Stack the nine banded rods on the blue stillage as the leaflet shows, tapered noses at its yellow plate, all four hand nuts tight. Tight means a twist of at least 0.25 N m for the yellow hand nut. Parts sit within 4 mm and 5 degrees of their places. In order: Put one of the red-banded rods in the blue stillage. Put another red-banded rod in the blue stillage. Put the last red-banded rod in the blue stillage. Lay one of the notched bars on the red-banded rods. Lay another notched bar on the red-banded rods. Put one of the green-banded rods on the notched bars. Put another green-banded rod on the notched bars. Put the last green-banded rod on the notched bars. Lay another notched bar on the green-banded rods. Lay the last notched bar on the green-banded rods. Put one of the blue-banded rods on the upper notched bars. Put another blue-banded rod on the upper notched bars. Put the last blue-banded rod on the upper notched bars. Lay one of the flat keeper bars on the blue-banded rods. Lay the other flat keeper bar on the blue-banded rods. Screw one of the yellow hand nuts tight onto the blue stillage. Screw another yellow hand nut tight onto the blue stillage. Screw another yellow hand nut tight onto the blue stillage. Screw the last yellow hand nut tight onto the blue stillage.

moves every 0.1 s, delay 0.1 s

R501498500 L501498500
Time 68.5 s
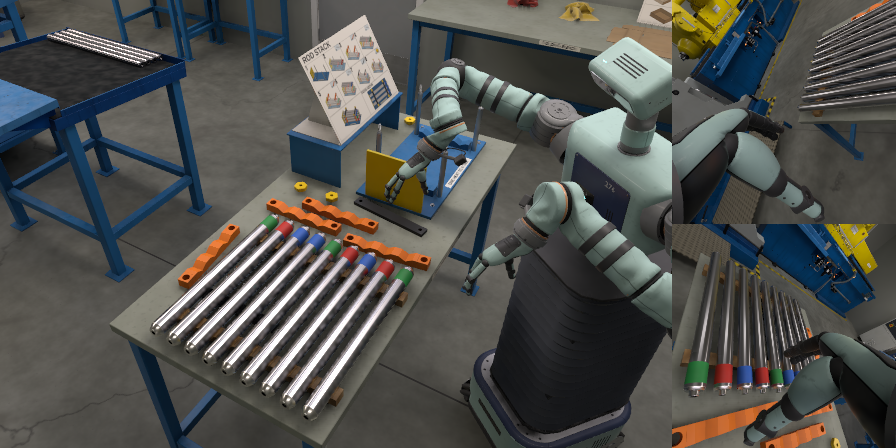C540 R548714532500600500406500467081t513490603i518589604m503590605e585671614 L577696440500600500594500533081t513510603i518411604m503410605e649676397

hold
R503499498498501498500
R506500494495502495500
R510500491492503492500e498499497
R513500487489505489500e499497498
R516499483486507486500e498499497
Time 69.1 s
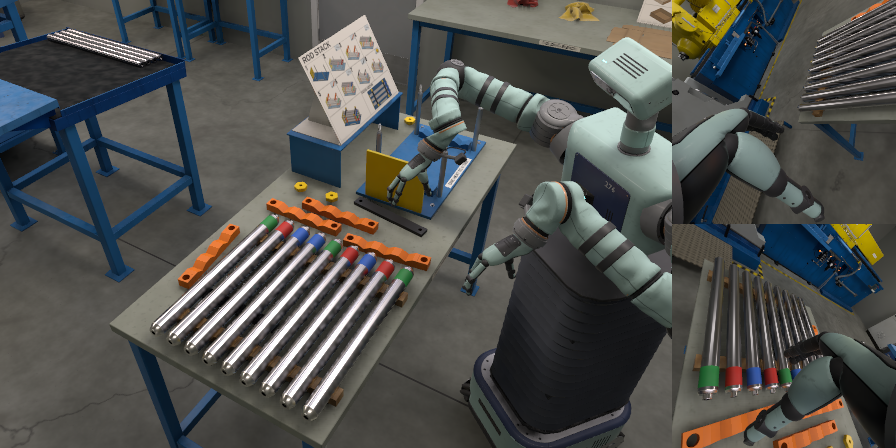C540 R550715530507599493405505470081t513490603i518589604m503590605e585671614 L577696440500600500595500533081t513510603i518411604m503410605e649676397

R519497479483509482500e497498497
R522494476481511478500e497499496
R524489473479513473500e497500496
R525484470477517469500e497499496
R524477468476520465500e497498496
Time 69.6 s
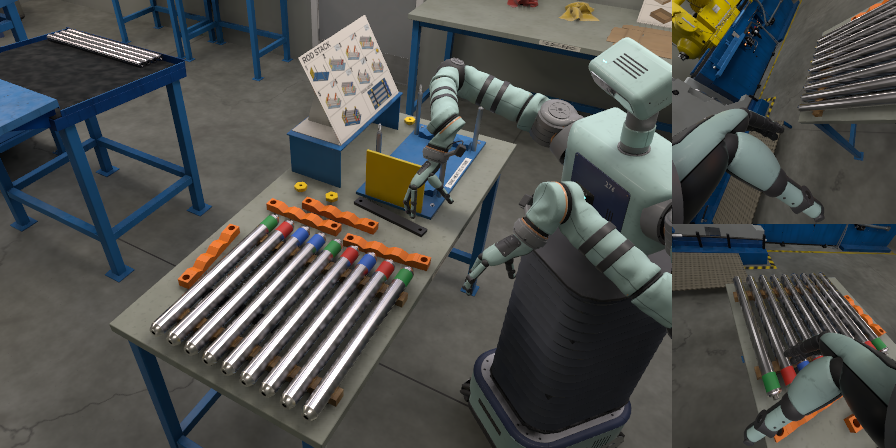C540 R562712517538583459408534482081t513490603i518589604m503590605e584670612 L577696440500600500595500533081t513510603i518411604m503410605e649676397

R521471468475522460500e497498496 L502499501
R516464469475525455500e498498495 Le499501500
R509458470476528450500e498498495 Le499501500
R501455473477529446500e497498494 Le499501500
R491453476478530442500e498497494 L501498500e499499501
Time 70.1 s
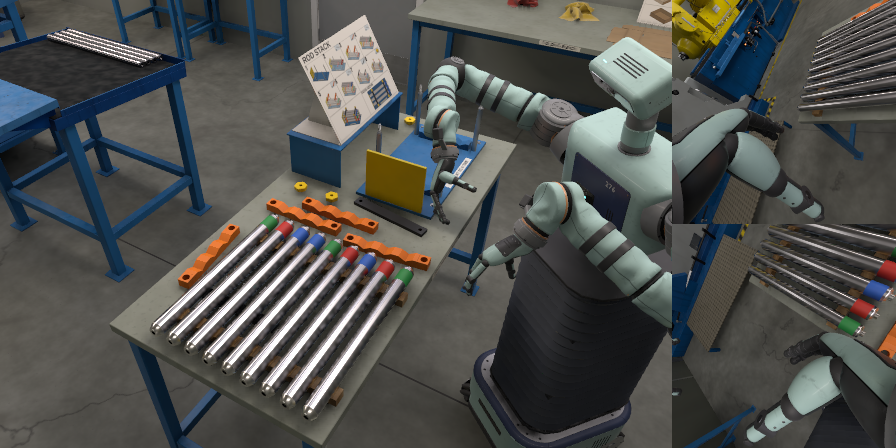C540 R572694498547515413452587489081t513490603i518589604m503590605e583668610 L577696440500600500595500533081t513510603i518411604m503410605e649676397

R482454481479531437500e497498494 Le498502501
R473458487480531434500e498499494
R466466492481530432500e497499493
R460475497481529431500e498498493
R458483502481529430500
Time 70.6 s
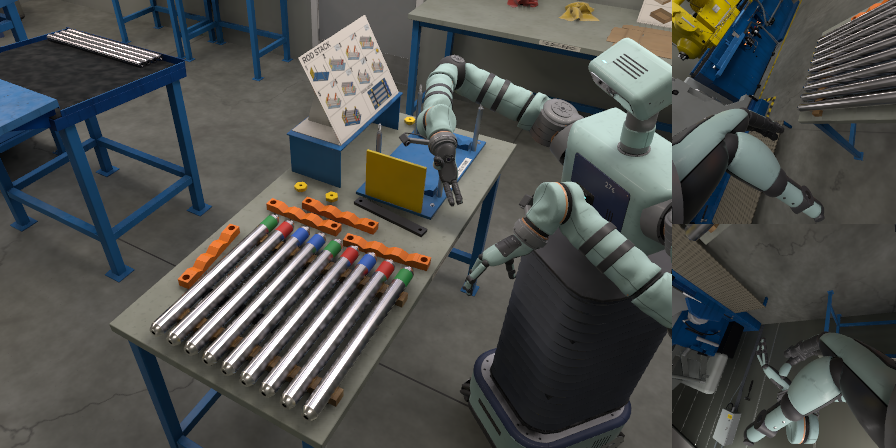C540 R557670488471465411548575455081t513490603i518589604m503590605e582666607 L577696440500600500595500533081t513510603i518411604m503410605e650676397

R459494507482528429500
R463503510481527430500
R468511511482527433500
R474517512482527435500
R482521513483527439500
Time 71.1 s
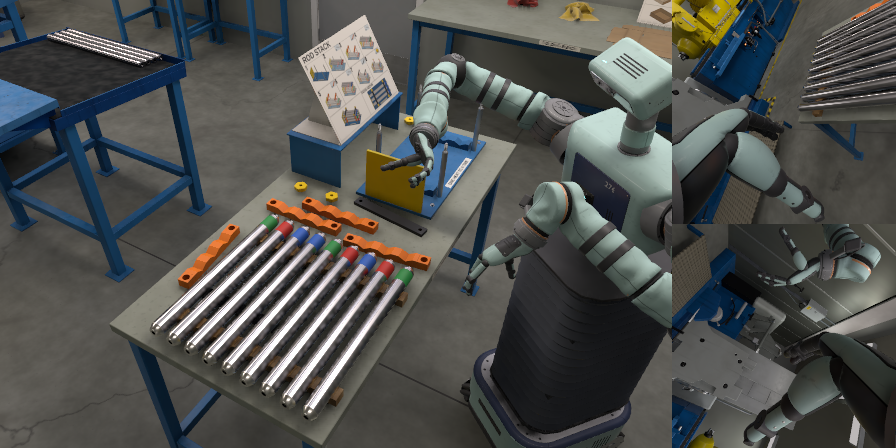C540 R534670492419526448545472415081t513490603i518589604m503590605e582663604 L577696440500600500595500533081t513510603i518411604m503410605e650676397

R490523513485526442500
R496523512486525446500
R502522510488525451500
R506520509490524455500
R509517508492521460500
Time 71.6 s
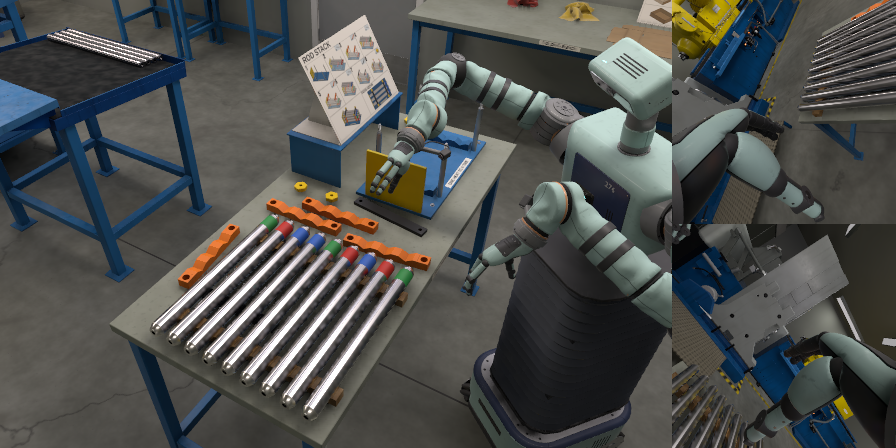C540 R529686499462585463453448429081t513490603i518589604m503590605e581662602 L577696440500600500595500533081t513510603i518411604m503410605e650676397

R511514506493519465500
R511511505495517470500
R511509505497515475500
R511506504498512480500
R509504503499509485500
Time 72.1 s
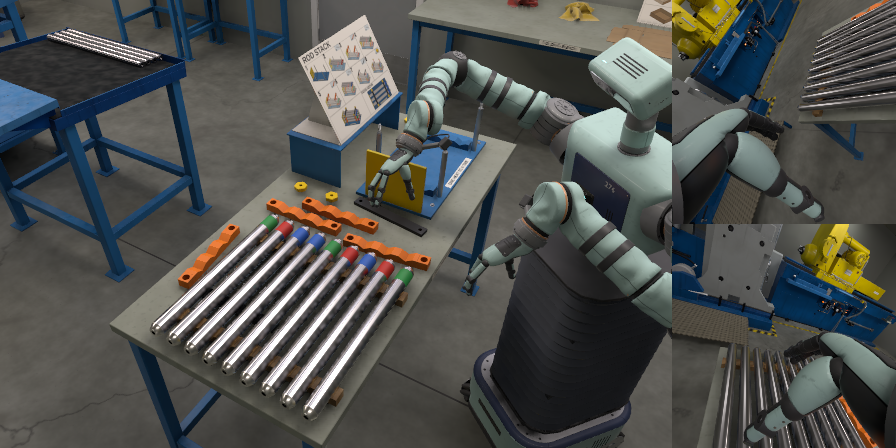C540 R536694502507590458410487459081t513490603i518589604m503590605e581659600 L577696440500600500595500533081t513510603i518411604m503410605e650676397

R506502502499506490500
R504500501499503494500
hold
hold
hold
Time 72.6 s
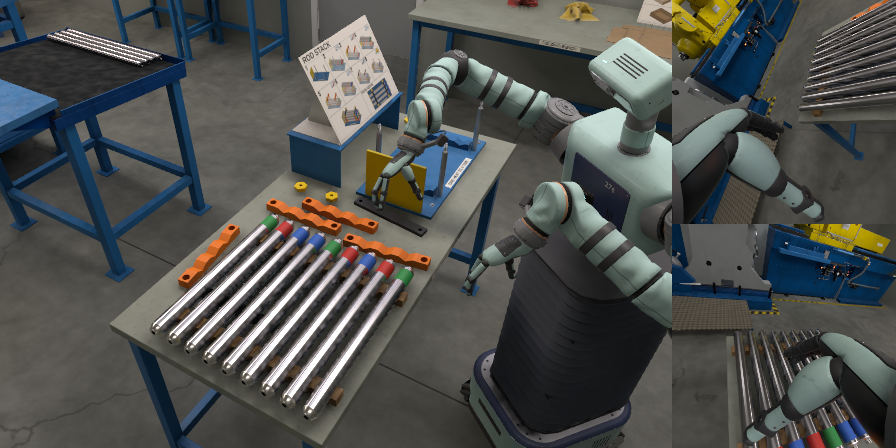C540 R539696503518588455405503468081t513490603i518589604m503590605e581659599 L577696440500600500595500533081t513510603i518411604m503410605e650676397

hold
hold
R502497501
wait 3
Rm500498500
Ri498500500m500484499
Ri497500500m500463488
Ri496500500m501454468
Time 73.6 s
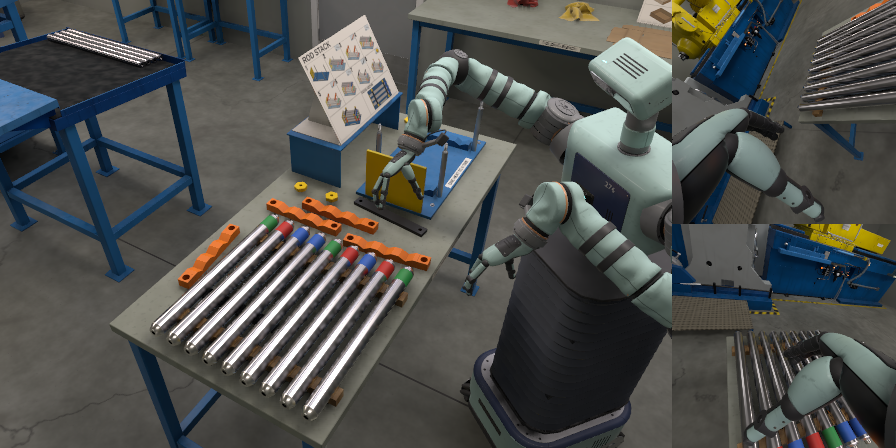C540 R539695503518588455405503468081t513490603i517589604m503585605e581658600 L577696440500600500595500533081t513510603i518411604m503410605e650676397

Ri497500500m502465463
Rm501485474
hold
Rm500499495
Ri500499500m500500496 Lm500501500
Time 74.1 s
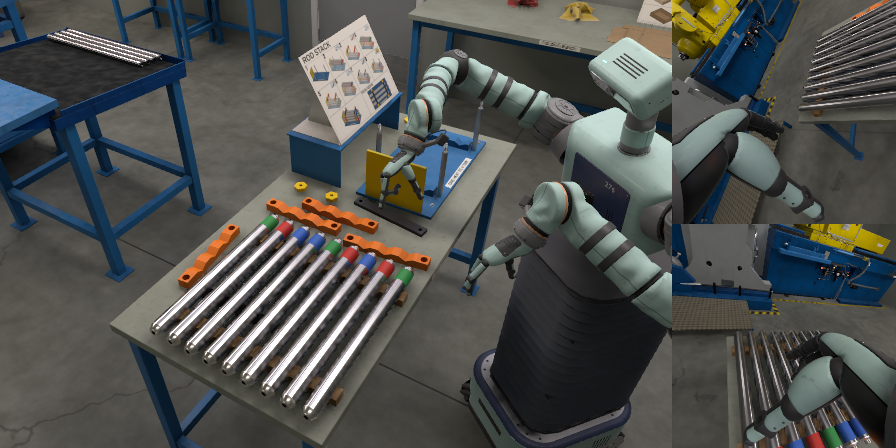C540 R539695503518588455405503468060t513489603i513589604m505537567e581658600 L577696440500600500595500533081t513510603i518411604m503410605e650676397

Rt500506501i500494501 L496498496500500501500t500494501i500506501m500506500
R502499501501500500500t500511501i500489501 L489498490499500502500t500489501i500511501m500512500
Rt500512501i500489500 L483497485499500503500t500488501i500512501m500512500
Rt500512500 L478497481498500505500t500488500i500511500m500512500
Rt500512500i500492499 L479497482498501505500t500489500i500510500m500511500
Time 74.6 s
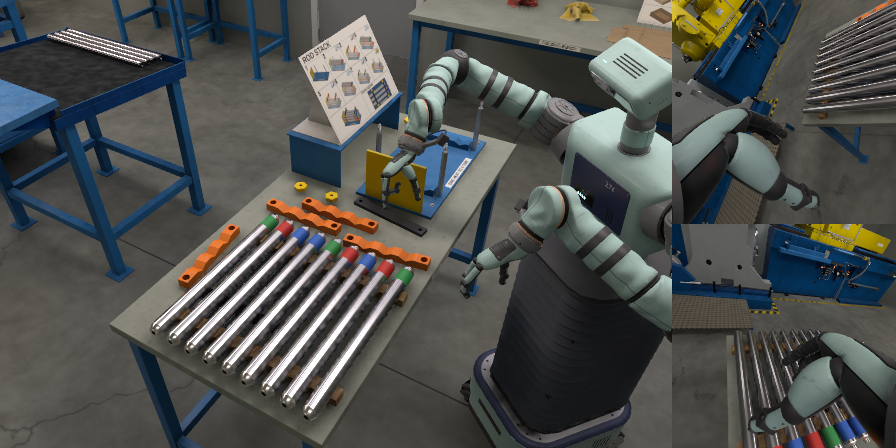C540 R539696503518588456405503468044t513499605i513576606m505537563e581658599 L572696436498600499595502533066t513500605i518422606m503421605e649678397

Rt500506500i500496500 L484497486499501504500t500489500i500506500m500504500
Rt501519498i501481498m500500498 L491498491t500498500i500500499m500501500
Rt500503500i500497500m501500500 L497498496t500497500i500503500m500502500
Rt500512498i500488498m500500499 Lt501483497i500512499m500508499
Rt499494500i499507500m500500501 Lt500500499i500502500m500502500
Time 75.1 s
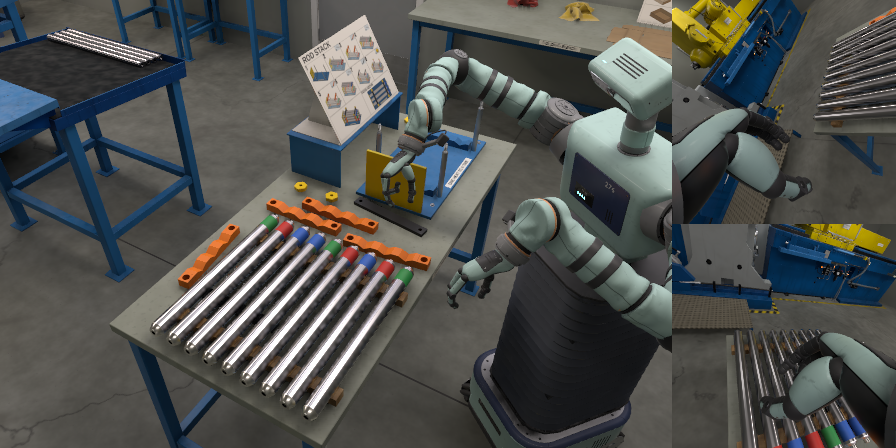C540 R539696503518588456405503468019t513517604i514561605m505537562e581658599 L564695429493600498595507531047t513490605i518430605m504430605e647681398

Lt500504500
hold
hold
L502497502
hold
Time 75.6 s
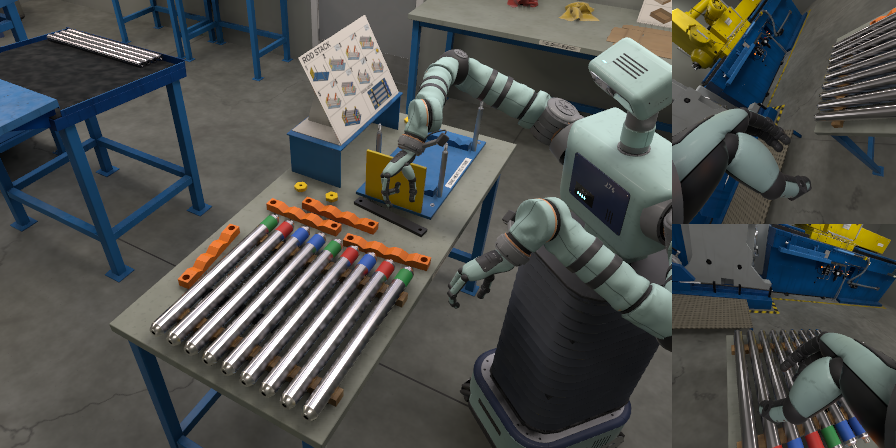C540 R539696503518588456405503468027t512512604i513567605m505537563e581658599 L564695429493600498595508532044t513488604i518433605m503432605e647681398

hold
hold
B500501499
B501505494
B504513484
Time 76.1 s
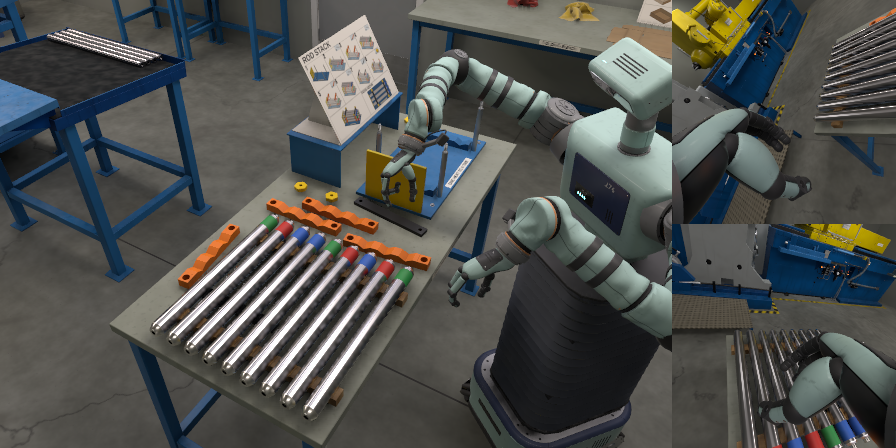C540 R539696503518588456405503468028t512511604i513567605m505537563e582658599 L564695429492600498595508531044t513489604i518432605m503432605e647681398

B507522473
B509531463
B512539455
B514546446
B517551438
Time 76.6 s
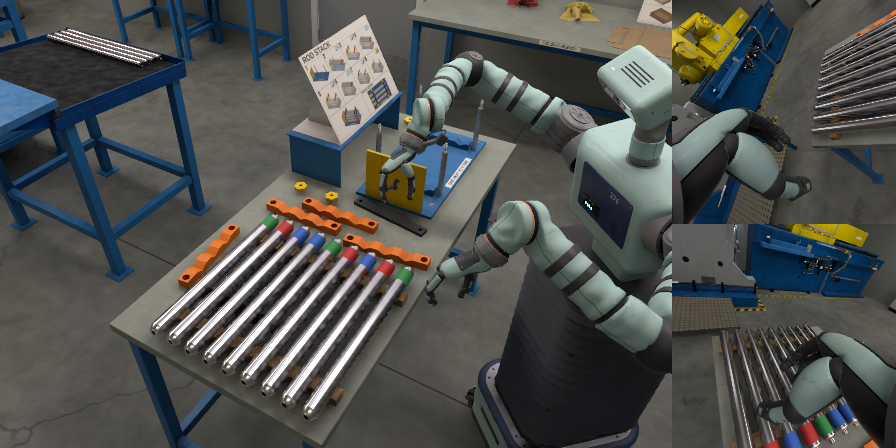C540 R537695506511588454401503483028t512511604i513567605m505537563e594658594 L551695429492600499598508516044t513489604i518432605m503432605e627681385

B519556432
B520560428
R500499499 B521563424
B522564423
B522565423
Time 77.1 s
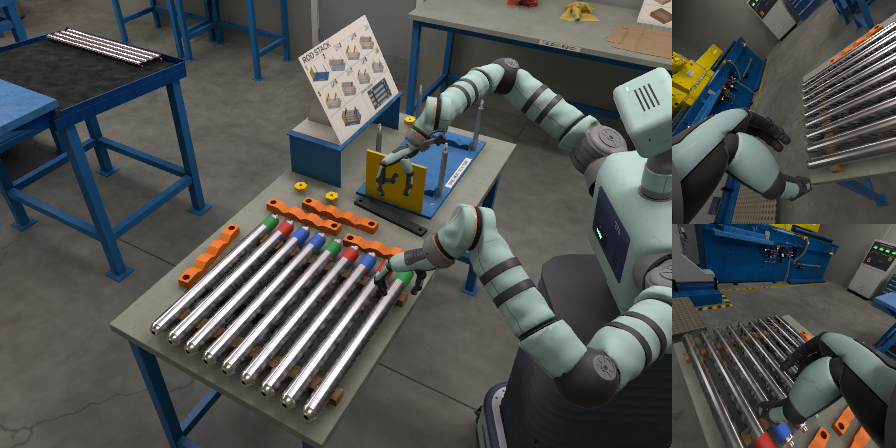C540 R536695512499588452400503508028t512511604i513567605m505537563e611658585 L529695434492600501599508491044t513489604i518432605m503432605e597681374

B521564424
B521561426
B520557431
B517553436
B515547443
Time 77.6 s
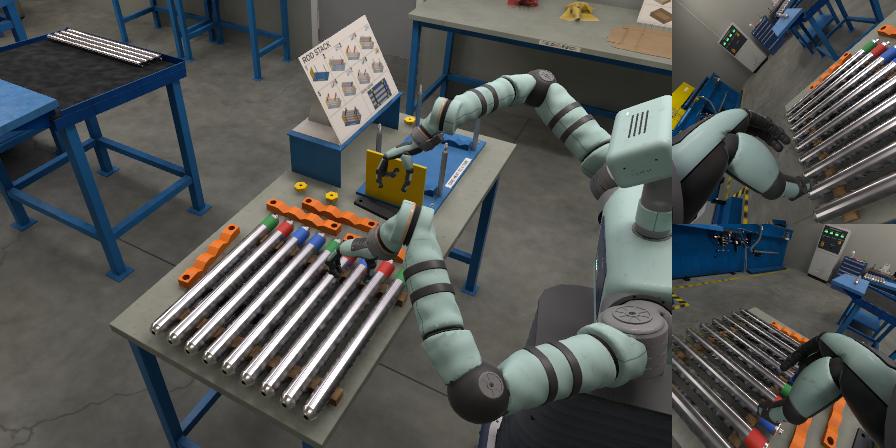C540 R535696519485588455408504538028t512511604i513567605m505537563e631658564 L506695446493600503592508462044t513489604i518432605m503432605e549681369

R503498501500500501500 B513541451
R503498501 B510533461
B507525470
B505516480
B502508491
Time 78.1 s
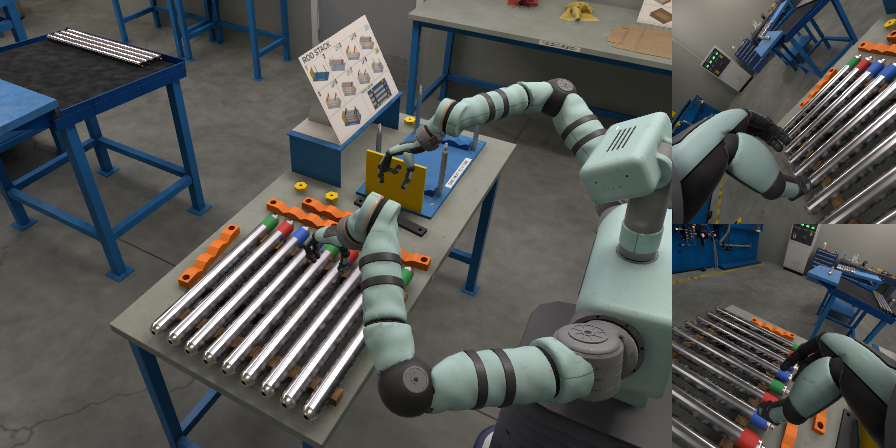C540 R536695522478588458413503550028t512511604i513567605m505537563e637658555 L497695454494600504586508450044t513489604i518432605m503432605e530681372

hold
hold
hold
hold
hold
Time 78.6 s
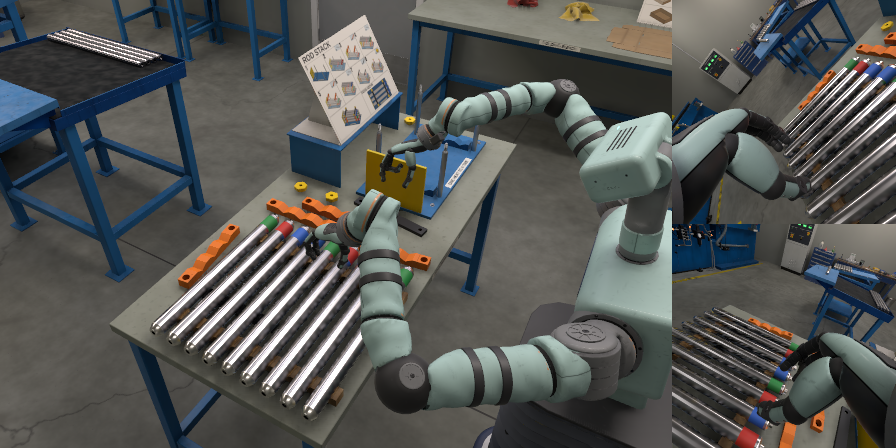C540 R537695522478588458414503551028t512511604i513567605m505537563e638658553 L498695455493600504586508449044t513489604i518432605m503432605e528681372

hold
hold
hold
R501500500 L501500500
R500507500e495517504 L500507500e498504500
R500517500500500499500e493532508 L500517500e496509499
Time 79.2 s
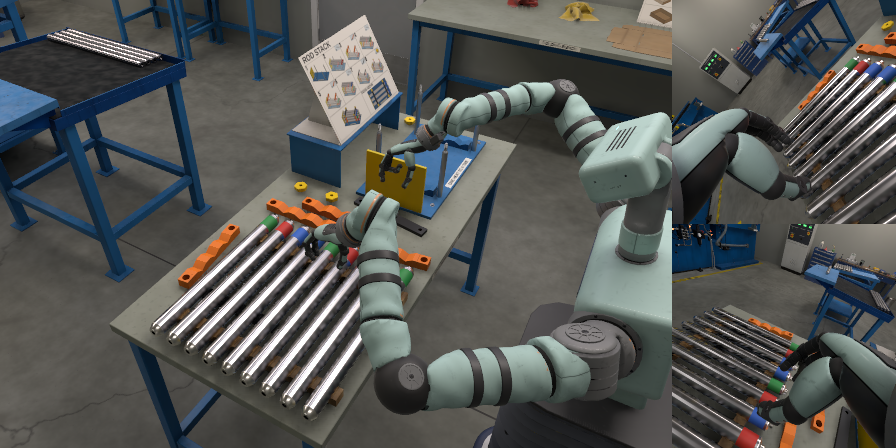C540 R537696522478588458414503551028t512511604i513567605m505537563e637661554 L497696455493600504586508449044t513489604i518432605m503432605e528681371

R499525501e492540510 L499524501499500499500e494516499
R499526501e493541510 L499526501e494518499
R500525500e494539509 L500525500e494520498
R502521498e494534508 L502520499e494519499
R503518497e494532508 L503517498e494518499
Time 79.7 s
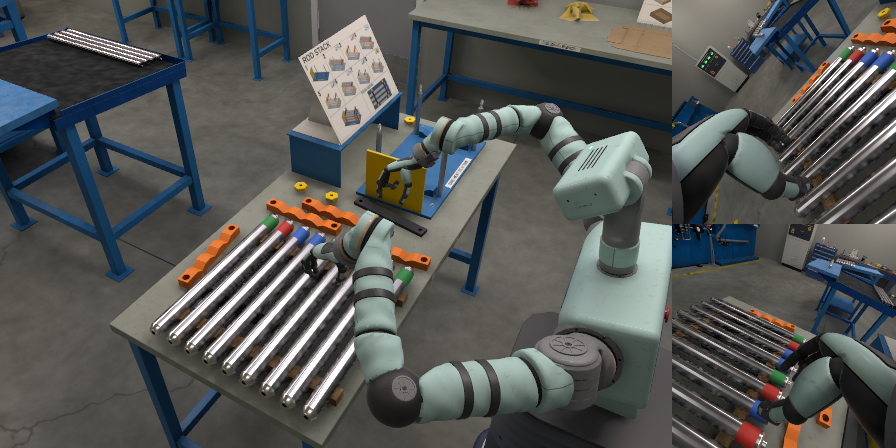C540 R536710523479588458414504551028t512511604i513567605m505537563e634678558 L496709455494600503586507449044t513489604i518432605m503432605e525689370

R503515498e494532507 L503515498e494517500
R502508499e494527506 L503508499501500500500e495513501
R502500499500500501500e496516503 L503499499501500501500e498503499
R503496498e498507501 Le499500501
R503496498
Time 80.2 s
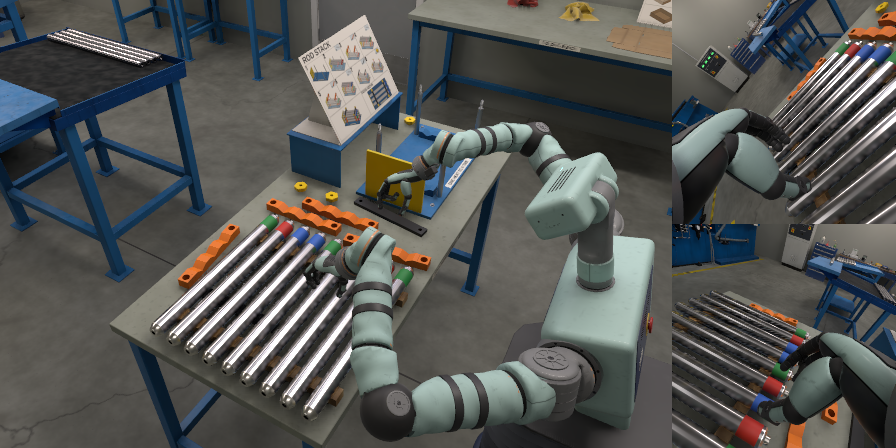C540 R536717522478588458414503551028t512511604i513567605m505537563e632692562 L497716455493600504586508449044t513489604i518432605m503432605e523696369

hold
hold
R500513501 L499513501
R500527501 L499527501
R500537501 L499538501
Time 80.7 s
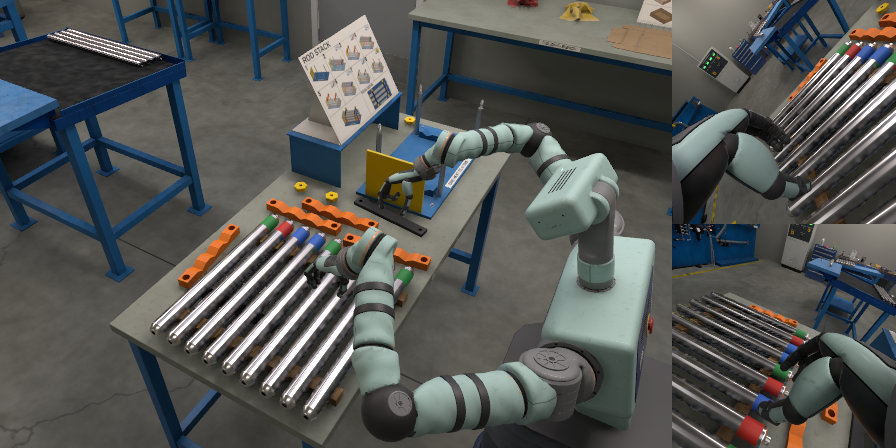C540 R537720522478588458414503551028t512511604i513567605m505537563e633695563 L497720455493600504586508449044t513489604i518432605m503432605e523698368

R501543501 L500544502
R501546501 L500546502500501500500
R501547501 L500546501
R501546501499501500500 L500546501
R501543501 L500544502
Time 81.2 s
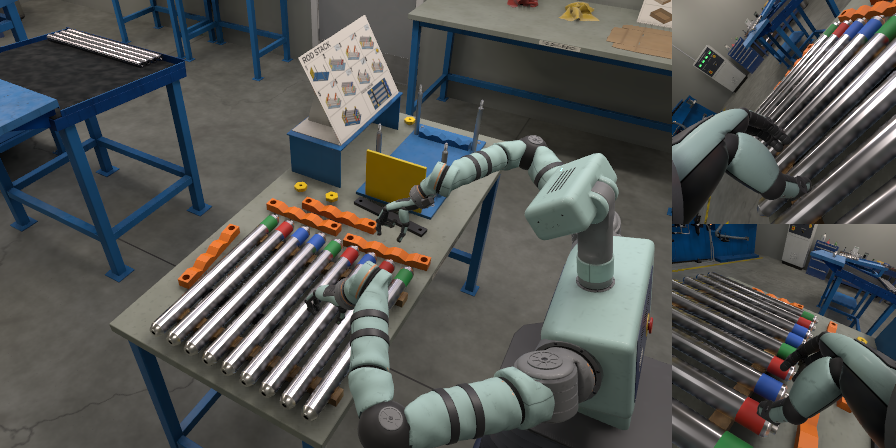C540 R536742523478588458414503551028t512511604i513567605m505537563e633705564 L496742456493600504585508449044t513489604i518432605m503432605e522708367

R501535501 L500536501
R501525500 L500525500
R501513500 L500512500500500500500
L501503500
hold
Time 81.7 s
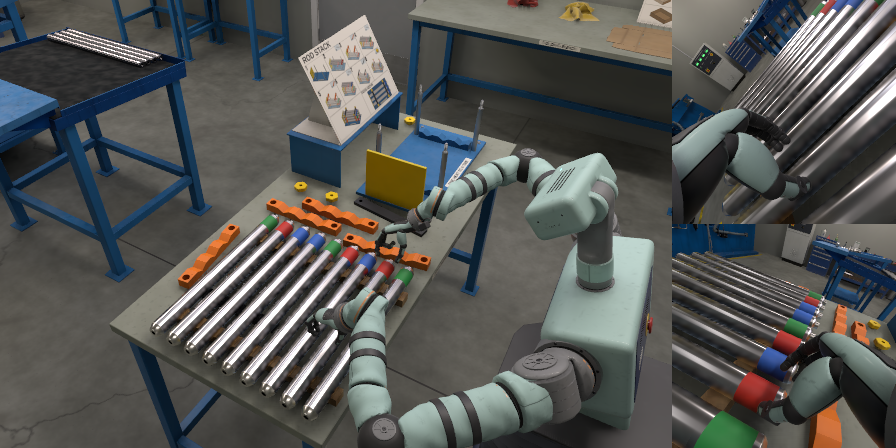C540 R536759524478587457414503551028t512511604i513567605m505537563e633714565 L496759457494600504585508449044t513489604i518432605m503432605e522717367

hold
R501507499
R501516499501501500500
R501519499
R501519499
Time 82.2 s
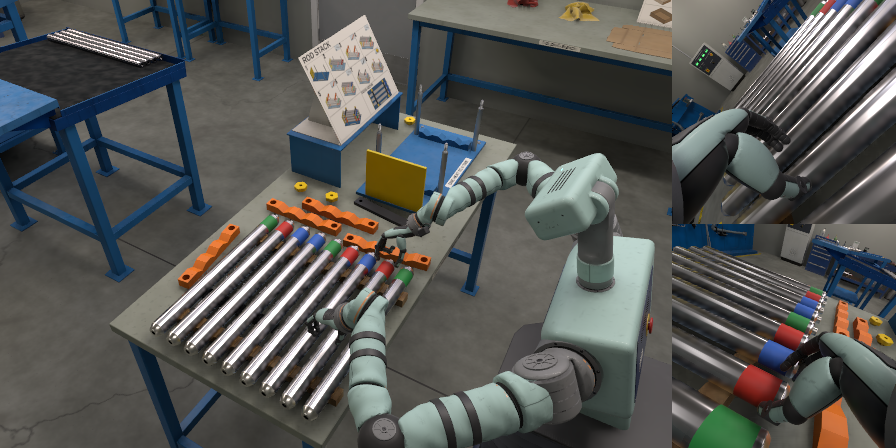C540 R536764524478588458415503552028t512511604i513567605m505537563e633717564 L496759457494600504585508449044t513489604i518432605m503432605e522718368

R501518499e497509498
R501516500t500503500i500497500
R501514499t500505500i499496500
R500510498t499499500i499501500
Rt500513498i501488498m500500501
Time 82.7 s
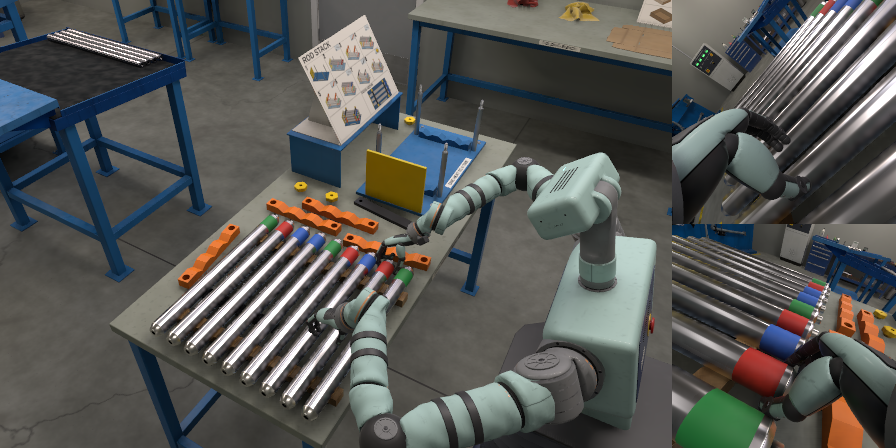C540 R537771524477588458415503552021t513515604i513562605m505537560e632721564 L496759457493600504585508448044t513489604i518432605m503432605e522717368

R501506498t502529491i504475491m500500499
R501506498t504539484i505466484m500500498
Rm500500498
R502504498t506540482i504467483m500500499
Ri505468484
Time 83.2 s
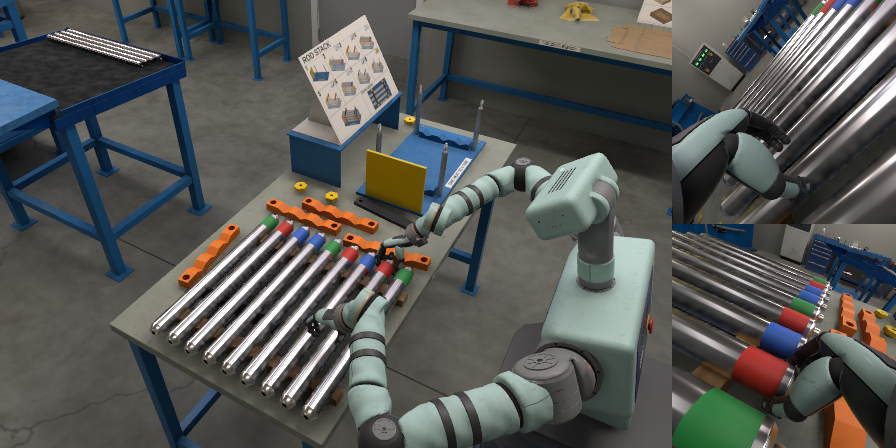C540 R536772524478588459415503552016t511519604i514556604m505540553e632721564 L496759457494600504585508449044t513489604i518432605m503432605e522718368

Rm500498500
Rt507539482m500498500
R502500498499500500500 L501499499
R502491497501500499500 L501502499503500498500
R501478495504501498500 L501505498506500496500
R499462493507501497500 L500506496508500496500
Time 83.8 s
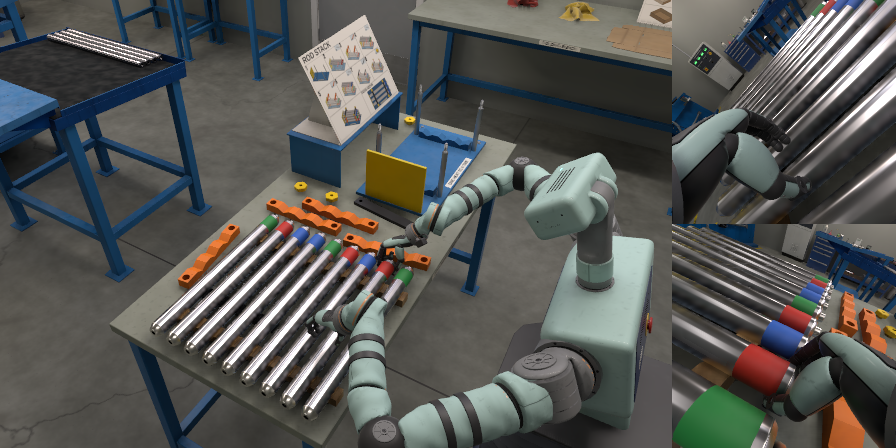C540 R537772524481590461415504552015t511520604i512556604m505539553e631720564 L496761457496600507586507449044t513489604i518432605m503432605e523718367

R498449491508500496500t506537483i507467483m500499499 L501506495509501496500
R497440490509499495500 L502507495509501495500
R495443489509499495500 L501508495508500495500
R495455490508499496500 L500509496508500495500
R496466492506499497500 L500508497507500496500t500497500i500503500m500503500
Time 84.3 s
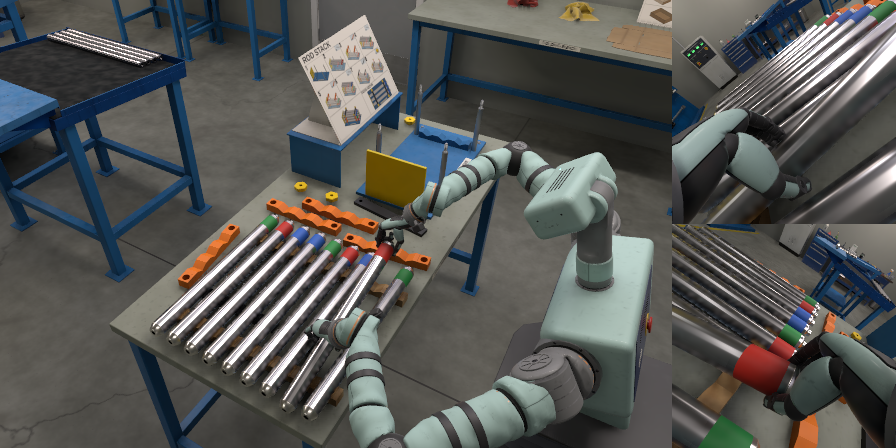C540 R535750521489596476415503553014t511521604i512557605m506539552e624706561 L496765456505597522586507449044t513489604i518432605m503432605e525721360

R498477495 L501504498t500495500i500505500m500505500
L501504498501500499500t500495500m500504500
R500491499 Lt500495500i500505500m500504500
R501492499 L501501500t500496500i500505500m500504500
Lt500496500i500504500m499504501
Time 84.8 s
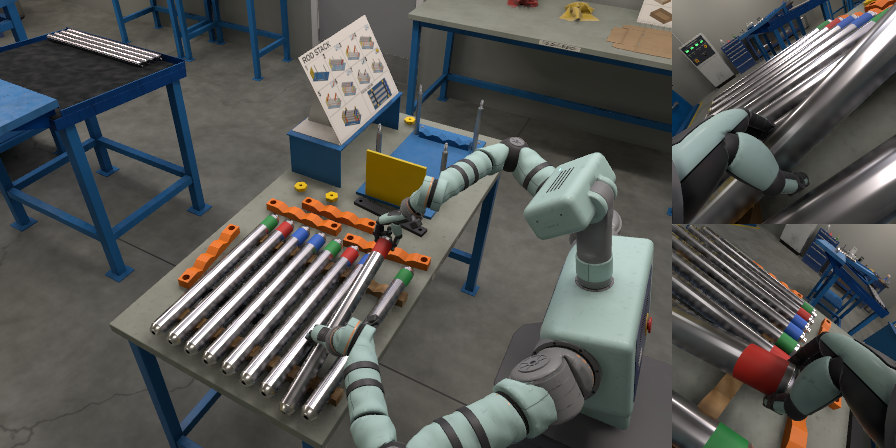C540 R534745520491598480415503553014t511521604i512557605m506538552e620701559 L495767456507596527586508450031t513483604i518438605m504440605e527723358

Lt500496500i500504500m499503501
Lt500496500i500504500m500504500
Lt500496500i500504500m500505500
Lt500496500i500505500m500505500
Lt499500500i500505500m500505500
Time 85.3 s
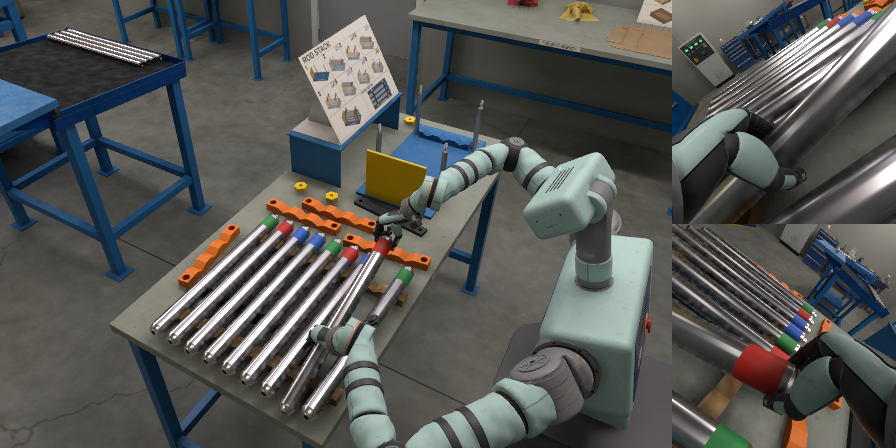C540 R534745520491598480415503553014t511521604i512557605m506538552e620701559 L495768456507596527586508450020t513478605i518445605m503447605e527723358

L502498498i500499500m500505500
Lm500505500
Lm500505500
L502497498t500499500i500501500m500502500
Lt501484496i500511497m500505497
Lt503470488i499520493m501510494
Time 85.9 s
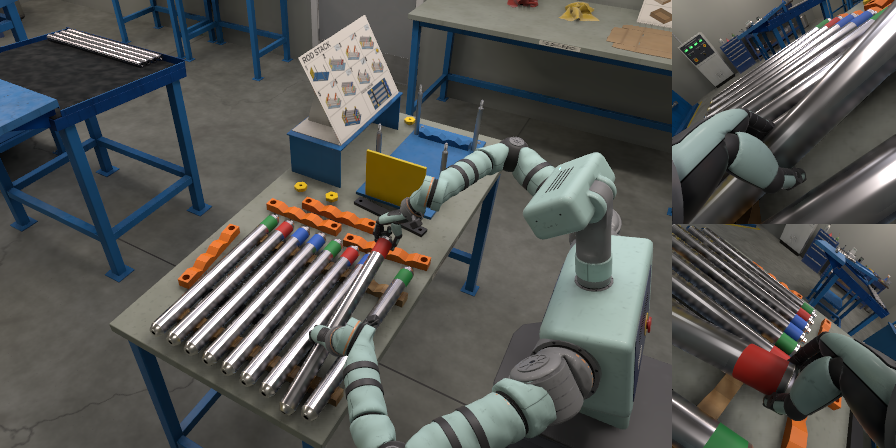C540 R534745520491598480415503553014t511521604i512557605m506538552e620701559 L495768456508596527586507449018t513479605i518444605m503453606e527723358

R502492499 L502496498t505462480i499525488m501514491
R503492500498500501500 L502491498499500501500t504466482m501513493
R504491501497500502500 L502487499498500502500t504469484i499522490
R505492502497500502500 L503483500497500503500t505468483i500521491m500511495
R506492503497500503500 L503477500497500503500
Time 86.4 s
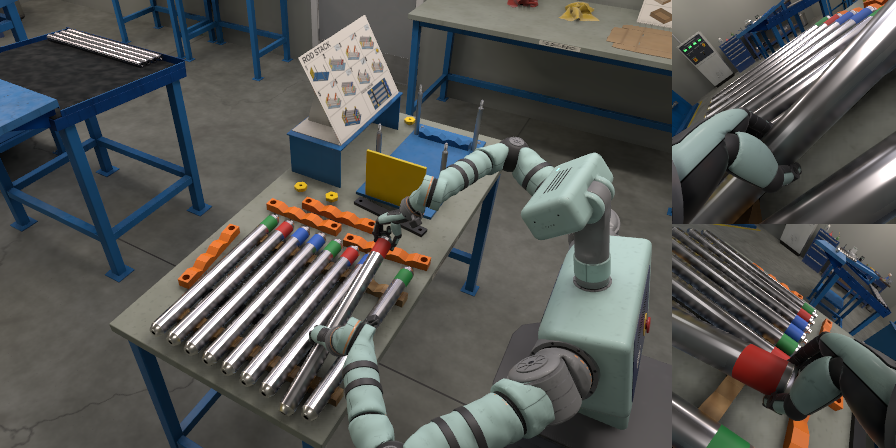C540 R533745520490597478415503553015t512520604i512557605m506539552e621701560 L495768456507597525586507449007t512472602i517450603m503455604e526723358

R508491505495500504500 L503468500496500504500
R510491506492500505500 L504458501494499506500
R511491508490500507500 L504440501491499508500
R513489514489500507500 L507435507490500507500
R518485522489500506500 L513437517490500507500
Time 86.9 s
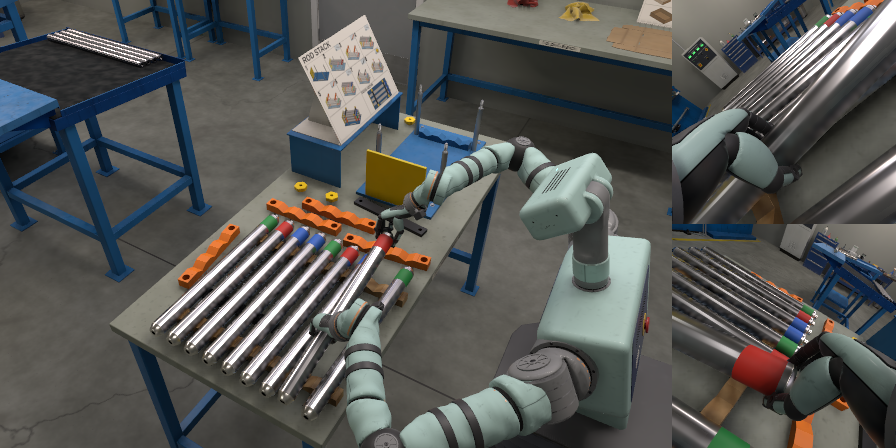C540 R535743522484593468415503552015t512521604i512557605m506539551e628703562 L496757456501599514586507449009t512473603i517449603m501455604e524716362

R523481531492500504500 L520447528492499505500
R527477539495500502500 L524454536496499502500
R529474543497500500500 L527459540498499500500
R530472543499500499500 L528461541499499499500
R530472542499500499500 L529461540
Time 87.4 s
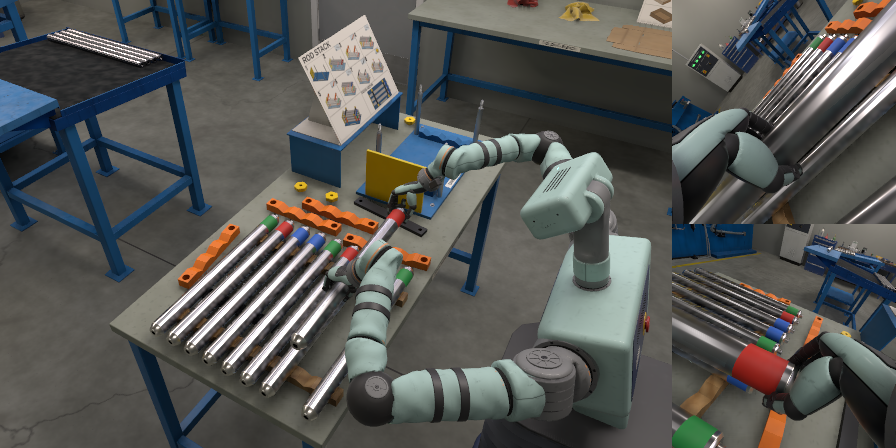C540 R544735539480588457414505551015t512521604i512557605m505539552e647700566 L505737472496600502585504448009t513473603i517449603m501455604e519705384

R530472541499499499500 L529461539500499500500
R529472541499499499500 L528461538500499500500
R528472541499500498500 L528461539501499499500
R527474539499500498500 L527463536501499499500
R525475534499499499500 L524465532501499500500
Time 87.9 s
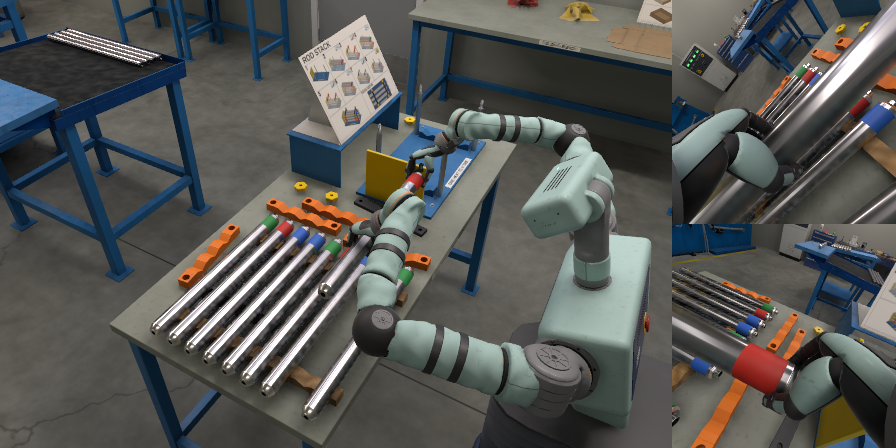C540 R560722565483588455414509551014t512521604i512557605m505539552e662695565 L521723497500600500586500448009t513473603i517449603m501455604e525691414

R521478527 L520469525501499500500
R517481520 L516472518501499500500
R512486511500500500500 L510477509
R506490503 L504481501
R503492498 L501484496
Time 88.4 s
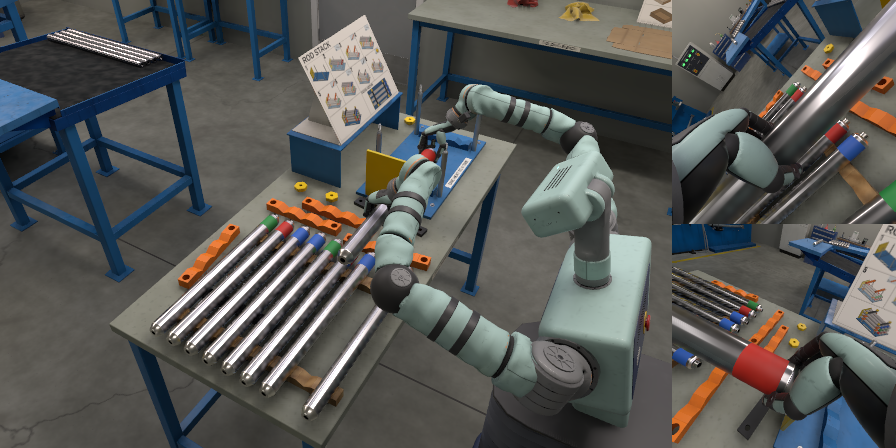C540 R567715577485587454414511550014t512521604i512557605m505539552e664693564 L529716510501600498586498448008t513473603i517449603m501455604e531687425

hold
hold
B500498500
B501493500
B502486500
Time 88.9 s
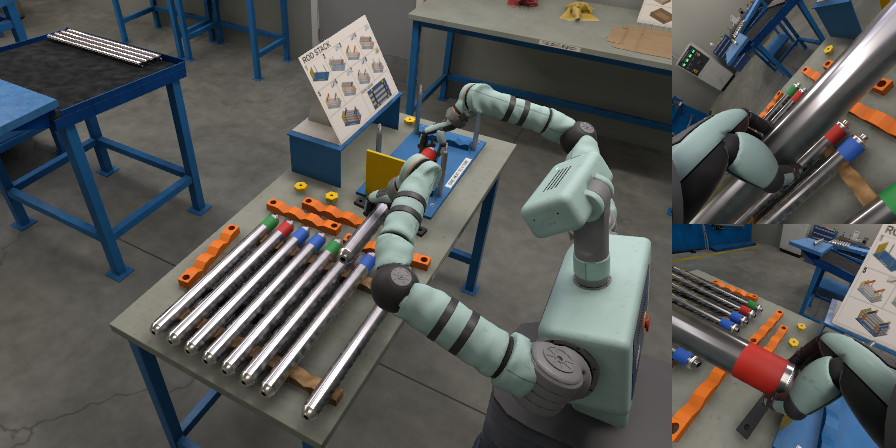C540 R567715577485588454414511550014t512521604i512557605m505539552e664693564 L529716510501600499586499448008t513473603i517449603m501455604e531687426

B503478500
B503470499
B504462499
B505456500
B506451500
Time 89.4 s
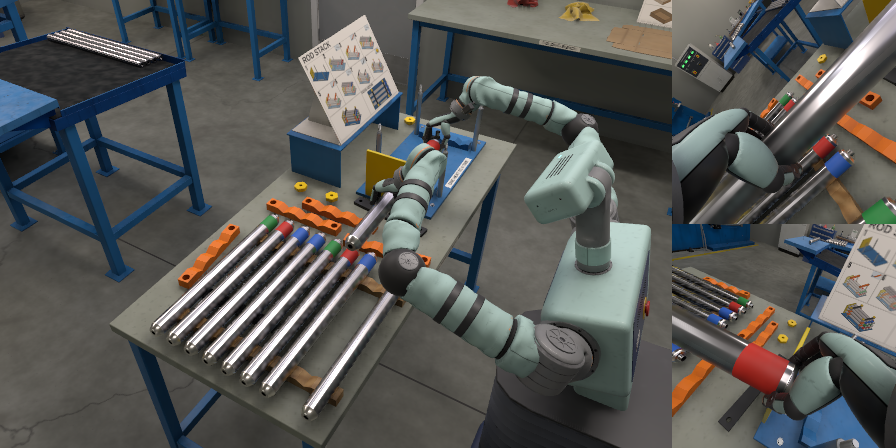C540 R573715590485588454414511550014t512521604i512557605m505539552e670694577 L534716522501600499586499448009t513473603i517449603m501455604e537687439

B506446499
B507440499
B507436499
B507434499
B508432499
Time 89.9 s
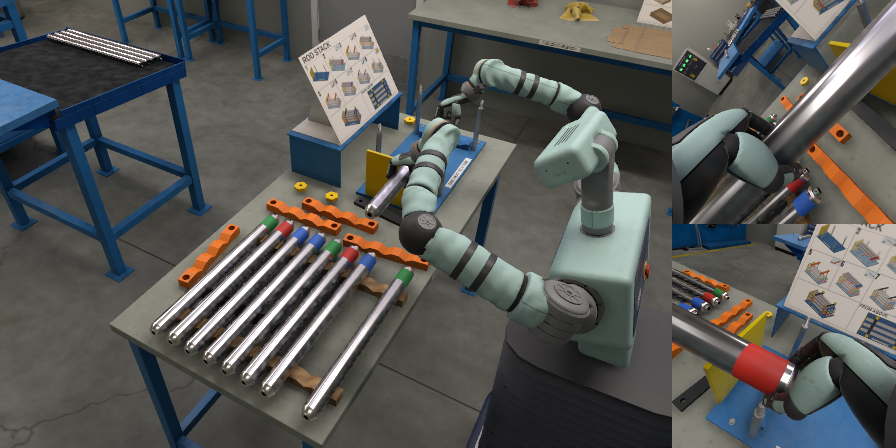C540 R586715619485588454414511550014t512521604i512557605m505539552e683693606 L547716551501600499586499448008t513473603i517449603m501455604e549687467

B508431499
B508430500
B508430500
B508432499
B507435499
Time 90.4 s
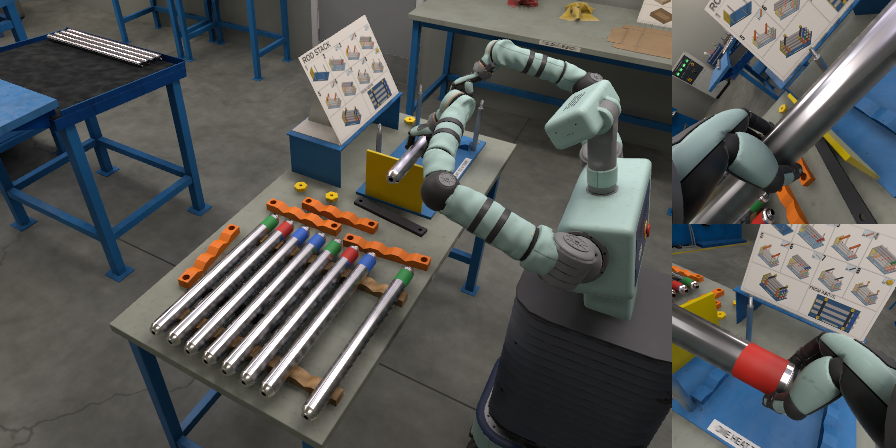C540 R602715655485588454414511550014t512521604i512557605m505539552e698693641 L563716587501600499585499448008t513473603i517449603m501455604e565687502

B507438499
B507441499
B506446500
B505452500
B505458500
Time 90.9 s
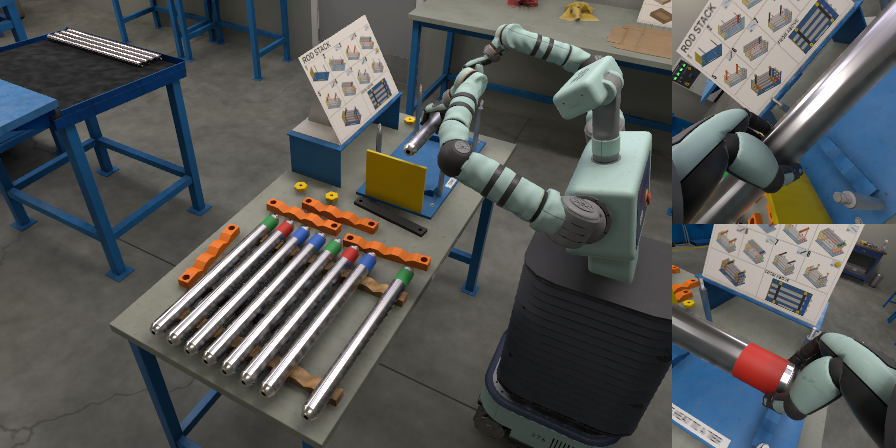C540 R616715686484588454414511550014t512521604i512557605m505539552e712693671 L577716618501600499585499448008t513473603i517449603m501455604e578687533

B504465499
B503471499
B502479500
Rt504536483i507466482 B502487500
hold
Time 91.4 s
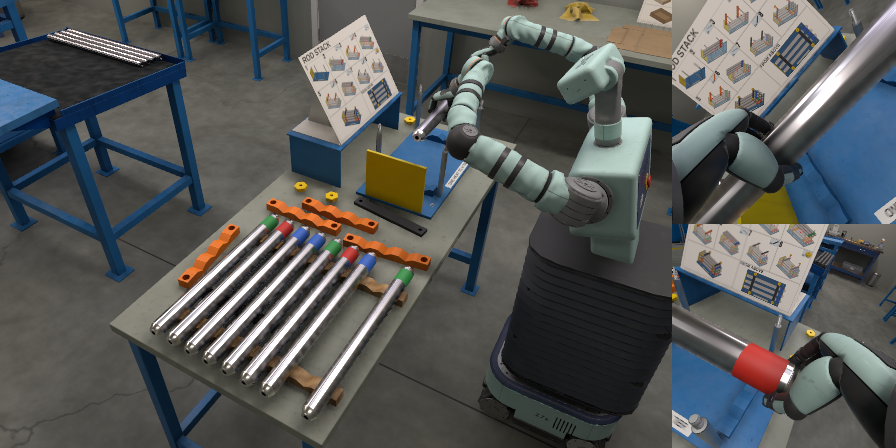C540 R624715703484587454414511550014t512521604i512557605m505539552e720693688 L584716636501600499585499448008t513473603i517449603m501455604e586687550

hold
hold
hold
hold
hold
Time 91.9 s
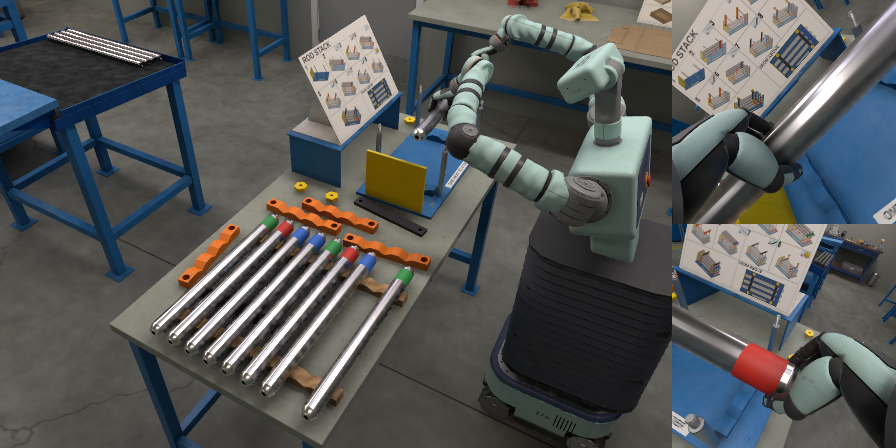C540 R624715703485588455414511550014t512521604i512557605m505539552e721693689 L584716636501600499585499448008t513473603i517449603m501455604e586687552

hold
hold
hold
R504500497 L503498496500500500500
R506513498 L504511497
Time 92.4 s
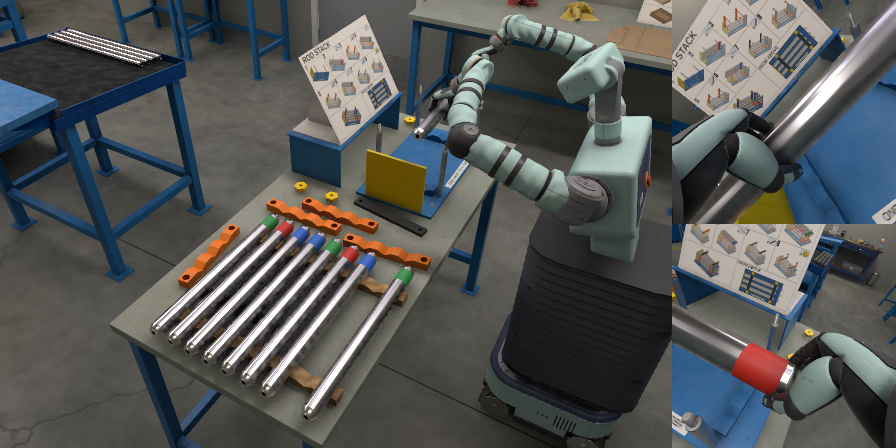C540 R624715704484588454414511551014t512521604i512557605m505539552e721694689 L585716636501600499585499448008t513473603i517449603m501455604e586688552

R506526498 L504523497
R506534498 L503529497
R506537497 L503534497
R506538497 L503535497
R507538497500500501500 L503534496
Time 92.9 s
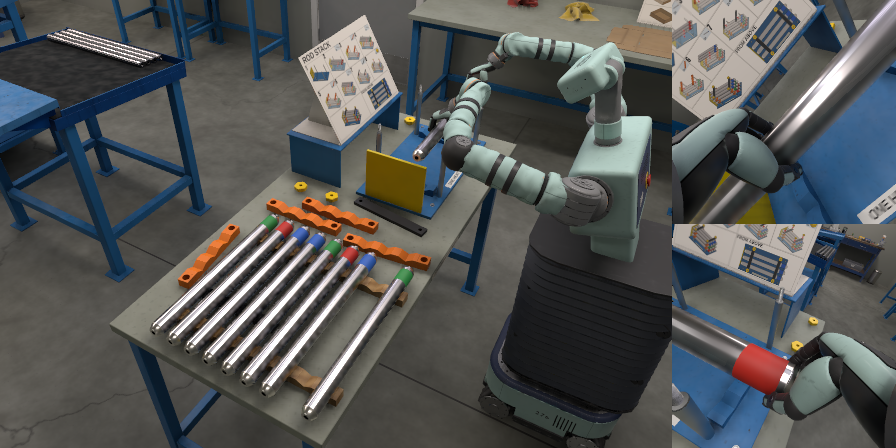C540 R625736704485588455415511551014t512521604i512557605m506539551e725698689 L586739637501600498585498447008t513473603i517449603m501455604e583701552

R507538497 L504534497
R506534497 L503530497
R505530497 L502526496
R504525496 L501520495
R503521495 L500514495
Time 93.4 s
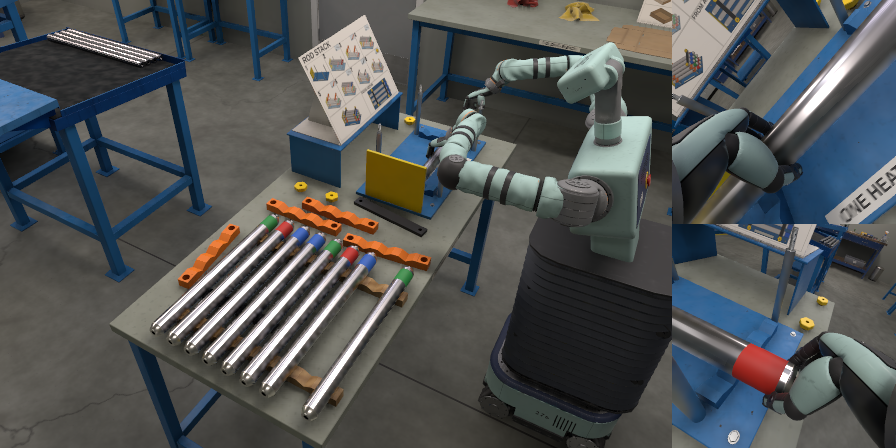C540 R627756704485588455415511551014t512521604i512557605m506539551e725703690 L587761637501600498585498447008t513473603i517449603m501454604e583712553

R503515495 L499507495
R503509496 L500502496
R503506497 L501499497
R502504498 L501498497501499501500
R502499498e493506502 L500497497
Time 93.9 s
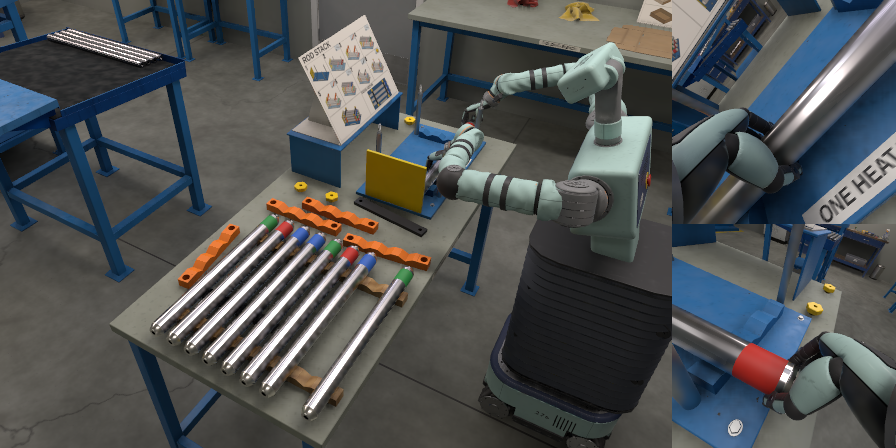C540 R627768703485588455415511551014t512521604i512557605m506539551e724707691 L587772636501600499585499447008t513472603i517449603m501455604e583719552

Re494504501
L500496497
hold
R501502496t501528489i505473488 L500506497t503475489i500516494m503509496
Rt500510498i502490498m500500501 Lt501491498i500506499m501503499
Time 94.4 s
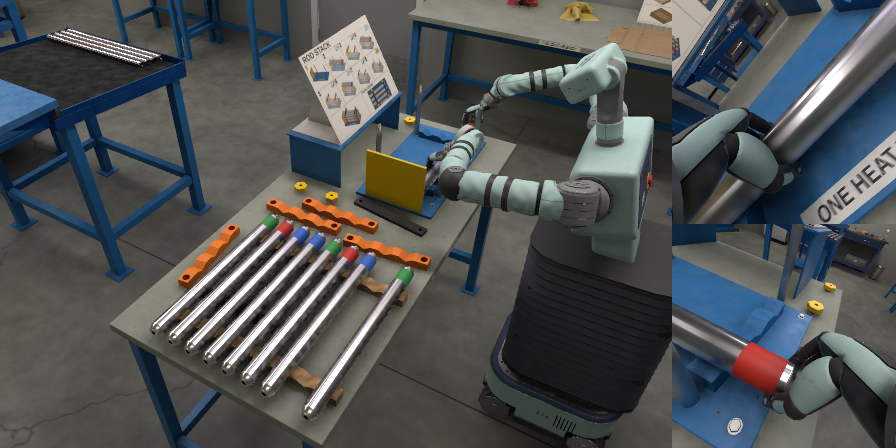C540 R627769703484588455414511551014t512521604i512557605m505539551e723708691 L587772636500600499585499447006t513472602i517450603m501455604e583720552

Rt500499500i500501500 Lt500503501i500498501m499497501
Rt500499500i500501500 Lt499504501i499496501m498495501
Rt500499500i500501500 Lt499504501i499496501m499495501
Rt500498500i500501500 Lt499504501i500496501m499495501
Rt500494500i500505500m500500502 Lt499508501i500492501m499491501
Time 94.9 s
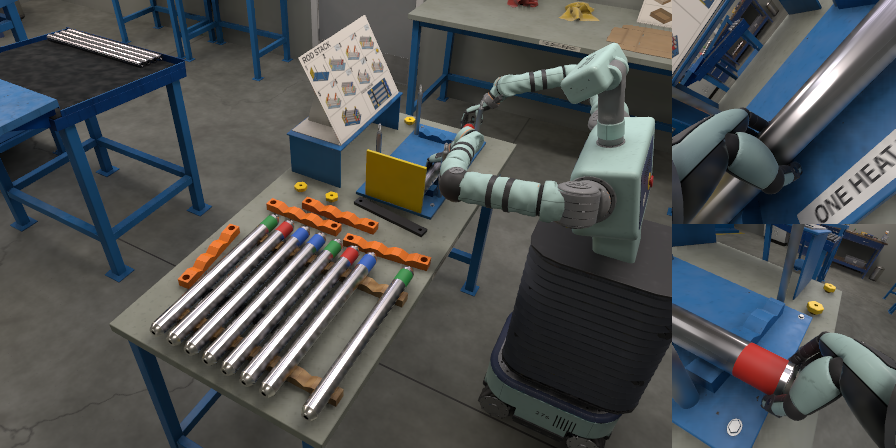C540 R627769703484588455414510551019t512518604i512560605m505539551e723709691 L587773636500600499585499448009t513473602i517449603m502454603e583721552

Rt501493500i501507500m500498505 Lt499517502i500482502m498480501
Rt501495500m500498507 Lt500519502i501480502m501478501
Rt500499500i500501500m500497511 Lt500518501i501481501m502480500
Ri500499500m499499509 L500502498t500512500i501485500m504491500
Rm499498510 Lt500500501m502502501
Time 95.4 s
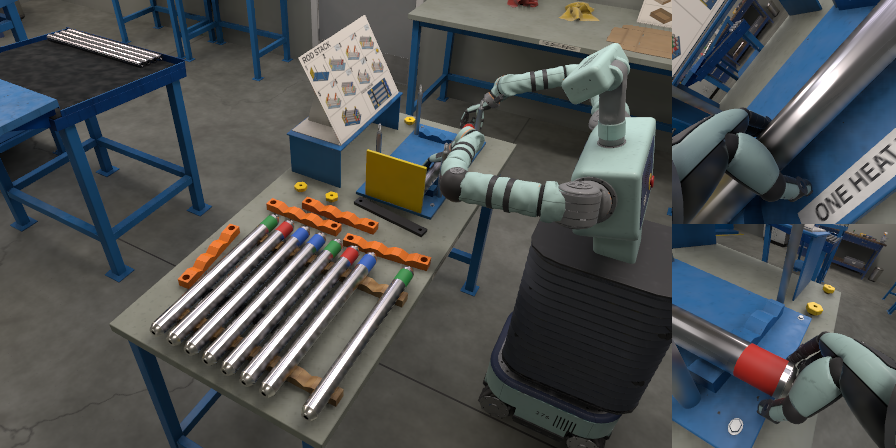C540 R627768703483588455414510551026t513513604i512566605m506536557e723709691 L587773636500600500585500448052t513493604i518429605m502429604e583721552

Rm499500510 Lt500493500m501506501
Rm500501510 Lt500495500i500499500m500502501
Rm500502510 Lt500495500i500506501m500504501
Rm500503509 Lt500496500i500507501m500503500
Rm499504509 Li500506500
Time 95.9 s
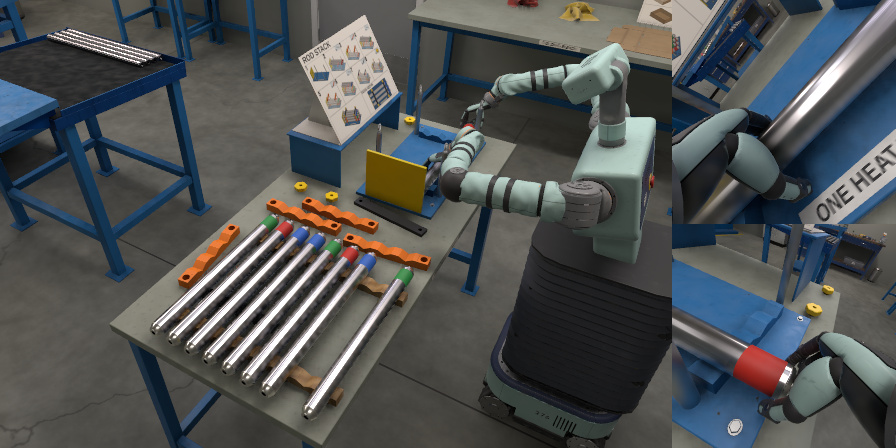C540 R627768703483588456415509551024t512513604i513566605m505534561e723708691 L587773636500600500585500448050t513490605i518425605m504431605e583721553

Rm499504509 Li500504500
Rm499505509 Li500504500
Rm500505509 Li500505500
Rm500506509
Lt500492499i500505500m500502500
Lt502477495i499514498m500508498
Lt503466489i499522495m500512497
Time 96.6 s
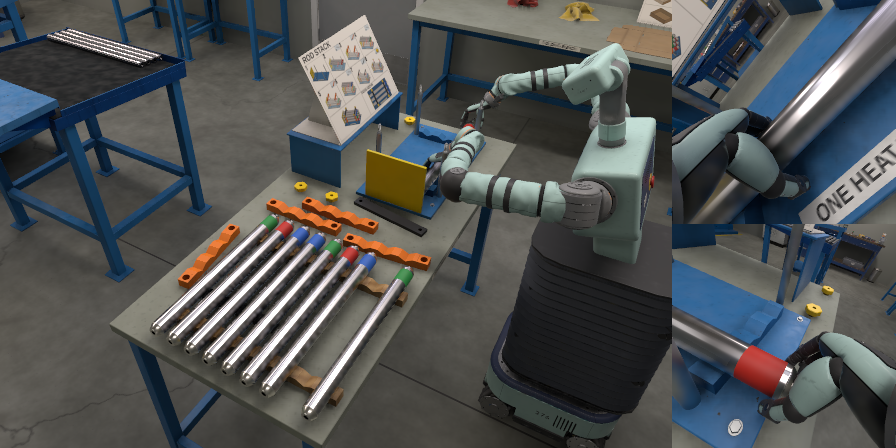C540 R627767703483588456415509551025t512513604i512566605m506536562e723708691 L587773636500600500585500448038t513484604i518432605m504435605e583721553

Rt500497500i500502499 Lt502476492i499518496m500508498
R501506497i500503499 L500500499t500495498i500504499m500501500
R501503497i500502500m499504508 L499495500t499514505i501490503m500492502
R500490497 L499482499t499524505i501484503m500488502
R500474497t500501500i500499500 L500467499t499515504i501493502m500497502
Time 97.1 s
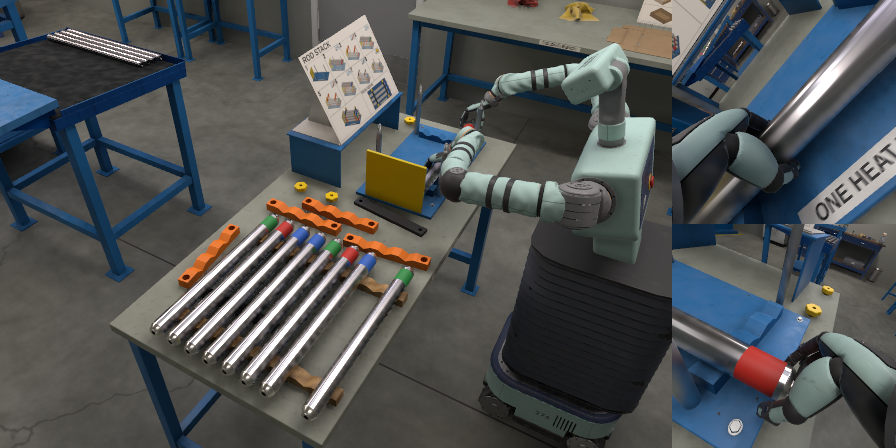C540 R627767703484588456415510551030t512511604i512568605m505538566e723708691 L587772636500600499585499448020t513473602i517442604m504439604e583721553

R500457495i500499500m499500503 L501454498t499515501i500493500m500496501
R502447495i500499500m500498495 L501446496t500510500i500496500m500497500
R502444497m500496495 L501443497500500501500t500505500
R501444498500500500500m501496495 L501444499t501500500
R498446496500500501500m500498497 L499446496500500500500t500497500
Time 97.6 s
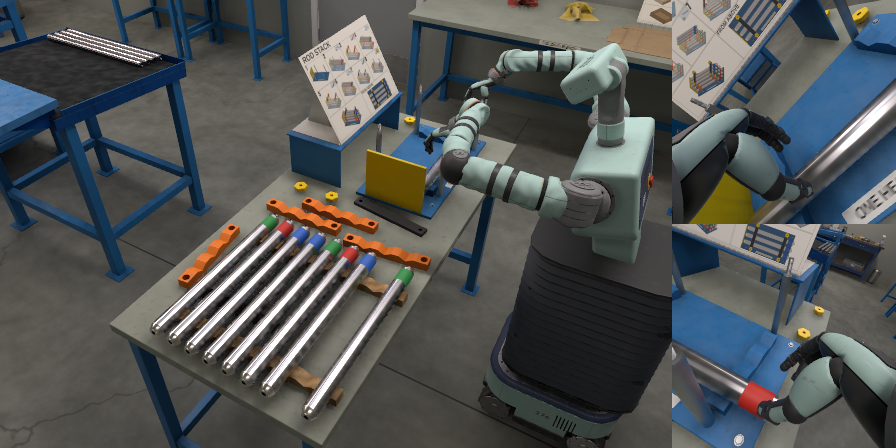C540 R627742702484588455414510551028t512511604i513567605m505537566e726700690 L587746636499600500585500448048t513492605i518432605m504432605e582706552

R495448491m500500497e493488499 L496448491501500501500
R489454480501499501500m500501498 L489453480
R482462469 L482460469501499501500
R476475460501500502500 L477472460501499501500
R472486456 L474483455501500501500
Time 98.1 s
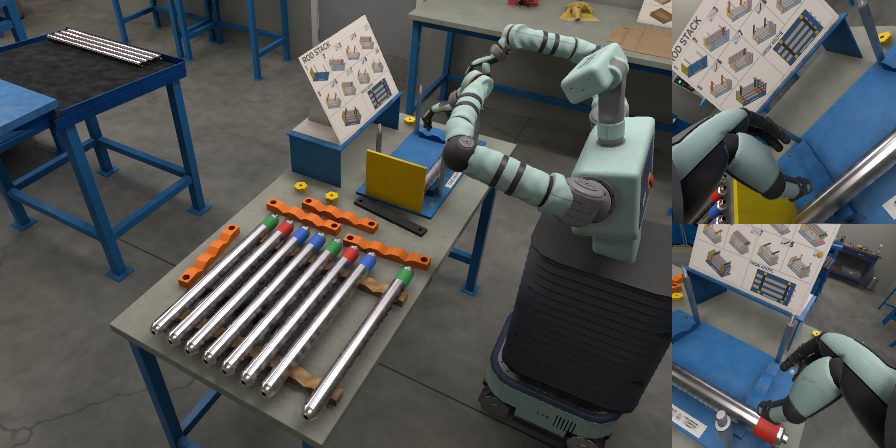C540 R621718692482588456414508551028t512511604i513567605m505537562e722694689 L581721626497600502585503448045t513490605i518432605m504432605e581691544

R472492454 L472490453501500501500
R472496453500500502500 L471494453500499501500e490509454
R472497453501500502500 L472495453500499501500
R471497453501500502500 L472495452500499502500
R471497453 L472495452
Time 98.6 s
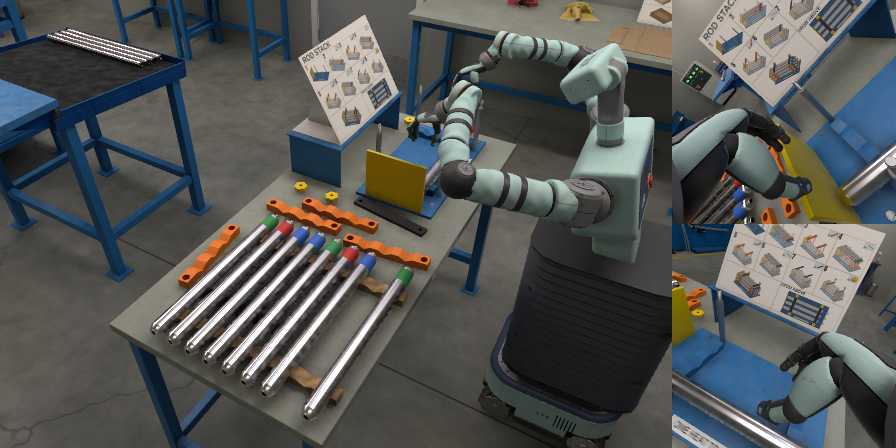C540 R604715665480588457414505551028t512511604i513567605m505537562e703695690 L564716598494600504586507449045t513490605i518432605m504432605e576692512

R473497455500500502500 L473495454500500501500
R478498462 L478496462
R485498472 L485497472500500501500
R493498486500500501500 L493497486
L499498496500499500500
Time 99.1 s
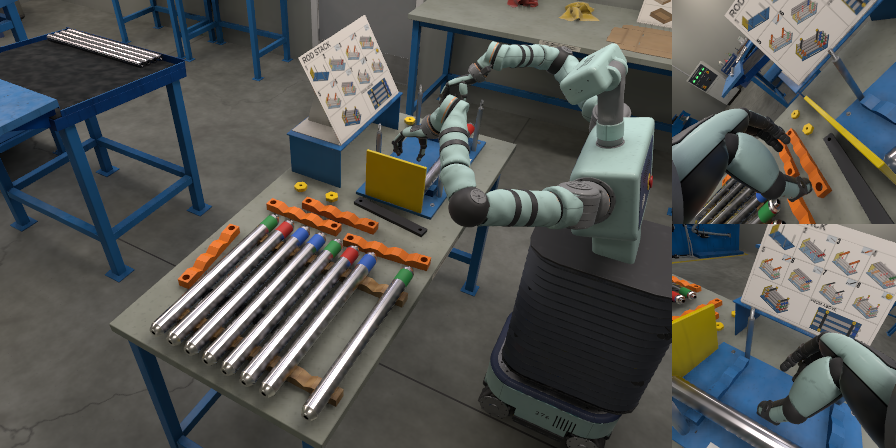C540 R593714648478588458414504551028t512511604i513567605m505537562e689694688 L553715581493600505585508449045t513490605i518432605m504432605e578694495

hold
hold
hold
hold
L500499500
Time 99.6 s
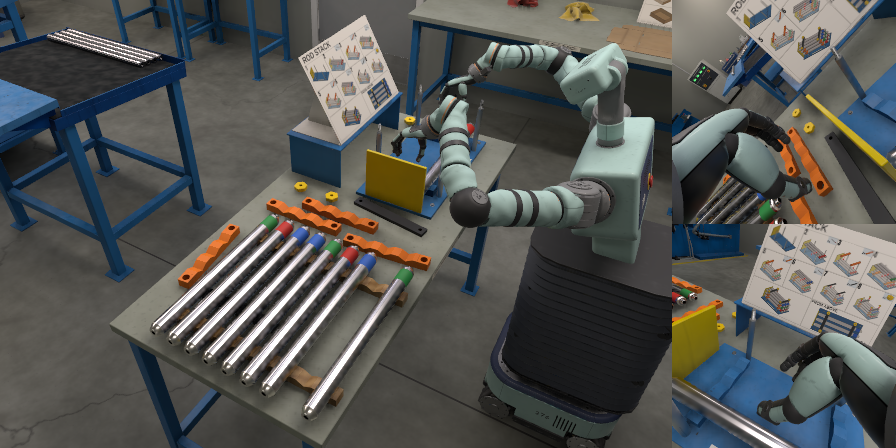C540 R593714648478588457414503551028t512511604i513567605m505537562e688694688 L553715580493600504586508449045t513490605i518432605m504432605e578694494

hold
hold
hold
R501499499 B500502500
B501507500
B501514500
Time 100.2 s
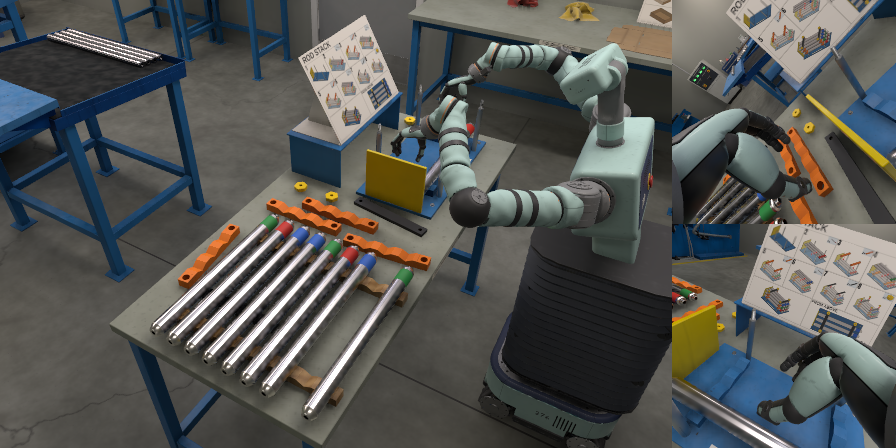C540 R593715648478588457414503551028t512511604i513567605m505537562e688694687 L553715580493600504586508449045t513490605i518432605m504432605e578694494

B502522500
R499498496501500500500 B503530500
B503537500
B504544500
B505550500
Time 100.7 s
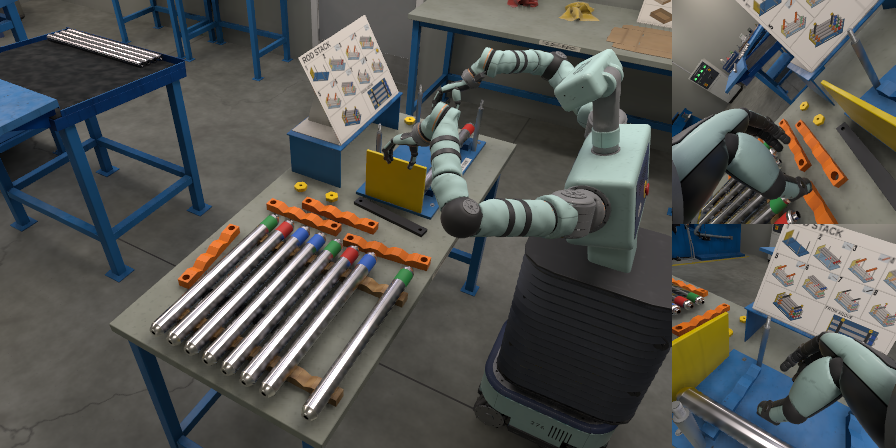C540 R585715637478588458414503551028t512511604i513567605m505537562e679694676 L545715570493600504586508449045t513490605i518432605m504432605e570694483

B505555499
B505559499
R500498498 B506563500
B506566500
B506568500
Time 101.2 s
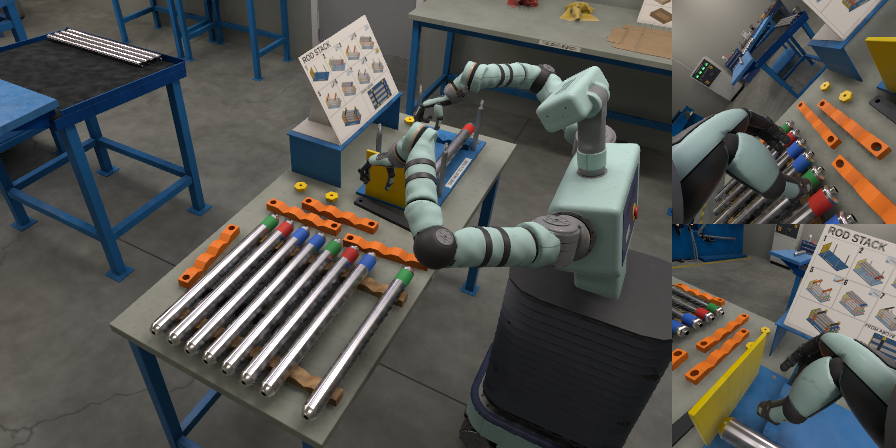C540 R567715612478588458414503551028t512511604i513567605m505537562e662694651 L527715545493600504586508449045t513490605i518432605m504432605e552694458

B506570500
B506570500
B506569500
B506568500
B506566500
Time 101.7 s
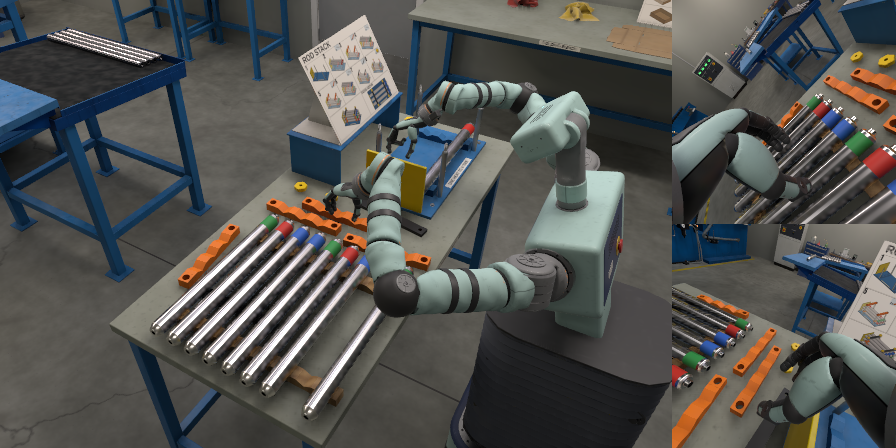C540 R544715580478588458414503551028t512511604i513567605m505537562e639694620 L504715513493600505586508449045t513490605i518432605m504432605e529694427

B506563500
B505559500
B505554500
B505549500
B504543500
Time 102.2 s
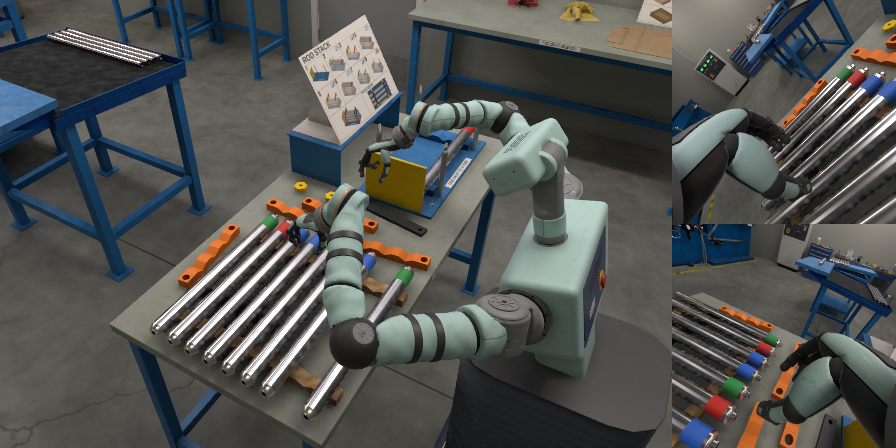C540 R524715552478588458414503551028t512511604i513567605m505537562e619694593 L484715485493600505586508449045t513490605i518432605m504432605e510694400

B503536500
B502529500
B502522500
B502514500
B501506499
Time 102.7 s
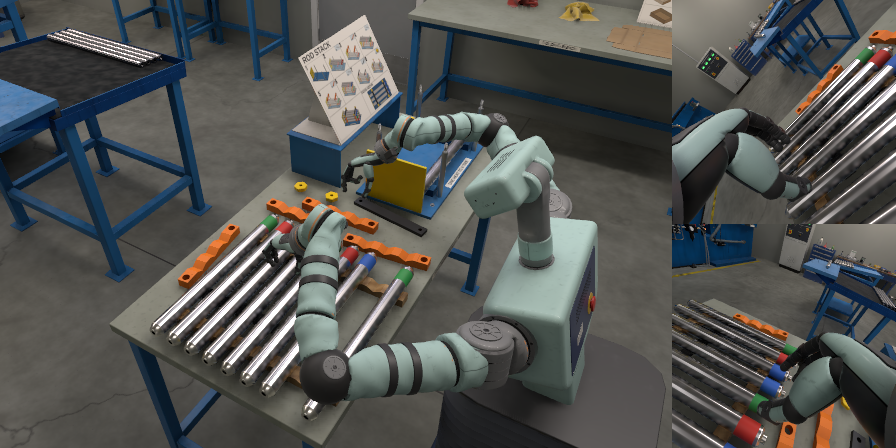C540 R513714536478588458414503551028t512511604i513567605m505537562e608694576 L473715469493600505586508449045t513490605i518432605m504432605e498694384

hold
hold
hold
hold
hold
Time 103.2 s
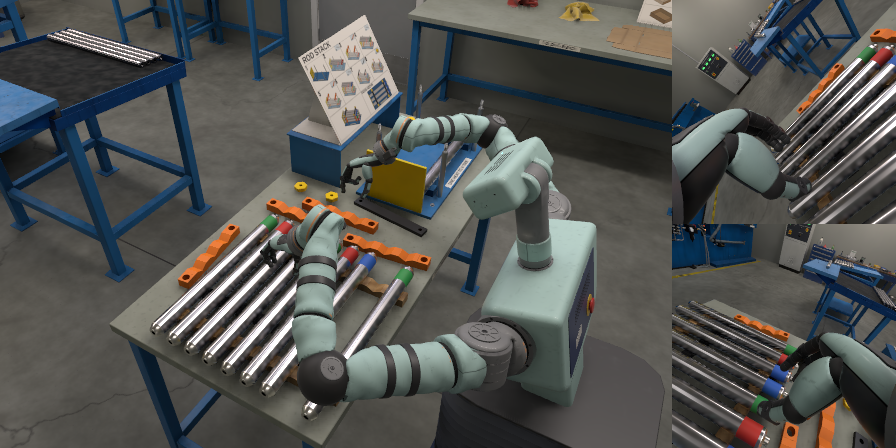C540 R513715537477588458414503551028t512511604i513567605m505537562e608694576 L473715470493600504586508449045t513490605i518432605m504432605e497694383

hold
hold
hold
hold
R501512500 L501512500
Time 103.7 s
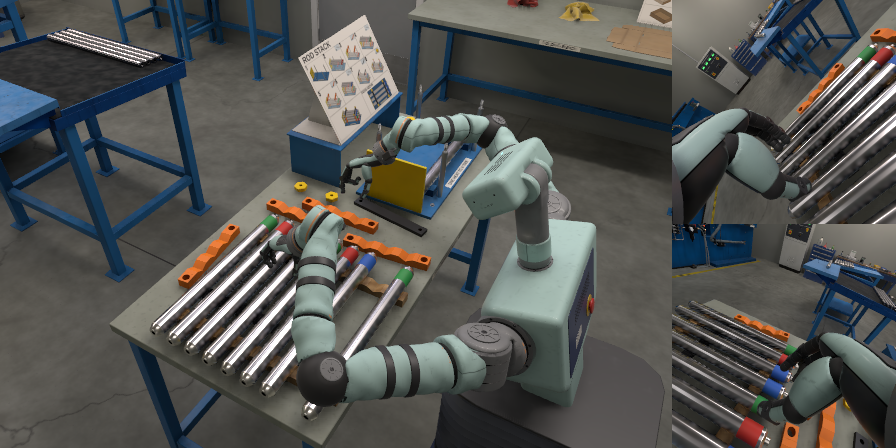C540 R513715537478588458414503551028t512511604i513567605m505537562e608694576 L473715470493600504586508449045t513490605i518432605m504432605e497694384

R501526500 L501526500
R500537501 L501537501
R501544501 L500543501
R501547501 L500546501
R501547501 L501546501
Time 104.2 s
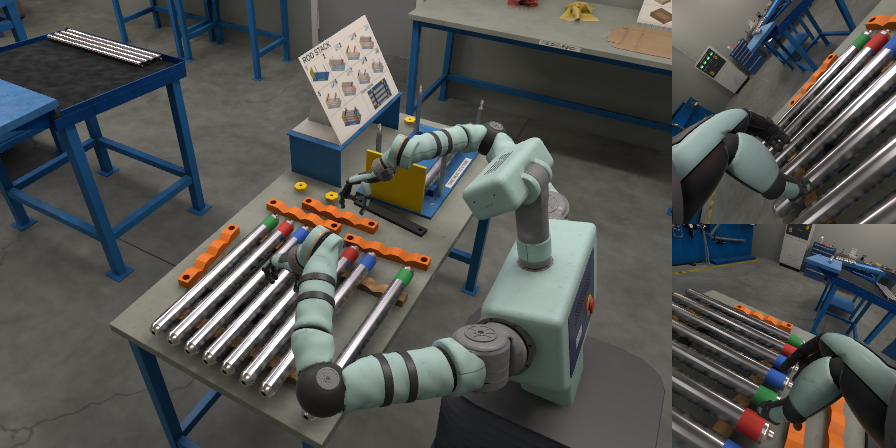C540 R513730537478588458414503551028t512511604i513567605m505537562e609702578 L472731470493600504586508449045t513490605i518432605m504432605e497702382

R501546501 L501545501500501500500
R501544501 L501543501
R501536501 L501535501
R501525500 L502525501
R502512500499501500500 L502513500
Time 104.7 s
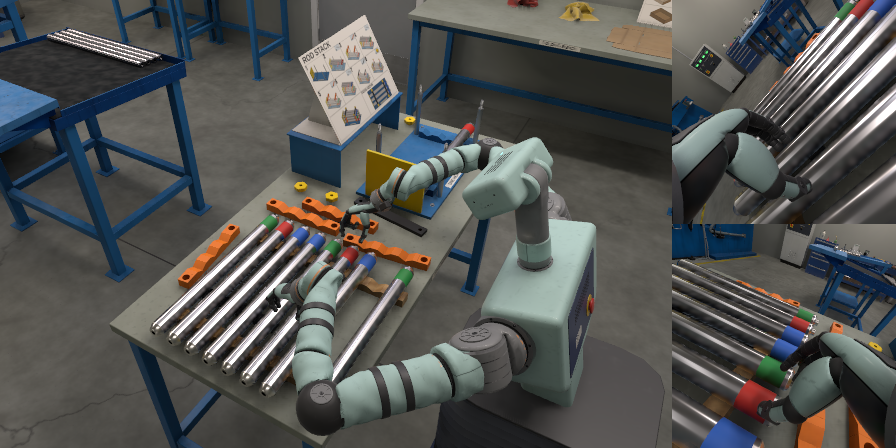C540 R512756538478588458414503551028t512511604i513567605m505537562e610717578 L472756471493600504585508448045t513490605i518432605m504432605e496715382

hold
hold
hold
R500508499
R500517499501499500500
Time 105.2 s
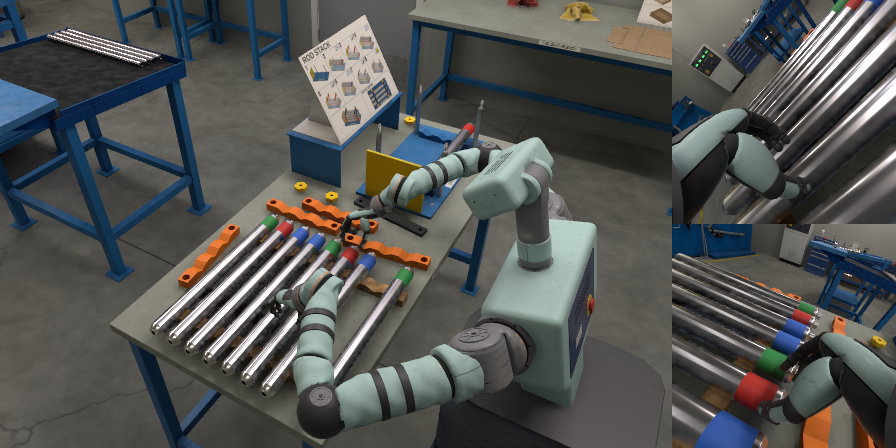C540 R513759538477588457415503552028t512511604i513567605m505537562e610717578 L472759471493600504585508448045t513490605i518432605m504432605e496716382

R500520499
R501520500
R501519500
R501517499t500503500i500497500
R501514499t500505500i500496500
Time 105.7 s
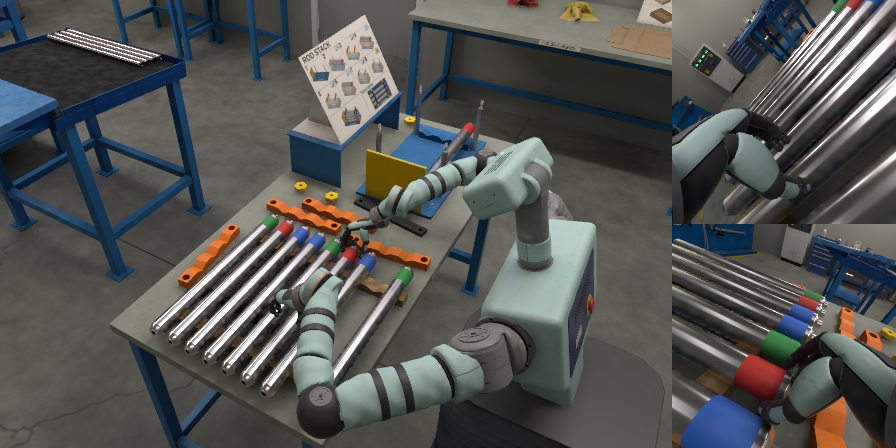C540 R512769538477588458414503551027t512511604i513565605m505537560e610723578 L473758471493600504585508448045t513490605i518432605m504432605e496716382

R500509498t500499500i500496500
Rt500506499i501495499
Rt501523495i502481495m500500501
R501505498t503536487i504469487m500500499
R501505498t504539483i505466483m500500498 L500498500
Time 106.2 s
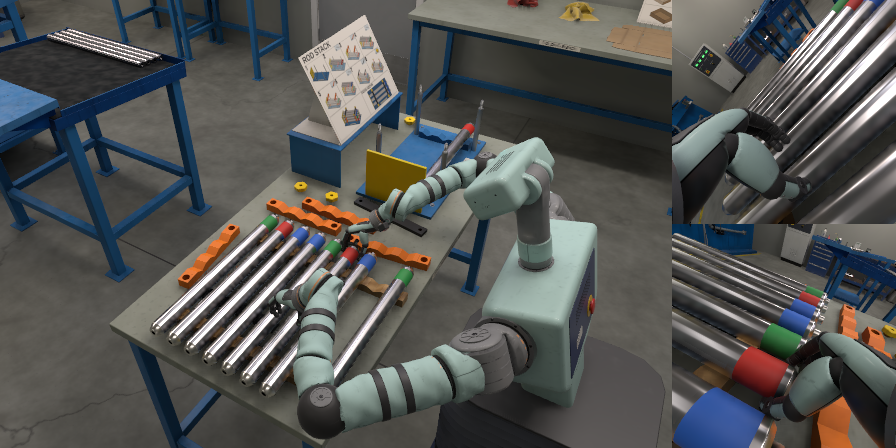C540 R512771538478588459414502551019t513516604i513559605m505537557e609725577 L472759471493600504585508448045t513490605i518432605m504432605e496716382

Rt506540482i506466483m500500499
Ri505467483m500499499
hold
Rm500498500
R502500498499501501500
R502490497501501500500 L501502499503500498500
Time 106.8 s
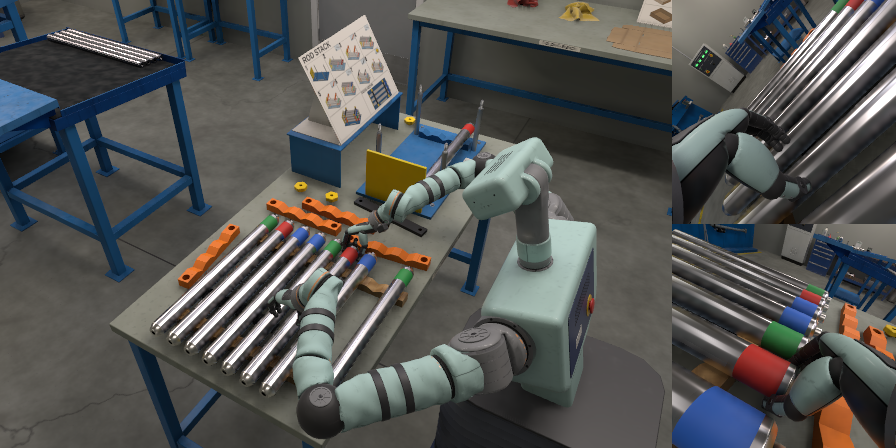C540 R512772538479589459414503551016t511519604i513554604m506540553e609725577 L472759471493600504585508448045t513490605i518432605m504432605e496716382

R501478495504501498500 L500506498506500496500
R498462493506500497500e486474499 L500507496508500496500
R497449492508499496500 L501507495509500496500
R497440490510500495500 L501508495508500495500
R496443489510500495500 L499509495508500495500
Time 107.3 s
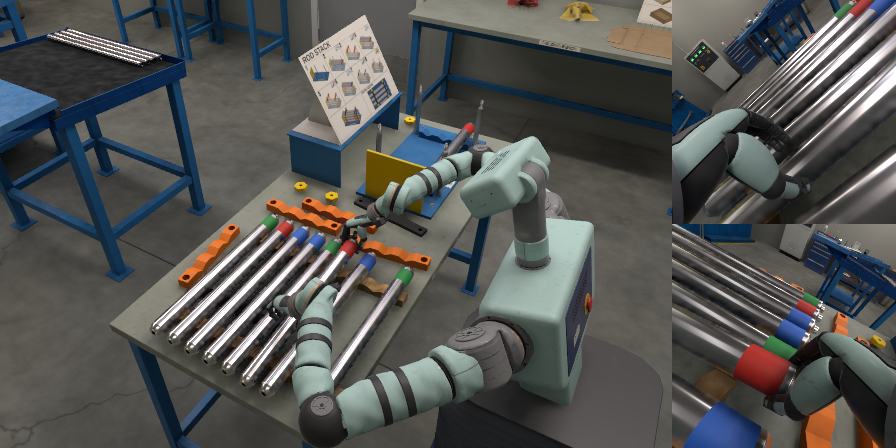C540 R512763538484593467415503552014t511521604i512556605m506538553e604717577 L472762472500599515586508449045t513490605i518432605m504432605e498718377

R496454490508499496500 L499509496508500496500
R496465492505499497500 L500508497507500496500t500497500i500503500m500502500
R498476495 L500504498t500495500i500505500m500505500
R500486497 L501503499501500499500i500505500
R500492499 L501503499t500496500i500505500m499504501
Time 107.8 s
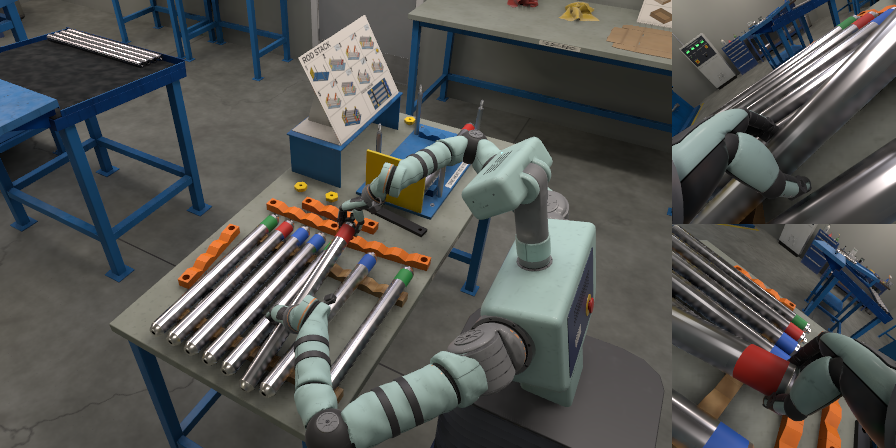C540 R510745534491598480415503552014t511520604i512556605m506538553e596704574 L471766470506596527586508450040t513487605i518434605m504436605e500721372

Lt500496500i500505500m500504501
L501500499t500496500i500505500m500504501
Lt500496500i500505500m500504500
Lt500495500i500505500m500505500
Lt500495500i500505500m500505500
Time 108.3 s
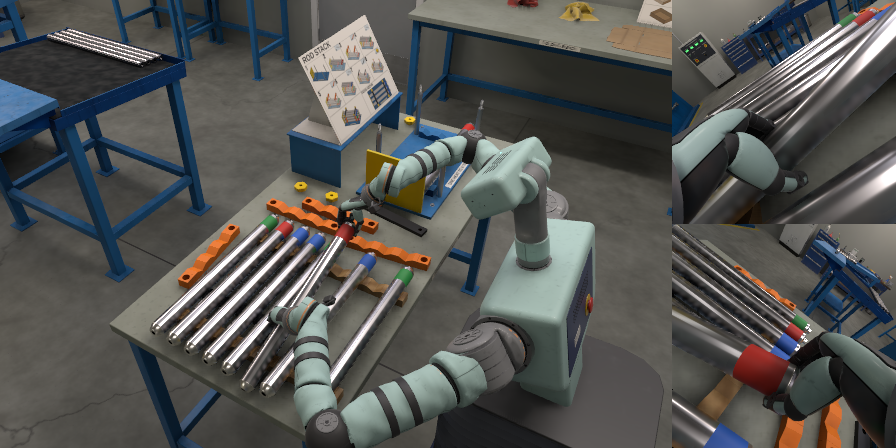C540 R510745534491597480415503552014t511520604i512556605m506538553e596704574 L471768470507596527586508450026t513482605i518442605m504443605e500722372

Lt500495500i500505500m500505500
R502491498500500500500 Lt499500500i500501500m500505500
L502498498t500501500m500505500
L503497498m500505500
Lm500505500
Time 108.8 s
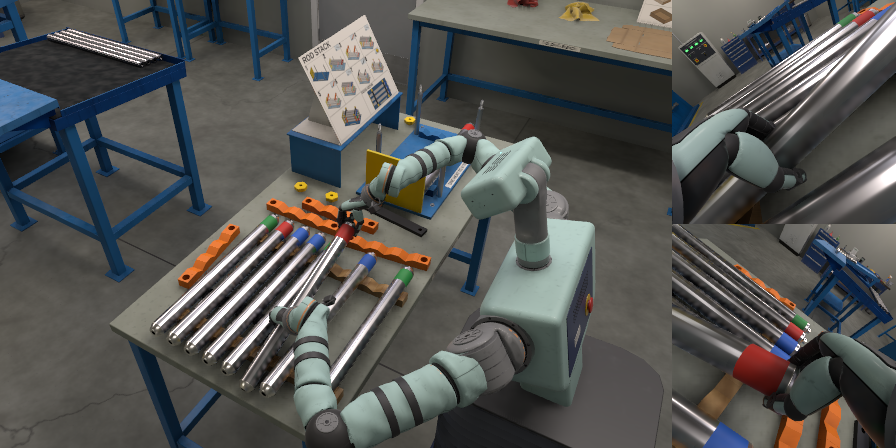C540 R510745534491598480415503552014t511520604i512556605m506538553e596704573 L471768470507596527586508450019t513479605i518445606m504451605e501722372

Lt501490498i500507498m500503498
Lt502475491i499517494m500508495
Lt504464482i499525489m501512492
R502491499 L502495498t504464481i499525488m501513492
R502491500498500502500 L502490499499500501500t504468484
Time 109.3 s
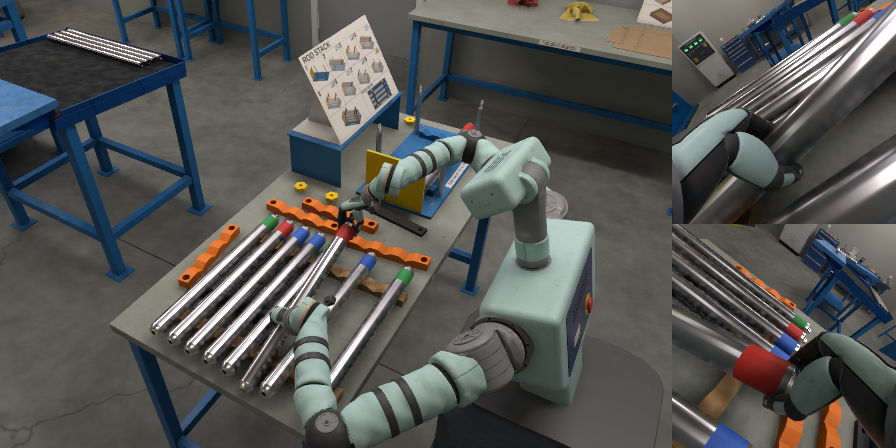C540 R510745534491598480415503552014t511520604i512556605m506538553e596704573 L472768470507596527586507450009t513472602i517448604m504454604e501722372

R503491502497500503500 L502486499498500502500i500523490
R505491502497500503500 L503482500498500503500t505467483m498510495
R507491503496500503500 L503475500497500503500
R508491505494500504500 L504467500495500504500
R509491506492500506500 L505459501492501506500
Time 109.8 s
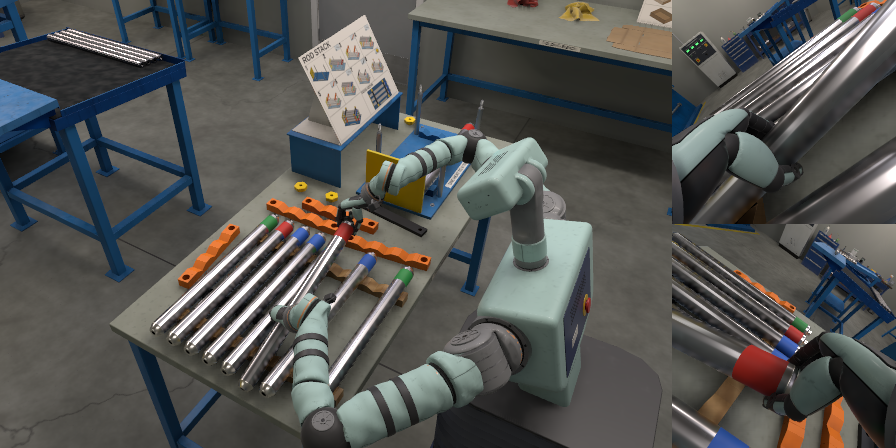C540 R509744535489597476415503552015t511520604i512556605m506539552e599705575 L471766470505597523587507451009t513473603i518449604m507454604e500720373

R510491508489500507500 L506441501490501507500
R504491499501500500500 L504490498501500500500
R502492495
hold
L501484497500500500500
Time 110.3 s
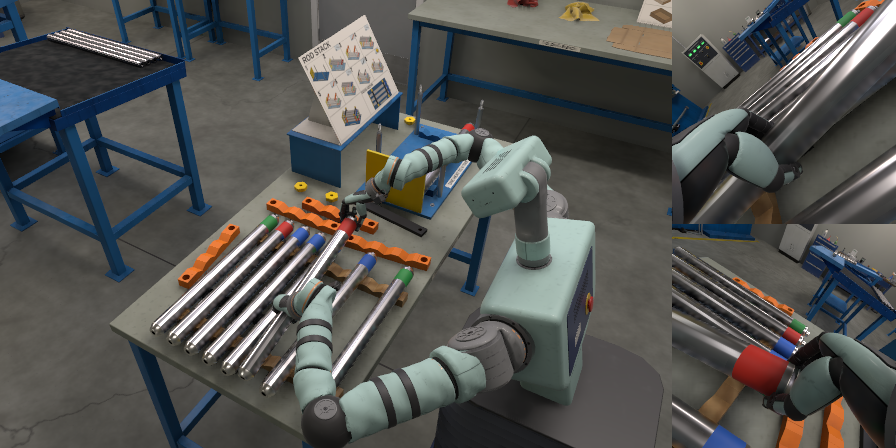C540 R511743536486595473415503552015t511520604i512556605m506539552e601705576 L473762470503598518586507450008t514473603i518449603m506455604e499718375

hold
hold
R506493501498500502500 L504484499499500501500
R505494501497500502500 L503481499498501502500
R504494501497500502500 L503479499498501502500
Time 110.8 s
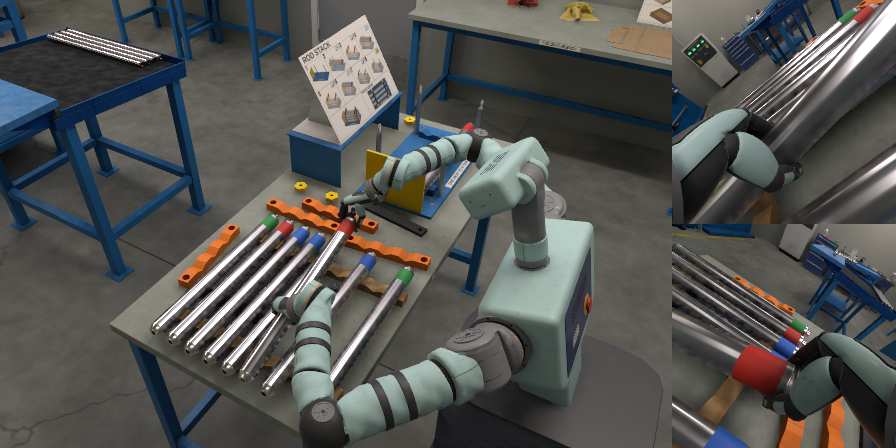C540 R511743536486595472414503552015t511520604i512556605m506539552e602705576 L472760470503599517587506451008t514473603i518449603m506455604e499717375

R505494501497500503500 L504478499497500502500
R507493501496501504500 L505475500497501502500
R509493502494501504500 L506469501496501503500
R511493504492500505500 L508461502494501505500
R514491508491500506500 L511455505492501505500
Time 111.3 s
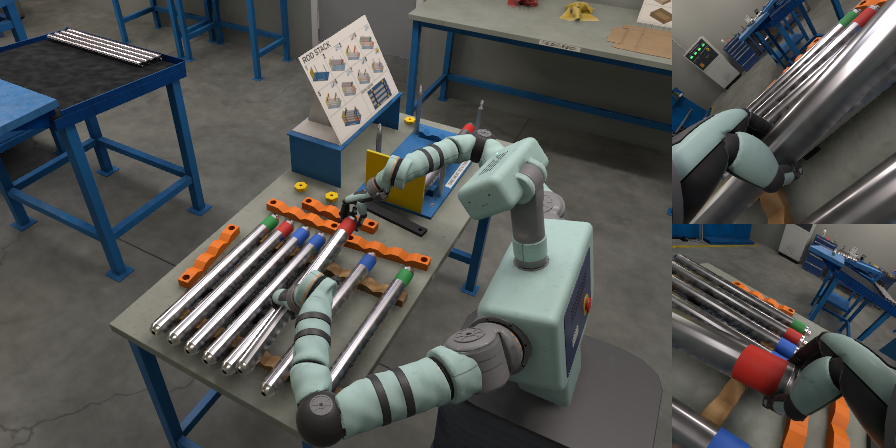C540 R512742537482592465415503552015t511520604i512556605m506539552e607707578 L472753470499599511586507450008t513473603i518449603m506455604e497712378

R523486517491500503500 L520454515492501502500
R533480525493500499500 L531457524494501498500
R538475531494500497500 L538461529495500496500
R540474532495500495500 L540463531496500495500
R540474532496500494500 L539465531496500495500
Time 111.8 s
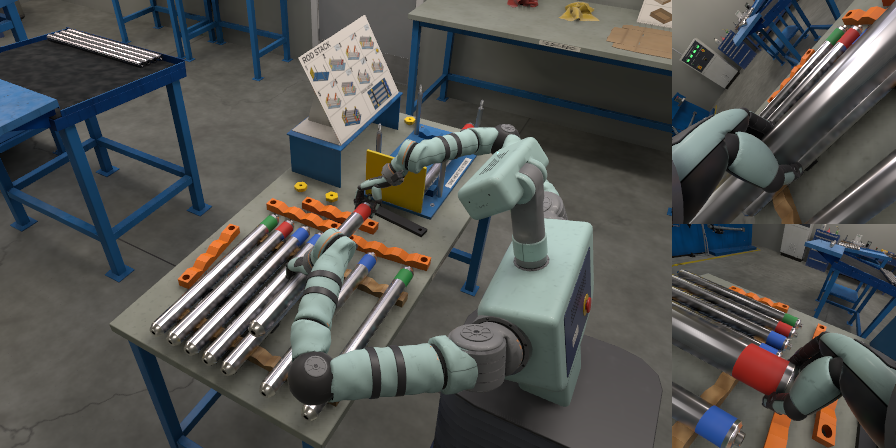C540 R523737547482587454415509551015t512520604i512556605m506539552e623703580 L483738479500600500586500449008t514473603i518449603m506455603e494703393

R539474531496500494500 L539465530496501495500
R539473531496500494500 L539465530497501494500
R539473531496500494500 L539465530498500494500
R539473530496500494500 L538465530498500495500
R539474529496500495500 L538465529497500495500
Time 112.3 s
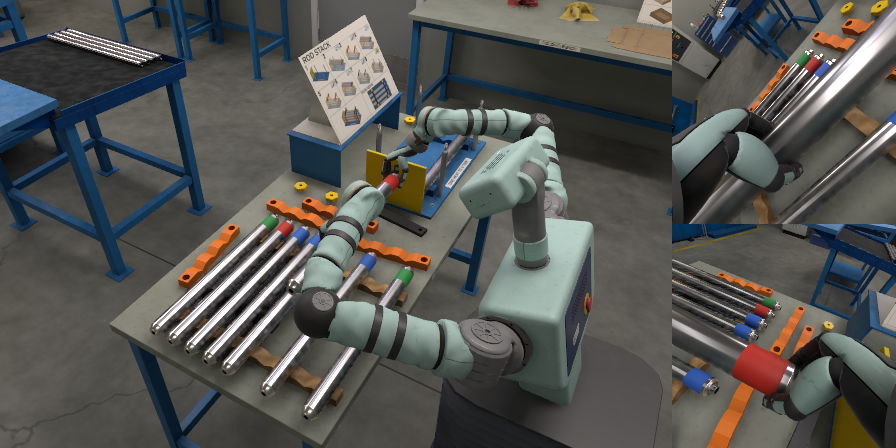C540 R543726564492585448417523550014t512521604i512556605m506539552e642694578 L504726497511599492585486449008t514472603i518449604m506455603e497689417

R536475527496499495500 L535467526498500495500e517487539
R531478523497499495500 L531470522499500496500e516492533
R524481517498500496500 L523475517499500497500e515490524
R519483512498500497500 L517478511500501498500e512491517
R511489505 L511483504e508495509
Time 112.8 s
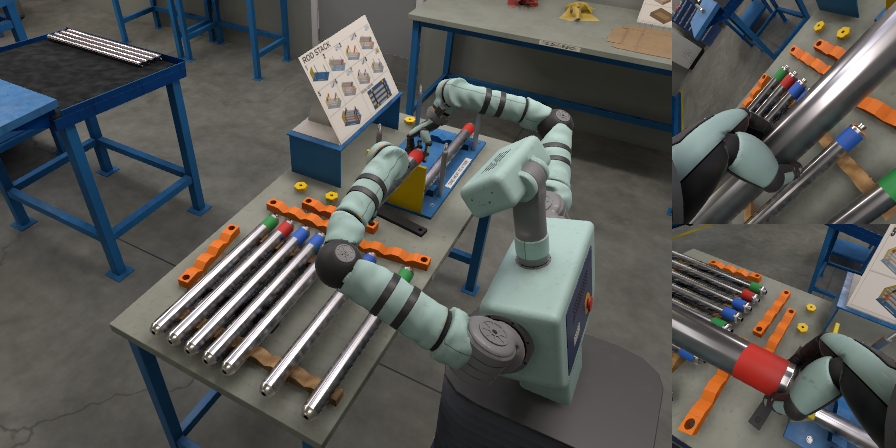C540 R561717579500582443419533548014t512521604i512556605m506539552e651689574 L521716512520597486584476451008t514472603i518449604m506455603e506680436

R505492499 L504486499501500500500e503499504
L500487497e501501502
Le501499500
Le501498500
Le501498500
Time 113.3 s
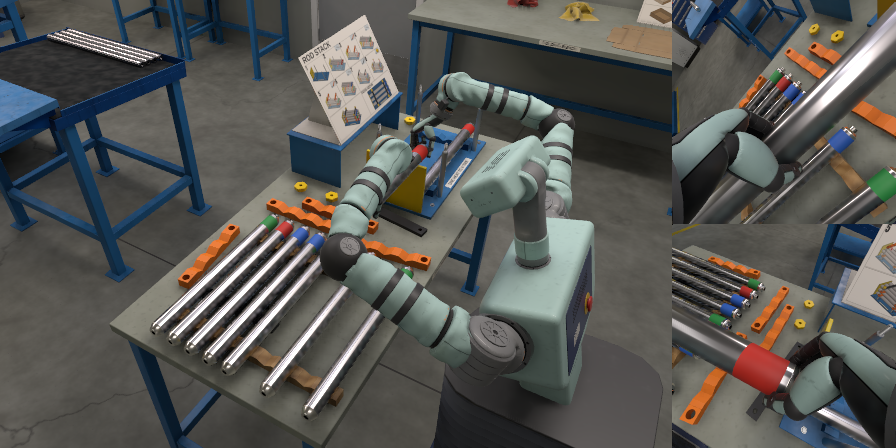C540 R563715581502582442420535548014t512521604i512556605m506539552e652689574 L523715514522596486583474451008t514472602i518449604m507454604e507680438

Le501498500
Le501498500 B500496500
Le501498500 B502490500
Le501498500 B503483500
Le501498500 B504475500
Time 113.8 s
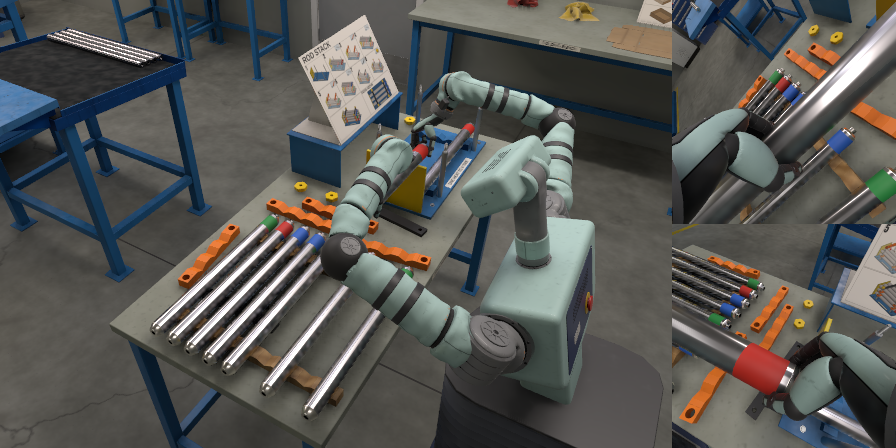C540 R563715582502582443420535548014t512521604i512556605m506539552e652689576 L524715515522597486583474451008t514472602i518449604m506455604e508680440

Le500498499 B506468500
Le500498499 B507461500
Le500498499 B507455499
Rt505537482i507466481m500499501 Le500498499 B508449499
Le500498499 B510444500
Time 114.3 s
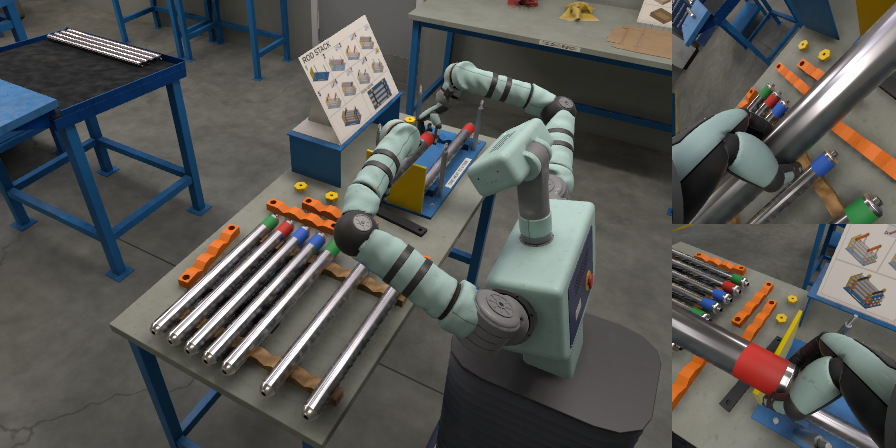C540 R570715601502582442420535548014t512521604i512556605m506539552e659689593 L531715533522596486583474451008t514472602i518448604m506454604e515680458

R503494499 Le500498499 B511440500
Le500498499 B511437499
Le500498499 B511434499
Le500498499 B511431499
Le500498499 B512431499
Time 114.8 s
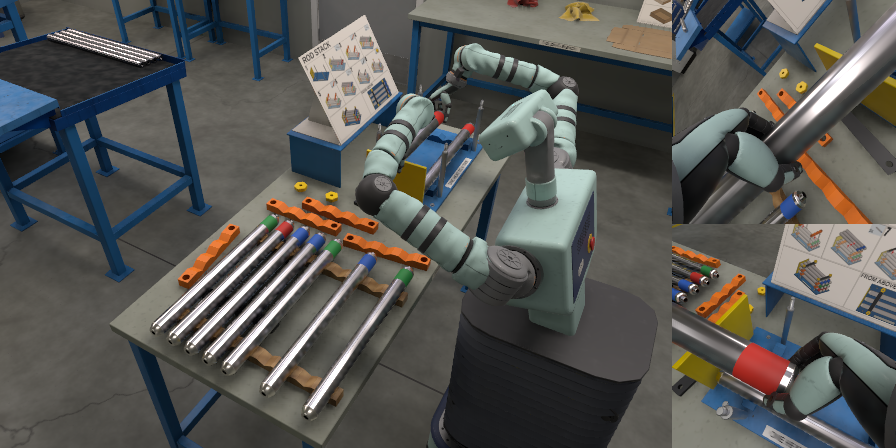C540 R583716633502582442420536548014t512521604i512556605m506539552e672689625 L543715566522596486583474451008t514472602i518448604m507454604e527680490

Le500498499 B512431500
Le501498499 B511431500
Le501499500 B511432499
Le501498500 B511435499
Le501498500 B511438500
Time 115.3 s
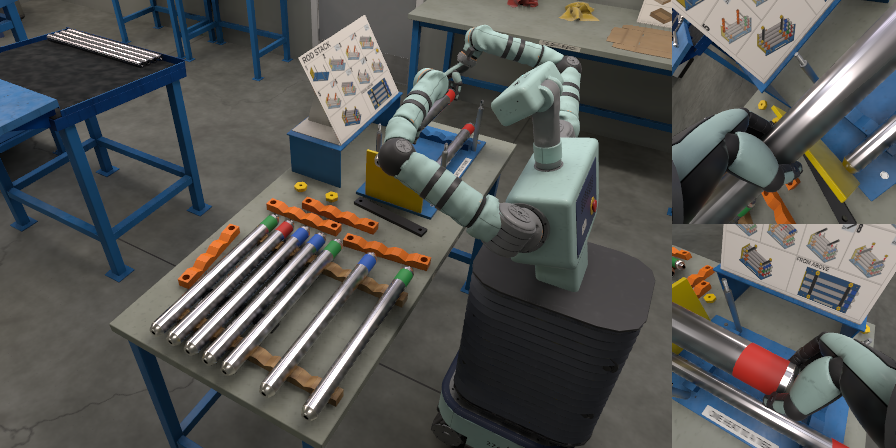C540 R598715669502582442420535548014t512521604i512556605m506539552e686689661 L558715602522596485583474451008t514472602i518448604m507454604e541680526

Le501498500 B510442500
Le501498500 B509446499
Le501498501 B508452499
Le501498501 B507458500
Le502498501 B506464500
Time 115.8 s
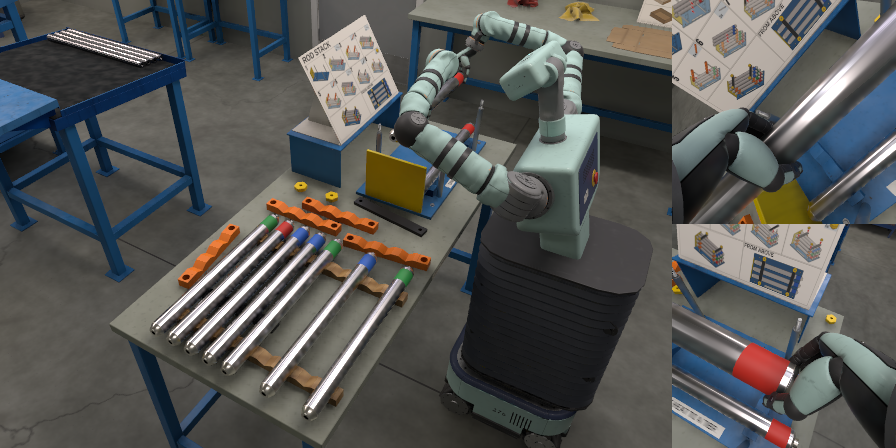C540 R610716699501582442420535548014t512521604i512556605m506539552e698689690 L570715632522596485583474450008t514472602i518448604m507454604e553680556

Le502498501 B505471500
Le502498502 B504478500
Le502498502 B503485500
Le502498502 B501493500
Le502498502
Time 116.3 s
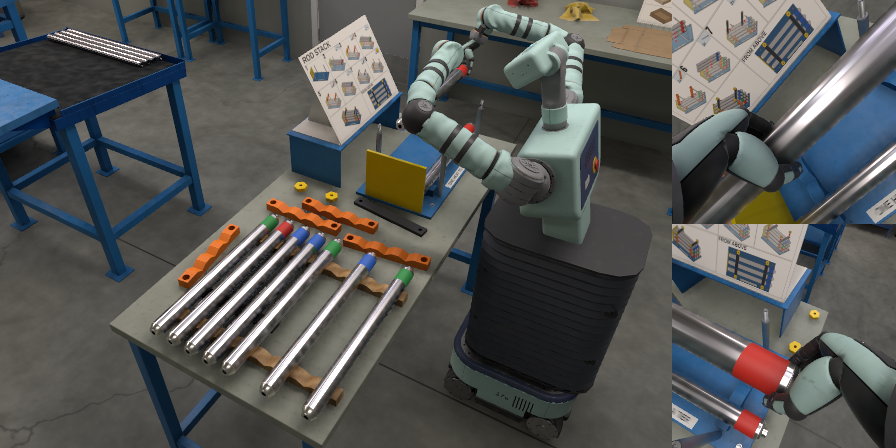C540 R615716713501582442420535548014t512521604i512556605m506539552e703689704 L575715646522596485583474450008t514472602i518448604m507454604e558680570

R502492495 Le502498502
Le502498502
Le502498502
Le501498501
Le501498500
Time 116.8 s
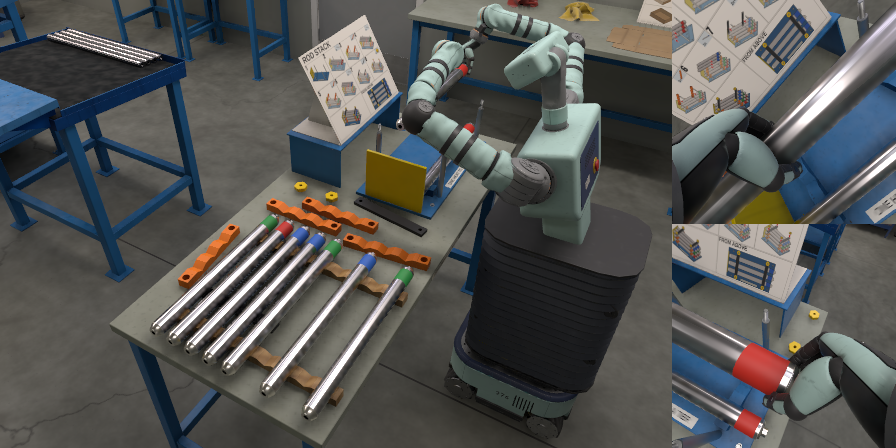C540 R615715712501582443420535548014t512521604i512556605m506539552e704689705 L575715645522597486583474450008t514472602i518448604m507454604e558680570

Le501498500
Le501498500
Le501498500
R502491498500500500500 L501487497500500500500
hold
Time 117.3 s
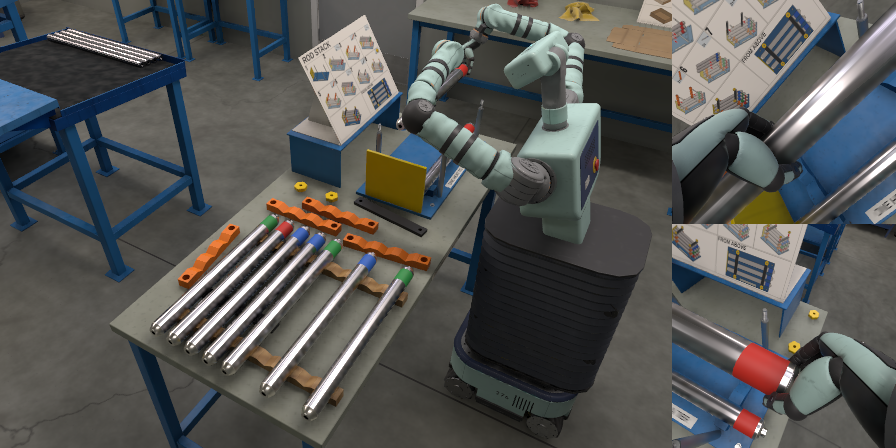C540 R615715713501582442420535548014t512521604i512556605m506539552e704689705 L575715645522596485583474450008t514472602i518448604m507454604e558679570

Rt504536483
L502488497e505489499
R503493497 Le506482495
Le510475493
Le516468493
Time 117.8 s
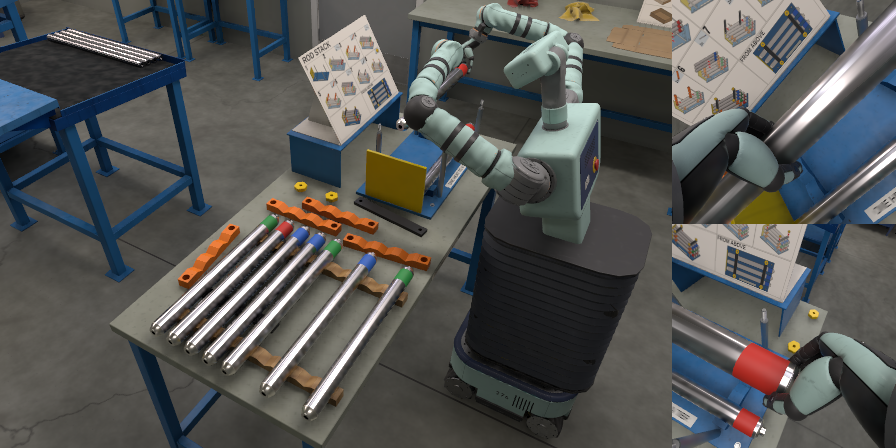C540 R615715713502582442420536548014t512521604i512556605m506539552e703689705 L575715646523596484583473451008t514471602i518448604m507454604e560676569

Le524455490
R503491498500500500500 L502487497500500500500e497510505
R503491498 L502487497e487528510
Le495512504
Le501501503
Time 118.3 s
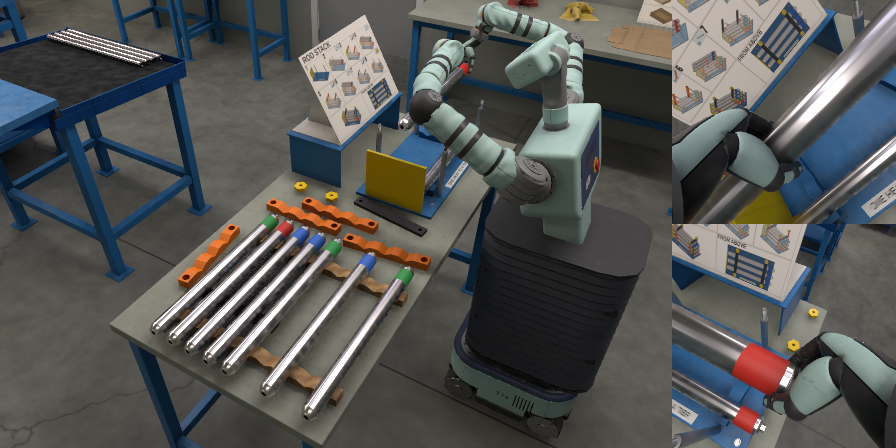C540 R616714713503582443420537548014t512521604i512556605m506539552e702690705 L576715646523596483582471451008t514471602i518448604m507454604e561673569

Le501500501
Le501499501
Le501500501
R502494498 Le501500501
R501502498 L500497497e499504502
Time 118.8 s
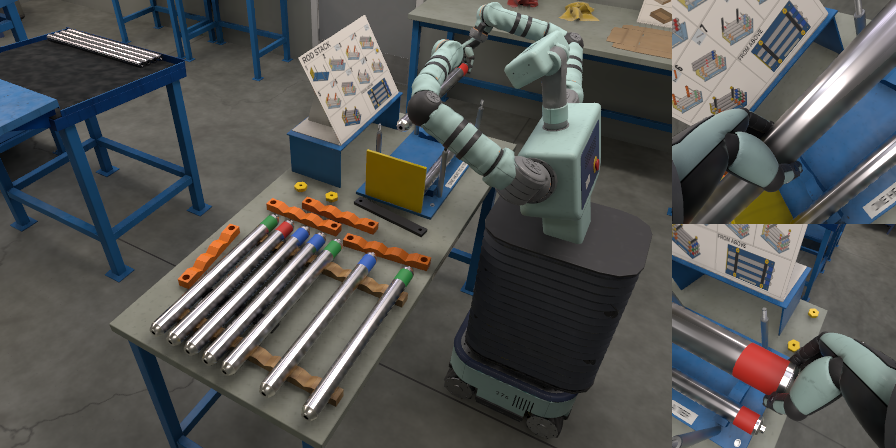C540 R616714713504582443421537548014t512521604i512556605m506539552e702689705 L576715645523596483582471451008t514471602i518448604m507454604e561673569

R501513497 L500509497e495511501
R502525497 L501522496e492518503
R502533497 L501530496e492517503
R502537497 L501535496
R502538496 L500536496
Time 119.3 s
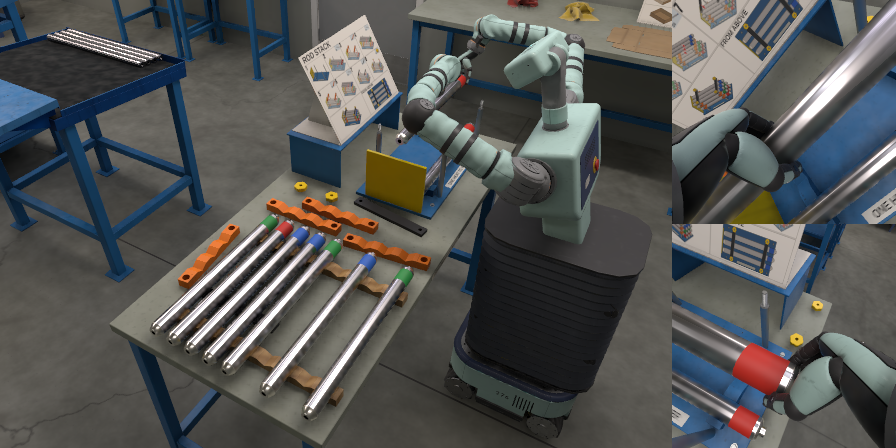C540 R615727713504582443421537548014t512521604i512556605m506539552e704691705 L575729645523596483582471451008t514471602i518448604m507454604e558680569

R501539496 L500537496
R501540497 L500537495
R501537497 L501534495
R502532497 L501529496
R502526496 L500522496e496530502
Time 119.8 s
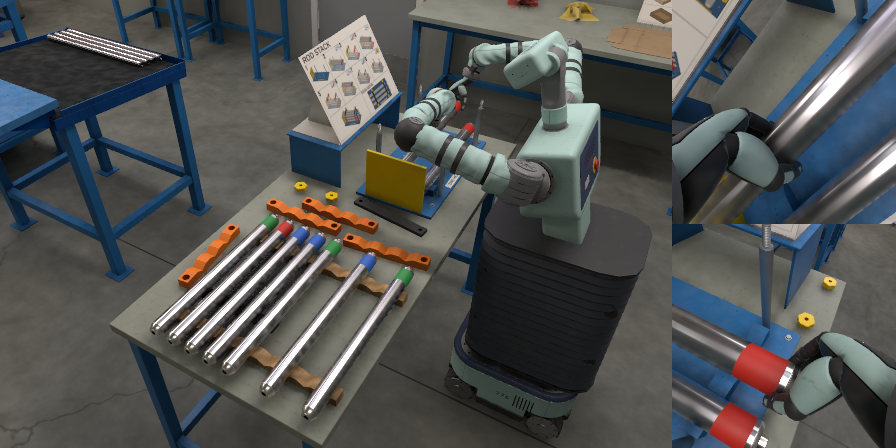C540 R614752712504582443421537548014t512521604i512556605m506539552e704695706 L575755644523596483582471451008t514471602i518448604m507454604e554694571

R501522496 L500517495e497527501
R501516496 L500512496e499517501
R502510497 L500506496e500510501
R502507498 L501501497e501507502
R502505499 L501499498e501506502
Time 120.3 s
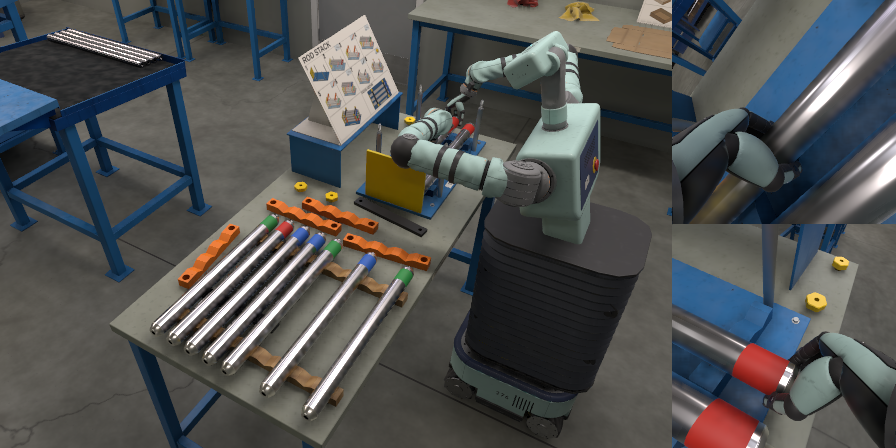C540 R614768711504582443421537548014t512521604i512556605m506539552e701701708 L574771644523596483582471451008t514471602i518448604m507454604e552708572

R502500499 L501496498e501504502
R503500498 Le501502502
Le500501501
Le500501501
Le500501501
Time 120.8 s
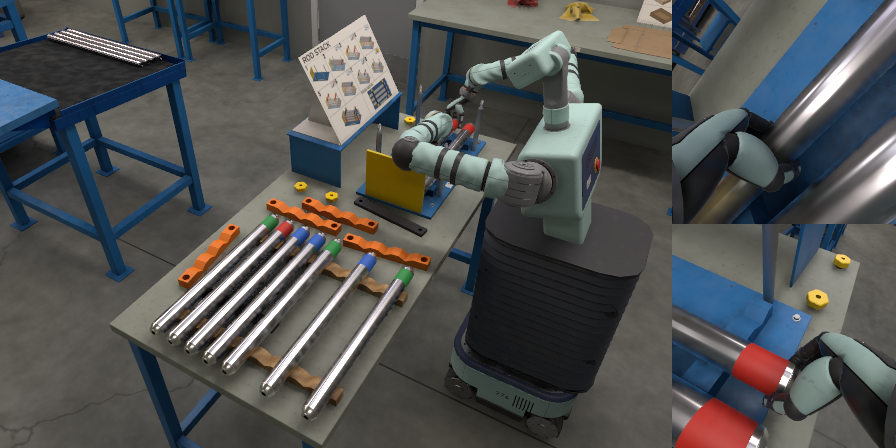C540 R614769711504583444420536548014t512521604i512556605m506539551e701701708 L574772644523596484583472451007t514471602i518449604m507454603e553708572

Le500501501
R503505496t503532486i506471485m500499501 L502506497t503473487i498520492e500500501
Rt501514496i503487496m500500501 L502505497t501488496i499509498m499504499
Rt500501500i500501500m500500501 Lt500502501i500496502m501496502
Rt500499500i500502500 Lt499503501i499494502m501494502
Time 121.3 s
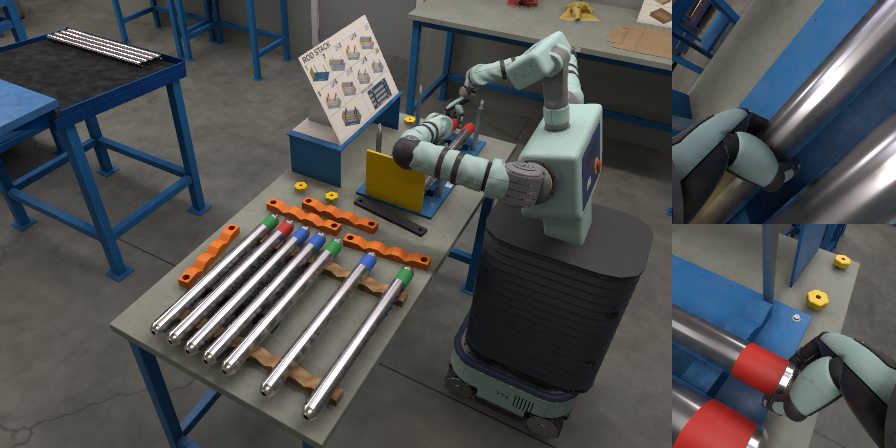C540 R614769711504583444420536548016t512519604i513556605m506539551e700702709 L574773643523596484583472451002t515470602i519453602m506458602e553708572

Rt500499500i500502500 Lt500502500i500494502m501495501
Rt500499500i500502500 Lt500502500i500493502m501496500
Rt500497500i500504500 Lt500504500i500490502m501493500
Rt501494500i500508500m499498506 Lt499514501i500480503m500484501
Rt501495500i500506500m499499508 Lt499512502i500476503m498479502
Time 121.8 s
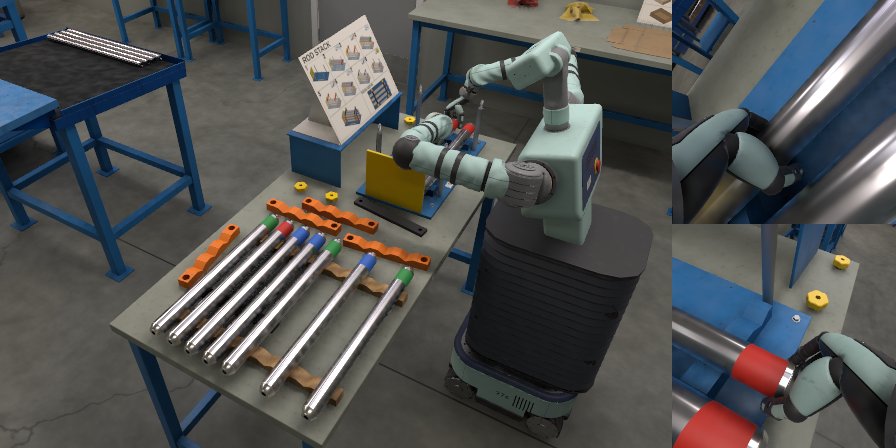C540 R613769711503582443420536548022t512515604i512561605m506539551e700702709 L575773643523596484582472451013t514475603i518450602m507450603e553708572

R504504496t501498500m499498510 Li499474503m497479502
Rm499499514 Li498475501m497482501
Rm500499511 Lt500504500i498476500m496486501
Rm500500511 Lt500506500i499477499m496490501
Rm500501511 Li500478500m496493502
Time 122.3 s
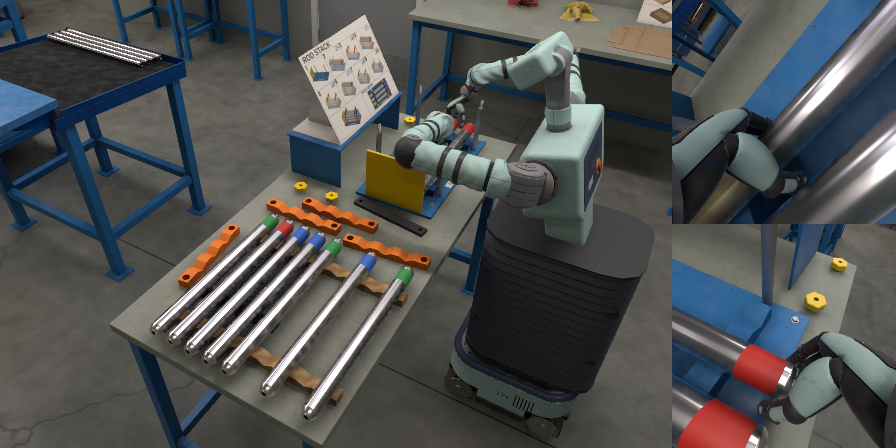C540 R614768711502583444420535549025t513512604i512565605m505535556e700702709 L575771643522596485583474450037t513482604i516435604m502430603e553707572

Rt500499500i500502500m499502512 Lt499509501i500478499m498493502
R503508496t500498500i500503500m499502513 L500506498t499512501i501476498m498492502
R503506496m499503514 L500505497t499513500i501476497
R503496495 L500494497t500513499i501477497m499494501
R502482495t500500501i500499500m500505513 L501481498i501481497m500497501
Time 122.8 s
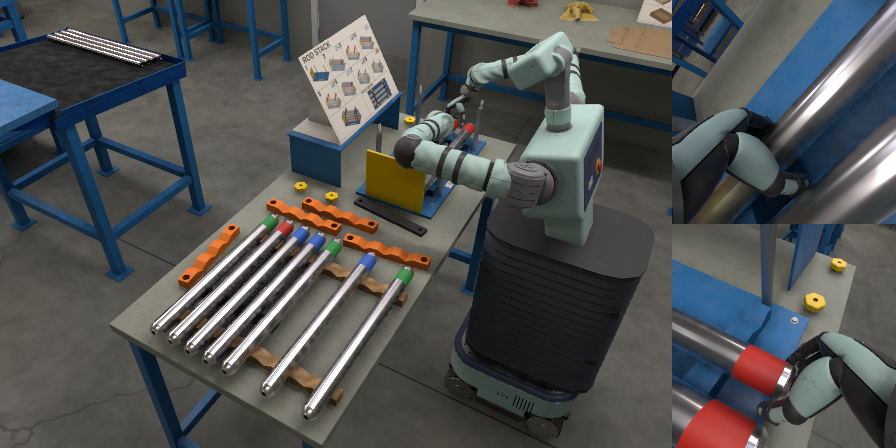C540 R614767712502583444420536549028t512511604i512568605m505534563e701701708 L574770643522596485583473451055t513488605i517416604m500424606e553706572

R502465496499500500500m500507510 L503464498t499511499i501501500m503505500
R502450494500500501500t500501500m500506505 L503451495501500501500i500517503m503508500
R499447492501500502500m500500496 L499448492502500502500t500499501i500520503
R493452491502499503500m500497491 L492451491502500503500t501494501m501504500
R481461486502499504500m500495492 L481460487502500504500t501493500i500507500
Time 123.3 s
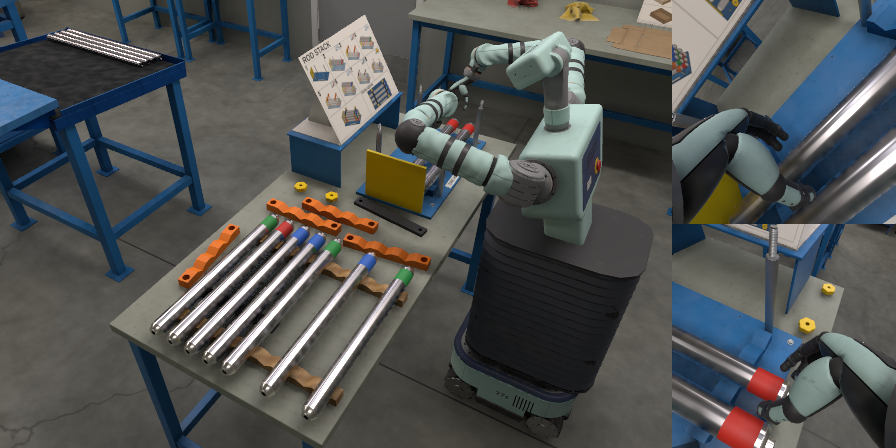C540 R613746710500583444420533549029t512512604i512567605m505540570e704695706 L574749642520597487583476450055t512496604i518428605m503430606e553693569

R471470480502500505500 L470468481503500505500t500495500
R465475476503500505500m500500498e476505508 L464474475503500505500e489497465
R463478472503500505500m500500498 L463477472503500505500e489501463
R463480471503500505500 L463479472503500506500e492500464
R464481473503500506500m500500499 L463480473504500506500
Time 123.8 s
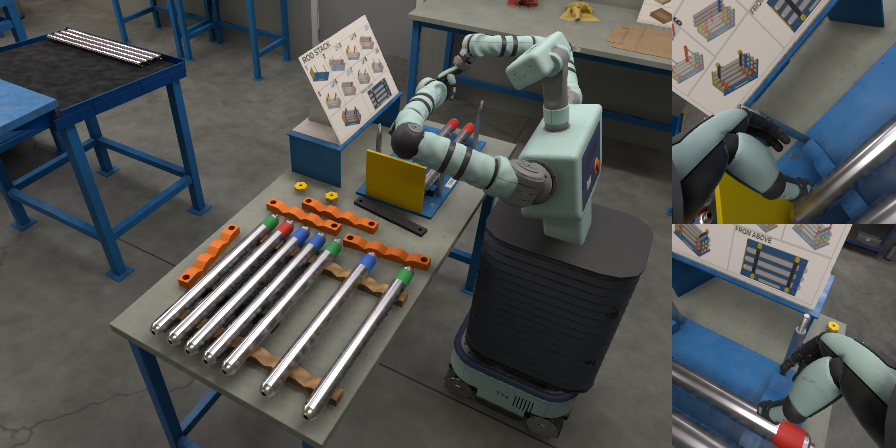C540 R596732698493586449417524550027t512512604i512567605m505536563e695695709 L556734630511599493585487449046t512490604i518432605m503431606e549686552

R464481473503500506500 L463480474504500505500
R463482472503500505500 L462481473503500505500
R462482472503500505500 L462480473503500506500
R463482473504501506500 L462480472503500506500
R464482473504501506500 L463480473504500505500
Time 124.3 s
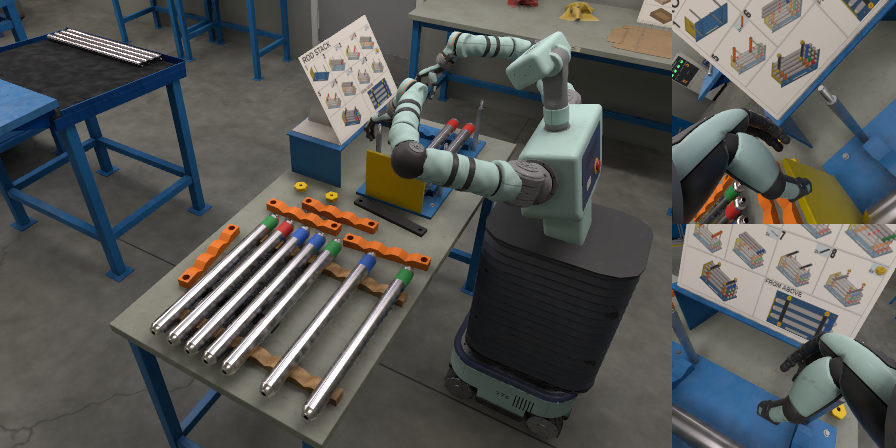C540 R573721682484588454415512552027t512512604i512567605m505537562e670697710 L532722615499600500585501448046t512490604i518432605m503431606e548687528

R465482473503500506500 L464481474504500505500
R471485478502500505500 L470483478503500505500
R478489484502500504500 L478487483502500504500
R488494491 L488492491
R497497497
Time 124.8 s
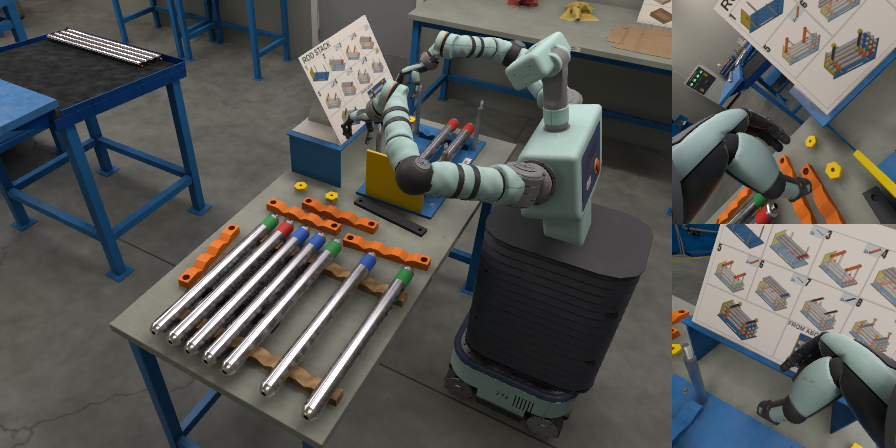C540 R558715672478588458414504552027t512512604i512567605m505537562e656696706 L518715605493600505585509448046t512490604i518432605m503431606e549688517

hold
hold
hold
hold
hold
L500499500
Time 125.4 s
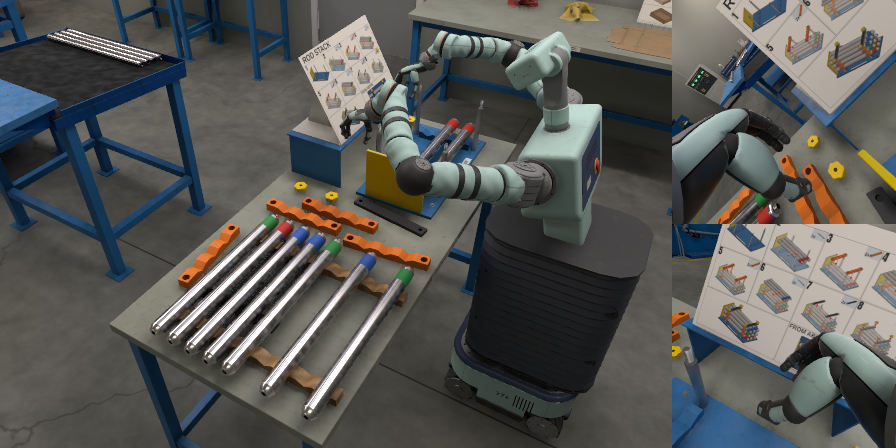C540 R558715672478588458415503552027t512512604i512567605m505537562e655696706 L517715605492600505585509448046t512490604i518432605m503431606e550688517

hold
L501499500
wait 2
B500501500
B501506500
B502513500
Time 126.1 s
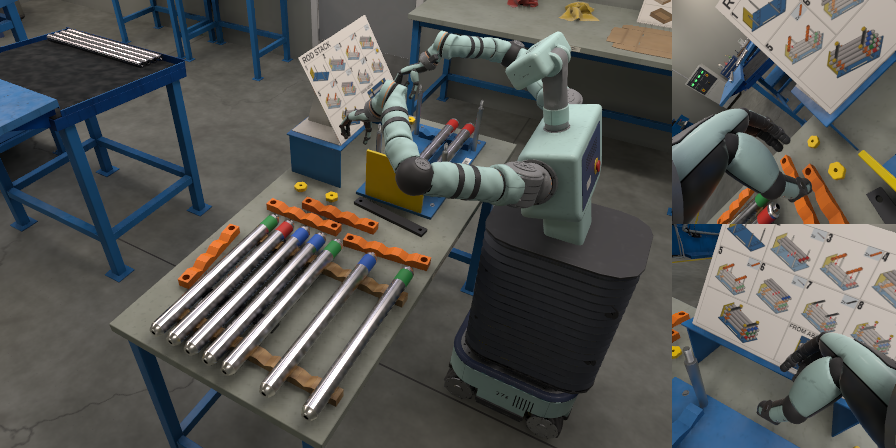C540 R558715672478588458415503552027t512512604i512567605m505537562e655696706 L517715605492600505585509448046t512490604i518432605m503431606e549689517

B504520500
B505528500
B506535500
B508542500
B509548500
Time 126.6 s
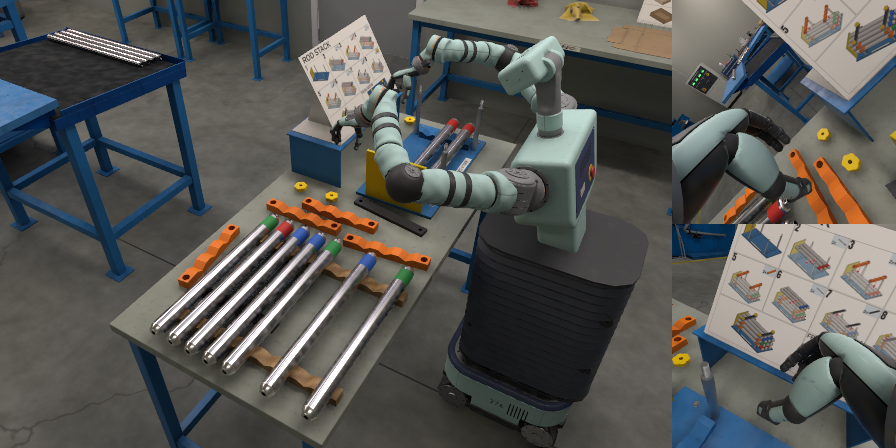C540 R550715662478588458415503552027t512512604i512567605m505537562e646696696 L509715595492600505585509448046t512490604i518432605m503431606e541689507

B509553499
B510557500
B511562500
B512565500
B512567500
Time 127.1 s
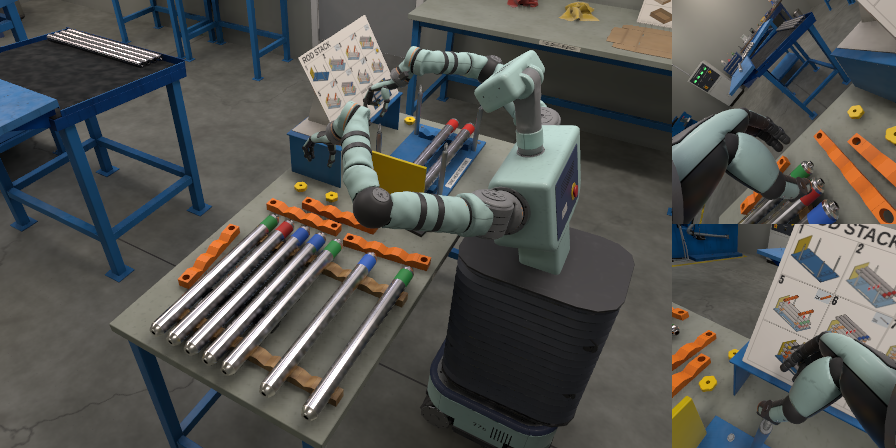C540 R530715640478588458415503552027t512512604i512567605m505537562e626696673 L489715573492600505585509448046t512490604i518432605m503431606e521688485

B512568500
B513569500
B513569500
B512568499
B512566499
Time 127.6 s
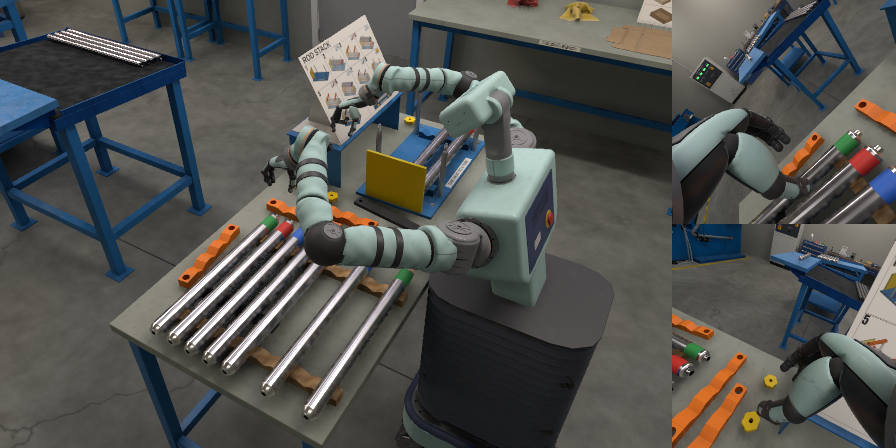C540 R504715611478588458415503552027t512512604i512567605m505537562e601696645 L463715544492600505585509448046t512490604i518432605m503431606e495688456

B512564500
B511560500
B510555500
B509550500
B508544500
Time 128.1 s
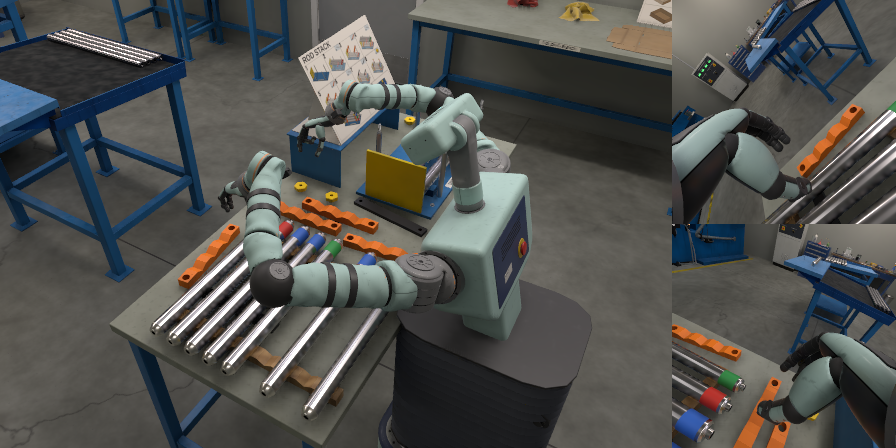C540 R481715584478588458415503552027t512512604i512567605m505537562e578696619 L440715518493600505585509448046t512490604i518432605m503431606e472689430

B506538500
B505532500
B505525500
B503517500
B501509500
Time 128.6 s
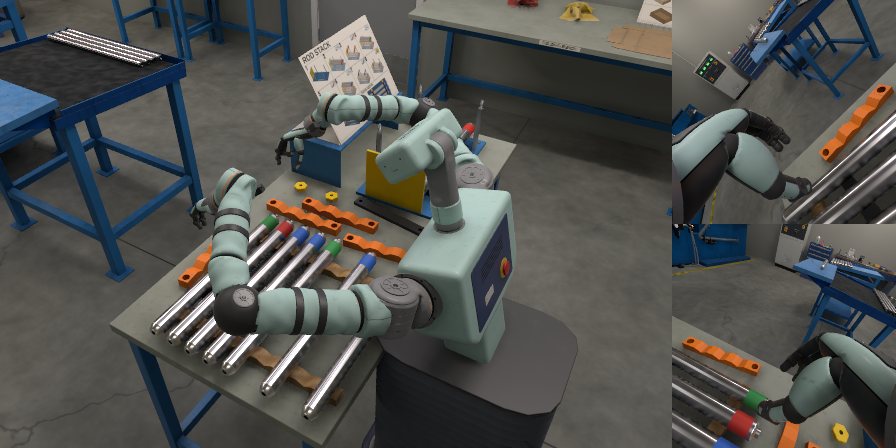C540 R468715569478588458415503552027t512512604i512567605m505537562e565696604 L427715502493600505585509448046t512490604i518432605m503431606e459688415

hold
hold
hold
hold
hold
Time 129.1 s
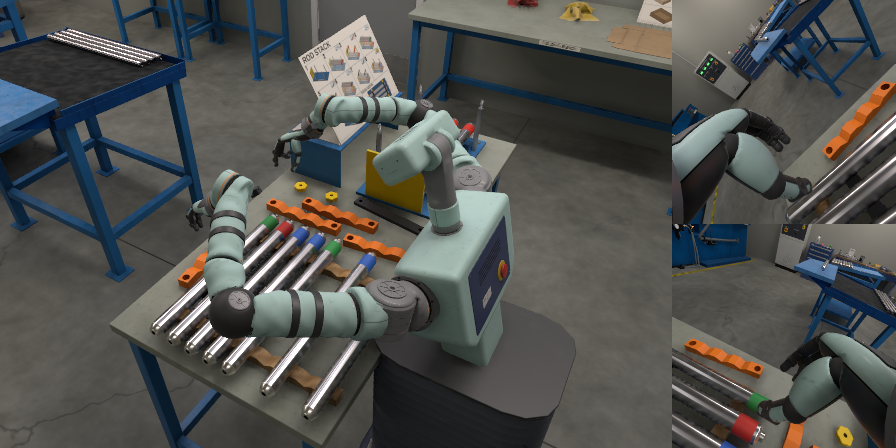C540 R467715568478588458415503552027t512512604i512567605m505537562e563696602 L426715501492600505585509448046t512490604i518432605m503431606e457688413

Re499497499
Re502483497
Re507474496
Re506473494 Le498501502
Re504473492
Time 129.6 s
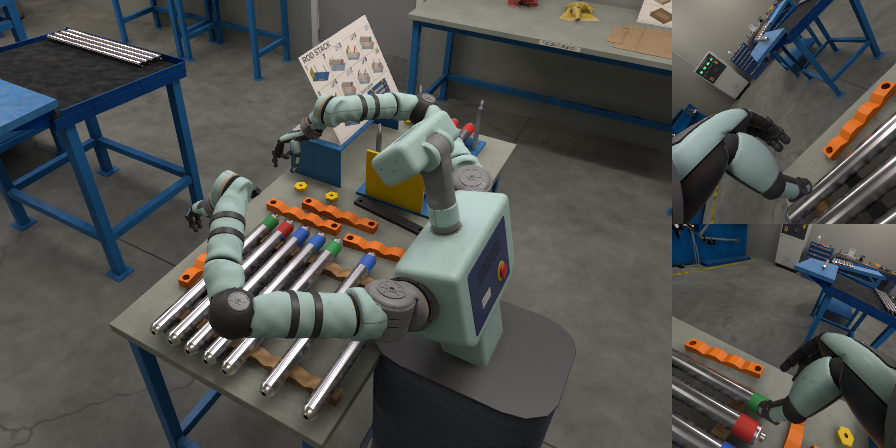C540 R466715568478588458415503552027t512512604i512567605m505537562e565689601 L425715501493600505585509448046t512490604i518432605m503431606e457689413

Re503474491
Re501476490
Re501476489
Re500480490
hold
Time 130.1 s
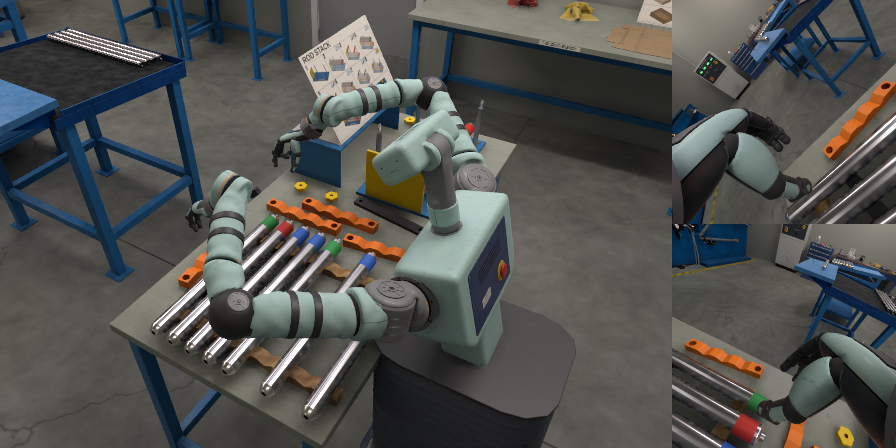C540 R466715568478588458415503552027t512512604i512567605m505537562e568675596 L425715501493600505585509448046t512490604i518432605m503431606e457689413

hold
hold
hold
R501501499 L501500500
R501511499 L501511499
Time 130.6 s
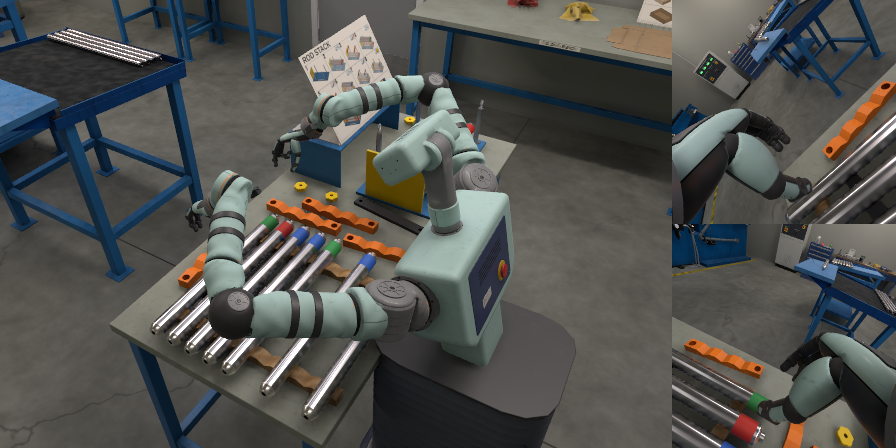C540 R466715568478588458415503552027t512512604i512567605m505537562e568672595 L425715501493600505585509448046t512490604i518432605m503431606e457689413

R500524499 L501525498
R499536499e492511503 L500536498
R499544498e489514503 L499543499
R499547498e487518504 L499546499
R500547499e486520504 L500546498
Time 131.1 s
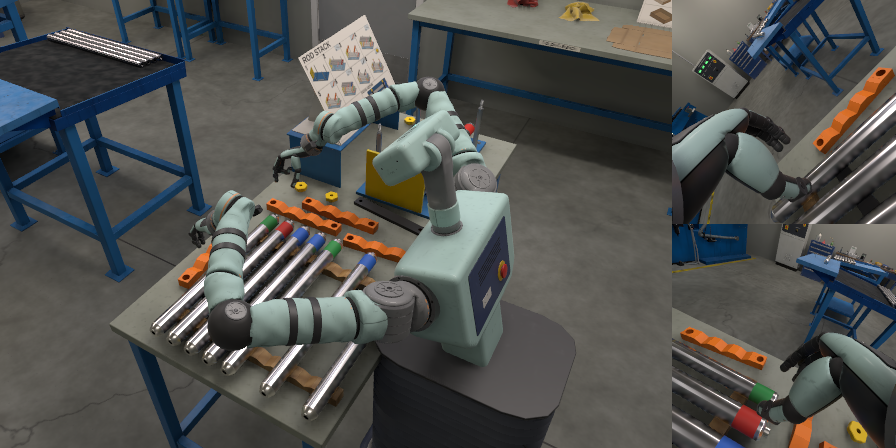C540 R466731568478588458415503552027t512512604i512567605m505537562e566677596 L425731501492600505585509448046t512490604i518432605m503431606e456696412

R500545498500500501500e486521504 L500545498499499500500
R500543498 L500544498
R500535499 L500535499
R500526499 L501525499
R501513499 L501512499
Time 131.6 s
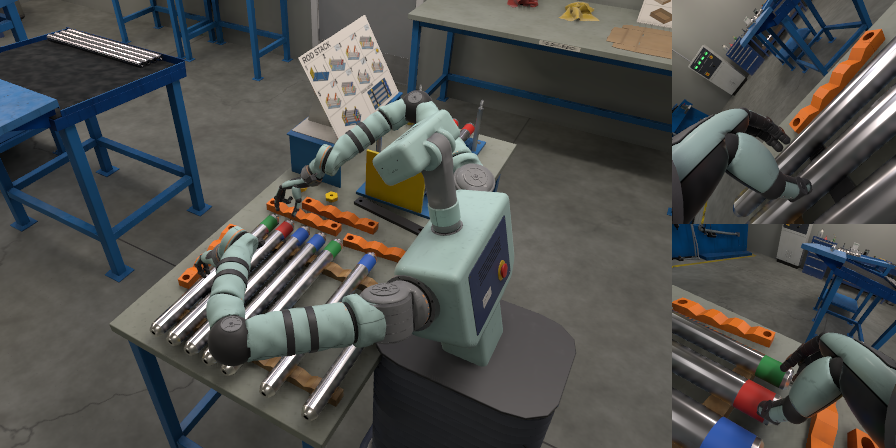C540 R465756567478588458415503552027t512512604i512567605m505537562e559690599 L424757500493600504585508449046t512490604i518432605m503431606e454707411

hold
hold
hold
hold
L501499500500500499500
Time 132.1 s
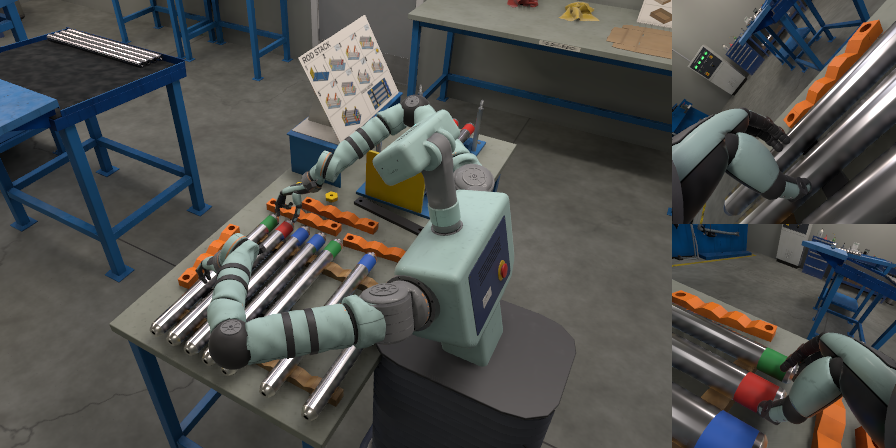C540 R465759567477588458415503552027t512512604i512567605m505537562e559691599 L424759500493600504585508449046t512490604i518432605m503431606e454708411

R500504500
R500512500499499500500
R501518499
R501520499
R501520500
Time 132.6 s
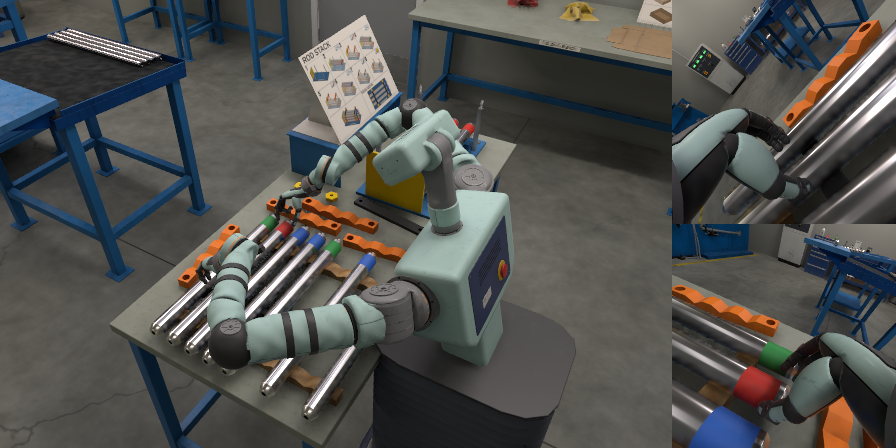C540 R464764567478587457414504551027t512512604i512567605m505537562e558694599 L424759500494600504585508449046t512490604i518432605m503431606e454708412

R501519500
R502515499t500505500i500496500
R500511498i500501500
Rt499505499i500494499
Rt501522495i502480495m500500501
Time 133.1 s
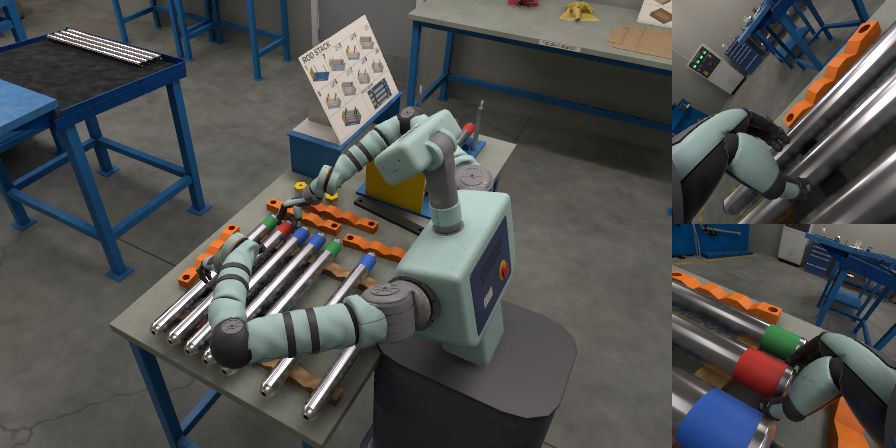C540 R465771567477587457414503551021t513515604i513561605m505537559e557700600 L424758500493600504585508449046t512490604i518432605m503431606e454708412

Rt504535487i505468487m500500499
R501506498t505539484i506467484m500500498
Rt506541482i507466483m500500498
hold
Ri506469484m500499500
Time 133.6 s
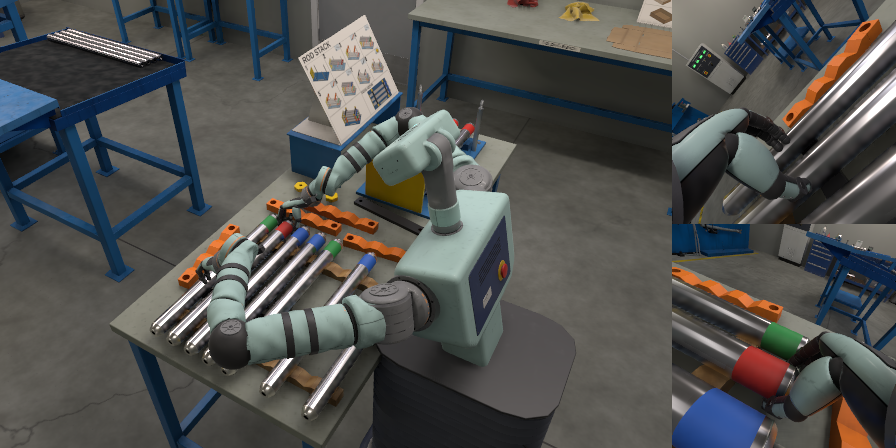C540 R464772567478588458414503551016t511518604i513555604m506539553e556701600 L424759500494600504585508449046t512490604i518432605m503431606e454708412

L501498499
hold
R502496497500501500500e496497498 L501500499502500499500
R501485496503501499500e494486495 L500504499505500497500
R499471495505500498500 L500507498507500496500
R498454493508500496500t506538483i506467482m500499499 L501507496508500496500
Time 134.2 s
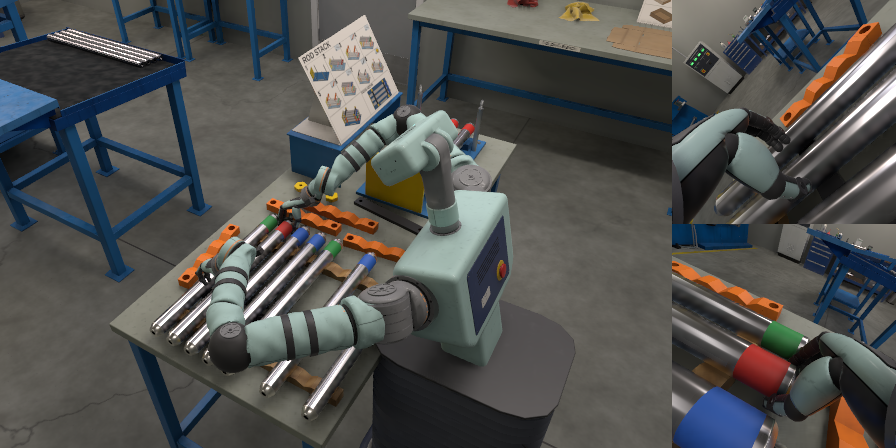C540 R464771567481590461415504552015t511520604i512556605m506539553e555698599 L424761500497600509586507449046t512490604i518432605m503431606e455709410

R498447490509500495500 L502507495509500495500
R497440488509499495500 L501507495509500495500
R496446488508499495500 L500509496508500495500
R496458490507499496500 L500509497507500495500
R497472493505499498500 L501507498506500497500t500496500i500505500m500506500
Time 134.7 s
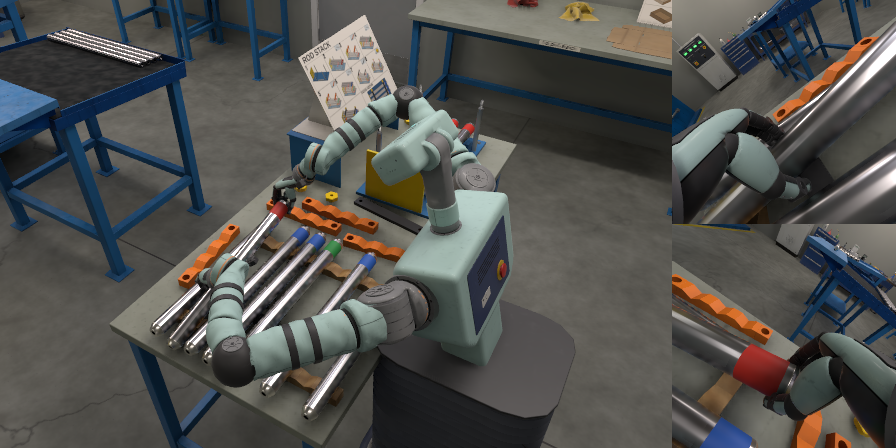C540 R463749564490597476415504553015t511520604i513556605m506539552e552680592 L424766500506597524586507450045t512490604i518432605m503432606e457712405

Lm500505500
L501504499500500499500t500496500i500505500m500505500
R500492500 Lt500496500i500505500m500505500
Lt500496500i500505500m500504500
L502499499t500496500i500505500m500504500
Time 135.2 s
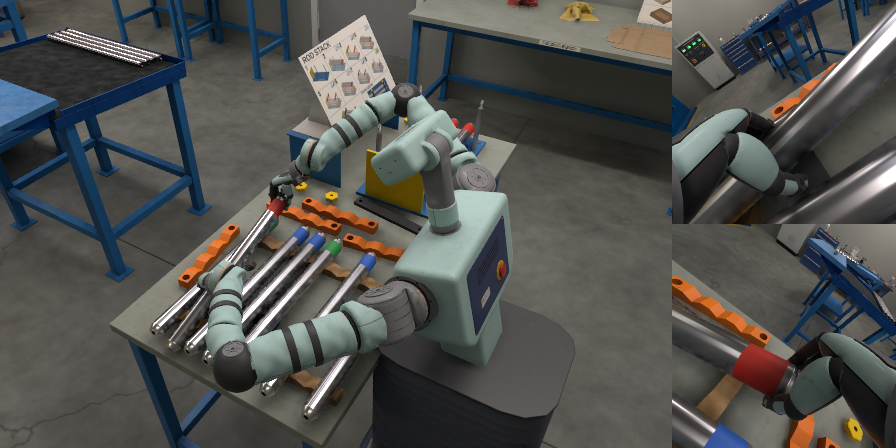C540 R462746563491598480415503552015t511520604i513556605m506539552e551677589 L423768499507596527586507450032t513485605i518439605m504442605e457714403

L502498499t500495500i500505500m500505500
Lt500495500i500505500e498498504
Lt500495500i500505500m500504500
Lt500495500i500501500m500505500
Lt500495500i500499500
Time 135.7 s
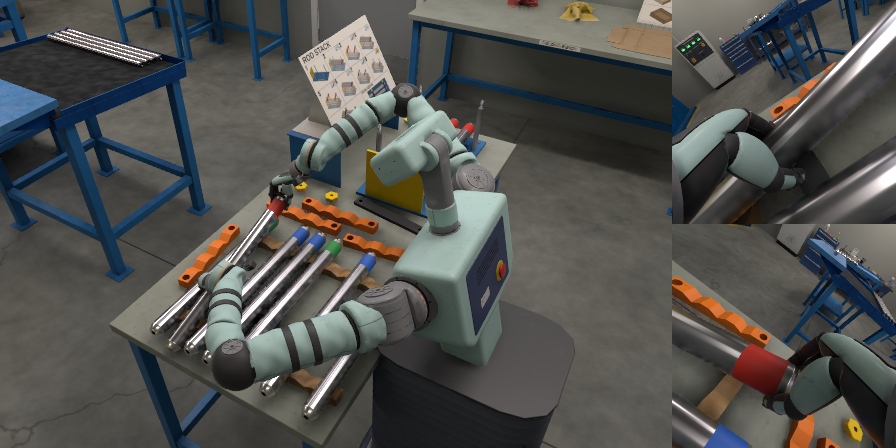C540 R462745563491598480415503552015t511520604i513556605m506539552e551677589 L423768499508596527586507450019t513478605i518445606m504448605e457713403

Lt500501500m500505500
Lt500501500m500505500
L502497498m500503500
L503497498t501482495i500510497m500503498
Lt503468487i499520493m500508495
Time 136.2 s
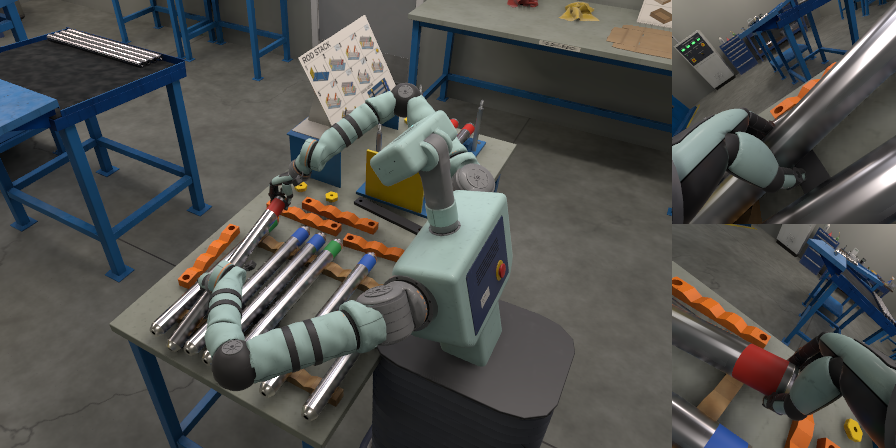C540 R461745563491598480415503552015t511520604i513556605m506539552e551677589 L423768499508596527586507450018t513478605i518444605m504453606e457713403

Lt505461479i499526488m500513492
Lt505466481i499524489
L502495499t505469484
R504492500498500501500 L502491499499500501500i500521491
R505492501497500502500 L502487499498500502500t505469484
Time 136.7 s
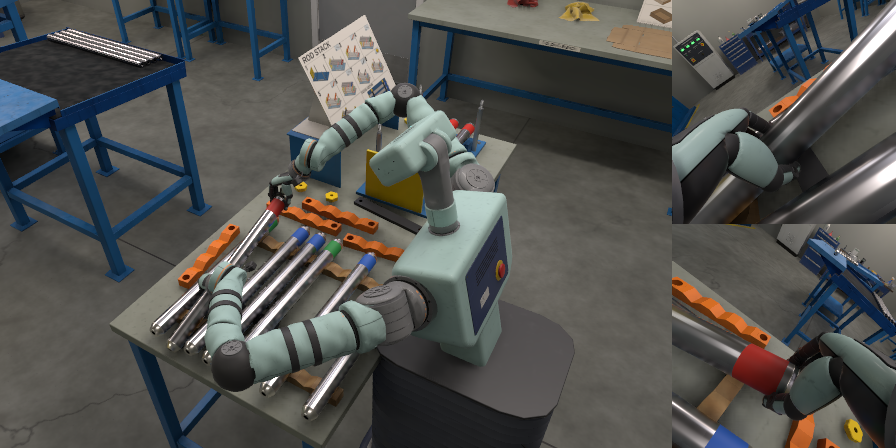C540 R461745563491597479415504552015t512520604i513556605m506539552e551677589 L424768499508596527586507450007t512471602i517449603m501455603e457713403

R505492502497500502500 L502484499498500502500
R506492502497500503500 L503480499498500502500t506466481m503510495
R508491504496500504500 L503473500496500504500
R509491505494500504500e506507507 L503464501495499505500
R510491507491500506500e508510509 L504455502493499506500
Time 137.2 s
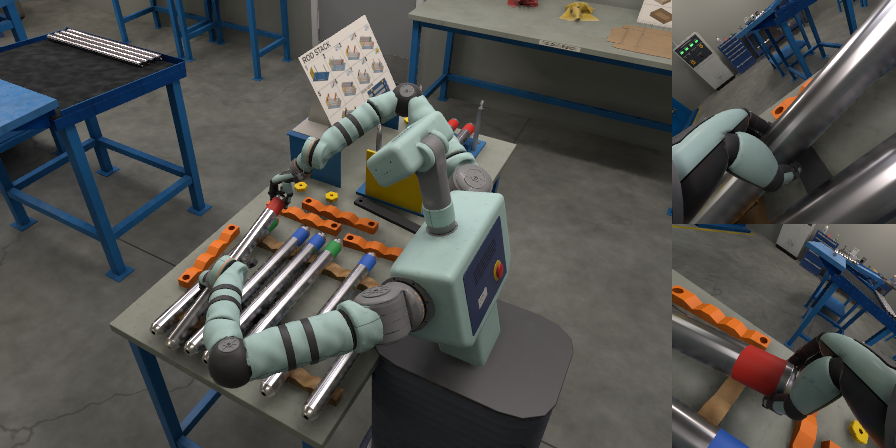C540 R461744564488596475415503552015t512520604i513556605m506539551e554678591 L424765499505598521586506449007t513471602i516449603m502454604e457711404

R512491508489500507500e514511512 L505439502491500507500
R518489513488500507500e521511514 L511435507489500507500
R525484518488500506500e528508514 L520438514490500506500
R535481524491500502500e534506513 L531451522492500502500
R541477528495500499500e538502510 L538459527496500499500
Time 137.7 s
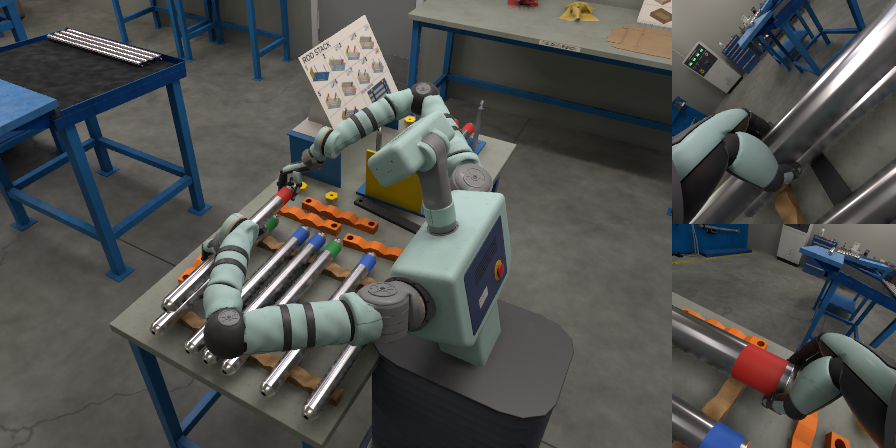C540 R468740570480588458414505552015t512520604i513556605m506539551e566680598 L429743503497600504585505448007t513471602i516448603m502454604e455700411

R544477529496500497500e539501507 L541463528498500498500
R545476528496500496500e538504505 L542464528498500497500
R544475528497500496500e537505503 L541464528498500497500
R544475528497500496500e535503500 L541464528498500497500
R544476527497500496500e532505499 L541464527498499497500
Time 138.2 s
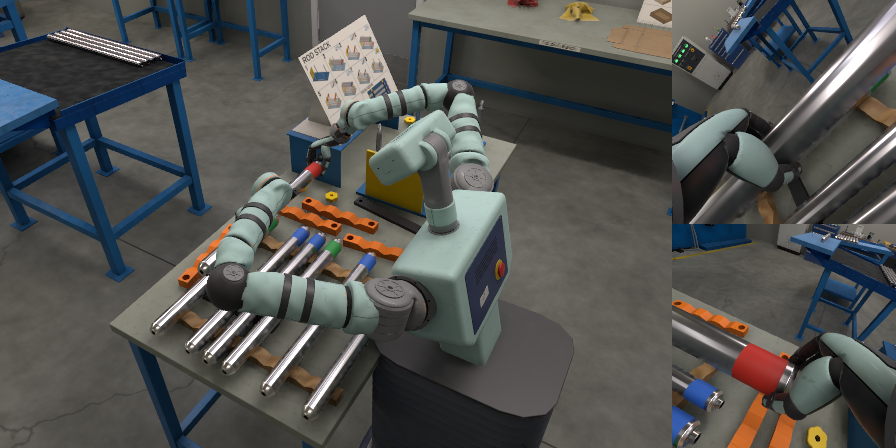C540 R492729588486587453415514551015t512520604i513556605m506539551e594681602 L452731521504600498585495447007t513471602i517448603m502454604e455688435

R543476527497500497500e528506498 L541464526499499497500
R543475528497500497500e526504496 L541464527499500497500
R542475526497499496500e522504496 L540465526499500497500
R538477524497499496500e517503496 L537467523499499497500
R533479520497500497500 L532469519500499498500
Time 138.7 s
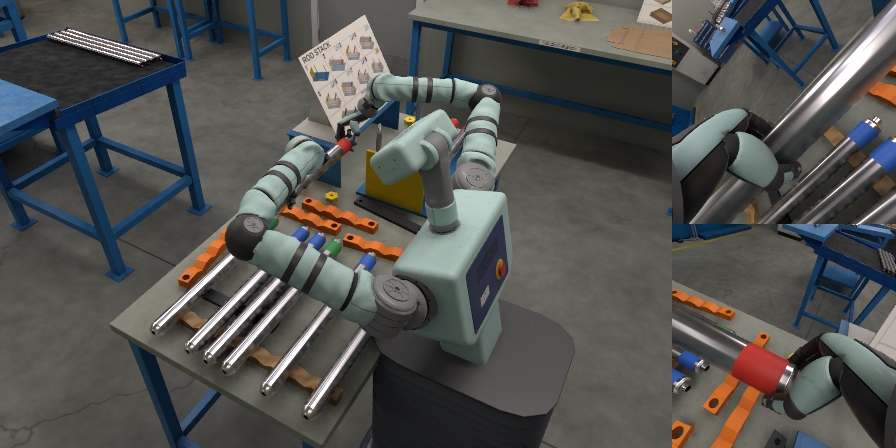C540 R512720602491586449416522551015t512521604i513556605m506539551e608684600 L472721535511599493584487448007t513471602i517448603m502454604e461678452

R527482515498500498500 L524473514500500499500
R520485510499500498500 L518476510501499499500
R511489504i506465481 L509480504
R505492499
L500485496
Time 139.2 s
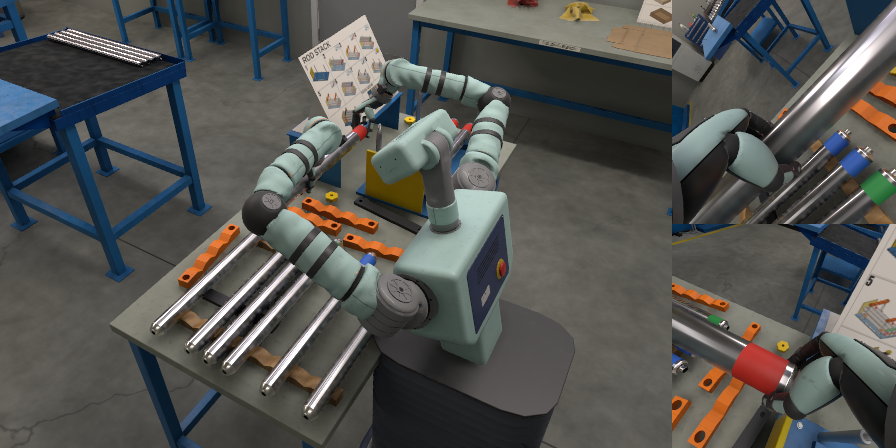C540 R521715609495585447417526550014t512521604i513556605m506539552e614685598 L482716542514599491584484448007t513471602i517448603m502454604e468672462

hold
R503493498 L501485497501500501500
B500496500
B499489500
Lt505468483 B499481500
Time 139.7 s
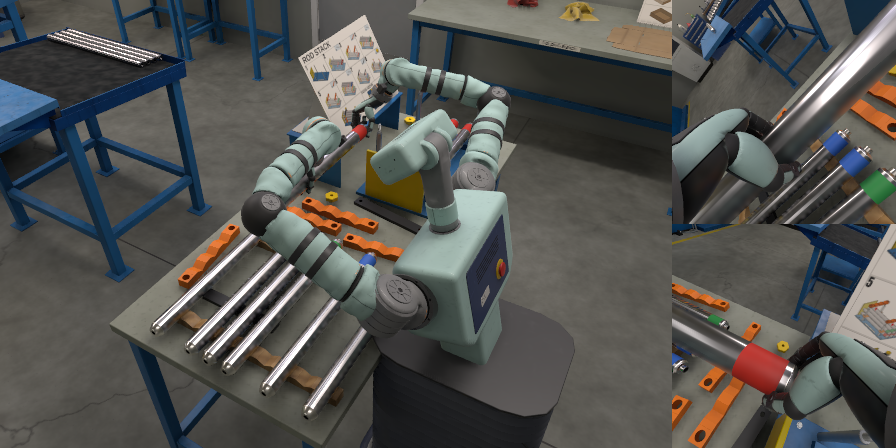C540 R522715609495585448417526550014t512521604i513556605m506539552e615685599 L482716542514599491584483448007t513471602i517448603m502454604e468672463

B498474500
R505495501499500501500 B498466500
R505495500 B498459500
B497453501
B496448501
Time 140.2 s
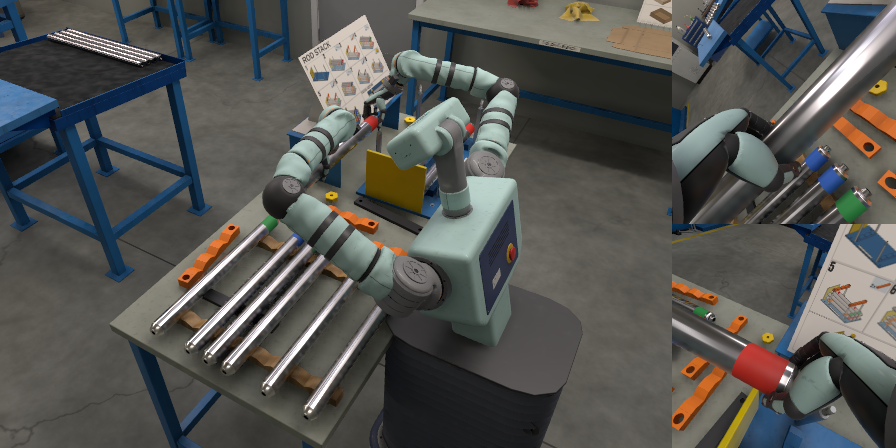C540 R532715625495585447417526550014t512521604i513556605m506539551e624685612 L492716557514599491584483448007t513471602i517448603m502454604e478672476

B496443500
B496438500
B496435500
B496432500
B496430500
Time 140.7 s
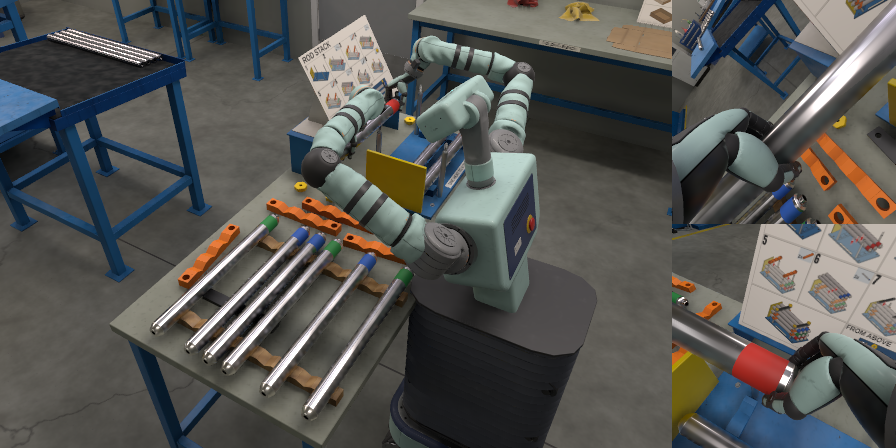C540 R551715652495585447417526549014t512521604i513556605m506539551e642685638 L512716585514599491584483448007t513471602i517448603m502454604e496672502

B495430501
B495430501
B496431500
B496433500
B496436500
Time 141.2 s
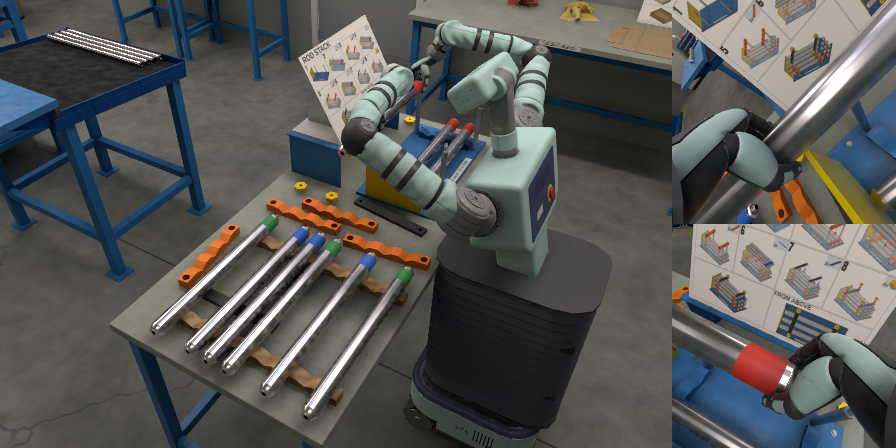C540 R575715687495585447417526549014t512521604i513556605m506539551e668685676 L536716619514599491584483448007t513471602i517448603m502454604e522672539

Rt503536483 B496439501
B496444501
B497449500
B497455500
B497462500
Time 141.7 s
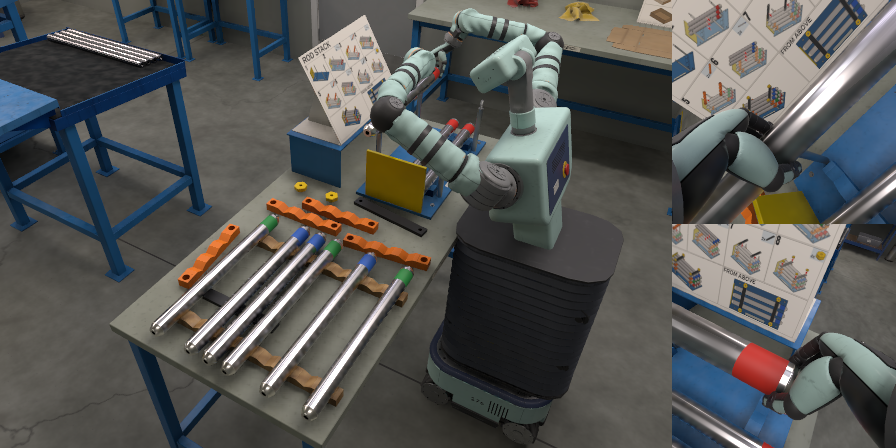C540 R591715710495585447417526549014t512521604i513556605m506539551e682685697 L552716642514599491584483448007t514471602i517448603m502454604e537672560

B498469500
B499476500
B499483500
B499491500
hold
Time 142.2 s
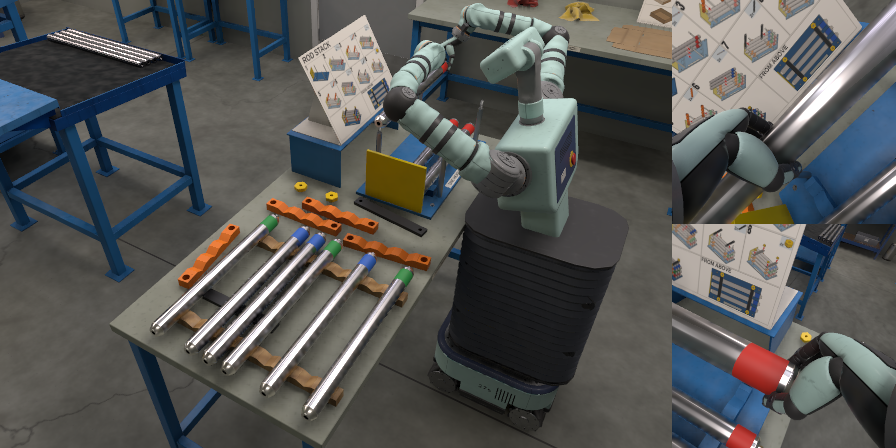C540 R599715721495585447417526549014t512521604i513556605m506539551e692685711 L560716654514599491584483448007t514471602i517448603m502454604e546672573

hold
hold
hold
hold
R504502499 L503499498500500500500
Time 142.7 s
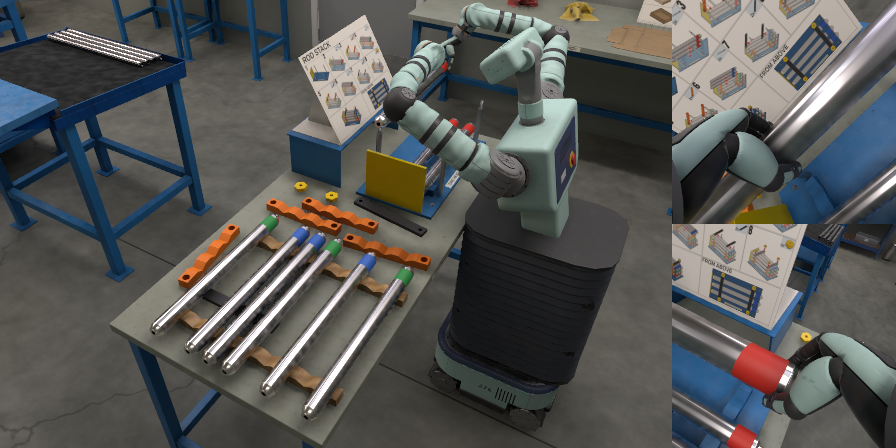C540 R599715720495585447417526549014t512521604i513556605m506539551e692685710 L559716653514599491584483448007t514471602i517448603m502454604e546672574

R504514498 L503512497
R503526497 L502524497
R503534498 L501529497
R504539498 L502534497
R506540498500500501500 L502535498e492531508
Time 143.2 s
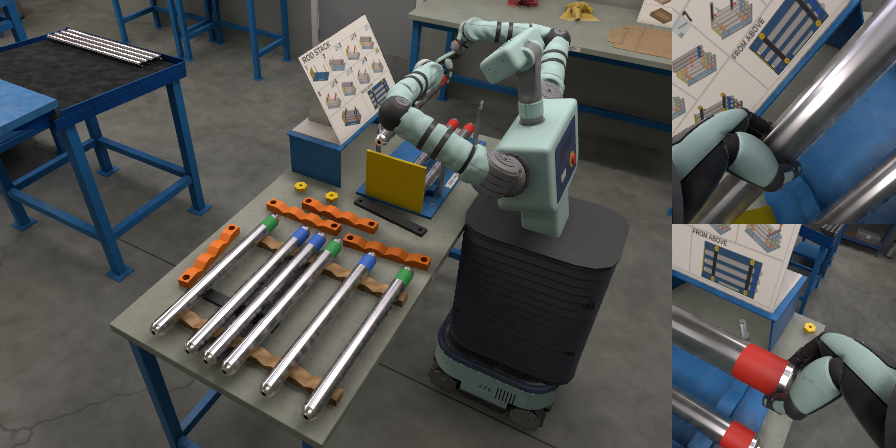C540 R599731721496585447417526549014t512521604i512557605m506539551e693687711 L560733653515598490583482448007t514471602i516448603m502454604e543680575

R506540498 L503535498e492536508
R505539498 L503535497e495531507
R505536497 L502531497e498525507
R505532497 L501526497e499522506
R504527497t505536483i507465481 L500520496e499518503
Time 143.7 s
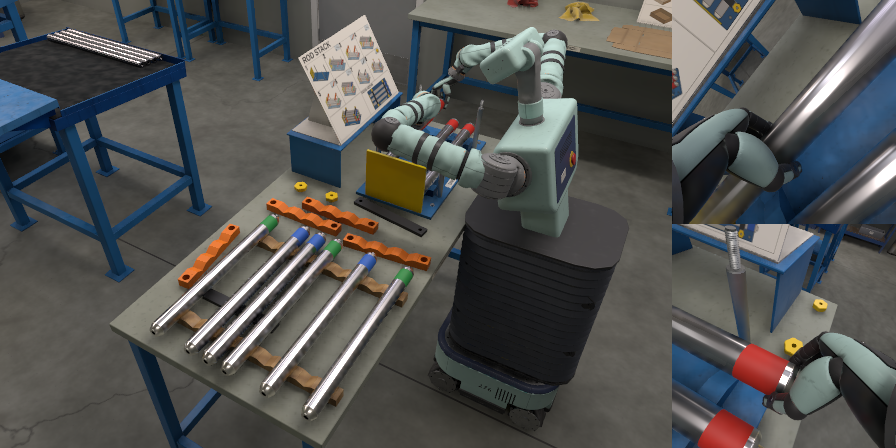C540 R600757721496585447417526549014t512521604i512557605m506539551e691690712 L561761653515598490583482448007t514471602i517448603m502454604e539700579

R503522496 L500516496e500516503
R502515496 L499508496e500512502
R503510497 L500503497e501509502
R503507498 L500499498e501506502
R503505498 L500498498e501504502
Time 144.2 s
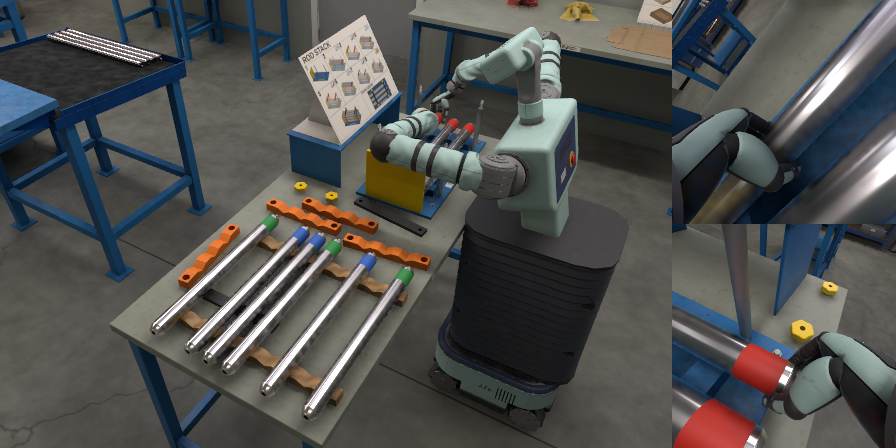C540 R600768720496585448417526549014t512521604i512557605m506539551e687691714 L561772653515598490583482448007t514471602i517448603m502454604e539707579

L501497497e501503503
R502498498 L500497497e501502503
Le501502503
Le501501502
Le501501502
Le501501502
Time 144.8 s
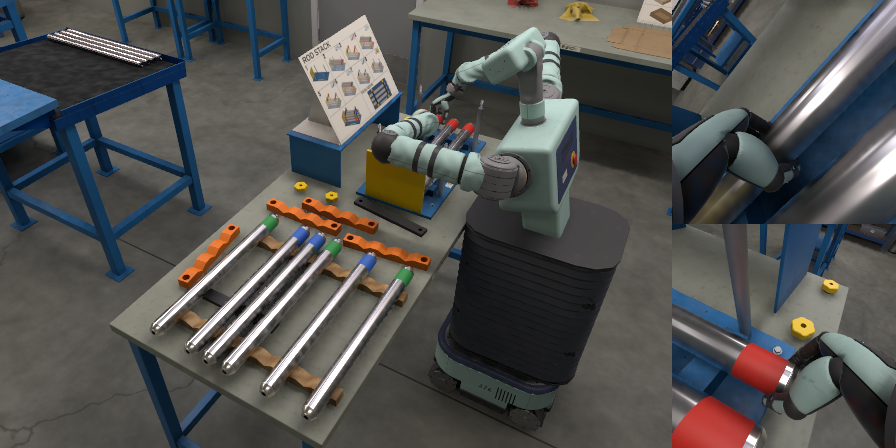C540 R600769720496585448417526549014t512521604i512556605m506539551e686692715 L561772653515599491584483448006t514470602i516448603m502455603e539708580

R502504496t503529489i505473488 L501506497t503475489i500517494m502507497e501501502
Rt501510498i502490498m500500501 Lt501491497i500506498m501503499
R503503496t499500500i500501500m500500501 Lt500503501i500497501m499497501
Rt500499500i500502500 Lt499504501i500496502m499495502
Rt500499500i500502500 Lt499503500i500495502m499496501
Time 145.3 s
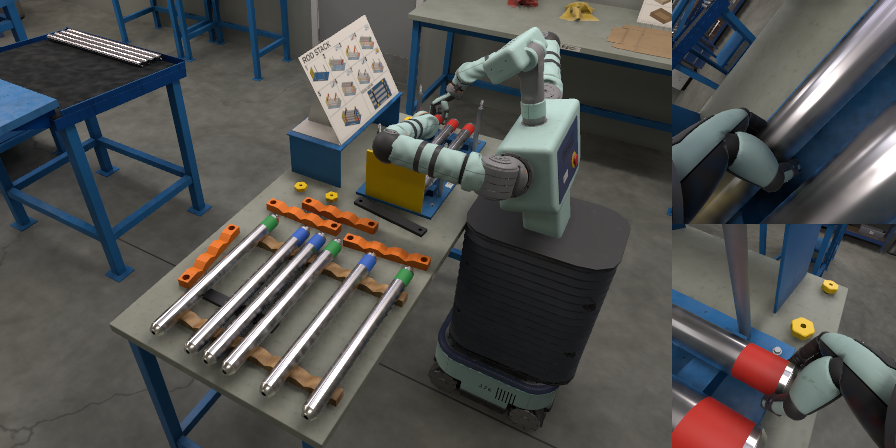C540 R600769720495585448417525549017t512518604i512557605m506539551e685692715 L561773653514599491584483448004t514471602i516451601m503456603e539708580

Rt500499500i500502500 Lt500502500i500494502m499495501
Rt500496500i500506500m500500503 Lt500506500i500488502m499489501
Rt500494500i500507500m500498507 Lt499514502i501479504m499482502
Rm499497510 Lt499512502i501475503m499480502
Rt501498500m499498513 Li502474502m500478501
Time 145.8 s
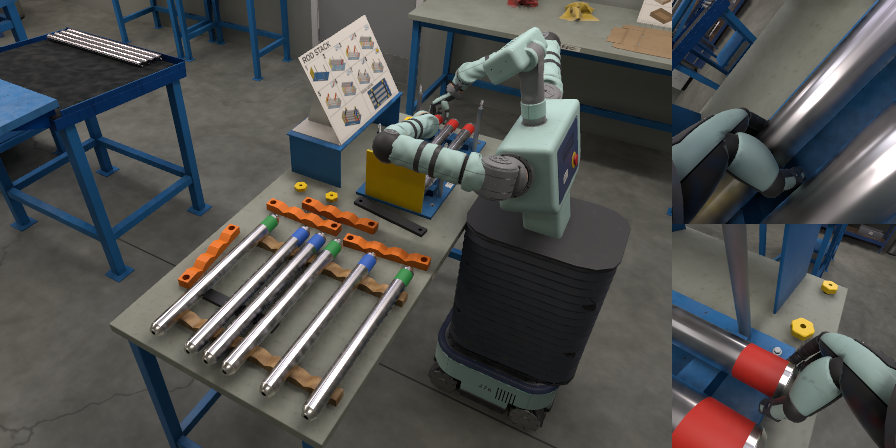C540 R600769720494585448417525549025t512513604i512564605m506538552e685692715 L561773652514599492584484448024t513481603i517445603m502444603e539707580

Rt501500500m499500510 Lt500504501i502475501m502482501
Rm499501510 Li502477500m503487501
Rt500498500i500503500m500501510 L500505499t500505500i501478499m503491501
R502506496m500501511 L500505499t500508500i501477498m503492501
R502502496m500502512 L500502499t500510500i501480498m502495501
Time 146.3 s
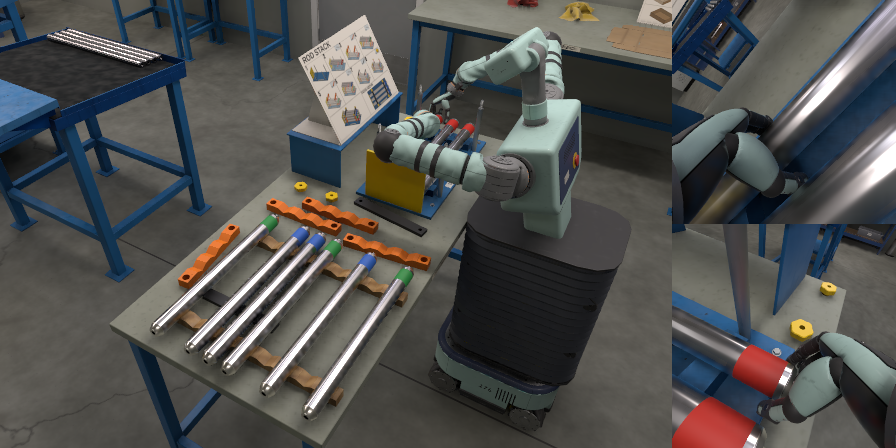C540 R600768720494586448417524550027t513511604i512567605m505535557e685692715 L561772652513599493584485448045t513484604i518427605m505425604e539707580

R502490496m499503512 L501491498t500510500i500484498m501498501
R503475496m499504512 L501476498t499510500i500493498m500501501
R505458493500498501500m499504509 L503459497i499512502m498506501
R509448490502495501500m500501501 L503449496500500501500t500502500i499518502m498508500
R515449487504490502500m500499495 L502447497500499501500t500497500i499518502m498507500
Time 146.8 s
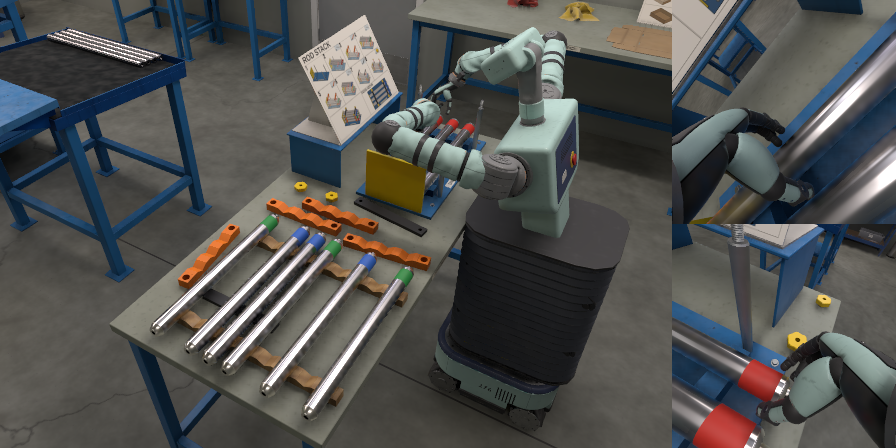C540 R601755720495586449416524548031t513510604i512569605m505539572e691690712 L561760653514599492584484448061t512495604i518417604m505426606e539700579

R519454485505486503500m501498493 L500448498500499501500t500495500
R517459485505484504500 L499449499501499501500
R512463485506483504500 L496450498501498502500t500498500
R504469484506483504500m500500497 L489452493501498502500
R496475484506483504500m500500497 L480456488501498502500e499484482
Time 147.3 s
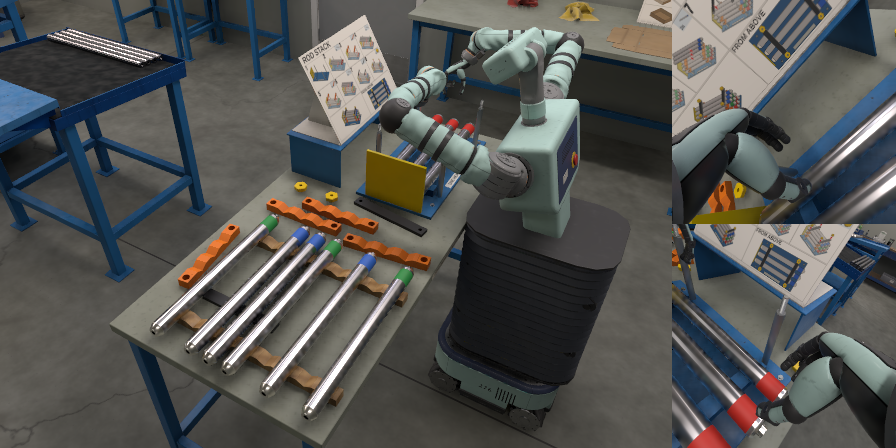C540 R609732713500591458404512526030t513510604i512569605m505537565e702689707 L559732652511599494586487450047t512490604i518431606m503431605e543681575

R488481484506483503500 L470465483501498503500e495492479
R483485484506483504500 L463474480501498503500e492497474
R479488485506484504500 L459482478502497503500e490503473
R477490486507484504500 L458487477502497504500
R476490485507484505500 L457492475501497504500
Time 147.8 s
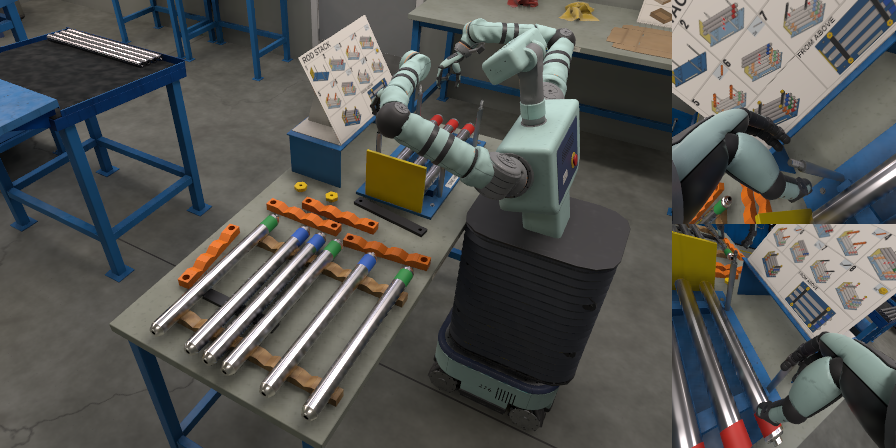C540 R600724706505595471400504496030t513510604i512569605m505537563e695687710 L541717642506600497588493454047t512490604i518431606m503431605e540677561

R476491485506484505500e472490506 L458498476501497503500
R476491485506484505500 L464510480502498503500
R475490485507484505500 L472522484502498503500
R476491485507485505500 L485526490501498503500
R476491486506485505500 L496524496
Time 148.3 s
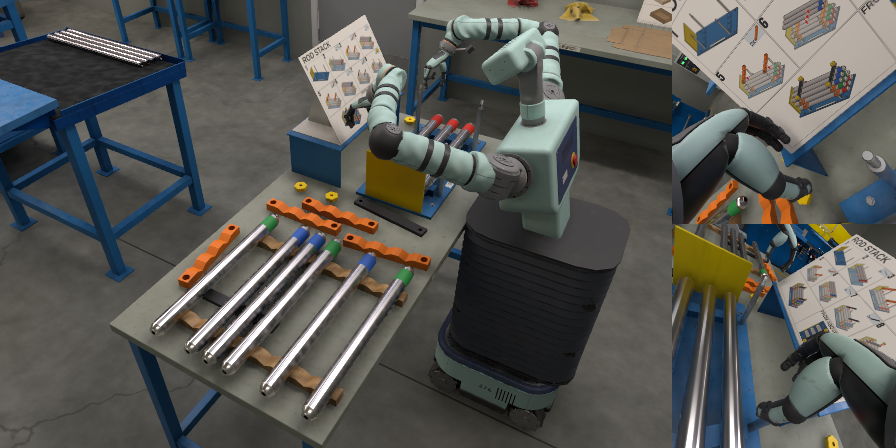C540 R585719698503599486407497463030t513510604i512569605m505537563e678681713 L521724632501600500591500458047t512490604i518431606m503431605e534685547

R477491486506484505500 L501513499
R477491486507484505500
R476491486507484505500
R476492487507484505500
R475494489506484505500 L501499499
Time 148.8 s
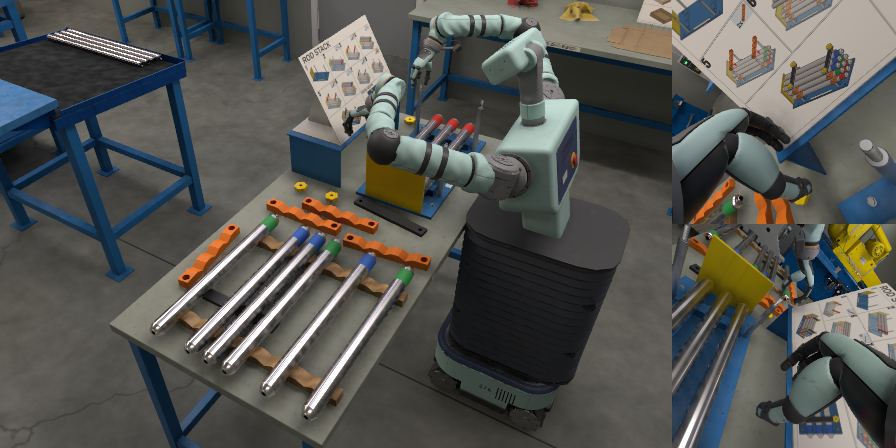C540 R571715691497600498424496436030t513510604i512569605m505537563e662679713 L521728632500600500591500458047t512490604i518431606m503431605e534687547

R473497493506485505500 L501499499
R471502500507485505500
R470506507507485505500e462515498
R473509511506488504500e465521499
R479509511504491503500e472520499
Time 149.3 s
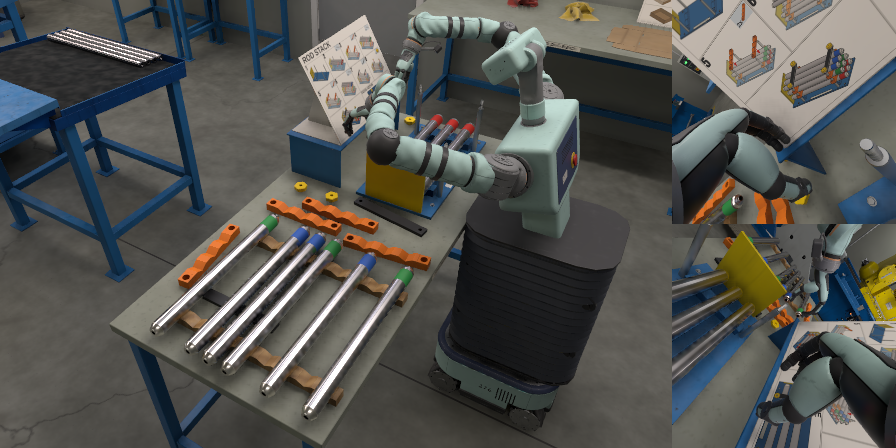C540 R556717692488599506443499418030t513510604i512569605m505537563e647682711 L521728632500600500591500458047t512490604i518431606m503431605e534687547

R489505507502495502500e483515498
R497501502e493505499
Re498500499
hold
hold
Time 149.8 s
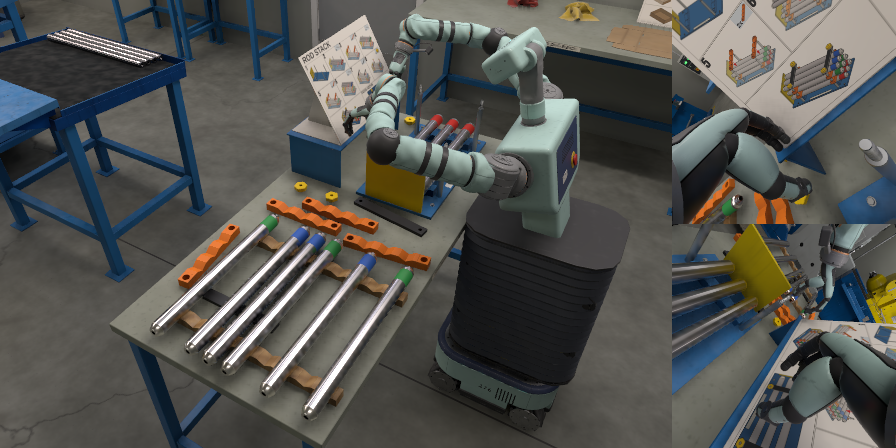C540 R552719695486599508449500414030t513510604i512569605m505537563e640687711 L521728632500600500591500458047t512490604i518431606m503431605e534687547

hold
hold
L500499499
L500499500
L500499500
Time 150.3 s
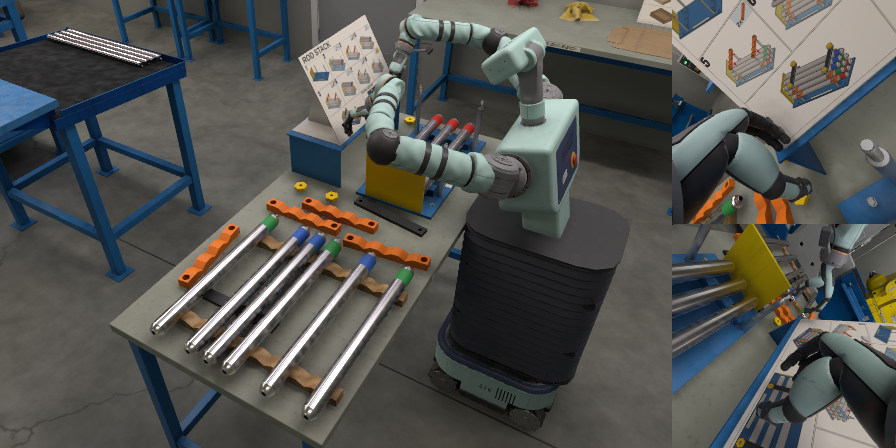C540 R552719695486599508449500414030t513510604i512569605m505537563e640687711 L521728632500600500591500458047t512490604i518431606m503431605e534687547

R501498499
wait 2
Ri501501500
Rt500496501i501505501m499500508
Rt500488501i503513501m498509526
Rt500483499i504516499m498534539
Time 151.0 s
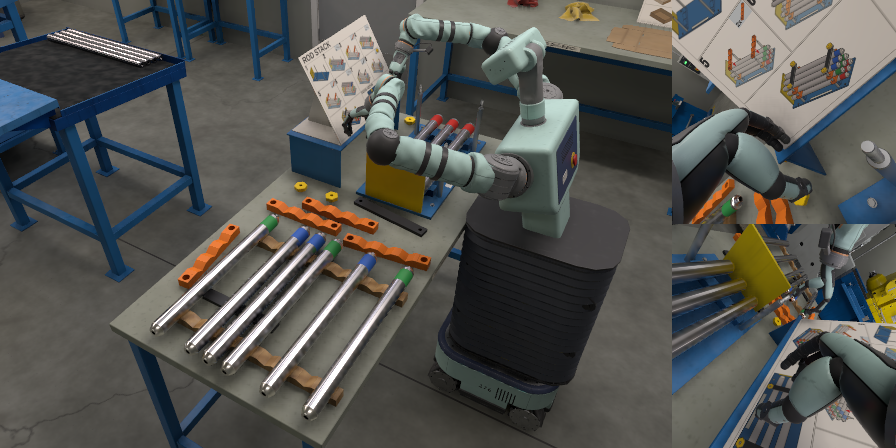C540 R552719695486599508449500414038t513505605i514576607m505537574e640687711 L520728632500600500591500458047t512490604i518431606m503431605e533687547

Rt500484498i504514498m499545533
Rm500541515
Rm501524502
Rm500511499
hold
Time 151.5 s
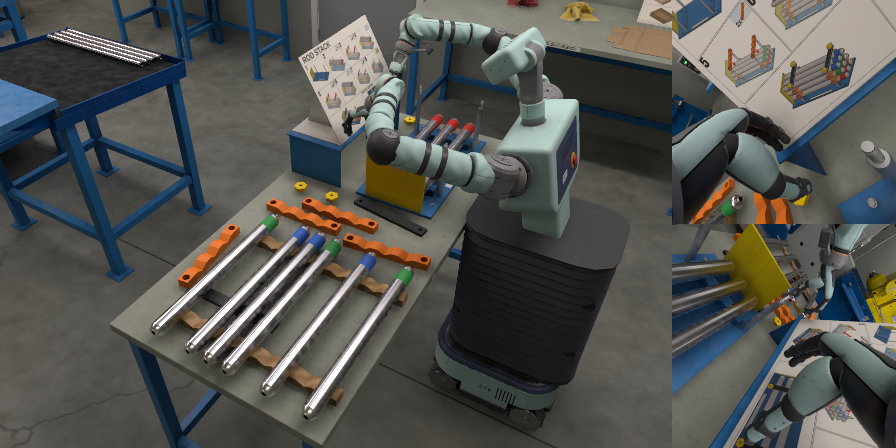C540 R552719695486599508449500414081t512490603i517589604m504588605e640687711 L520728632500600500591500458047t512490604i518431606m503431605e533687547

Rm500502500 B500501500
B500506500
B501515500
B502523500
R498498494501500500500 B502531500
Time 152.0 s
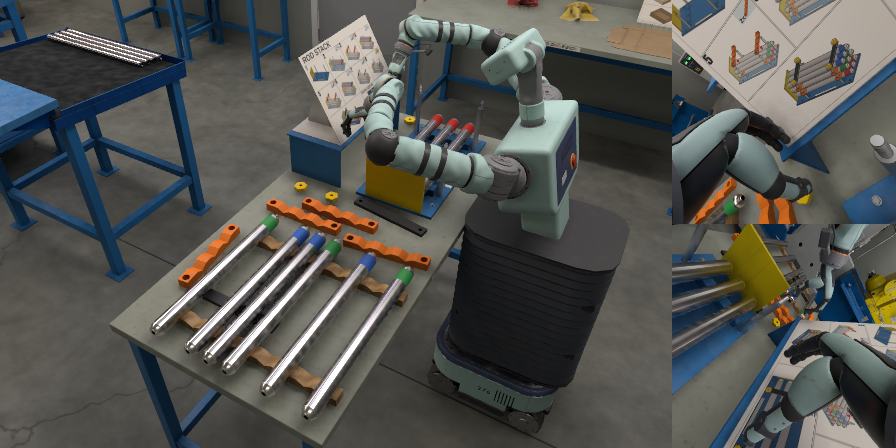C540 R549719691486599508449499414081t512489603i517589604m504589605e636687706 L518728628500600500591500458047t512490604i518431606m503431605e530687542

B503538499
B503545499
B504551500
B504556500
R499498498 B504561499
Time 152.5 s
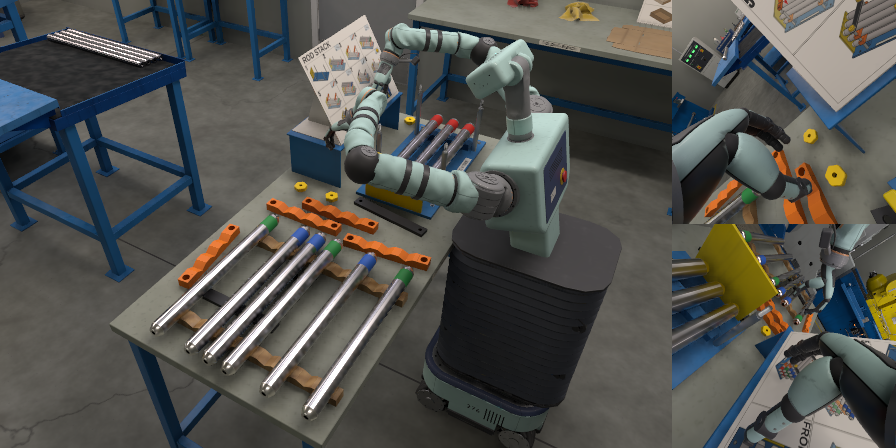C540 R536719672485599508448500414081t512489603i517589604m504589605e625687690 L504728609500600500591500458047t512490604i518431606m503431605e519687526

B505565499
B505567500
B505569500
B505569499
B505569499
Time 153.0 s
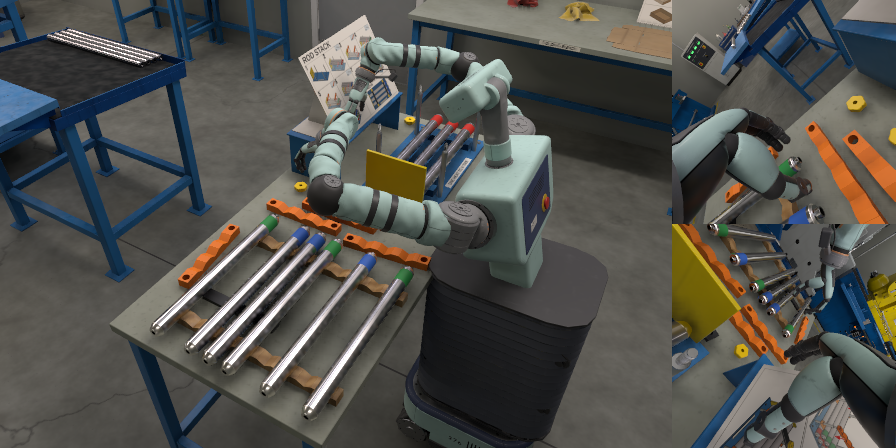C540 R515719642486599508448500414081t512489603i517589604m504589605e605687661 L483728579500600500591500458047t512490604i518431606m503431605e498687497

B505568499
B504566499
B504563500
B504559500
B504553499
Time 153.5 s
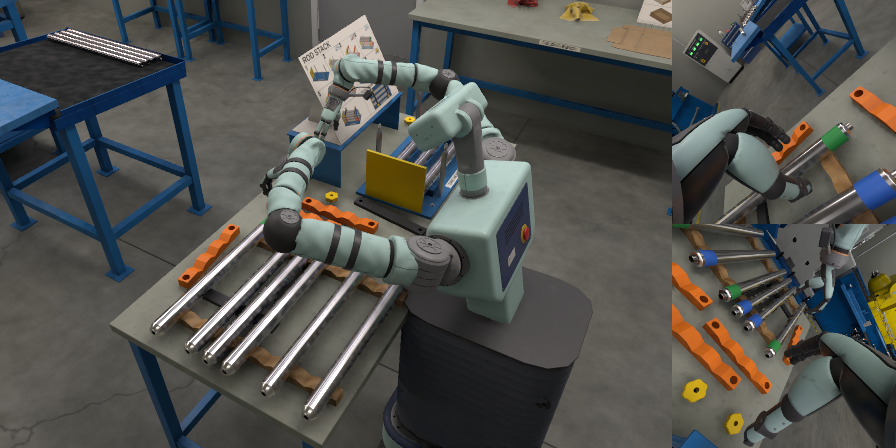C540 R494719612486599509448500415081t512489603i517589604m504589605e584687631 L462728550500600500590500457047t512490604i518431606m503431605e477687468

B504548499
B503542500
B502534500
B502526500
B501519500
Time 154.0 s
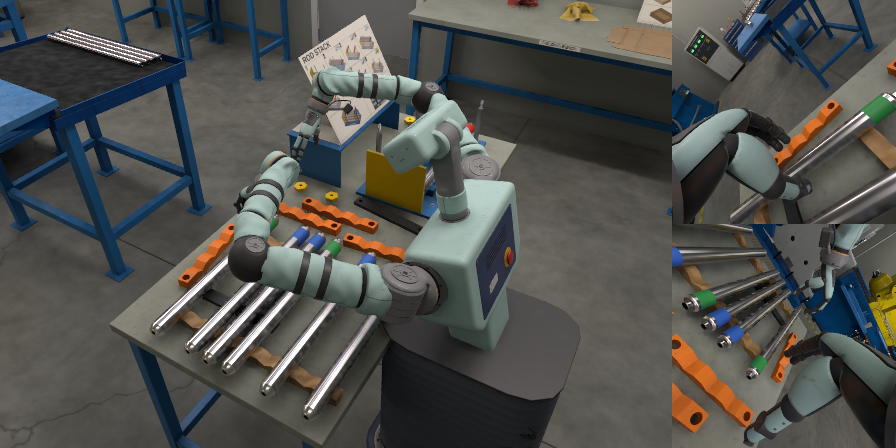C540 R479719592486599509448500415081t512489603i517589604m504589605e568687609 L448728530500600500590500457047t512490604i518431606m503431605e460687445

B501511500
hold
hold
hold
hold
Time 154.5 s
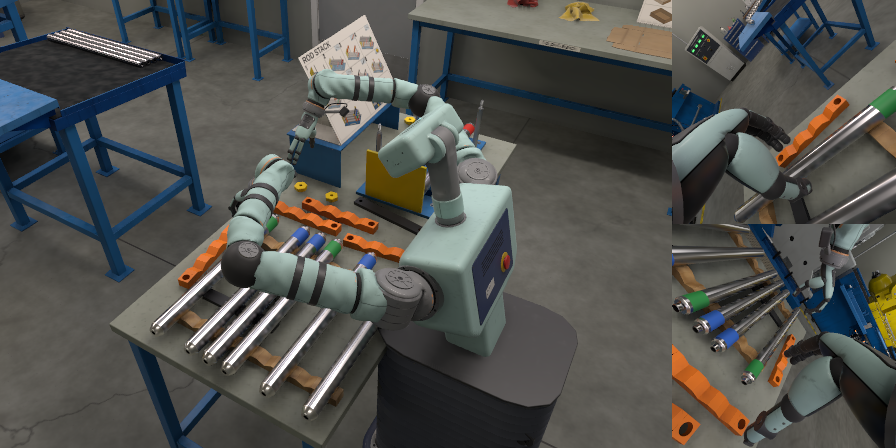C540 R478719591486599508448500415081t512489603i517589604m504589605e566687606 L446728528500600500590500457047t512490604i518431606m503431605e459687443

hold
hold
hold
hold
R500512498t500505501i500497501m500499500e496513502 L491506504
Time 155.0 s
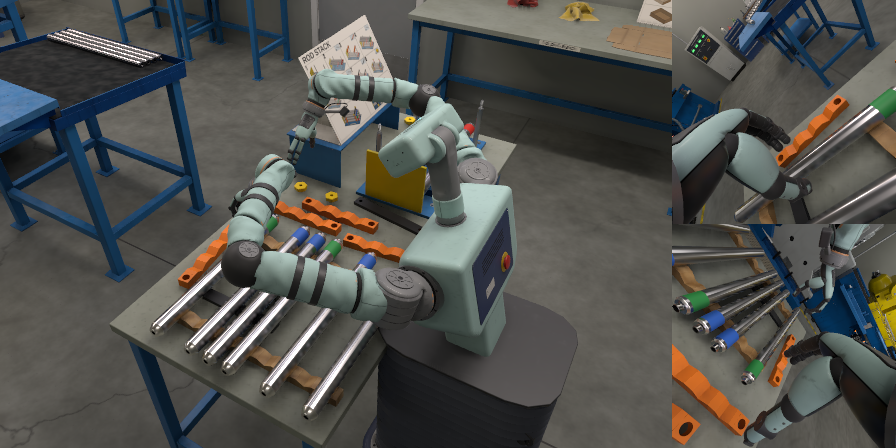C540 R478719591486599509448500415081t512489603i517589604m504589605e566687606 L446728528500600500590500457047t512490604i518431606m503431605e459687443

R499526496t500511501i500490501m500494500e497522505 L480514509
R498537495t500515501i500485501m500488500e498523505 L471521513
R497544495t500513500i500488500m500488500e498522504 L466525515
R498546494t500510500i500490500m500488500e497522503 L464526516
R499546493i500495500m500490500e495522502 L464526516
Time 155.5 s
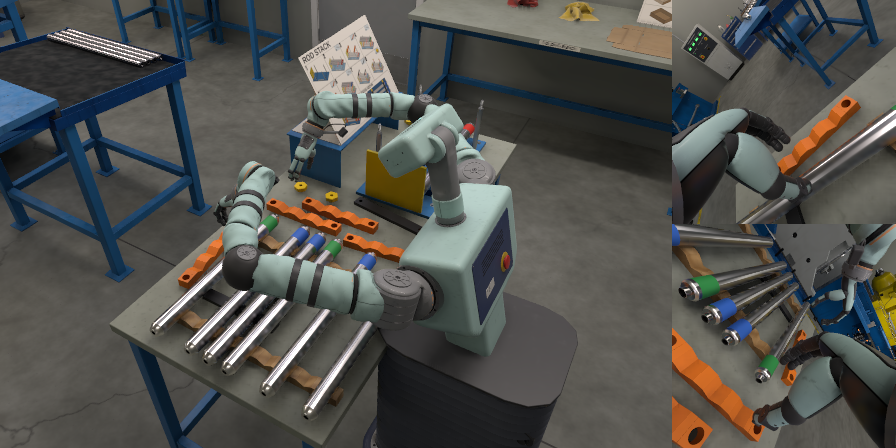C540 R477738589486599509448500415058t513505604i517574605m504577605e566695609 L432739535501600499590499457046t512490604i518431606m503431605e457695448

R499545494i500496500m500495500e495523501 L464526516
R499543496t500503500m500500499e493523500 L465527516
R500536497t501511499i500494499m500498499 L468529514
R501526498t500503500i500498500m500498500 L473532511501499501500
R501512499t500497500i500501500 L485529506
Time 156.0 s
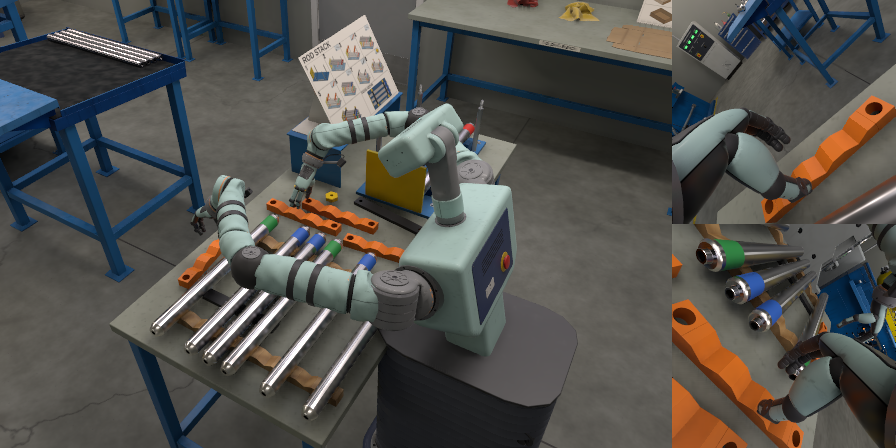C540 R476761587486599508448500415041t513515604i517566605m504570605e564707610 L413755543501600499590499457046t512490604i518431606m503431605e458707461

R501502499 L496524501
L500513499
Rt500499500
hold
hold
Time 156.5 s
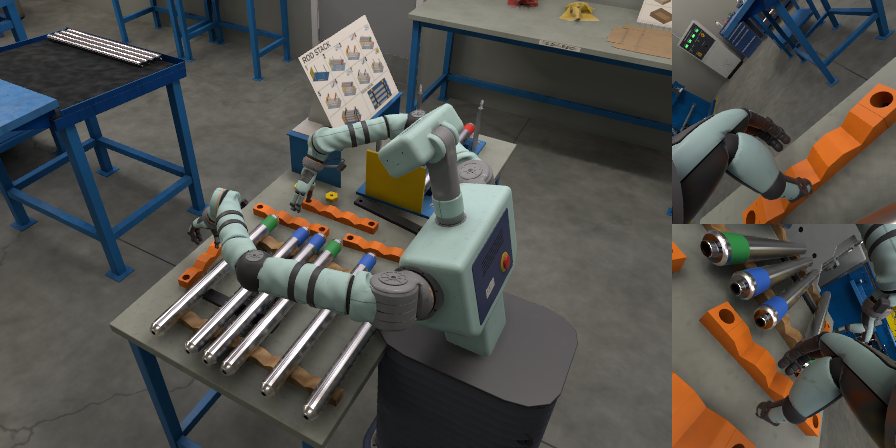C540 R476763587486599509448500415046t513510604i517568605m504569605e564709610 L410763545500600500591500458046t512490604i518431606m503431605e459714465

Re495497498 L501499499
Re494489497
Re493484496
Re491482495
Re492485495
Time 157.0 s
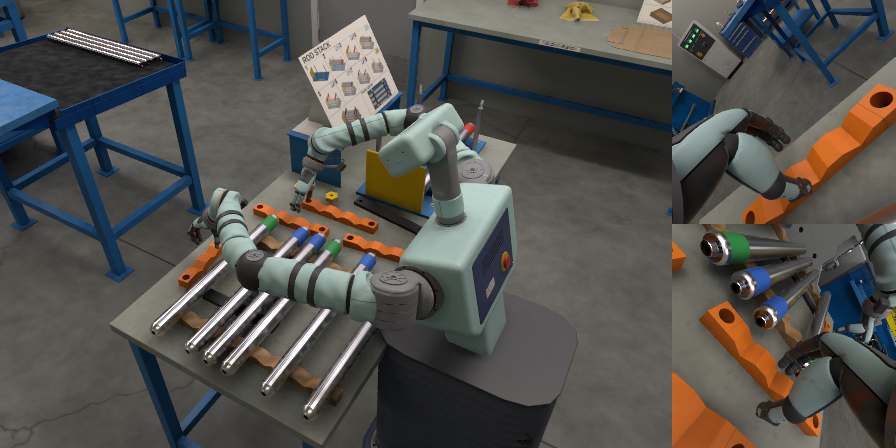C540 R476763587486599508448500415046t513510604i517568605m504569605e563701608 L410763545500600500591500458046t512490604i518431606m503431605e459713465

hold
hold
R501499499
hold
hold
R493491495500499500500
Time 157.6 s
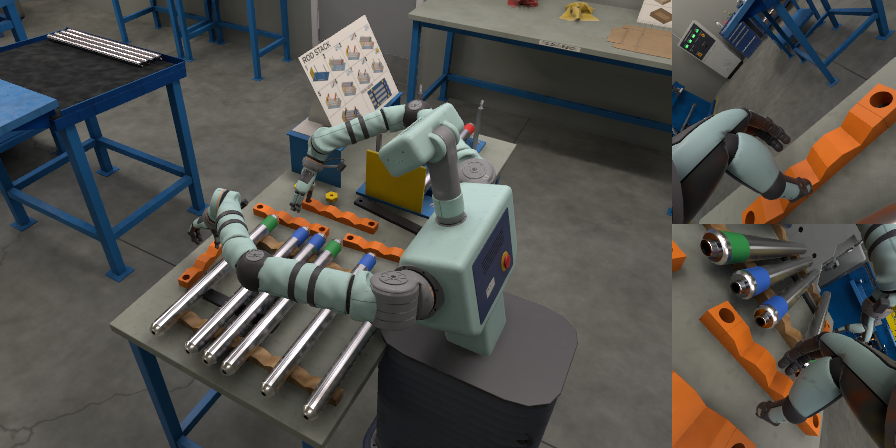C540 R476763587486599509448500415046t513510604i517568605m504569605e562699608 L410764545500600500591500458046t512490604i518431606m503431605e460713465

R485485490501498500500e484506494
R480487487501497500500e479513492
R479493487e477514490
R487504491500499501500e483512492
R496513496500499501500 L502498499
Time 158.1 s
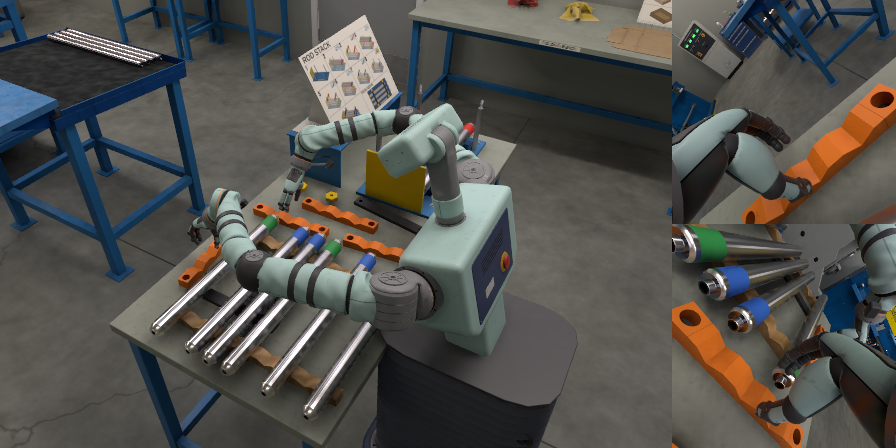C540 R467759582486599508451500413046t513510604i517568605m504569605e555702605 L410763545500600500591500458046t512490604i518431606m503431605e459714465

R501510499
hold
hold
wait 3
L502498498
hold
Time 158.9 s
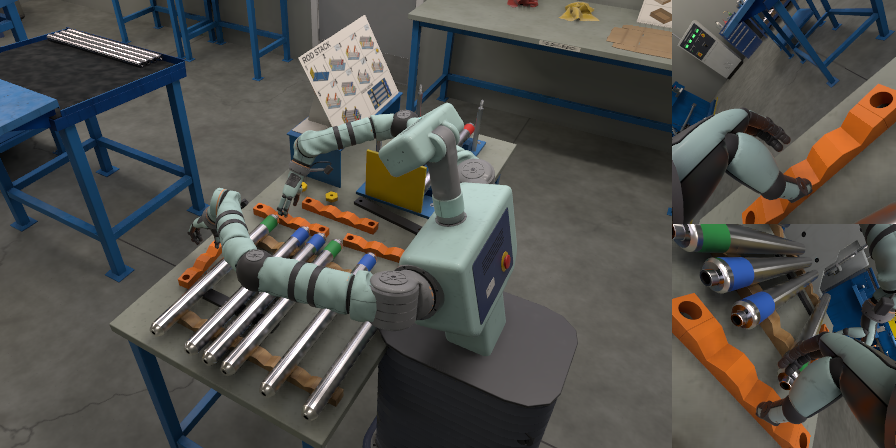C540 R466763582485599508452500413046t513510604i517568605m504569605e554705604 L410763545500600500591500458046t512490604i518431606m503431605e460713465

hold
hold
R501511499500501500500 L501511498
R501523499 L501523498500501501500
R501527499 L500526499
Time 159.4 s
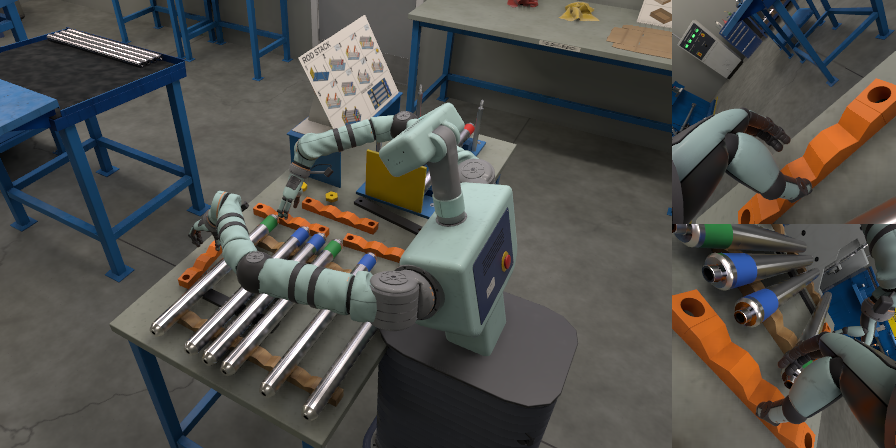C540 R466769582485599508451500413046t513510604i517568605m504569605e553708604 L410769545500600500590500457046t512490604i518431606m503431605e460716465

R501524499t500503500i500497500m500497500 L500523499500500500500t500498500i500503500m500503500
R501514499t500505500i500495500m499495500 L502514499t500495500i500505500m500505500
Rt500505500i500495500 Li500505500m500505500
R501499498t500504500i500495500m500495500 L502499498t500496500i500505500m500505500
Rt500504500i500495500m500495500 Lt500496500i500506500m500505500
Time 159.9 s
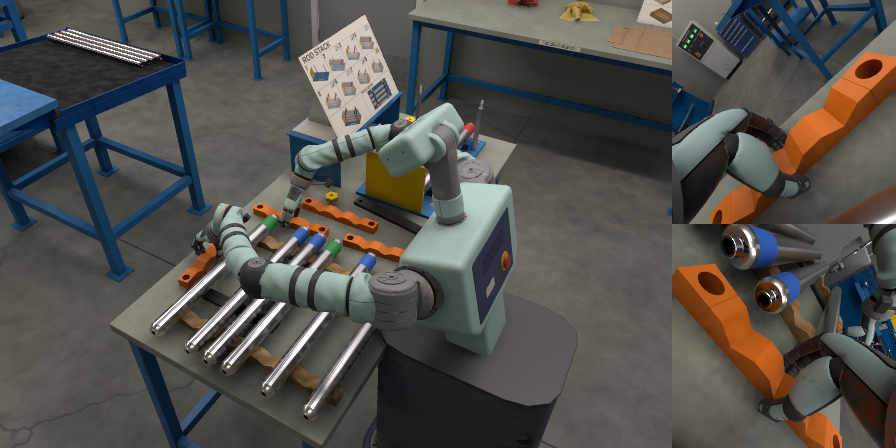C540 R466776582485599508451500413037t513515604i517564605m503564605e553713604 L410776545500600500590500457038t513486604i518435606m503436605e460720466

Rt500504500i500496500m500495500 Lt500496500i500506500m500505500
Rt500504500i500495500m500498500 Lt500496500i500507500m500501500
Rt500501500i500499500 Lt500501500i500507500
Rt500506499i500497499m500498499 Lt500498499i500504499m500502499
R501499500t501511498i500493499m500496499 Lt501493499i500506498m500504499
Rt501514497i500491498m500495498 Lt501487497i500509497m500505498
R501498500t501513497 L501498499t501485497i499510497
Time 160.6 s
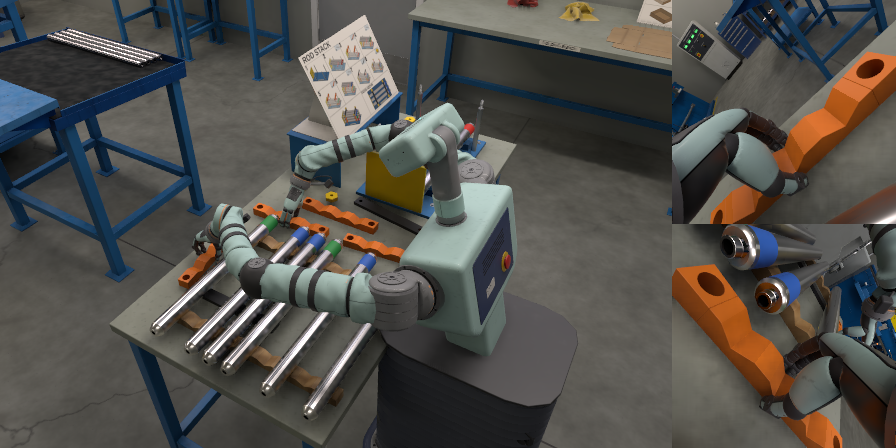C540 R466776582485599508451500413030t513518604i517560605m503561605e553713604 L410776544500600500591500457031t513483604i518440605m503440605e460720466

R501493499t501513497i500490498m500494499 L501493499m500505499
R501486499e498491499 L502485499
R504472498i500491498 L502470499500502500500i500509498
R509460497 L502457498500504500500e498480498
R519455495500501500500 L504451497500509500500e497477494
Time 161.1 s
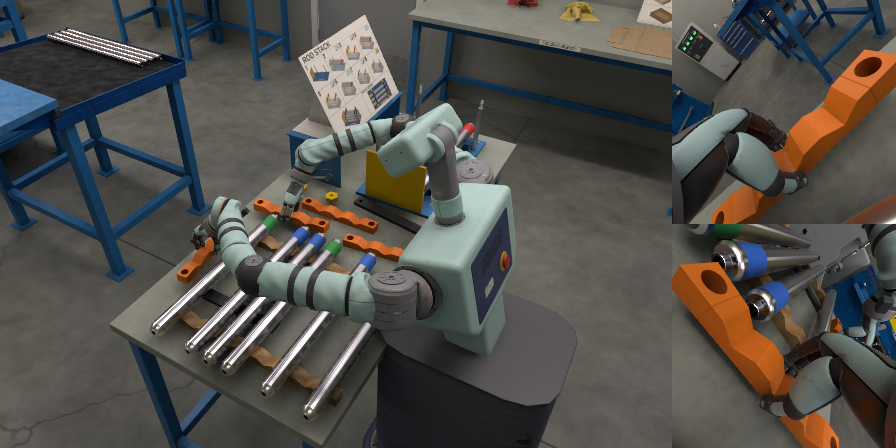C540 R467768582485599508451500413029t513518604i518560605m503560606e554708604 L410768545500600500590500456029t513483604i517441605m503441605e460717464

R530455493 L508453495500515500500e496481489
R535457492 L513462491500518500500e495487482
R536457491500501499500 L518471487500519500500
R537458491 L522478484500519499500
R537458491 L524480482500519499500
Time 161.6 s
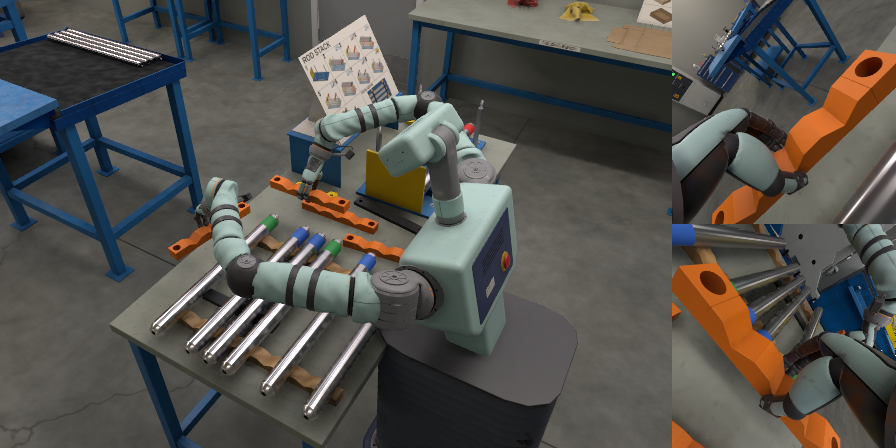C540 R484745578485598509449500414029t513518604i518560605m503560606e569693609 L416748541499600500573501431029t513483604i518441605m503440605e457707454

R537458491499500499500 L525482482500519499500
R537458492499501499500e531481498 L526482482500519499500
R536459492 L526483481500519499500
R535460492 L526483481500519499500
R529466493 L526483482499519499500
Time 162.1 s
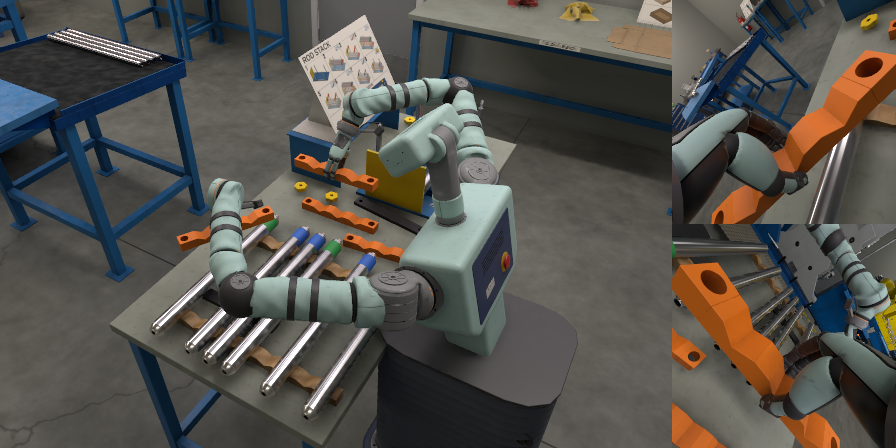C540 R503723574485598509448500415029t513518604i518560605m503560606e589683609 L430739531499600501544501410029t513483604i518441605m503440605e455704439

R521475494500501499500 L526483482499519499500
R512486497 L525483482500519499500
L525484482500519499500
Rt499514497m501494498 L526484482500519499500
L526483482499519499500
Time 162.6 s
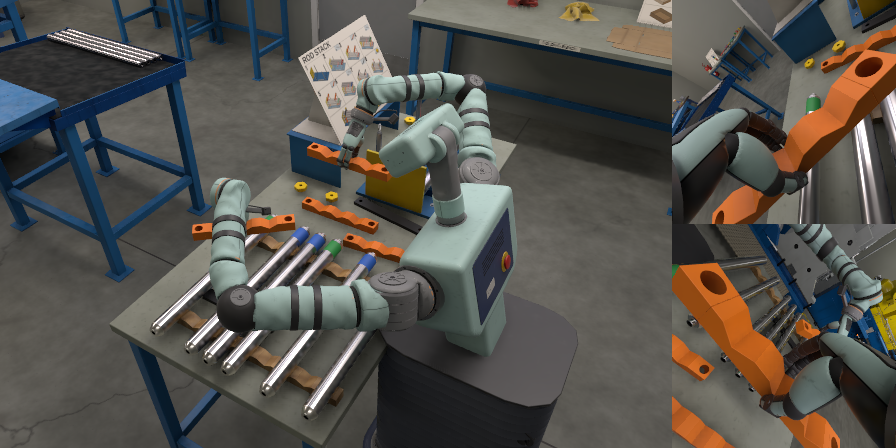C540 R511715573486599509447500415029t513518604i518560605m503560606e597680608 L444730522499600501510501400029t513483604i518441605m503440605e456702428

L526482481499520499500
L527482482500520499500
L526483482500519499500
L526484482499519499500
L526483482499519499500
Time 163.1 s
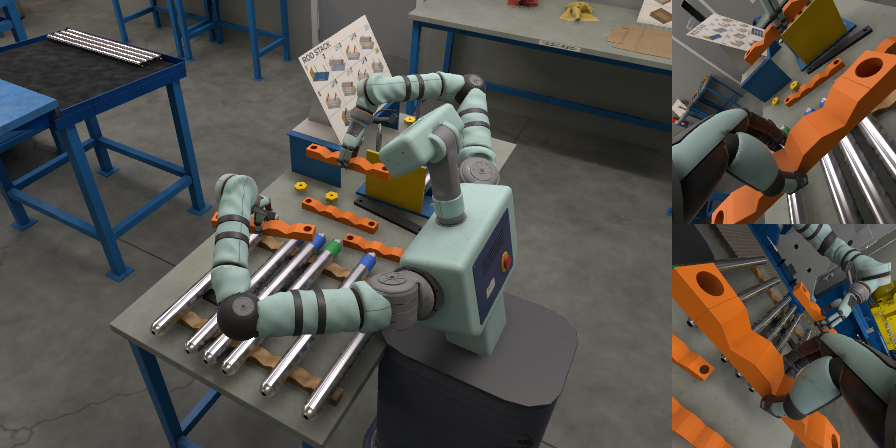C540 R511715573486599509447500415029t512518604i518559605m504560606e597680608 L458722512499600501473500404029t513483604i518441605m503440605e458700421

L525483483500518499500
L521486485500515499500
Rt501514497 L515489489500511499500
L509494494499506499500
hold
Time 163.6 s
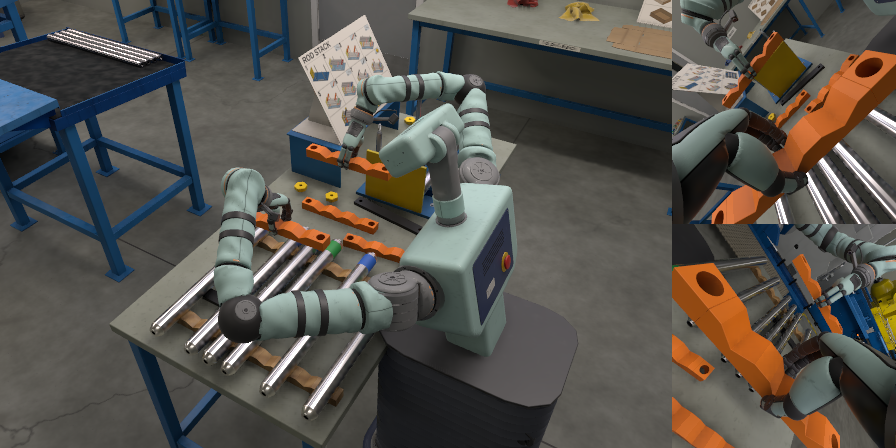C540 R511715573486599509447500415029t513518604i518559605m504560606e597680608 L469715505500600500448500415029t513483604i518441605m503440605e459698418

L501498499500501500500
hold
hold
hold
B500496500
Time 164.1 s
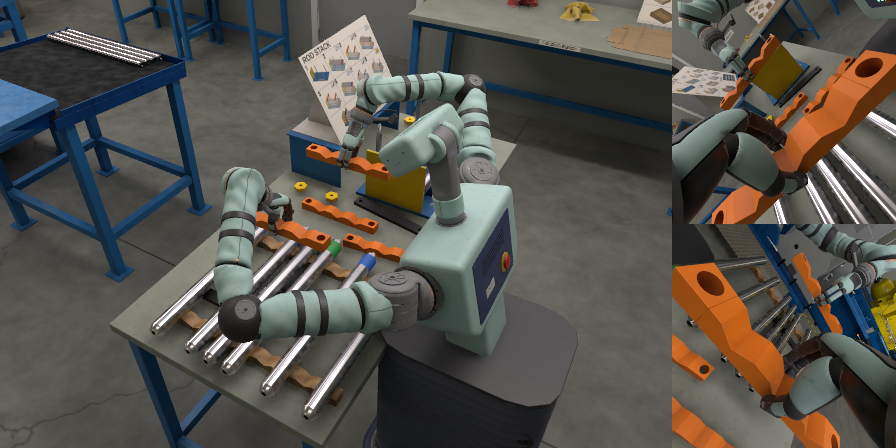C540 R511715573486599509447501415029t513518604i518559605m504560606e597680608 L469715505500600500447500415029t513483604i518441605m503440605e459698418

B499490500
B498483500
Rt502514497 B497476500
B497468501
B496462501
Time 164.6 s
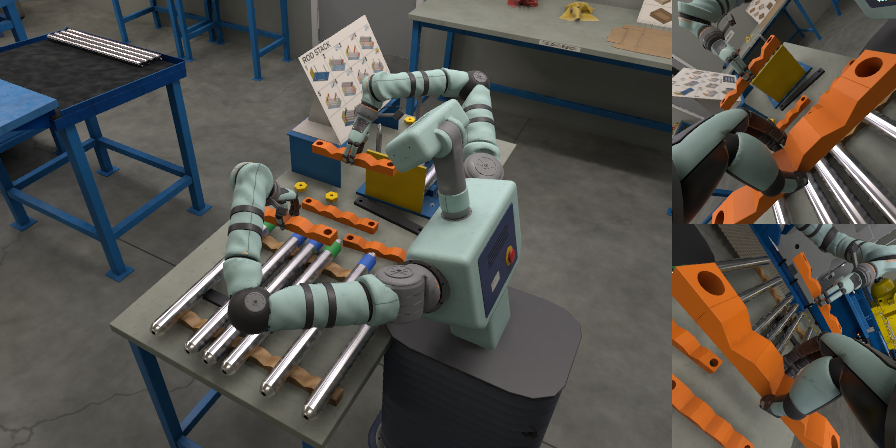C540 R517715581486599509447501415029t514518605i518559605m504560605e604680617 L475715513500600501447501415029t513483604i518441605m503440605e466698427

R502498501 B496456501
B495451500
B494446500
B494441501
L503497501 B494437501
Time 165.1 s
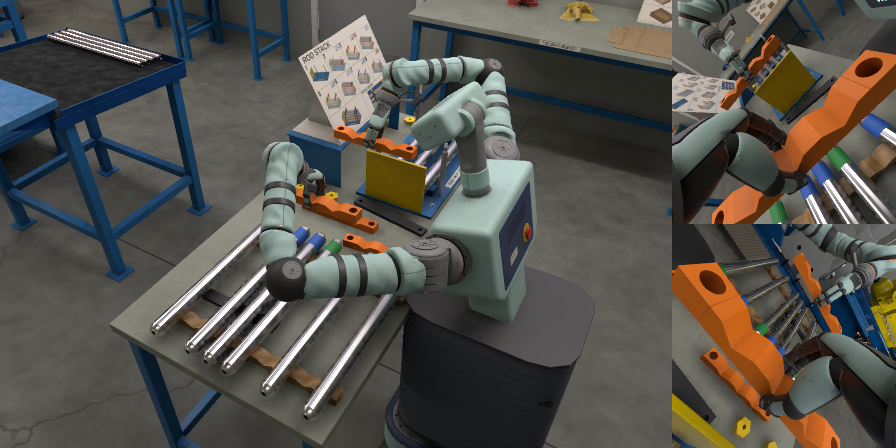C540 R532715600486599509447501415029t514518605i518559605m504560605e617680634 L490715532500600501448501415029t513483604i518441605m503440605e479698444

B494434501
B493432501
B493430501
B493429501
B493430501
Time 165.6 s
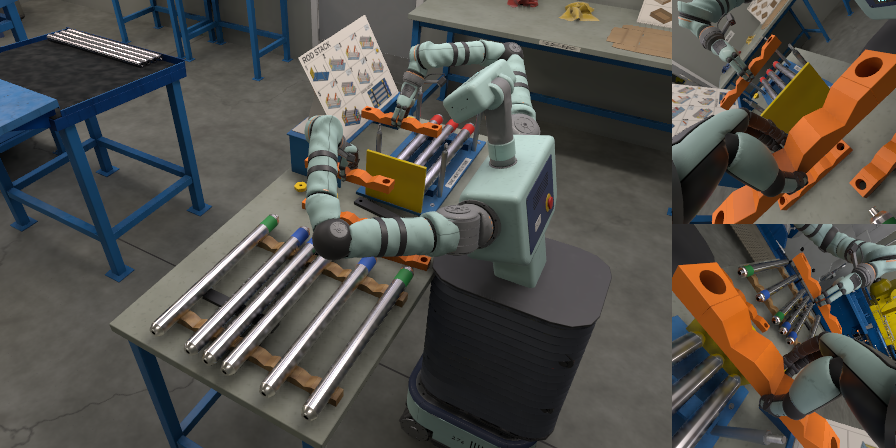C540 R554715631486599509448501415029t514518605i518559605m504560605e638680664 L513715562500600500448500415029t513483604i518441605m503440605e501698473

B493430501
B493431500
B493433500
B493437501
B494440501
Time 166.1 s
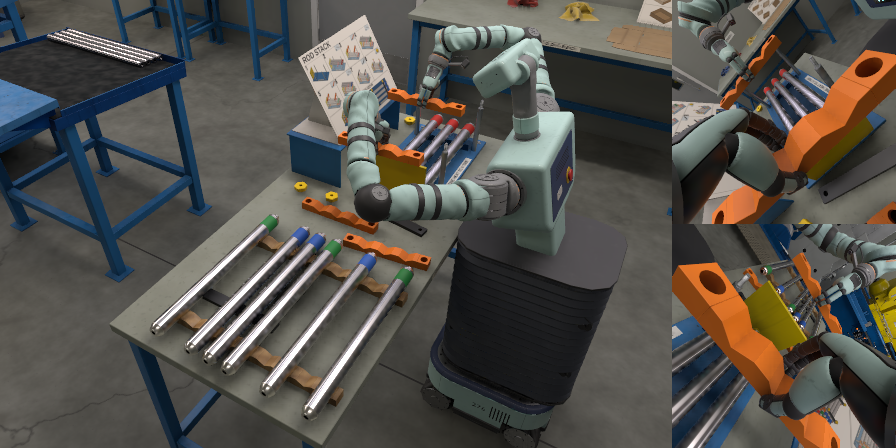C540 R577715661486599509448500415029t514518605i518559605m504560605e661680695 L536715593500600500448500414029t513483604i518441605m503440605e525698503

B495444501
B495449501
B495455500
B496461500
B497467501
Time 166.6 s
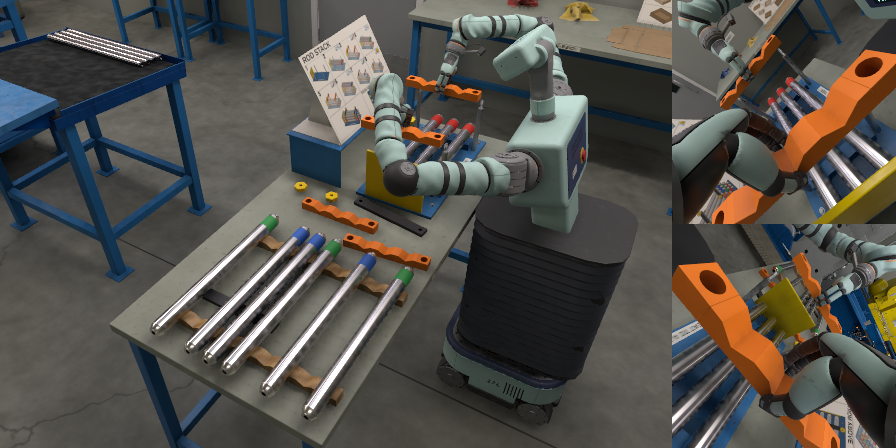C540 R594715684486599509448500414029t514518605i518559605m504560605e678680718 L553715616500600500448500414029t513483604i518441605m503440605e543698527

B497473501
B498480500
B499488500
B499495500
hold
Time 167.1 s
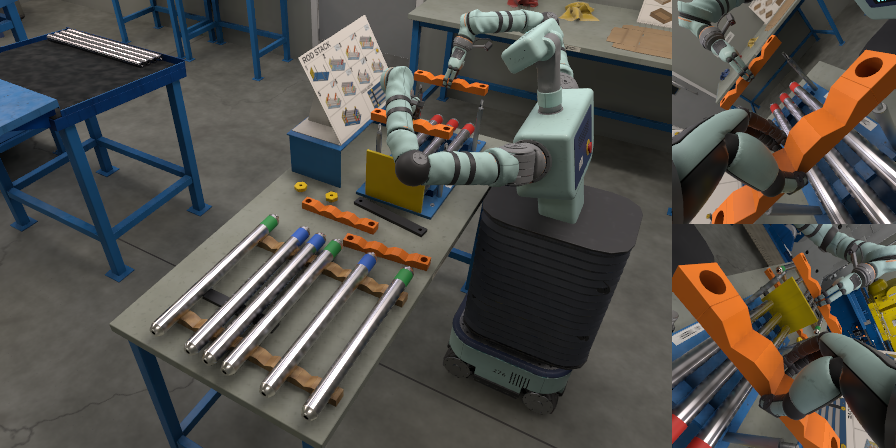C540 R601715693486599509448500414029t514518605i518559605m504560605e686680729 L560715625500600500449500414029t513483604i518441605m503440605e551698537

hold
hold
hold
R507498506 L506498507
R511498510499500501500 L510498511
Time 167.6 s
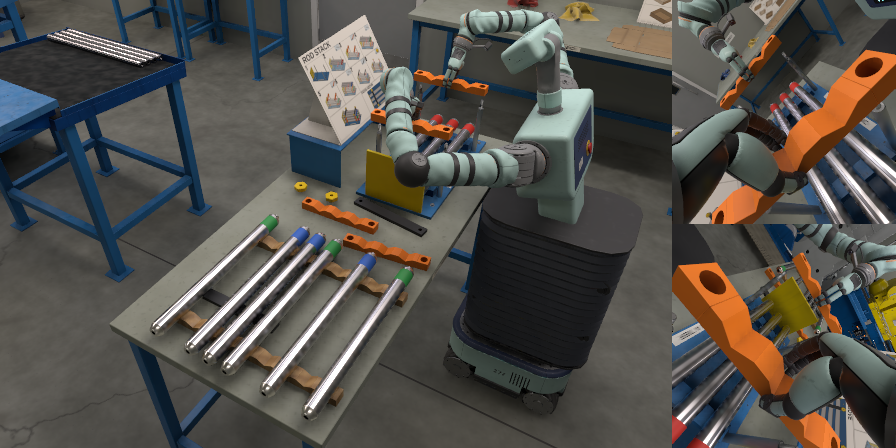C540 R601715693486599509448501414029t514518605i518559605m504560605e686680729 L560715624500600500449500414029t513483604i518441605m503440605e551698538

R509499507 L508497508
Rt499514497
L501498499
hold
R501497499
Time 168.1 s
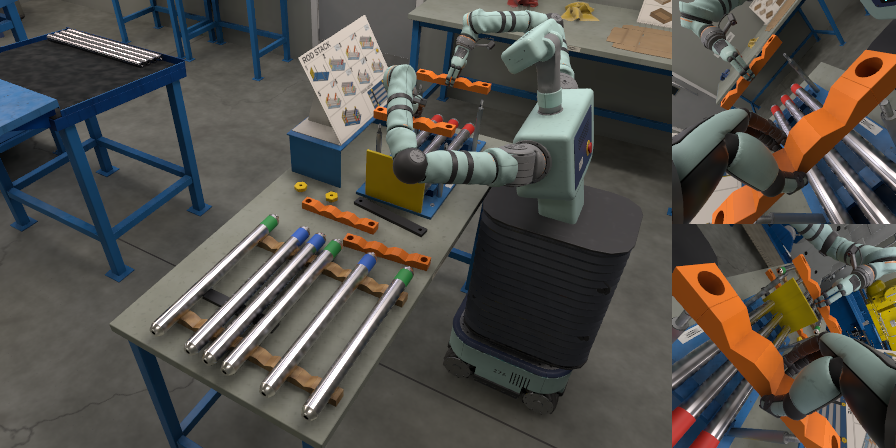C540 R603715696485599508448499414029t513518605i518559605m504560605e690681730 L562715627500600500449500414029t513483604i518441605m503440605e550698541

hold
L502498500
R501498499
Lt500486497i500508499m501505498
hold
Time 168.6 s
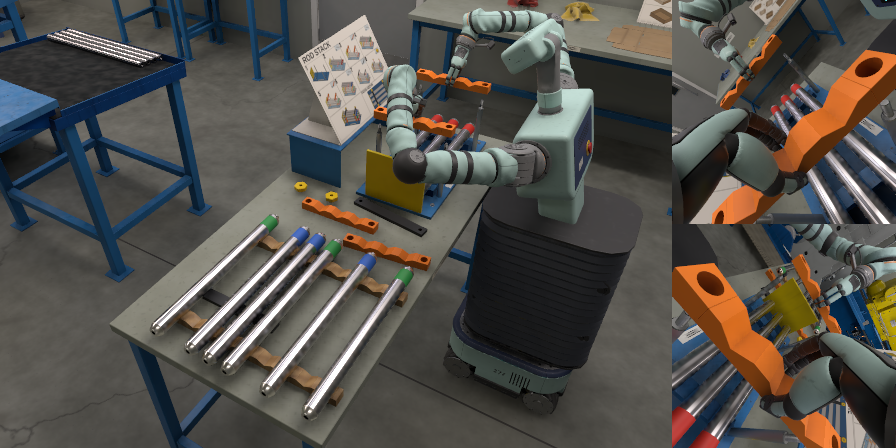C540 R603715696485599508448499414029t513518605i518559605m504560605e690681729 L562715628500600500449500414029t513483604i518441605m503440605e550698541

hold
R501507498501500501500 L501508499501501501500
R500516497 L500518498
R500519497501501501500t501514497 L500520498
R501518498 L501518499
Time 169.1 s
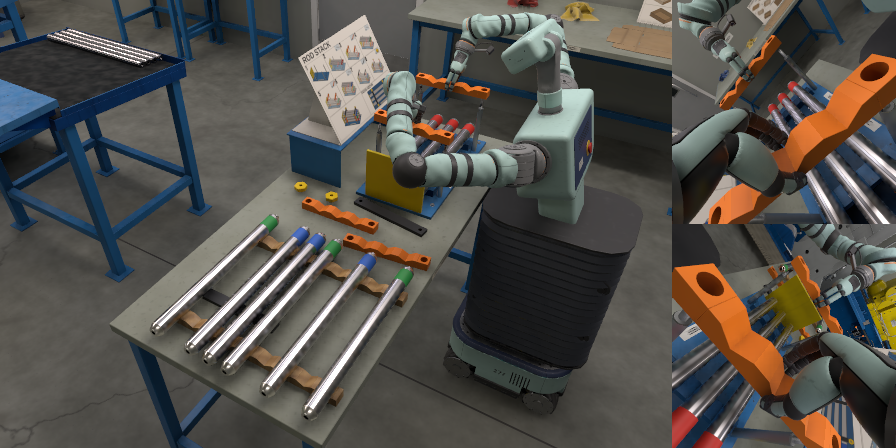C540 R603720695484598509448500415029t513518605i518559605m504560605e690682730 L562721627499600501448501415029t512483604i518441606m504440605e550700540

R502517499 L501517499
R501515499 L501516499
R501509499 L501509499
hold
hold
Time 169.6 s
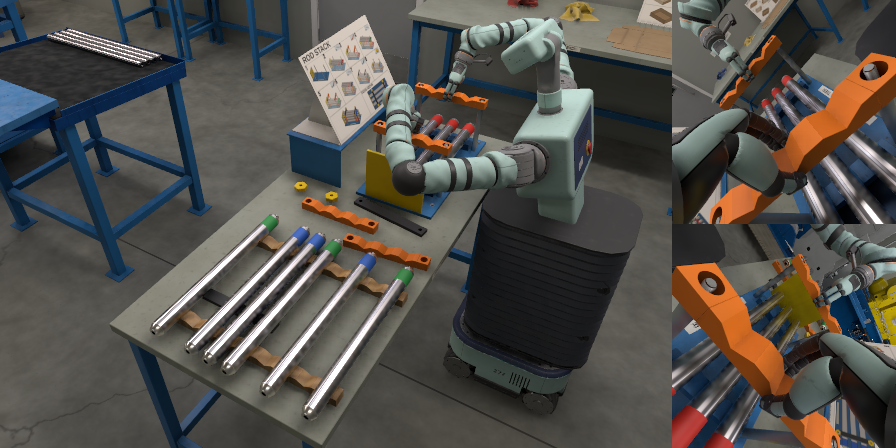C540 R603729695484598510448500415029t513518605i518559605m504560605e691685731 L562729627499600501448501415029t512483604i518441606m504440605e550705538

hold
L501497499500499500500t502486497i499508498
R501497499499499500500 L501497499500498499500
L501498499500498499500
L500498499499498499500
hold
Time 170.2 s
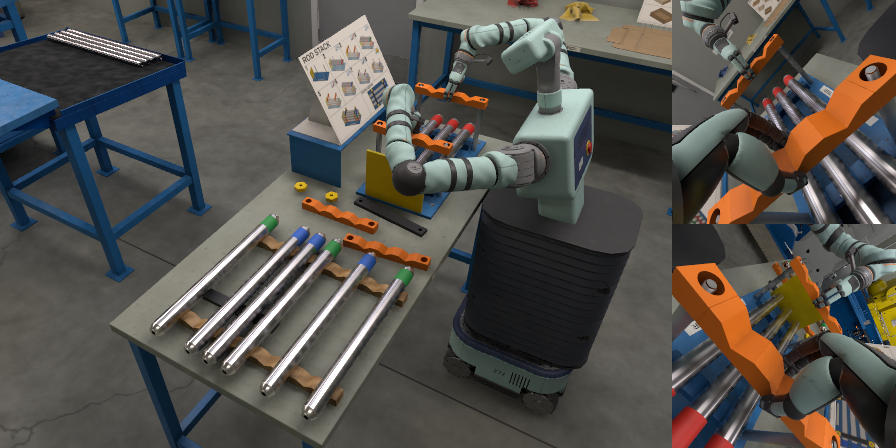C540 R603729695484598508448499414029t513518605i518559605m504560605e691685731 L562729627500600501450501414029t512483604i518441606m504440605e550705538

L501498499500500499500
hold
hold
R501499499500500501500 L501498499500501500500
R501500499 L501499500499502499500
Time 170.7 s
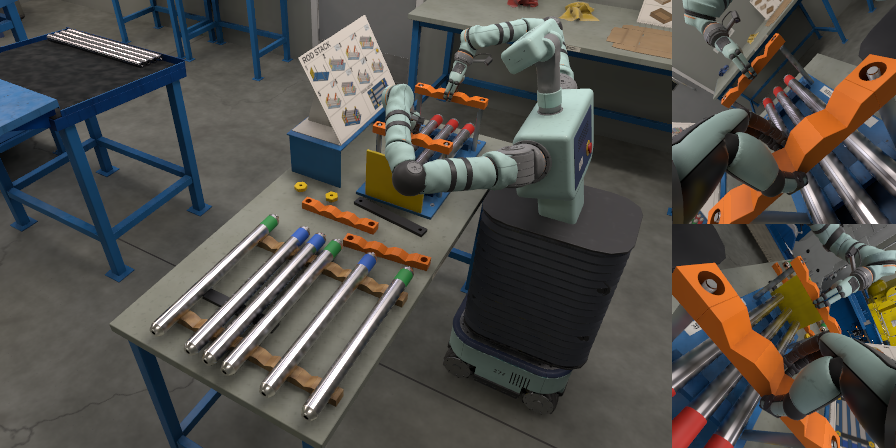C540 R603729695484598508448499414029t513518605i518559605m504560605e691685731 L561729627502600500450501413029t513483604i518441606m504440605e550705538

R501502499 L501501500
R501504499 L501503499
R501504499 L501504499
R501503499 L501504499
R501501499 L501502499
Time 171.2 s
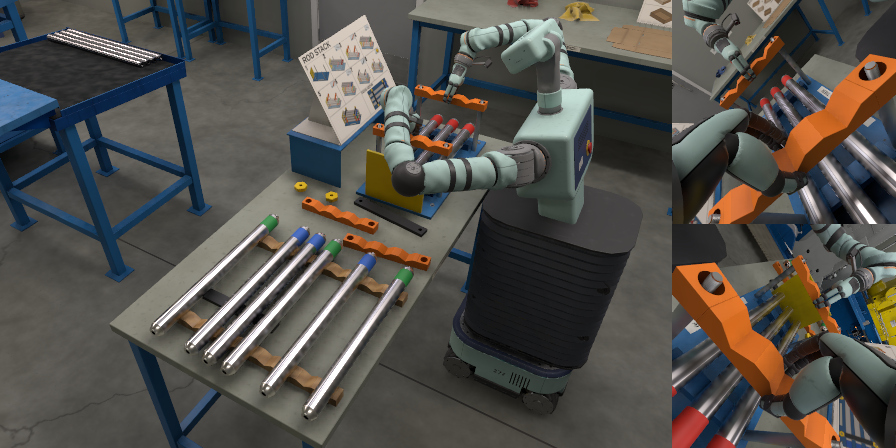C540 R603731695483598508448498414029t513518605i518559605m504560605e691686731 L562731627503600499449501414029t513483604i518441606m504440605e550706539

hold
hold
R501512499 L501511499
R501526499 L501526499
R501534499e494508503 L501535499499500501500
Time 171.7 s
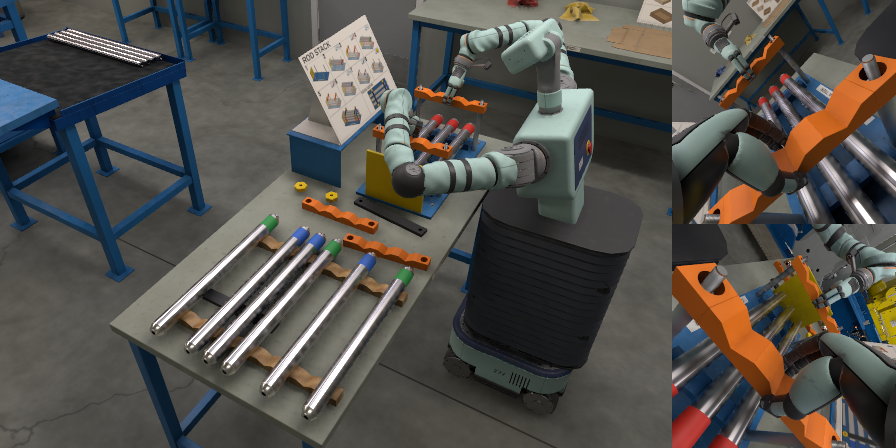C540 R603734695483598508448499414029t513518605i518559605m504560605e691687731 L562734627502600499449501414029t513483604i518441606m504440605e550708538

R501537499t502514497e492508503 L501537499498500502500
R502535499 L502535499496500502500
R502529499 L502530499495500503500
R502521499 L502521499
R502513499 L502513499499500501500
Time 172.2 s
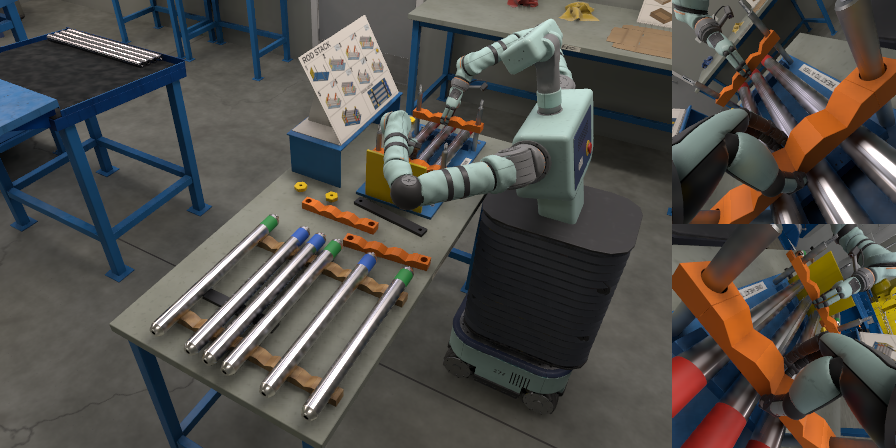C540 R603754695483598508448498414029t514518605i518559605m504560605e688692733 L561754627499600494449494414029t513483604i518441606m504440605e550717539

R501506498500499500500 L501506499
hold
Lt503486497m499505499
hold
R501499500t501511498i500494499m500496499 Lt502489498i500506499m500504499
Rt500504500i500498500m500499500 Lt500496500i500502500m501501500
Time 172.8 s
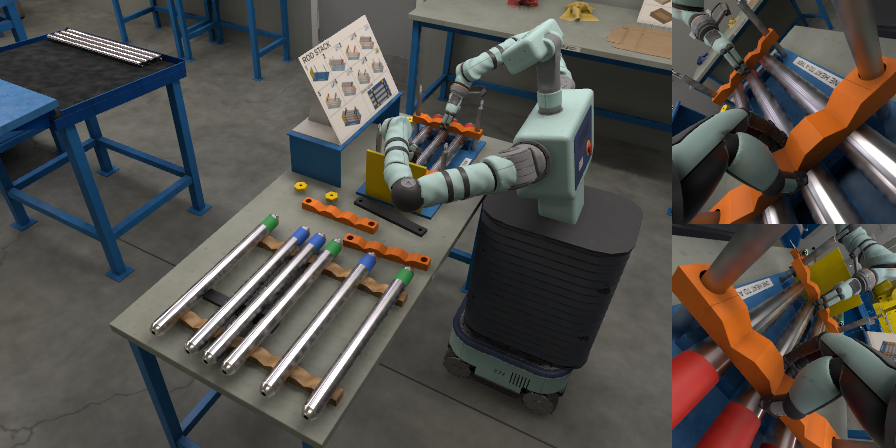C540 R603758695483598508449498414029t514518605i518559605m504560605e687693733 L562758627499600493449493414029t513483604i518441606m503440605e550719539

Rt500499500i500501500m500501500 Lt500501500i500499500m501500500
Rt500499500i500501500m500501500 Lt500501500m500499500
Rt500498500i500502500m500502500 Lt500501500i500498500m500498500
R500498499t500498500i500502500m500502500 Lt500502500i500497500m500497500
Rt500496500i500504500m500504500 Lt500503500i500495500m500496500
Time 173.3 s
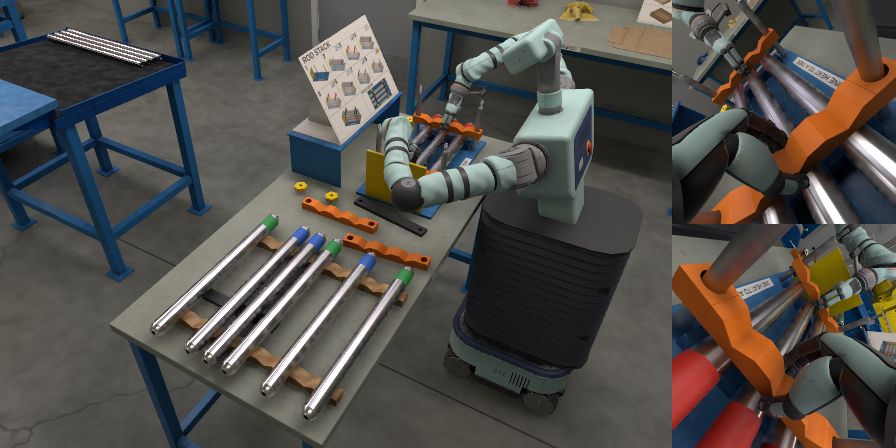C540 R603758695483598508449498414034t514516605i518562605m504562606e687693733 L562758627499600493449493414033t513485605i518440606m504439605e550719539

Ri500503500 Li500494500
Rt500498500 Lt500501500
Rt499500500 Li500495500
Rt499499500i500502500m500502500 Lt500501500i500494500m500498500
R501497500t499497500i500503500m500503500 L501498499t500503500i500492500m500497500
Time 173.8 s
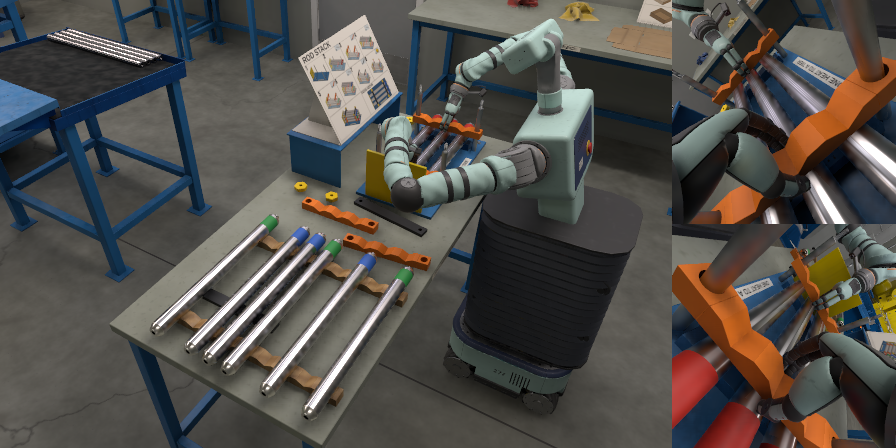C540 R603758695483598508449498414041t513512605i518565605m504566606e687693733 L562758627499600493449493414041t513488605i518434605m504435605e550719539

R501494500i500503500 L501494499m500497500
R501482499 L501482500i500497500
R503468498500501500500 L500469499500499500500i500502500
R511460492499505500500 L499460496500495501500i500503500
R520459486499510500500 L497457493501490501500i500503500
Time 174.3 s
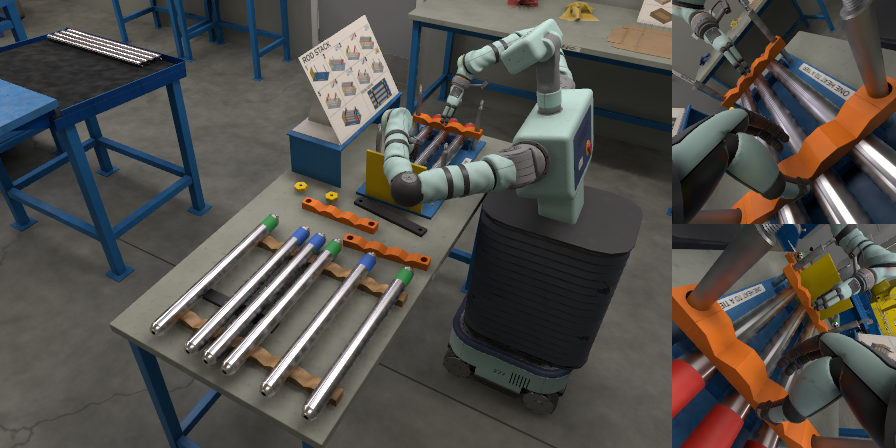C540 R604749694483598508448498415046t513510605i518568605m504568606e689691733 L561749627499600493451493413047t512490605i518429605m504432605e549715539

R520466482499514500500 L496462490501485500500
R512476480498517499500 L495469489501483500500
R498482482497518499500 L493473489501482500500
R485485485497518499500 L492474489501482500500
R477487486497518499500e470488501 L493474489501482500500
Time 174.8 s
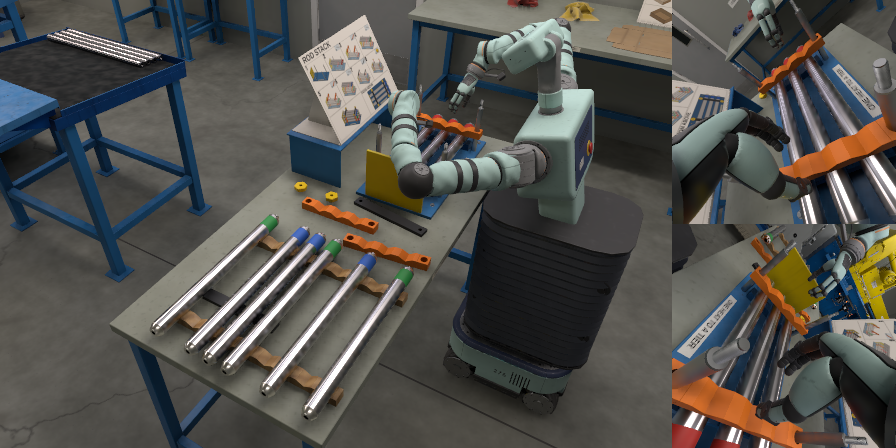C540 R608734685488599510423496437046t513510605i518568605m504568606e695685730 L558730621500600494482495402046t512490605i518431605m504432605e553700530

R472488487497518499500 L494473489500482501500
R470489487497518500500 L495472488500482501500
R470490488498519500500 L495473488501482501500
R469489488498519500500 L495473488501482501500
R468489488498518500500 L495473489501482500500
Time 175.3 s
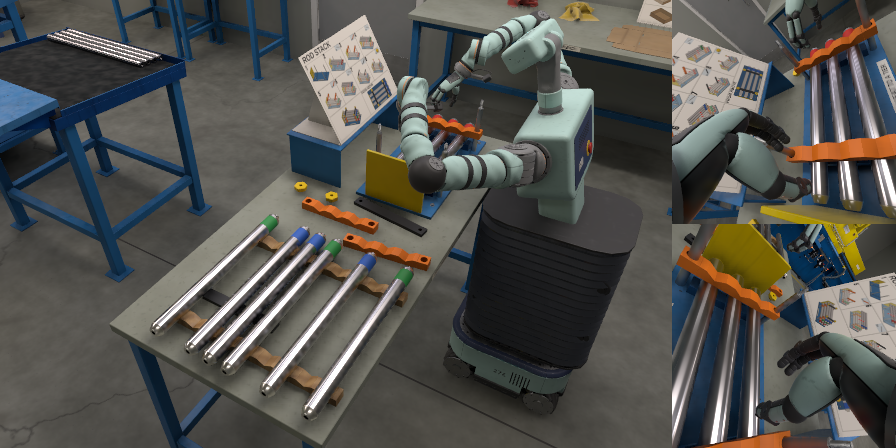C540 R593729679492599509407496464046t513510605i518568605m504568606e679679729 L555717616500600496513496401046t512490605i518431605m504432605e558693524

R468489488498518500500 L494474489501482500500
R469489488498519500500 L493475490501482501500
R469489489498519500500 L491479493501482501500
R469490489498518500500e465484476 L488484497501482501500
R469490489498518500500 L484491501500482501500
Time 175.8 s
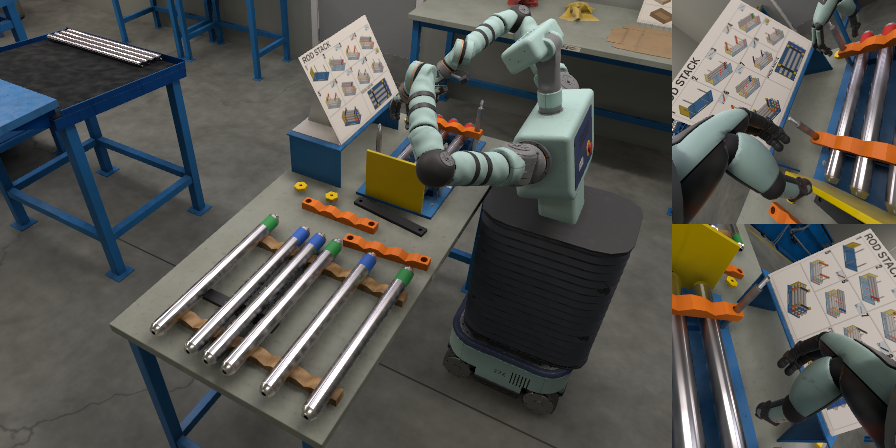C540 R575723672497600506400497498046t513510605i518568605m504568606e658671720 L550705611501600498546498411046t512490605i518431605m504432605e562686521

R469489489498518500500 L480498505500482501500
R469489489498519500500 L475505511501482501500
R469489489498519500500 L471512516501482501500
R469490489498518500500 L468518519501482501500
R471490489498517500500 L468521520501483502500
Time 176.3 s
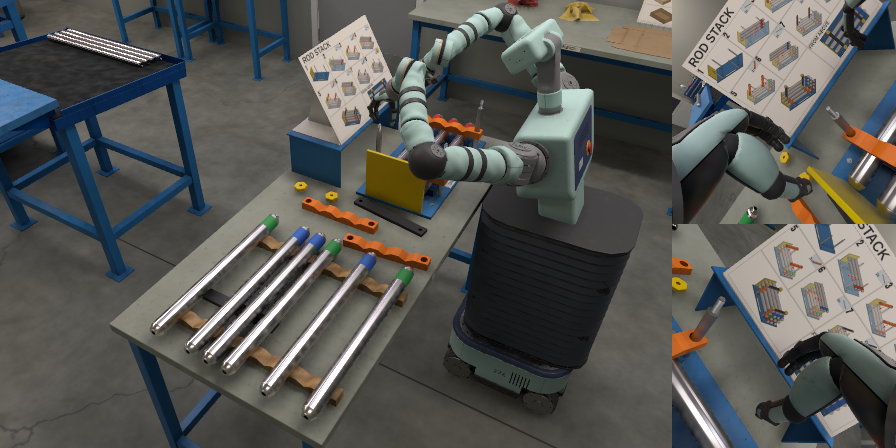C540 R556718665500600502407499536046t513510605i518568605m504568606e637663700 L534708617502600499576498435046t513490605i518431605m504432605e556686531

R476491491498515500500 L473519518501486502500
R483494494499511500500 L481514514501490502500
R492496497499506500500 L491507508500495501500
L499501503500498501500
R502498501500500501500
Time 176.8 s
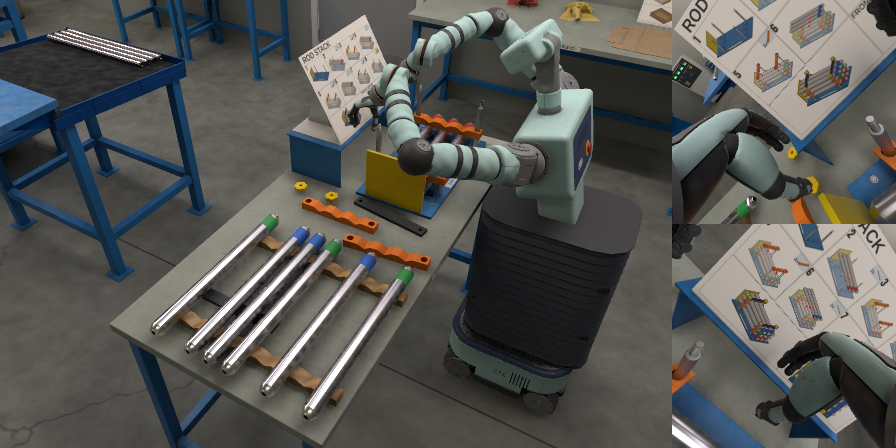C540 R547715661501600500414501552046t513510605i518568605m504568606e630662691 L524715623501600500586499448046t513490605i518431605m504432605e553689538

L502498500
hold
B499503500
B496508500
B493514500
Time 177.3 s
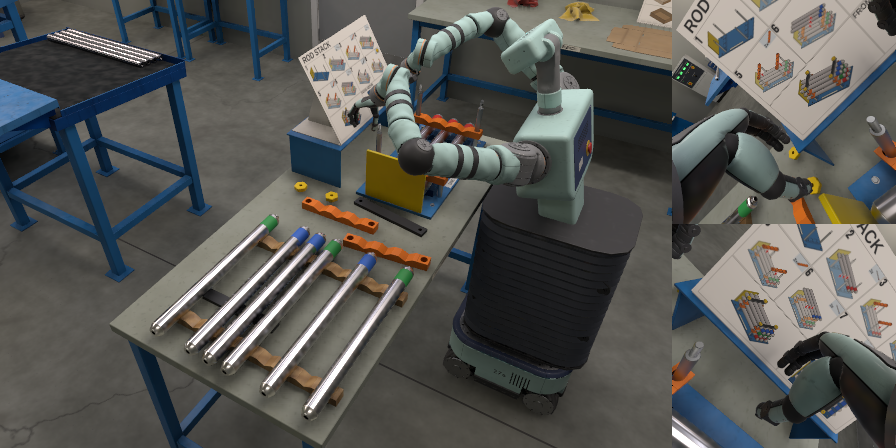C540 R547715661500600500414501551046t513510605i518568605m504568606e630662690 L524715623500600500586500449046t513490605i518431605m504432605e553689538

B491519500
B488525500
B485530500
B483535500
B481540500
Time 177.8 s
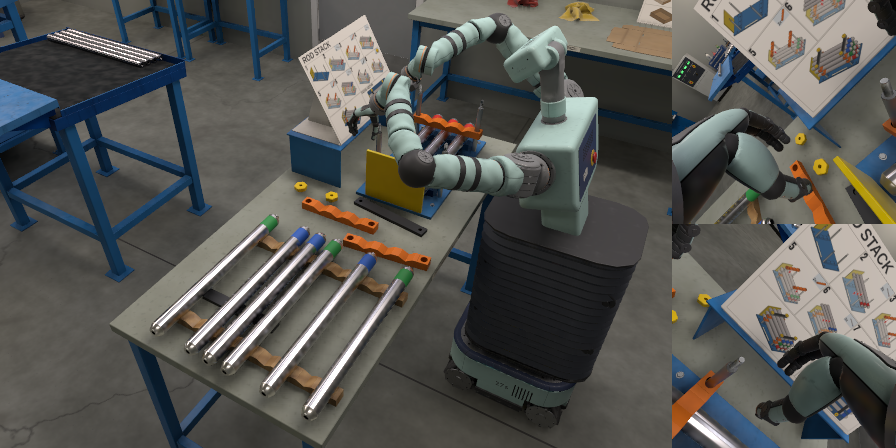C540 R546715646500600500414500551046t513510605i518568605m504568606e629662677 L523715608500600500586500449046t513490605i518431605m504432605e552689525

B479545500
B477549500
B475552500
B474555500
B472559501
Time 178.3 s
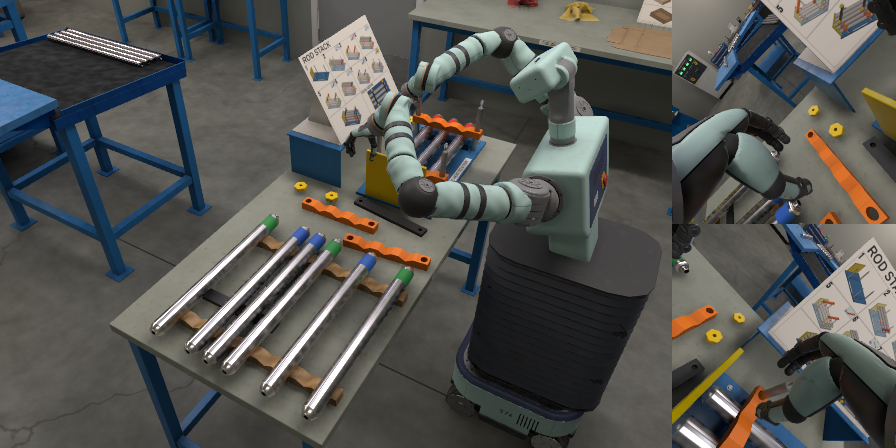C540 R543715617500600500414501551046t513510605i518568605m504568606e627662649 L520715579500600500586500449046t513490605i518431605m504432605e549689497

B471561501
B470562500
B470564500
B469565500
B469565500
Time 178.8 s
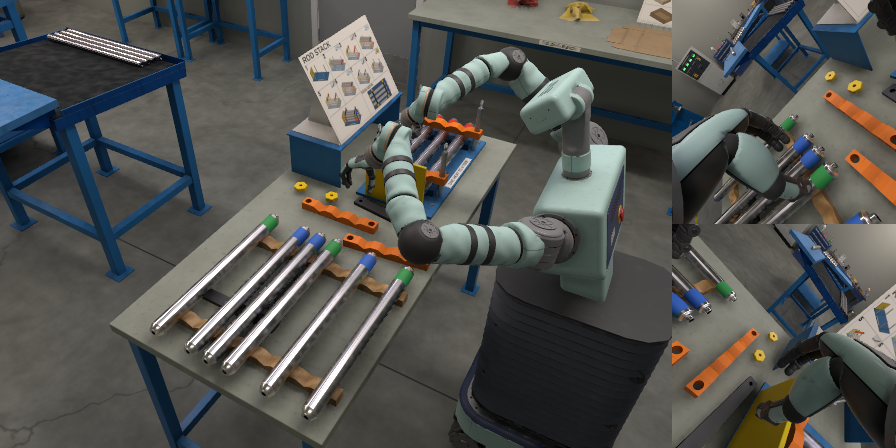C540 R540715579500600500414500551046t513510605i518568605m504568606e623662612 L517715540500600500586500449046t513490605i518431605m504432605e546689460

B469565500
B470564500
B470563500
B471562500
B472559500
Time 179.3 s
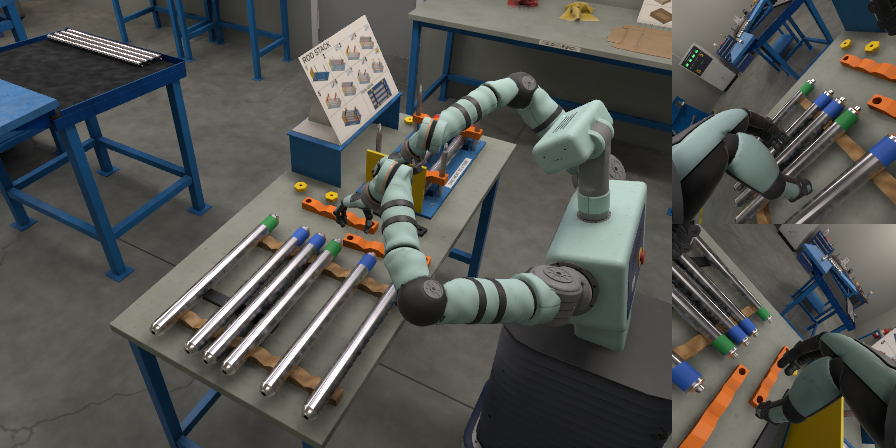C540 R536715540501600500414501551046t513510605i518568605m504568606e619662573 L513715501500600500586500449046t513490605i518431605m504432605e542689420

B473556501
B474553501
R502498501 B476550500
B478546500
B481541500
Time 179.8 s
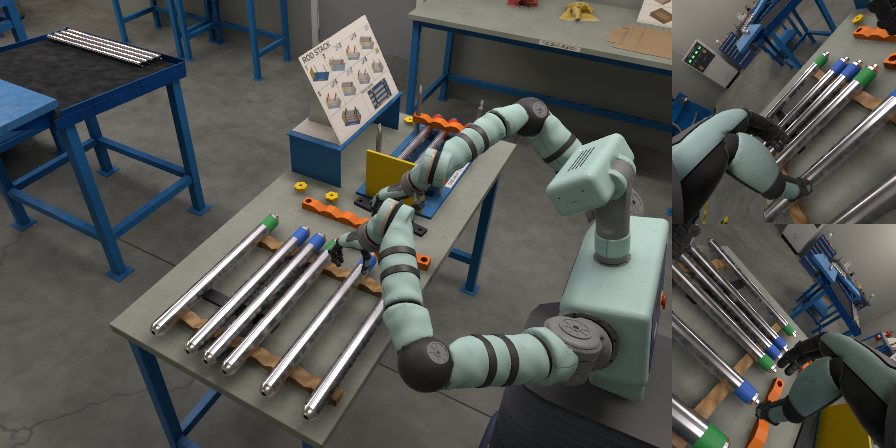C540 R533715507500600500414500551046t513510605i518568605m504568606e616662539 L510715468500600500586500449046t513490605i518431605m504432605e539689387

B483536500
B485532500
B487527500
B490521500
B493515500
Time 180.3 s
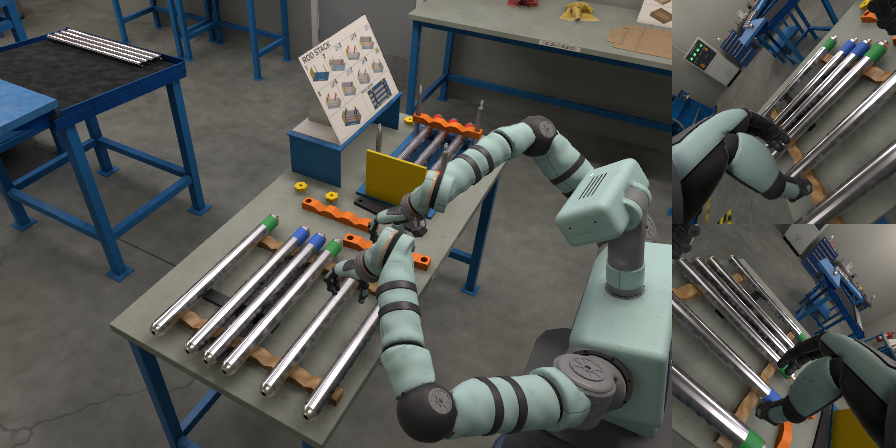C540 R531715486500600500414500551046t513510605i518568605m504568606e614662516 L508715447500600500586500449046t513490605i518431605m504432605e537689363

B495510500
hold
hold
hold
hold
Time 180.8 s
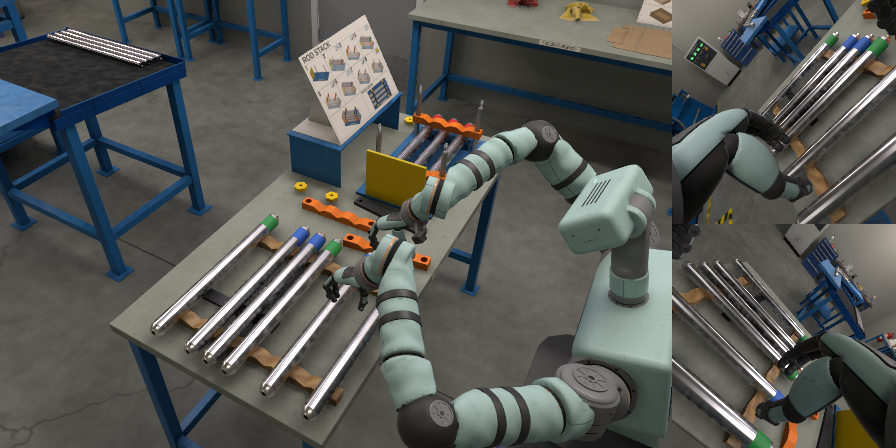C540 R531715483500600500414501551046t513510605i518568605m504568606e614662513 L508715445500600500586500449046t513490605i518431605m504432605e537689360

hold
R501511499 L501511499
R501526501 L501525501
R501537503 L500536503
R501543503 L500543503
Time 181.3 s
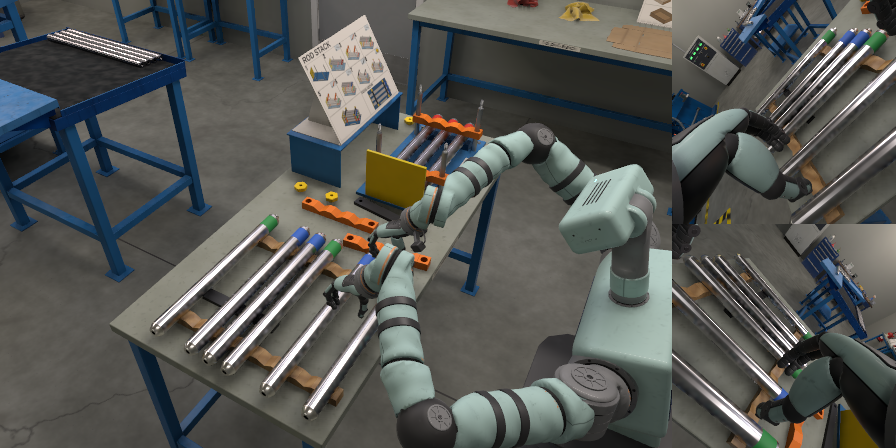C540 R531725484500600500414500551046t513510605i518568605m504568606e612666514 L508725445500600500586500449046t513490605i518431605m504432605e536693359

R501546502 L500546502
R501546502 L501546502
R501545502500501501500 L501545502500501500500
R501543502 L501542502
R501534502 L501534502
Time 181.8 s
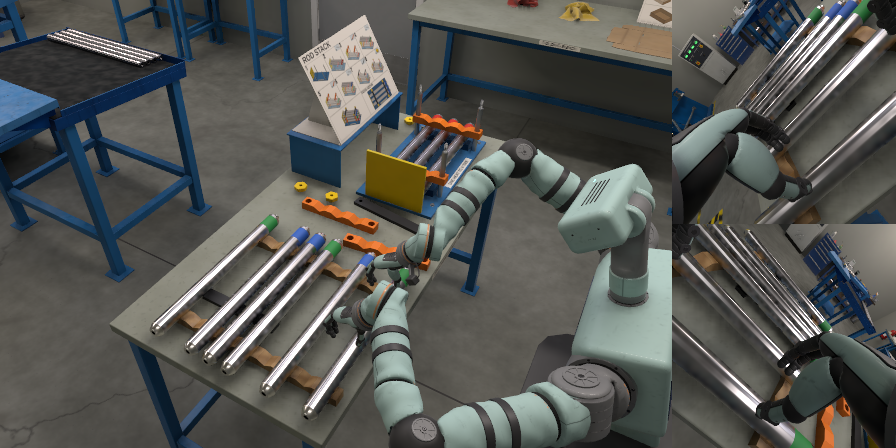C540 R530751485500600500415500552046t513510605i518568605m504568606e605678516 L507751446500600500586500448046t513490605i518431605m504432605e534705359

R501525501 L501525501
R502512500 L501512500
hold
hold
hold
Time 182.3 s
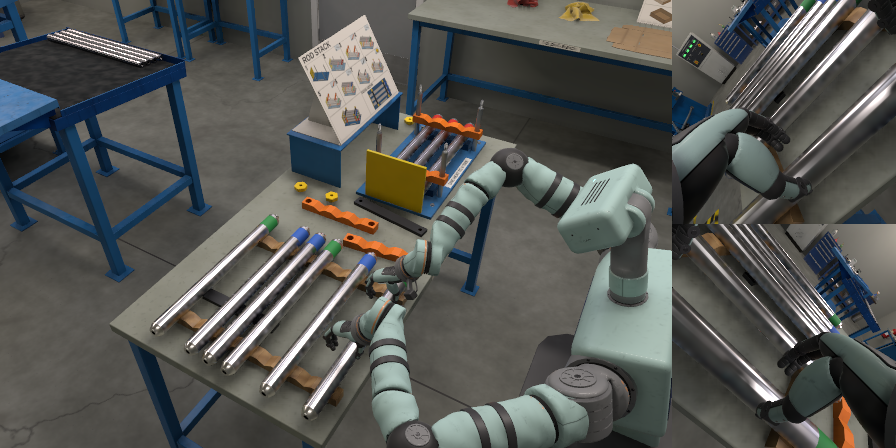C540 R530758485500600500414500552046t513510605i518568605m504568606e603682516 L507758446500600500586500448046t513490605i518431605m504432605e534709359

R501499501
hold
R501499501 L501498501
hold
L501498501
hold
R501499501
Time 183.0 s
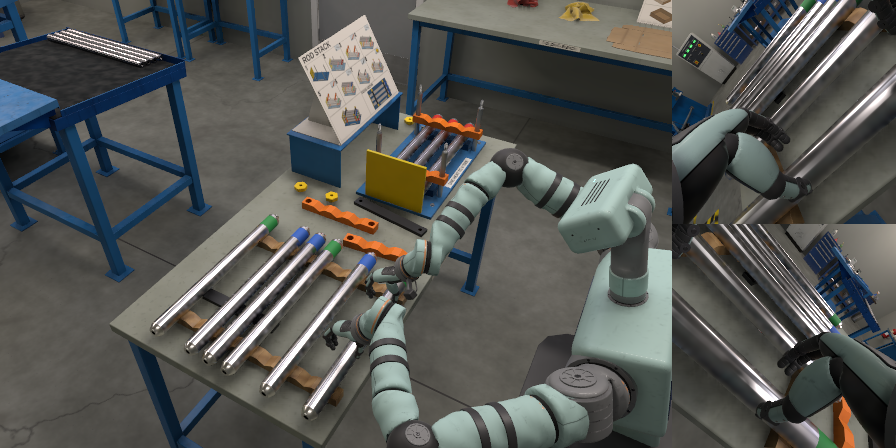C540 R530759485500600500415500552046t513510605i518568605m504568606e603682516 L507758447500600500586500448046t513490605i518431605m504432605e533709360

hold
R502503501 L502503500
R502511500e496506497 L502512500
R501518500 L502519500
R501521500 L501521500
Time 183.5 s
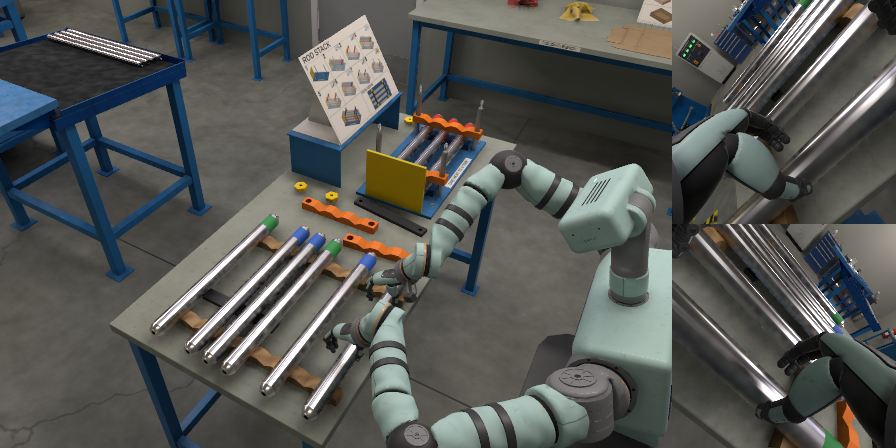C540 R530762485500600500414500552046t513510605i518568605m504568606e603683515 L507762447500600500586500448046t513490605i518431605m504432605e533710360

R501520501 L501520500
R502519500 L502518500
R502514500t500506500i500495500m500494500 L502514500t500495500i500505500m499505500
R502506500 L501506500
R501500500i500495500m500494500 L501501500i500505500m500505500
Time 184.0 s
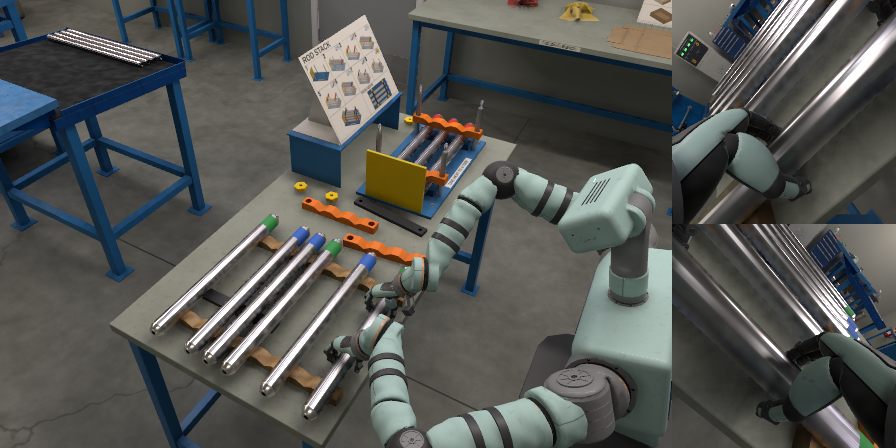C540 R530773486500600500415500552041t513512605i518566606m504565606e600690515 L507773447500600500586500448042t513488605i518434605m503434605e533716360

Rt500505500i500495500m500494500 Lt500496500i500505500m500505500
Rt500505500i500494500m500494500 Lt500496500i500505500m500505500
Rt500505500i500494500m500494500 Lt500496500i500505500m500505500
R502499500t500505500i500494500m500494500 Lt500495500i500505500m500505500
Rt500500499i500494500m500494500 Lt500495500i500506500m500505500
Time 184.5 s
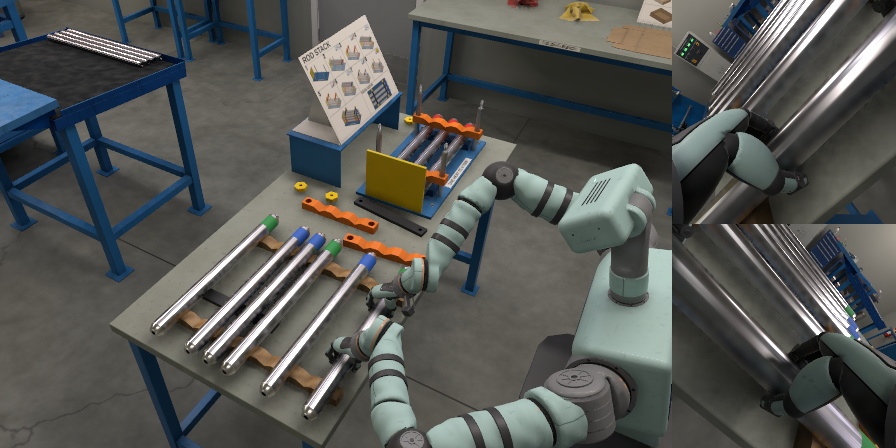C540 R530773486500600500415500552026t513519605i518558606m504556606e600690515 L507773447500600500586500448028t513482605i518441605m503442605e533717361

Rt500507498i499495498m500497498 Lt500495500i500503500m500505500
Rt502523493i499486495m500493496 Lt500499500i500500499m500506500
Rt504536484i499478490m500489494 Lt501485496i500510497m500504498
Rt505538481i499476489m500487494 Lt503470489i499520493m500508496
Rt504535482 Lt505461480i499527488m501512493
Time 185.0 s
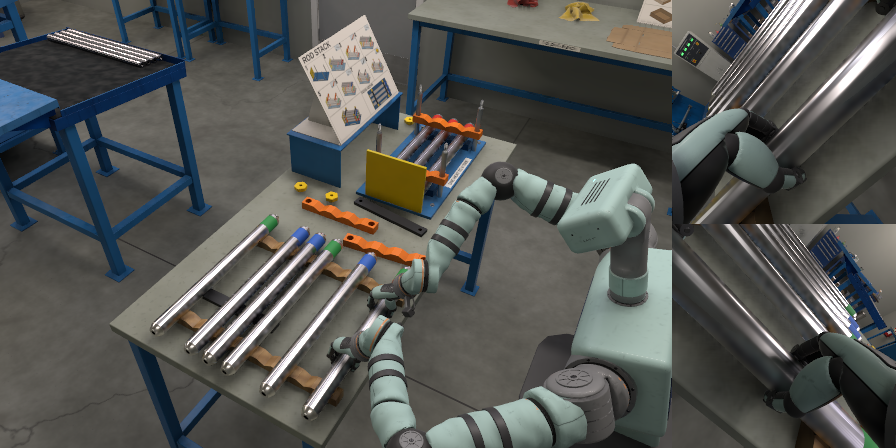C540 R530774485500600500415500552015t513525603i519553604m504552604e600691515 L507773447500600500586500448019t513478604i518445605m503447606e533717361

Rt504533483 L502496500t505464481i499525489
L502495500500500500500m501512494
Rt504533484 Lt504467483i499525489
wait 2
R500491501 L502491501
R500487501 L502487501
R500484501 L502484501
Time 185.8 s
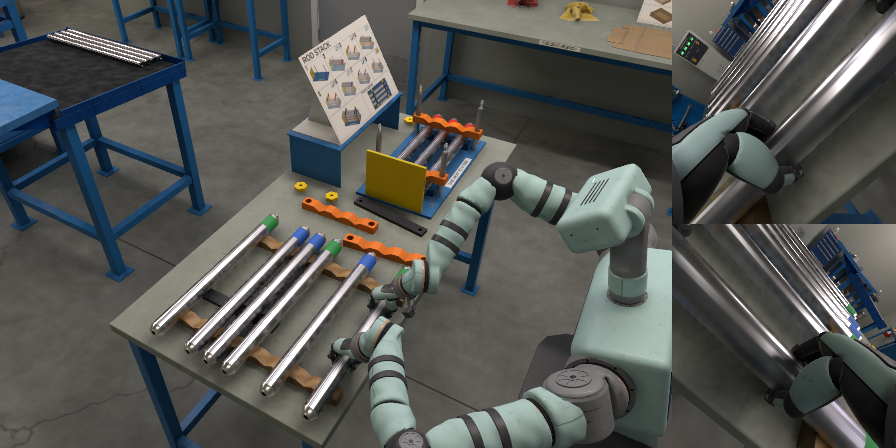C540 R530774485500600500415500552014t513525603i518553604m503551604e600690515 L507774447500600500586500449014t513474603i518447604m505449604e533717360

R501480501 L503480500
R502475500 L504476499
R503470499 L505472499
R505456499 L505459500
R506451502 L507453503
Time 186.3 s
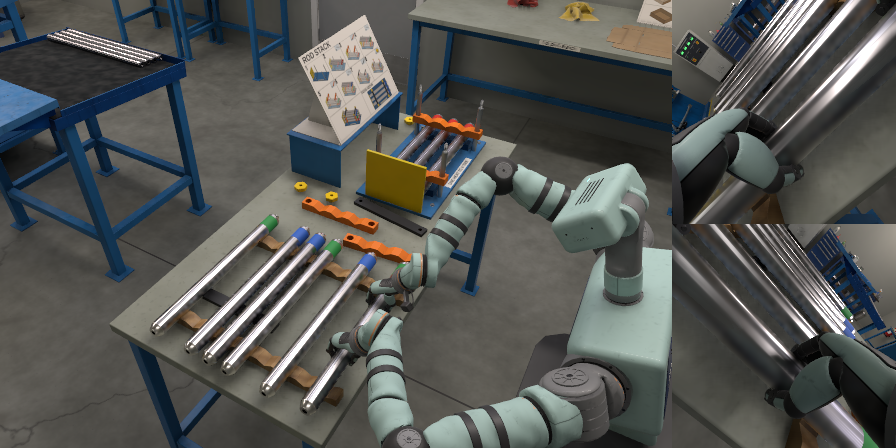C540 R529768486500600500415501552014t513525603i518554604m503551605e601687516 L506768447500600500586500449015t514474603i518446604m505448605e533713360

R512452512500499500500 L513454513500500500500t504466482i498525489
R521457523499499499500 L522459523499500498500e494485527
R526460532499500498500e528484525 L527461532e494485536
R529463535499500498500e530486525 L530463536498501498500e495485540
R529463535499499498500e533488524 L531463535498500498500e498483542
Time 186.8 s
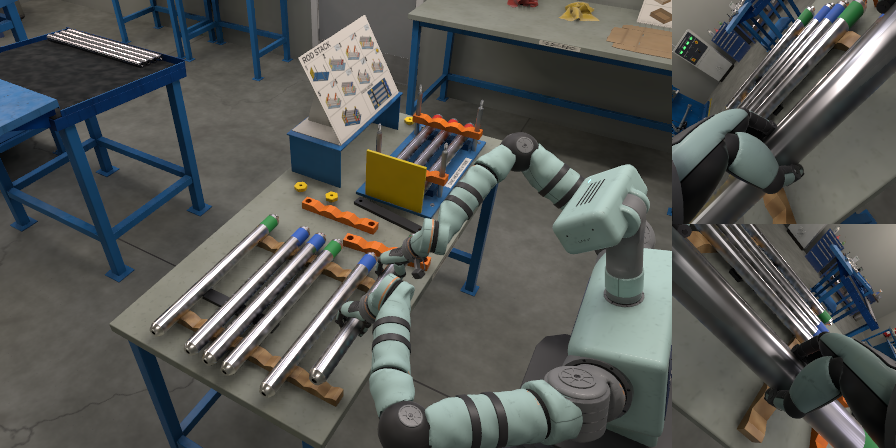C540 R536749495502600499414503552014t513526603i518554604m503551605e613675525 L513749456503600499586497449014t514474603i519446604m505448605e532704368

R529462534499499498500e534490523 L532464534499500498500e500484542
R529462533499499498500e535492521 L531465533499500498500e504482543
R530462533499499498500e535495519 L530465533499500498500e507480543
R530463533499500498500e535497517 L530465534499501498500e510481542
R529464533499500498500e534499514 L531465534499501498500e513482542
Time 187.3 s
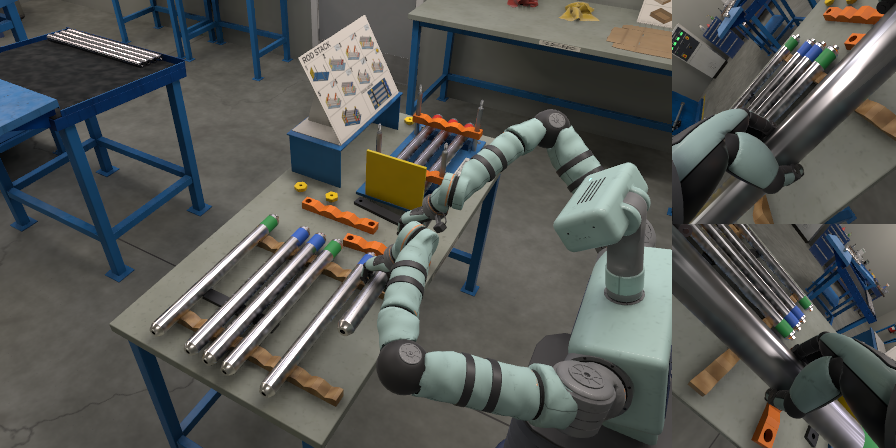C540 R553733516507600496414509551014t513526603i518554604m503552605e639669540 L530733477508600495586491450014t514474603i519446604m505448605e534691395

R528463533499499498500e532499511 L530464533500500498500e516482541
R528463532499499498500e530501509 L529465532500500498500e519483540
R525464528499500498500e525501507 L527467528e520485536
R522469523e519502505 L524472523500501499500e519489531
R517473517500499499500e513500502 L518475517500501499500e517492525
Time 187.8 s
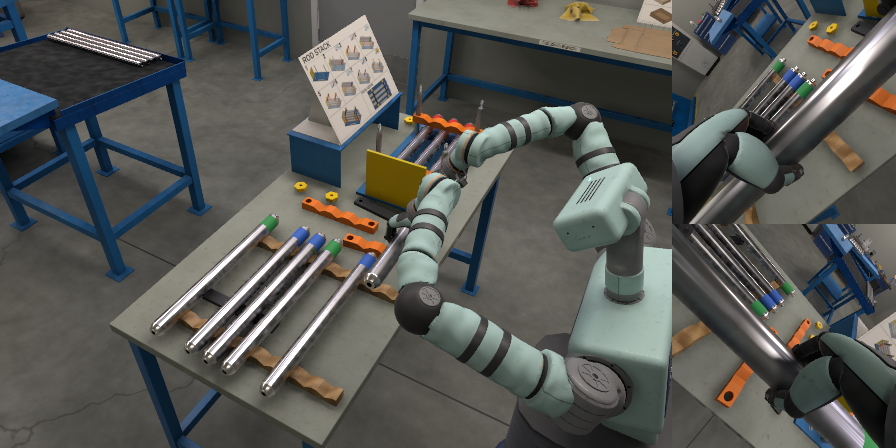C540 R566721534511599492415514550014t513526603i518554604m503552605e654669545 L543720495512599493586486451014t514474603i519446604m505448605e542683412

R512477511e507500501 L513480511e513496519
R506482504e501500500 L507485504501500500500e507499511
Re497499499 Le503501505
R501488495 L502491496
hold
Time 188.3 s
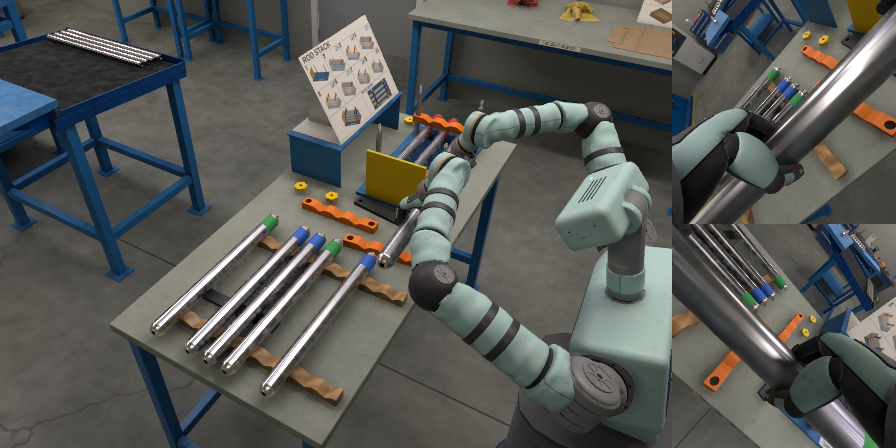C540 R571716541513599492415516550014t513526603i518554604m503552605e660670546 L548715502514599492586484451014t514474603i519446604m505448605e547680419

hold
B501496500
B503489500
B505482500
B508475499
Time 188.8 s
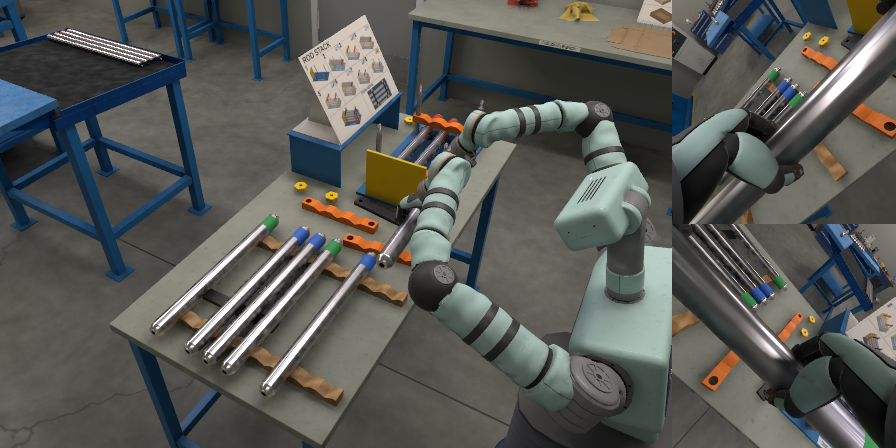C540 R572715543513599492415515550014t513526603i518554604m503552605e661670551 L549715503514599493586485451014t514474603i519446604m505448605e548680424

B510467499
B511460499
B513455499
B515449499
B516444499
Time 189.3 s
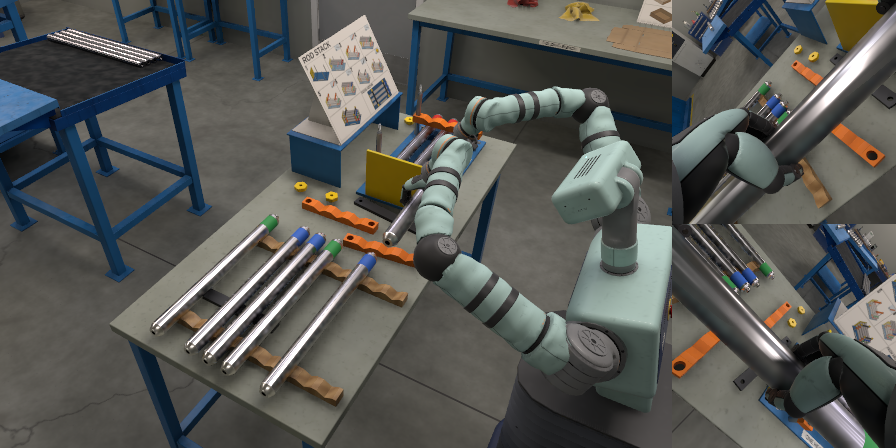C540 R577716562513599492415515550014t513526603i518554604m503552605e666670568 L554715523514599492586484451014t514474603i519446604m505448605e553680441

B517440499
B518437499
B519435499
B519433498
B520432498
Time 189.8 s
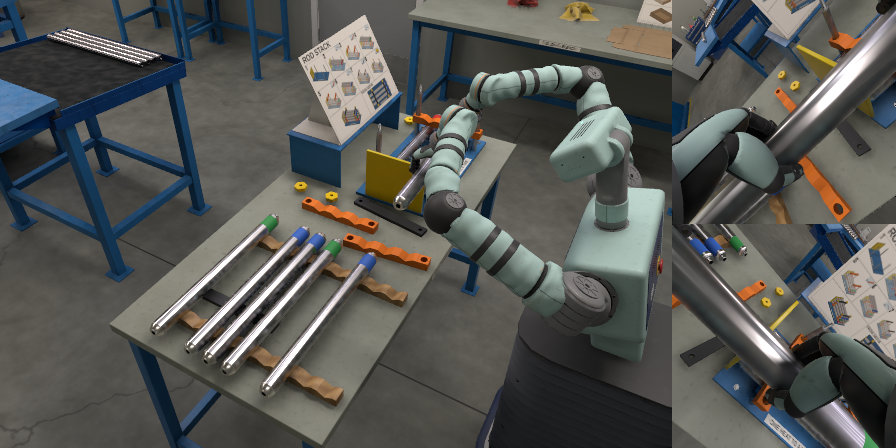C540 R586716596513599492415515550014t513526603i518554604m503552605e675670601 L563715557514599492585484451014t514474603i519446604m505448605e562680475

B520433499
B519435499
B518436499
B518439499
B517442499
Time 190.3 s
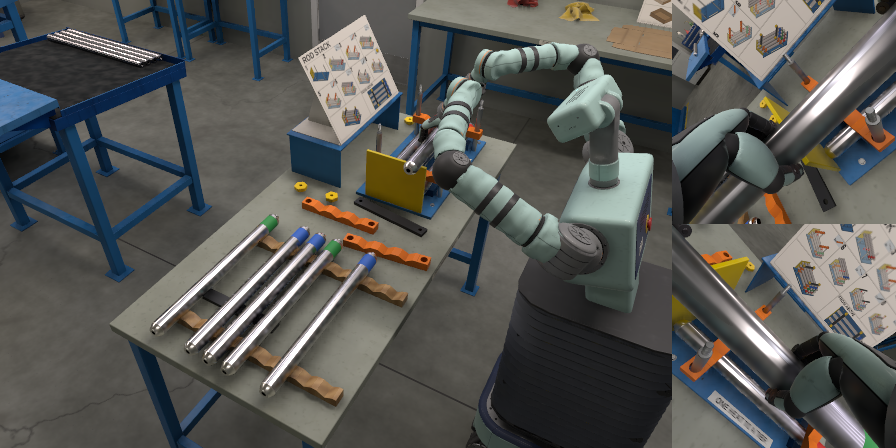C540 R596716634513599492415516551014t513526603i518554604m503552605e686670638 L574715595514599492585484450014t514474603i519446604m505448605e571680512

B515447499
B514453499
B512458499
B510465499
B508472500
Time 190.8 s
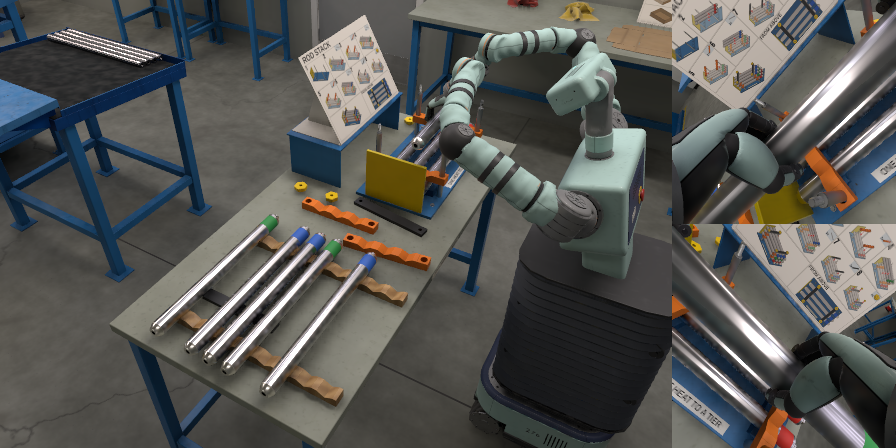C540 R605716665513599491415516551014t513526603i518554604m503552605e695669670 L582715626513599492585484450014t514474603i519446604m505448605e580680544

B506479500
B504486500
B502494500
hold
hold
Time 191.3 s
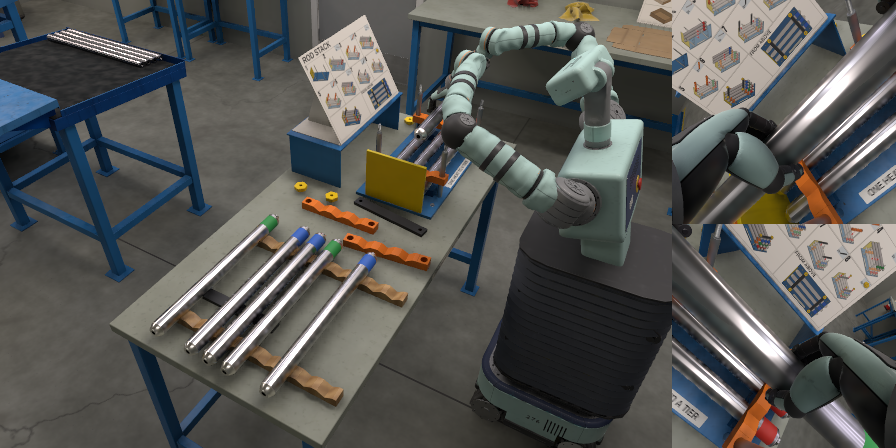C540 R608716673513599491415516551014t513526603i518554604m503552605e697669676 L585715634513599492585484450014t514474603i519446604m505448605e582680551

R503502496 L503503496
R505517498500500500500 L505519498500500500500
R505531500 L505533499
R504537499 L504539498
R504539496 L504541496
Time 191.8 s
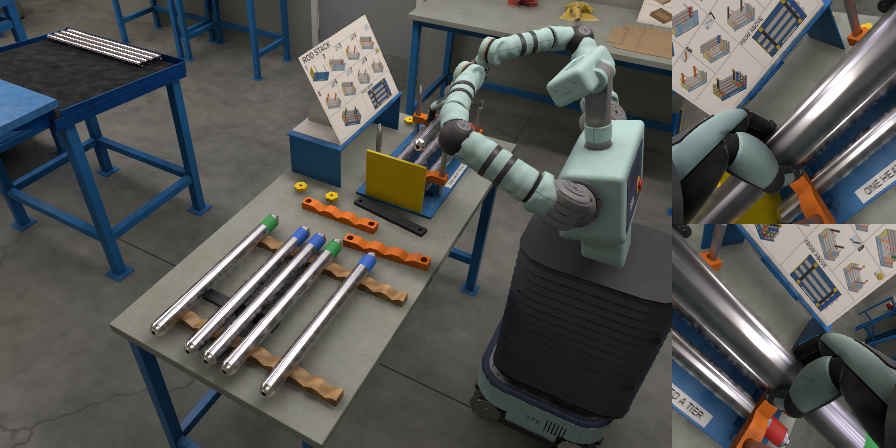C540 R608726672514599491416516551014t513526603i518554604m503552605e697673678 L585726633514599492585484450014t514474603i519446604m505448605e580685552

R504535494 L504538494
R504528494 L503531494
R503522494e489510503 L502523495
R502515495e490508502 L502515495
R501509496e489507501 L502510496
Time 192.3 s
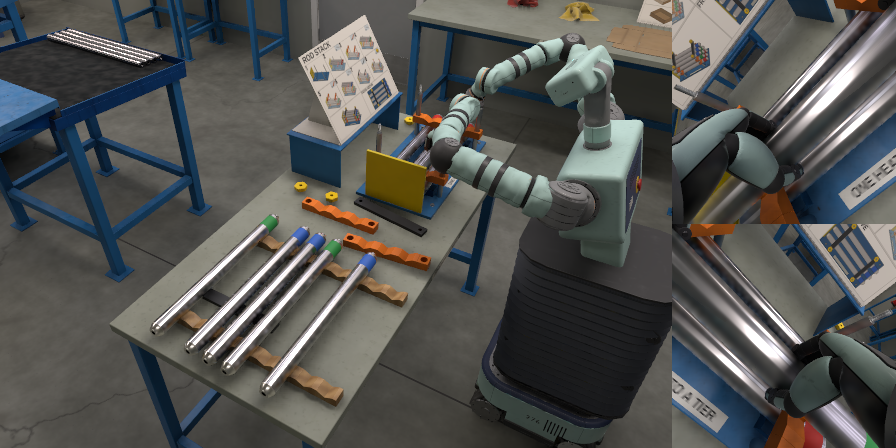C540 R609750672514599491416516551014t513526603i518555604m503552605e694680681 L585750633514599492585484450014t514474603i519446604m505448605e576698552

R501505496e492505501 L502506496
R502501497e493503500 L502503496
R502497496e494503500 L502498496
R501495497e495503500
Re496503500 L501497498
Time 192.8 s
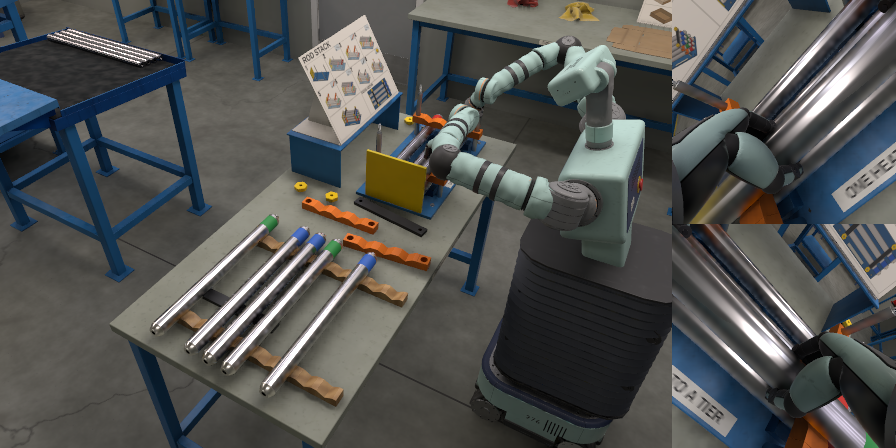C540 R609757671513599491416516551013t513527603i518554604m503551605e691683682 L586757632514599492585484450013t514473603i519446604m505449604e576703552

hold
hold
R502502497t503525489i499482493m501492496 L502504497t503475489i498519493m499508497
Rt501509498i499493499m500497499e497500500 L502503497t501491497i499507498m500503499
R501499498t500498501i500501501m500502501 Lt500503501i500499500m500497501
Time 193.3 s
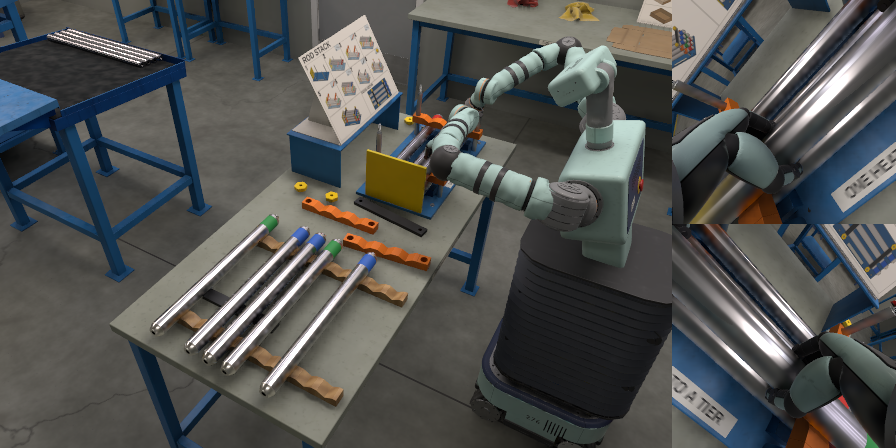C540 R609757671513599491416515551011t513528602i519553604m504550604e691684682 L586758632514599492585484450009t514471602i519447604m504452603e576704552

R501498498t500497501i500502501m499504502 Lt500505502i500498501m501494502
Rt500498500i500502500m500504501 L500497499t500505501i500498501m500495501
Rt500498500i500502500m500504500 Lt500504500i500498500m500496500
Rt500494500i500505500m500508500 Lt499507500i500494500m500492500
Rt500490501i499511500m500511500 Lt499510501i500490500m500488500
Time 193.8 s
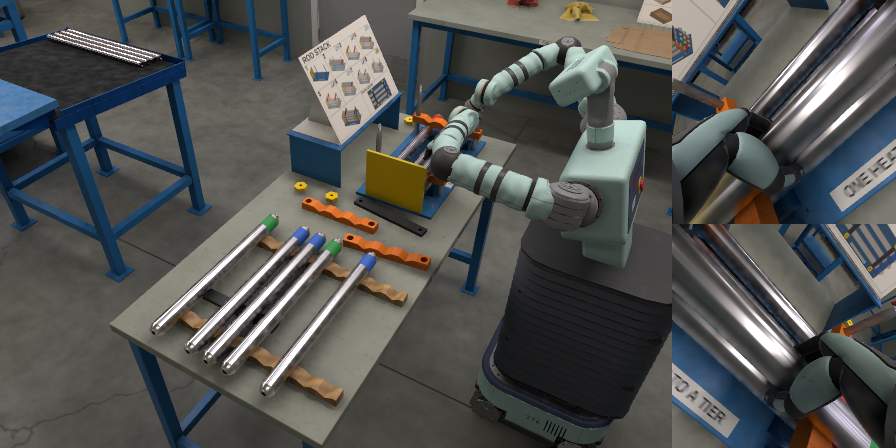C540 R609758671513599492415516551018t512525603i519557605m503554605e691683682 L586758632514599492585484450017t514475603i519444605m505447604e576704552

Rt500491501i499509500m500510500 Lt499509502i499492501m499490501
Rt500494501i499504500m500506500
Ri500499500 Lt500503501
Rt500498500 Lt500502500
Rt500497500i500501500m500502500 Lt500502500i500499500m500498500
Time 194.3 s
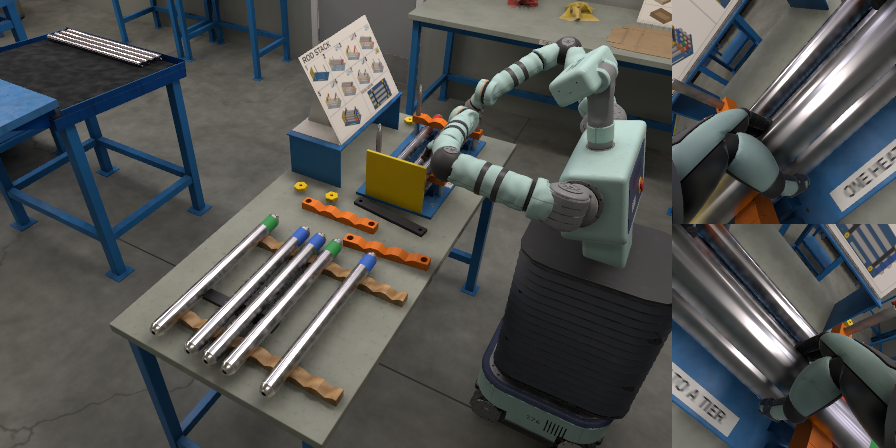C540 R609758671513599492415516551039t512514604i518565605m503566605e691683682 L586758632514599492585484450039t513486604i518434605m504435605e576704552

R501496499t500496500i500503500m500503500 L501496498t500504500i500497500m500496500
R501493499 L501493498
R500481498 L500482498
R500469498 L500469498
R501457499501500501500 L501457499
R499451497 L499451497501500501500e503478499
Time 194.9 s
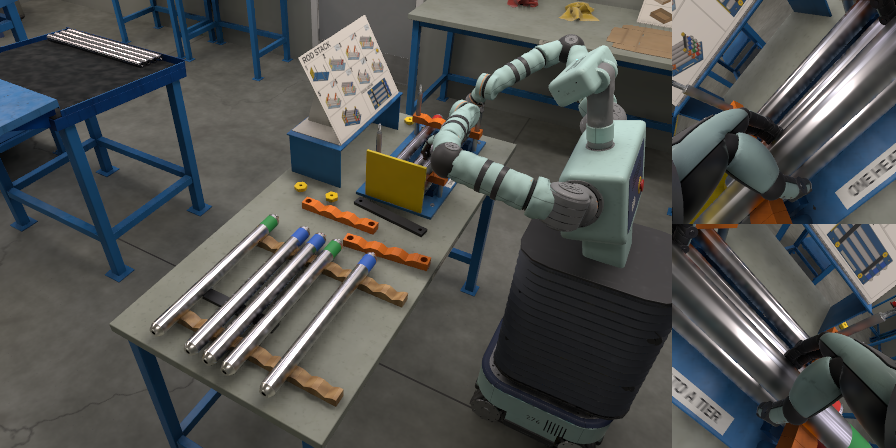C540 R609751671513599492415516551047t512510604i518570605m503570605e693681681 L585751632514599492585484450047t512490604i518430606m504430605e576700552

R488457487502500502500 L488457486502500503500
R475469478502500503500e474484489 L474470476502500503500
R465478472502500503500 L464479471502500503500
R463483470503500503500 L461483469502501504500
R464485470503500504500 L462485468502501504500
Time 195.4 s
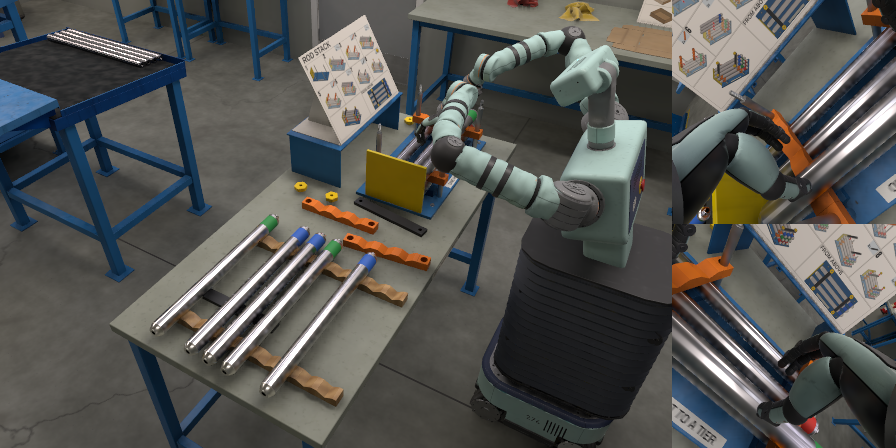C540 R597731662509599495415510552046t512510604i518569605m503569605e682671675 L573732622509600496585491449046t513490604i518431605m504431605e571691537

R465485470502500505500 L463485468502500504500
R465485470502500505500 L463485468502500504500
R464485470503500504500 L463485468502500504500
R463486471503500504500 L462486468502500504500
R463486471503500505500e467497472 L462486468502500504500
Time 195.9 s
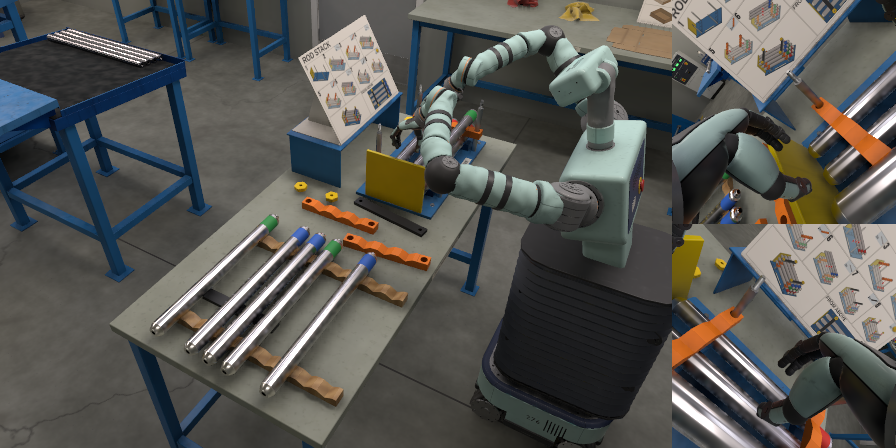C540 R579725647503600499415503552046t512510604i518569605m503569605e666668665 L554725607502600500585498448046t513490604i518431605m504431605e567691520

R464486471502500505500e467498469 L463486469502500504500
R465486470502500505500 L463485469502500504500
R465486471503500505500 L463485470502500504500
R467487473503500504500 L466486471502500504500
R473489479502500504500 L472489476502500503500
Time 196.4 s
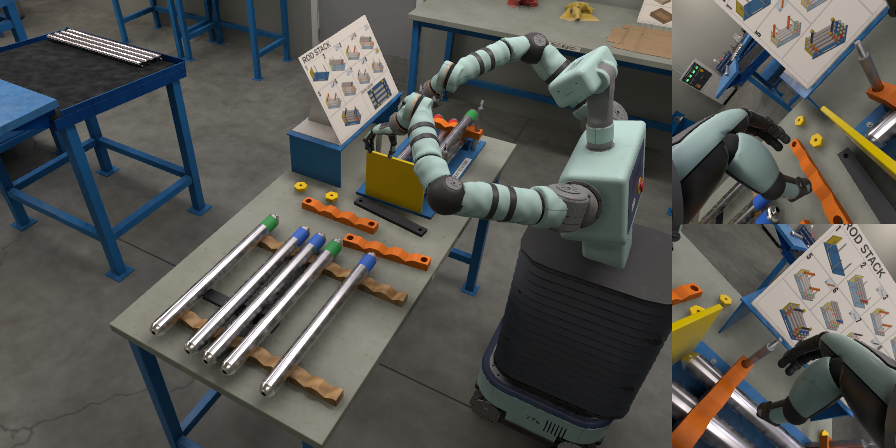C540 R558718631495600504415494552046t512510604i518569605m503569605e649667648 L532718589495600504585506448046t513490604i518431605m504431605e567693503

R481492485 L480491483501500503500
R491495493501500502500 L490494492
hold
R502498501
hold
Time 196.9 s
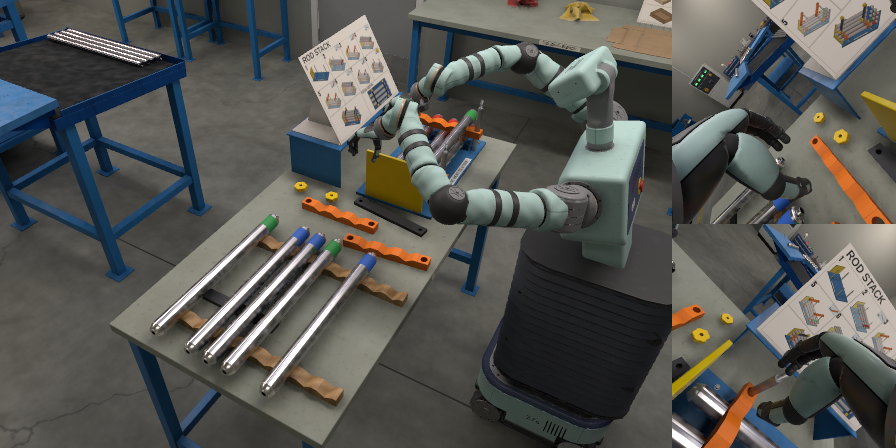C540 R548715624492600506415490552046t512510604i518569605m503569605e642670639 L522715581491599506585510448046t513490604i518431605m504431605e568694498

hold
hold
R502498500
L502498501
R503498501
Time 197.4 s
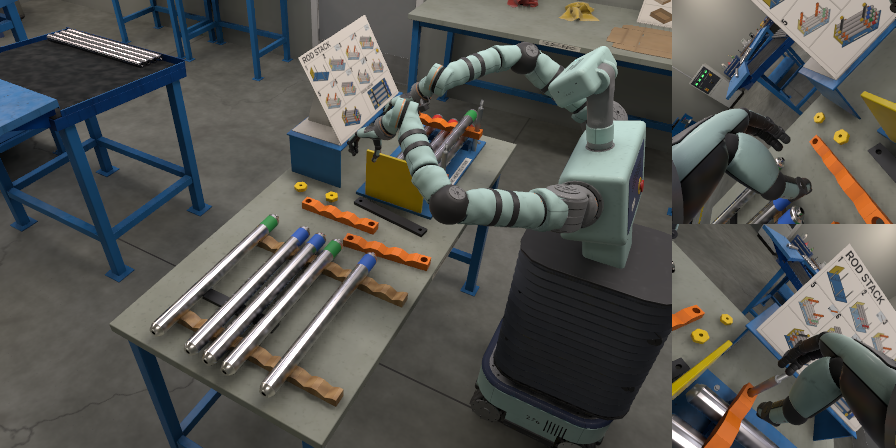C540 R548715624492599506415490552046t512510604i518569605m503569605e642670639 L522715581491599506585510448046t513490604i518431605m504431605e568694498

hold
hold
hold
B501501500
B503506500
R501498500 B506513500
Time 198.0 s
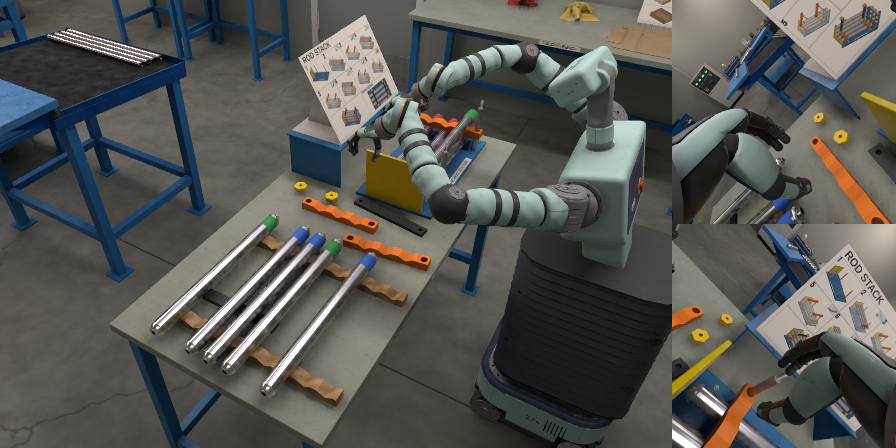C540 R548714624492599506415490552046t512510604i518569605m503569605e642670639 L522715582491599506585511448046t513490604i518431605m504431605e567694498

B509520500
B512528500
L499500498 B515535500
B517540500
B519545500
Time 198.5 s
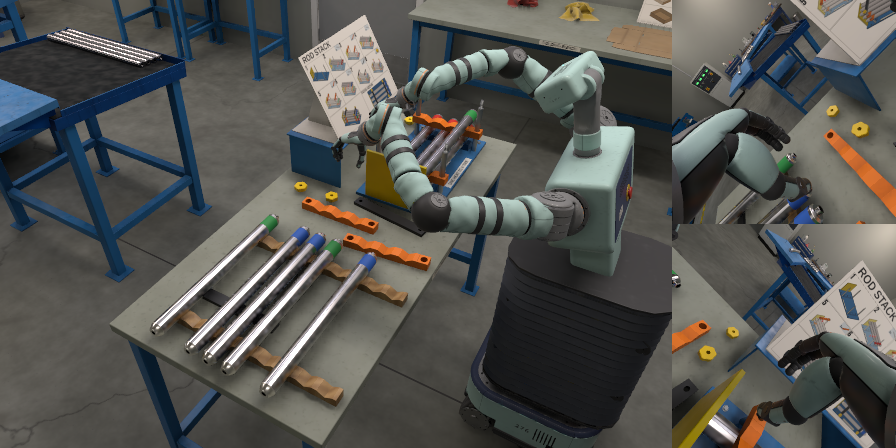C540 R535714615492599506415490552046t512510604i518569605m503569605e630670631 L509715573491599506585510448046t513490604i518431605m504431605e556694490

B522550500
B524554501
B525558501
B526561500
B527563500
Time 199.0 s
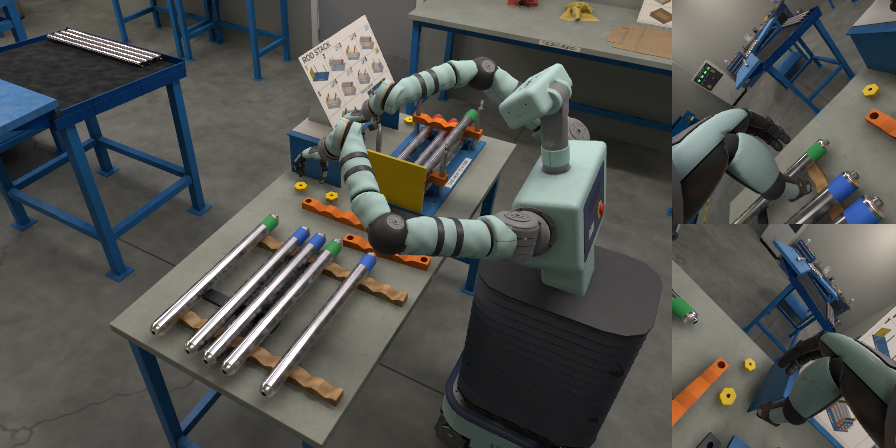C540 R506714594492599506415490552046t512510604i518569605m503569605e599670609 L480715552491599506585510448046t513490604i518431605m504431605e525694468

B528564501
B528564501
B528564500
B528563500
B527561500
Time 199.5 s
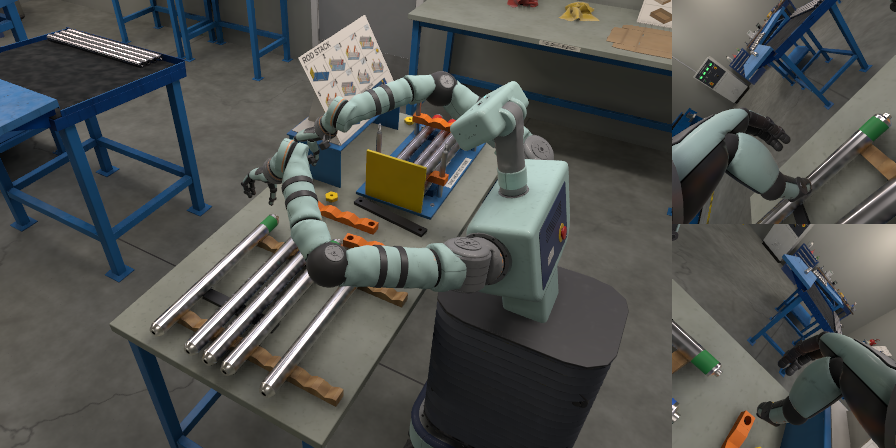C540 R477714574492599506415490552046t512510604i518569605m503569605e574670591 L451715532491599506585510448046t513490604i518431605m504431605e499694450

B525558500
B523554500
B522550501
B520545501
B517540500
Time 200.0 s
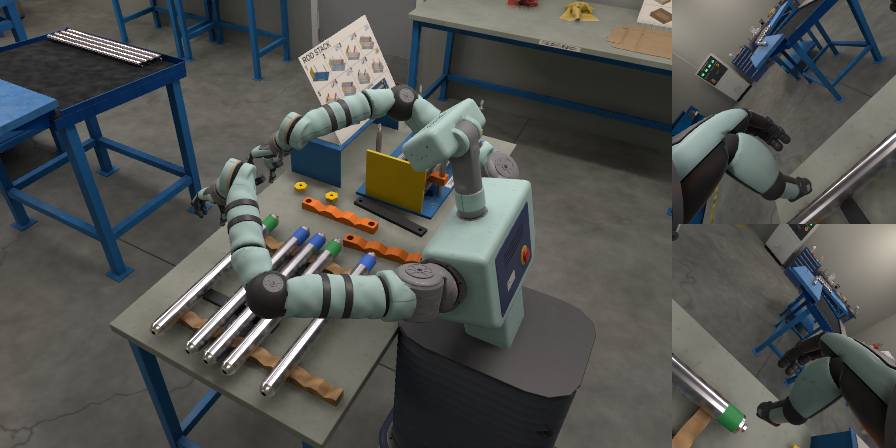C540 R450714554492599506415490552046t512510604i518569605m503569605e546669572 L424715512491599506585511448046t513490604i518431605m504431605e472694431

B514534500
B512527500
B509521500
B506514500
B503506500
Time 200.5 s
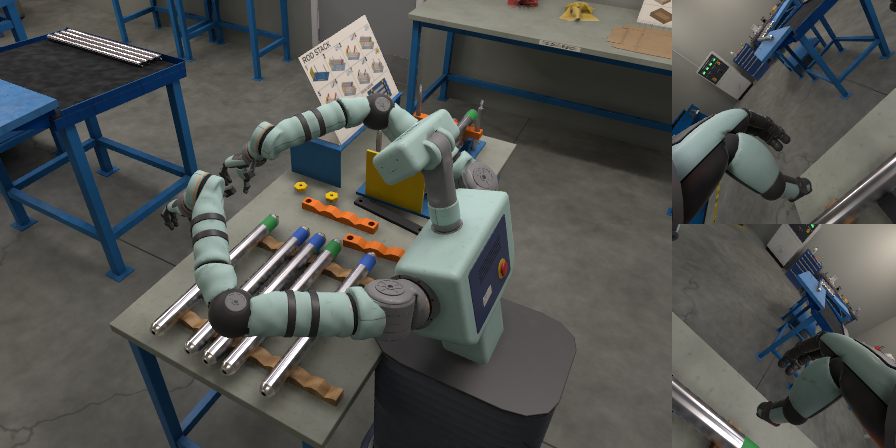C540 R435714544492599506415490552046t512510604i518569605m503569605e529669560 L409715502491599506585510448046t513490604i518431605m504431605e455694419

hold
hold
hold
hold
R500513499 L500512498
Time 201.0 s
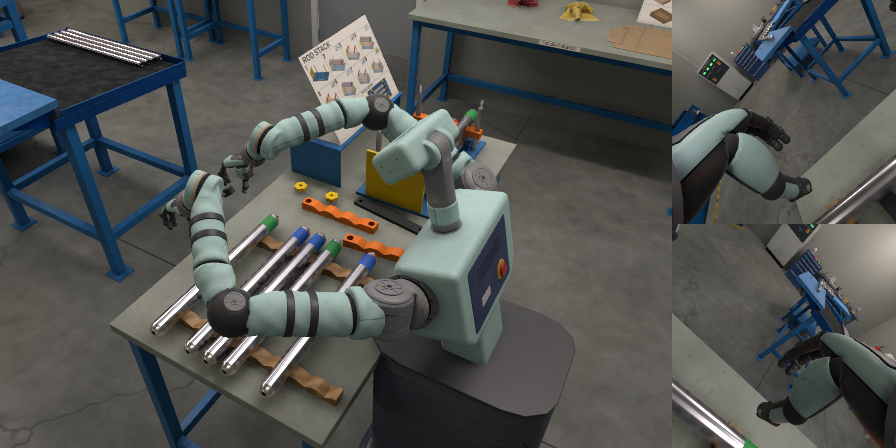C540 R435714544492599506415490552046t512510604i518569605m503569605e529670559 L410715502491599506585511448046t513490604i518431605m504431605e455694419

R500527499 L500526499
R500537500 L500537500
R501543499 L500543499
R501546499 L501545498
R500547498 L501546498500500500500
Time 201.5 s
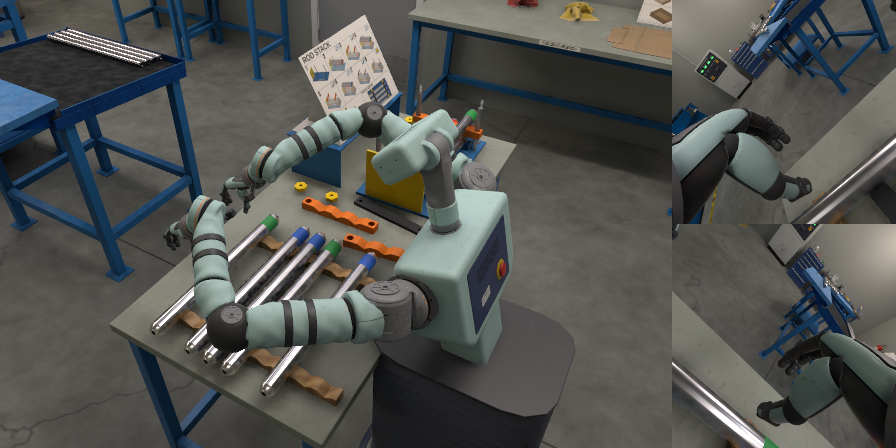C540 R435733544492599506415490552046t512510604i518569605m503569605e526676561 L409733502491599506585510448046t513490604i518431605m504431605e454701416

R500547499e489523497 L500546498
R500544499 L500543499
R501535499 L501535499
R501524499 L501524499
R502512500 L502512499
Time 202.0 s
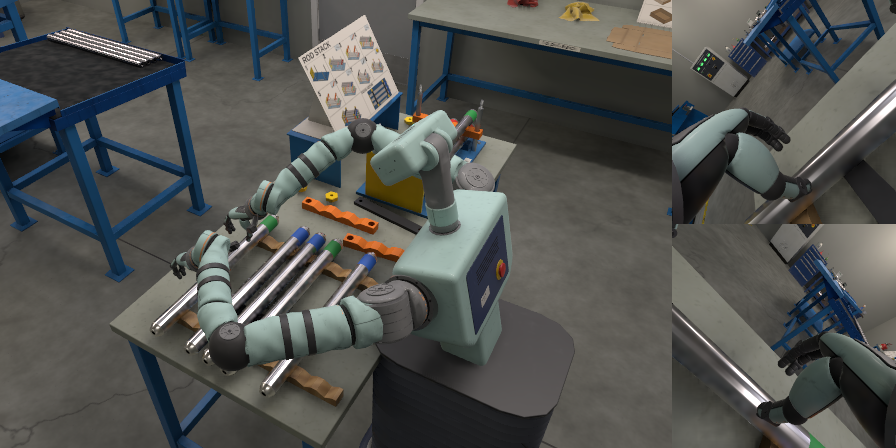C540 R434757543492600506415490552046t512510604i518569605m503569605e521687561 L408757501492599505585510448046t513490604i518431605m504431605e454713414

R502503500499499500500 L502502500
hold
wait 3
L501498500
hold
R501498500 L501498500
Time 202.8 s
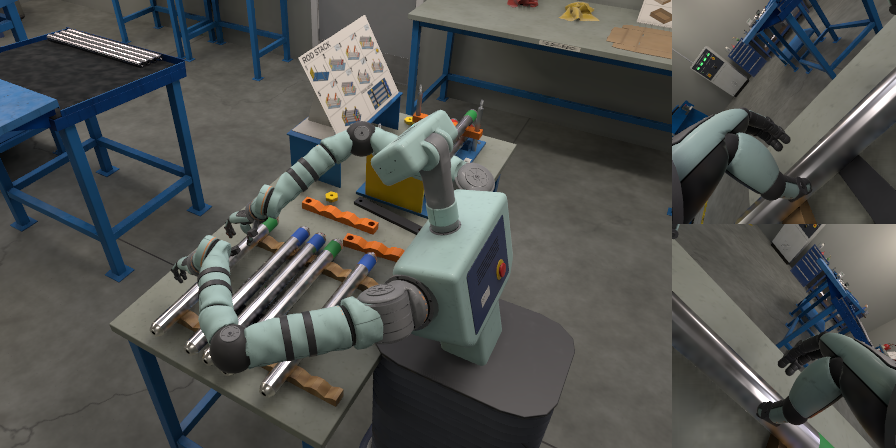C540 R434759543492600505415490551046t512510604i518569605m503569605e520689561 L408759501491599506585510448046t513490604i518431605m504431605e454714414

hold
L501498500
R502498500
R503503500500501501500 L502502500
R503511501 L503511501499499500500
R503518502 L503518502
R502521502 L502520501500500500500e500509505
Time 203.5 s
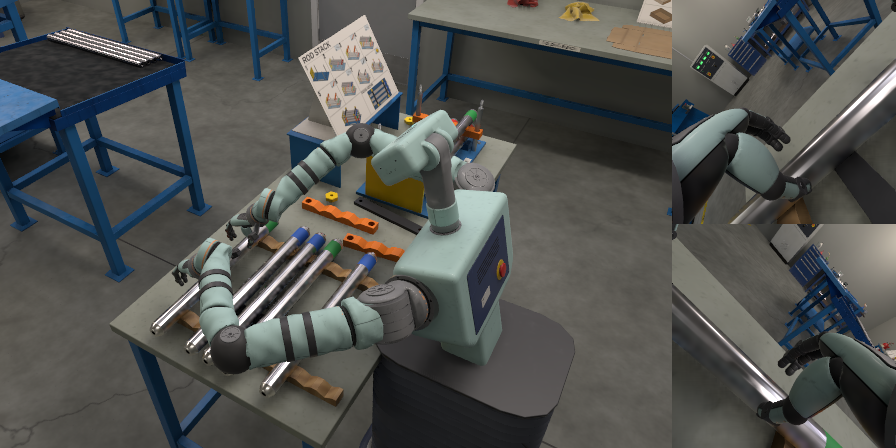C540 R434762543491599505415490552046t512510604i518569605m503569605e520690561 L408763501492600505585510449046t513490604i518431605m504431605e454716414

R502520501 L502519500
R502518499 L502518500
R502513500t501506500i500495500m500495500 L502514500t500494500i500505500m500505500
R502506501 L501506500
R502501500i500495500m500495500 Li500505500m500505500
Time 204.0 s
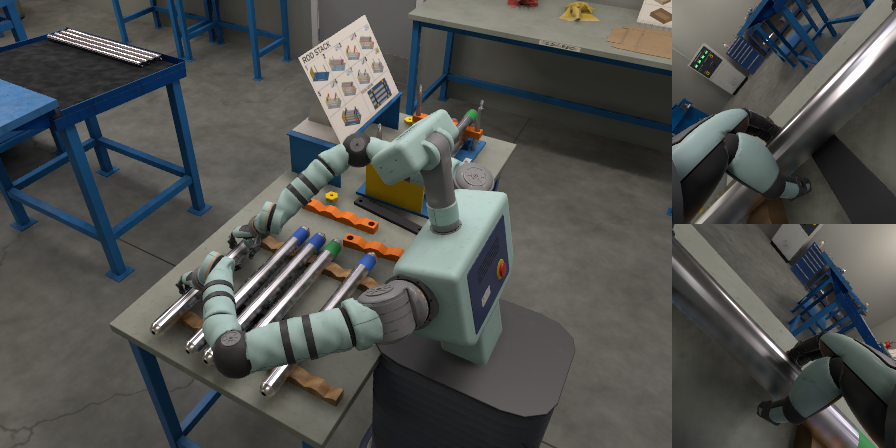C540 R434772543491599505415490552041t512513604i518566605m503566605e518697560 L408773501492600505585510449041t513487604i518433606m504433605e454720415

Rt500504500i500495500m500495500 Lt500496500i500506500m500505500
Rt500503500m500495500 L502498500t500496500i500506500m500505500
Rt500503500i500496500m500495500 Lt500496500i500506500m500505500
Rt500503500i500496500m500495500 Lt500496500i500506500m500505500
Rt500503500m500501500 Lt500496500i500501500m500505500
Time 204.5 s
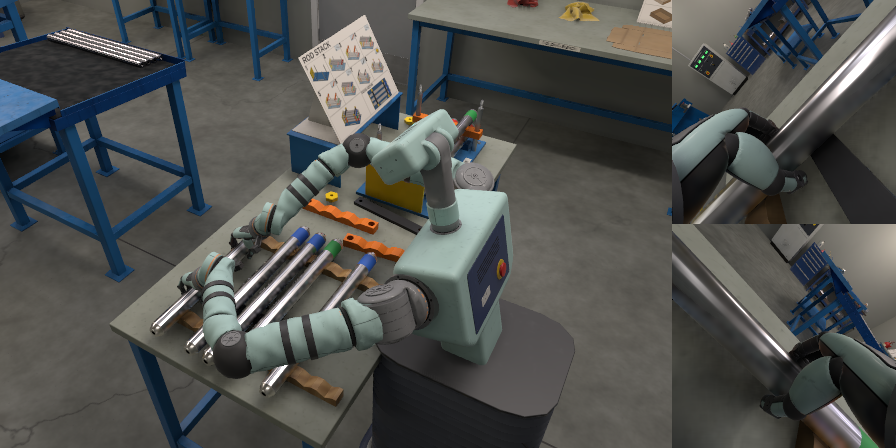C540 R434773543491599505415490552029t513518604i518560605m503559605e518698560 L408773501492600505585510449028t513481604i518441606m504441605e454721415

R502498500t500503500i500502500 L502498500t500496500m500505500
Rt500504500m500502500 Lt500500499i500503499m500501500
Lt501486496i499514496m500504498
Rt500499500 Lt503472489i499523492m500510495
Rt501514496i500490498m500495498 Lt505464482i499528488m500514493
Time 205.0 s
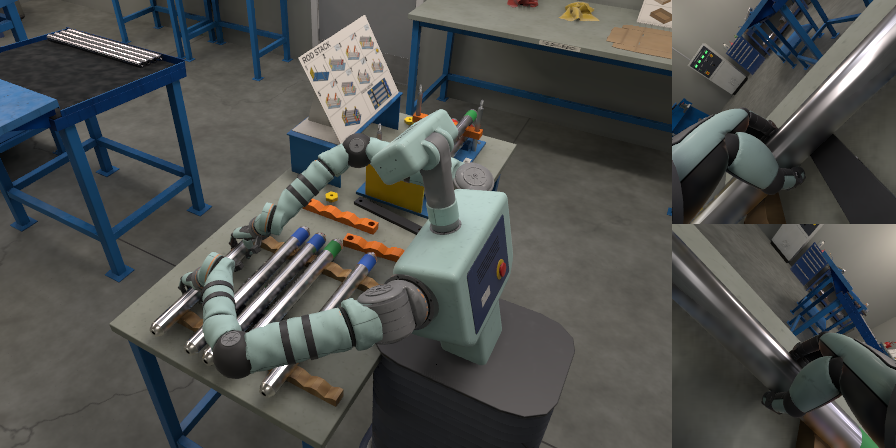C540 R434773543491599505415490552027t513522604i518561605m503560605e518698560 L408773501492600505585510449020t513477604i518444605m504444605e454721415

R502494500t503528489i499480495m500490497 L502493500i499526489m500512495
R502490500t504537481i499476491m501487495 L502488500t504467483m501511495
R502486501t504535482 L502484500
R502481501t505535482i499478491m501488496 L502479500t504466482
R503473500i499477491 L503472499
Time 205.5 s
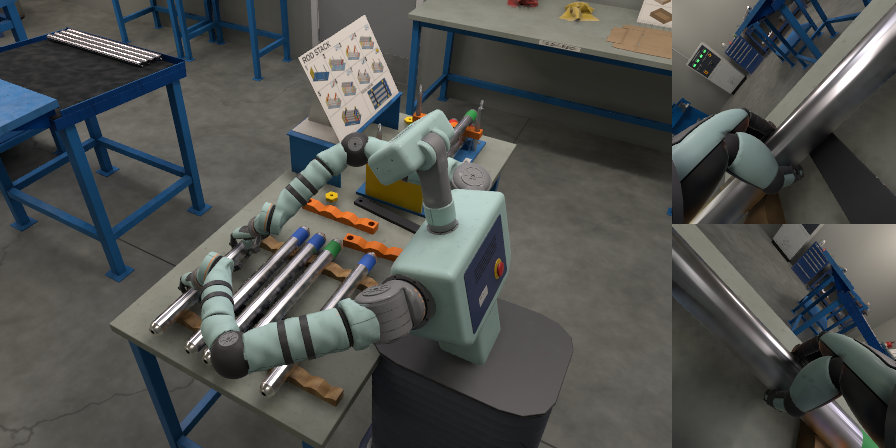C540 R434772543492600505415491552019t513525604i516557604m504557605e519696561 L408772501492600505585509449016t513475603i517445604m504446604e454720415

R505465500 L505467499
R508455502t505535481m500488495e506479502 L508453500
R511441506e511471506 L512447504500500500500
R522443516499501499500e518469516 L522452514499500499500
R533451526498501498500 L533461524498500497500
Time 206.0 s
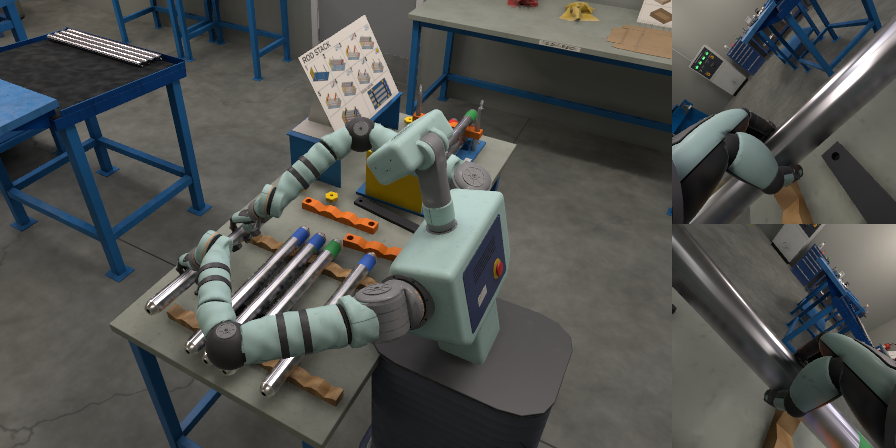C540 R436756545492600505415491551019t513525603i513557604m503556605e522687563 L410755503493600504585509449016t513474603i517445604m504447604e454712415

R539461532498501497500 L539464530498500496500
R540461534498501497500 L541463531498500497500
R541461532498501496500 L542465530498500497500e499483536
R541461530498501496500 L541465528498500497500e501482538
R541460529498501497500 L540465528498500497500e503481539
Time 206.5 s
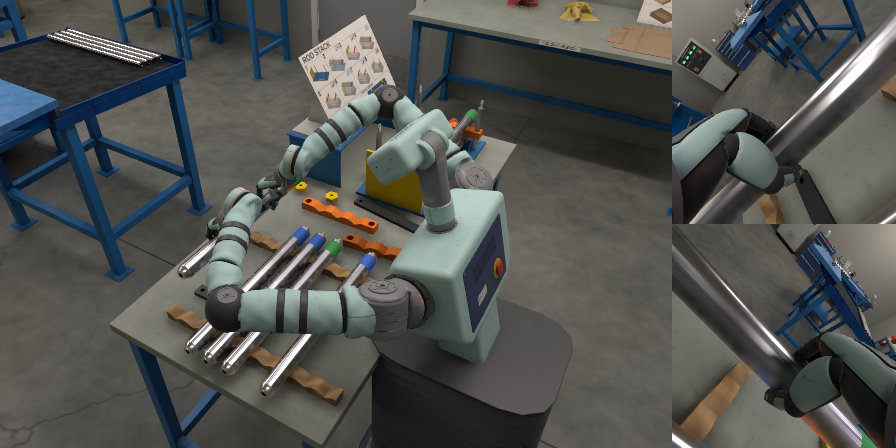C540 R456742562499600500414499552018t513526603i514557604m503556605e540673579 L430741520500600500586500448016t513474603i517445604m504447604e452704429

R541461530498501497500 L540466529498500496500e506480541
R540462531498501496500 L540466529498500496500e509479541
R539461531499501496500 L541466529498500497500e512478541
R540462530499501496500 L541466529498500497500e515479540
R539461529498500497500 L539465528498500497500e519478540
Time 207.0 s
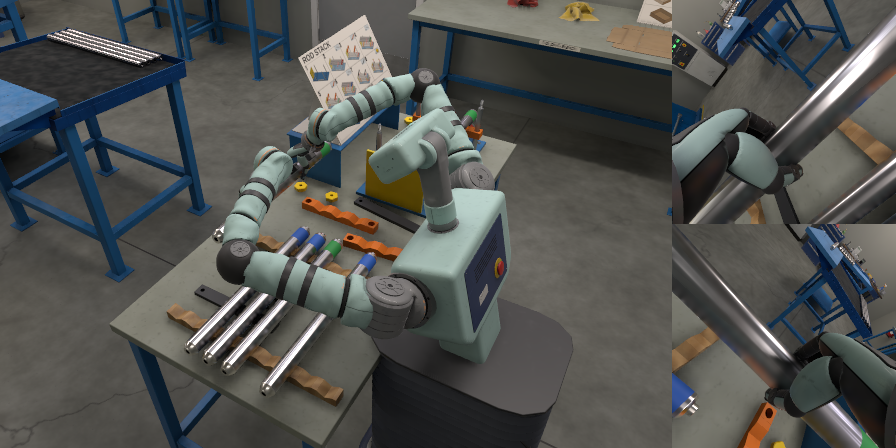C540 R477728579507600496415508552018t513526603i514557604m503556605e563668591 L451727537507600495585491449016t513474603i517445604m504447604e455692450

R536463526498500497500 L536467525499500497500e519483534
R532466522499501497500 L533471521499500497500e521482532
R525471517500501498500 L525476515e518485524
R518475511500500499500 L518479509500500499500e514491519
R509481504 L509486503
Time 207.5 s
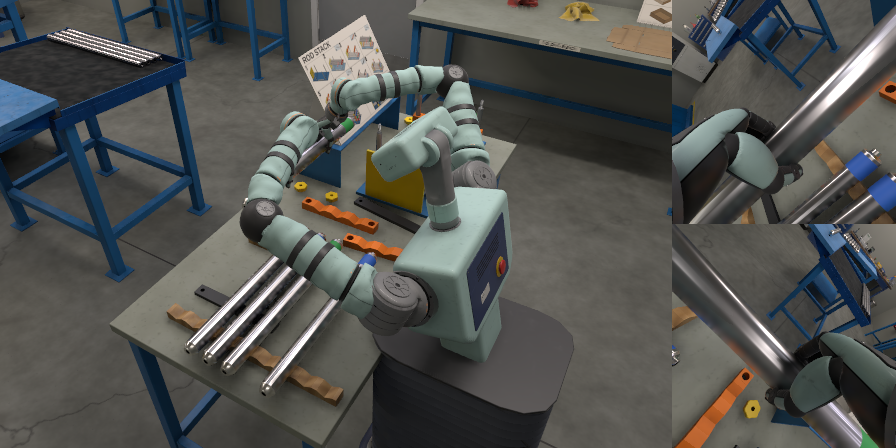C540 R494717592512599492415515551018t513526603i514558604m503556605e582668596 L468716550513599491585485449015t513474603i517445604m504447604e466681467

L503489498
R501486497
hold
hold
B499496500
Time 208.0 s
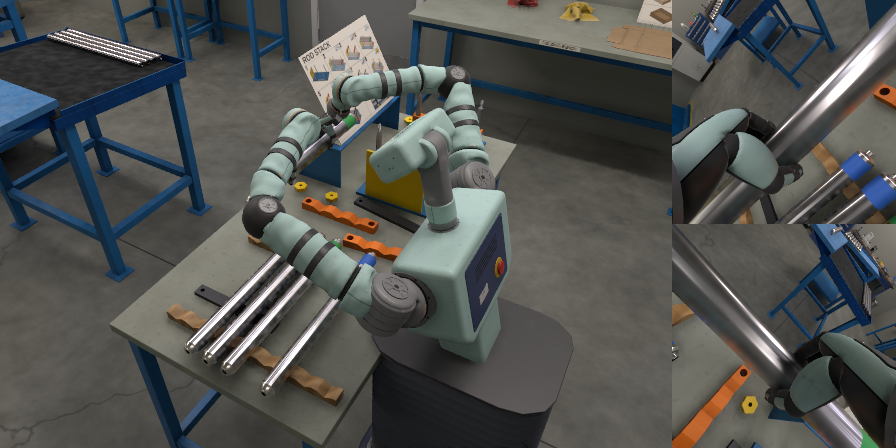C540 R495716593513599492415515551018t513526603i514558604m503556605e584668597 L469715551514599491585484449015t513474603i517445604m504447604e467680469

B497489500
B494482500
B492475500
B490467500
B488460500
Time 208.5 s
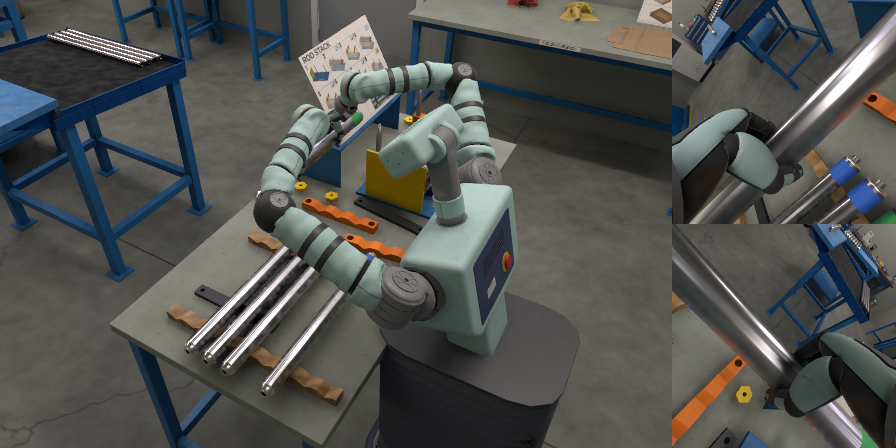C540 R502716599513599492415515551018t513526603i514558604m503556605e591669602 L476715557514599491585484449015t513474603i517445604m504447604e473680475

B486455500
B484450499
B483444499
B482440500
B481437500
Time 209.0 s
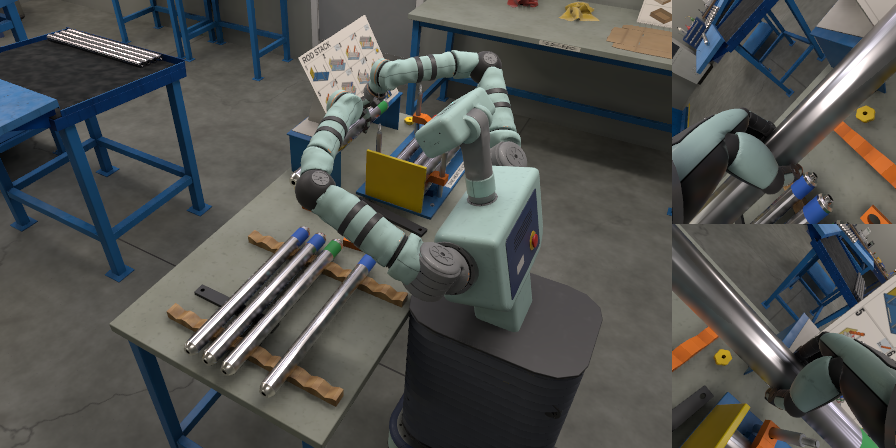C540 R524716619513599492415515551018t513526603i514558604m503556605e611669620 L498715577514599491585484449015t513474603i517445604m504447604e493680493

B480435499
B479434500
B479433500
B479433499
B480435499
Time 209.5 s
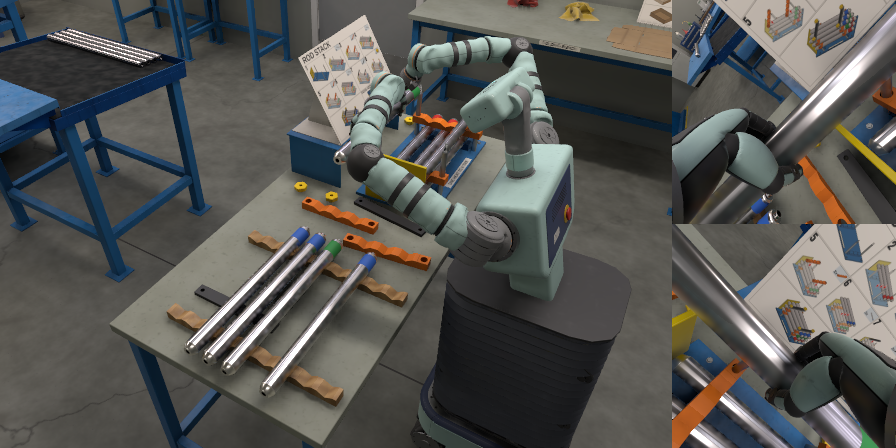C540 R553716644513599492415515551018t513526603i514558604m503556605e639669645 L527715602514599491585484449015t513474603i517445604m504447604e522680518

L501491496 B481437500
B481439500
B482443500
B484448500
B486453500
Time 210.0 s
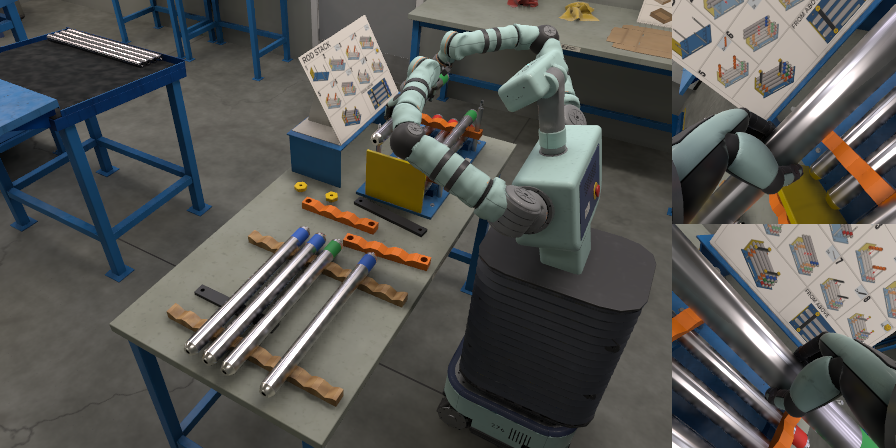C540 R581716670513599492415515551018t513526603i514558604m503556605e670668672 L555715628514599491584484449015t513474603i517445604m504447604e553680545

B488459500
B489466500
B491473500
B494479500
B496487500
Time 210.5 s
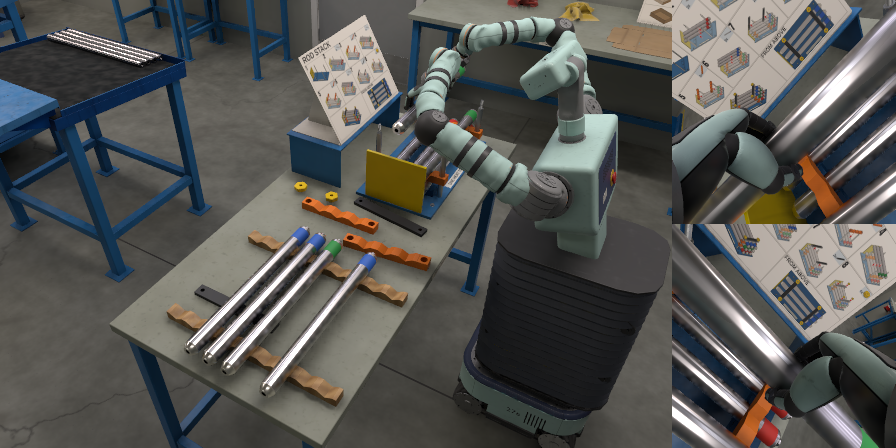C540 R594716681513599492415515551018t513526603i514558604m503556605e682668683 L569715639514599491584484449015t513474603i517445604m504447604e565680556

B498494500
hold
hold
hold
hold
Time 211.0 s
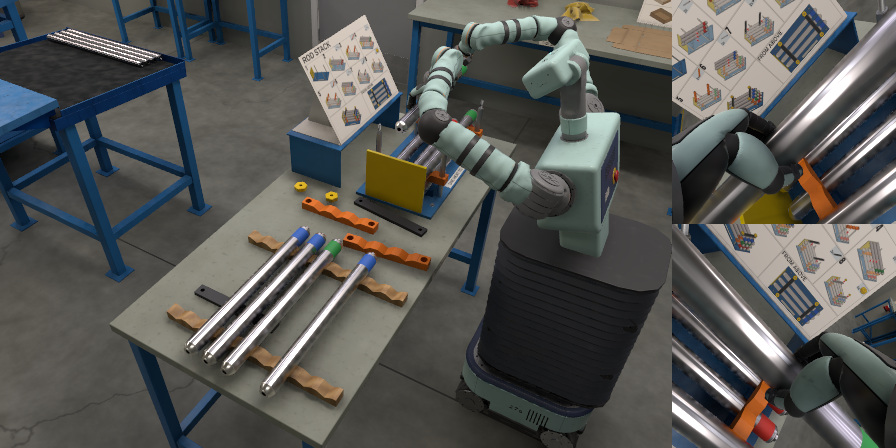C540 R596716683513599492415515551018t513526603i514558604m503556605e685668686 L570715640514599491584483449015t513474603i517445604m504447604e568680559

hold
R503501496500500500500 L503504496
R502515494 L502519494
R501529493 L501532492500500500500
R500535494 L501539492
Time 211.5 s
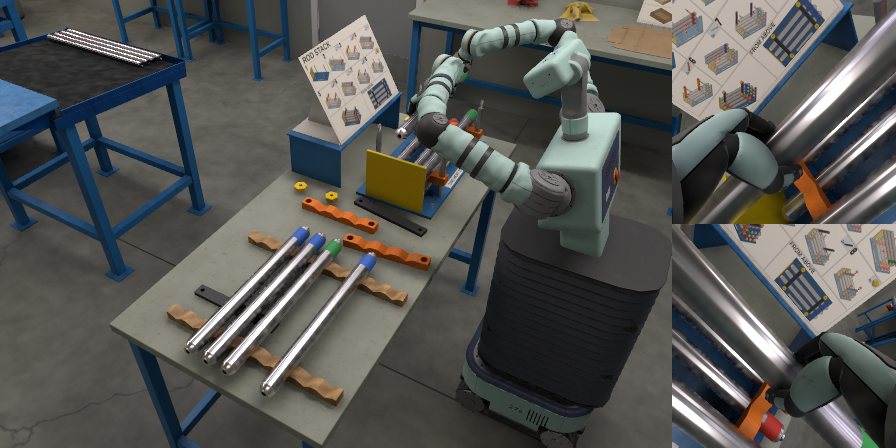C540 R596726682514599491415516551018t513527603i514558604m503556605e684671687 L570726640514599491584483449015t513474603i517445604m504447604e565686558

R502537494 L502540493
R503534494 L503537493
R503528494e487512504 L503531493
R502522494e486509502 L502525493
R501514495e489508502 L502517494
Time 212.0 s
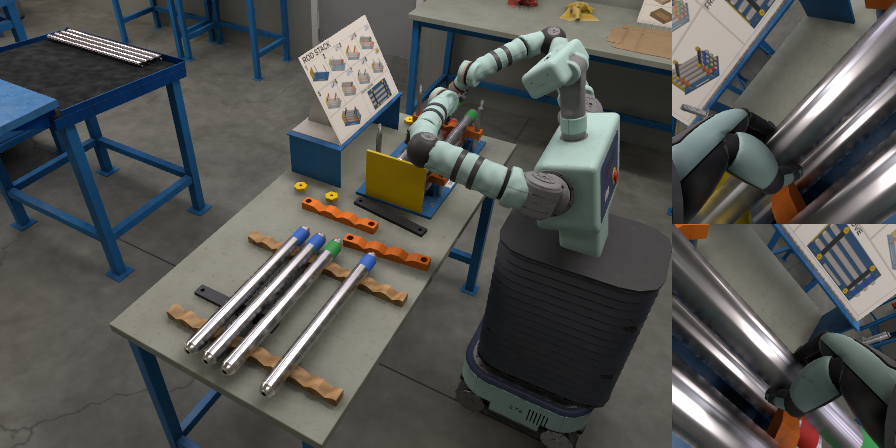C540 R596748680514599491415517551018t513527603i514558604m503556605e681678690 L570748638514599490584483449015t513474603i517445604m504447605e562697557

R501507496e490506501 L501510495
R502503497e491504500 L502506496
R502501497e492504500 L502504497
R502496498e492503499 L503498497
Re495503500
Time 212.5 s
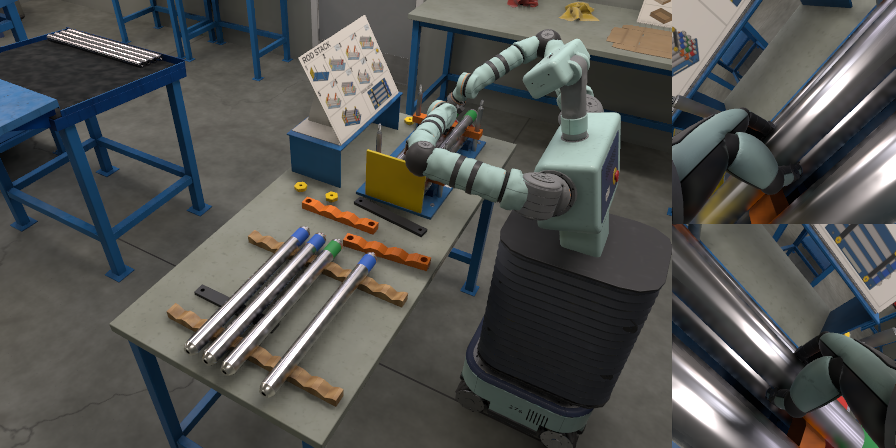C540 R596756680514599492415516551017t512527603i514558604m503556605e678681691 L570756637514599491585483449015t513473602i517445604m504447604e561703557

Lt504469484
hold
R503502498t504526489i503481494m501492497 L502502497t503475489i500520493m500508497
Rt501509497i501493499m500497499e495500499 Lt501491497i500507498m500503499
Rt500498501i499502501m500503501 Lt500502501i500499501m500498501
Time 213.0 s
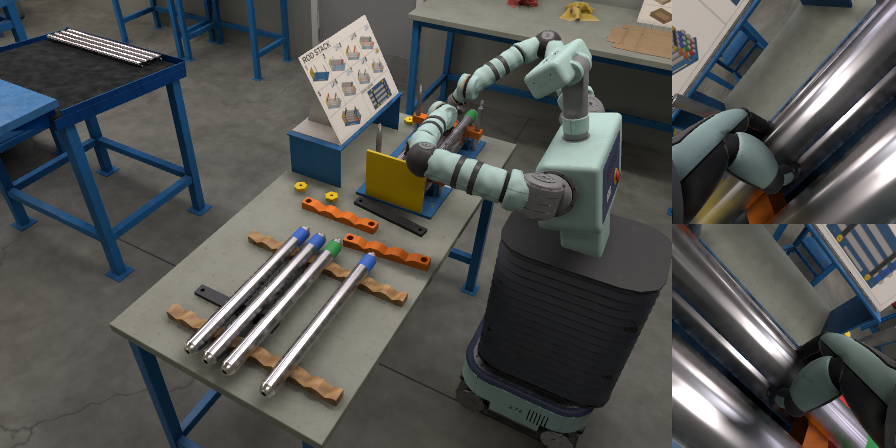C540 R596757680513599492415516551011t513530602i515556604m504552604e677681691 L570757637513599491585484449011t513471602i517446604m504450603e561704557

Rt499495501m499505501 Lt500503501i500498501m500496501
Rt499496501i499501500m500505501 Lt500503500i500499500m500496500
Rt500496500i499501499m500504500 Lt500503500i500499499m500496500
R501497498t500492500i500505499m500506500 Lt500507501i500495500m500493501
Rt500489501i501509500m500507500 Lt500510502i500490501m500490501
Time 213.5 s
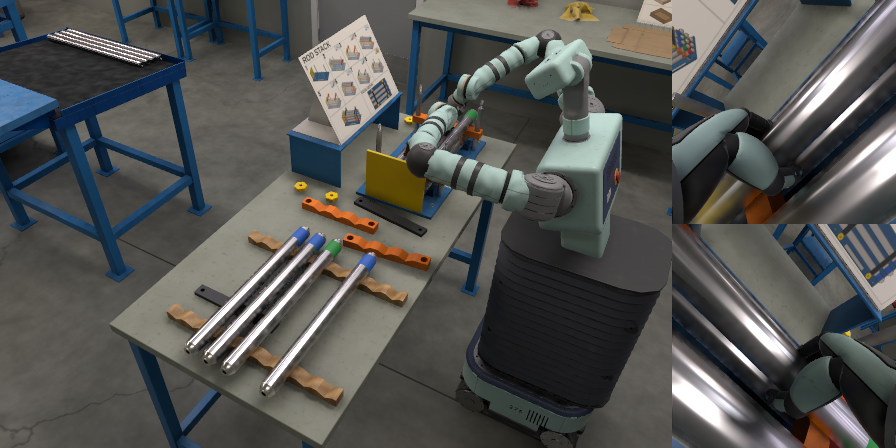C540 R596757680513599492415516551023t513524603i513561604m503559605e677681691 L570758637513599491585484449020t513476602i517441605m504444604e561704557

Ri502506501 Lt500509502m499492501
Rt500494501i502501501 Lt500506501i500497500
Rt500495501i503498501 Lt500504500
Li501502500m500499500
Rt501494501i502501500m500503500 Lt500503500i501500500m500498500
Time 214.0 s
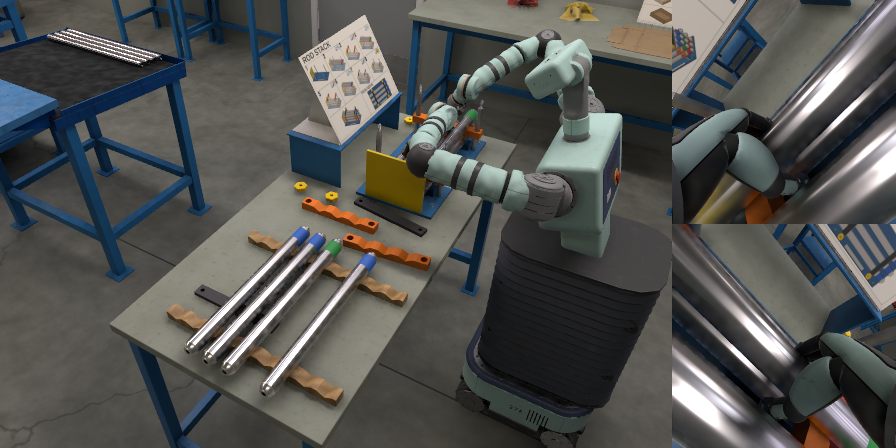C540 R596757680513599492416516551038t512515604i517566605m503565605e677681691 L570758637514599491584484449038t513485604i517434605m503435605e561704557

R502496498t501492500i501502499m500504500 L501495498t500506500i500498500m500496500
R502492498t501491500i500502500 L501492498t500507500i500497500
R502480498 L502481498t500507500
R502468497501500501500t500491499 L503468498t499507500
R502456497t500493499 L502456498501500501500
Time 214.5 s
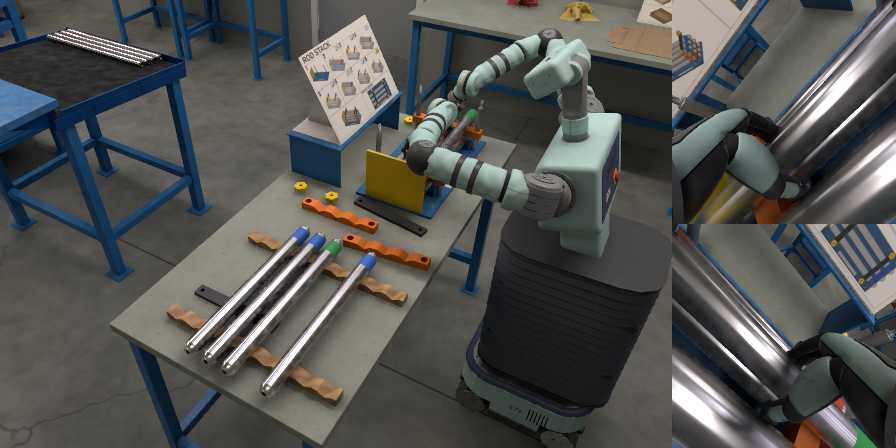C540 R596752680513599492415515551047t513510605i518570606m503570605e678680691 L570753637514599491584484449047t513490604i518431605m503431606e561702557

R500450495501500501500t500497500m501497500 L500450495501500502500t500501500e502478496
R491457483503500505500t500503501 L490457483503500505500t500498501i500502500m500502500e495483482
R479470471505500507500t500505501 L479470470505500507500t500497500m500501500
R471478463506500508500t500504500 L472478463505500508500
R470481460506500508500 L470482460505500508500
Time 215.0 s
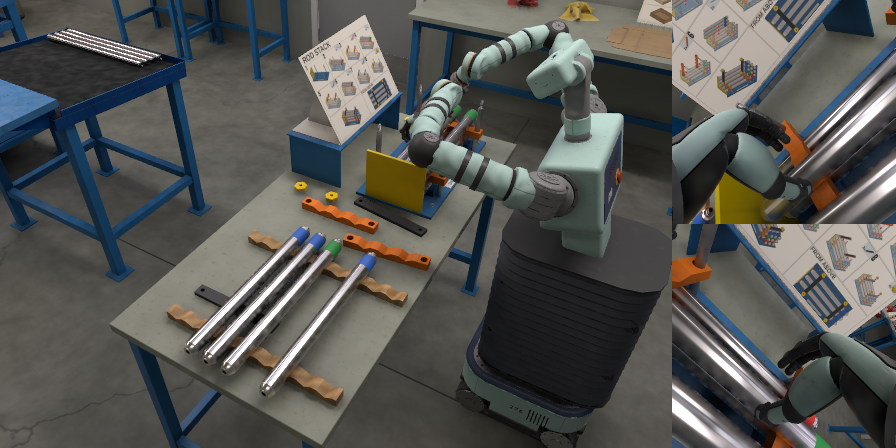C540 R590732671505600497415506552047t513508605i517568606m504569605e678672687 L565732629505600497585494448047t513491605i518431605m503431606e559691548

R472483459505500509500e467484480 L471483460505500508500
R473483460505500509500 L472483460505500509500
R473483460505500509500 L472483460505500509500
R472484460505500509500 L472483460505500509500
R472484460505500509500 L471484460504500508500
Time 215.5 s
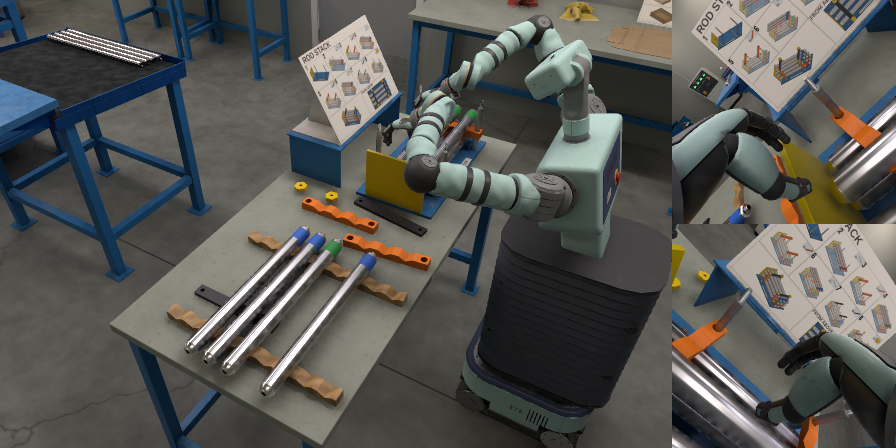C540 R572723647487599508416485552046t513510604i517568606m504569605e657662672 L546723605487599508584516448046t513490604i518431605m503431606e555691516

R472484460505500509500 L471485460504500508500
R472485461505499509500 L472485461505500509500
R474485463505499509500 L474485463505500508500
R480487470504500507500 L479487470504500506500
R486490479503500505500e485498477 L485490478503499505500
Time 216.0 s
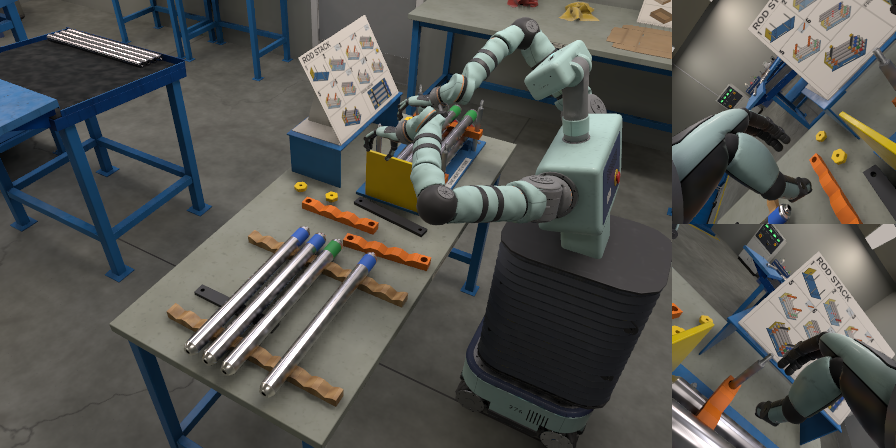C540 R557716629474595516419469549046t513510604i517568606m504569605e644659658 L531716586474595516581531450046t513490604i518431605m503431606e560692495

R493494490 L493493489
R499497498500500502500 L499496498500500501500
hold
hold
hold
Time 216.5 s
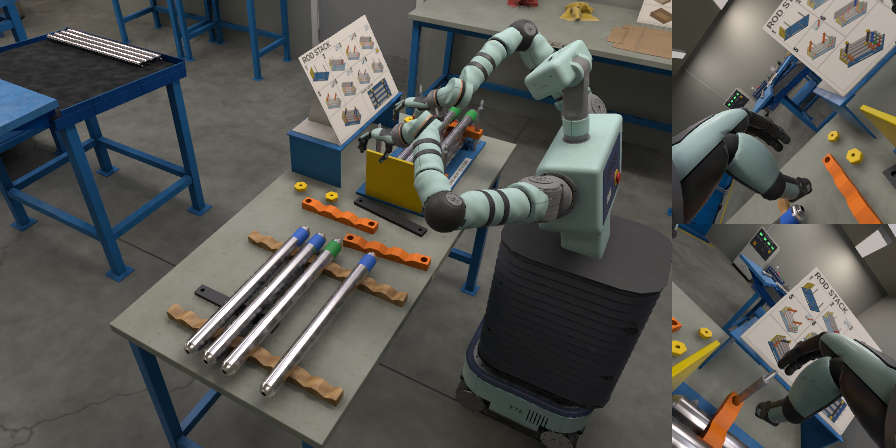C540 R554715625470594518420465549046t513510604i517568606m504569605e641658651 L528715582471594518580534451046t513490604i518431605m503431606e563692488

hold
B500502500
B500507500
B500515500
B501523500
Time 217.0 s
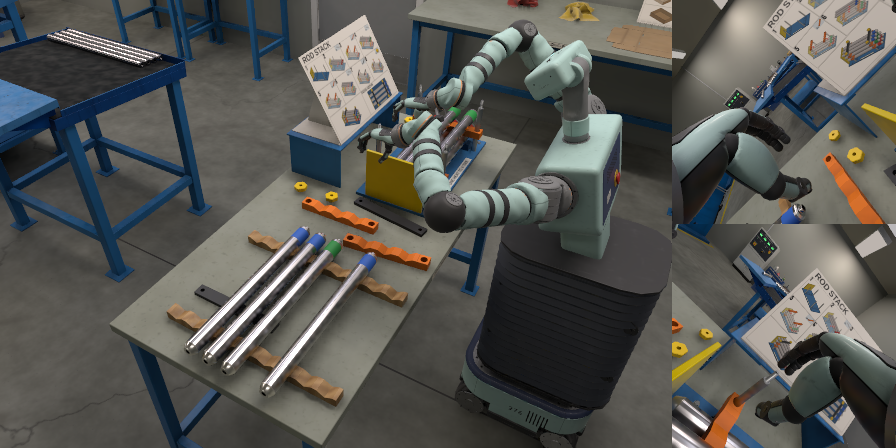C540 R553715623470594518420465549046t513510604i517568606m504569605e640658650 L527714581470594518580534451046t513490604i518431605m503431606e562692487

B501531500
B501538500
B502545500
B502551500
B502556500
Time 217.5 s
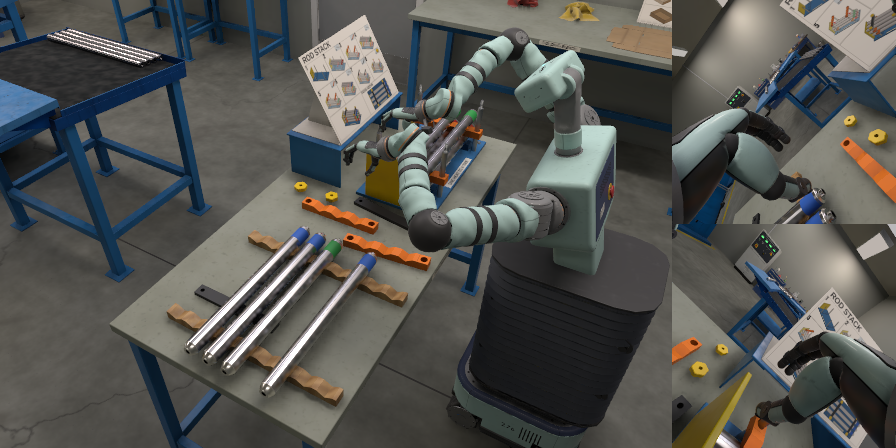C540 R542715606470594518420465549046t513510604i517568606m504569605e630658635 L516714564470594518580535451046t513490604i518431605m503431606e552692472

B502561500
B502564500
B502567500
B502569500
B502570500
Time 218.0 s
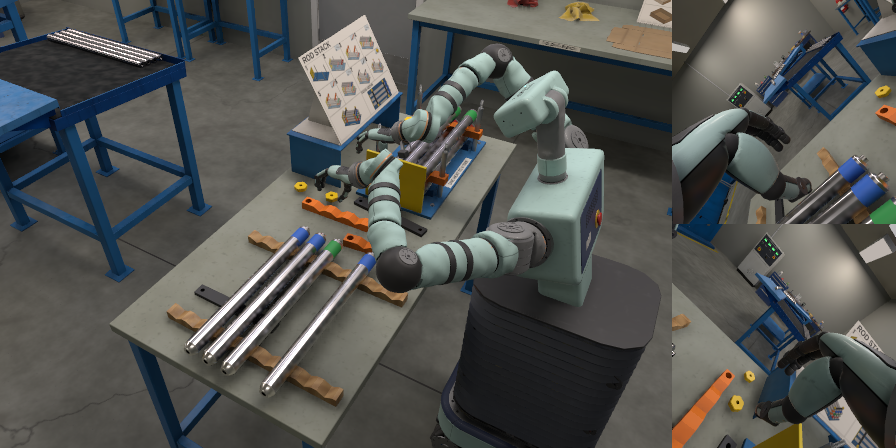C540 R523715577470594518420465549046t513510604i517568606m504569605e611658607 L497714534471594518580534451046t513490604i518431605m503431606e533692443

B502570500
B502569500
B502567500
B502564500
B502560500
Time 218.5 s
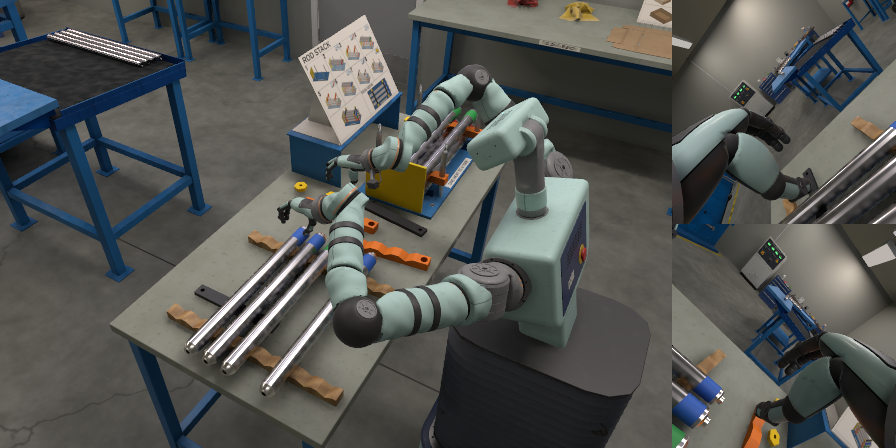C540 R502715545470594518420465549046t513510604i517568606m504569605e590658575 L476715502471594518580534451046t513490604i518431605m503431606e512692412

B501556500
B501550500
L503498501 B502544500
B501537500
B501530500
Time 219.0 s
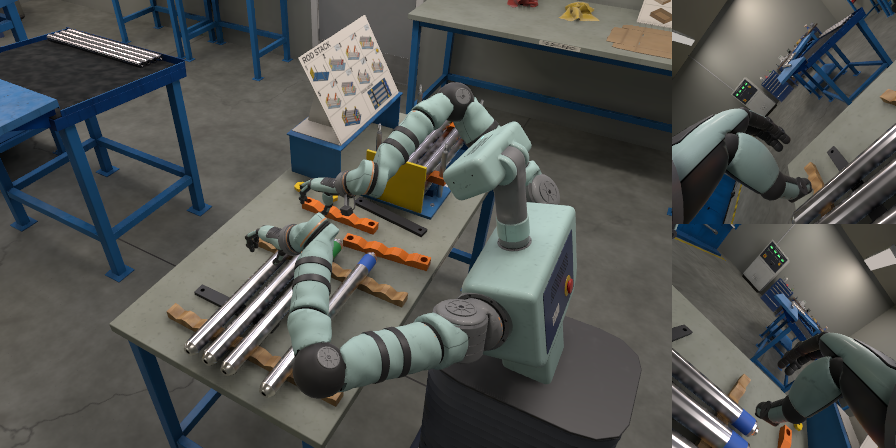C540 R486714521470594518420465549046t513510604i517568606m504569605e574658550 L460715479471594518580535451046t513490604i518431605m503431606e496692387

B501523500
B500515500
hold
hold
hold
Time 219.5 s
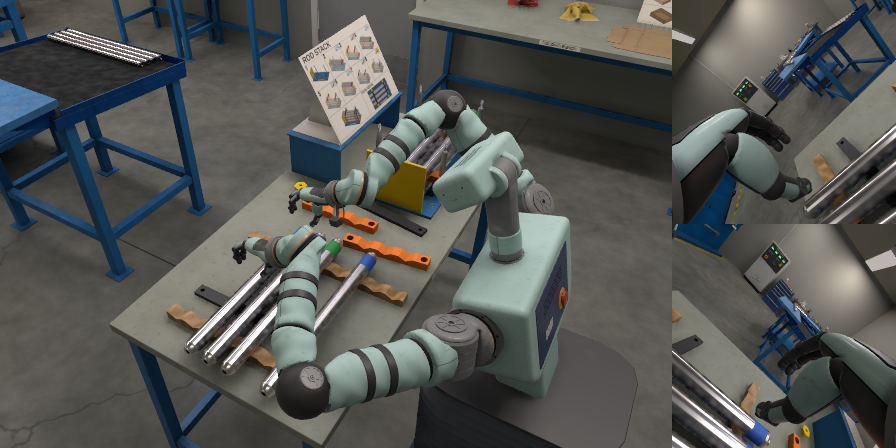C540 R482715513470594518420465549046t513510604i517568606m504569605e569658541 L456715471471594518580535451046t513490604i518431605m503431606e490692378

hold
hold
hold
hold
hold
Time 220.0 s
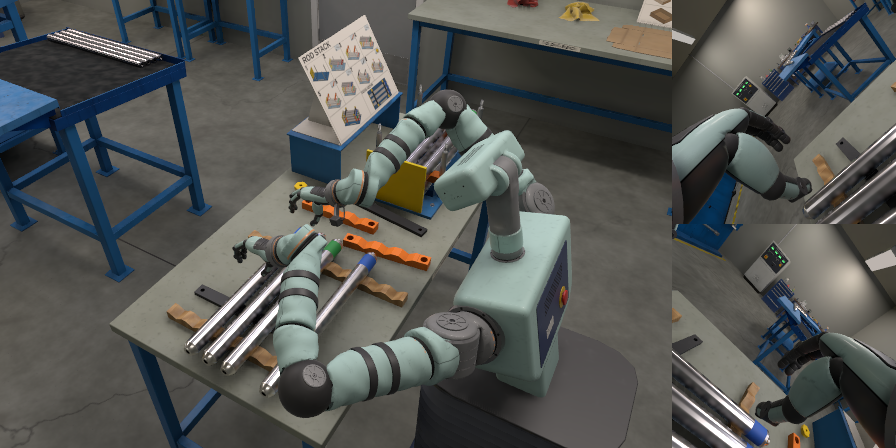C540 R482715514470594518420465549046t513510604i517568606m504569605e568658541 L456715471471594518580534451046t513490604i518431605m503431606e491692378

hold
hold
R501512500 L501512500
R501526500 L501526500
R501537501 L501537501
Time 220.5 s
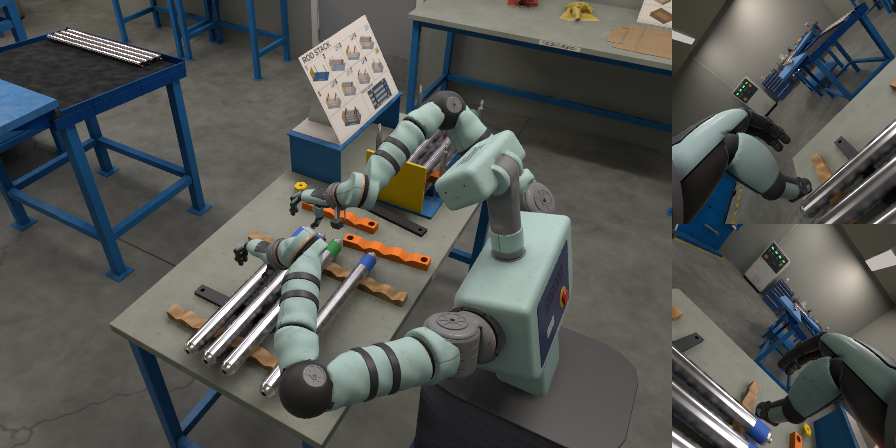C540 R482719514470594518420465549046t513510604i517568606m504569605e568659541 L456719472470594518580535451046t513490604i518431605m503431606e490693378

R501544501 L502543501
R501546501 L502546501
R502546501 L502546501
R502546501e482527499 L502545501
R501543501500499500500e483527497 L502543501
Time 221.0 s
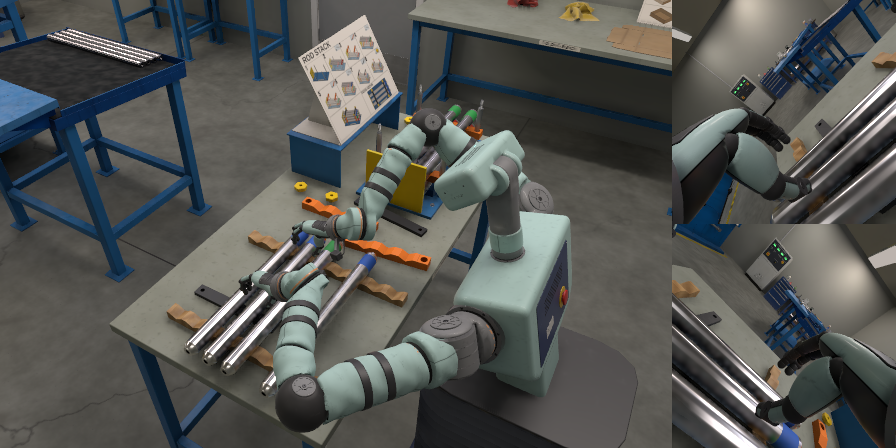C540 R482744515471594518420465549046t513510604i517568606m504569605e559670542 L456744472471594518580534451046t513490604i518431605m503431606e489703378

R502535500 L501535500e497518504
R502526500 L501525500e498513504
R501511500 L502512501
R502503501
hold
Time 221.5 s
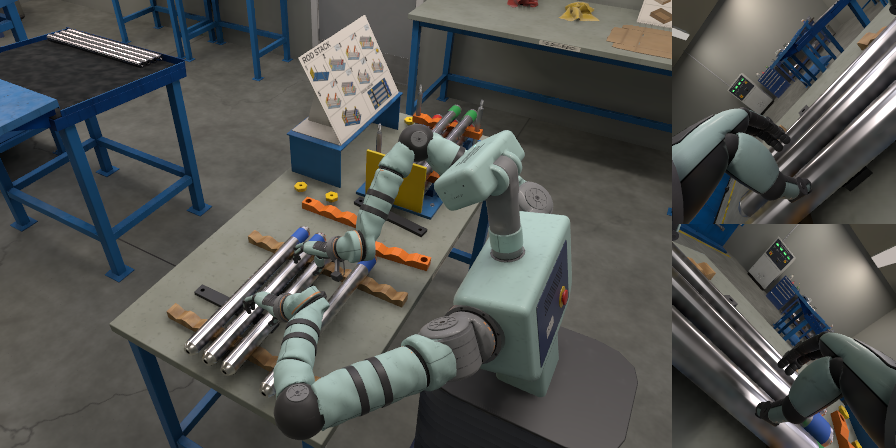C540 R481759515470594518420465548046t513510604i517568606m504569605e553680540 L456759472471594518580534451046t513490604i518431605m503431606e487711379

hold
R501508500 L501507500500499500500
R501517500 L501516500
R501520501 L501520500
R501520500 L501520500
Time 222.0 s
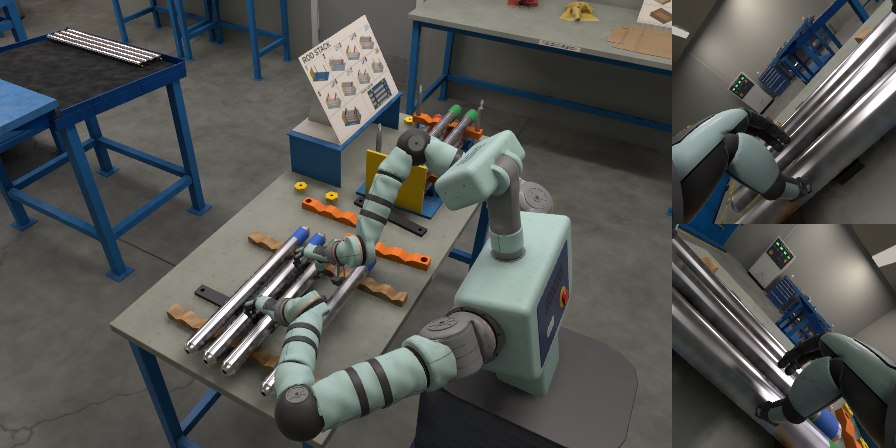C540 R481764515471594518420466548046t513510604i517568606m504569605e551683540 L456764472471594518581534452046t513490604i518431605m503431606e487714380

R501519500 L502519500
R501517500i500497500m500497500 L502517501t501500500i500503500m500503500
R502511501i500495500m500495500 L501510501i500505500m500505500
R500508502499500499500t499500500i500495500 L499508501i500505500m500505500
Ri500494500m500502500 Li500505500m500499500
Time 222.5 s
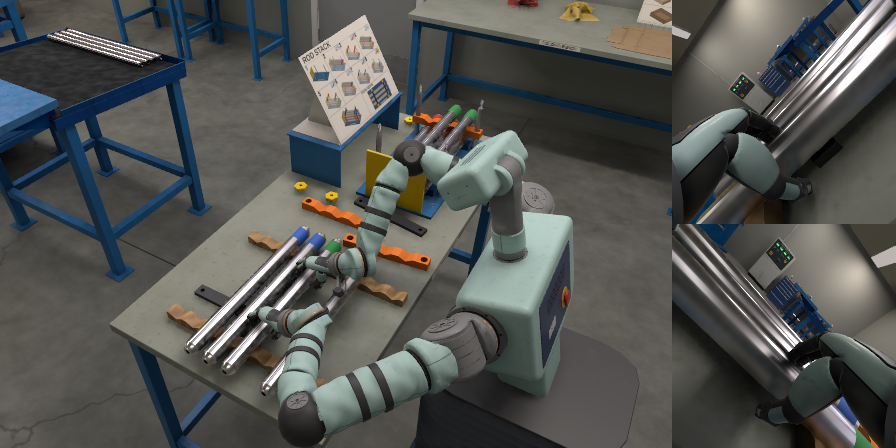C540 R482772514470594518420465548042t513509604i517565606m504564605e549690540 L457772472470594518580535452043t513491604i518435605m503436605e487720380

Rt500505500i500497499m499500500 Li500505500
Rt501518498i500490498m500496499 Lt500495500i500503500m500501500
Rt503531492i500481494m500491497 Lt501482498i499510498m500505499
Rt504536486i499475491m500488496 Lt502468492i499520494m500510497
Lt503464486i499525491m500513496
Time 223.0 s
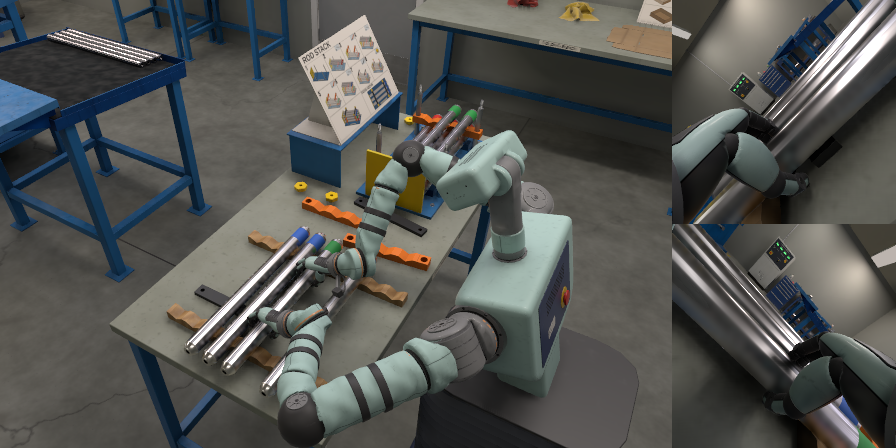C540 R482772515470594518420465548025t513522603i518560605m504560604e549691540 L456772472469593518580536452028t514480604i517440605m503440605e487721381

Rt503531486i499473491m500485496 Lt503472488
Ri501476491m500488496 Lt503472487i500525491m501514496
R503493500t503528486i502478492m500491498 Lt503473487i500521492
Rt503529486 Lt503472486i501522492
R504491500 L503491499m500507497
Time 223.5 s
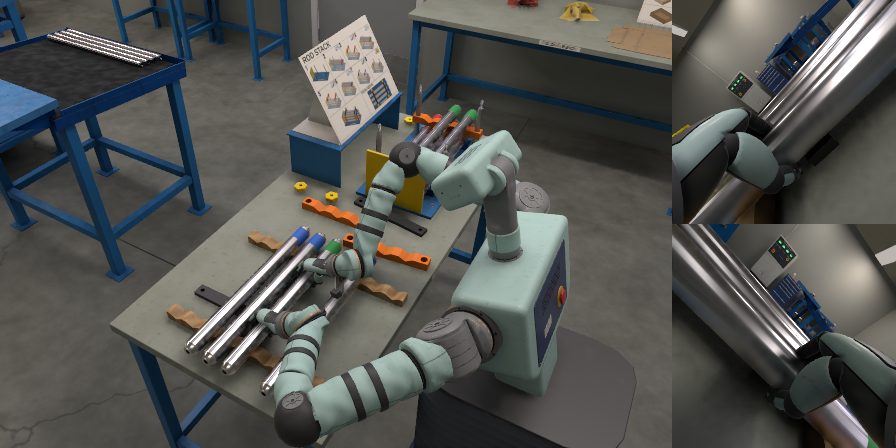C540 R481774515471594518419466548012t514527602i516553603m503551603e549692540 L455774473471594518581534452011t514472602i517447603m504450603e487721381

R503488499 L503487499500500500500
R503485499 L503484499
R503481499t503531485m501492496 L504481499t503470485i501522491m500508496
R504478499e503488499 L505478499e498487503
R505474498 L505475500e498487502
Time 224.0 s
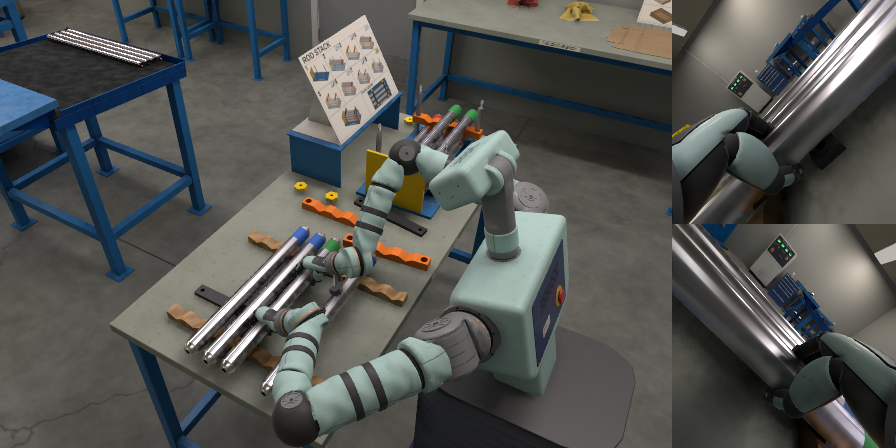C540 R481771515471594518420466549013t515526603i518553604m504550604e550688540 L455770472471594518581534452012t514474602i516448603m504451603e487718380

R506468499 L505464500e500488501
R506453500500500500500 L506457501e500484502
R511449507499500498500 L511455508499500498500e496482511
R519453518497500496500 L519458520497500495500e490486525
R526460529496500494500 L525460531495500494500e486488537
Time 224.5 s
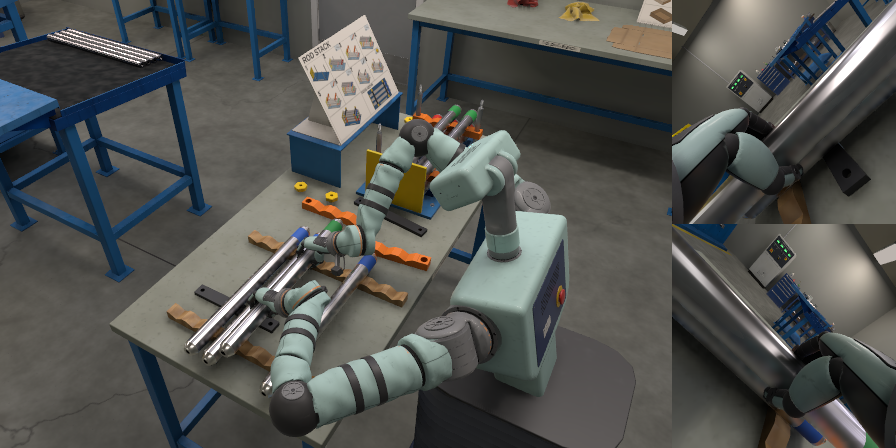C540 R483755518473595517419468549013t515526603i518552604m504550604e555677542 L458755475473595517582532452012t513474602i516448603m504451603e487711380

R528463536495500493500 L528463537495500493500e487487545
R529464537495500492500 L530465538495501493500e490485548
R530463535495500492500 L531464536495501492500e493483550
R530463534495500492500 L531465535495500492500e496481549
R530464534496500492500 L530465535495500492500e501479551
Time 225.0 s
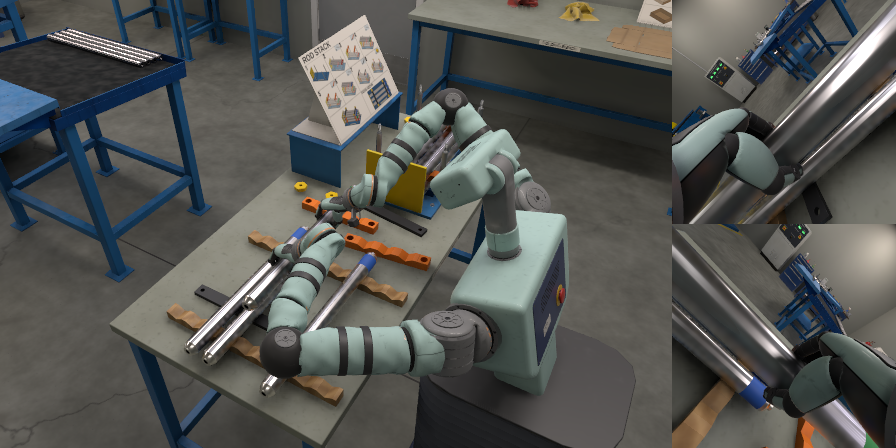C540 R497740537486599508416484552013t515526603i518553604m504550604e576666559 L472740495487599508585515449012t513474602i516448603m504451603e481704403

R529463535496499492500 L529464536495500493500e505478549
R529464535495499492500 L529465536495501493500e509479548
R529464535495500492500 L529466536496501492500e513480548
R528463534495500492500 L529465535496500492500e517480547
R526464531496500493500 L527467532496500493500e519483543
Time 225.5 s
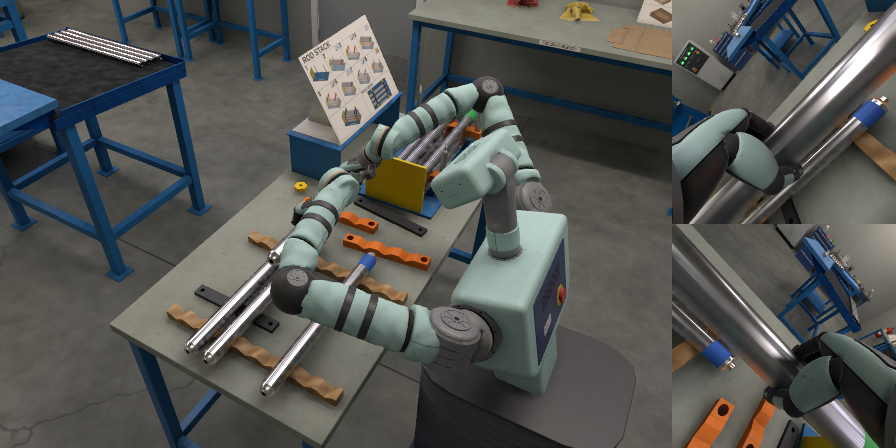C540 R512726558502600498415502553013t515526603i518553604m504550604e600664570 L486726516502600498586497449012t513474602i516448604m504451603e484691429

R524467527497500494500 L525470528497501494500e520486538
R519471522497499494500 L520474522498501495500e520485531
R514474515498499496500 L515477515499500497500e517489524
R509479507499500498500 L510482508500500498500
R505485500
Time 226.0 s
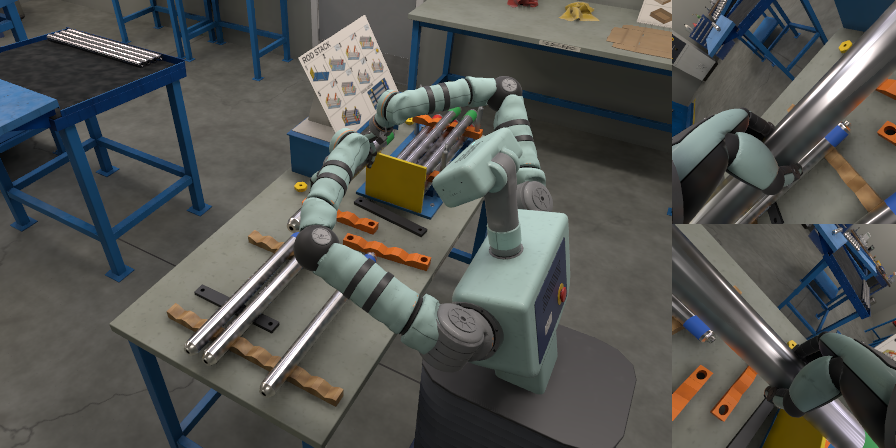C540 R523716572512599492416515552013t515527603i518554604m504551604e612665574 L497716530513599491585485449011t513473602i516448604m504451603e494682447

hold
R500489495501499500500
R501489496 L503491496
hold
B500498500
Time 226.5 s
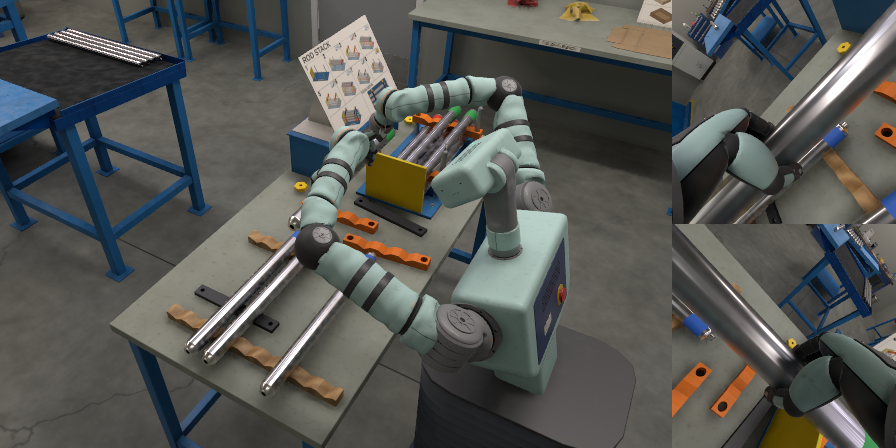C540 R523716573514599492416516552013t515527603i518554604m504551604e612666574 L497715530514599492585484449011t513473602i516448604m504451603e495682448

B501493500
B501485500
B502476500
B503469501
B503462501
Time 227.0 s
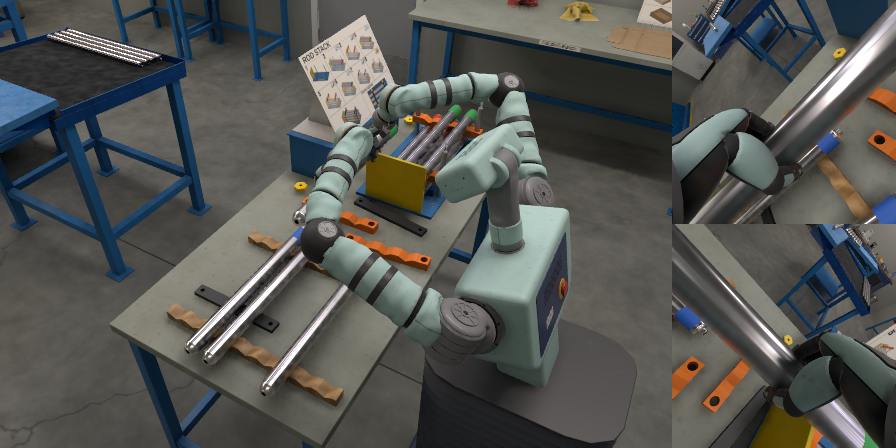C540 R526715579514599492416516552013t515527603i518554604m504551604e615666579 L500715537514599492585484449011t513473602i516448604m504451603e498682454

B504455500
B505449500
B505444501
B505439501
B505435501
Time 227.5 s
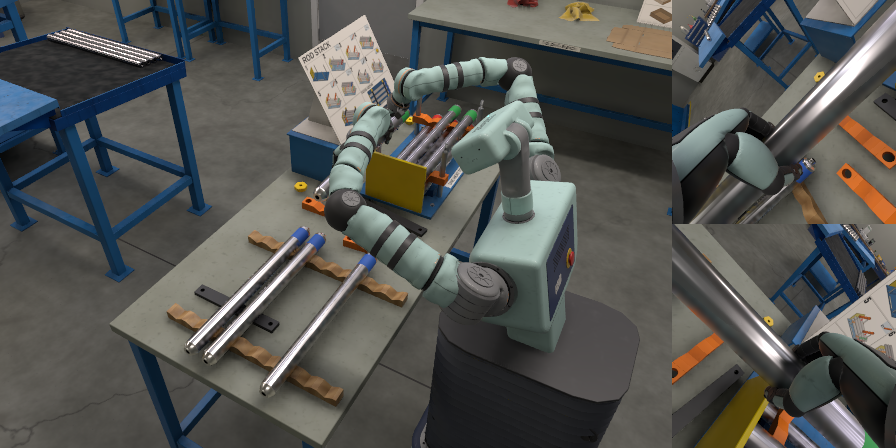C540 R538716604514599492416516552013t515527603i518554604m504551604e626666602 L512715561514599492585484450011t513473602i516448604m504451603e509682477

B506433501
B506431500
B506430500
B506431501
B506432501
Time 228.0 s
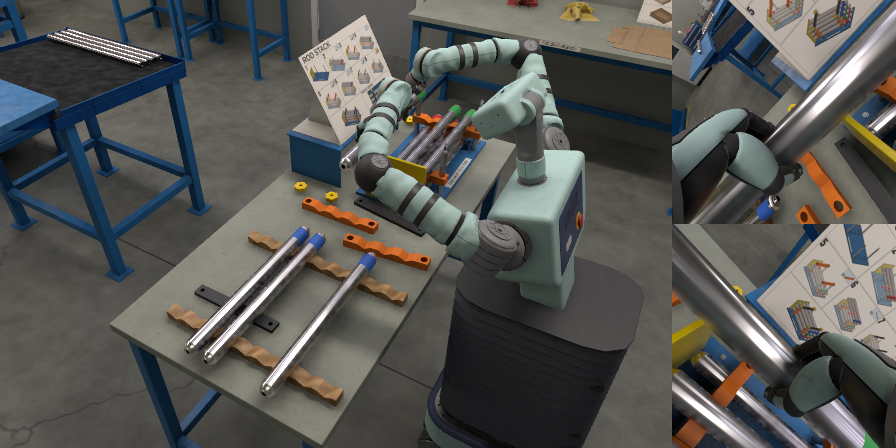C540 R555716638514599491416516551013t515527603i518554604m504551604e643666636 L529715596514599492585484450011t513473602i516448604m504451603e526682510

B506434501
B505437501
B505442501
B505447500
B504452500
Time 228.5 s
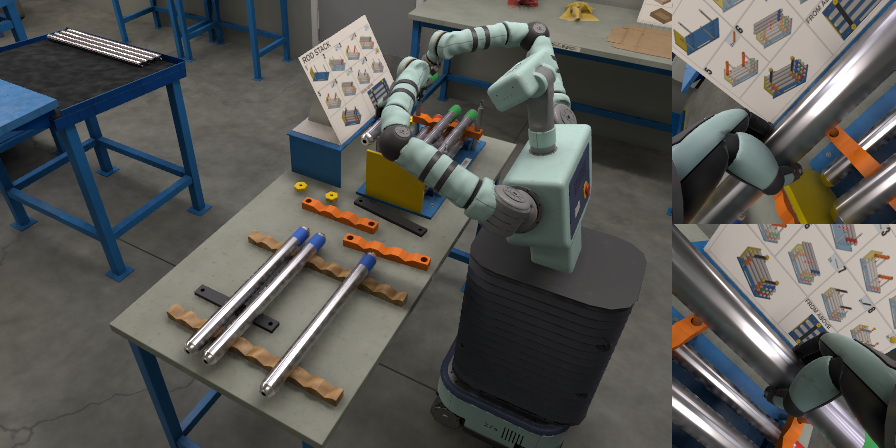C540 R570716669514599491416516551013t515527603i518554604m504551604e658666668 L544715626513599492585484450011t513473602i516448604m504451603e541682541

B503458501
B503465501
B503472500
B502480500
B501489500
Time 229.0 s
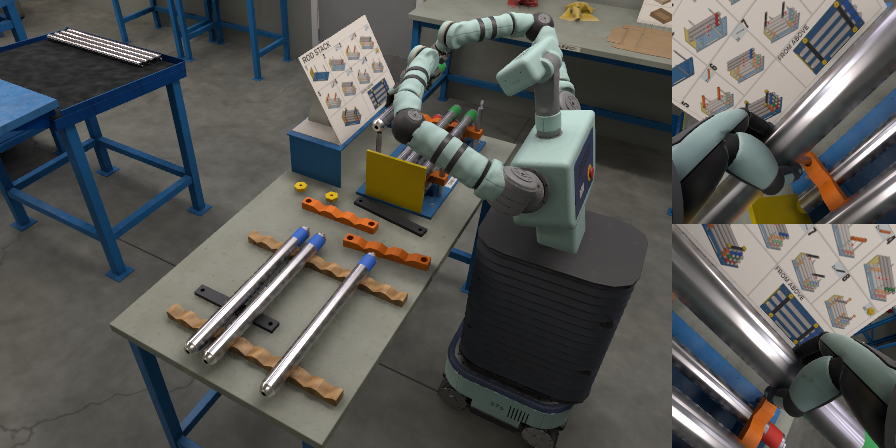C540 R579716688514599491416516551013t515527603i518554604m504551604e668665689 L553715645513599492585484450011t513473602i516448604m504451603e552682562

hold
R501487493
hold
hold
hold
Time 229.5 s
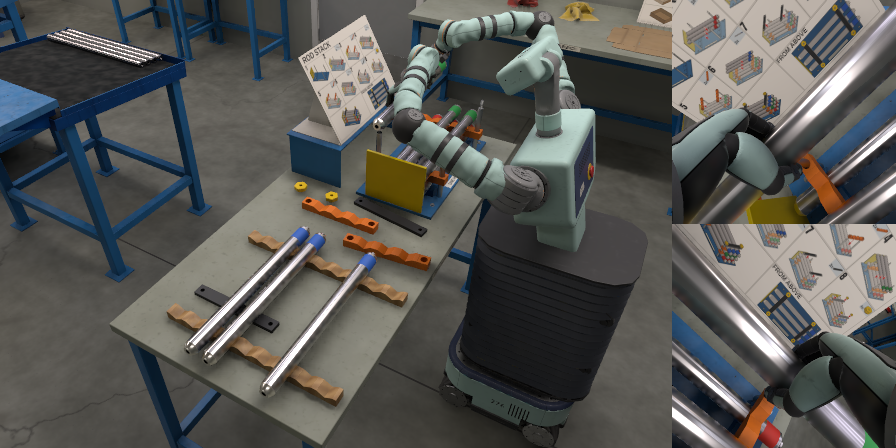C540 R579715687514599492416516551013t515527603i518554604m504551604e668665690 L553715645514599492585484450011t513473602i516448604m504451604e552682563

hold
hold
hold
R503501496501500500500 L503504495
R505516497 L505519496
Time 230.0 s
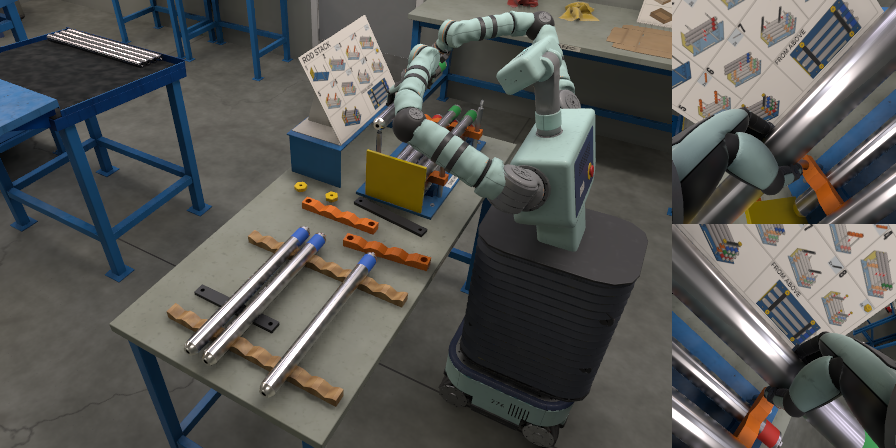C540 R579716688514599492416516551012t515527602i518554604m504551604e668666690 L554716645514599492585484450011t513473602i516448604m504451603e552682563

R506530498 L505532499
R506536499 L506539500
R506538499 L507541498
R506535497 L506538496
R505529495e490512505 L504531495
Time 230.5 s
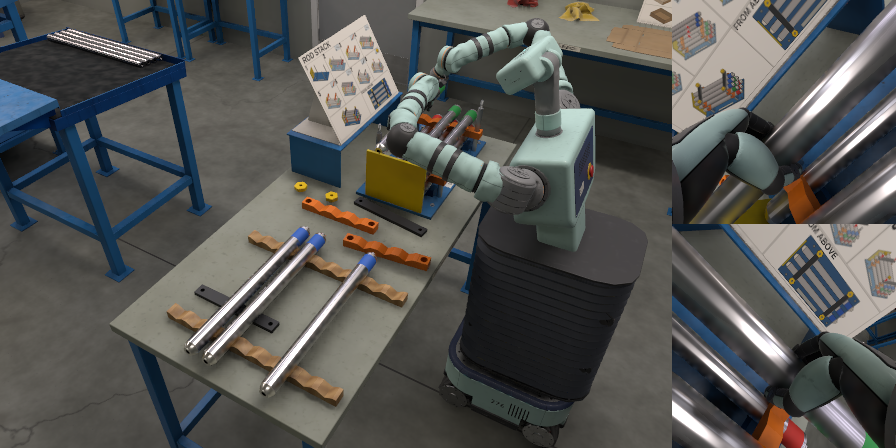C540 R581742689515599492416517551013t515527603i518554604m504551604e667674694 L556743646514599492585484450011t514473602i516447604m504451604e548696564

R503522494e487510503 L503524494
R502514495e488508502 L502516495
R501508496e489506501 L501510496
R502504497e490505500 L501506497
R502502497e492504500 L502503497
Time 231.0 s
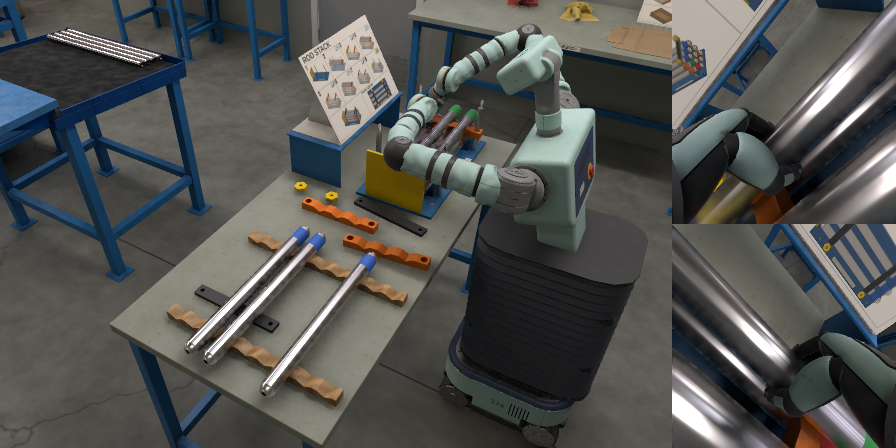C540 R581756688515599492416517551013t515527603i518554604m504551604e663678696 L556756645514599492585484450011t513473602i516447604m504451604e547705564

R502496497e493504500 L502498496
Re494503500
L501496498
hold
R501501498t502523490i499482494m500494497 L502502497500500500500t503478491i500517494m500505498
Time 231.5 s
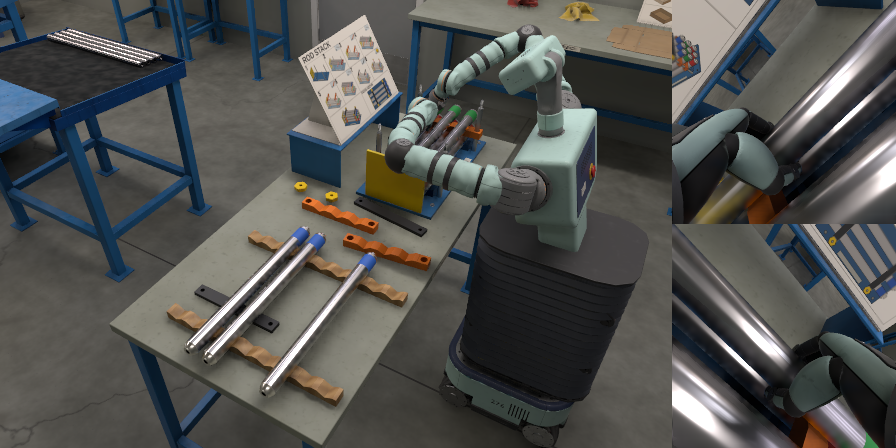C540 R582757688514599492416516552012t515527602i518554604m504551604e662678696 L556757645513599492585485450010t513472602i516447604m504451603e547706564

Rt500508497i500494498m500498499 Lt501492497i500506498m500502499
Rt500499500i500501500m500501500 L501500498t500502500i500499500m500499500
Rt500498500i500501500m500502500 Lt500503501m500497501
Rt500499500i500502500m500503500 Lt500503501i500499501m500496501
Rt500499500i500502500m500503500 Lt500503500i500498500m500496500
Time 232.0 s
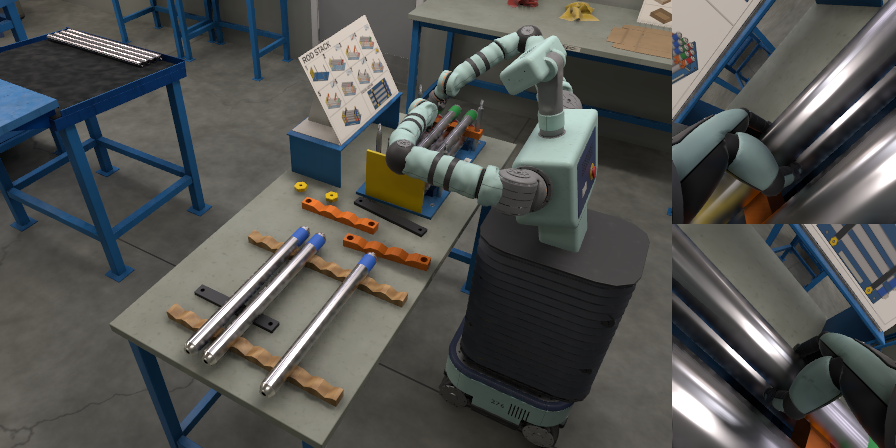C540 R581758688513599492416515551016t514525602i518555604m504551604e662679696 L556758645513599492585485450013t513474602i516446604m504450603e547707565

Rt500495501i500506501m500508501 L501497498t500506501i500494501m500492501
Rt499488501i500509501m500512501 Lt500510502i501488501m500488502
Rt499490501i500507501m500510501 Lt499510502i501490501m500489501
Rt499494501 Li501496500
Ri500502501 Lt500504501m499496500
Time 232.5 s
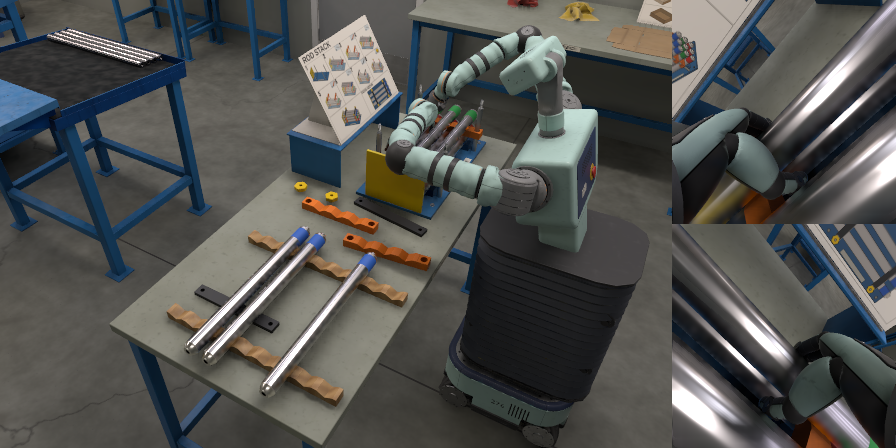C540 R582758688514599492416516551037t513515604i518564605m504564605e662679696 L556758645513599492585485450036t513484604i517434605m504437605e547707565

Ri500501500m500501500 Li501500500
Rt499498500i500502500m500502500 Lt500503500i501498500m500497500
R501496498t499496500i500503500m500504500 L501496499t500505500i500497500m500497500
R501492498i500503500 L501492499t500505500i500497500
R501481499 L501479498t500506500
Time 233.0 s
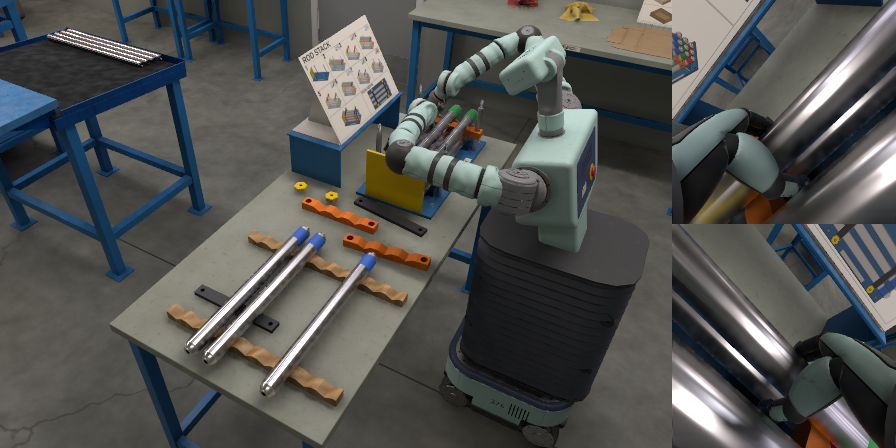C540 R582757688514599492416516551042t513513604i518567605m504567605e662679696 L556758645513599492585484450042t513487604i518433605m503432605e547706565

R501468498e505488495 L501466498
R501456498e508485494 L501456498501504500500t500503500
R503450498e511485494 L501454498501509500500t500499500
R514451497500500501500 L500463497501513501500m500501500
R526456498501500501500 L499477497502517501500e495504492
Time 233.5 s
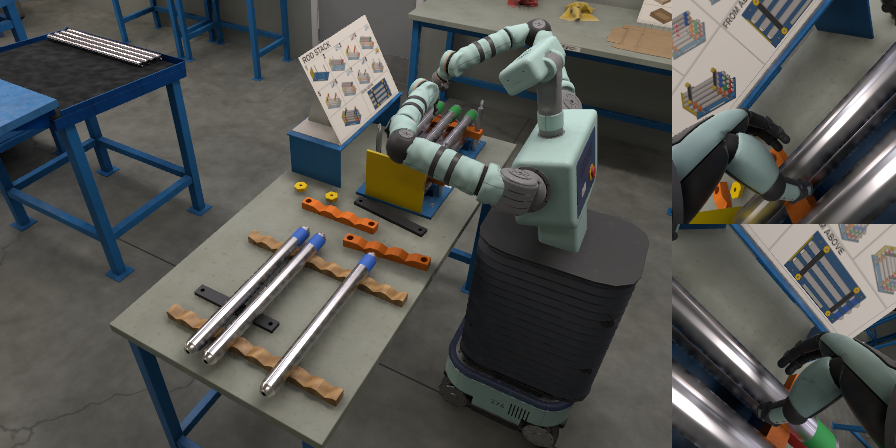C540 R583738688513599492415515551046t512510604i518569605m504569605e667673694 L556739645512599492580485442048t513491604i518431605m503431605e547697563

R533460499501500501500 L497484496502518500500e492512488
R536463498501500501500 L494486495502518500500
R537463497 L494488495502518501500
R538463497501500500500 L494488494502518501500
R539464498501500501500 L494488494502519500500
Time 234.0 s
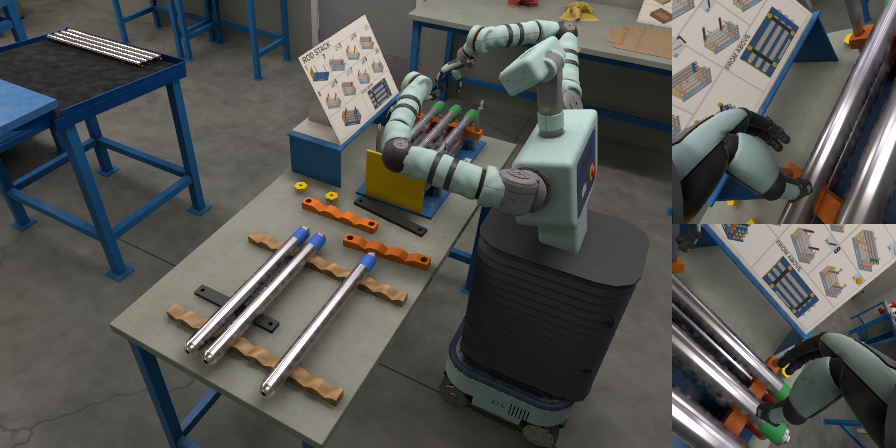C540 R601717687510599494415512551046t512510604i518568605m504569605e689675693 L553731643508599492556489418047t513491604i518431605m503431605e544700557

R537466498 L494488494502518500500
R530472498501500500500 L494489494503518500500
R522479498 L494489494502518500500
R512487498 L493489494502518500500
L494488494502519501500
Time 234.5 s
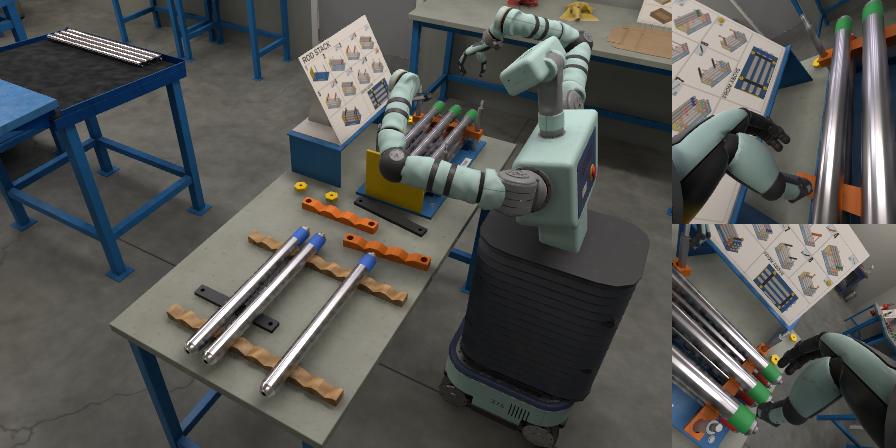C540 R617703687507600495415509551046t512510604i518568605m504569605e702683692 L550726641505600493524492403047t513491604i518431605m503431605e542704552

L494489493502519501500
L494489493502518500500
L494488494502518500500
R501498499 L494488494502518501500
L494488494502518501500
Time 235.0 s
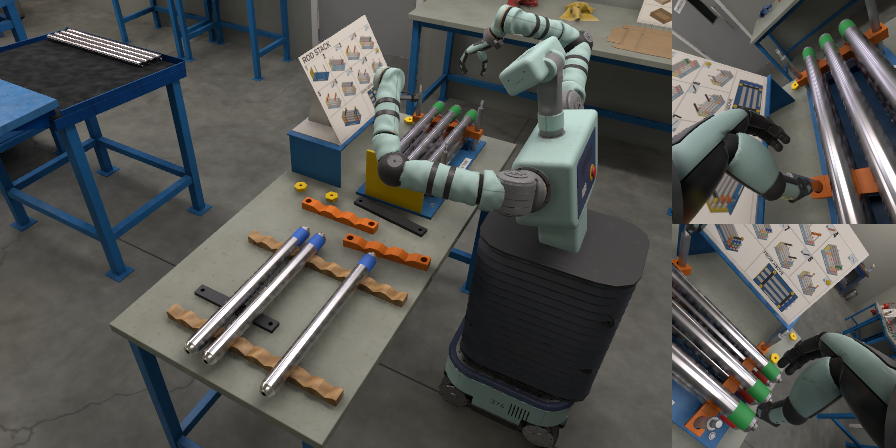C540 R618703687508600495415510551046t512510604i518568605m504569605e702683692 L546720638503600496488497401047t513491604i518431605m503431605e541707551

L494489494502518500500
L494489494502518500500
L494489494502518501500
L495490495502515501500
L497492496501510500500
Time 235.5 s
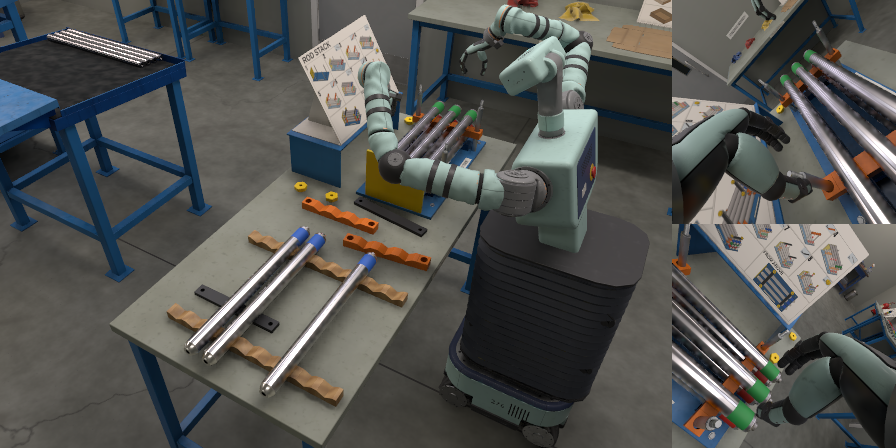C540 R618703687508600495415510551046t512510604i518568605m504569605e702683692 L543715636501600500456500410047t513491604i518431605m503431605e542706553

L499495497500505500500
hold
hold
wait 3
R500498497 L500499497
hold
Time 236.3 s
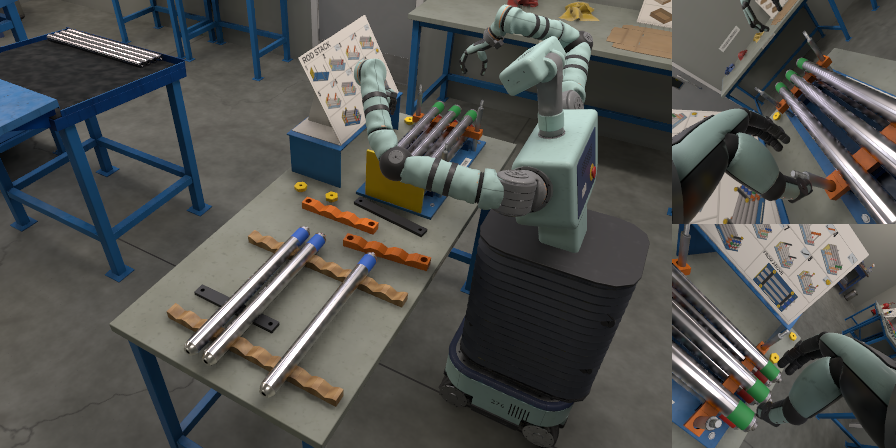C540 R618703687508600495415510551046t512510604i518568605m504569605e702683692 L542714635501600500450500414047t513491604i518431605m503431605e543705554

hold
hold
hold
B501507500
B502518500
B504531500
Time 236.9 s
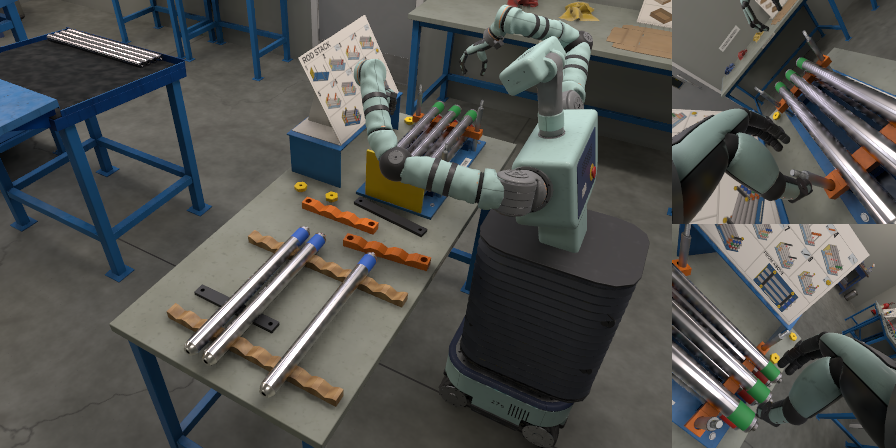C540 R617703686508600495415510551046t512510604i518568605m504569605e700682689 L541714634500600499449500414047t513491604i518431605m503431605e540705551

L497499493 B505542500
B506551499
B507557500
B507561500
B507562500
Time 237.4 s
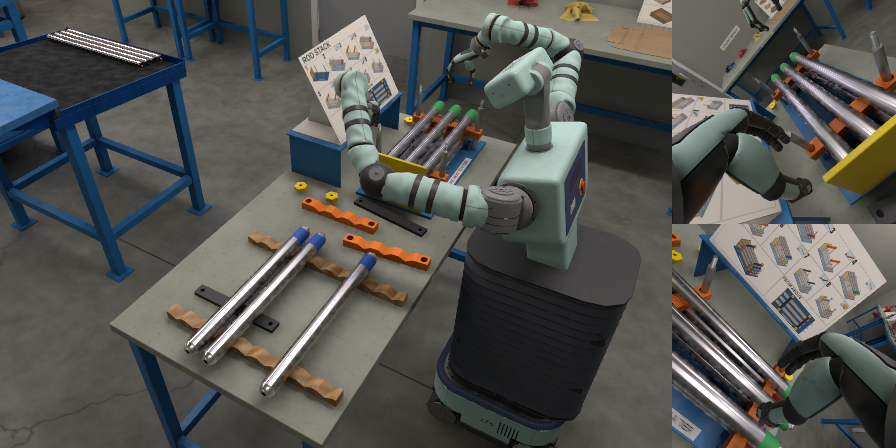C540 R602703667509600495415510551046t512510604i518568605m504569605e687682672 L526714615501600500449500414047t513491604i518431605m503431605e527705534

B507559500
B507553500
B506545500
B504535500
B502523500
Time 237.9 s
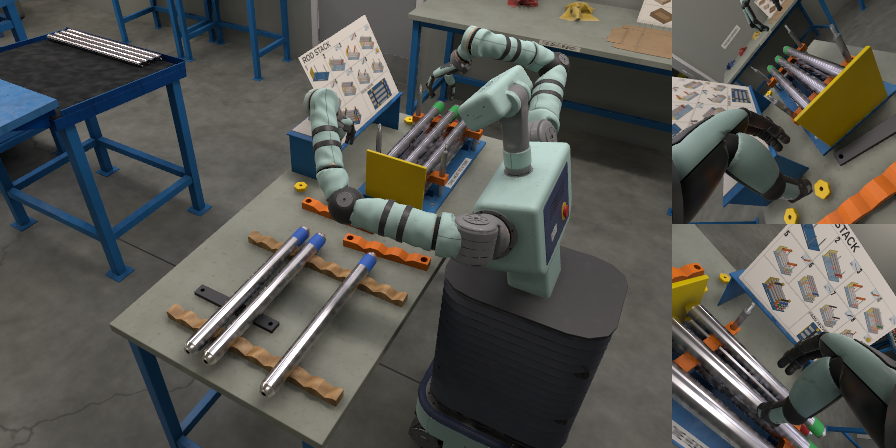C540 R583702642509600495415510552046t512510604i518568605m504569605e668683648 L507714590501600500449501414047t513491604i518431605m503431605e508705510

B501510500
hold
hold
hold
hold
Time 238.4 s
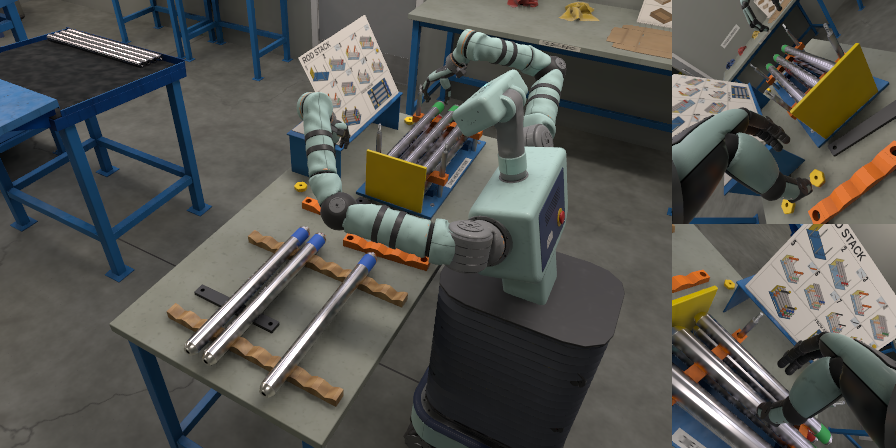C540 R580703639508600495415510552046t512510604i518568605m504569605e665683643 L504714586501600500449500414047t513491604i518431605m503431605e505705506

hold
hold
hold
hold
hold
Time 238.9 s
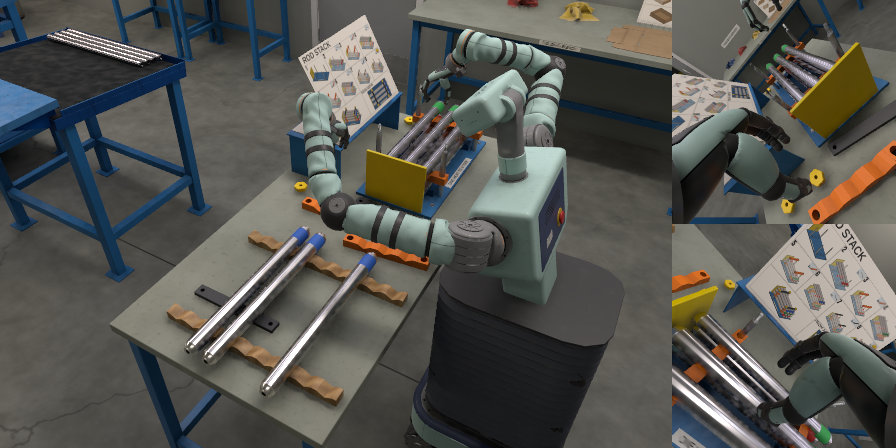C540 R580703638508600495415510552046t512510604i518568605m504569605e665683643 L504714586501600500449500414047t513491604i518431605m503431605e505705506

L500514499
L500530499
L500542500
L501549501
L501552501
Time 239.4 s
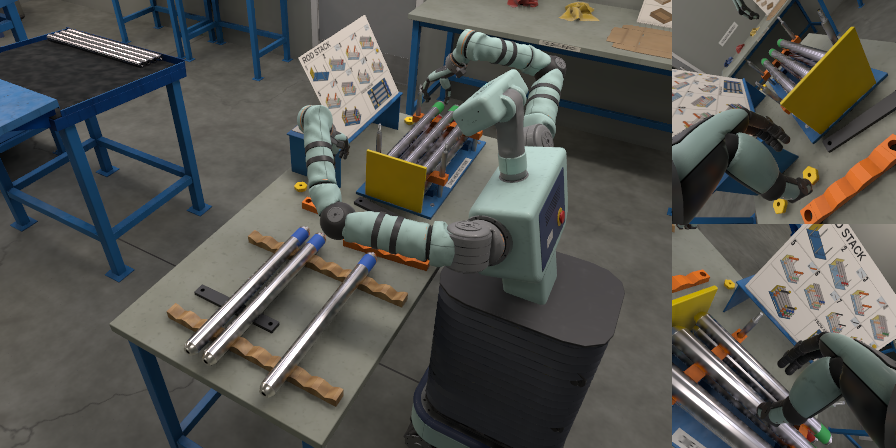C540 R580703638508600495415510552046t512510604i518568605m504569605e665682643 L504726587501600500449500414047t513491604i518431605m503431605e504713504

L501551500
L501551500500501501500
L500549501
L500541500
L501529500
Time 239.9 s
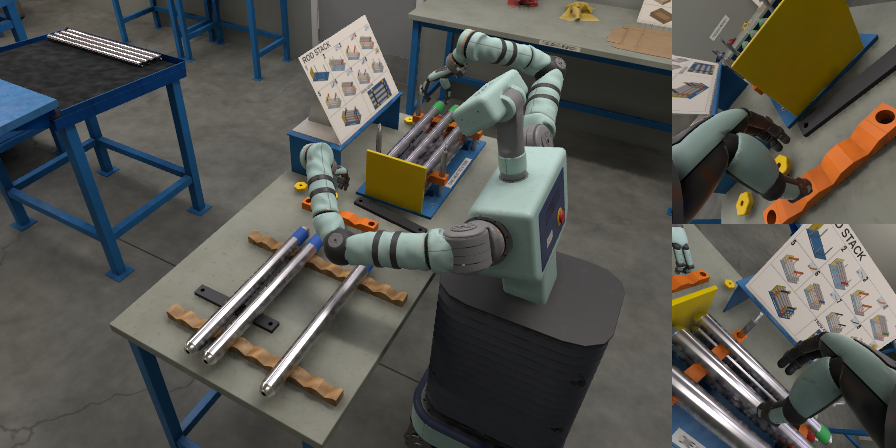C540 R580703638508600495415510552046t512510604i518568605m504569605e665683643 L504757588500600500449500414047t513491604i518431605m503431605e507734501

L501514499
hold
hold
L500498499
hold
L501500499
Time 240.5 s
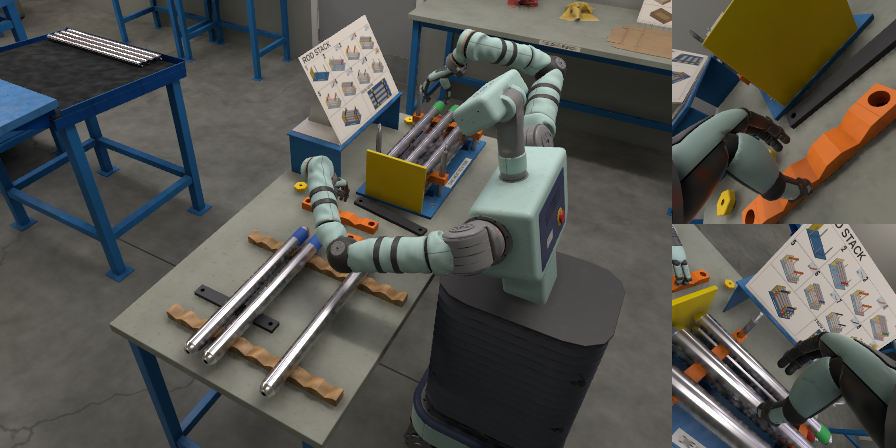C540 R580703638508600495415510552046t512510604i518568605m504569605e665683643 L504763588500600500449500414047t513491604i518431605m503431605e508737501

L501511500501500500500
L501522501
L501526500
L500523499t500497500i500503500m500502500
L501514498t500495500i500505500m500505500
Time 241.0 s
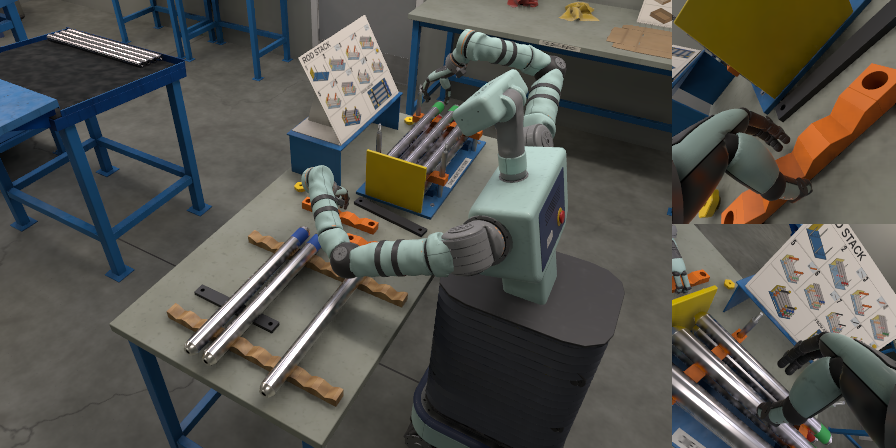C540 R580703638508600495415510552046t512510604i518568605m504569605e665683643 L504774589500600500449500414046t513490604i518432605m503432605e510743501

L501504498t500495500i500505500
Lt500496500i500505500m500505500
L500500499t500496500i500505500m500504500
Lt500496500i500505500m500504500
L500499499i500505500m500504500
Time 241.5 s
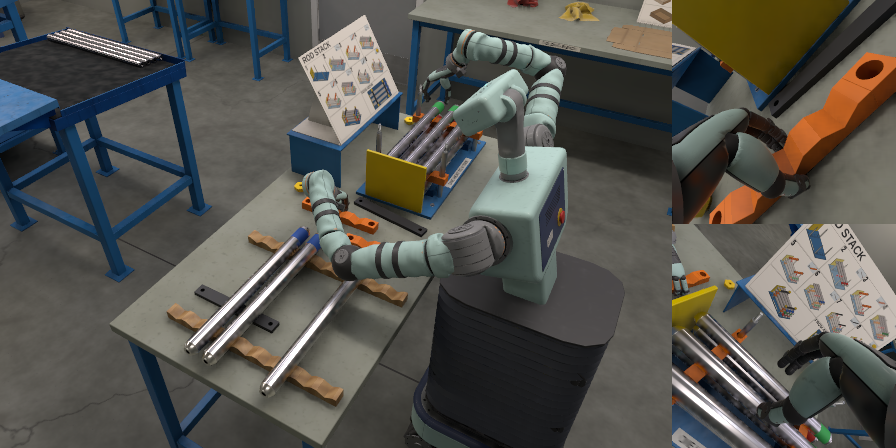C540 R580703638508600495415510552046t512510604i518568605m504569605e665682643 L504776589500600500449500414035t513486604i518438605m503439605e511743501

Lt500495500i500505500m500504500
Lt500499500i500505500m500499500
Lt500495499i500503499m500501499
Lt501490498i500505498m500502499
R500499497500499500500 L500499498t501485497i499508498m500504499
R496503488501495501500 L500493498
R491507478501490501500 L500486498i500509498m500505499
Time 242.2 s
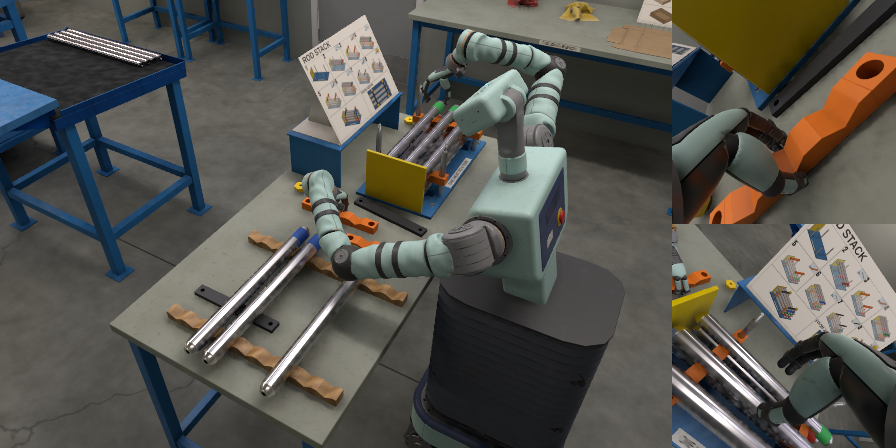C540 R579703637508600495414510550046t512510604i518568605m504569605e665682643 L504776589500600500449500414030t513483604i518441605m503441605e511743501

R487510469501486501500 L500472495500499500500
R485513464502483502500e487494503 L499460489500497500500
R485514461501482502500 L496459475500492500500
R484514461501482502500 L493462462500488500500
R484513461501482502500 L492464455500486500500
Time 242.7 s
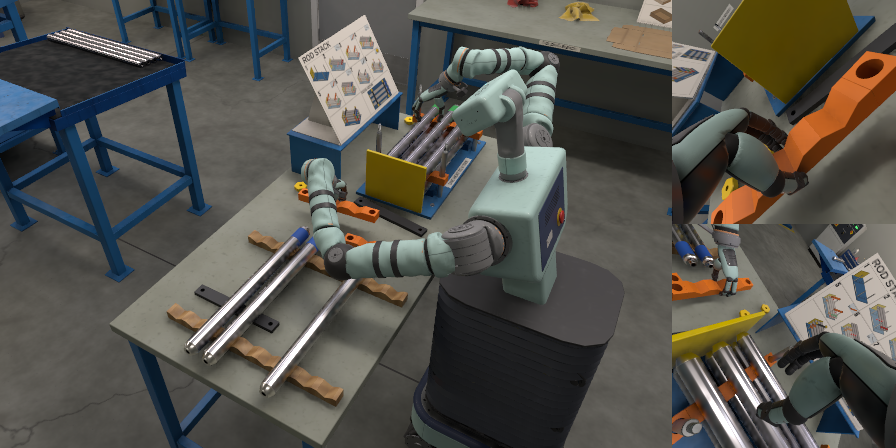C540 R572711620507600500403506524046t512510604i518568605m504569605e659679644 L503759581499600500456500410029t513483604i518441605m503441605e506737495

R484514462501482502500 L492466453500486499500
R484515462501482502500 L492466454500486499500e495484457
R484515462501482502500 L491466455500485499500
R485515463501482503500 L491467455499485499500
R485515463501482503500 L492466454499486500500
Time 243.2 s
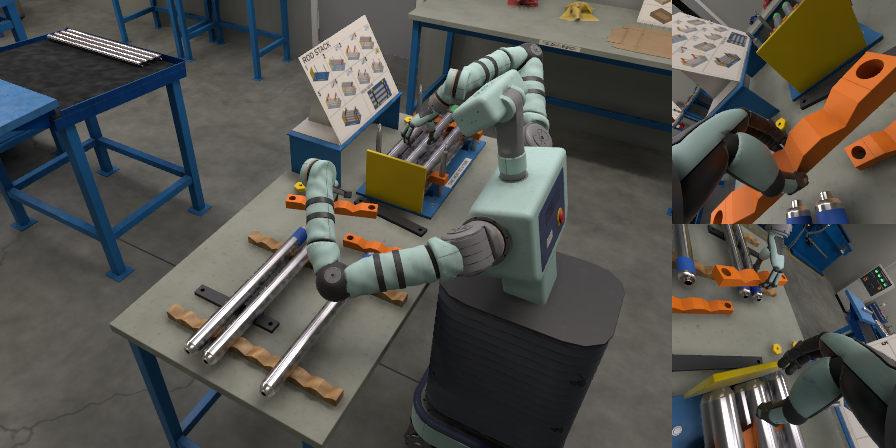C540 R562720598502600506401503487046t512510604i518568605m504569605e643672645 L498740554499600501486501401029t513483604i518441605m503441605e502725465

R485514463500482502500 L492466454499486500500
R484514463501482502500 L492466454499485499500
R484514463501482502500 L492466455500485499500
R484515463501482502500e456499492 L492465455500486500500
R485515463501482503500e457501490 L492465454499486500500
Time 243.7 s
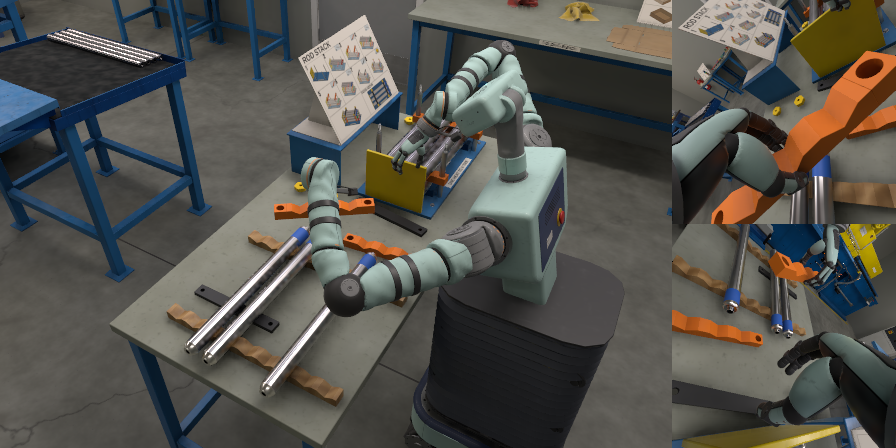C540 R553728580498600508409501457046t512510604i518568605m504569605e625670643 L494724532499600501510501401029t513483604i518441605m503441605e507712446

R485514463501482503500 L492466454499486499500
R485514464501482502500 L492466455500486499500
R485515464501482502500 L493467457500486500500
R485516465500482503500 L494472464499488500500
R485517466500482503500 L497478474499491500500
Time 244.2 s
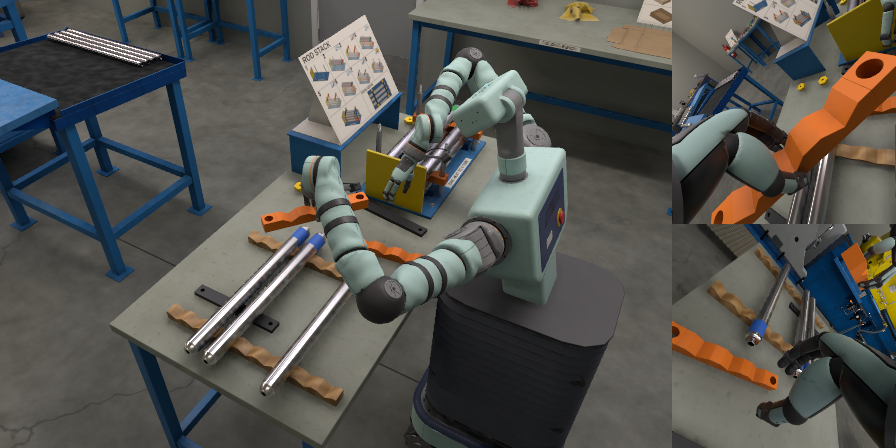C540 R544737560492599509429501430046t512510604i518568605m504569605e601672635 L489707508500600501536501407029t513483604i518441605m503441605e523694426

R486520469501482502500 L499487486
R488524472501483502500
R492534482501485503500 L501499499500499500500
R497542492501488502500
R500539498500493501500
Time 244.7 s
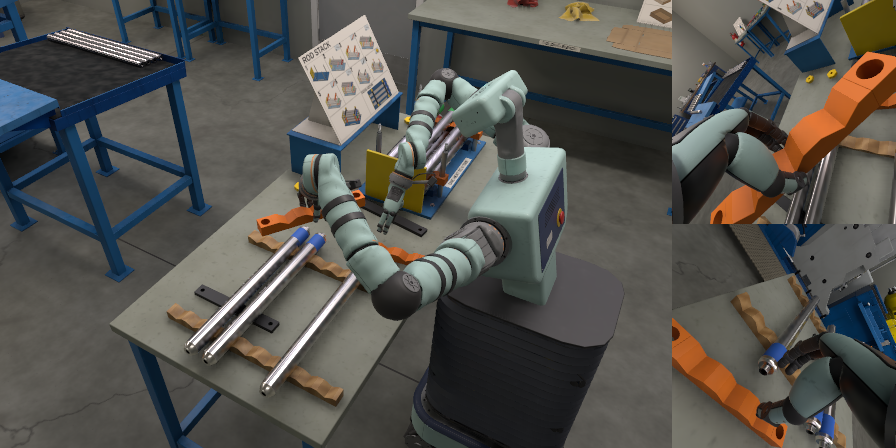C540 R538755546486599508456501410046t512510604i518568605m504569605e581688627 L488703503500600500542500409029t513483604i518441605m503441605e530687423

R502529500 L503497500
R502515500500499501500
hold
hold
hold
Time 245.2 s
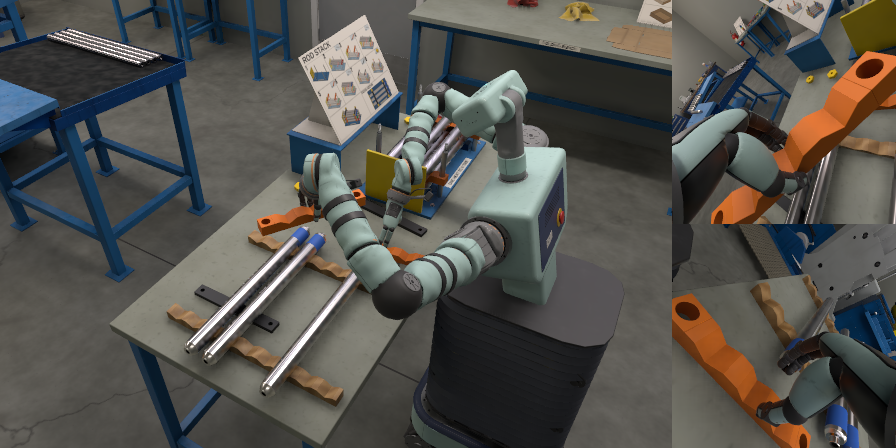C540 R538763545485599507458500409046t512510604i518568605m504569605e579695628 L488703503500600500542500409029t513483604i518441605m503441605e530687423

hold
hold
R502499502 L503498500
L503499500
R502499501
hold
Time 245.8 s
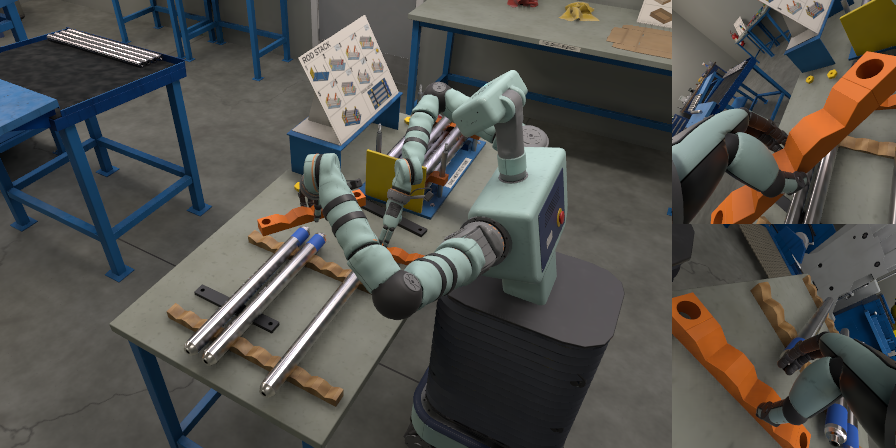C540 R538763546485599507458500409046t512510604i518568605m504569605e580695628 L488703503500600500542500409029t513483604i518441605m503441605e530687423

hold
Re499495497
Re498478490
Re497463481
Re497460476
Re498463474
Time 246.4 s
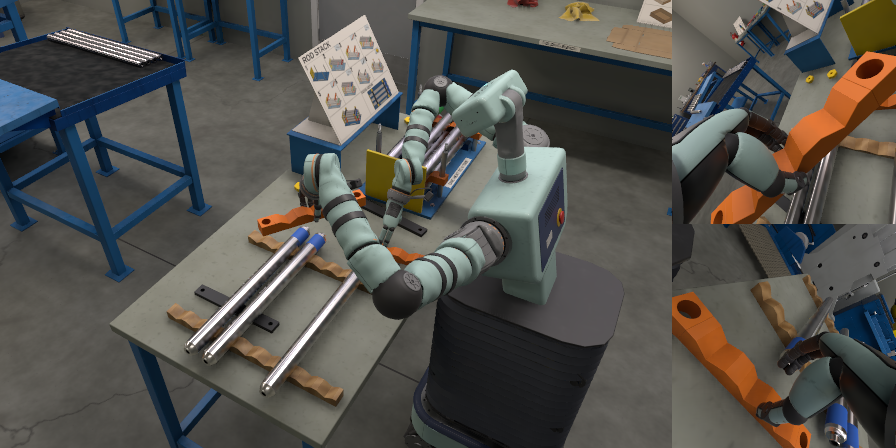C540 R538764546485599507458500409046t512510604i518568605m504569605e579686624 L488703503500600500542500409029t513483604i518441605m503441605e531687423

Re499467474
Re499474476
Re499485484
hold
hold
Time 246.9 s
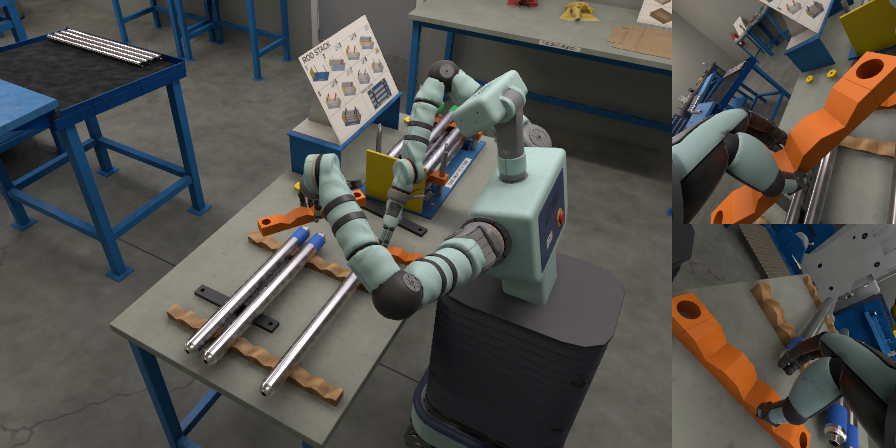C540 R538763546485599507458500409046t512510604i518568605m504569605e579671613 L488703503500600500542500409029t513483604i518441605m503441605e530687423

R502511500
R502523500
R502527500 L502498500
R502524500t500504500i500497500m500498500
R502513500500501501500t500506500i500495500m500495500
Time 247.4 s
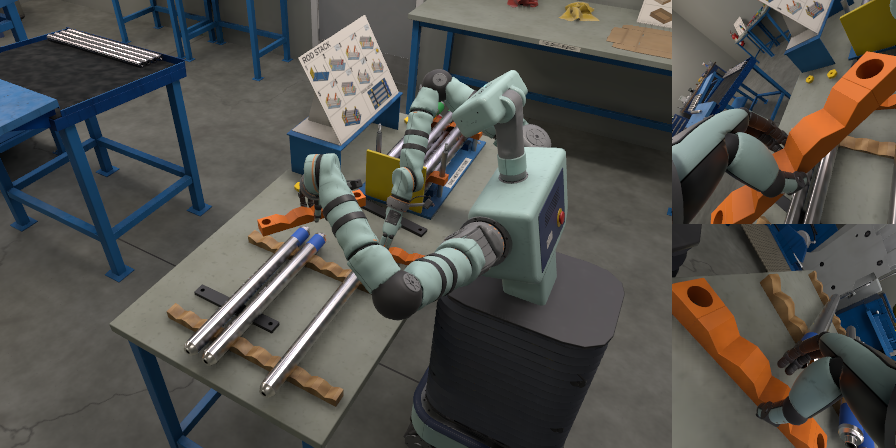C540 R538773546485599507458500409046t512510604i518568605m504569605e575685617 L488703503500600500542500409029t513483604i518441605m503441605e530687423

R502503500i500495500
R502500500t500505500i500495500m500496500
Ri500495500m500496500
Rt500503500i500495500m500496500
Rt500501500i500495500m500496500
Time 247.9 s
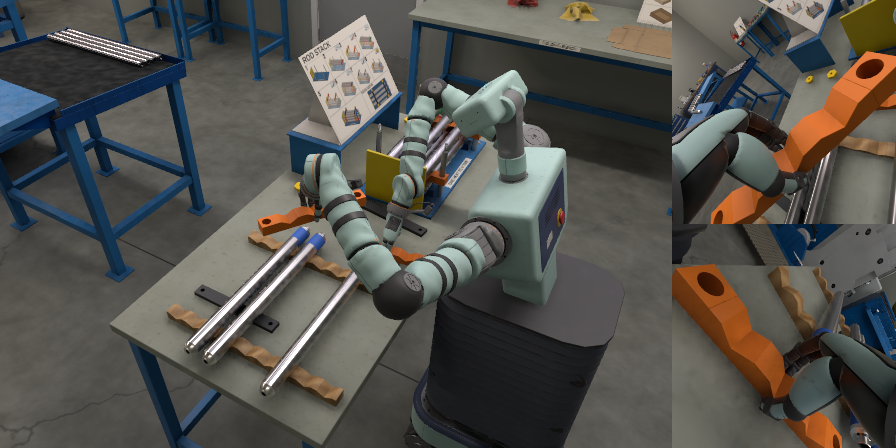C540 R538776546484598507458500409034t512516604i518563605m504563605e575687618 L488703503500600500542500409029t513483604i518441605m503441605e531687423

Rt500499500i500494500m500496500
Ri500494500m500501500
Ri500493499
Rt500501500i500497499m500499500
R502499502t501507499i500494498m500497499 Li499509498m501506498
R502494501t501512498i500491498m500495499
R501486500t501514498i500490498m500495499
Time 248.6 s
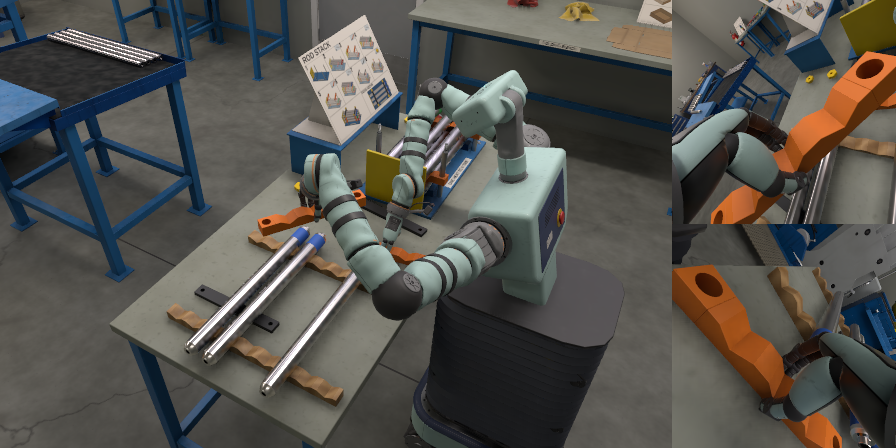C540 R538776546484599507457500409031t512516604i518559605m504560605e575687619 L488703503500600500542500409029t513483604i518442605m504441605e530687423

R503472499t501514497
R506460497500501500500t501512498 L504498501500501500500
R513453493500504500500t501513498e518452484 L509500512500504500500
R519450490500507500500t501514497i499490497e523452484 L515502526500508500500e467530520
R522450492500508500500e529454485 L521503539500511501500
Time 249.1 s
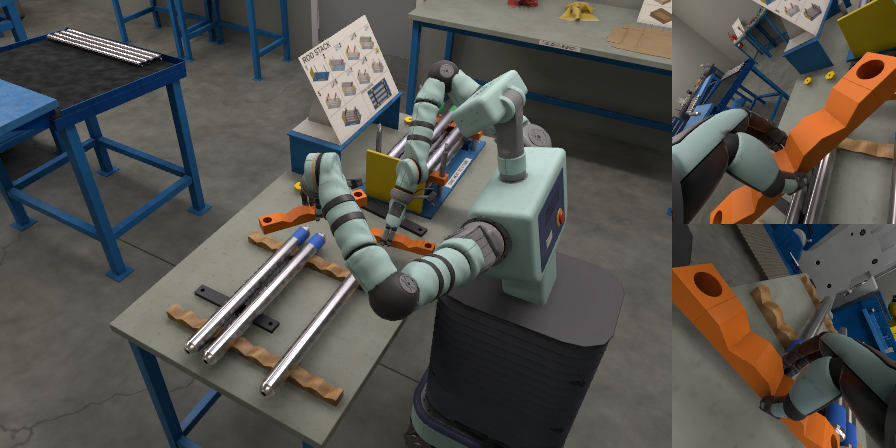C540 R540760544484598508455500411030t512517604i518558605m504559605e581670614 L489704505500600500539500408029t513483604i518442605m504441605e527690424

R523452497500510499500e536455486 L524503547500513501500
R523455511500512500500e543463499 L525502549500514500500
R522460526500513500500e547480520 L526503548501514500500
R520467538500513500500e545500538 L527503549501514500500
R517475545500513499500e544512544 L526504548500514500500
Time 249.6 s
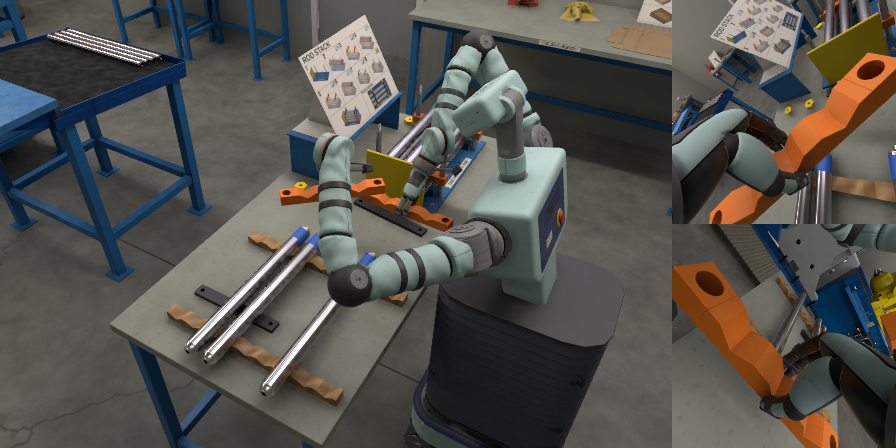C540 R553733550486598511436499423029t512517604i518558605m504559605e607651620 L502707532499600500513500401029t513483604i518442605m504441605e506702450

R514480549500513499500e544519543 L524504548501513500500
R513483551500513499500e546522536 L524504548501513499500
R512483551501513499500e548521529 L525504547501514499500
R513483550501513500500e546526525 L525504546501514500500
R513483550501513500500 L525504546501514500500
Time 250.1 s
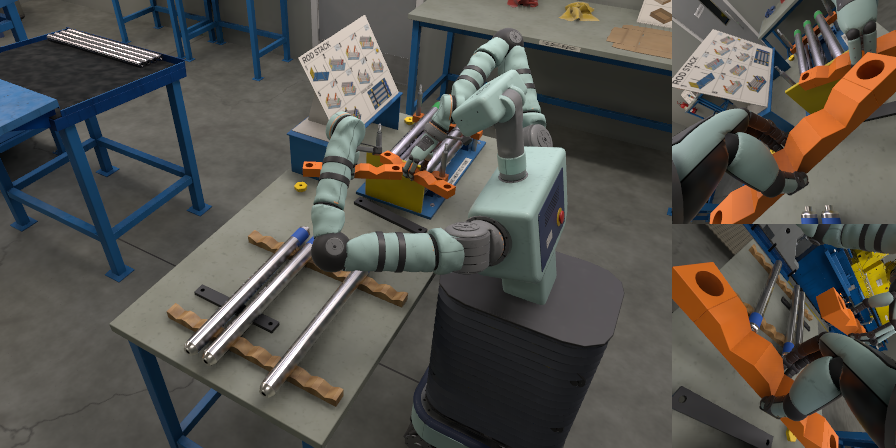C540 R559725575489599513421499439029t512517604i518558605m504559605e629659636 L514710557500600500490500401029t513483604i518442605m504441605e500704473

R512482551501513499500 L524504547501514500500
R512482551501513499500 L524504547501513500500
R512483551501513500500 L523504547501513500500
R512483550501513500500 L523504546502513500500
R512482550501513499500 L522504543502513499500e519508546
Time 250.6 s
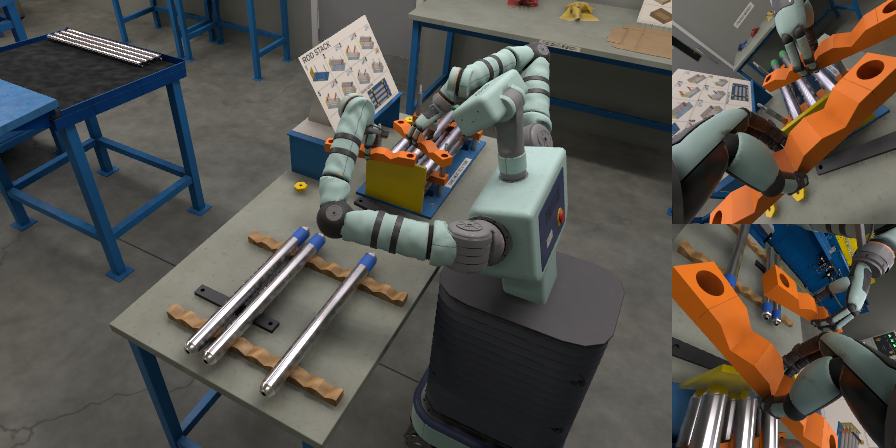C540 R566715606493599515408499462029t512517604i518558605m504559605e656676644 L529713586499600499461499408029t513483604i518442605m504441605e505706507

R512482550501513499500 L518503535501511499500e519507539
R511482550501513499500 L513502525501508500500
R511482550501514500500 L506500513
R511483547501513500500
R509485539501511499500
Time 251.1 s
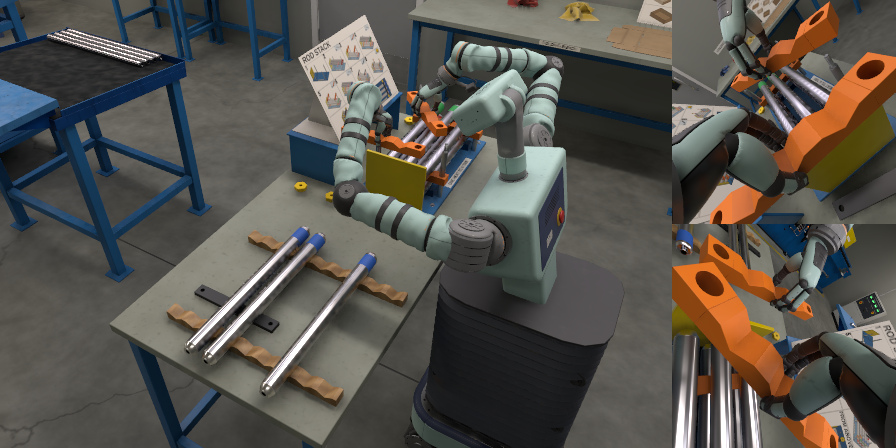C540 R572707634497599516401499485029t512517604i518558605m504559605e665684644 L536715601500600500448500415029t513483604i518442605m504441605e512707520

R507489529501508499500
R504493516
R502496505501502500500
hold
hold
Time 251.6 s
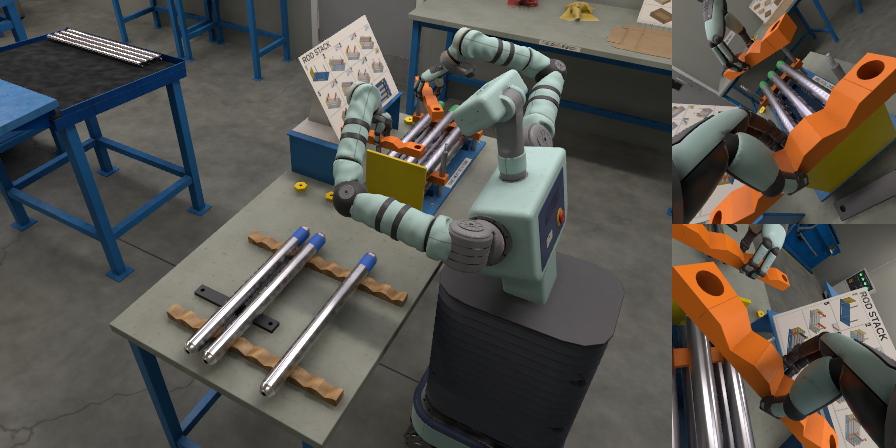C540 R574703645499599516400500495029t512517604i518558605m504559605e666685644 L536715601500600500448500415029t513483604i518442605m504441605e512707520

R501498498501500500500
hold
L500498498
L499497497
hold
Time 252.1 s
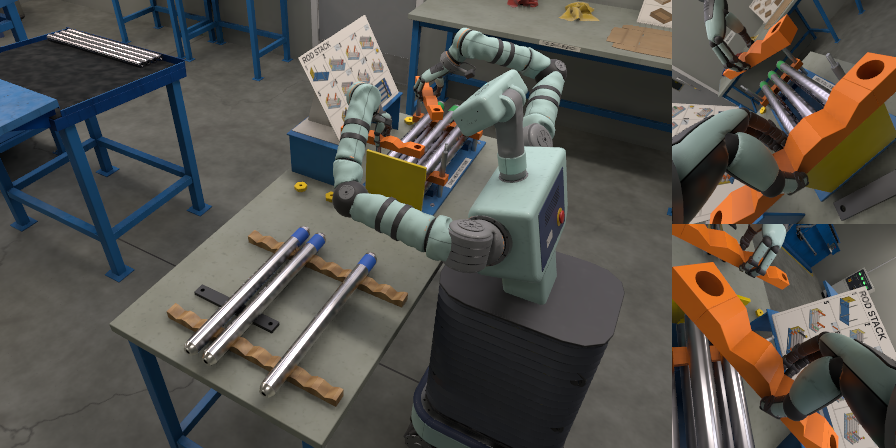C540 R574703645499599517400500495029t512517604i518558605m504559605e666685644 L536715601500600500448500414029t513483604i518442605m504441605e512707520

hold
hold
B499497500
B497487500
Ri499491498m500495498 B493473500
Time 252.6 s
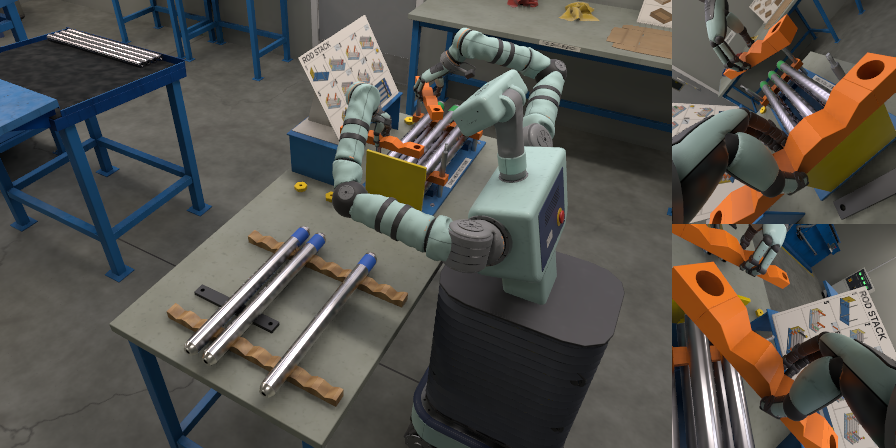C540 R574703645499598517400500495029t512517604i518558605m504559605e668685645 L536715601500600501448501414029t513483604i518442605m504441605e513707521

B490460500
Lt502487498m499505498 B488450500
B487446500
B487449501
R498497496 B489456501
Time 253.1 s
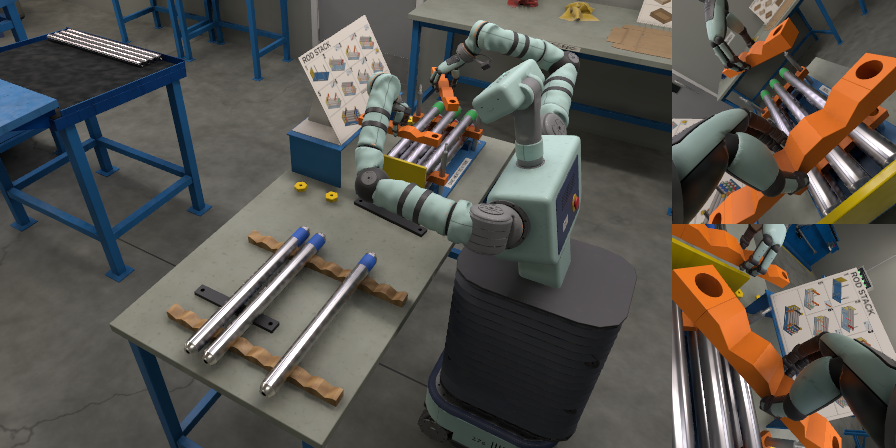C540 R591704662499599517400500495029t512517604i517558605m504559605e683685660 L552715618500600500448500414029t514484605i518442605m503442605e528707536

B492467500
B496482500
hold
hold
Lt500486497
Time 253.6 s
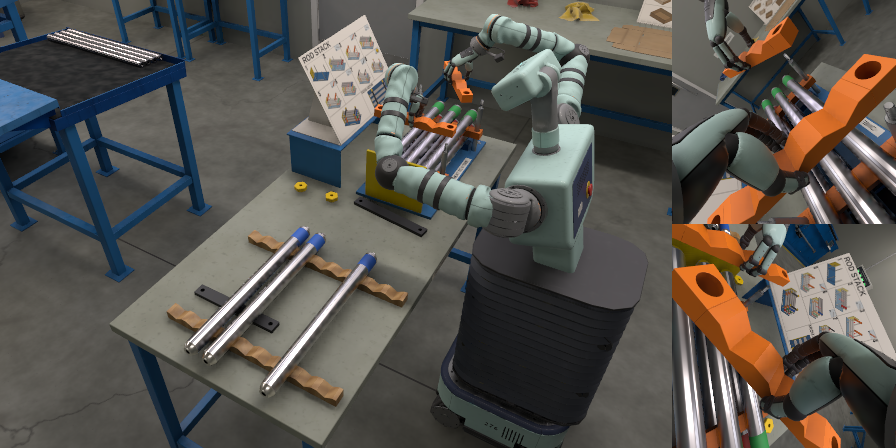C540 R601704672499599517400500495029t512517604i517558605m504559605e692685671 L563715628500600500448500414029t514484605i518442605m503442604e538708546

hold
hold
hold
hold
hold
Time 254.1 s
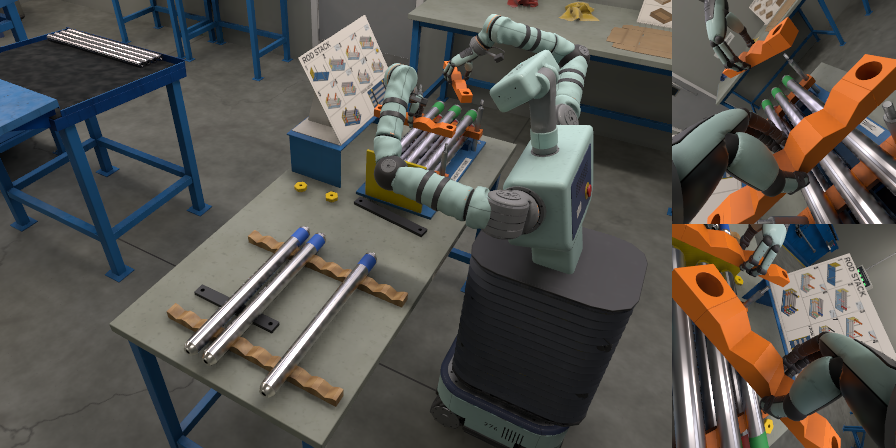C540 R601704672499599517400500495029t512517604i517558605m504559605e693685671 L563715628500600500448500414029t514484605i518442605m503442604e539707547

hold
hold
L501508498499502499500
L500518497498503499500
L499520497498502499500t499486497
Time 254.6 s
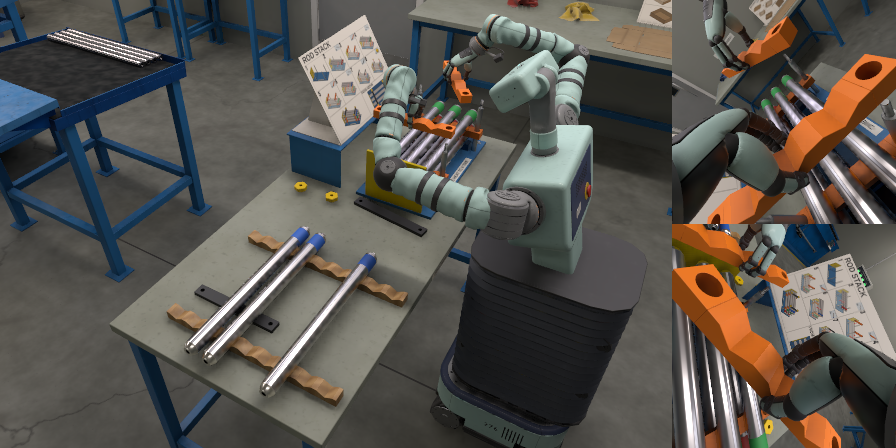C540 R601703672499599517400500495029t512517604i517558605m504559605e693685671 L562718628501600499447500415029t513484605i518442605m503442604e538710546

L500518497
L501517498
L501515498
L501508498
hold
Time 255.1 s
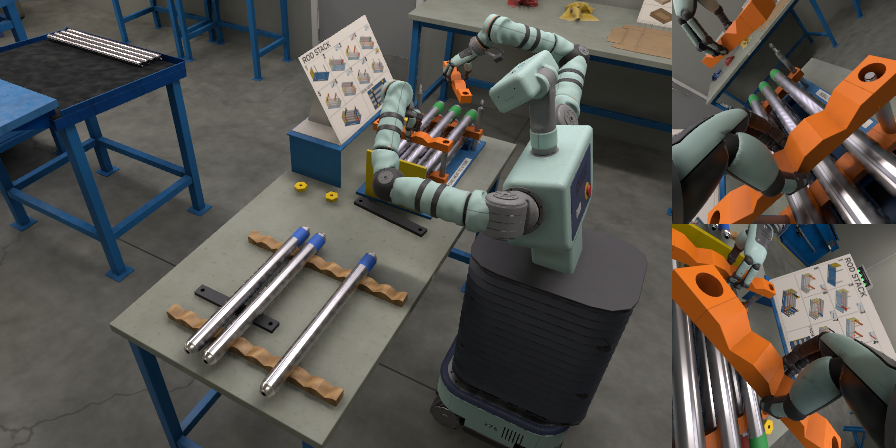C540 R601703672499599517400500495029t512517604i517558605m504559605e693685671 L562728627501600498446499416029t512483605i518442605m503441605e538716545

hold
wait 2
Rt500514497i500491498m500496499
L501498499500498500500
hold
L500498498500498500500
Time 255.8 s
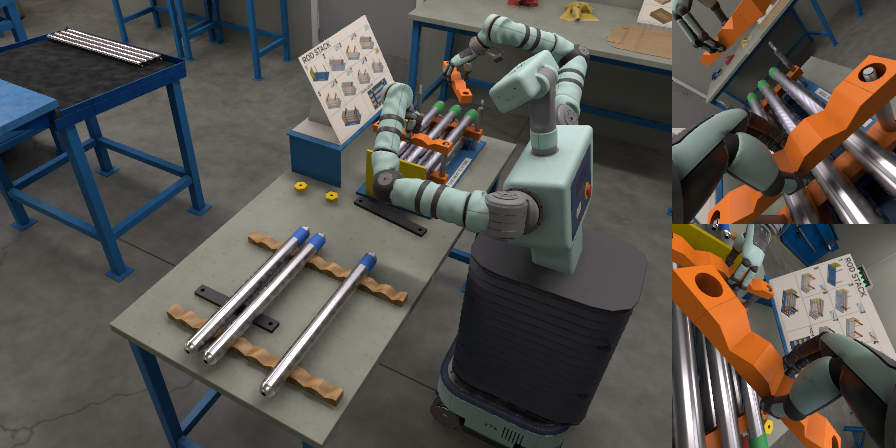C540 R601703672499599517400500495029t512517604i518558605m504559605e693685671 L562729627501600498447499415029t512483605i518442605m503441605e538717545

hold
hold
hold
L501500498
L502503498501500500500
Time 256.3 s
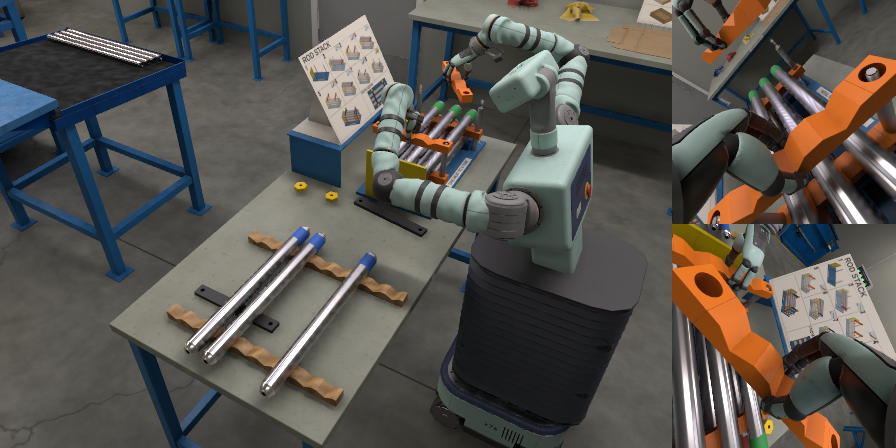C540 R601703672499599517400500495029t512517604i518558605m504559605e693685671 L562729627502600498448499414029t512483605i518442605m503441605e538717545

L501505498
L500505498
hold
hold
hold
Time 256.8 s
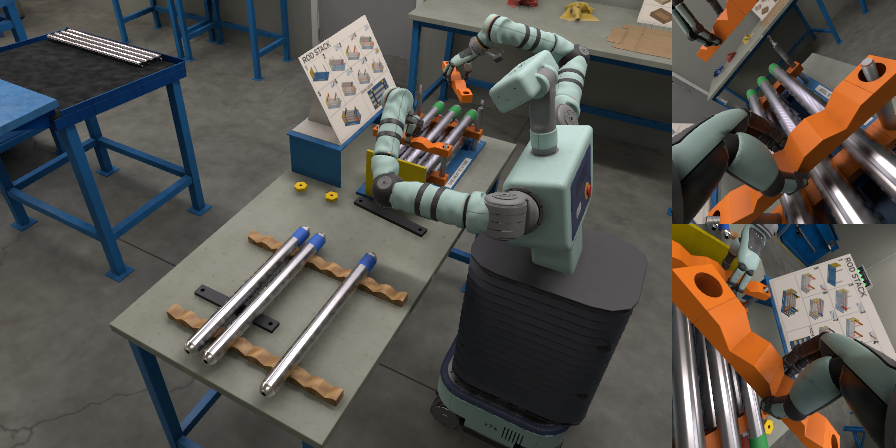C540 R601703672499599517400500495029t512517604i518558605m504559605e693685671 L562732627502600498448499414029t512483605i518442605m503441605e537719544

hold
L501508498500499500500
L501519498
L501521498
L501518499500500501500
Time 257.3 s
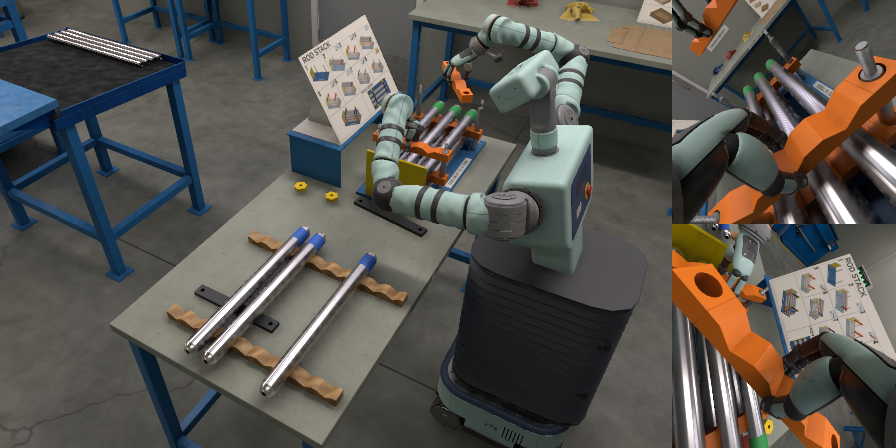C540 R601704672499599517400500495029t512517604i518558605m504559605e693685671 L562738627502600498449499414029t512483605i518442605m503441605e538722543

L501514499
L501509498t502486497m501505499
L501503498
hold
L500498498
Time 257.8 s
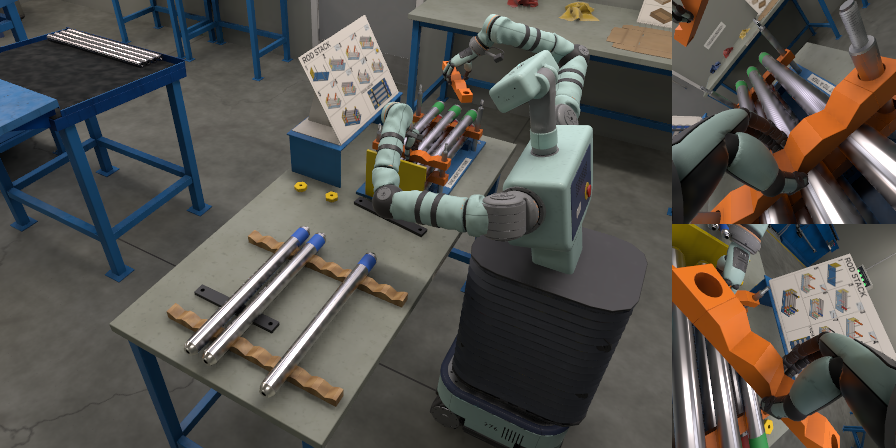C540 R601703672499599517400500495029t512517604i518558605m504559605e693685671 L562744627501600498449499414029t513483605i518442605m504441605e538727542

hold
Lt501490498i500506499m500504499
Lt500497500i500502500m500501500
Lt500501500i500499500m500499500
Lt500501500i500499500m500499500
Lt500501500i500498500m500498500
Lt500502500i500498500m500497500
Lt500504500i500496500m500496500
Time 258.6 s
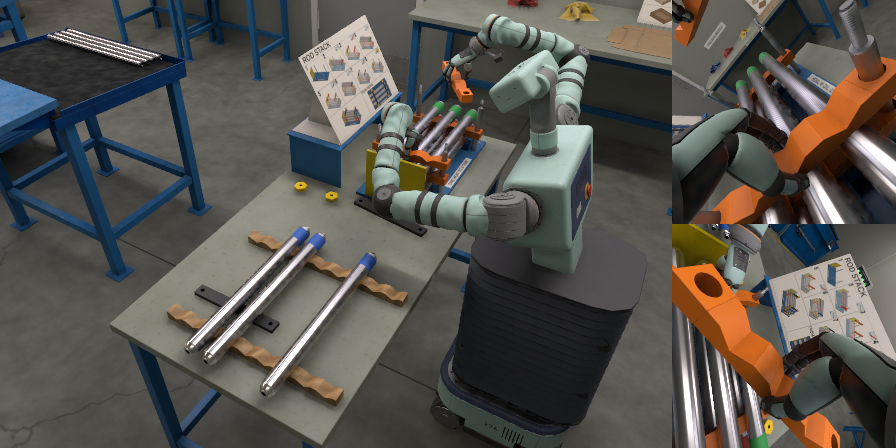C540 R601703672499599517400500495029t512517604i518558605m504559605e693685671 L562744627501600498449499414034t513486605i518439606m504439605e538727542

hold
Lt500501500i500497500m500498500
Lt500499500m500498500
Lt500500499i500497500m500497500
L501497499t500502500i500496500m500496500
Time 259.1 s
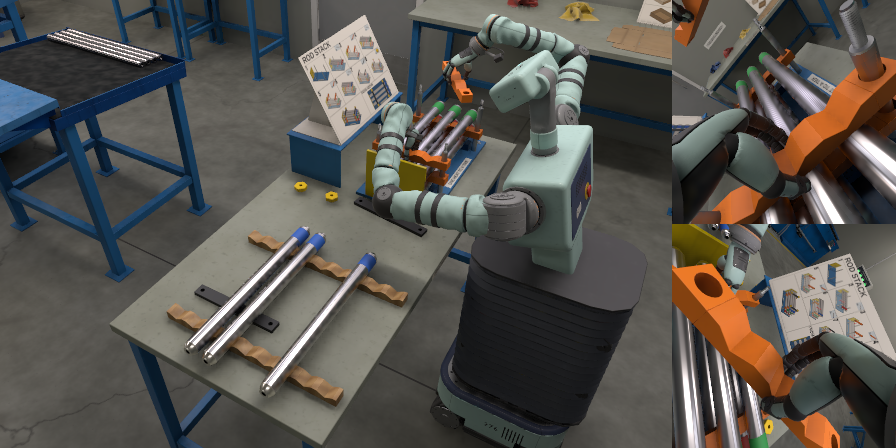C540 R601703672499599517400500495029t512517604i518558605m504559605e693685671 L562744627501600498449499414041t513488605i518435606m504435605e538727542

R499498496500499500500 L501494499
R492499488500495500500 L501482498
R484501477500490500500 L499469496500499500500
R477503468500486500500 L495464486499494500500
R473505463500484500500 L490465475499489500500e488481482
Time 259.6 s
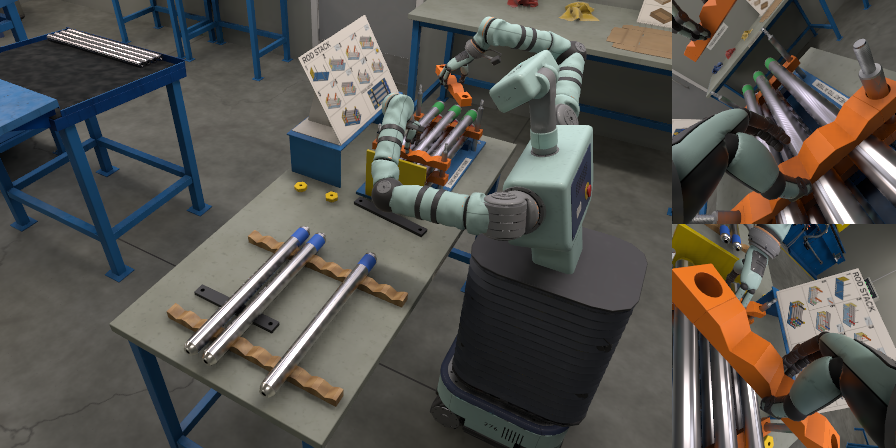C540 R596705665497599517401500484029t512517604i518558605m504559605e690683671 L562735626501600498451498413046t512490605i518432606m504431605e537722543

R471505461500482501500t502514496m500495498 L487474465499486500500
R471504461500482501500 L485484460499483500500
R472505461500482501500 L484487458499482500500
R472505462500482501500e463484498 L484488458499482499500
R471505462500482501500e460484496 L484488458498482499500
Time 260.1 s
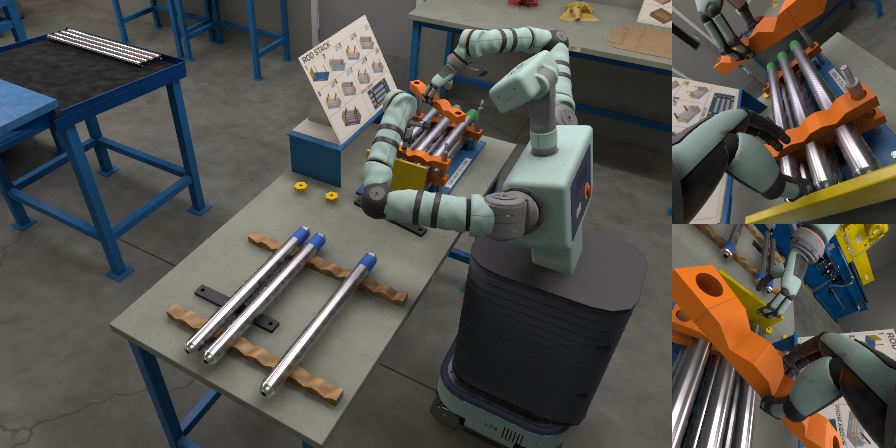C540 R578709643492598515414500450029t513517604i518559605m503559605e670672672 L553724605502600497482497402046t512490605i518431606m504431605e528712521

R471505462499482501500e457488495 L484488458498482500500
R471505462499482501500 L484488458498482500500
R471505462500482501500 L483488458498482500500
R472505462500482501500 L484488458498482500500
R473504463500483501500 L484488458498482499500e507486459
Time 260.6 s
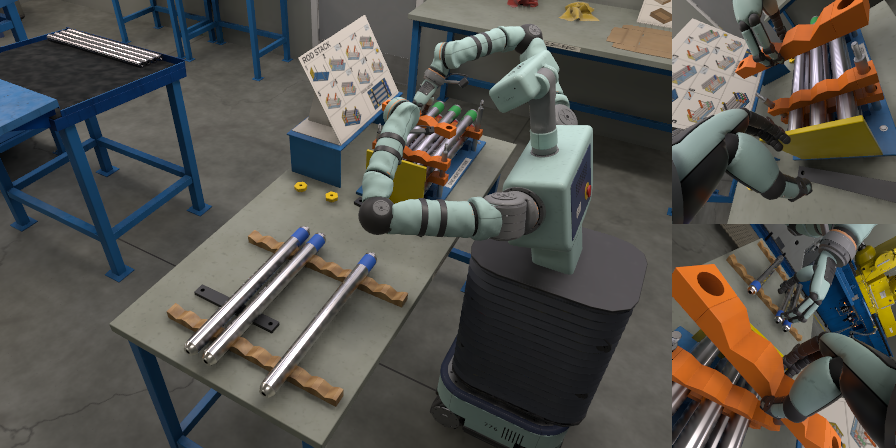C540 R563713624488599512433500426029t513517604i518559605m503559605e652668669 L545718584503600496513495401046t512490605i518431606m504431605e527705501

R477503470500486501500 L484487458498482499500e510487459
R484502478499490501500 L484488458498482500500e513486460
R493500488499495501500 L485488458498482500500e516486461
R499499496 L485488459498481500500
L485487459498481500500
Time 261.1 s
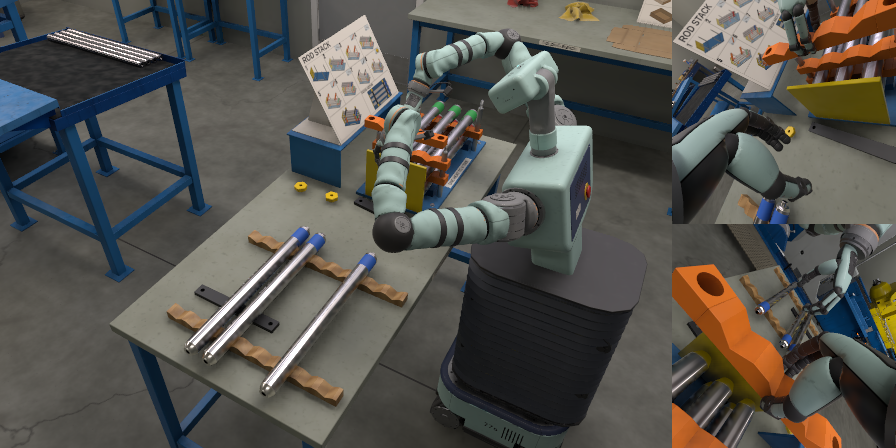C540 R554715612485599509448500414029t513517604i518559605m503559605e635670664 L535712559506600495549493413046t512490605i518431606m504431605e536695473

L485487459498482500500
L484488459498482500500
L484488459498482500500
Rt500514497 L485488459498482500500
L485488461498483500500
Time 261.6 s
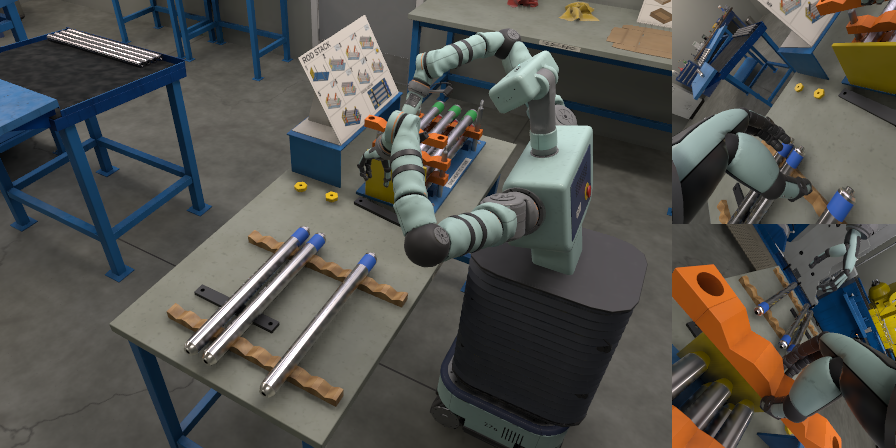C540 R554715612485599508448499415029t513517604i518559605m503559605e635670665 L527706539508600495573491432046t512490605i518431606m504431605e549689458

L488490467498486501500
L492492476498489501500
L496495488499494500500
R501498501
L501499500
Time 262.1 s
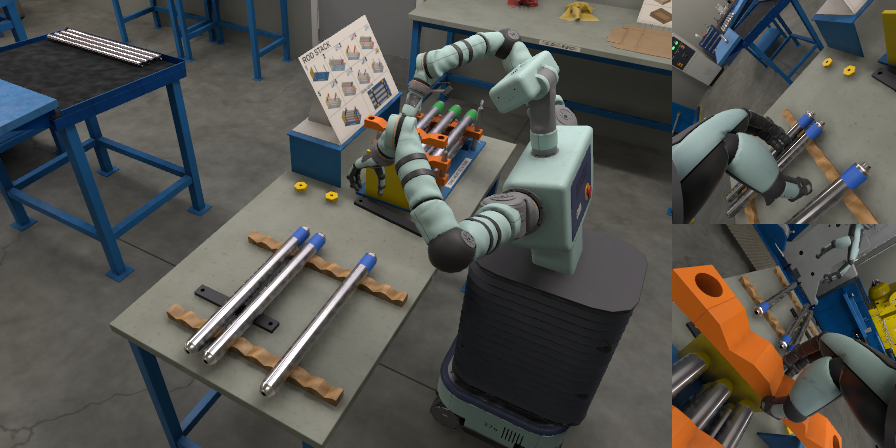C540 R554715612485598509448499415029t512517604i518559605m503559605e635670665 L522703526509599495585490449046t512490605i518431606m504431605e559685450

hold
B500499500
B500495500
B500486500
B500476500
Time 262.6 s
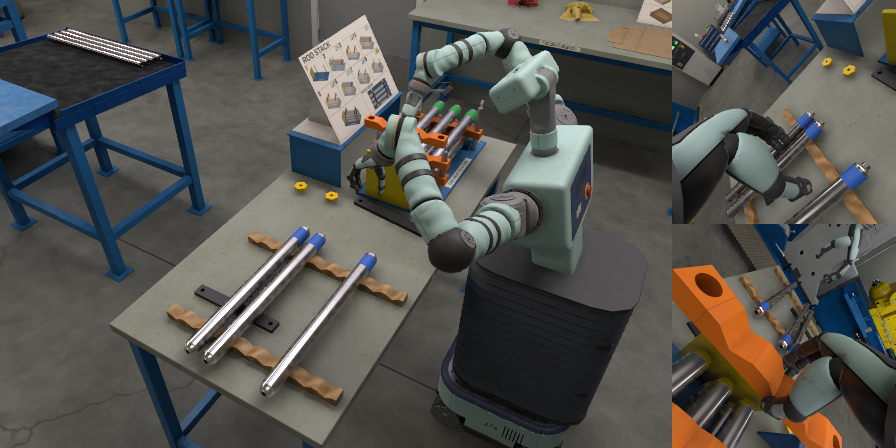C540 R555715613485598509448500415029t512517604i518559605m503559605e636670667 L523704527509599495585490449046t512490605i518431606m504431605e560685452

B500466500
B500458500
B501450501
B501444501
B500439501
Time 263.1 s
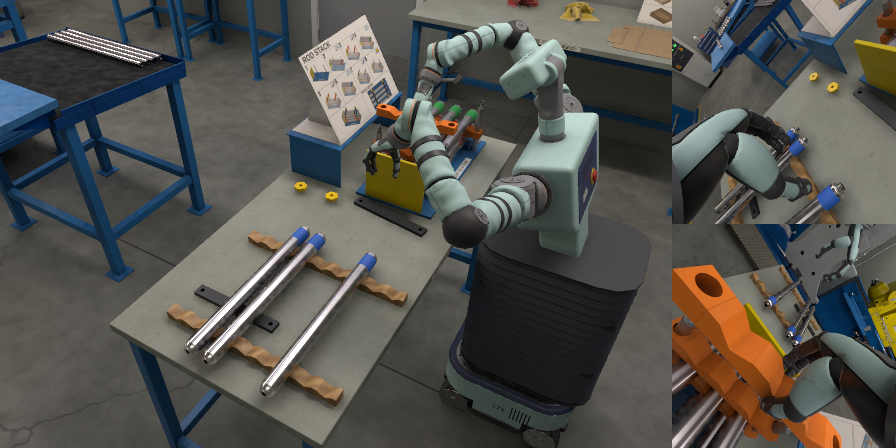C540 R567715635485598509448500414029t512517604i518559605m503559605e648670688 L536703549509599495585490449046t512490605i518431606m504431605e573685473

L502498500 B500435500
B500433500
B500433500
B501434501
B501436501
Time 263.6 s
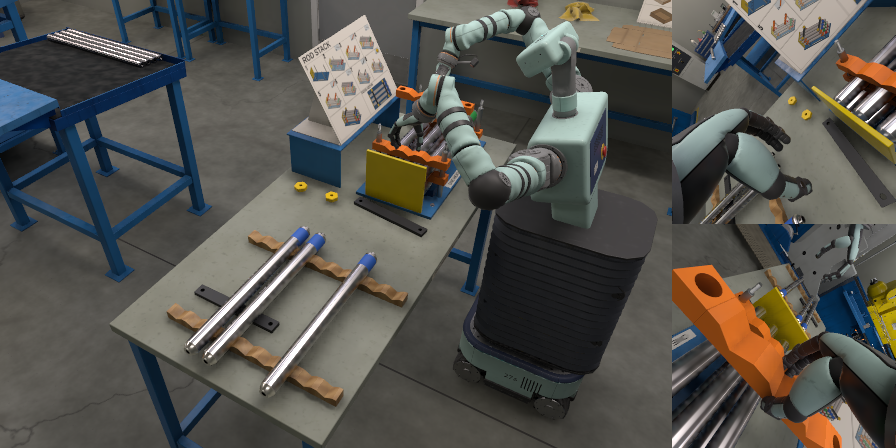C540 R586715667485598508448499414029t512517604i518559605m503559605e666670719 L555703580509599495585490449046t512490605i518431606m504431605e592685504

B500441500
B500447500
B500454500
B500461501
B500471501
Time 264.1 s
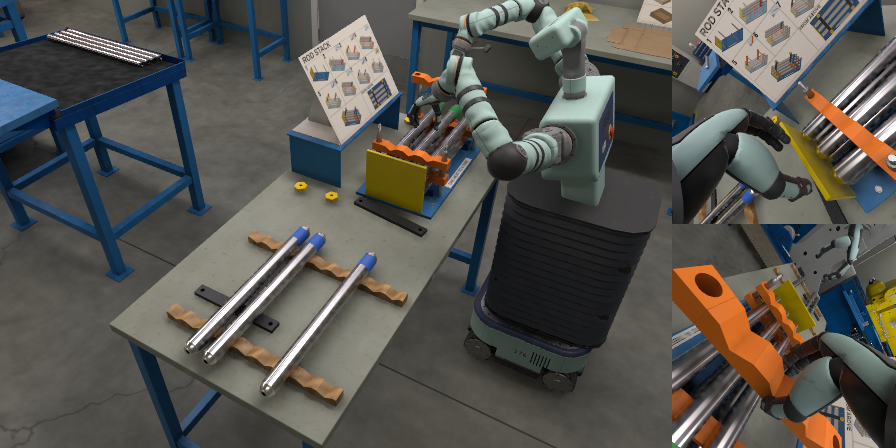C540 R599715689485598508448499414029t512517604i518559605m503559605e678670740 L568703603509599494585490449046t512490605i518431606m504431605e604685524

B500481500
B500491500
hold
hold
hold
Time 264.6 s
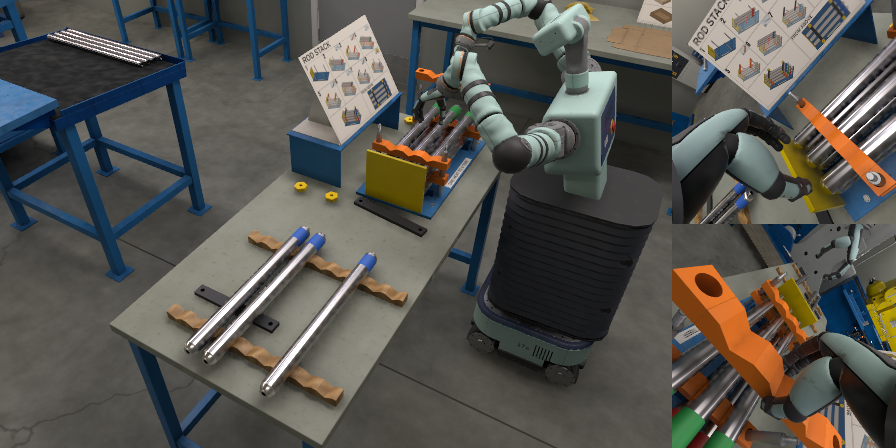C540 R602715695485598508449499414029t512517604i518559605m503559605e683670748 L571703608509599495585490449046t512490605i518431606m504431605e609685532

hold
hold
hold
hold
hold
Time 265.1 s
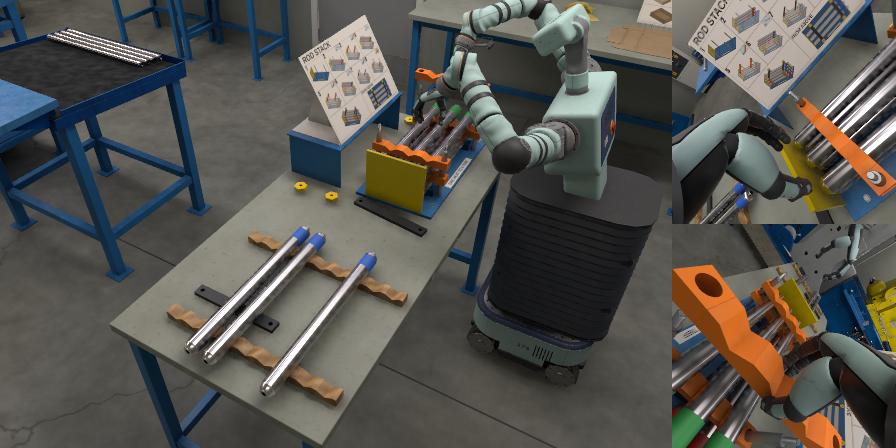C540 R602715695485598508449499414029t512517604i518559605m503559605e683670748 L571703608509599495585490449046t512490605i518431606m504431605e609685532

R503508500
R504517500500501500500
R504520501
R503519501
R502517500
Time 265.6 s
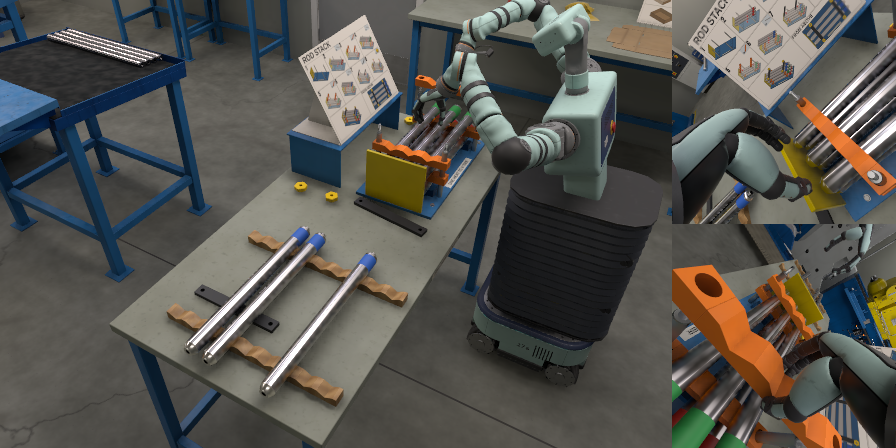C540 R603723695485599509448500415029t512517604i518559605m503559605e682672749 L571703608509599495585490449046t512490605i518431606m504431605e609685532

R501516499
R501508499
R502501500
hold
hold
R502500501499500500500
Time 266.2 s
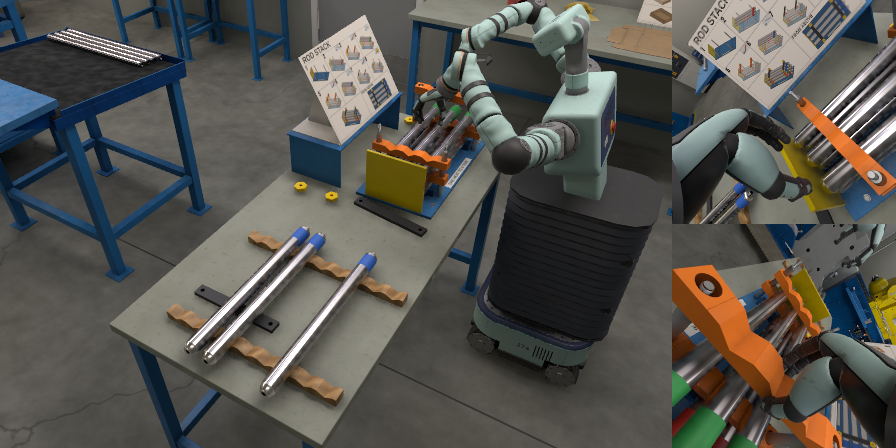C540 R603729695485599509448500415029t512517604i518559605m503559605e681675750 L571703608509599495585490449046t512490605i518431606m504431605e609685532

R502502501498501500500
R501502500499501501500
R501503500
R502503500e498500499
R502503500
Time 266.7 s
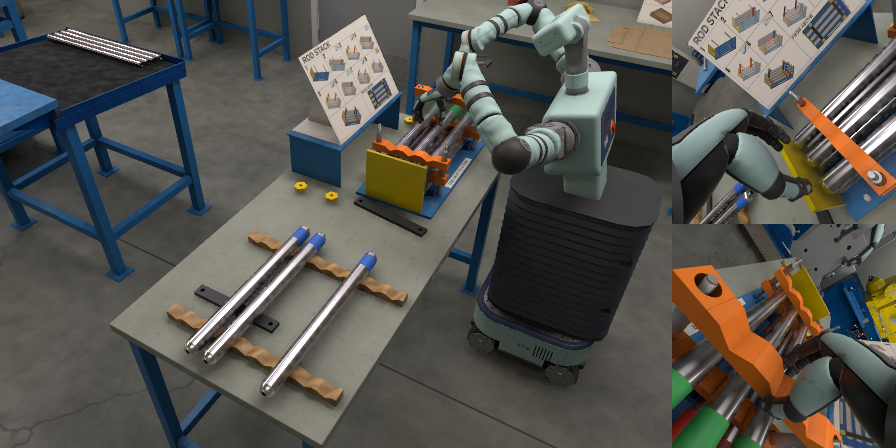C540 R603731695485599507447498415029t512517604i518559605m503559605e682676751 L571703608509599495585490449046t512490605i518431606m504431605e609685532

hold
hold
hold
R501508500
R501519500501499500500
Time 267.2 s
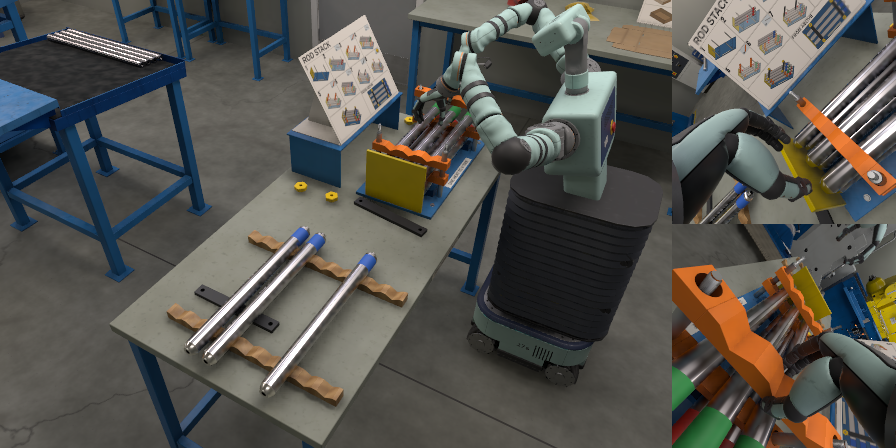C540 R603732695484599507447498415029t512517604i518559605m503559605e682676751 L571703608509599495585490449046t512490605i518431606m504431605e609685532

R502521500
R502518500
R502514500
R502509500
R502504500
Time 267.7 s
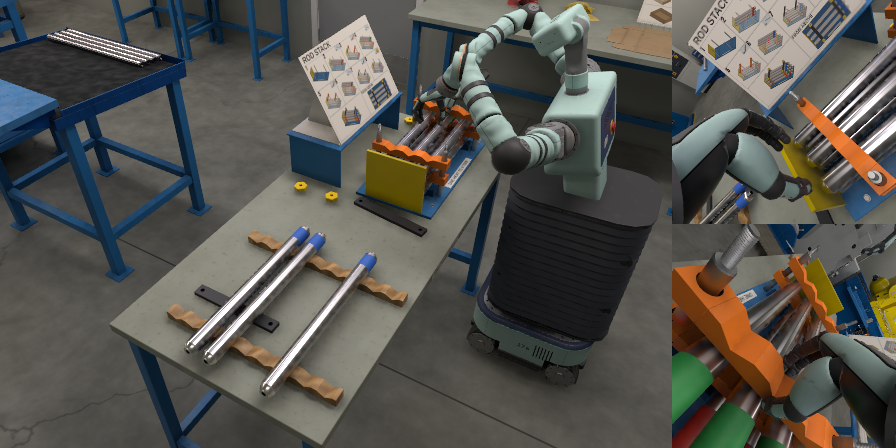C540 R603743695485598508448499415029t512517604i518559605m503559605e679680751 L571703608509599495585490449046t512490605i518431606m504431605e609685532

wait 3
R501498500t500507499i500496499m500497499
Rt500499500i500499500m500499500
Ri500501500m500501500
Rt500499500i500502500m500502500
Rt500499500i500503500m500503500
Rt500498500i500503500m500503500
Rt500497500i500503500m500503500
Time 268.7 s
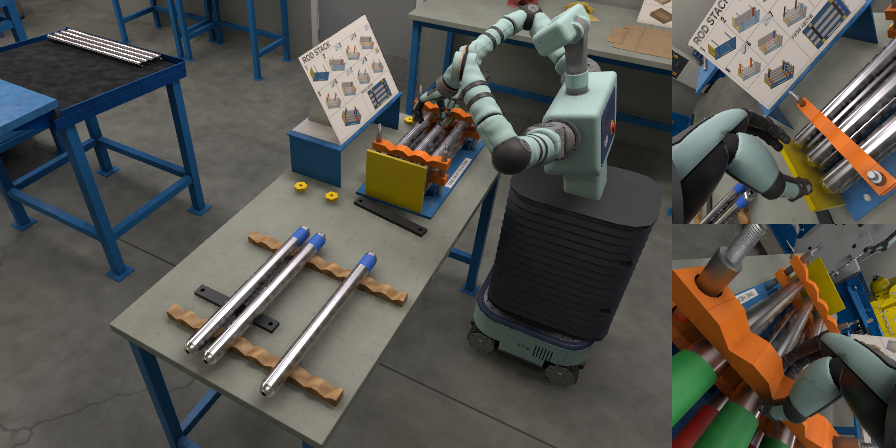C540 R603744695485598508448499415036t512514604i518562606m503562605e679681752 L571703608509599495585490449046t512490605i518431606m504431605e609685532

Rt500498500i500503500m500503500
Rt501500500i500503500
hold
R501498500t501498500i500504499m500504500
R501497500
R502488500i500502500 L499500507
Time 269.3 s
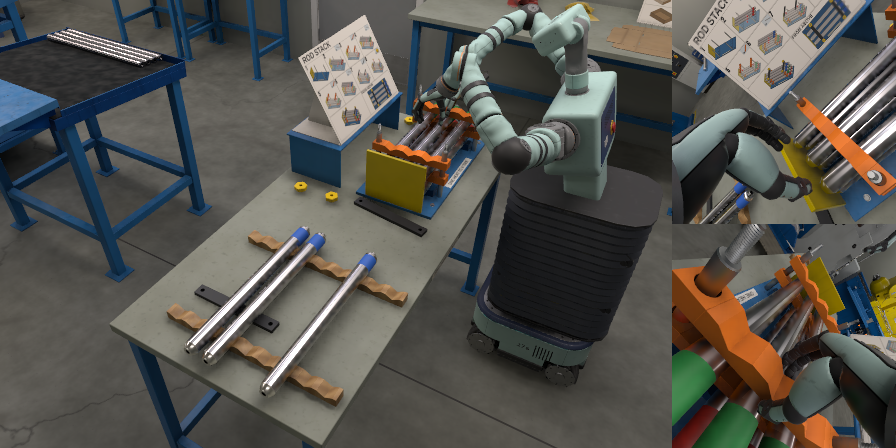C540 R603744695485598508448499415042t513512604i518567605m503567605e679681752 L571703608509599495585490449046t512490605i518431606m504431605e609685532

R502475500e503489496 L494504520501500501500
R499468500500503500500 L488508532501500502500
R496466499499509500500 L484510541501500503500
R493473498498513499500 L483511546502500503500
R491483498498516499500 L483512547503500504500
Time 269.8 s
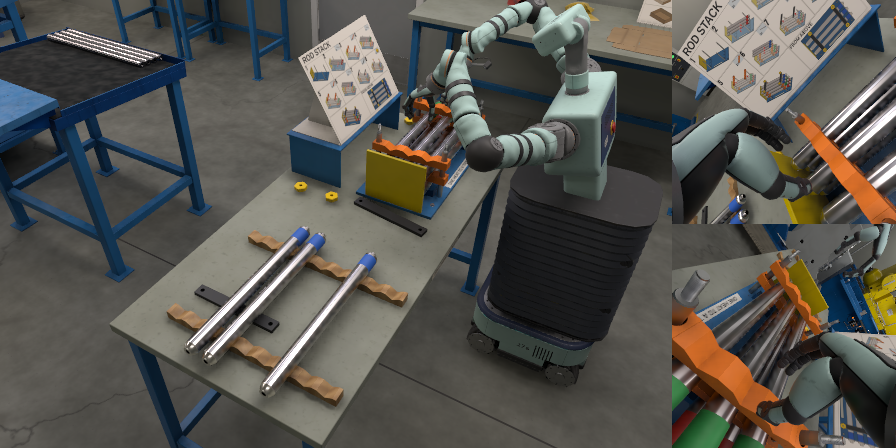C540 R602730695486599508440498420045t513511604i518568605m503569605e681674749 L565707623507600496586492449046t512490605i518431606m504431605e595690543

R491490498498518500500 L483512547503500504500
R491492498498518500500 L483511546502500504500
R491493498498518500500e494481482 L485510541502500503500
R490493497498518500500e493480479 L489508532502499503500
R490492497498517500500e492482479 L494504520
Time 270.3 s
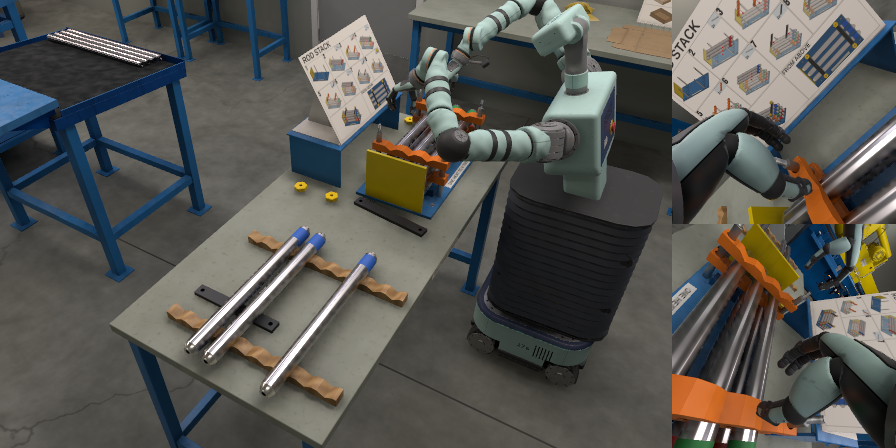C540 R596726694490599508417496444045t513511604i518568605m503569605e680664742 L555714647502600499586498449046t512490605i518431606m504431605e581697565

R491492497498517500500 L498501508
R491492497499518500500
R491493498499518499500
R490493498498518500500e490493482 L501498500
R490493498498518500500e489497486
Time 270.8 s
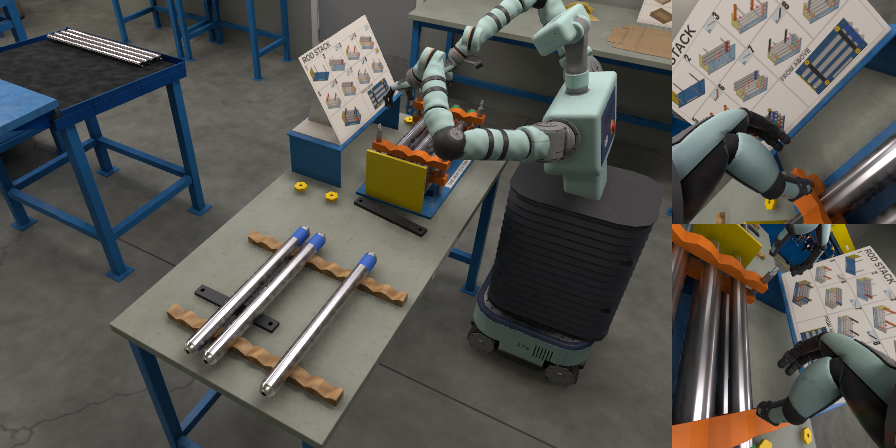C540 R590722692494600507403496475045t513511604i518568605m503569605e676654729 L553715651500600500586500449046t512490605i518431606m504431605e579699569

R490492499498518500500e488499487
R491492498498518500500e488500487
R491493497498518500500e487502488
R490493498498518500500e486503488
R490493498498518500500e486503488
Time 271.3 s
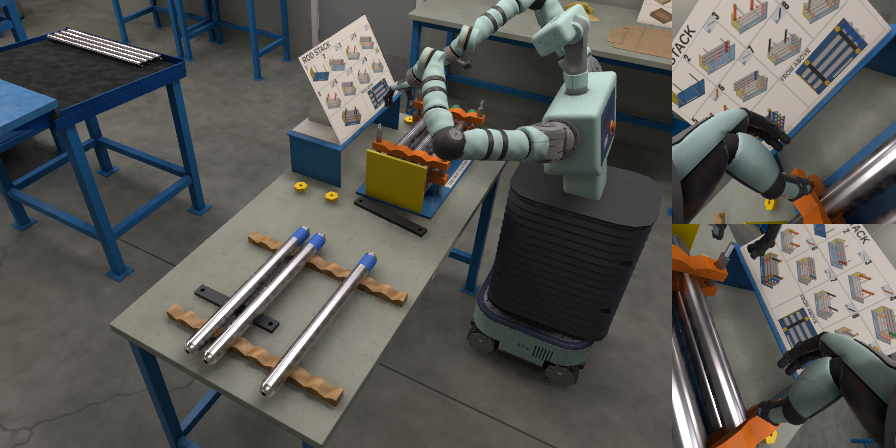C540 R583719691498600504401497513045t513511604i518568605m503569605e670652720 L553715651500600500586500449046t512490605i518431606m504431605e579699570

R491493498498517499500e486503486
R491493498498517499500e487501482
R491493498499518500500e487502481
R492493498499516500500e487505487
R494495499499512500500e488507492
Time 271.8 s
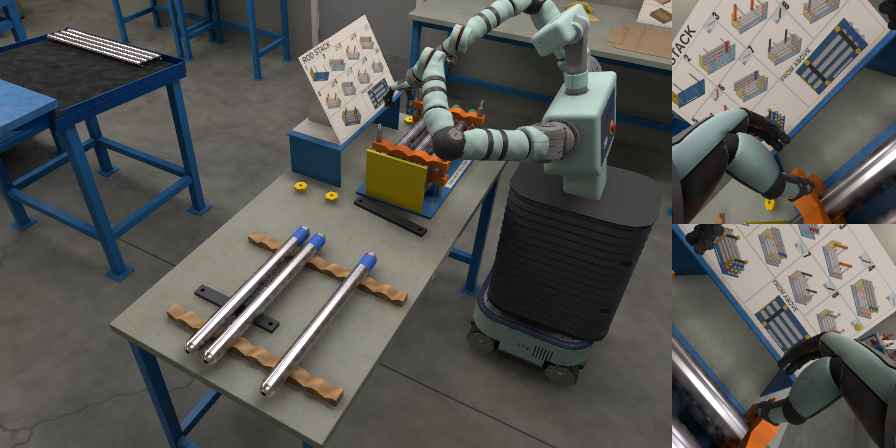C540 R577716689500600501411500545045t513511604i518568605m503569605e664653712 L553715651500600500586500449046t512490605i518431606m504431605e579699570

R497496500499508500500
hold
hold
hold
hold
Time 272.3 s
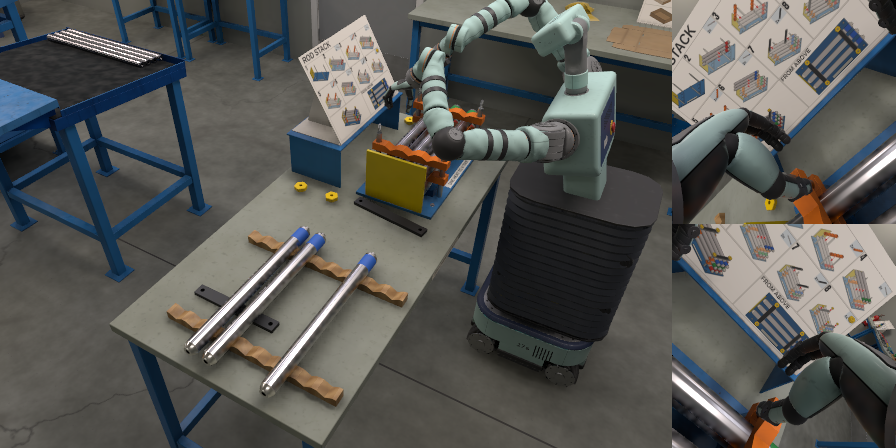C540 R576715689500600500414500551045t513511604i518568605m503569605e662654710 L553715651500600500586500449046t512490605i518431606m504431605e579699570

hold
L502498502
L503498502
hold
hold
hold
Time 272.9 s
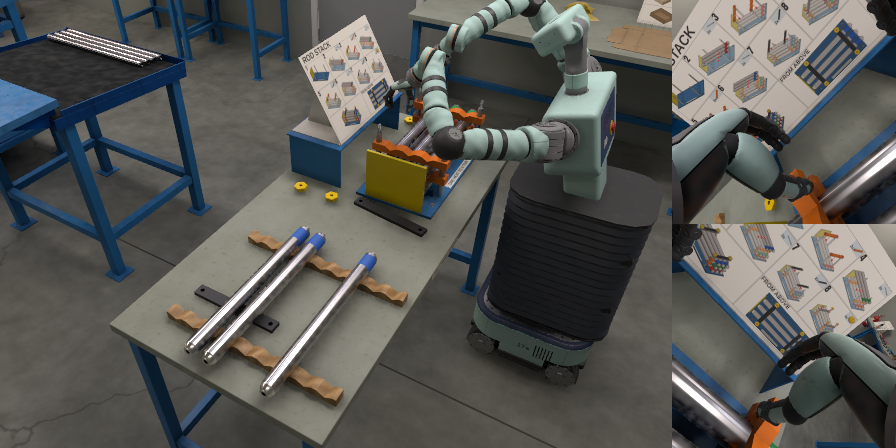C540 R576715689500600500414500551045t513511604i518568605m503569605e662653710 L553715651500600500586500449046t512490605i518431606m504431605e579699570

B500502500
B499506500
B498511500
B497517500
B496523499
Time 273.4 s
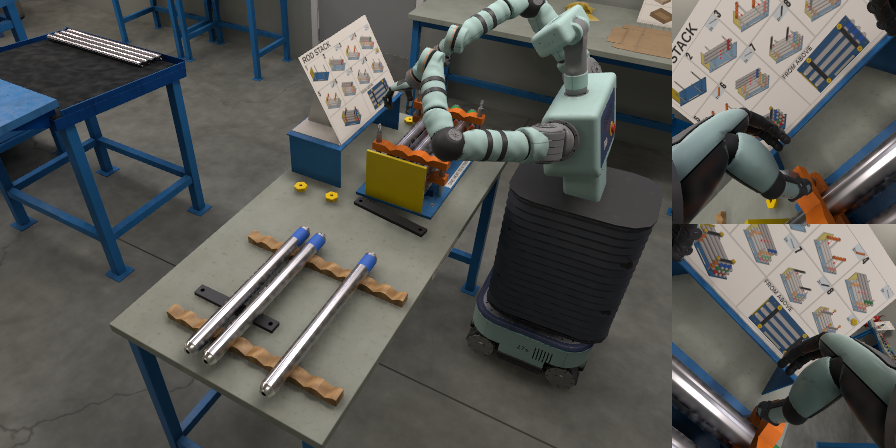C540 R575715686500600500414500551045t513511604i518568605m503569605e661653705 L552715647500600500586500449046t512490605i518431606m504431605e577699565

B495528499
B494533500
B493538500
B492542499
B491546499
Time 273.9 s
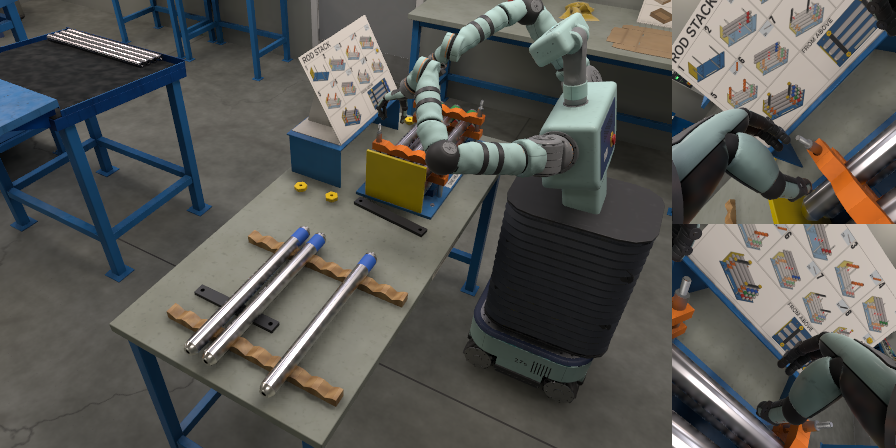C540 R569715670500600500414500551045t513511604i518568605m503569605e656653692 L546715632500600500586500449046t512490605i518431606m504431605e572699552

B491551500
B490555500
L500499499 B490558499
B489561499
B488564499
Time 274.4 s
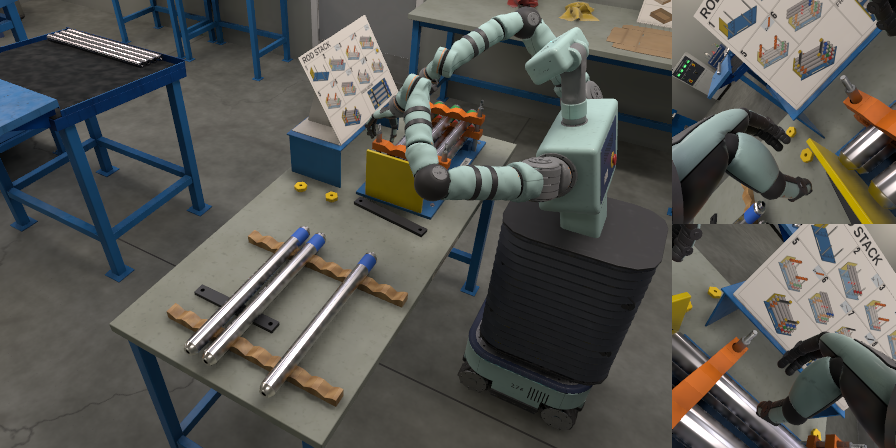C540 R558715642500600500414500551045t513511604i518568605m503569605e646654665 L536715604500600500586500449046t512490605i518431606m504431605e562699525

B488566499
B488569500
B488570500
B487571499
B487572499
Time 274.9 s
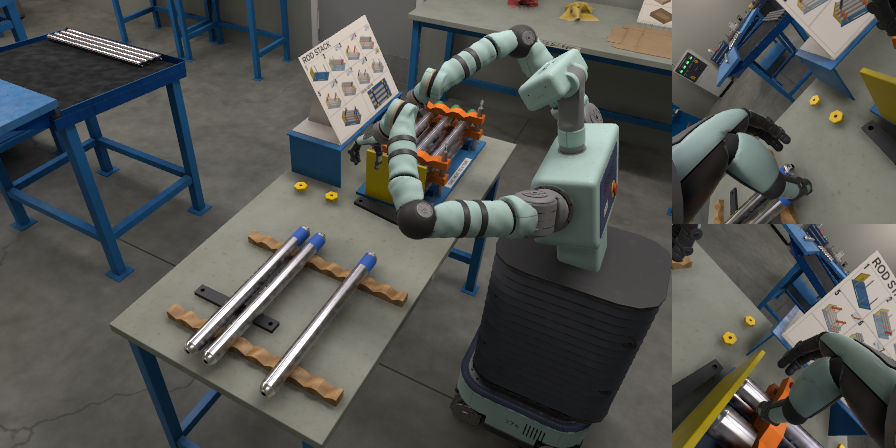C540 R545715606500600500414500552045t513511604i518568605m503569605e633653630 L522715568500600500586500449046t512490605i518431606m504431605e549699490

B487572499
B487571499
B487571499
B488570499
B488569499
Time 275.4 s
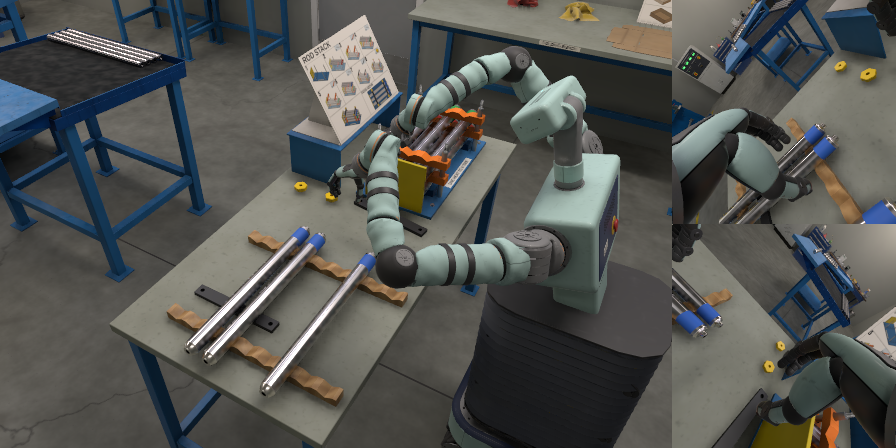C540 R531715569500600500415500552045t513511604i518568605m503569605e619653592 L508715531500600500586500448046t512490605i518431606m504431605e534699453

B488566499
B488564499
B489562500
B489559500
B490555499
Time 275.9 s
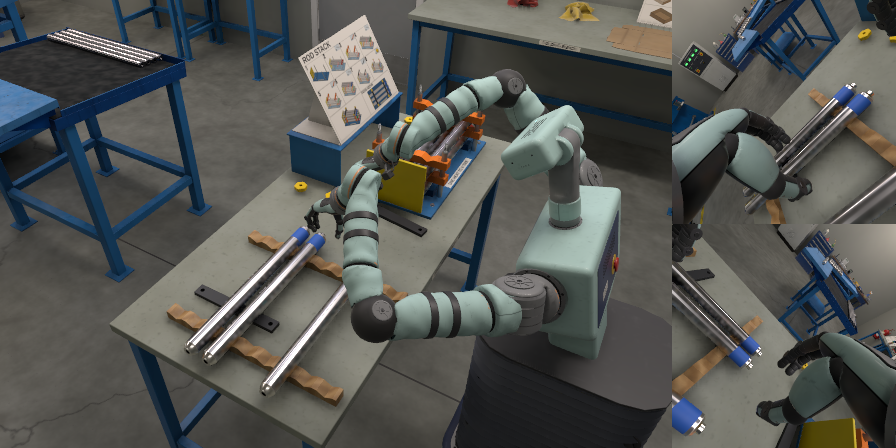C540 R517715532500600500415500552045t513511604i518568605m503569605e604653552 L494715494500600500586500448046t512490605i518431606m504431605e518699413

B491551499
B492548500
B492543500
B493538499
B494534499
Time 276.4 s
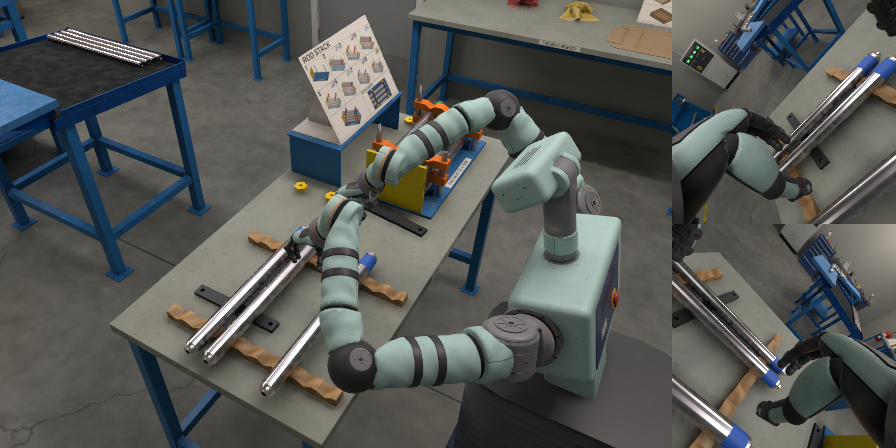C540 R508715510501600500415500552045t513511604i518568605m503569605e596653532 L485716473500600500585500448046t512490605i518431606m504431605e511699393

B495529500
B496523500
B497518500
R502499502 B497513500
B498507499
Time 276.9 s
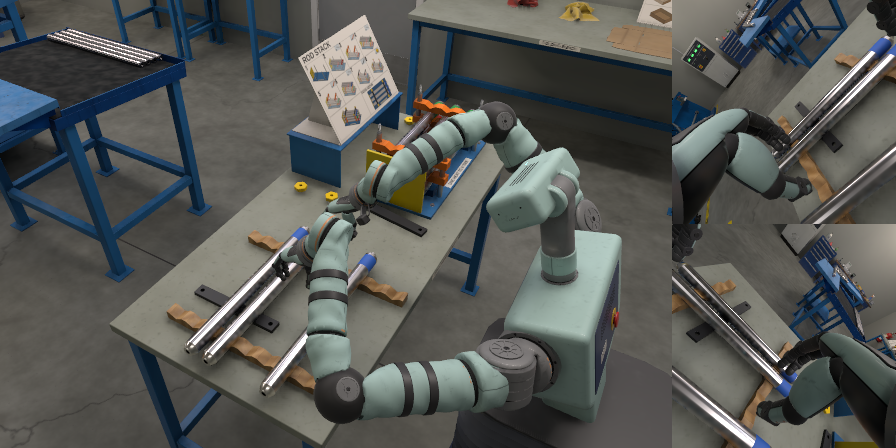C540 R503715498500600500415500552045t513511604i518568605m503569605e591653518 L480715460500600500585500448046t512490605i518431606m504431605e505699380

hold
hold
hold
hold
hold
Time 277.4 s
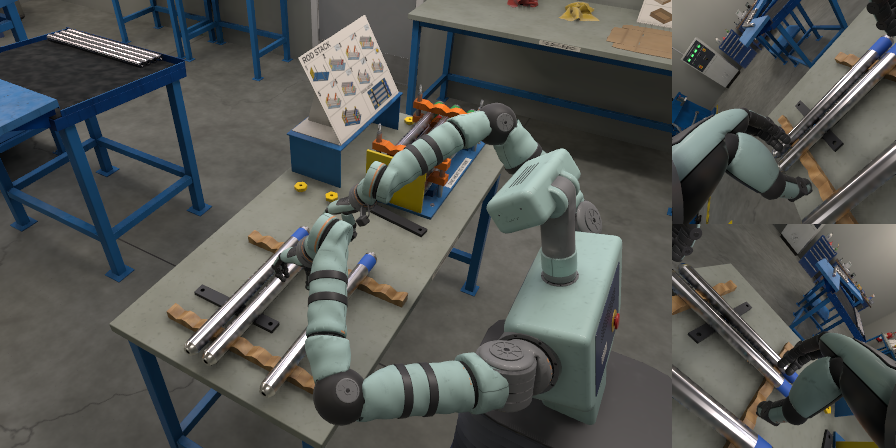C540 R503715497500600500415500553045t513511604i518568605m503569605e590654516 L480715460500600500585500448046t512490605i518431606m504431605e504699378

hold
hold
hold
hold
hold
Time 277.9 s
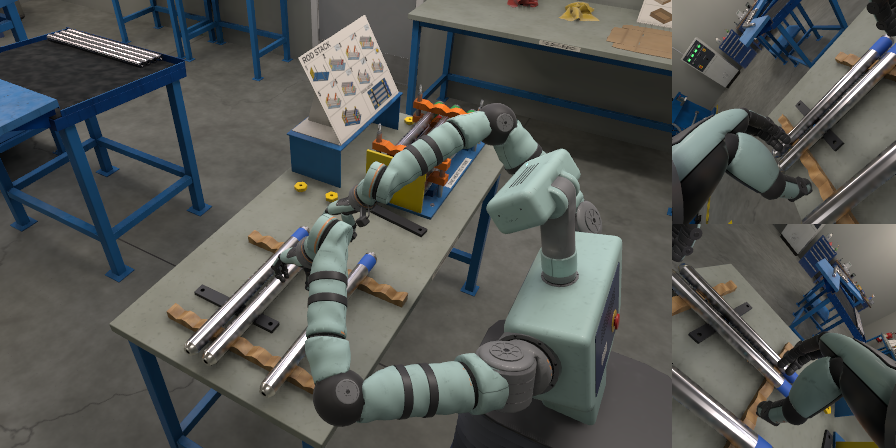C540 R503715497500600500415500553045t513511604i518568605m503569605e590654516 L480715459500600500585500448046t512490605i518431606m504431605e504699378

R502511501 L502511500
R503526502 L503525501
R504537503 L504537502
R504543503 L504543503
R504545503 L504545502
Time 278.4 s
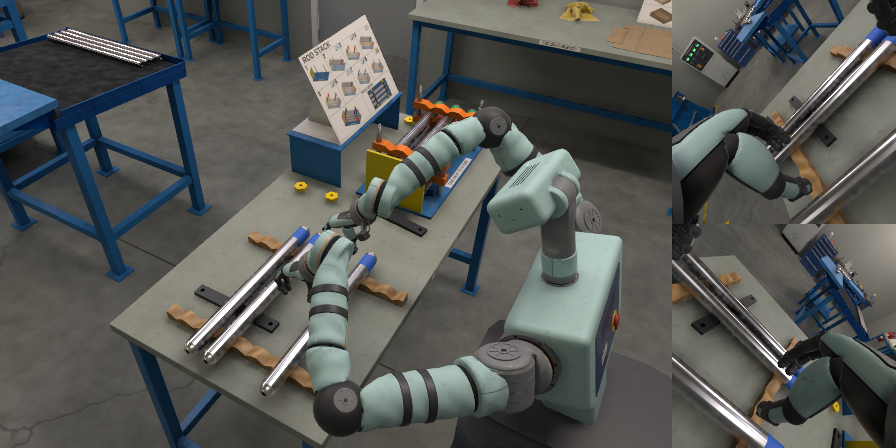C540 R504728498500600500415500552045t513511604i518568605m503569605e588656517 L481728460500600500585500448046t512490605i518431606m504431605e504704376

R505546503 L505546502
R505545503500499501500e484518498 L505545502
R504542503 L505542502
R504534503 L504534502
R504525502 L503525502
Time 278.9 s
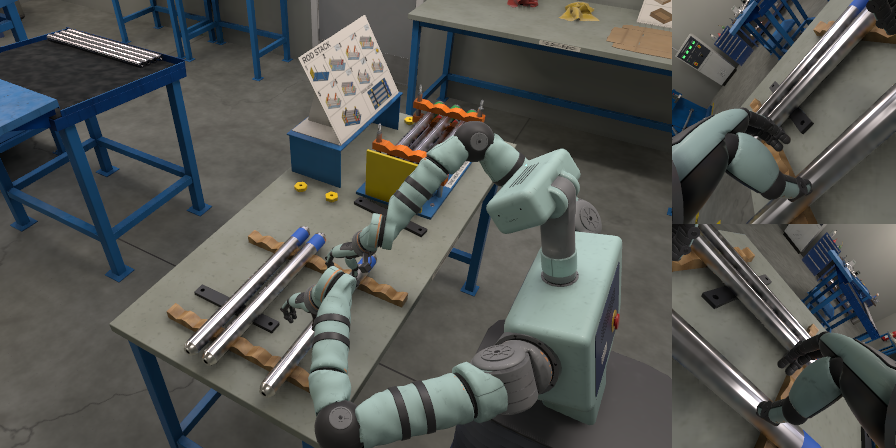C540 R506753499500600500414500552045t513511604i518568605m503569605e580665517 L482753461500600500585500448046t512490605i518431606m504431605e504717374

R503513501 L502512501
R502503501500500500500 L502502500
R502498500
hold
hold
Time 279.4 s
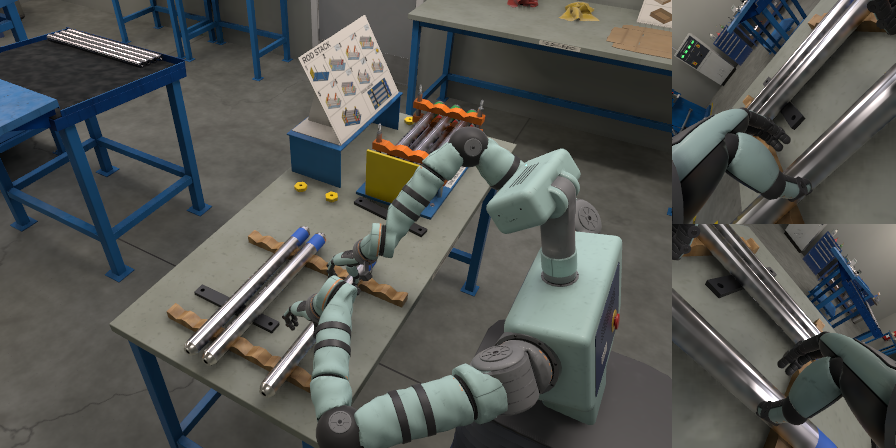C540 R506758500500600500414500552045t513511604i518568605m503569605e578668517 L483758461500600500585500448046t512490605i518431606m504431605e505721374

hold
R501508501 L501508500500499500500
R501517501 L501517500
R501521501e491519505 L501521500
R501520500e492521509 L502520501
R501519500e493519507 L502519500
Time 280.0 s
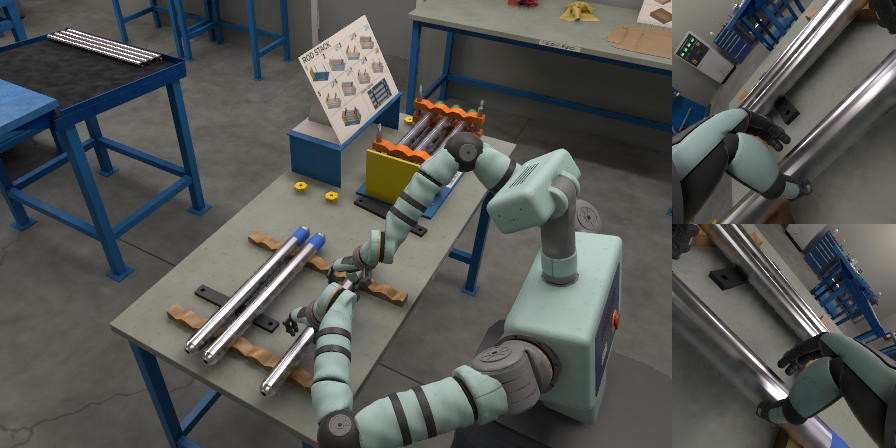C540 R506765500500600500414500552045t513511604i518568605m503569605e576673517 L483765461500600500586500449046t512490605i518431606m504431605e505725374

R502516501t500503500i500497500m500498500 L501516500t500497500i500503500m500503500
R502511500t500505500i500495500m500495500 L501510500t500494500i500505500m500505500
R501504500t500505500i500495500 L502503500i500505500m500505500
Rt500504500i500495500m500495500 Lt500495500i500506500m500505500
Rt500504500i500495500m500495500 Lt500495500i500506500m500505500
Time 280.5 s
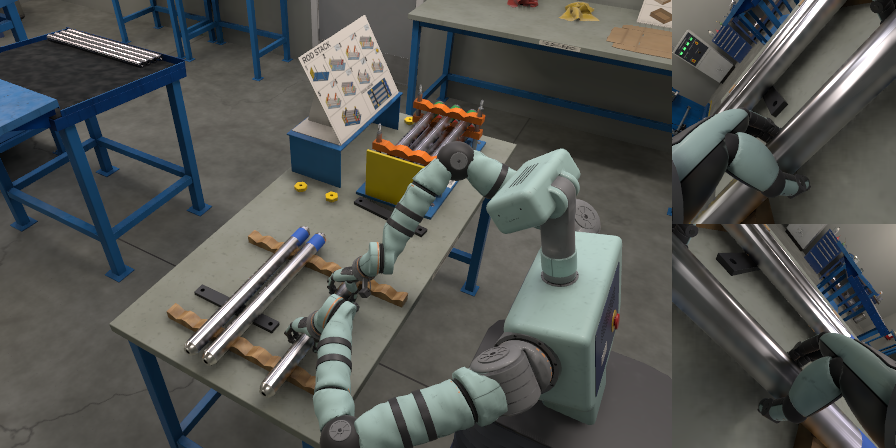C540 R506773500500600500414500552036t513515604i518563605m503564605e573679519 L483773461500600500586500449037t513485605i518436606m504436605e506729374

Ri500495500m500495500 Lt500496500i500506500m500505500
Rt500503500i500495500m500495500 Lt500495500i500506500m500505500
Rt500503500i500495500m500495500 Lt500495500i500506500m500505500
Rt500503500i500495500m500495500 Lt500495500i500501500m500505500
Rt500499500i500499500m500495500 Lt500500499m500505500
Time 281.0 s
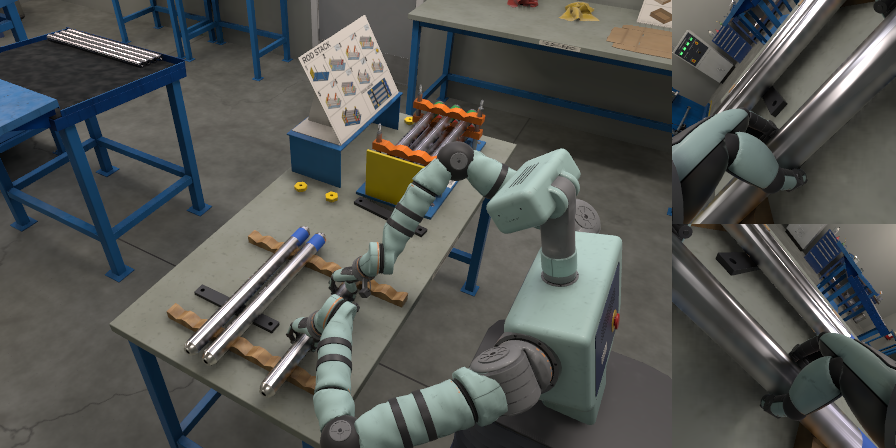C540 R506773500500600500414500552026t513518604i518557605m503557605e573679519 L483773461500600500586500449024t513480605i518443606m504443605e506729374

Rm500495500 Lt501492498i499508498m500502499
R502498500t501514497i499489497m500496498 Lt502476492i499519494m500506497
R502494500t503529490i499480492m500492496 L501494500t504464484i499526489m500511495
R502490500t504539482i499474487m501488493 L501490500t505462480i499527487m500512494
R502486500t504536483i499475488 L501485500t505463481i499526488
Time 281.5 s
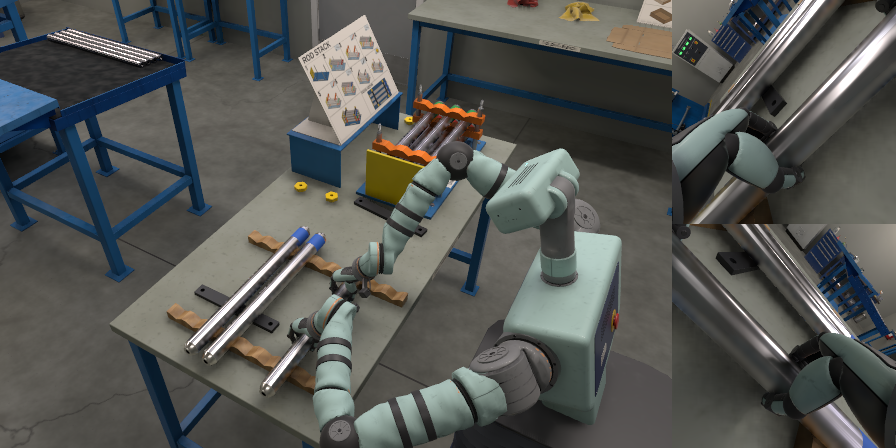C540 R506773500500600500414500552020t513521604i517554605m503554605e573679519 L483773461501600500586499449018t513477604i517446605m504446605e506729374

R502481500t504536482i499475488 L501480500
R503473499m500488495 L503473500
R505466499 L505466500
R507451502 L507451503
R509446507499500500500 L510447508
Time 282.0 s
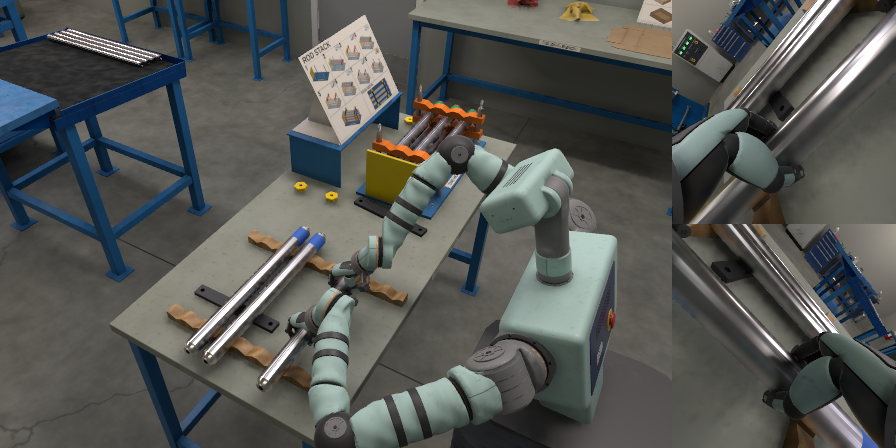C540 R505767500500600500414500552018t514523603i518554605m504553605e576674519 L482767462501600500586499449016t513475603i518446605m503447605e505725374

R517451520499500499500 L517452521499500500500
R525459532499500498500e528484526 L525459533498500498500
R529462539498500497500e532487530 L529461540498501498500
R530462540498500497500e535490530 L530461541499501498500
R530461538498500498500e536494530 L531461539499501498500
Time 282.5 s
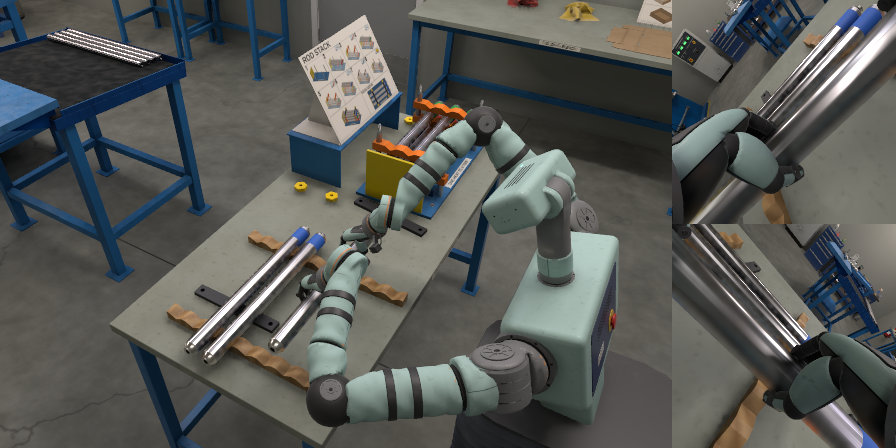C540 R514746513503600498415504552018t514523603i518554605m504553605e592661531 L491747474504600498586496449016t513475603i518446605m503447605e502714389

R530461536499500498500e537503534 L531462537499501498500
R530460536499500498500e537506531 L530461537499500498500
R530463537498500497500e537505524 L530463538499500498500
R529463538499500497500e534505518 L530463538500501499500
R528462536499500498500e532509518 L529463537500501499500
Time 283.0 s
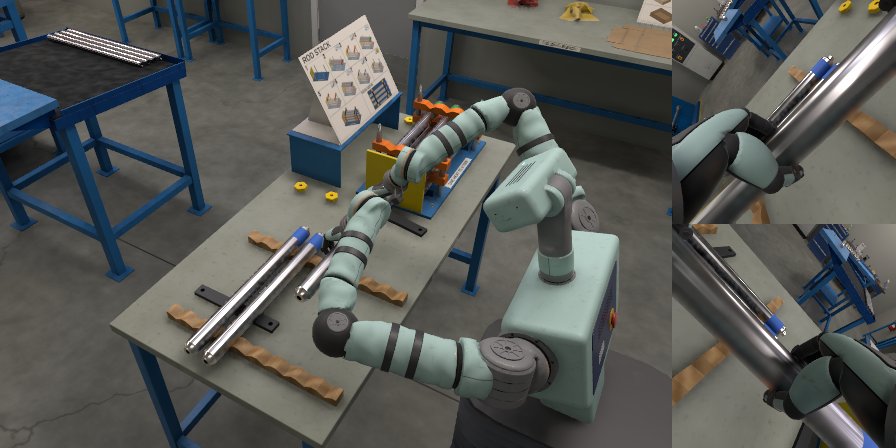C540 R529730535508600494415510552017t513524603i518555605m504553605e615660548 L506730496509599494585489449016t513475603i518446605m503446605e505700415

R526463532499500498500e528512517 L527464533500501498500
R524466528499500498500e521509511 L525467528500501498500
R518471520e513505505 L520473520
R513476513500499499500e507502502 L514478513501500500500
R507482505e500500500 L507485505
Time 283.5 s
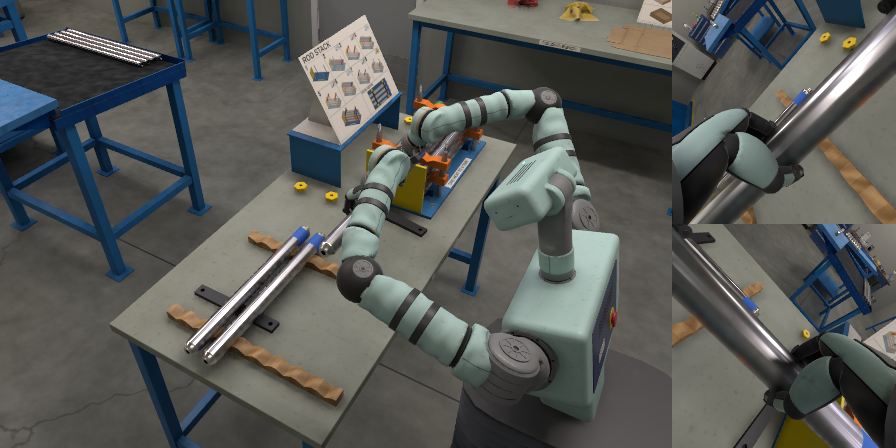C540 R542717554512599492416514552017t513524603i518555605m504553605e632665556 L519717515513599492585485449016t513475603i518445605m503447605e516689435

Re495499499
R500489495
hold
hold
B500496500
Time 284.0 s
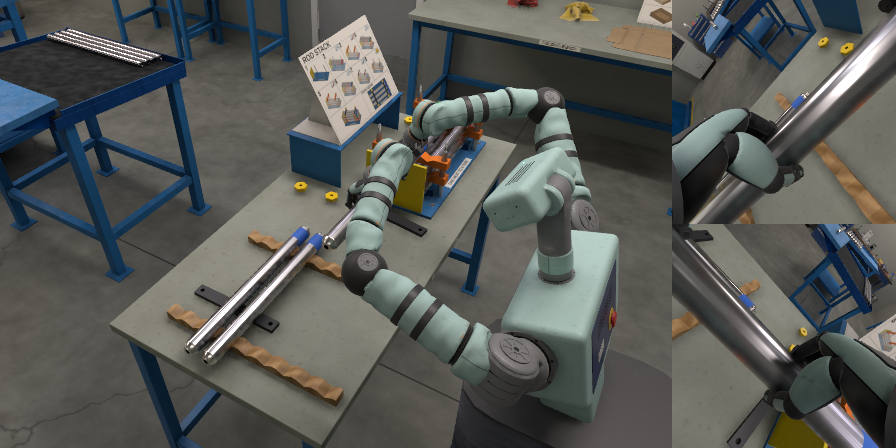C540 R543716556513599492416515552017t513524603i518555605m504553605e634665556 L520716517513599492585485449016t513475603i518445605m503446605e518689437

L504490497500501501500 B500489500
L504490498 B501481500
B502473500
B502466501
B502459501
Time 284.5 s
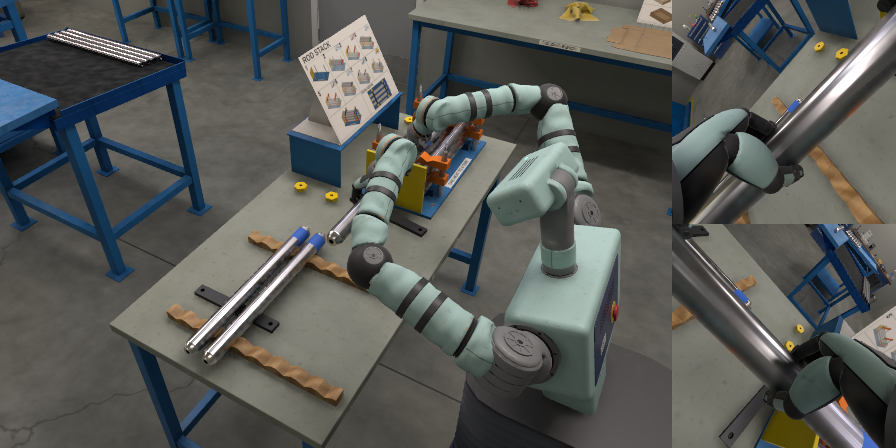C540 R547715562513599492416515552017t513524603i518555605m504553605e637665563 L523715523513599492584485449016t513475603i518445605m503446605e522688444

B502453500
B502447500
B502442501
B502438501
B503435501
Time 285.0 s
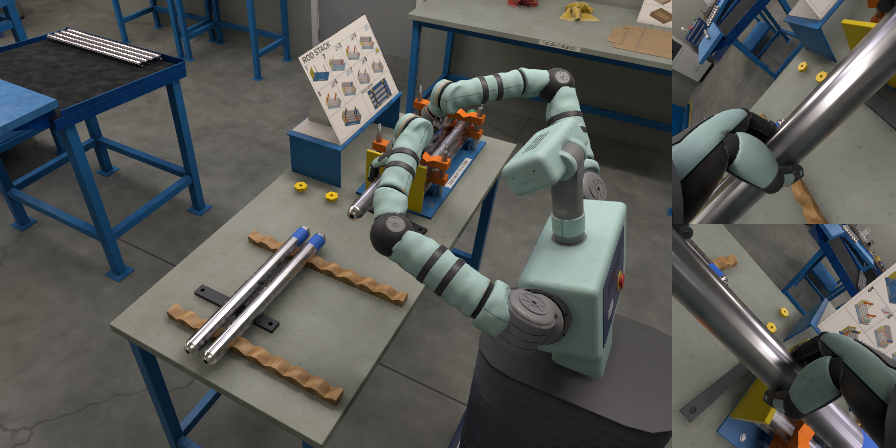C540 R560715586513599492416515552017t513524603i518555605m504553605e650665586 L536715547513599492585484449016t513475603i518445605m503446605e535688468

B503432501
B503430501
B503430501
L503490496 B503430501
B503431501
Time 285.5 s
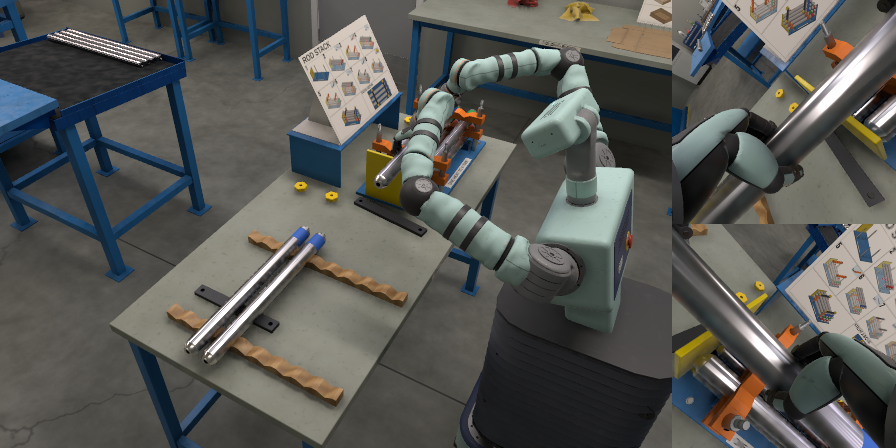C540 R579716622513599491416515551017t513524603i518555605m504553605e671665626 L556716584513599492585484449016t513475603i518445605m503446605e557688507

B503434500
B503437500
B503440501
B502445501
B502451501
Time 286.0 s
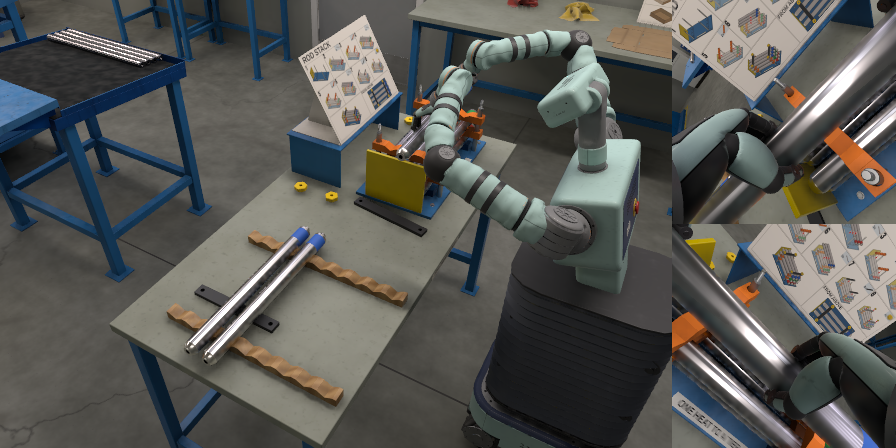C540 R595716650513599492415515551017t513524603i518555605m504553605e684665651 L571716612513599492585484450016t513475603i518445605m503446605e570688531

B502457501
B502463500
B501470500
B501478500
B501486500
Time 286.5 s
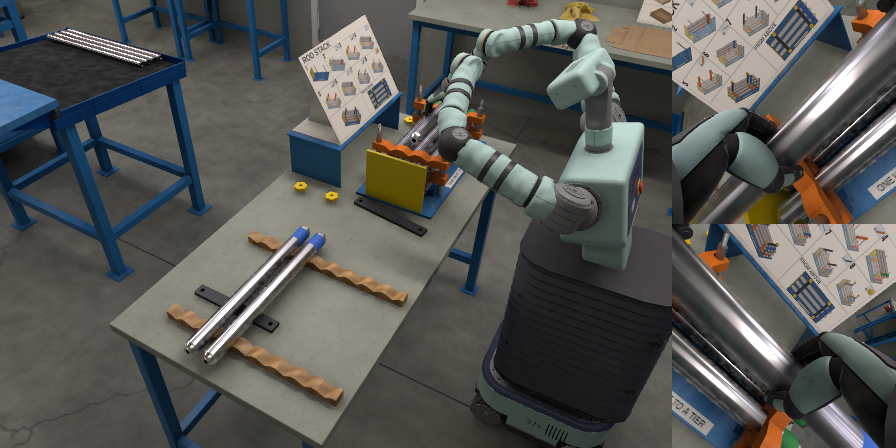C540 R605716670513599491415515551017t513524603i518555605m504553605e695665670 L582716631513599491585484450016t513475603i518445605m503446605e580688550

B500493500
hold
hold
hold
hold
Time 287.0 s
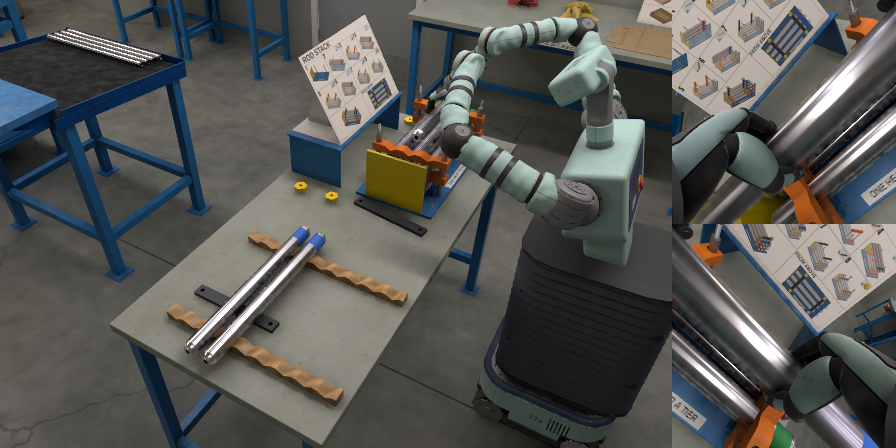C540 R607716673513599492415515551017t513524603i518555605m504553605e697665674 L584716634513599492585484450016t513475603i518445605m503446605e582688554

hold
hold
hold
hold
hold
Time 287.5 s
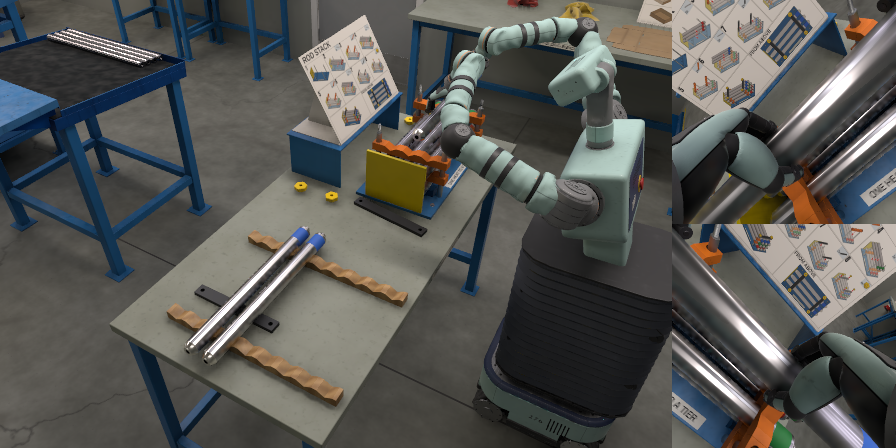C540 R607716673513599492415515551017t513524603i518555605m504553605e697665674 L584716635513599492585484450016t513475603i518445605m503446605e583688554

R504500496 L504502496
R506514496 L506515496500500500500
R506525496 L507526496500500500500
R506529496 L506530496
R505526495 L505528494
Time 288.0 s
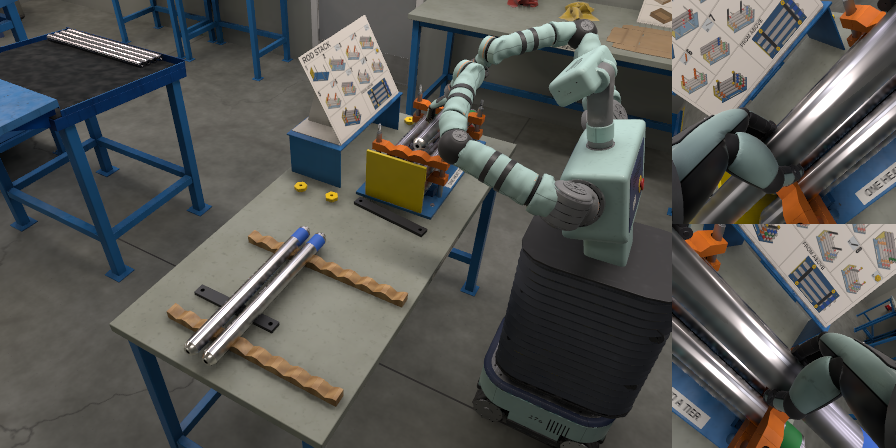C540 R608725673513599492415515551017t513524603i518555605m504553605e697668676 L585725634513599491585484450016t513474603i518445605m503446605e581693554

R503520494 L504521494
R502511494 L502512494e498522501
R502506495 L502506495e499519501
R502502496 L503504496e500511501
R503501497 L503502497e501508502
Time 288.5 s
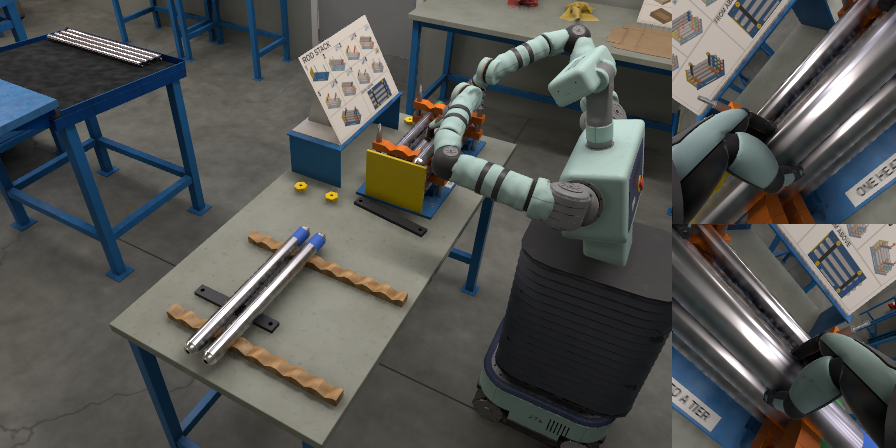C540 R609741672513599492415515551017t513524603i518555605m504553605e695672678 L585741633514599491585484450016t513475603i518445605m503446605e578705553

R503497497 L502498497e501505502
Le501504502
Le500503501
Re494501499
hold
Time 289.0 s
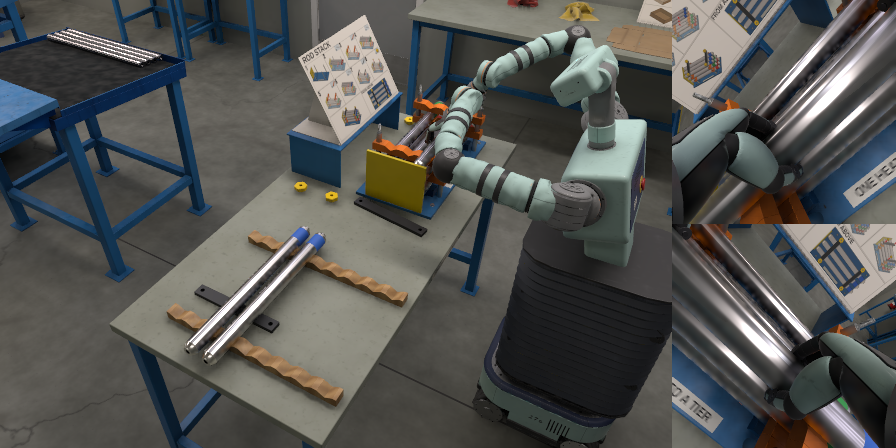C540 R609742672512599492415515551015t513525602i518554604m504552605e694673679 L586742633513599492585484450014t513474603i518446604m503447604e578706553

hold
R502503497t503525490i499480493m500492496 L502504497t503474489i498520493m500507497
Rt501509498i500493499m500497499 L502503497t501491497i499507498m500502499
Rt500498500i500501500m500503501 Lt500503501i501499500m500496501
Rt500496501i500502500m500505502 Lt500506502i501498501m500494502
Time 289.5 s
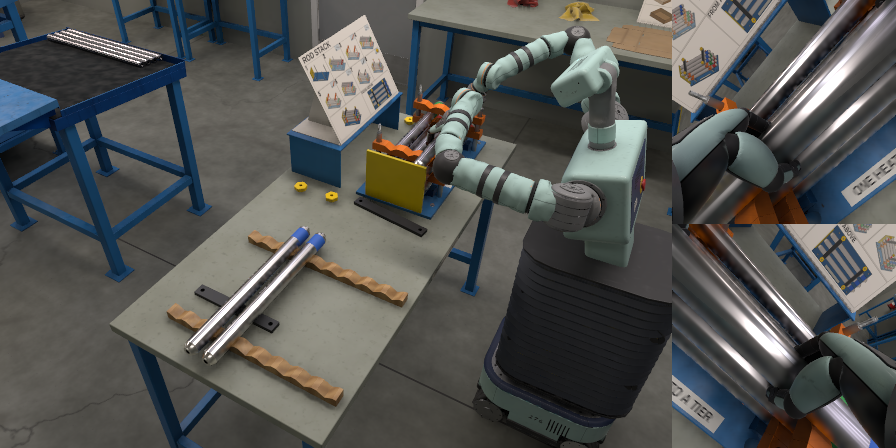C540 R609743672512599492415515551010t513528602i518553604m504548603e694673679 L586744633513599492585484450008t514470601i516446604m503452602e578707553

R502498498t500496501i500502500m500505501 Lt500505501i501498500m500495501
Rt500496500i500502500m500504500 Lt500504500i501498500m500496501
Rt500494500i500506500m500508500 Lt500506500i501495500m500493500
Rt500491501i500511500m500511500 Lt499510501i500490501m500490501
Ri500510501
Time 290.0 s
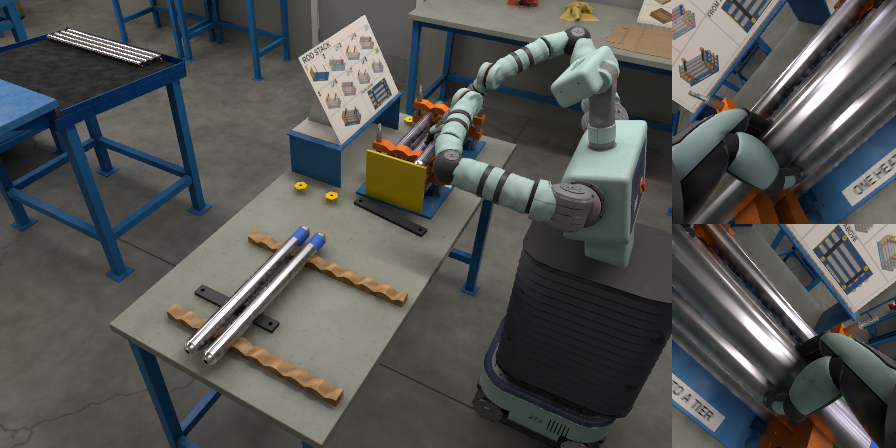C540 R609744671512599492415515551023t513521602i518559605m504556605e694673679 L586744632513599492585484450022t514477603i519442605m503443604e578707553

Rt500495501i500504500 Lt499506501i499496500m500495501
Rt500497501i500499500m499502500 Lt500503501
Lm500499500
Rt500497500i500501500m500503500 Lt500503500i500499500m500498500
R501496499t500497500i500503500m500503500 L501496499t500504500i500497500m500496500
R501493499 L501493499t500503500
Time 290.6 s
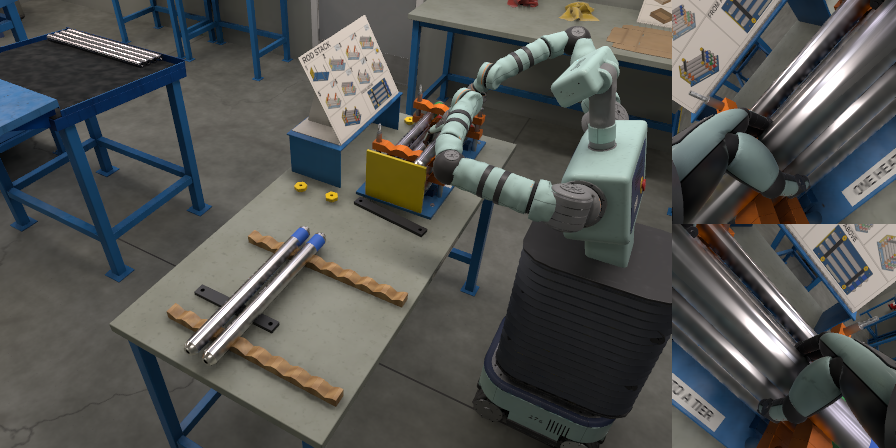C540 R609744671513599492415515551042t513512604i518566605m504567605e694673679 L586744633513599492585485450041t512488604i518434605m503434605e578707553

R500481498 L501481498
R500467498e502488494 L500467498
R501455498 L500455498
R500450495500500499500 L500450495
R490460482499500498500 L491461481499500499500
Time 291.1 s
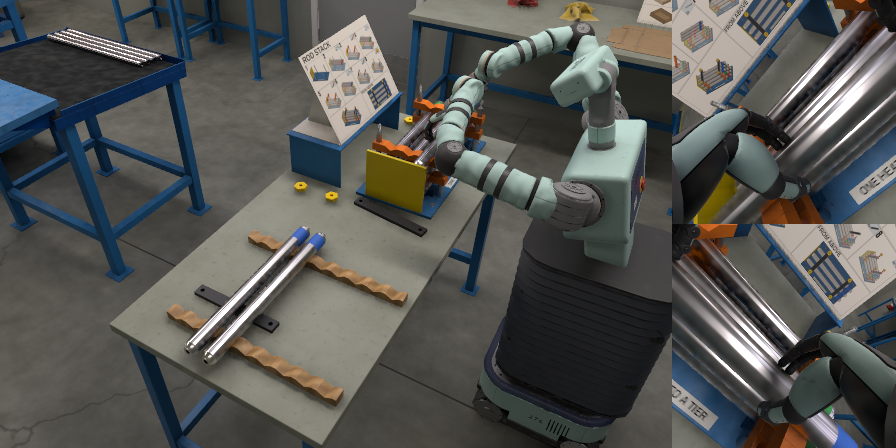C540 R609728671513599492415515551046t513510604i518569605m503569605e697668676 L586729633513599492585485450046t512490604i518431605m503431605e580695553

R478476468499500498500 L477475466499500498500
R471487460499500497500 L469487458499500497500
R470492458499500497500 L468492455499500497500
R472493458499500498500e462488476 L470494455498500497500
R474493459498500499500e462490474 L471494455498500497500
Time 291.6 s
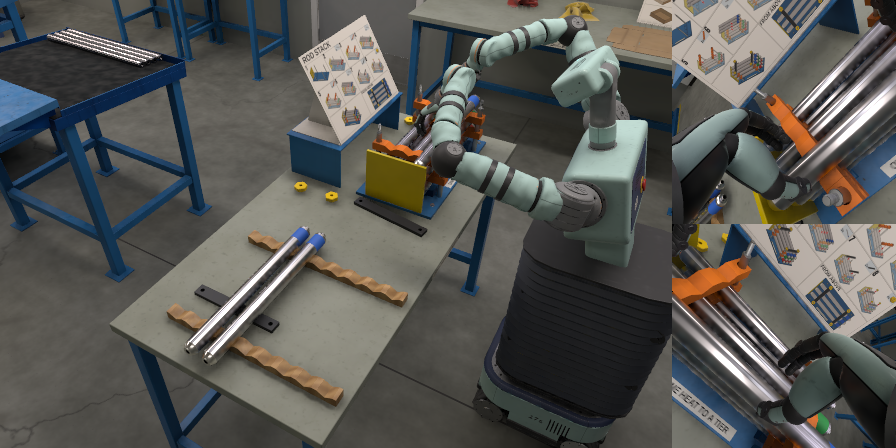C540 R598719655517598490416520550046t513510604i518569605m503569605e682661668 L574719616516598491584481450046t512490604i518431605m503431605e573692537

R474493459498500499500 L471494455498500498500
R473494459499500498500 L470494456498500498500e493508464
R472495459499500498500 L470495456498500497500e495509467
R471495459499500498500 L470495456498500497500e497508467
R472495460498500499500 L471495457498500498500
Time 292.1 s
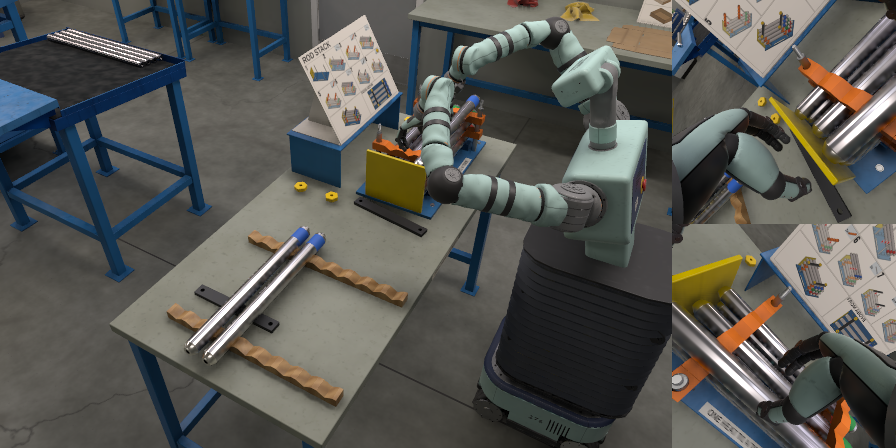C540 R583716633522597488417525550046t513510604i518569605m503569605e663657652 L558717591521597488583476450046t512490604i518431605m503431605e568695515

R475495461498500499500 L473495459498500498500
R480495468499500499500 L478494466498500499500
R486496477 L485496475498500499500
R494498489499500500500 L493497488
L499497498
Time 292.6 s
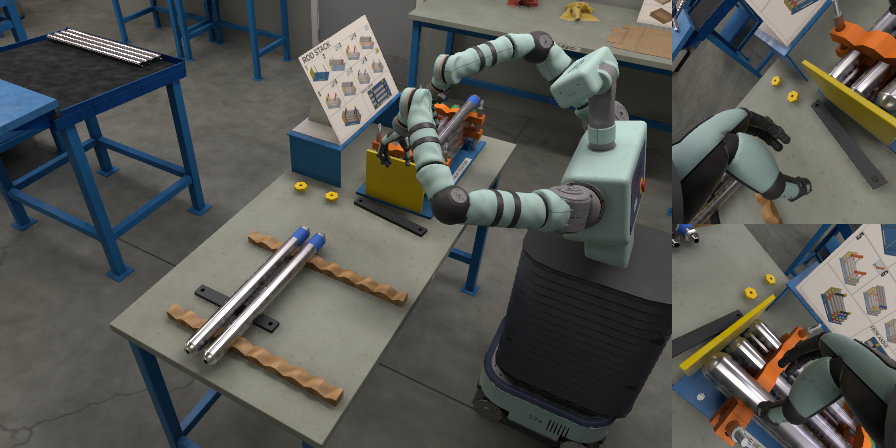C540 R569715613525596486418529549046t513510604i518569605m503569605e648661636 L544715571525596486582471451046t512490604i518431605m503431605e569696500

hold
R502498501 L502498501
hold
B501504500
B504510500
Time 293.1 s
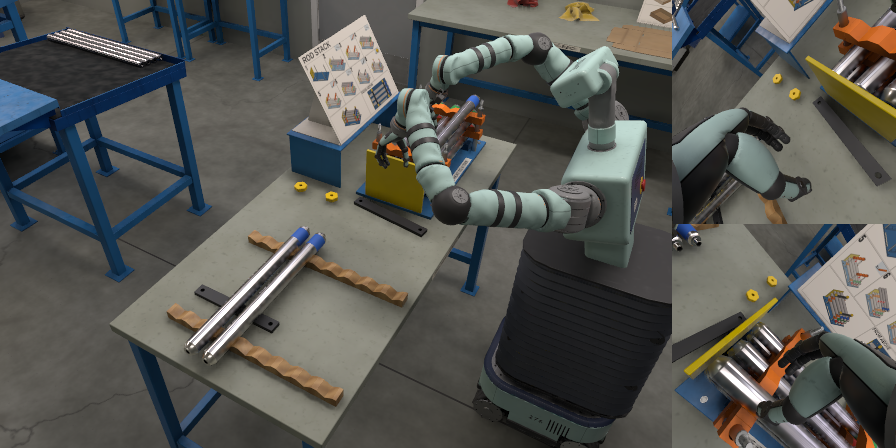C540 R569715613525596485418530549046t513510604i518569605m503569605e647662636 L543715570525596485582471451046t512490604i518431605m503431605e569696499

B507517500
B509524500
B512531499
B514537499
B516543500
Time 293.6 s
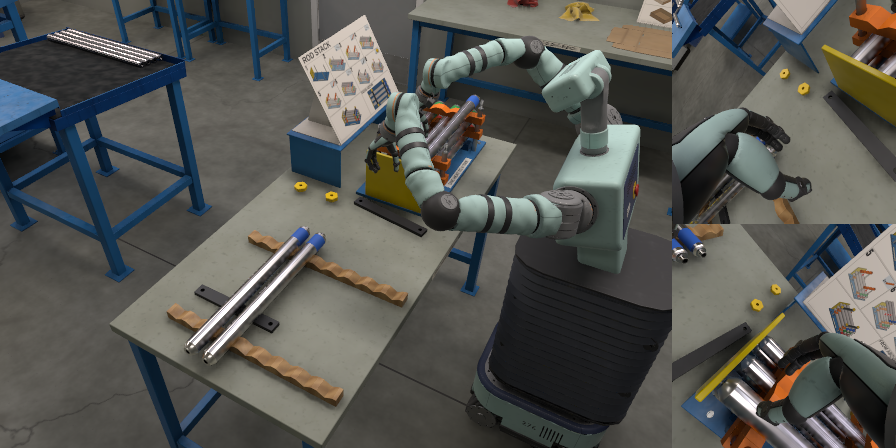C540 R560715606525596485418530549046t513510604i518569605m503569605e638662629 L535715564525596485582471451046t512490604i518431605m503431605e560696492

B518548500
B520553500
B522557500
B523560499
B524563499
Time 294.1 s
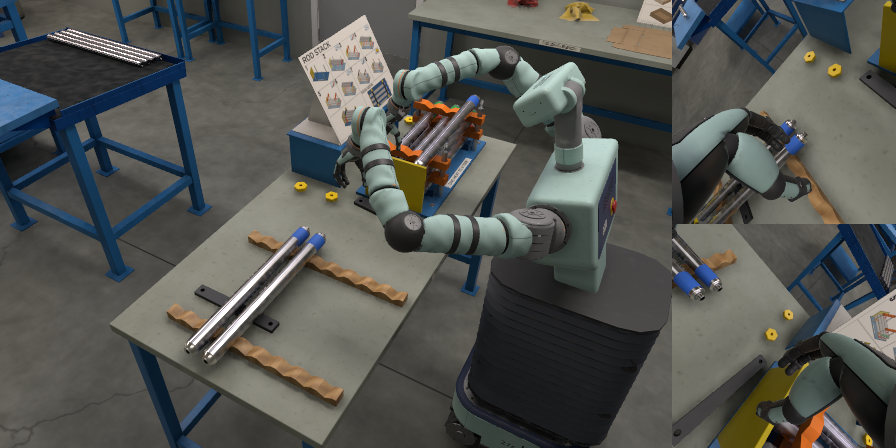C540 R537715588525596485418529549046t513510604i518569605m503569605e616662611 L512715545525596485582471451046t512490604i518431605m503431605e537696474

B525565500
B525566500
B525566500
B525565499
B524564499
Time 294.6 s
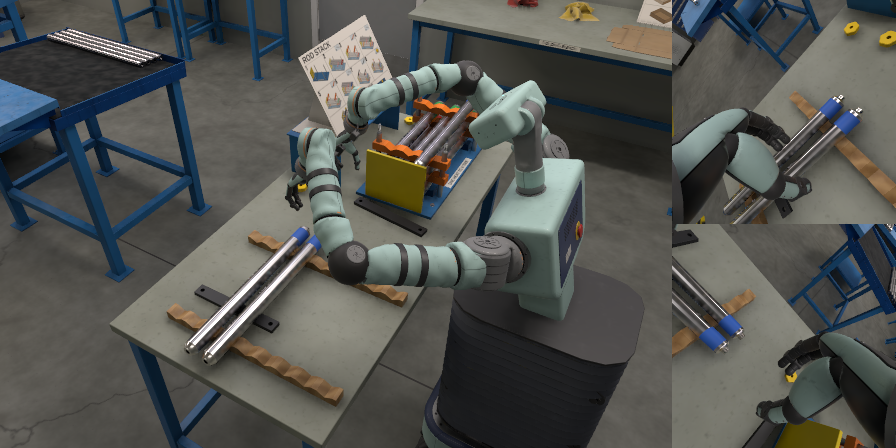C540 R507715564525596485418530549046t513510604i518569605m503569605e586662587 L481715522525596485582471451046t512490604i518431605m503431605e507696451

B524562500
B523559500
B521556500
B519552500
B518546499
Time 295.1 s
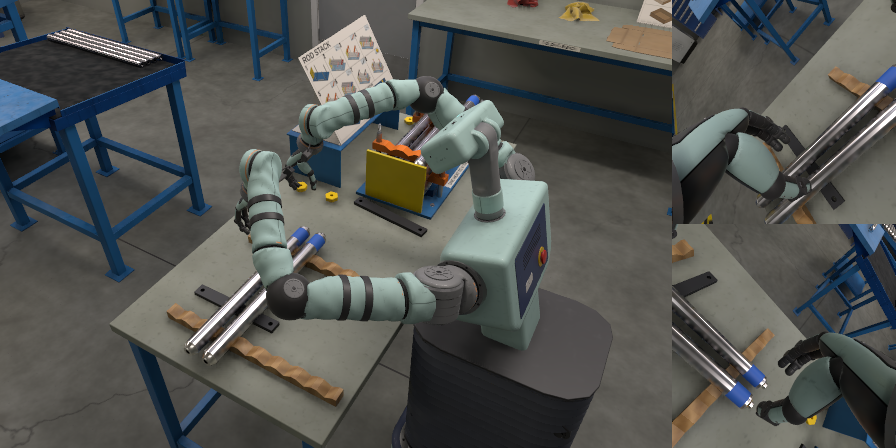C540 R478715542525596485418530549046t513510604i518569605m503569605e558661565 L453715500525596485582471451046t512490604i518431605m503431605e479696429

B516541499
B513535500
B511529500
B508522500
B505515500
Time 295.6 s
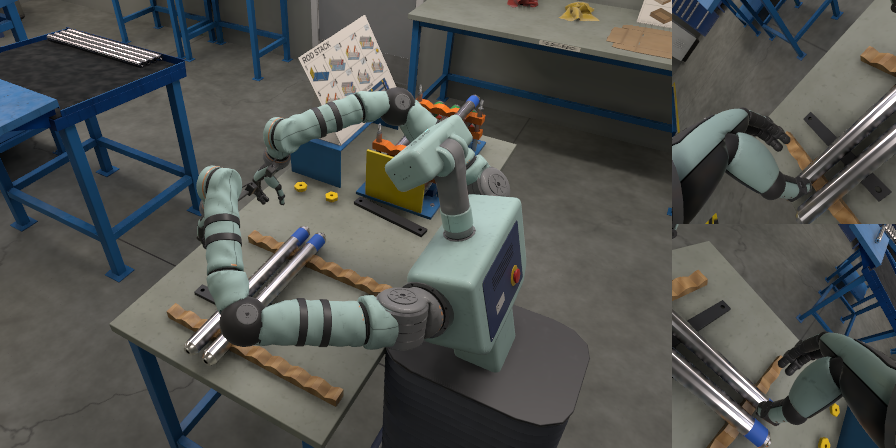C540 R460715528525596485418530550046t513510604i518569605m503569605e540661551 L435715486525596485582471450046t512490604i518431605m503431605e460696415

B503508500
hold
hold
hold
hold
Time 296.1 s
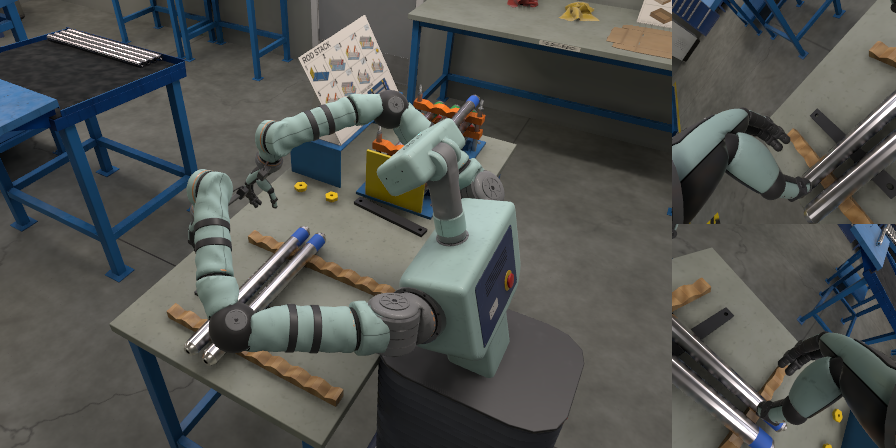C540 R457715526525596485418529550046t513510604i518569605m503569605e536661548 L432715483525596485582471450046t512490604i518431605m503431605e457696412

hold
R502512501 L501512500
R503526502 L503526502
R502537503 L503537503
R502543503 L502543503
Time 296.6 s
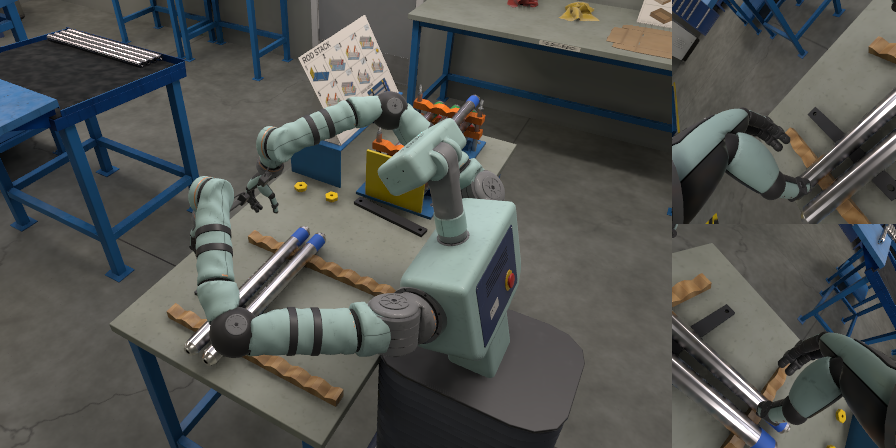C540 R457721526525596485418530550046t513510604i518569605m503568605e535663550 L432721483525596485582471450046t512490604i518431605m503431605e457699411

R503546503 L502546503
R503546503e490518504 L503546503
R503546503 L504545503
R503543503 L503542502e501530501
R503535502 L502534502
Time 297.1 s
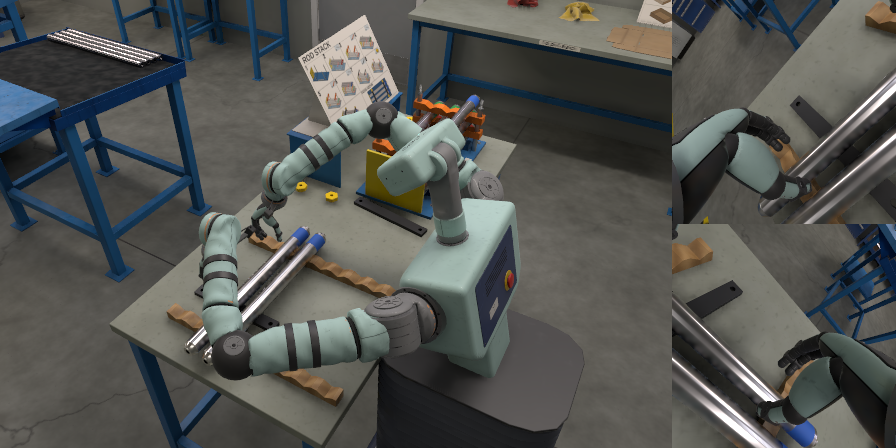C540 R458749528526595485418530550046t513510604i518569605m503568605e530674553 L432749485525596485582471450046t512490604i518431605m503431605e456717408

R503525501 L503525502
R502512501 L503513501
hold
hold
R502498500 L501498500
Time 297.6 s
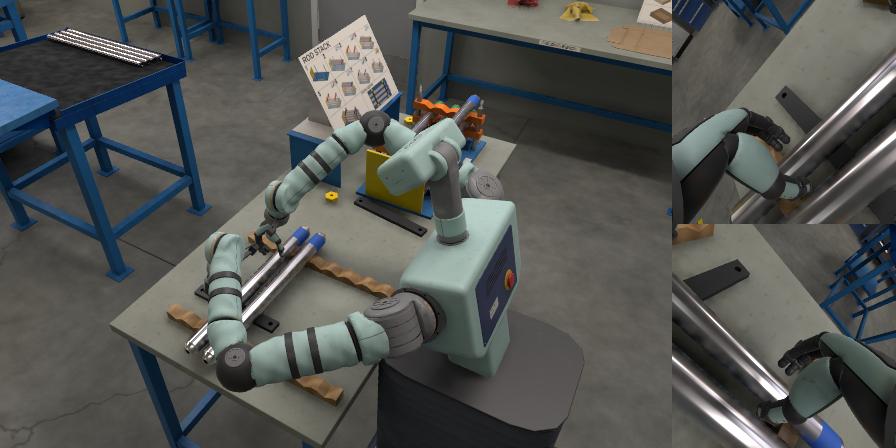C540 R458759528525596485418530550046t513510604i518569605m503568605e528677553 L433759486525596485582471450046t512490604i518431605m503431605e457721408

hold
hold
R501508501 L502507501
R502517501 L502516501
R502521501 L501520500499500500500
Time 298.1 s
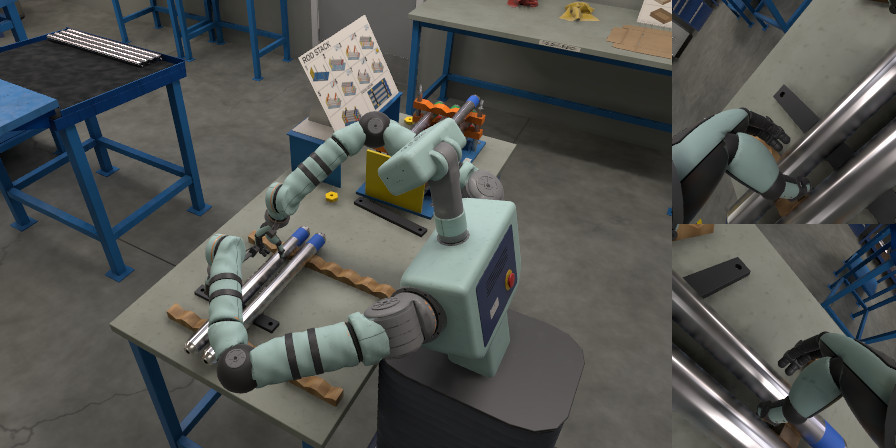C540 R458761528525596485418529550046t513510604i518569605m503568605e528678553 L433761486525596485582471450046t512490604i518431605m503431605e457722408

R502521501 L501520500
R502519500 L502519500500500500500
R502516499t500503500m500501500 L503516500t500497500
R502510499t500505500m500501500 L503510500t500495500
R502504500t500505500 L502504500t500495500
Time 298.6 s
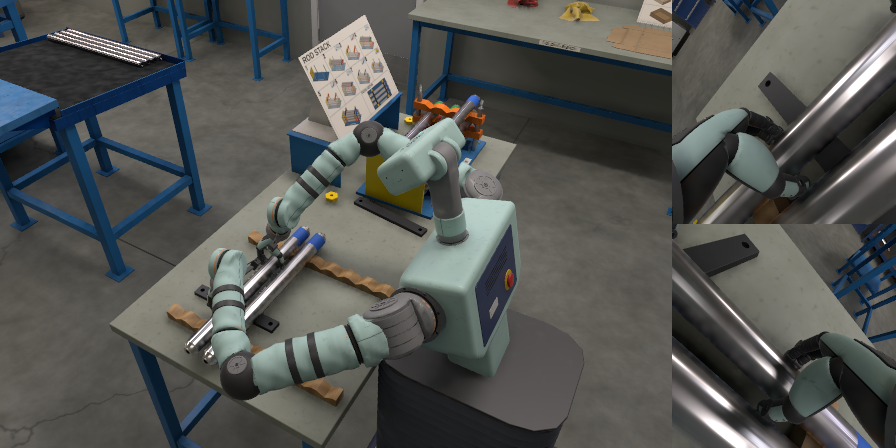C540 R458772528526595485418530550043t513513604i518569605m503569605e525685553 L433772486526595484582470451043t513487604i518431605m503431605e458728408

Rt500504500 Lt500496500
Rt500503500 Lt500496500
Rt499503500
Lt500497500
Rt500498500i500499500 Lt500497499i500503500m500502500
Rt501508499i500493500m500497500 L501498500t501485496i500512499m500506499
Rt502522494i499484498m500492499 Lt503471489i499520496m500511497
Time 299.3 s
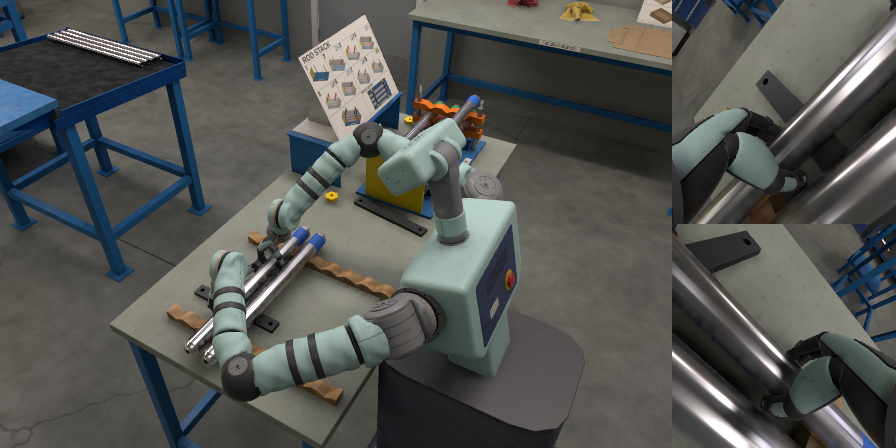C540 R458773528525596485418530550039t513518604i518569605m503569605e524685553 L433773486525595485582470451037t513481604i518432605m503431605e458729408

Rt504535486i499476494m500487497 Lt504464483i499524493m501513496
Rt504534484i499479494m500488497 Li499516495m501509498
Rt504534483i500480493m500489497 Lt504468484i500519494m500508499
R498498503i500479492 Li500519493
hold
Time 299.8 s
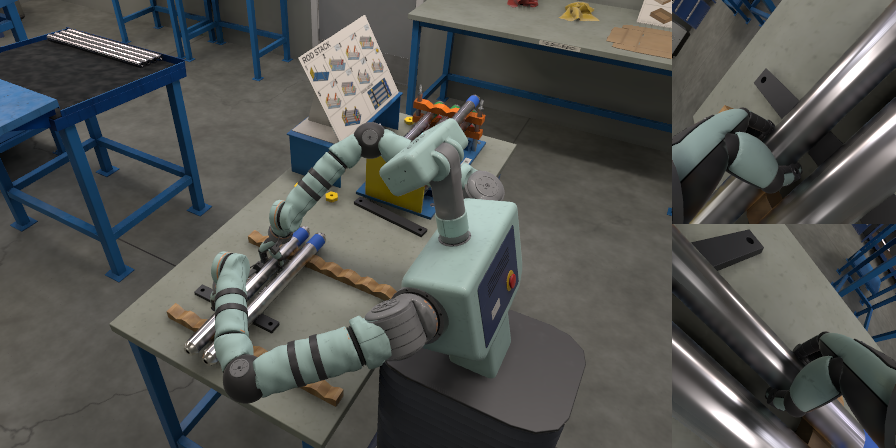C540 R460773528525596485418529549017t513527603i517556604m503557603e524686553 L434773485525595485582470451016t513472602i517445603m504444603e458729408

Ri500481493 Lt504467483
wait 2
R497493503 L497493503
R497490503 L497490503
R497487503 L498486503
R498483502 L499483502
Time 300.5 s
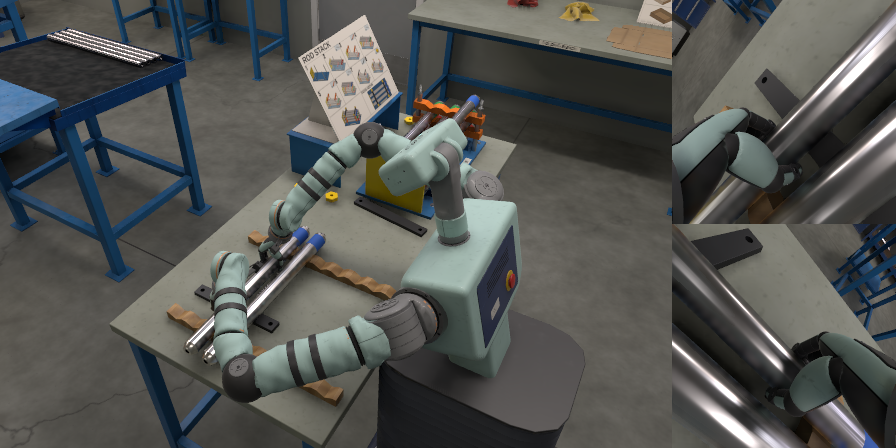C540 R459773528526595485419530550016t514527603i519556604m503556603e525685553 L434773486526595484582470451015t513473603i518445603m503445603e458729408

R499478502500499501500 L500478502
R501471501 L502473501
R503462500 L504464500
R506455501e509481501 L506451502e498490504
R512445512501500503500 L513449513501500502500e495484516
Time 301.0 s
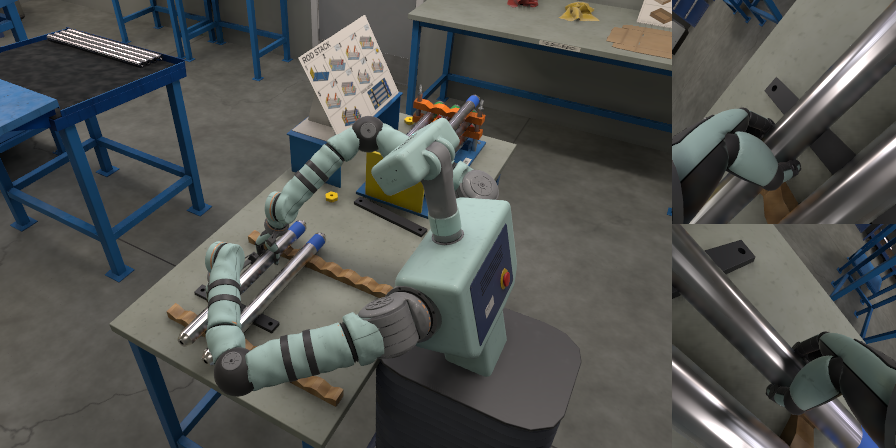C540 R458766529527595484419531549016t514530602i519559604m503559604e527680554 L432766486527595484582469451014t513469602i518441604m503443604e457724408

R519448524 L520456525501500502500e494480525
R523456533501500503500 L525462533502501503500e495484531
R526464536502499503500 L527464537502501503500e496485534
R527464536502499503500 L528466537502500503500e498484537
R527463535502500504500 L528465536502500504500e500483537
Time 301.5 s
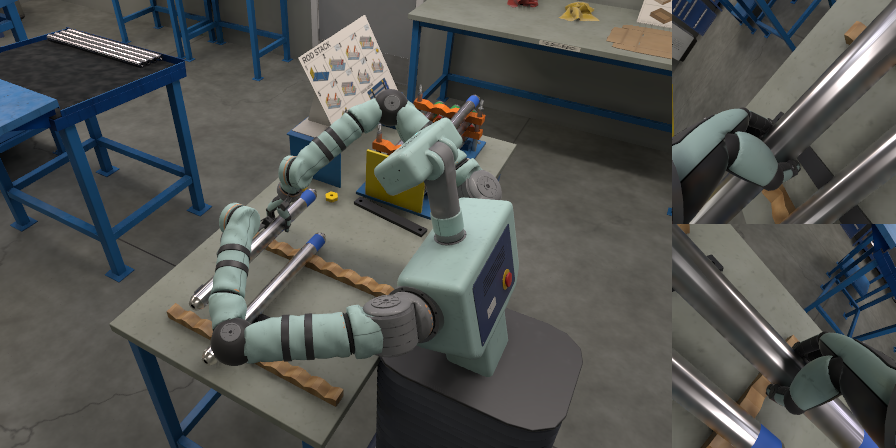C540 R467746542523596486418527550016t514530602i519559604m503558604e541667564 L441746500524596486582472451014t513469602i518441604m503443604e454714421

R528462534502500504500 L528464534503501504500e503482538
R528463534502499503500 L529465534503501503500e506482539
R527462534503499503500 L529465535502500503500e509481539
R527463535502499503500 L529466535502500503500e511481540
R527464534502499503500 L528467535502501503500e514482539
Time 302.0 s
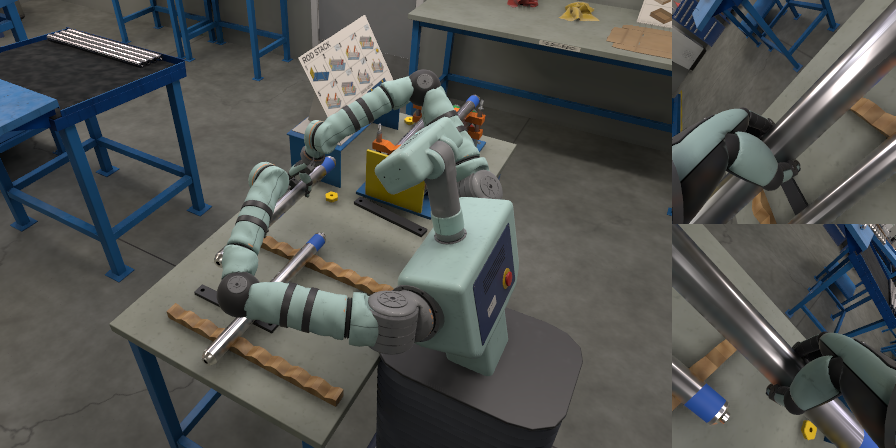C540 R481732562519598489417522551016t514530602i519559604m503558604e563661576 L455731520519597488584478450014t513469602i518441604m503443604e456702441

R526464533502500503500 L527467534503501504500e517482538
R524465529503500503500 L525467529e518483533
R521468523503499503500e522513514 L523471523502501503500e517487529
R516472517e515514512 L517476517e515492521
R511477512502499502500e510506506 L512481512502500502500e511495517
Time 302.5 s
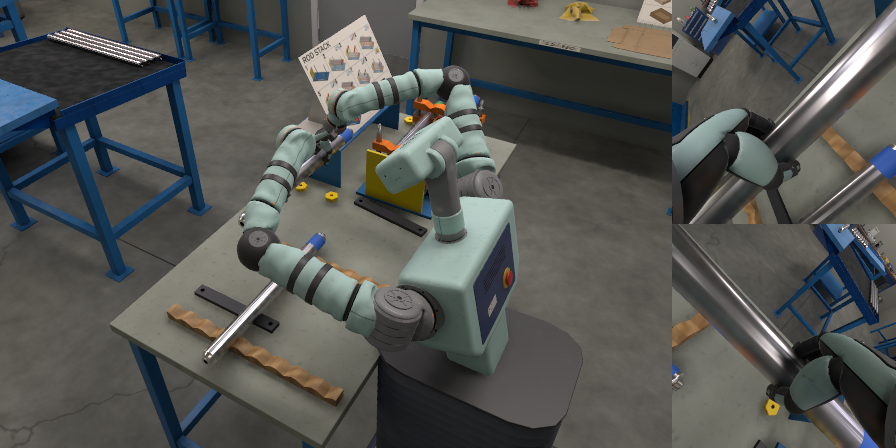C540 R494719581515599491416517552016t514530602i519559604m503558604e582664585 L468718539515598490584482450014t513469602i518441604m503443604e465692460

R506482504e503501501 L507486505e507498508
R502486498e498500500 Le502501504
Re495500500
hold
hold
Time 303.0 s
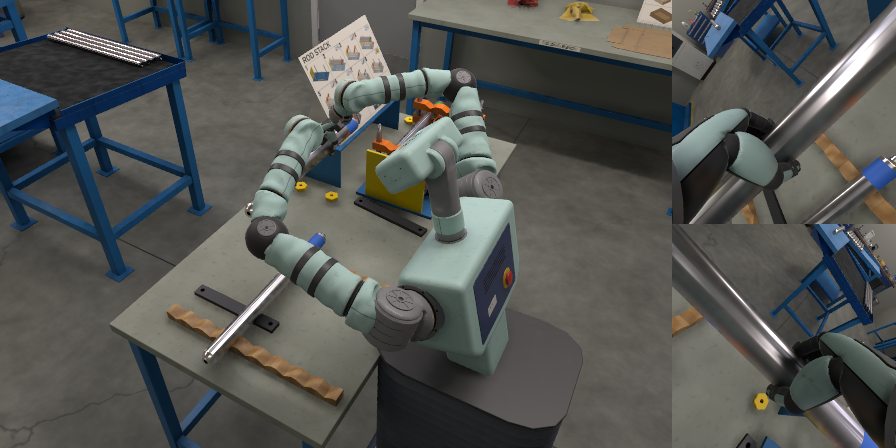C540 R496716585514599492416516551016t514530602i519559604m503558604e586666587 L470716543514599491585484450014t513469602i518441604m503443604e468689464

L503491497501501501500
L503491497 B499496500
B497490500
B496482500
B494475500
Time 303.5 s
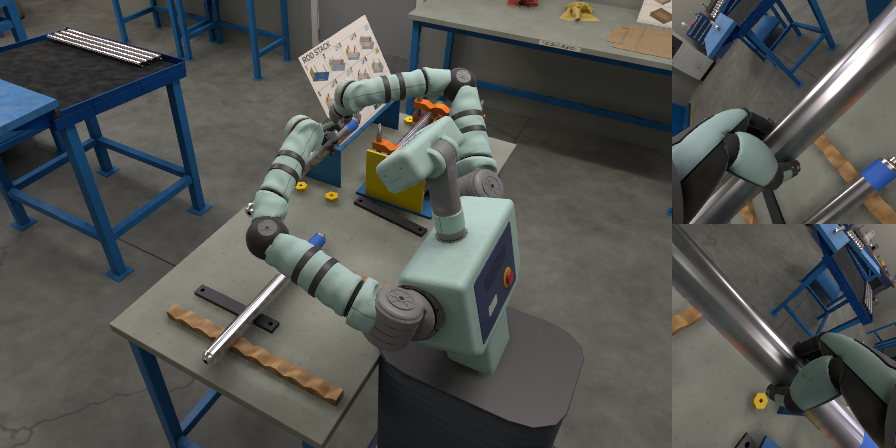C540 R497716586514599492416516552016t514530602i519559604m503558604e587666588 L471716544514599491585484449014t513469602i518441604m503443604e470690465

B492468499
B490461499
B489455500
B487450500
B486445499
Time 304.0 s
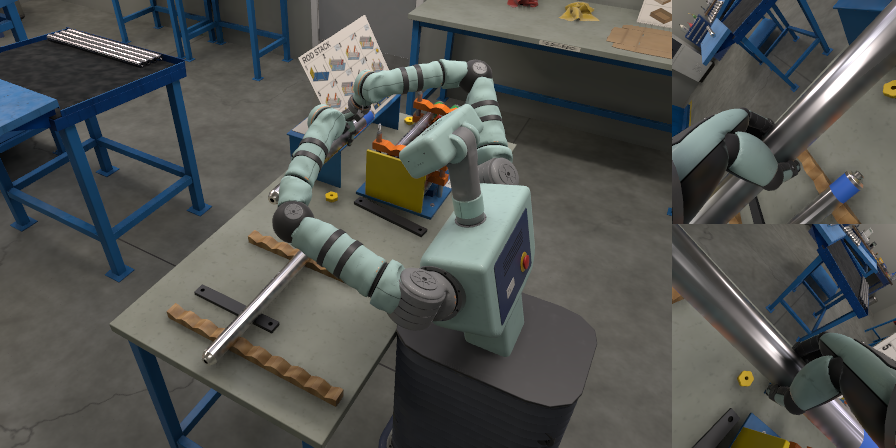C540 R512716601514599492416516552016t514530602i519559604m503558604e601666602 L486716558514599491585484449014t513469602i518441604m503443604e483690479

B485440499
B485437499
B484435499
B483433499
B483432499
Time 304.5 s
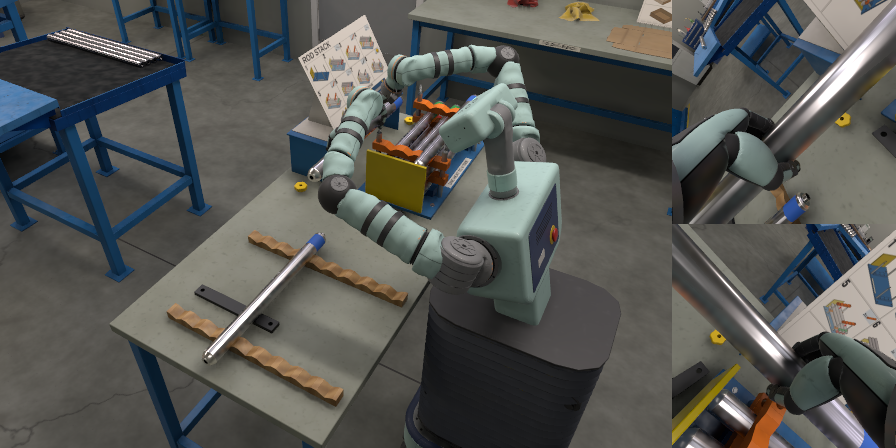C540 R536716625514599492416516552016t514530602i519559604m503558604e626666626 L511716583514599491584484449014t513469602i518441604m503443604e508690504

B483432499
B483433499
B483434499
B484436499
B485439500
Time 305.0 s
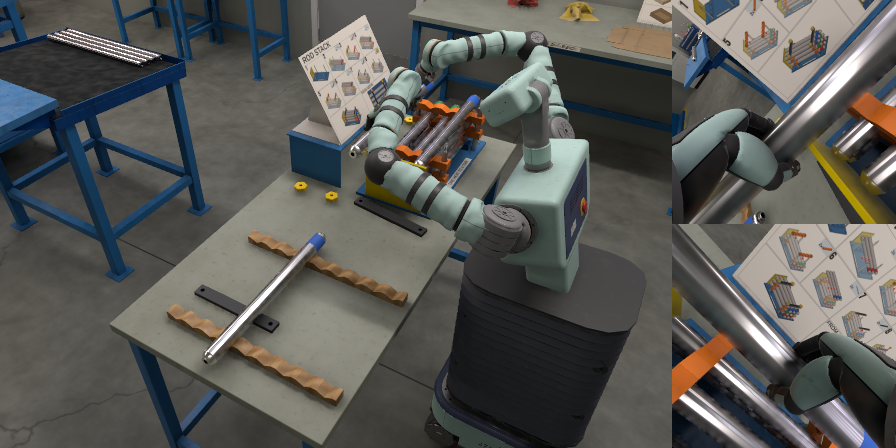C540 R567716655514599492416516552016t514530602i519559604m503558604e659666658 L541716613514599491584484449014t513469602i518441604m503443604e540690536

B486443500
B487449499
B489454499
B490459500
B491466500
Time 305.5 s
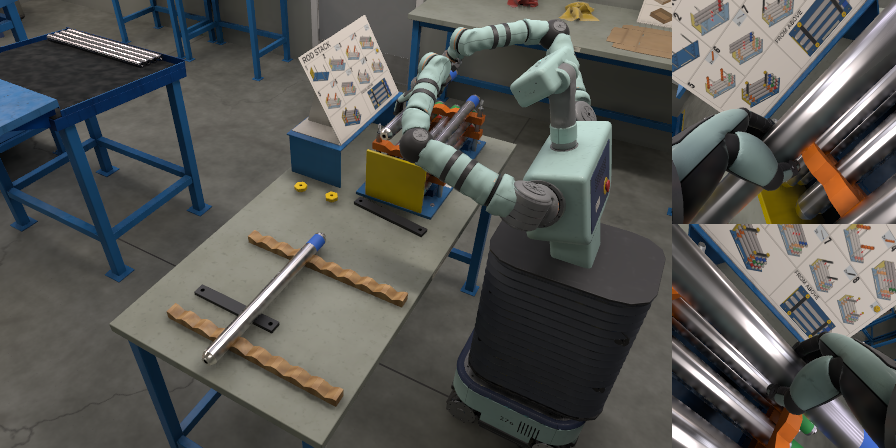C540 R587716675514599491416516552016t514530602i519559604m503558604e676666674 L561716632513599491584484448014t513469602i518441604m503443604e557690552

B493473499
B495480500
B497487500
hold
hold
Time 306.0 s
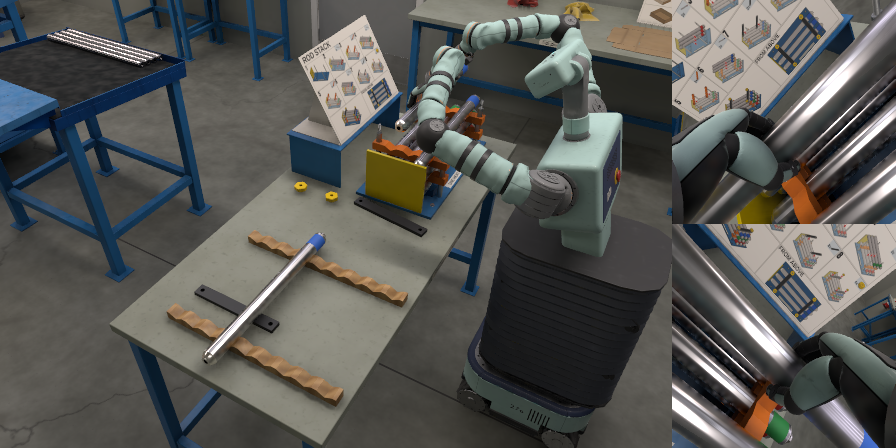C540 R598716684513599491416516552016t514530602i519559604m503558604e686666684 L571716642513599491584484448014t513469602i518441604m503443604e567690562

hold
hold
hold
hold
hold
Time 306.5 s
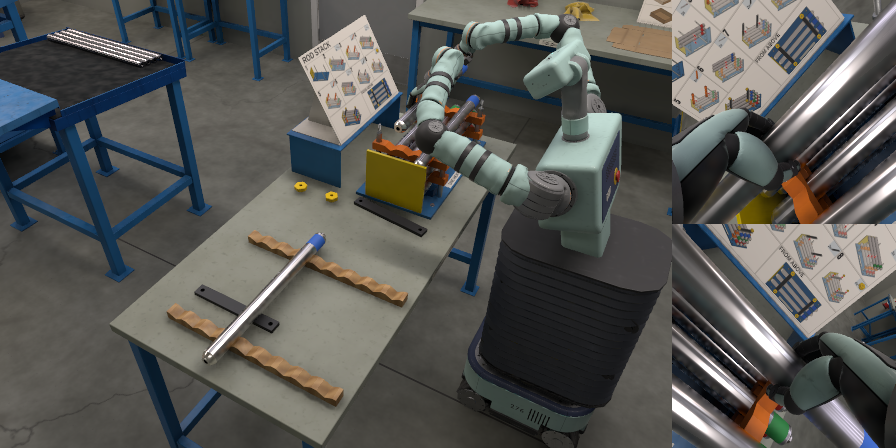C540 R597716684514599492416516552016t514530602i519559604m503558604e687666684 L571716642514599491584484448014t513469602i518441604m503443604e568690563

hold
hold
R501499493500500500500 L502502492500500500500
R501512490 L502515490
R500523488 L501526488
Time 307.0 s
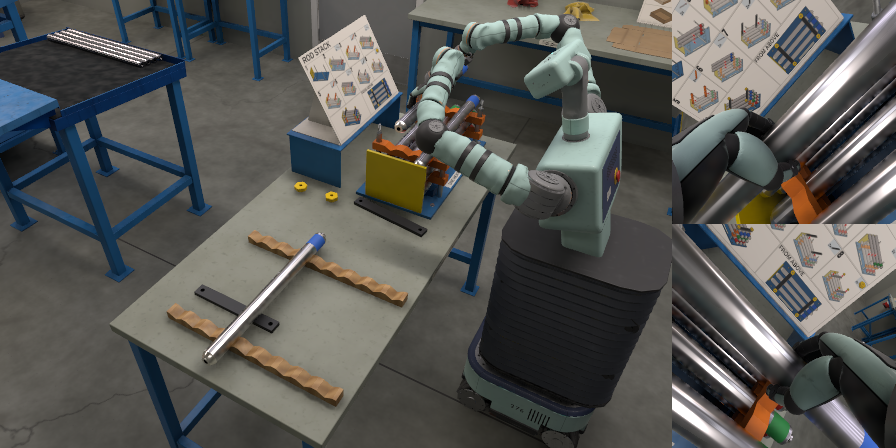C540 R597717684514599491417517553016t514530602i519559604m503558604e686666685 L571717641514599491584483449014t513469602i518441604m503443604e567690562

R500527488 L500529487
R500524489 L500527489e492530494
R501519491 L501521491e495528497
R502511494 L502513493e497519498
R502505495 L503507495e499512499
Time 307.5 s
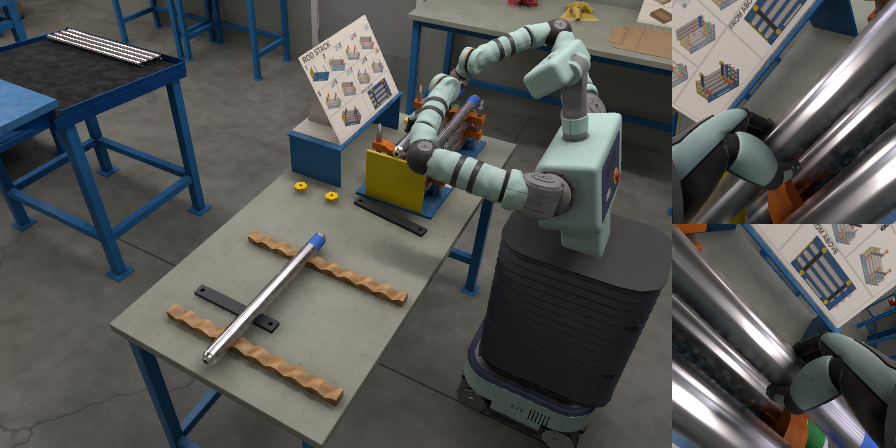C540 R596736680515598491417517553016t514530602i519559604m503558604e682670687 L570736637514598490584483449014t513469602i518441604m503443604e562704558

R502502496 L503505497e500510500
R502500497 L502503497e500509500
R502496497 L502498497501501501500e500506500
L501496497e500504501
Le500503501
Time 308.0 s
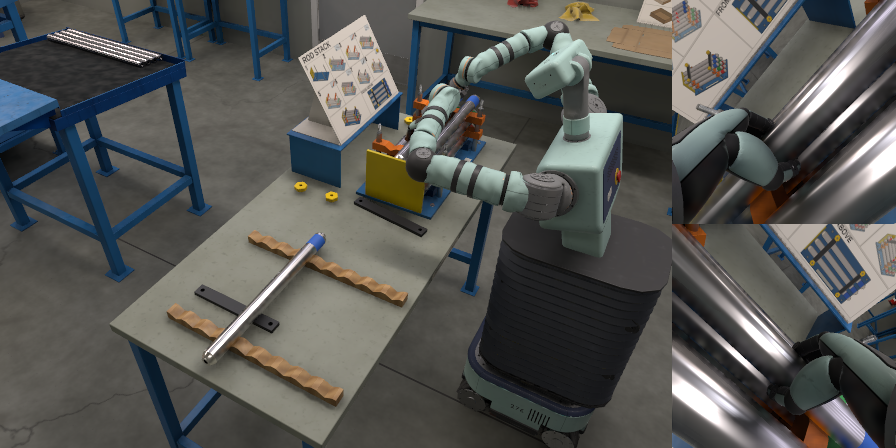C540 R596742679514599491417517553015t514531602i519559604m503558604e680672688 L571742636514599491584484448013t514469602i518442603m503444604e561708557

hold
R502502496t503522489i498483495m500494498 L501502497t503478489i499516496m500504498
Rt501508497i499494499m500498499 Lt501492497i500506499m500501499
R503499497t500498501i500501501m500502501 L501499498500500500500t500502501i500499501m500498501
Rt500496501i501501501m500504501 Lt499504501i500498500m500496501
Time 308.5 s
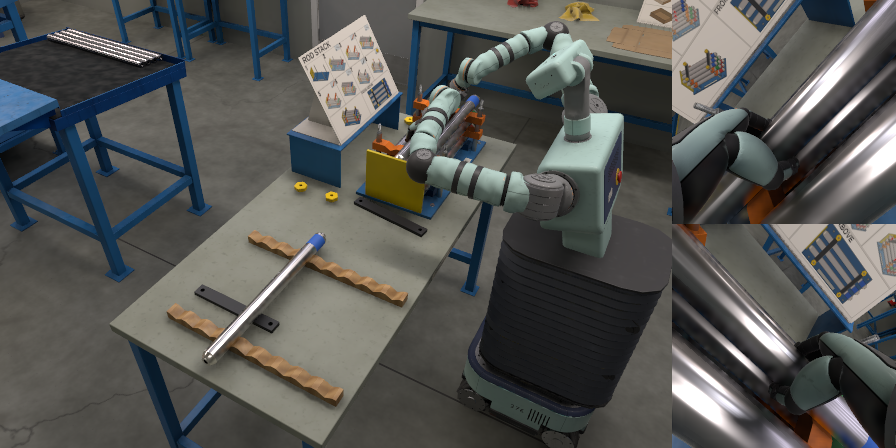C540 R596743679513599491417516553012t513533601i519559604m503556603e680673688 L571743636513599491584484448010t514466601i518442603m503446603e561709557

Ri501500500m500504501 Lt500504501i500498500m500496501
Rt501497500i501500500m500503500 Lt500503500i500498500m500496500
Rt500492501i500504500m500506500 Lt500508501i500494501m500494501
Rt500487501i499507500m500506500 Lt499513502i500492501m500494501
R502498499501500500500t499488502i498507500m500504501 Lt499513502
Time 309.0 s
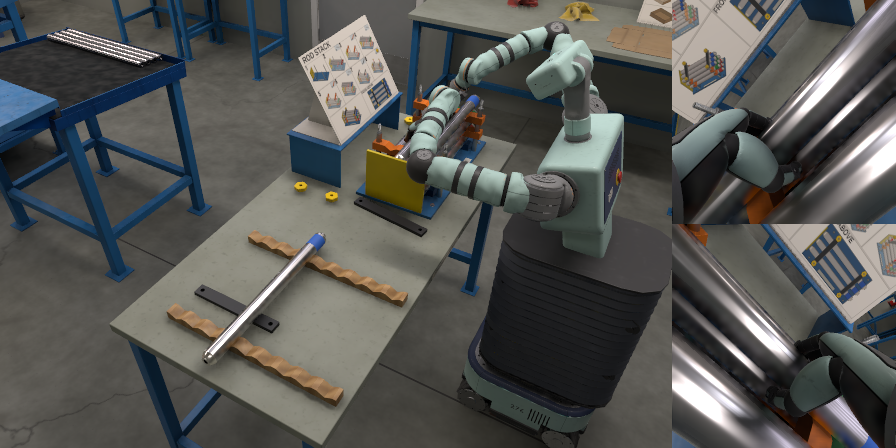C540 R596743679513599491416516552024t513527602i520565605m503562604e680673688 L571743636514599491584484448022t514473602i518437604m503440604e561709557

Rt500491501i498505500m500501501
Rt499491501i499500500 Lt500506500i500501500m500498500
Rt499491501i500496500 Lt500505500i500503500
Rt499488501i500498501m500502500 Lt500507500i500502500m500498500
R503496497t499486500m500503500 L502495498t500510500i500499500m500497500
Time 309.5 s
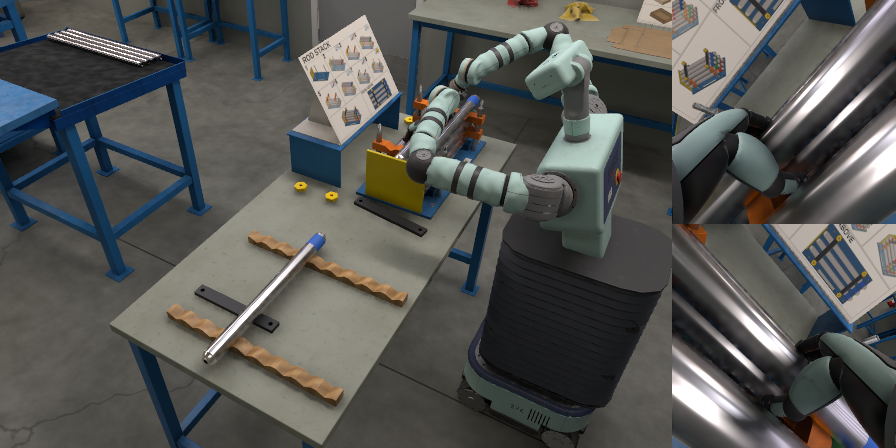C540 R596743679513599492416516553037t513518604i518569605m503566605e680673688 L570744636514599491584483448037t513483604i518433605m503435605e561709557

R503492497t499486500 L503491497t500511500
R504479497t499485499 L503478497t500511500
R504465496t499485499e504488494 L504464497t499511500
R504453495 L503452496501500501500t499509500
R500447491501500501500t500491499i500496499 L500447492t500503500
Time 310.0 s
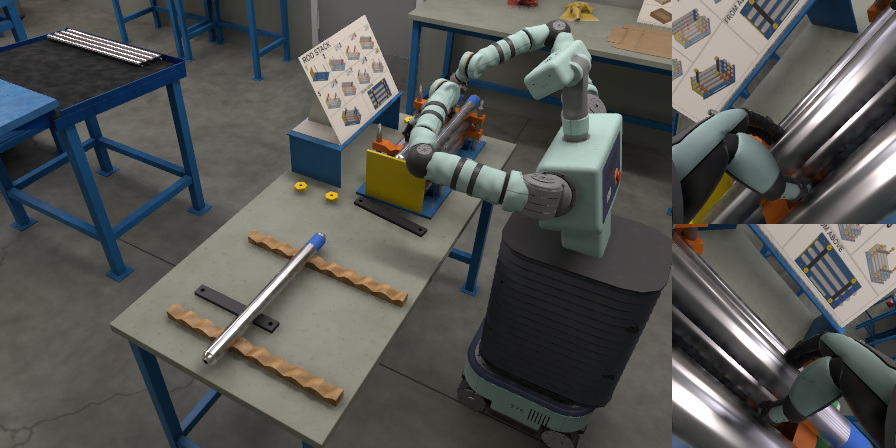C540 R596733679513599492416516553055t512505604i518572606m503573606e683669686 L570734637514599491584484448053t512494604i518428605m503428605e562700558

R488460478502500502500t500503500 L487460477502500502500t500496500
R473479464502500502500t501508501 L472479464502500503500
R464490456502500502500t501508501 L464490457502500503500t500495500
R464493455502500503500e461485476 L464493455502500503500e486509456
R468493455502500504500e463487473 L467493455501500503500e489511456
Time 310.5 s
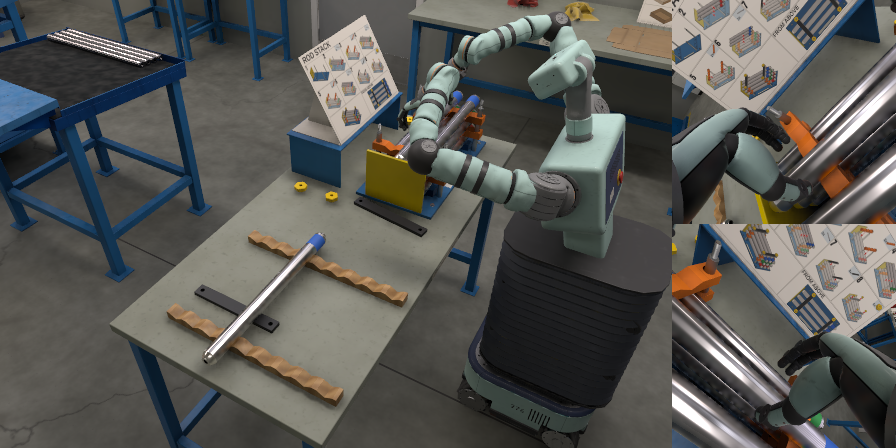C540 R587719665510599495416512553049t513507604i518568605m503569605e673662679 L561719623509599494585489448048t512491604i518431605m503431605e558695543

R471492455502499504500e463490471 L470492455501500503500e492511455
R471493455502499504500t500501500 L470493455501500503500e495512456
R468493456502500504500 L468493455502500503500
R468494456501500504500 L467494456502500503500
R469494458501500504500 L468494458501500503500
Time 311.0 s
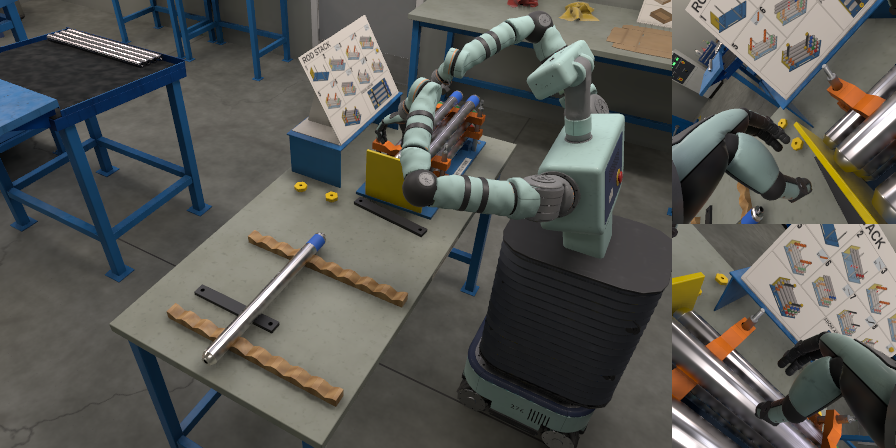C540 R566716638504600499415504553046t513510605i518568605m503569605e649656658 L541716596503600499585497447046t513490604i518431605m503431605e555701513

R475495466502500503500 L475495466501500502500
R483496475501500503500 L483495475501500502500
R492496488 L492496487
R499497498
hold
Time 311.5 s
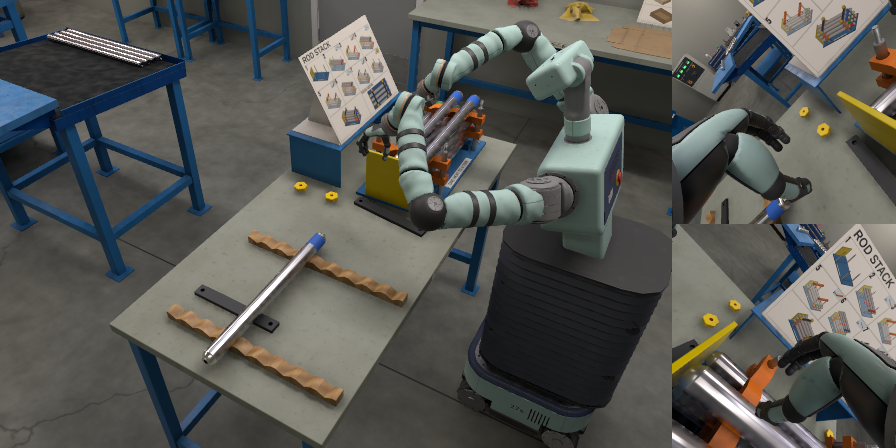C540 R556715624501600500415500553046t513510605i518568605m503569605e641657648 L530715582500600501585500447046t513490604i518431605m503431605e557703502

hold
hold
R502498499 B501504500
B502511500
B502519500
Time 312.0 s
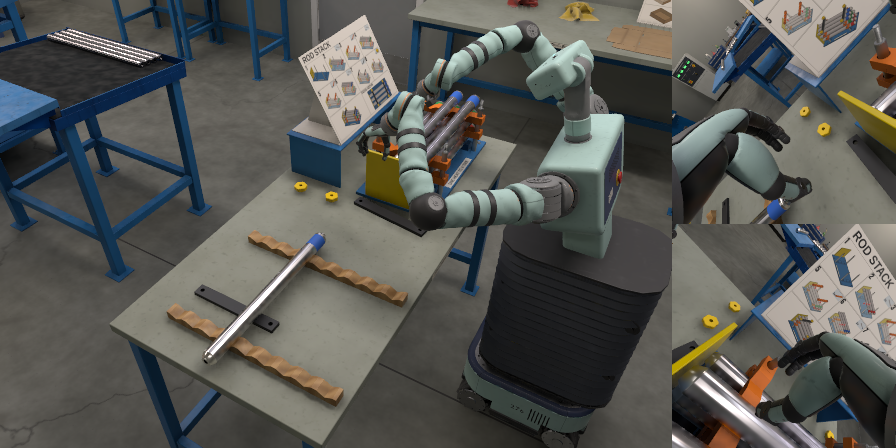C540 R556715624500600500415500553046t513510605i518568605m503569605e641657647 L530715582500600501585500447046t513490604i518431605m503431605e557703502

B503527500
B505534499
B506540499
B507547500
B507553500
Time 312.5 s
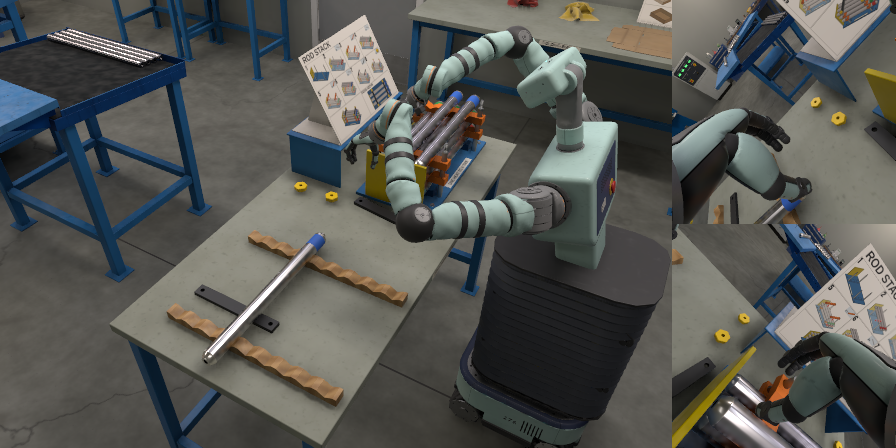C540 R544715610500600500415500553046t513510605i518568605m503569605e627657631 L518715568500600501585500447046t513490604i518431605m503431605e543703485

B508558500
B509562500
B509565500
B509567500
B510569500
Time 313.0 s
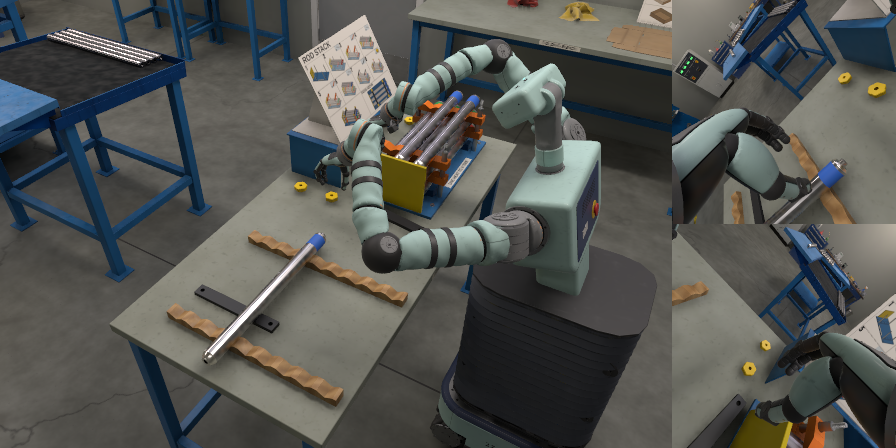C540 R524715587500600500415500553046t513510605i518568605m503569605e610657610 L498715545500600501585500447046t513490604i518431605m503431605e525703464

B510570500
B510569500
B510567500
B509566500
B509563500
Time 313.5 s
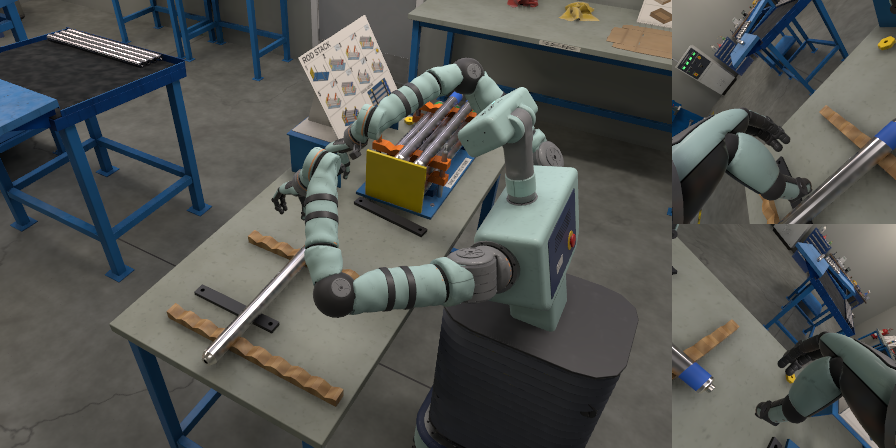C540 R499715557500600500415500553046t513510605i518568605m503569605e585657581 L473715515500600501585500447046t513490604i518431605m503431605e500703435

B508559500
B508554500
B507548500
B506543500
B505536499
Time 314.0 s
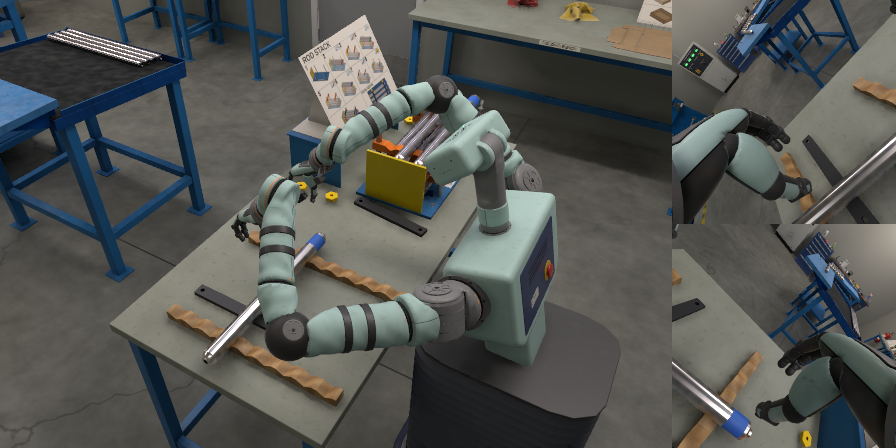C540 R479715533500600500415500553046t513510605i518568605m503569605e565657557 L453715491500600501585500447046t513490604i518431605m503431605e480703411

B504529499
B503521500
B502513500
B501506500
hold
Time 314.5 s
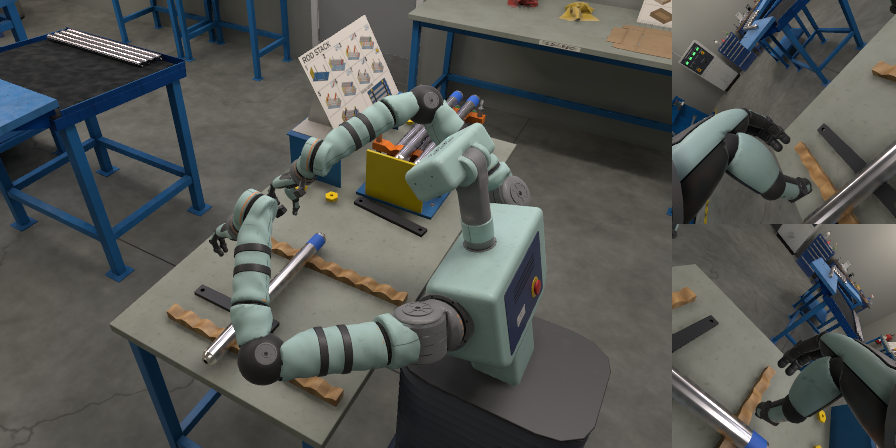C540 R470715522500600500415500553046t513510605i518568605m503569605e556657546 L443715480500600501585500447046t513490604i518431605m503431605e470702400

hold
hold
hold
R501512499 L501512499
R502526500 L502526500
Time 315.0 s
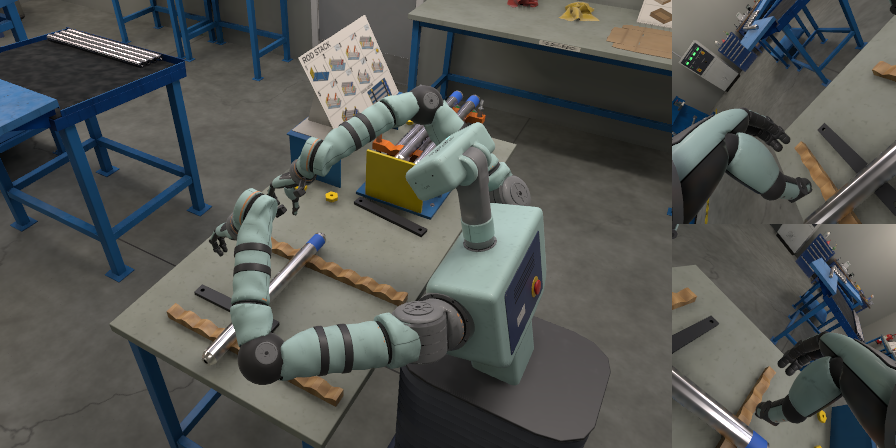C540 R470715522500600500415500553046t513510605i518568605m503569605e555657545 L443715480500600501585500447046t513490604i518431605m503431605e470703400

R502537501 L502536500
R501543500500499500500 L502543499500499500500
R502546499 L503546499
R502547500 L503546499
R502546500 L503545499
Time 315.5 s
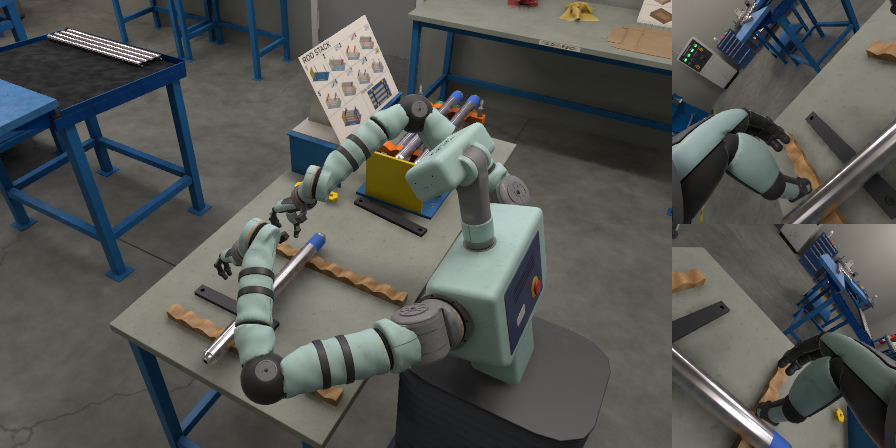C540 R470738522500600500415500552046t513510605i518568605m503569605e548666546 L444739479500600501585500448046t513490604i518432605m503431605e472716394

R502543499e486520498 L503543499499499500500
R502535499e487518496 L502535499
R502525500500499501500 L502525500
R502512500 L502512500
R502502500
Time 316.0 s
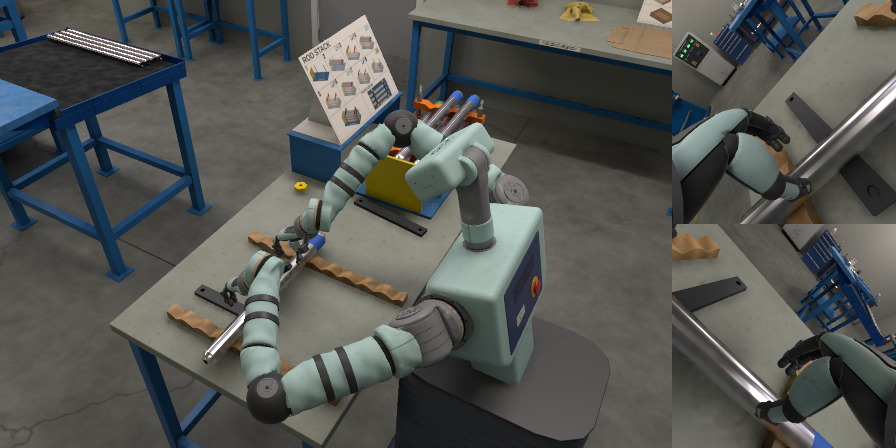C540 R470758521500600500415500552046t513510605i518568605m503569605e543673545 L444758479500600500586500448046t513490604i518432605m503431605e473724393

L502498500
hold
R501500501 L501500500
R501508501 L502507501
R501516502499500499500 L502515501500500501500e502515502
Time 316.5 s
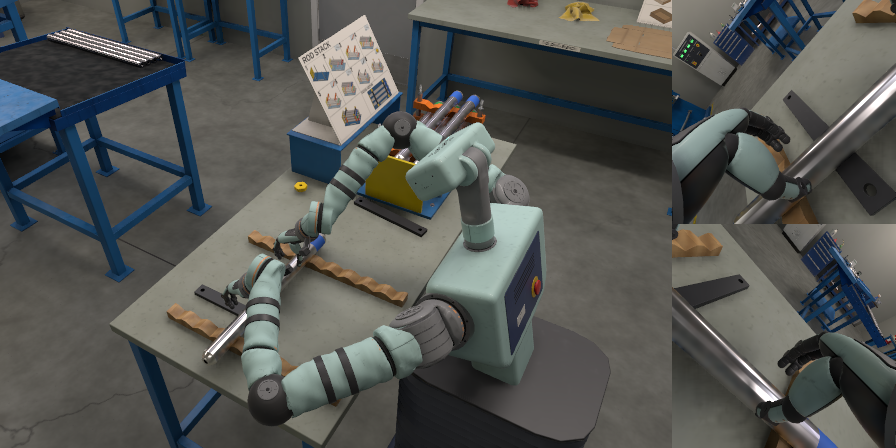C540 R470759521500600500414500552046t513510605i518568605m503569605e542674545 L444759479500600500586500448046t513490604i518432605m503431605e473724393

R502520502 L502519501
R502520501 L501520501
R502519500 L502519500
R502517500t500502500i500497500m500497500 L502517500t500497500i500503500m500502500
R501510500t500505500i500495500m500495500 L501510500t500495500i500505500m500505500
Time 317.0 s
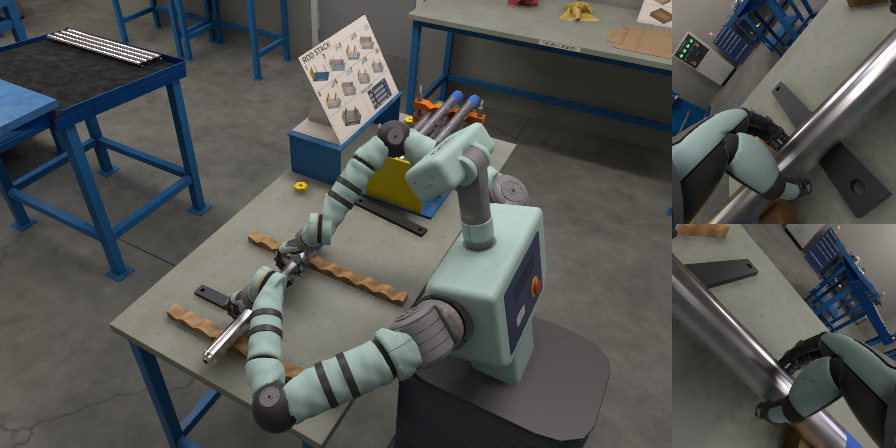C540 R470770522501600500414501552046t513510605i518568605m503569605e539681546 L445770479500600500586500448046t513490604i518432605m503431605e475731393

R501503500i500495500m500495500 L501503500t500495500i500505500
Rt500505500i500495500m500495500 Lt500496500i500505500m500504500
Rt500504500i500496500m500495500 Lt500496500i500504500m500504500
Rt499504500i500496500m500495500 Lt500496500i500504500m500504500
Rt499505500i500496500m500495500 Lt500496500i500504500m500504500
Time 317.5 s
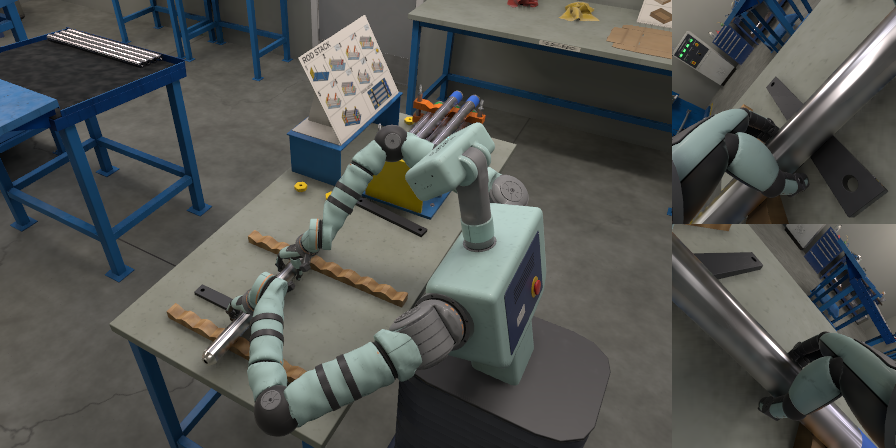C540 R470773522501600500414501552033t513516605i518561605m503562605e538683545 L444773479500600500586500448033t513484604i518438605m503437605e475733393

Rt500505500i500496500m500495500 Lt500496500i500504500m500504500
Rt500505500i500496500m500495500 L502499500t500496500i500504500m500504500
Rt500500499i500496501m500495500 Lt500496500i500501500m500504500
Rt501508498i500497499m500498499 Lt500501500i500498500m500504500
Rt502524492i499487496m501494497 L501497500t500499500i499500500m500499500
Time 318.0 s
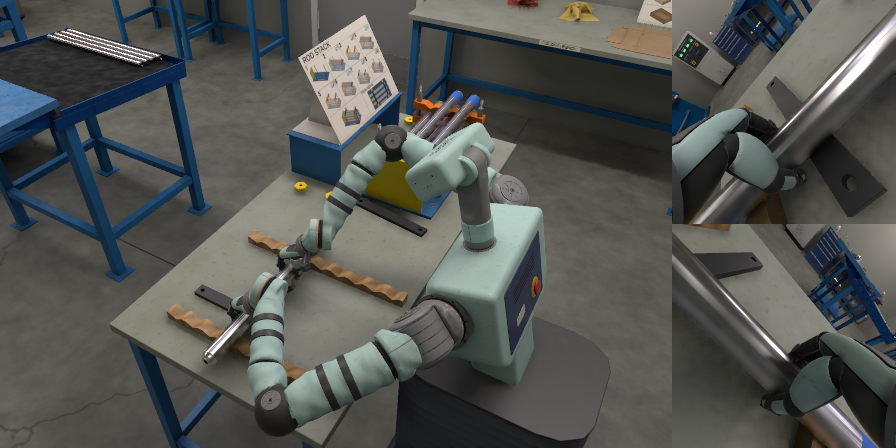C540 R470773522501600500414501552024t513519605i518557606m503555606e538683545 L445773479500600500586500448024t513479605i518442605m503443605e475733393

R502495500t504537484i499479491m501489495 L501494500t501484496i499510498m500504499
R501490500t505538481i499477490m501488494 L501490500t503470488i499520493m501509496
R500486501i499476490m500487494 L501488501t505462481i499526489m501514494
R501481501i499477490 L502483501
R502475501 L503476500t504464481
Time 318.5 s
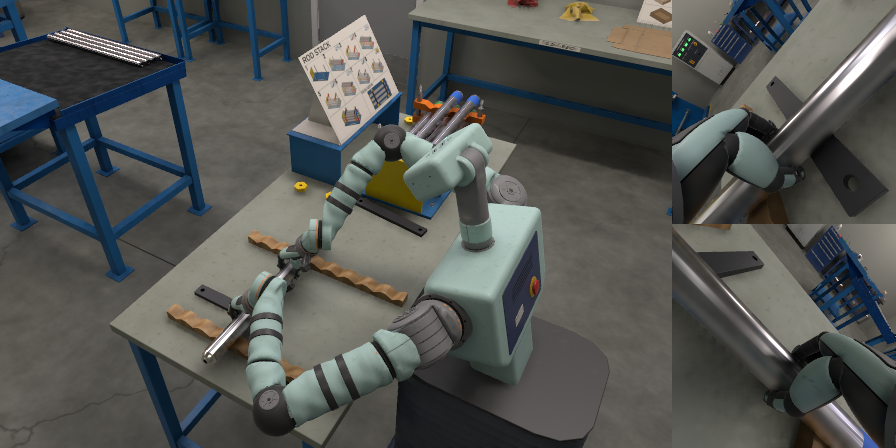C540 R470773522502600499414502552017t512525603i516555604m503554605e539682546 L444772479500600499586499448018t514475604i520444605m504445605e475732393

R503468499 L505470500i495524490
R504459499 L507456501
R506445503e516473504 L509450505
R513444514500500501500 L515452517500501500500
R521451526499500500500 L522458529499501498500
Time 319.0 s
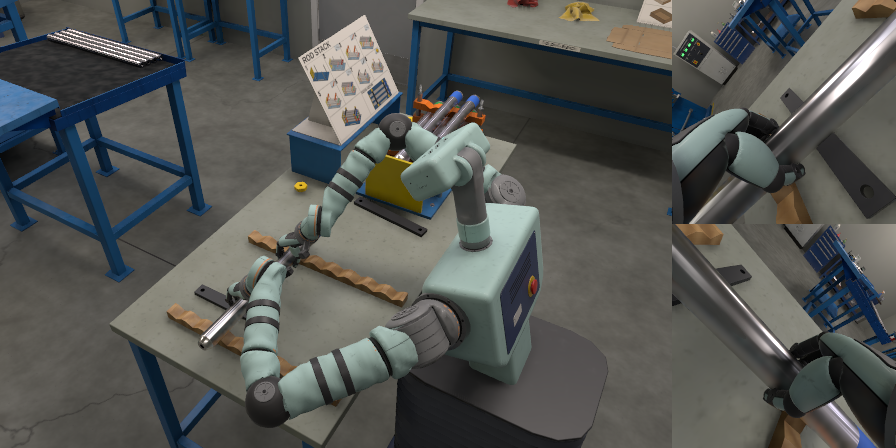C540 R471760523502600499415502552018t514525603i521556605m503555606e543674547 L445759480500600500586500449017t515474603i521444605m504445605e473725393

R526460534499499498500 L527461537499501498500
R527462537499499498500 L530463540499501499500
R528461536499500499500 L531464539499501499500
R529460534499500499500 L531463538499502498500
R529460534499499499500e536495524 L531463537500502498500
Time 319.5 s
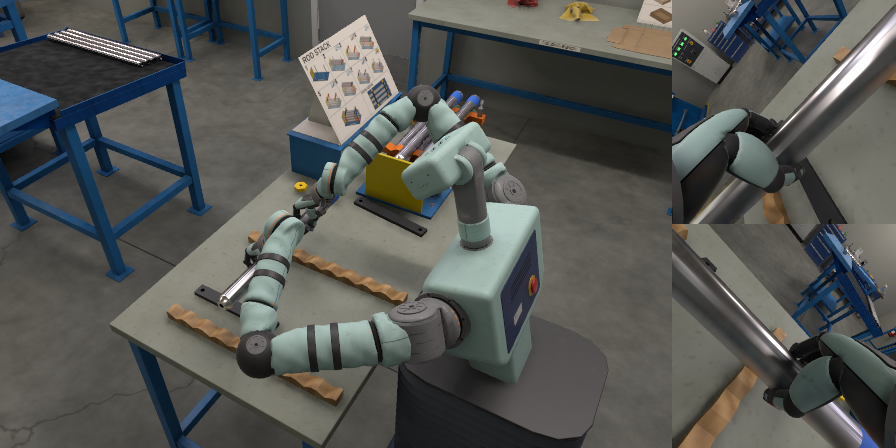C540 R483744542505600497415506553017t514525603i521556605m503554605e562664562 L457743499504600497586495449017t514474603i521444605m504445605e467716415

R529461535499499499500e537497522 L531463537500501498500
R528461535499500499500e536499519 L531464538499501498500
R528461535499500498500e534502517 L530464539
R528461535e533504515 L530464538500501499500
R528461534500499499500e531504512 L530464536500501498500
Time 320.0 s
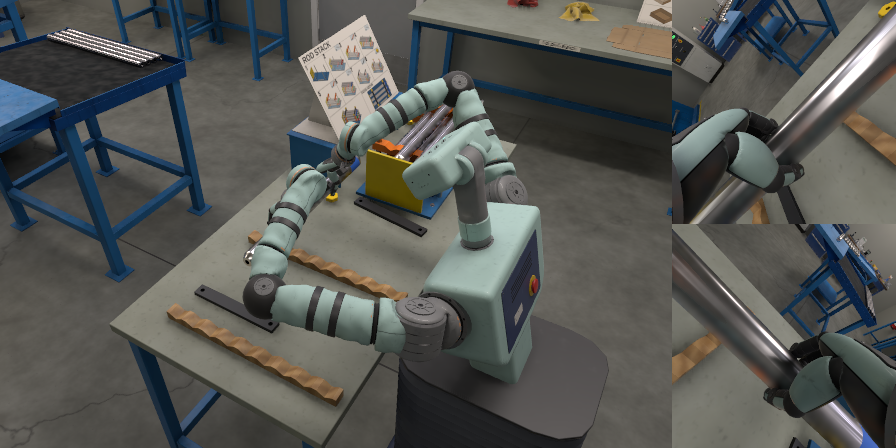C540 R498729562510599493416512554017t514525603i521556605m503554605e584662575 L471729519508599494585490449017t514474603i521444605m504445605e470702439

R525463530499499499500e526503508 L528467532500502498500
R522466524500499499500e520504506 L525470527500502499500
R517470518500499499500e513503504 L520474520501501499500
R512474512e507502502 L514479514
R506479503e501500500 L508484506
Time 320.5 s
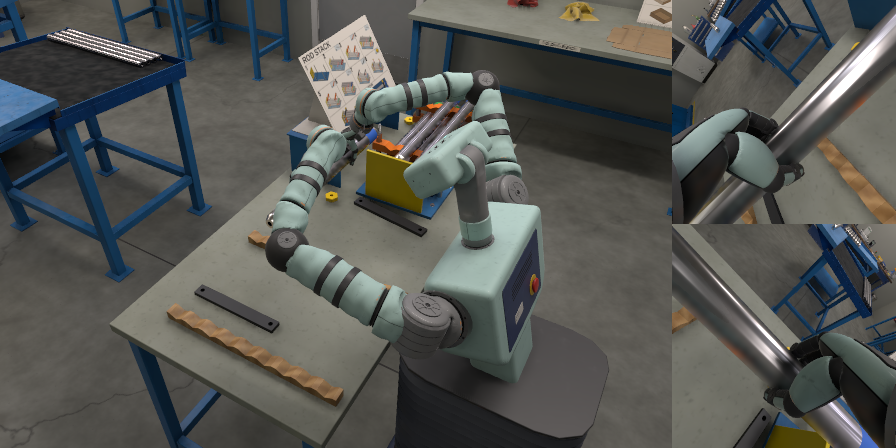C540 R511718580513599491417516553017t514526603i521556605m503554605e600665580 L484717537512599491584485448017t514474603i521444605m504445605e479691458

Re496499499 L505489499501501500500
L503490496
R500486494
hold
B500496500
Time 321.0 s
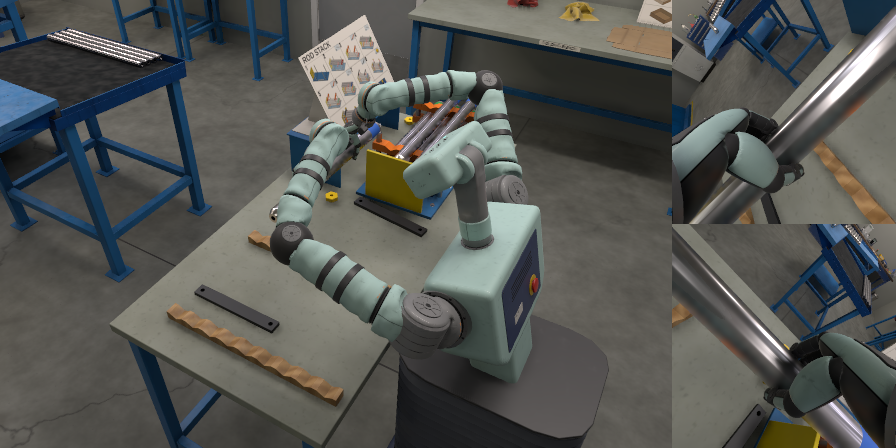C540 R512716582514599491417517553017t514526603i521556605m503554605e602665581 L485716539513599491584484448017t514474603i521444605m504445605e481690461

B500489500
B500480501
B499472501
B499465501
B499458501
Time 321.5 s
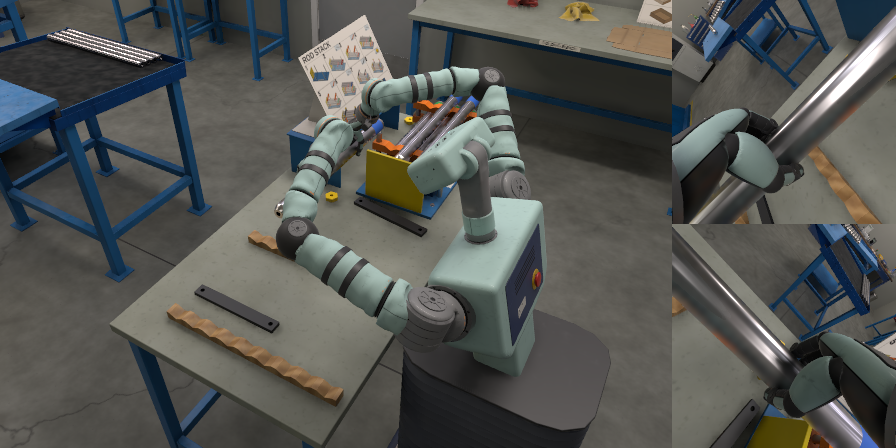C540 R516716588514599491417517553017t514526603i521556605m503554605e606665588 L489716545513599492584484449017t514474603i521444605m504445605e486690467

B499452501
B499446501
B499441502
B499437502
B498434502
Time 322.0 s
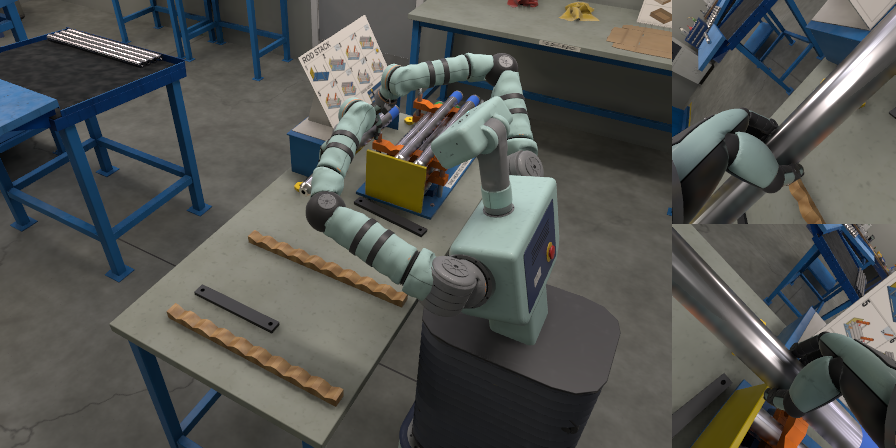C540 R530716611514599491417517553017t514526603i521556605m503554605e620665611 L504716568513599492585484449017t514474603i521444605m504445605e501690490

R501486496 B498432502
B499430502
B499430502
B498431502
B498432502
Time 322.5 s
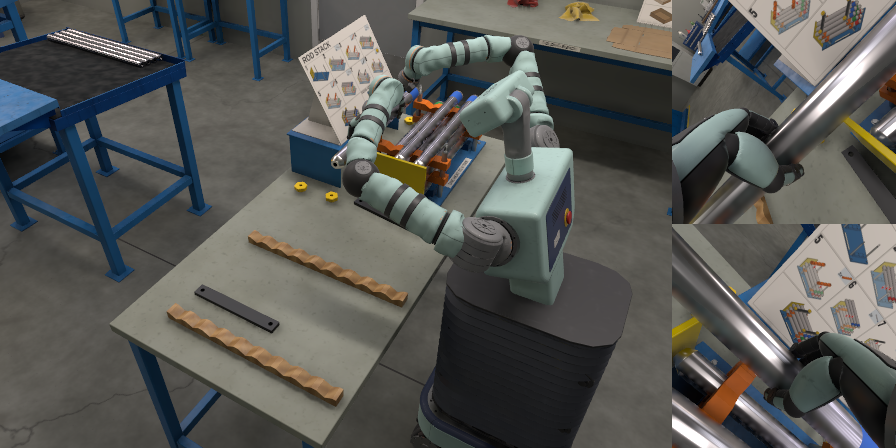C540 R552716646514599491416517552017t514526603i521556605m503554605e643665649 L526716603513599492585484450017t514474603i521444605m504445605e525690526

B499435501
B499439501
B499444502
B499449502
B499455501
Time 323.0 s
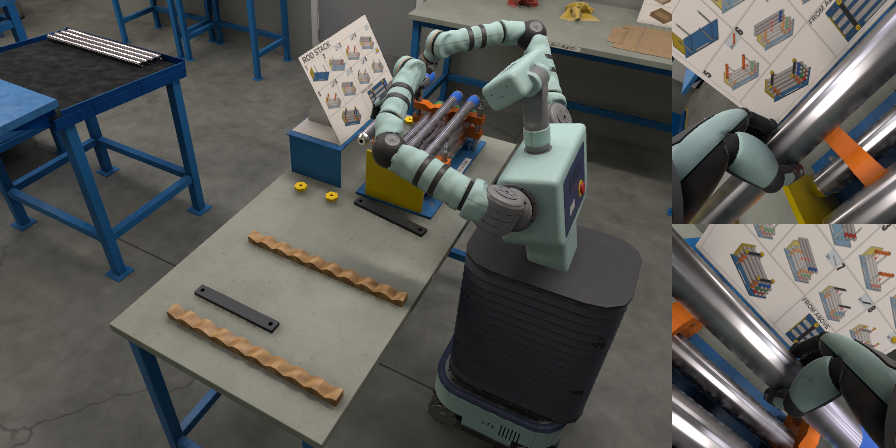C540 R569716674514599491416517551017t514526603i521556605m503554605e660665676 L544716631513599491585484450017t514474603i521444605m504445605e542690553

B499461501
B499468501
B500476501
B500485500
B500493500
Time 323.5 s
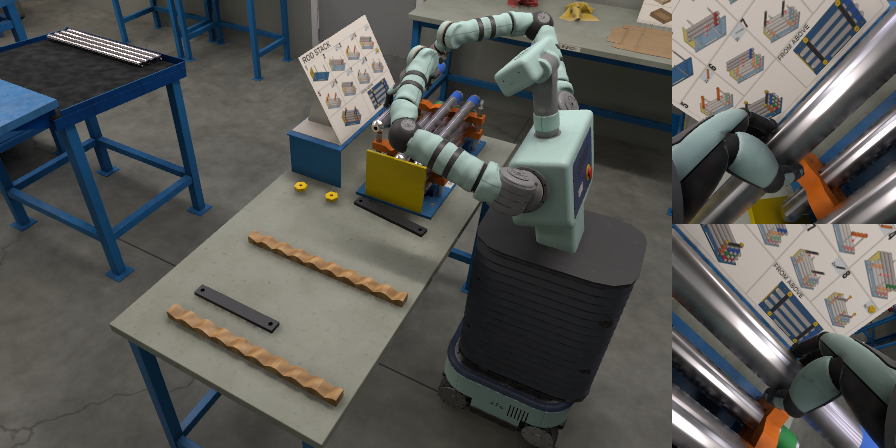C540 R579716689514599491416517551017t514526603i521556605m503554605e668665690 L553716646513599491586484451017t514474603i521444605m504445605e550690566

hold
hold
hold
hold
hold
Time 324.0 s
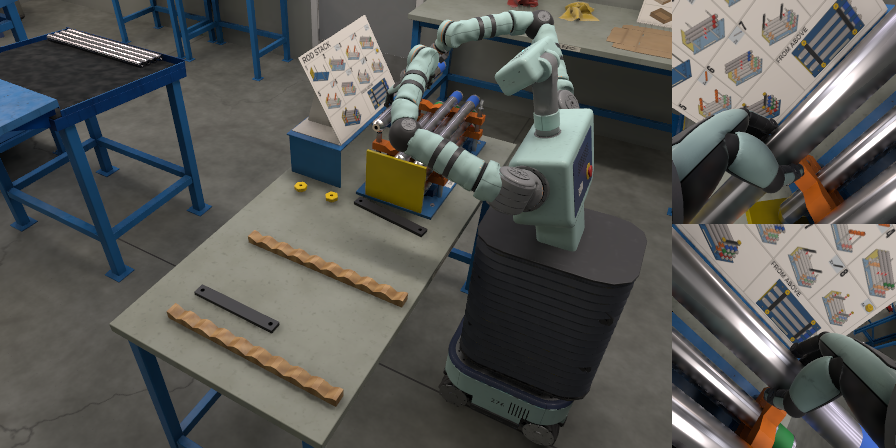C540 R578716689514599491416517551017t514526603i521556605m503554605e668665690 L553716645513599492586484451017t514474603i521444605m504445605e551690567

hold
hold
hold
R503497493 L505501496
R506509494 L507514497
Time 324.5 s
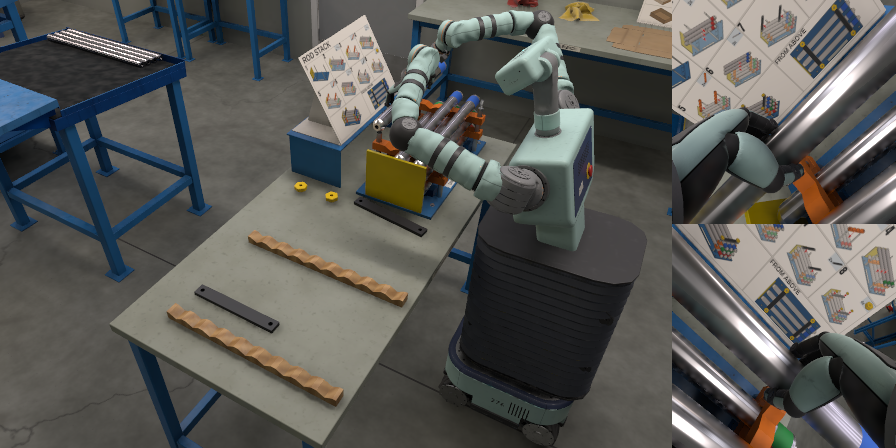C540 R579716689514599491416517551017t514526603i521556605m503554605e668665690 L553716646513599492586484451017t514474603i521444605m504445605e551690567

R508520496 L509525499
R508524496 L509528499
R505523494 L507526497e496530501
R502516492 L504521495e497528500
R500508492 L503514495e499519501
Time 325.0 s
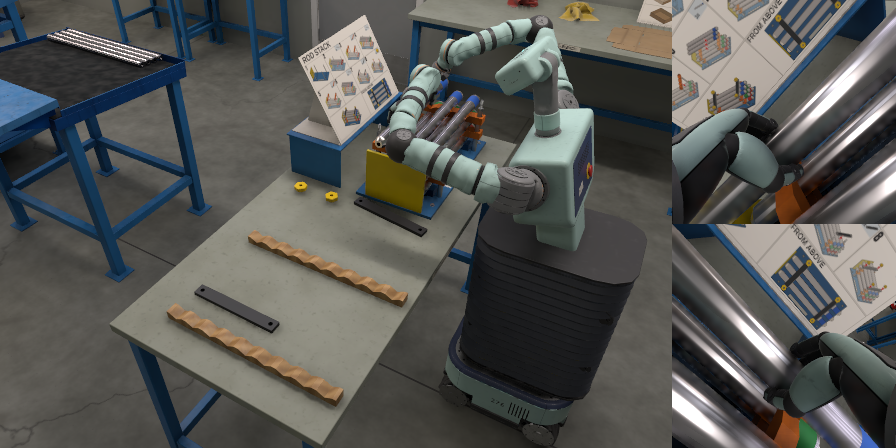C540 R582734689514599491416517551017t514526603i521556605m503554605e669670694 L556733646513599492586484451017t514474603i521444605m504445605e548701567

R500502493 L503507495e499512500
R501499495 L503503497e500510501
R500498496 L503502498e501509501
R500494495 Le501506501
Le500505501
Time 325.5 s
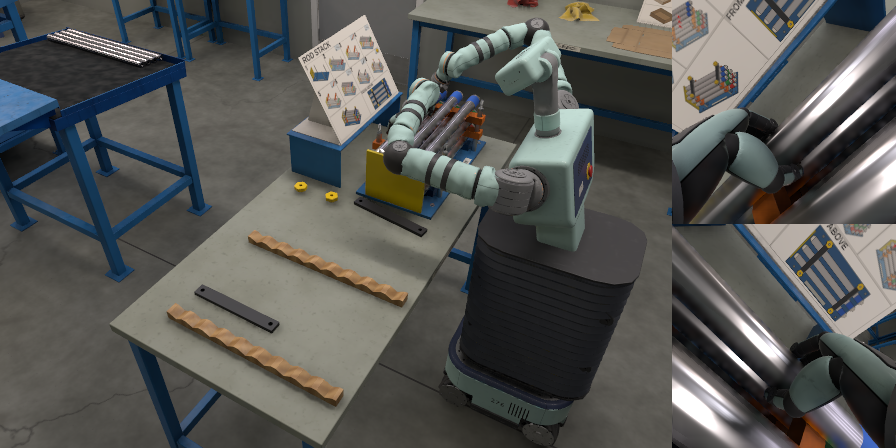C540 R582742688514599491416516551016t514527603i521556605m503554605e667672695 L556742645513599492586485451016t513473603i521444605m504446605e547708566

L501496499e500503501
Le501502501
hold
hold
R501500495t503526489i497481494m501490496 L502501498t503474488i497518493m500508496
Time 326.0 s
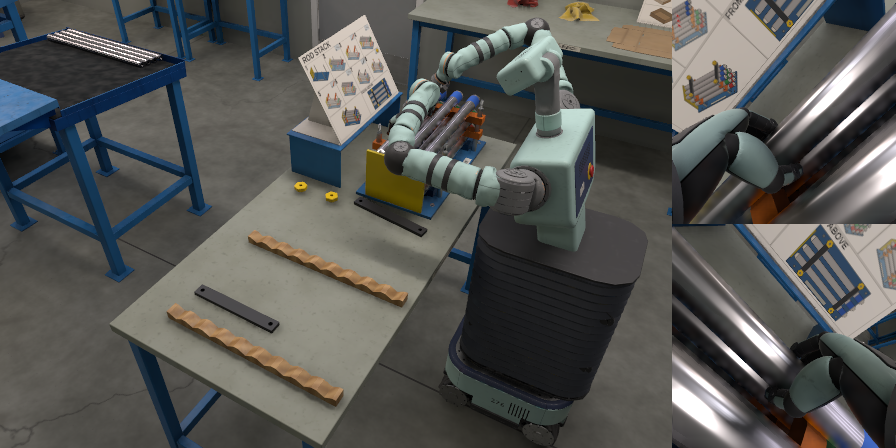C540 R582742688514599491416516551015t514527602i521556604m503554605e667672695 L556742645513599492586485450015t513473603i520445604m504447605e547709566

Rt501509498i498493499m500497499 Lt501491497i499506498m500503499
Rt500498501i500501501m500503501 Lt500502501i500499501m500498501
Rt500496501i500501500m500504501 Lt500503501i501498501m500496501
Rt500496500i501500499m500504500 Lt500503500i500498500m500496500
Rt500496500i501500499m500504500 Lt500503500i500499500m500496500
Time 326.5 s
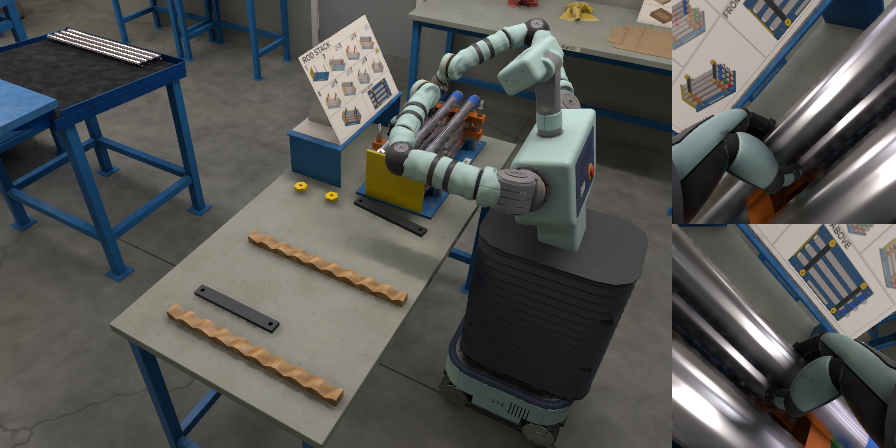C540 R582743688513599491415516551017t513527603i520559605m503554605e666673695 L556743645513599492585485450017t513475603i521443605m504446605e548709566

Rt500493500i500504500m500508500 Lt500507500i500495500m500493500
Rt500490501i499509500m500509500 Lt500510501i499490500m500491500
Rt500491501i497509500m500507500 Lt500509501i498490500
R500497499i497505500 Lt500506501i498496500m500496500
Rt499495501i498499500 Li498501501m500498501
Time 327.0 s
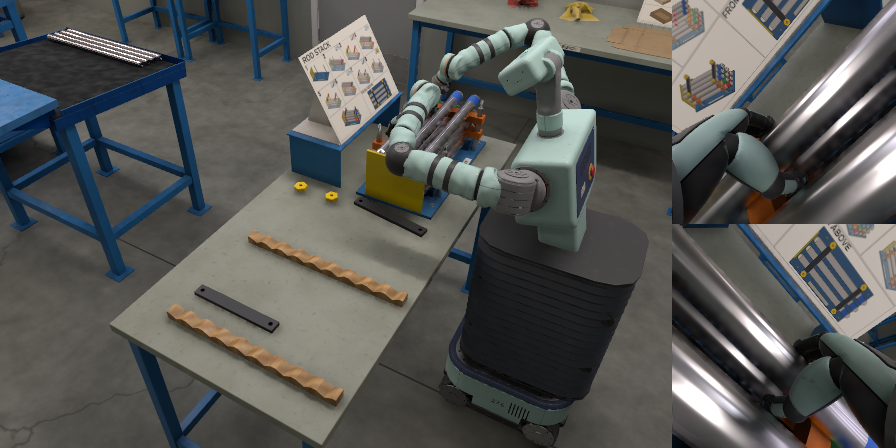C540 R582743687513599492415515551035t513518603i520567605m503564605e666673695 L556743645513599492585485450037t513484604i520433605m504436604e548709566

Rt499495501
Rt499492501i500500501m500503500 Lt500504500i499499500m500497500
R502496498t499491500 L501496498t500505501i500498500
R502495498t499491500 L501495498t500506501
Rt499491500 Lt500506500
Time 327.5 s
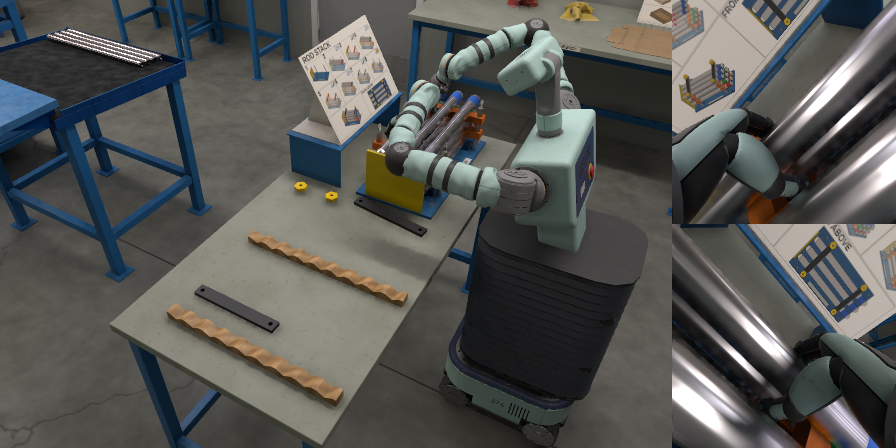C540 R582743688513599492415516551042t513514605i518569606m503568605e666673695 L556743645513599492585485450043t513488605i518432605m504432605e548709566

Rt499491500
Rt500491500
Rt500491499
R503496497t500491499 Lt500505500e500496500
Rt500490499 Le500481499
L503496497e501467496
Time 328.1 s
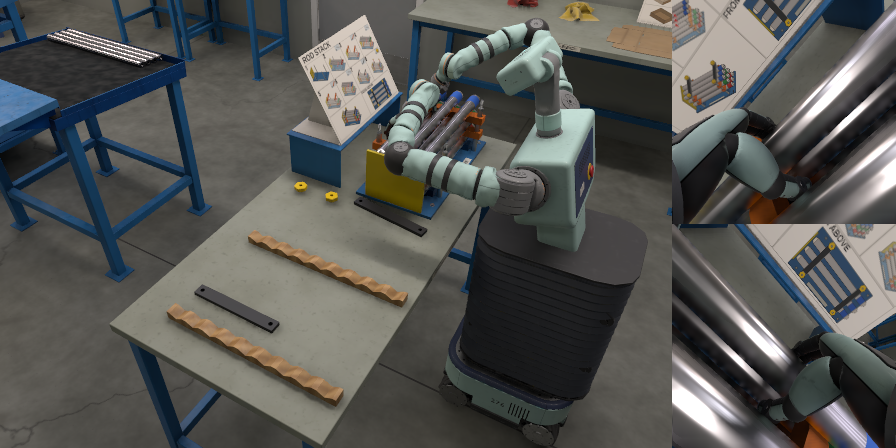C540 R581742688513599492415516551043t513513605i518569606m503568605e667673695 L556743645513599492585485450045t513489605i518432606m504432605e547708566

Rt499489499 Le504461497
Rt499488499 Le507461498
Le511461500
Rt499487499 Lt500506500e514462501
Rt499487499e497501500 Lt500506499e517464503
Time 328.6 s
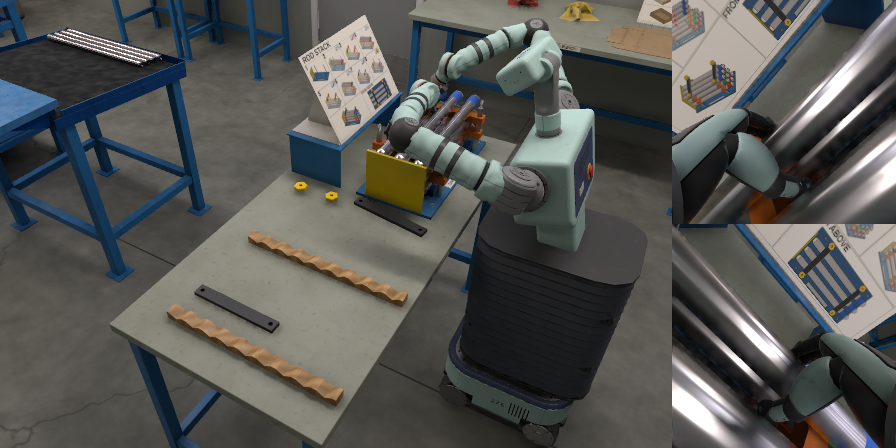C540 R581742688513599492415516551043t513512604i518569606m503568605e667673695 L556743645513599492585485450044t513489605i518432606m504432605e550687564

Rt499486499 Le514476504
Lt499507499
Rt499485499
Rt499485499
Rt499485499 Lt499508500
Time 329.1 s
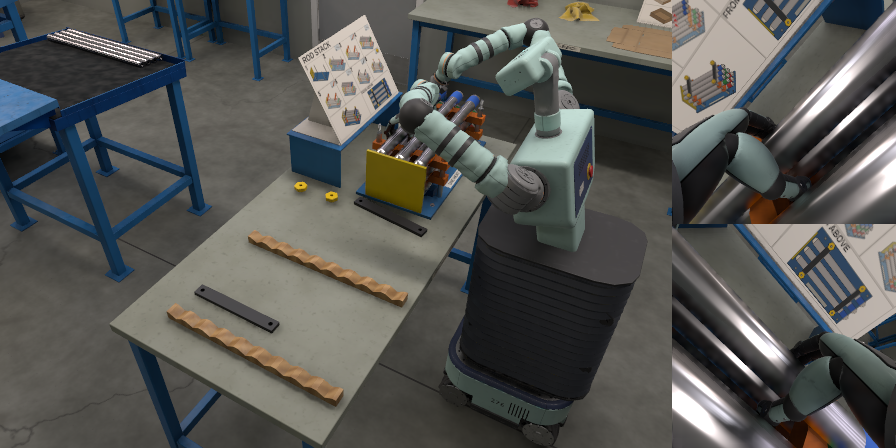C540 R581742688513599492415516551044t513511604i518569606m503568605e667673695 L556743645513599492585485450044t513489604i518432606m504432605e556676565

R504493496 L503493497
R504480496t499485498 L503480497
R504466496 L503464497
R504455497e504487493 L502452497
R507449497t500493499 L501450495501503500500t500501500
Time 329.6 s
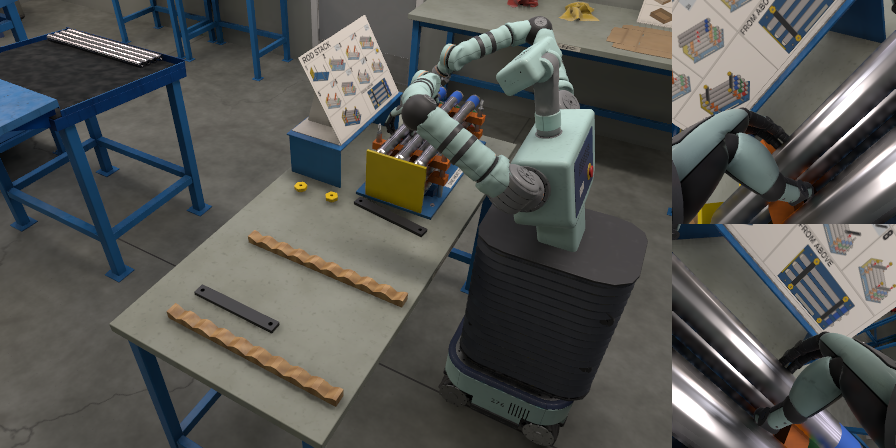C540 R582733688513599492415516550057t512501604i518571606m503570605e669671694 L556732645513599492585485450052t512495604i518430606m504430605e557672563

R520454499501500501500t500507501e521498499 L498465488501510500500t501496500
R533465501502500502500t501512501e534511505 L495483482501515500500t501495500
R542471502e540519506 L494491480502517500500t501495500
R546473501501499501500e540522504 L495494479502518501500
R548474501501499501500t500503500e538524502 L496495477502519500500
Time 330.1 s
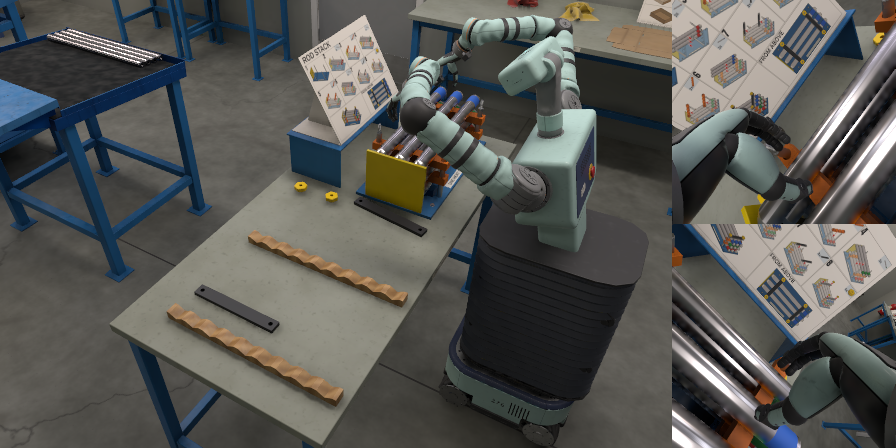C540 R598712688510599494414511550048t513508604i518569606m503568605e684673694 L555719638510599492571487431047t513491604i518431606m504432605e554669552

R546475501501500501500e534522499 L497495477501519500500
R538480500501500500500 L496495477501518500500
R527486500501500500500 L496496478502518500500
R513492499 L495496478502518500500
R504496499 L495496478501518499500
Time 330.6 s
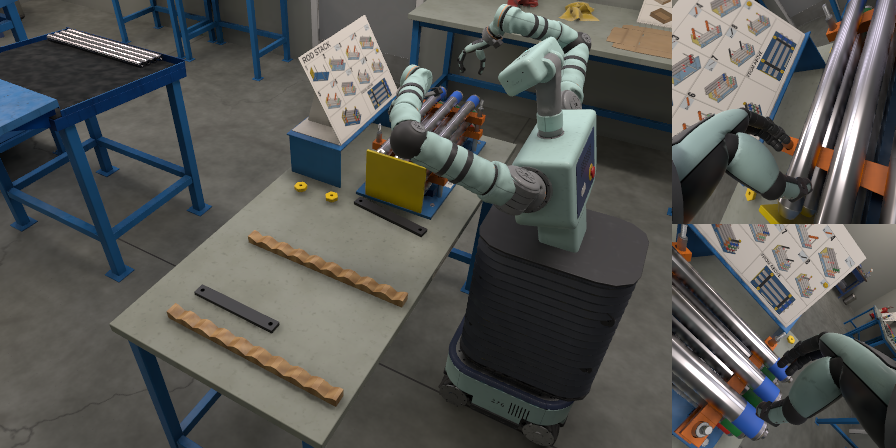C540 R617702690506600496414508550046t513510604i518569606m503568605e702684694 L552718626506600493543491410046t513490604i518431606m504432605e546675536

L495496478501518499500
L496496478502518500500
L497495478502518500500
L497495477501518500500
L496496478501518500500
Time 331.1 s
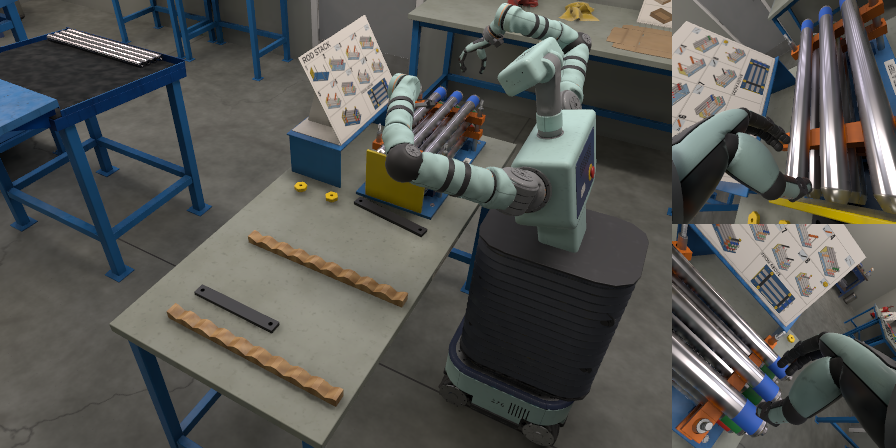C540 R617702690507600496414508550046t513510604i518569606m503568605e702684694 L550716613504600495506494400046t513490604i518431606m504432605e543684520

L495496478501518500500
L495496478501518500500
L496496478502519500500
L497496478502519500500
L496496478501518500500
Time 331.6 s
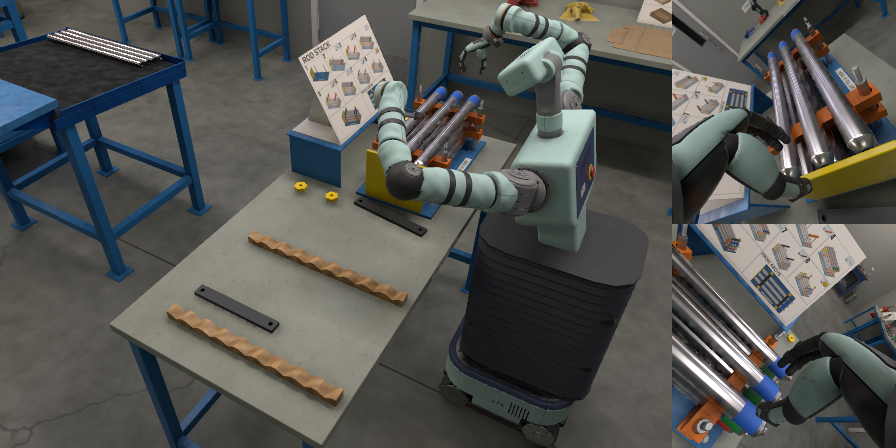C540 R617702690507600496414508550046t513510604i518569606m503568605e702684694 L547715602502600497474498403046t513490604i518431606m504432605e543688512

L496498478501518500500
L496502478501518500500e501505491
L496513479501518500500
L497526481501516500500
L498540486500512500500
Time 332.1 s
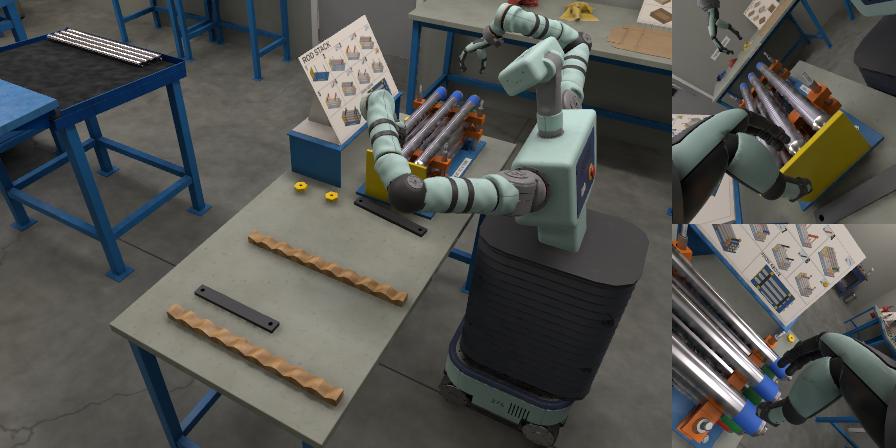C540 R617702690507600496414508550046t513510604i518569606m503568605e702684694 L545719591500600500443500418046t513490604i518431606m504432605e544692505

L499549491500507500500
L500552496
L501552498
L501552499e498523500
L501549499e499521500
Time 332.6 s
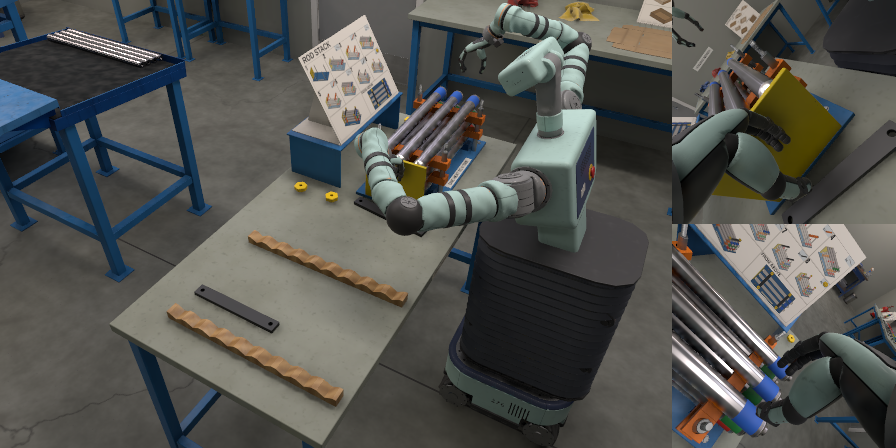C540 R617702690507600496414508550046t513510604i518569606m503568605e702684694 L544747588501600500436501423046t513490604i518431606m504432605e543705501

L501540499
L501529499
L501514499
L501503500
hold
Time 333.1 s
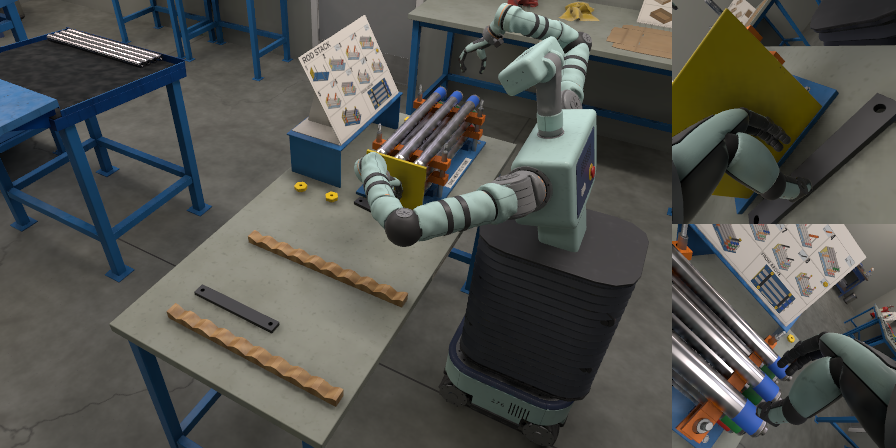C540 R617702690507600496414508550046t513510604i518569606m503568605e702684694 L544763588501600500436501423046t513490604i518431606m504432605e543714501

hold
Lm499499501
hold
R501498498
Lm500499500
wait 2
L500507501
L499515502
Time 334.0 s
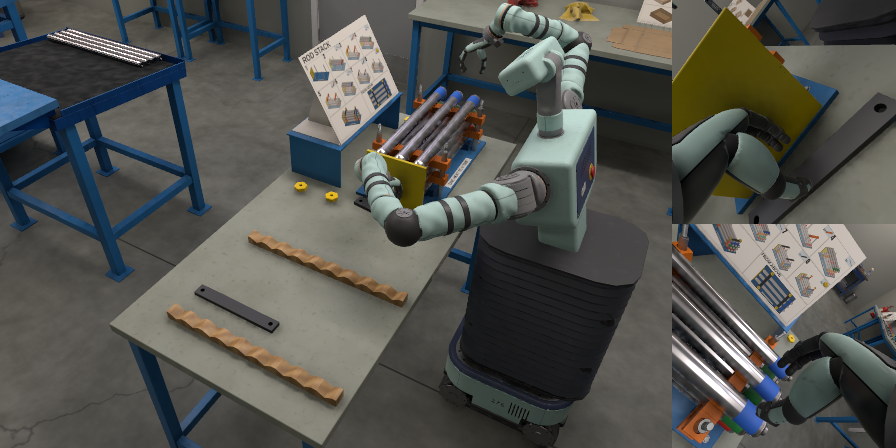C540 R617702689507600496414508550046t513510604i518569606m503568605e702684694 L544763588500600500436501423046t513490604i518431606m503431606e543714501

L500519502
L501520501m500499499
L501518501499500501500
L501515500t500497500i500503500m500503500
L502509500t500495500i500505500m500505500
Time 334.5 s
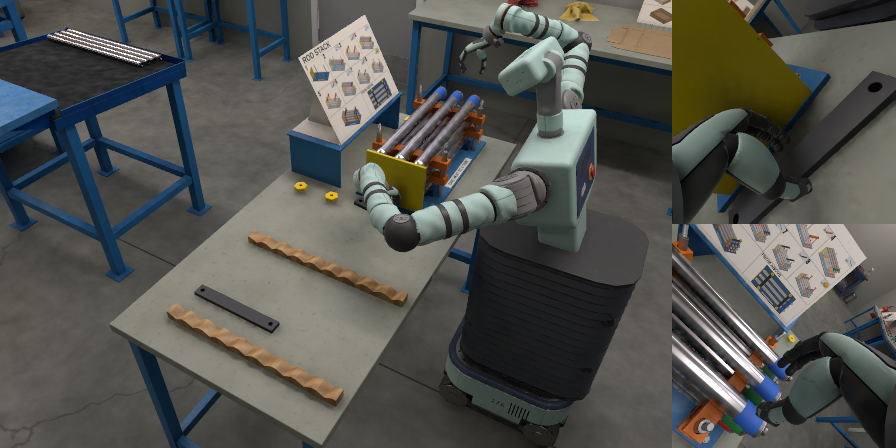C540 R617702689507600496414508550046t513510604i518569606m503568605e702684694 L543774589500600500436500423045t513490604i518431606m504433605e543720502

Li500505500
Lt500496500i500505500m500505500
Lt500496500i500506500m500505500
Lm500505500
Lt499501500i500506500m500505500
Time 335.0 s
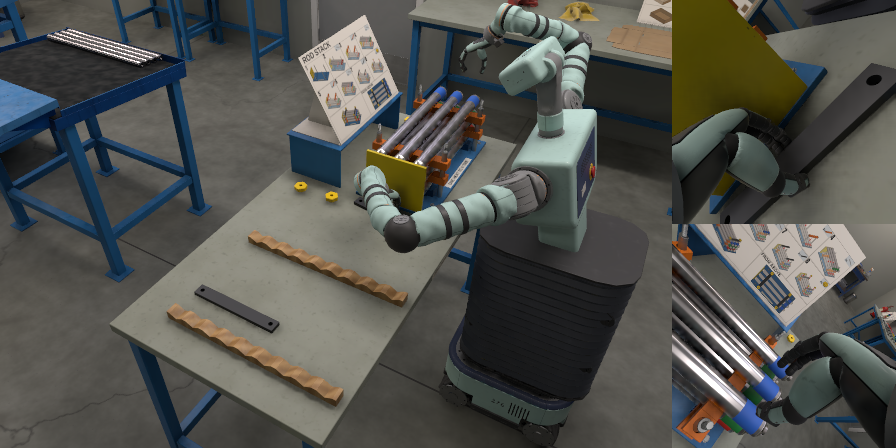C540 R617702689507600496414508550046t513510604i518569606m503568605e702684694 L544776589500600500436500423034t513485604i518436606m504440605e543721503

Li500507500m500499500
Li500507500m500499500
Li500508499
Li500509499
Li500507499
Lt501491499i499508498m500503499
Lt501482497i499514496m500506498
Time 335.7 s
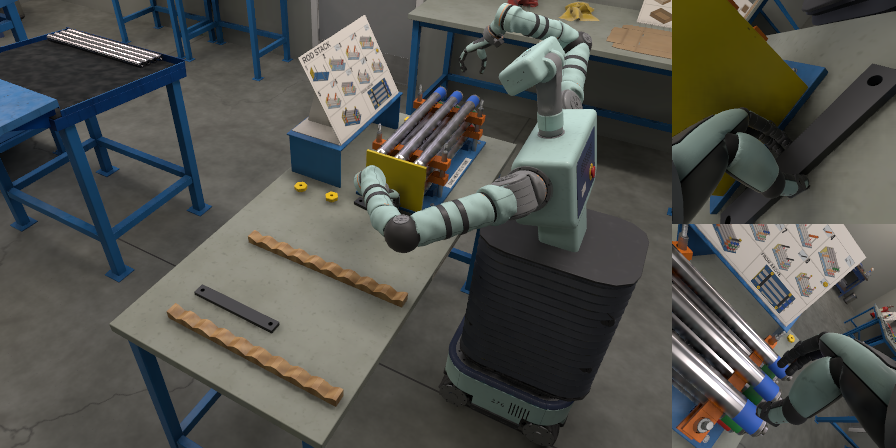C540 R617702689507600496414508550046t513510604i518569606m503568605e702684694 L544776589500600500436500423031t513484604i518442606m504441605e543721503

Lt502476494i499518494m500508497
hold
Lt502477494i499519494m500508498
L500500499
L500495499
L500488498
L500474499
L501461500
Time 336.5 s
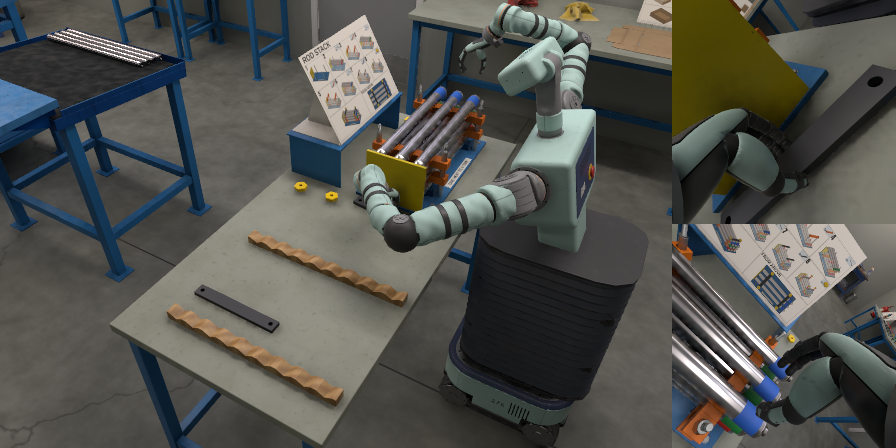C540 R617702689507600496414509550046t513510604i518569606m503568605e702684694 L543773589500600499436500423029t512484605i518443606m503442605e543720502

L502448499
L502443499500499500500
L501444500e500473501
L500445500500498500500e500474504
L501444501e501476503
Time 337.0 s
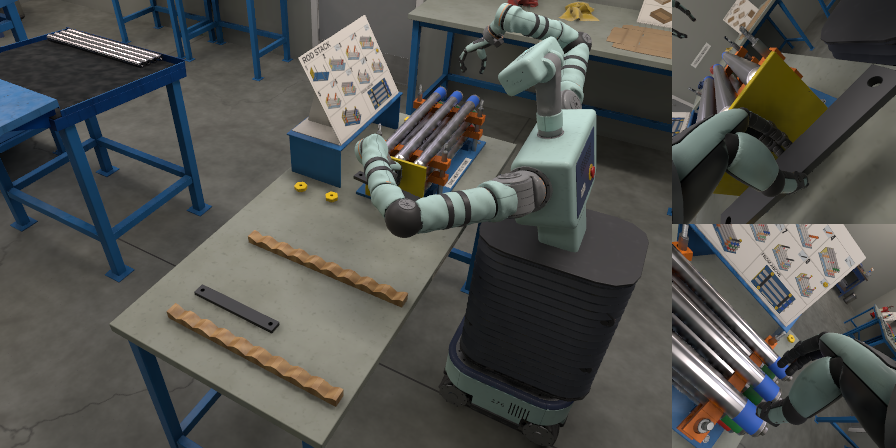C540 R617702689507600496414508550046t513510604i518569606m503568605e702684694 L544747589500600500437500422029t512484605i518443606m503442605e543707501

L502444502500498500500e500478508
L505446507500498500500e499480512
L508449514500498499500e498479518
L513457525500497500500
L518466534500496500500
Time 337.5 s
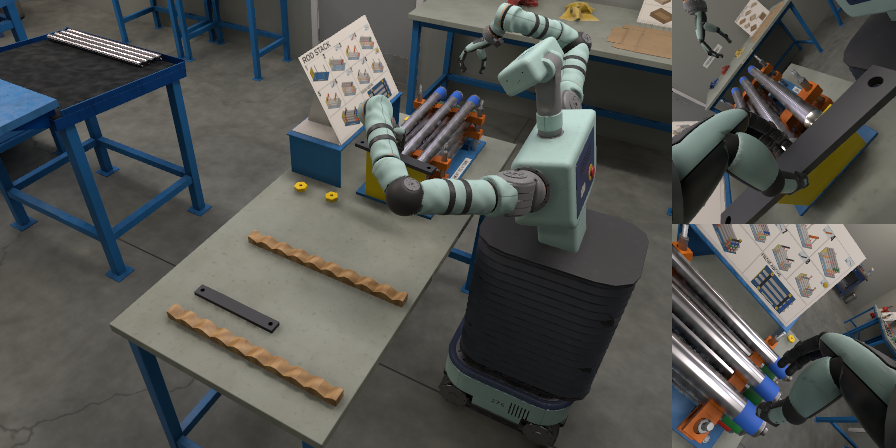C540 R617702689507600496414508550046t513510604i518569606m503568605e702684694 L546719594500600500441500420029t512484605i518443606m503442605e543695506

L521477540500496500500
L523487544501497500500
L524493545501497500500
L523495543501497501500t501476493
L519496535501497501500
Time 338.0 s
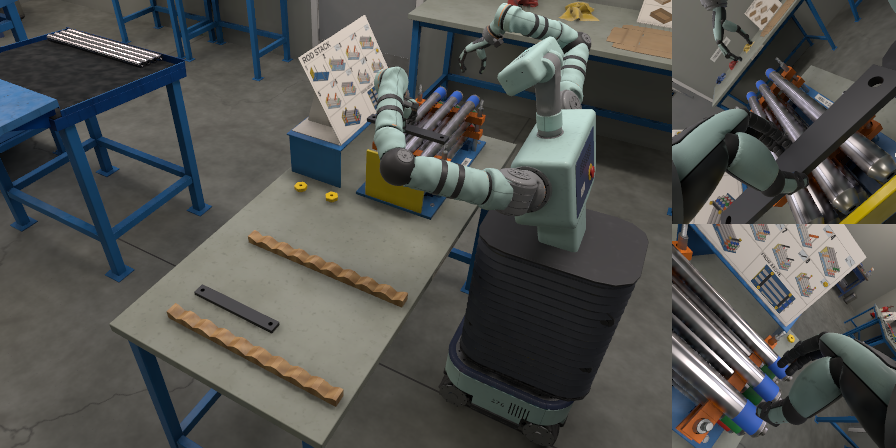C540 R617702689507600496414509550046t513510604i518569606m503568605e702684694 L557712617500600499446499416029t512484605i518443606m503442605e541689527

L514496525
L507496512e502499512
L503497502e501498504
hold
hold
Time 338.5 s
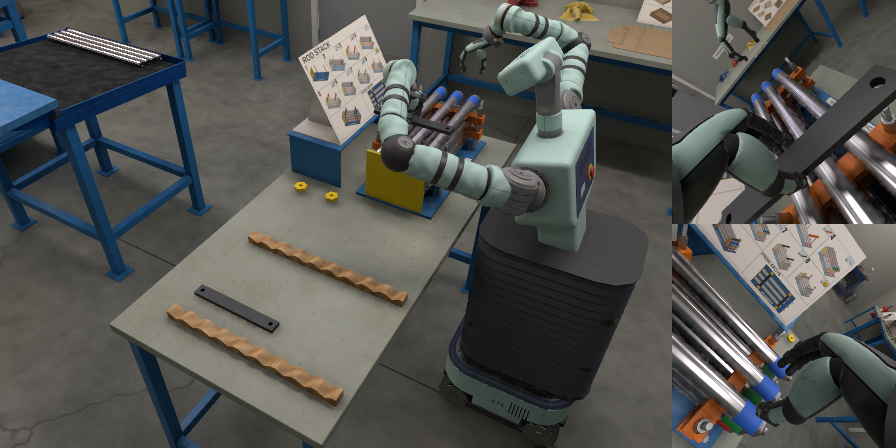C540 R617702689507600496414508550046t513510604i518569606m503568605e702684694 L562711627500600499447499415029t511484605i518443606m503442605e542687538

hold
hold
L500497498
L500497497
hold
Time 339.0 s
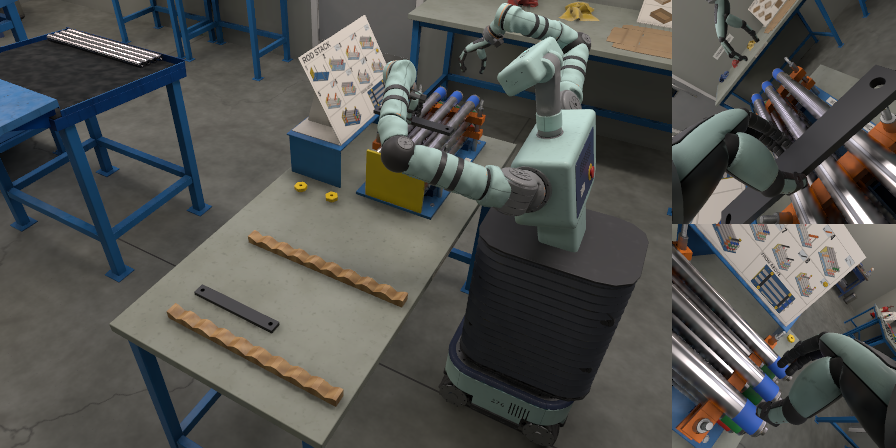C540 R617702690507600496414508550046t513510604i518569606m503568605e702684694 L562712627500600500447500415029t511484605i518443606m503442605e542687538

hold
Lt503476493
hold
L501501499500499500500
L502511500501497500500
L503517500501497500500
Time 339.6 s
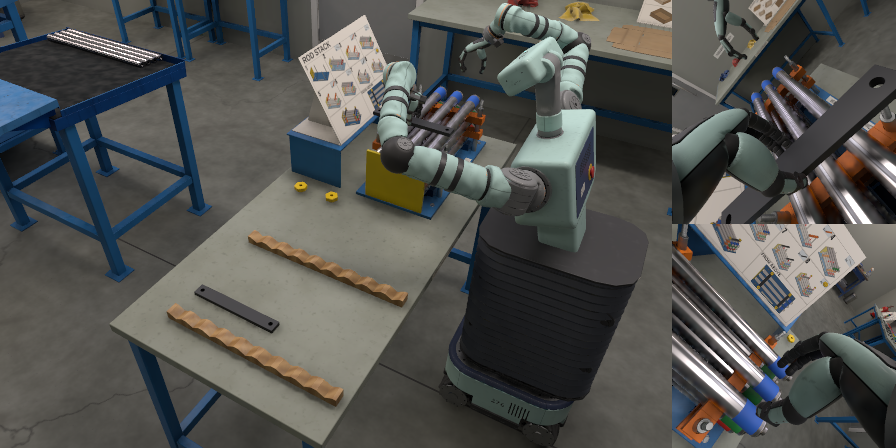C540 R617702689507600496414508550046t513510604i518569606m503568605e702684694 L562715627500600500449500414029t512484605i518443606m503442605e541689538

L502516499500498500500
L502510499
L502503498
L501497498501499500500
hold
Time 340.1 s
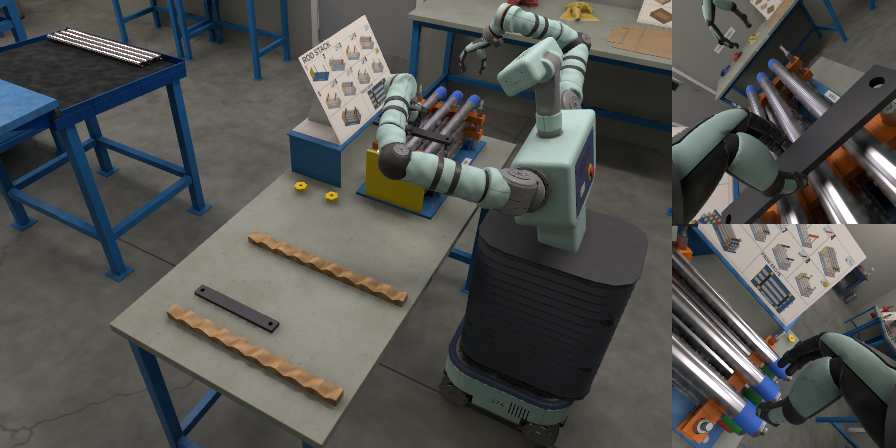C540 R617702689507600496414509550046t513510604i518569606m503568605e702684694 L562721627500600500451500413029t512484605i518443606m503442605e540692537

L501496498500500500500
hold
hold
L501497499500501500500
L501499499500502501500
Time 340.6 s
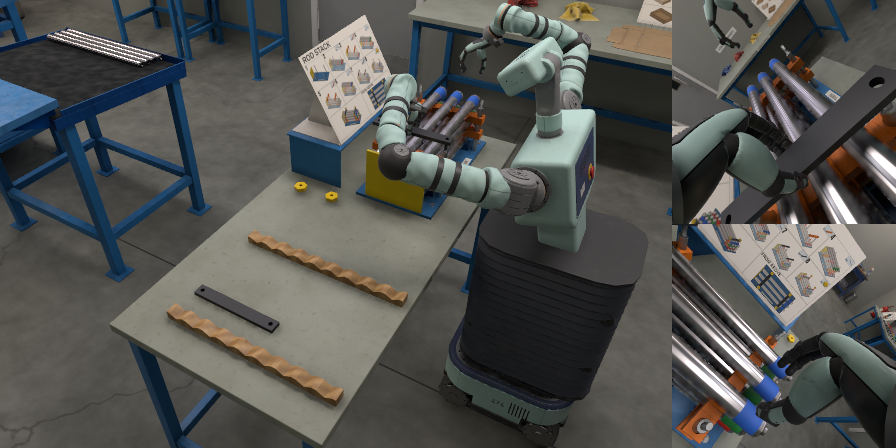C540 R617702689507600496414509550046t513510604i518569606m503568605e702684694 L562721627500600500451500413029t512484605i518443606m503442605e540692537

L501500498
L501501498
L501502498
L501502498
hold
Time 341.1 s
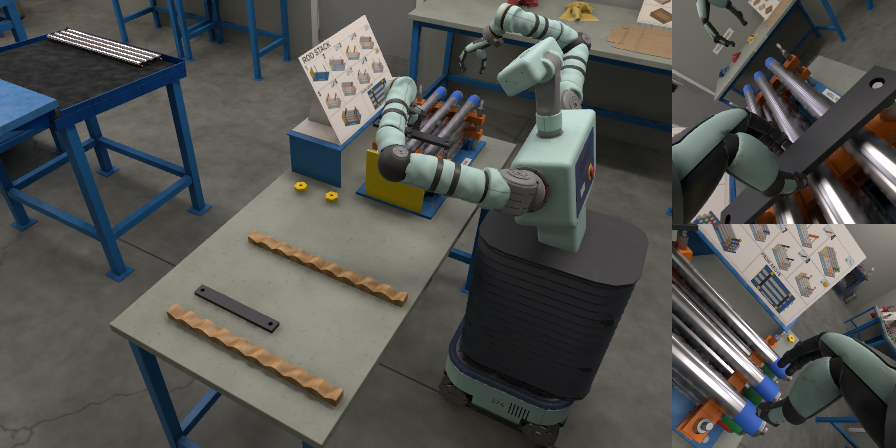C540 R617702689507600496414509550046t513510604i518569606m503568605e702684694 L562724627499600500450500413029t512484605i518443606m503442605e540694537

hold
hold
hold
hold
hold
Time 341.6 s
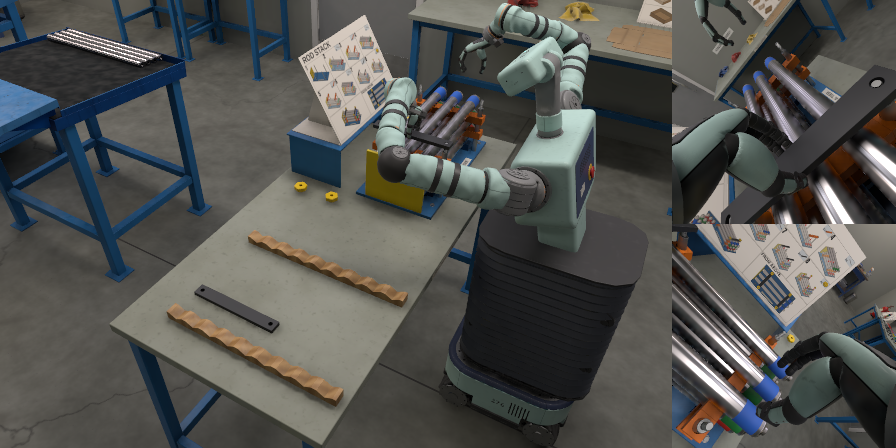C540 R617702689507600496414509550046t513510604i518569606m503568605e702684694 L562724627499600500450500414029t512484605i518443606m503442605e540694537

hold
L501502499500500499500
L501508499
L501508498500500499500
L501505498
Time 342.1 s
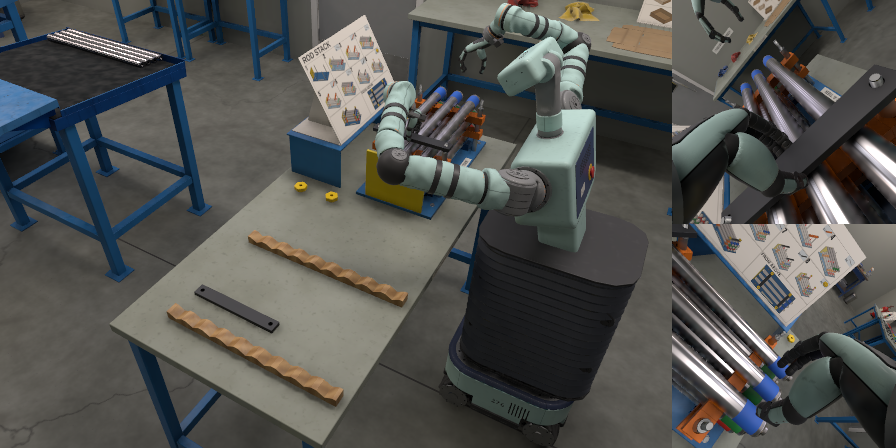C540 R617702689507600496414509550046t513510604i518569606m503568605e702684694 L562728628500600500450500414029t512484605i518443606m503442605e540695537

L501501498
hold
hold
L501498499t503481495i500513496m500506498
Lt501494499i500504499m500502499
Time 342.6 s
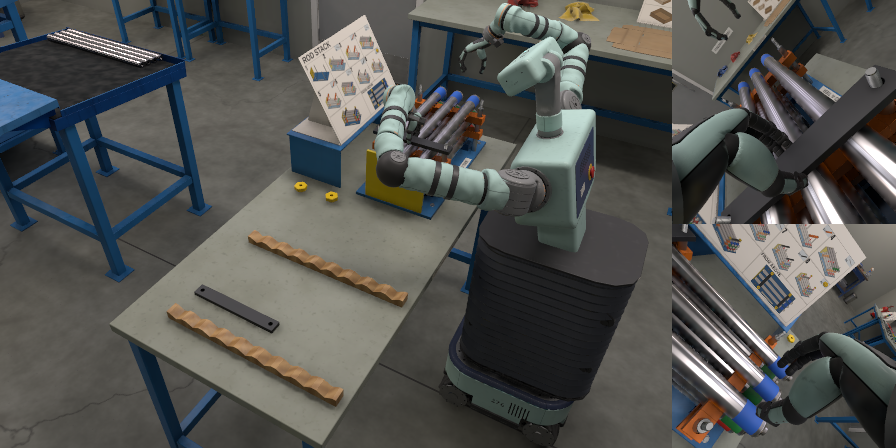C540 R617702689507600496414508550046t513510604i518569606m503568605e702684694 L562729627501600500450501414029t512484605i518443606m503442605e539697537

Lt500501500i500499500m500499500
Lt500501500i499499500m500499500
Lt500501500i500498500m500498500
L500498498t500502500i500498500m500497500
Lt500504500i500493500m500494500
hold
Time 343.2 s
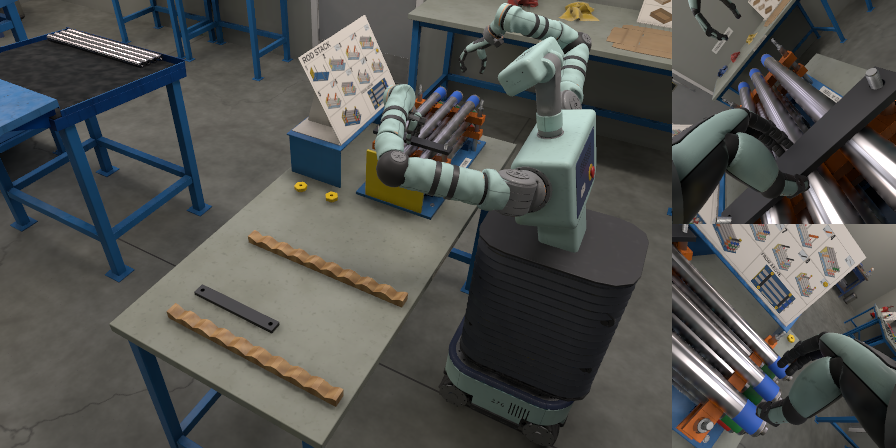C540 R617702689507600496414508550046t513510604i518569606m503568605e702684694 L562729627501600500450501414034t512487605i518440606m503439605e539697537

Lt501500500i500495499
hold
Lt501500500i500498500m500497500
L501497499t500501500i500497500
L501494499
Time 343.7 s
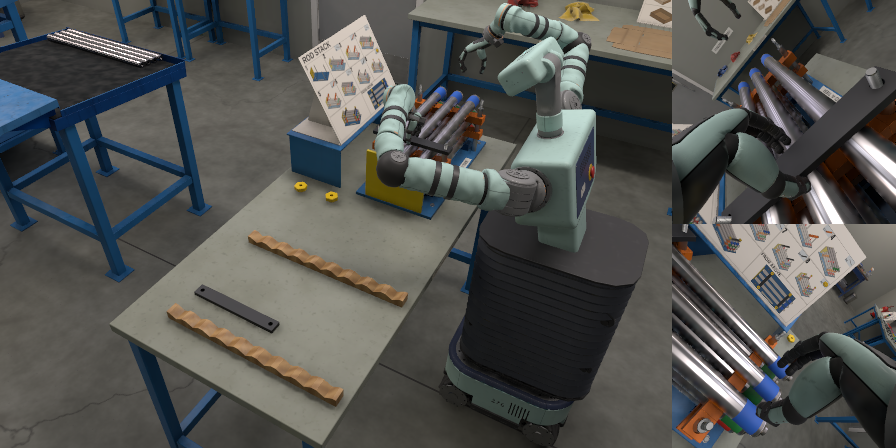C540 R617702689507600496414509550046t513510604i518569606m503568605e702684694 L562729627501600500450501414042t512489605i518434605m503434606e539697537

L500483498t500501500
L498473497
L491471490
L481476480
L472490472e499498477
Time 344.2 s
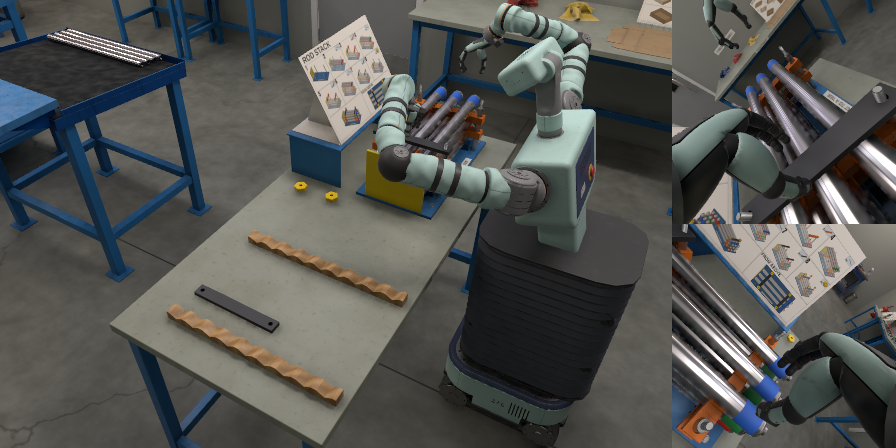C540 R617702690507600496414508550046t513510604i518569606m503568605e702684694 L560720626501600500450501413046t512490605i518431605m503432606e540692536

L466503468e498506472
L464509466e498511473
L464510466e500509473
L464510467
L465510467
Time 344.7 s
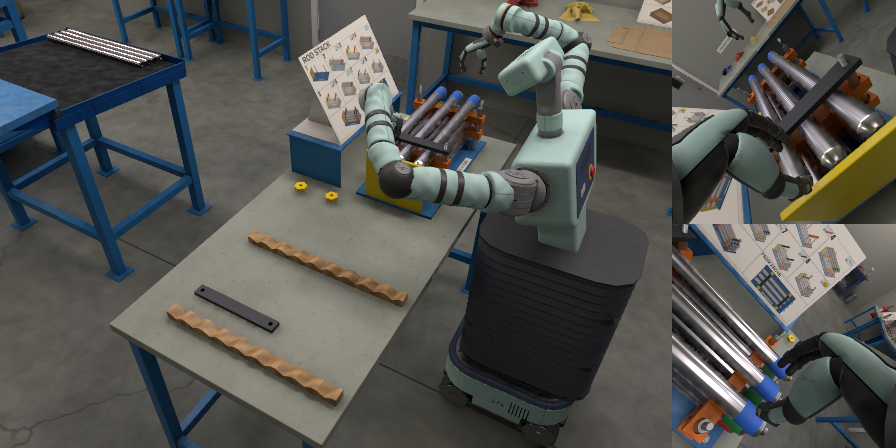C540 R617702689507600496414509550046t513510604i518569606m503568605e702684694 L542721609501600501450501413046t512490605i518431605m503432606e540695520

L466514468
L467518469
L471526473499500501500
L476533477
L484540485
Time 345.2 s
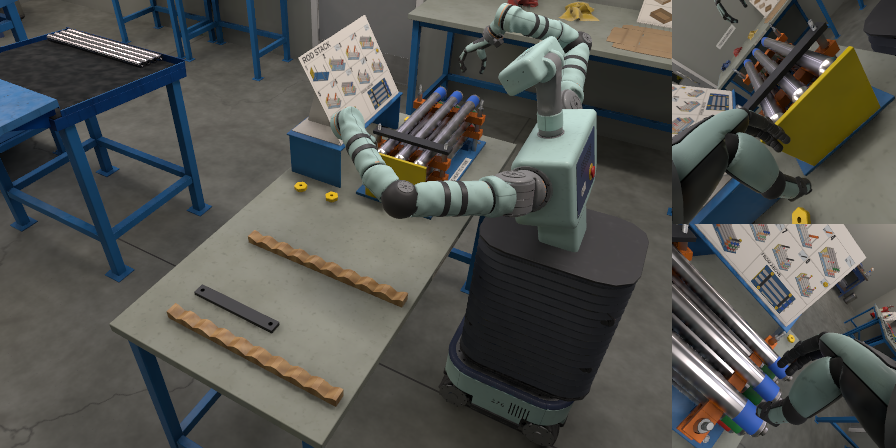C540 R617702689507600496414508550046t513510604i518569606m503568605e702684694 L524731592501600500450501414046t512490605i518431605m503432606e541701509

L492545491
L498546496e499520498
L500545499e499519501
L501537499
L501526499
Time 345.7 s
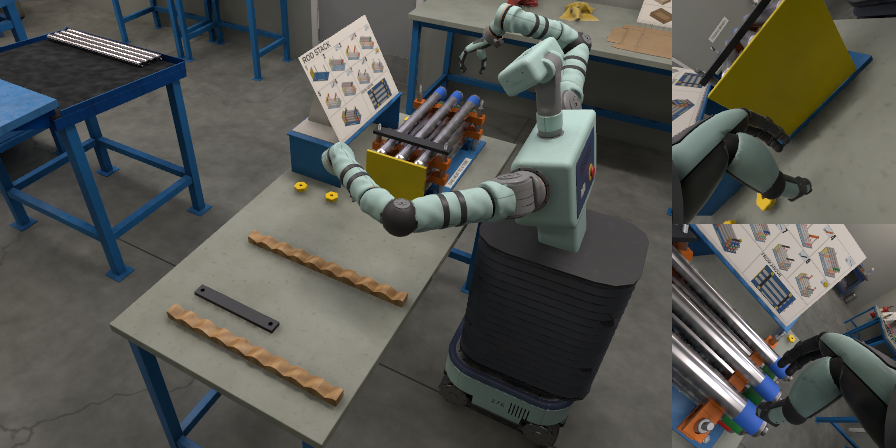C540 R617702689507600496414508550046t513510604i518569606m503568605e702684694 L519756588501600500450500414046t512490605i518431605m503432606e541712506

L501513499
hold
hold
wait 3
L501499500
hold
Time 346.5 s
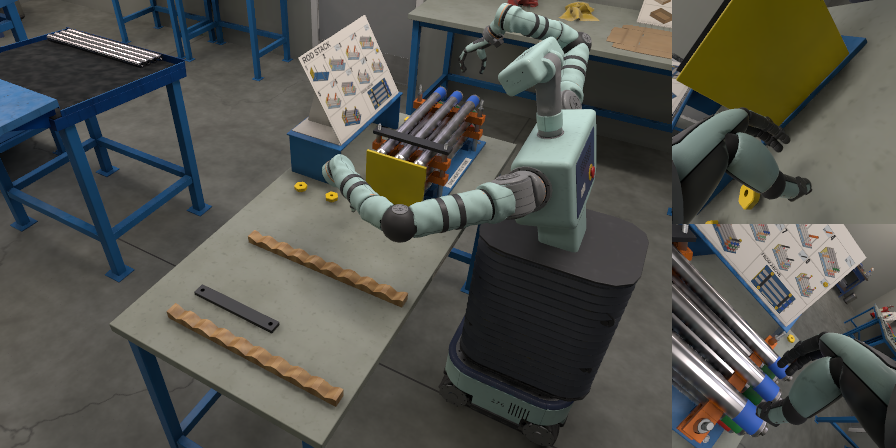C540 R617702689507600496414508550046t513510604i518569606m503568605e702684694 L519764588500600500450500414046t512490605i518431605m503432606e541715506

hold
hold
B500502500
B501507500
B503515500
B505524500
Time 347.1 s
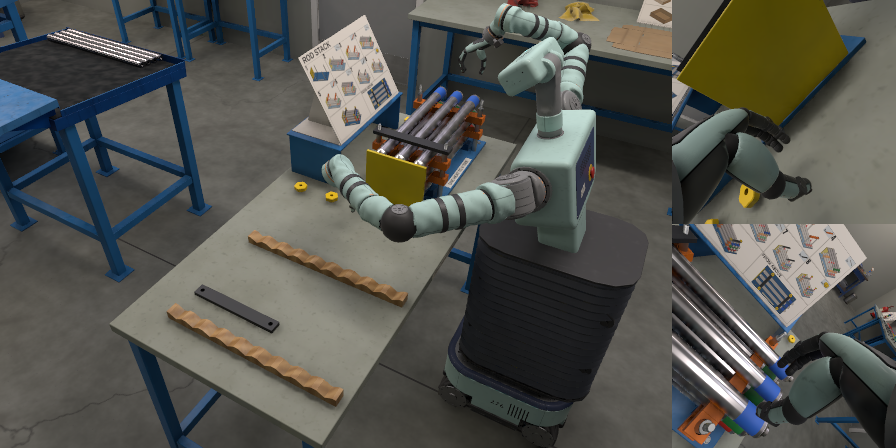C540 R616702688507600495414508550046t513510604i518569606m503568605e700684691 L517763586500600500450500414046t512490605i518431605m503432606e539716504

L498500497 B506532500
B507539500
B509546500
B510552500
B510557501
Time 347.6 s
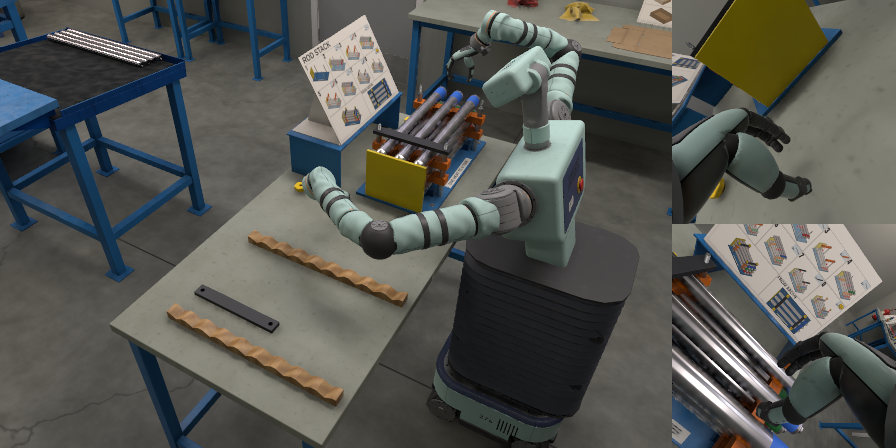C540 R602702672507600496414508550046t513510604i518569606m503568605e688684678 L503763571500600500450500414046t512490605i518431605m503432606e527716491

B511562501
B512565500
B512567500
B513568500
B513568500
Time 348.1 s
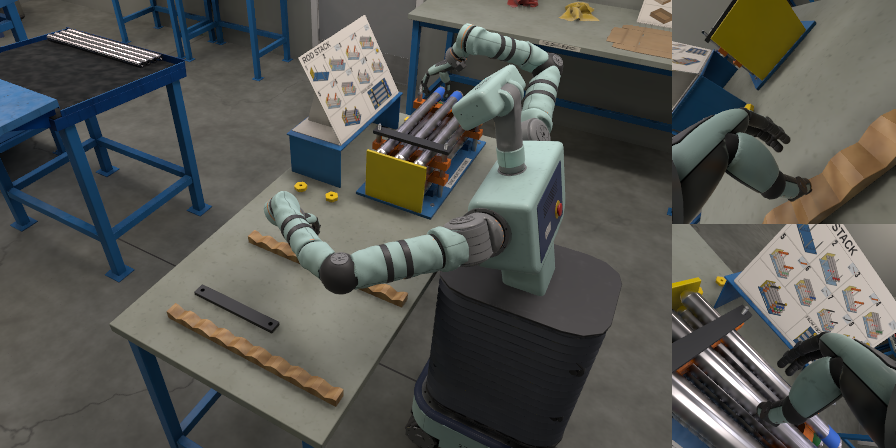C540 R578702644507600496414508550046t513510604i518569606m503568605e666684652 L480764543500600500450500413046t512490605i518431605m503432606e505716464

B512567501
B512566501
B512563500
B511559500
B510555500
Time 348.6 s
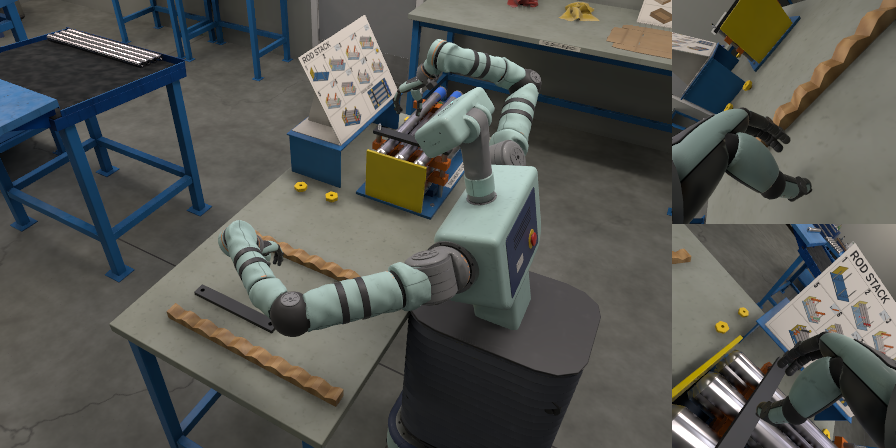C540 R554702616507600496414508550046t513510604i518569606m503568605e641684624 L456764515500600500450500413046t512490605i518431605m503432606e480716436

B509549500
B508542500
B507536501
B505528501
B503520500
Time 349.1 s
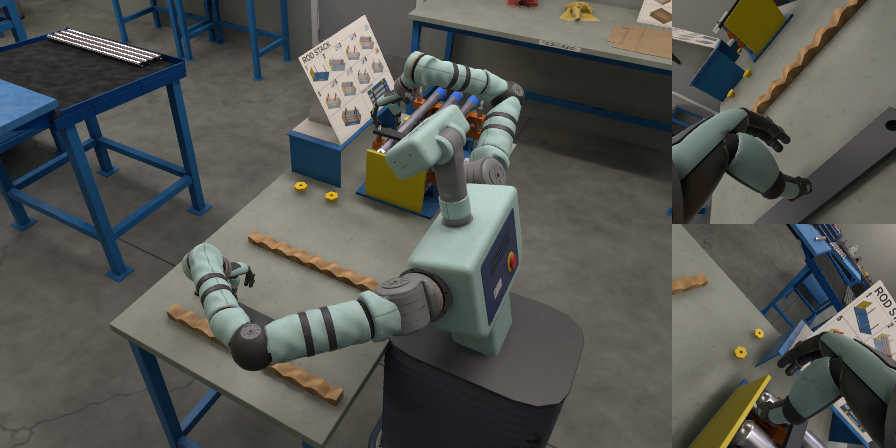C540 R536702597508600496414509550046t513510604i518569606m503568605e622684602 L438764495501600500450500413046t512490605i518431605m503432606e461716414

B502512500
hold
hold
L500506505500501500500 B500500500
L497514507500502501500
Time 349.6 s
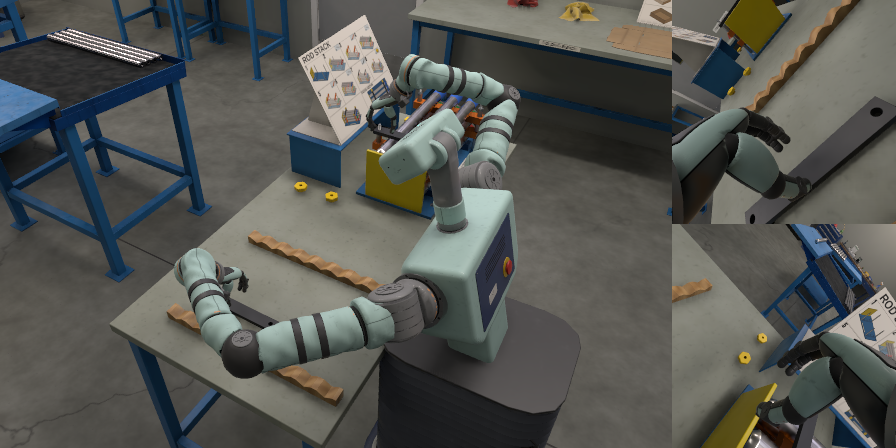C540 R535702595507600496414508550046t513510604i518569606m503568605e620684600 L437764494500600500450500413046t512490605i518431605m503432606e459716412

L496518504500502501500
L498519502
L500518501
L501514500t500497500i500503500m500503500
L501508499t500495500i500505500m500506500
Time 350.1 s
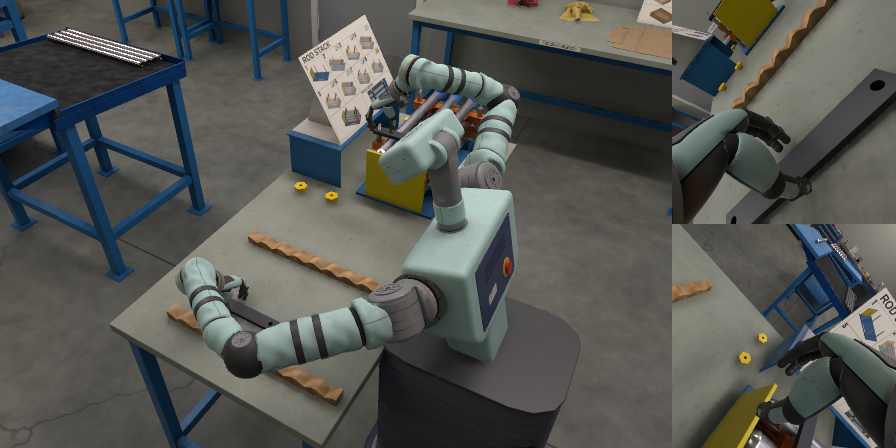C540 R535702595507600496414508550046t513510604i518569606m503568605e620684600 L435774496500600500448500415045t512490605i518431605m503432606e459722416

L501503499i500505500
Lt500495500i500505500m500506500
Lt500501500i500505500
Li500505500m501506500
Li500505500m501505500
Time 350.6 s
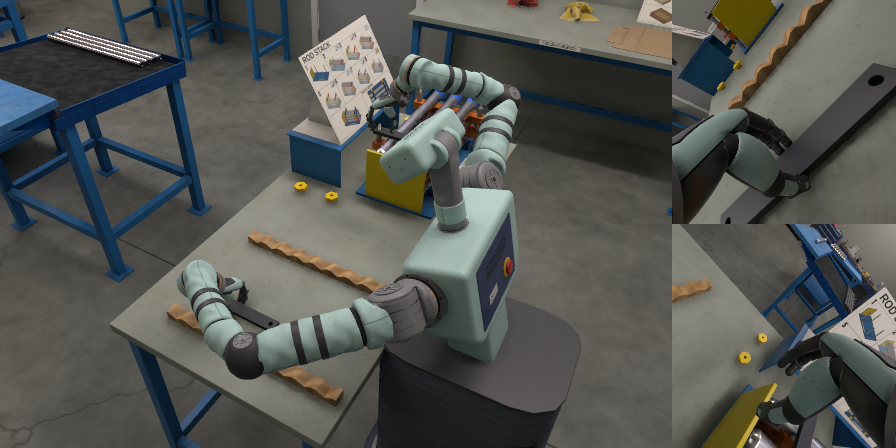C540 R535702595507600496414508550046t513510604i518569606m503568605e620684600 L435776496500600500448500415037t512488605i518438606m503439605e459723416

Li500506500m500505500
Lt500499500i500506500m500505500
Li500507500m500505500
Li500509499m500501499
Li500509499m500500499
Li500510499
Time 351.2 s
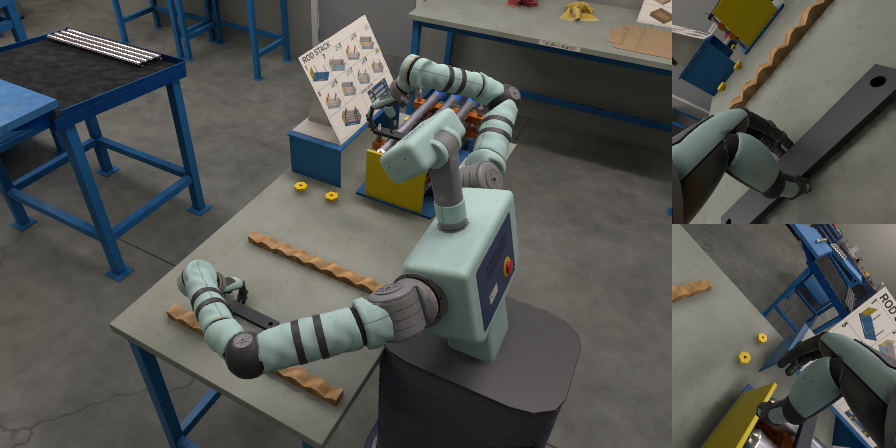C540 R535702595507600496414508550046t513510604i518569606m503568605e620684600 L436776496500600500448500415033t512489605i518442606m503444606e459723416

Li500508499
Lt501494499i500506498m500501499
Lt501484497i499510496m500504498
Lt502476495i499515494m500507498
L500500498t502475494i499517494m500508498
L500495498i499518494
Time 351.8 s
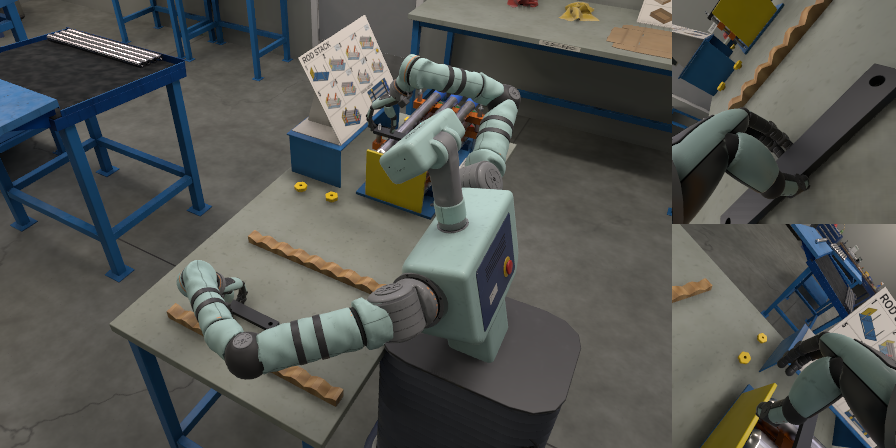C540 R535702595507600496414508550046t513510604i518569606m503568605e620684600 L435776496500600500448500415029t513486604i518445606m503444605e459723416

L501487499
L503472502
L508459506
L519453517
L528457527e496481516
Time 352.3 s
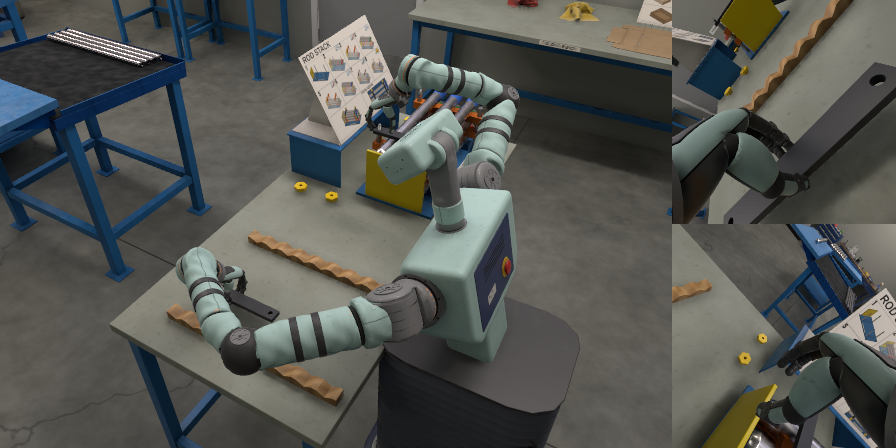C540 R534702595507600496414508550046t513510604i518569606m503568605e620684600 L437764498499600500448500414029t512487605i518446606m503445605e458718415

L532462532e496483520
L533465532e496484523
L532466531e497485524
L532465531e498484527
L533465532e499483529
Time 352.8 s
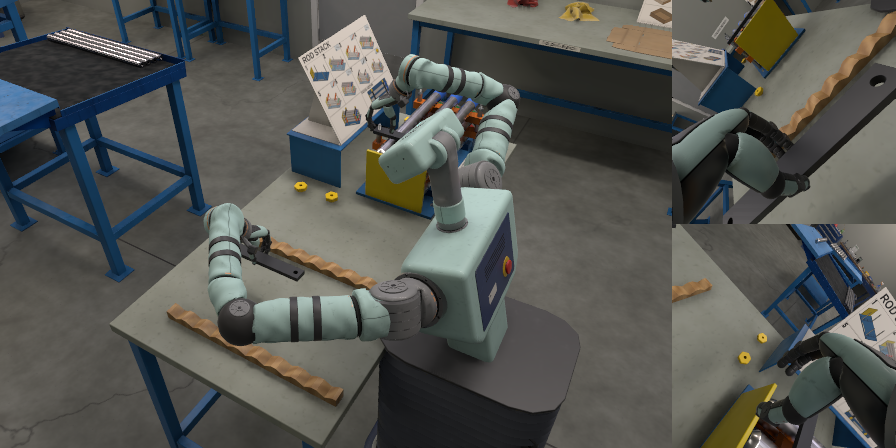C540 R535702595507600496414509550046t513510604i518569606m503568605e620684600 L454746516499600500448499415029t512486605i518446606m503445605e457709425

L533465531e500483532
L533465531e503481532
L532465531e505481533
L532464531501499500500e507481535
L532465531e510480535
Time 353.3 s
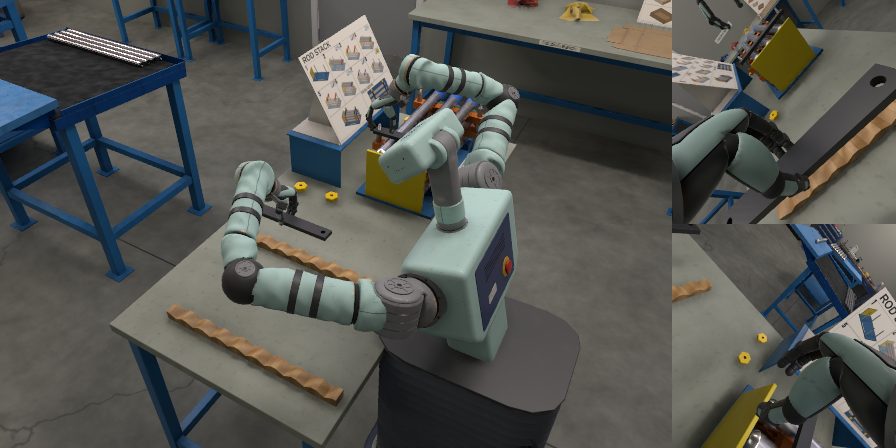C540 R535702595507600496414509550046t513510604i518569606m503568605e620684600 L472728534499600499448499415029t512486605i518446606m503445605e457698442

L532465530e513478535
L531466529e515481534
L526472523e514485529
L519478517e512489521
L510487508e507495513
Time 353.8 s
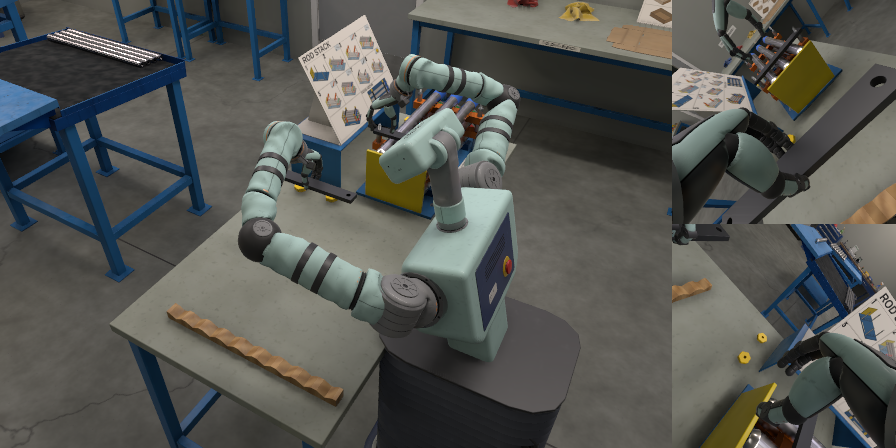C540 R535702595507600496414509550046t513510604i518569606m503568605e620684600 L488712551500600499449499414029t512486605i518446606m503445605e465686462

Le503497504
hold
hold
hold
hold
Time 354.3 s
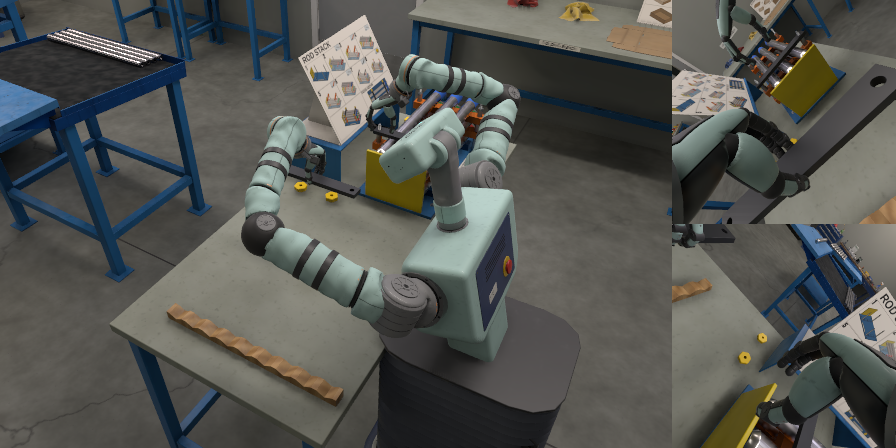C540 R535702595507600496414509550046t513510604i518569606m503568605e620684600 L488712552500600500449500414029t512486605i518446606m503445605e466685462

L501496497
hold
L500496497
hold
hold
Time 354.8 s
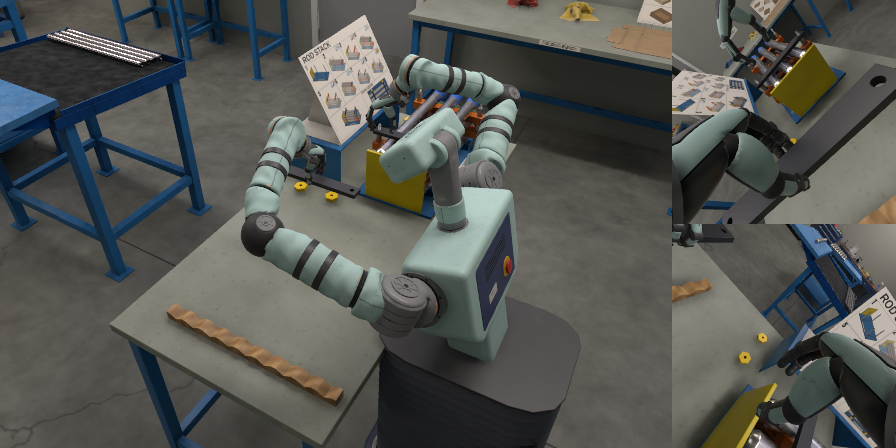C540 R535702595507600496414509550046t513510604i518569606m503568605e620684600 L488712551500600500449500414029t512486605i518446606m503445605e466685462

Lt502475494m501508497
B500499500
B499495500
B498488500
B498482500
B497476500
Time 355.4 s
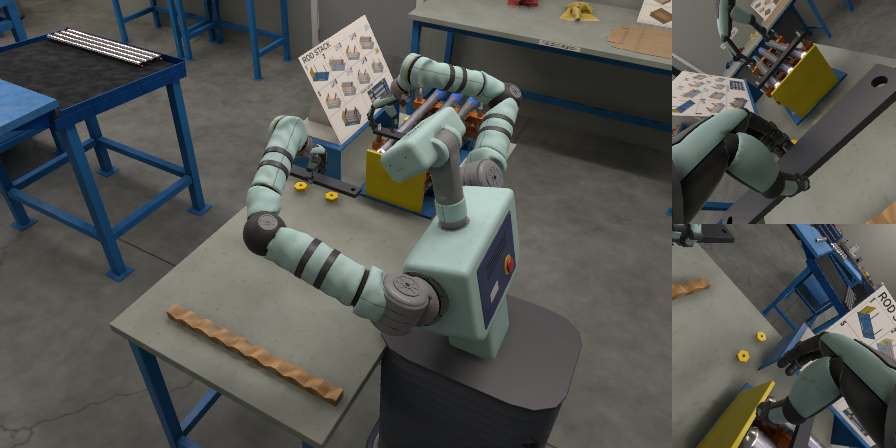C540 R536702597508600496414509550046t513510604i518569606m503568605e622684602 L490712553500600500449500414029t512486605i518446606m504445605e467685464

B496470499
L502497500 B495465499
B494460499
B494455499
B494450500
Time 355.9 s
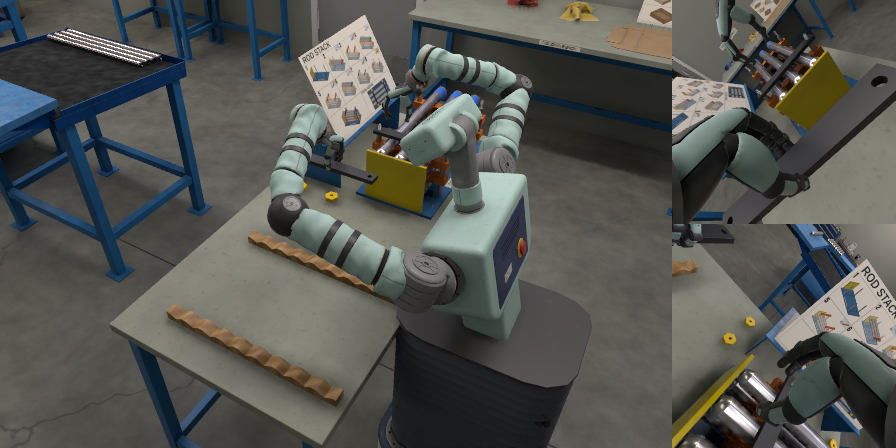C540 R549702613507600496414509550046t513510604i518569606m503568605e633684615 L502712569500600500448500414029t512486605i518446606m504445605e478685478

B493446500
B492442499
B491438499
B491435499
B491433499
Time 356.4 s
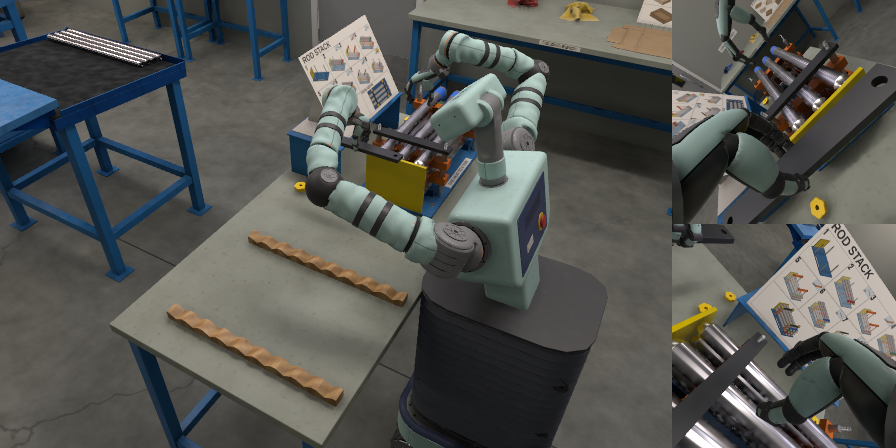C540 R569702638507600496414509550046t513510604i518569606m503568605e652684639 L522712594500600500448500414029t512486605i518446606m504445605e497685503

B490432499
B490430499
B490429499
B490428499
B490428499
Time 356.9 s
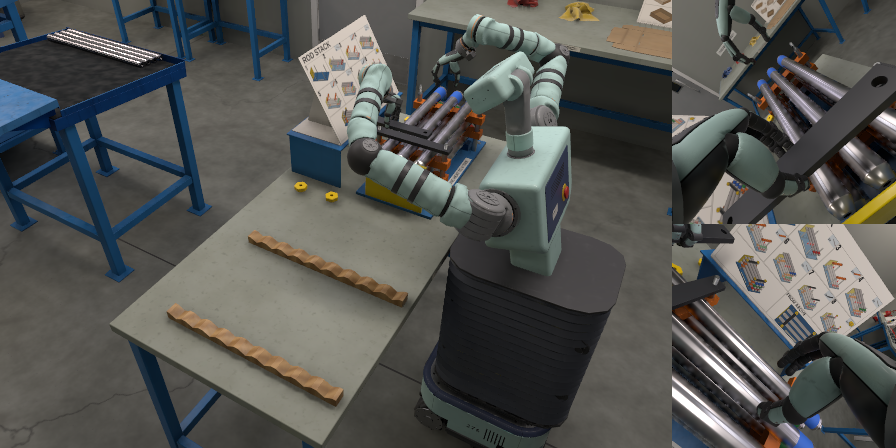C540 R594702669507600496414509550046t513510604i518569606m503568605e677684669 L547712625500600500448500415029t512486605i518446606m504445605e521685533

B491429499
B491431499
B490432499
B491434499
B492437499
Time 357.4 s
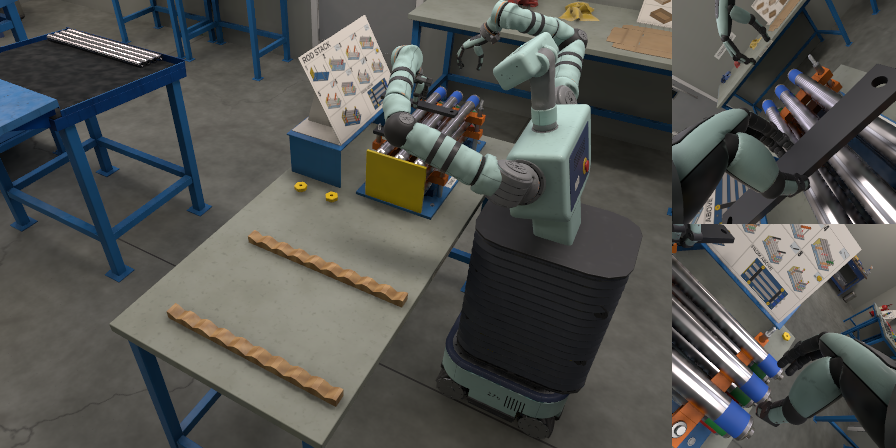C540 R619702700507600496414509551046t513510604i518569606m503568605e701684700 L572712656500600500448500415029t512486605i518446606m504445605e546685564

B492440499
B492444499
B493448499
B493453499
B494458499
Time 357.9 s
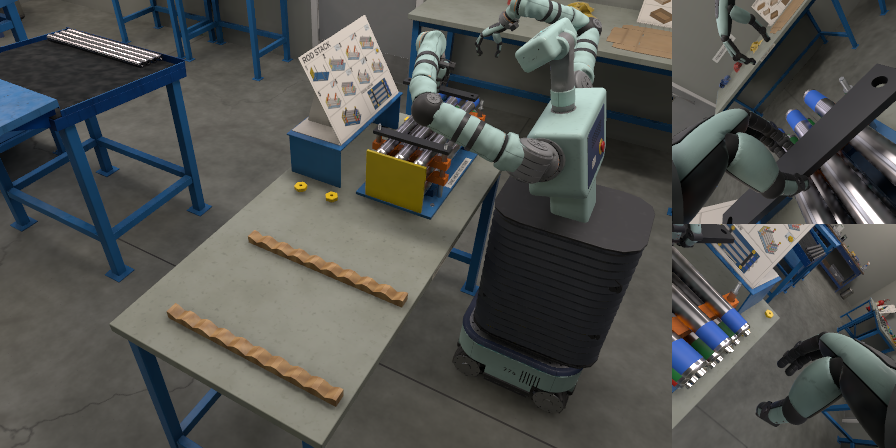C540 R641702726507600495414509551046t513510604i518569606m503568605e726684729 L594712683500600500447500415029t512486605i518446606m504445605e569685594

B495462500
B496467500
B496474499
B497480499
Lt503475494m500509496 B498485500
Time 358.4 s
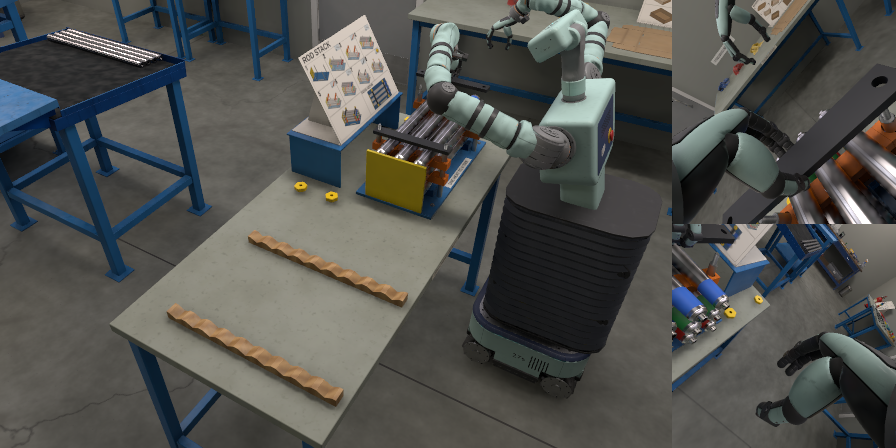C540 R651702739507600495415509551046t513510604i518569606m503568605e735684741 L604712696500600500447500415029t512486605i518446606m504445605e578685606

B499491500
hold
hold
hold
hold
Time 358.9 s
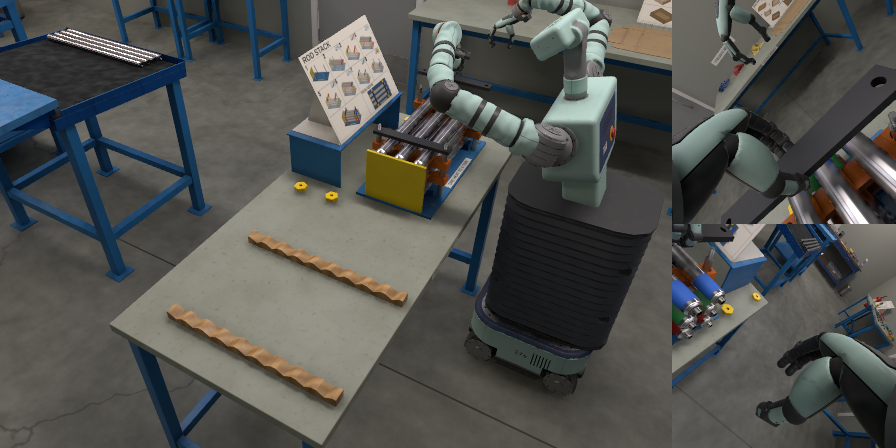C540 R653702741507600496415509551046t513510604i518569606m503568605e738684744 L606712698500600500447500415028t513487605i518446606m504445605e581685609

hold
hold
hold
hold
L495494492500499500500
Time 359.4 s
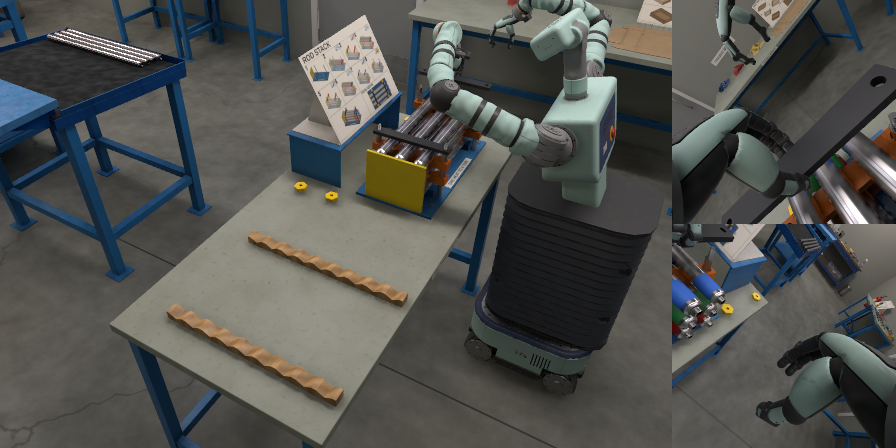C540 R653702741507600495415509551046t513510604i518569606m503568605e738684744 L606712698500600500447500415028t513487605i518446606m504445605e581685609

L491493488
L494494490500499500500
hold
hold
hold
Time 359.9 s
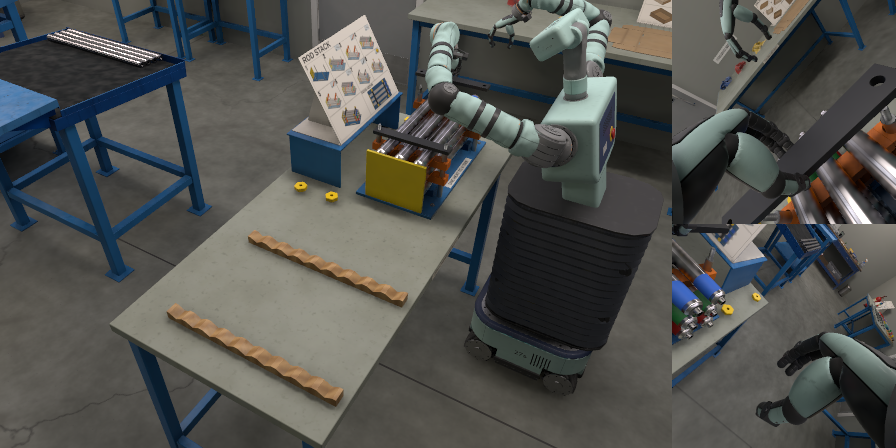C540 R653702741507600496415509551046t513510604i518569606m503568605e738684744 L603711695500600500448500414028t513487605i518446606m504445605e580685606

hold
L502507500
L503517502501500500500
L502519502
L501515500
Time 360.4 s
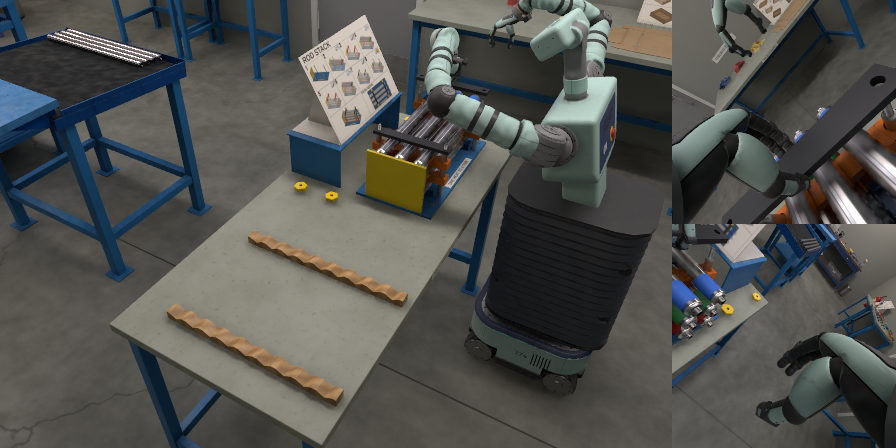C540 R653702741507600496415509551046t513510604i518569606m503568605e738684744 L604717696500600501448500414028t513487605i518446606m504445605e579688607

L501507499
L502499498
L502496498
L501496498
hold
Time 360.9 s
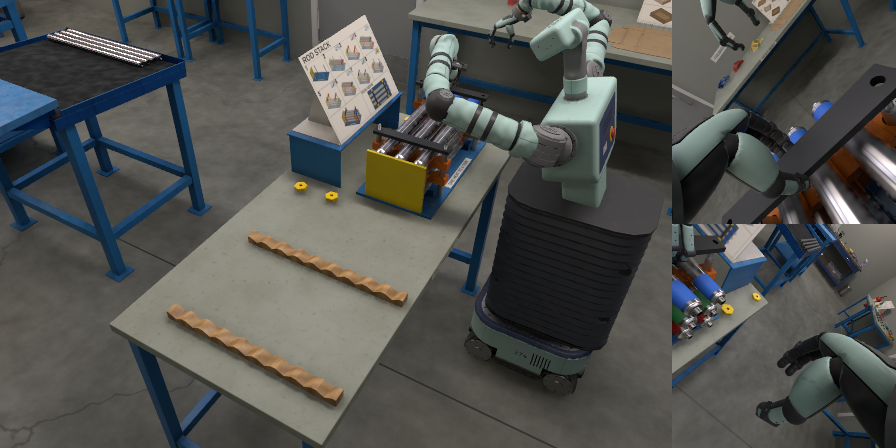C540 R653702741507600496415508551046t513510604i518569606m503568605e738684744 L604721697500600501448501414028t513487605i518446606m504445605e579691607

L500499498
L500502498499501499500
L500503498
L501503498
hold
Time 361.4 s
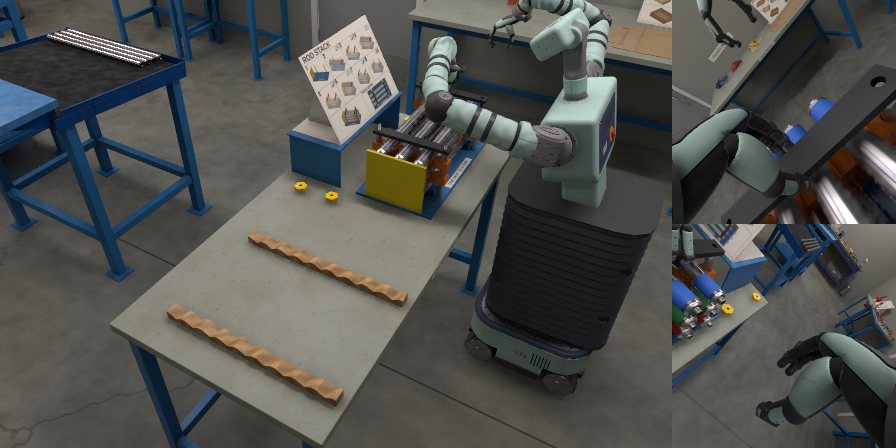C540 R653702741507600496415509551046t513510604i518569606m503568605e738684744 L603724697501600500448500415028t513487605i518446606m504445605e578692607

L501497498
hold
hold
L501502498501500501500
L501508498
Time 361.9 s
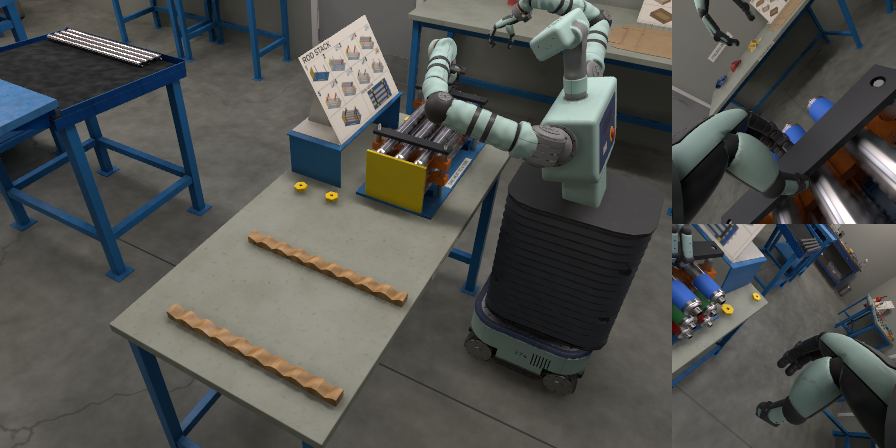C540 R653702741507600496415508551046t513510604i518569606m503568605e738684744 L604725697501600500448500415028t513487605i518446606m504445605e578693607

L501509498
L501505498
L501501498
hold
Lt501475493i499516494
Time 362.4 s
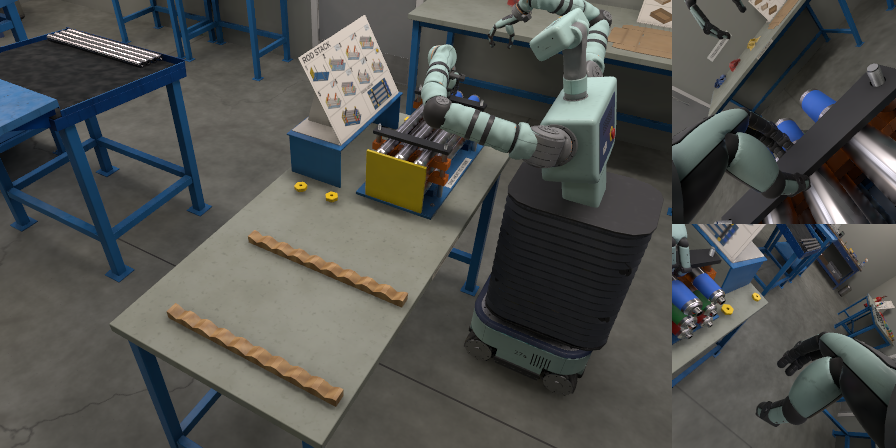C540 R653702741507600496415509551046t513510604i518569606m503568605e738684744 L604730697500600501448501415028t513487605i518446606m504445605e577696606

hold
L501498498t501481496i499512496m500506497
Lt500494499i499504499m500502499
Lt500501500i500499500m500499500
Lt500501500i500499500m500499500
Lt501501500i500498500m500498500
Lt501502500i500498500m500498500
Lt500505500i500494500m500493500
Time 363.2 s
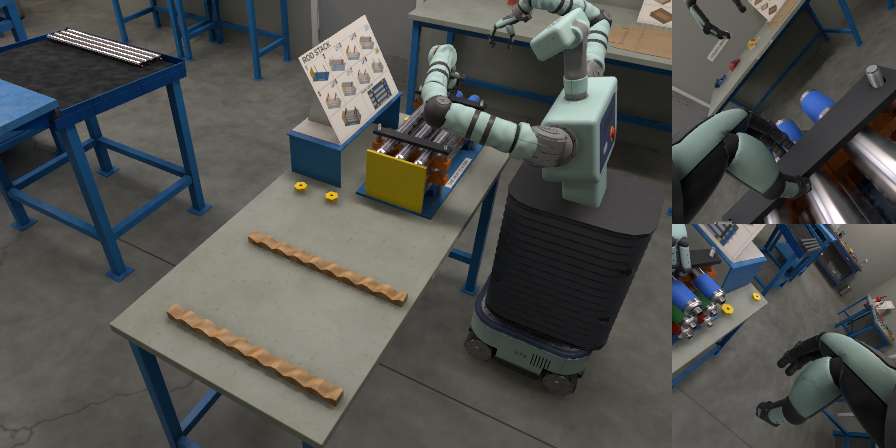C540 R653702741507600496415508551046t513510604i518569606m503568605e738684744 L604729697500600501448501415033t513489605i518443606m504443605e577696606

Lt500504500i500491499m500492500
Lt500499500
Lt500496500
Lt500498500i499496500m500496500
L500497499
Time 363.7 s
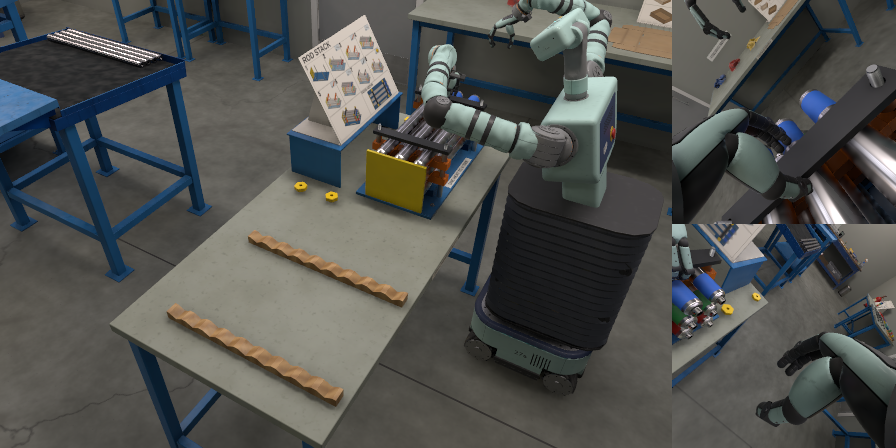C540 R653702741507600496415509551046t513510604i518569606m503568605e738684744 L604729697500600500448500415043t513490605i518434605m504435605e577696606

R499499499500499500500t500497500i500503499m500503500 L500494499
R492503499500495501500 L501482498i500499500
R484509499500490501500 L499469496500499500500t500502500i500497500m500497500
R478513500500486501500i500501500 L488466488500497500500t500503500
R473516500500483502500 L477471478500495500500e497484478
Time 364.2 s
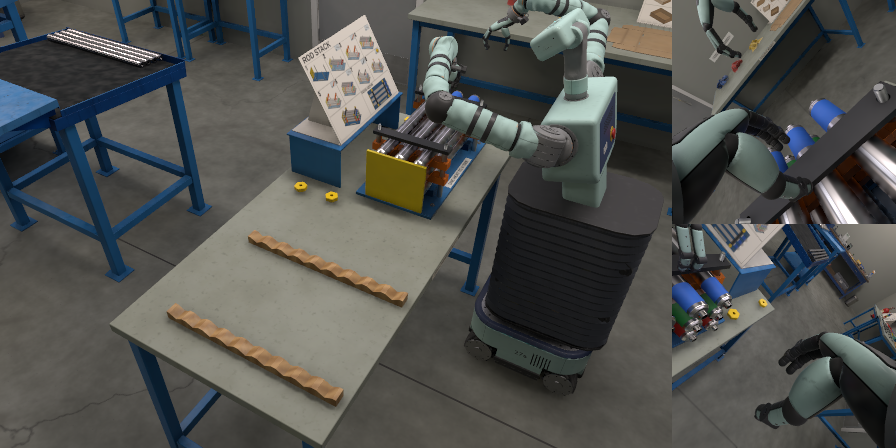C540 R648705741507600496410508542051t513508604i518571605m503571605e737683744 L603721696500600500449500414048t513491605i517430605m504430605e578692606

R471517500501482502500 L468483469500493500500
R471517500501482502500 L462493464500491500500
R471516500500482503500 L460496463500491500500
R472517501500482503500 L460497463500491500500
R472517501500482503500 L461498464499491500500
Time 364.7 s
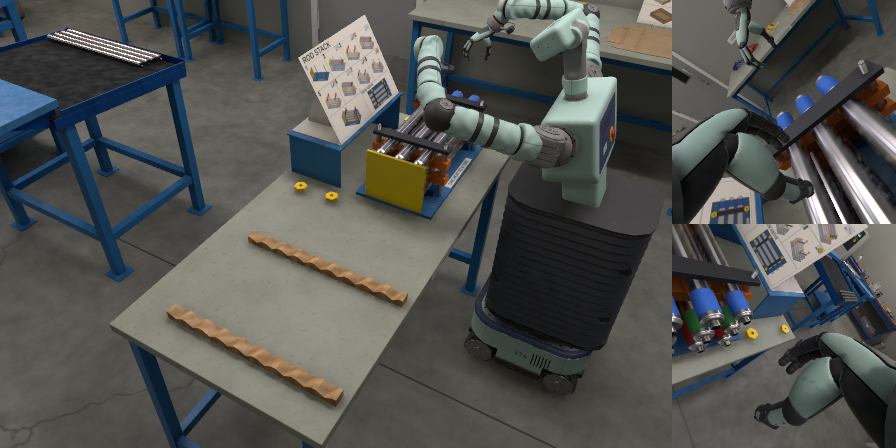C540 R632715742505600498401505509052t513507604i518572605m503571605e727679746 L583714678500600501462501408051t513493605i517429605m504429605e575689589

R472517501500482503500 L461498464499491500500
R472518501500482502500 L461497463500491500500
R473519501501482502500 L461498463500491501500e503499471
R476522500501482503500 L461498463499490500500e504498476
R481525500500483503500 L461497463499490500500
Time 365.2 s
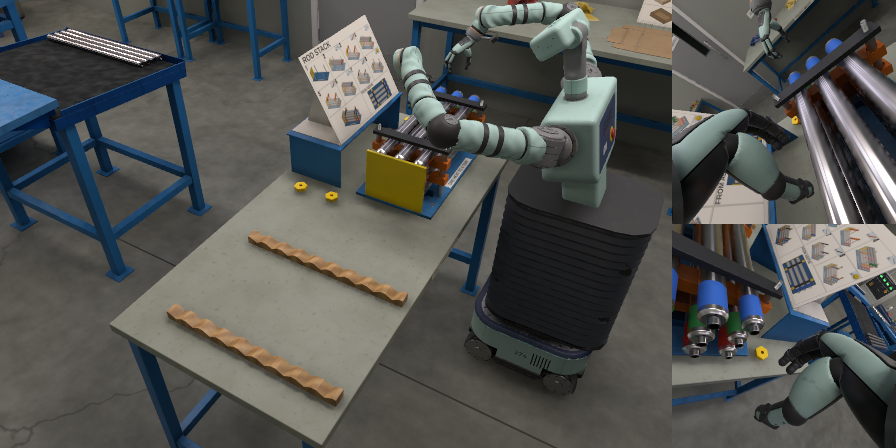C540 R616726743502600500403502475052t513507604i518572605m503571605e712679749 L561714658500600501479501402051t513493605i517429605m504429605e575690570

R489527500500486502500 L461497464499491501500
R497524500500490502500 L462497465500491500500
R501514500500495501500 L462498464500491500500
R501503499 L462498463499491501500
L462500464499491501500
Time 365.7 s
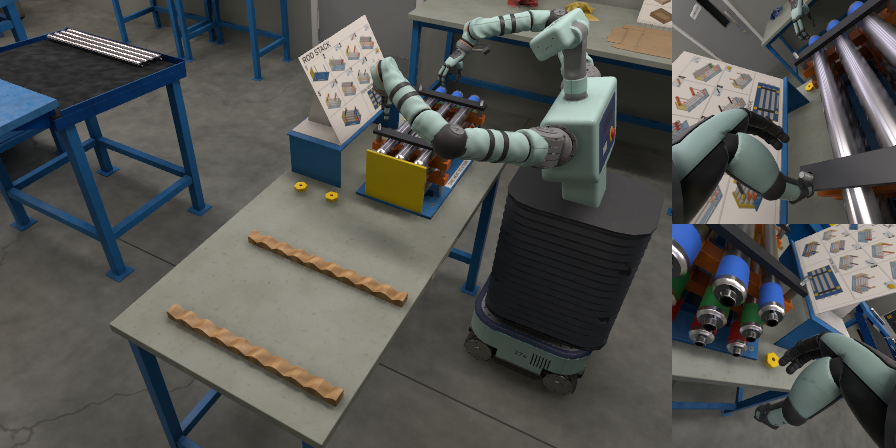C540 R612738744500600500410500457052t513507604i518572605m503571605e705685751 L540714638500600501496501400051t513493605i517429605m504429605e577691559

L464504467500491501500
L474511476500492500500
L487515487499494500500
L496511495499497501500
hold
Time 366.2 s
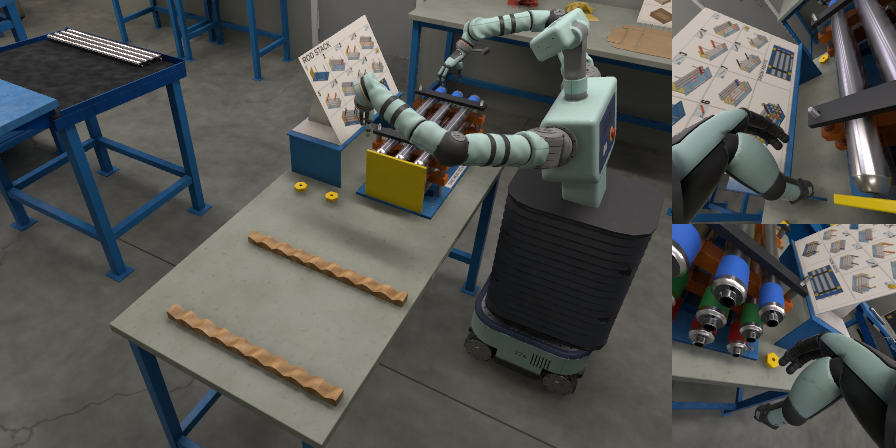C540 R612738743500600500410500457052t513507604i518572605m503571605e704685751 L525719625500600500510500401051t513493605i517429605m504429605e578694555

hold
hold
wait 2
L501498501
hold
hold
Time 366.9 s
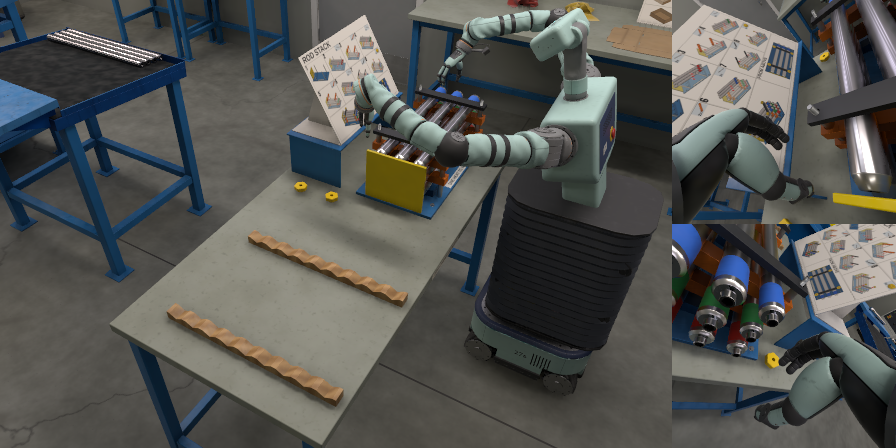C540 R612738743500600500410500457052t513507604i518572605m503571605e704685751 L525719626500600500510500401051t513493605i517429605m504429605e578694555

L502499500
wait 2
Lt500501500i500498500m500499500
Lt500505501i501494501m500496501
Lt500511501i502489501m500491501
Lt500514499i502488500m501486500
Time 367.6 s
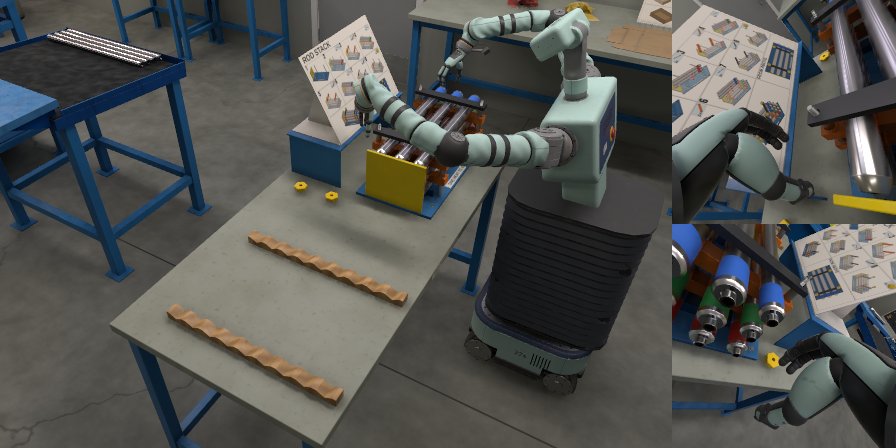C540 R612738744500600500410500457052t513507604i518572605m503571605e704685751 L525719626500600500510500401058t513496605i518424606m504426606e578694555

Lt500512498i502489498m502486499
hold
hold
Lm500498500
hold
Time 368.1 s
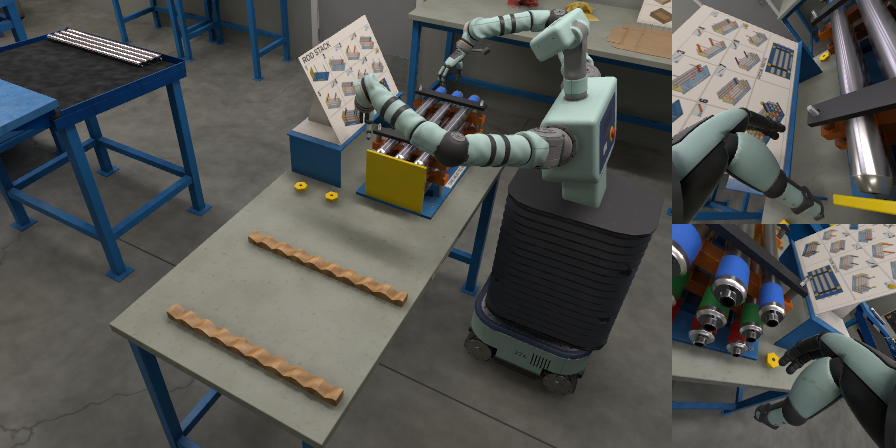C540 R612738743500600500410500457052t513507604i518572605m503571605e704685751 L525719626500600500510500401081t513510603i520411604m506410605e578694555

Ri500501500
Rt500496501i500505501m501503501
Rt500489501i501511501m501509501
Rt500485499i501512500m502515500
Rt500487498i502511498m502515499
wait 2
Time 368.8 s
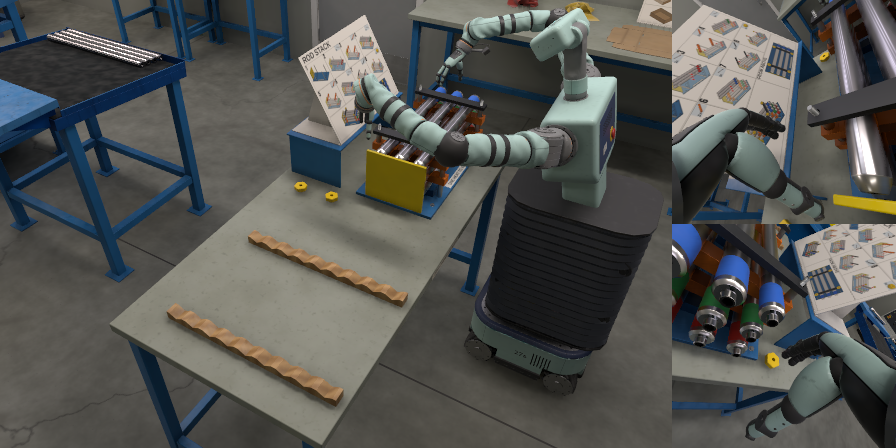C540 R612738743500600500410500457081t513492604i520587605m505587605e704685751 L525719626500600500510500401081t513510603i520411604m506410605e578694555

hold
hold
B502502500
B509510500
B520520501
B529530501
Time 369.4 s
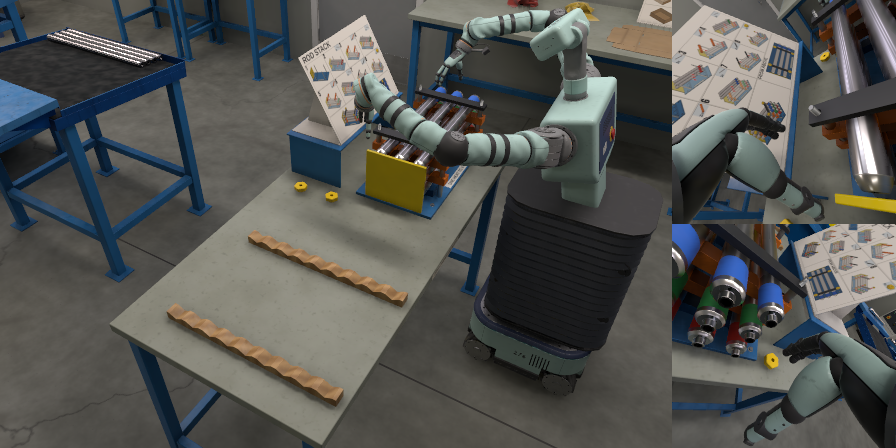C540 R611738743499600500410499457081t513490603i520589604m506590605e702685750 L524718626499600500510500401081t513510603i520411604m506410605e575694554

B535536502
B538538502
B536537502
B530531501
B522522501
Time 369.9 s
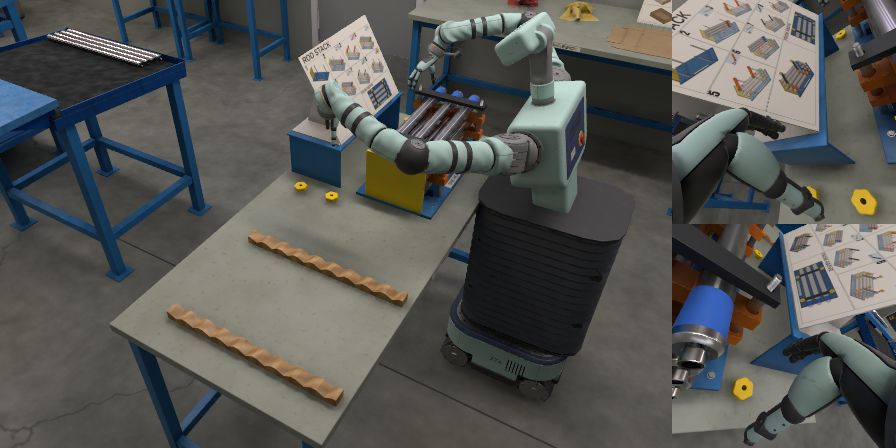C540 R580738735500600500410500456081t513490603i520589604m506590605e672685743 L494720617500600500511500401081t513510603i520411604m506410605e546694545

B511512501
hold
Ri500503499
hold
Ri500501500
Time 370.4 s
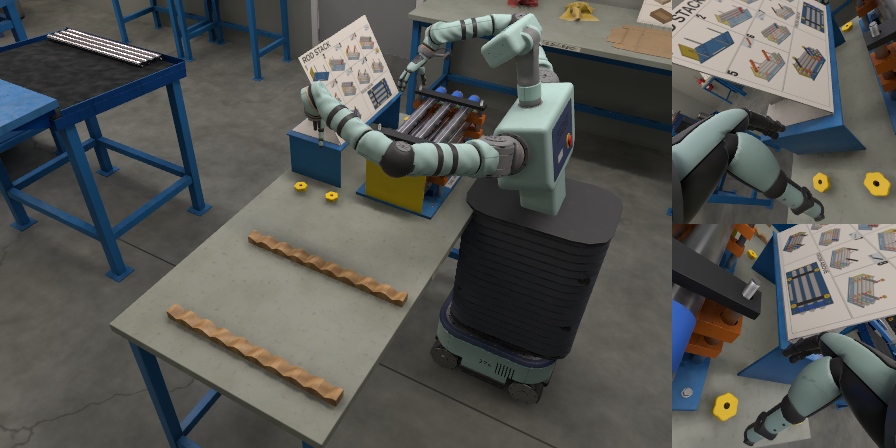C540 R575738733500600500410500456081t513490603i520588604m506590605e668685742 L490719615499600500511500401081t513510603i520411604m506410605e542694544

hold
hold
hold
R502500499t500502500i500499500m500499500 L502499500t500498501i500501500m500501500
R502512500t500511501i500491501m500493500 L495511503t500490501i500506501m500506500
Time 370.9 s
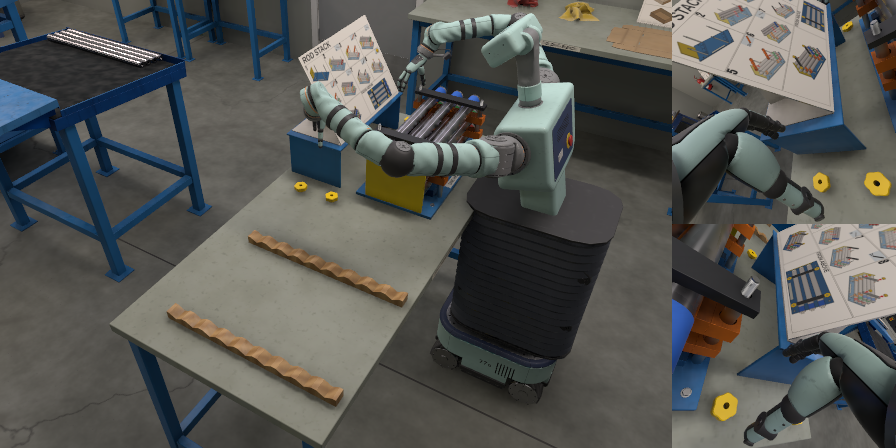C540 R575738733500600500410500456081t513489603i520589604m506590605e667685742 L489720615500600500511500401081t513510603i520411604m506410605e542694544

R501526500t500516501i500486501m500488500 L488524508t500485501i500511501m500512500
R501538501t500514501i500487500m500487500 L483534512t500489500i500513500m500512500
R502542501t500506500i500496500m500489500 L480540513t500492500i500511500m500512500
R503536501t500503500i500496500m500495500 L480542513i500504500m500505500
R503526500t500503500i500498500m500499500e492509502 L480542513t500498498i500502500m500504500
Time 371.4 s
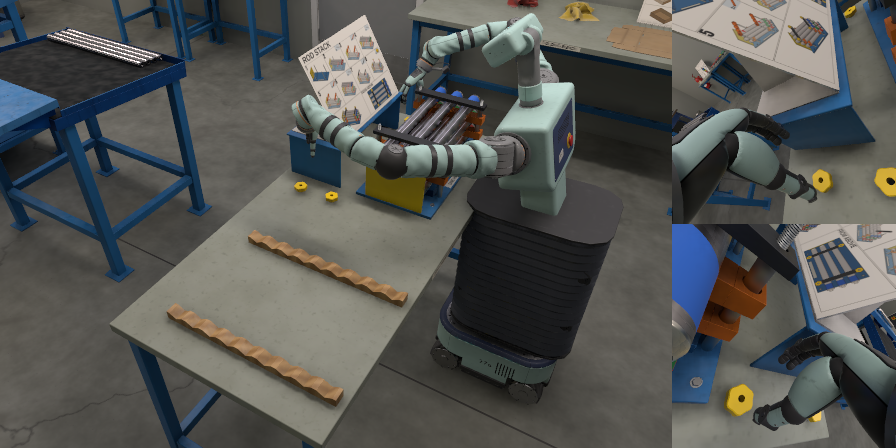C540 R575754734500600500410500456057t513505604i520574605m506575605e666691743 L482734620500600500511500401058t513495606i520426605m505424605e539701551

R502513499t501513500i500492500m500496500 L482542512t500499500i500504500m500505500
Rt500503500i500499500m500498500 L485542510t500499500i500501500m500502500
Rt500497500 L492536505
L499527501e499512512
L502514499
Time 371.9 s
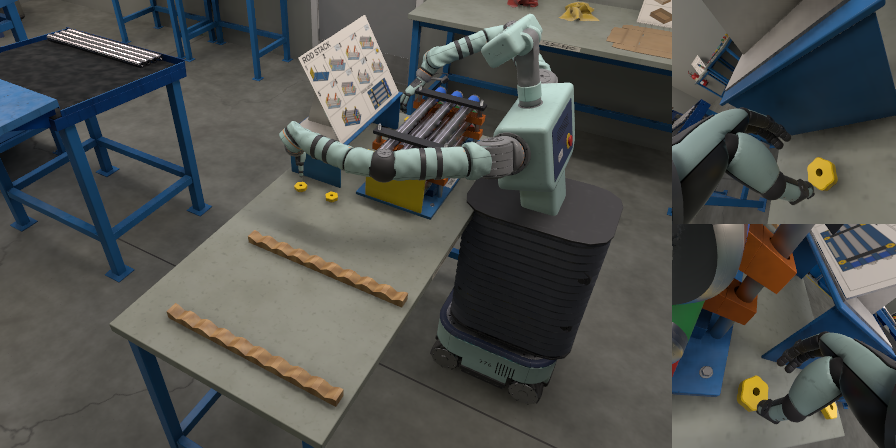C540 R575762734500600500410500456048t513511605i520570605m505571605e665693744 L473757626500600500511500401052t513493605i520429605m505429605e536714565

hold
L502499500500500500500
hold
hold
hold
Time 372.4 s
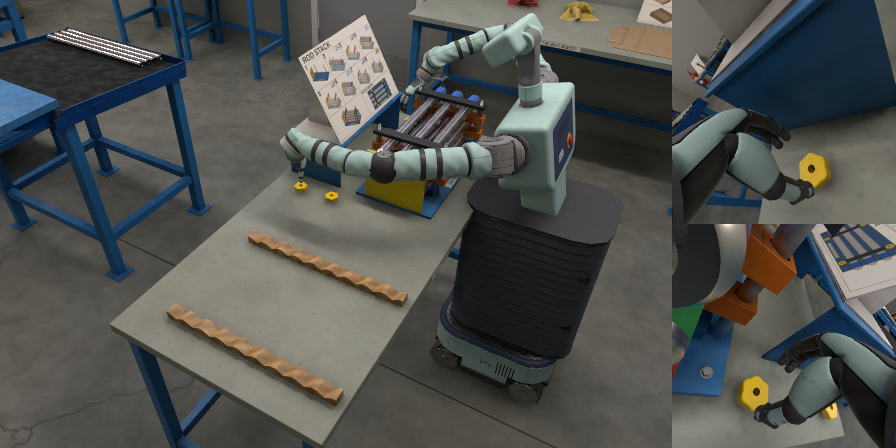C540 R575761734500600500410500456052t513507605i520571605m505571605e665693744 L473761626500600500511500401052t513493605i520428605m505429605e536715566

hold
L502498498
L502498498
hold
hold
R500511499 L501511500500499500500
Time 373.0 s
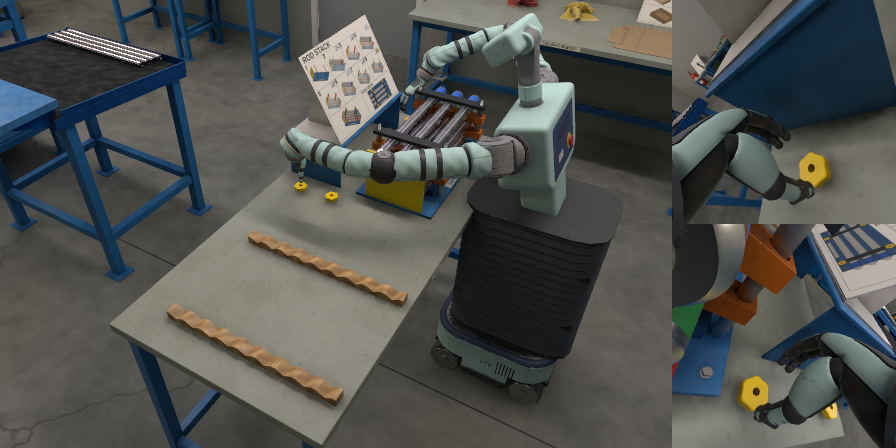C540 R575761734500600500410500456052t513507605i520571605m505571605e665693744 L473761626500600500511500401052t513493605i520428605m505429605e536715565

R500524499 L500523501500498500500
R500527500 L500527501
R500523499t500503500i500497500m500497500 L501524500t500498500i500502500m500503500
R501513499t500505500i500495500m500495500 L503514500t500496500i500505500m500505500
R501504499i500495500 L503503499t500495500m500505500
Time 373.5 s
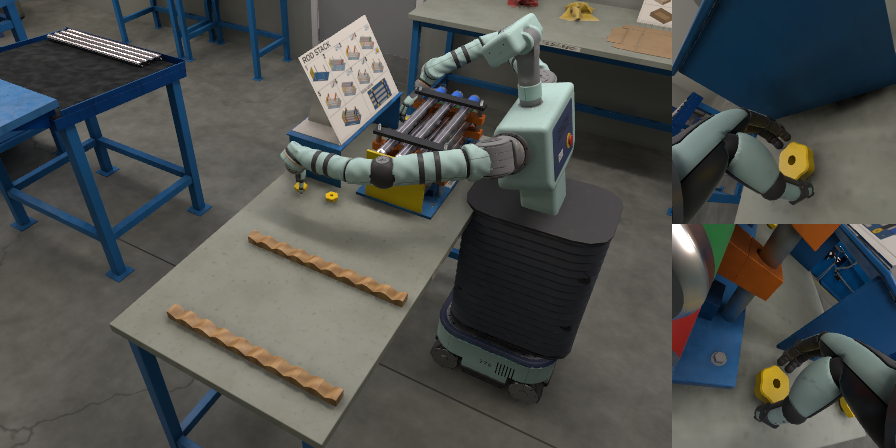C540 R575774734500600500410500456049t513508605i520570605m505570605e662698745 L472774626500600500513500401050t513492605i520429605m505430605e536721568

Rt500504500i500495500m500495500 Lt500495500i500505500m500505500
Rt500504500i500495500m500495500 L502498499t500496500i500505500m500505500
Rt500504500i500495500m500495500 Lt500496500i500505500m500505500
Ri500498500m500499500 Lt500501500i500503500m500500499
Rt501515498i499494499m500495499 Lt500490499i499504500m500504499
Rt502525494i499489498m500490497 Lt501479496i499508498m500509497
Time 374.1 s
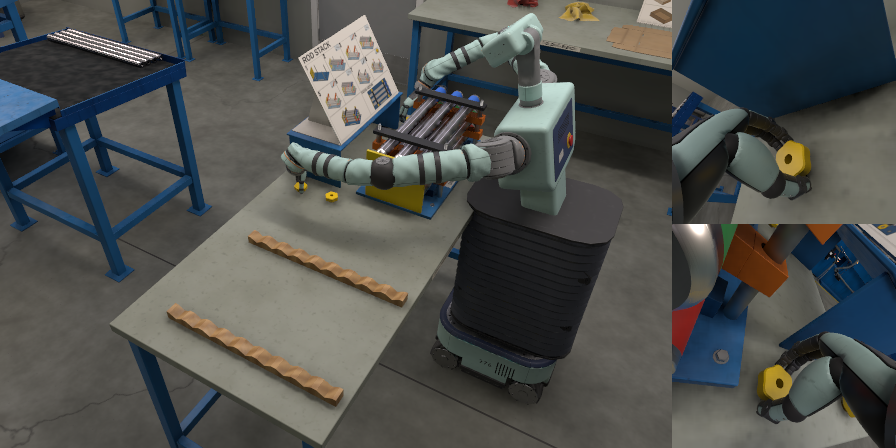C540 R575774734500600500410500456039t513512605i520564606m505564605e661699745 L472774626500600500513500401040t513489605i520437606m505436605e536722568

Rt502527493i499487497m499488496 Lt502471492i499512497m499513496
Rt502525494i499486497m499487496 Lt502473493i499513497
R501496499t501519496i499489498m500489497 L502496499t502473492i498515497m500514496
R501483499 L502484499
R501467499 L503469498500499500500
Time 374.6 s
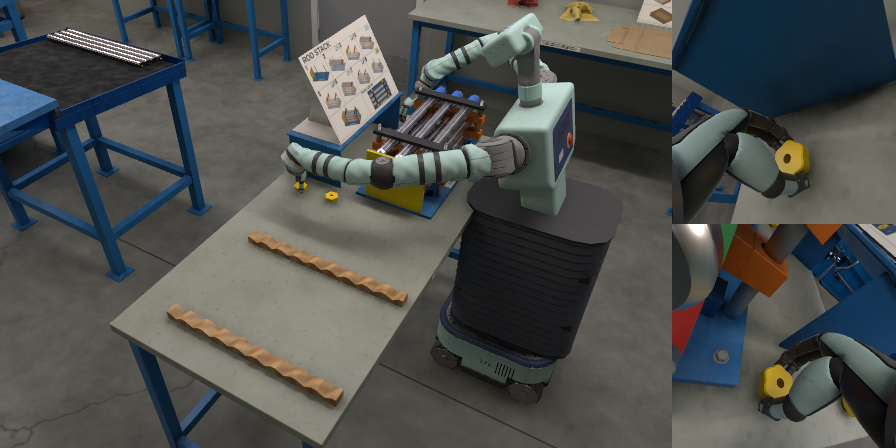C540 R575774734500600500410500456036t513514605i520563605m505563605e662699745 L472774626500600500513500401036t513485604i520437605m505437605e536721568

R502454499500502500500 L510459493500497500500t502480496i499511498m499511498
R502447499500504500500e507478495 L519455488500495500500e502474466
R501444499500505500500t502523495i498488498m499488497e506477494 L526455484500492500500t502477494i499512497m500513496e506471459
R501444498500506500500t502525493i498487497m499487496e505480494 L529458482500491500500t502473493i498514497m500514496e511473459
R501445497500507500500t502528492i498485497m499486496e505481494 L531460483501490499500t502472492m500514495e513474464
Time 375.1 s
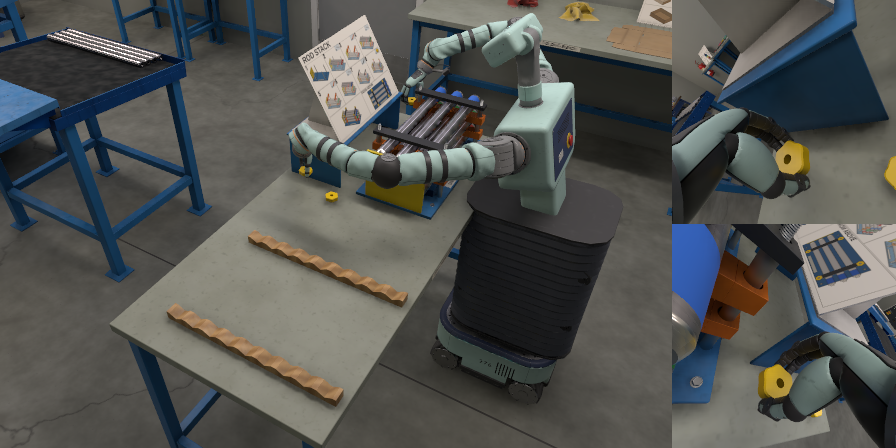C540 R575747734500600500408500462036t513514605i520563605m505563605e668686742 L480751621499600499523500403036t513486604i521438605m505437605e539706547

R501445494500508500500e503480493 L532460486501490499500
R502448486500509500500t502525493i499487497m500488496 L535461490500489499500
R504453476500510500500t502520496i499490498m500490498 L537463496500487499500
R507463465500512500500t502521495i499489498m500489497 L539466504500485499500
R508474457500513500500t502524494i498488498m500488497 L541469511500484499500
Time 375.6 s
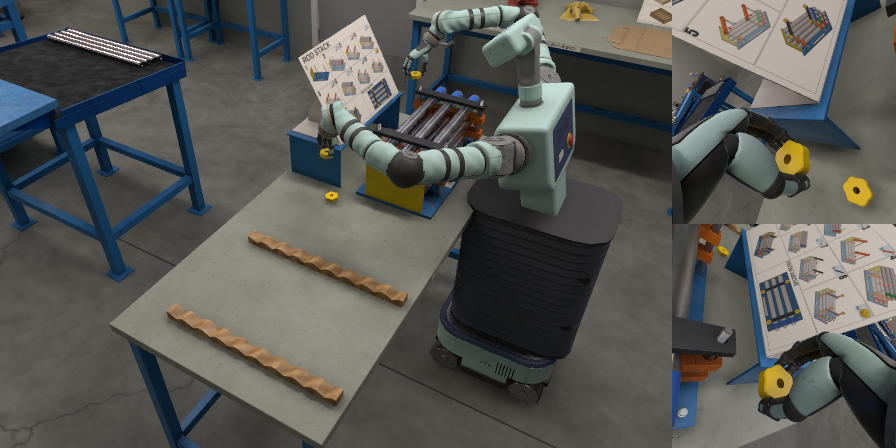C540 R576722728499600500403500476036t513514605i520563606m505563605e672677739 L497733616499600500541500409036t513486604i520438605m505437605e547695534

R506483461499511500500t502527493i498486497m500487496 L542474519500483499500
R505488470499508500500t503528492m500486495 L541478525500483499500
R503494484i499485496 L540481529500483499500
R502498495 L540483530500483500500
Rt502525493i499487497m499488496 L540483530500483500500
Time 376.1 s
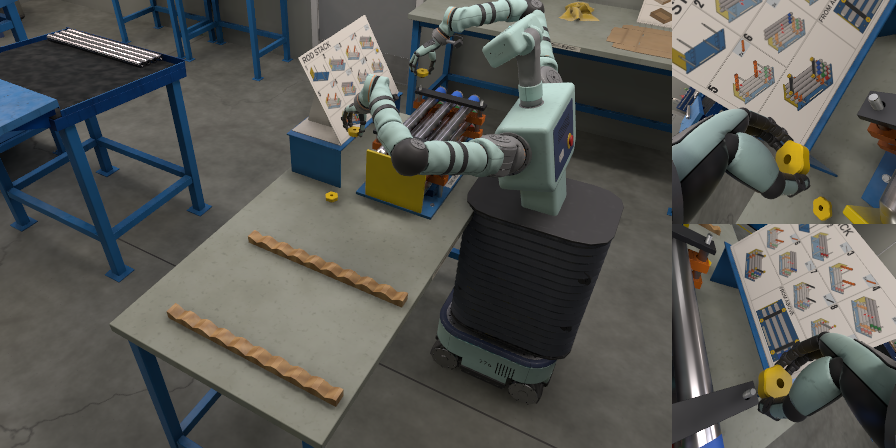C540 R579713710499600500400499493036t513514605i520563606m505563605e673671736 L519720627500600499568500426036t513486604i520438605m505437605e548687537

R502498500500500500500t502520495i498490498m499490497 L539484529501484500500
L533486523501487500500
L524490516500490500500
L513494508500494499500
L504497502
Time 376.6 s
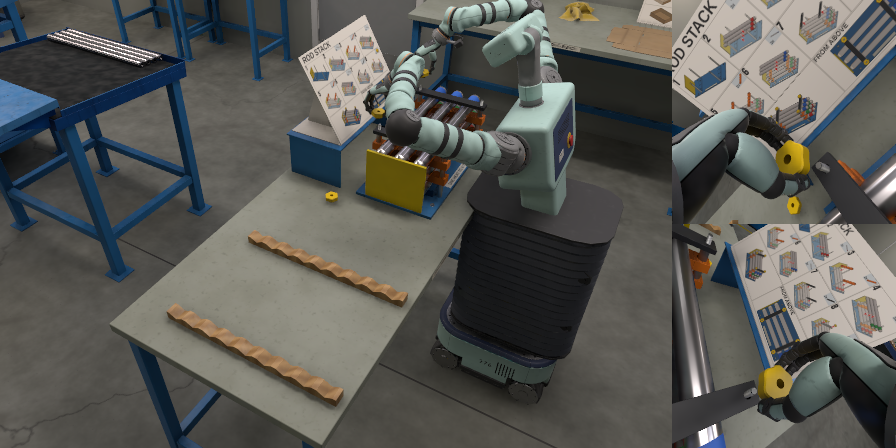C540 R579713710500600500400500493036t513514604i520562605m505563605e673671736 L537713641499600499585500447036t513486604i520438605m505437605e545676554

Lt502475494i499512497m500512496
Lt502480496i499510498m500510497
hold
hold
L501499500
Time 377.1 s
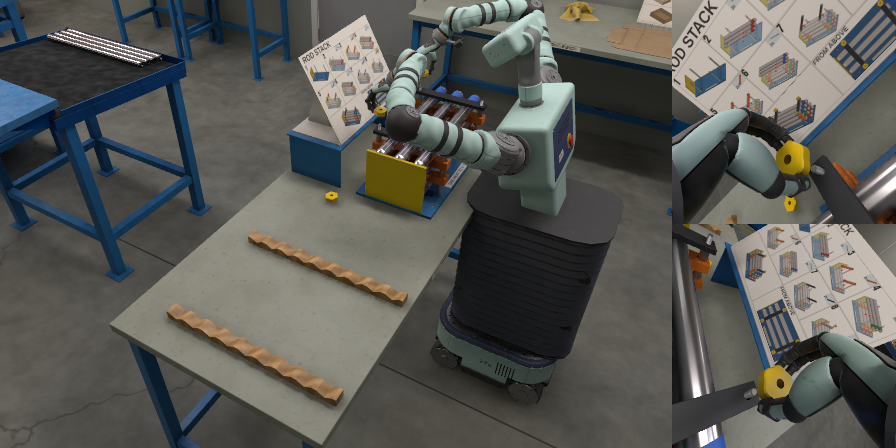C540 R579713710500600500400500493036t513514604i520562605m505563605e673671736 L538713642500600500586500449037t513487605i521438605m506437605e545676556

hold
L500499499
Rt500521496
hold
hold
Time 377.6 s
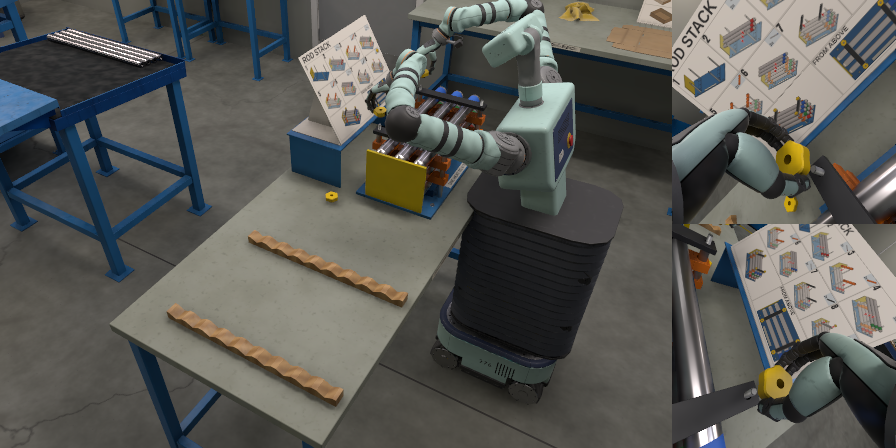C540 R579713710500600500400500493036t513514604i520562605m505563605e673671736 L537713642500600500586500448037t513487605i521438605m506437605e545676556

R500508498500501500500 L501508499
R500517497 L501518499
R500516497 L501517499
R500510498500501500500 L501510499
R501506498e496498499 L502506499
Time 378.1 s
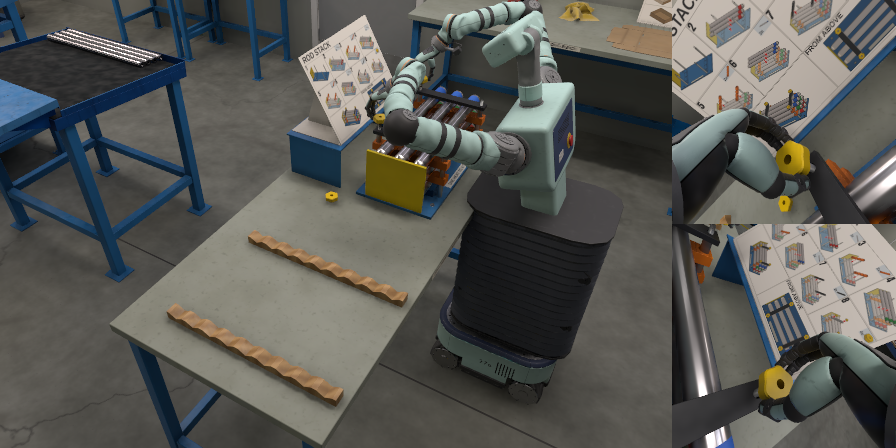C540 R578720710500600500400500494036t512514605i520562605m505563605e672672736 L537720642500600499586500449037t513487605i521438605m506437605e544678556

R502505499500500500500 L502505499501500500500
R501502499
Lt503477495i498511498m499511497
Lt502479495i498510498m499510497
hold
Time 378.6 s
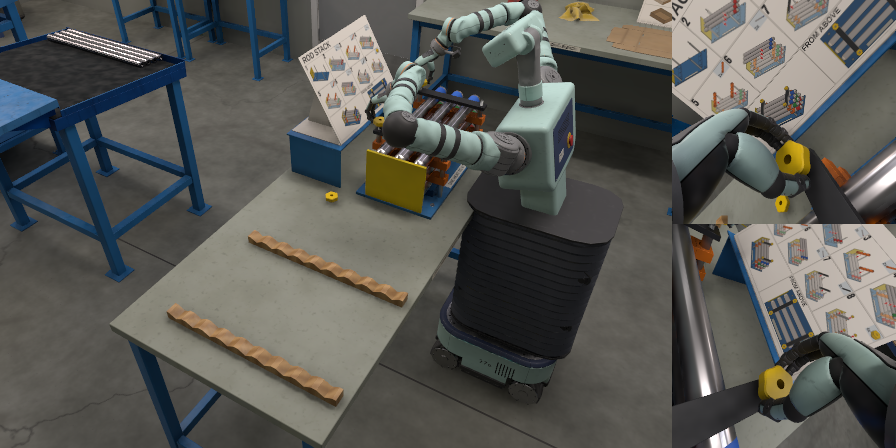C540 R578722710500600500400500495036t512514605i520562605m505563605e671672736 L537722642500600500586500449037t513486605i520438605m505437605e544679555

R502499499 L501499499t502480496i499510498
R501502499 L501503499
R500506499t502516497i499493498m501493498 L501506499t501485497i499507499m500507498
R500505500t501505500i500497500m500498500 L501504500t500495500i500503500m500503500
R501502501t500499500i500501500m500501500 L501501499t500501500i500499500m500499500
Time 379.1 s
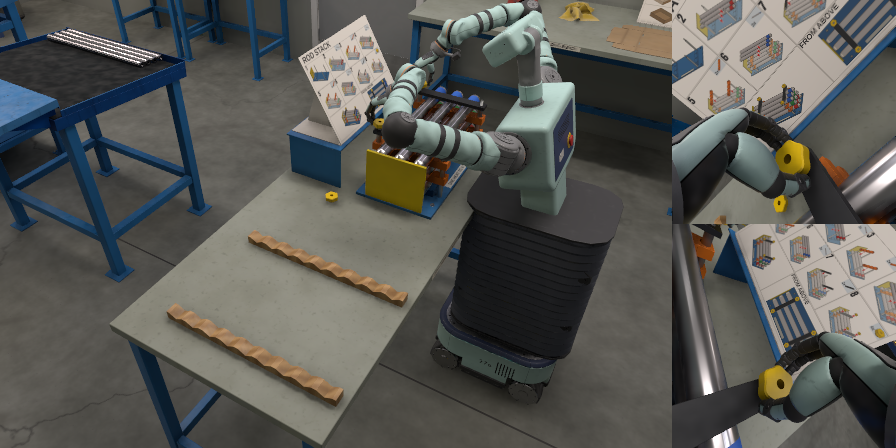C540 R578724710500600500400500495037t512513605i519562605m505563605e671672736 L537724642500600500586500448037t514486604i520437606m505437605e543680555

Rt500499500i500502500 Lt500501500i500499500m500499500
R500500502t500499500i500502500m500502500 L502500501t500502500i500498500m500498500
R497500512t500498500i500502500m500502500 L504500511t500502500i499498500m500498500
R493499520t500495500i500506500m500506500 L505500521t500505500i500495500m500495500
R487499515 L498499521i500495500m500495500
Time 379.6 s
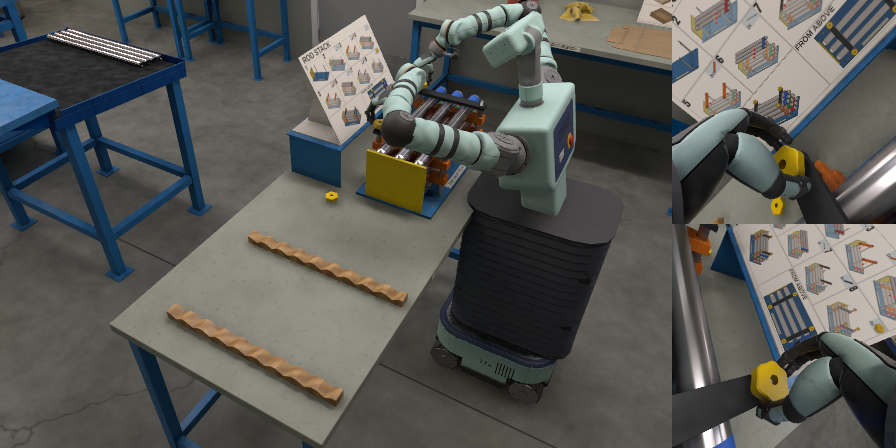C540 R577724713500600500400500495043t512510605i520565605m505566605e671673737 L538725645500600500586500448043t514489605i520434606m505434606e543680558

R484499504t500498500 L490499513t499502500
R495498490 L492499494m501499500
R508498479t500501500 L497498478
R508497474t503501500 L494497475
R499497473 L485498479t493498500
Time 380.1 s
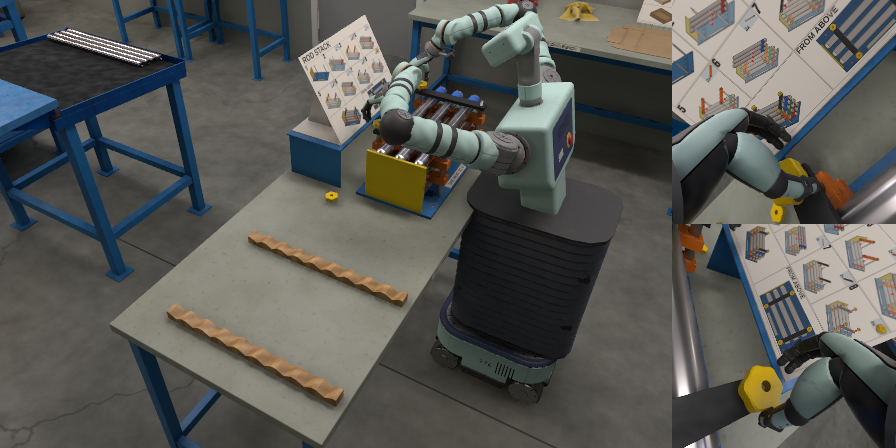C540 R575725712500600500400500495053t506505604i520570605m505570605e668673737 L536725645500600500586500449053t519495605i520430606m506429606e542681559

R486498479t509506500 L477499489t492495500
R477499488t508510500e476493493 L474500500t492490500
R476500503t503513500 L481500514t496486500e497500514
R482500516t498511500 L492500523t502486500e497497522
R495500523t496508500 L507498524500500501500t506489500e497499521
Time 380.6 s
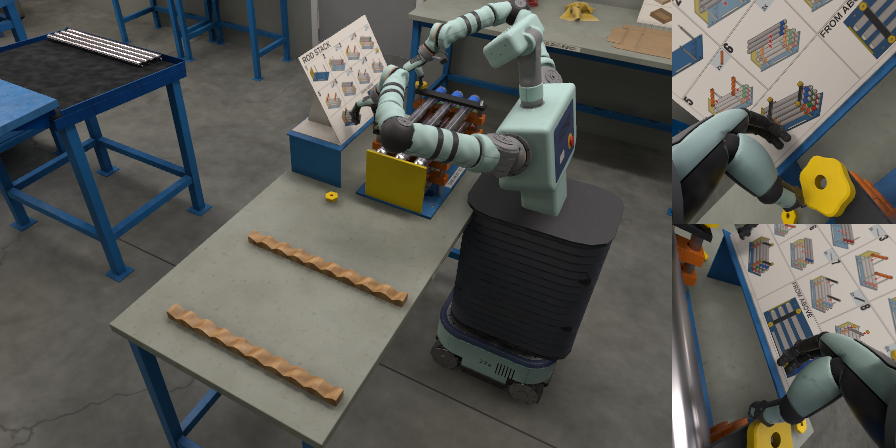C540 R565725707501600500400501495046t519511604i520570605m505570605e658670734 L525725645501600500586499448049t504491603i520430606m506430606e542683559

R508500523t494503500 L520498519t509494501e498499518
R519498516t493497500 L527498507t510501501e501495509
R525498507t493491501 L527498494t510509502
R525499494t496486501 L520499482t506516502
R520498481t501484501 L509499474t500519502
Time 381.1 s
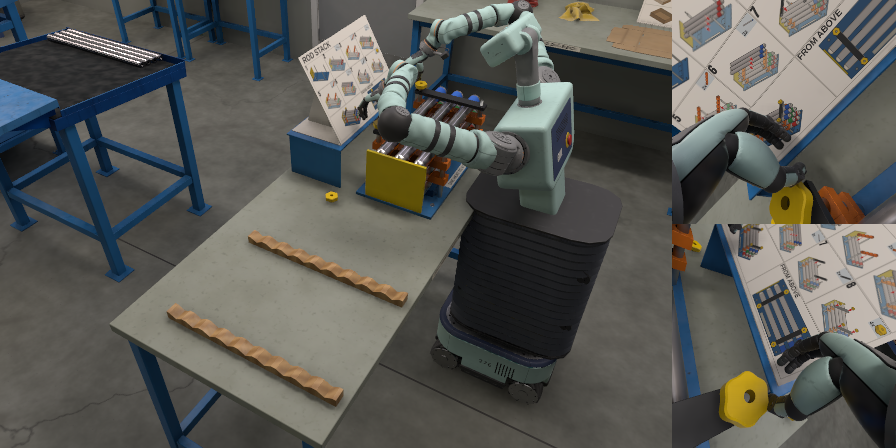C540 R572725715500600500400500495039t508519603i520570605m505570605e665672736 L534725650500600500586500448035t519477603i520430606m506430606e542680563

R507498474t505487501 L493499475t495517501
R493498474t509493501 L481500481t491512500
R482499482t510499501 L476501493t489504500
R476500494t508505501 L477500506t491496500
R478501508t504508500 L485500518t494491500
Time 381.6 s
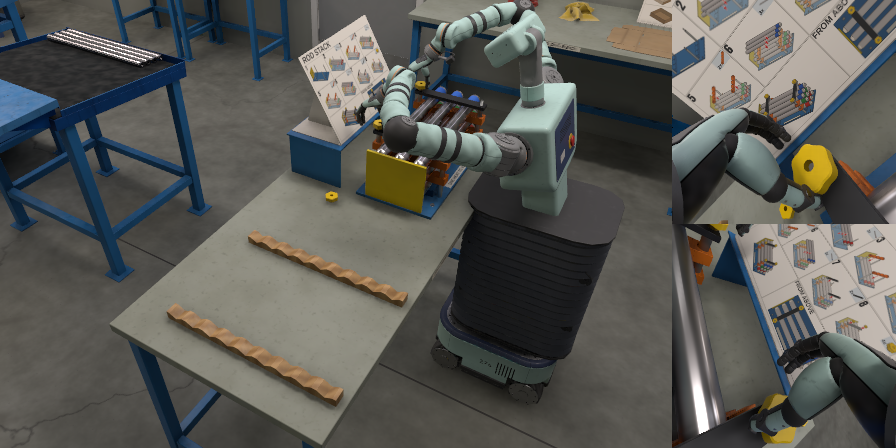C540 R571725704500600500400500495060t515498604i520570605m505570605e663671735 L529725641500600500586500448062t512504604i520429606m506430606e543682554

R485501518t499510500 L496500524t501489500
R498500524t496510500 L510499523t507490501
R511500525t494505500 L522498518t513493502
R522500517t491499501e518503504 L529499506t515499502
R529500505t489491501 L529499493t515509502
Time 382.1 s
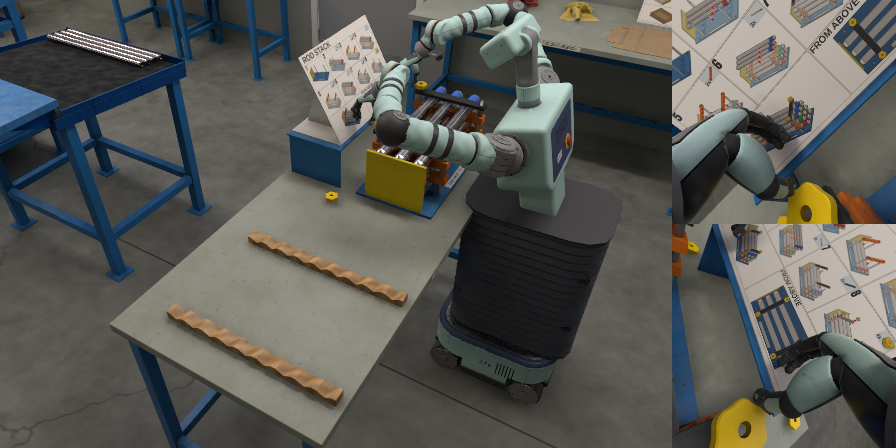C540 R566725713501600500400501495037t521521603i520570605m505570605e660673736 L529725650500600500585500448034t503476602i520429606m506430606e541682563

R527500490t490483502 L520500481t513520503
R519499478t497479501 L507500473t506526503
R503498472t503484500 L491500474t499524501
R489498474t507491500 L479501482t495516500
R479500486t508498501 L475502498t493507499
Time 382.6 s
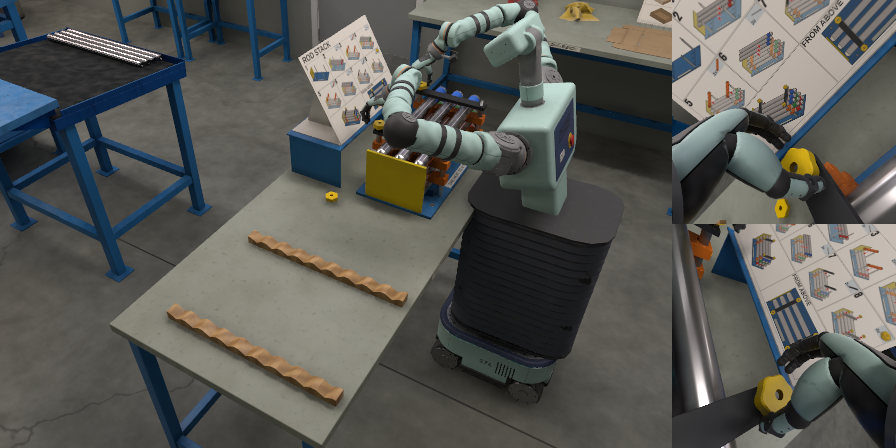C540 R575725707500600500400500495058t505500603i520570605m505570605e667672736 L534725642499600501586501448058t524500604i520429606m506430606e543681555

R476501499t507504501 L478501511t492499500
R480501512t502508501 L488500521t494491501
R488501522t498510500 L499500526t501487501
R501501526t494511500 L513500523t509486501
R514501525t488507500 L524499516t516490502
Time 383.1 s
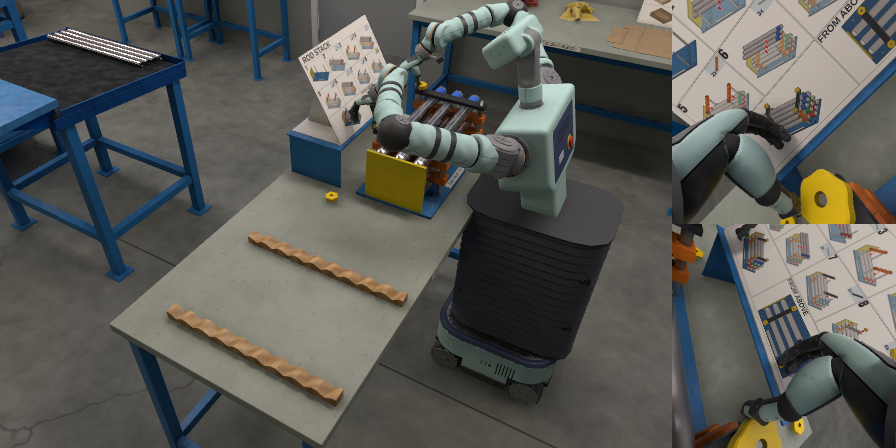C540 R565725708501600500400501495050t525507604i520570605m505570605e658671734 L526725647500600500585500447055t497497602i520429606m506430606e541683560

R524501515t486499500 L530499504t519496502
R529501503t487490501 L529500492t519508503
R526500488t493483501 L518501480t516520504
R515498476t499483501e501496498 L502501472t508525503
R498498472t504488500e489491495 L486500476t502520501
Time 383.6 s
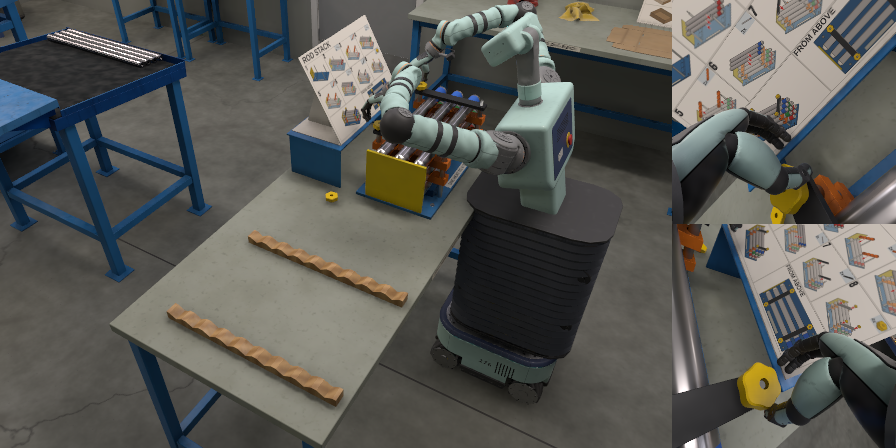C540 R576726713499600500400499495048t504510603i520570605m505570605e668674737 L536725647500600500585500448042t524484604i520429606m506430606e542681560

R488499476t507494501 L478501484t498514500
R497500484t508501501 L488501485
R510500491t507506501 L502501485t492497501
R516499508t504507501 L518499498t490493501
R516498523t501506500 L527497511t489491501
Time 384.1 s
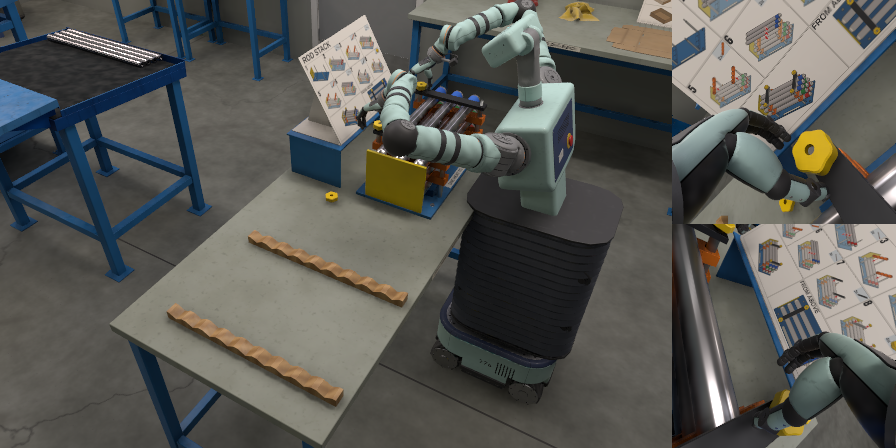C540 R576726704500600500400500495055t512502604i520570605m505570605e666671735 L532726637500600501586500449059t523502604i520429606m506430606e544683550

R511499519 L520497511t491492501
R504499507
Rt500501500 Lt498497500
L499500498
hold
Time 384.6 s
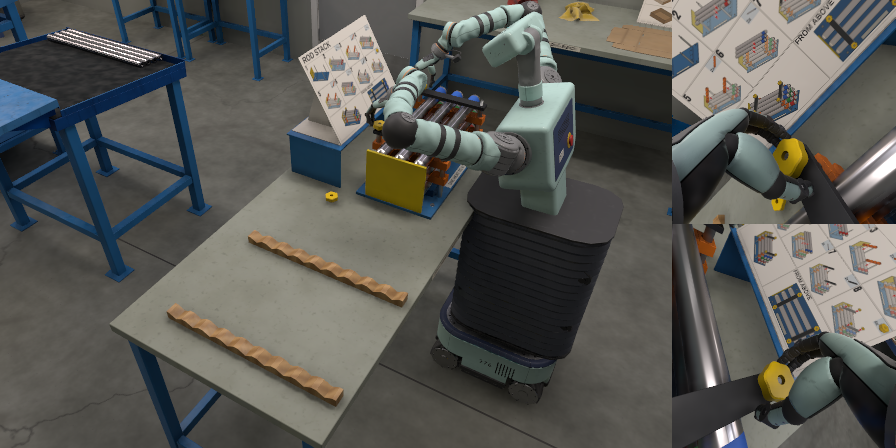C540 R579726710500600500400500495050t513508604i520570605m505570605e672674737 L538726641500600500586500448050t513492605i520429606m506429606e543680555

R502499499
R499499506 L503498506
R494499516 L505498517
R488499518 L500499523
R481499512 L491499521
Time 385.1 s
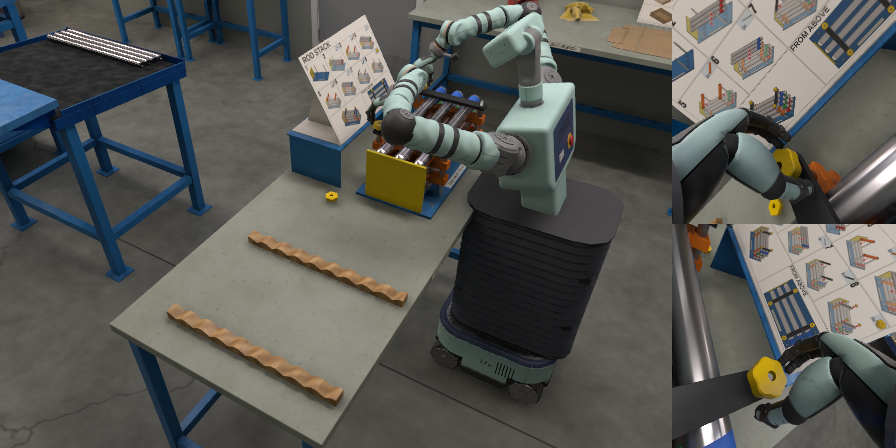C540 R577726714500600500400500495050t513508604i520570605m505570605e671674737 L539726646500600500586500448050t513492605i520429606m506429606e543680559

R486499500 L489499507
R501498486 L494499488
R509497478 L497498477
R507497476e496493496 L494497477
R500497476t510500501e490492495 L488498481t491500500
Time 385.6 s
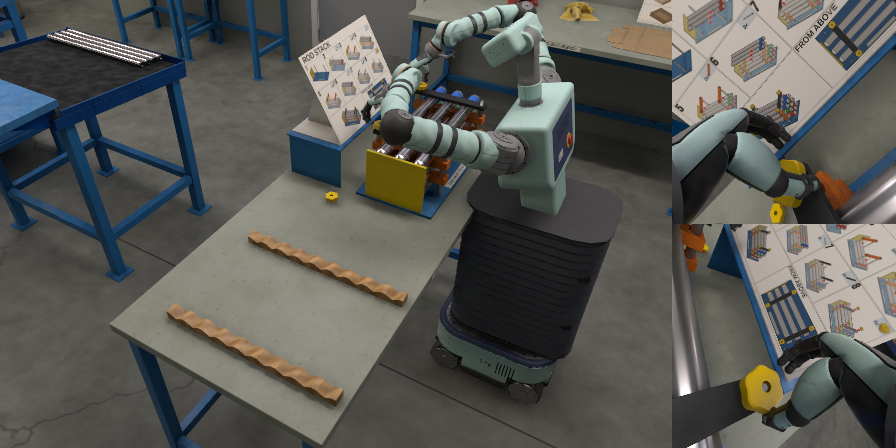C540 R575726712500600500400500495050t503507603i520570605m505570605e668674737 L535726646500600500586500448050t523492605i520429606m506429606e542681559

R491497477t512503501e484493495 L482499485t489500500
R493498480t513507501 L484499483t484498500
R504498483t512512501 L493500478t482491501
R512499497t507511500 L506500486t482487501
R516499518t499503500 L523499507
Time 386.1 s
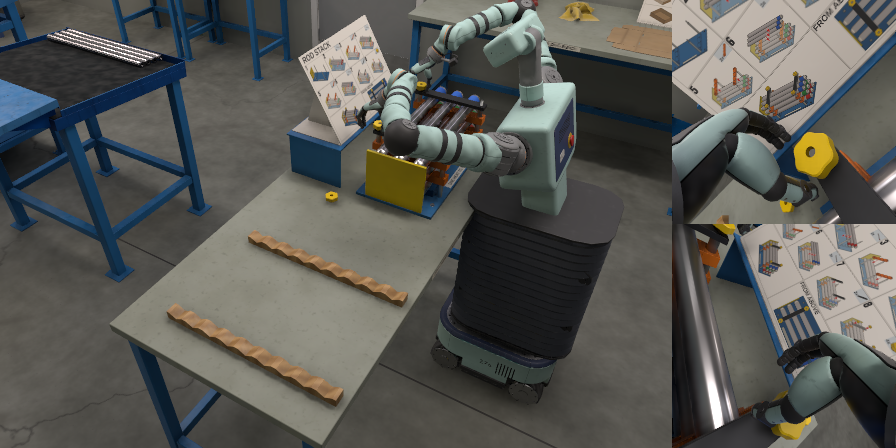C540 R575726703500600501400500495049t517508605i520570605m505570605e665670735 L531726637500600501586500449053t513495605i520429606m506429606e544683550

R512499531t495499500 L527497522t500498500
R502499532t495497500 L519497527t503501500
R489499522t497498500 L504499525
R479499510 L490500519t502501500
R484498497 L487499505
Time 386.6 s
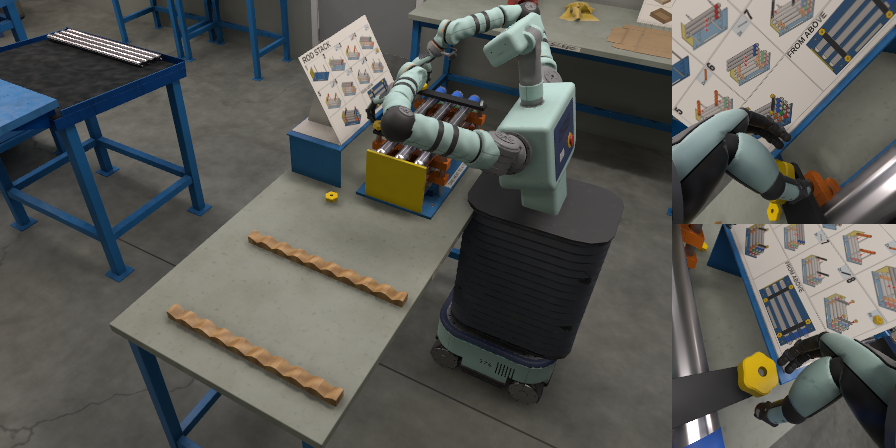C540 R575726716500600499400500495049t514509604i520570605m505570605e670674737 L539726649500600500586500448050t512492605i520429606m506429606e542680562

R500497484 L493498487
R510497478 L497498478
R508497476e497492496 L495498477
R499497477t509501501 L488498481t491499500
R490498478t510504501 L481499485t490498500
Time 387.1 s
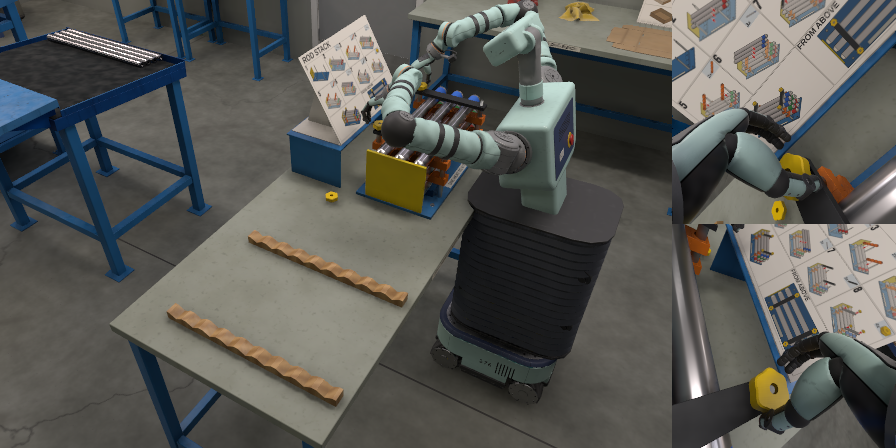C540 R576726709500600500400500495057t506501604i520570605m505570605e666671736 L534725643500600500586501448056t521498604i520429606m506429606e543682555

R492499482t511509501 L484501486t489493500
R504499486t508513501 L495501483t489487500
R514499499t502508500 L510499491t493488500
R516496518t497501500 L524495508t500497500
R513496523t496498500 L523494515t504501500
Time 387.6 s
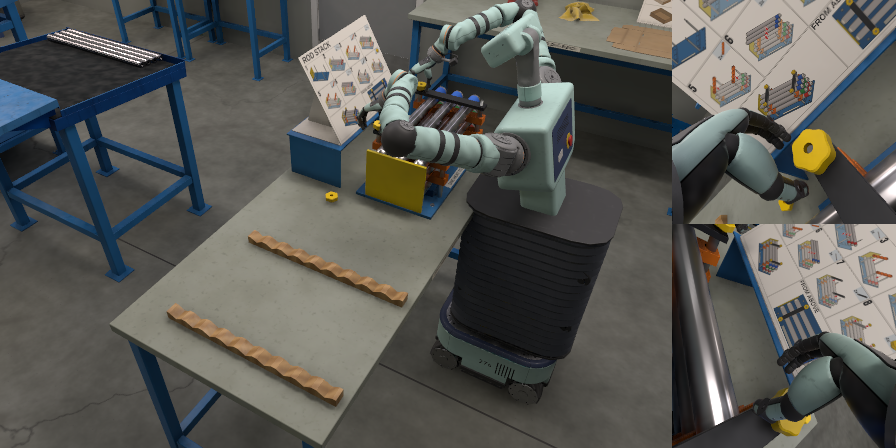C540 R576726705500600500400500495047t517511605i520570605m505570605e667671735 L533726638500600501586500448047t508489604i520429606m506429606e544683550

R506498513 L512497509t504503500
Rt498498500
Lt501501500
R500498498
hold
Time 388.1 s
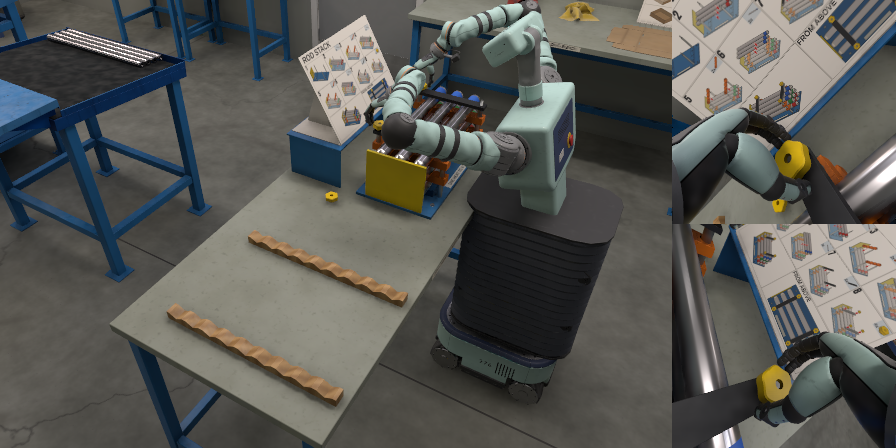C540 R578725710500600500400500495050t513508605i520570605m505570605e671673737 L537725641500600500586500448050t512492604i520429606m506429606e543681555

hold
L502498501
hold
hold
hold
R501499499500488500500 L501498499500492500500
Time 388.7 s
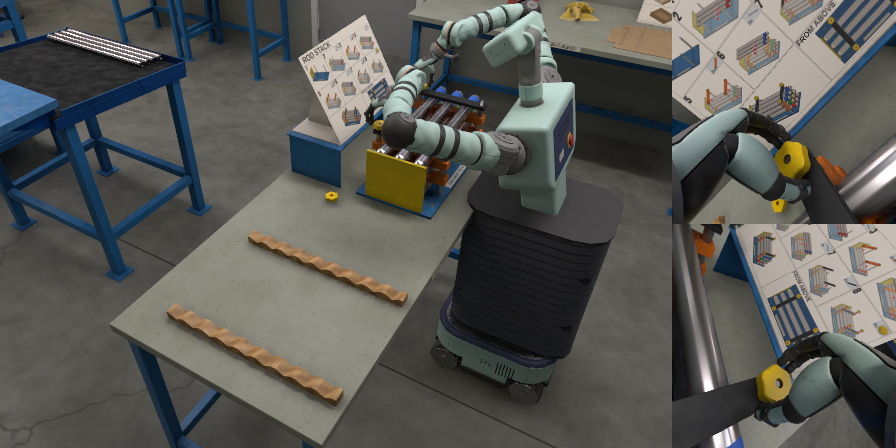C540 R578725710500600500400500495050t513508605i520570605m505570605e671673737 L538725642500600500586500448050t512492604i520429606m506429606e543681555

R501498499500477500500t500502500i500497500m500497500 L501498499500484500500t500497500i500502500m500503500
R500498500500484500500t500504500i500495500m500495500 L501498500500489500500t500495500i500504500m500505500
Rt500504500 L500499501t500495500i500504500m500506500
Rt500504500i500495500m500495500 L500499499500501500500t500495500i500505500m500506500
R500498498500501500500t500500499i500495500m500495500 Lt500501500i500505500m500506500
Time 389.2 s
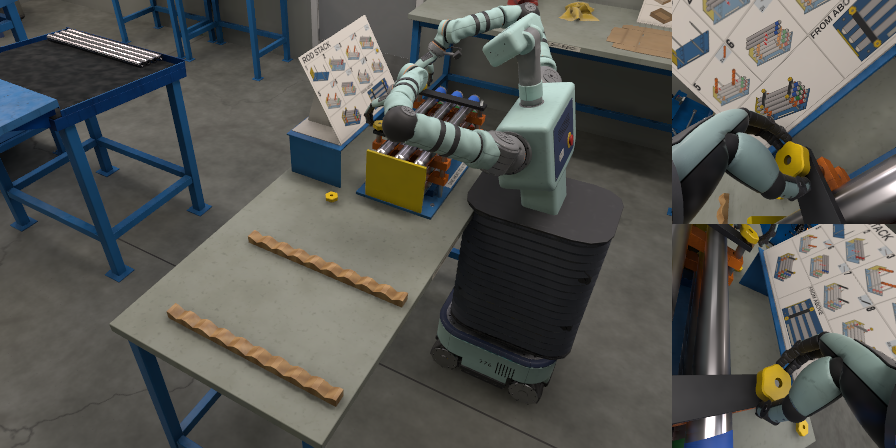C540 R578725710500600500404500473043t513511605i520566605m505566605e671675738 L537725642500600500592500462042t512488604i520433606m506434606e544678559

R500498498500502500500t500499500i500495500m500495500 L500499499500501500500i500506500m500501500
Ri501500500m500495500 L500499499500502500500i500503500
R501499499500501500500t501516498i499494499m500494498 Lt501483497i499507498m499508497
R502499499500503500500t503533492i499486497m500488496 L502498499500503501500t503468492i499513497m499515495
R502498499500511500500t504543484i498480494m500483492 L501498499500511501500t502469492i499513497m499515495
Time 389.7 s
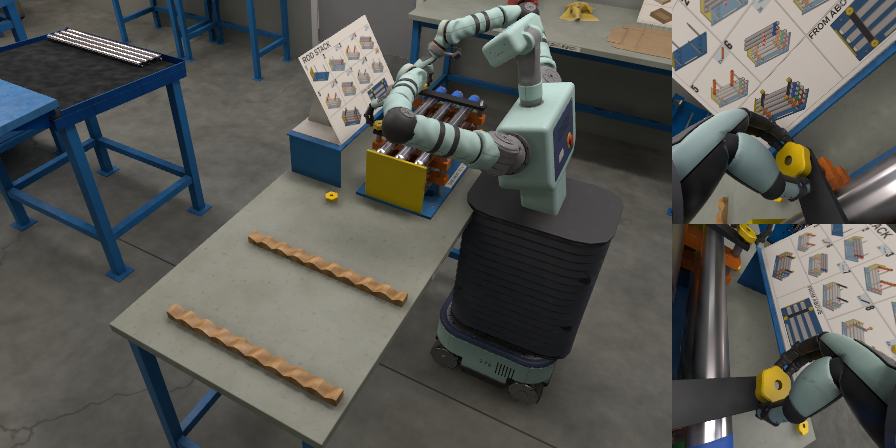C540 R578725710500600500403500475039t512510605i520562605m505561605e670675738 L537725642500600500591500459039t513488604i520438606m505437605e543679558

R501498499500519500500t504540485m499482493 L501498499500519500500t502470492i498515497m500516495
R500498499500523500500t506541484i497478493m499478492e496487493 L501498499500522500500t502466489i498517496m500517494
R500498500500523500500m499478491 L501498500500523500500t500463486i498520494m500518493
R501498501501523500500t511541483 L501498501500524500500t498460484i499523493m500520492
R501498501501522500500 L502498501501522500500
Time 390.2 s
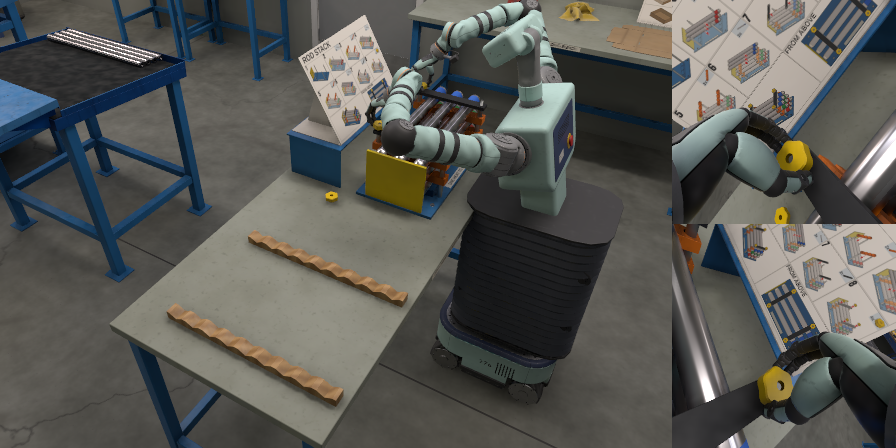C540 R578725709500600499400500508034t506513604i522559605m507562605e670671735 L537725641499600500574500432035t518485604i519437606m504439605e543684552

R501498501500515501500t515542483i496481494 L502498500501514500500t495460483
hold
Rt518542483i495482494m497477491 L503498501500502500500t493461483i497522493
hold
R502498501500500500500t515533491i496486496m497482494 L502498501500500500500t497470491i497517496m501514495
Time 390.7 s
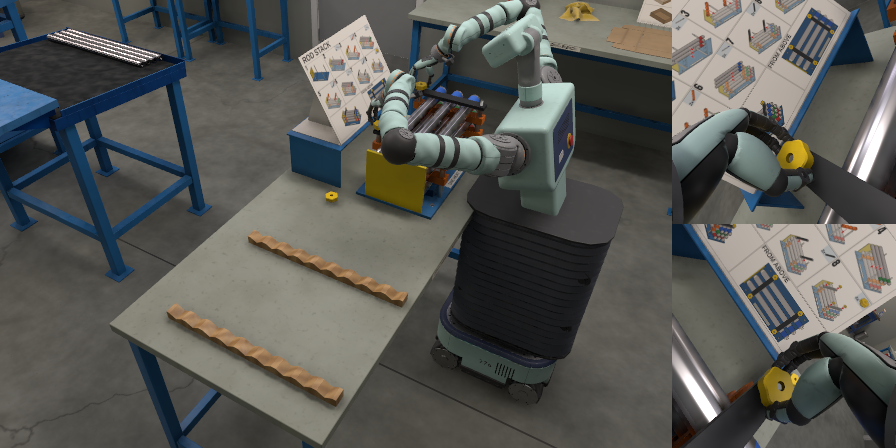C540 R578725709500600500404500528034t504514604i522558605m508562605e668668734 L537725641500600501558501419034t520485604i521437605m503439605e543687548

R502498501500496500500t505512499i499495499m498494499 L502498501500496500500t497489498i499506499m501505498
R502498501500492500500t499500500i501500500m500501500 L502498501500492500500t500501500i501500500m500499500
R502498501500490500500t499499500i501501500 L502498501500490500500t500501500i501499500
R502499501500489500500t499499499m501502499 L502498500500490500500t501501500i500498500m500498500
R501499501500491500500t499499499i500501499 L502499500499491500500t501501500i500497500m500498500
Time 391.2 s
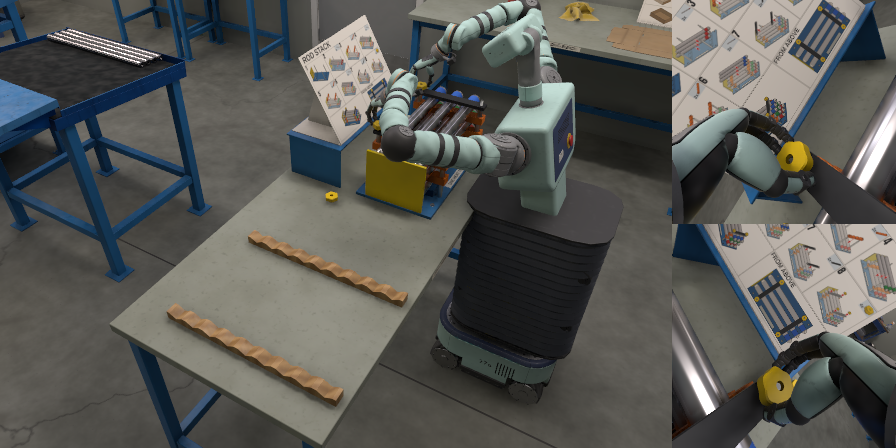C540 R578725710500600500402500518038t505511604i523561605m508564606e669669735 L537725642500600501567501425039t519488605i521436606m502438605e543686550

R501498500500494500500t500495499i500505500m500505500 L501498500499493500500t500504500i500495500m500495500
R501498499500495500500t504493500i499511500m499510500 L501498500500496500500t496507500i499492500m501490500
R501496499t506495501i497511500m498508500 L501497499500497500500t495505500i499495500m502493500
R501484499500498500500t506499501i498506500m498503500 L501486498t495502500m502496500
R500473503t504501501i498501500m498499500 L498475497t496500500m502499500
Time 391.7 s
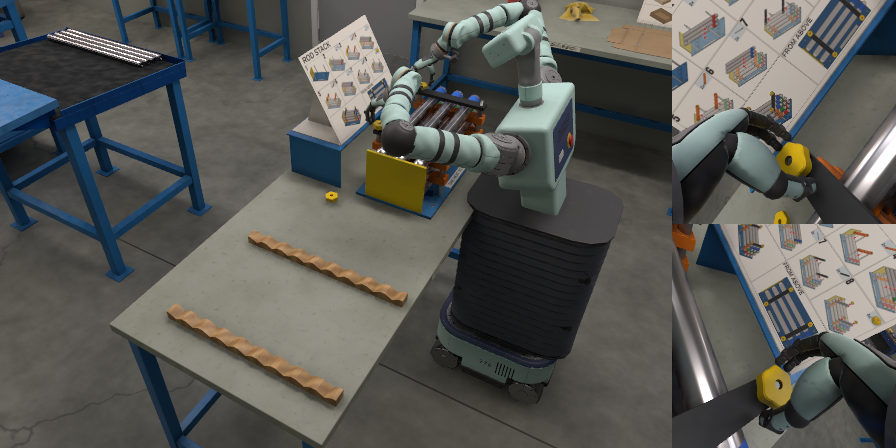C540 R578725710500600500400500506054t508505604i522571605m507573605e670671736 L537725642500600500575500434053t517494605i521428606m503429605e543684552

R494476518t503502500 L487477488500502500500m501500500
R487487535 L475487479500504500500t499499500e506503477
R483499544500499500500t501501500e488506503 L466500473500505500500t499499500
R481507547 L463509471500506500500
R480512545501499500500 L463512470500506501500
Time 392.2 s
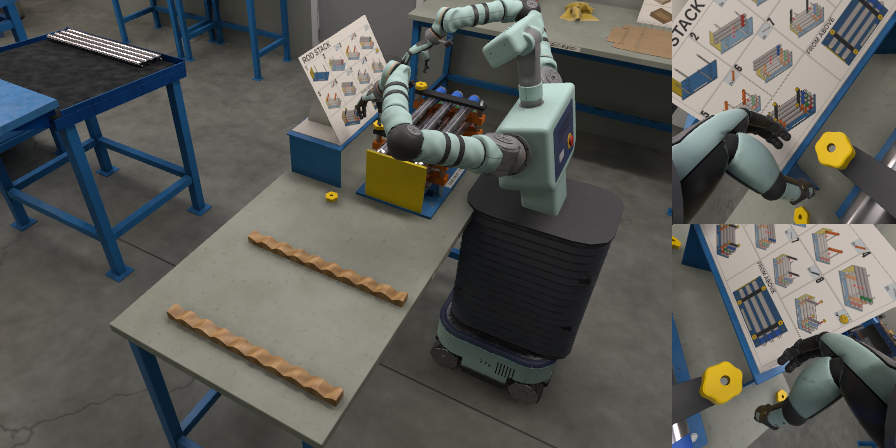C540 R573717723500600499400500504053t512507604i520572605m505572605e669672736 L527717634500600500572500430053t513494605i520428606m505428605e546684543

R478518542 L463513470500506501500
R476523538501499501500 L464515471500506500500
R474527534 L466518472500506500500
R472532529 L469524474500506501500
R471535524501500501500e461523498 L473530478500506501500
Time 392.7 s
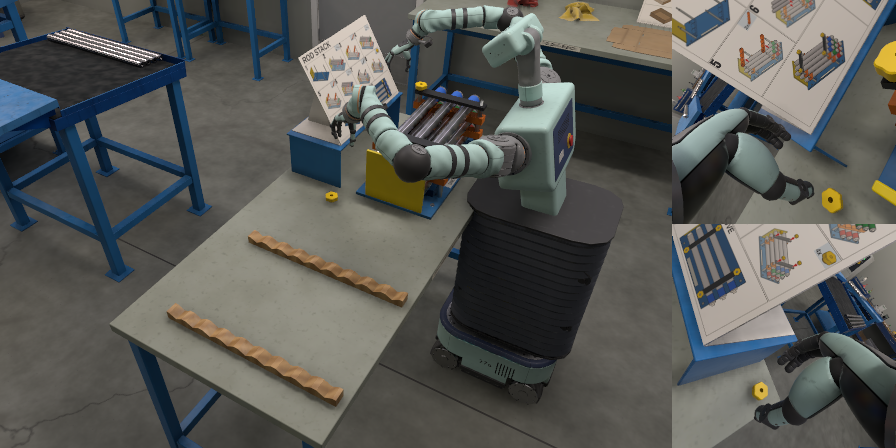C540 R558730747501600499400501502052t512507604i520572605m505572605e652682738 L505728617500600500562500421052t513493605i520428606m505428605e550692530

R470537520 L483538486500506500500
R471538518501500501500 L492544492500505500500
R473540517 L498546497500503501500
R477540514501499501500 L501545499500502501500
R487536508 L502536500
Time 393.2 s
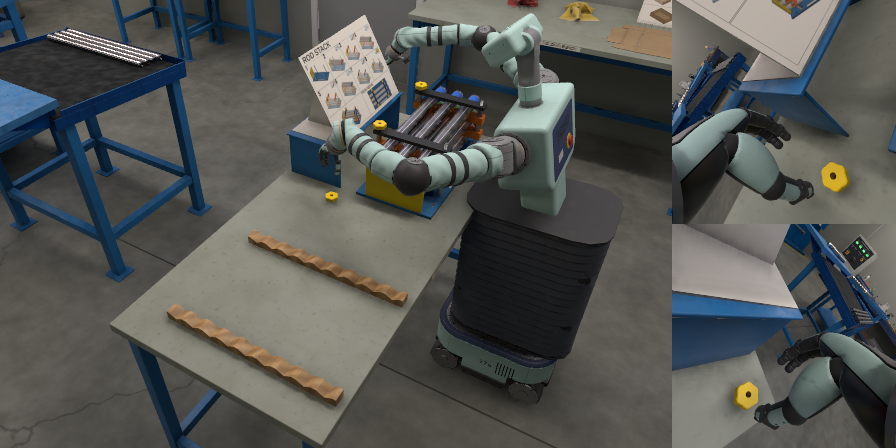C540 R543749757501600499400501501052t512507604i520572605m505572605e635696735 L498749611500600500555500416052t513493605i520428606m505428605e549698529

R497529502 L502526500
R501515499 L503513500e496505505
R502504498 Le497499505
hold
hold
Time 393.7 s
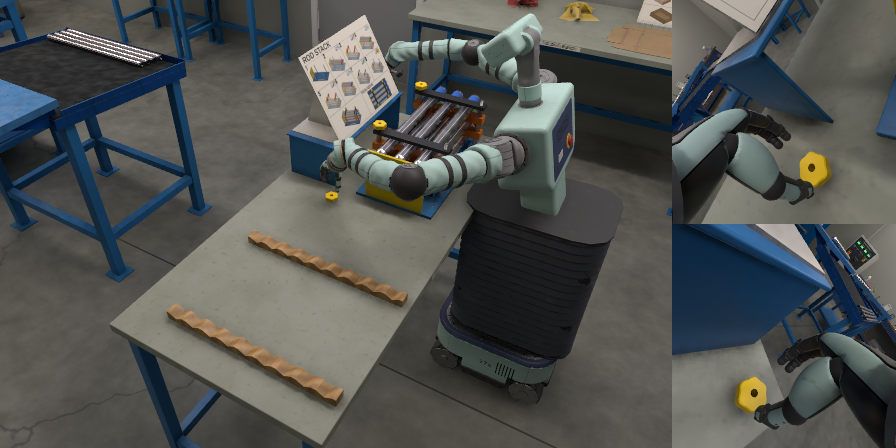C540 R539761760500600500400500500052t512507604i520572605m505572605e629705733 L498761611500600500554500416052t513493605i520428606m505428605e548701530

hold
hold
L500498500
hold
hold
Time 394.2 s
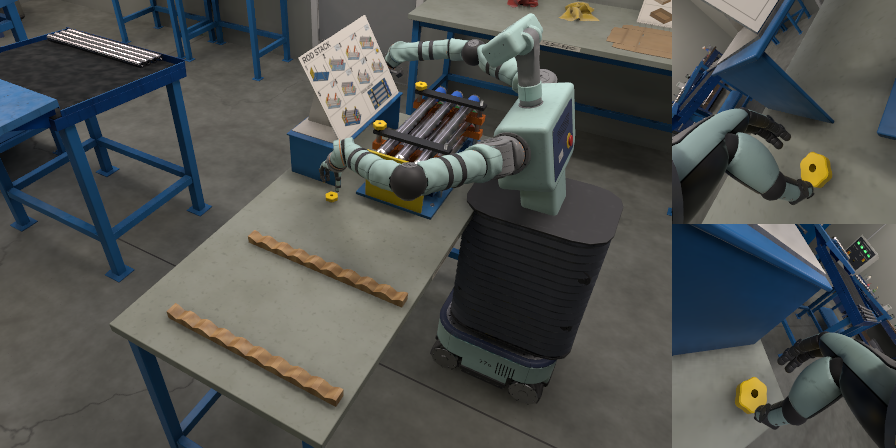C540 R539762760500600500400500500052t512507604i520572605m505572605e629705733 L498761611500600500554500416052t513493605i520428606m505428605e548701530

R503505499500497500500 L501506500
R504513499500495500500 L501514501500499500500
R503518499500496500500 L500518501
R502519499500497500500 L501519500500499500500
R502518499 L502518499
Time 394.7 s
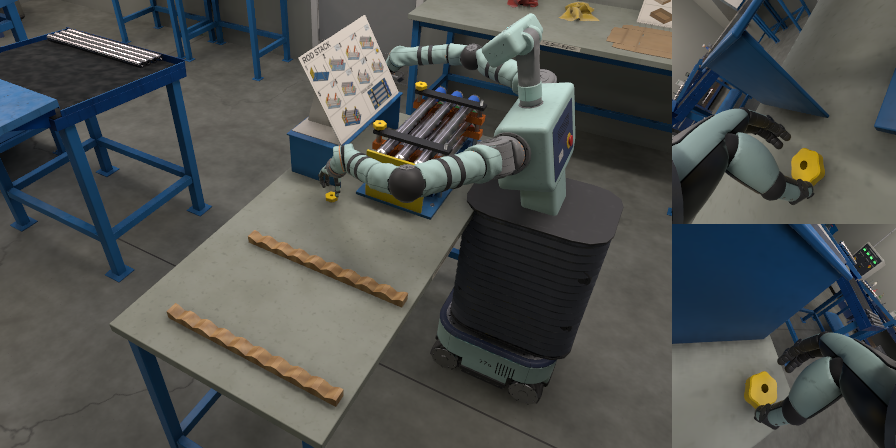C540 R540768760500600500400500495052t512507604i520572605m505572605e629710733 L498768612500600500555500417052t513493605i520428606m505428605e547704531

R502514499t500503500i500497500m500497500 L501514500t500498500i500502500m500503500
R503507499t500505500i500495500m500495500 L501508500t500496500i500504500m500505500
R502502499t500505500i500495500m500495500 L502502500t500496500m500505500
R502499499t500505500i500495500m500495500 Lt500496500i500504500m500505500
Rt500504500i500495500m500495500 L501499500t500496500i500505500m500505500
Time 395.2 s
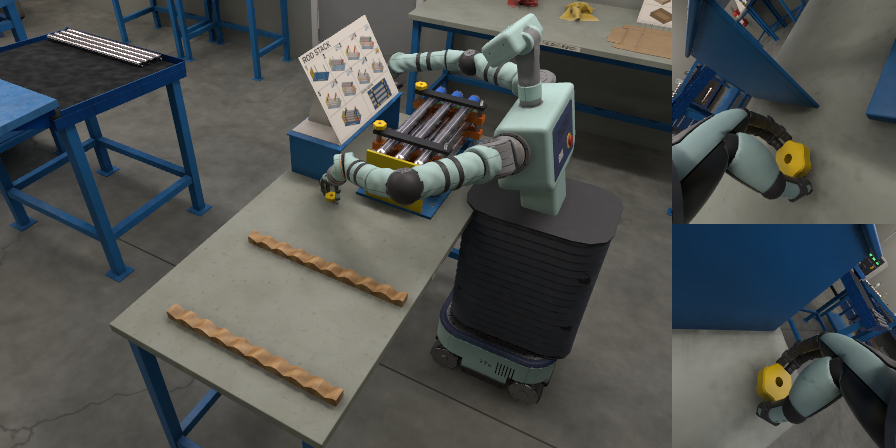C540 R540774760500600500400500494042t513512604i520566605m505566605e627714732 L498774612500600500555500417044t513489605i520432606m505434605e546707531

Rt500504500i500495500m500495500 Lt500496500i500505500m500505500
Ri500498500m500498500 L501498500t500501500i500506500m500503500
Rt501515498i499494499m500495498 Li500506500m501500500
Rt502525495i499489498m500490497 Lt500490499i499505499m500505499
Rt502527493i499487497m500488496 Lt502477496i499508498m500510497
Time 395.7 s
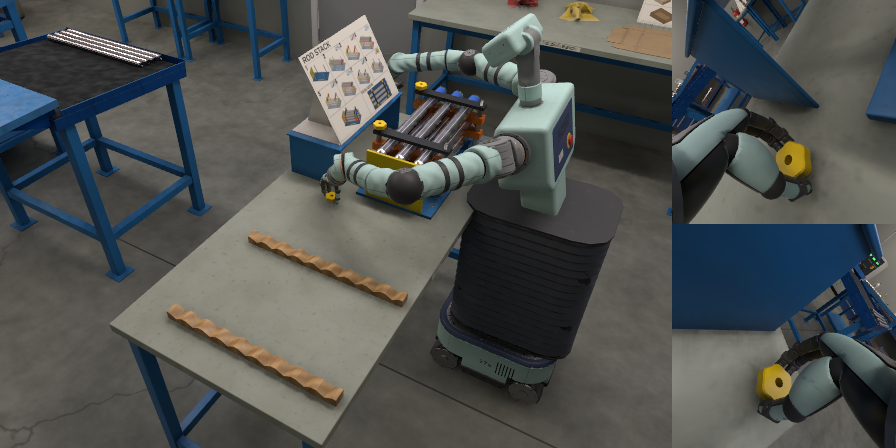C540 R540774760500600500400500494037t513514604i520564605m505564605e627714732 L498774612500600500555500417040t513490605i521438606m505437606e546707532

Rt502519496i499491498m500492498 Lt502477495
Rt502517496 Lt502480496i499508498
Li499509498
Lt501481496i498510498
R503498498 Lt501480496m500510497
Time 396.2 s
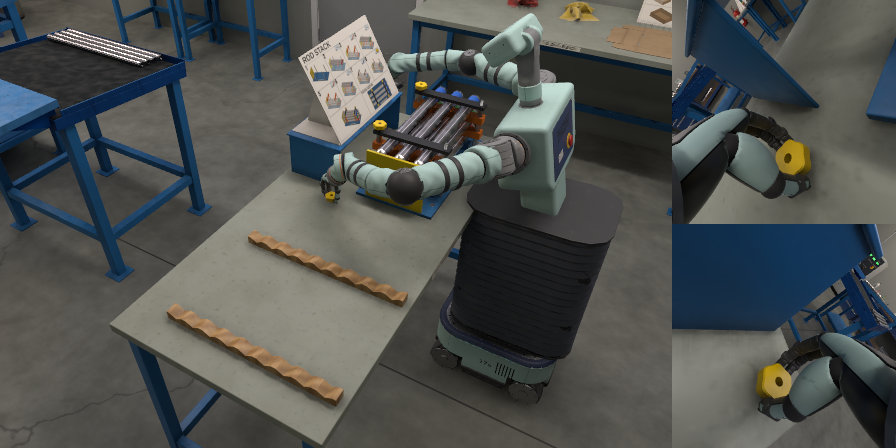C540 R540774760500600500400500494037t513514604i520564605m506564605e627714732 L498774612500600500555500417037t513487604i521437605m505438605e546707532

hold
Lt501479496i499511498
Lt501478495
Lm500511496
R502490499 L501490500t501477494
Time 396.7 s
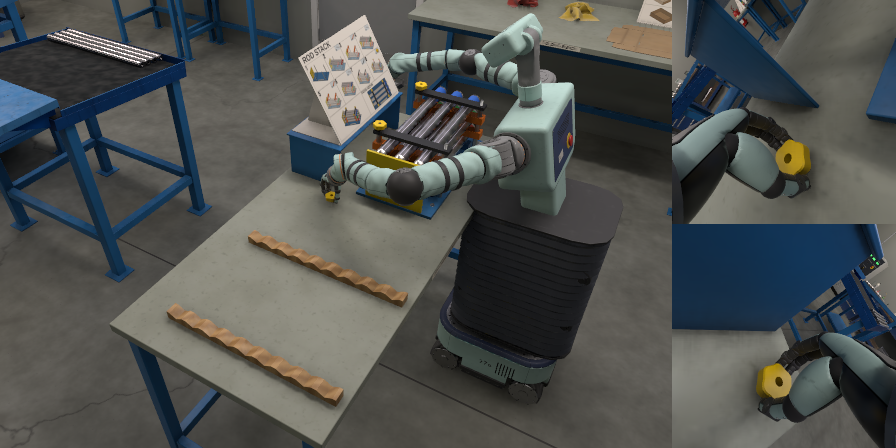C540 R540774759500600500400500494037t513514604i520564605m506564605e628714732 L498774612500600500555500417037t513487604i520437605m505438605e546707532

R502476499 L501476500i499512497
R508464495 L502462500t501476494
R517458489 L502453499500498500500i498512497m499512496
R526458485t501519496 L502447500500497500500t502475494
R532461481t501521495i499489498m499490497e535467512 L502446500499496500500t502473493i498513497m500513496
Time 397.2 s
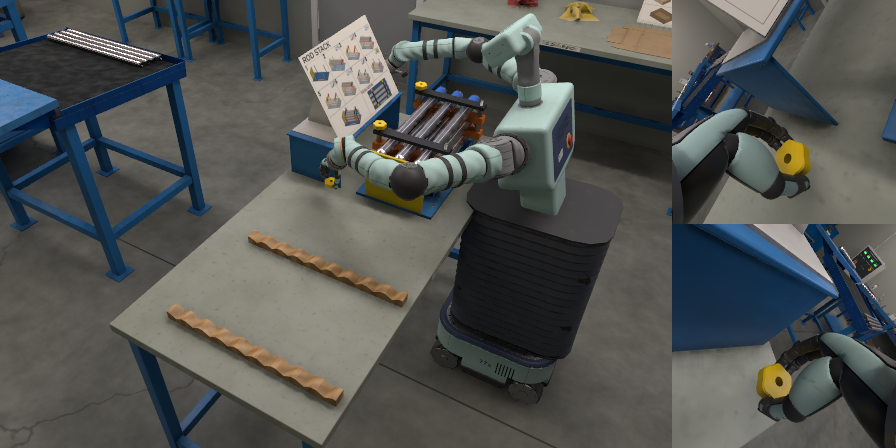C540 R544759757500600500400500494037t513515604i520564605m506564605e634705736 L498757611500600500557501418036t513487604i520438605m505438605e548701530

R534463479t501524494i499488498m499489497e535468508 L502447501499495500500
R533463478t501525493i499487497m500488496e534472505 L503447503500495500500
R532463477t502528492i498484497m500486496e531476501 L508449509500494500500
R530463476 L515454517500493500500
R528462475 L522461526500492500500
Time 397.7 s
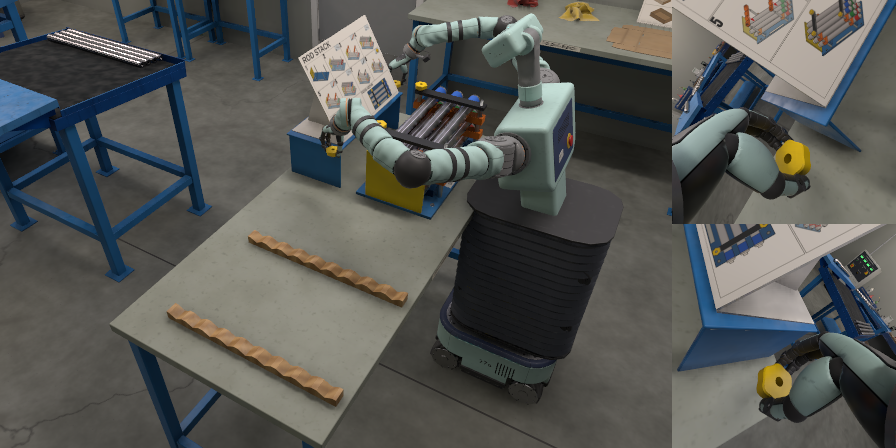C540 R561739745499600501400500494036t512515604i520564605m505563605e656687741 L500729614500600500565500424036t513487604i520438605m506438605e550692530

R526461473 L527471532500492500500
R523461471 L531479537500492500500
R520461470 L533486539500492500500e490486533
R517465473 L534490539500492500500
R513472478 L534492539500492500500
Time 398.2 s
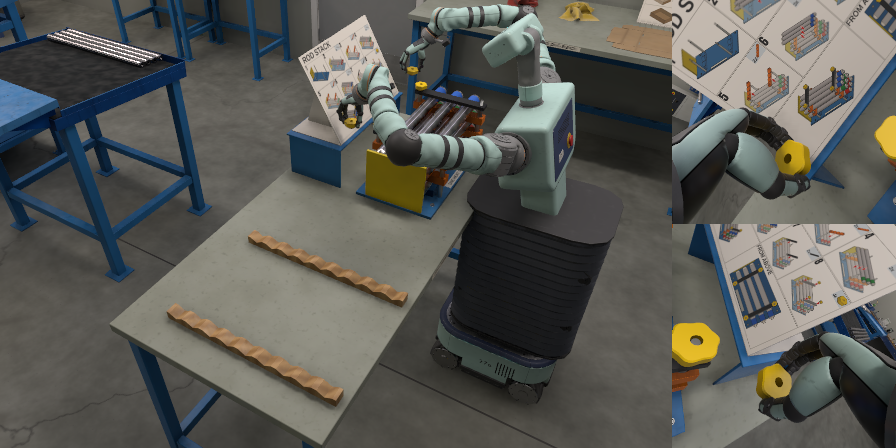C540 R574719730499600501400499494036t512514604i520563605m505563605e670678739 L516717634500600500576500435036t513487604i520438605m506438605e545685543

R508481485500501500500 L534492539501492500500
R504491493 L533492539501492500500
Rt502525493i499487497m500489497 L529492534501493500500
Rt502520496i499489498m500491498 L524494526500495500500
L516496516500497500500
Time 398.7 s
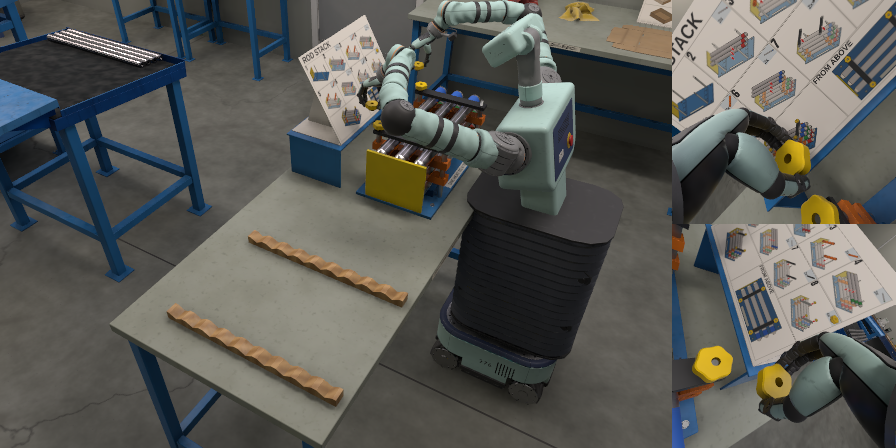C540 R577713726500600501400500495036t512514604i520563605m505563605e673676738 L532714654500600500585500447036t513487604i520438605m506438605e543677565

L507497506
Rt502521495
hold
hold
hold
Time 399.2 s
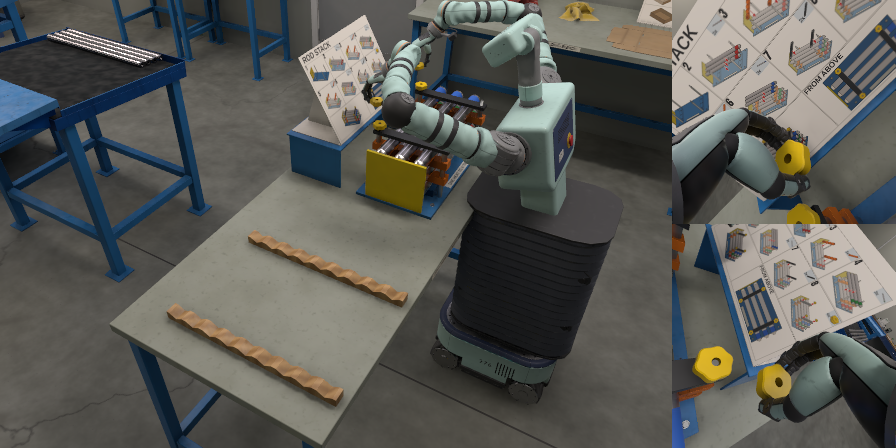C540 R577713726500600500400500495036t512514604i520563605m505563605e673676738 L535713657500600500586500448036t513487604i520438605m506438605e544675571

hold
R500498499 L500498498
hold
L501499498
hold
hold
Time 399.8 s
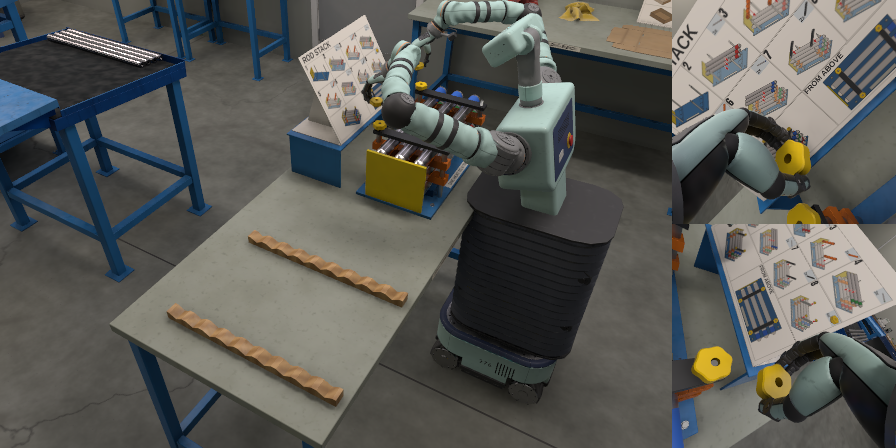C540 R576713726500600500400500495036t512514604i520563605m505563605e672676738 L535713657500600500585500448036t513487604i520438605m506438605e544675571

hold
B494501500
B483503500
R503496497500500500500 B471506500
B460508500
B450509500
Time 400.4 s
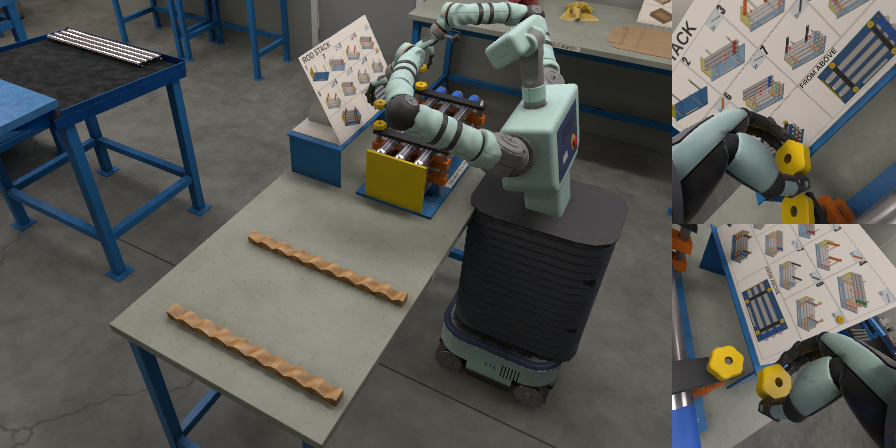C540 R581714722500600500400500495036t512514604i520563606m505563605e678676733 L540714653500600499585499448036t513487604i520438605m506438605e549675565

Lt503473493 B444510500
B440511500
B438511501
B438511501
L500498499 B441511500
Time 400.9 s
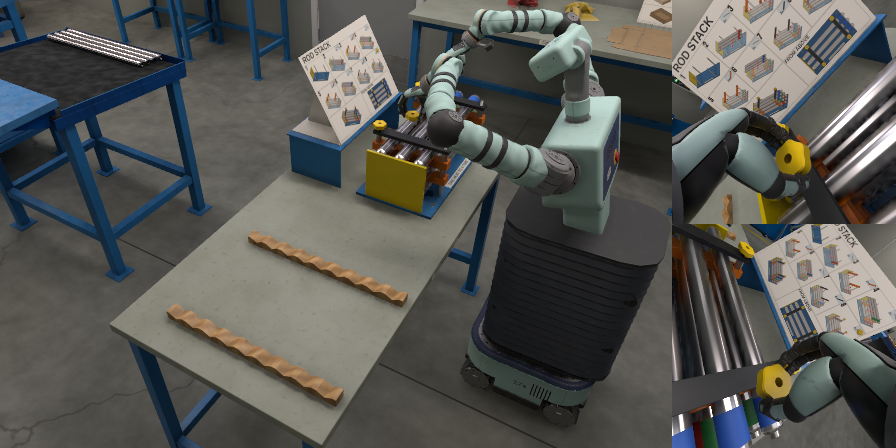C540 R608713698500600500400500495036t512514604i520563606m505563605e706676708 L567713629500600500586500448036t513487604i520438605m506438605e578675540

B447510500
B455508500
B465506500
B476504500
B489502500
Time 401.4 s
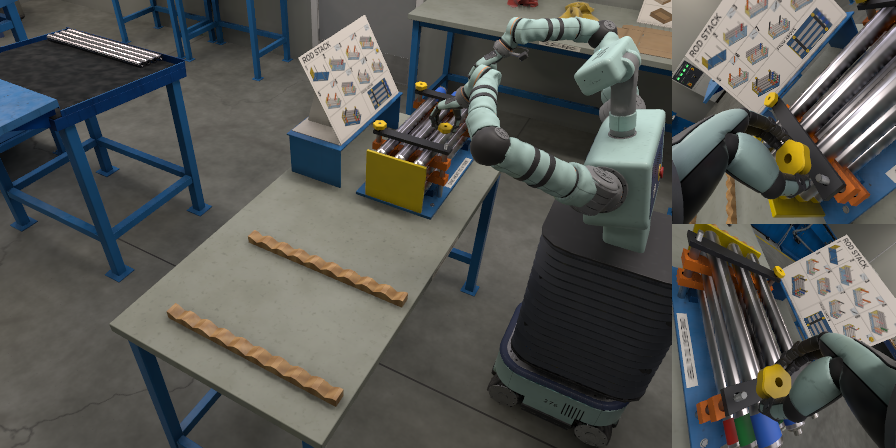C540 R626712682500600500400500495036t512514604i520563606m505563605e721676695 L585713613500600500586500448036t513487604i520438605m506438605e593675527

hold
hold
R501499499
hold
hold
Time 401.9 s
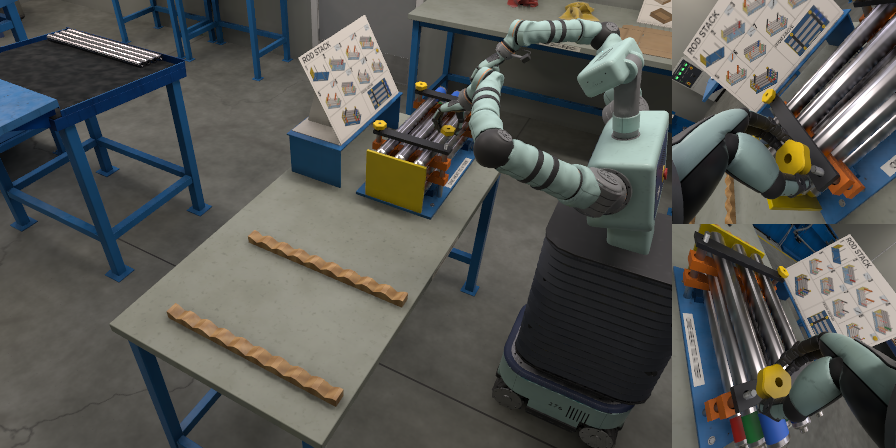C540 R627714681500600500400500495036t512514604i520563606m505563605e723676693 L586714612500600500586500448036t513487604i520438605m506438605e596675525

hold
hold
hold
hold
R501507499t503521495 L500509499
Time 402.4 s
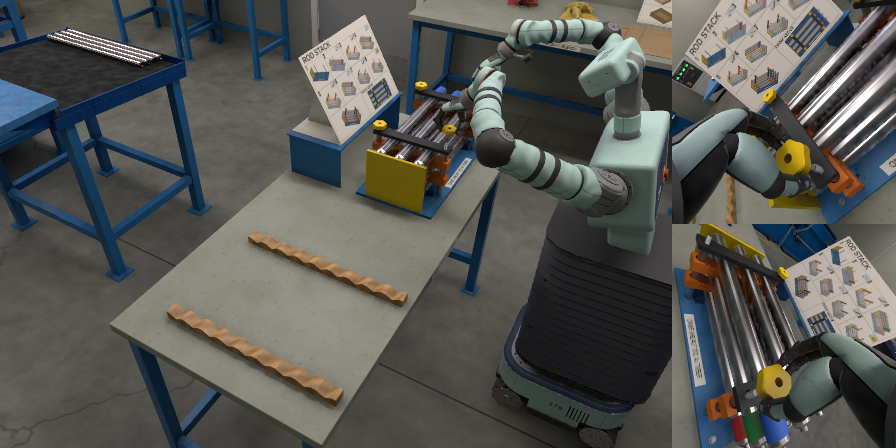C540 R628713680500600500400500495036t512514604i520563606m505563605e724676693 L586713612500600500586500448036t513487604i520438605m506438605e596675525

R501516499 L500518499
R500516500 L499517500
R500510500 L499512500
R501507499 L500508499
R501505498 L501505498
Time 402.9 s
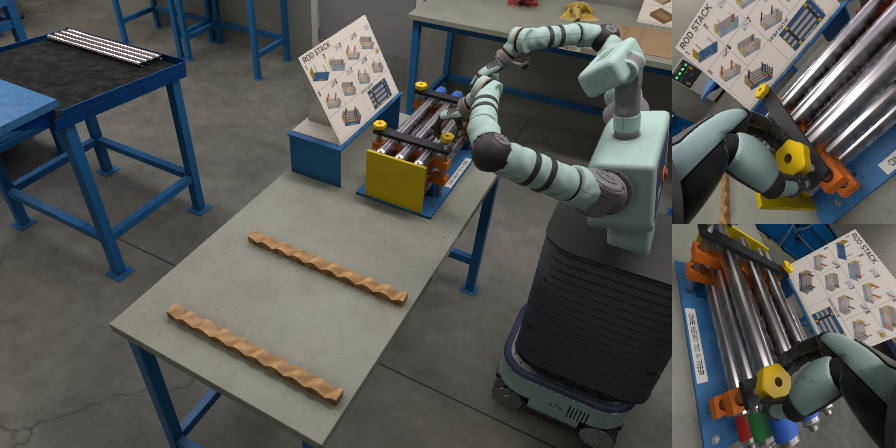C540 R627720681500600500400500495036t513514604i520563606m505563605e724678694 L586721612500600500586500448036t513487604i520438605m506438605e594678525

hold
L501500499
R501499499
hold
hold
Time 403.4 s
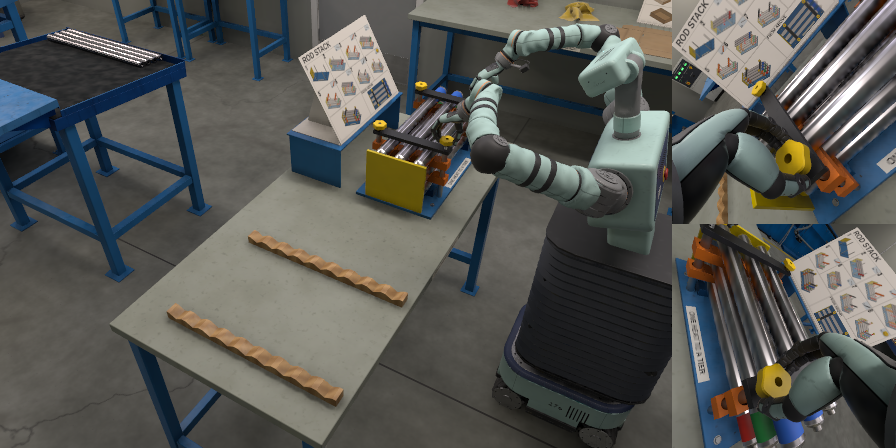C540 R628722681500600500400500495036t514514604i520564606m505563605e724678694 L586723612500600500586500448036t513487604i520438605m506438605e594679525

hold
R501502499500499500500 L501502499
R501506499t501516497i499491498m500493498 L501506499t501479495i499509498m499509497
R501505498t500505500i500497500m500498500 Lt500493499i500503499m500503499
R501501498t500499500i500501500m500501500 L502499499t500501500i500499500m500499500
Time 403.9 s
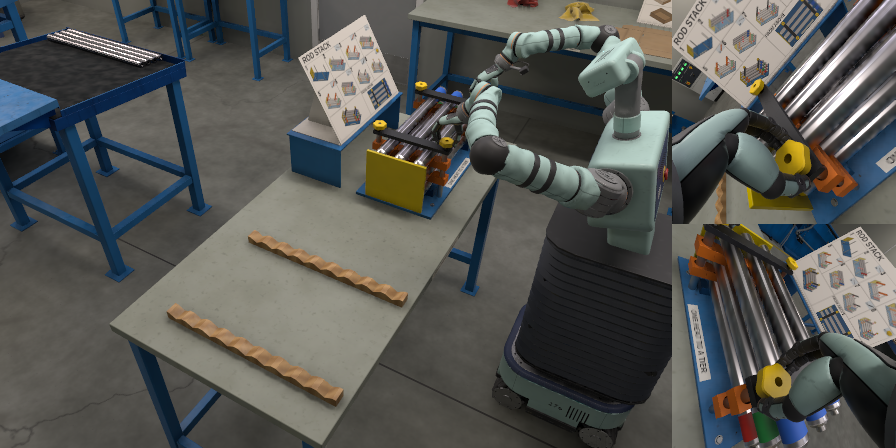C540 R628724681500600500400500494037t513514604i520564606m505563605e724679694 L586724612500600500586500448037t513487604i520438605m505438605e593680525

R502499498t500499500i500501500m500501500 Lt500501500i500499500
R501500500t501498500i500502500m500501500 L503499501t500502500i500498500m500499500
R498500510t501498500i500502500m500502500 L505499510t500502500i500498500m500498500
R493499519t500495500i500505500m500505500 L506499520t500505500i500495500m500495500
R486499515m500505500 L498499521t500504500i500495500m500493500
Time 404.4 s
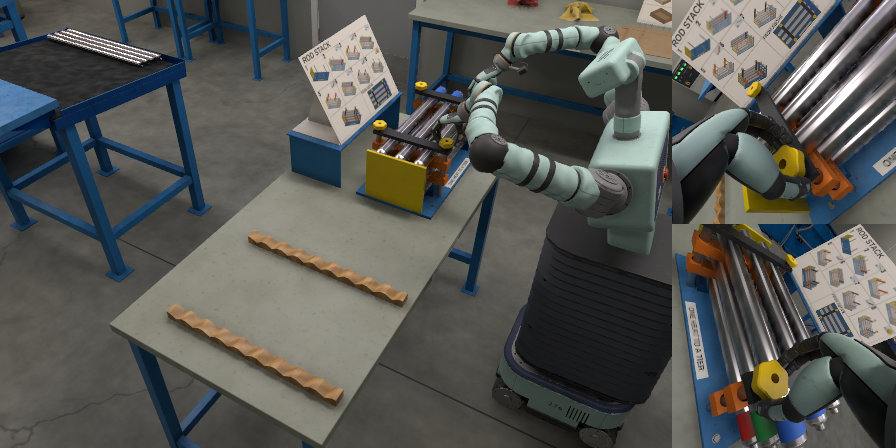C540 R627724684500600500400500494043t514511605i520567606m505566606e723679695 L587724615500600500586500448043t513490604i521434605m505434605e593680528

R483499505 L489499513t500502500m500495500
R495499490 L491499494m500498500
R508498479 L496498478i499499500
R509497474t502500500 L494498474t497499500
R499497473e492494497 L486498478t493498500
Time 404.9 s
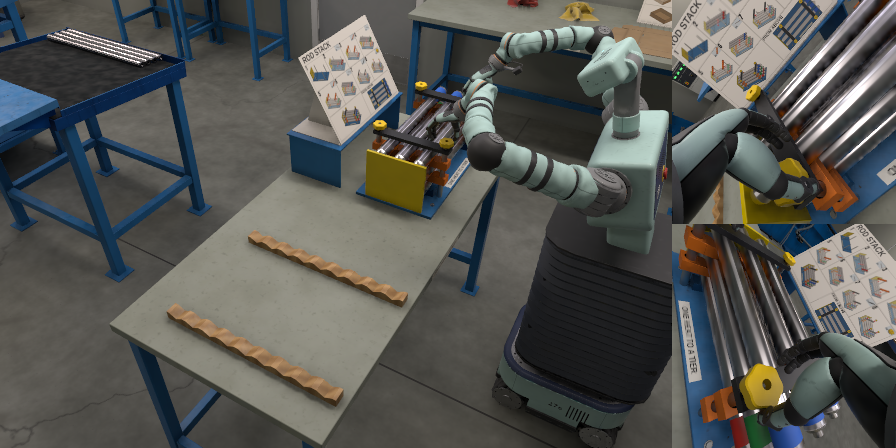C540 R624725682500600500400500494053t508505604i520571606m505570606e720679694 L584725616500600500586500448053t519495604i520430605m505429605e593681530

R486498479500501500500t506504501e482493496 L477499489t492495500
R477499489t506507501e477495496 L474500502t493491500
R477499503t503511501 L481500514t497487500
R483500515t498512500 L493500522t502487500
R495500522t494510500 L508499523t506490500
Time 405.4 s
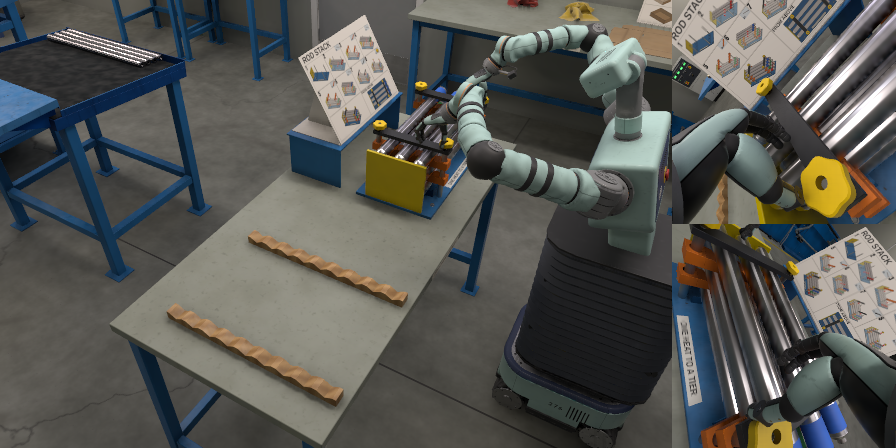C540 R616724676500600500400500495051t521507605i520571606m505570606e713677693 L574725614501600500585499448052t505494603i520430605m505429605e592684527

R507500524t492504499 L519499519t509494501
R519500519t491498500 L526498507t511501501
R526500509t491490500 L528499495t511509502
R526499494t494483501 L520499483t507517502
R520498481t500481501 L509499475t500521502
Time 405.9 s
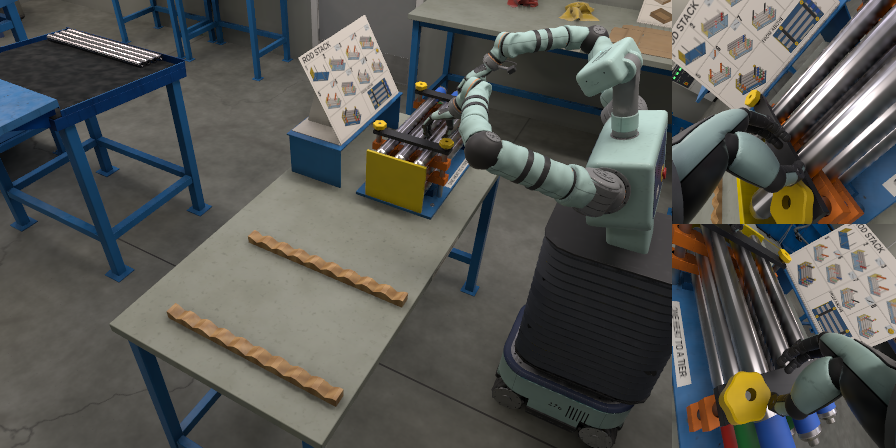C540 R621725685500600500400500495038t508520603i520571606m505570606e717679694 L583725620500600499585499448035t519476603i520430605m505429605e593681533

R506497474t504486501 L493499474t495518501
R493498475t507492500 L481500480t494513500
R483499484t507498500 L476501493t490505500
R477500494t507503501 L477501507t492498500
R479500508t503506501 L485500518t493492500
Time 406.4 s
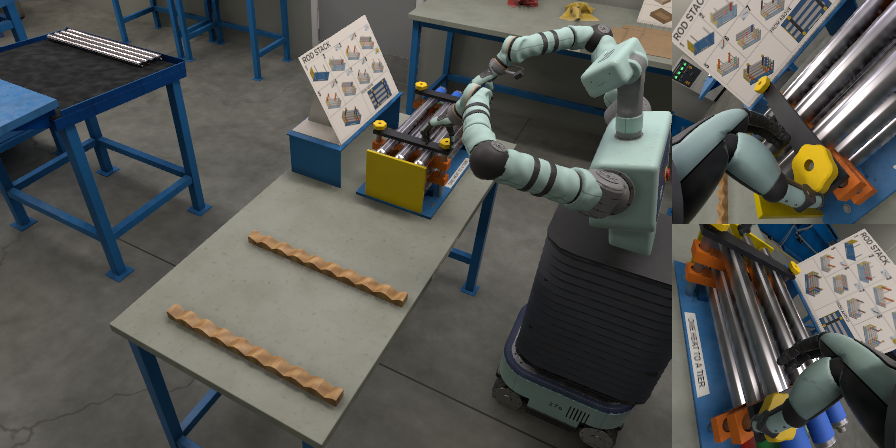C540 R621724675500600500400500494060t514498604i520571606m505570606e717678694 L578725612500600500585500448063t513505604i520430605m505429605e592683524

R485500518t499509501 L496500524t500489501
R497500524t494510500 L510500523t507490501
R510501526t490508500e508502502 L521499518t513492502
R522501519t488500500e516502503 L528499507t516498502
R529502508t488491501 L530500494t516507502
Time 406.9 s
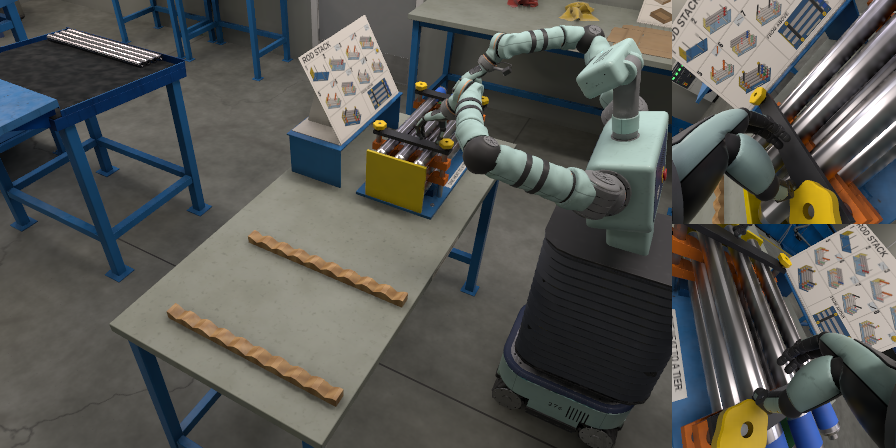C540 R615724683500600500400500495037t521521603i520571606m505570606e712678693 L577725620501600500585499448036t500478602i520430605m505429605e592683533

R528501493t488483501 L522500482t515519503
R520500479t495476502 L509501474t510529504
R504497472t502482501 L492501474t501531502
R489497474t504489500 L478501481t499522499
R479500487t505496500 L474502496t496511499
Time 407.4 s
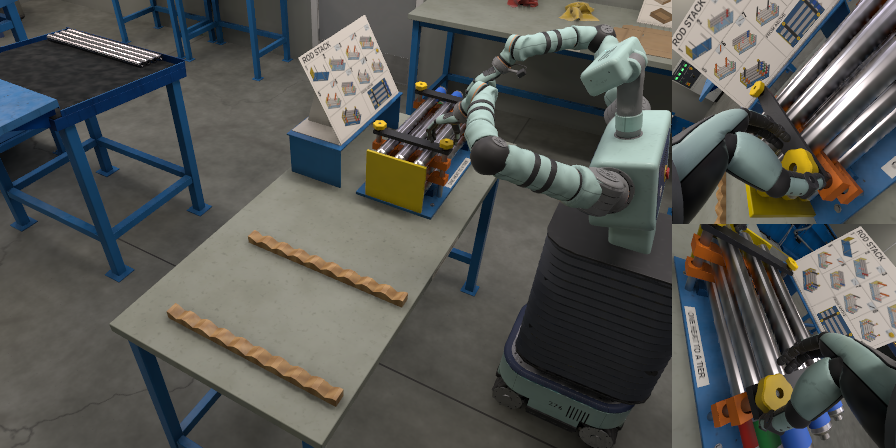C540 R624725677499600500400499495057t506501604i520571606m505570606e720678694 L582725612500600500585500448057t526499603i520430605m505429605e593682526

R477501500t505502501 L479501511t493501500
R482501513t502507501 L489500521t492492502
R488501522t497510501 L498500525t497484502
R499502526t493511500 L511501524t507482502
R512502527t487510500 L522501518t516484502
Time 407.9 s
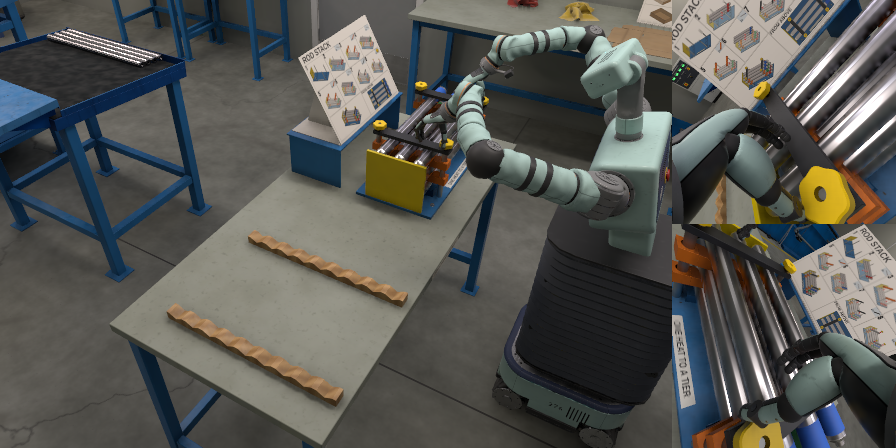C540 R614724678500600500400500495055t527503604i520571606m505570606e711679693 L575725617500600500585499447060t498501602i520430605m505429605e592684530

R524502520t483502500 L528499507t523490502
R530502508t482491501 L528499496t528495504
R528502493t485480502e515498500 L522499487t533505504
R522502482t493472503 L513499482t533517505
R509501476t503468503 L502499484t531527506
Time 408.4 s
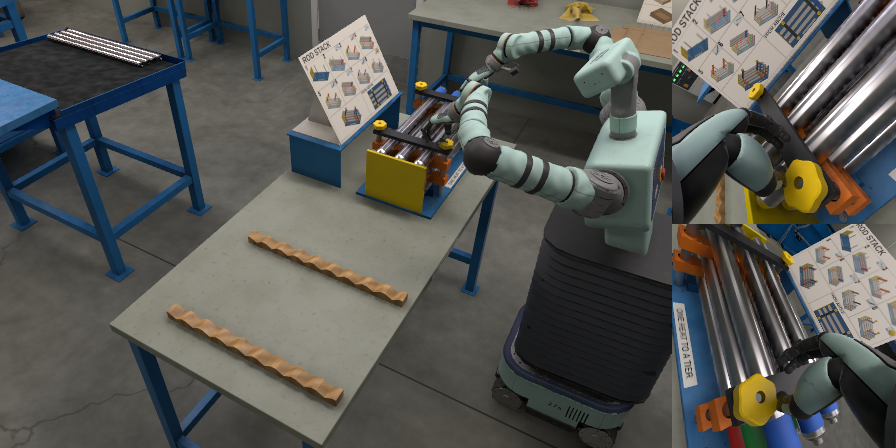C540 R622725682500600500400500495032t497526600i520571606m505570606e719679694 L580725615500600499585500447023t501464597i520430605m505429605e593682529

R498499475t514476502 L495500488t526535506
R503498480t519492502 L501501486t521541505
R513499488t517501502 L513502484t517544502
R517499509t510508502 L525501499t516539497
R515499526t503511502 L527498515t500510498
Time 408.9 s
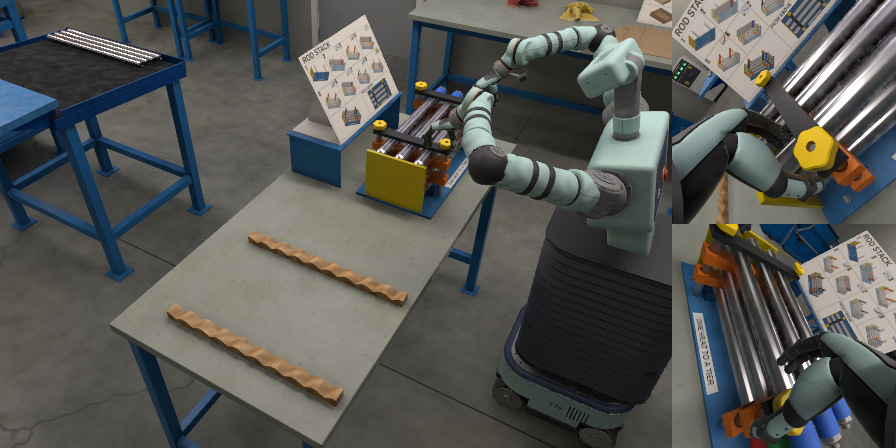C540 R626725673500600501400500494062t512496603i520571606m505570606e721678694 L581726607500600500585500448060t527502603i520430605m505429605e593683520

R508500521t500511501 L517499514t487490502
R502500507 L505500504t485483503
hold
Lt495493500
hold
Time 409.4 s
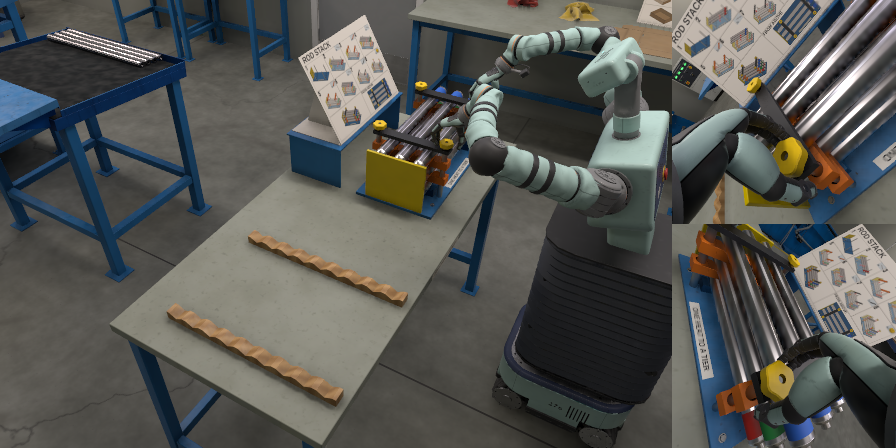C540 R628726680500600500400500494051t513508604i520571606m505571606e725680695 L587726612500600500586500448053t515494604i520429605m505429605e593681525

hold
R501499501 L502499500t499499500
R501499500 L502499500
R501499499
hold
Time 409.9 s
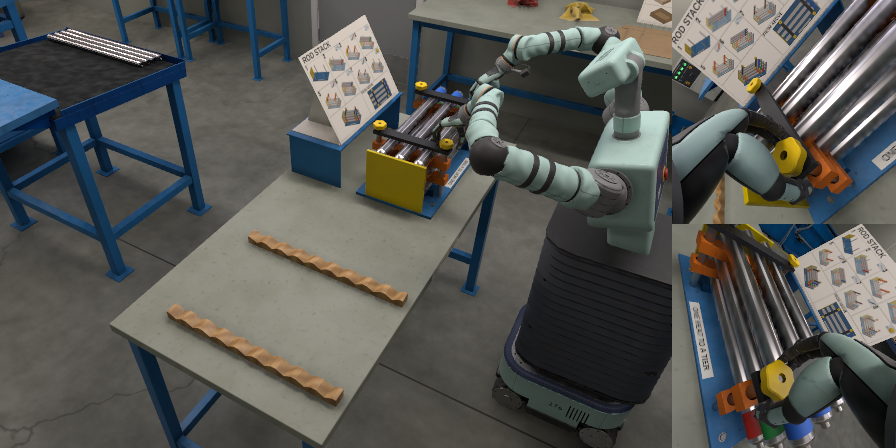C540 R629726681500600500400500494051t513508604i520571606m505571606e725680695 L587726612500600500586500448051t513492604i520429605m505429605e593681525

hold
R497499510 L503499511
R491499520 L504499522
R484499516 L496499523
R481499506 L488499516
R492498492 L490499497
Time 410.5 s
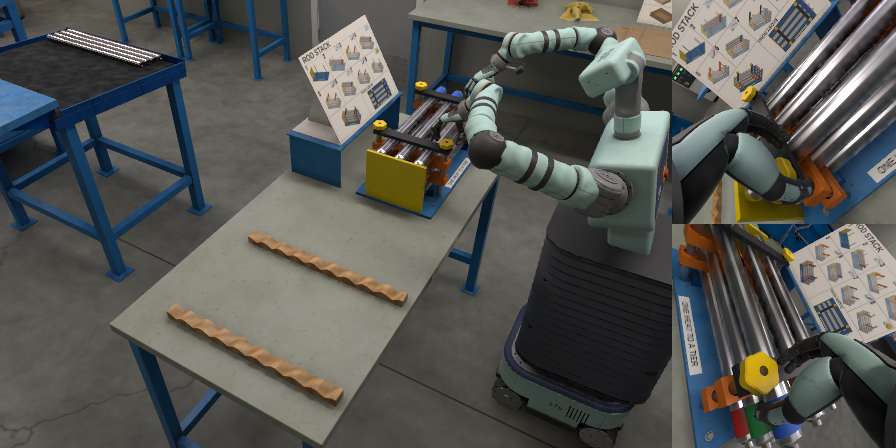C540 R624726687500600500400500494051t513508604i520571606m505571606e719681695 L587726620500600499586499448051t513492604i520429605m505429605e593682534

R506497480e501495498 L495498480
R509496476e502495498 L496497476
R504497477e497496498 L492498479t494499500
R494498479t506503501e489496498 L484499485t492497500
R489499482t507505501 L481499489t492494500
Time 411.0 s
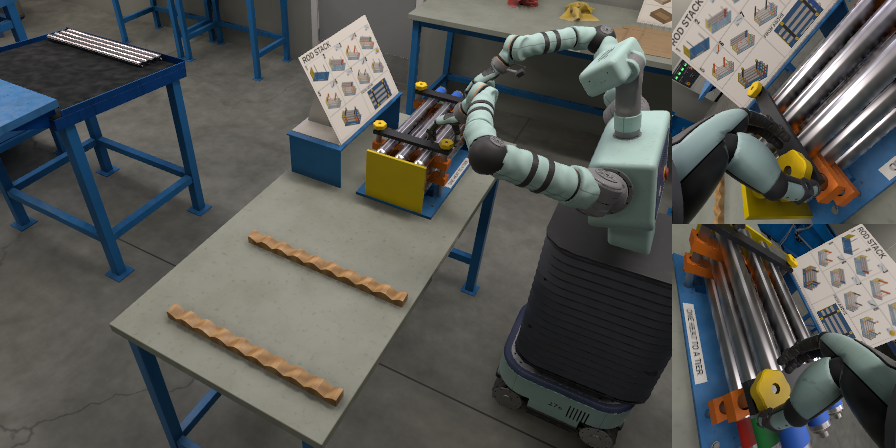C540 R625726680499600500400499494054t508504604i520571606m505571606e720679694 L584725614500600500586500448055t518497604i520429605m505429605e593682526

R499499485t508509501 L491499487t493490500
R512500491t503511500 L505500485t497488500
R518499508t500504500 L520498498t501495500
R516497524t498500500 L528497513t503500500
R506498530t497498500 L522498523t503502500
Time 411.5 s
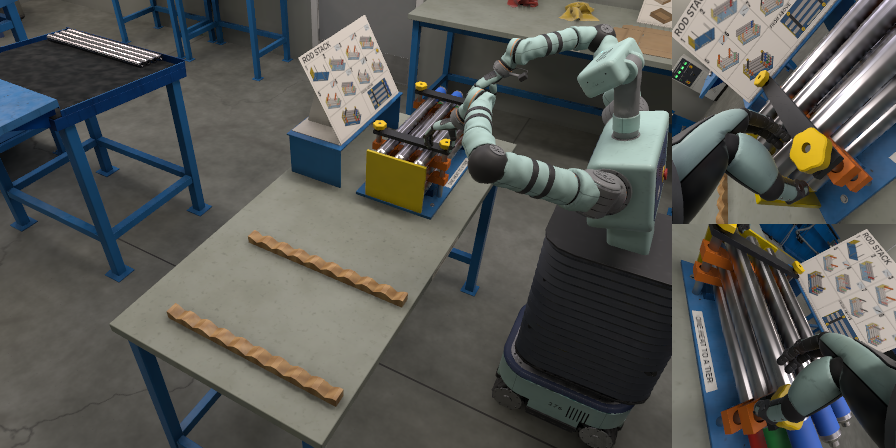C540 R626726676500600500400500495048t515510605i520571606m505571606e722678694 L583726609500600500586500448048t509490604i520429605m505429605e593682522

R494500527t498498500 L509499526
R483500516 L495499522
R480499504 L487499514
R492497491 L490499496
R506497481 L496498481
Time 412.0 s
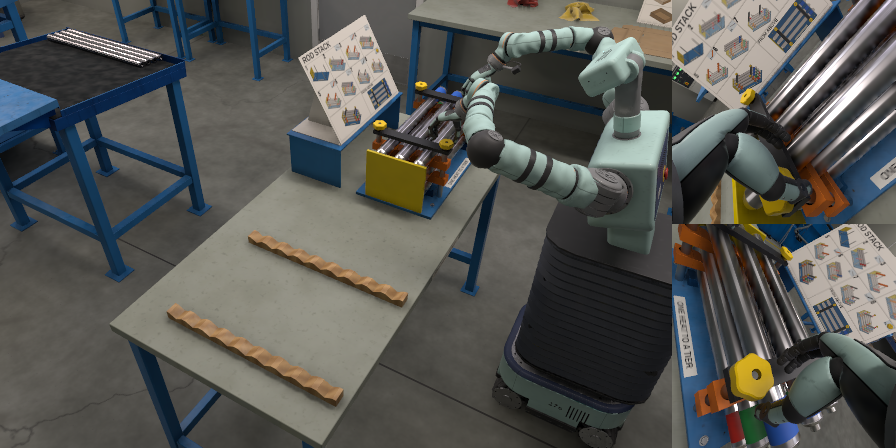C540 R622726687500600499400500494050t513508605i520571606m505571606e719680695 L585726621500600499586499448050t512491604i520429605m505429605e593682534

R509497477e502495498 L496497477t498501500
R504497477t505500500e498493497 L491498478
R494497479t507502500 L484499483t492498500
R489499482t506505500 L482499489t492494500
R499500485t505508501 L491499488t493490500
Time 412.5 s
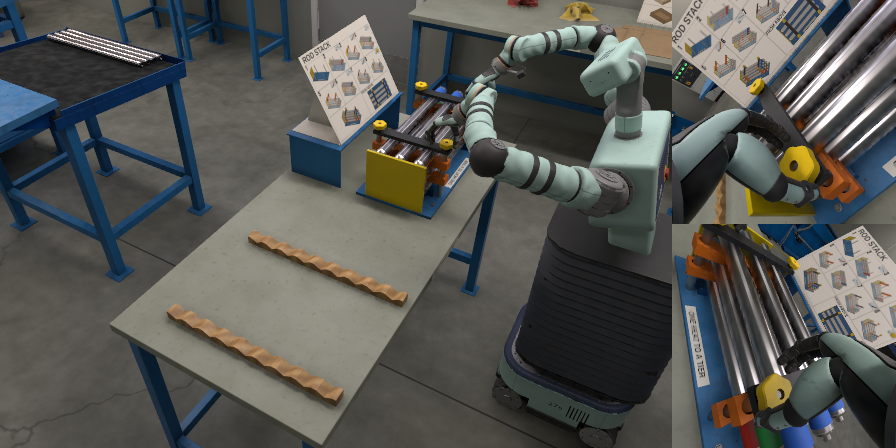C540 R624725678500600500400500494057t510502604i520571606m505571606e719678694 L582726612500600500586500448058t516500604i520429605m505429605e592683525

R512499492t502509501 L505499486t497489500
R517497508t499503500 L519497498t501496500
R514495522t498500500 L525495512t503500500
R507497518t498498500 L517496512t503502500
R502499507 L505498505
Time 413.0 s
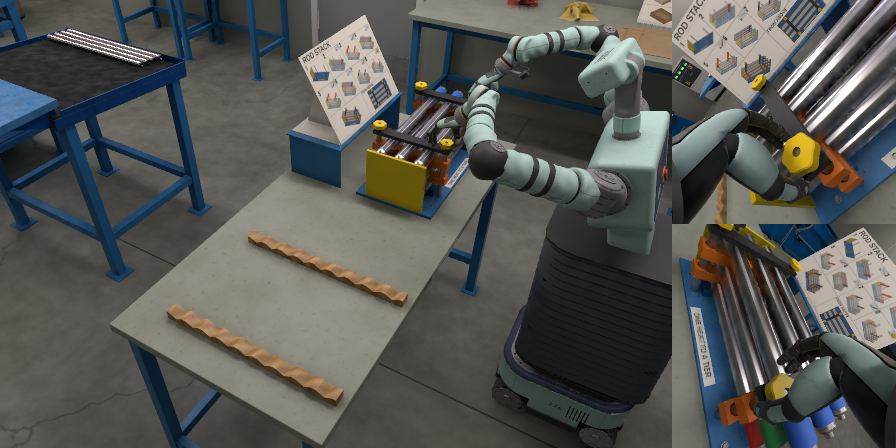C540 R628725679500600500400500494049t514510605i520571606m505571606e724679694 L586725611500600500586500448049t511490604i520429605m505429605e593681524

Rt499499500
hold
hold
hold
R501498499
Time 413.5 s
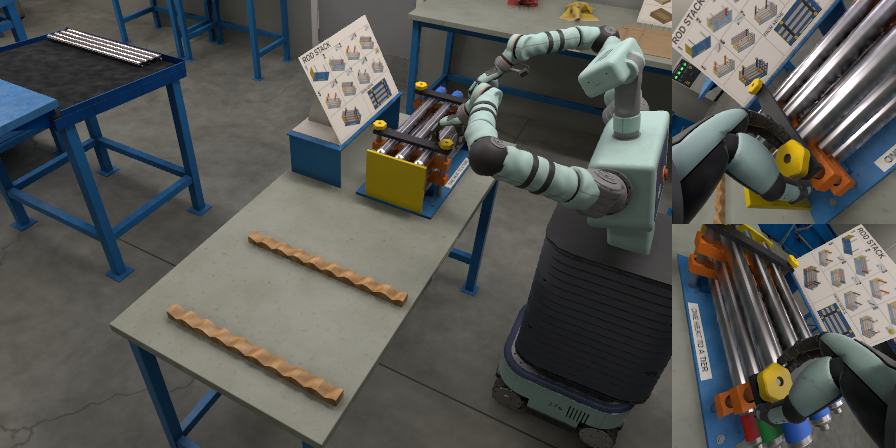C540 R628725681500600500400500494050t513508605i520571606m505571606e724679694 L587725612500600500586500448050t512492604i520429605m505429605e593681526

hold
R500498498
hold
L501498498
hold
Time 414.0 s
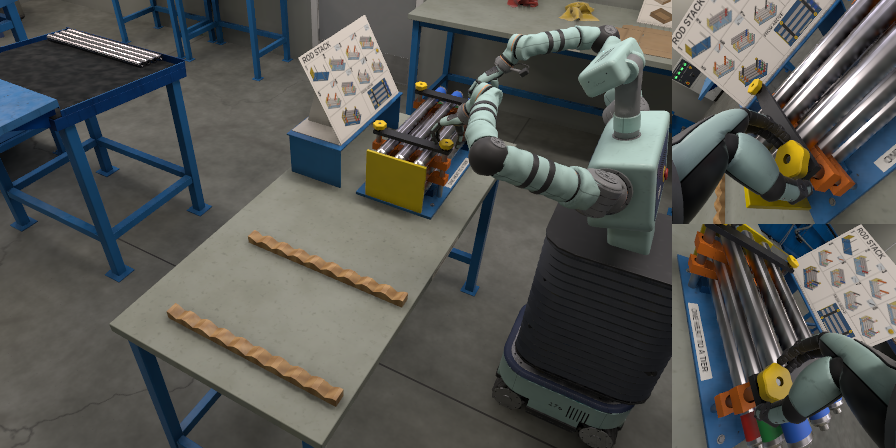C540 R628725681500600500400500495050t513508605i520571606m505571606e724679694 L587725612500600500586500448050t512492604i520429605m505429605e593681526

R501498499500495500500
R501498499500487500500
R501499499500482500500 L500499499500507500500
R500499499500481500500 L501499499500521500500
R499498498500485500500t500504500i500496500m500495500 L500499499500523500500t500494500i500505500m500505500
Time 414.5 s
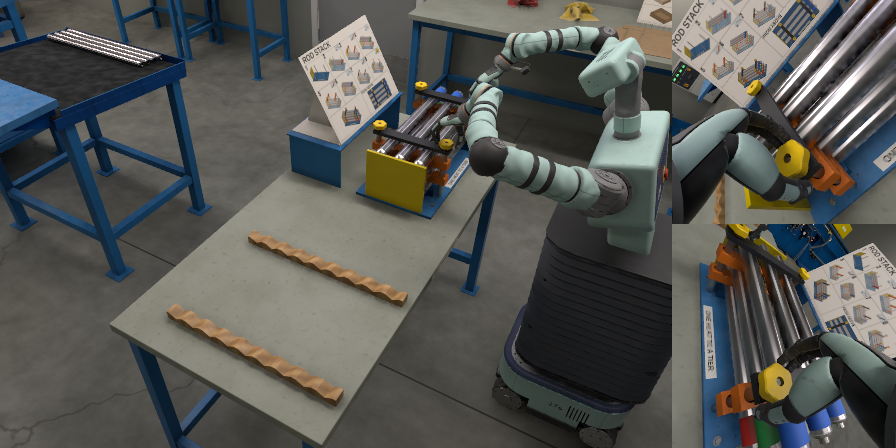C540 R628725681500600500403500474050t513508605i520571606m505571606e723681695 L587725612500600500581500441050t512492604i520429605m505429605e592684523

R499498498 L499499498501513500500
R500498499500500500500t500504500i500496500m500494500 L500499499i500505500m500505500
Rt500504500i500495500m500494500 L501498499500502500500t500496500i500505500m500505500
R501499499500502500500t500504500i500494500m500494500 Lt500501500i500505500m500505500
Rt500504500i500494500m500499500 L500498499500501500500t501494500i500503500m500503499
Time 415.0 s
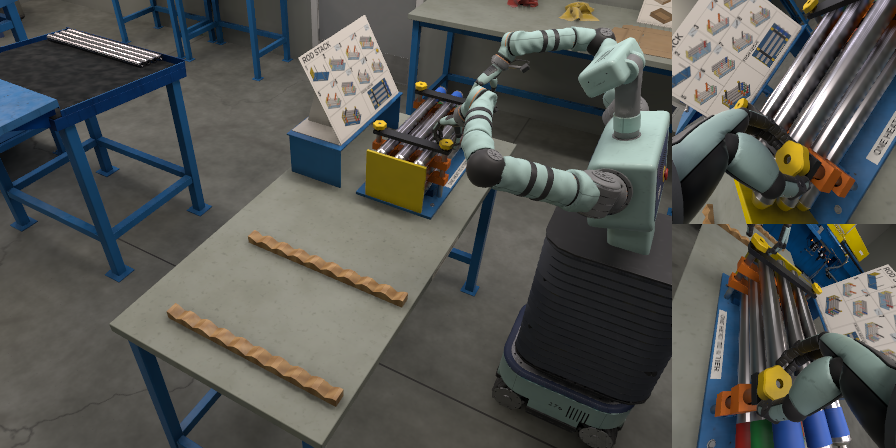C540 R628725680500600500406500466040t513512605i520565606m505565606e722682695 L586725612500600500568500427040t512487604i520435605m505435606e591686521

R501498499500501500500t500507499i499496499m500495498 L501498499500501500500t502478496i499510499m500510497
R501498499500501500500t502523495i498490498m500488496 L501499499500501500500t503463488i498516496m500516494
R501499499500507500500t503536487i498483495m499481493 L501498499500506500500t504460484i498519495m499519493
R501498499500515501500t502529491i499486497m500485495 L500498499500515500500t503459483i498522494m499521492
R501498499500521501500t503530490i498485496m500484494 L500498499501521500500t503463485i499520494m500520493
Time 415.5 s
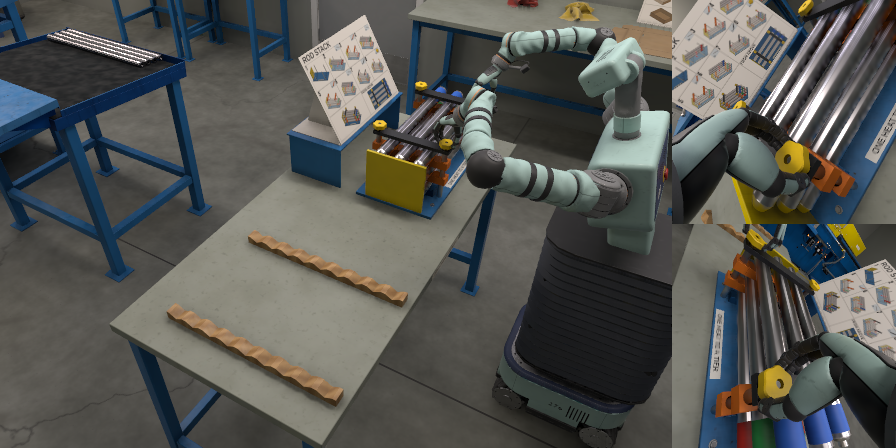C540 R628725680500600500404500472036t513515604i520563605m505564605e722681695 L587725612500600500565500424036t514485604i519437605m505436605e591687520

R500498500500523500500t505533488i498484495m499481493e500490496 L500498499501523500500t501469489i499517496m501516495
R500498500501523500500t507537486i497482495m498479492 L500499499500524500500t501465487i498519495m500518494
R501498500501524500500t508539485i497482495m499479492 L501499500500524500500t501466487i498518495m499518494
R501498501500519500500t509539484 L501498500500518500500t501465487
R501498501500509500500 L501498500500508500500t501462484i498520494m500520493
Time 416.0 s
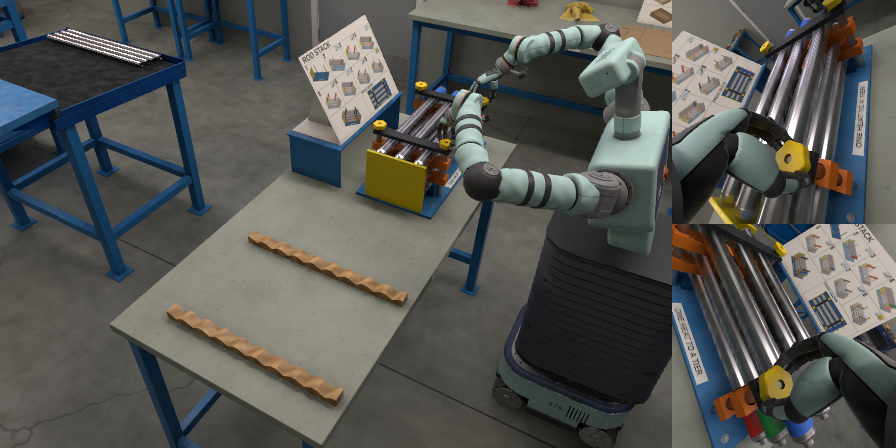C540 R627725680500600500401500513035t508515604i521561605m506564605e723677693 L586725612500600500527500404035t514485604i520437605m505437605e590693517

L501498500t501460483i497522494m500520492
Rt513539484m497478491 Lt500460483
hold
L501498500500508500500
L501499500500520500500
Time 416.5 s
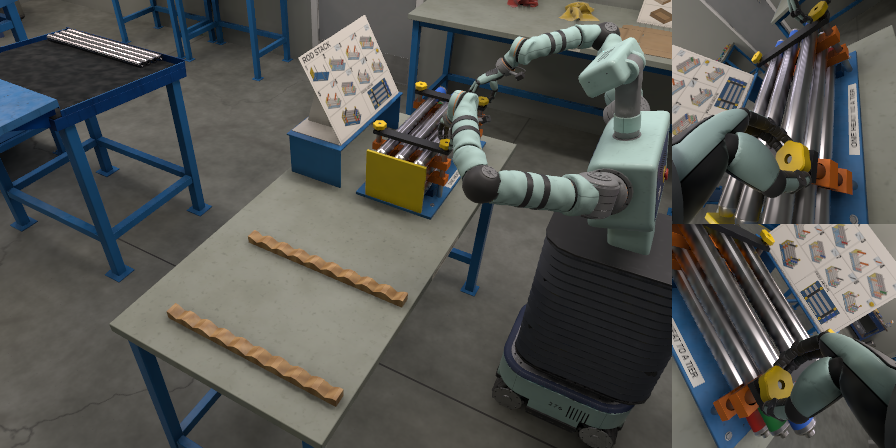C540 R627725680500600500402500520034t508515604i521561605m506564605e723676693 L586725612500600500519500402035t516485605i519437605m505437605e589695517

Rt513539484i496482495 L501499500500527500500
L501499500500530500500t498460483m500520493
Rt514539483 L501499500500530500500
L502499500500530500500
L503498500500524500500t495460483i500523493
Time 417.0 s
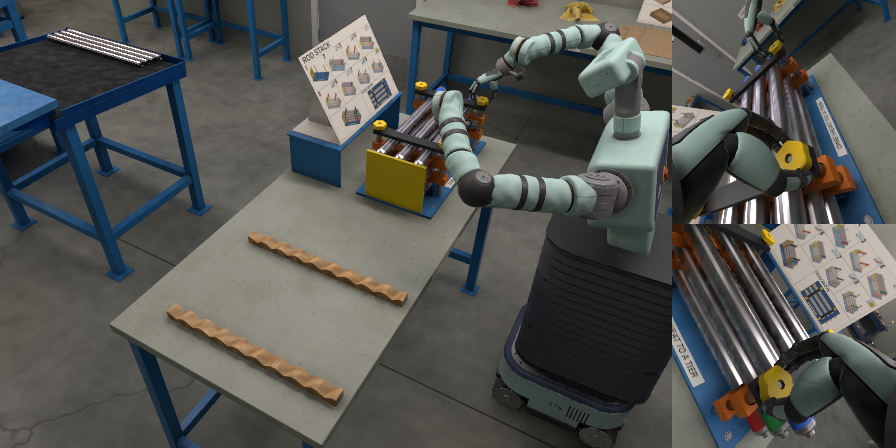C540 R627725680500600500402500520035t510515604i521561605m506564605e723676693 L586725612500600500474500403035t517484604i518436605m504438605e588700521

L503498499500512500500
L504498499500504500500
hold
Lt493460482m502517493
R502498501500499500500t506521495i498491498m499489497 L504498499500499500500t496479495i500512498m501509497
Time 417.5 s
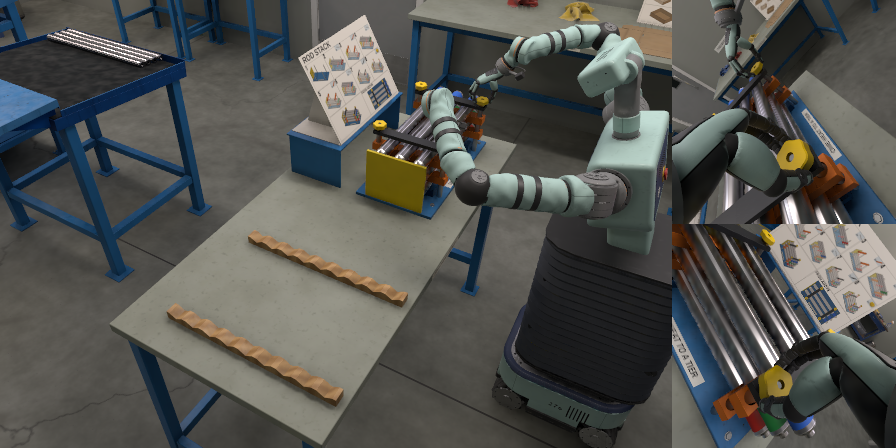C540 R627725680500600500402500519035t512515604i521561605m506563605e723676693 L586725612500600500455501410034t518484604i519436605m503439605e588702524

R502498501500495500500t499500500i501500500m500499500 L504498499500495500500t501500500i499500500m500501500
R502498500500492500500t500499500i500501500m500501500 L504498498499492500500t500501500i500499500m499499500
R502498500500491500500t500499500i500501500m500502500 L503499499499490500500t500501500i500498500m500499500
R502498500500492500500t500499500i499502500m500502500 L503499499500490501500t501501500i500498500m500498500
R501498500500493500500t500498500i500502500m500502500 L502498499500492501500t501501500i500497500m500498500
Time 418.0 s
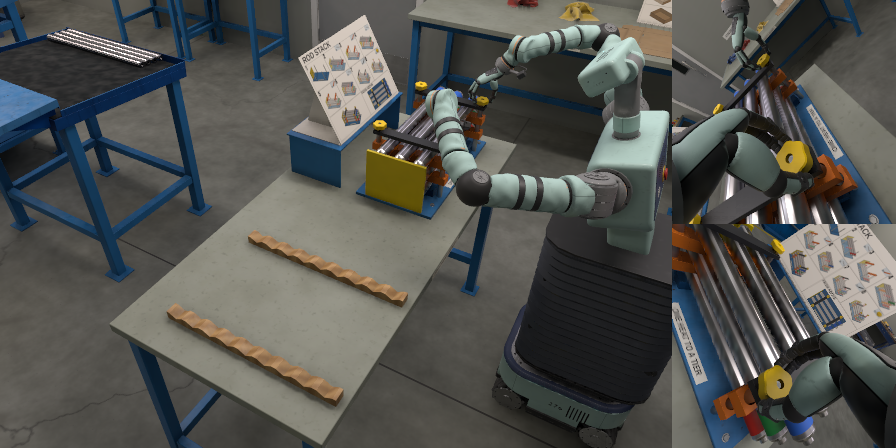C540 R627725680500600500400500509040t513513604i521564605m506566605e724677694 L586725612501600500466500406040t517488605i518434606m503437605e588701522

R501498499500495500500t500492500i499508500m500508500 L501498499500494500500t499507499i500492500m501491500
R501499499500497500500t500493500i499511500m500508500 L501499499500496500500t497507500i501493500m502491500
R500493499500498500500t500496500i499506500m500505500 L501492499500498500500t496504500i501497500m502494500
R500481499i499500500m499500500 L501478499i501501500m501499500
R507471498t500504500i500499500 L506468496500497500500t498498500i501499500m501500500e503482501
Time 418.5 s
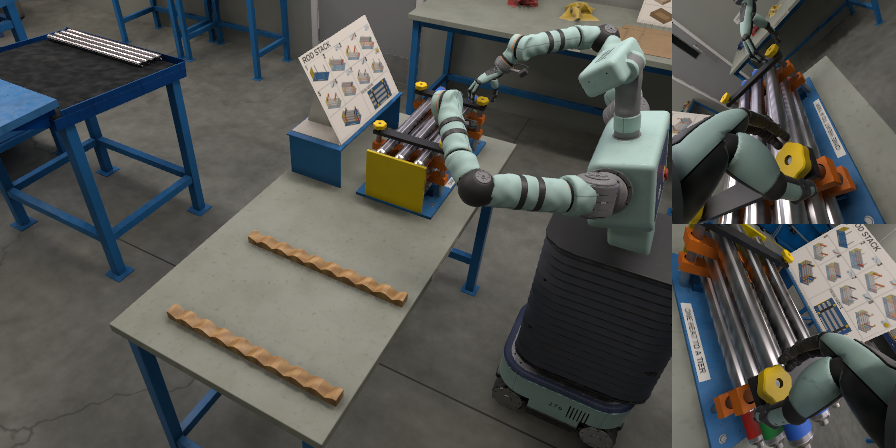C540 R628724680500600500400500500055t513506605i520574605m506574605e724678694 L586724612500600500476500403055t515494605i519427606m504428605e588700521

R517466498t501514499i500495500m500494499 L517464489500492500500t499491500i500502500m501504499e505476492
R527467497t500502500i500499500m500499500e520495496 L524467482500488500500t499498500i500501500m501501500e507476482
R536472496t500497500i500499500m500499500 L525474478500485500500t500494500i500503500m500503500
R540477495 L520481476501484500500t500503500i500501500m500499500
R540480496t500497500 L512487474500484500500
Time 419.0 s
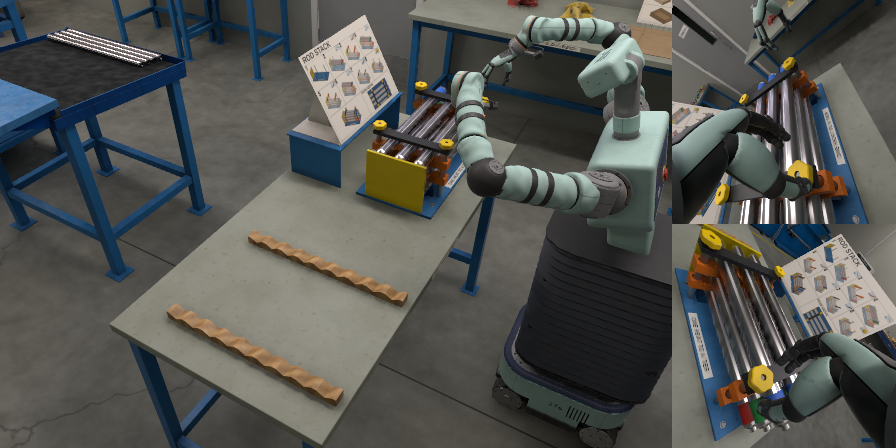C540 R638708680499600500400499500047t513511605i520571605m505571605e734676692 L595708606500600500493500400047t513489605i520429606m506430605e592687513

R534483497 L505489474500484499500
R527487497 L501491473500483499500
R517491498 L499492473499483500500
R508495499 L498492473499484500500
L498493476500486500500
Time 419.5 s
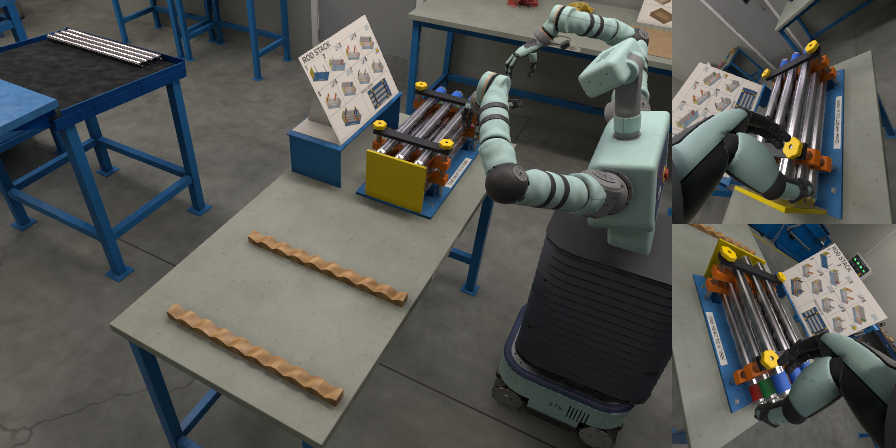C540 R655701679500600500400500500050t513508605i520571605m505571605e747681691 L598702590500600500528500404050t513492605i520429606m506429605e599681496

L499494481500489500500
L500496488499493500500
hold
hold
hold
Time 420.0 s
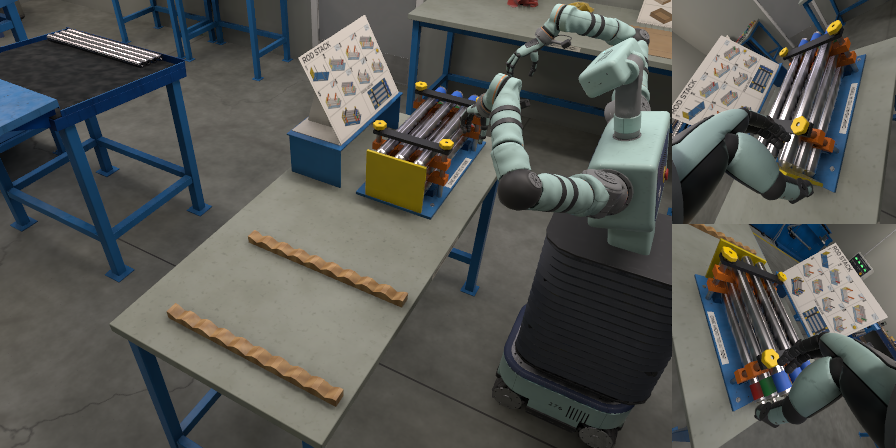C540 R655701678500600500400500500050t513508605i520571605m505571605e747681691 L597701583500600500542500409050t513492605i520429606m506429605e602680492

hold
L501498498
hold
hold
hold
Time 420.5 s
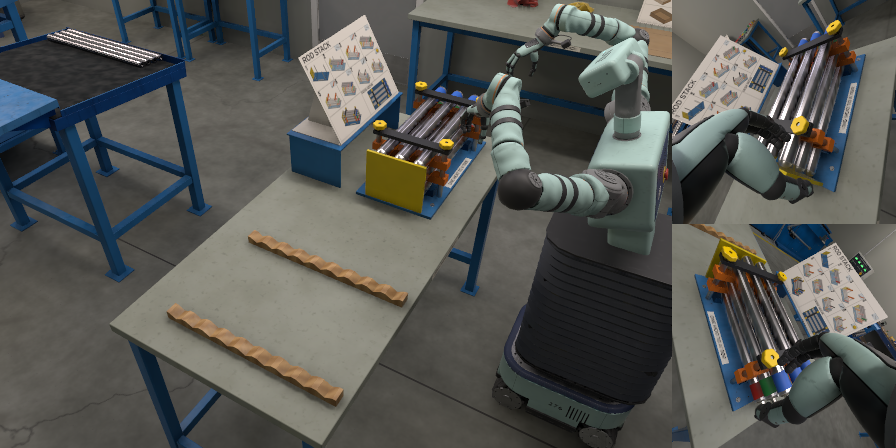C540 R655701679500600500400500500050t513508605i520571605m505571605e747681691 L597700583500600500541500409050t513492605i520429606m506429605e602680492

hold
hold
hold
hold
hold
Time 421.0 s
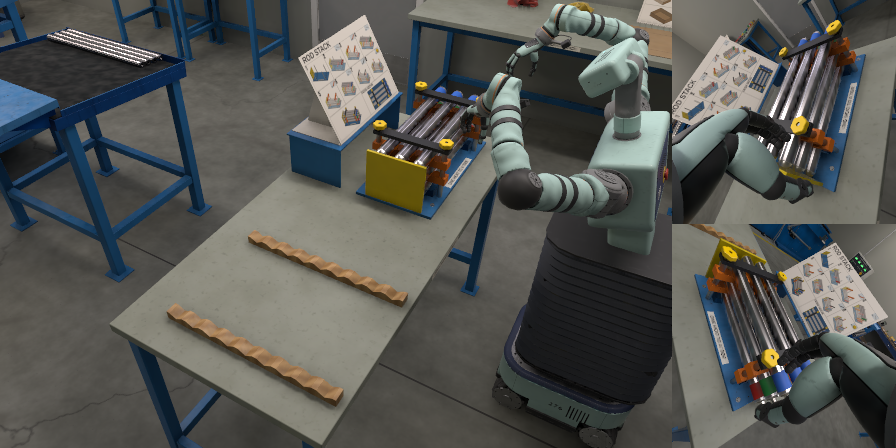C540 R655701679500600500400500500050t513508605i520571605m505571605e747681691 L597700583500600500541500409050t513492605i520429606m506429605e602680492

hold
hold
hold
hold
hold
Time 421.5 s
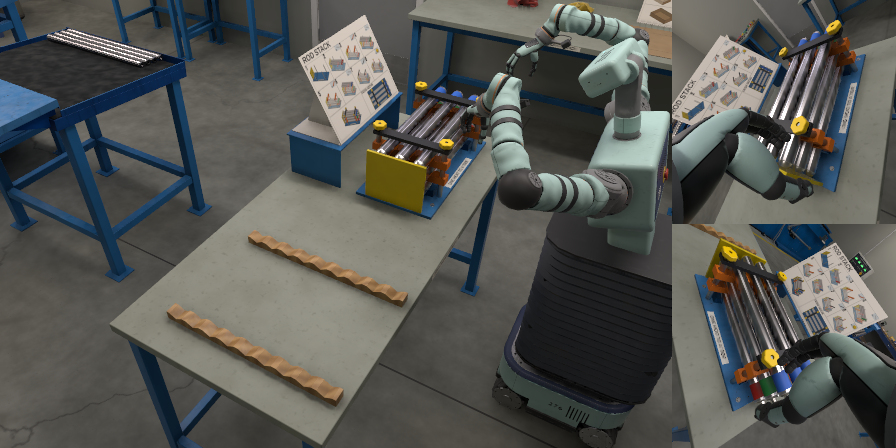C540 R655701679500600500400500500050t513508605i520571605m505571605e747681691 L597700583500600500541500409050t513492605i520429606m506429605e602680492

done
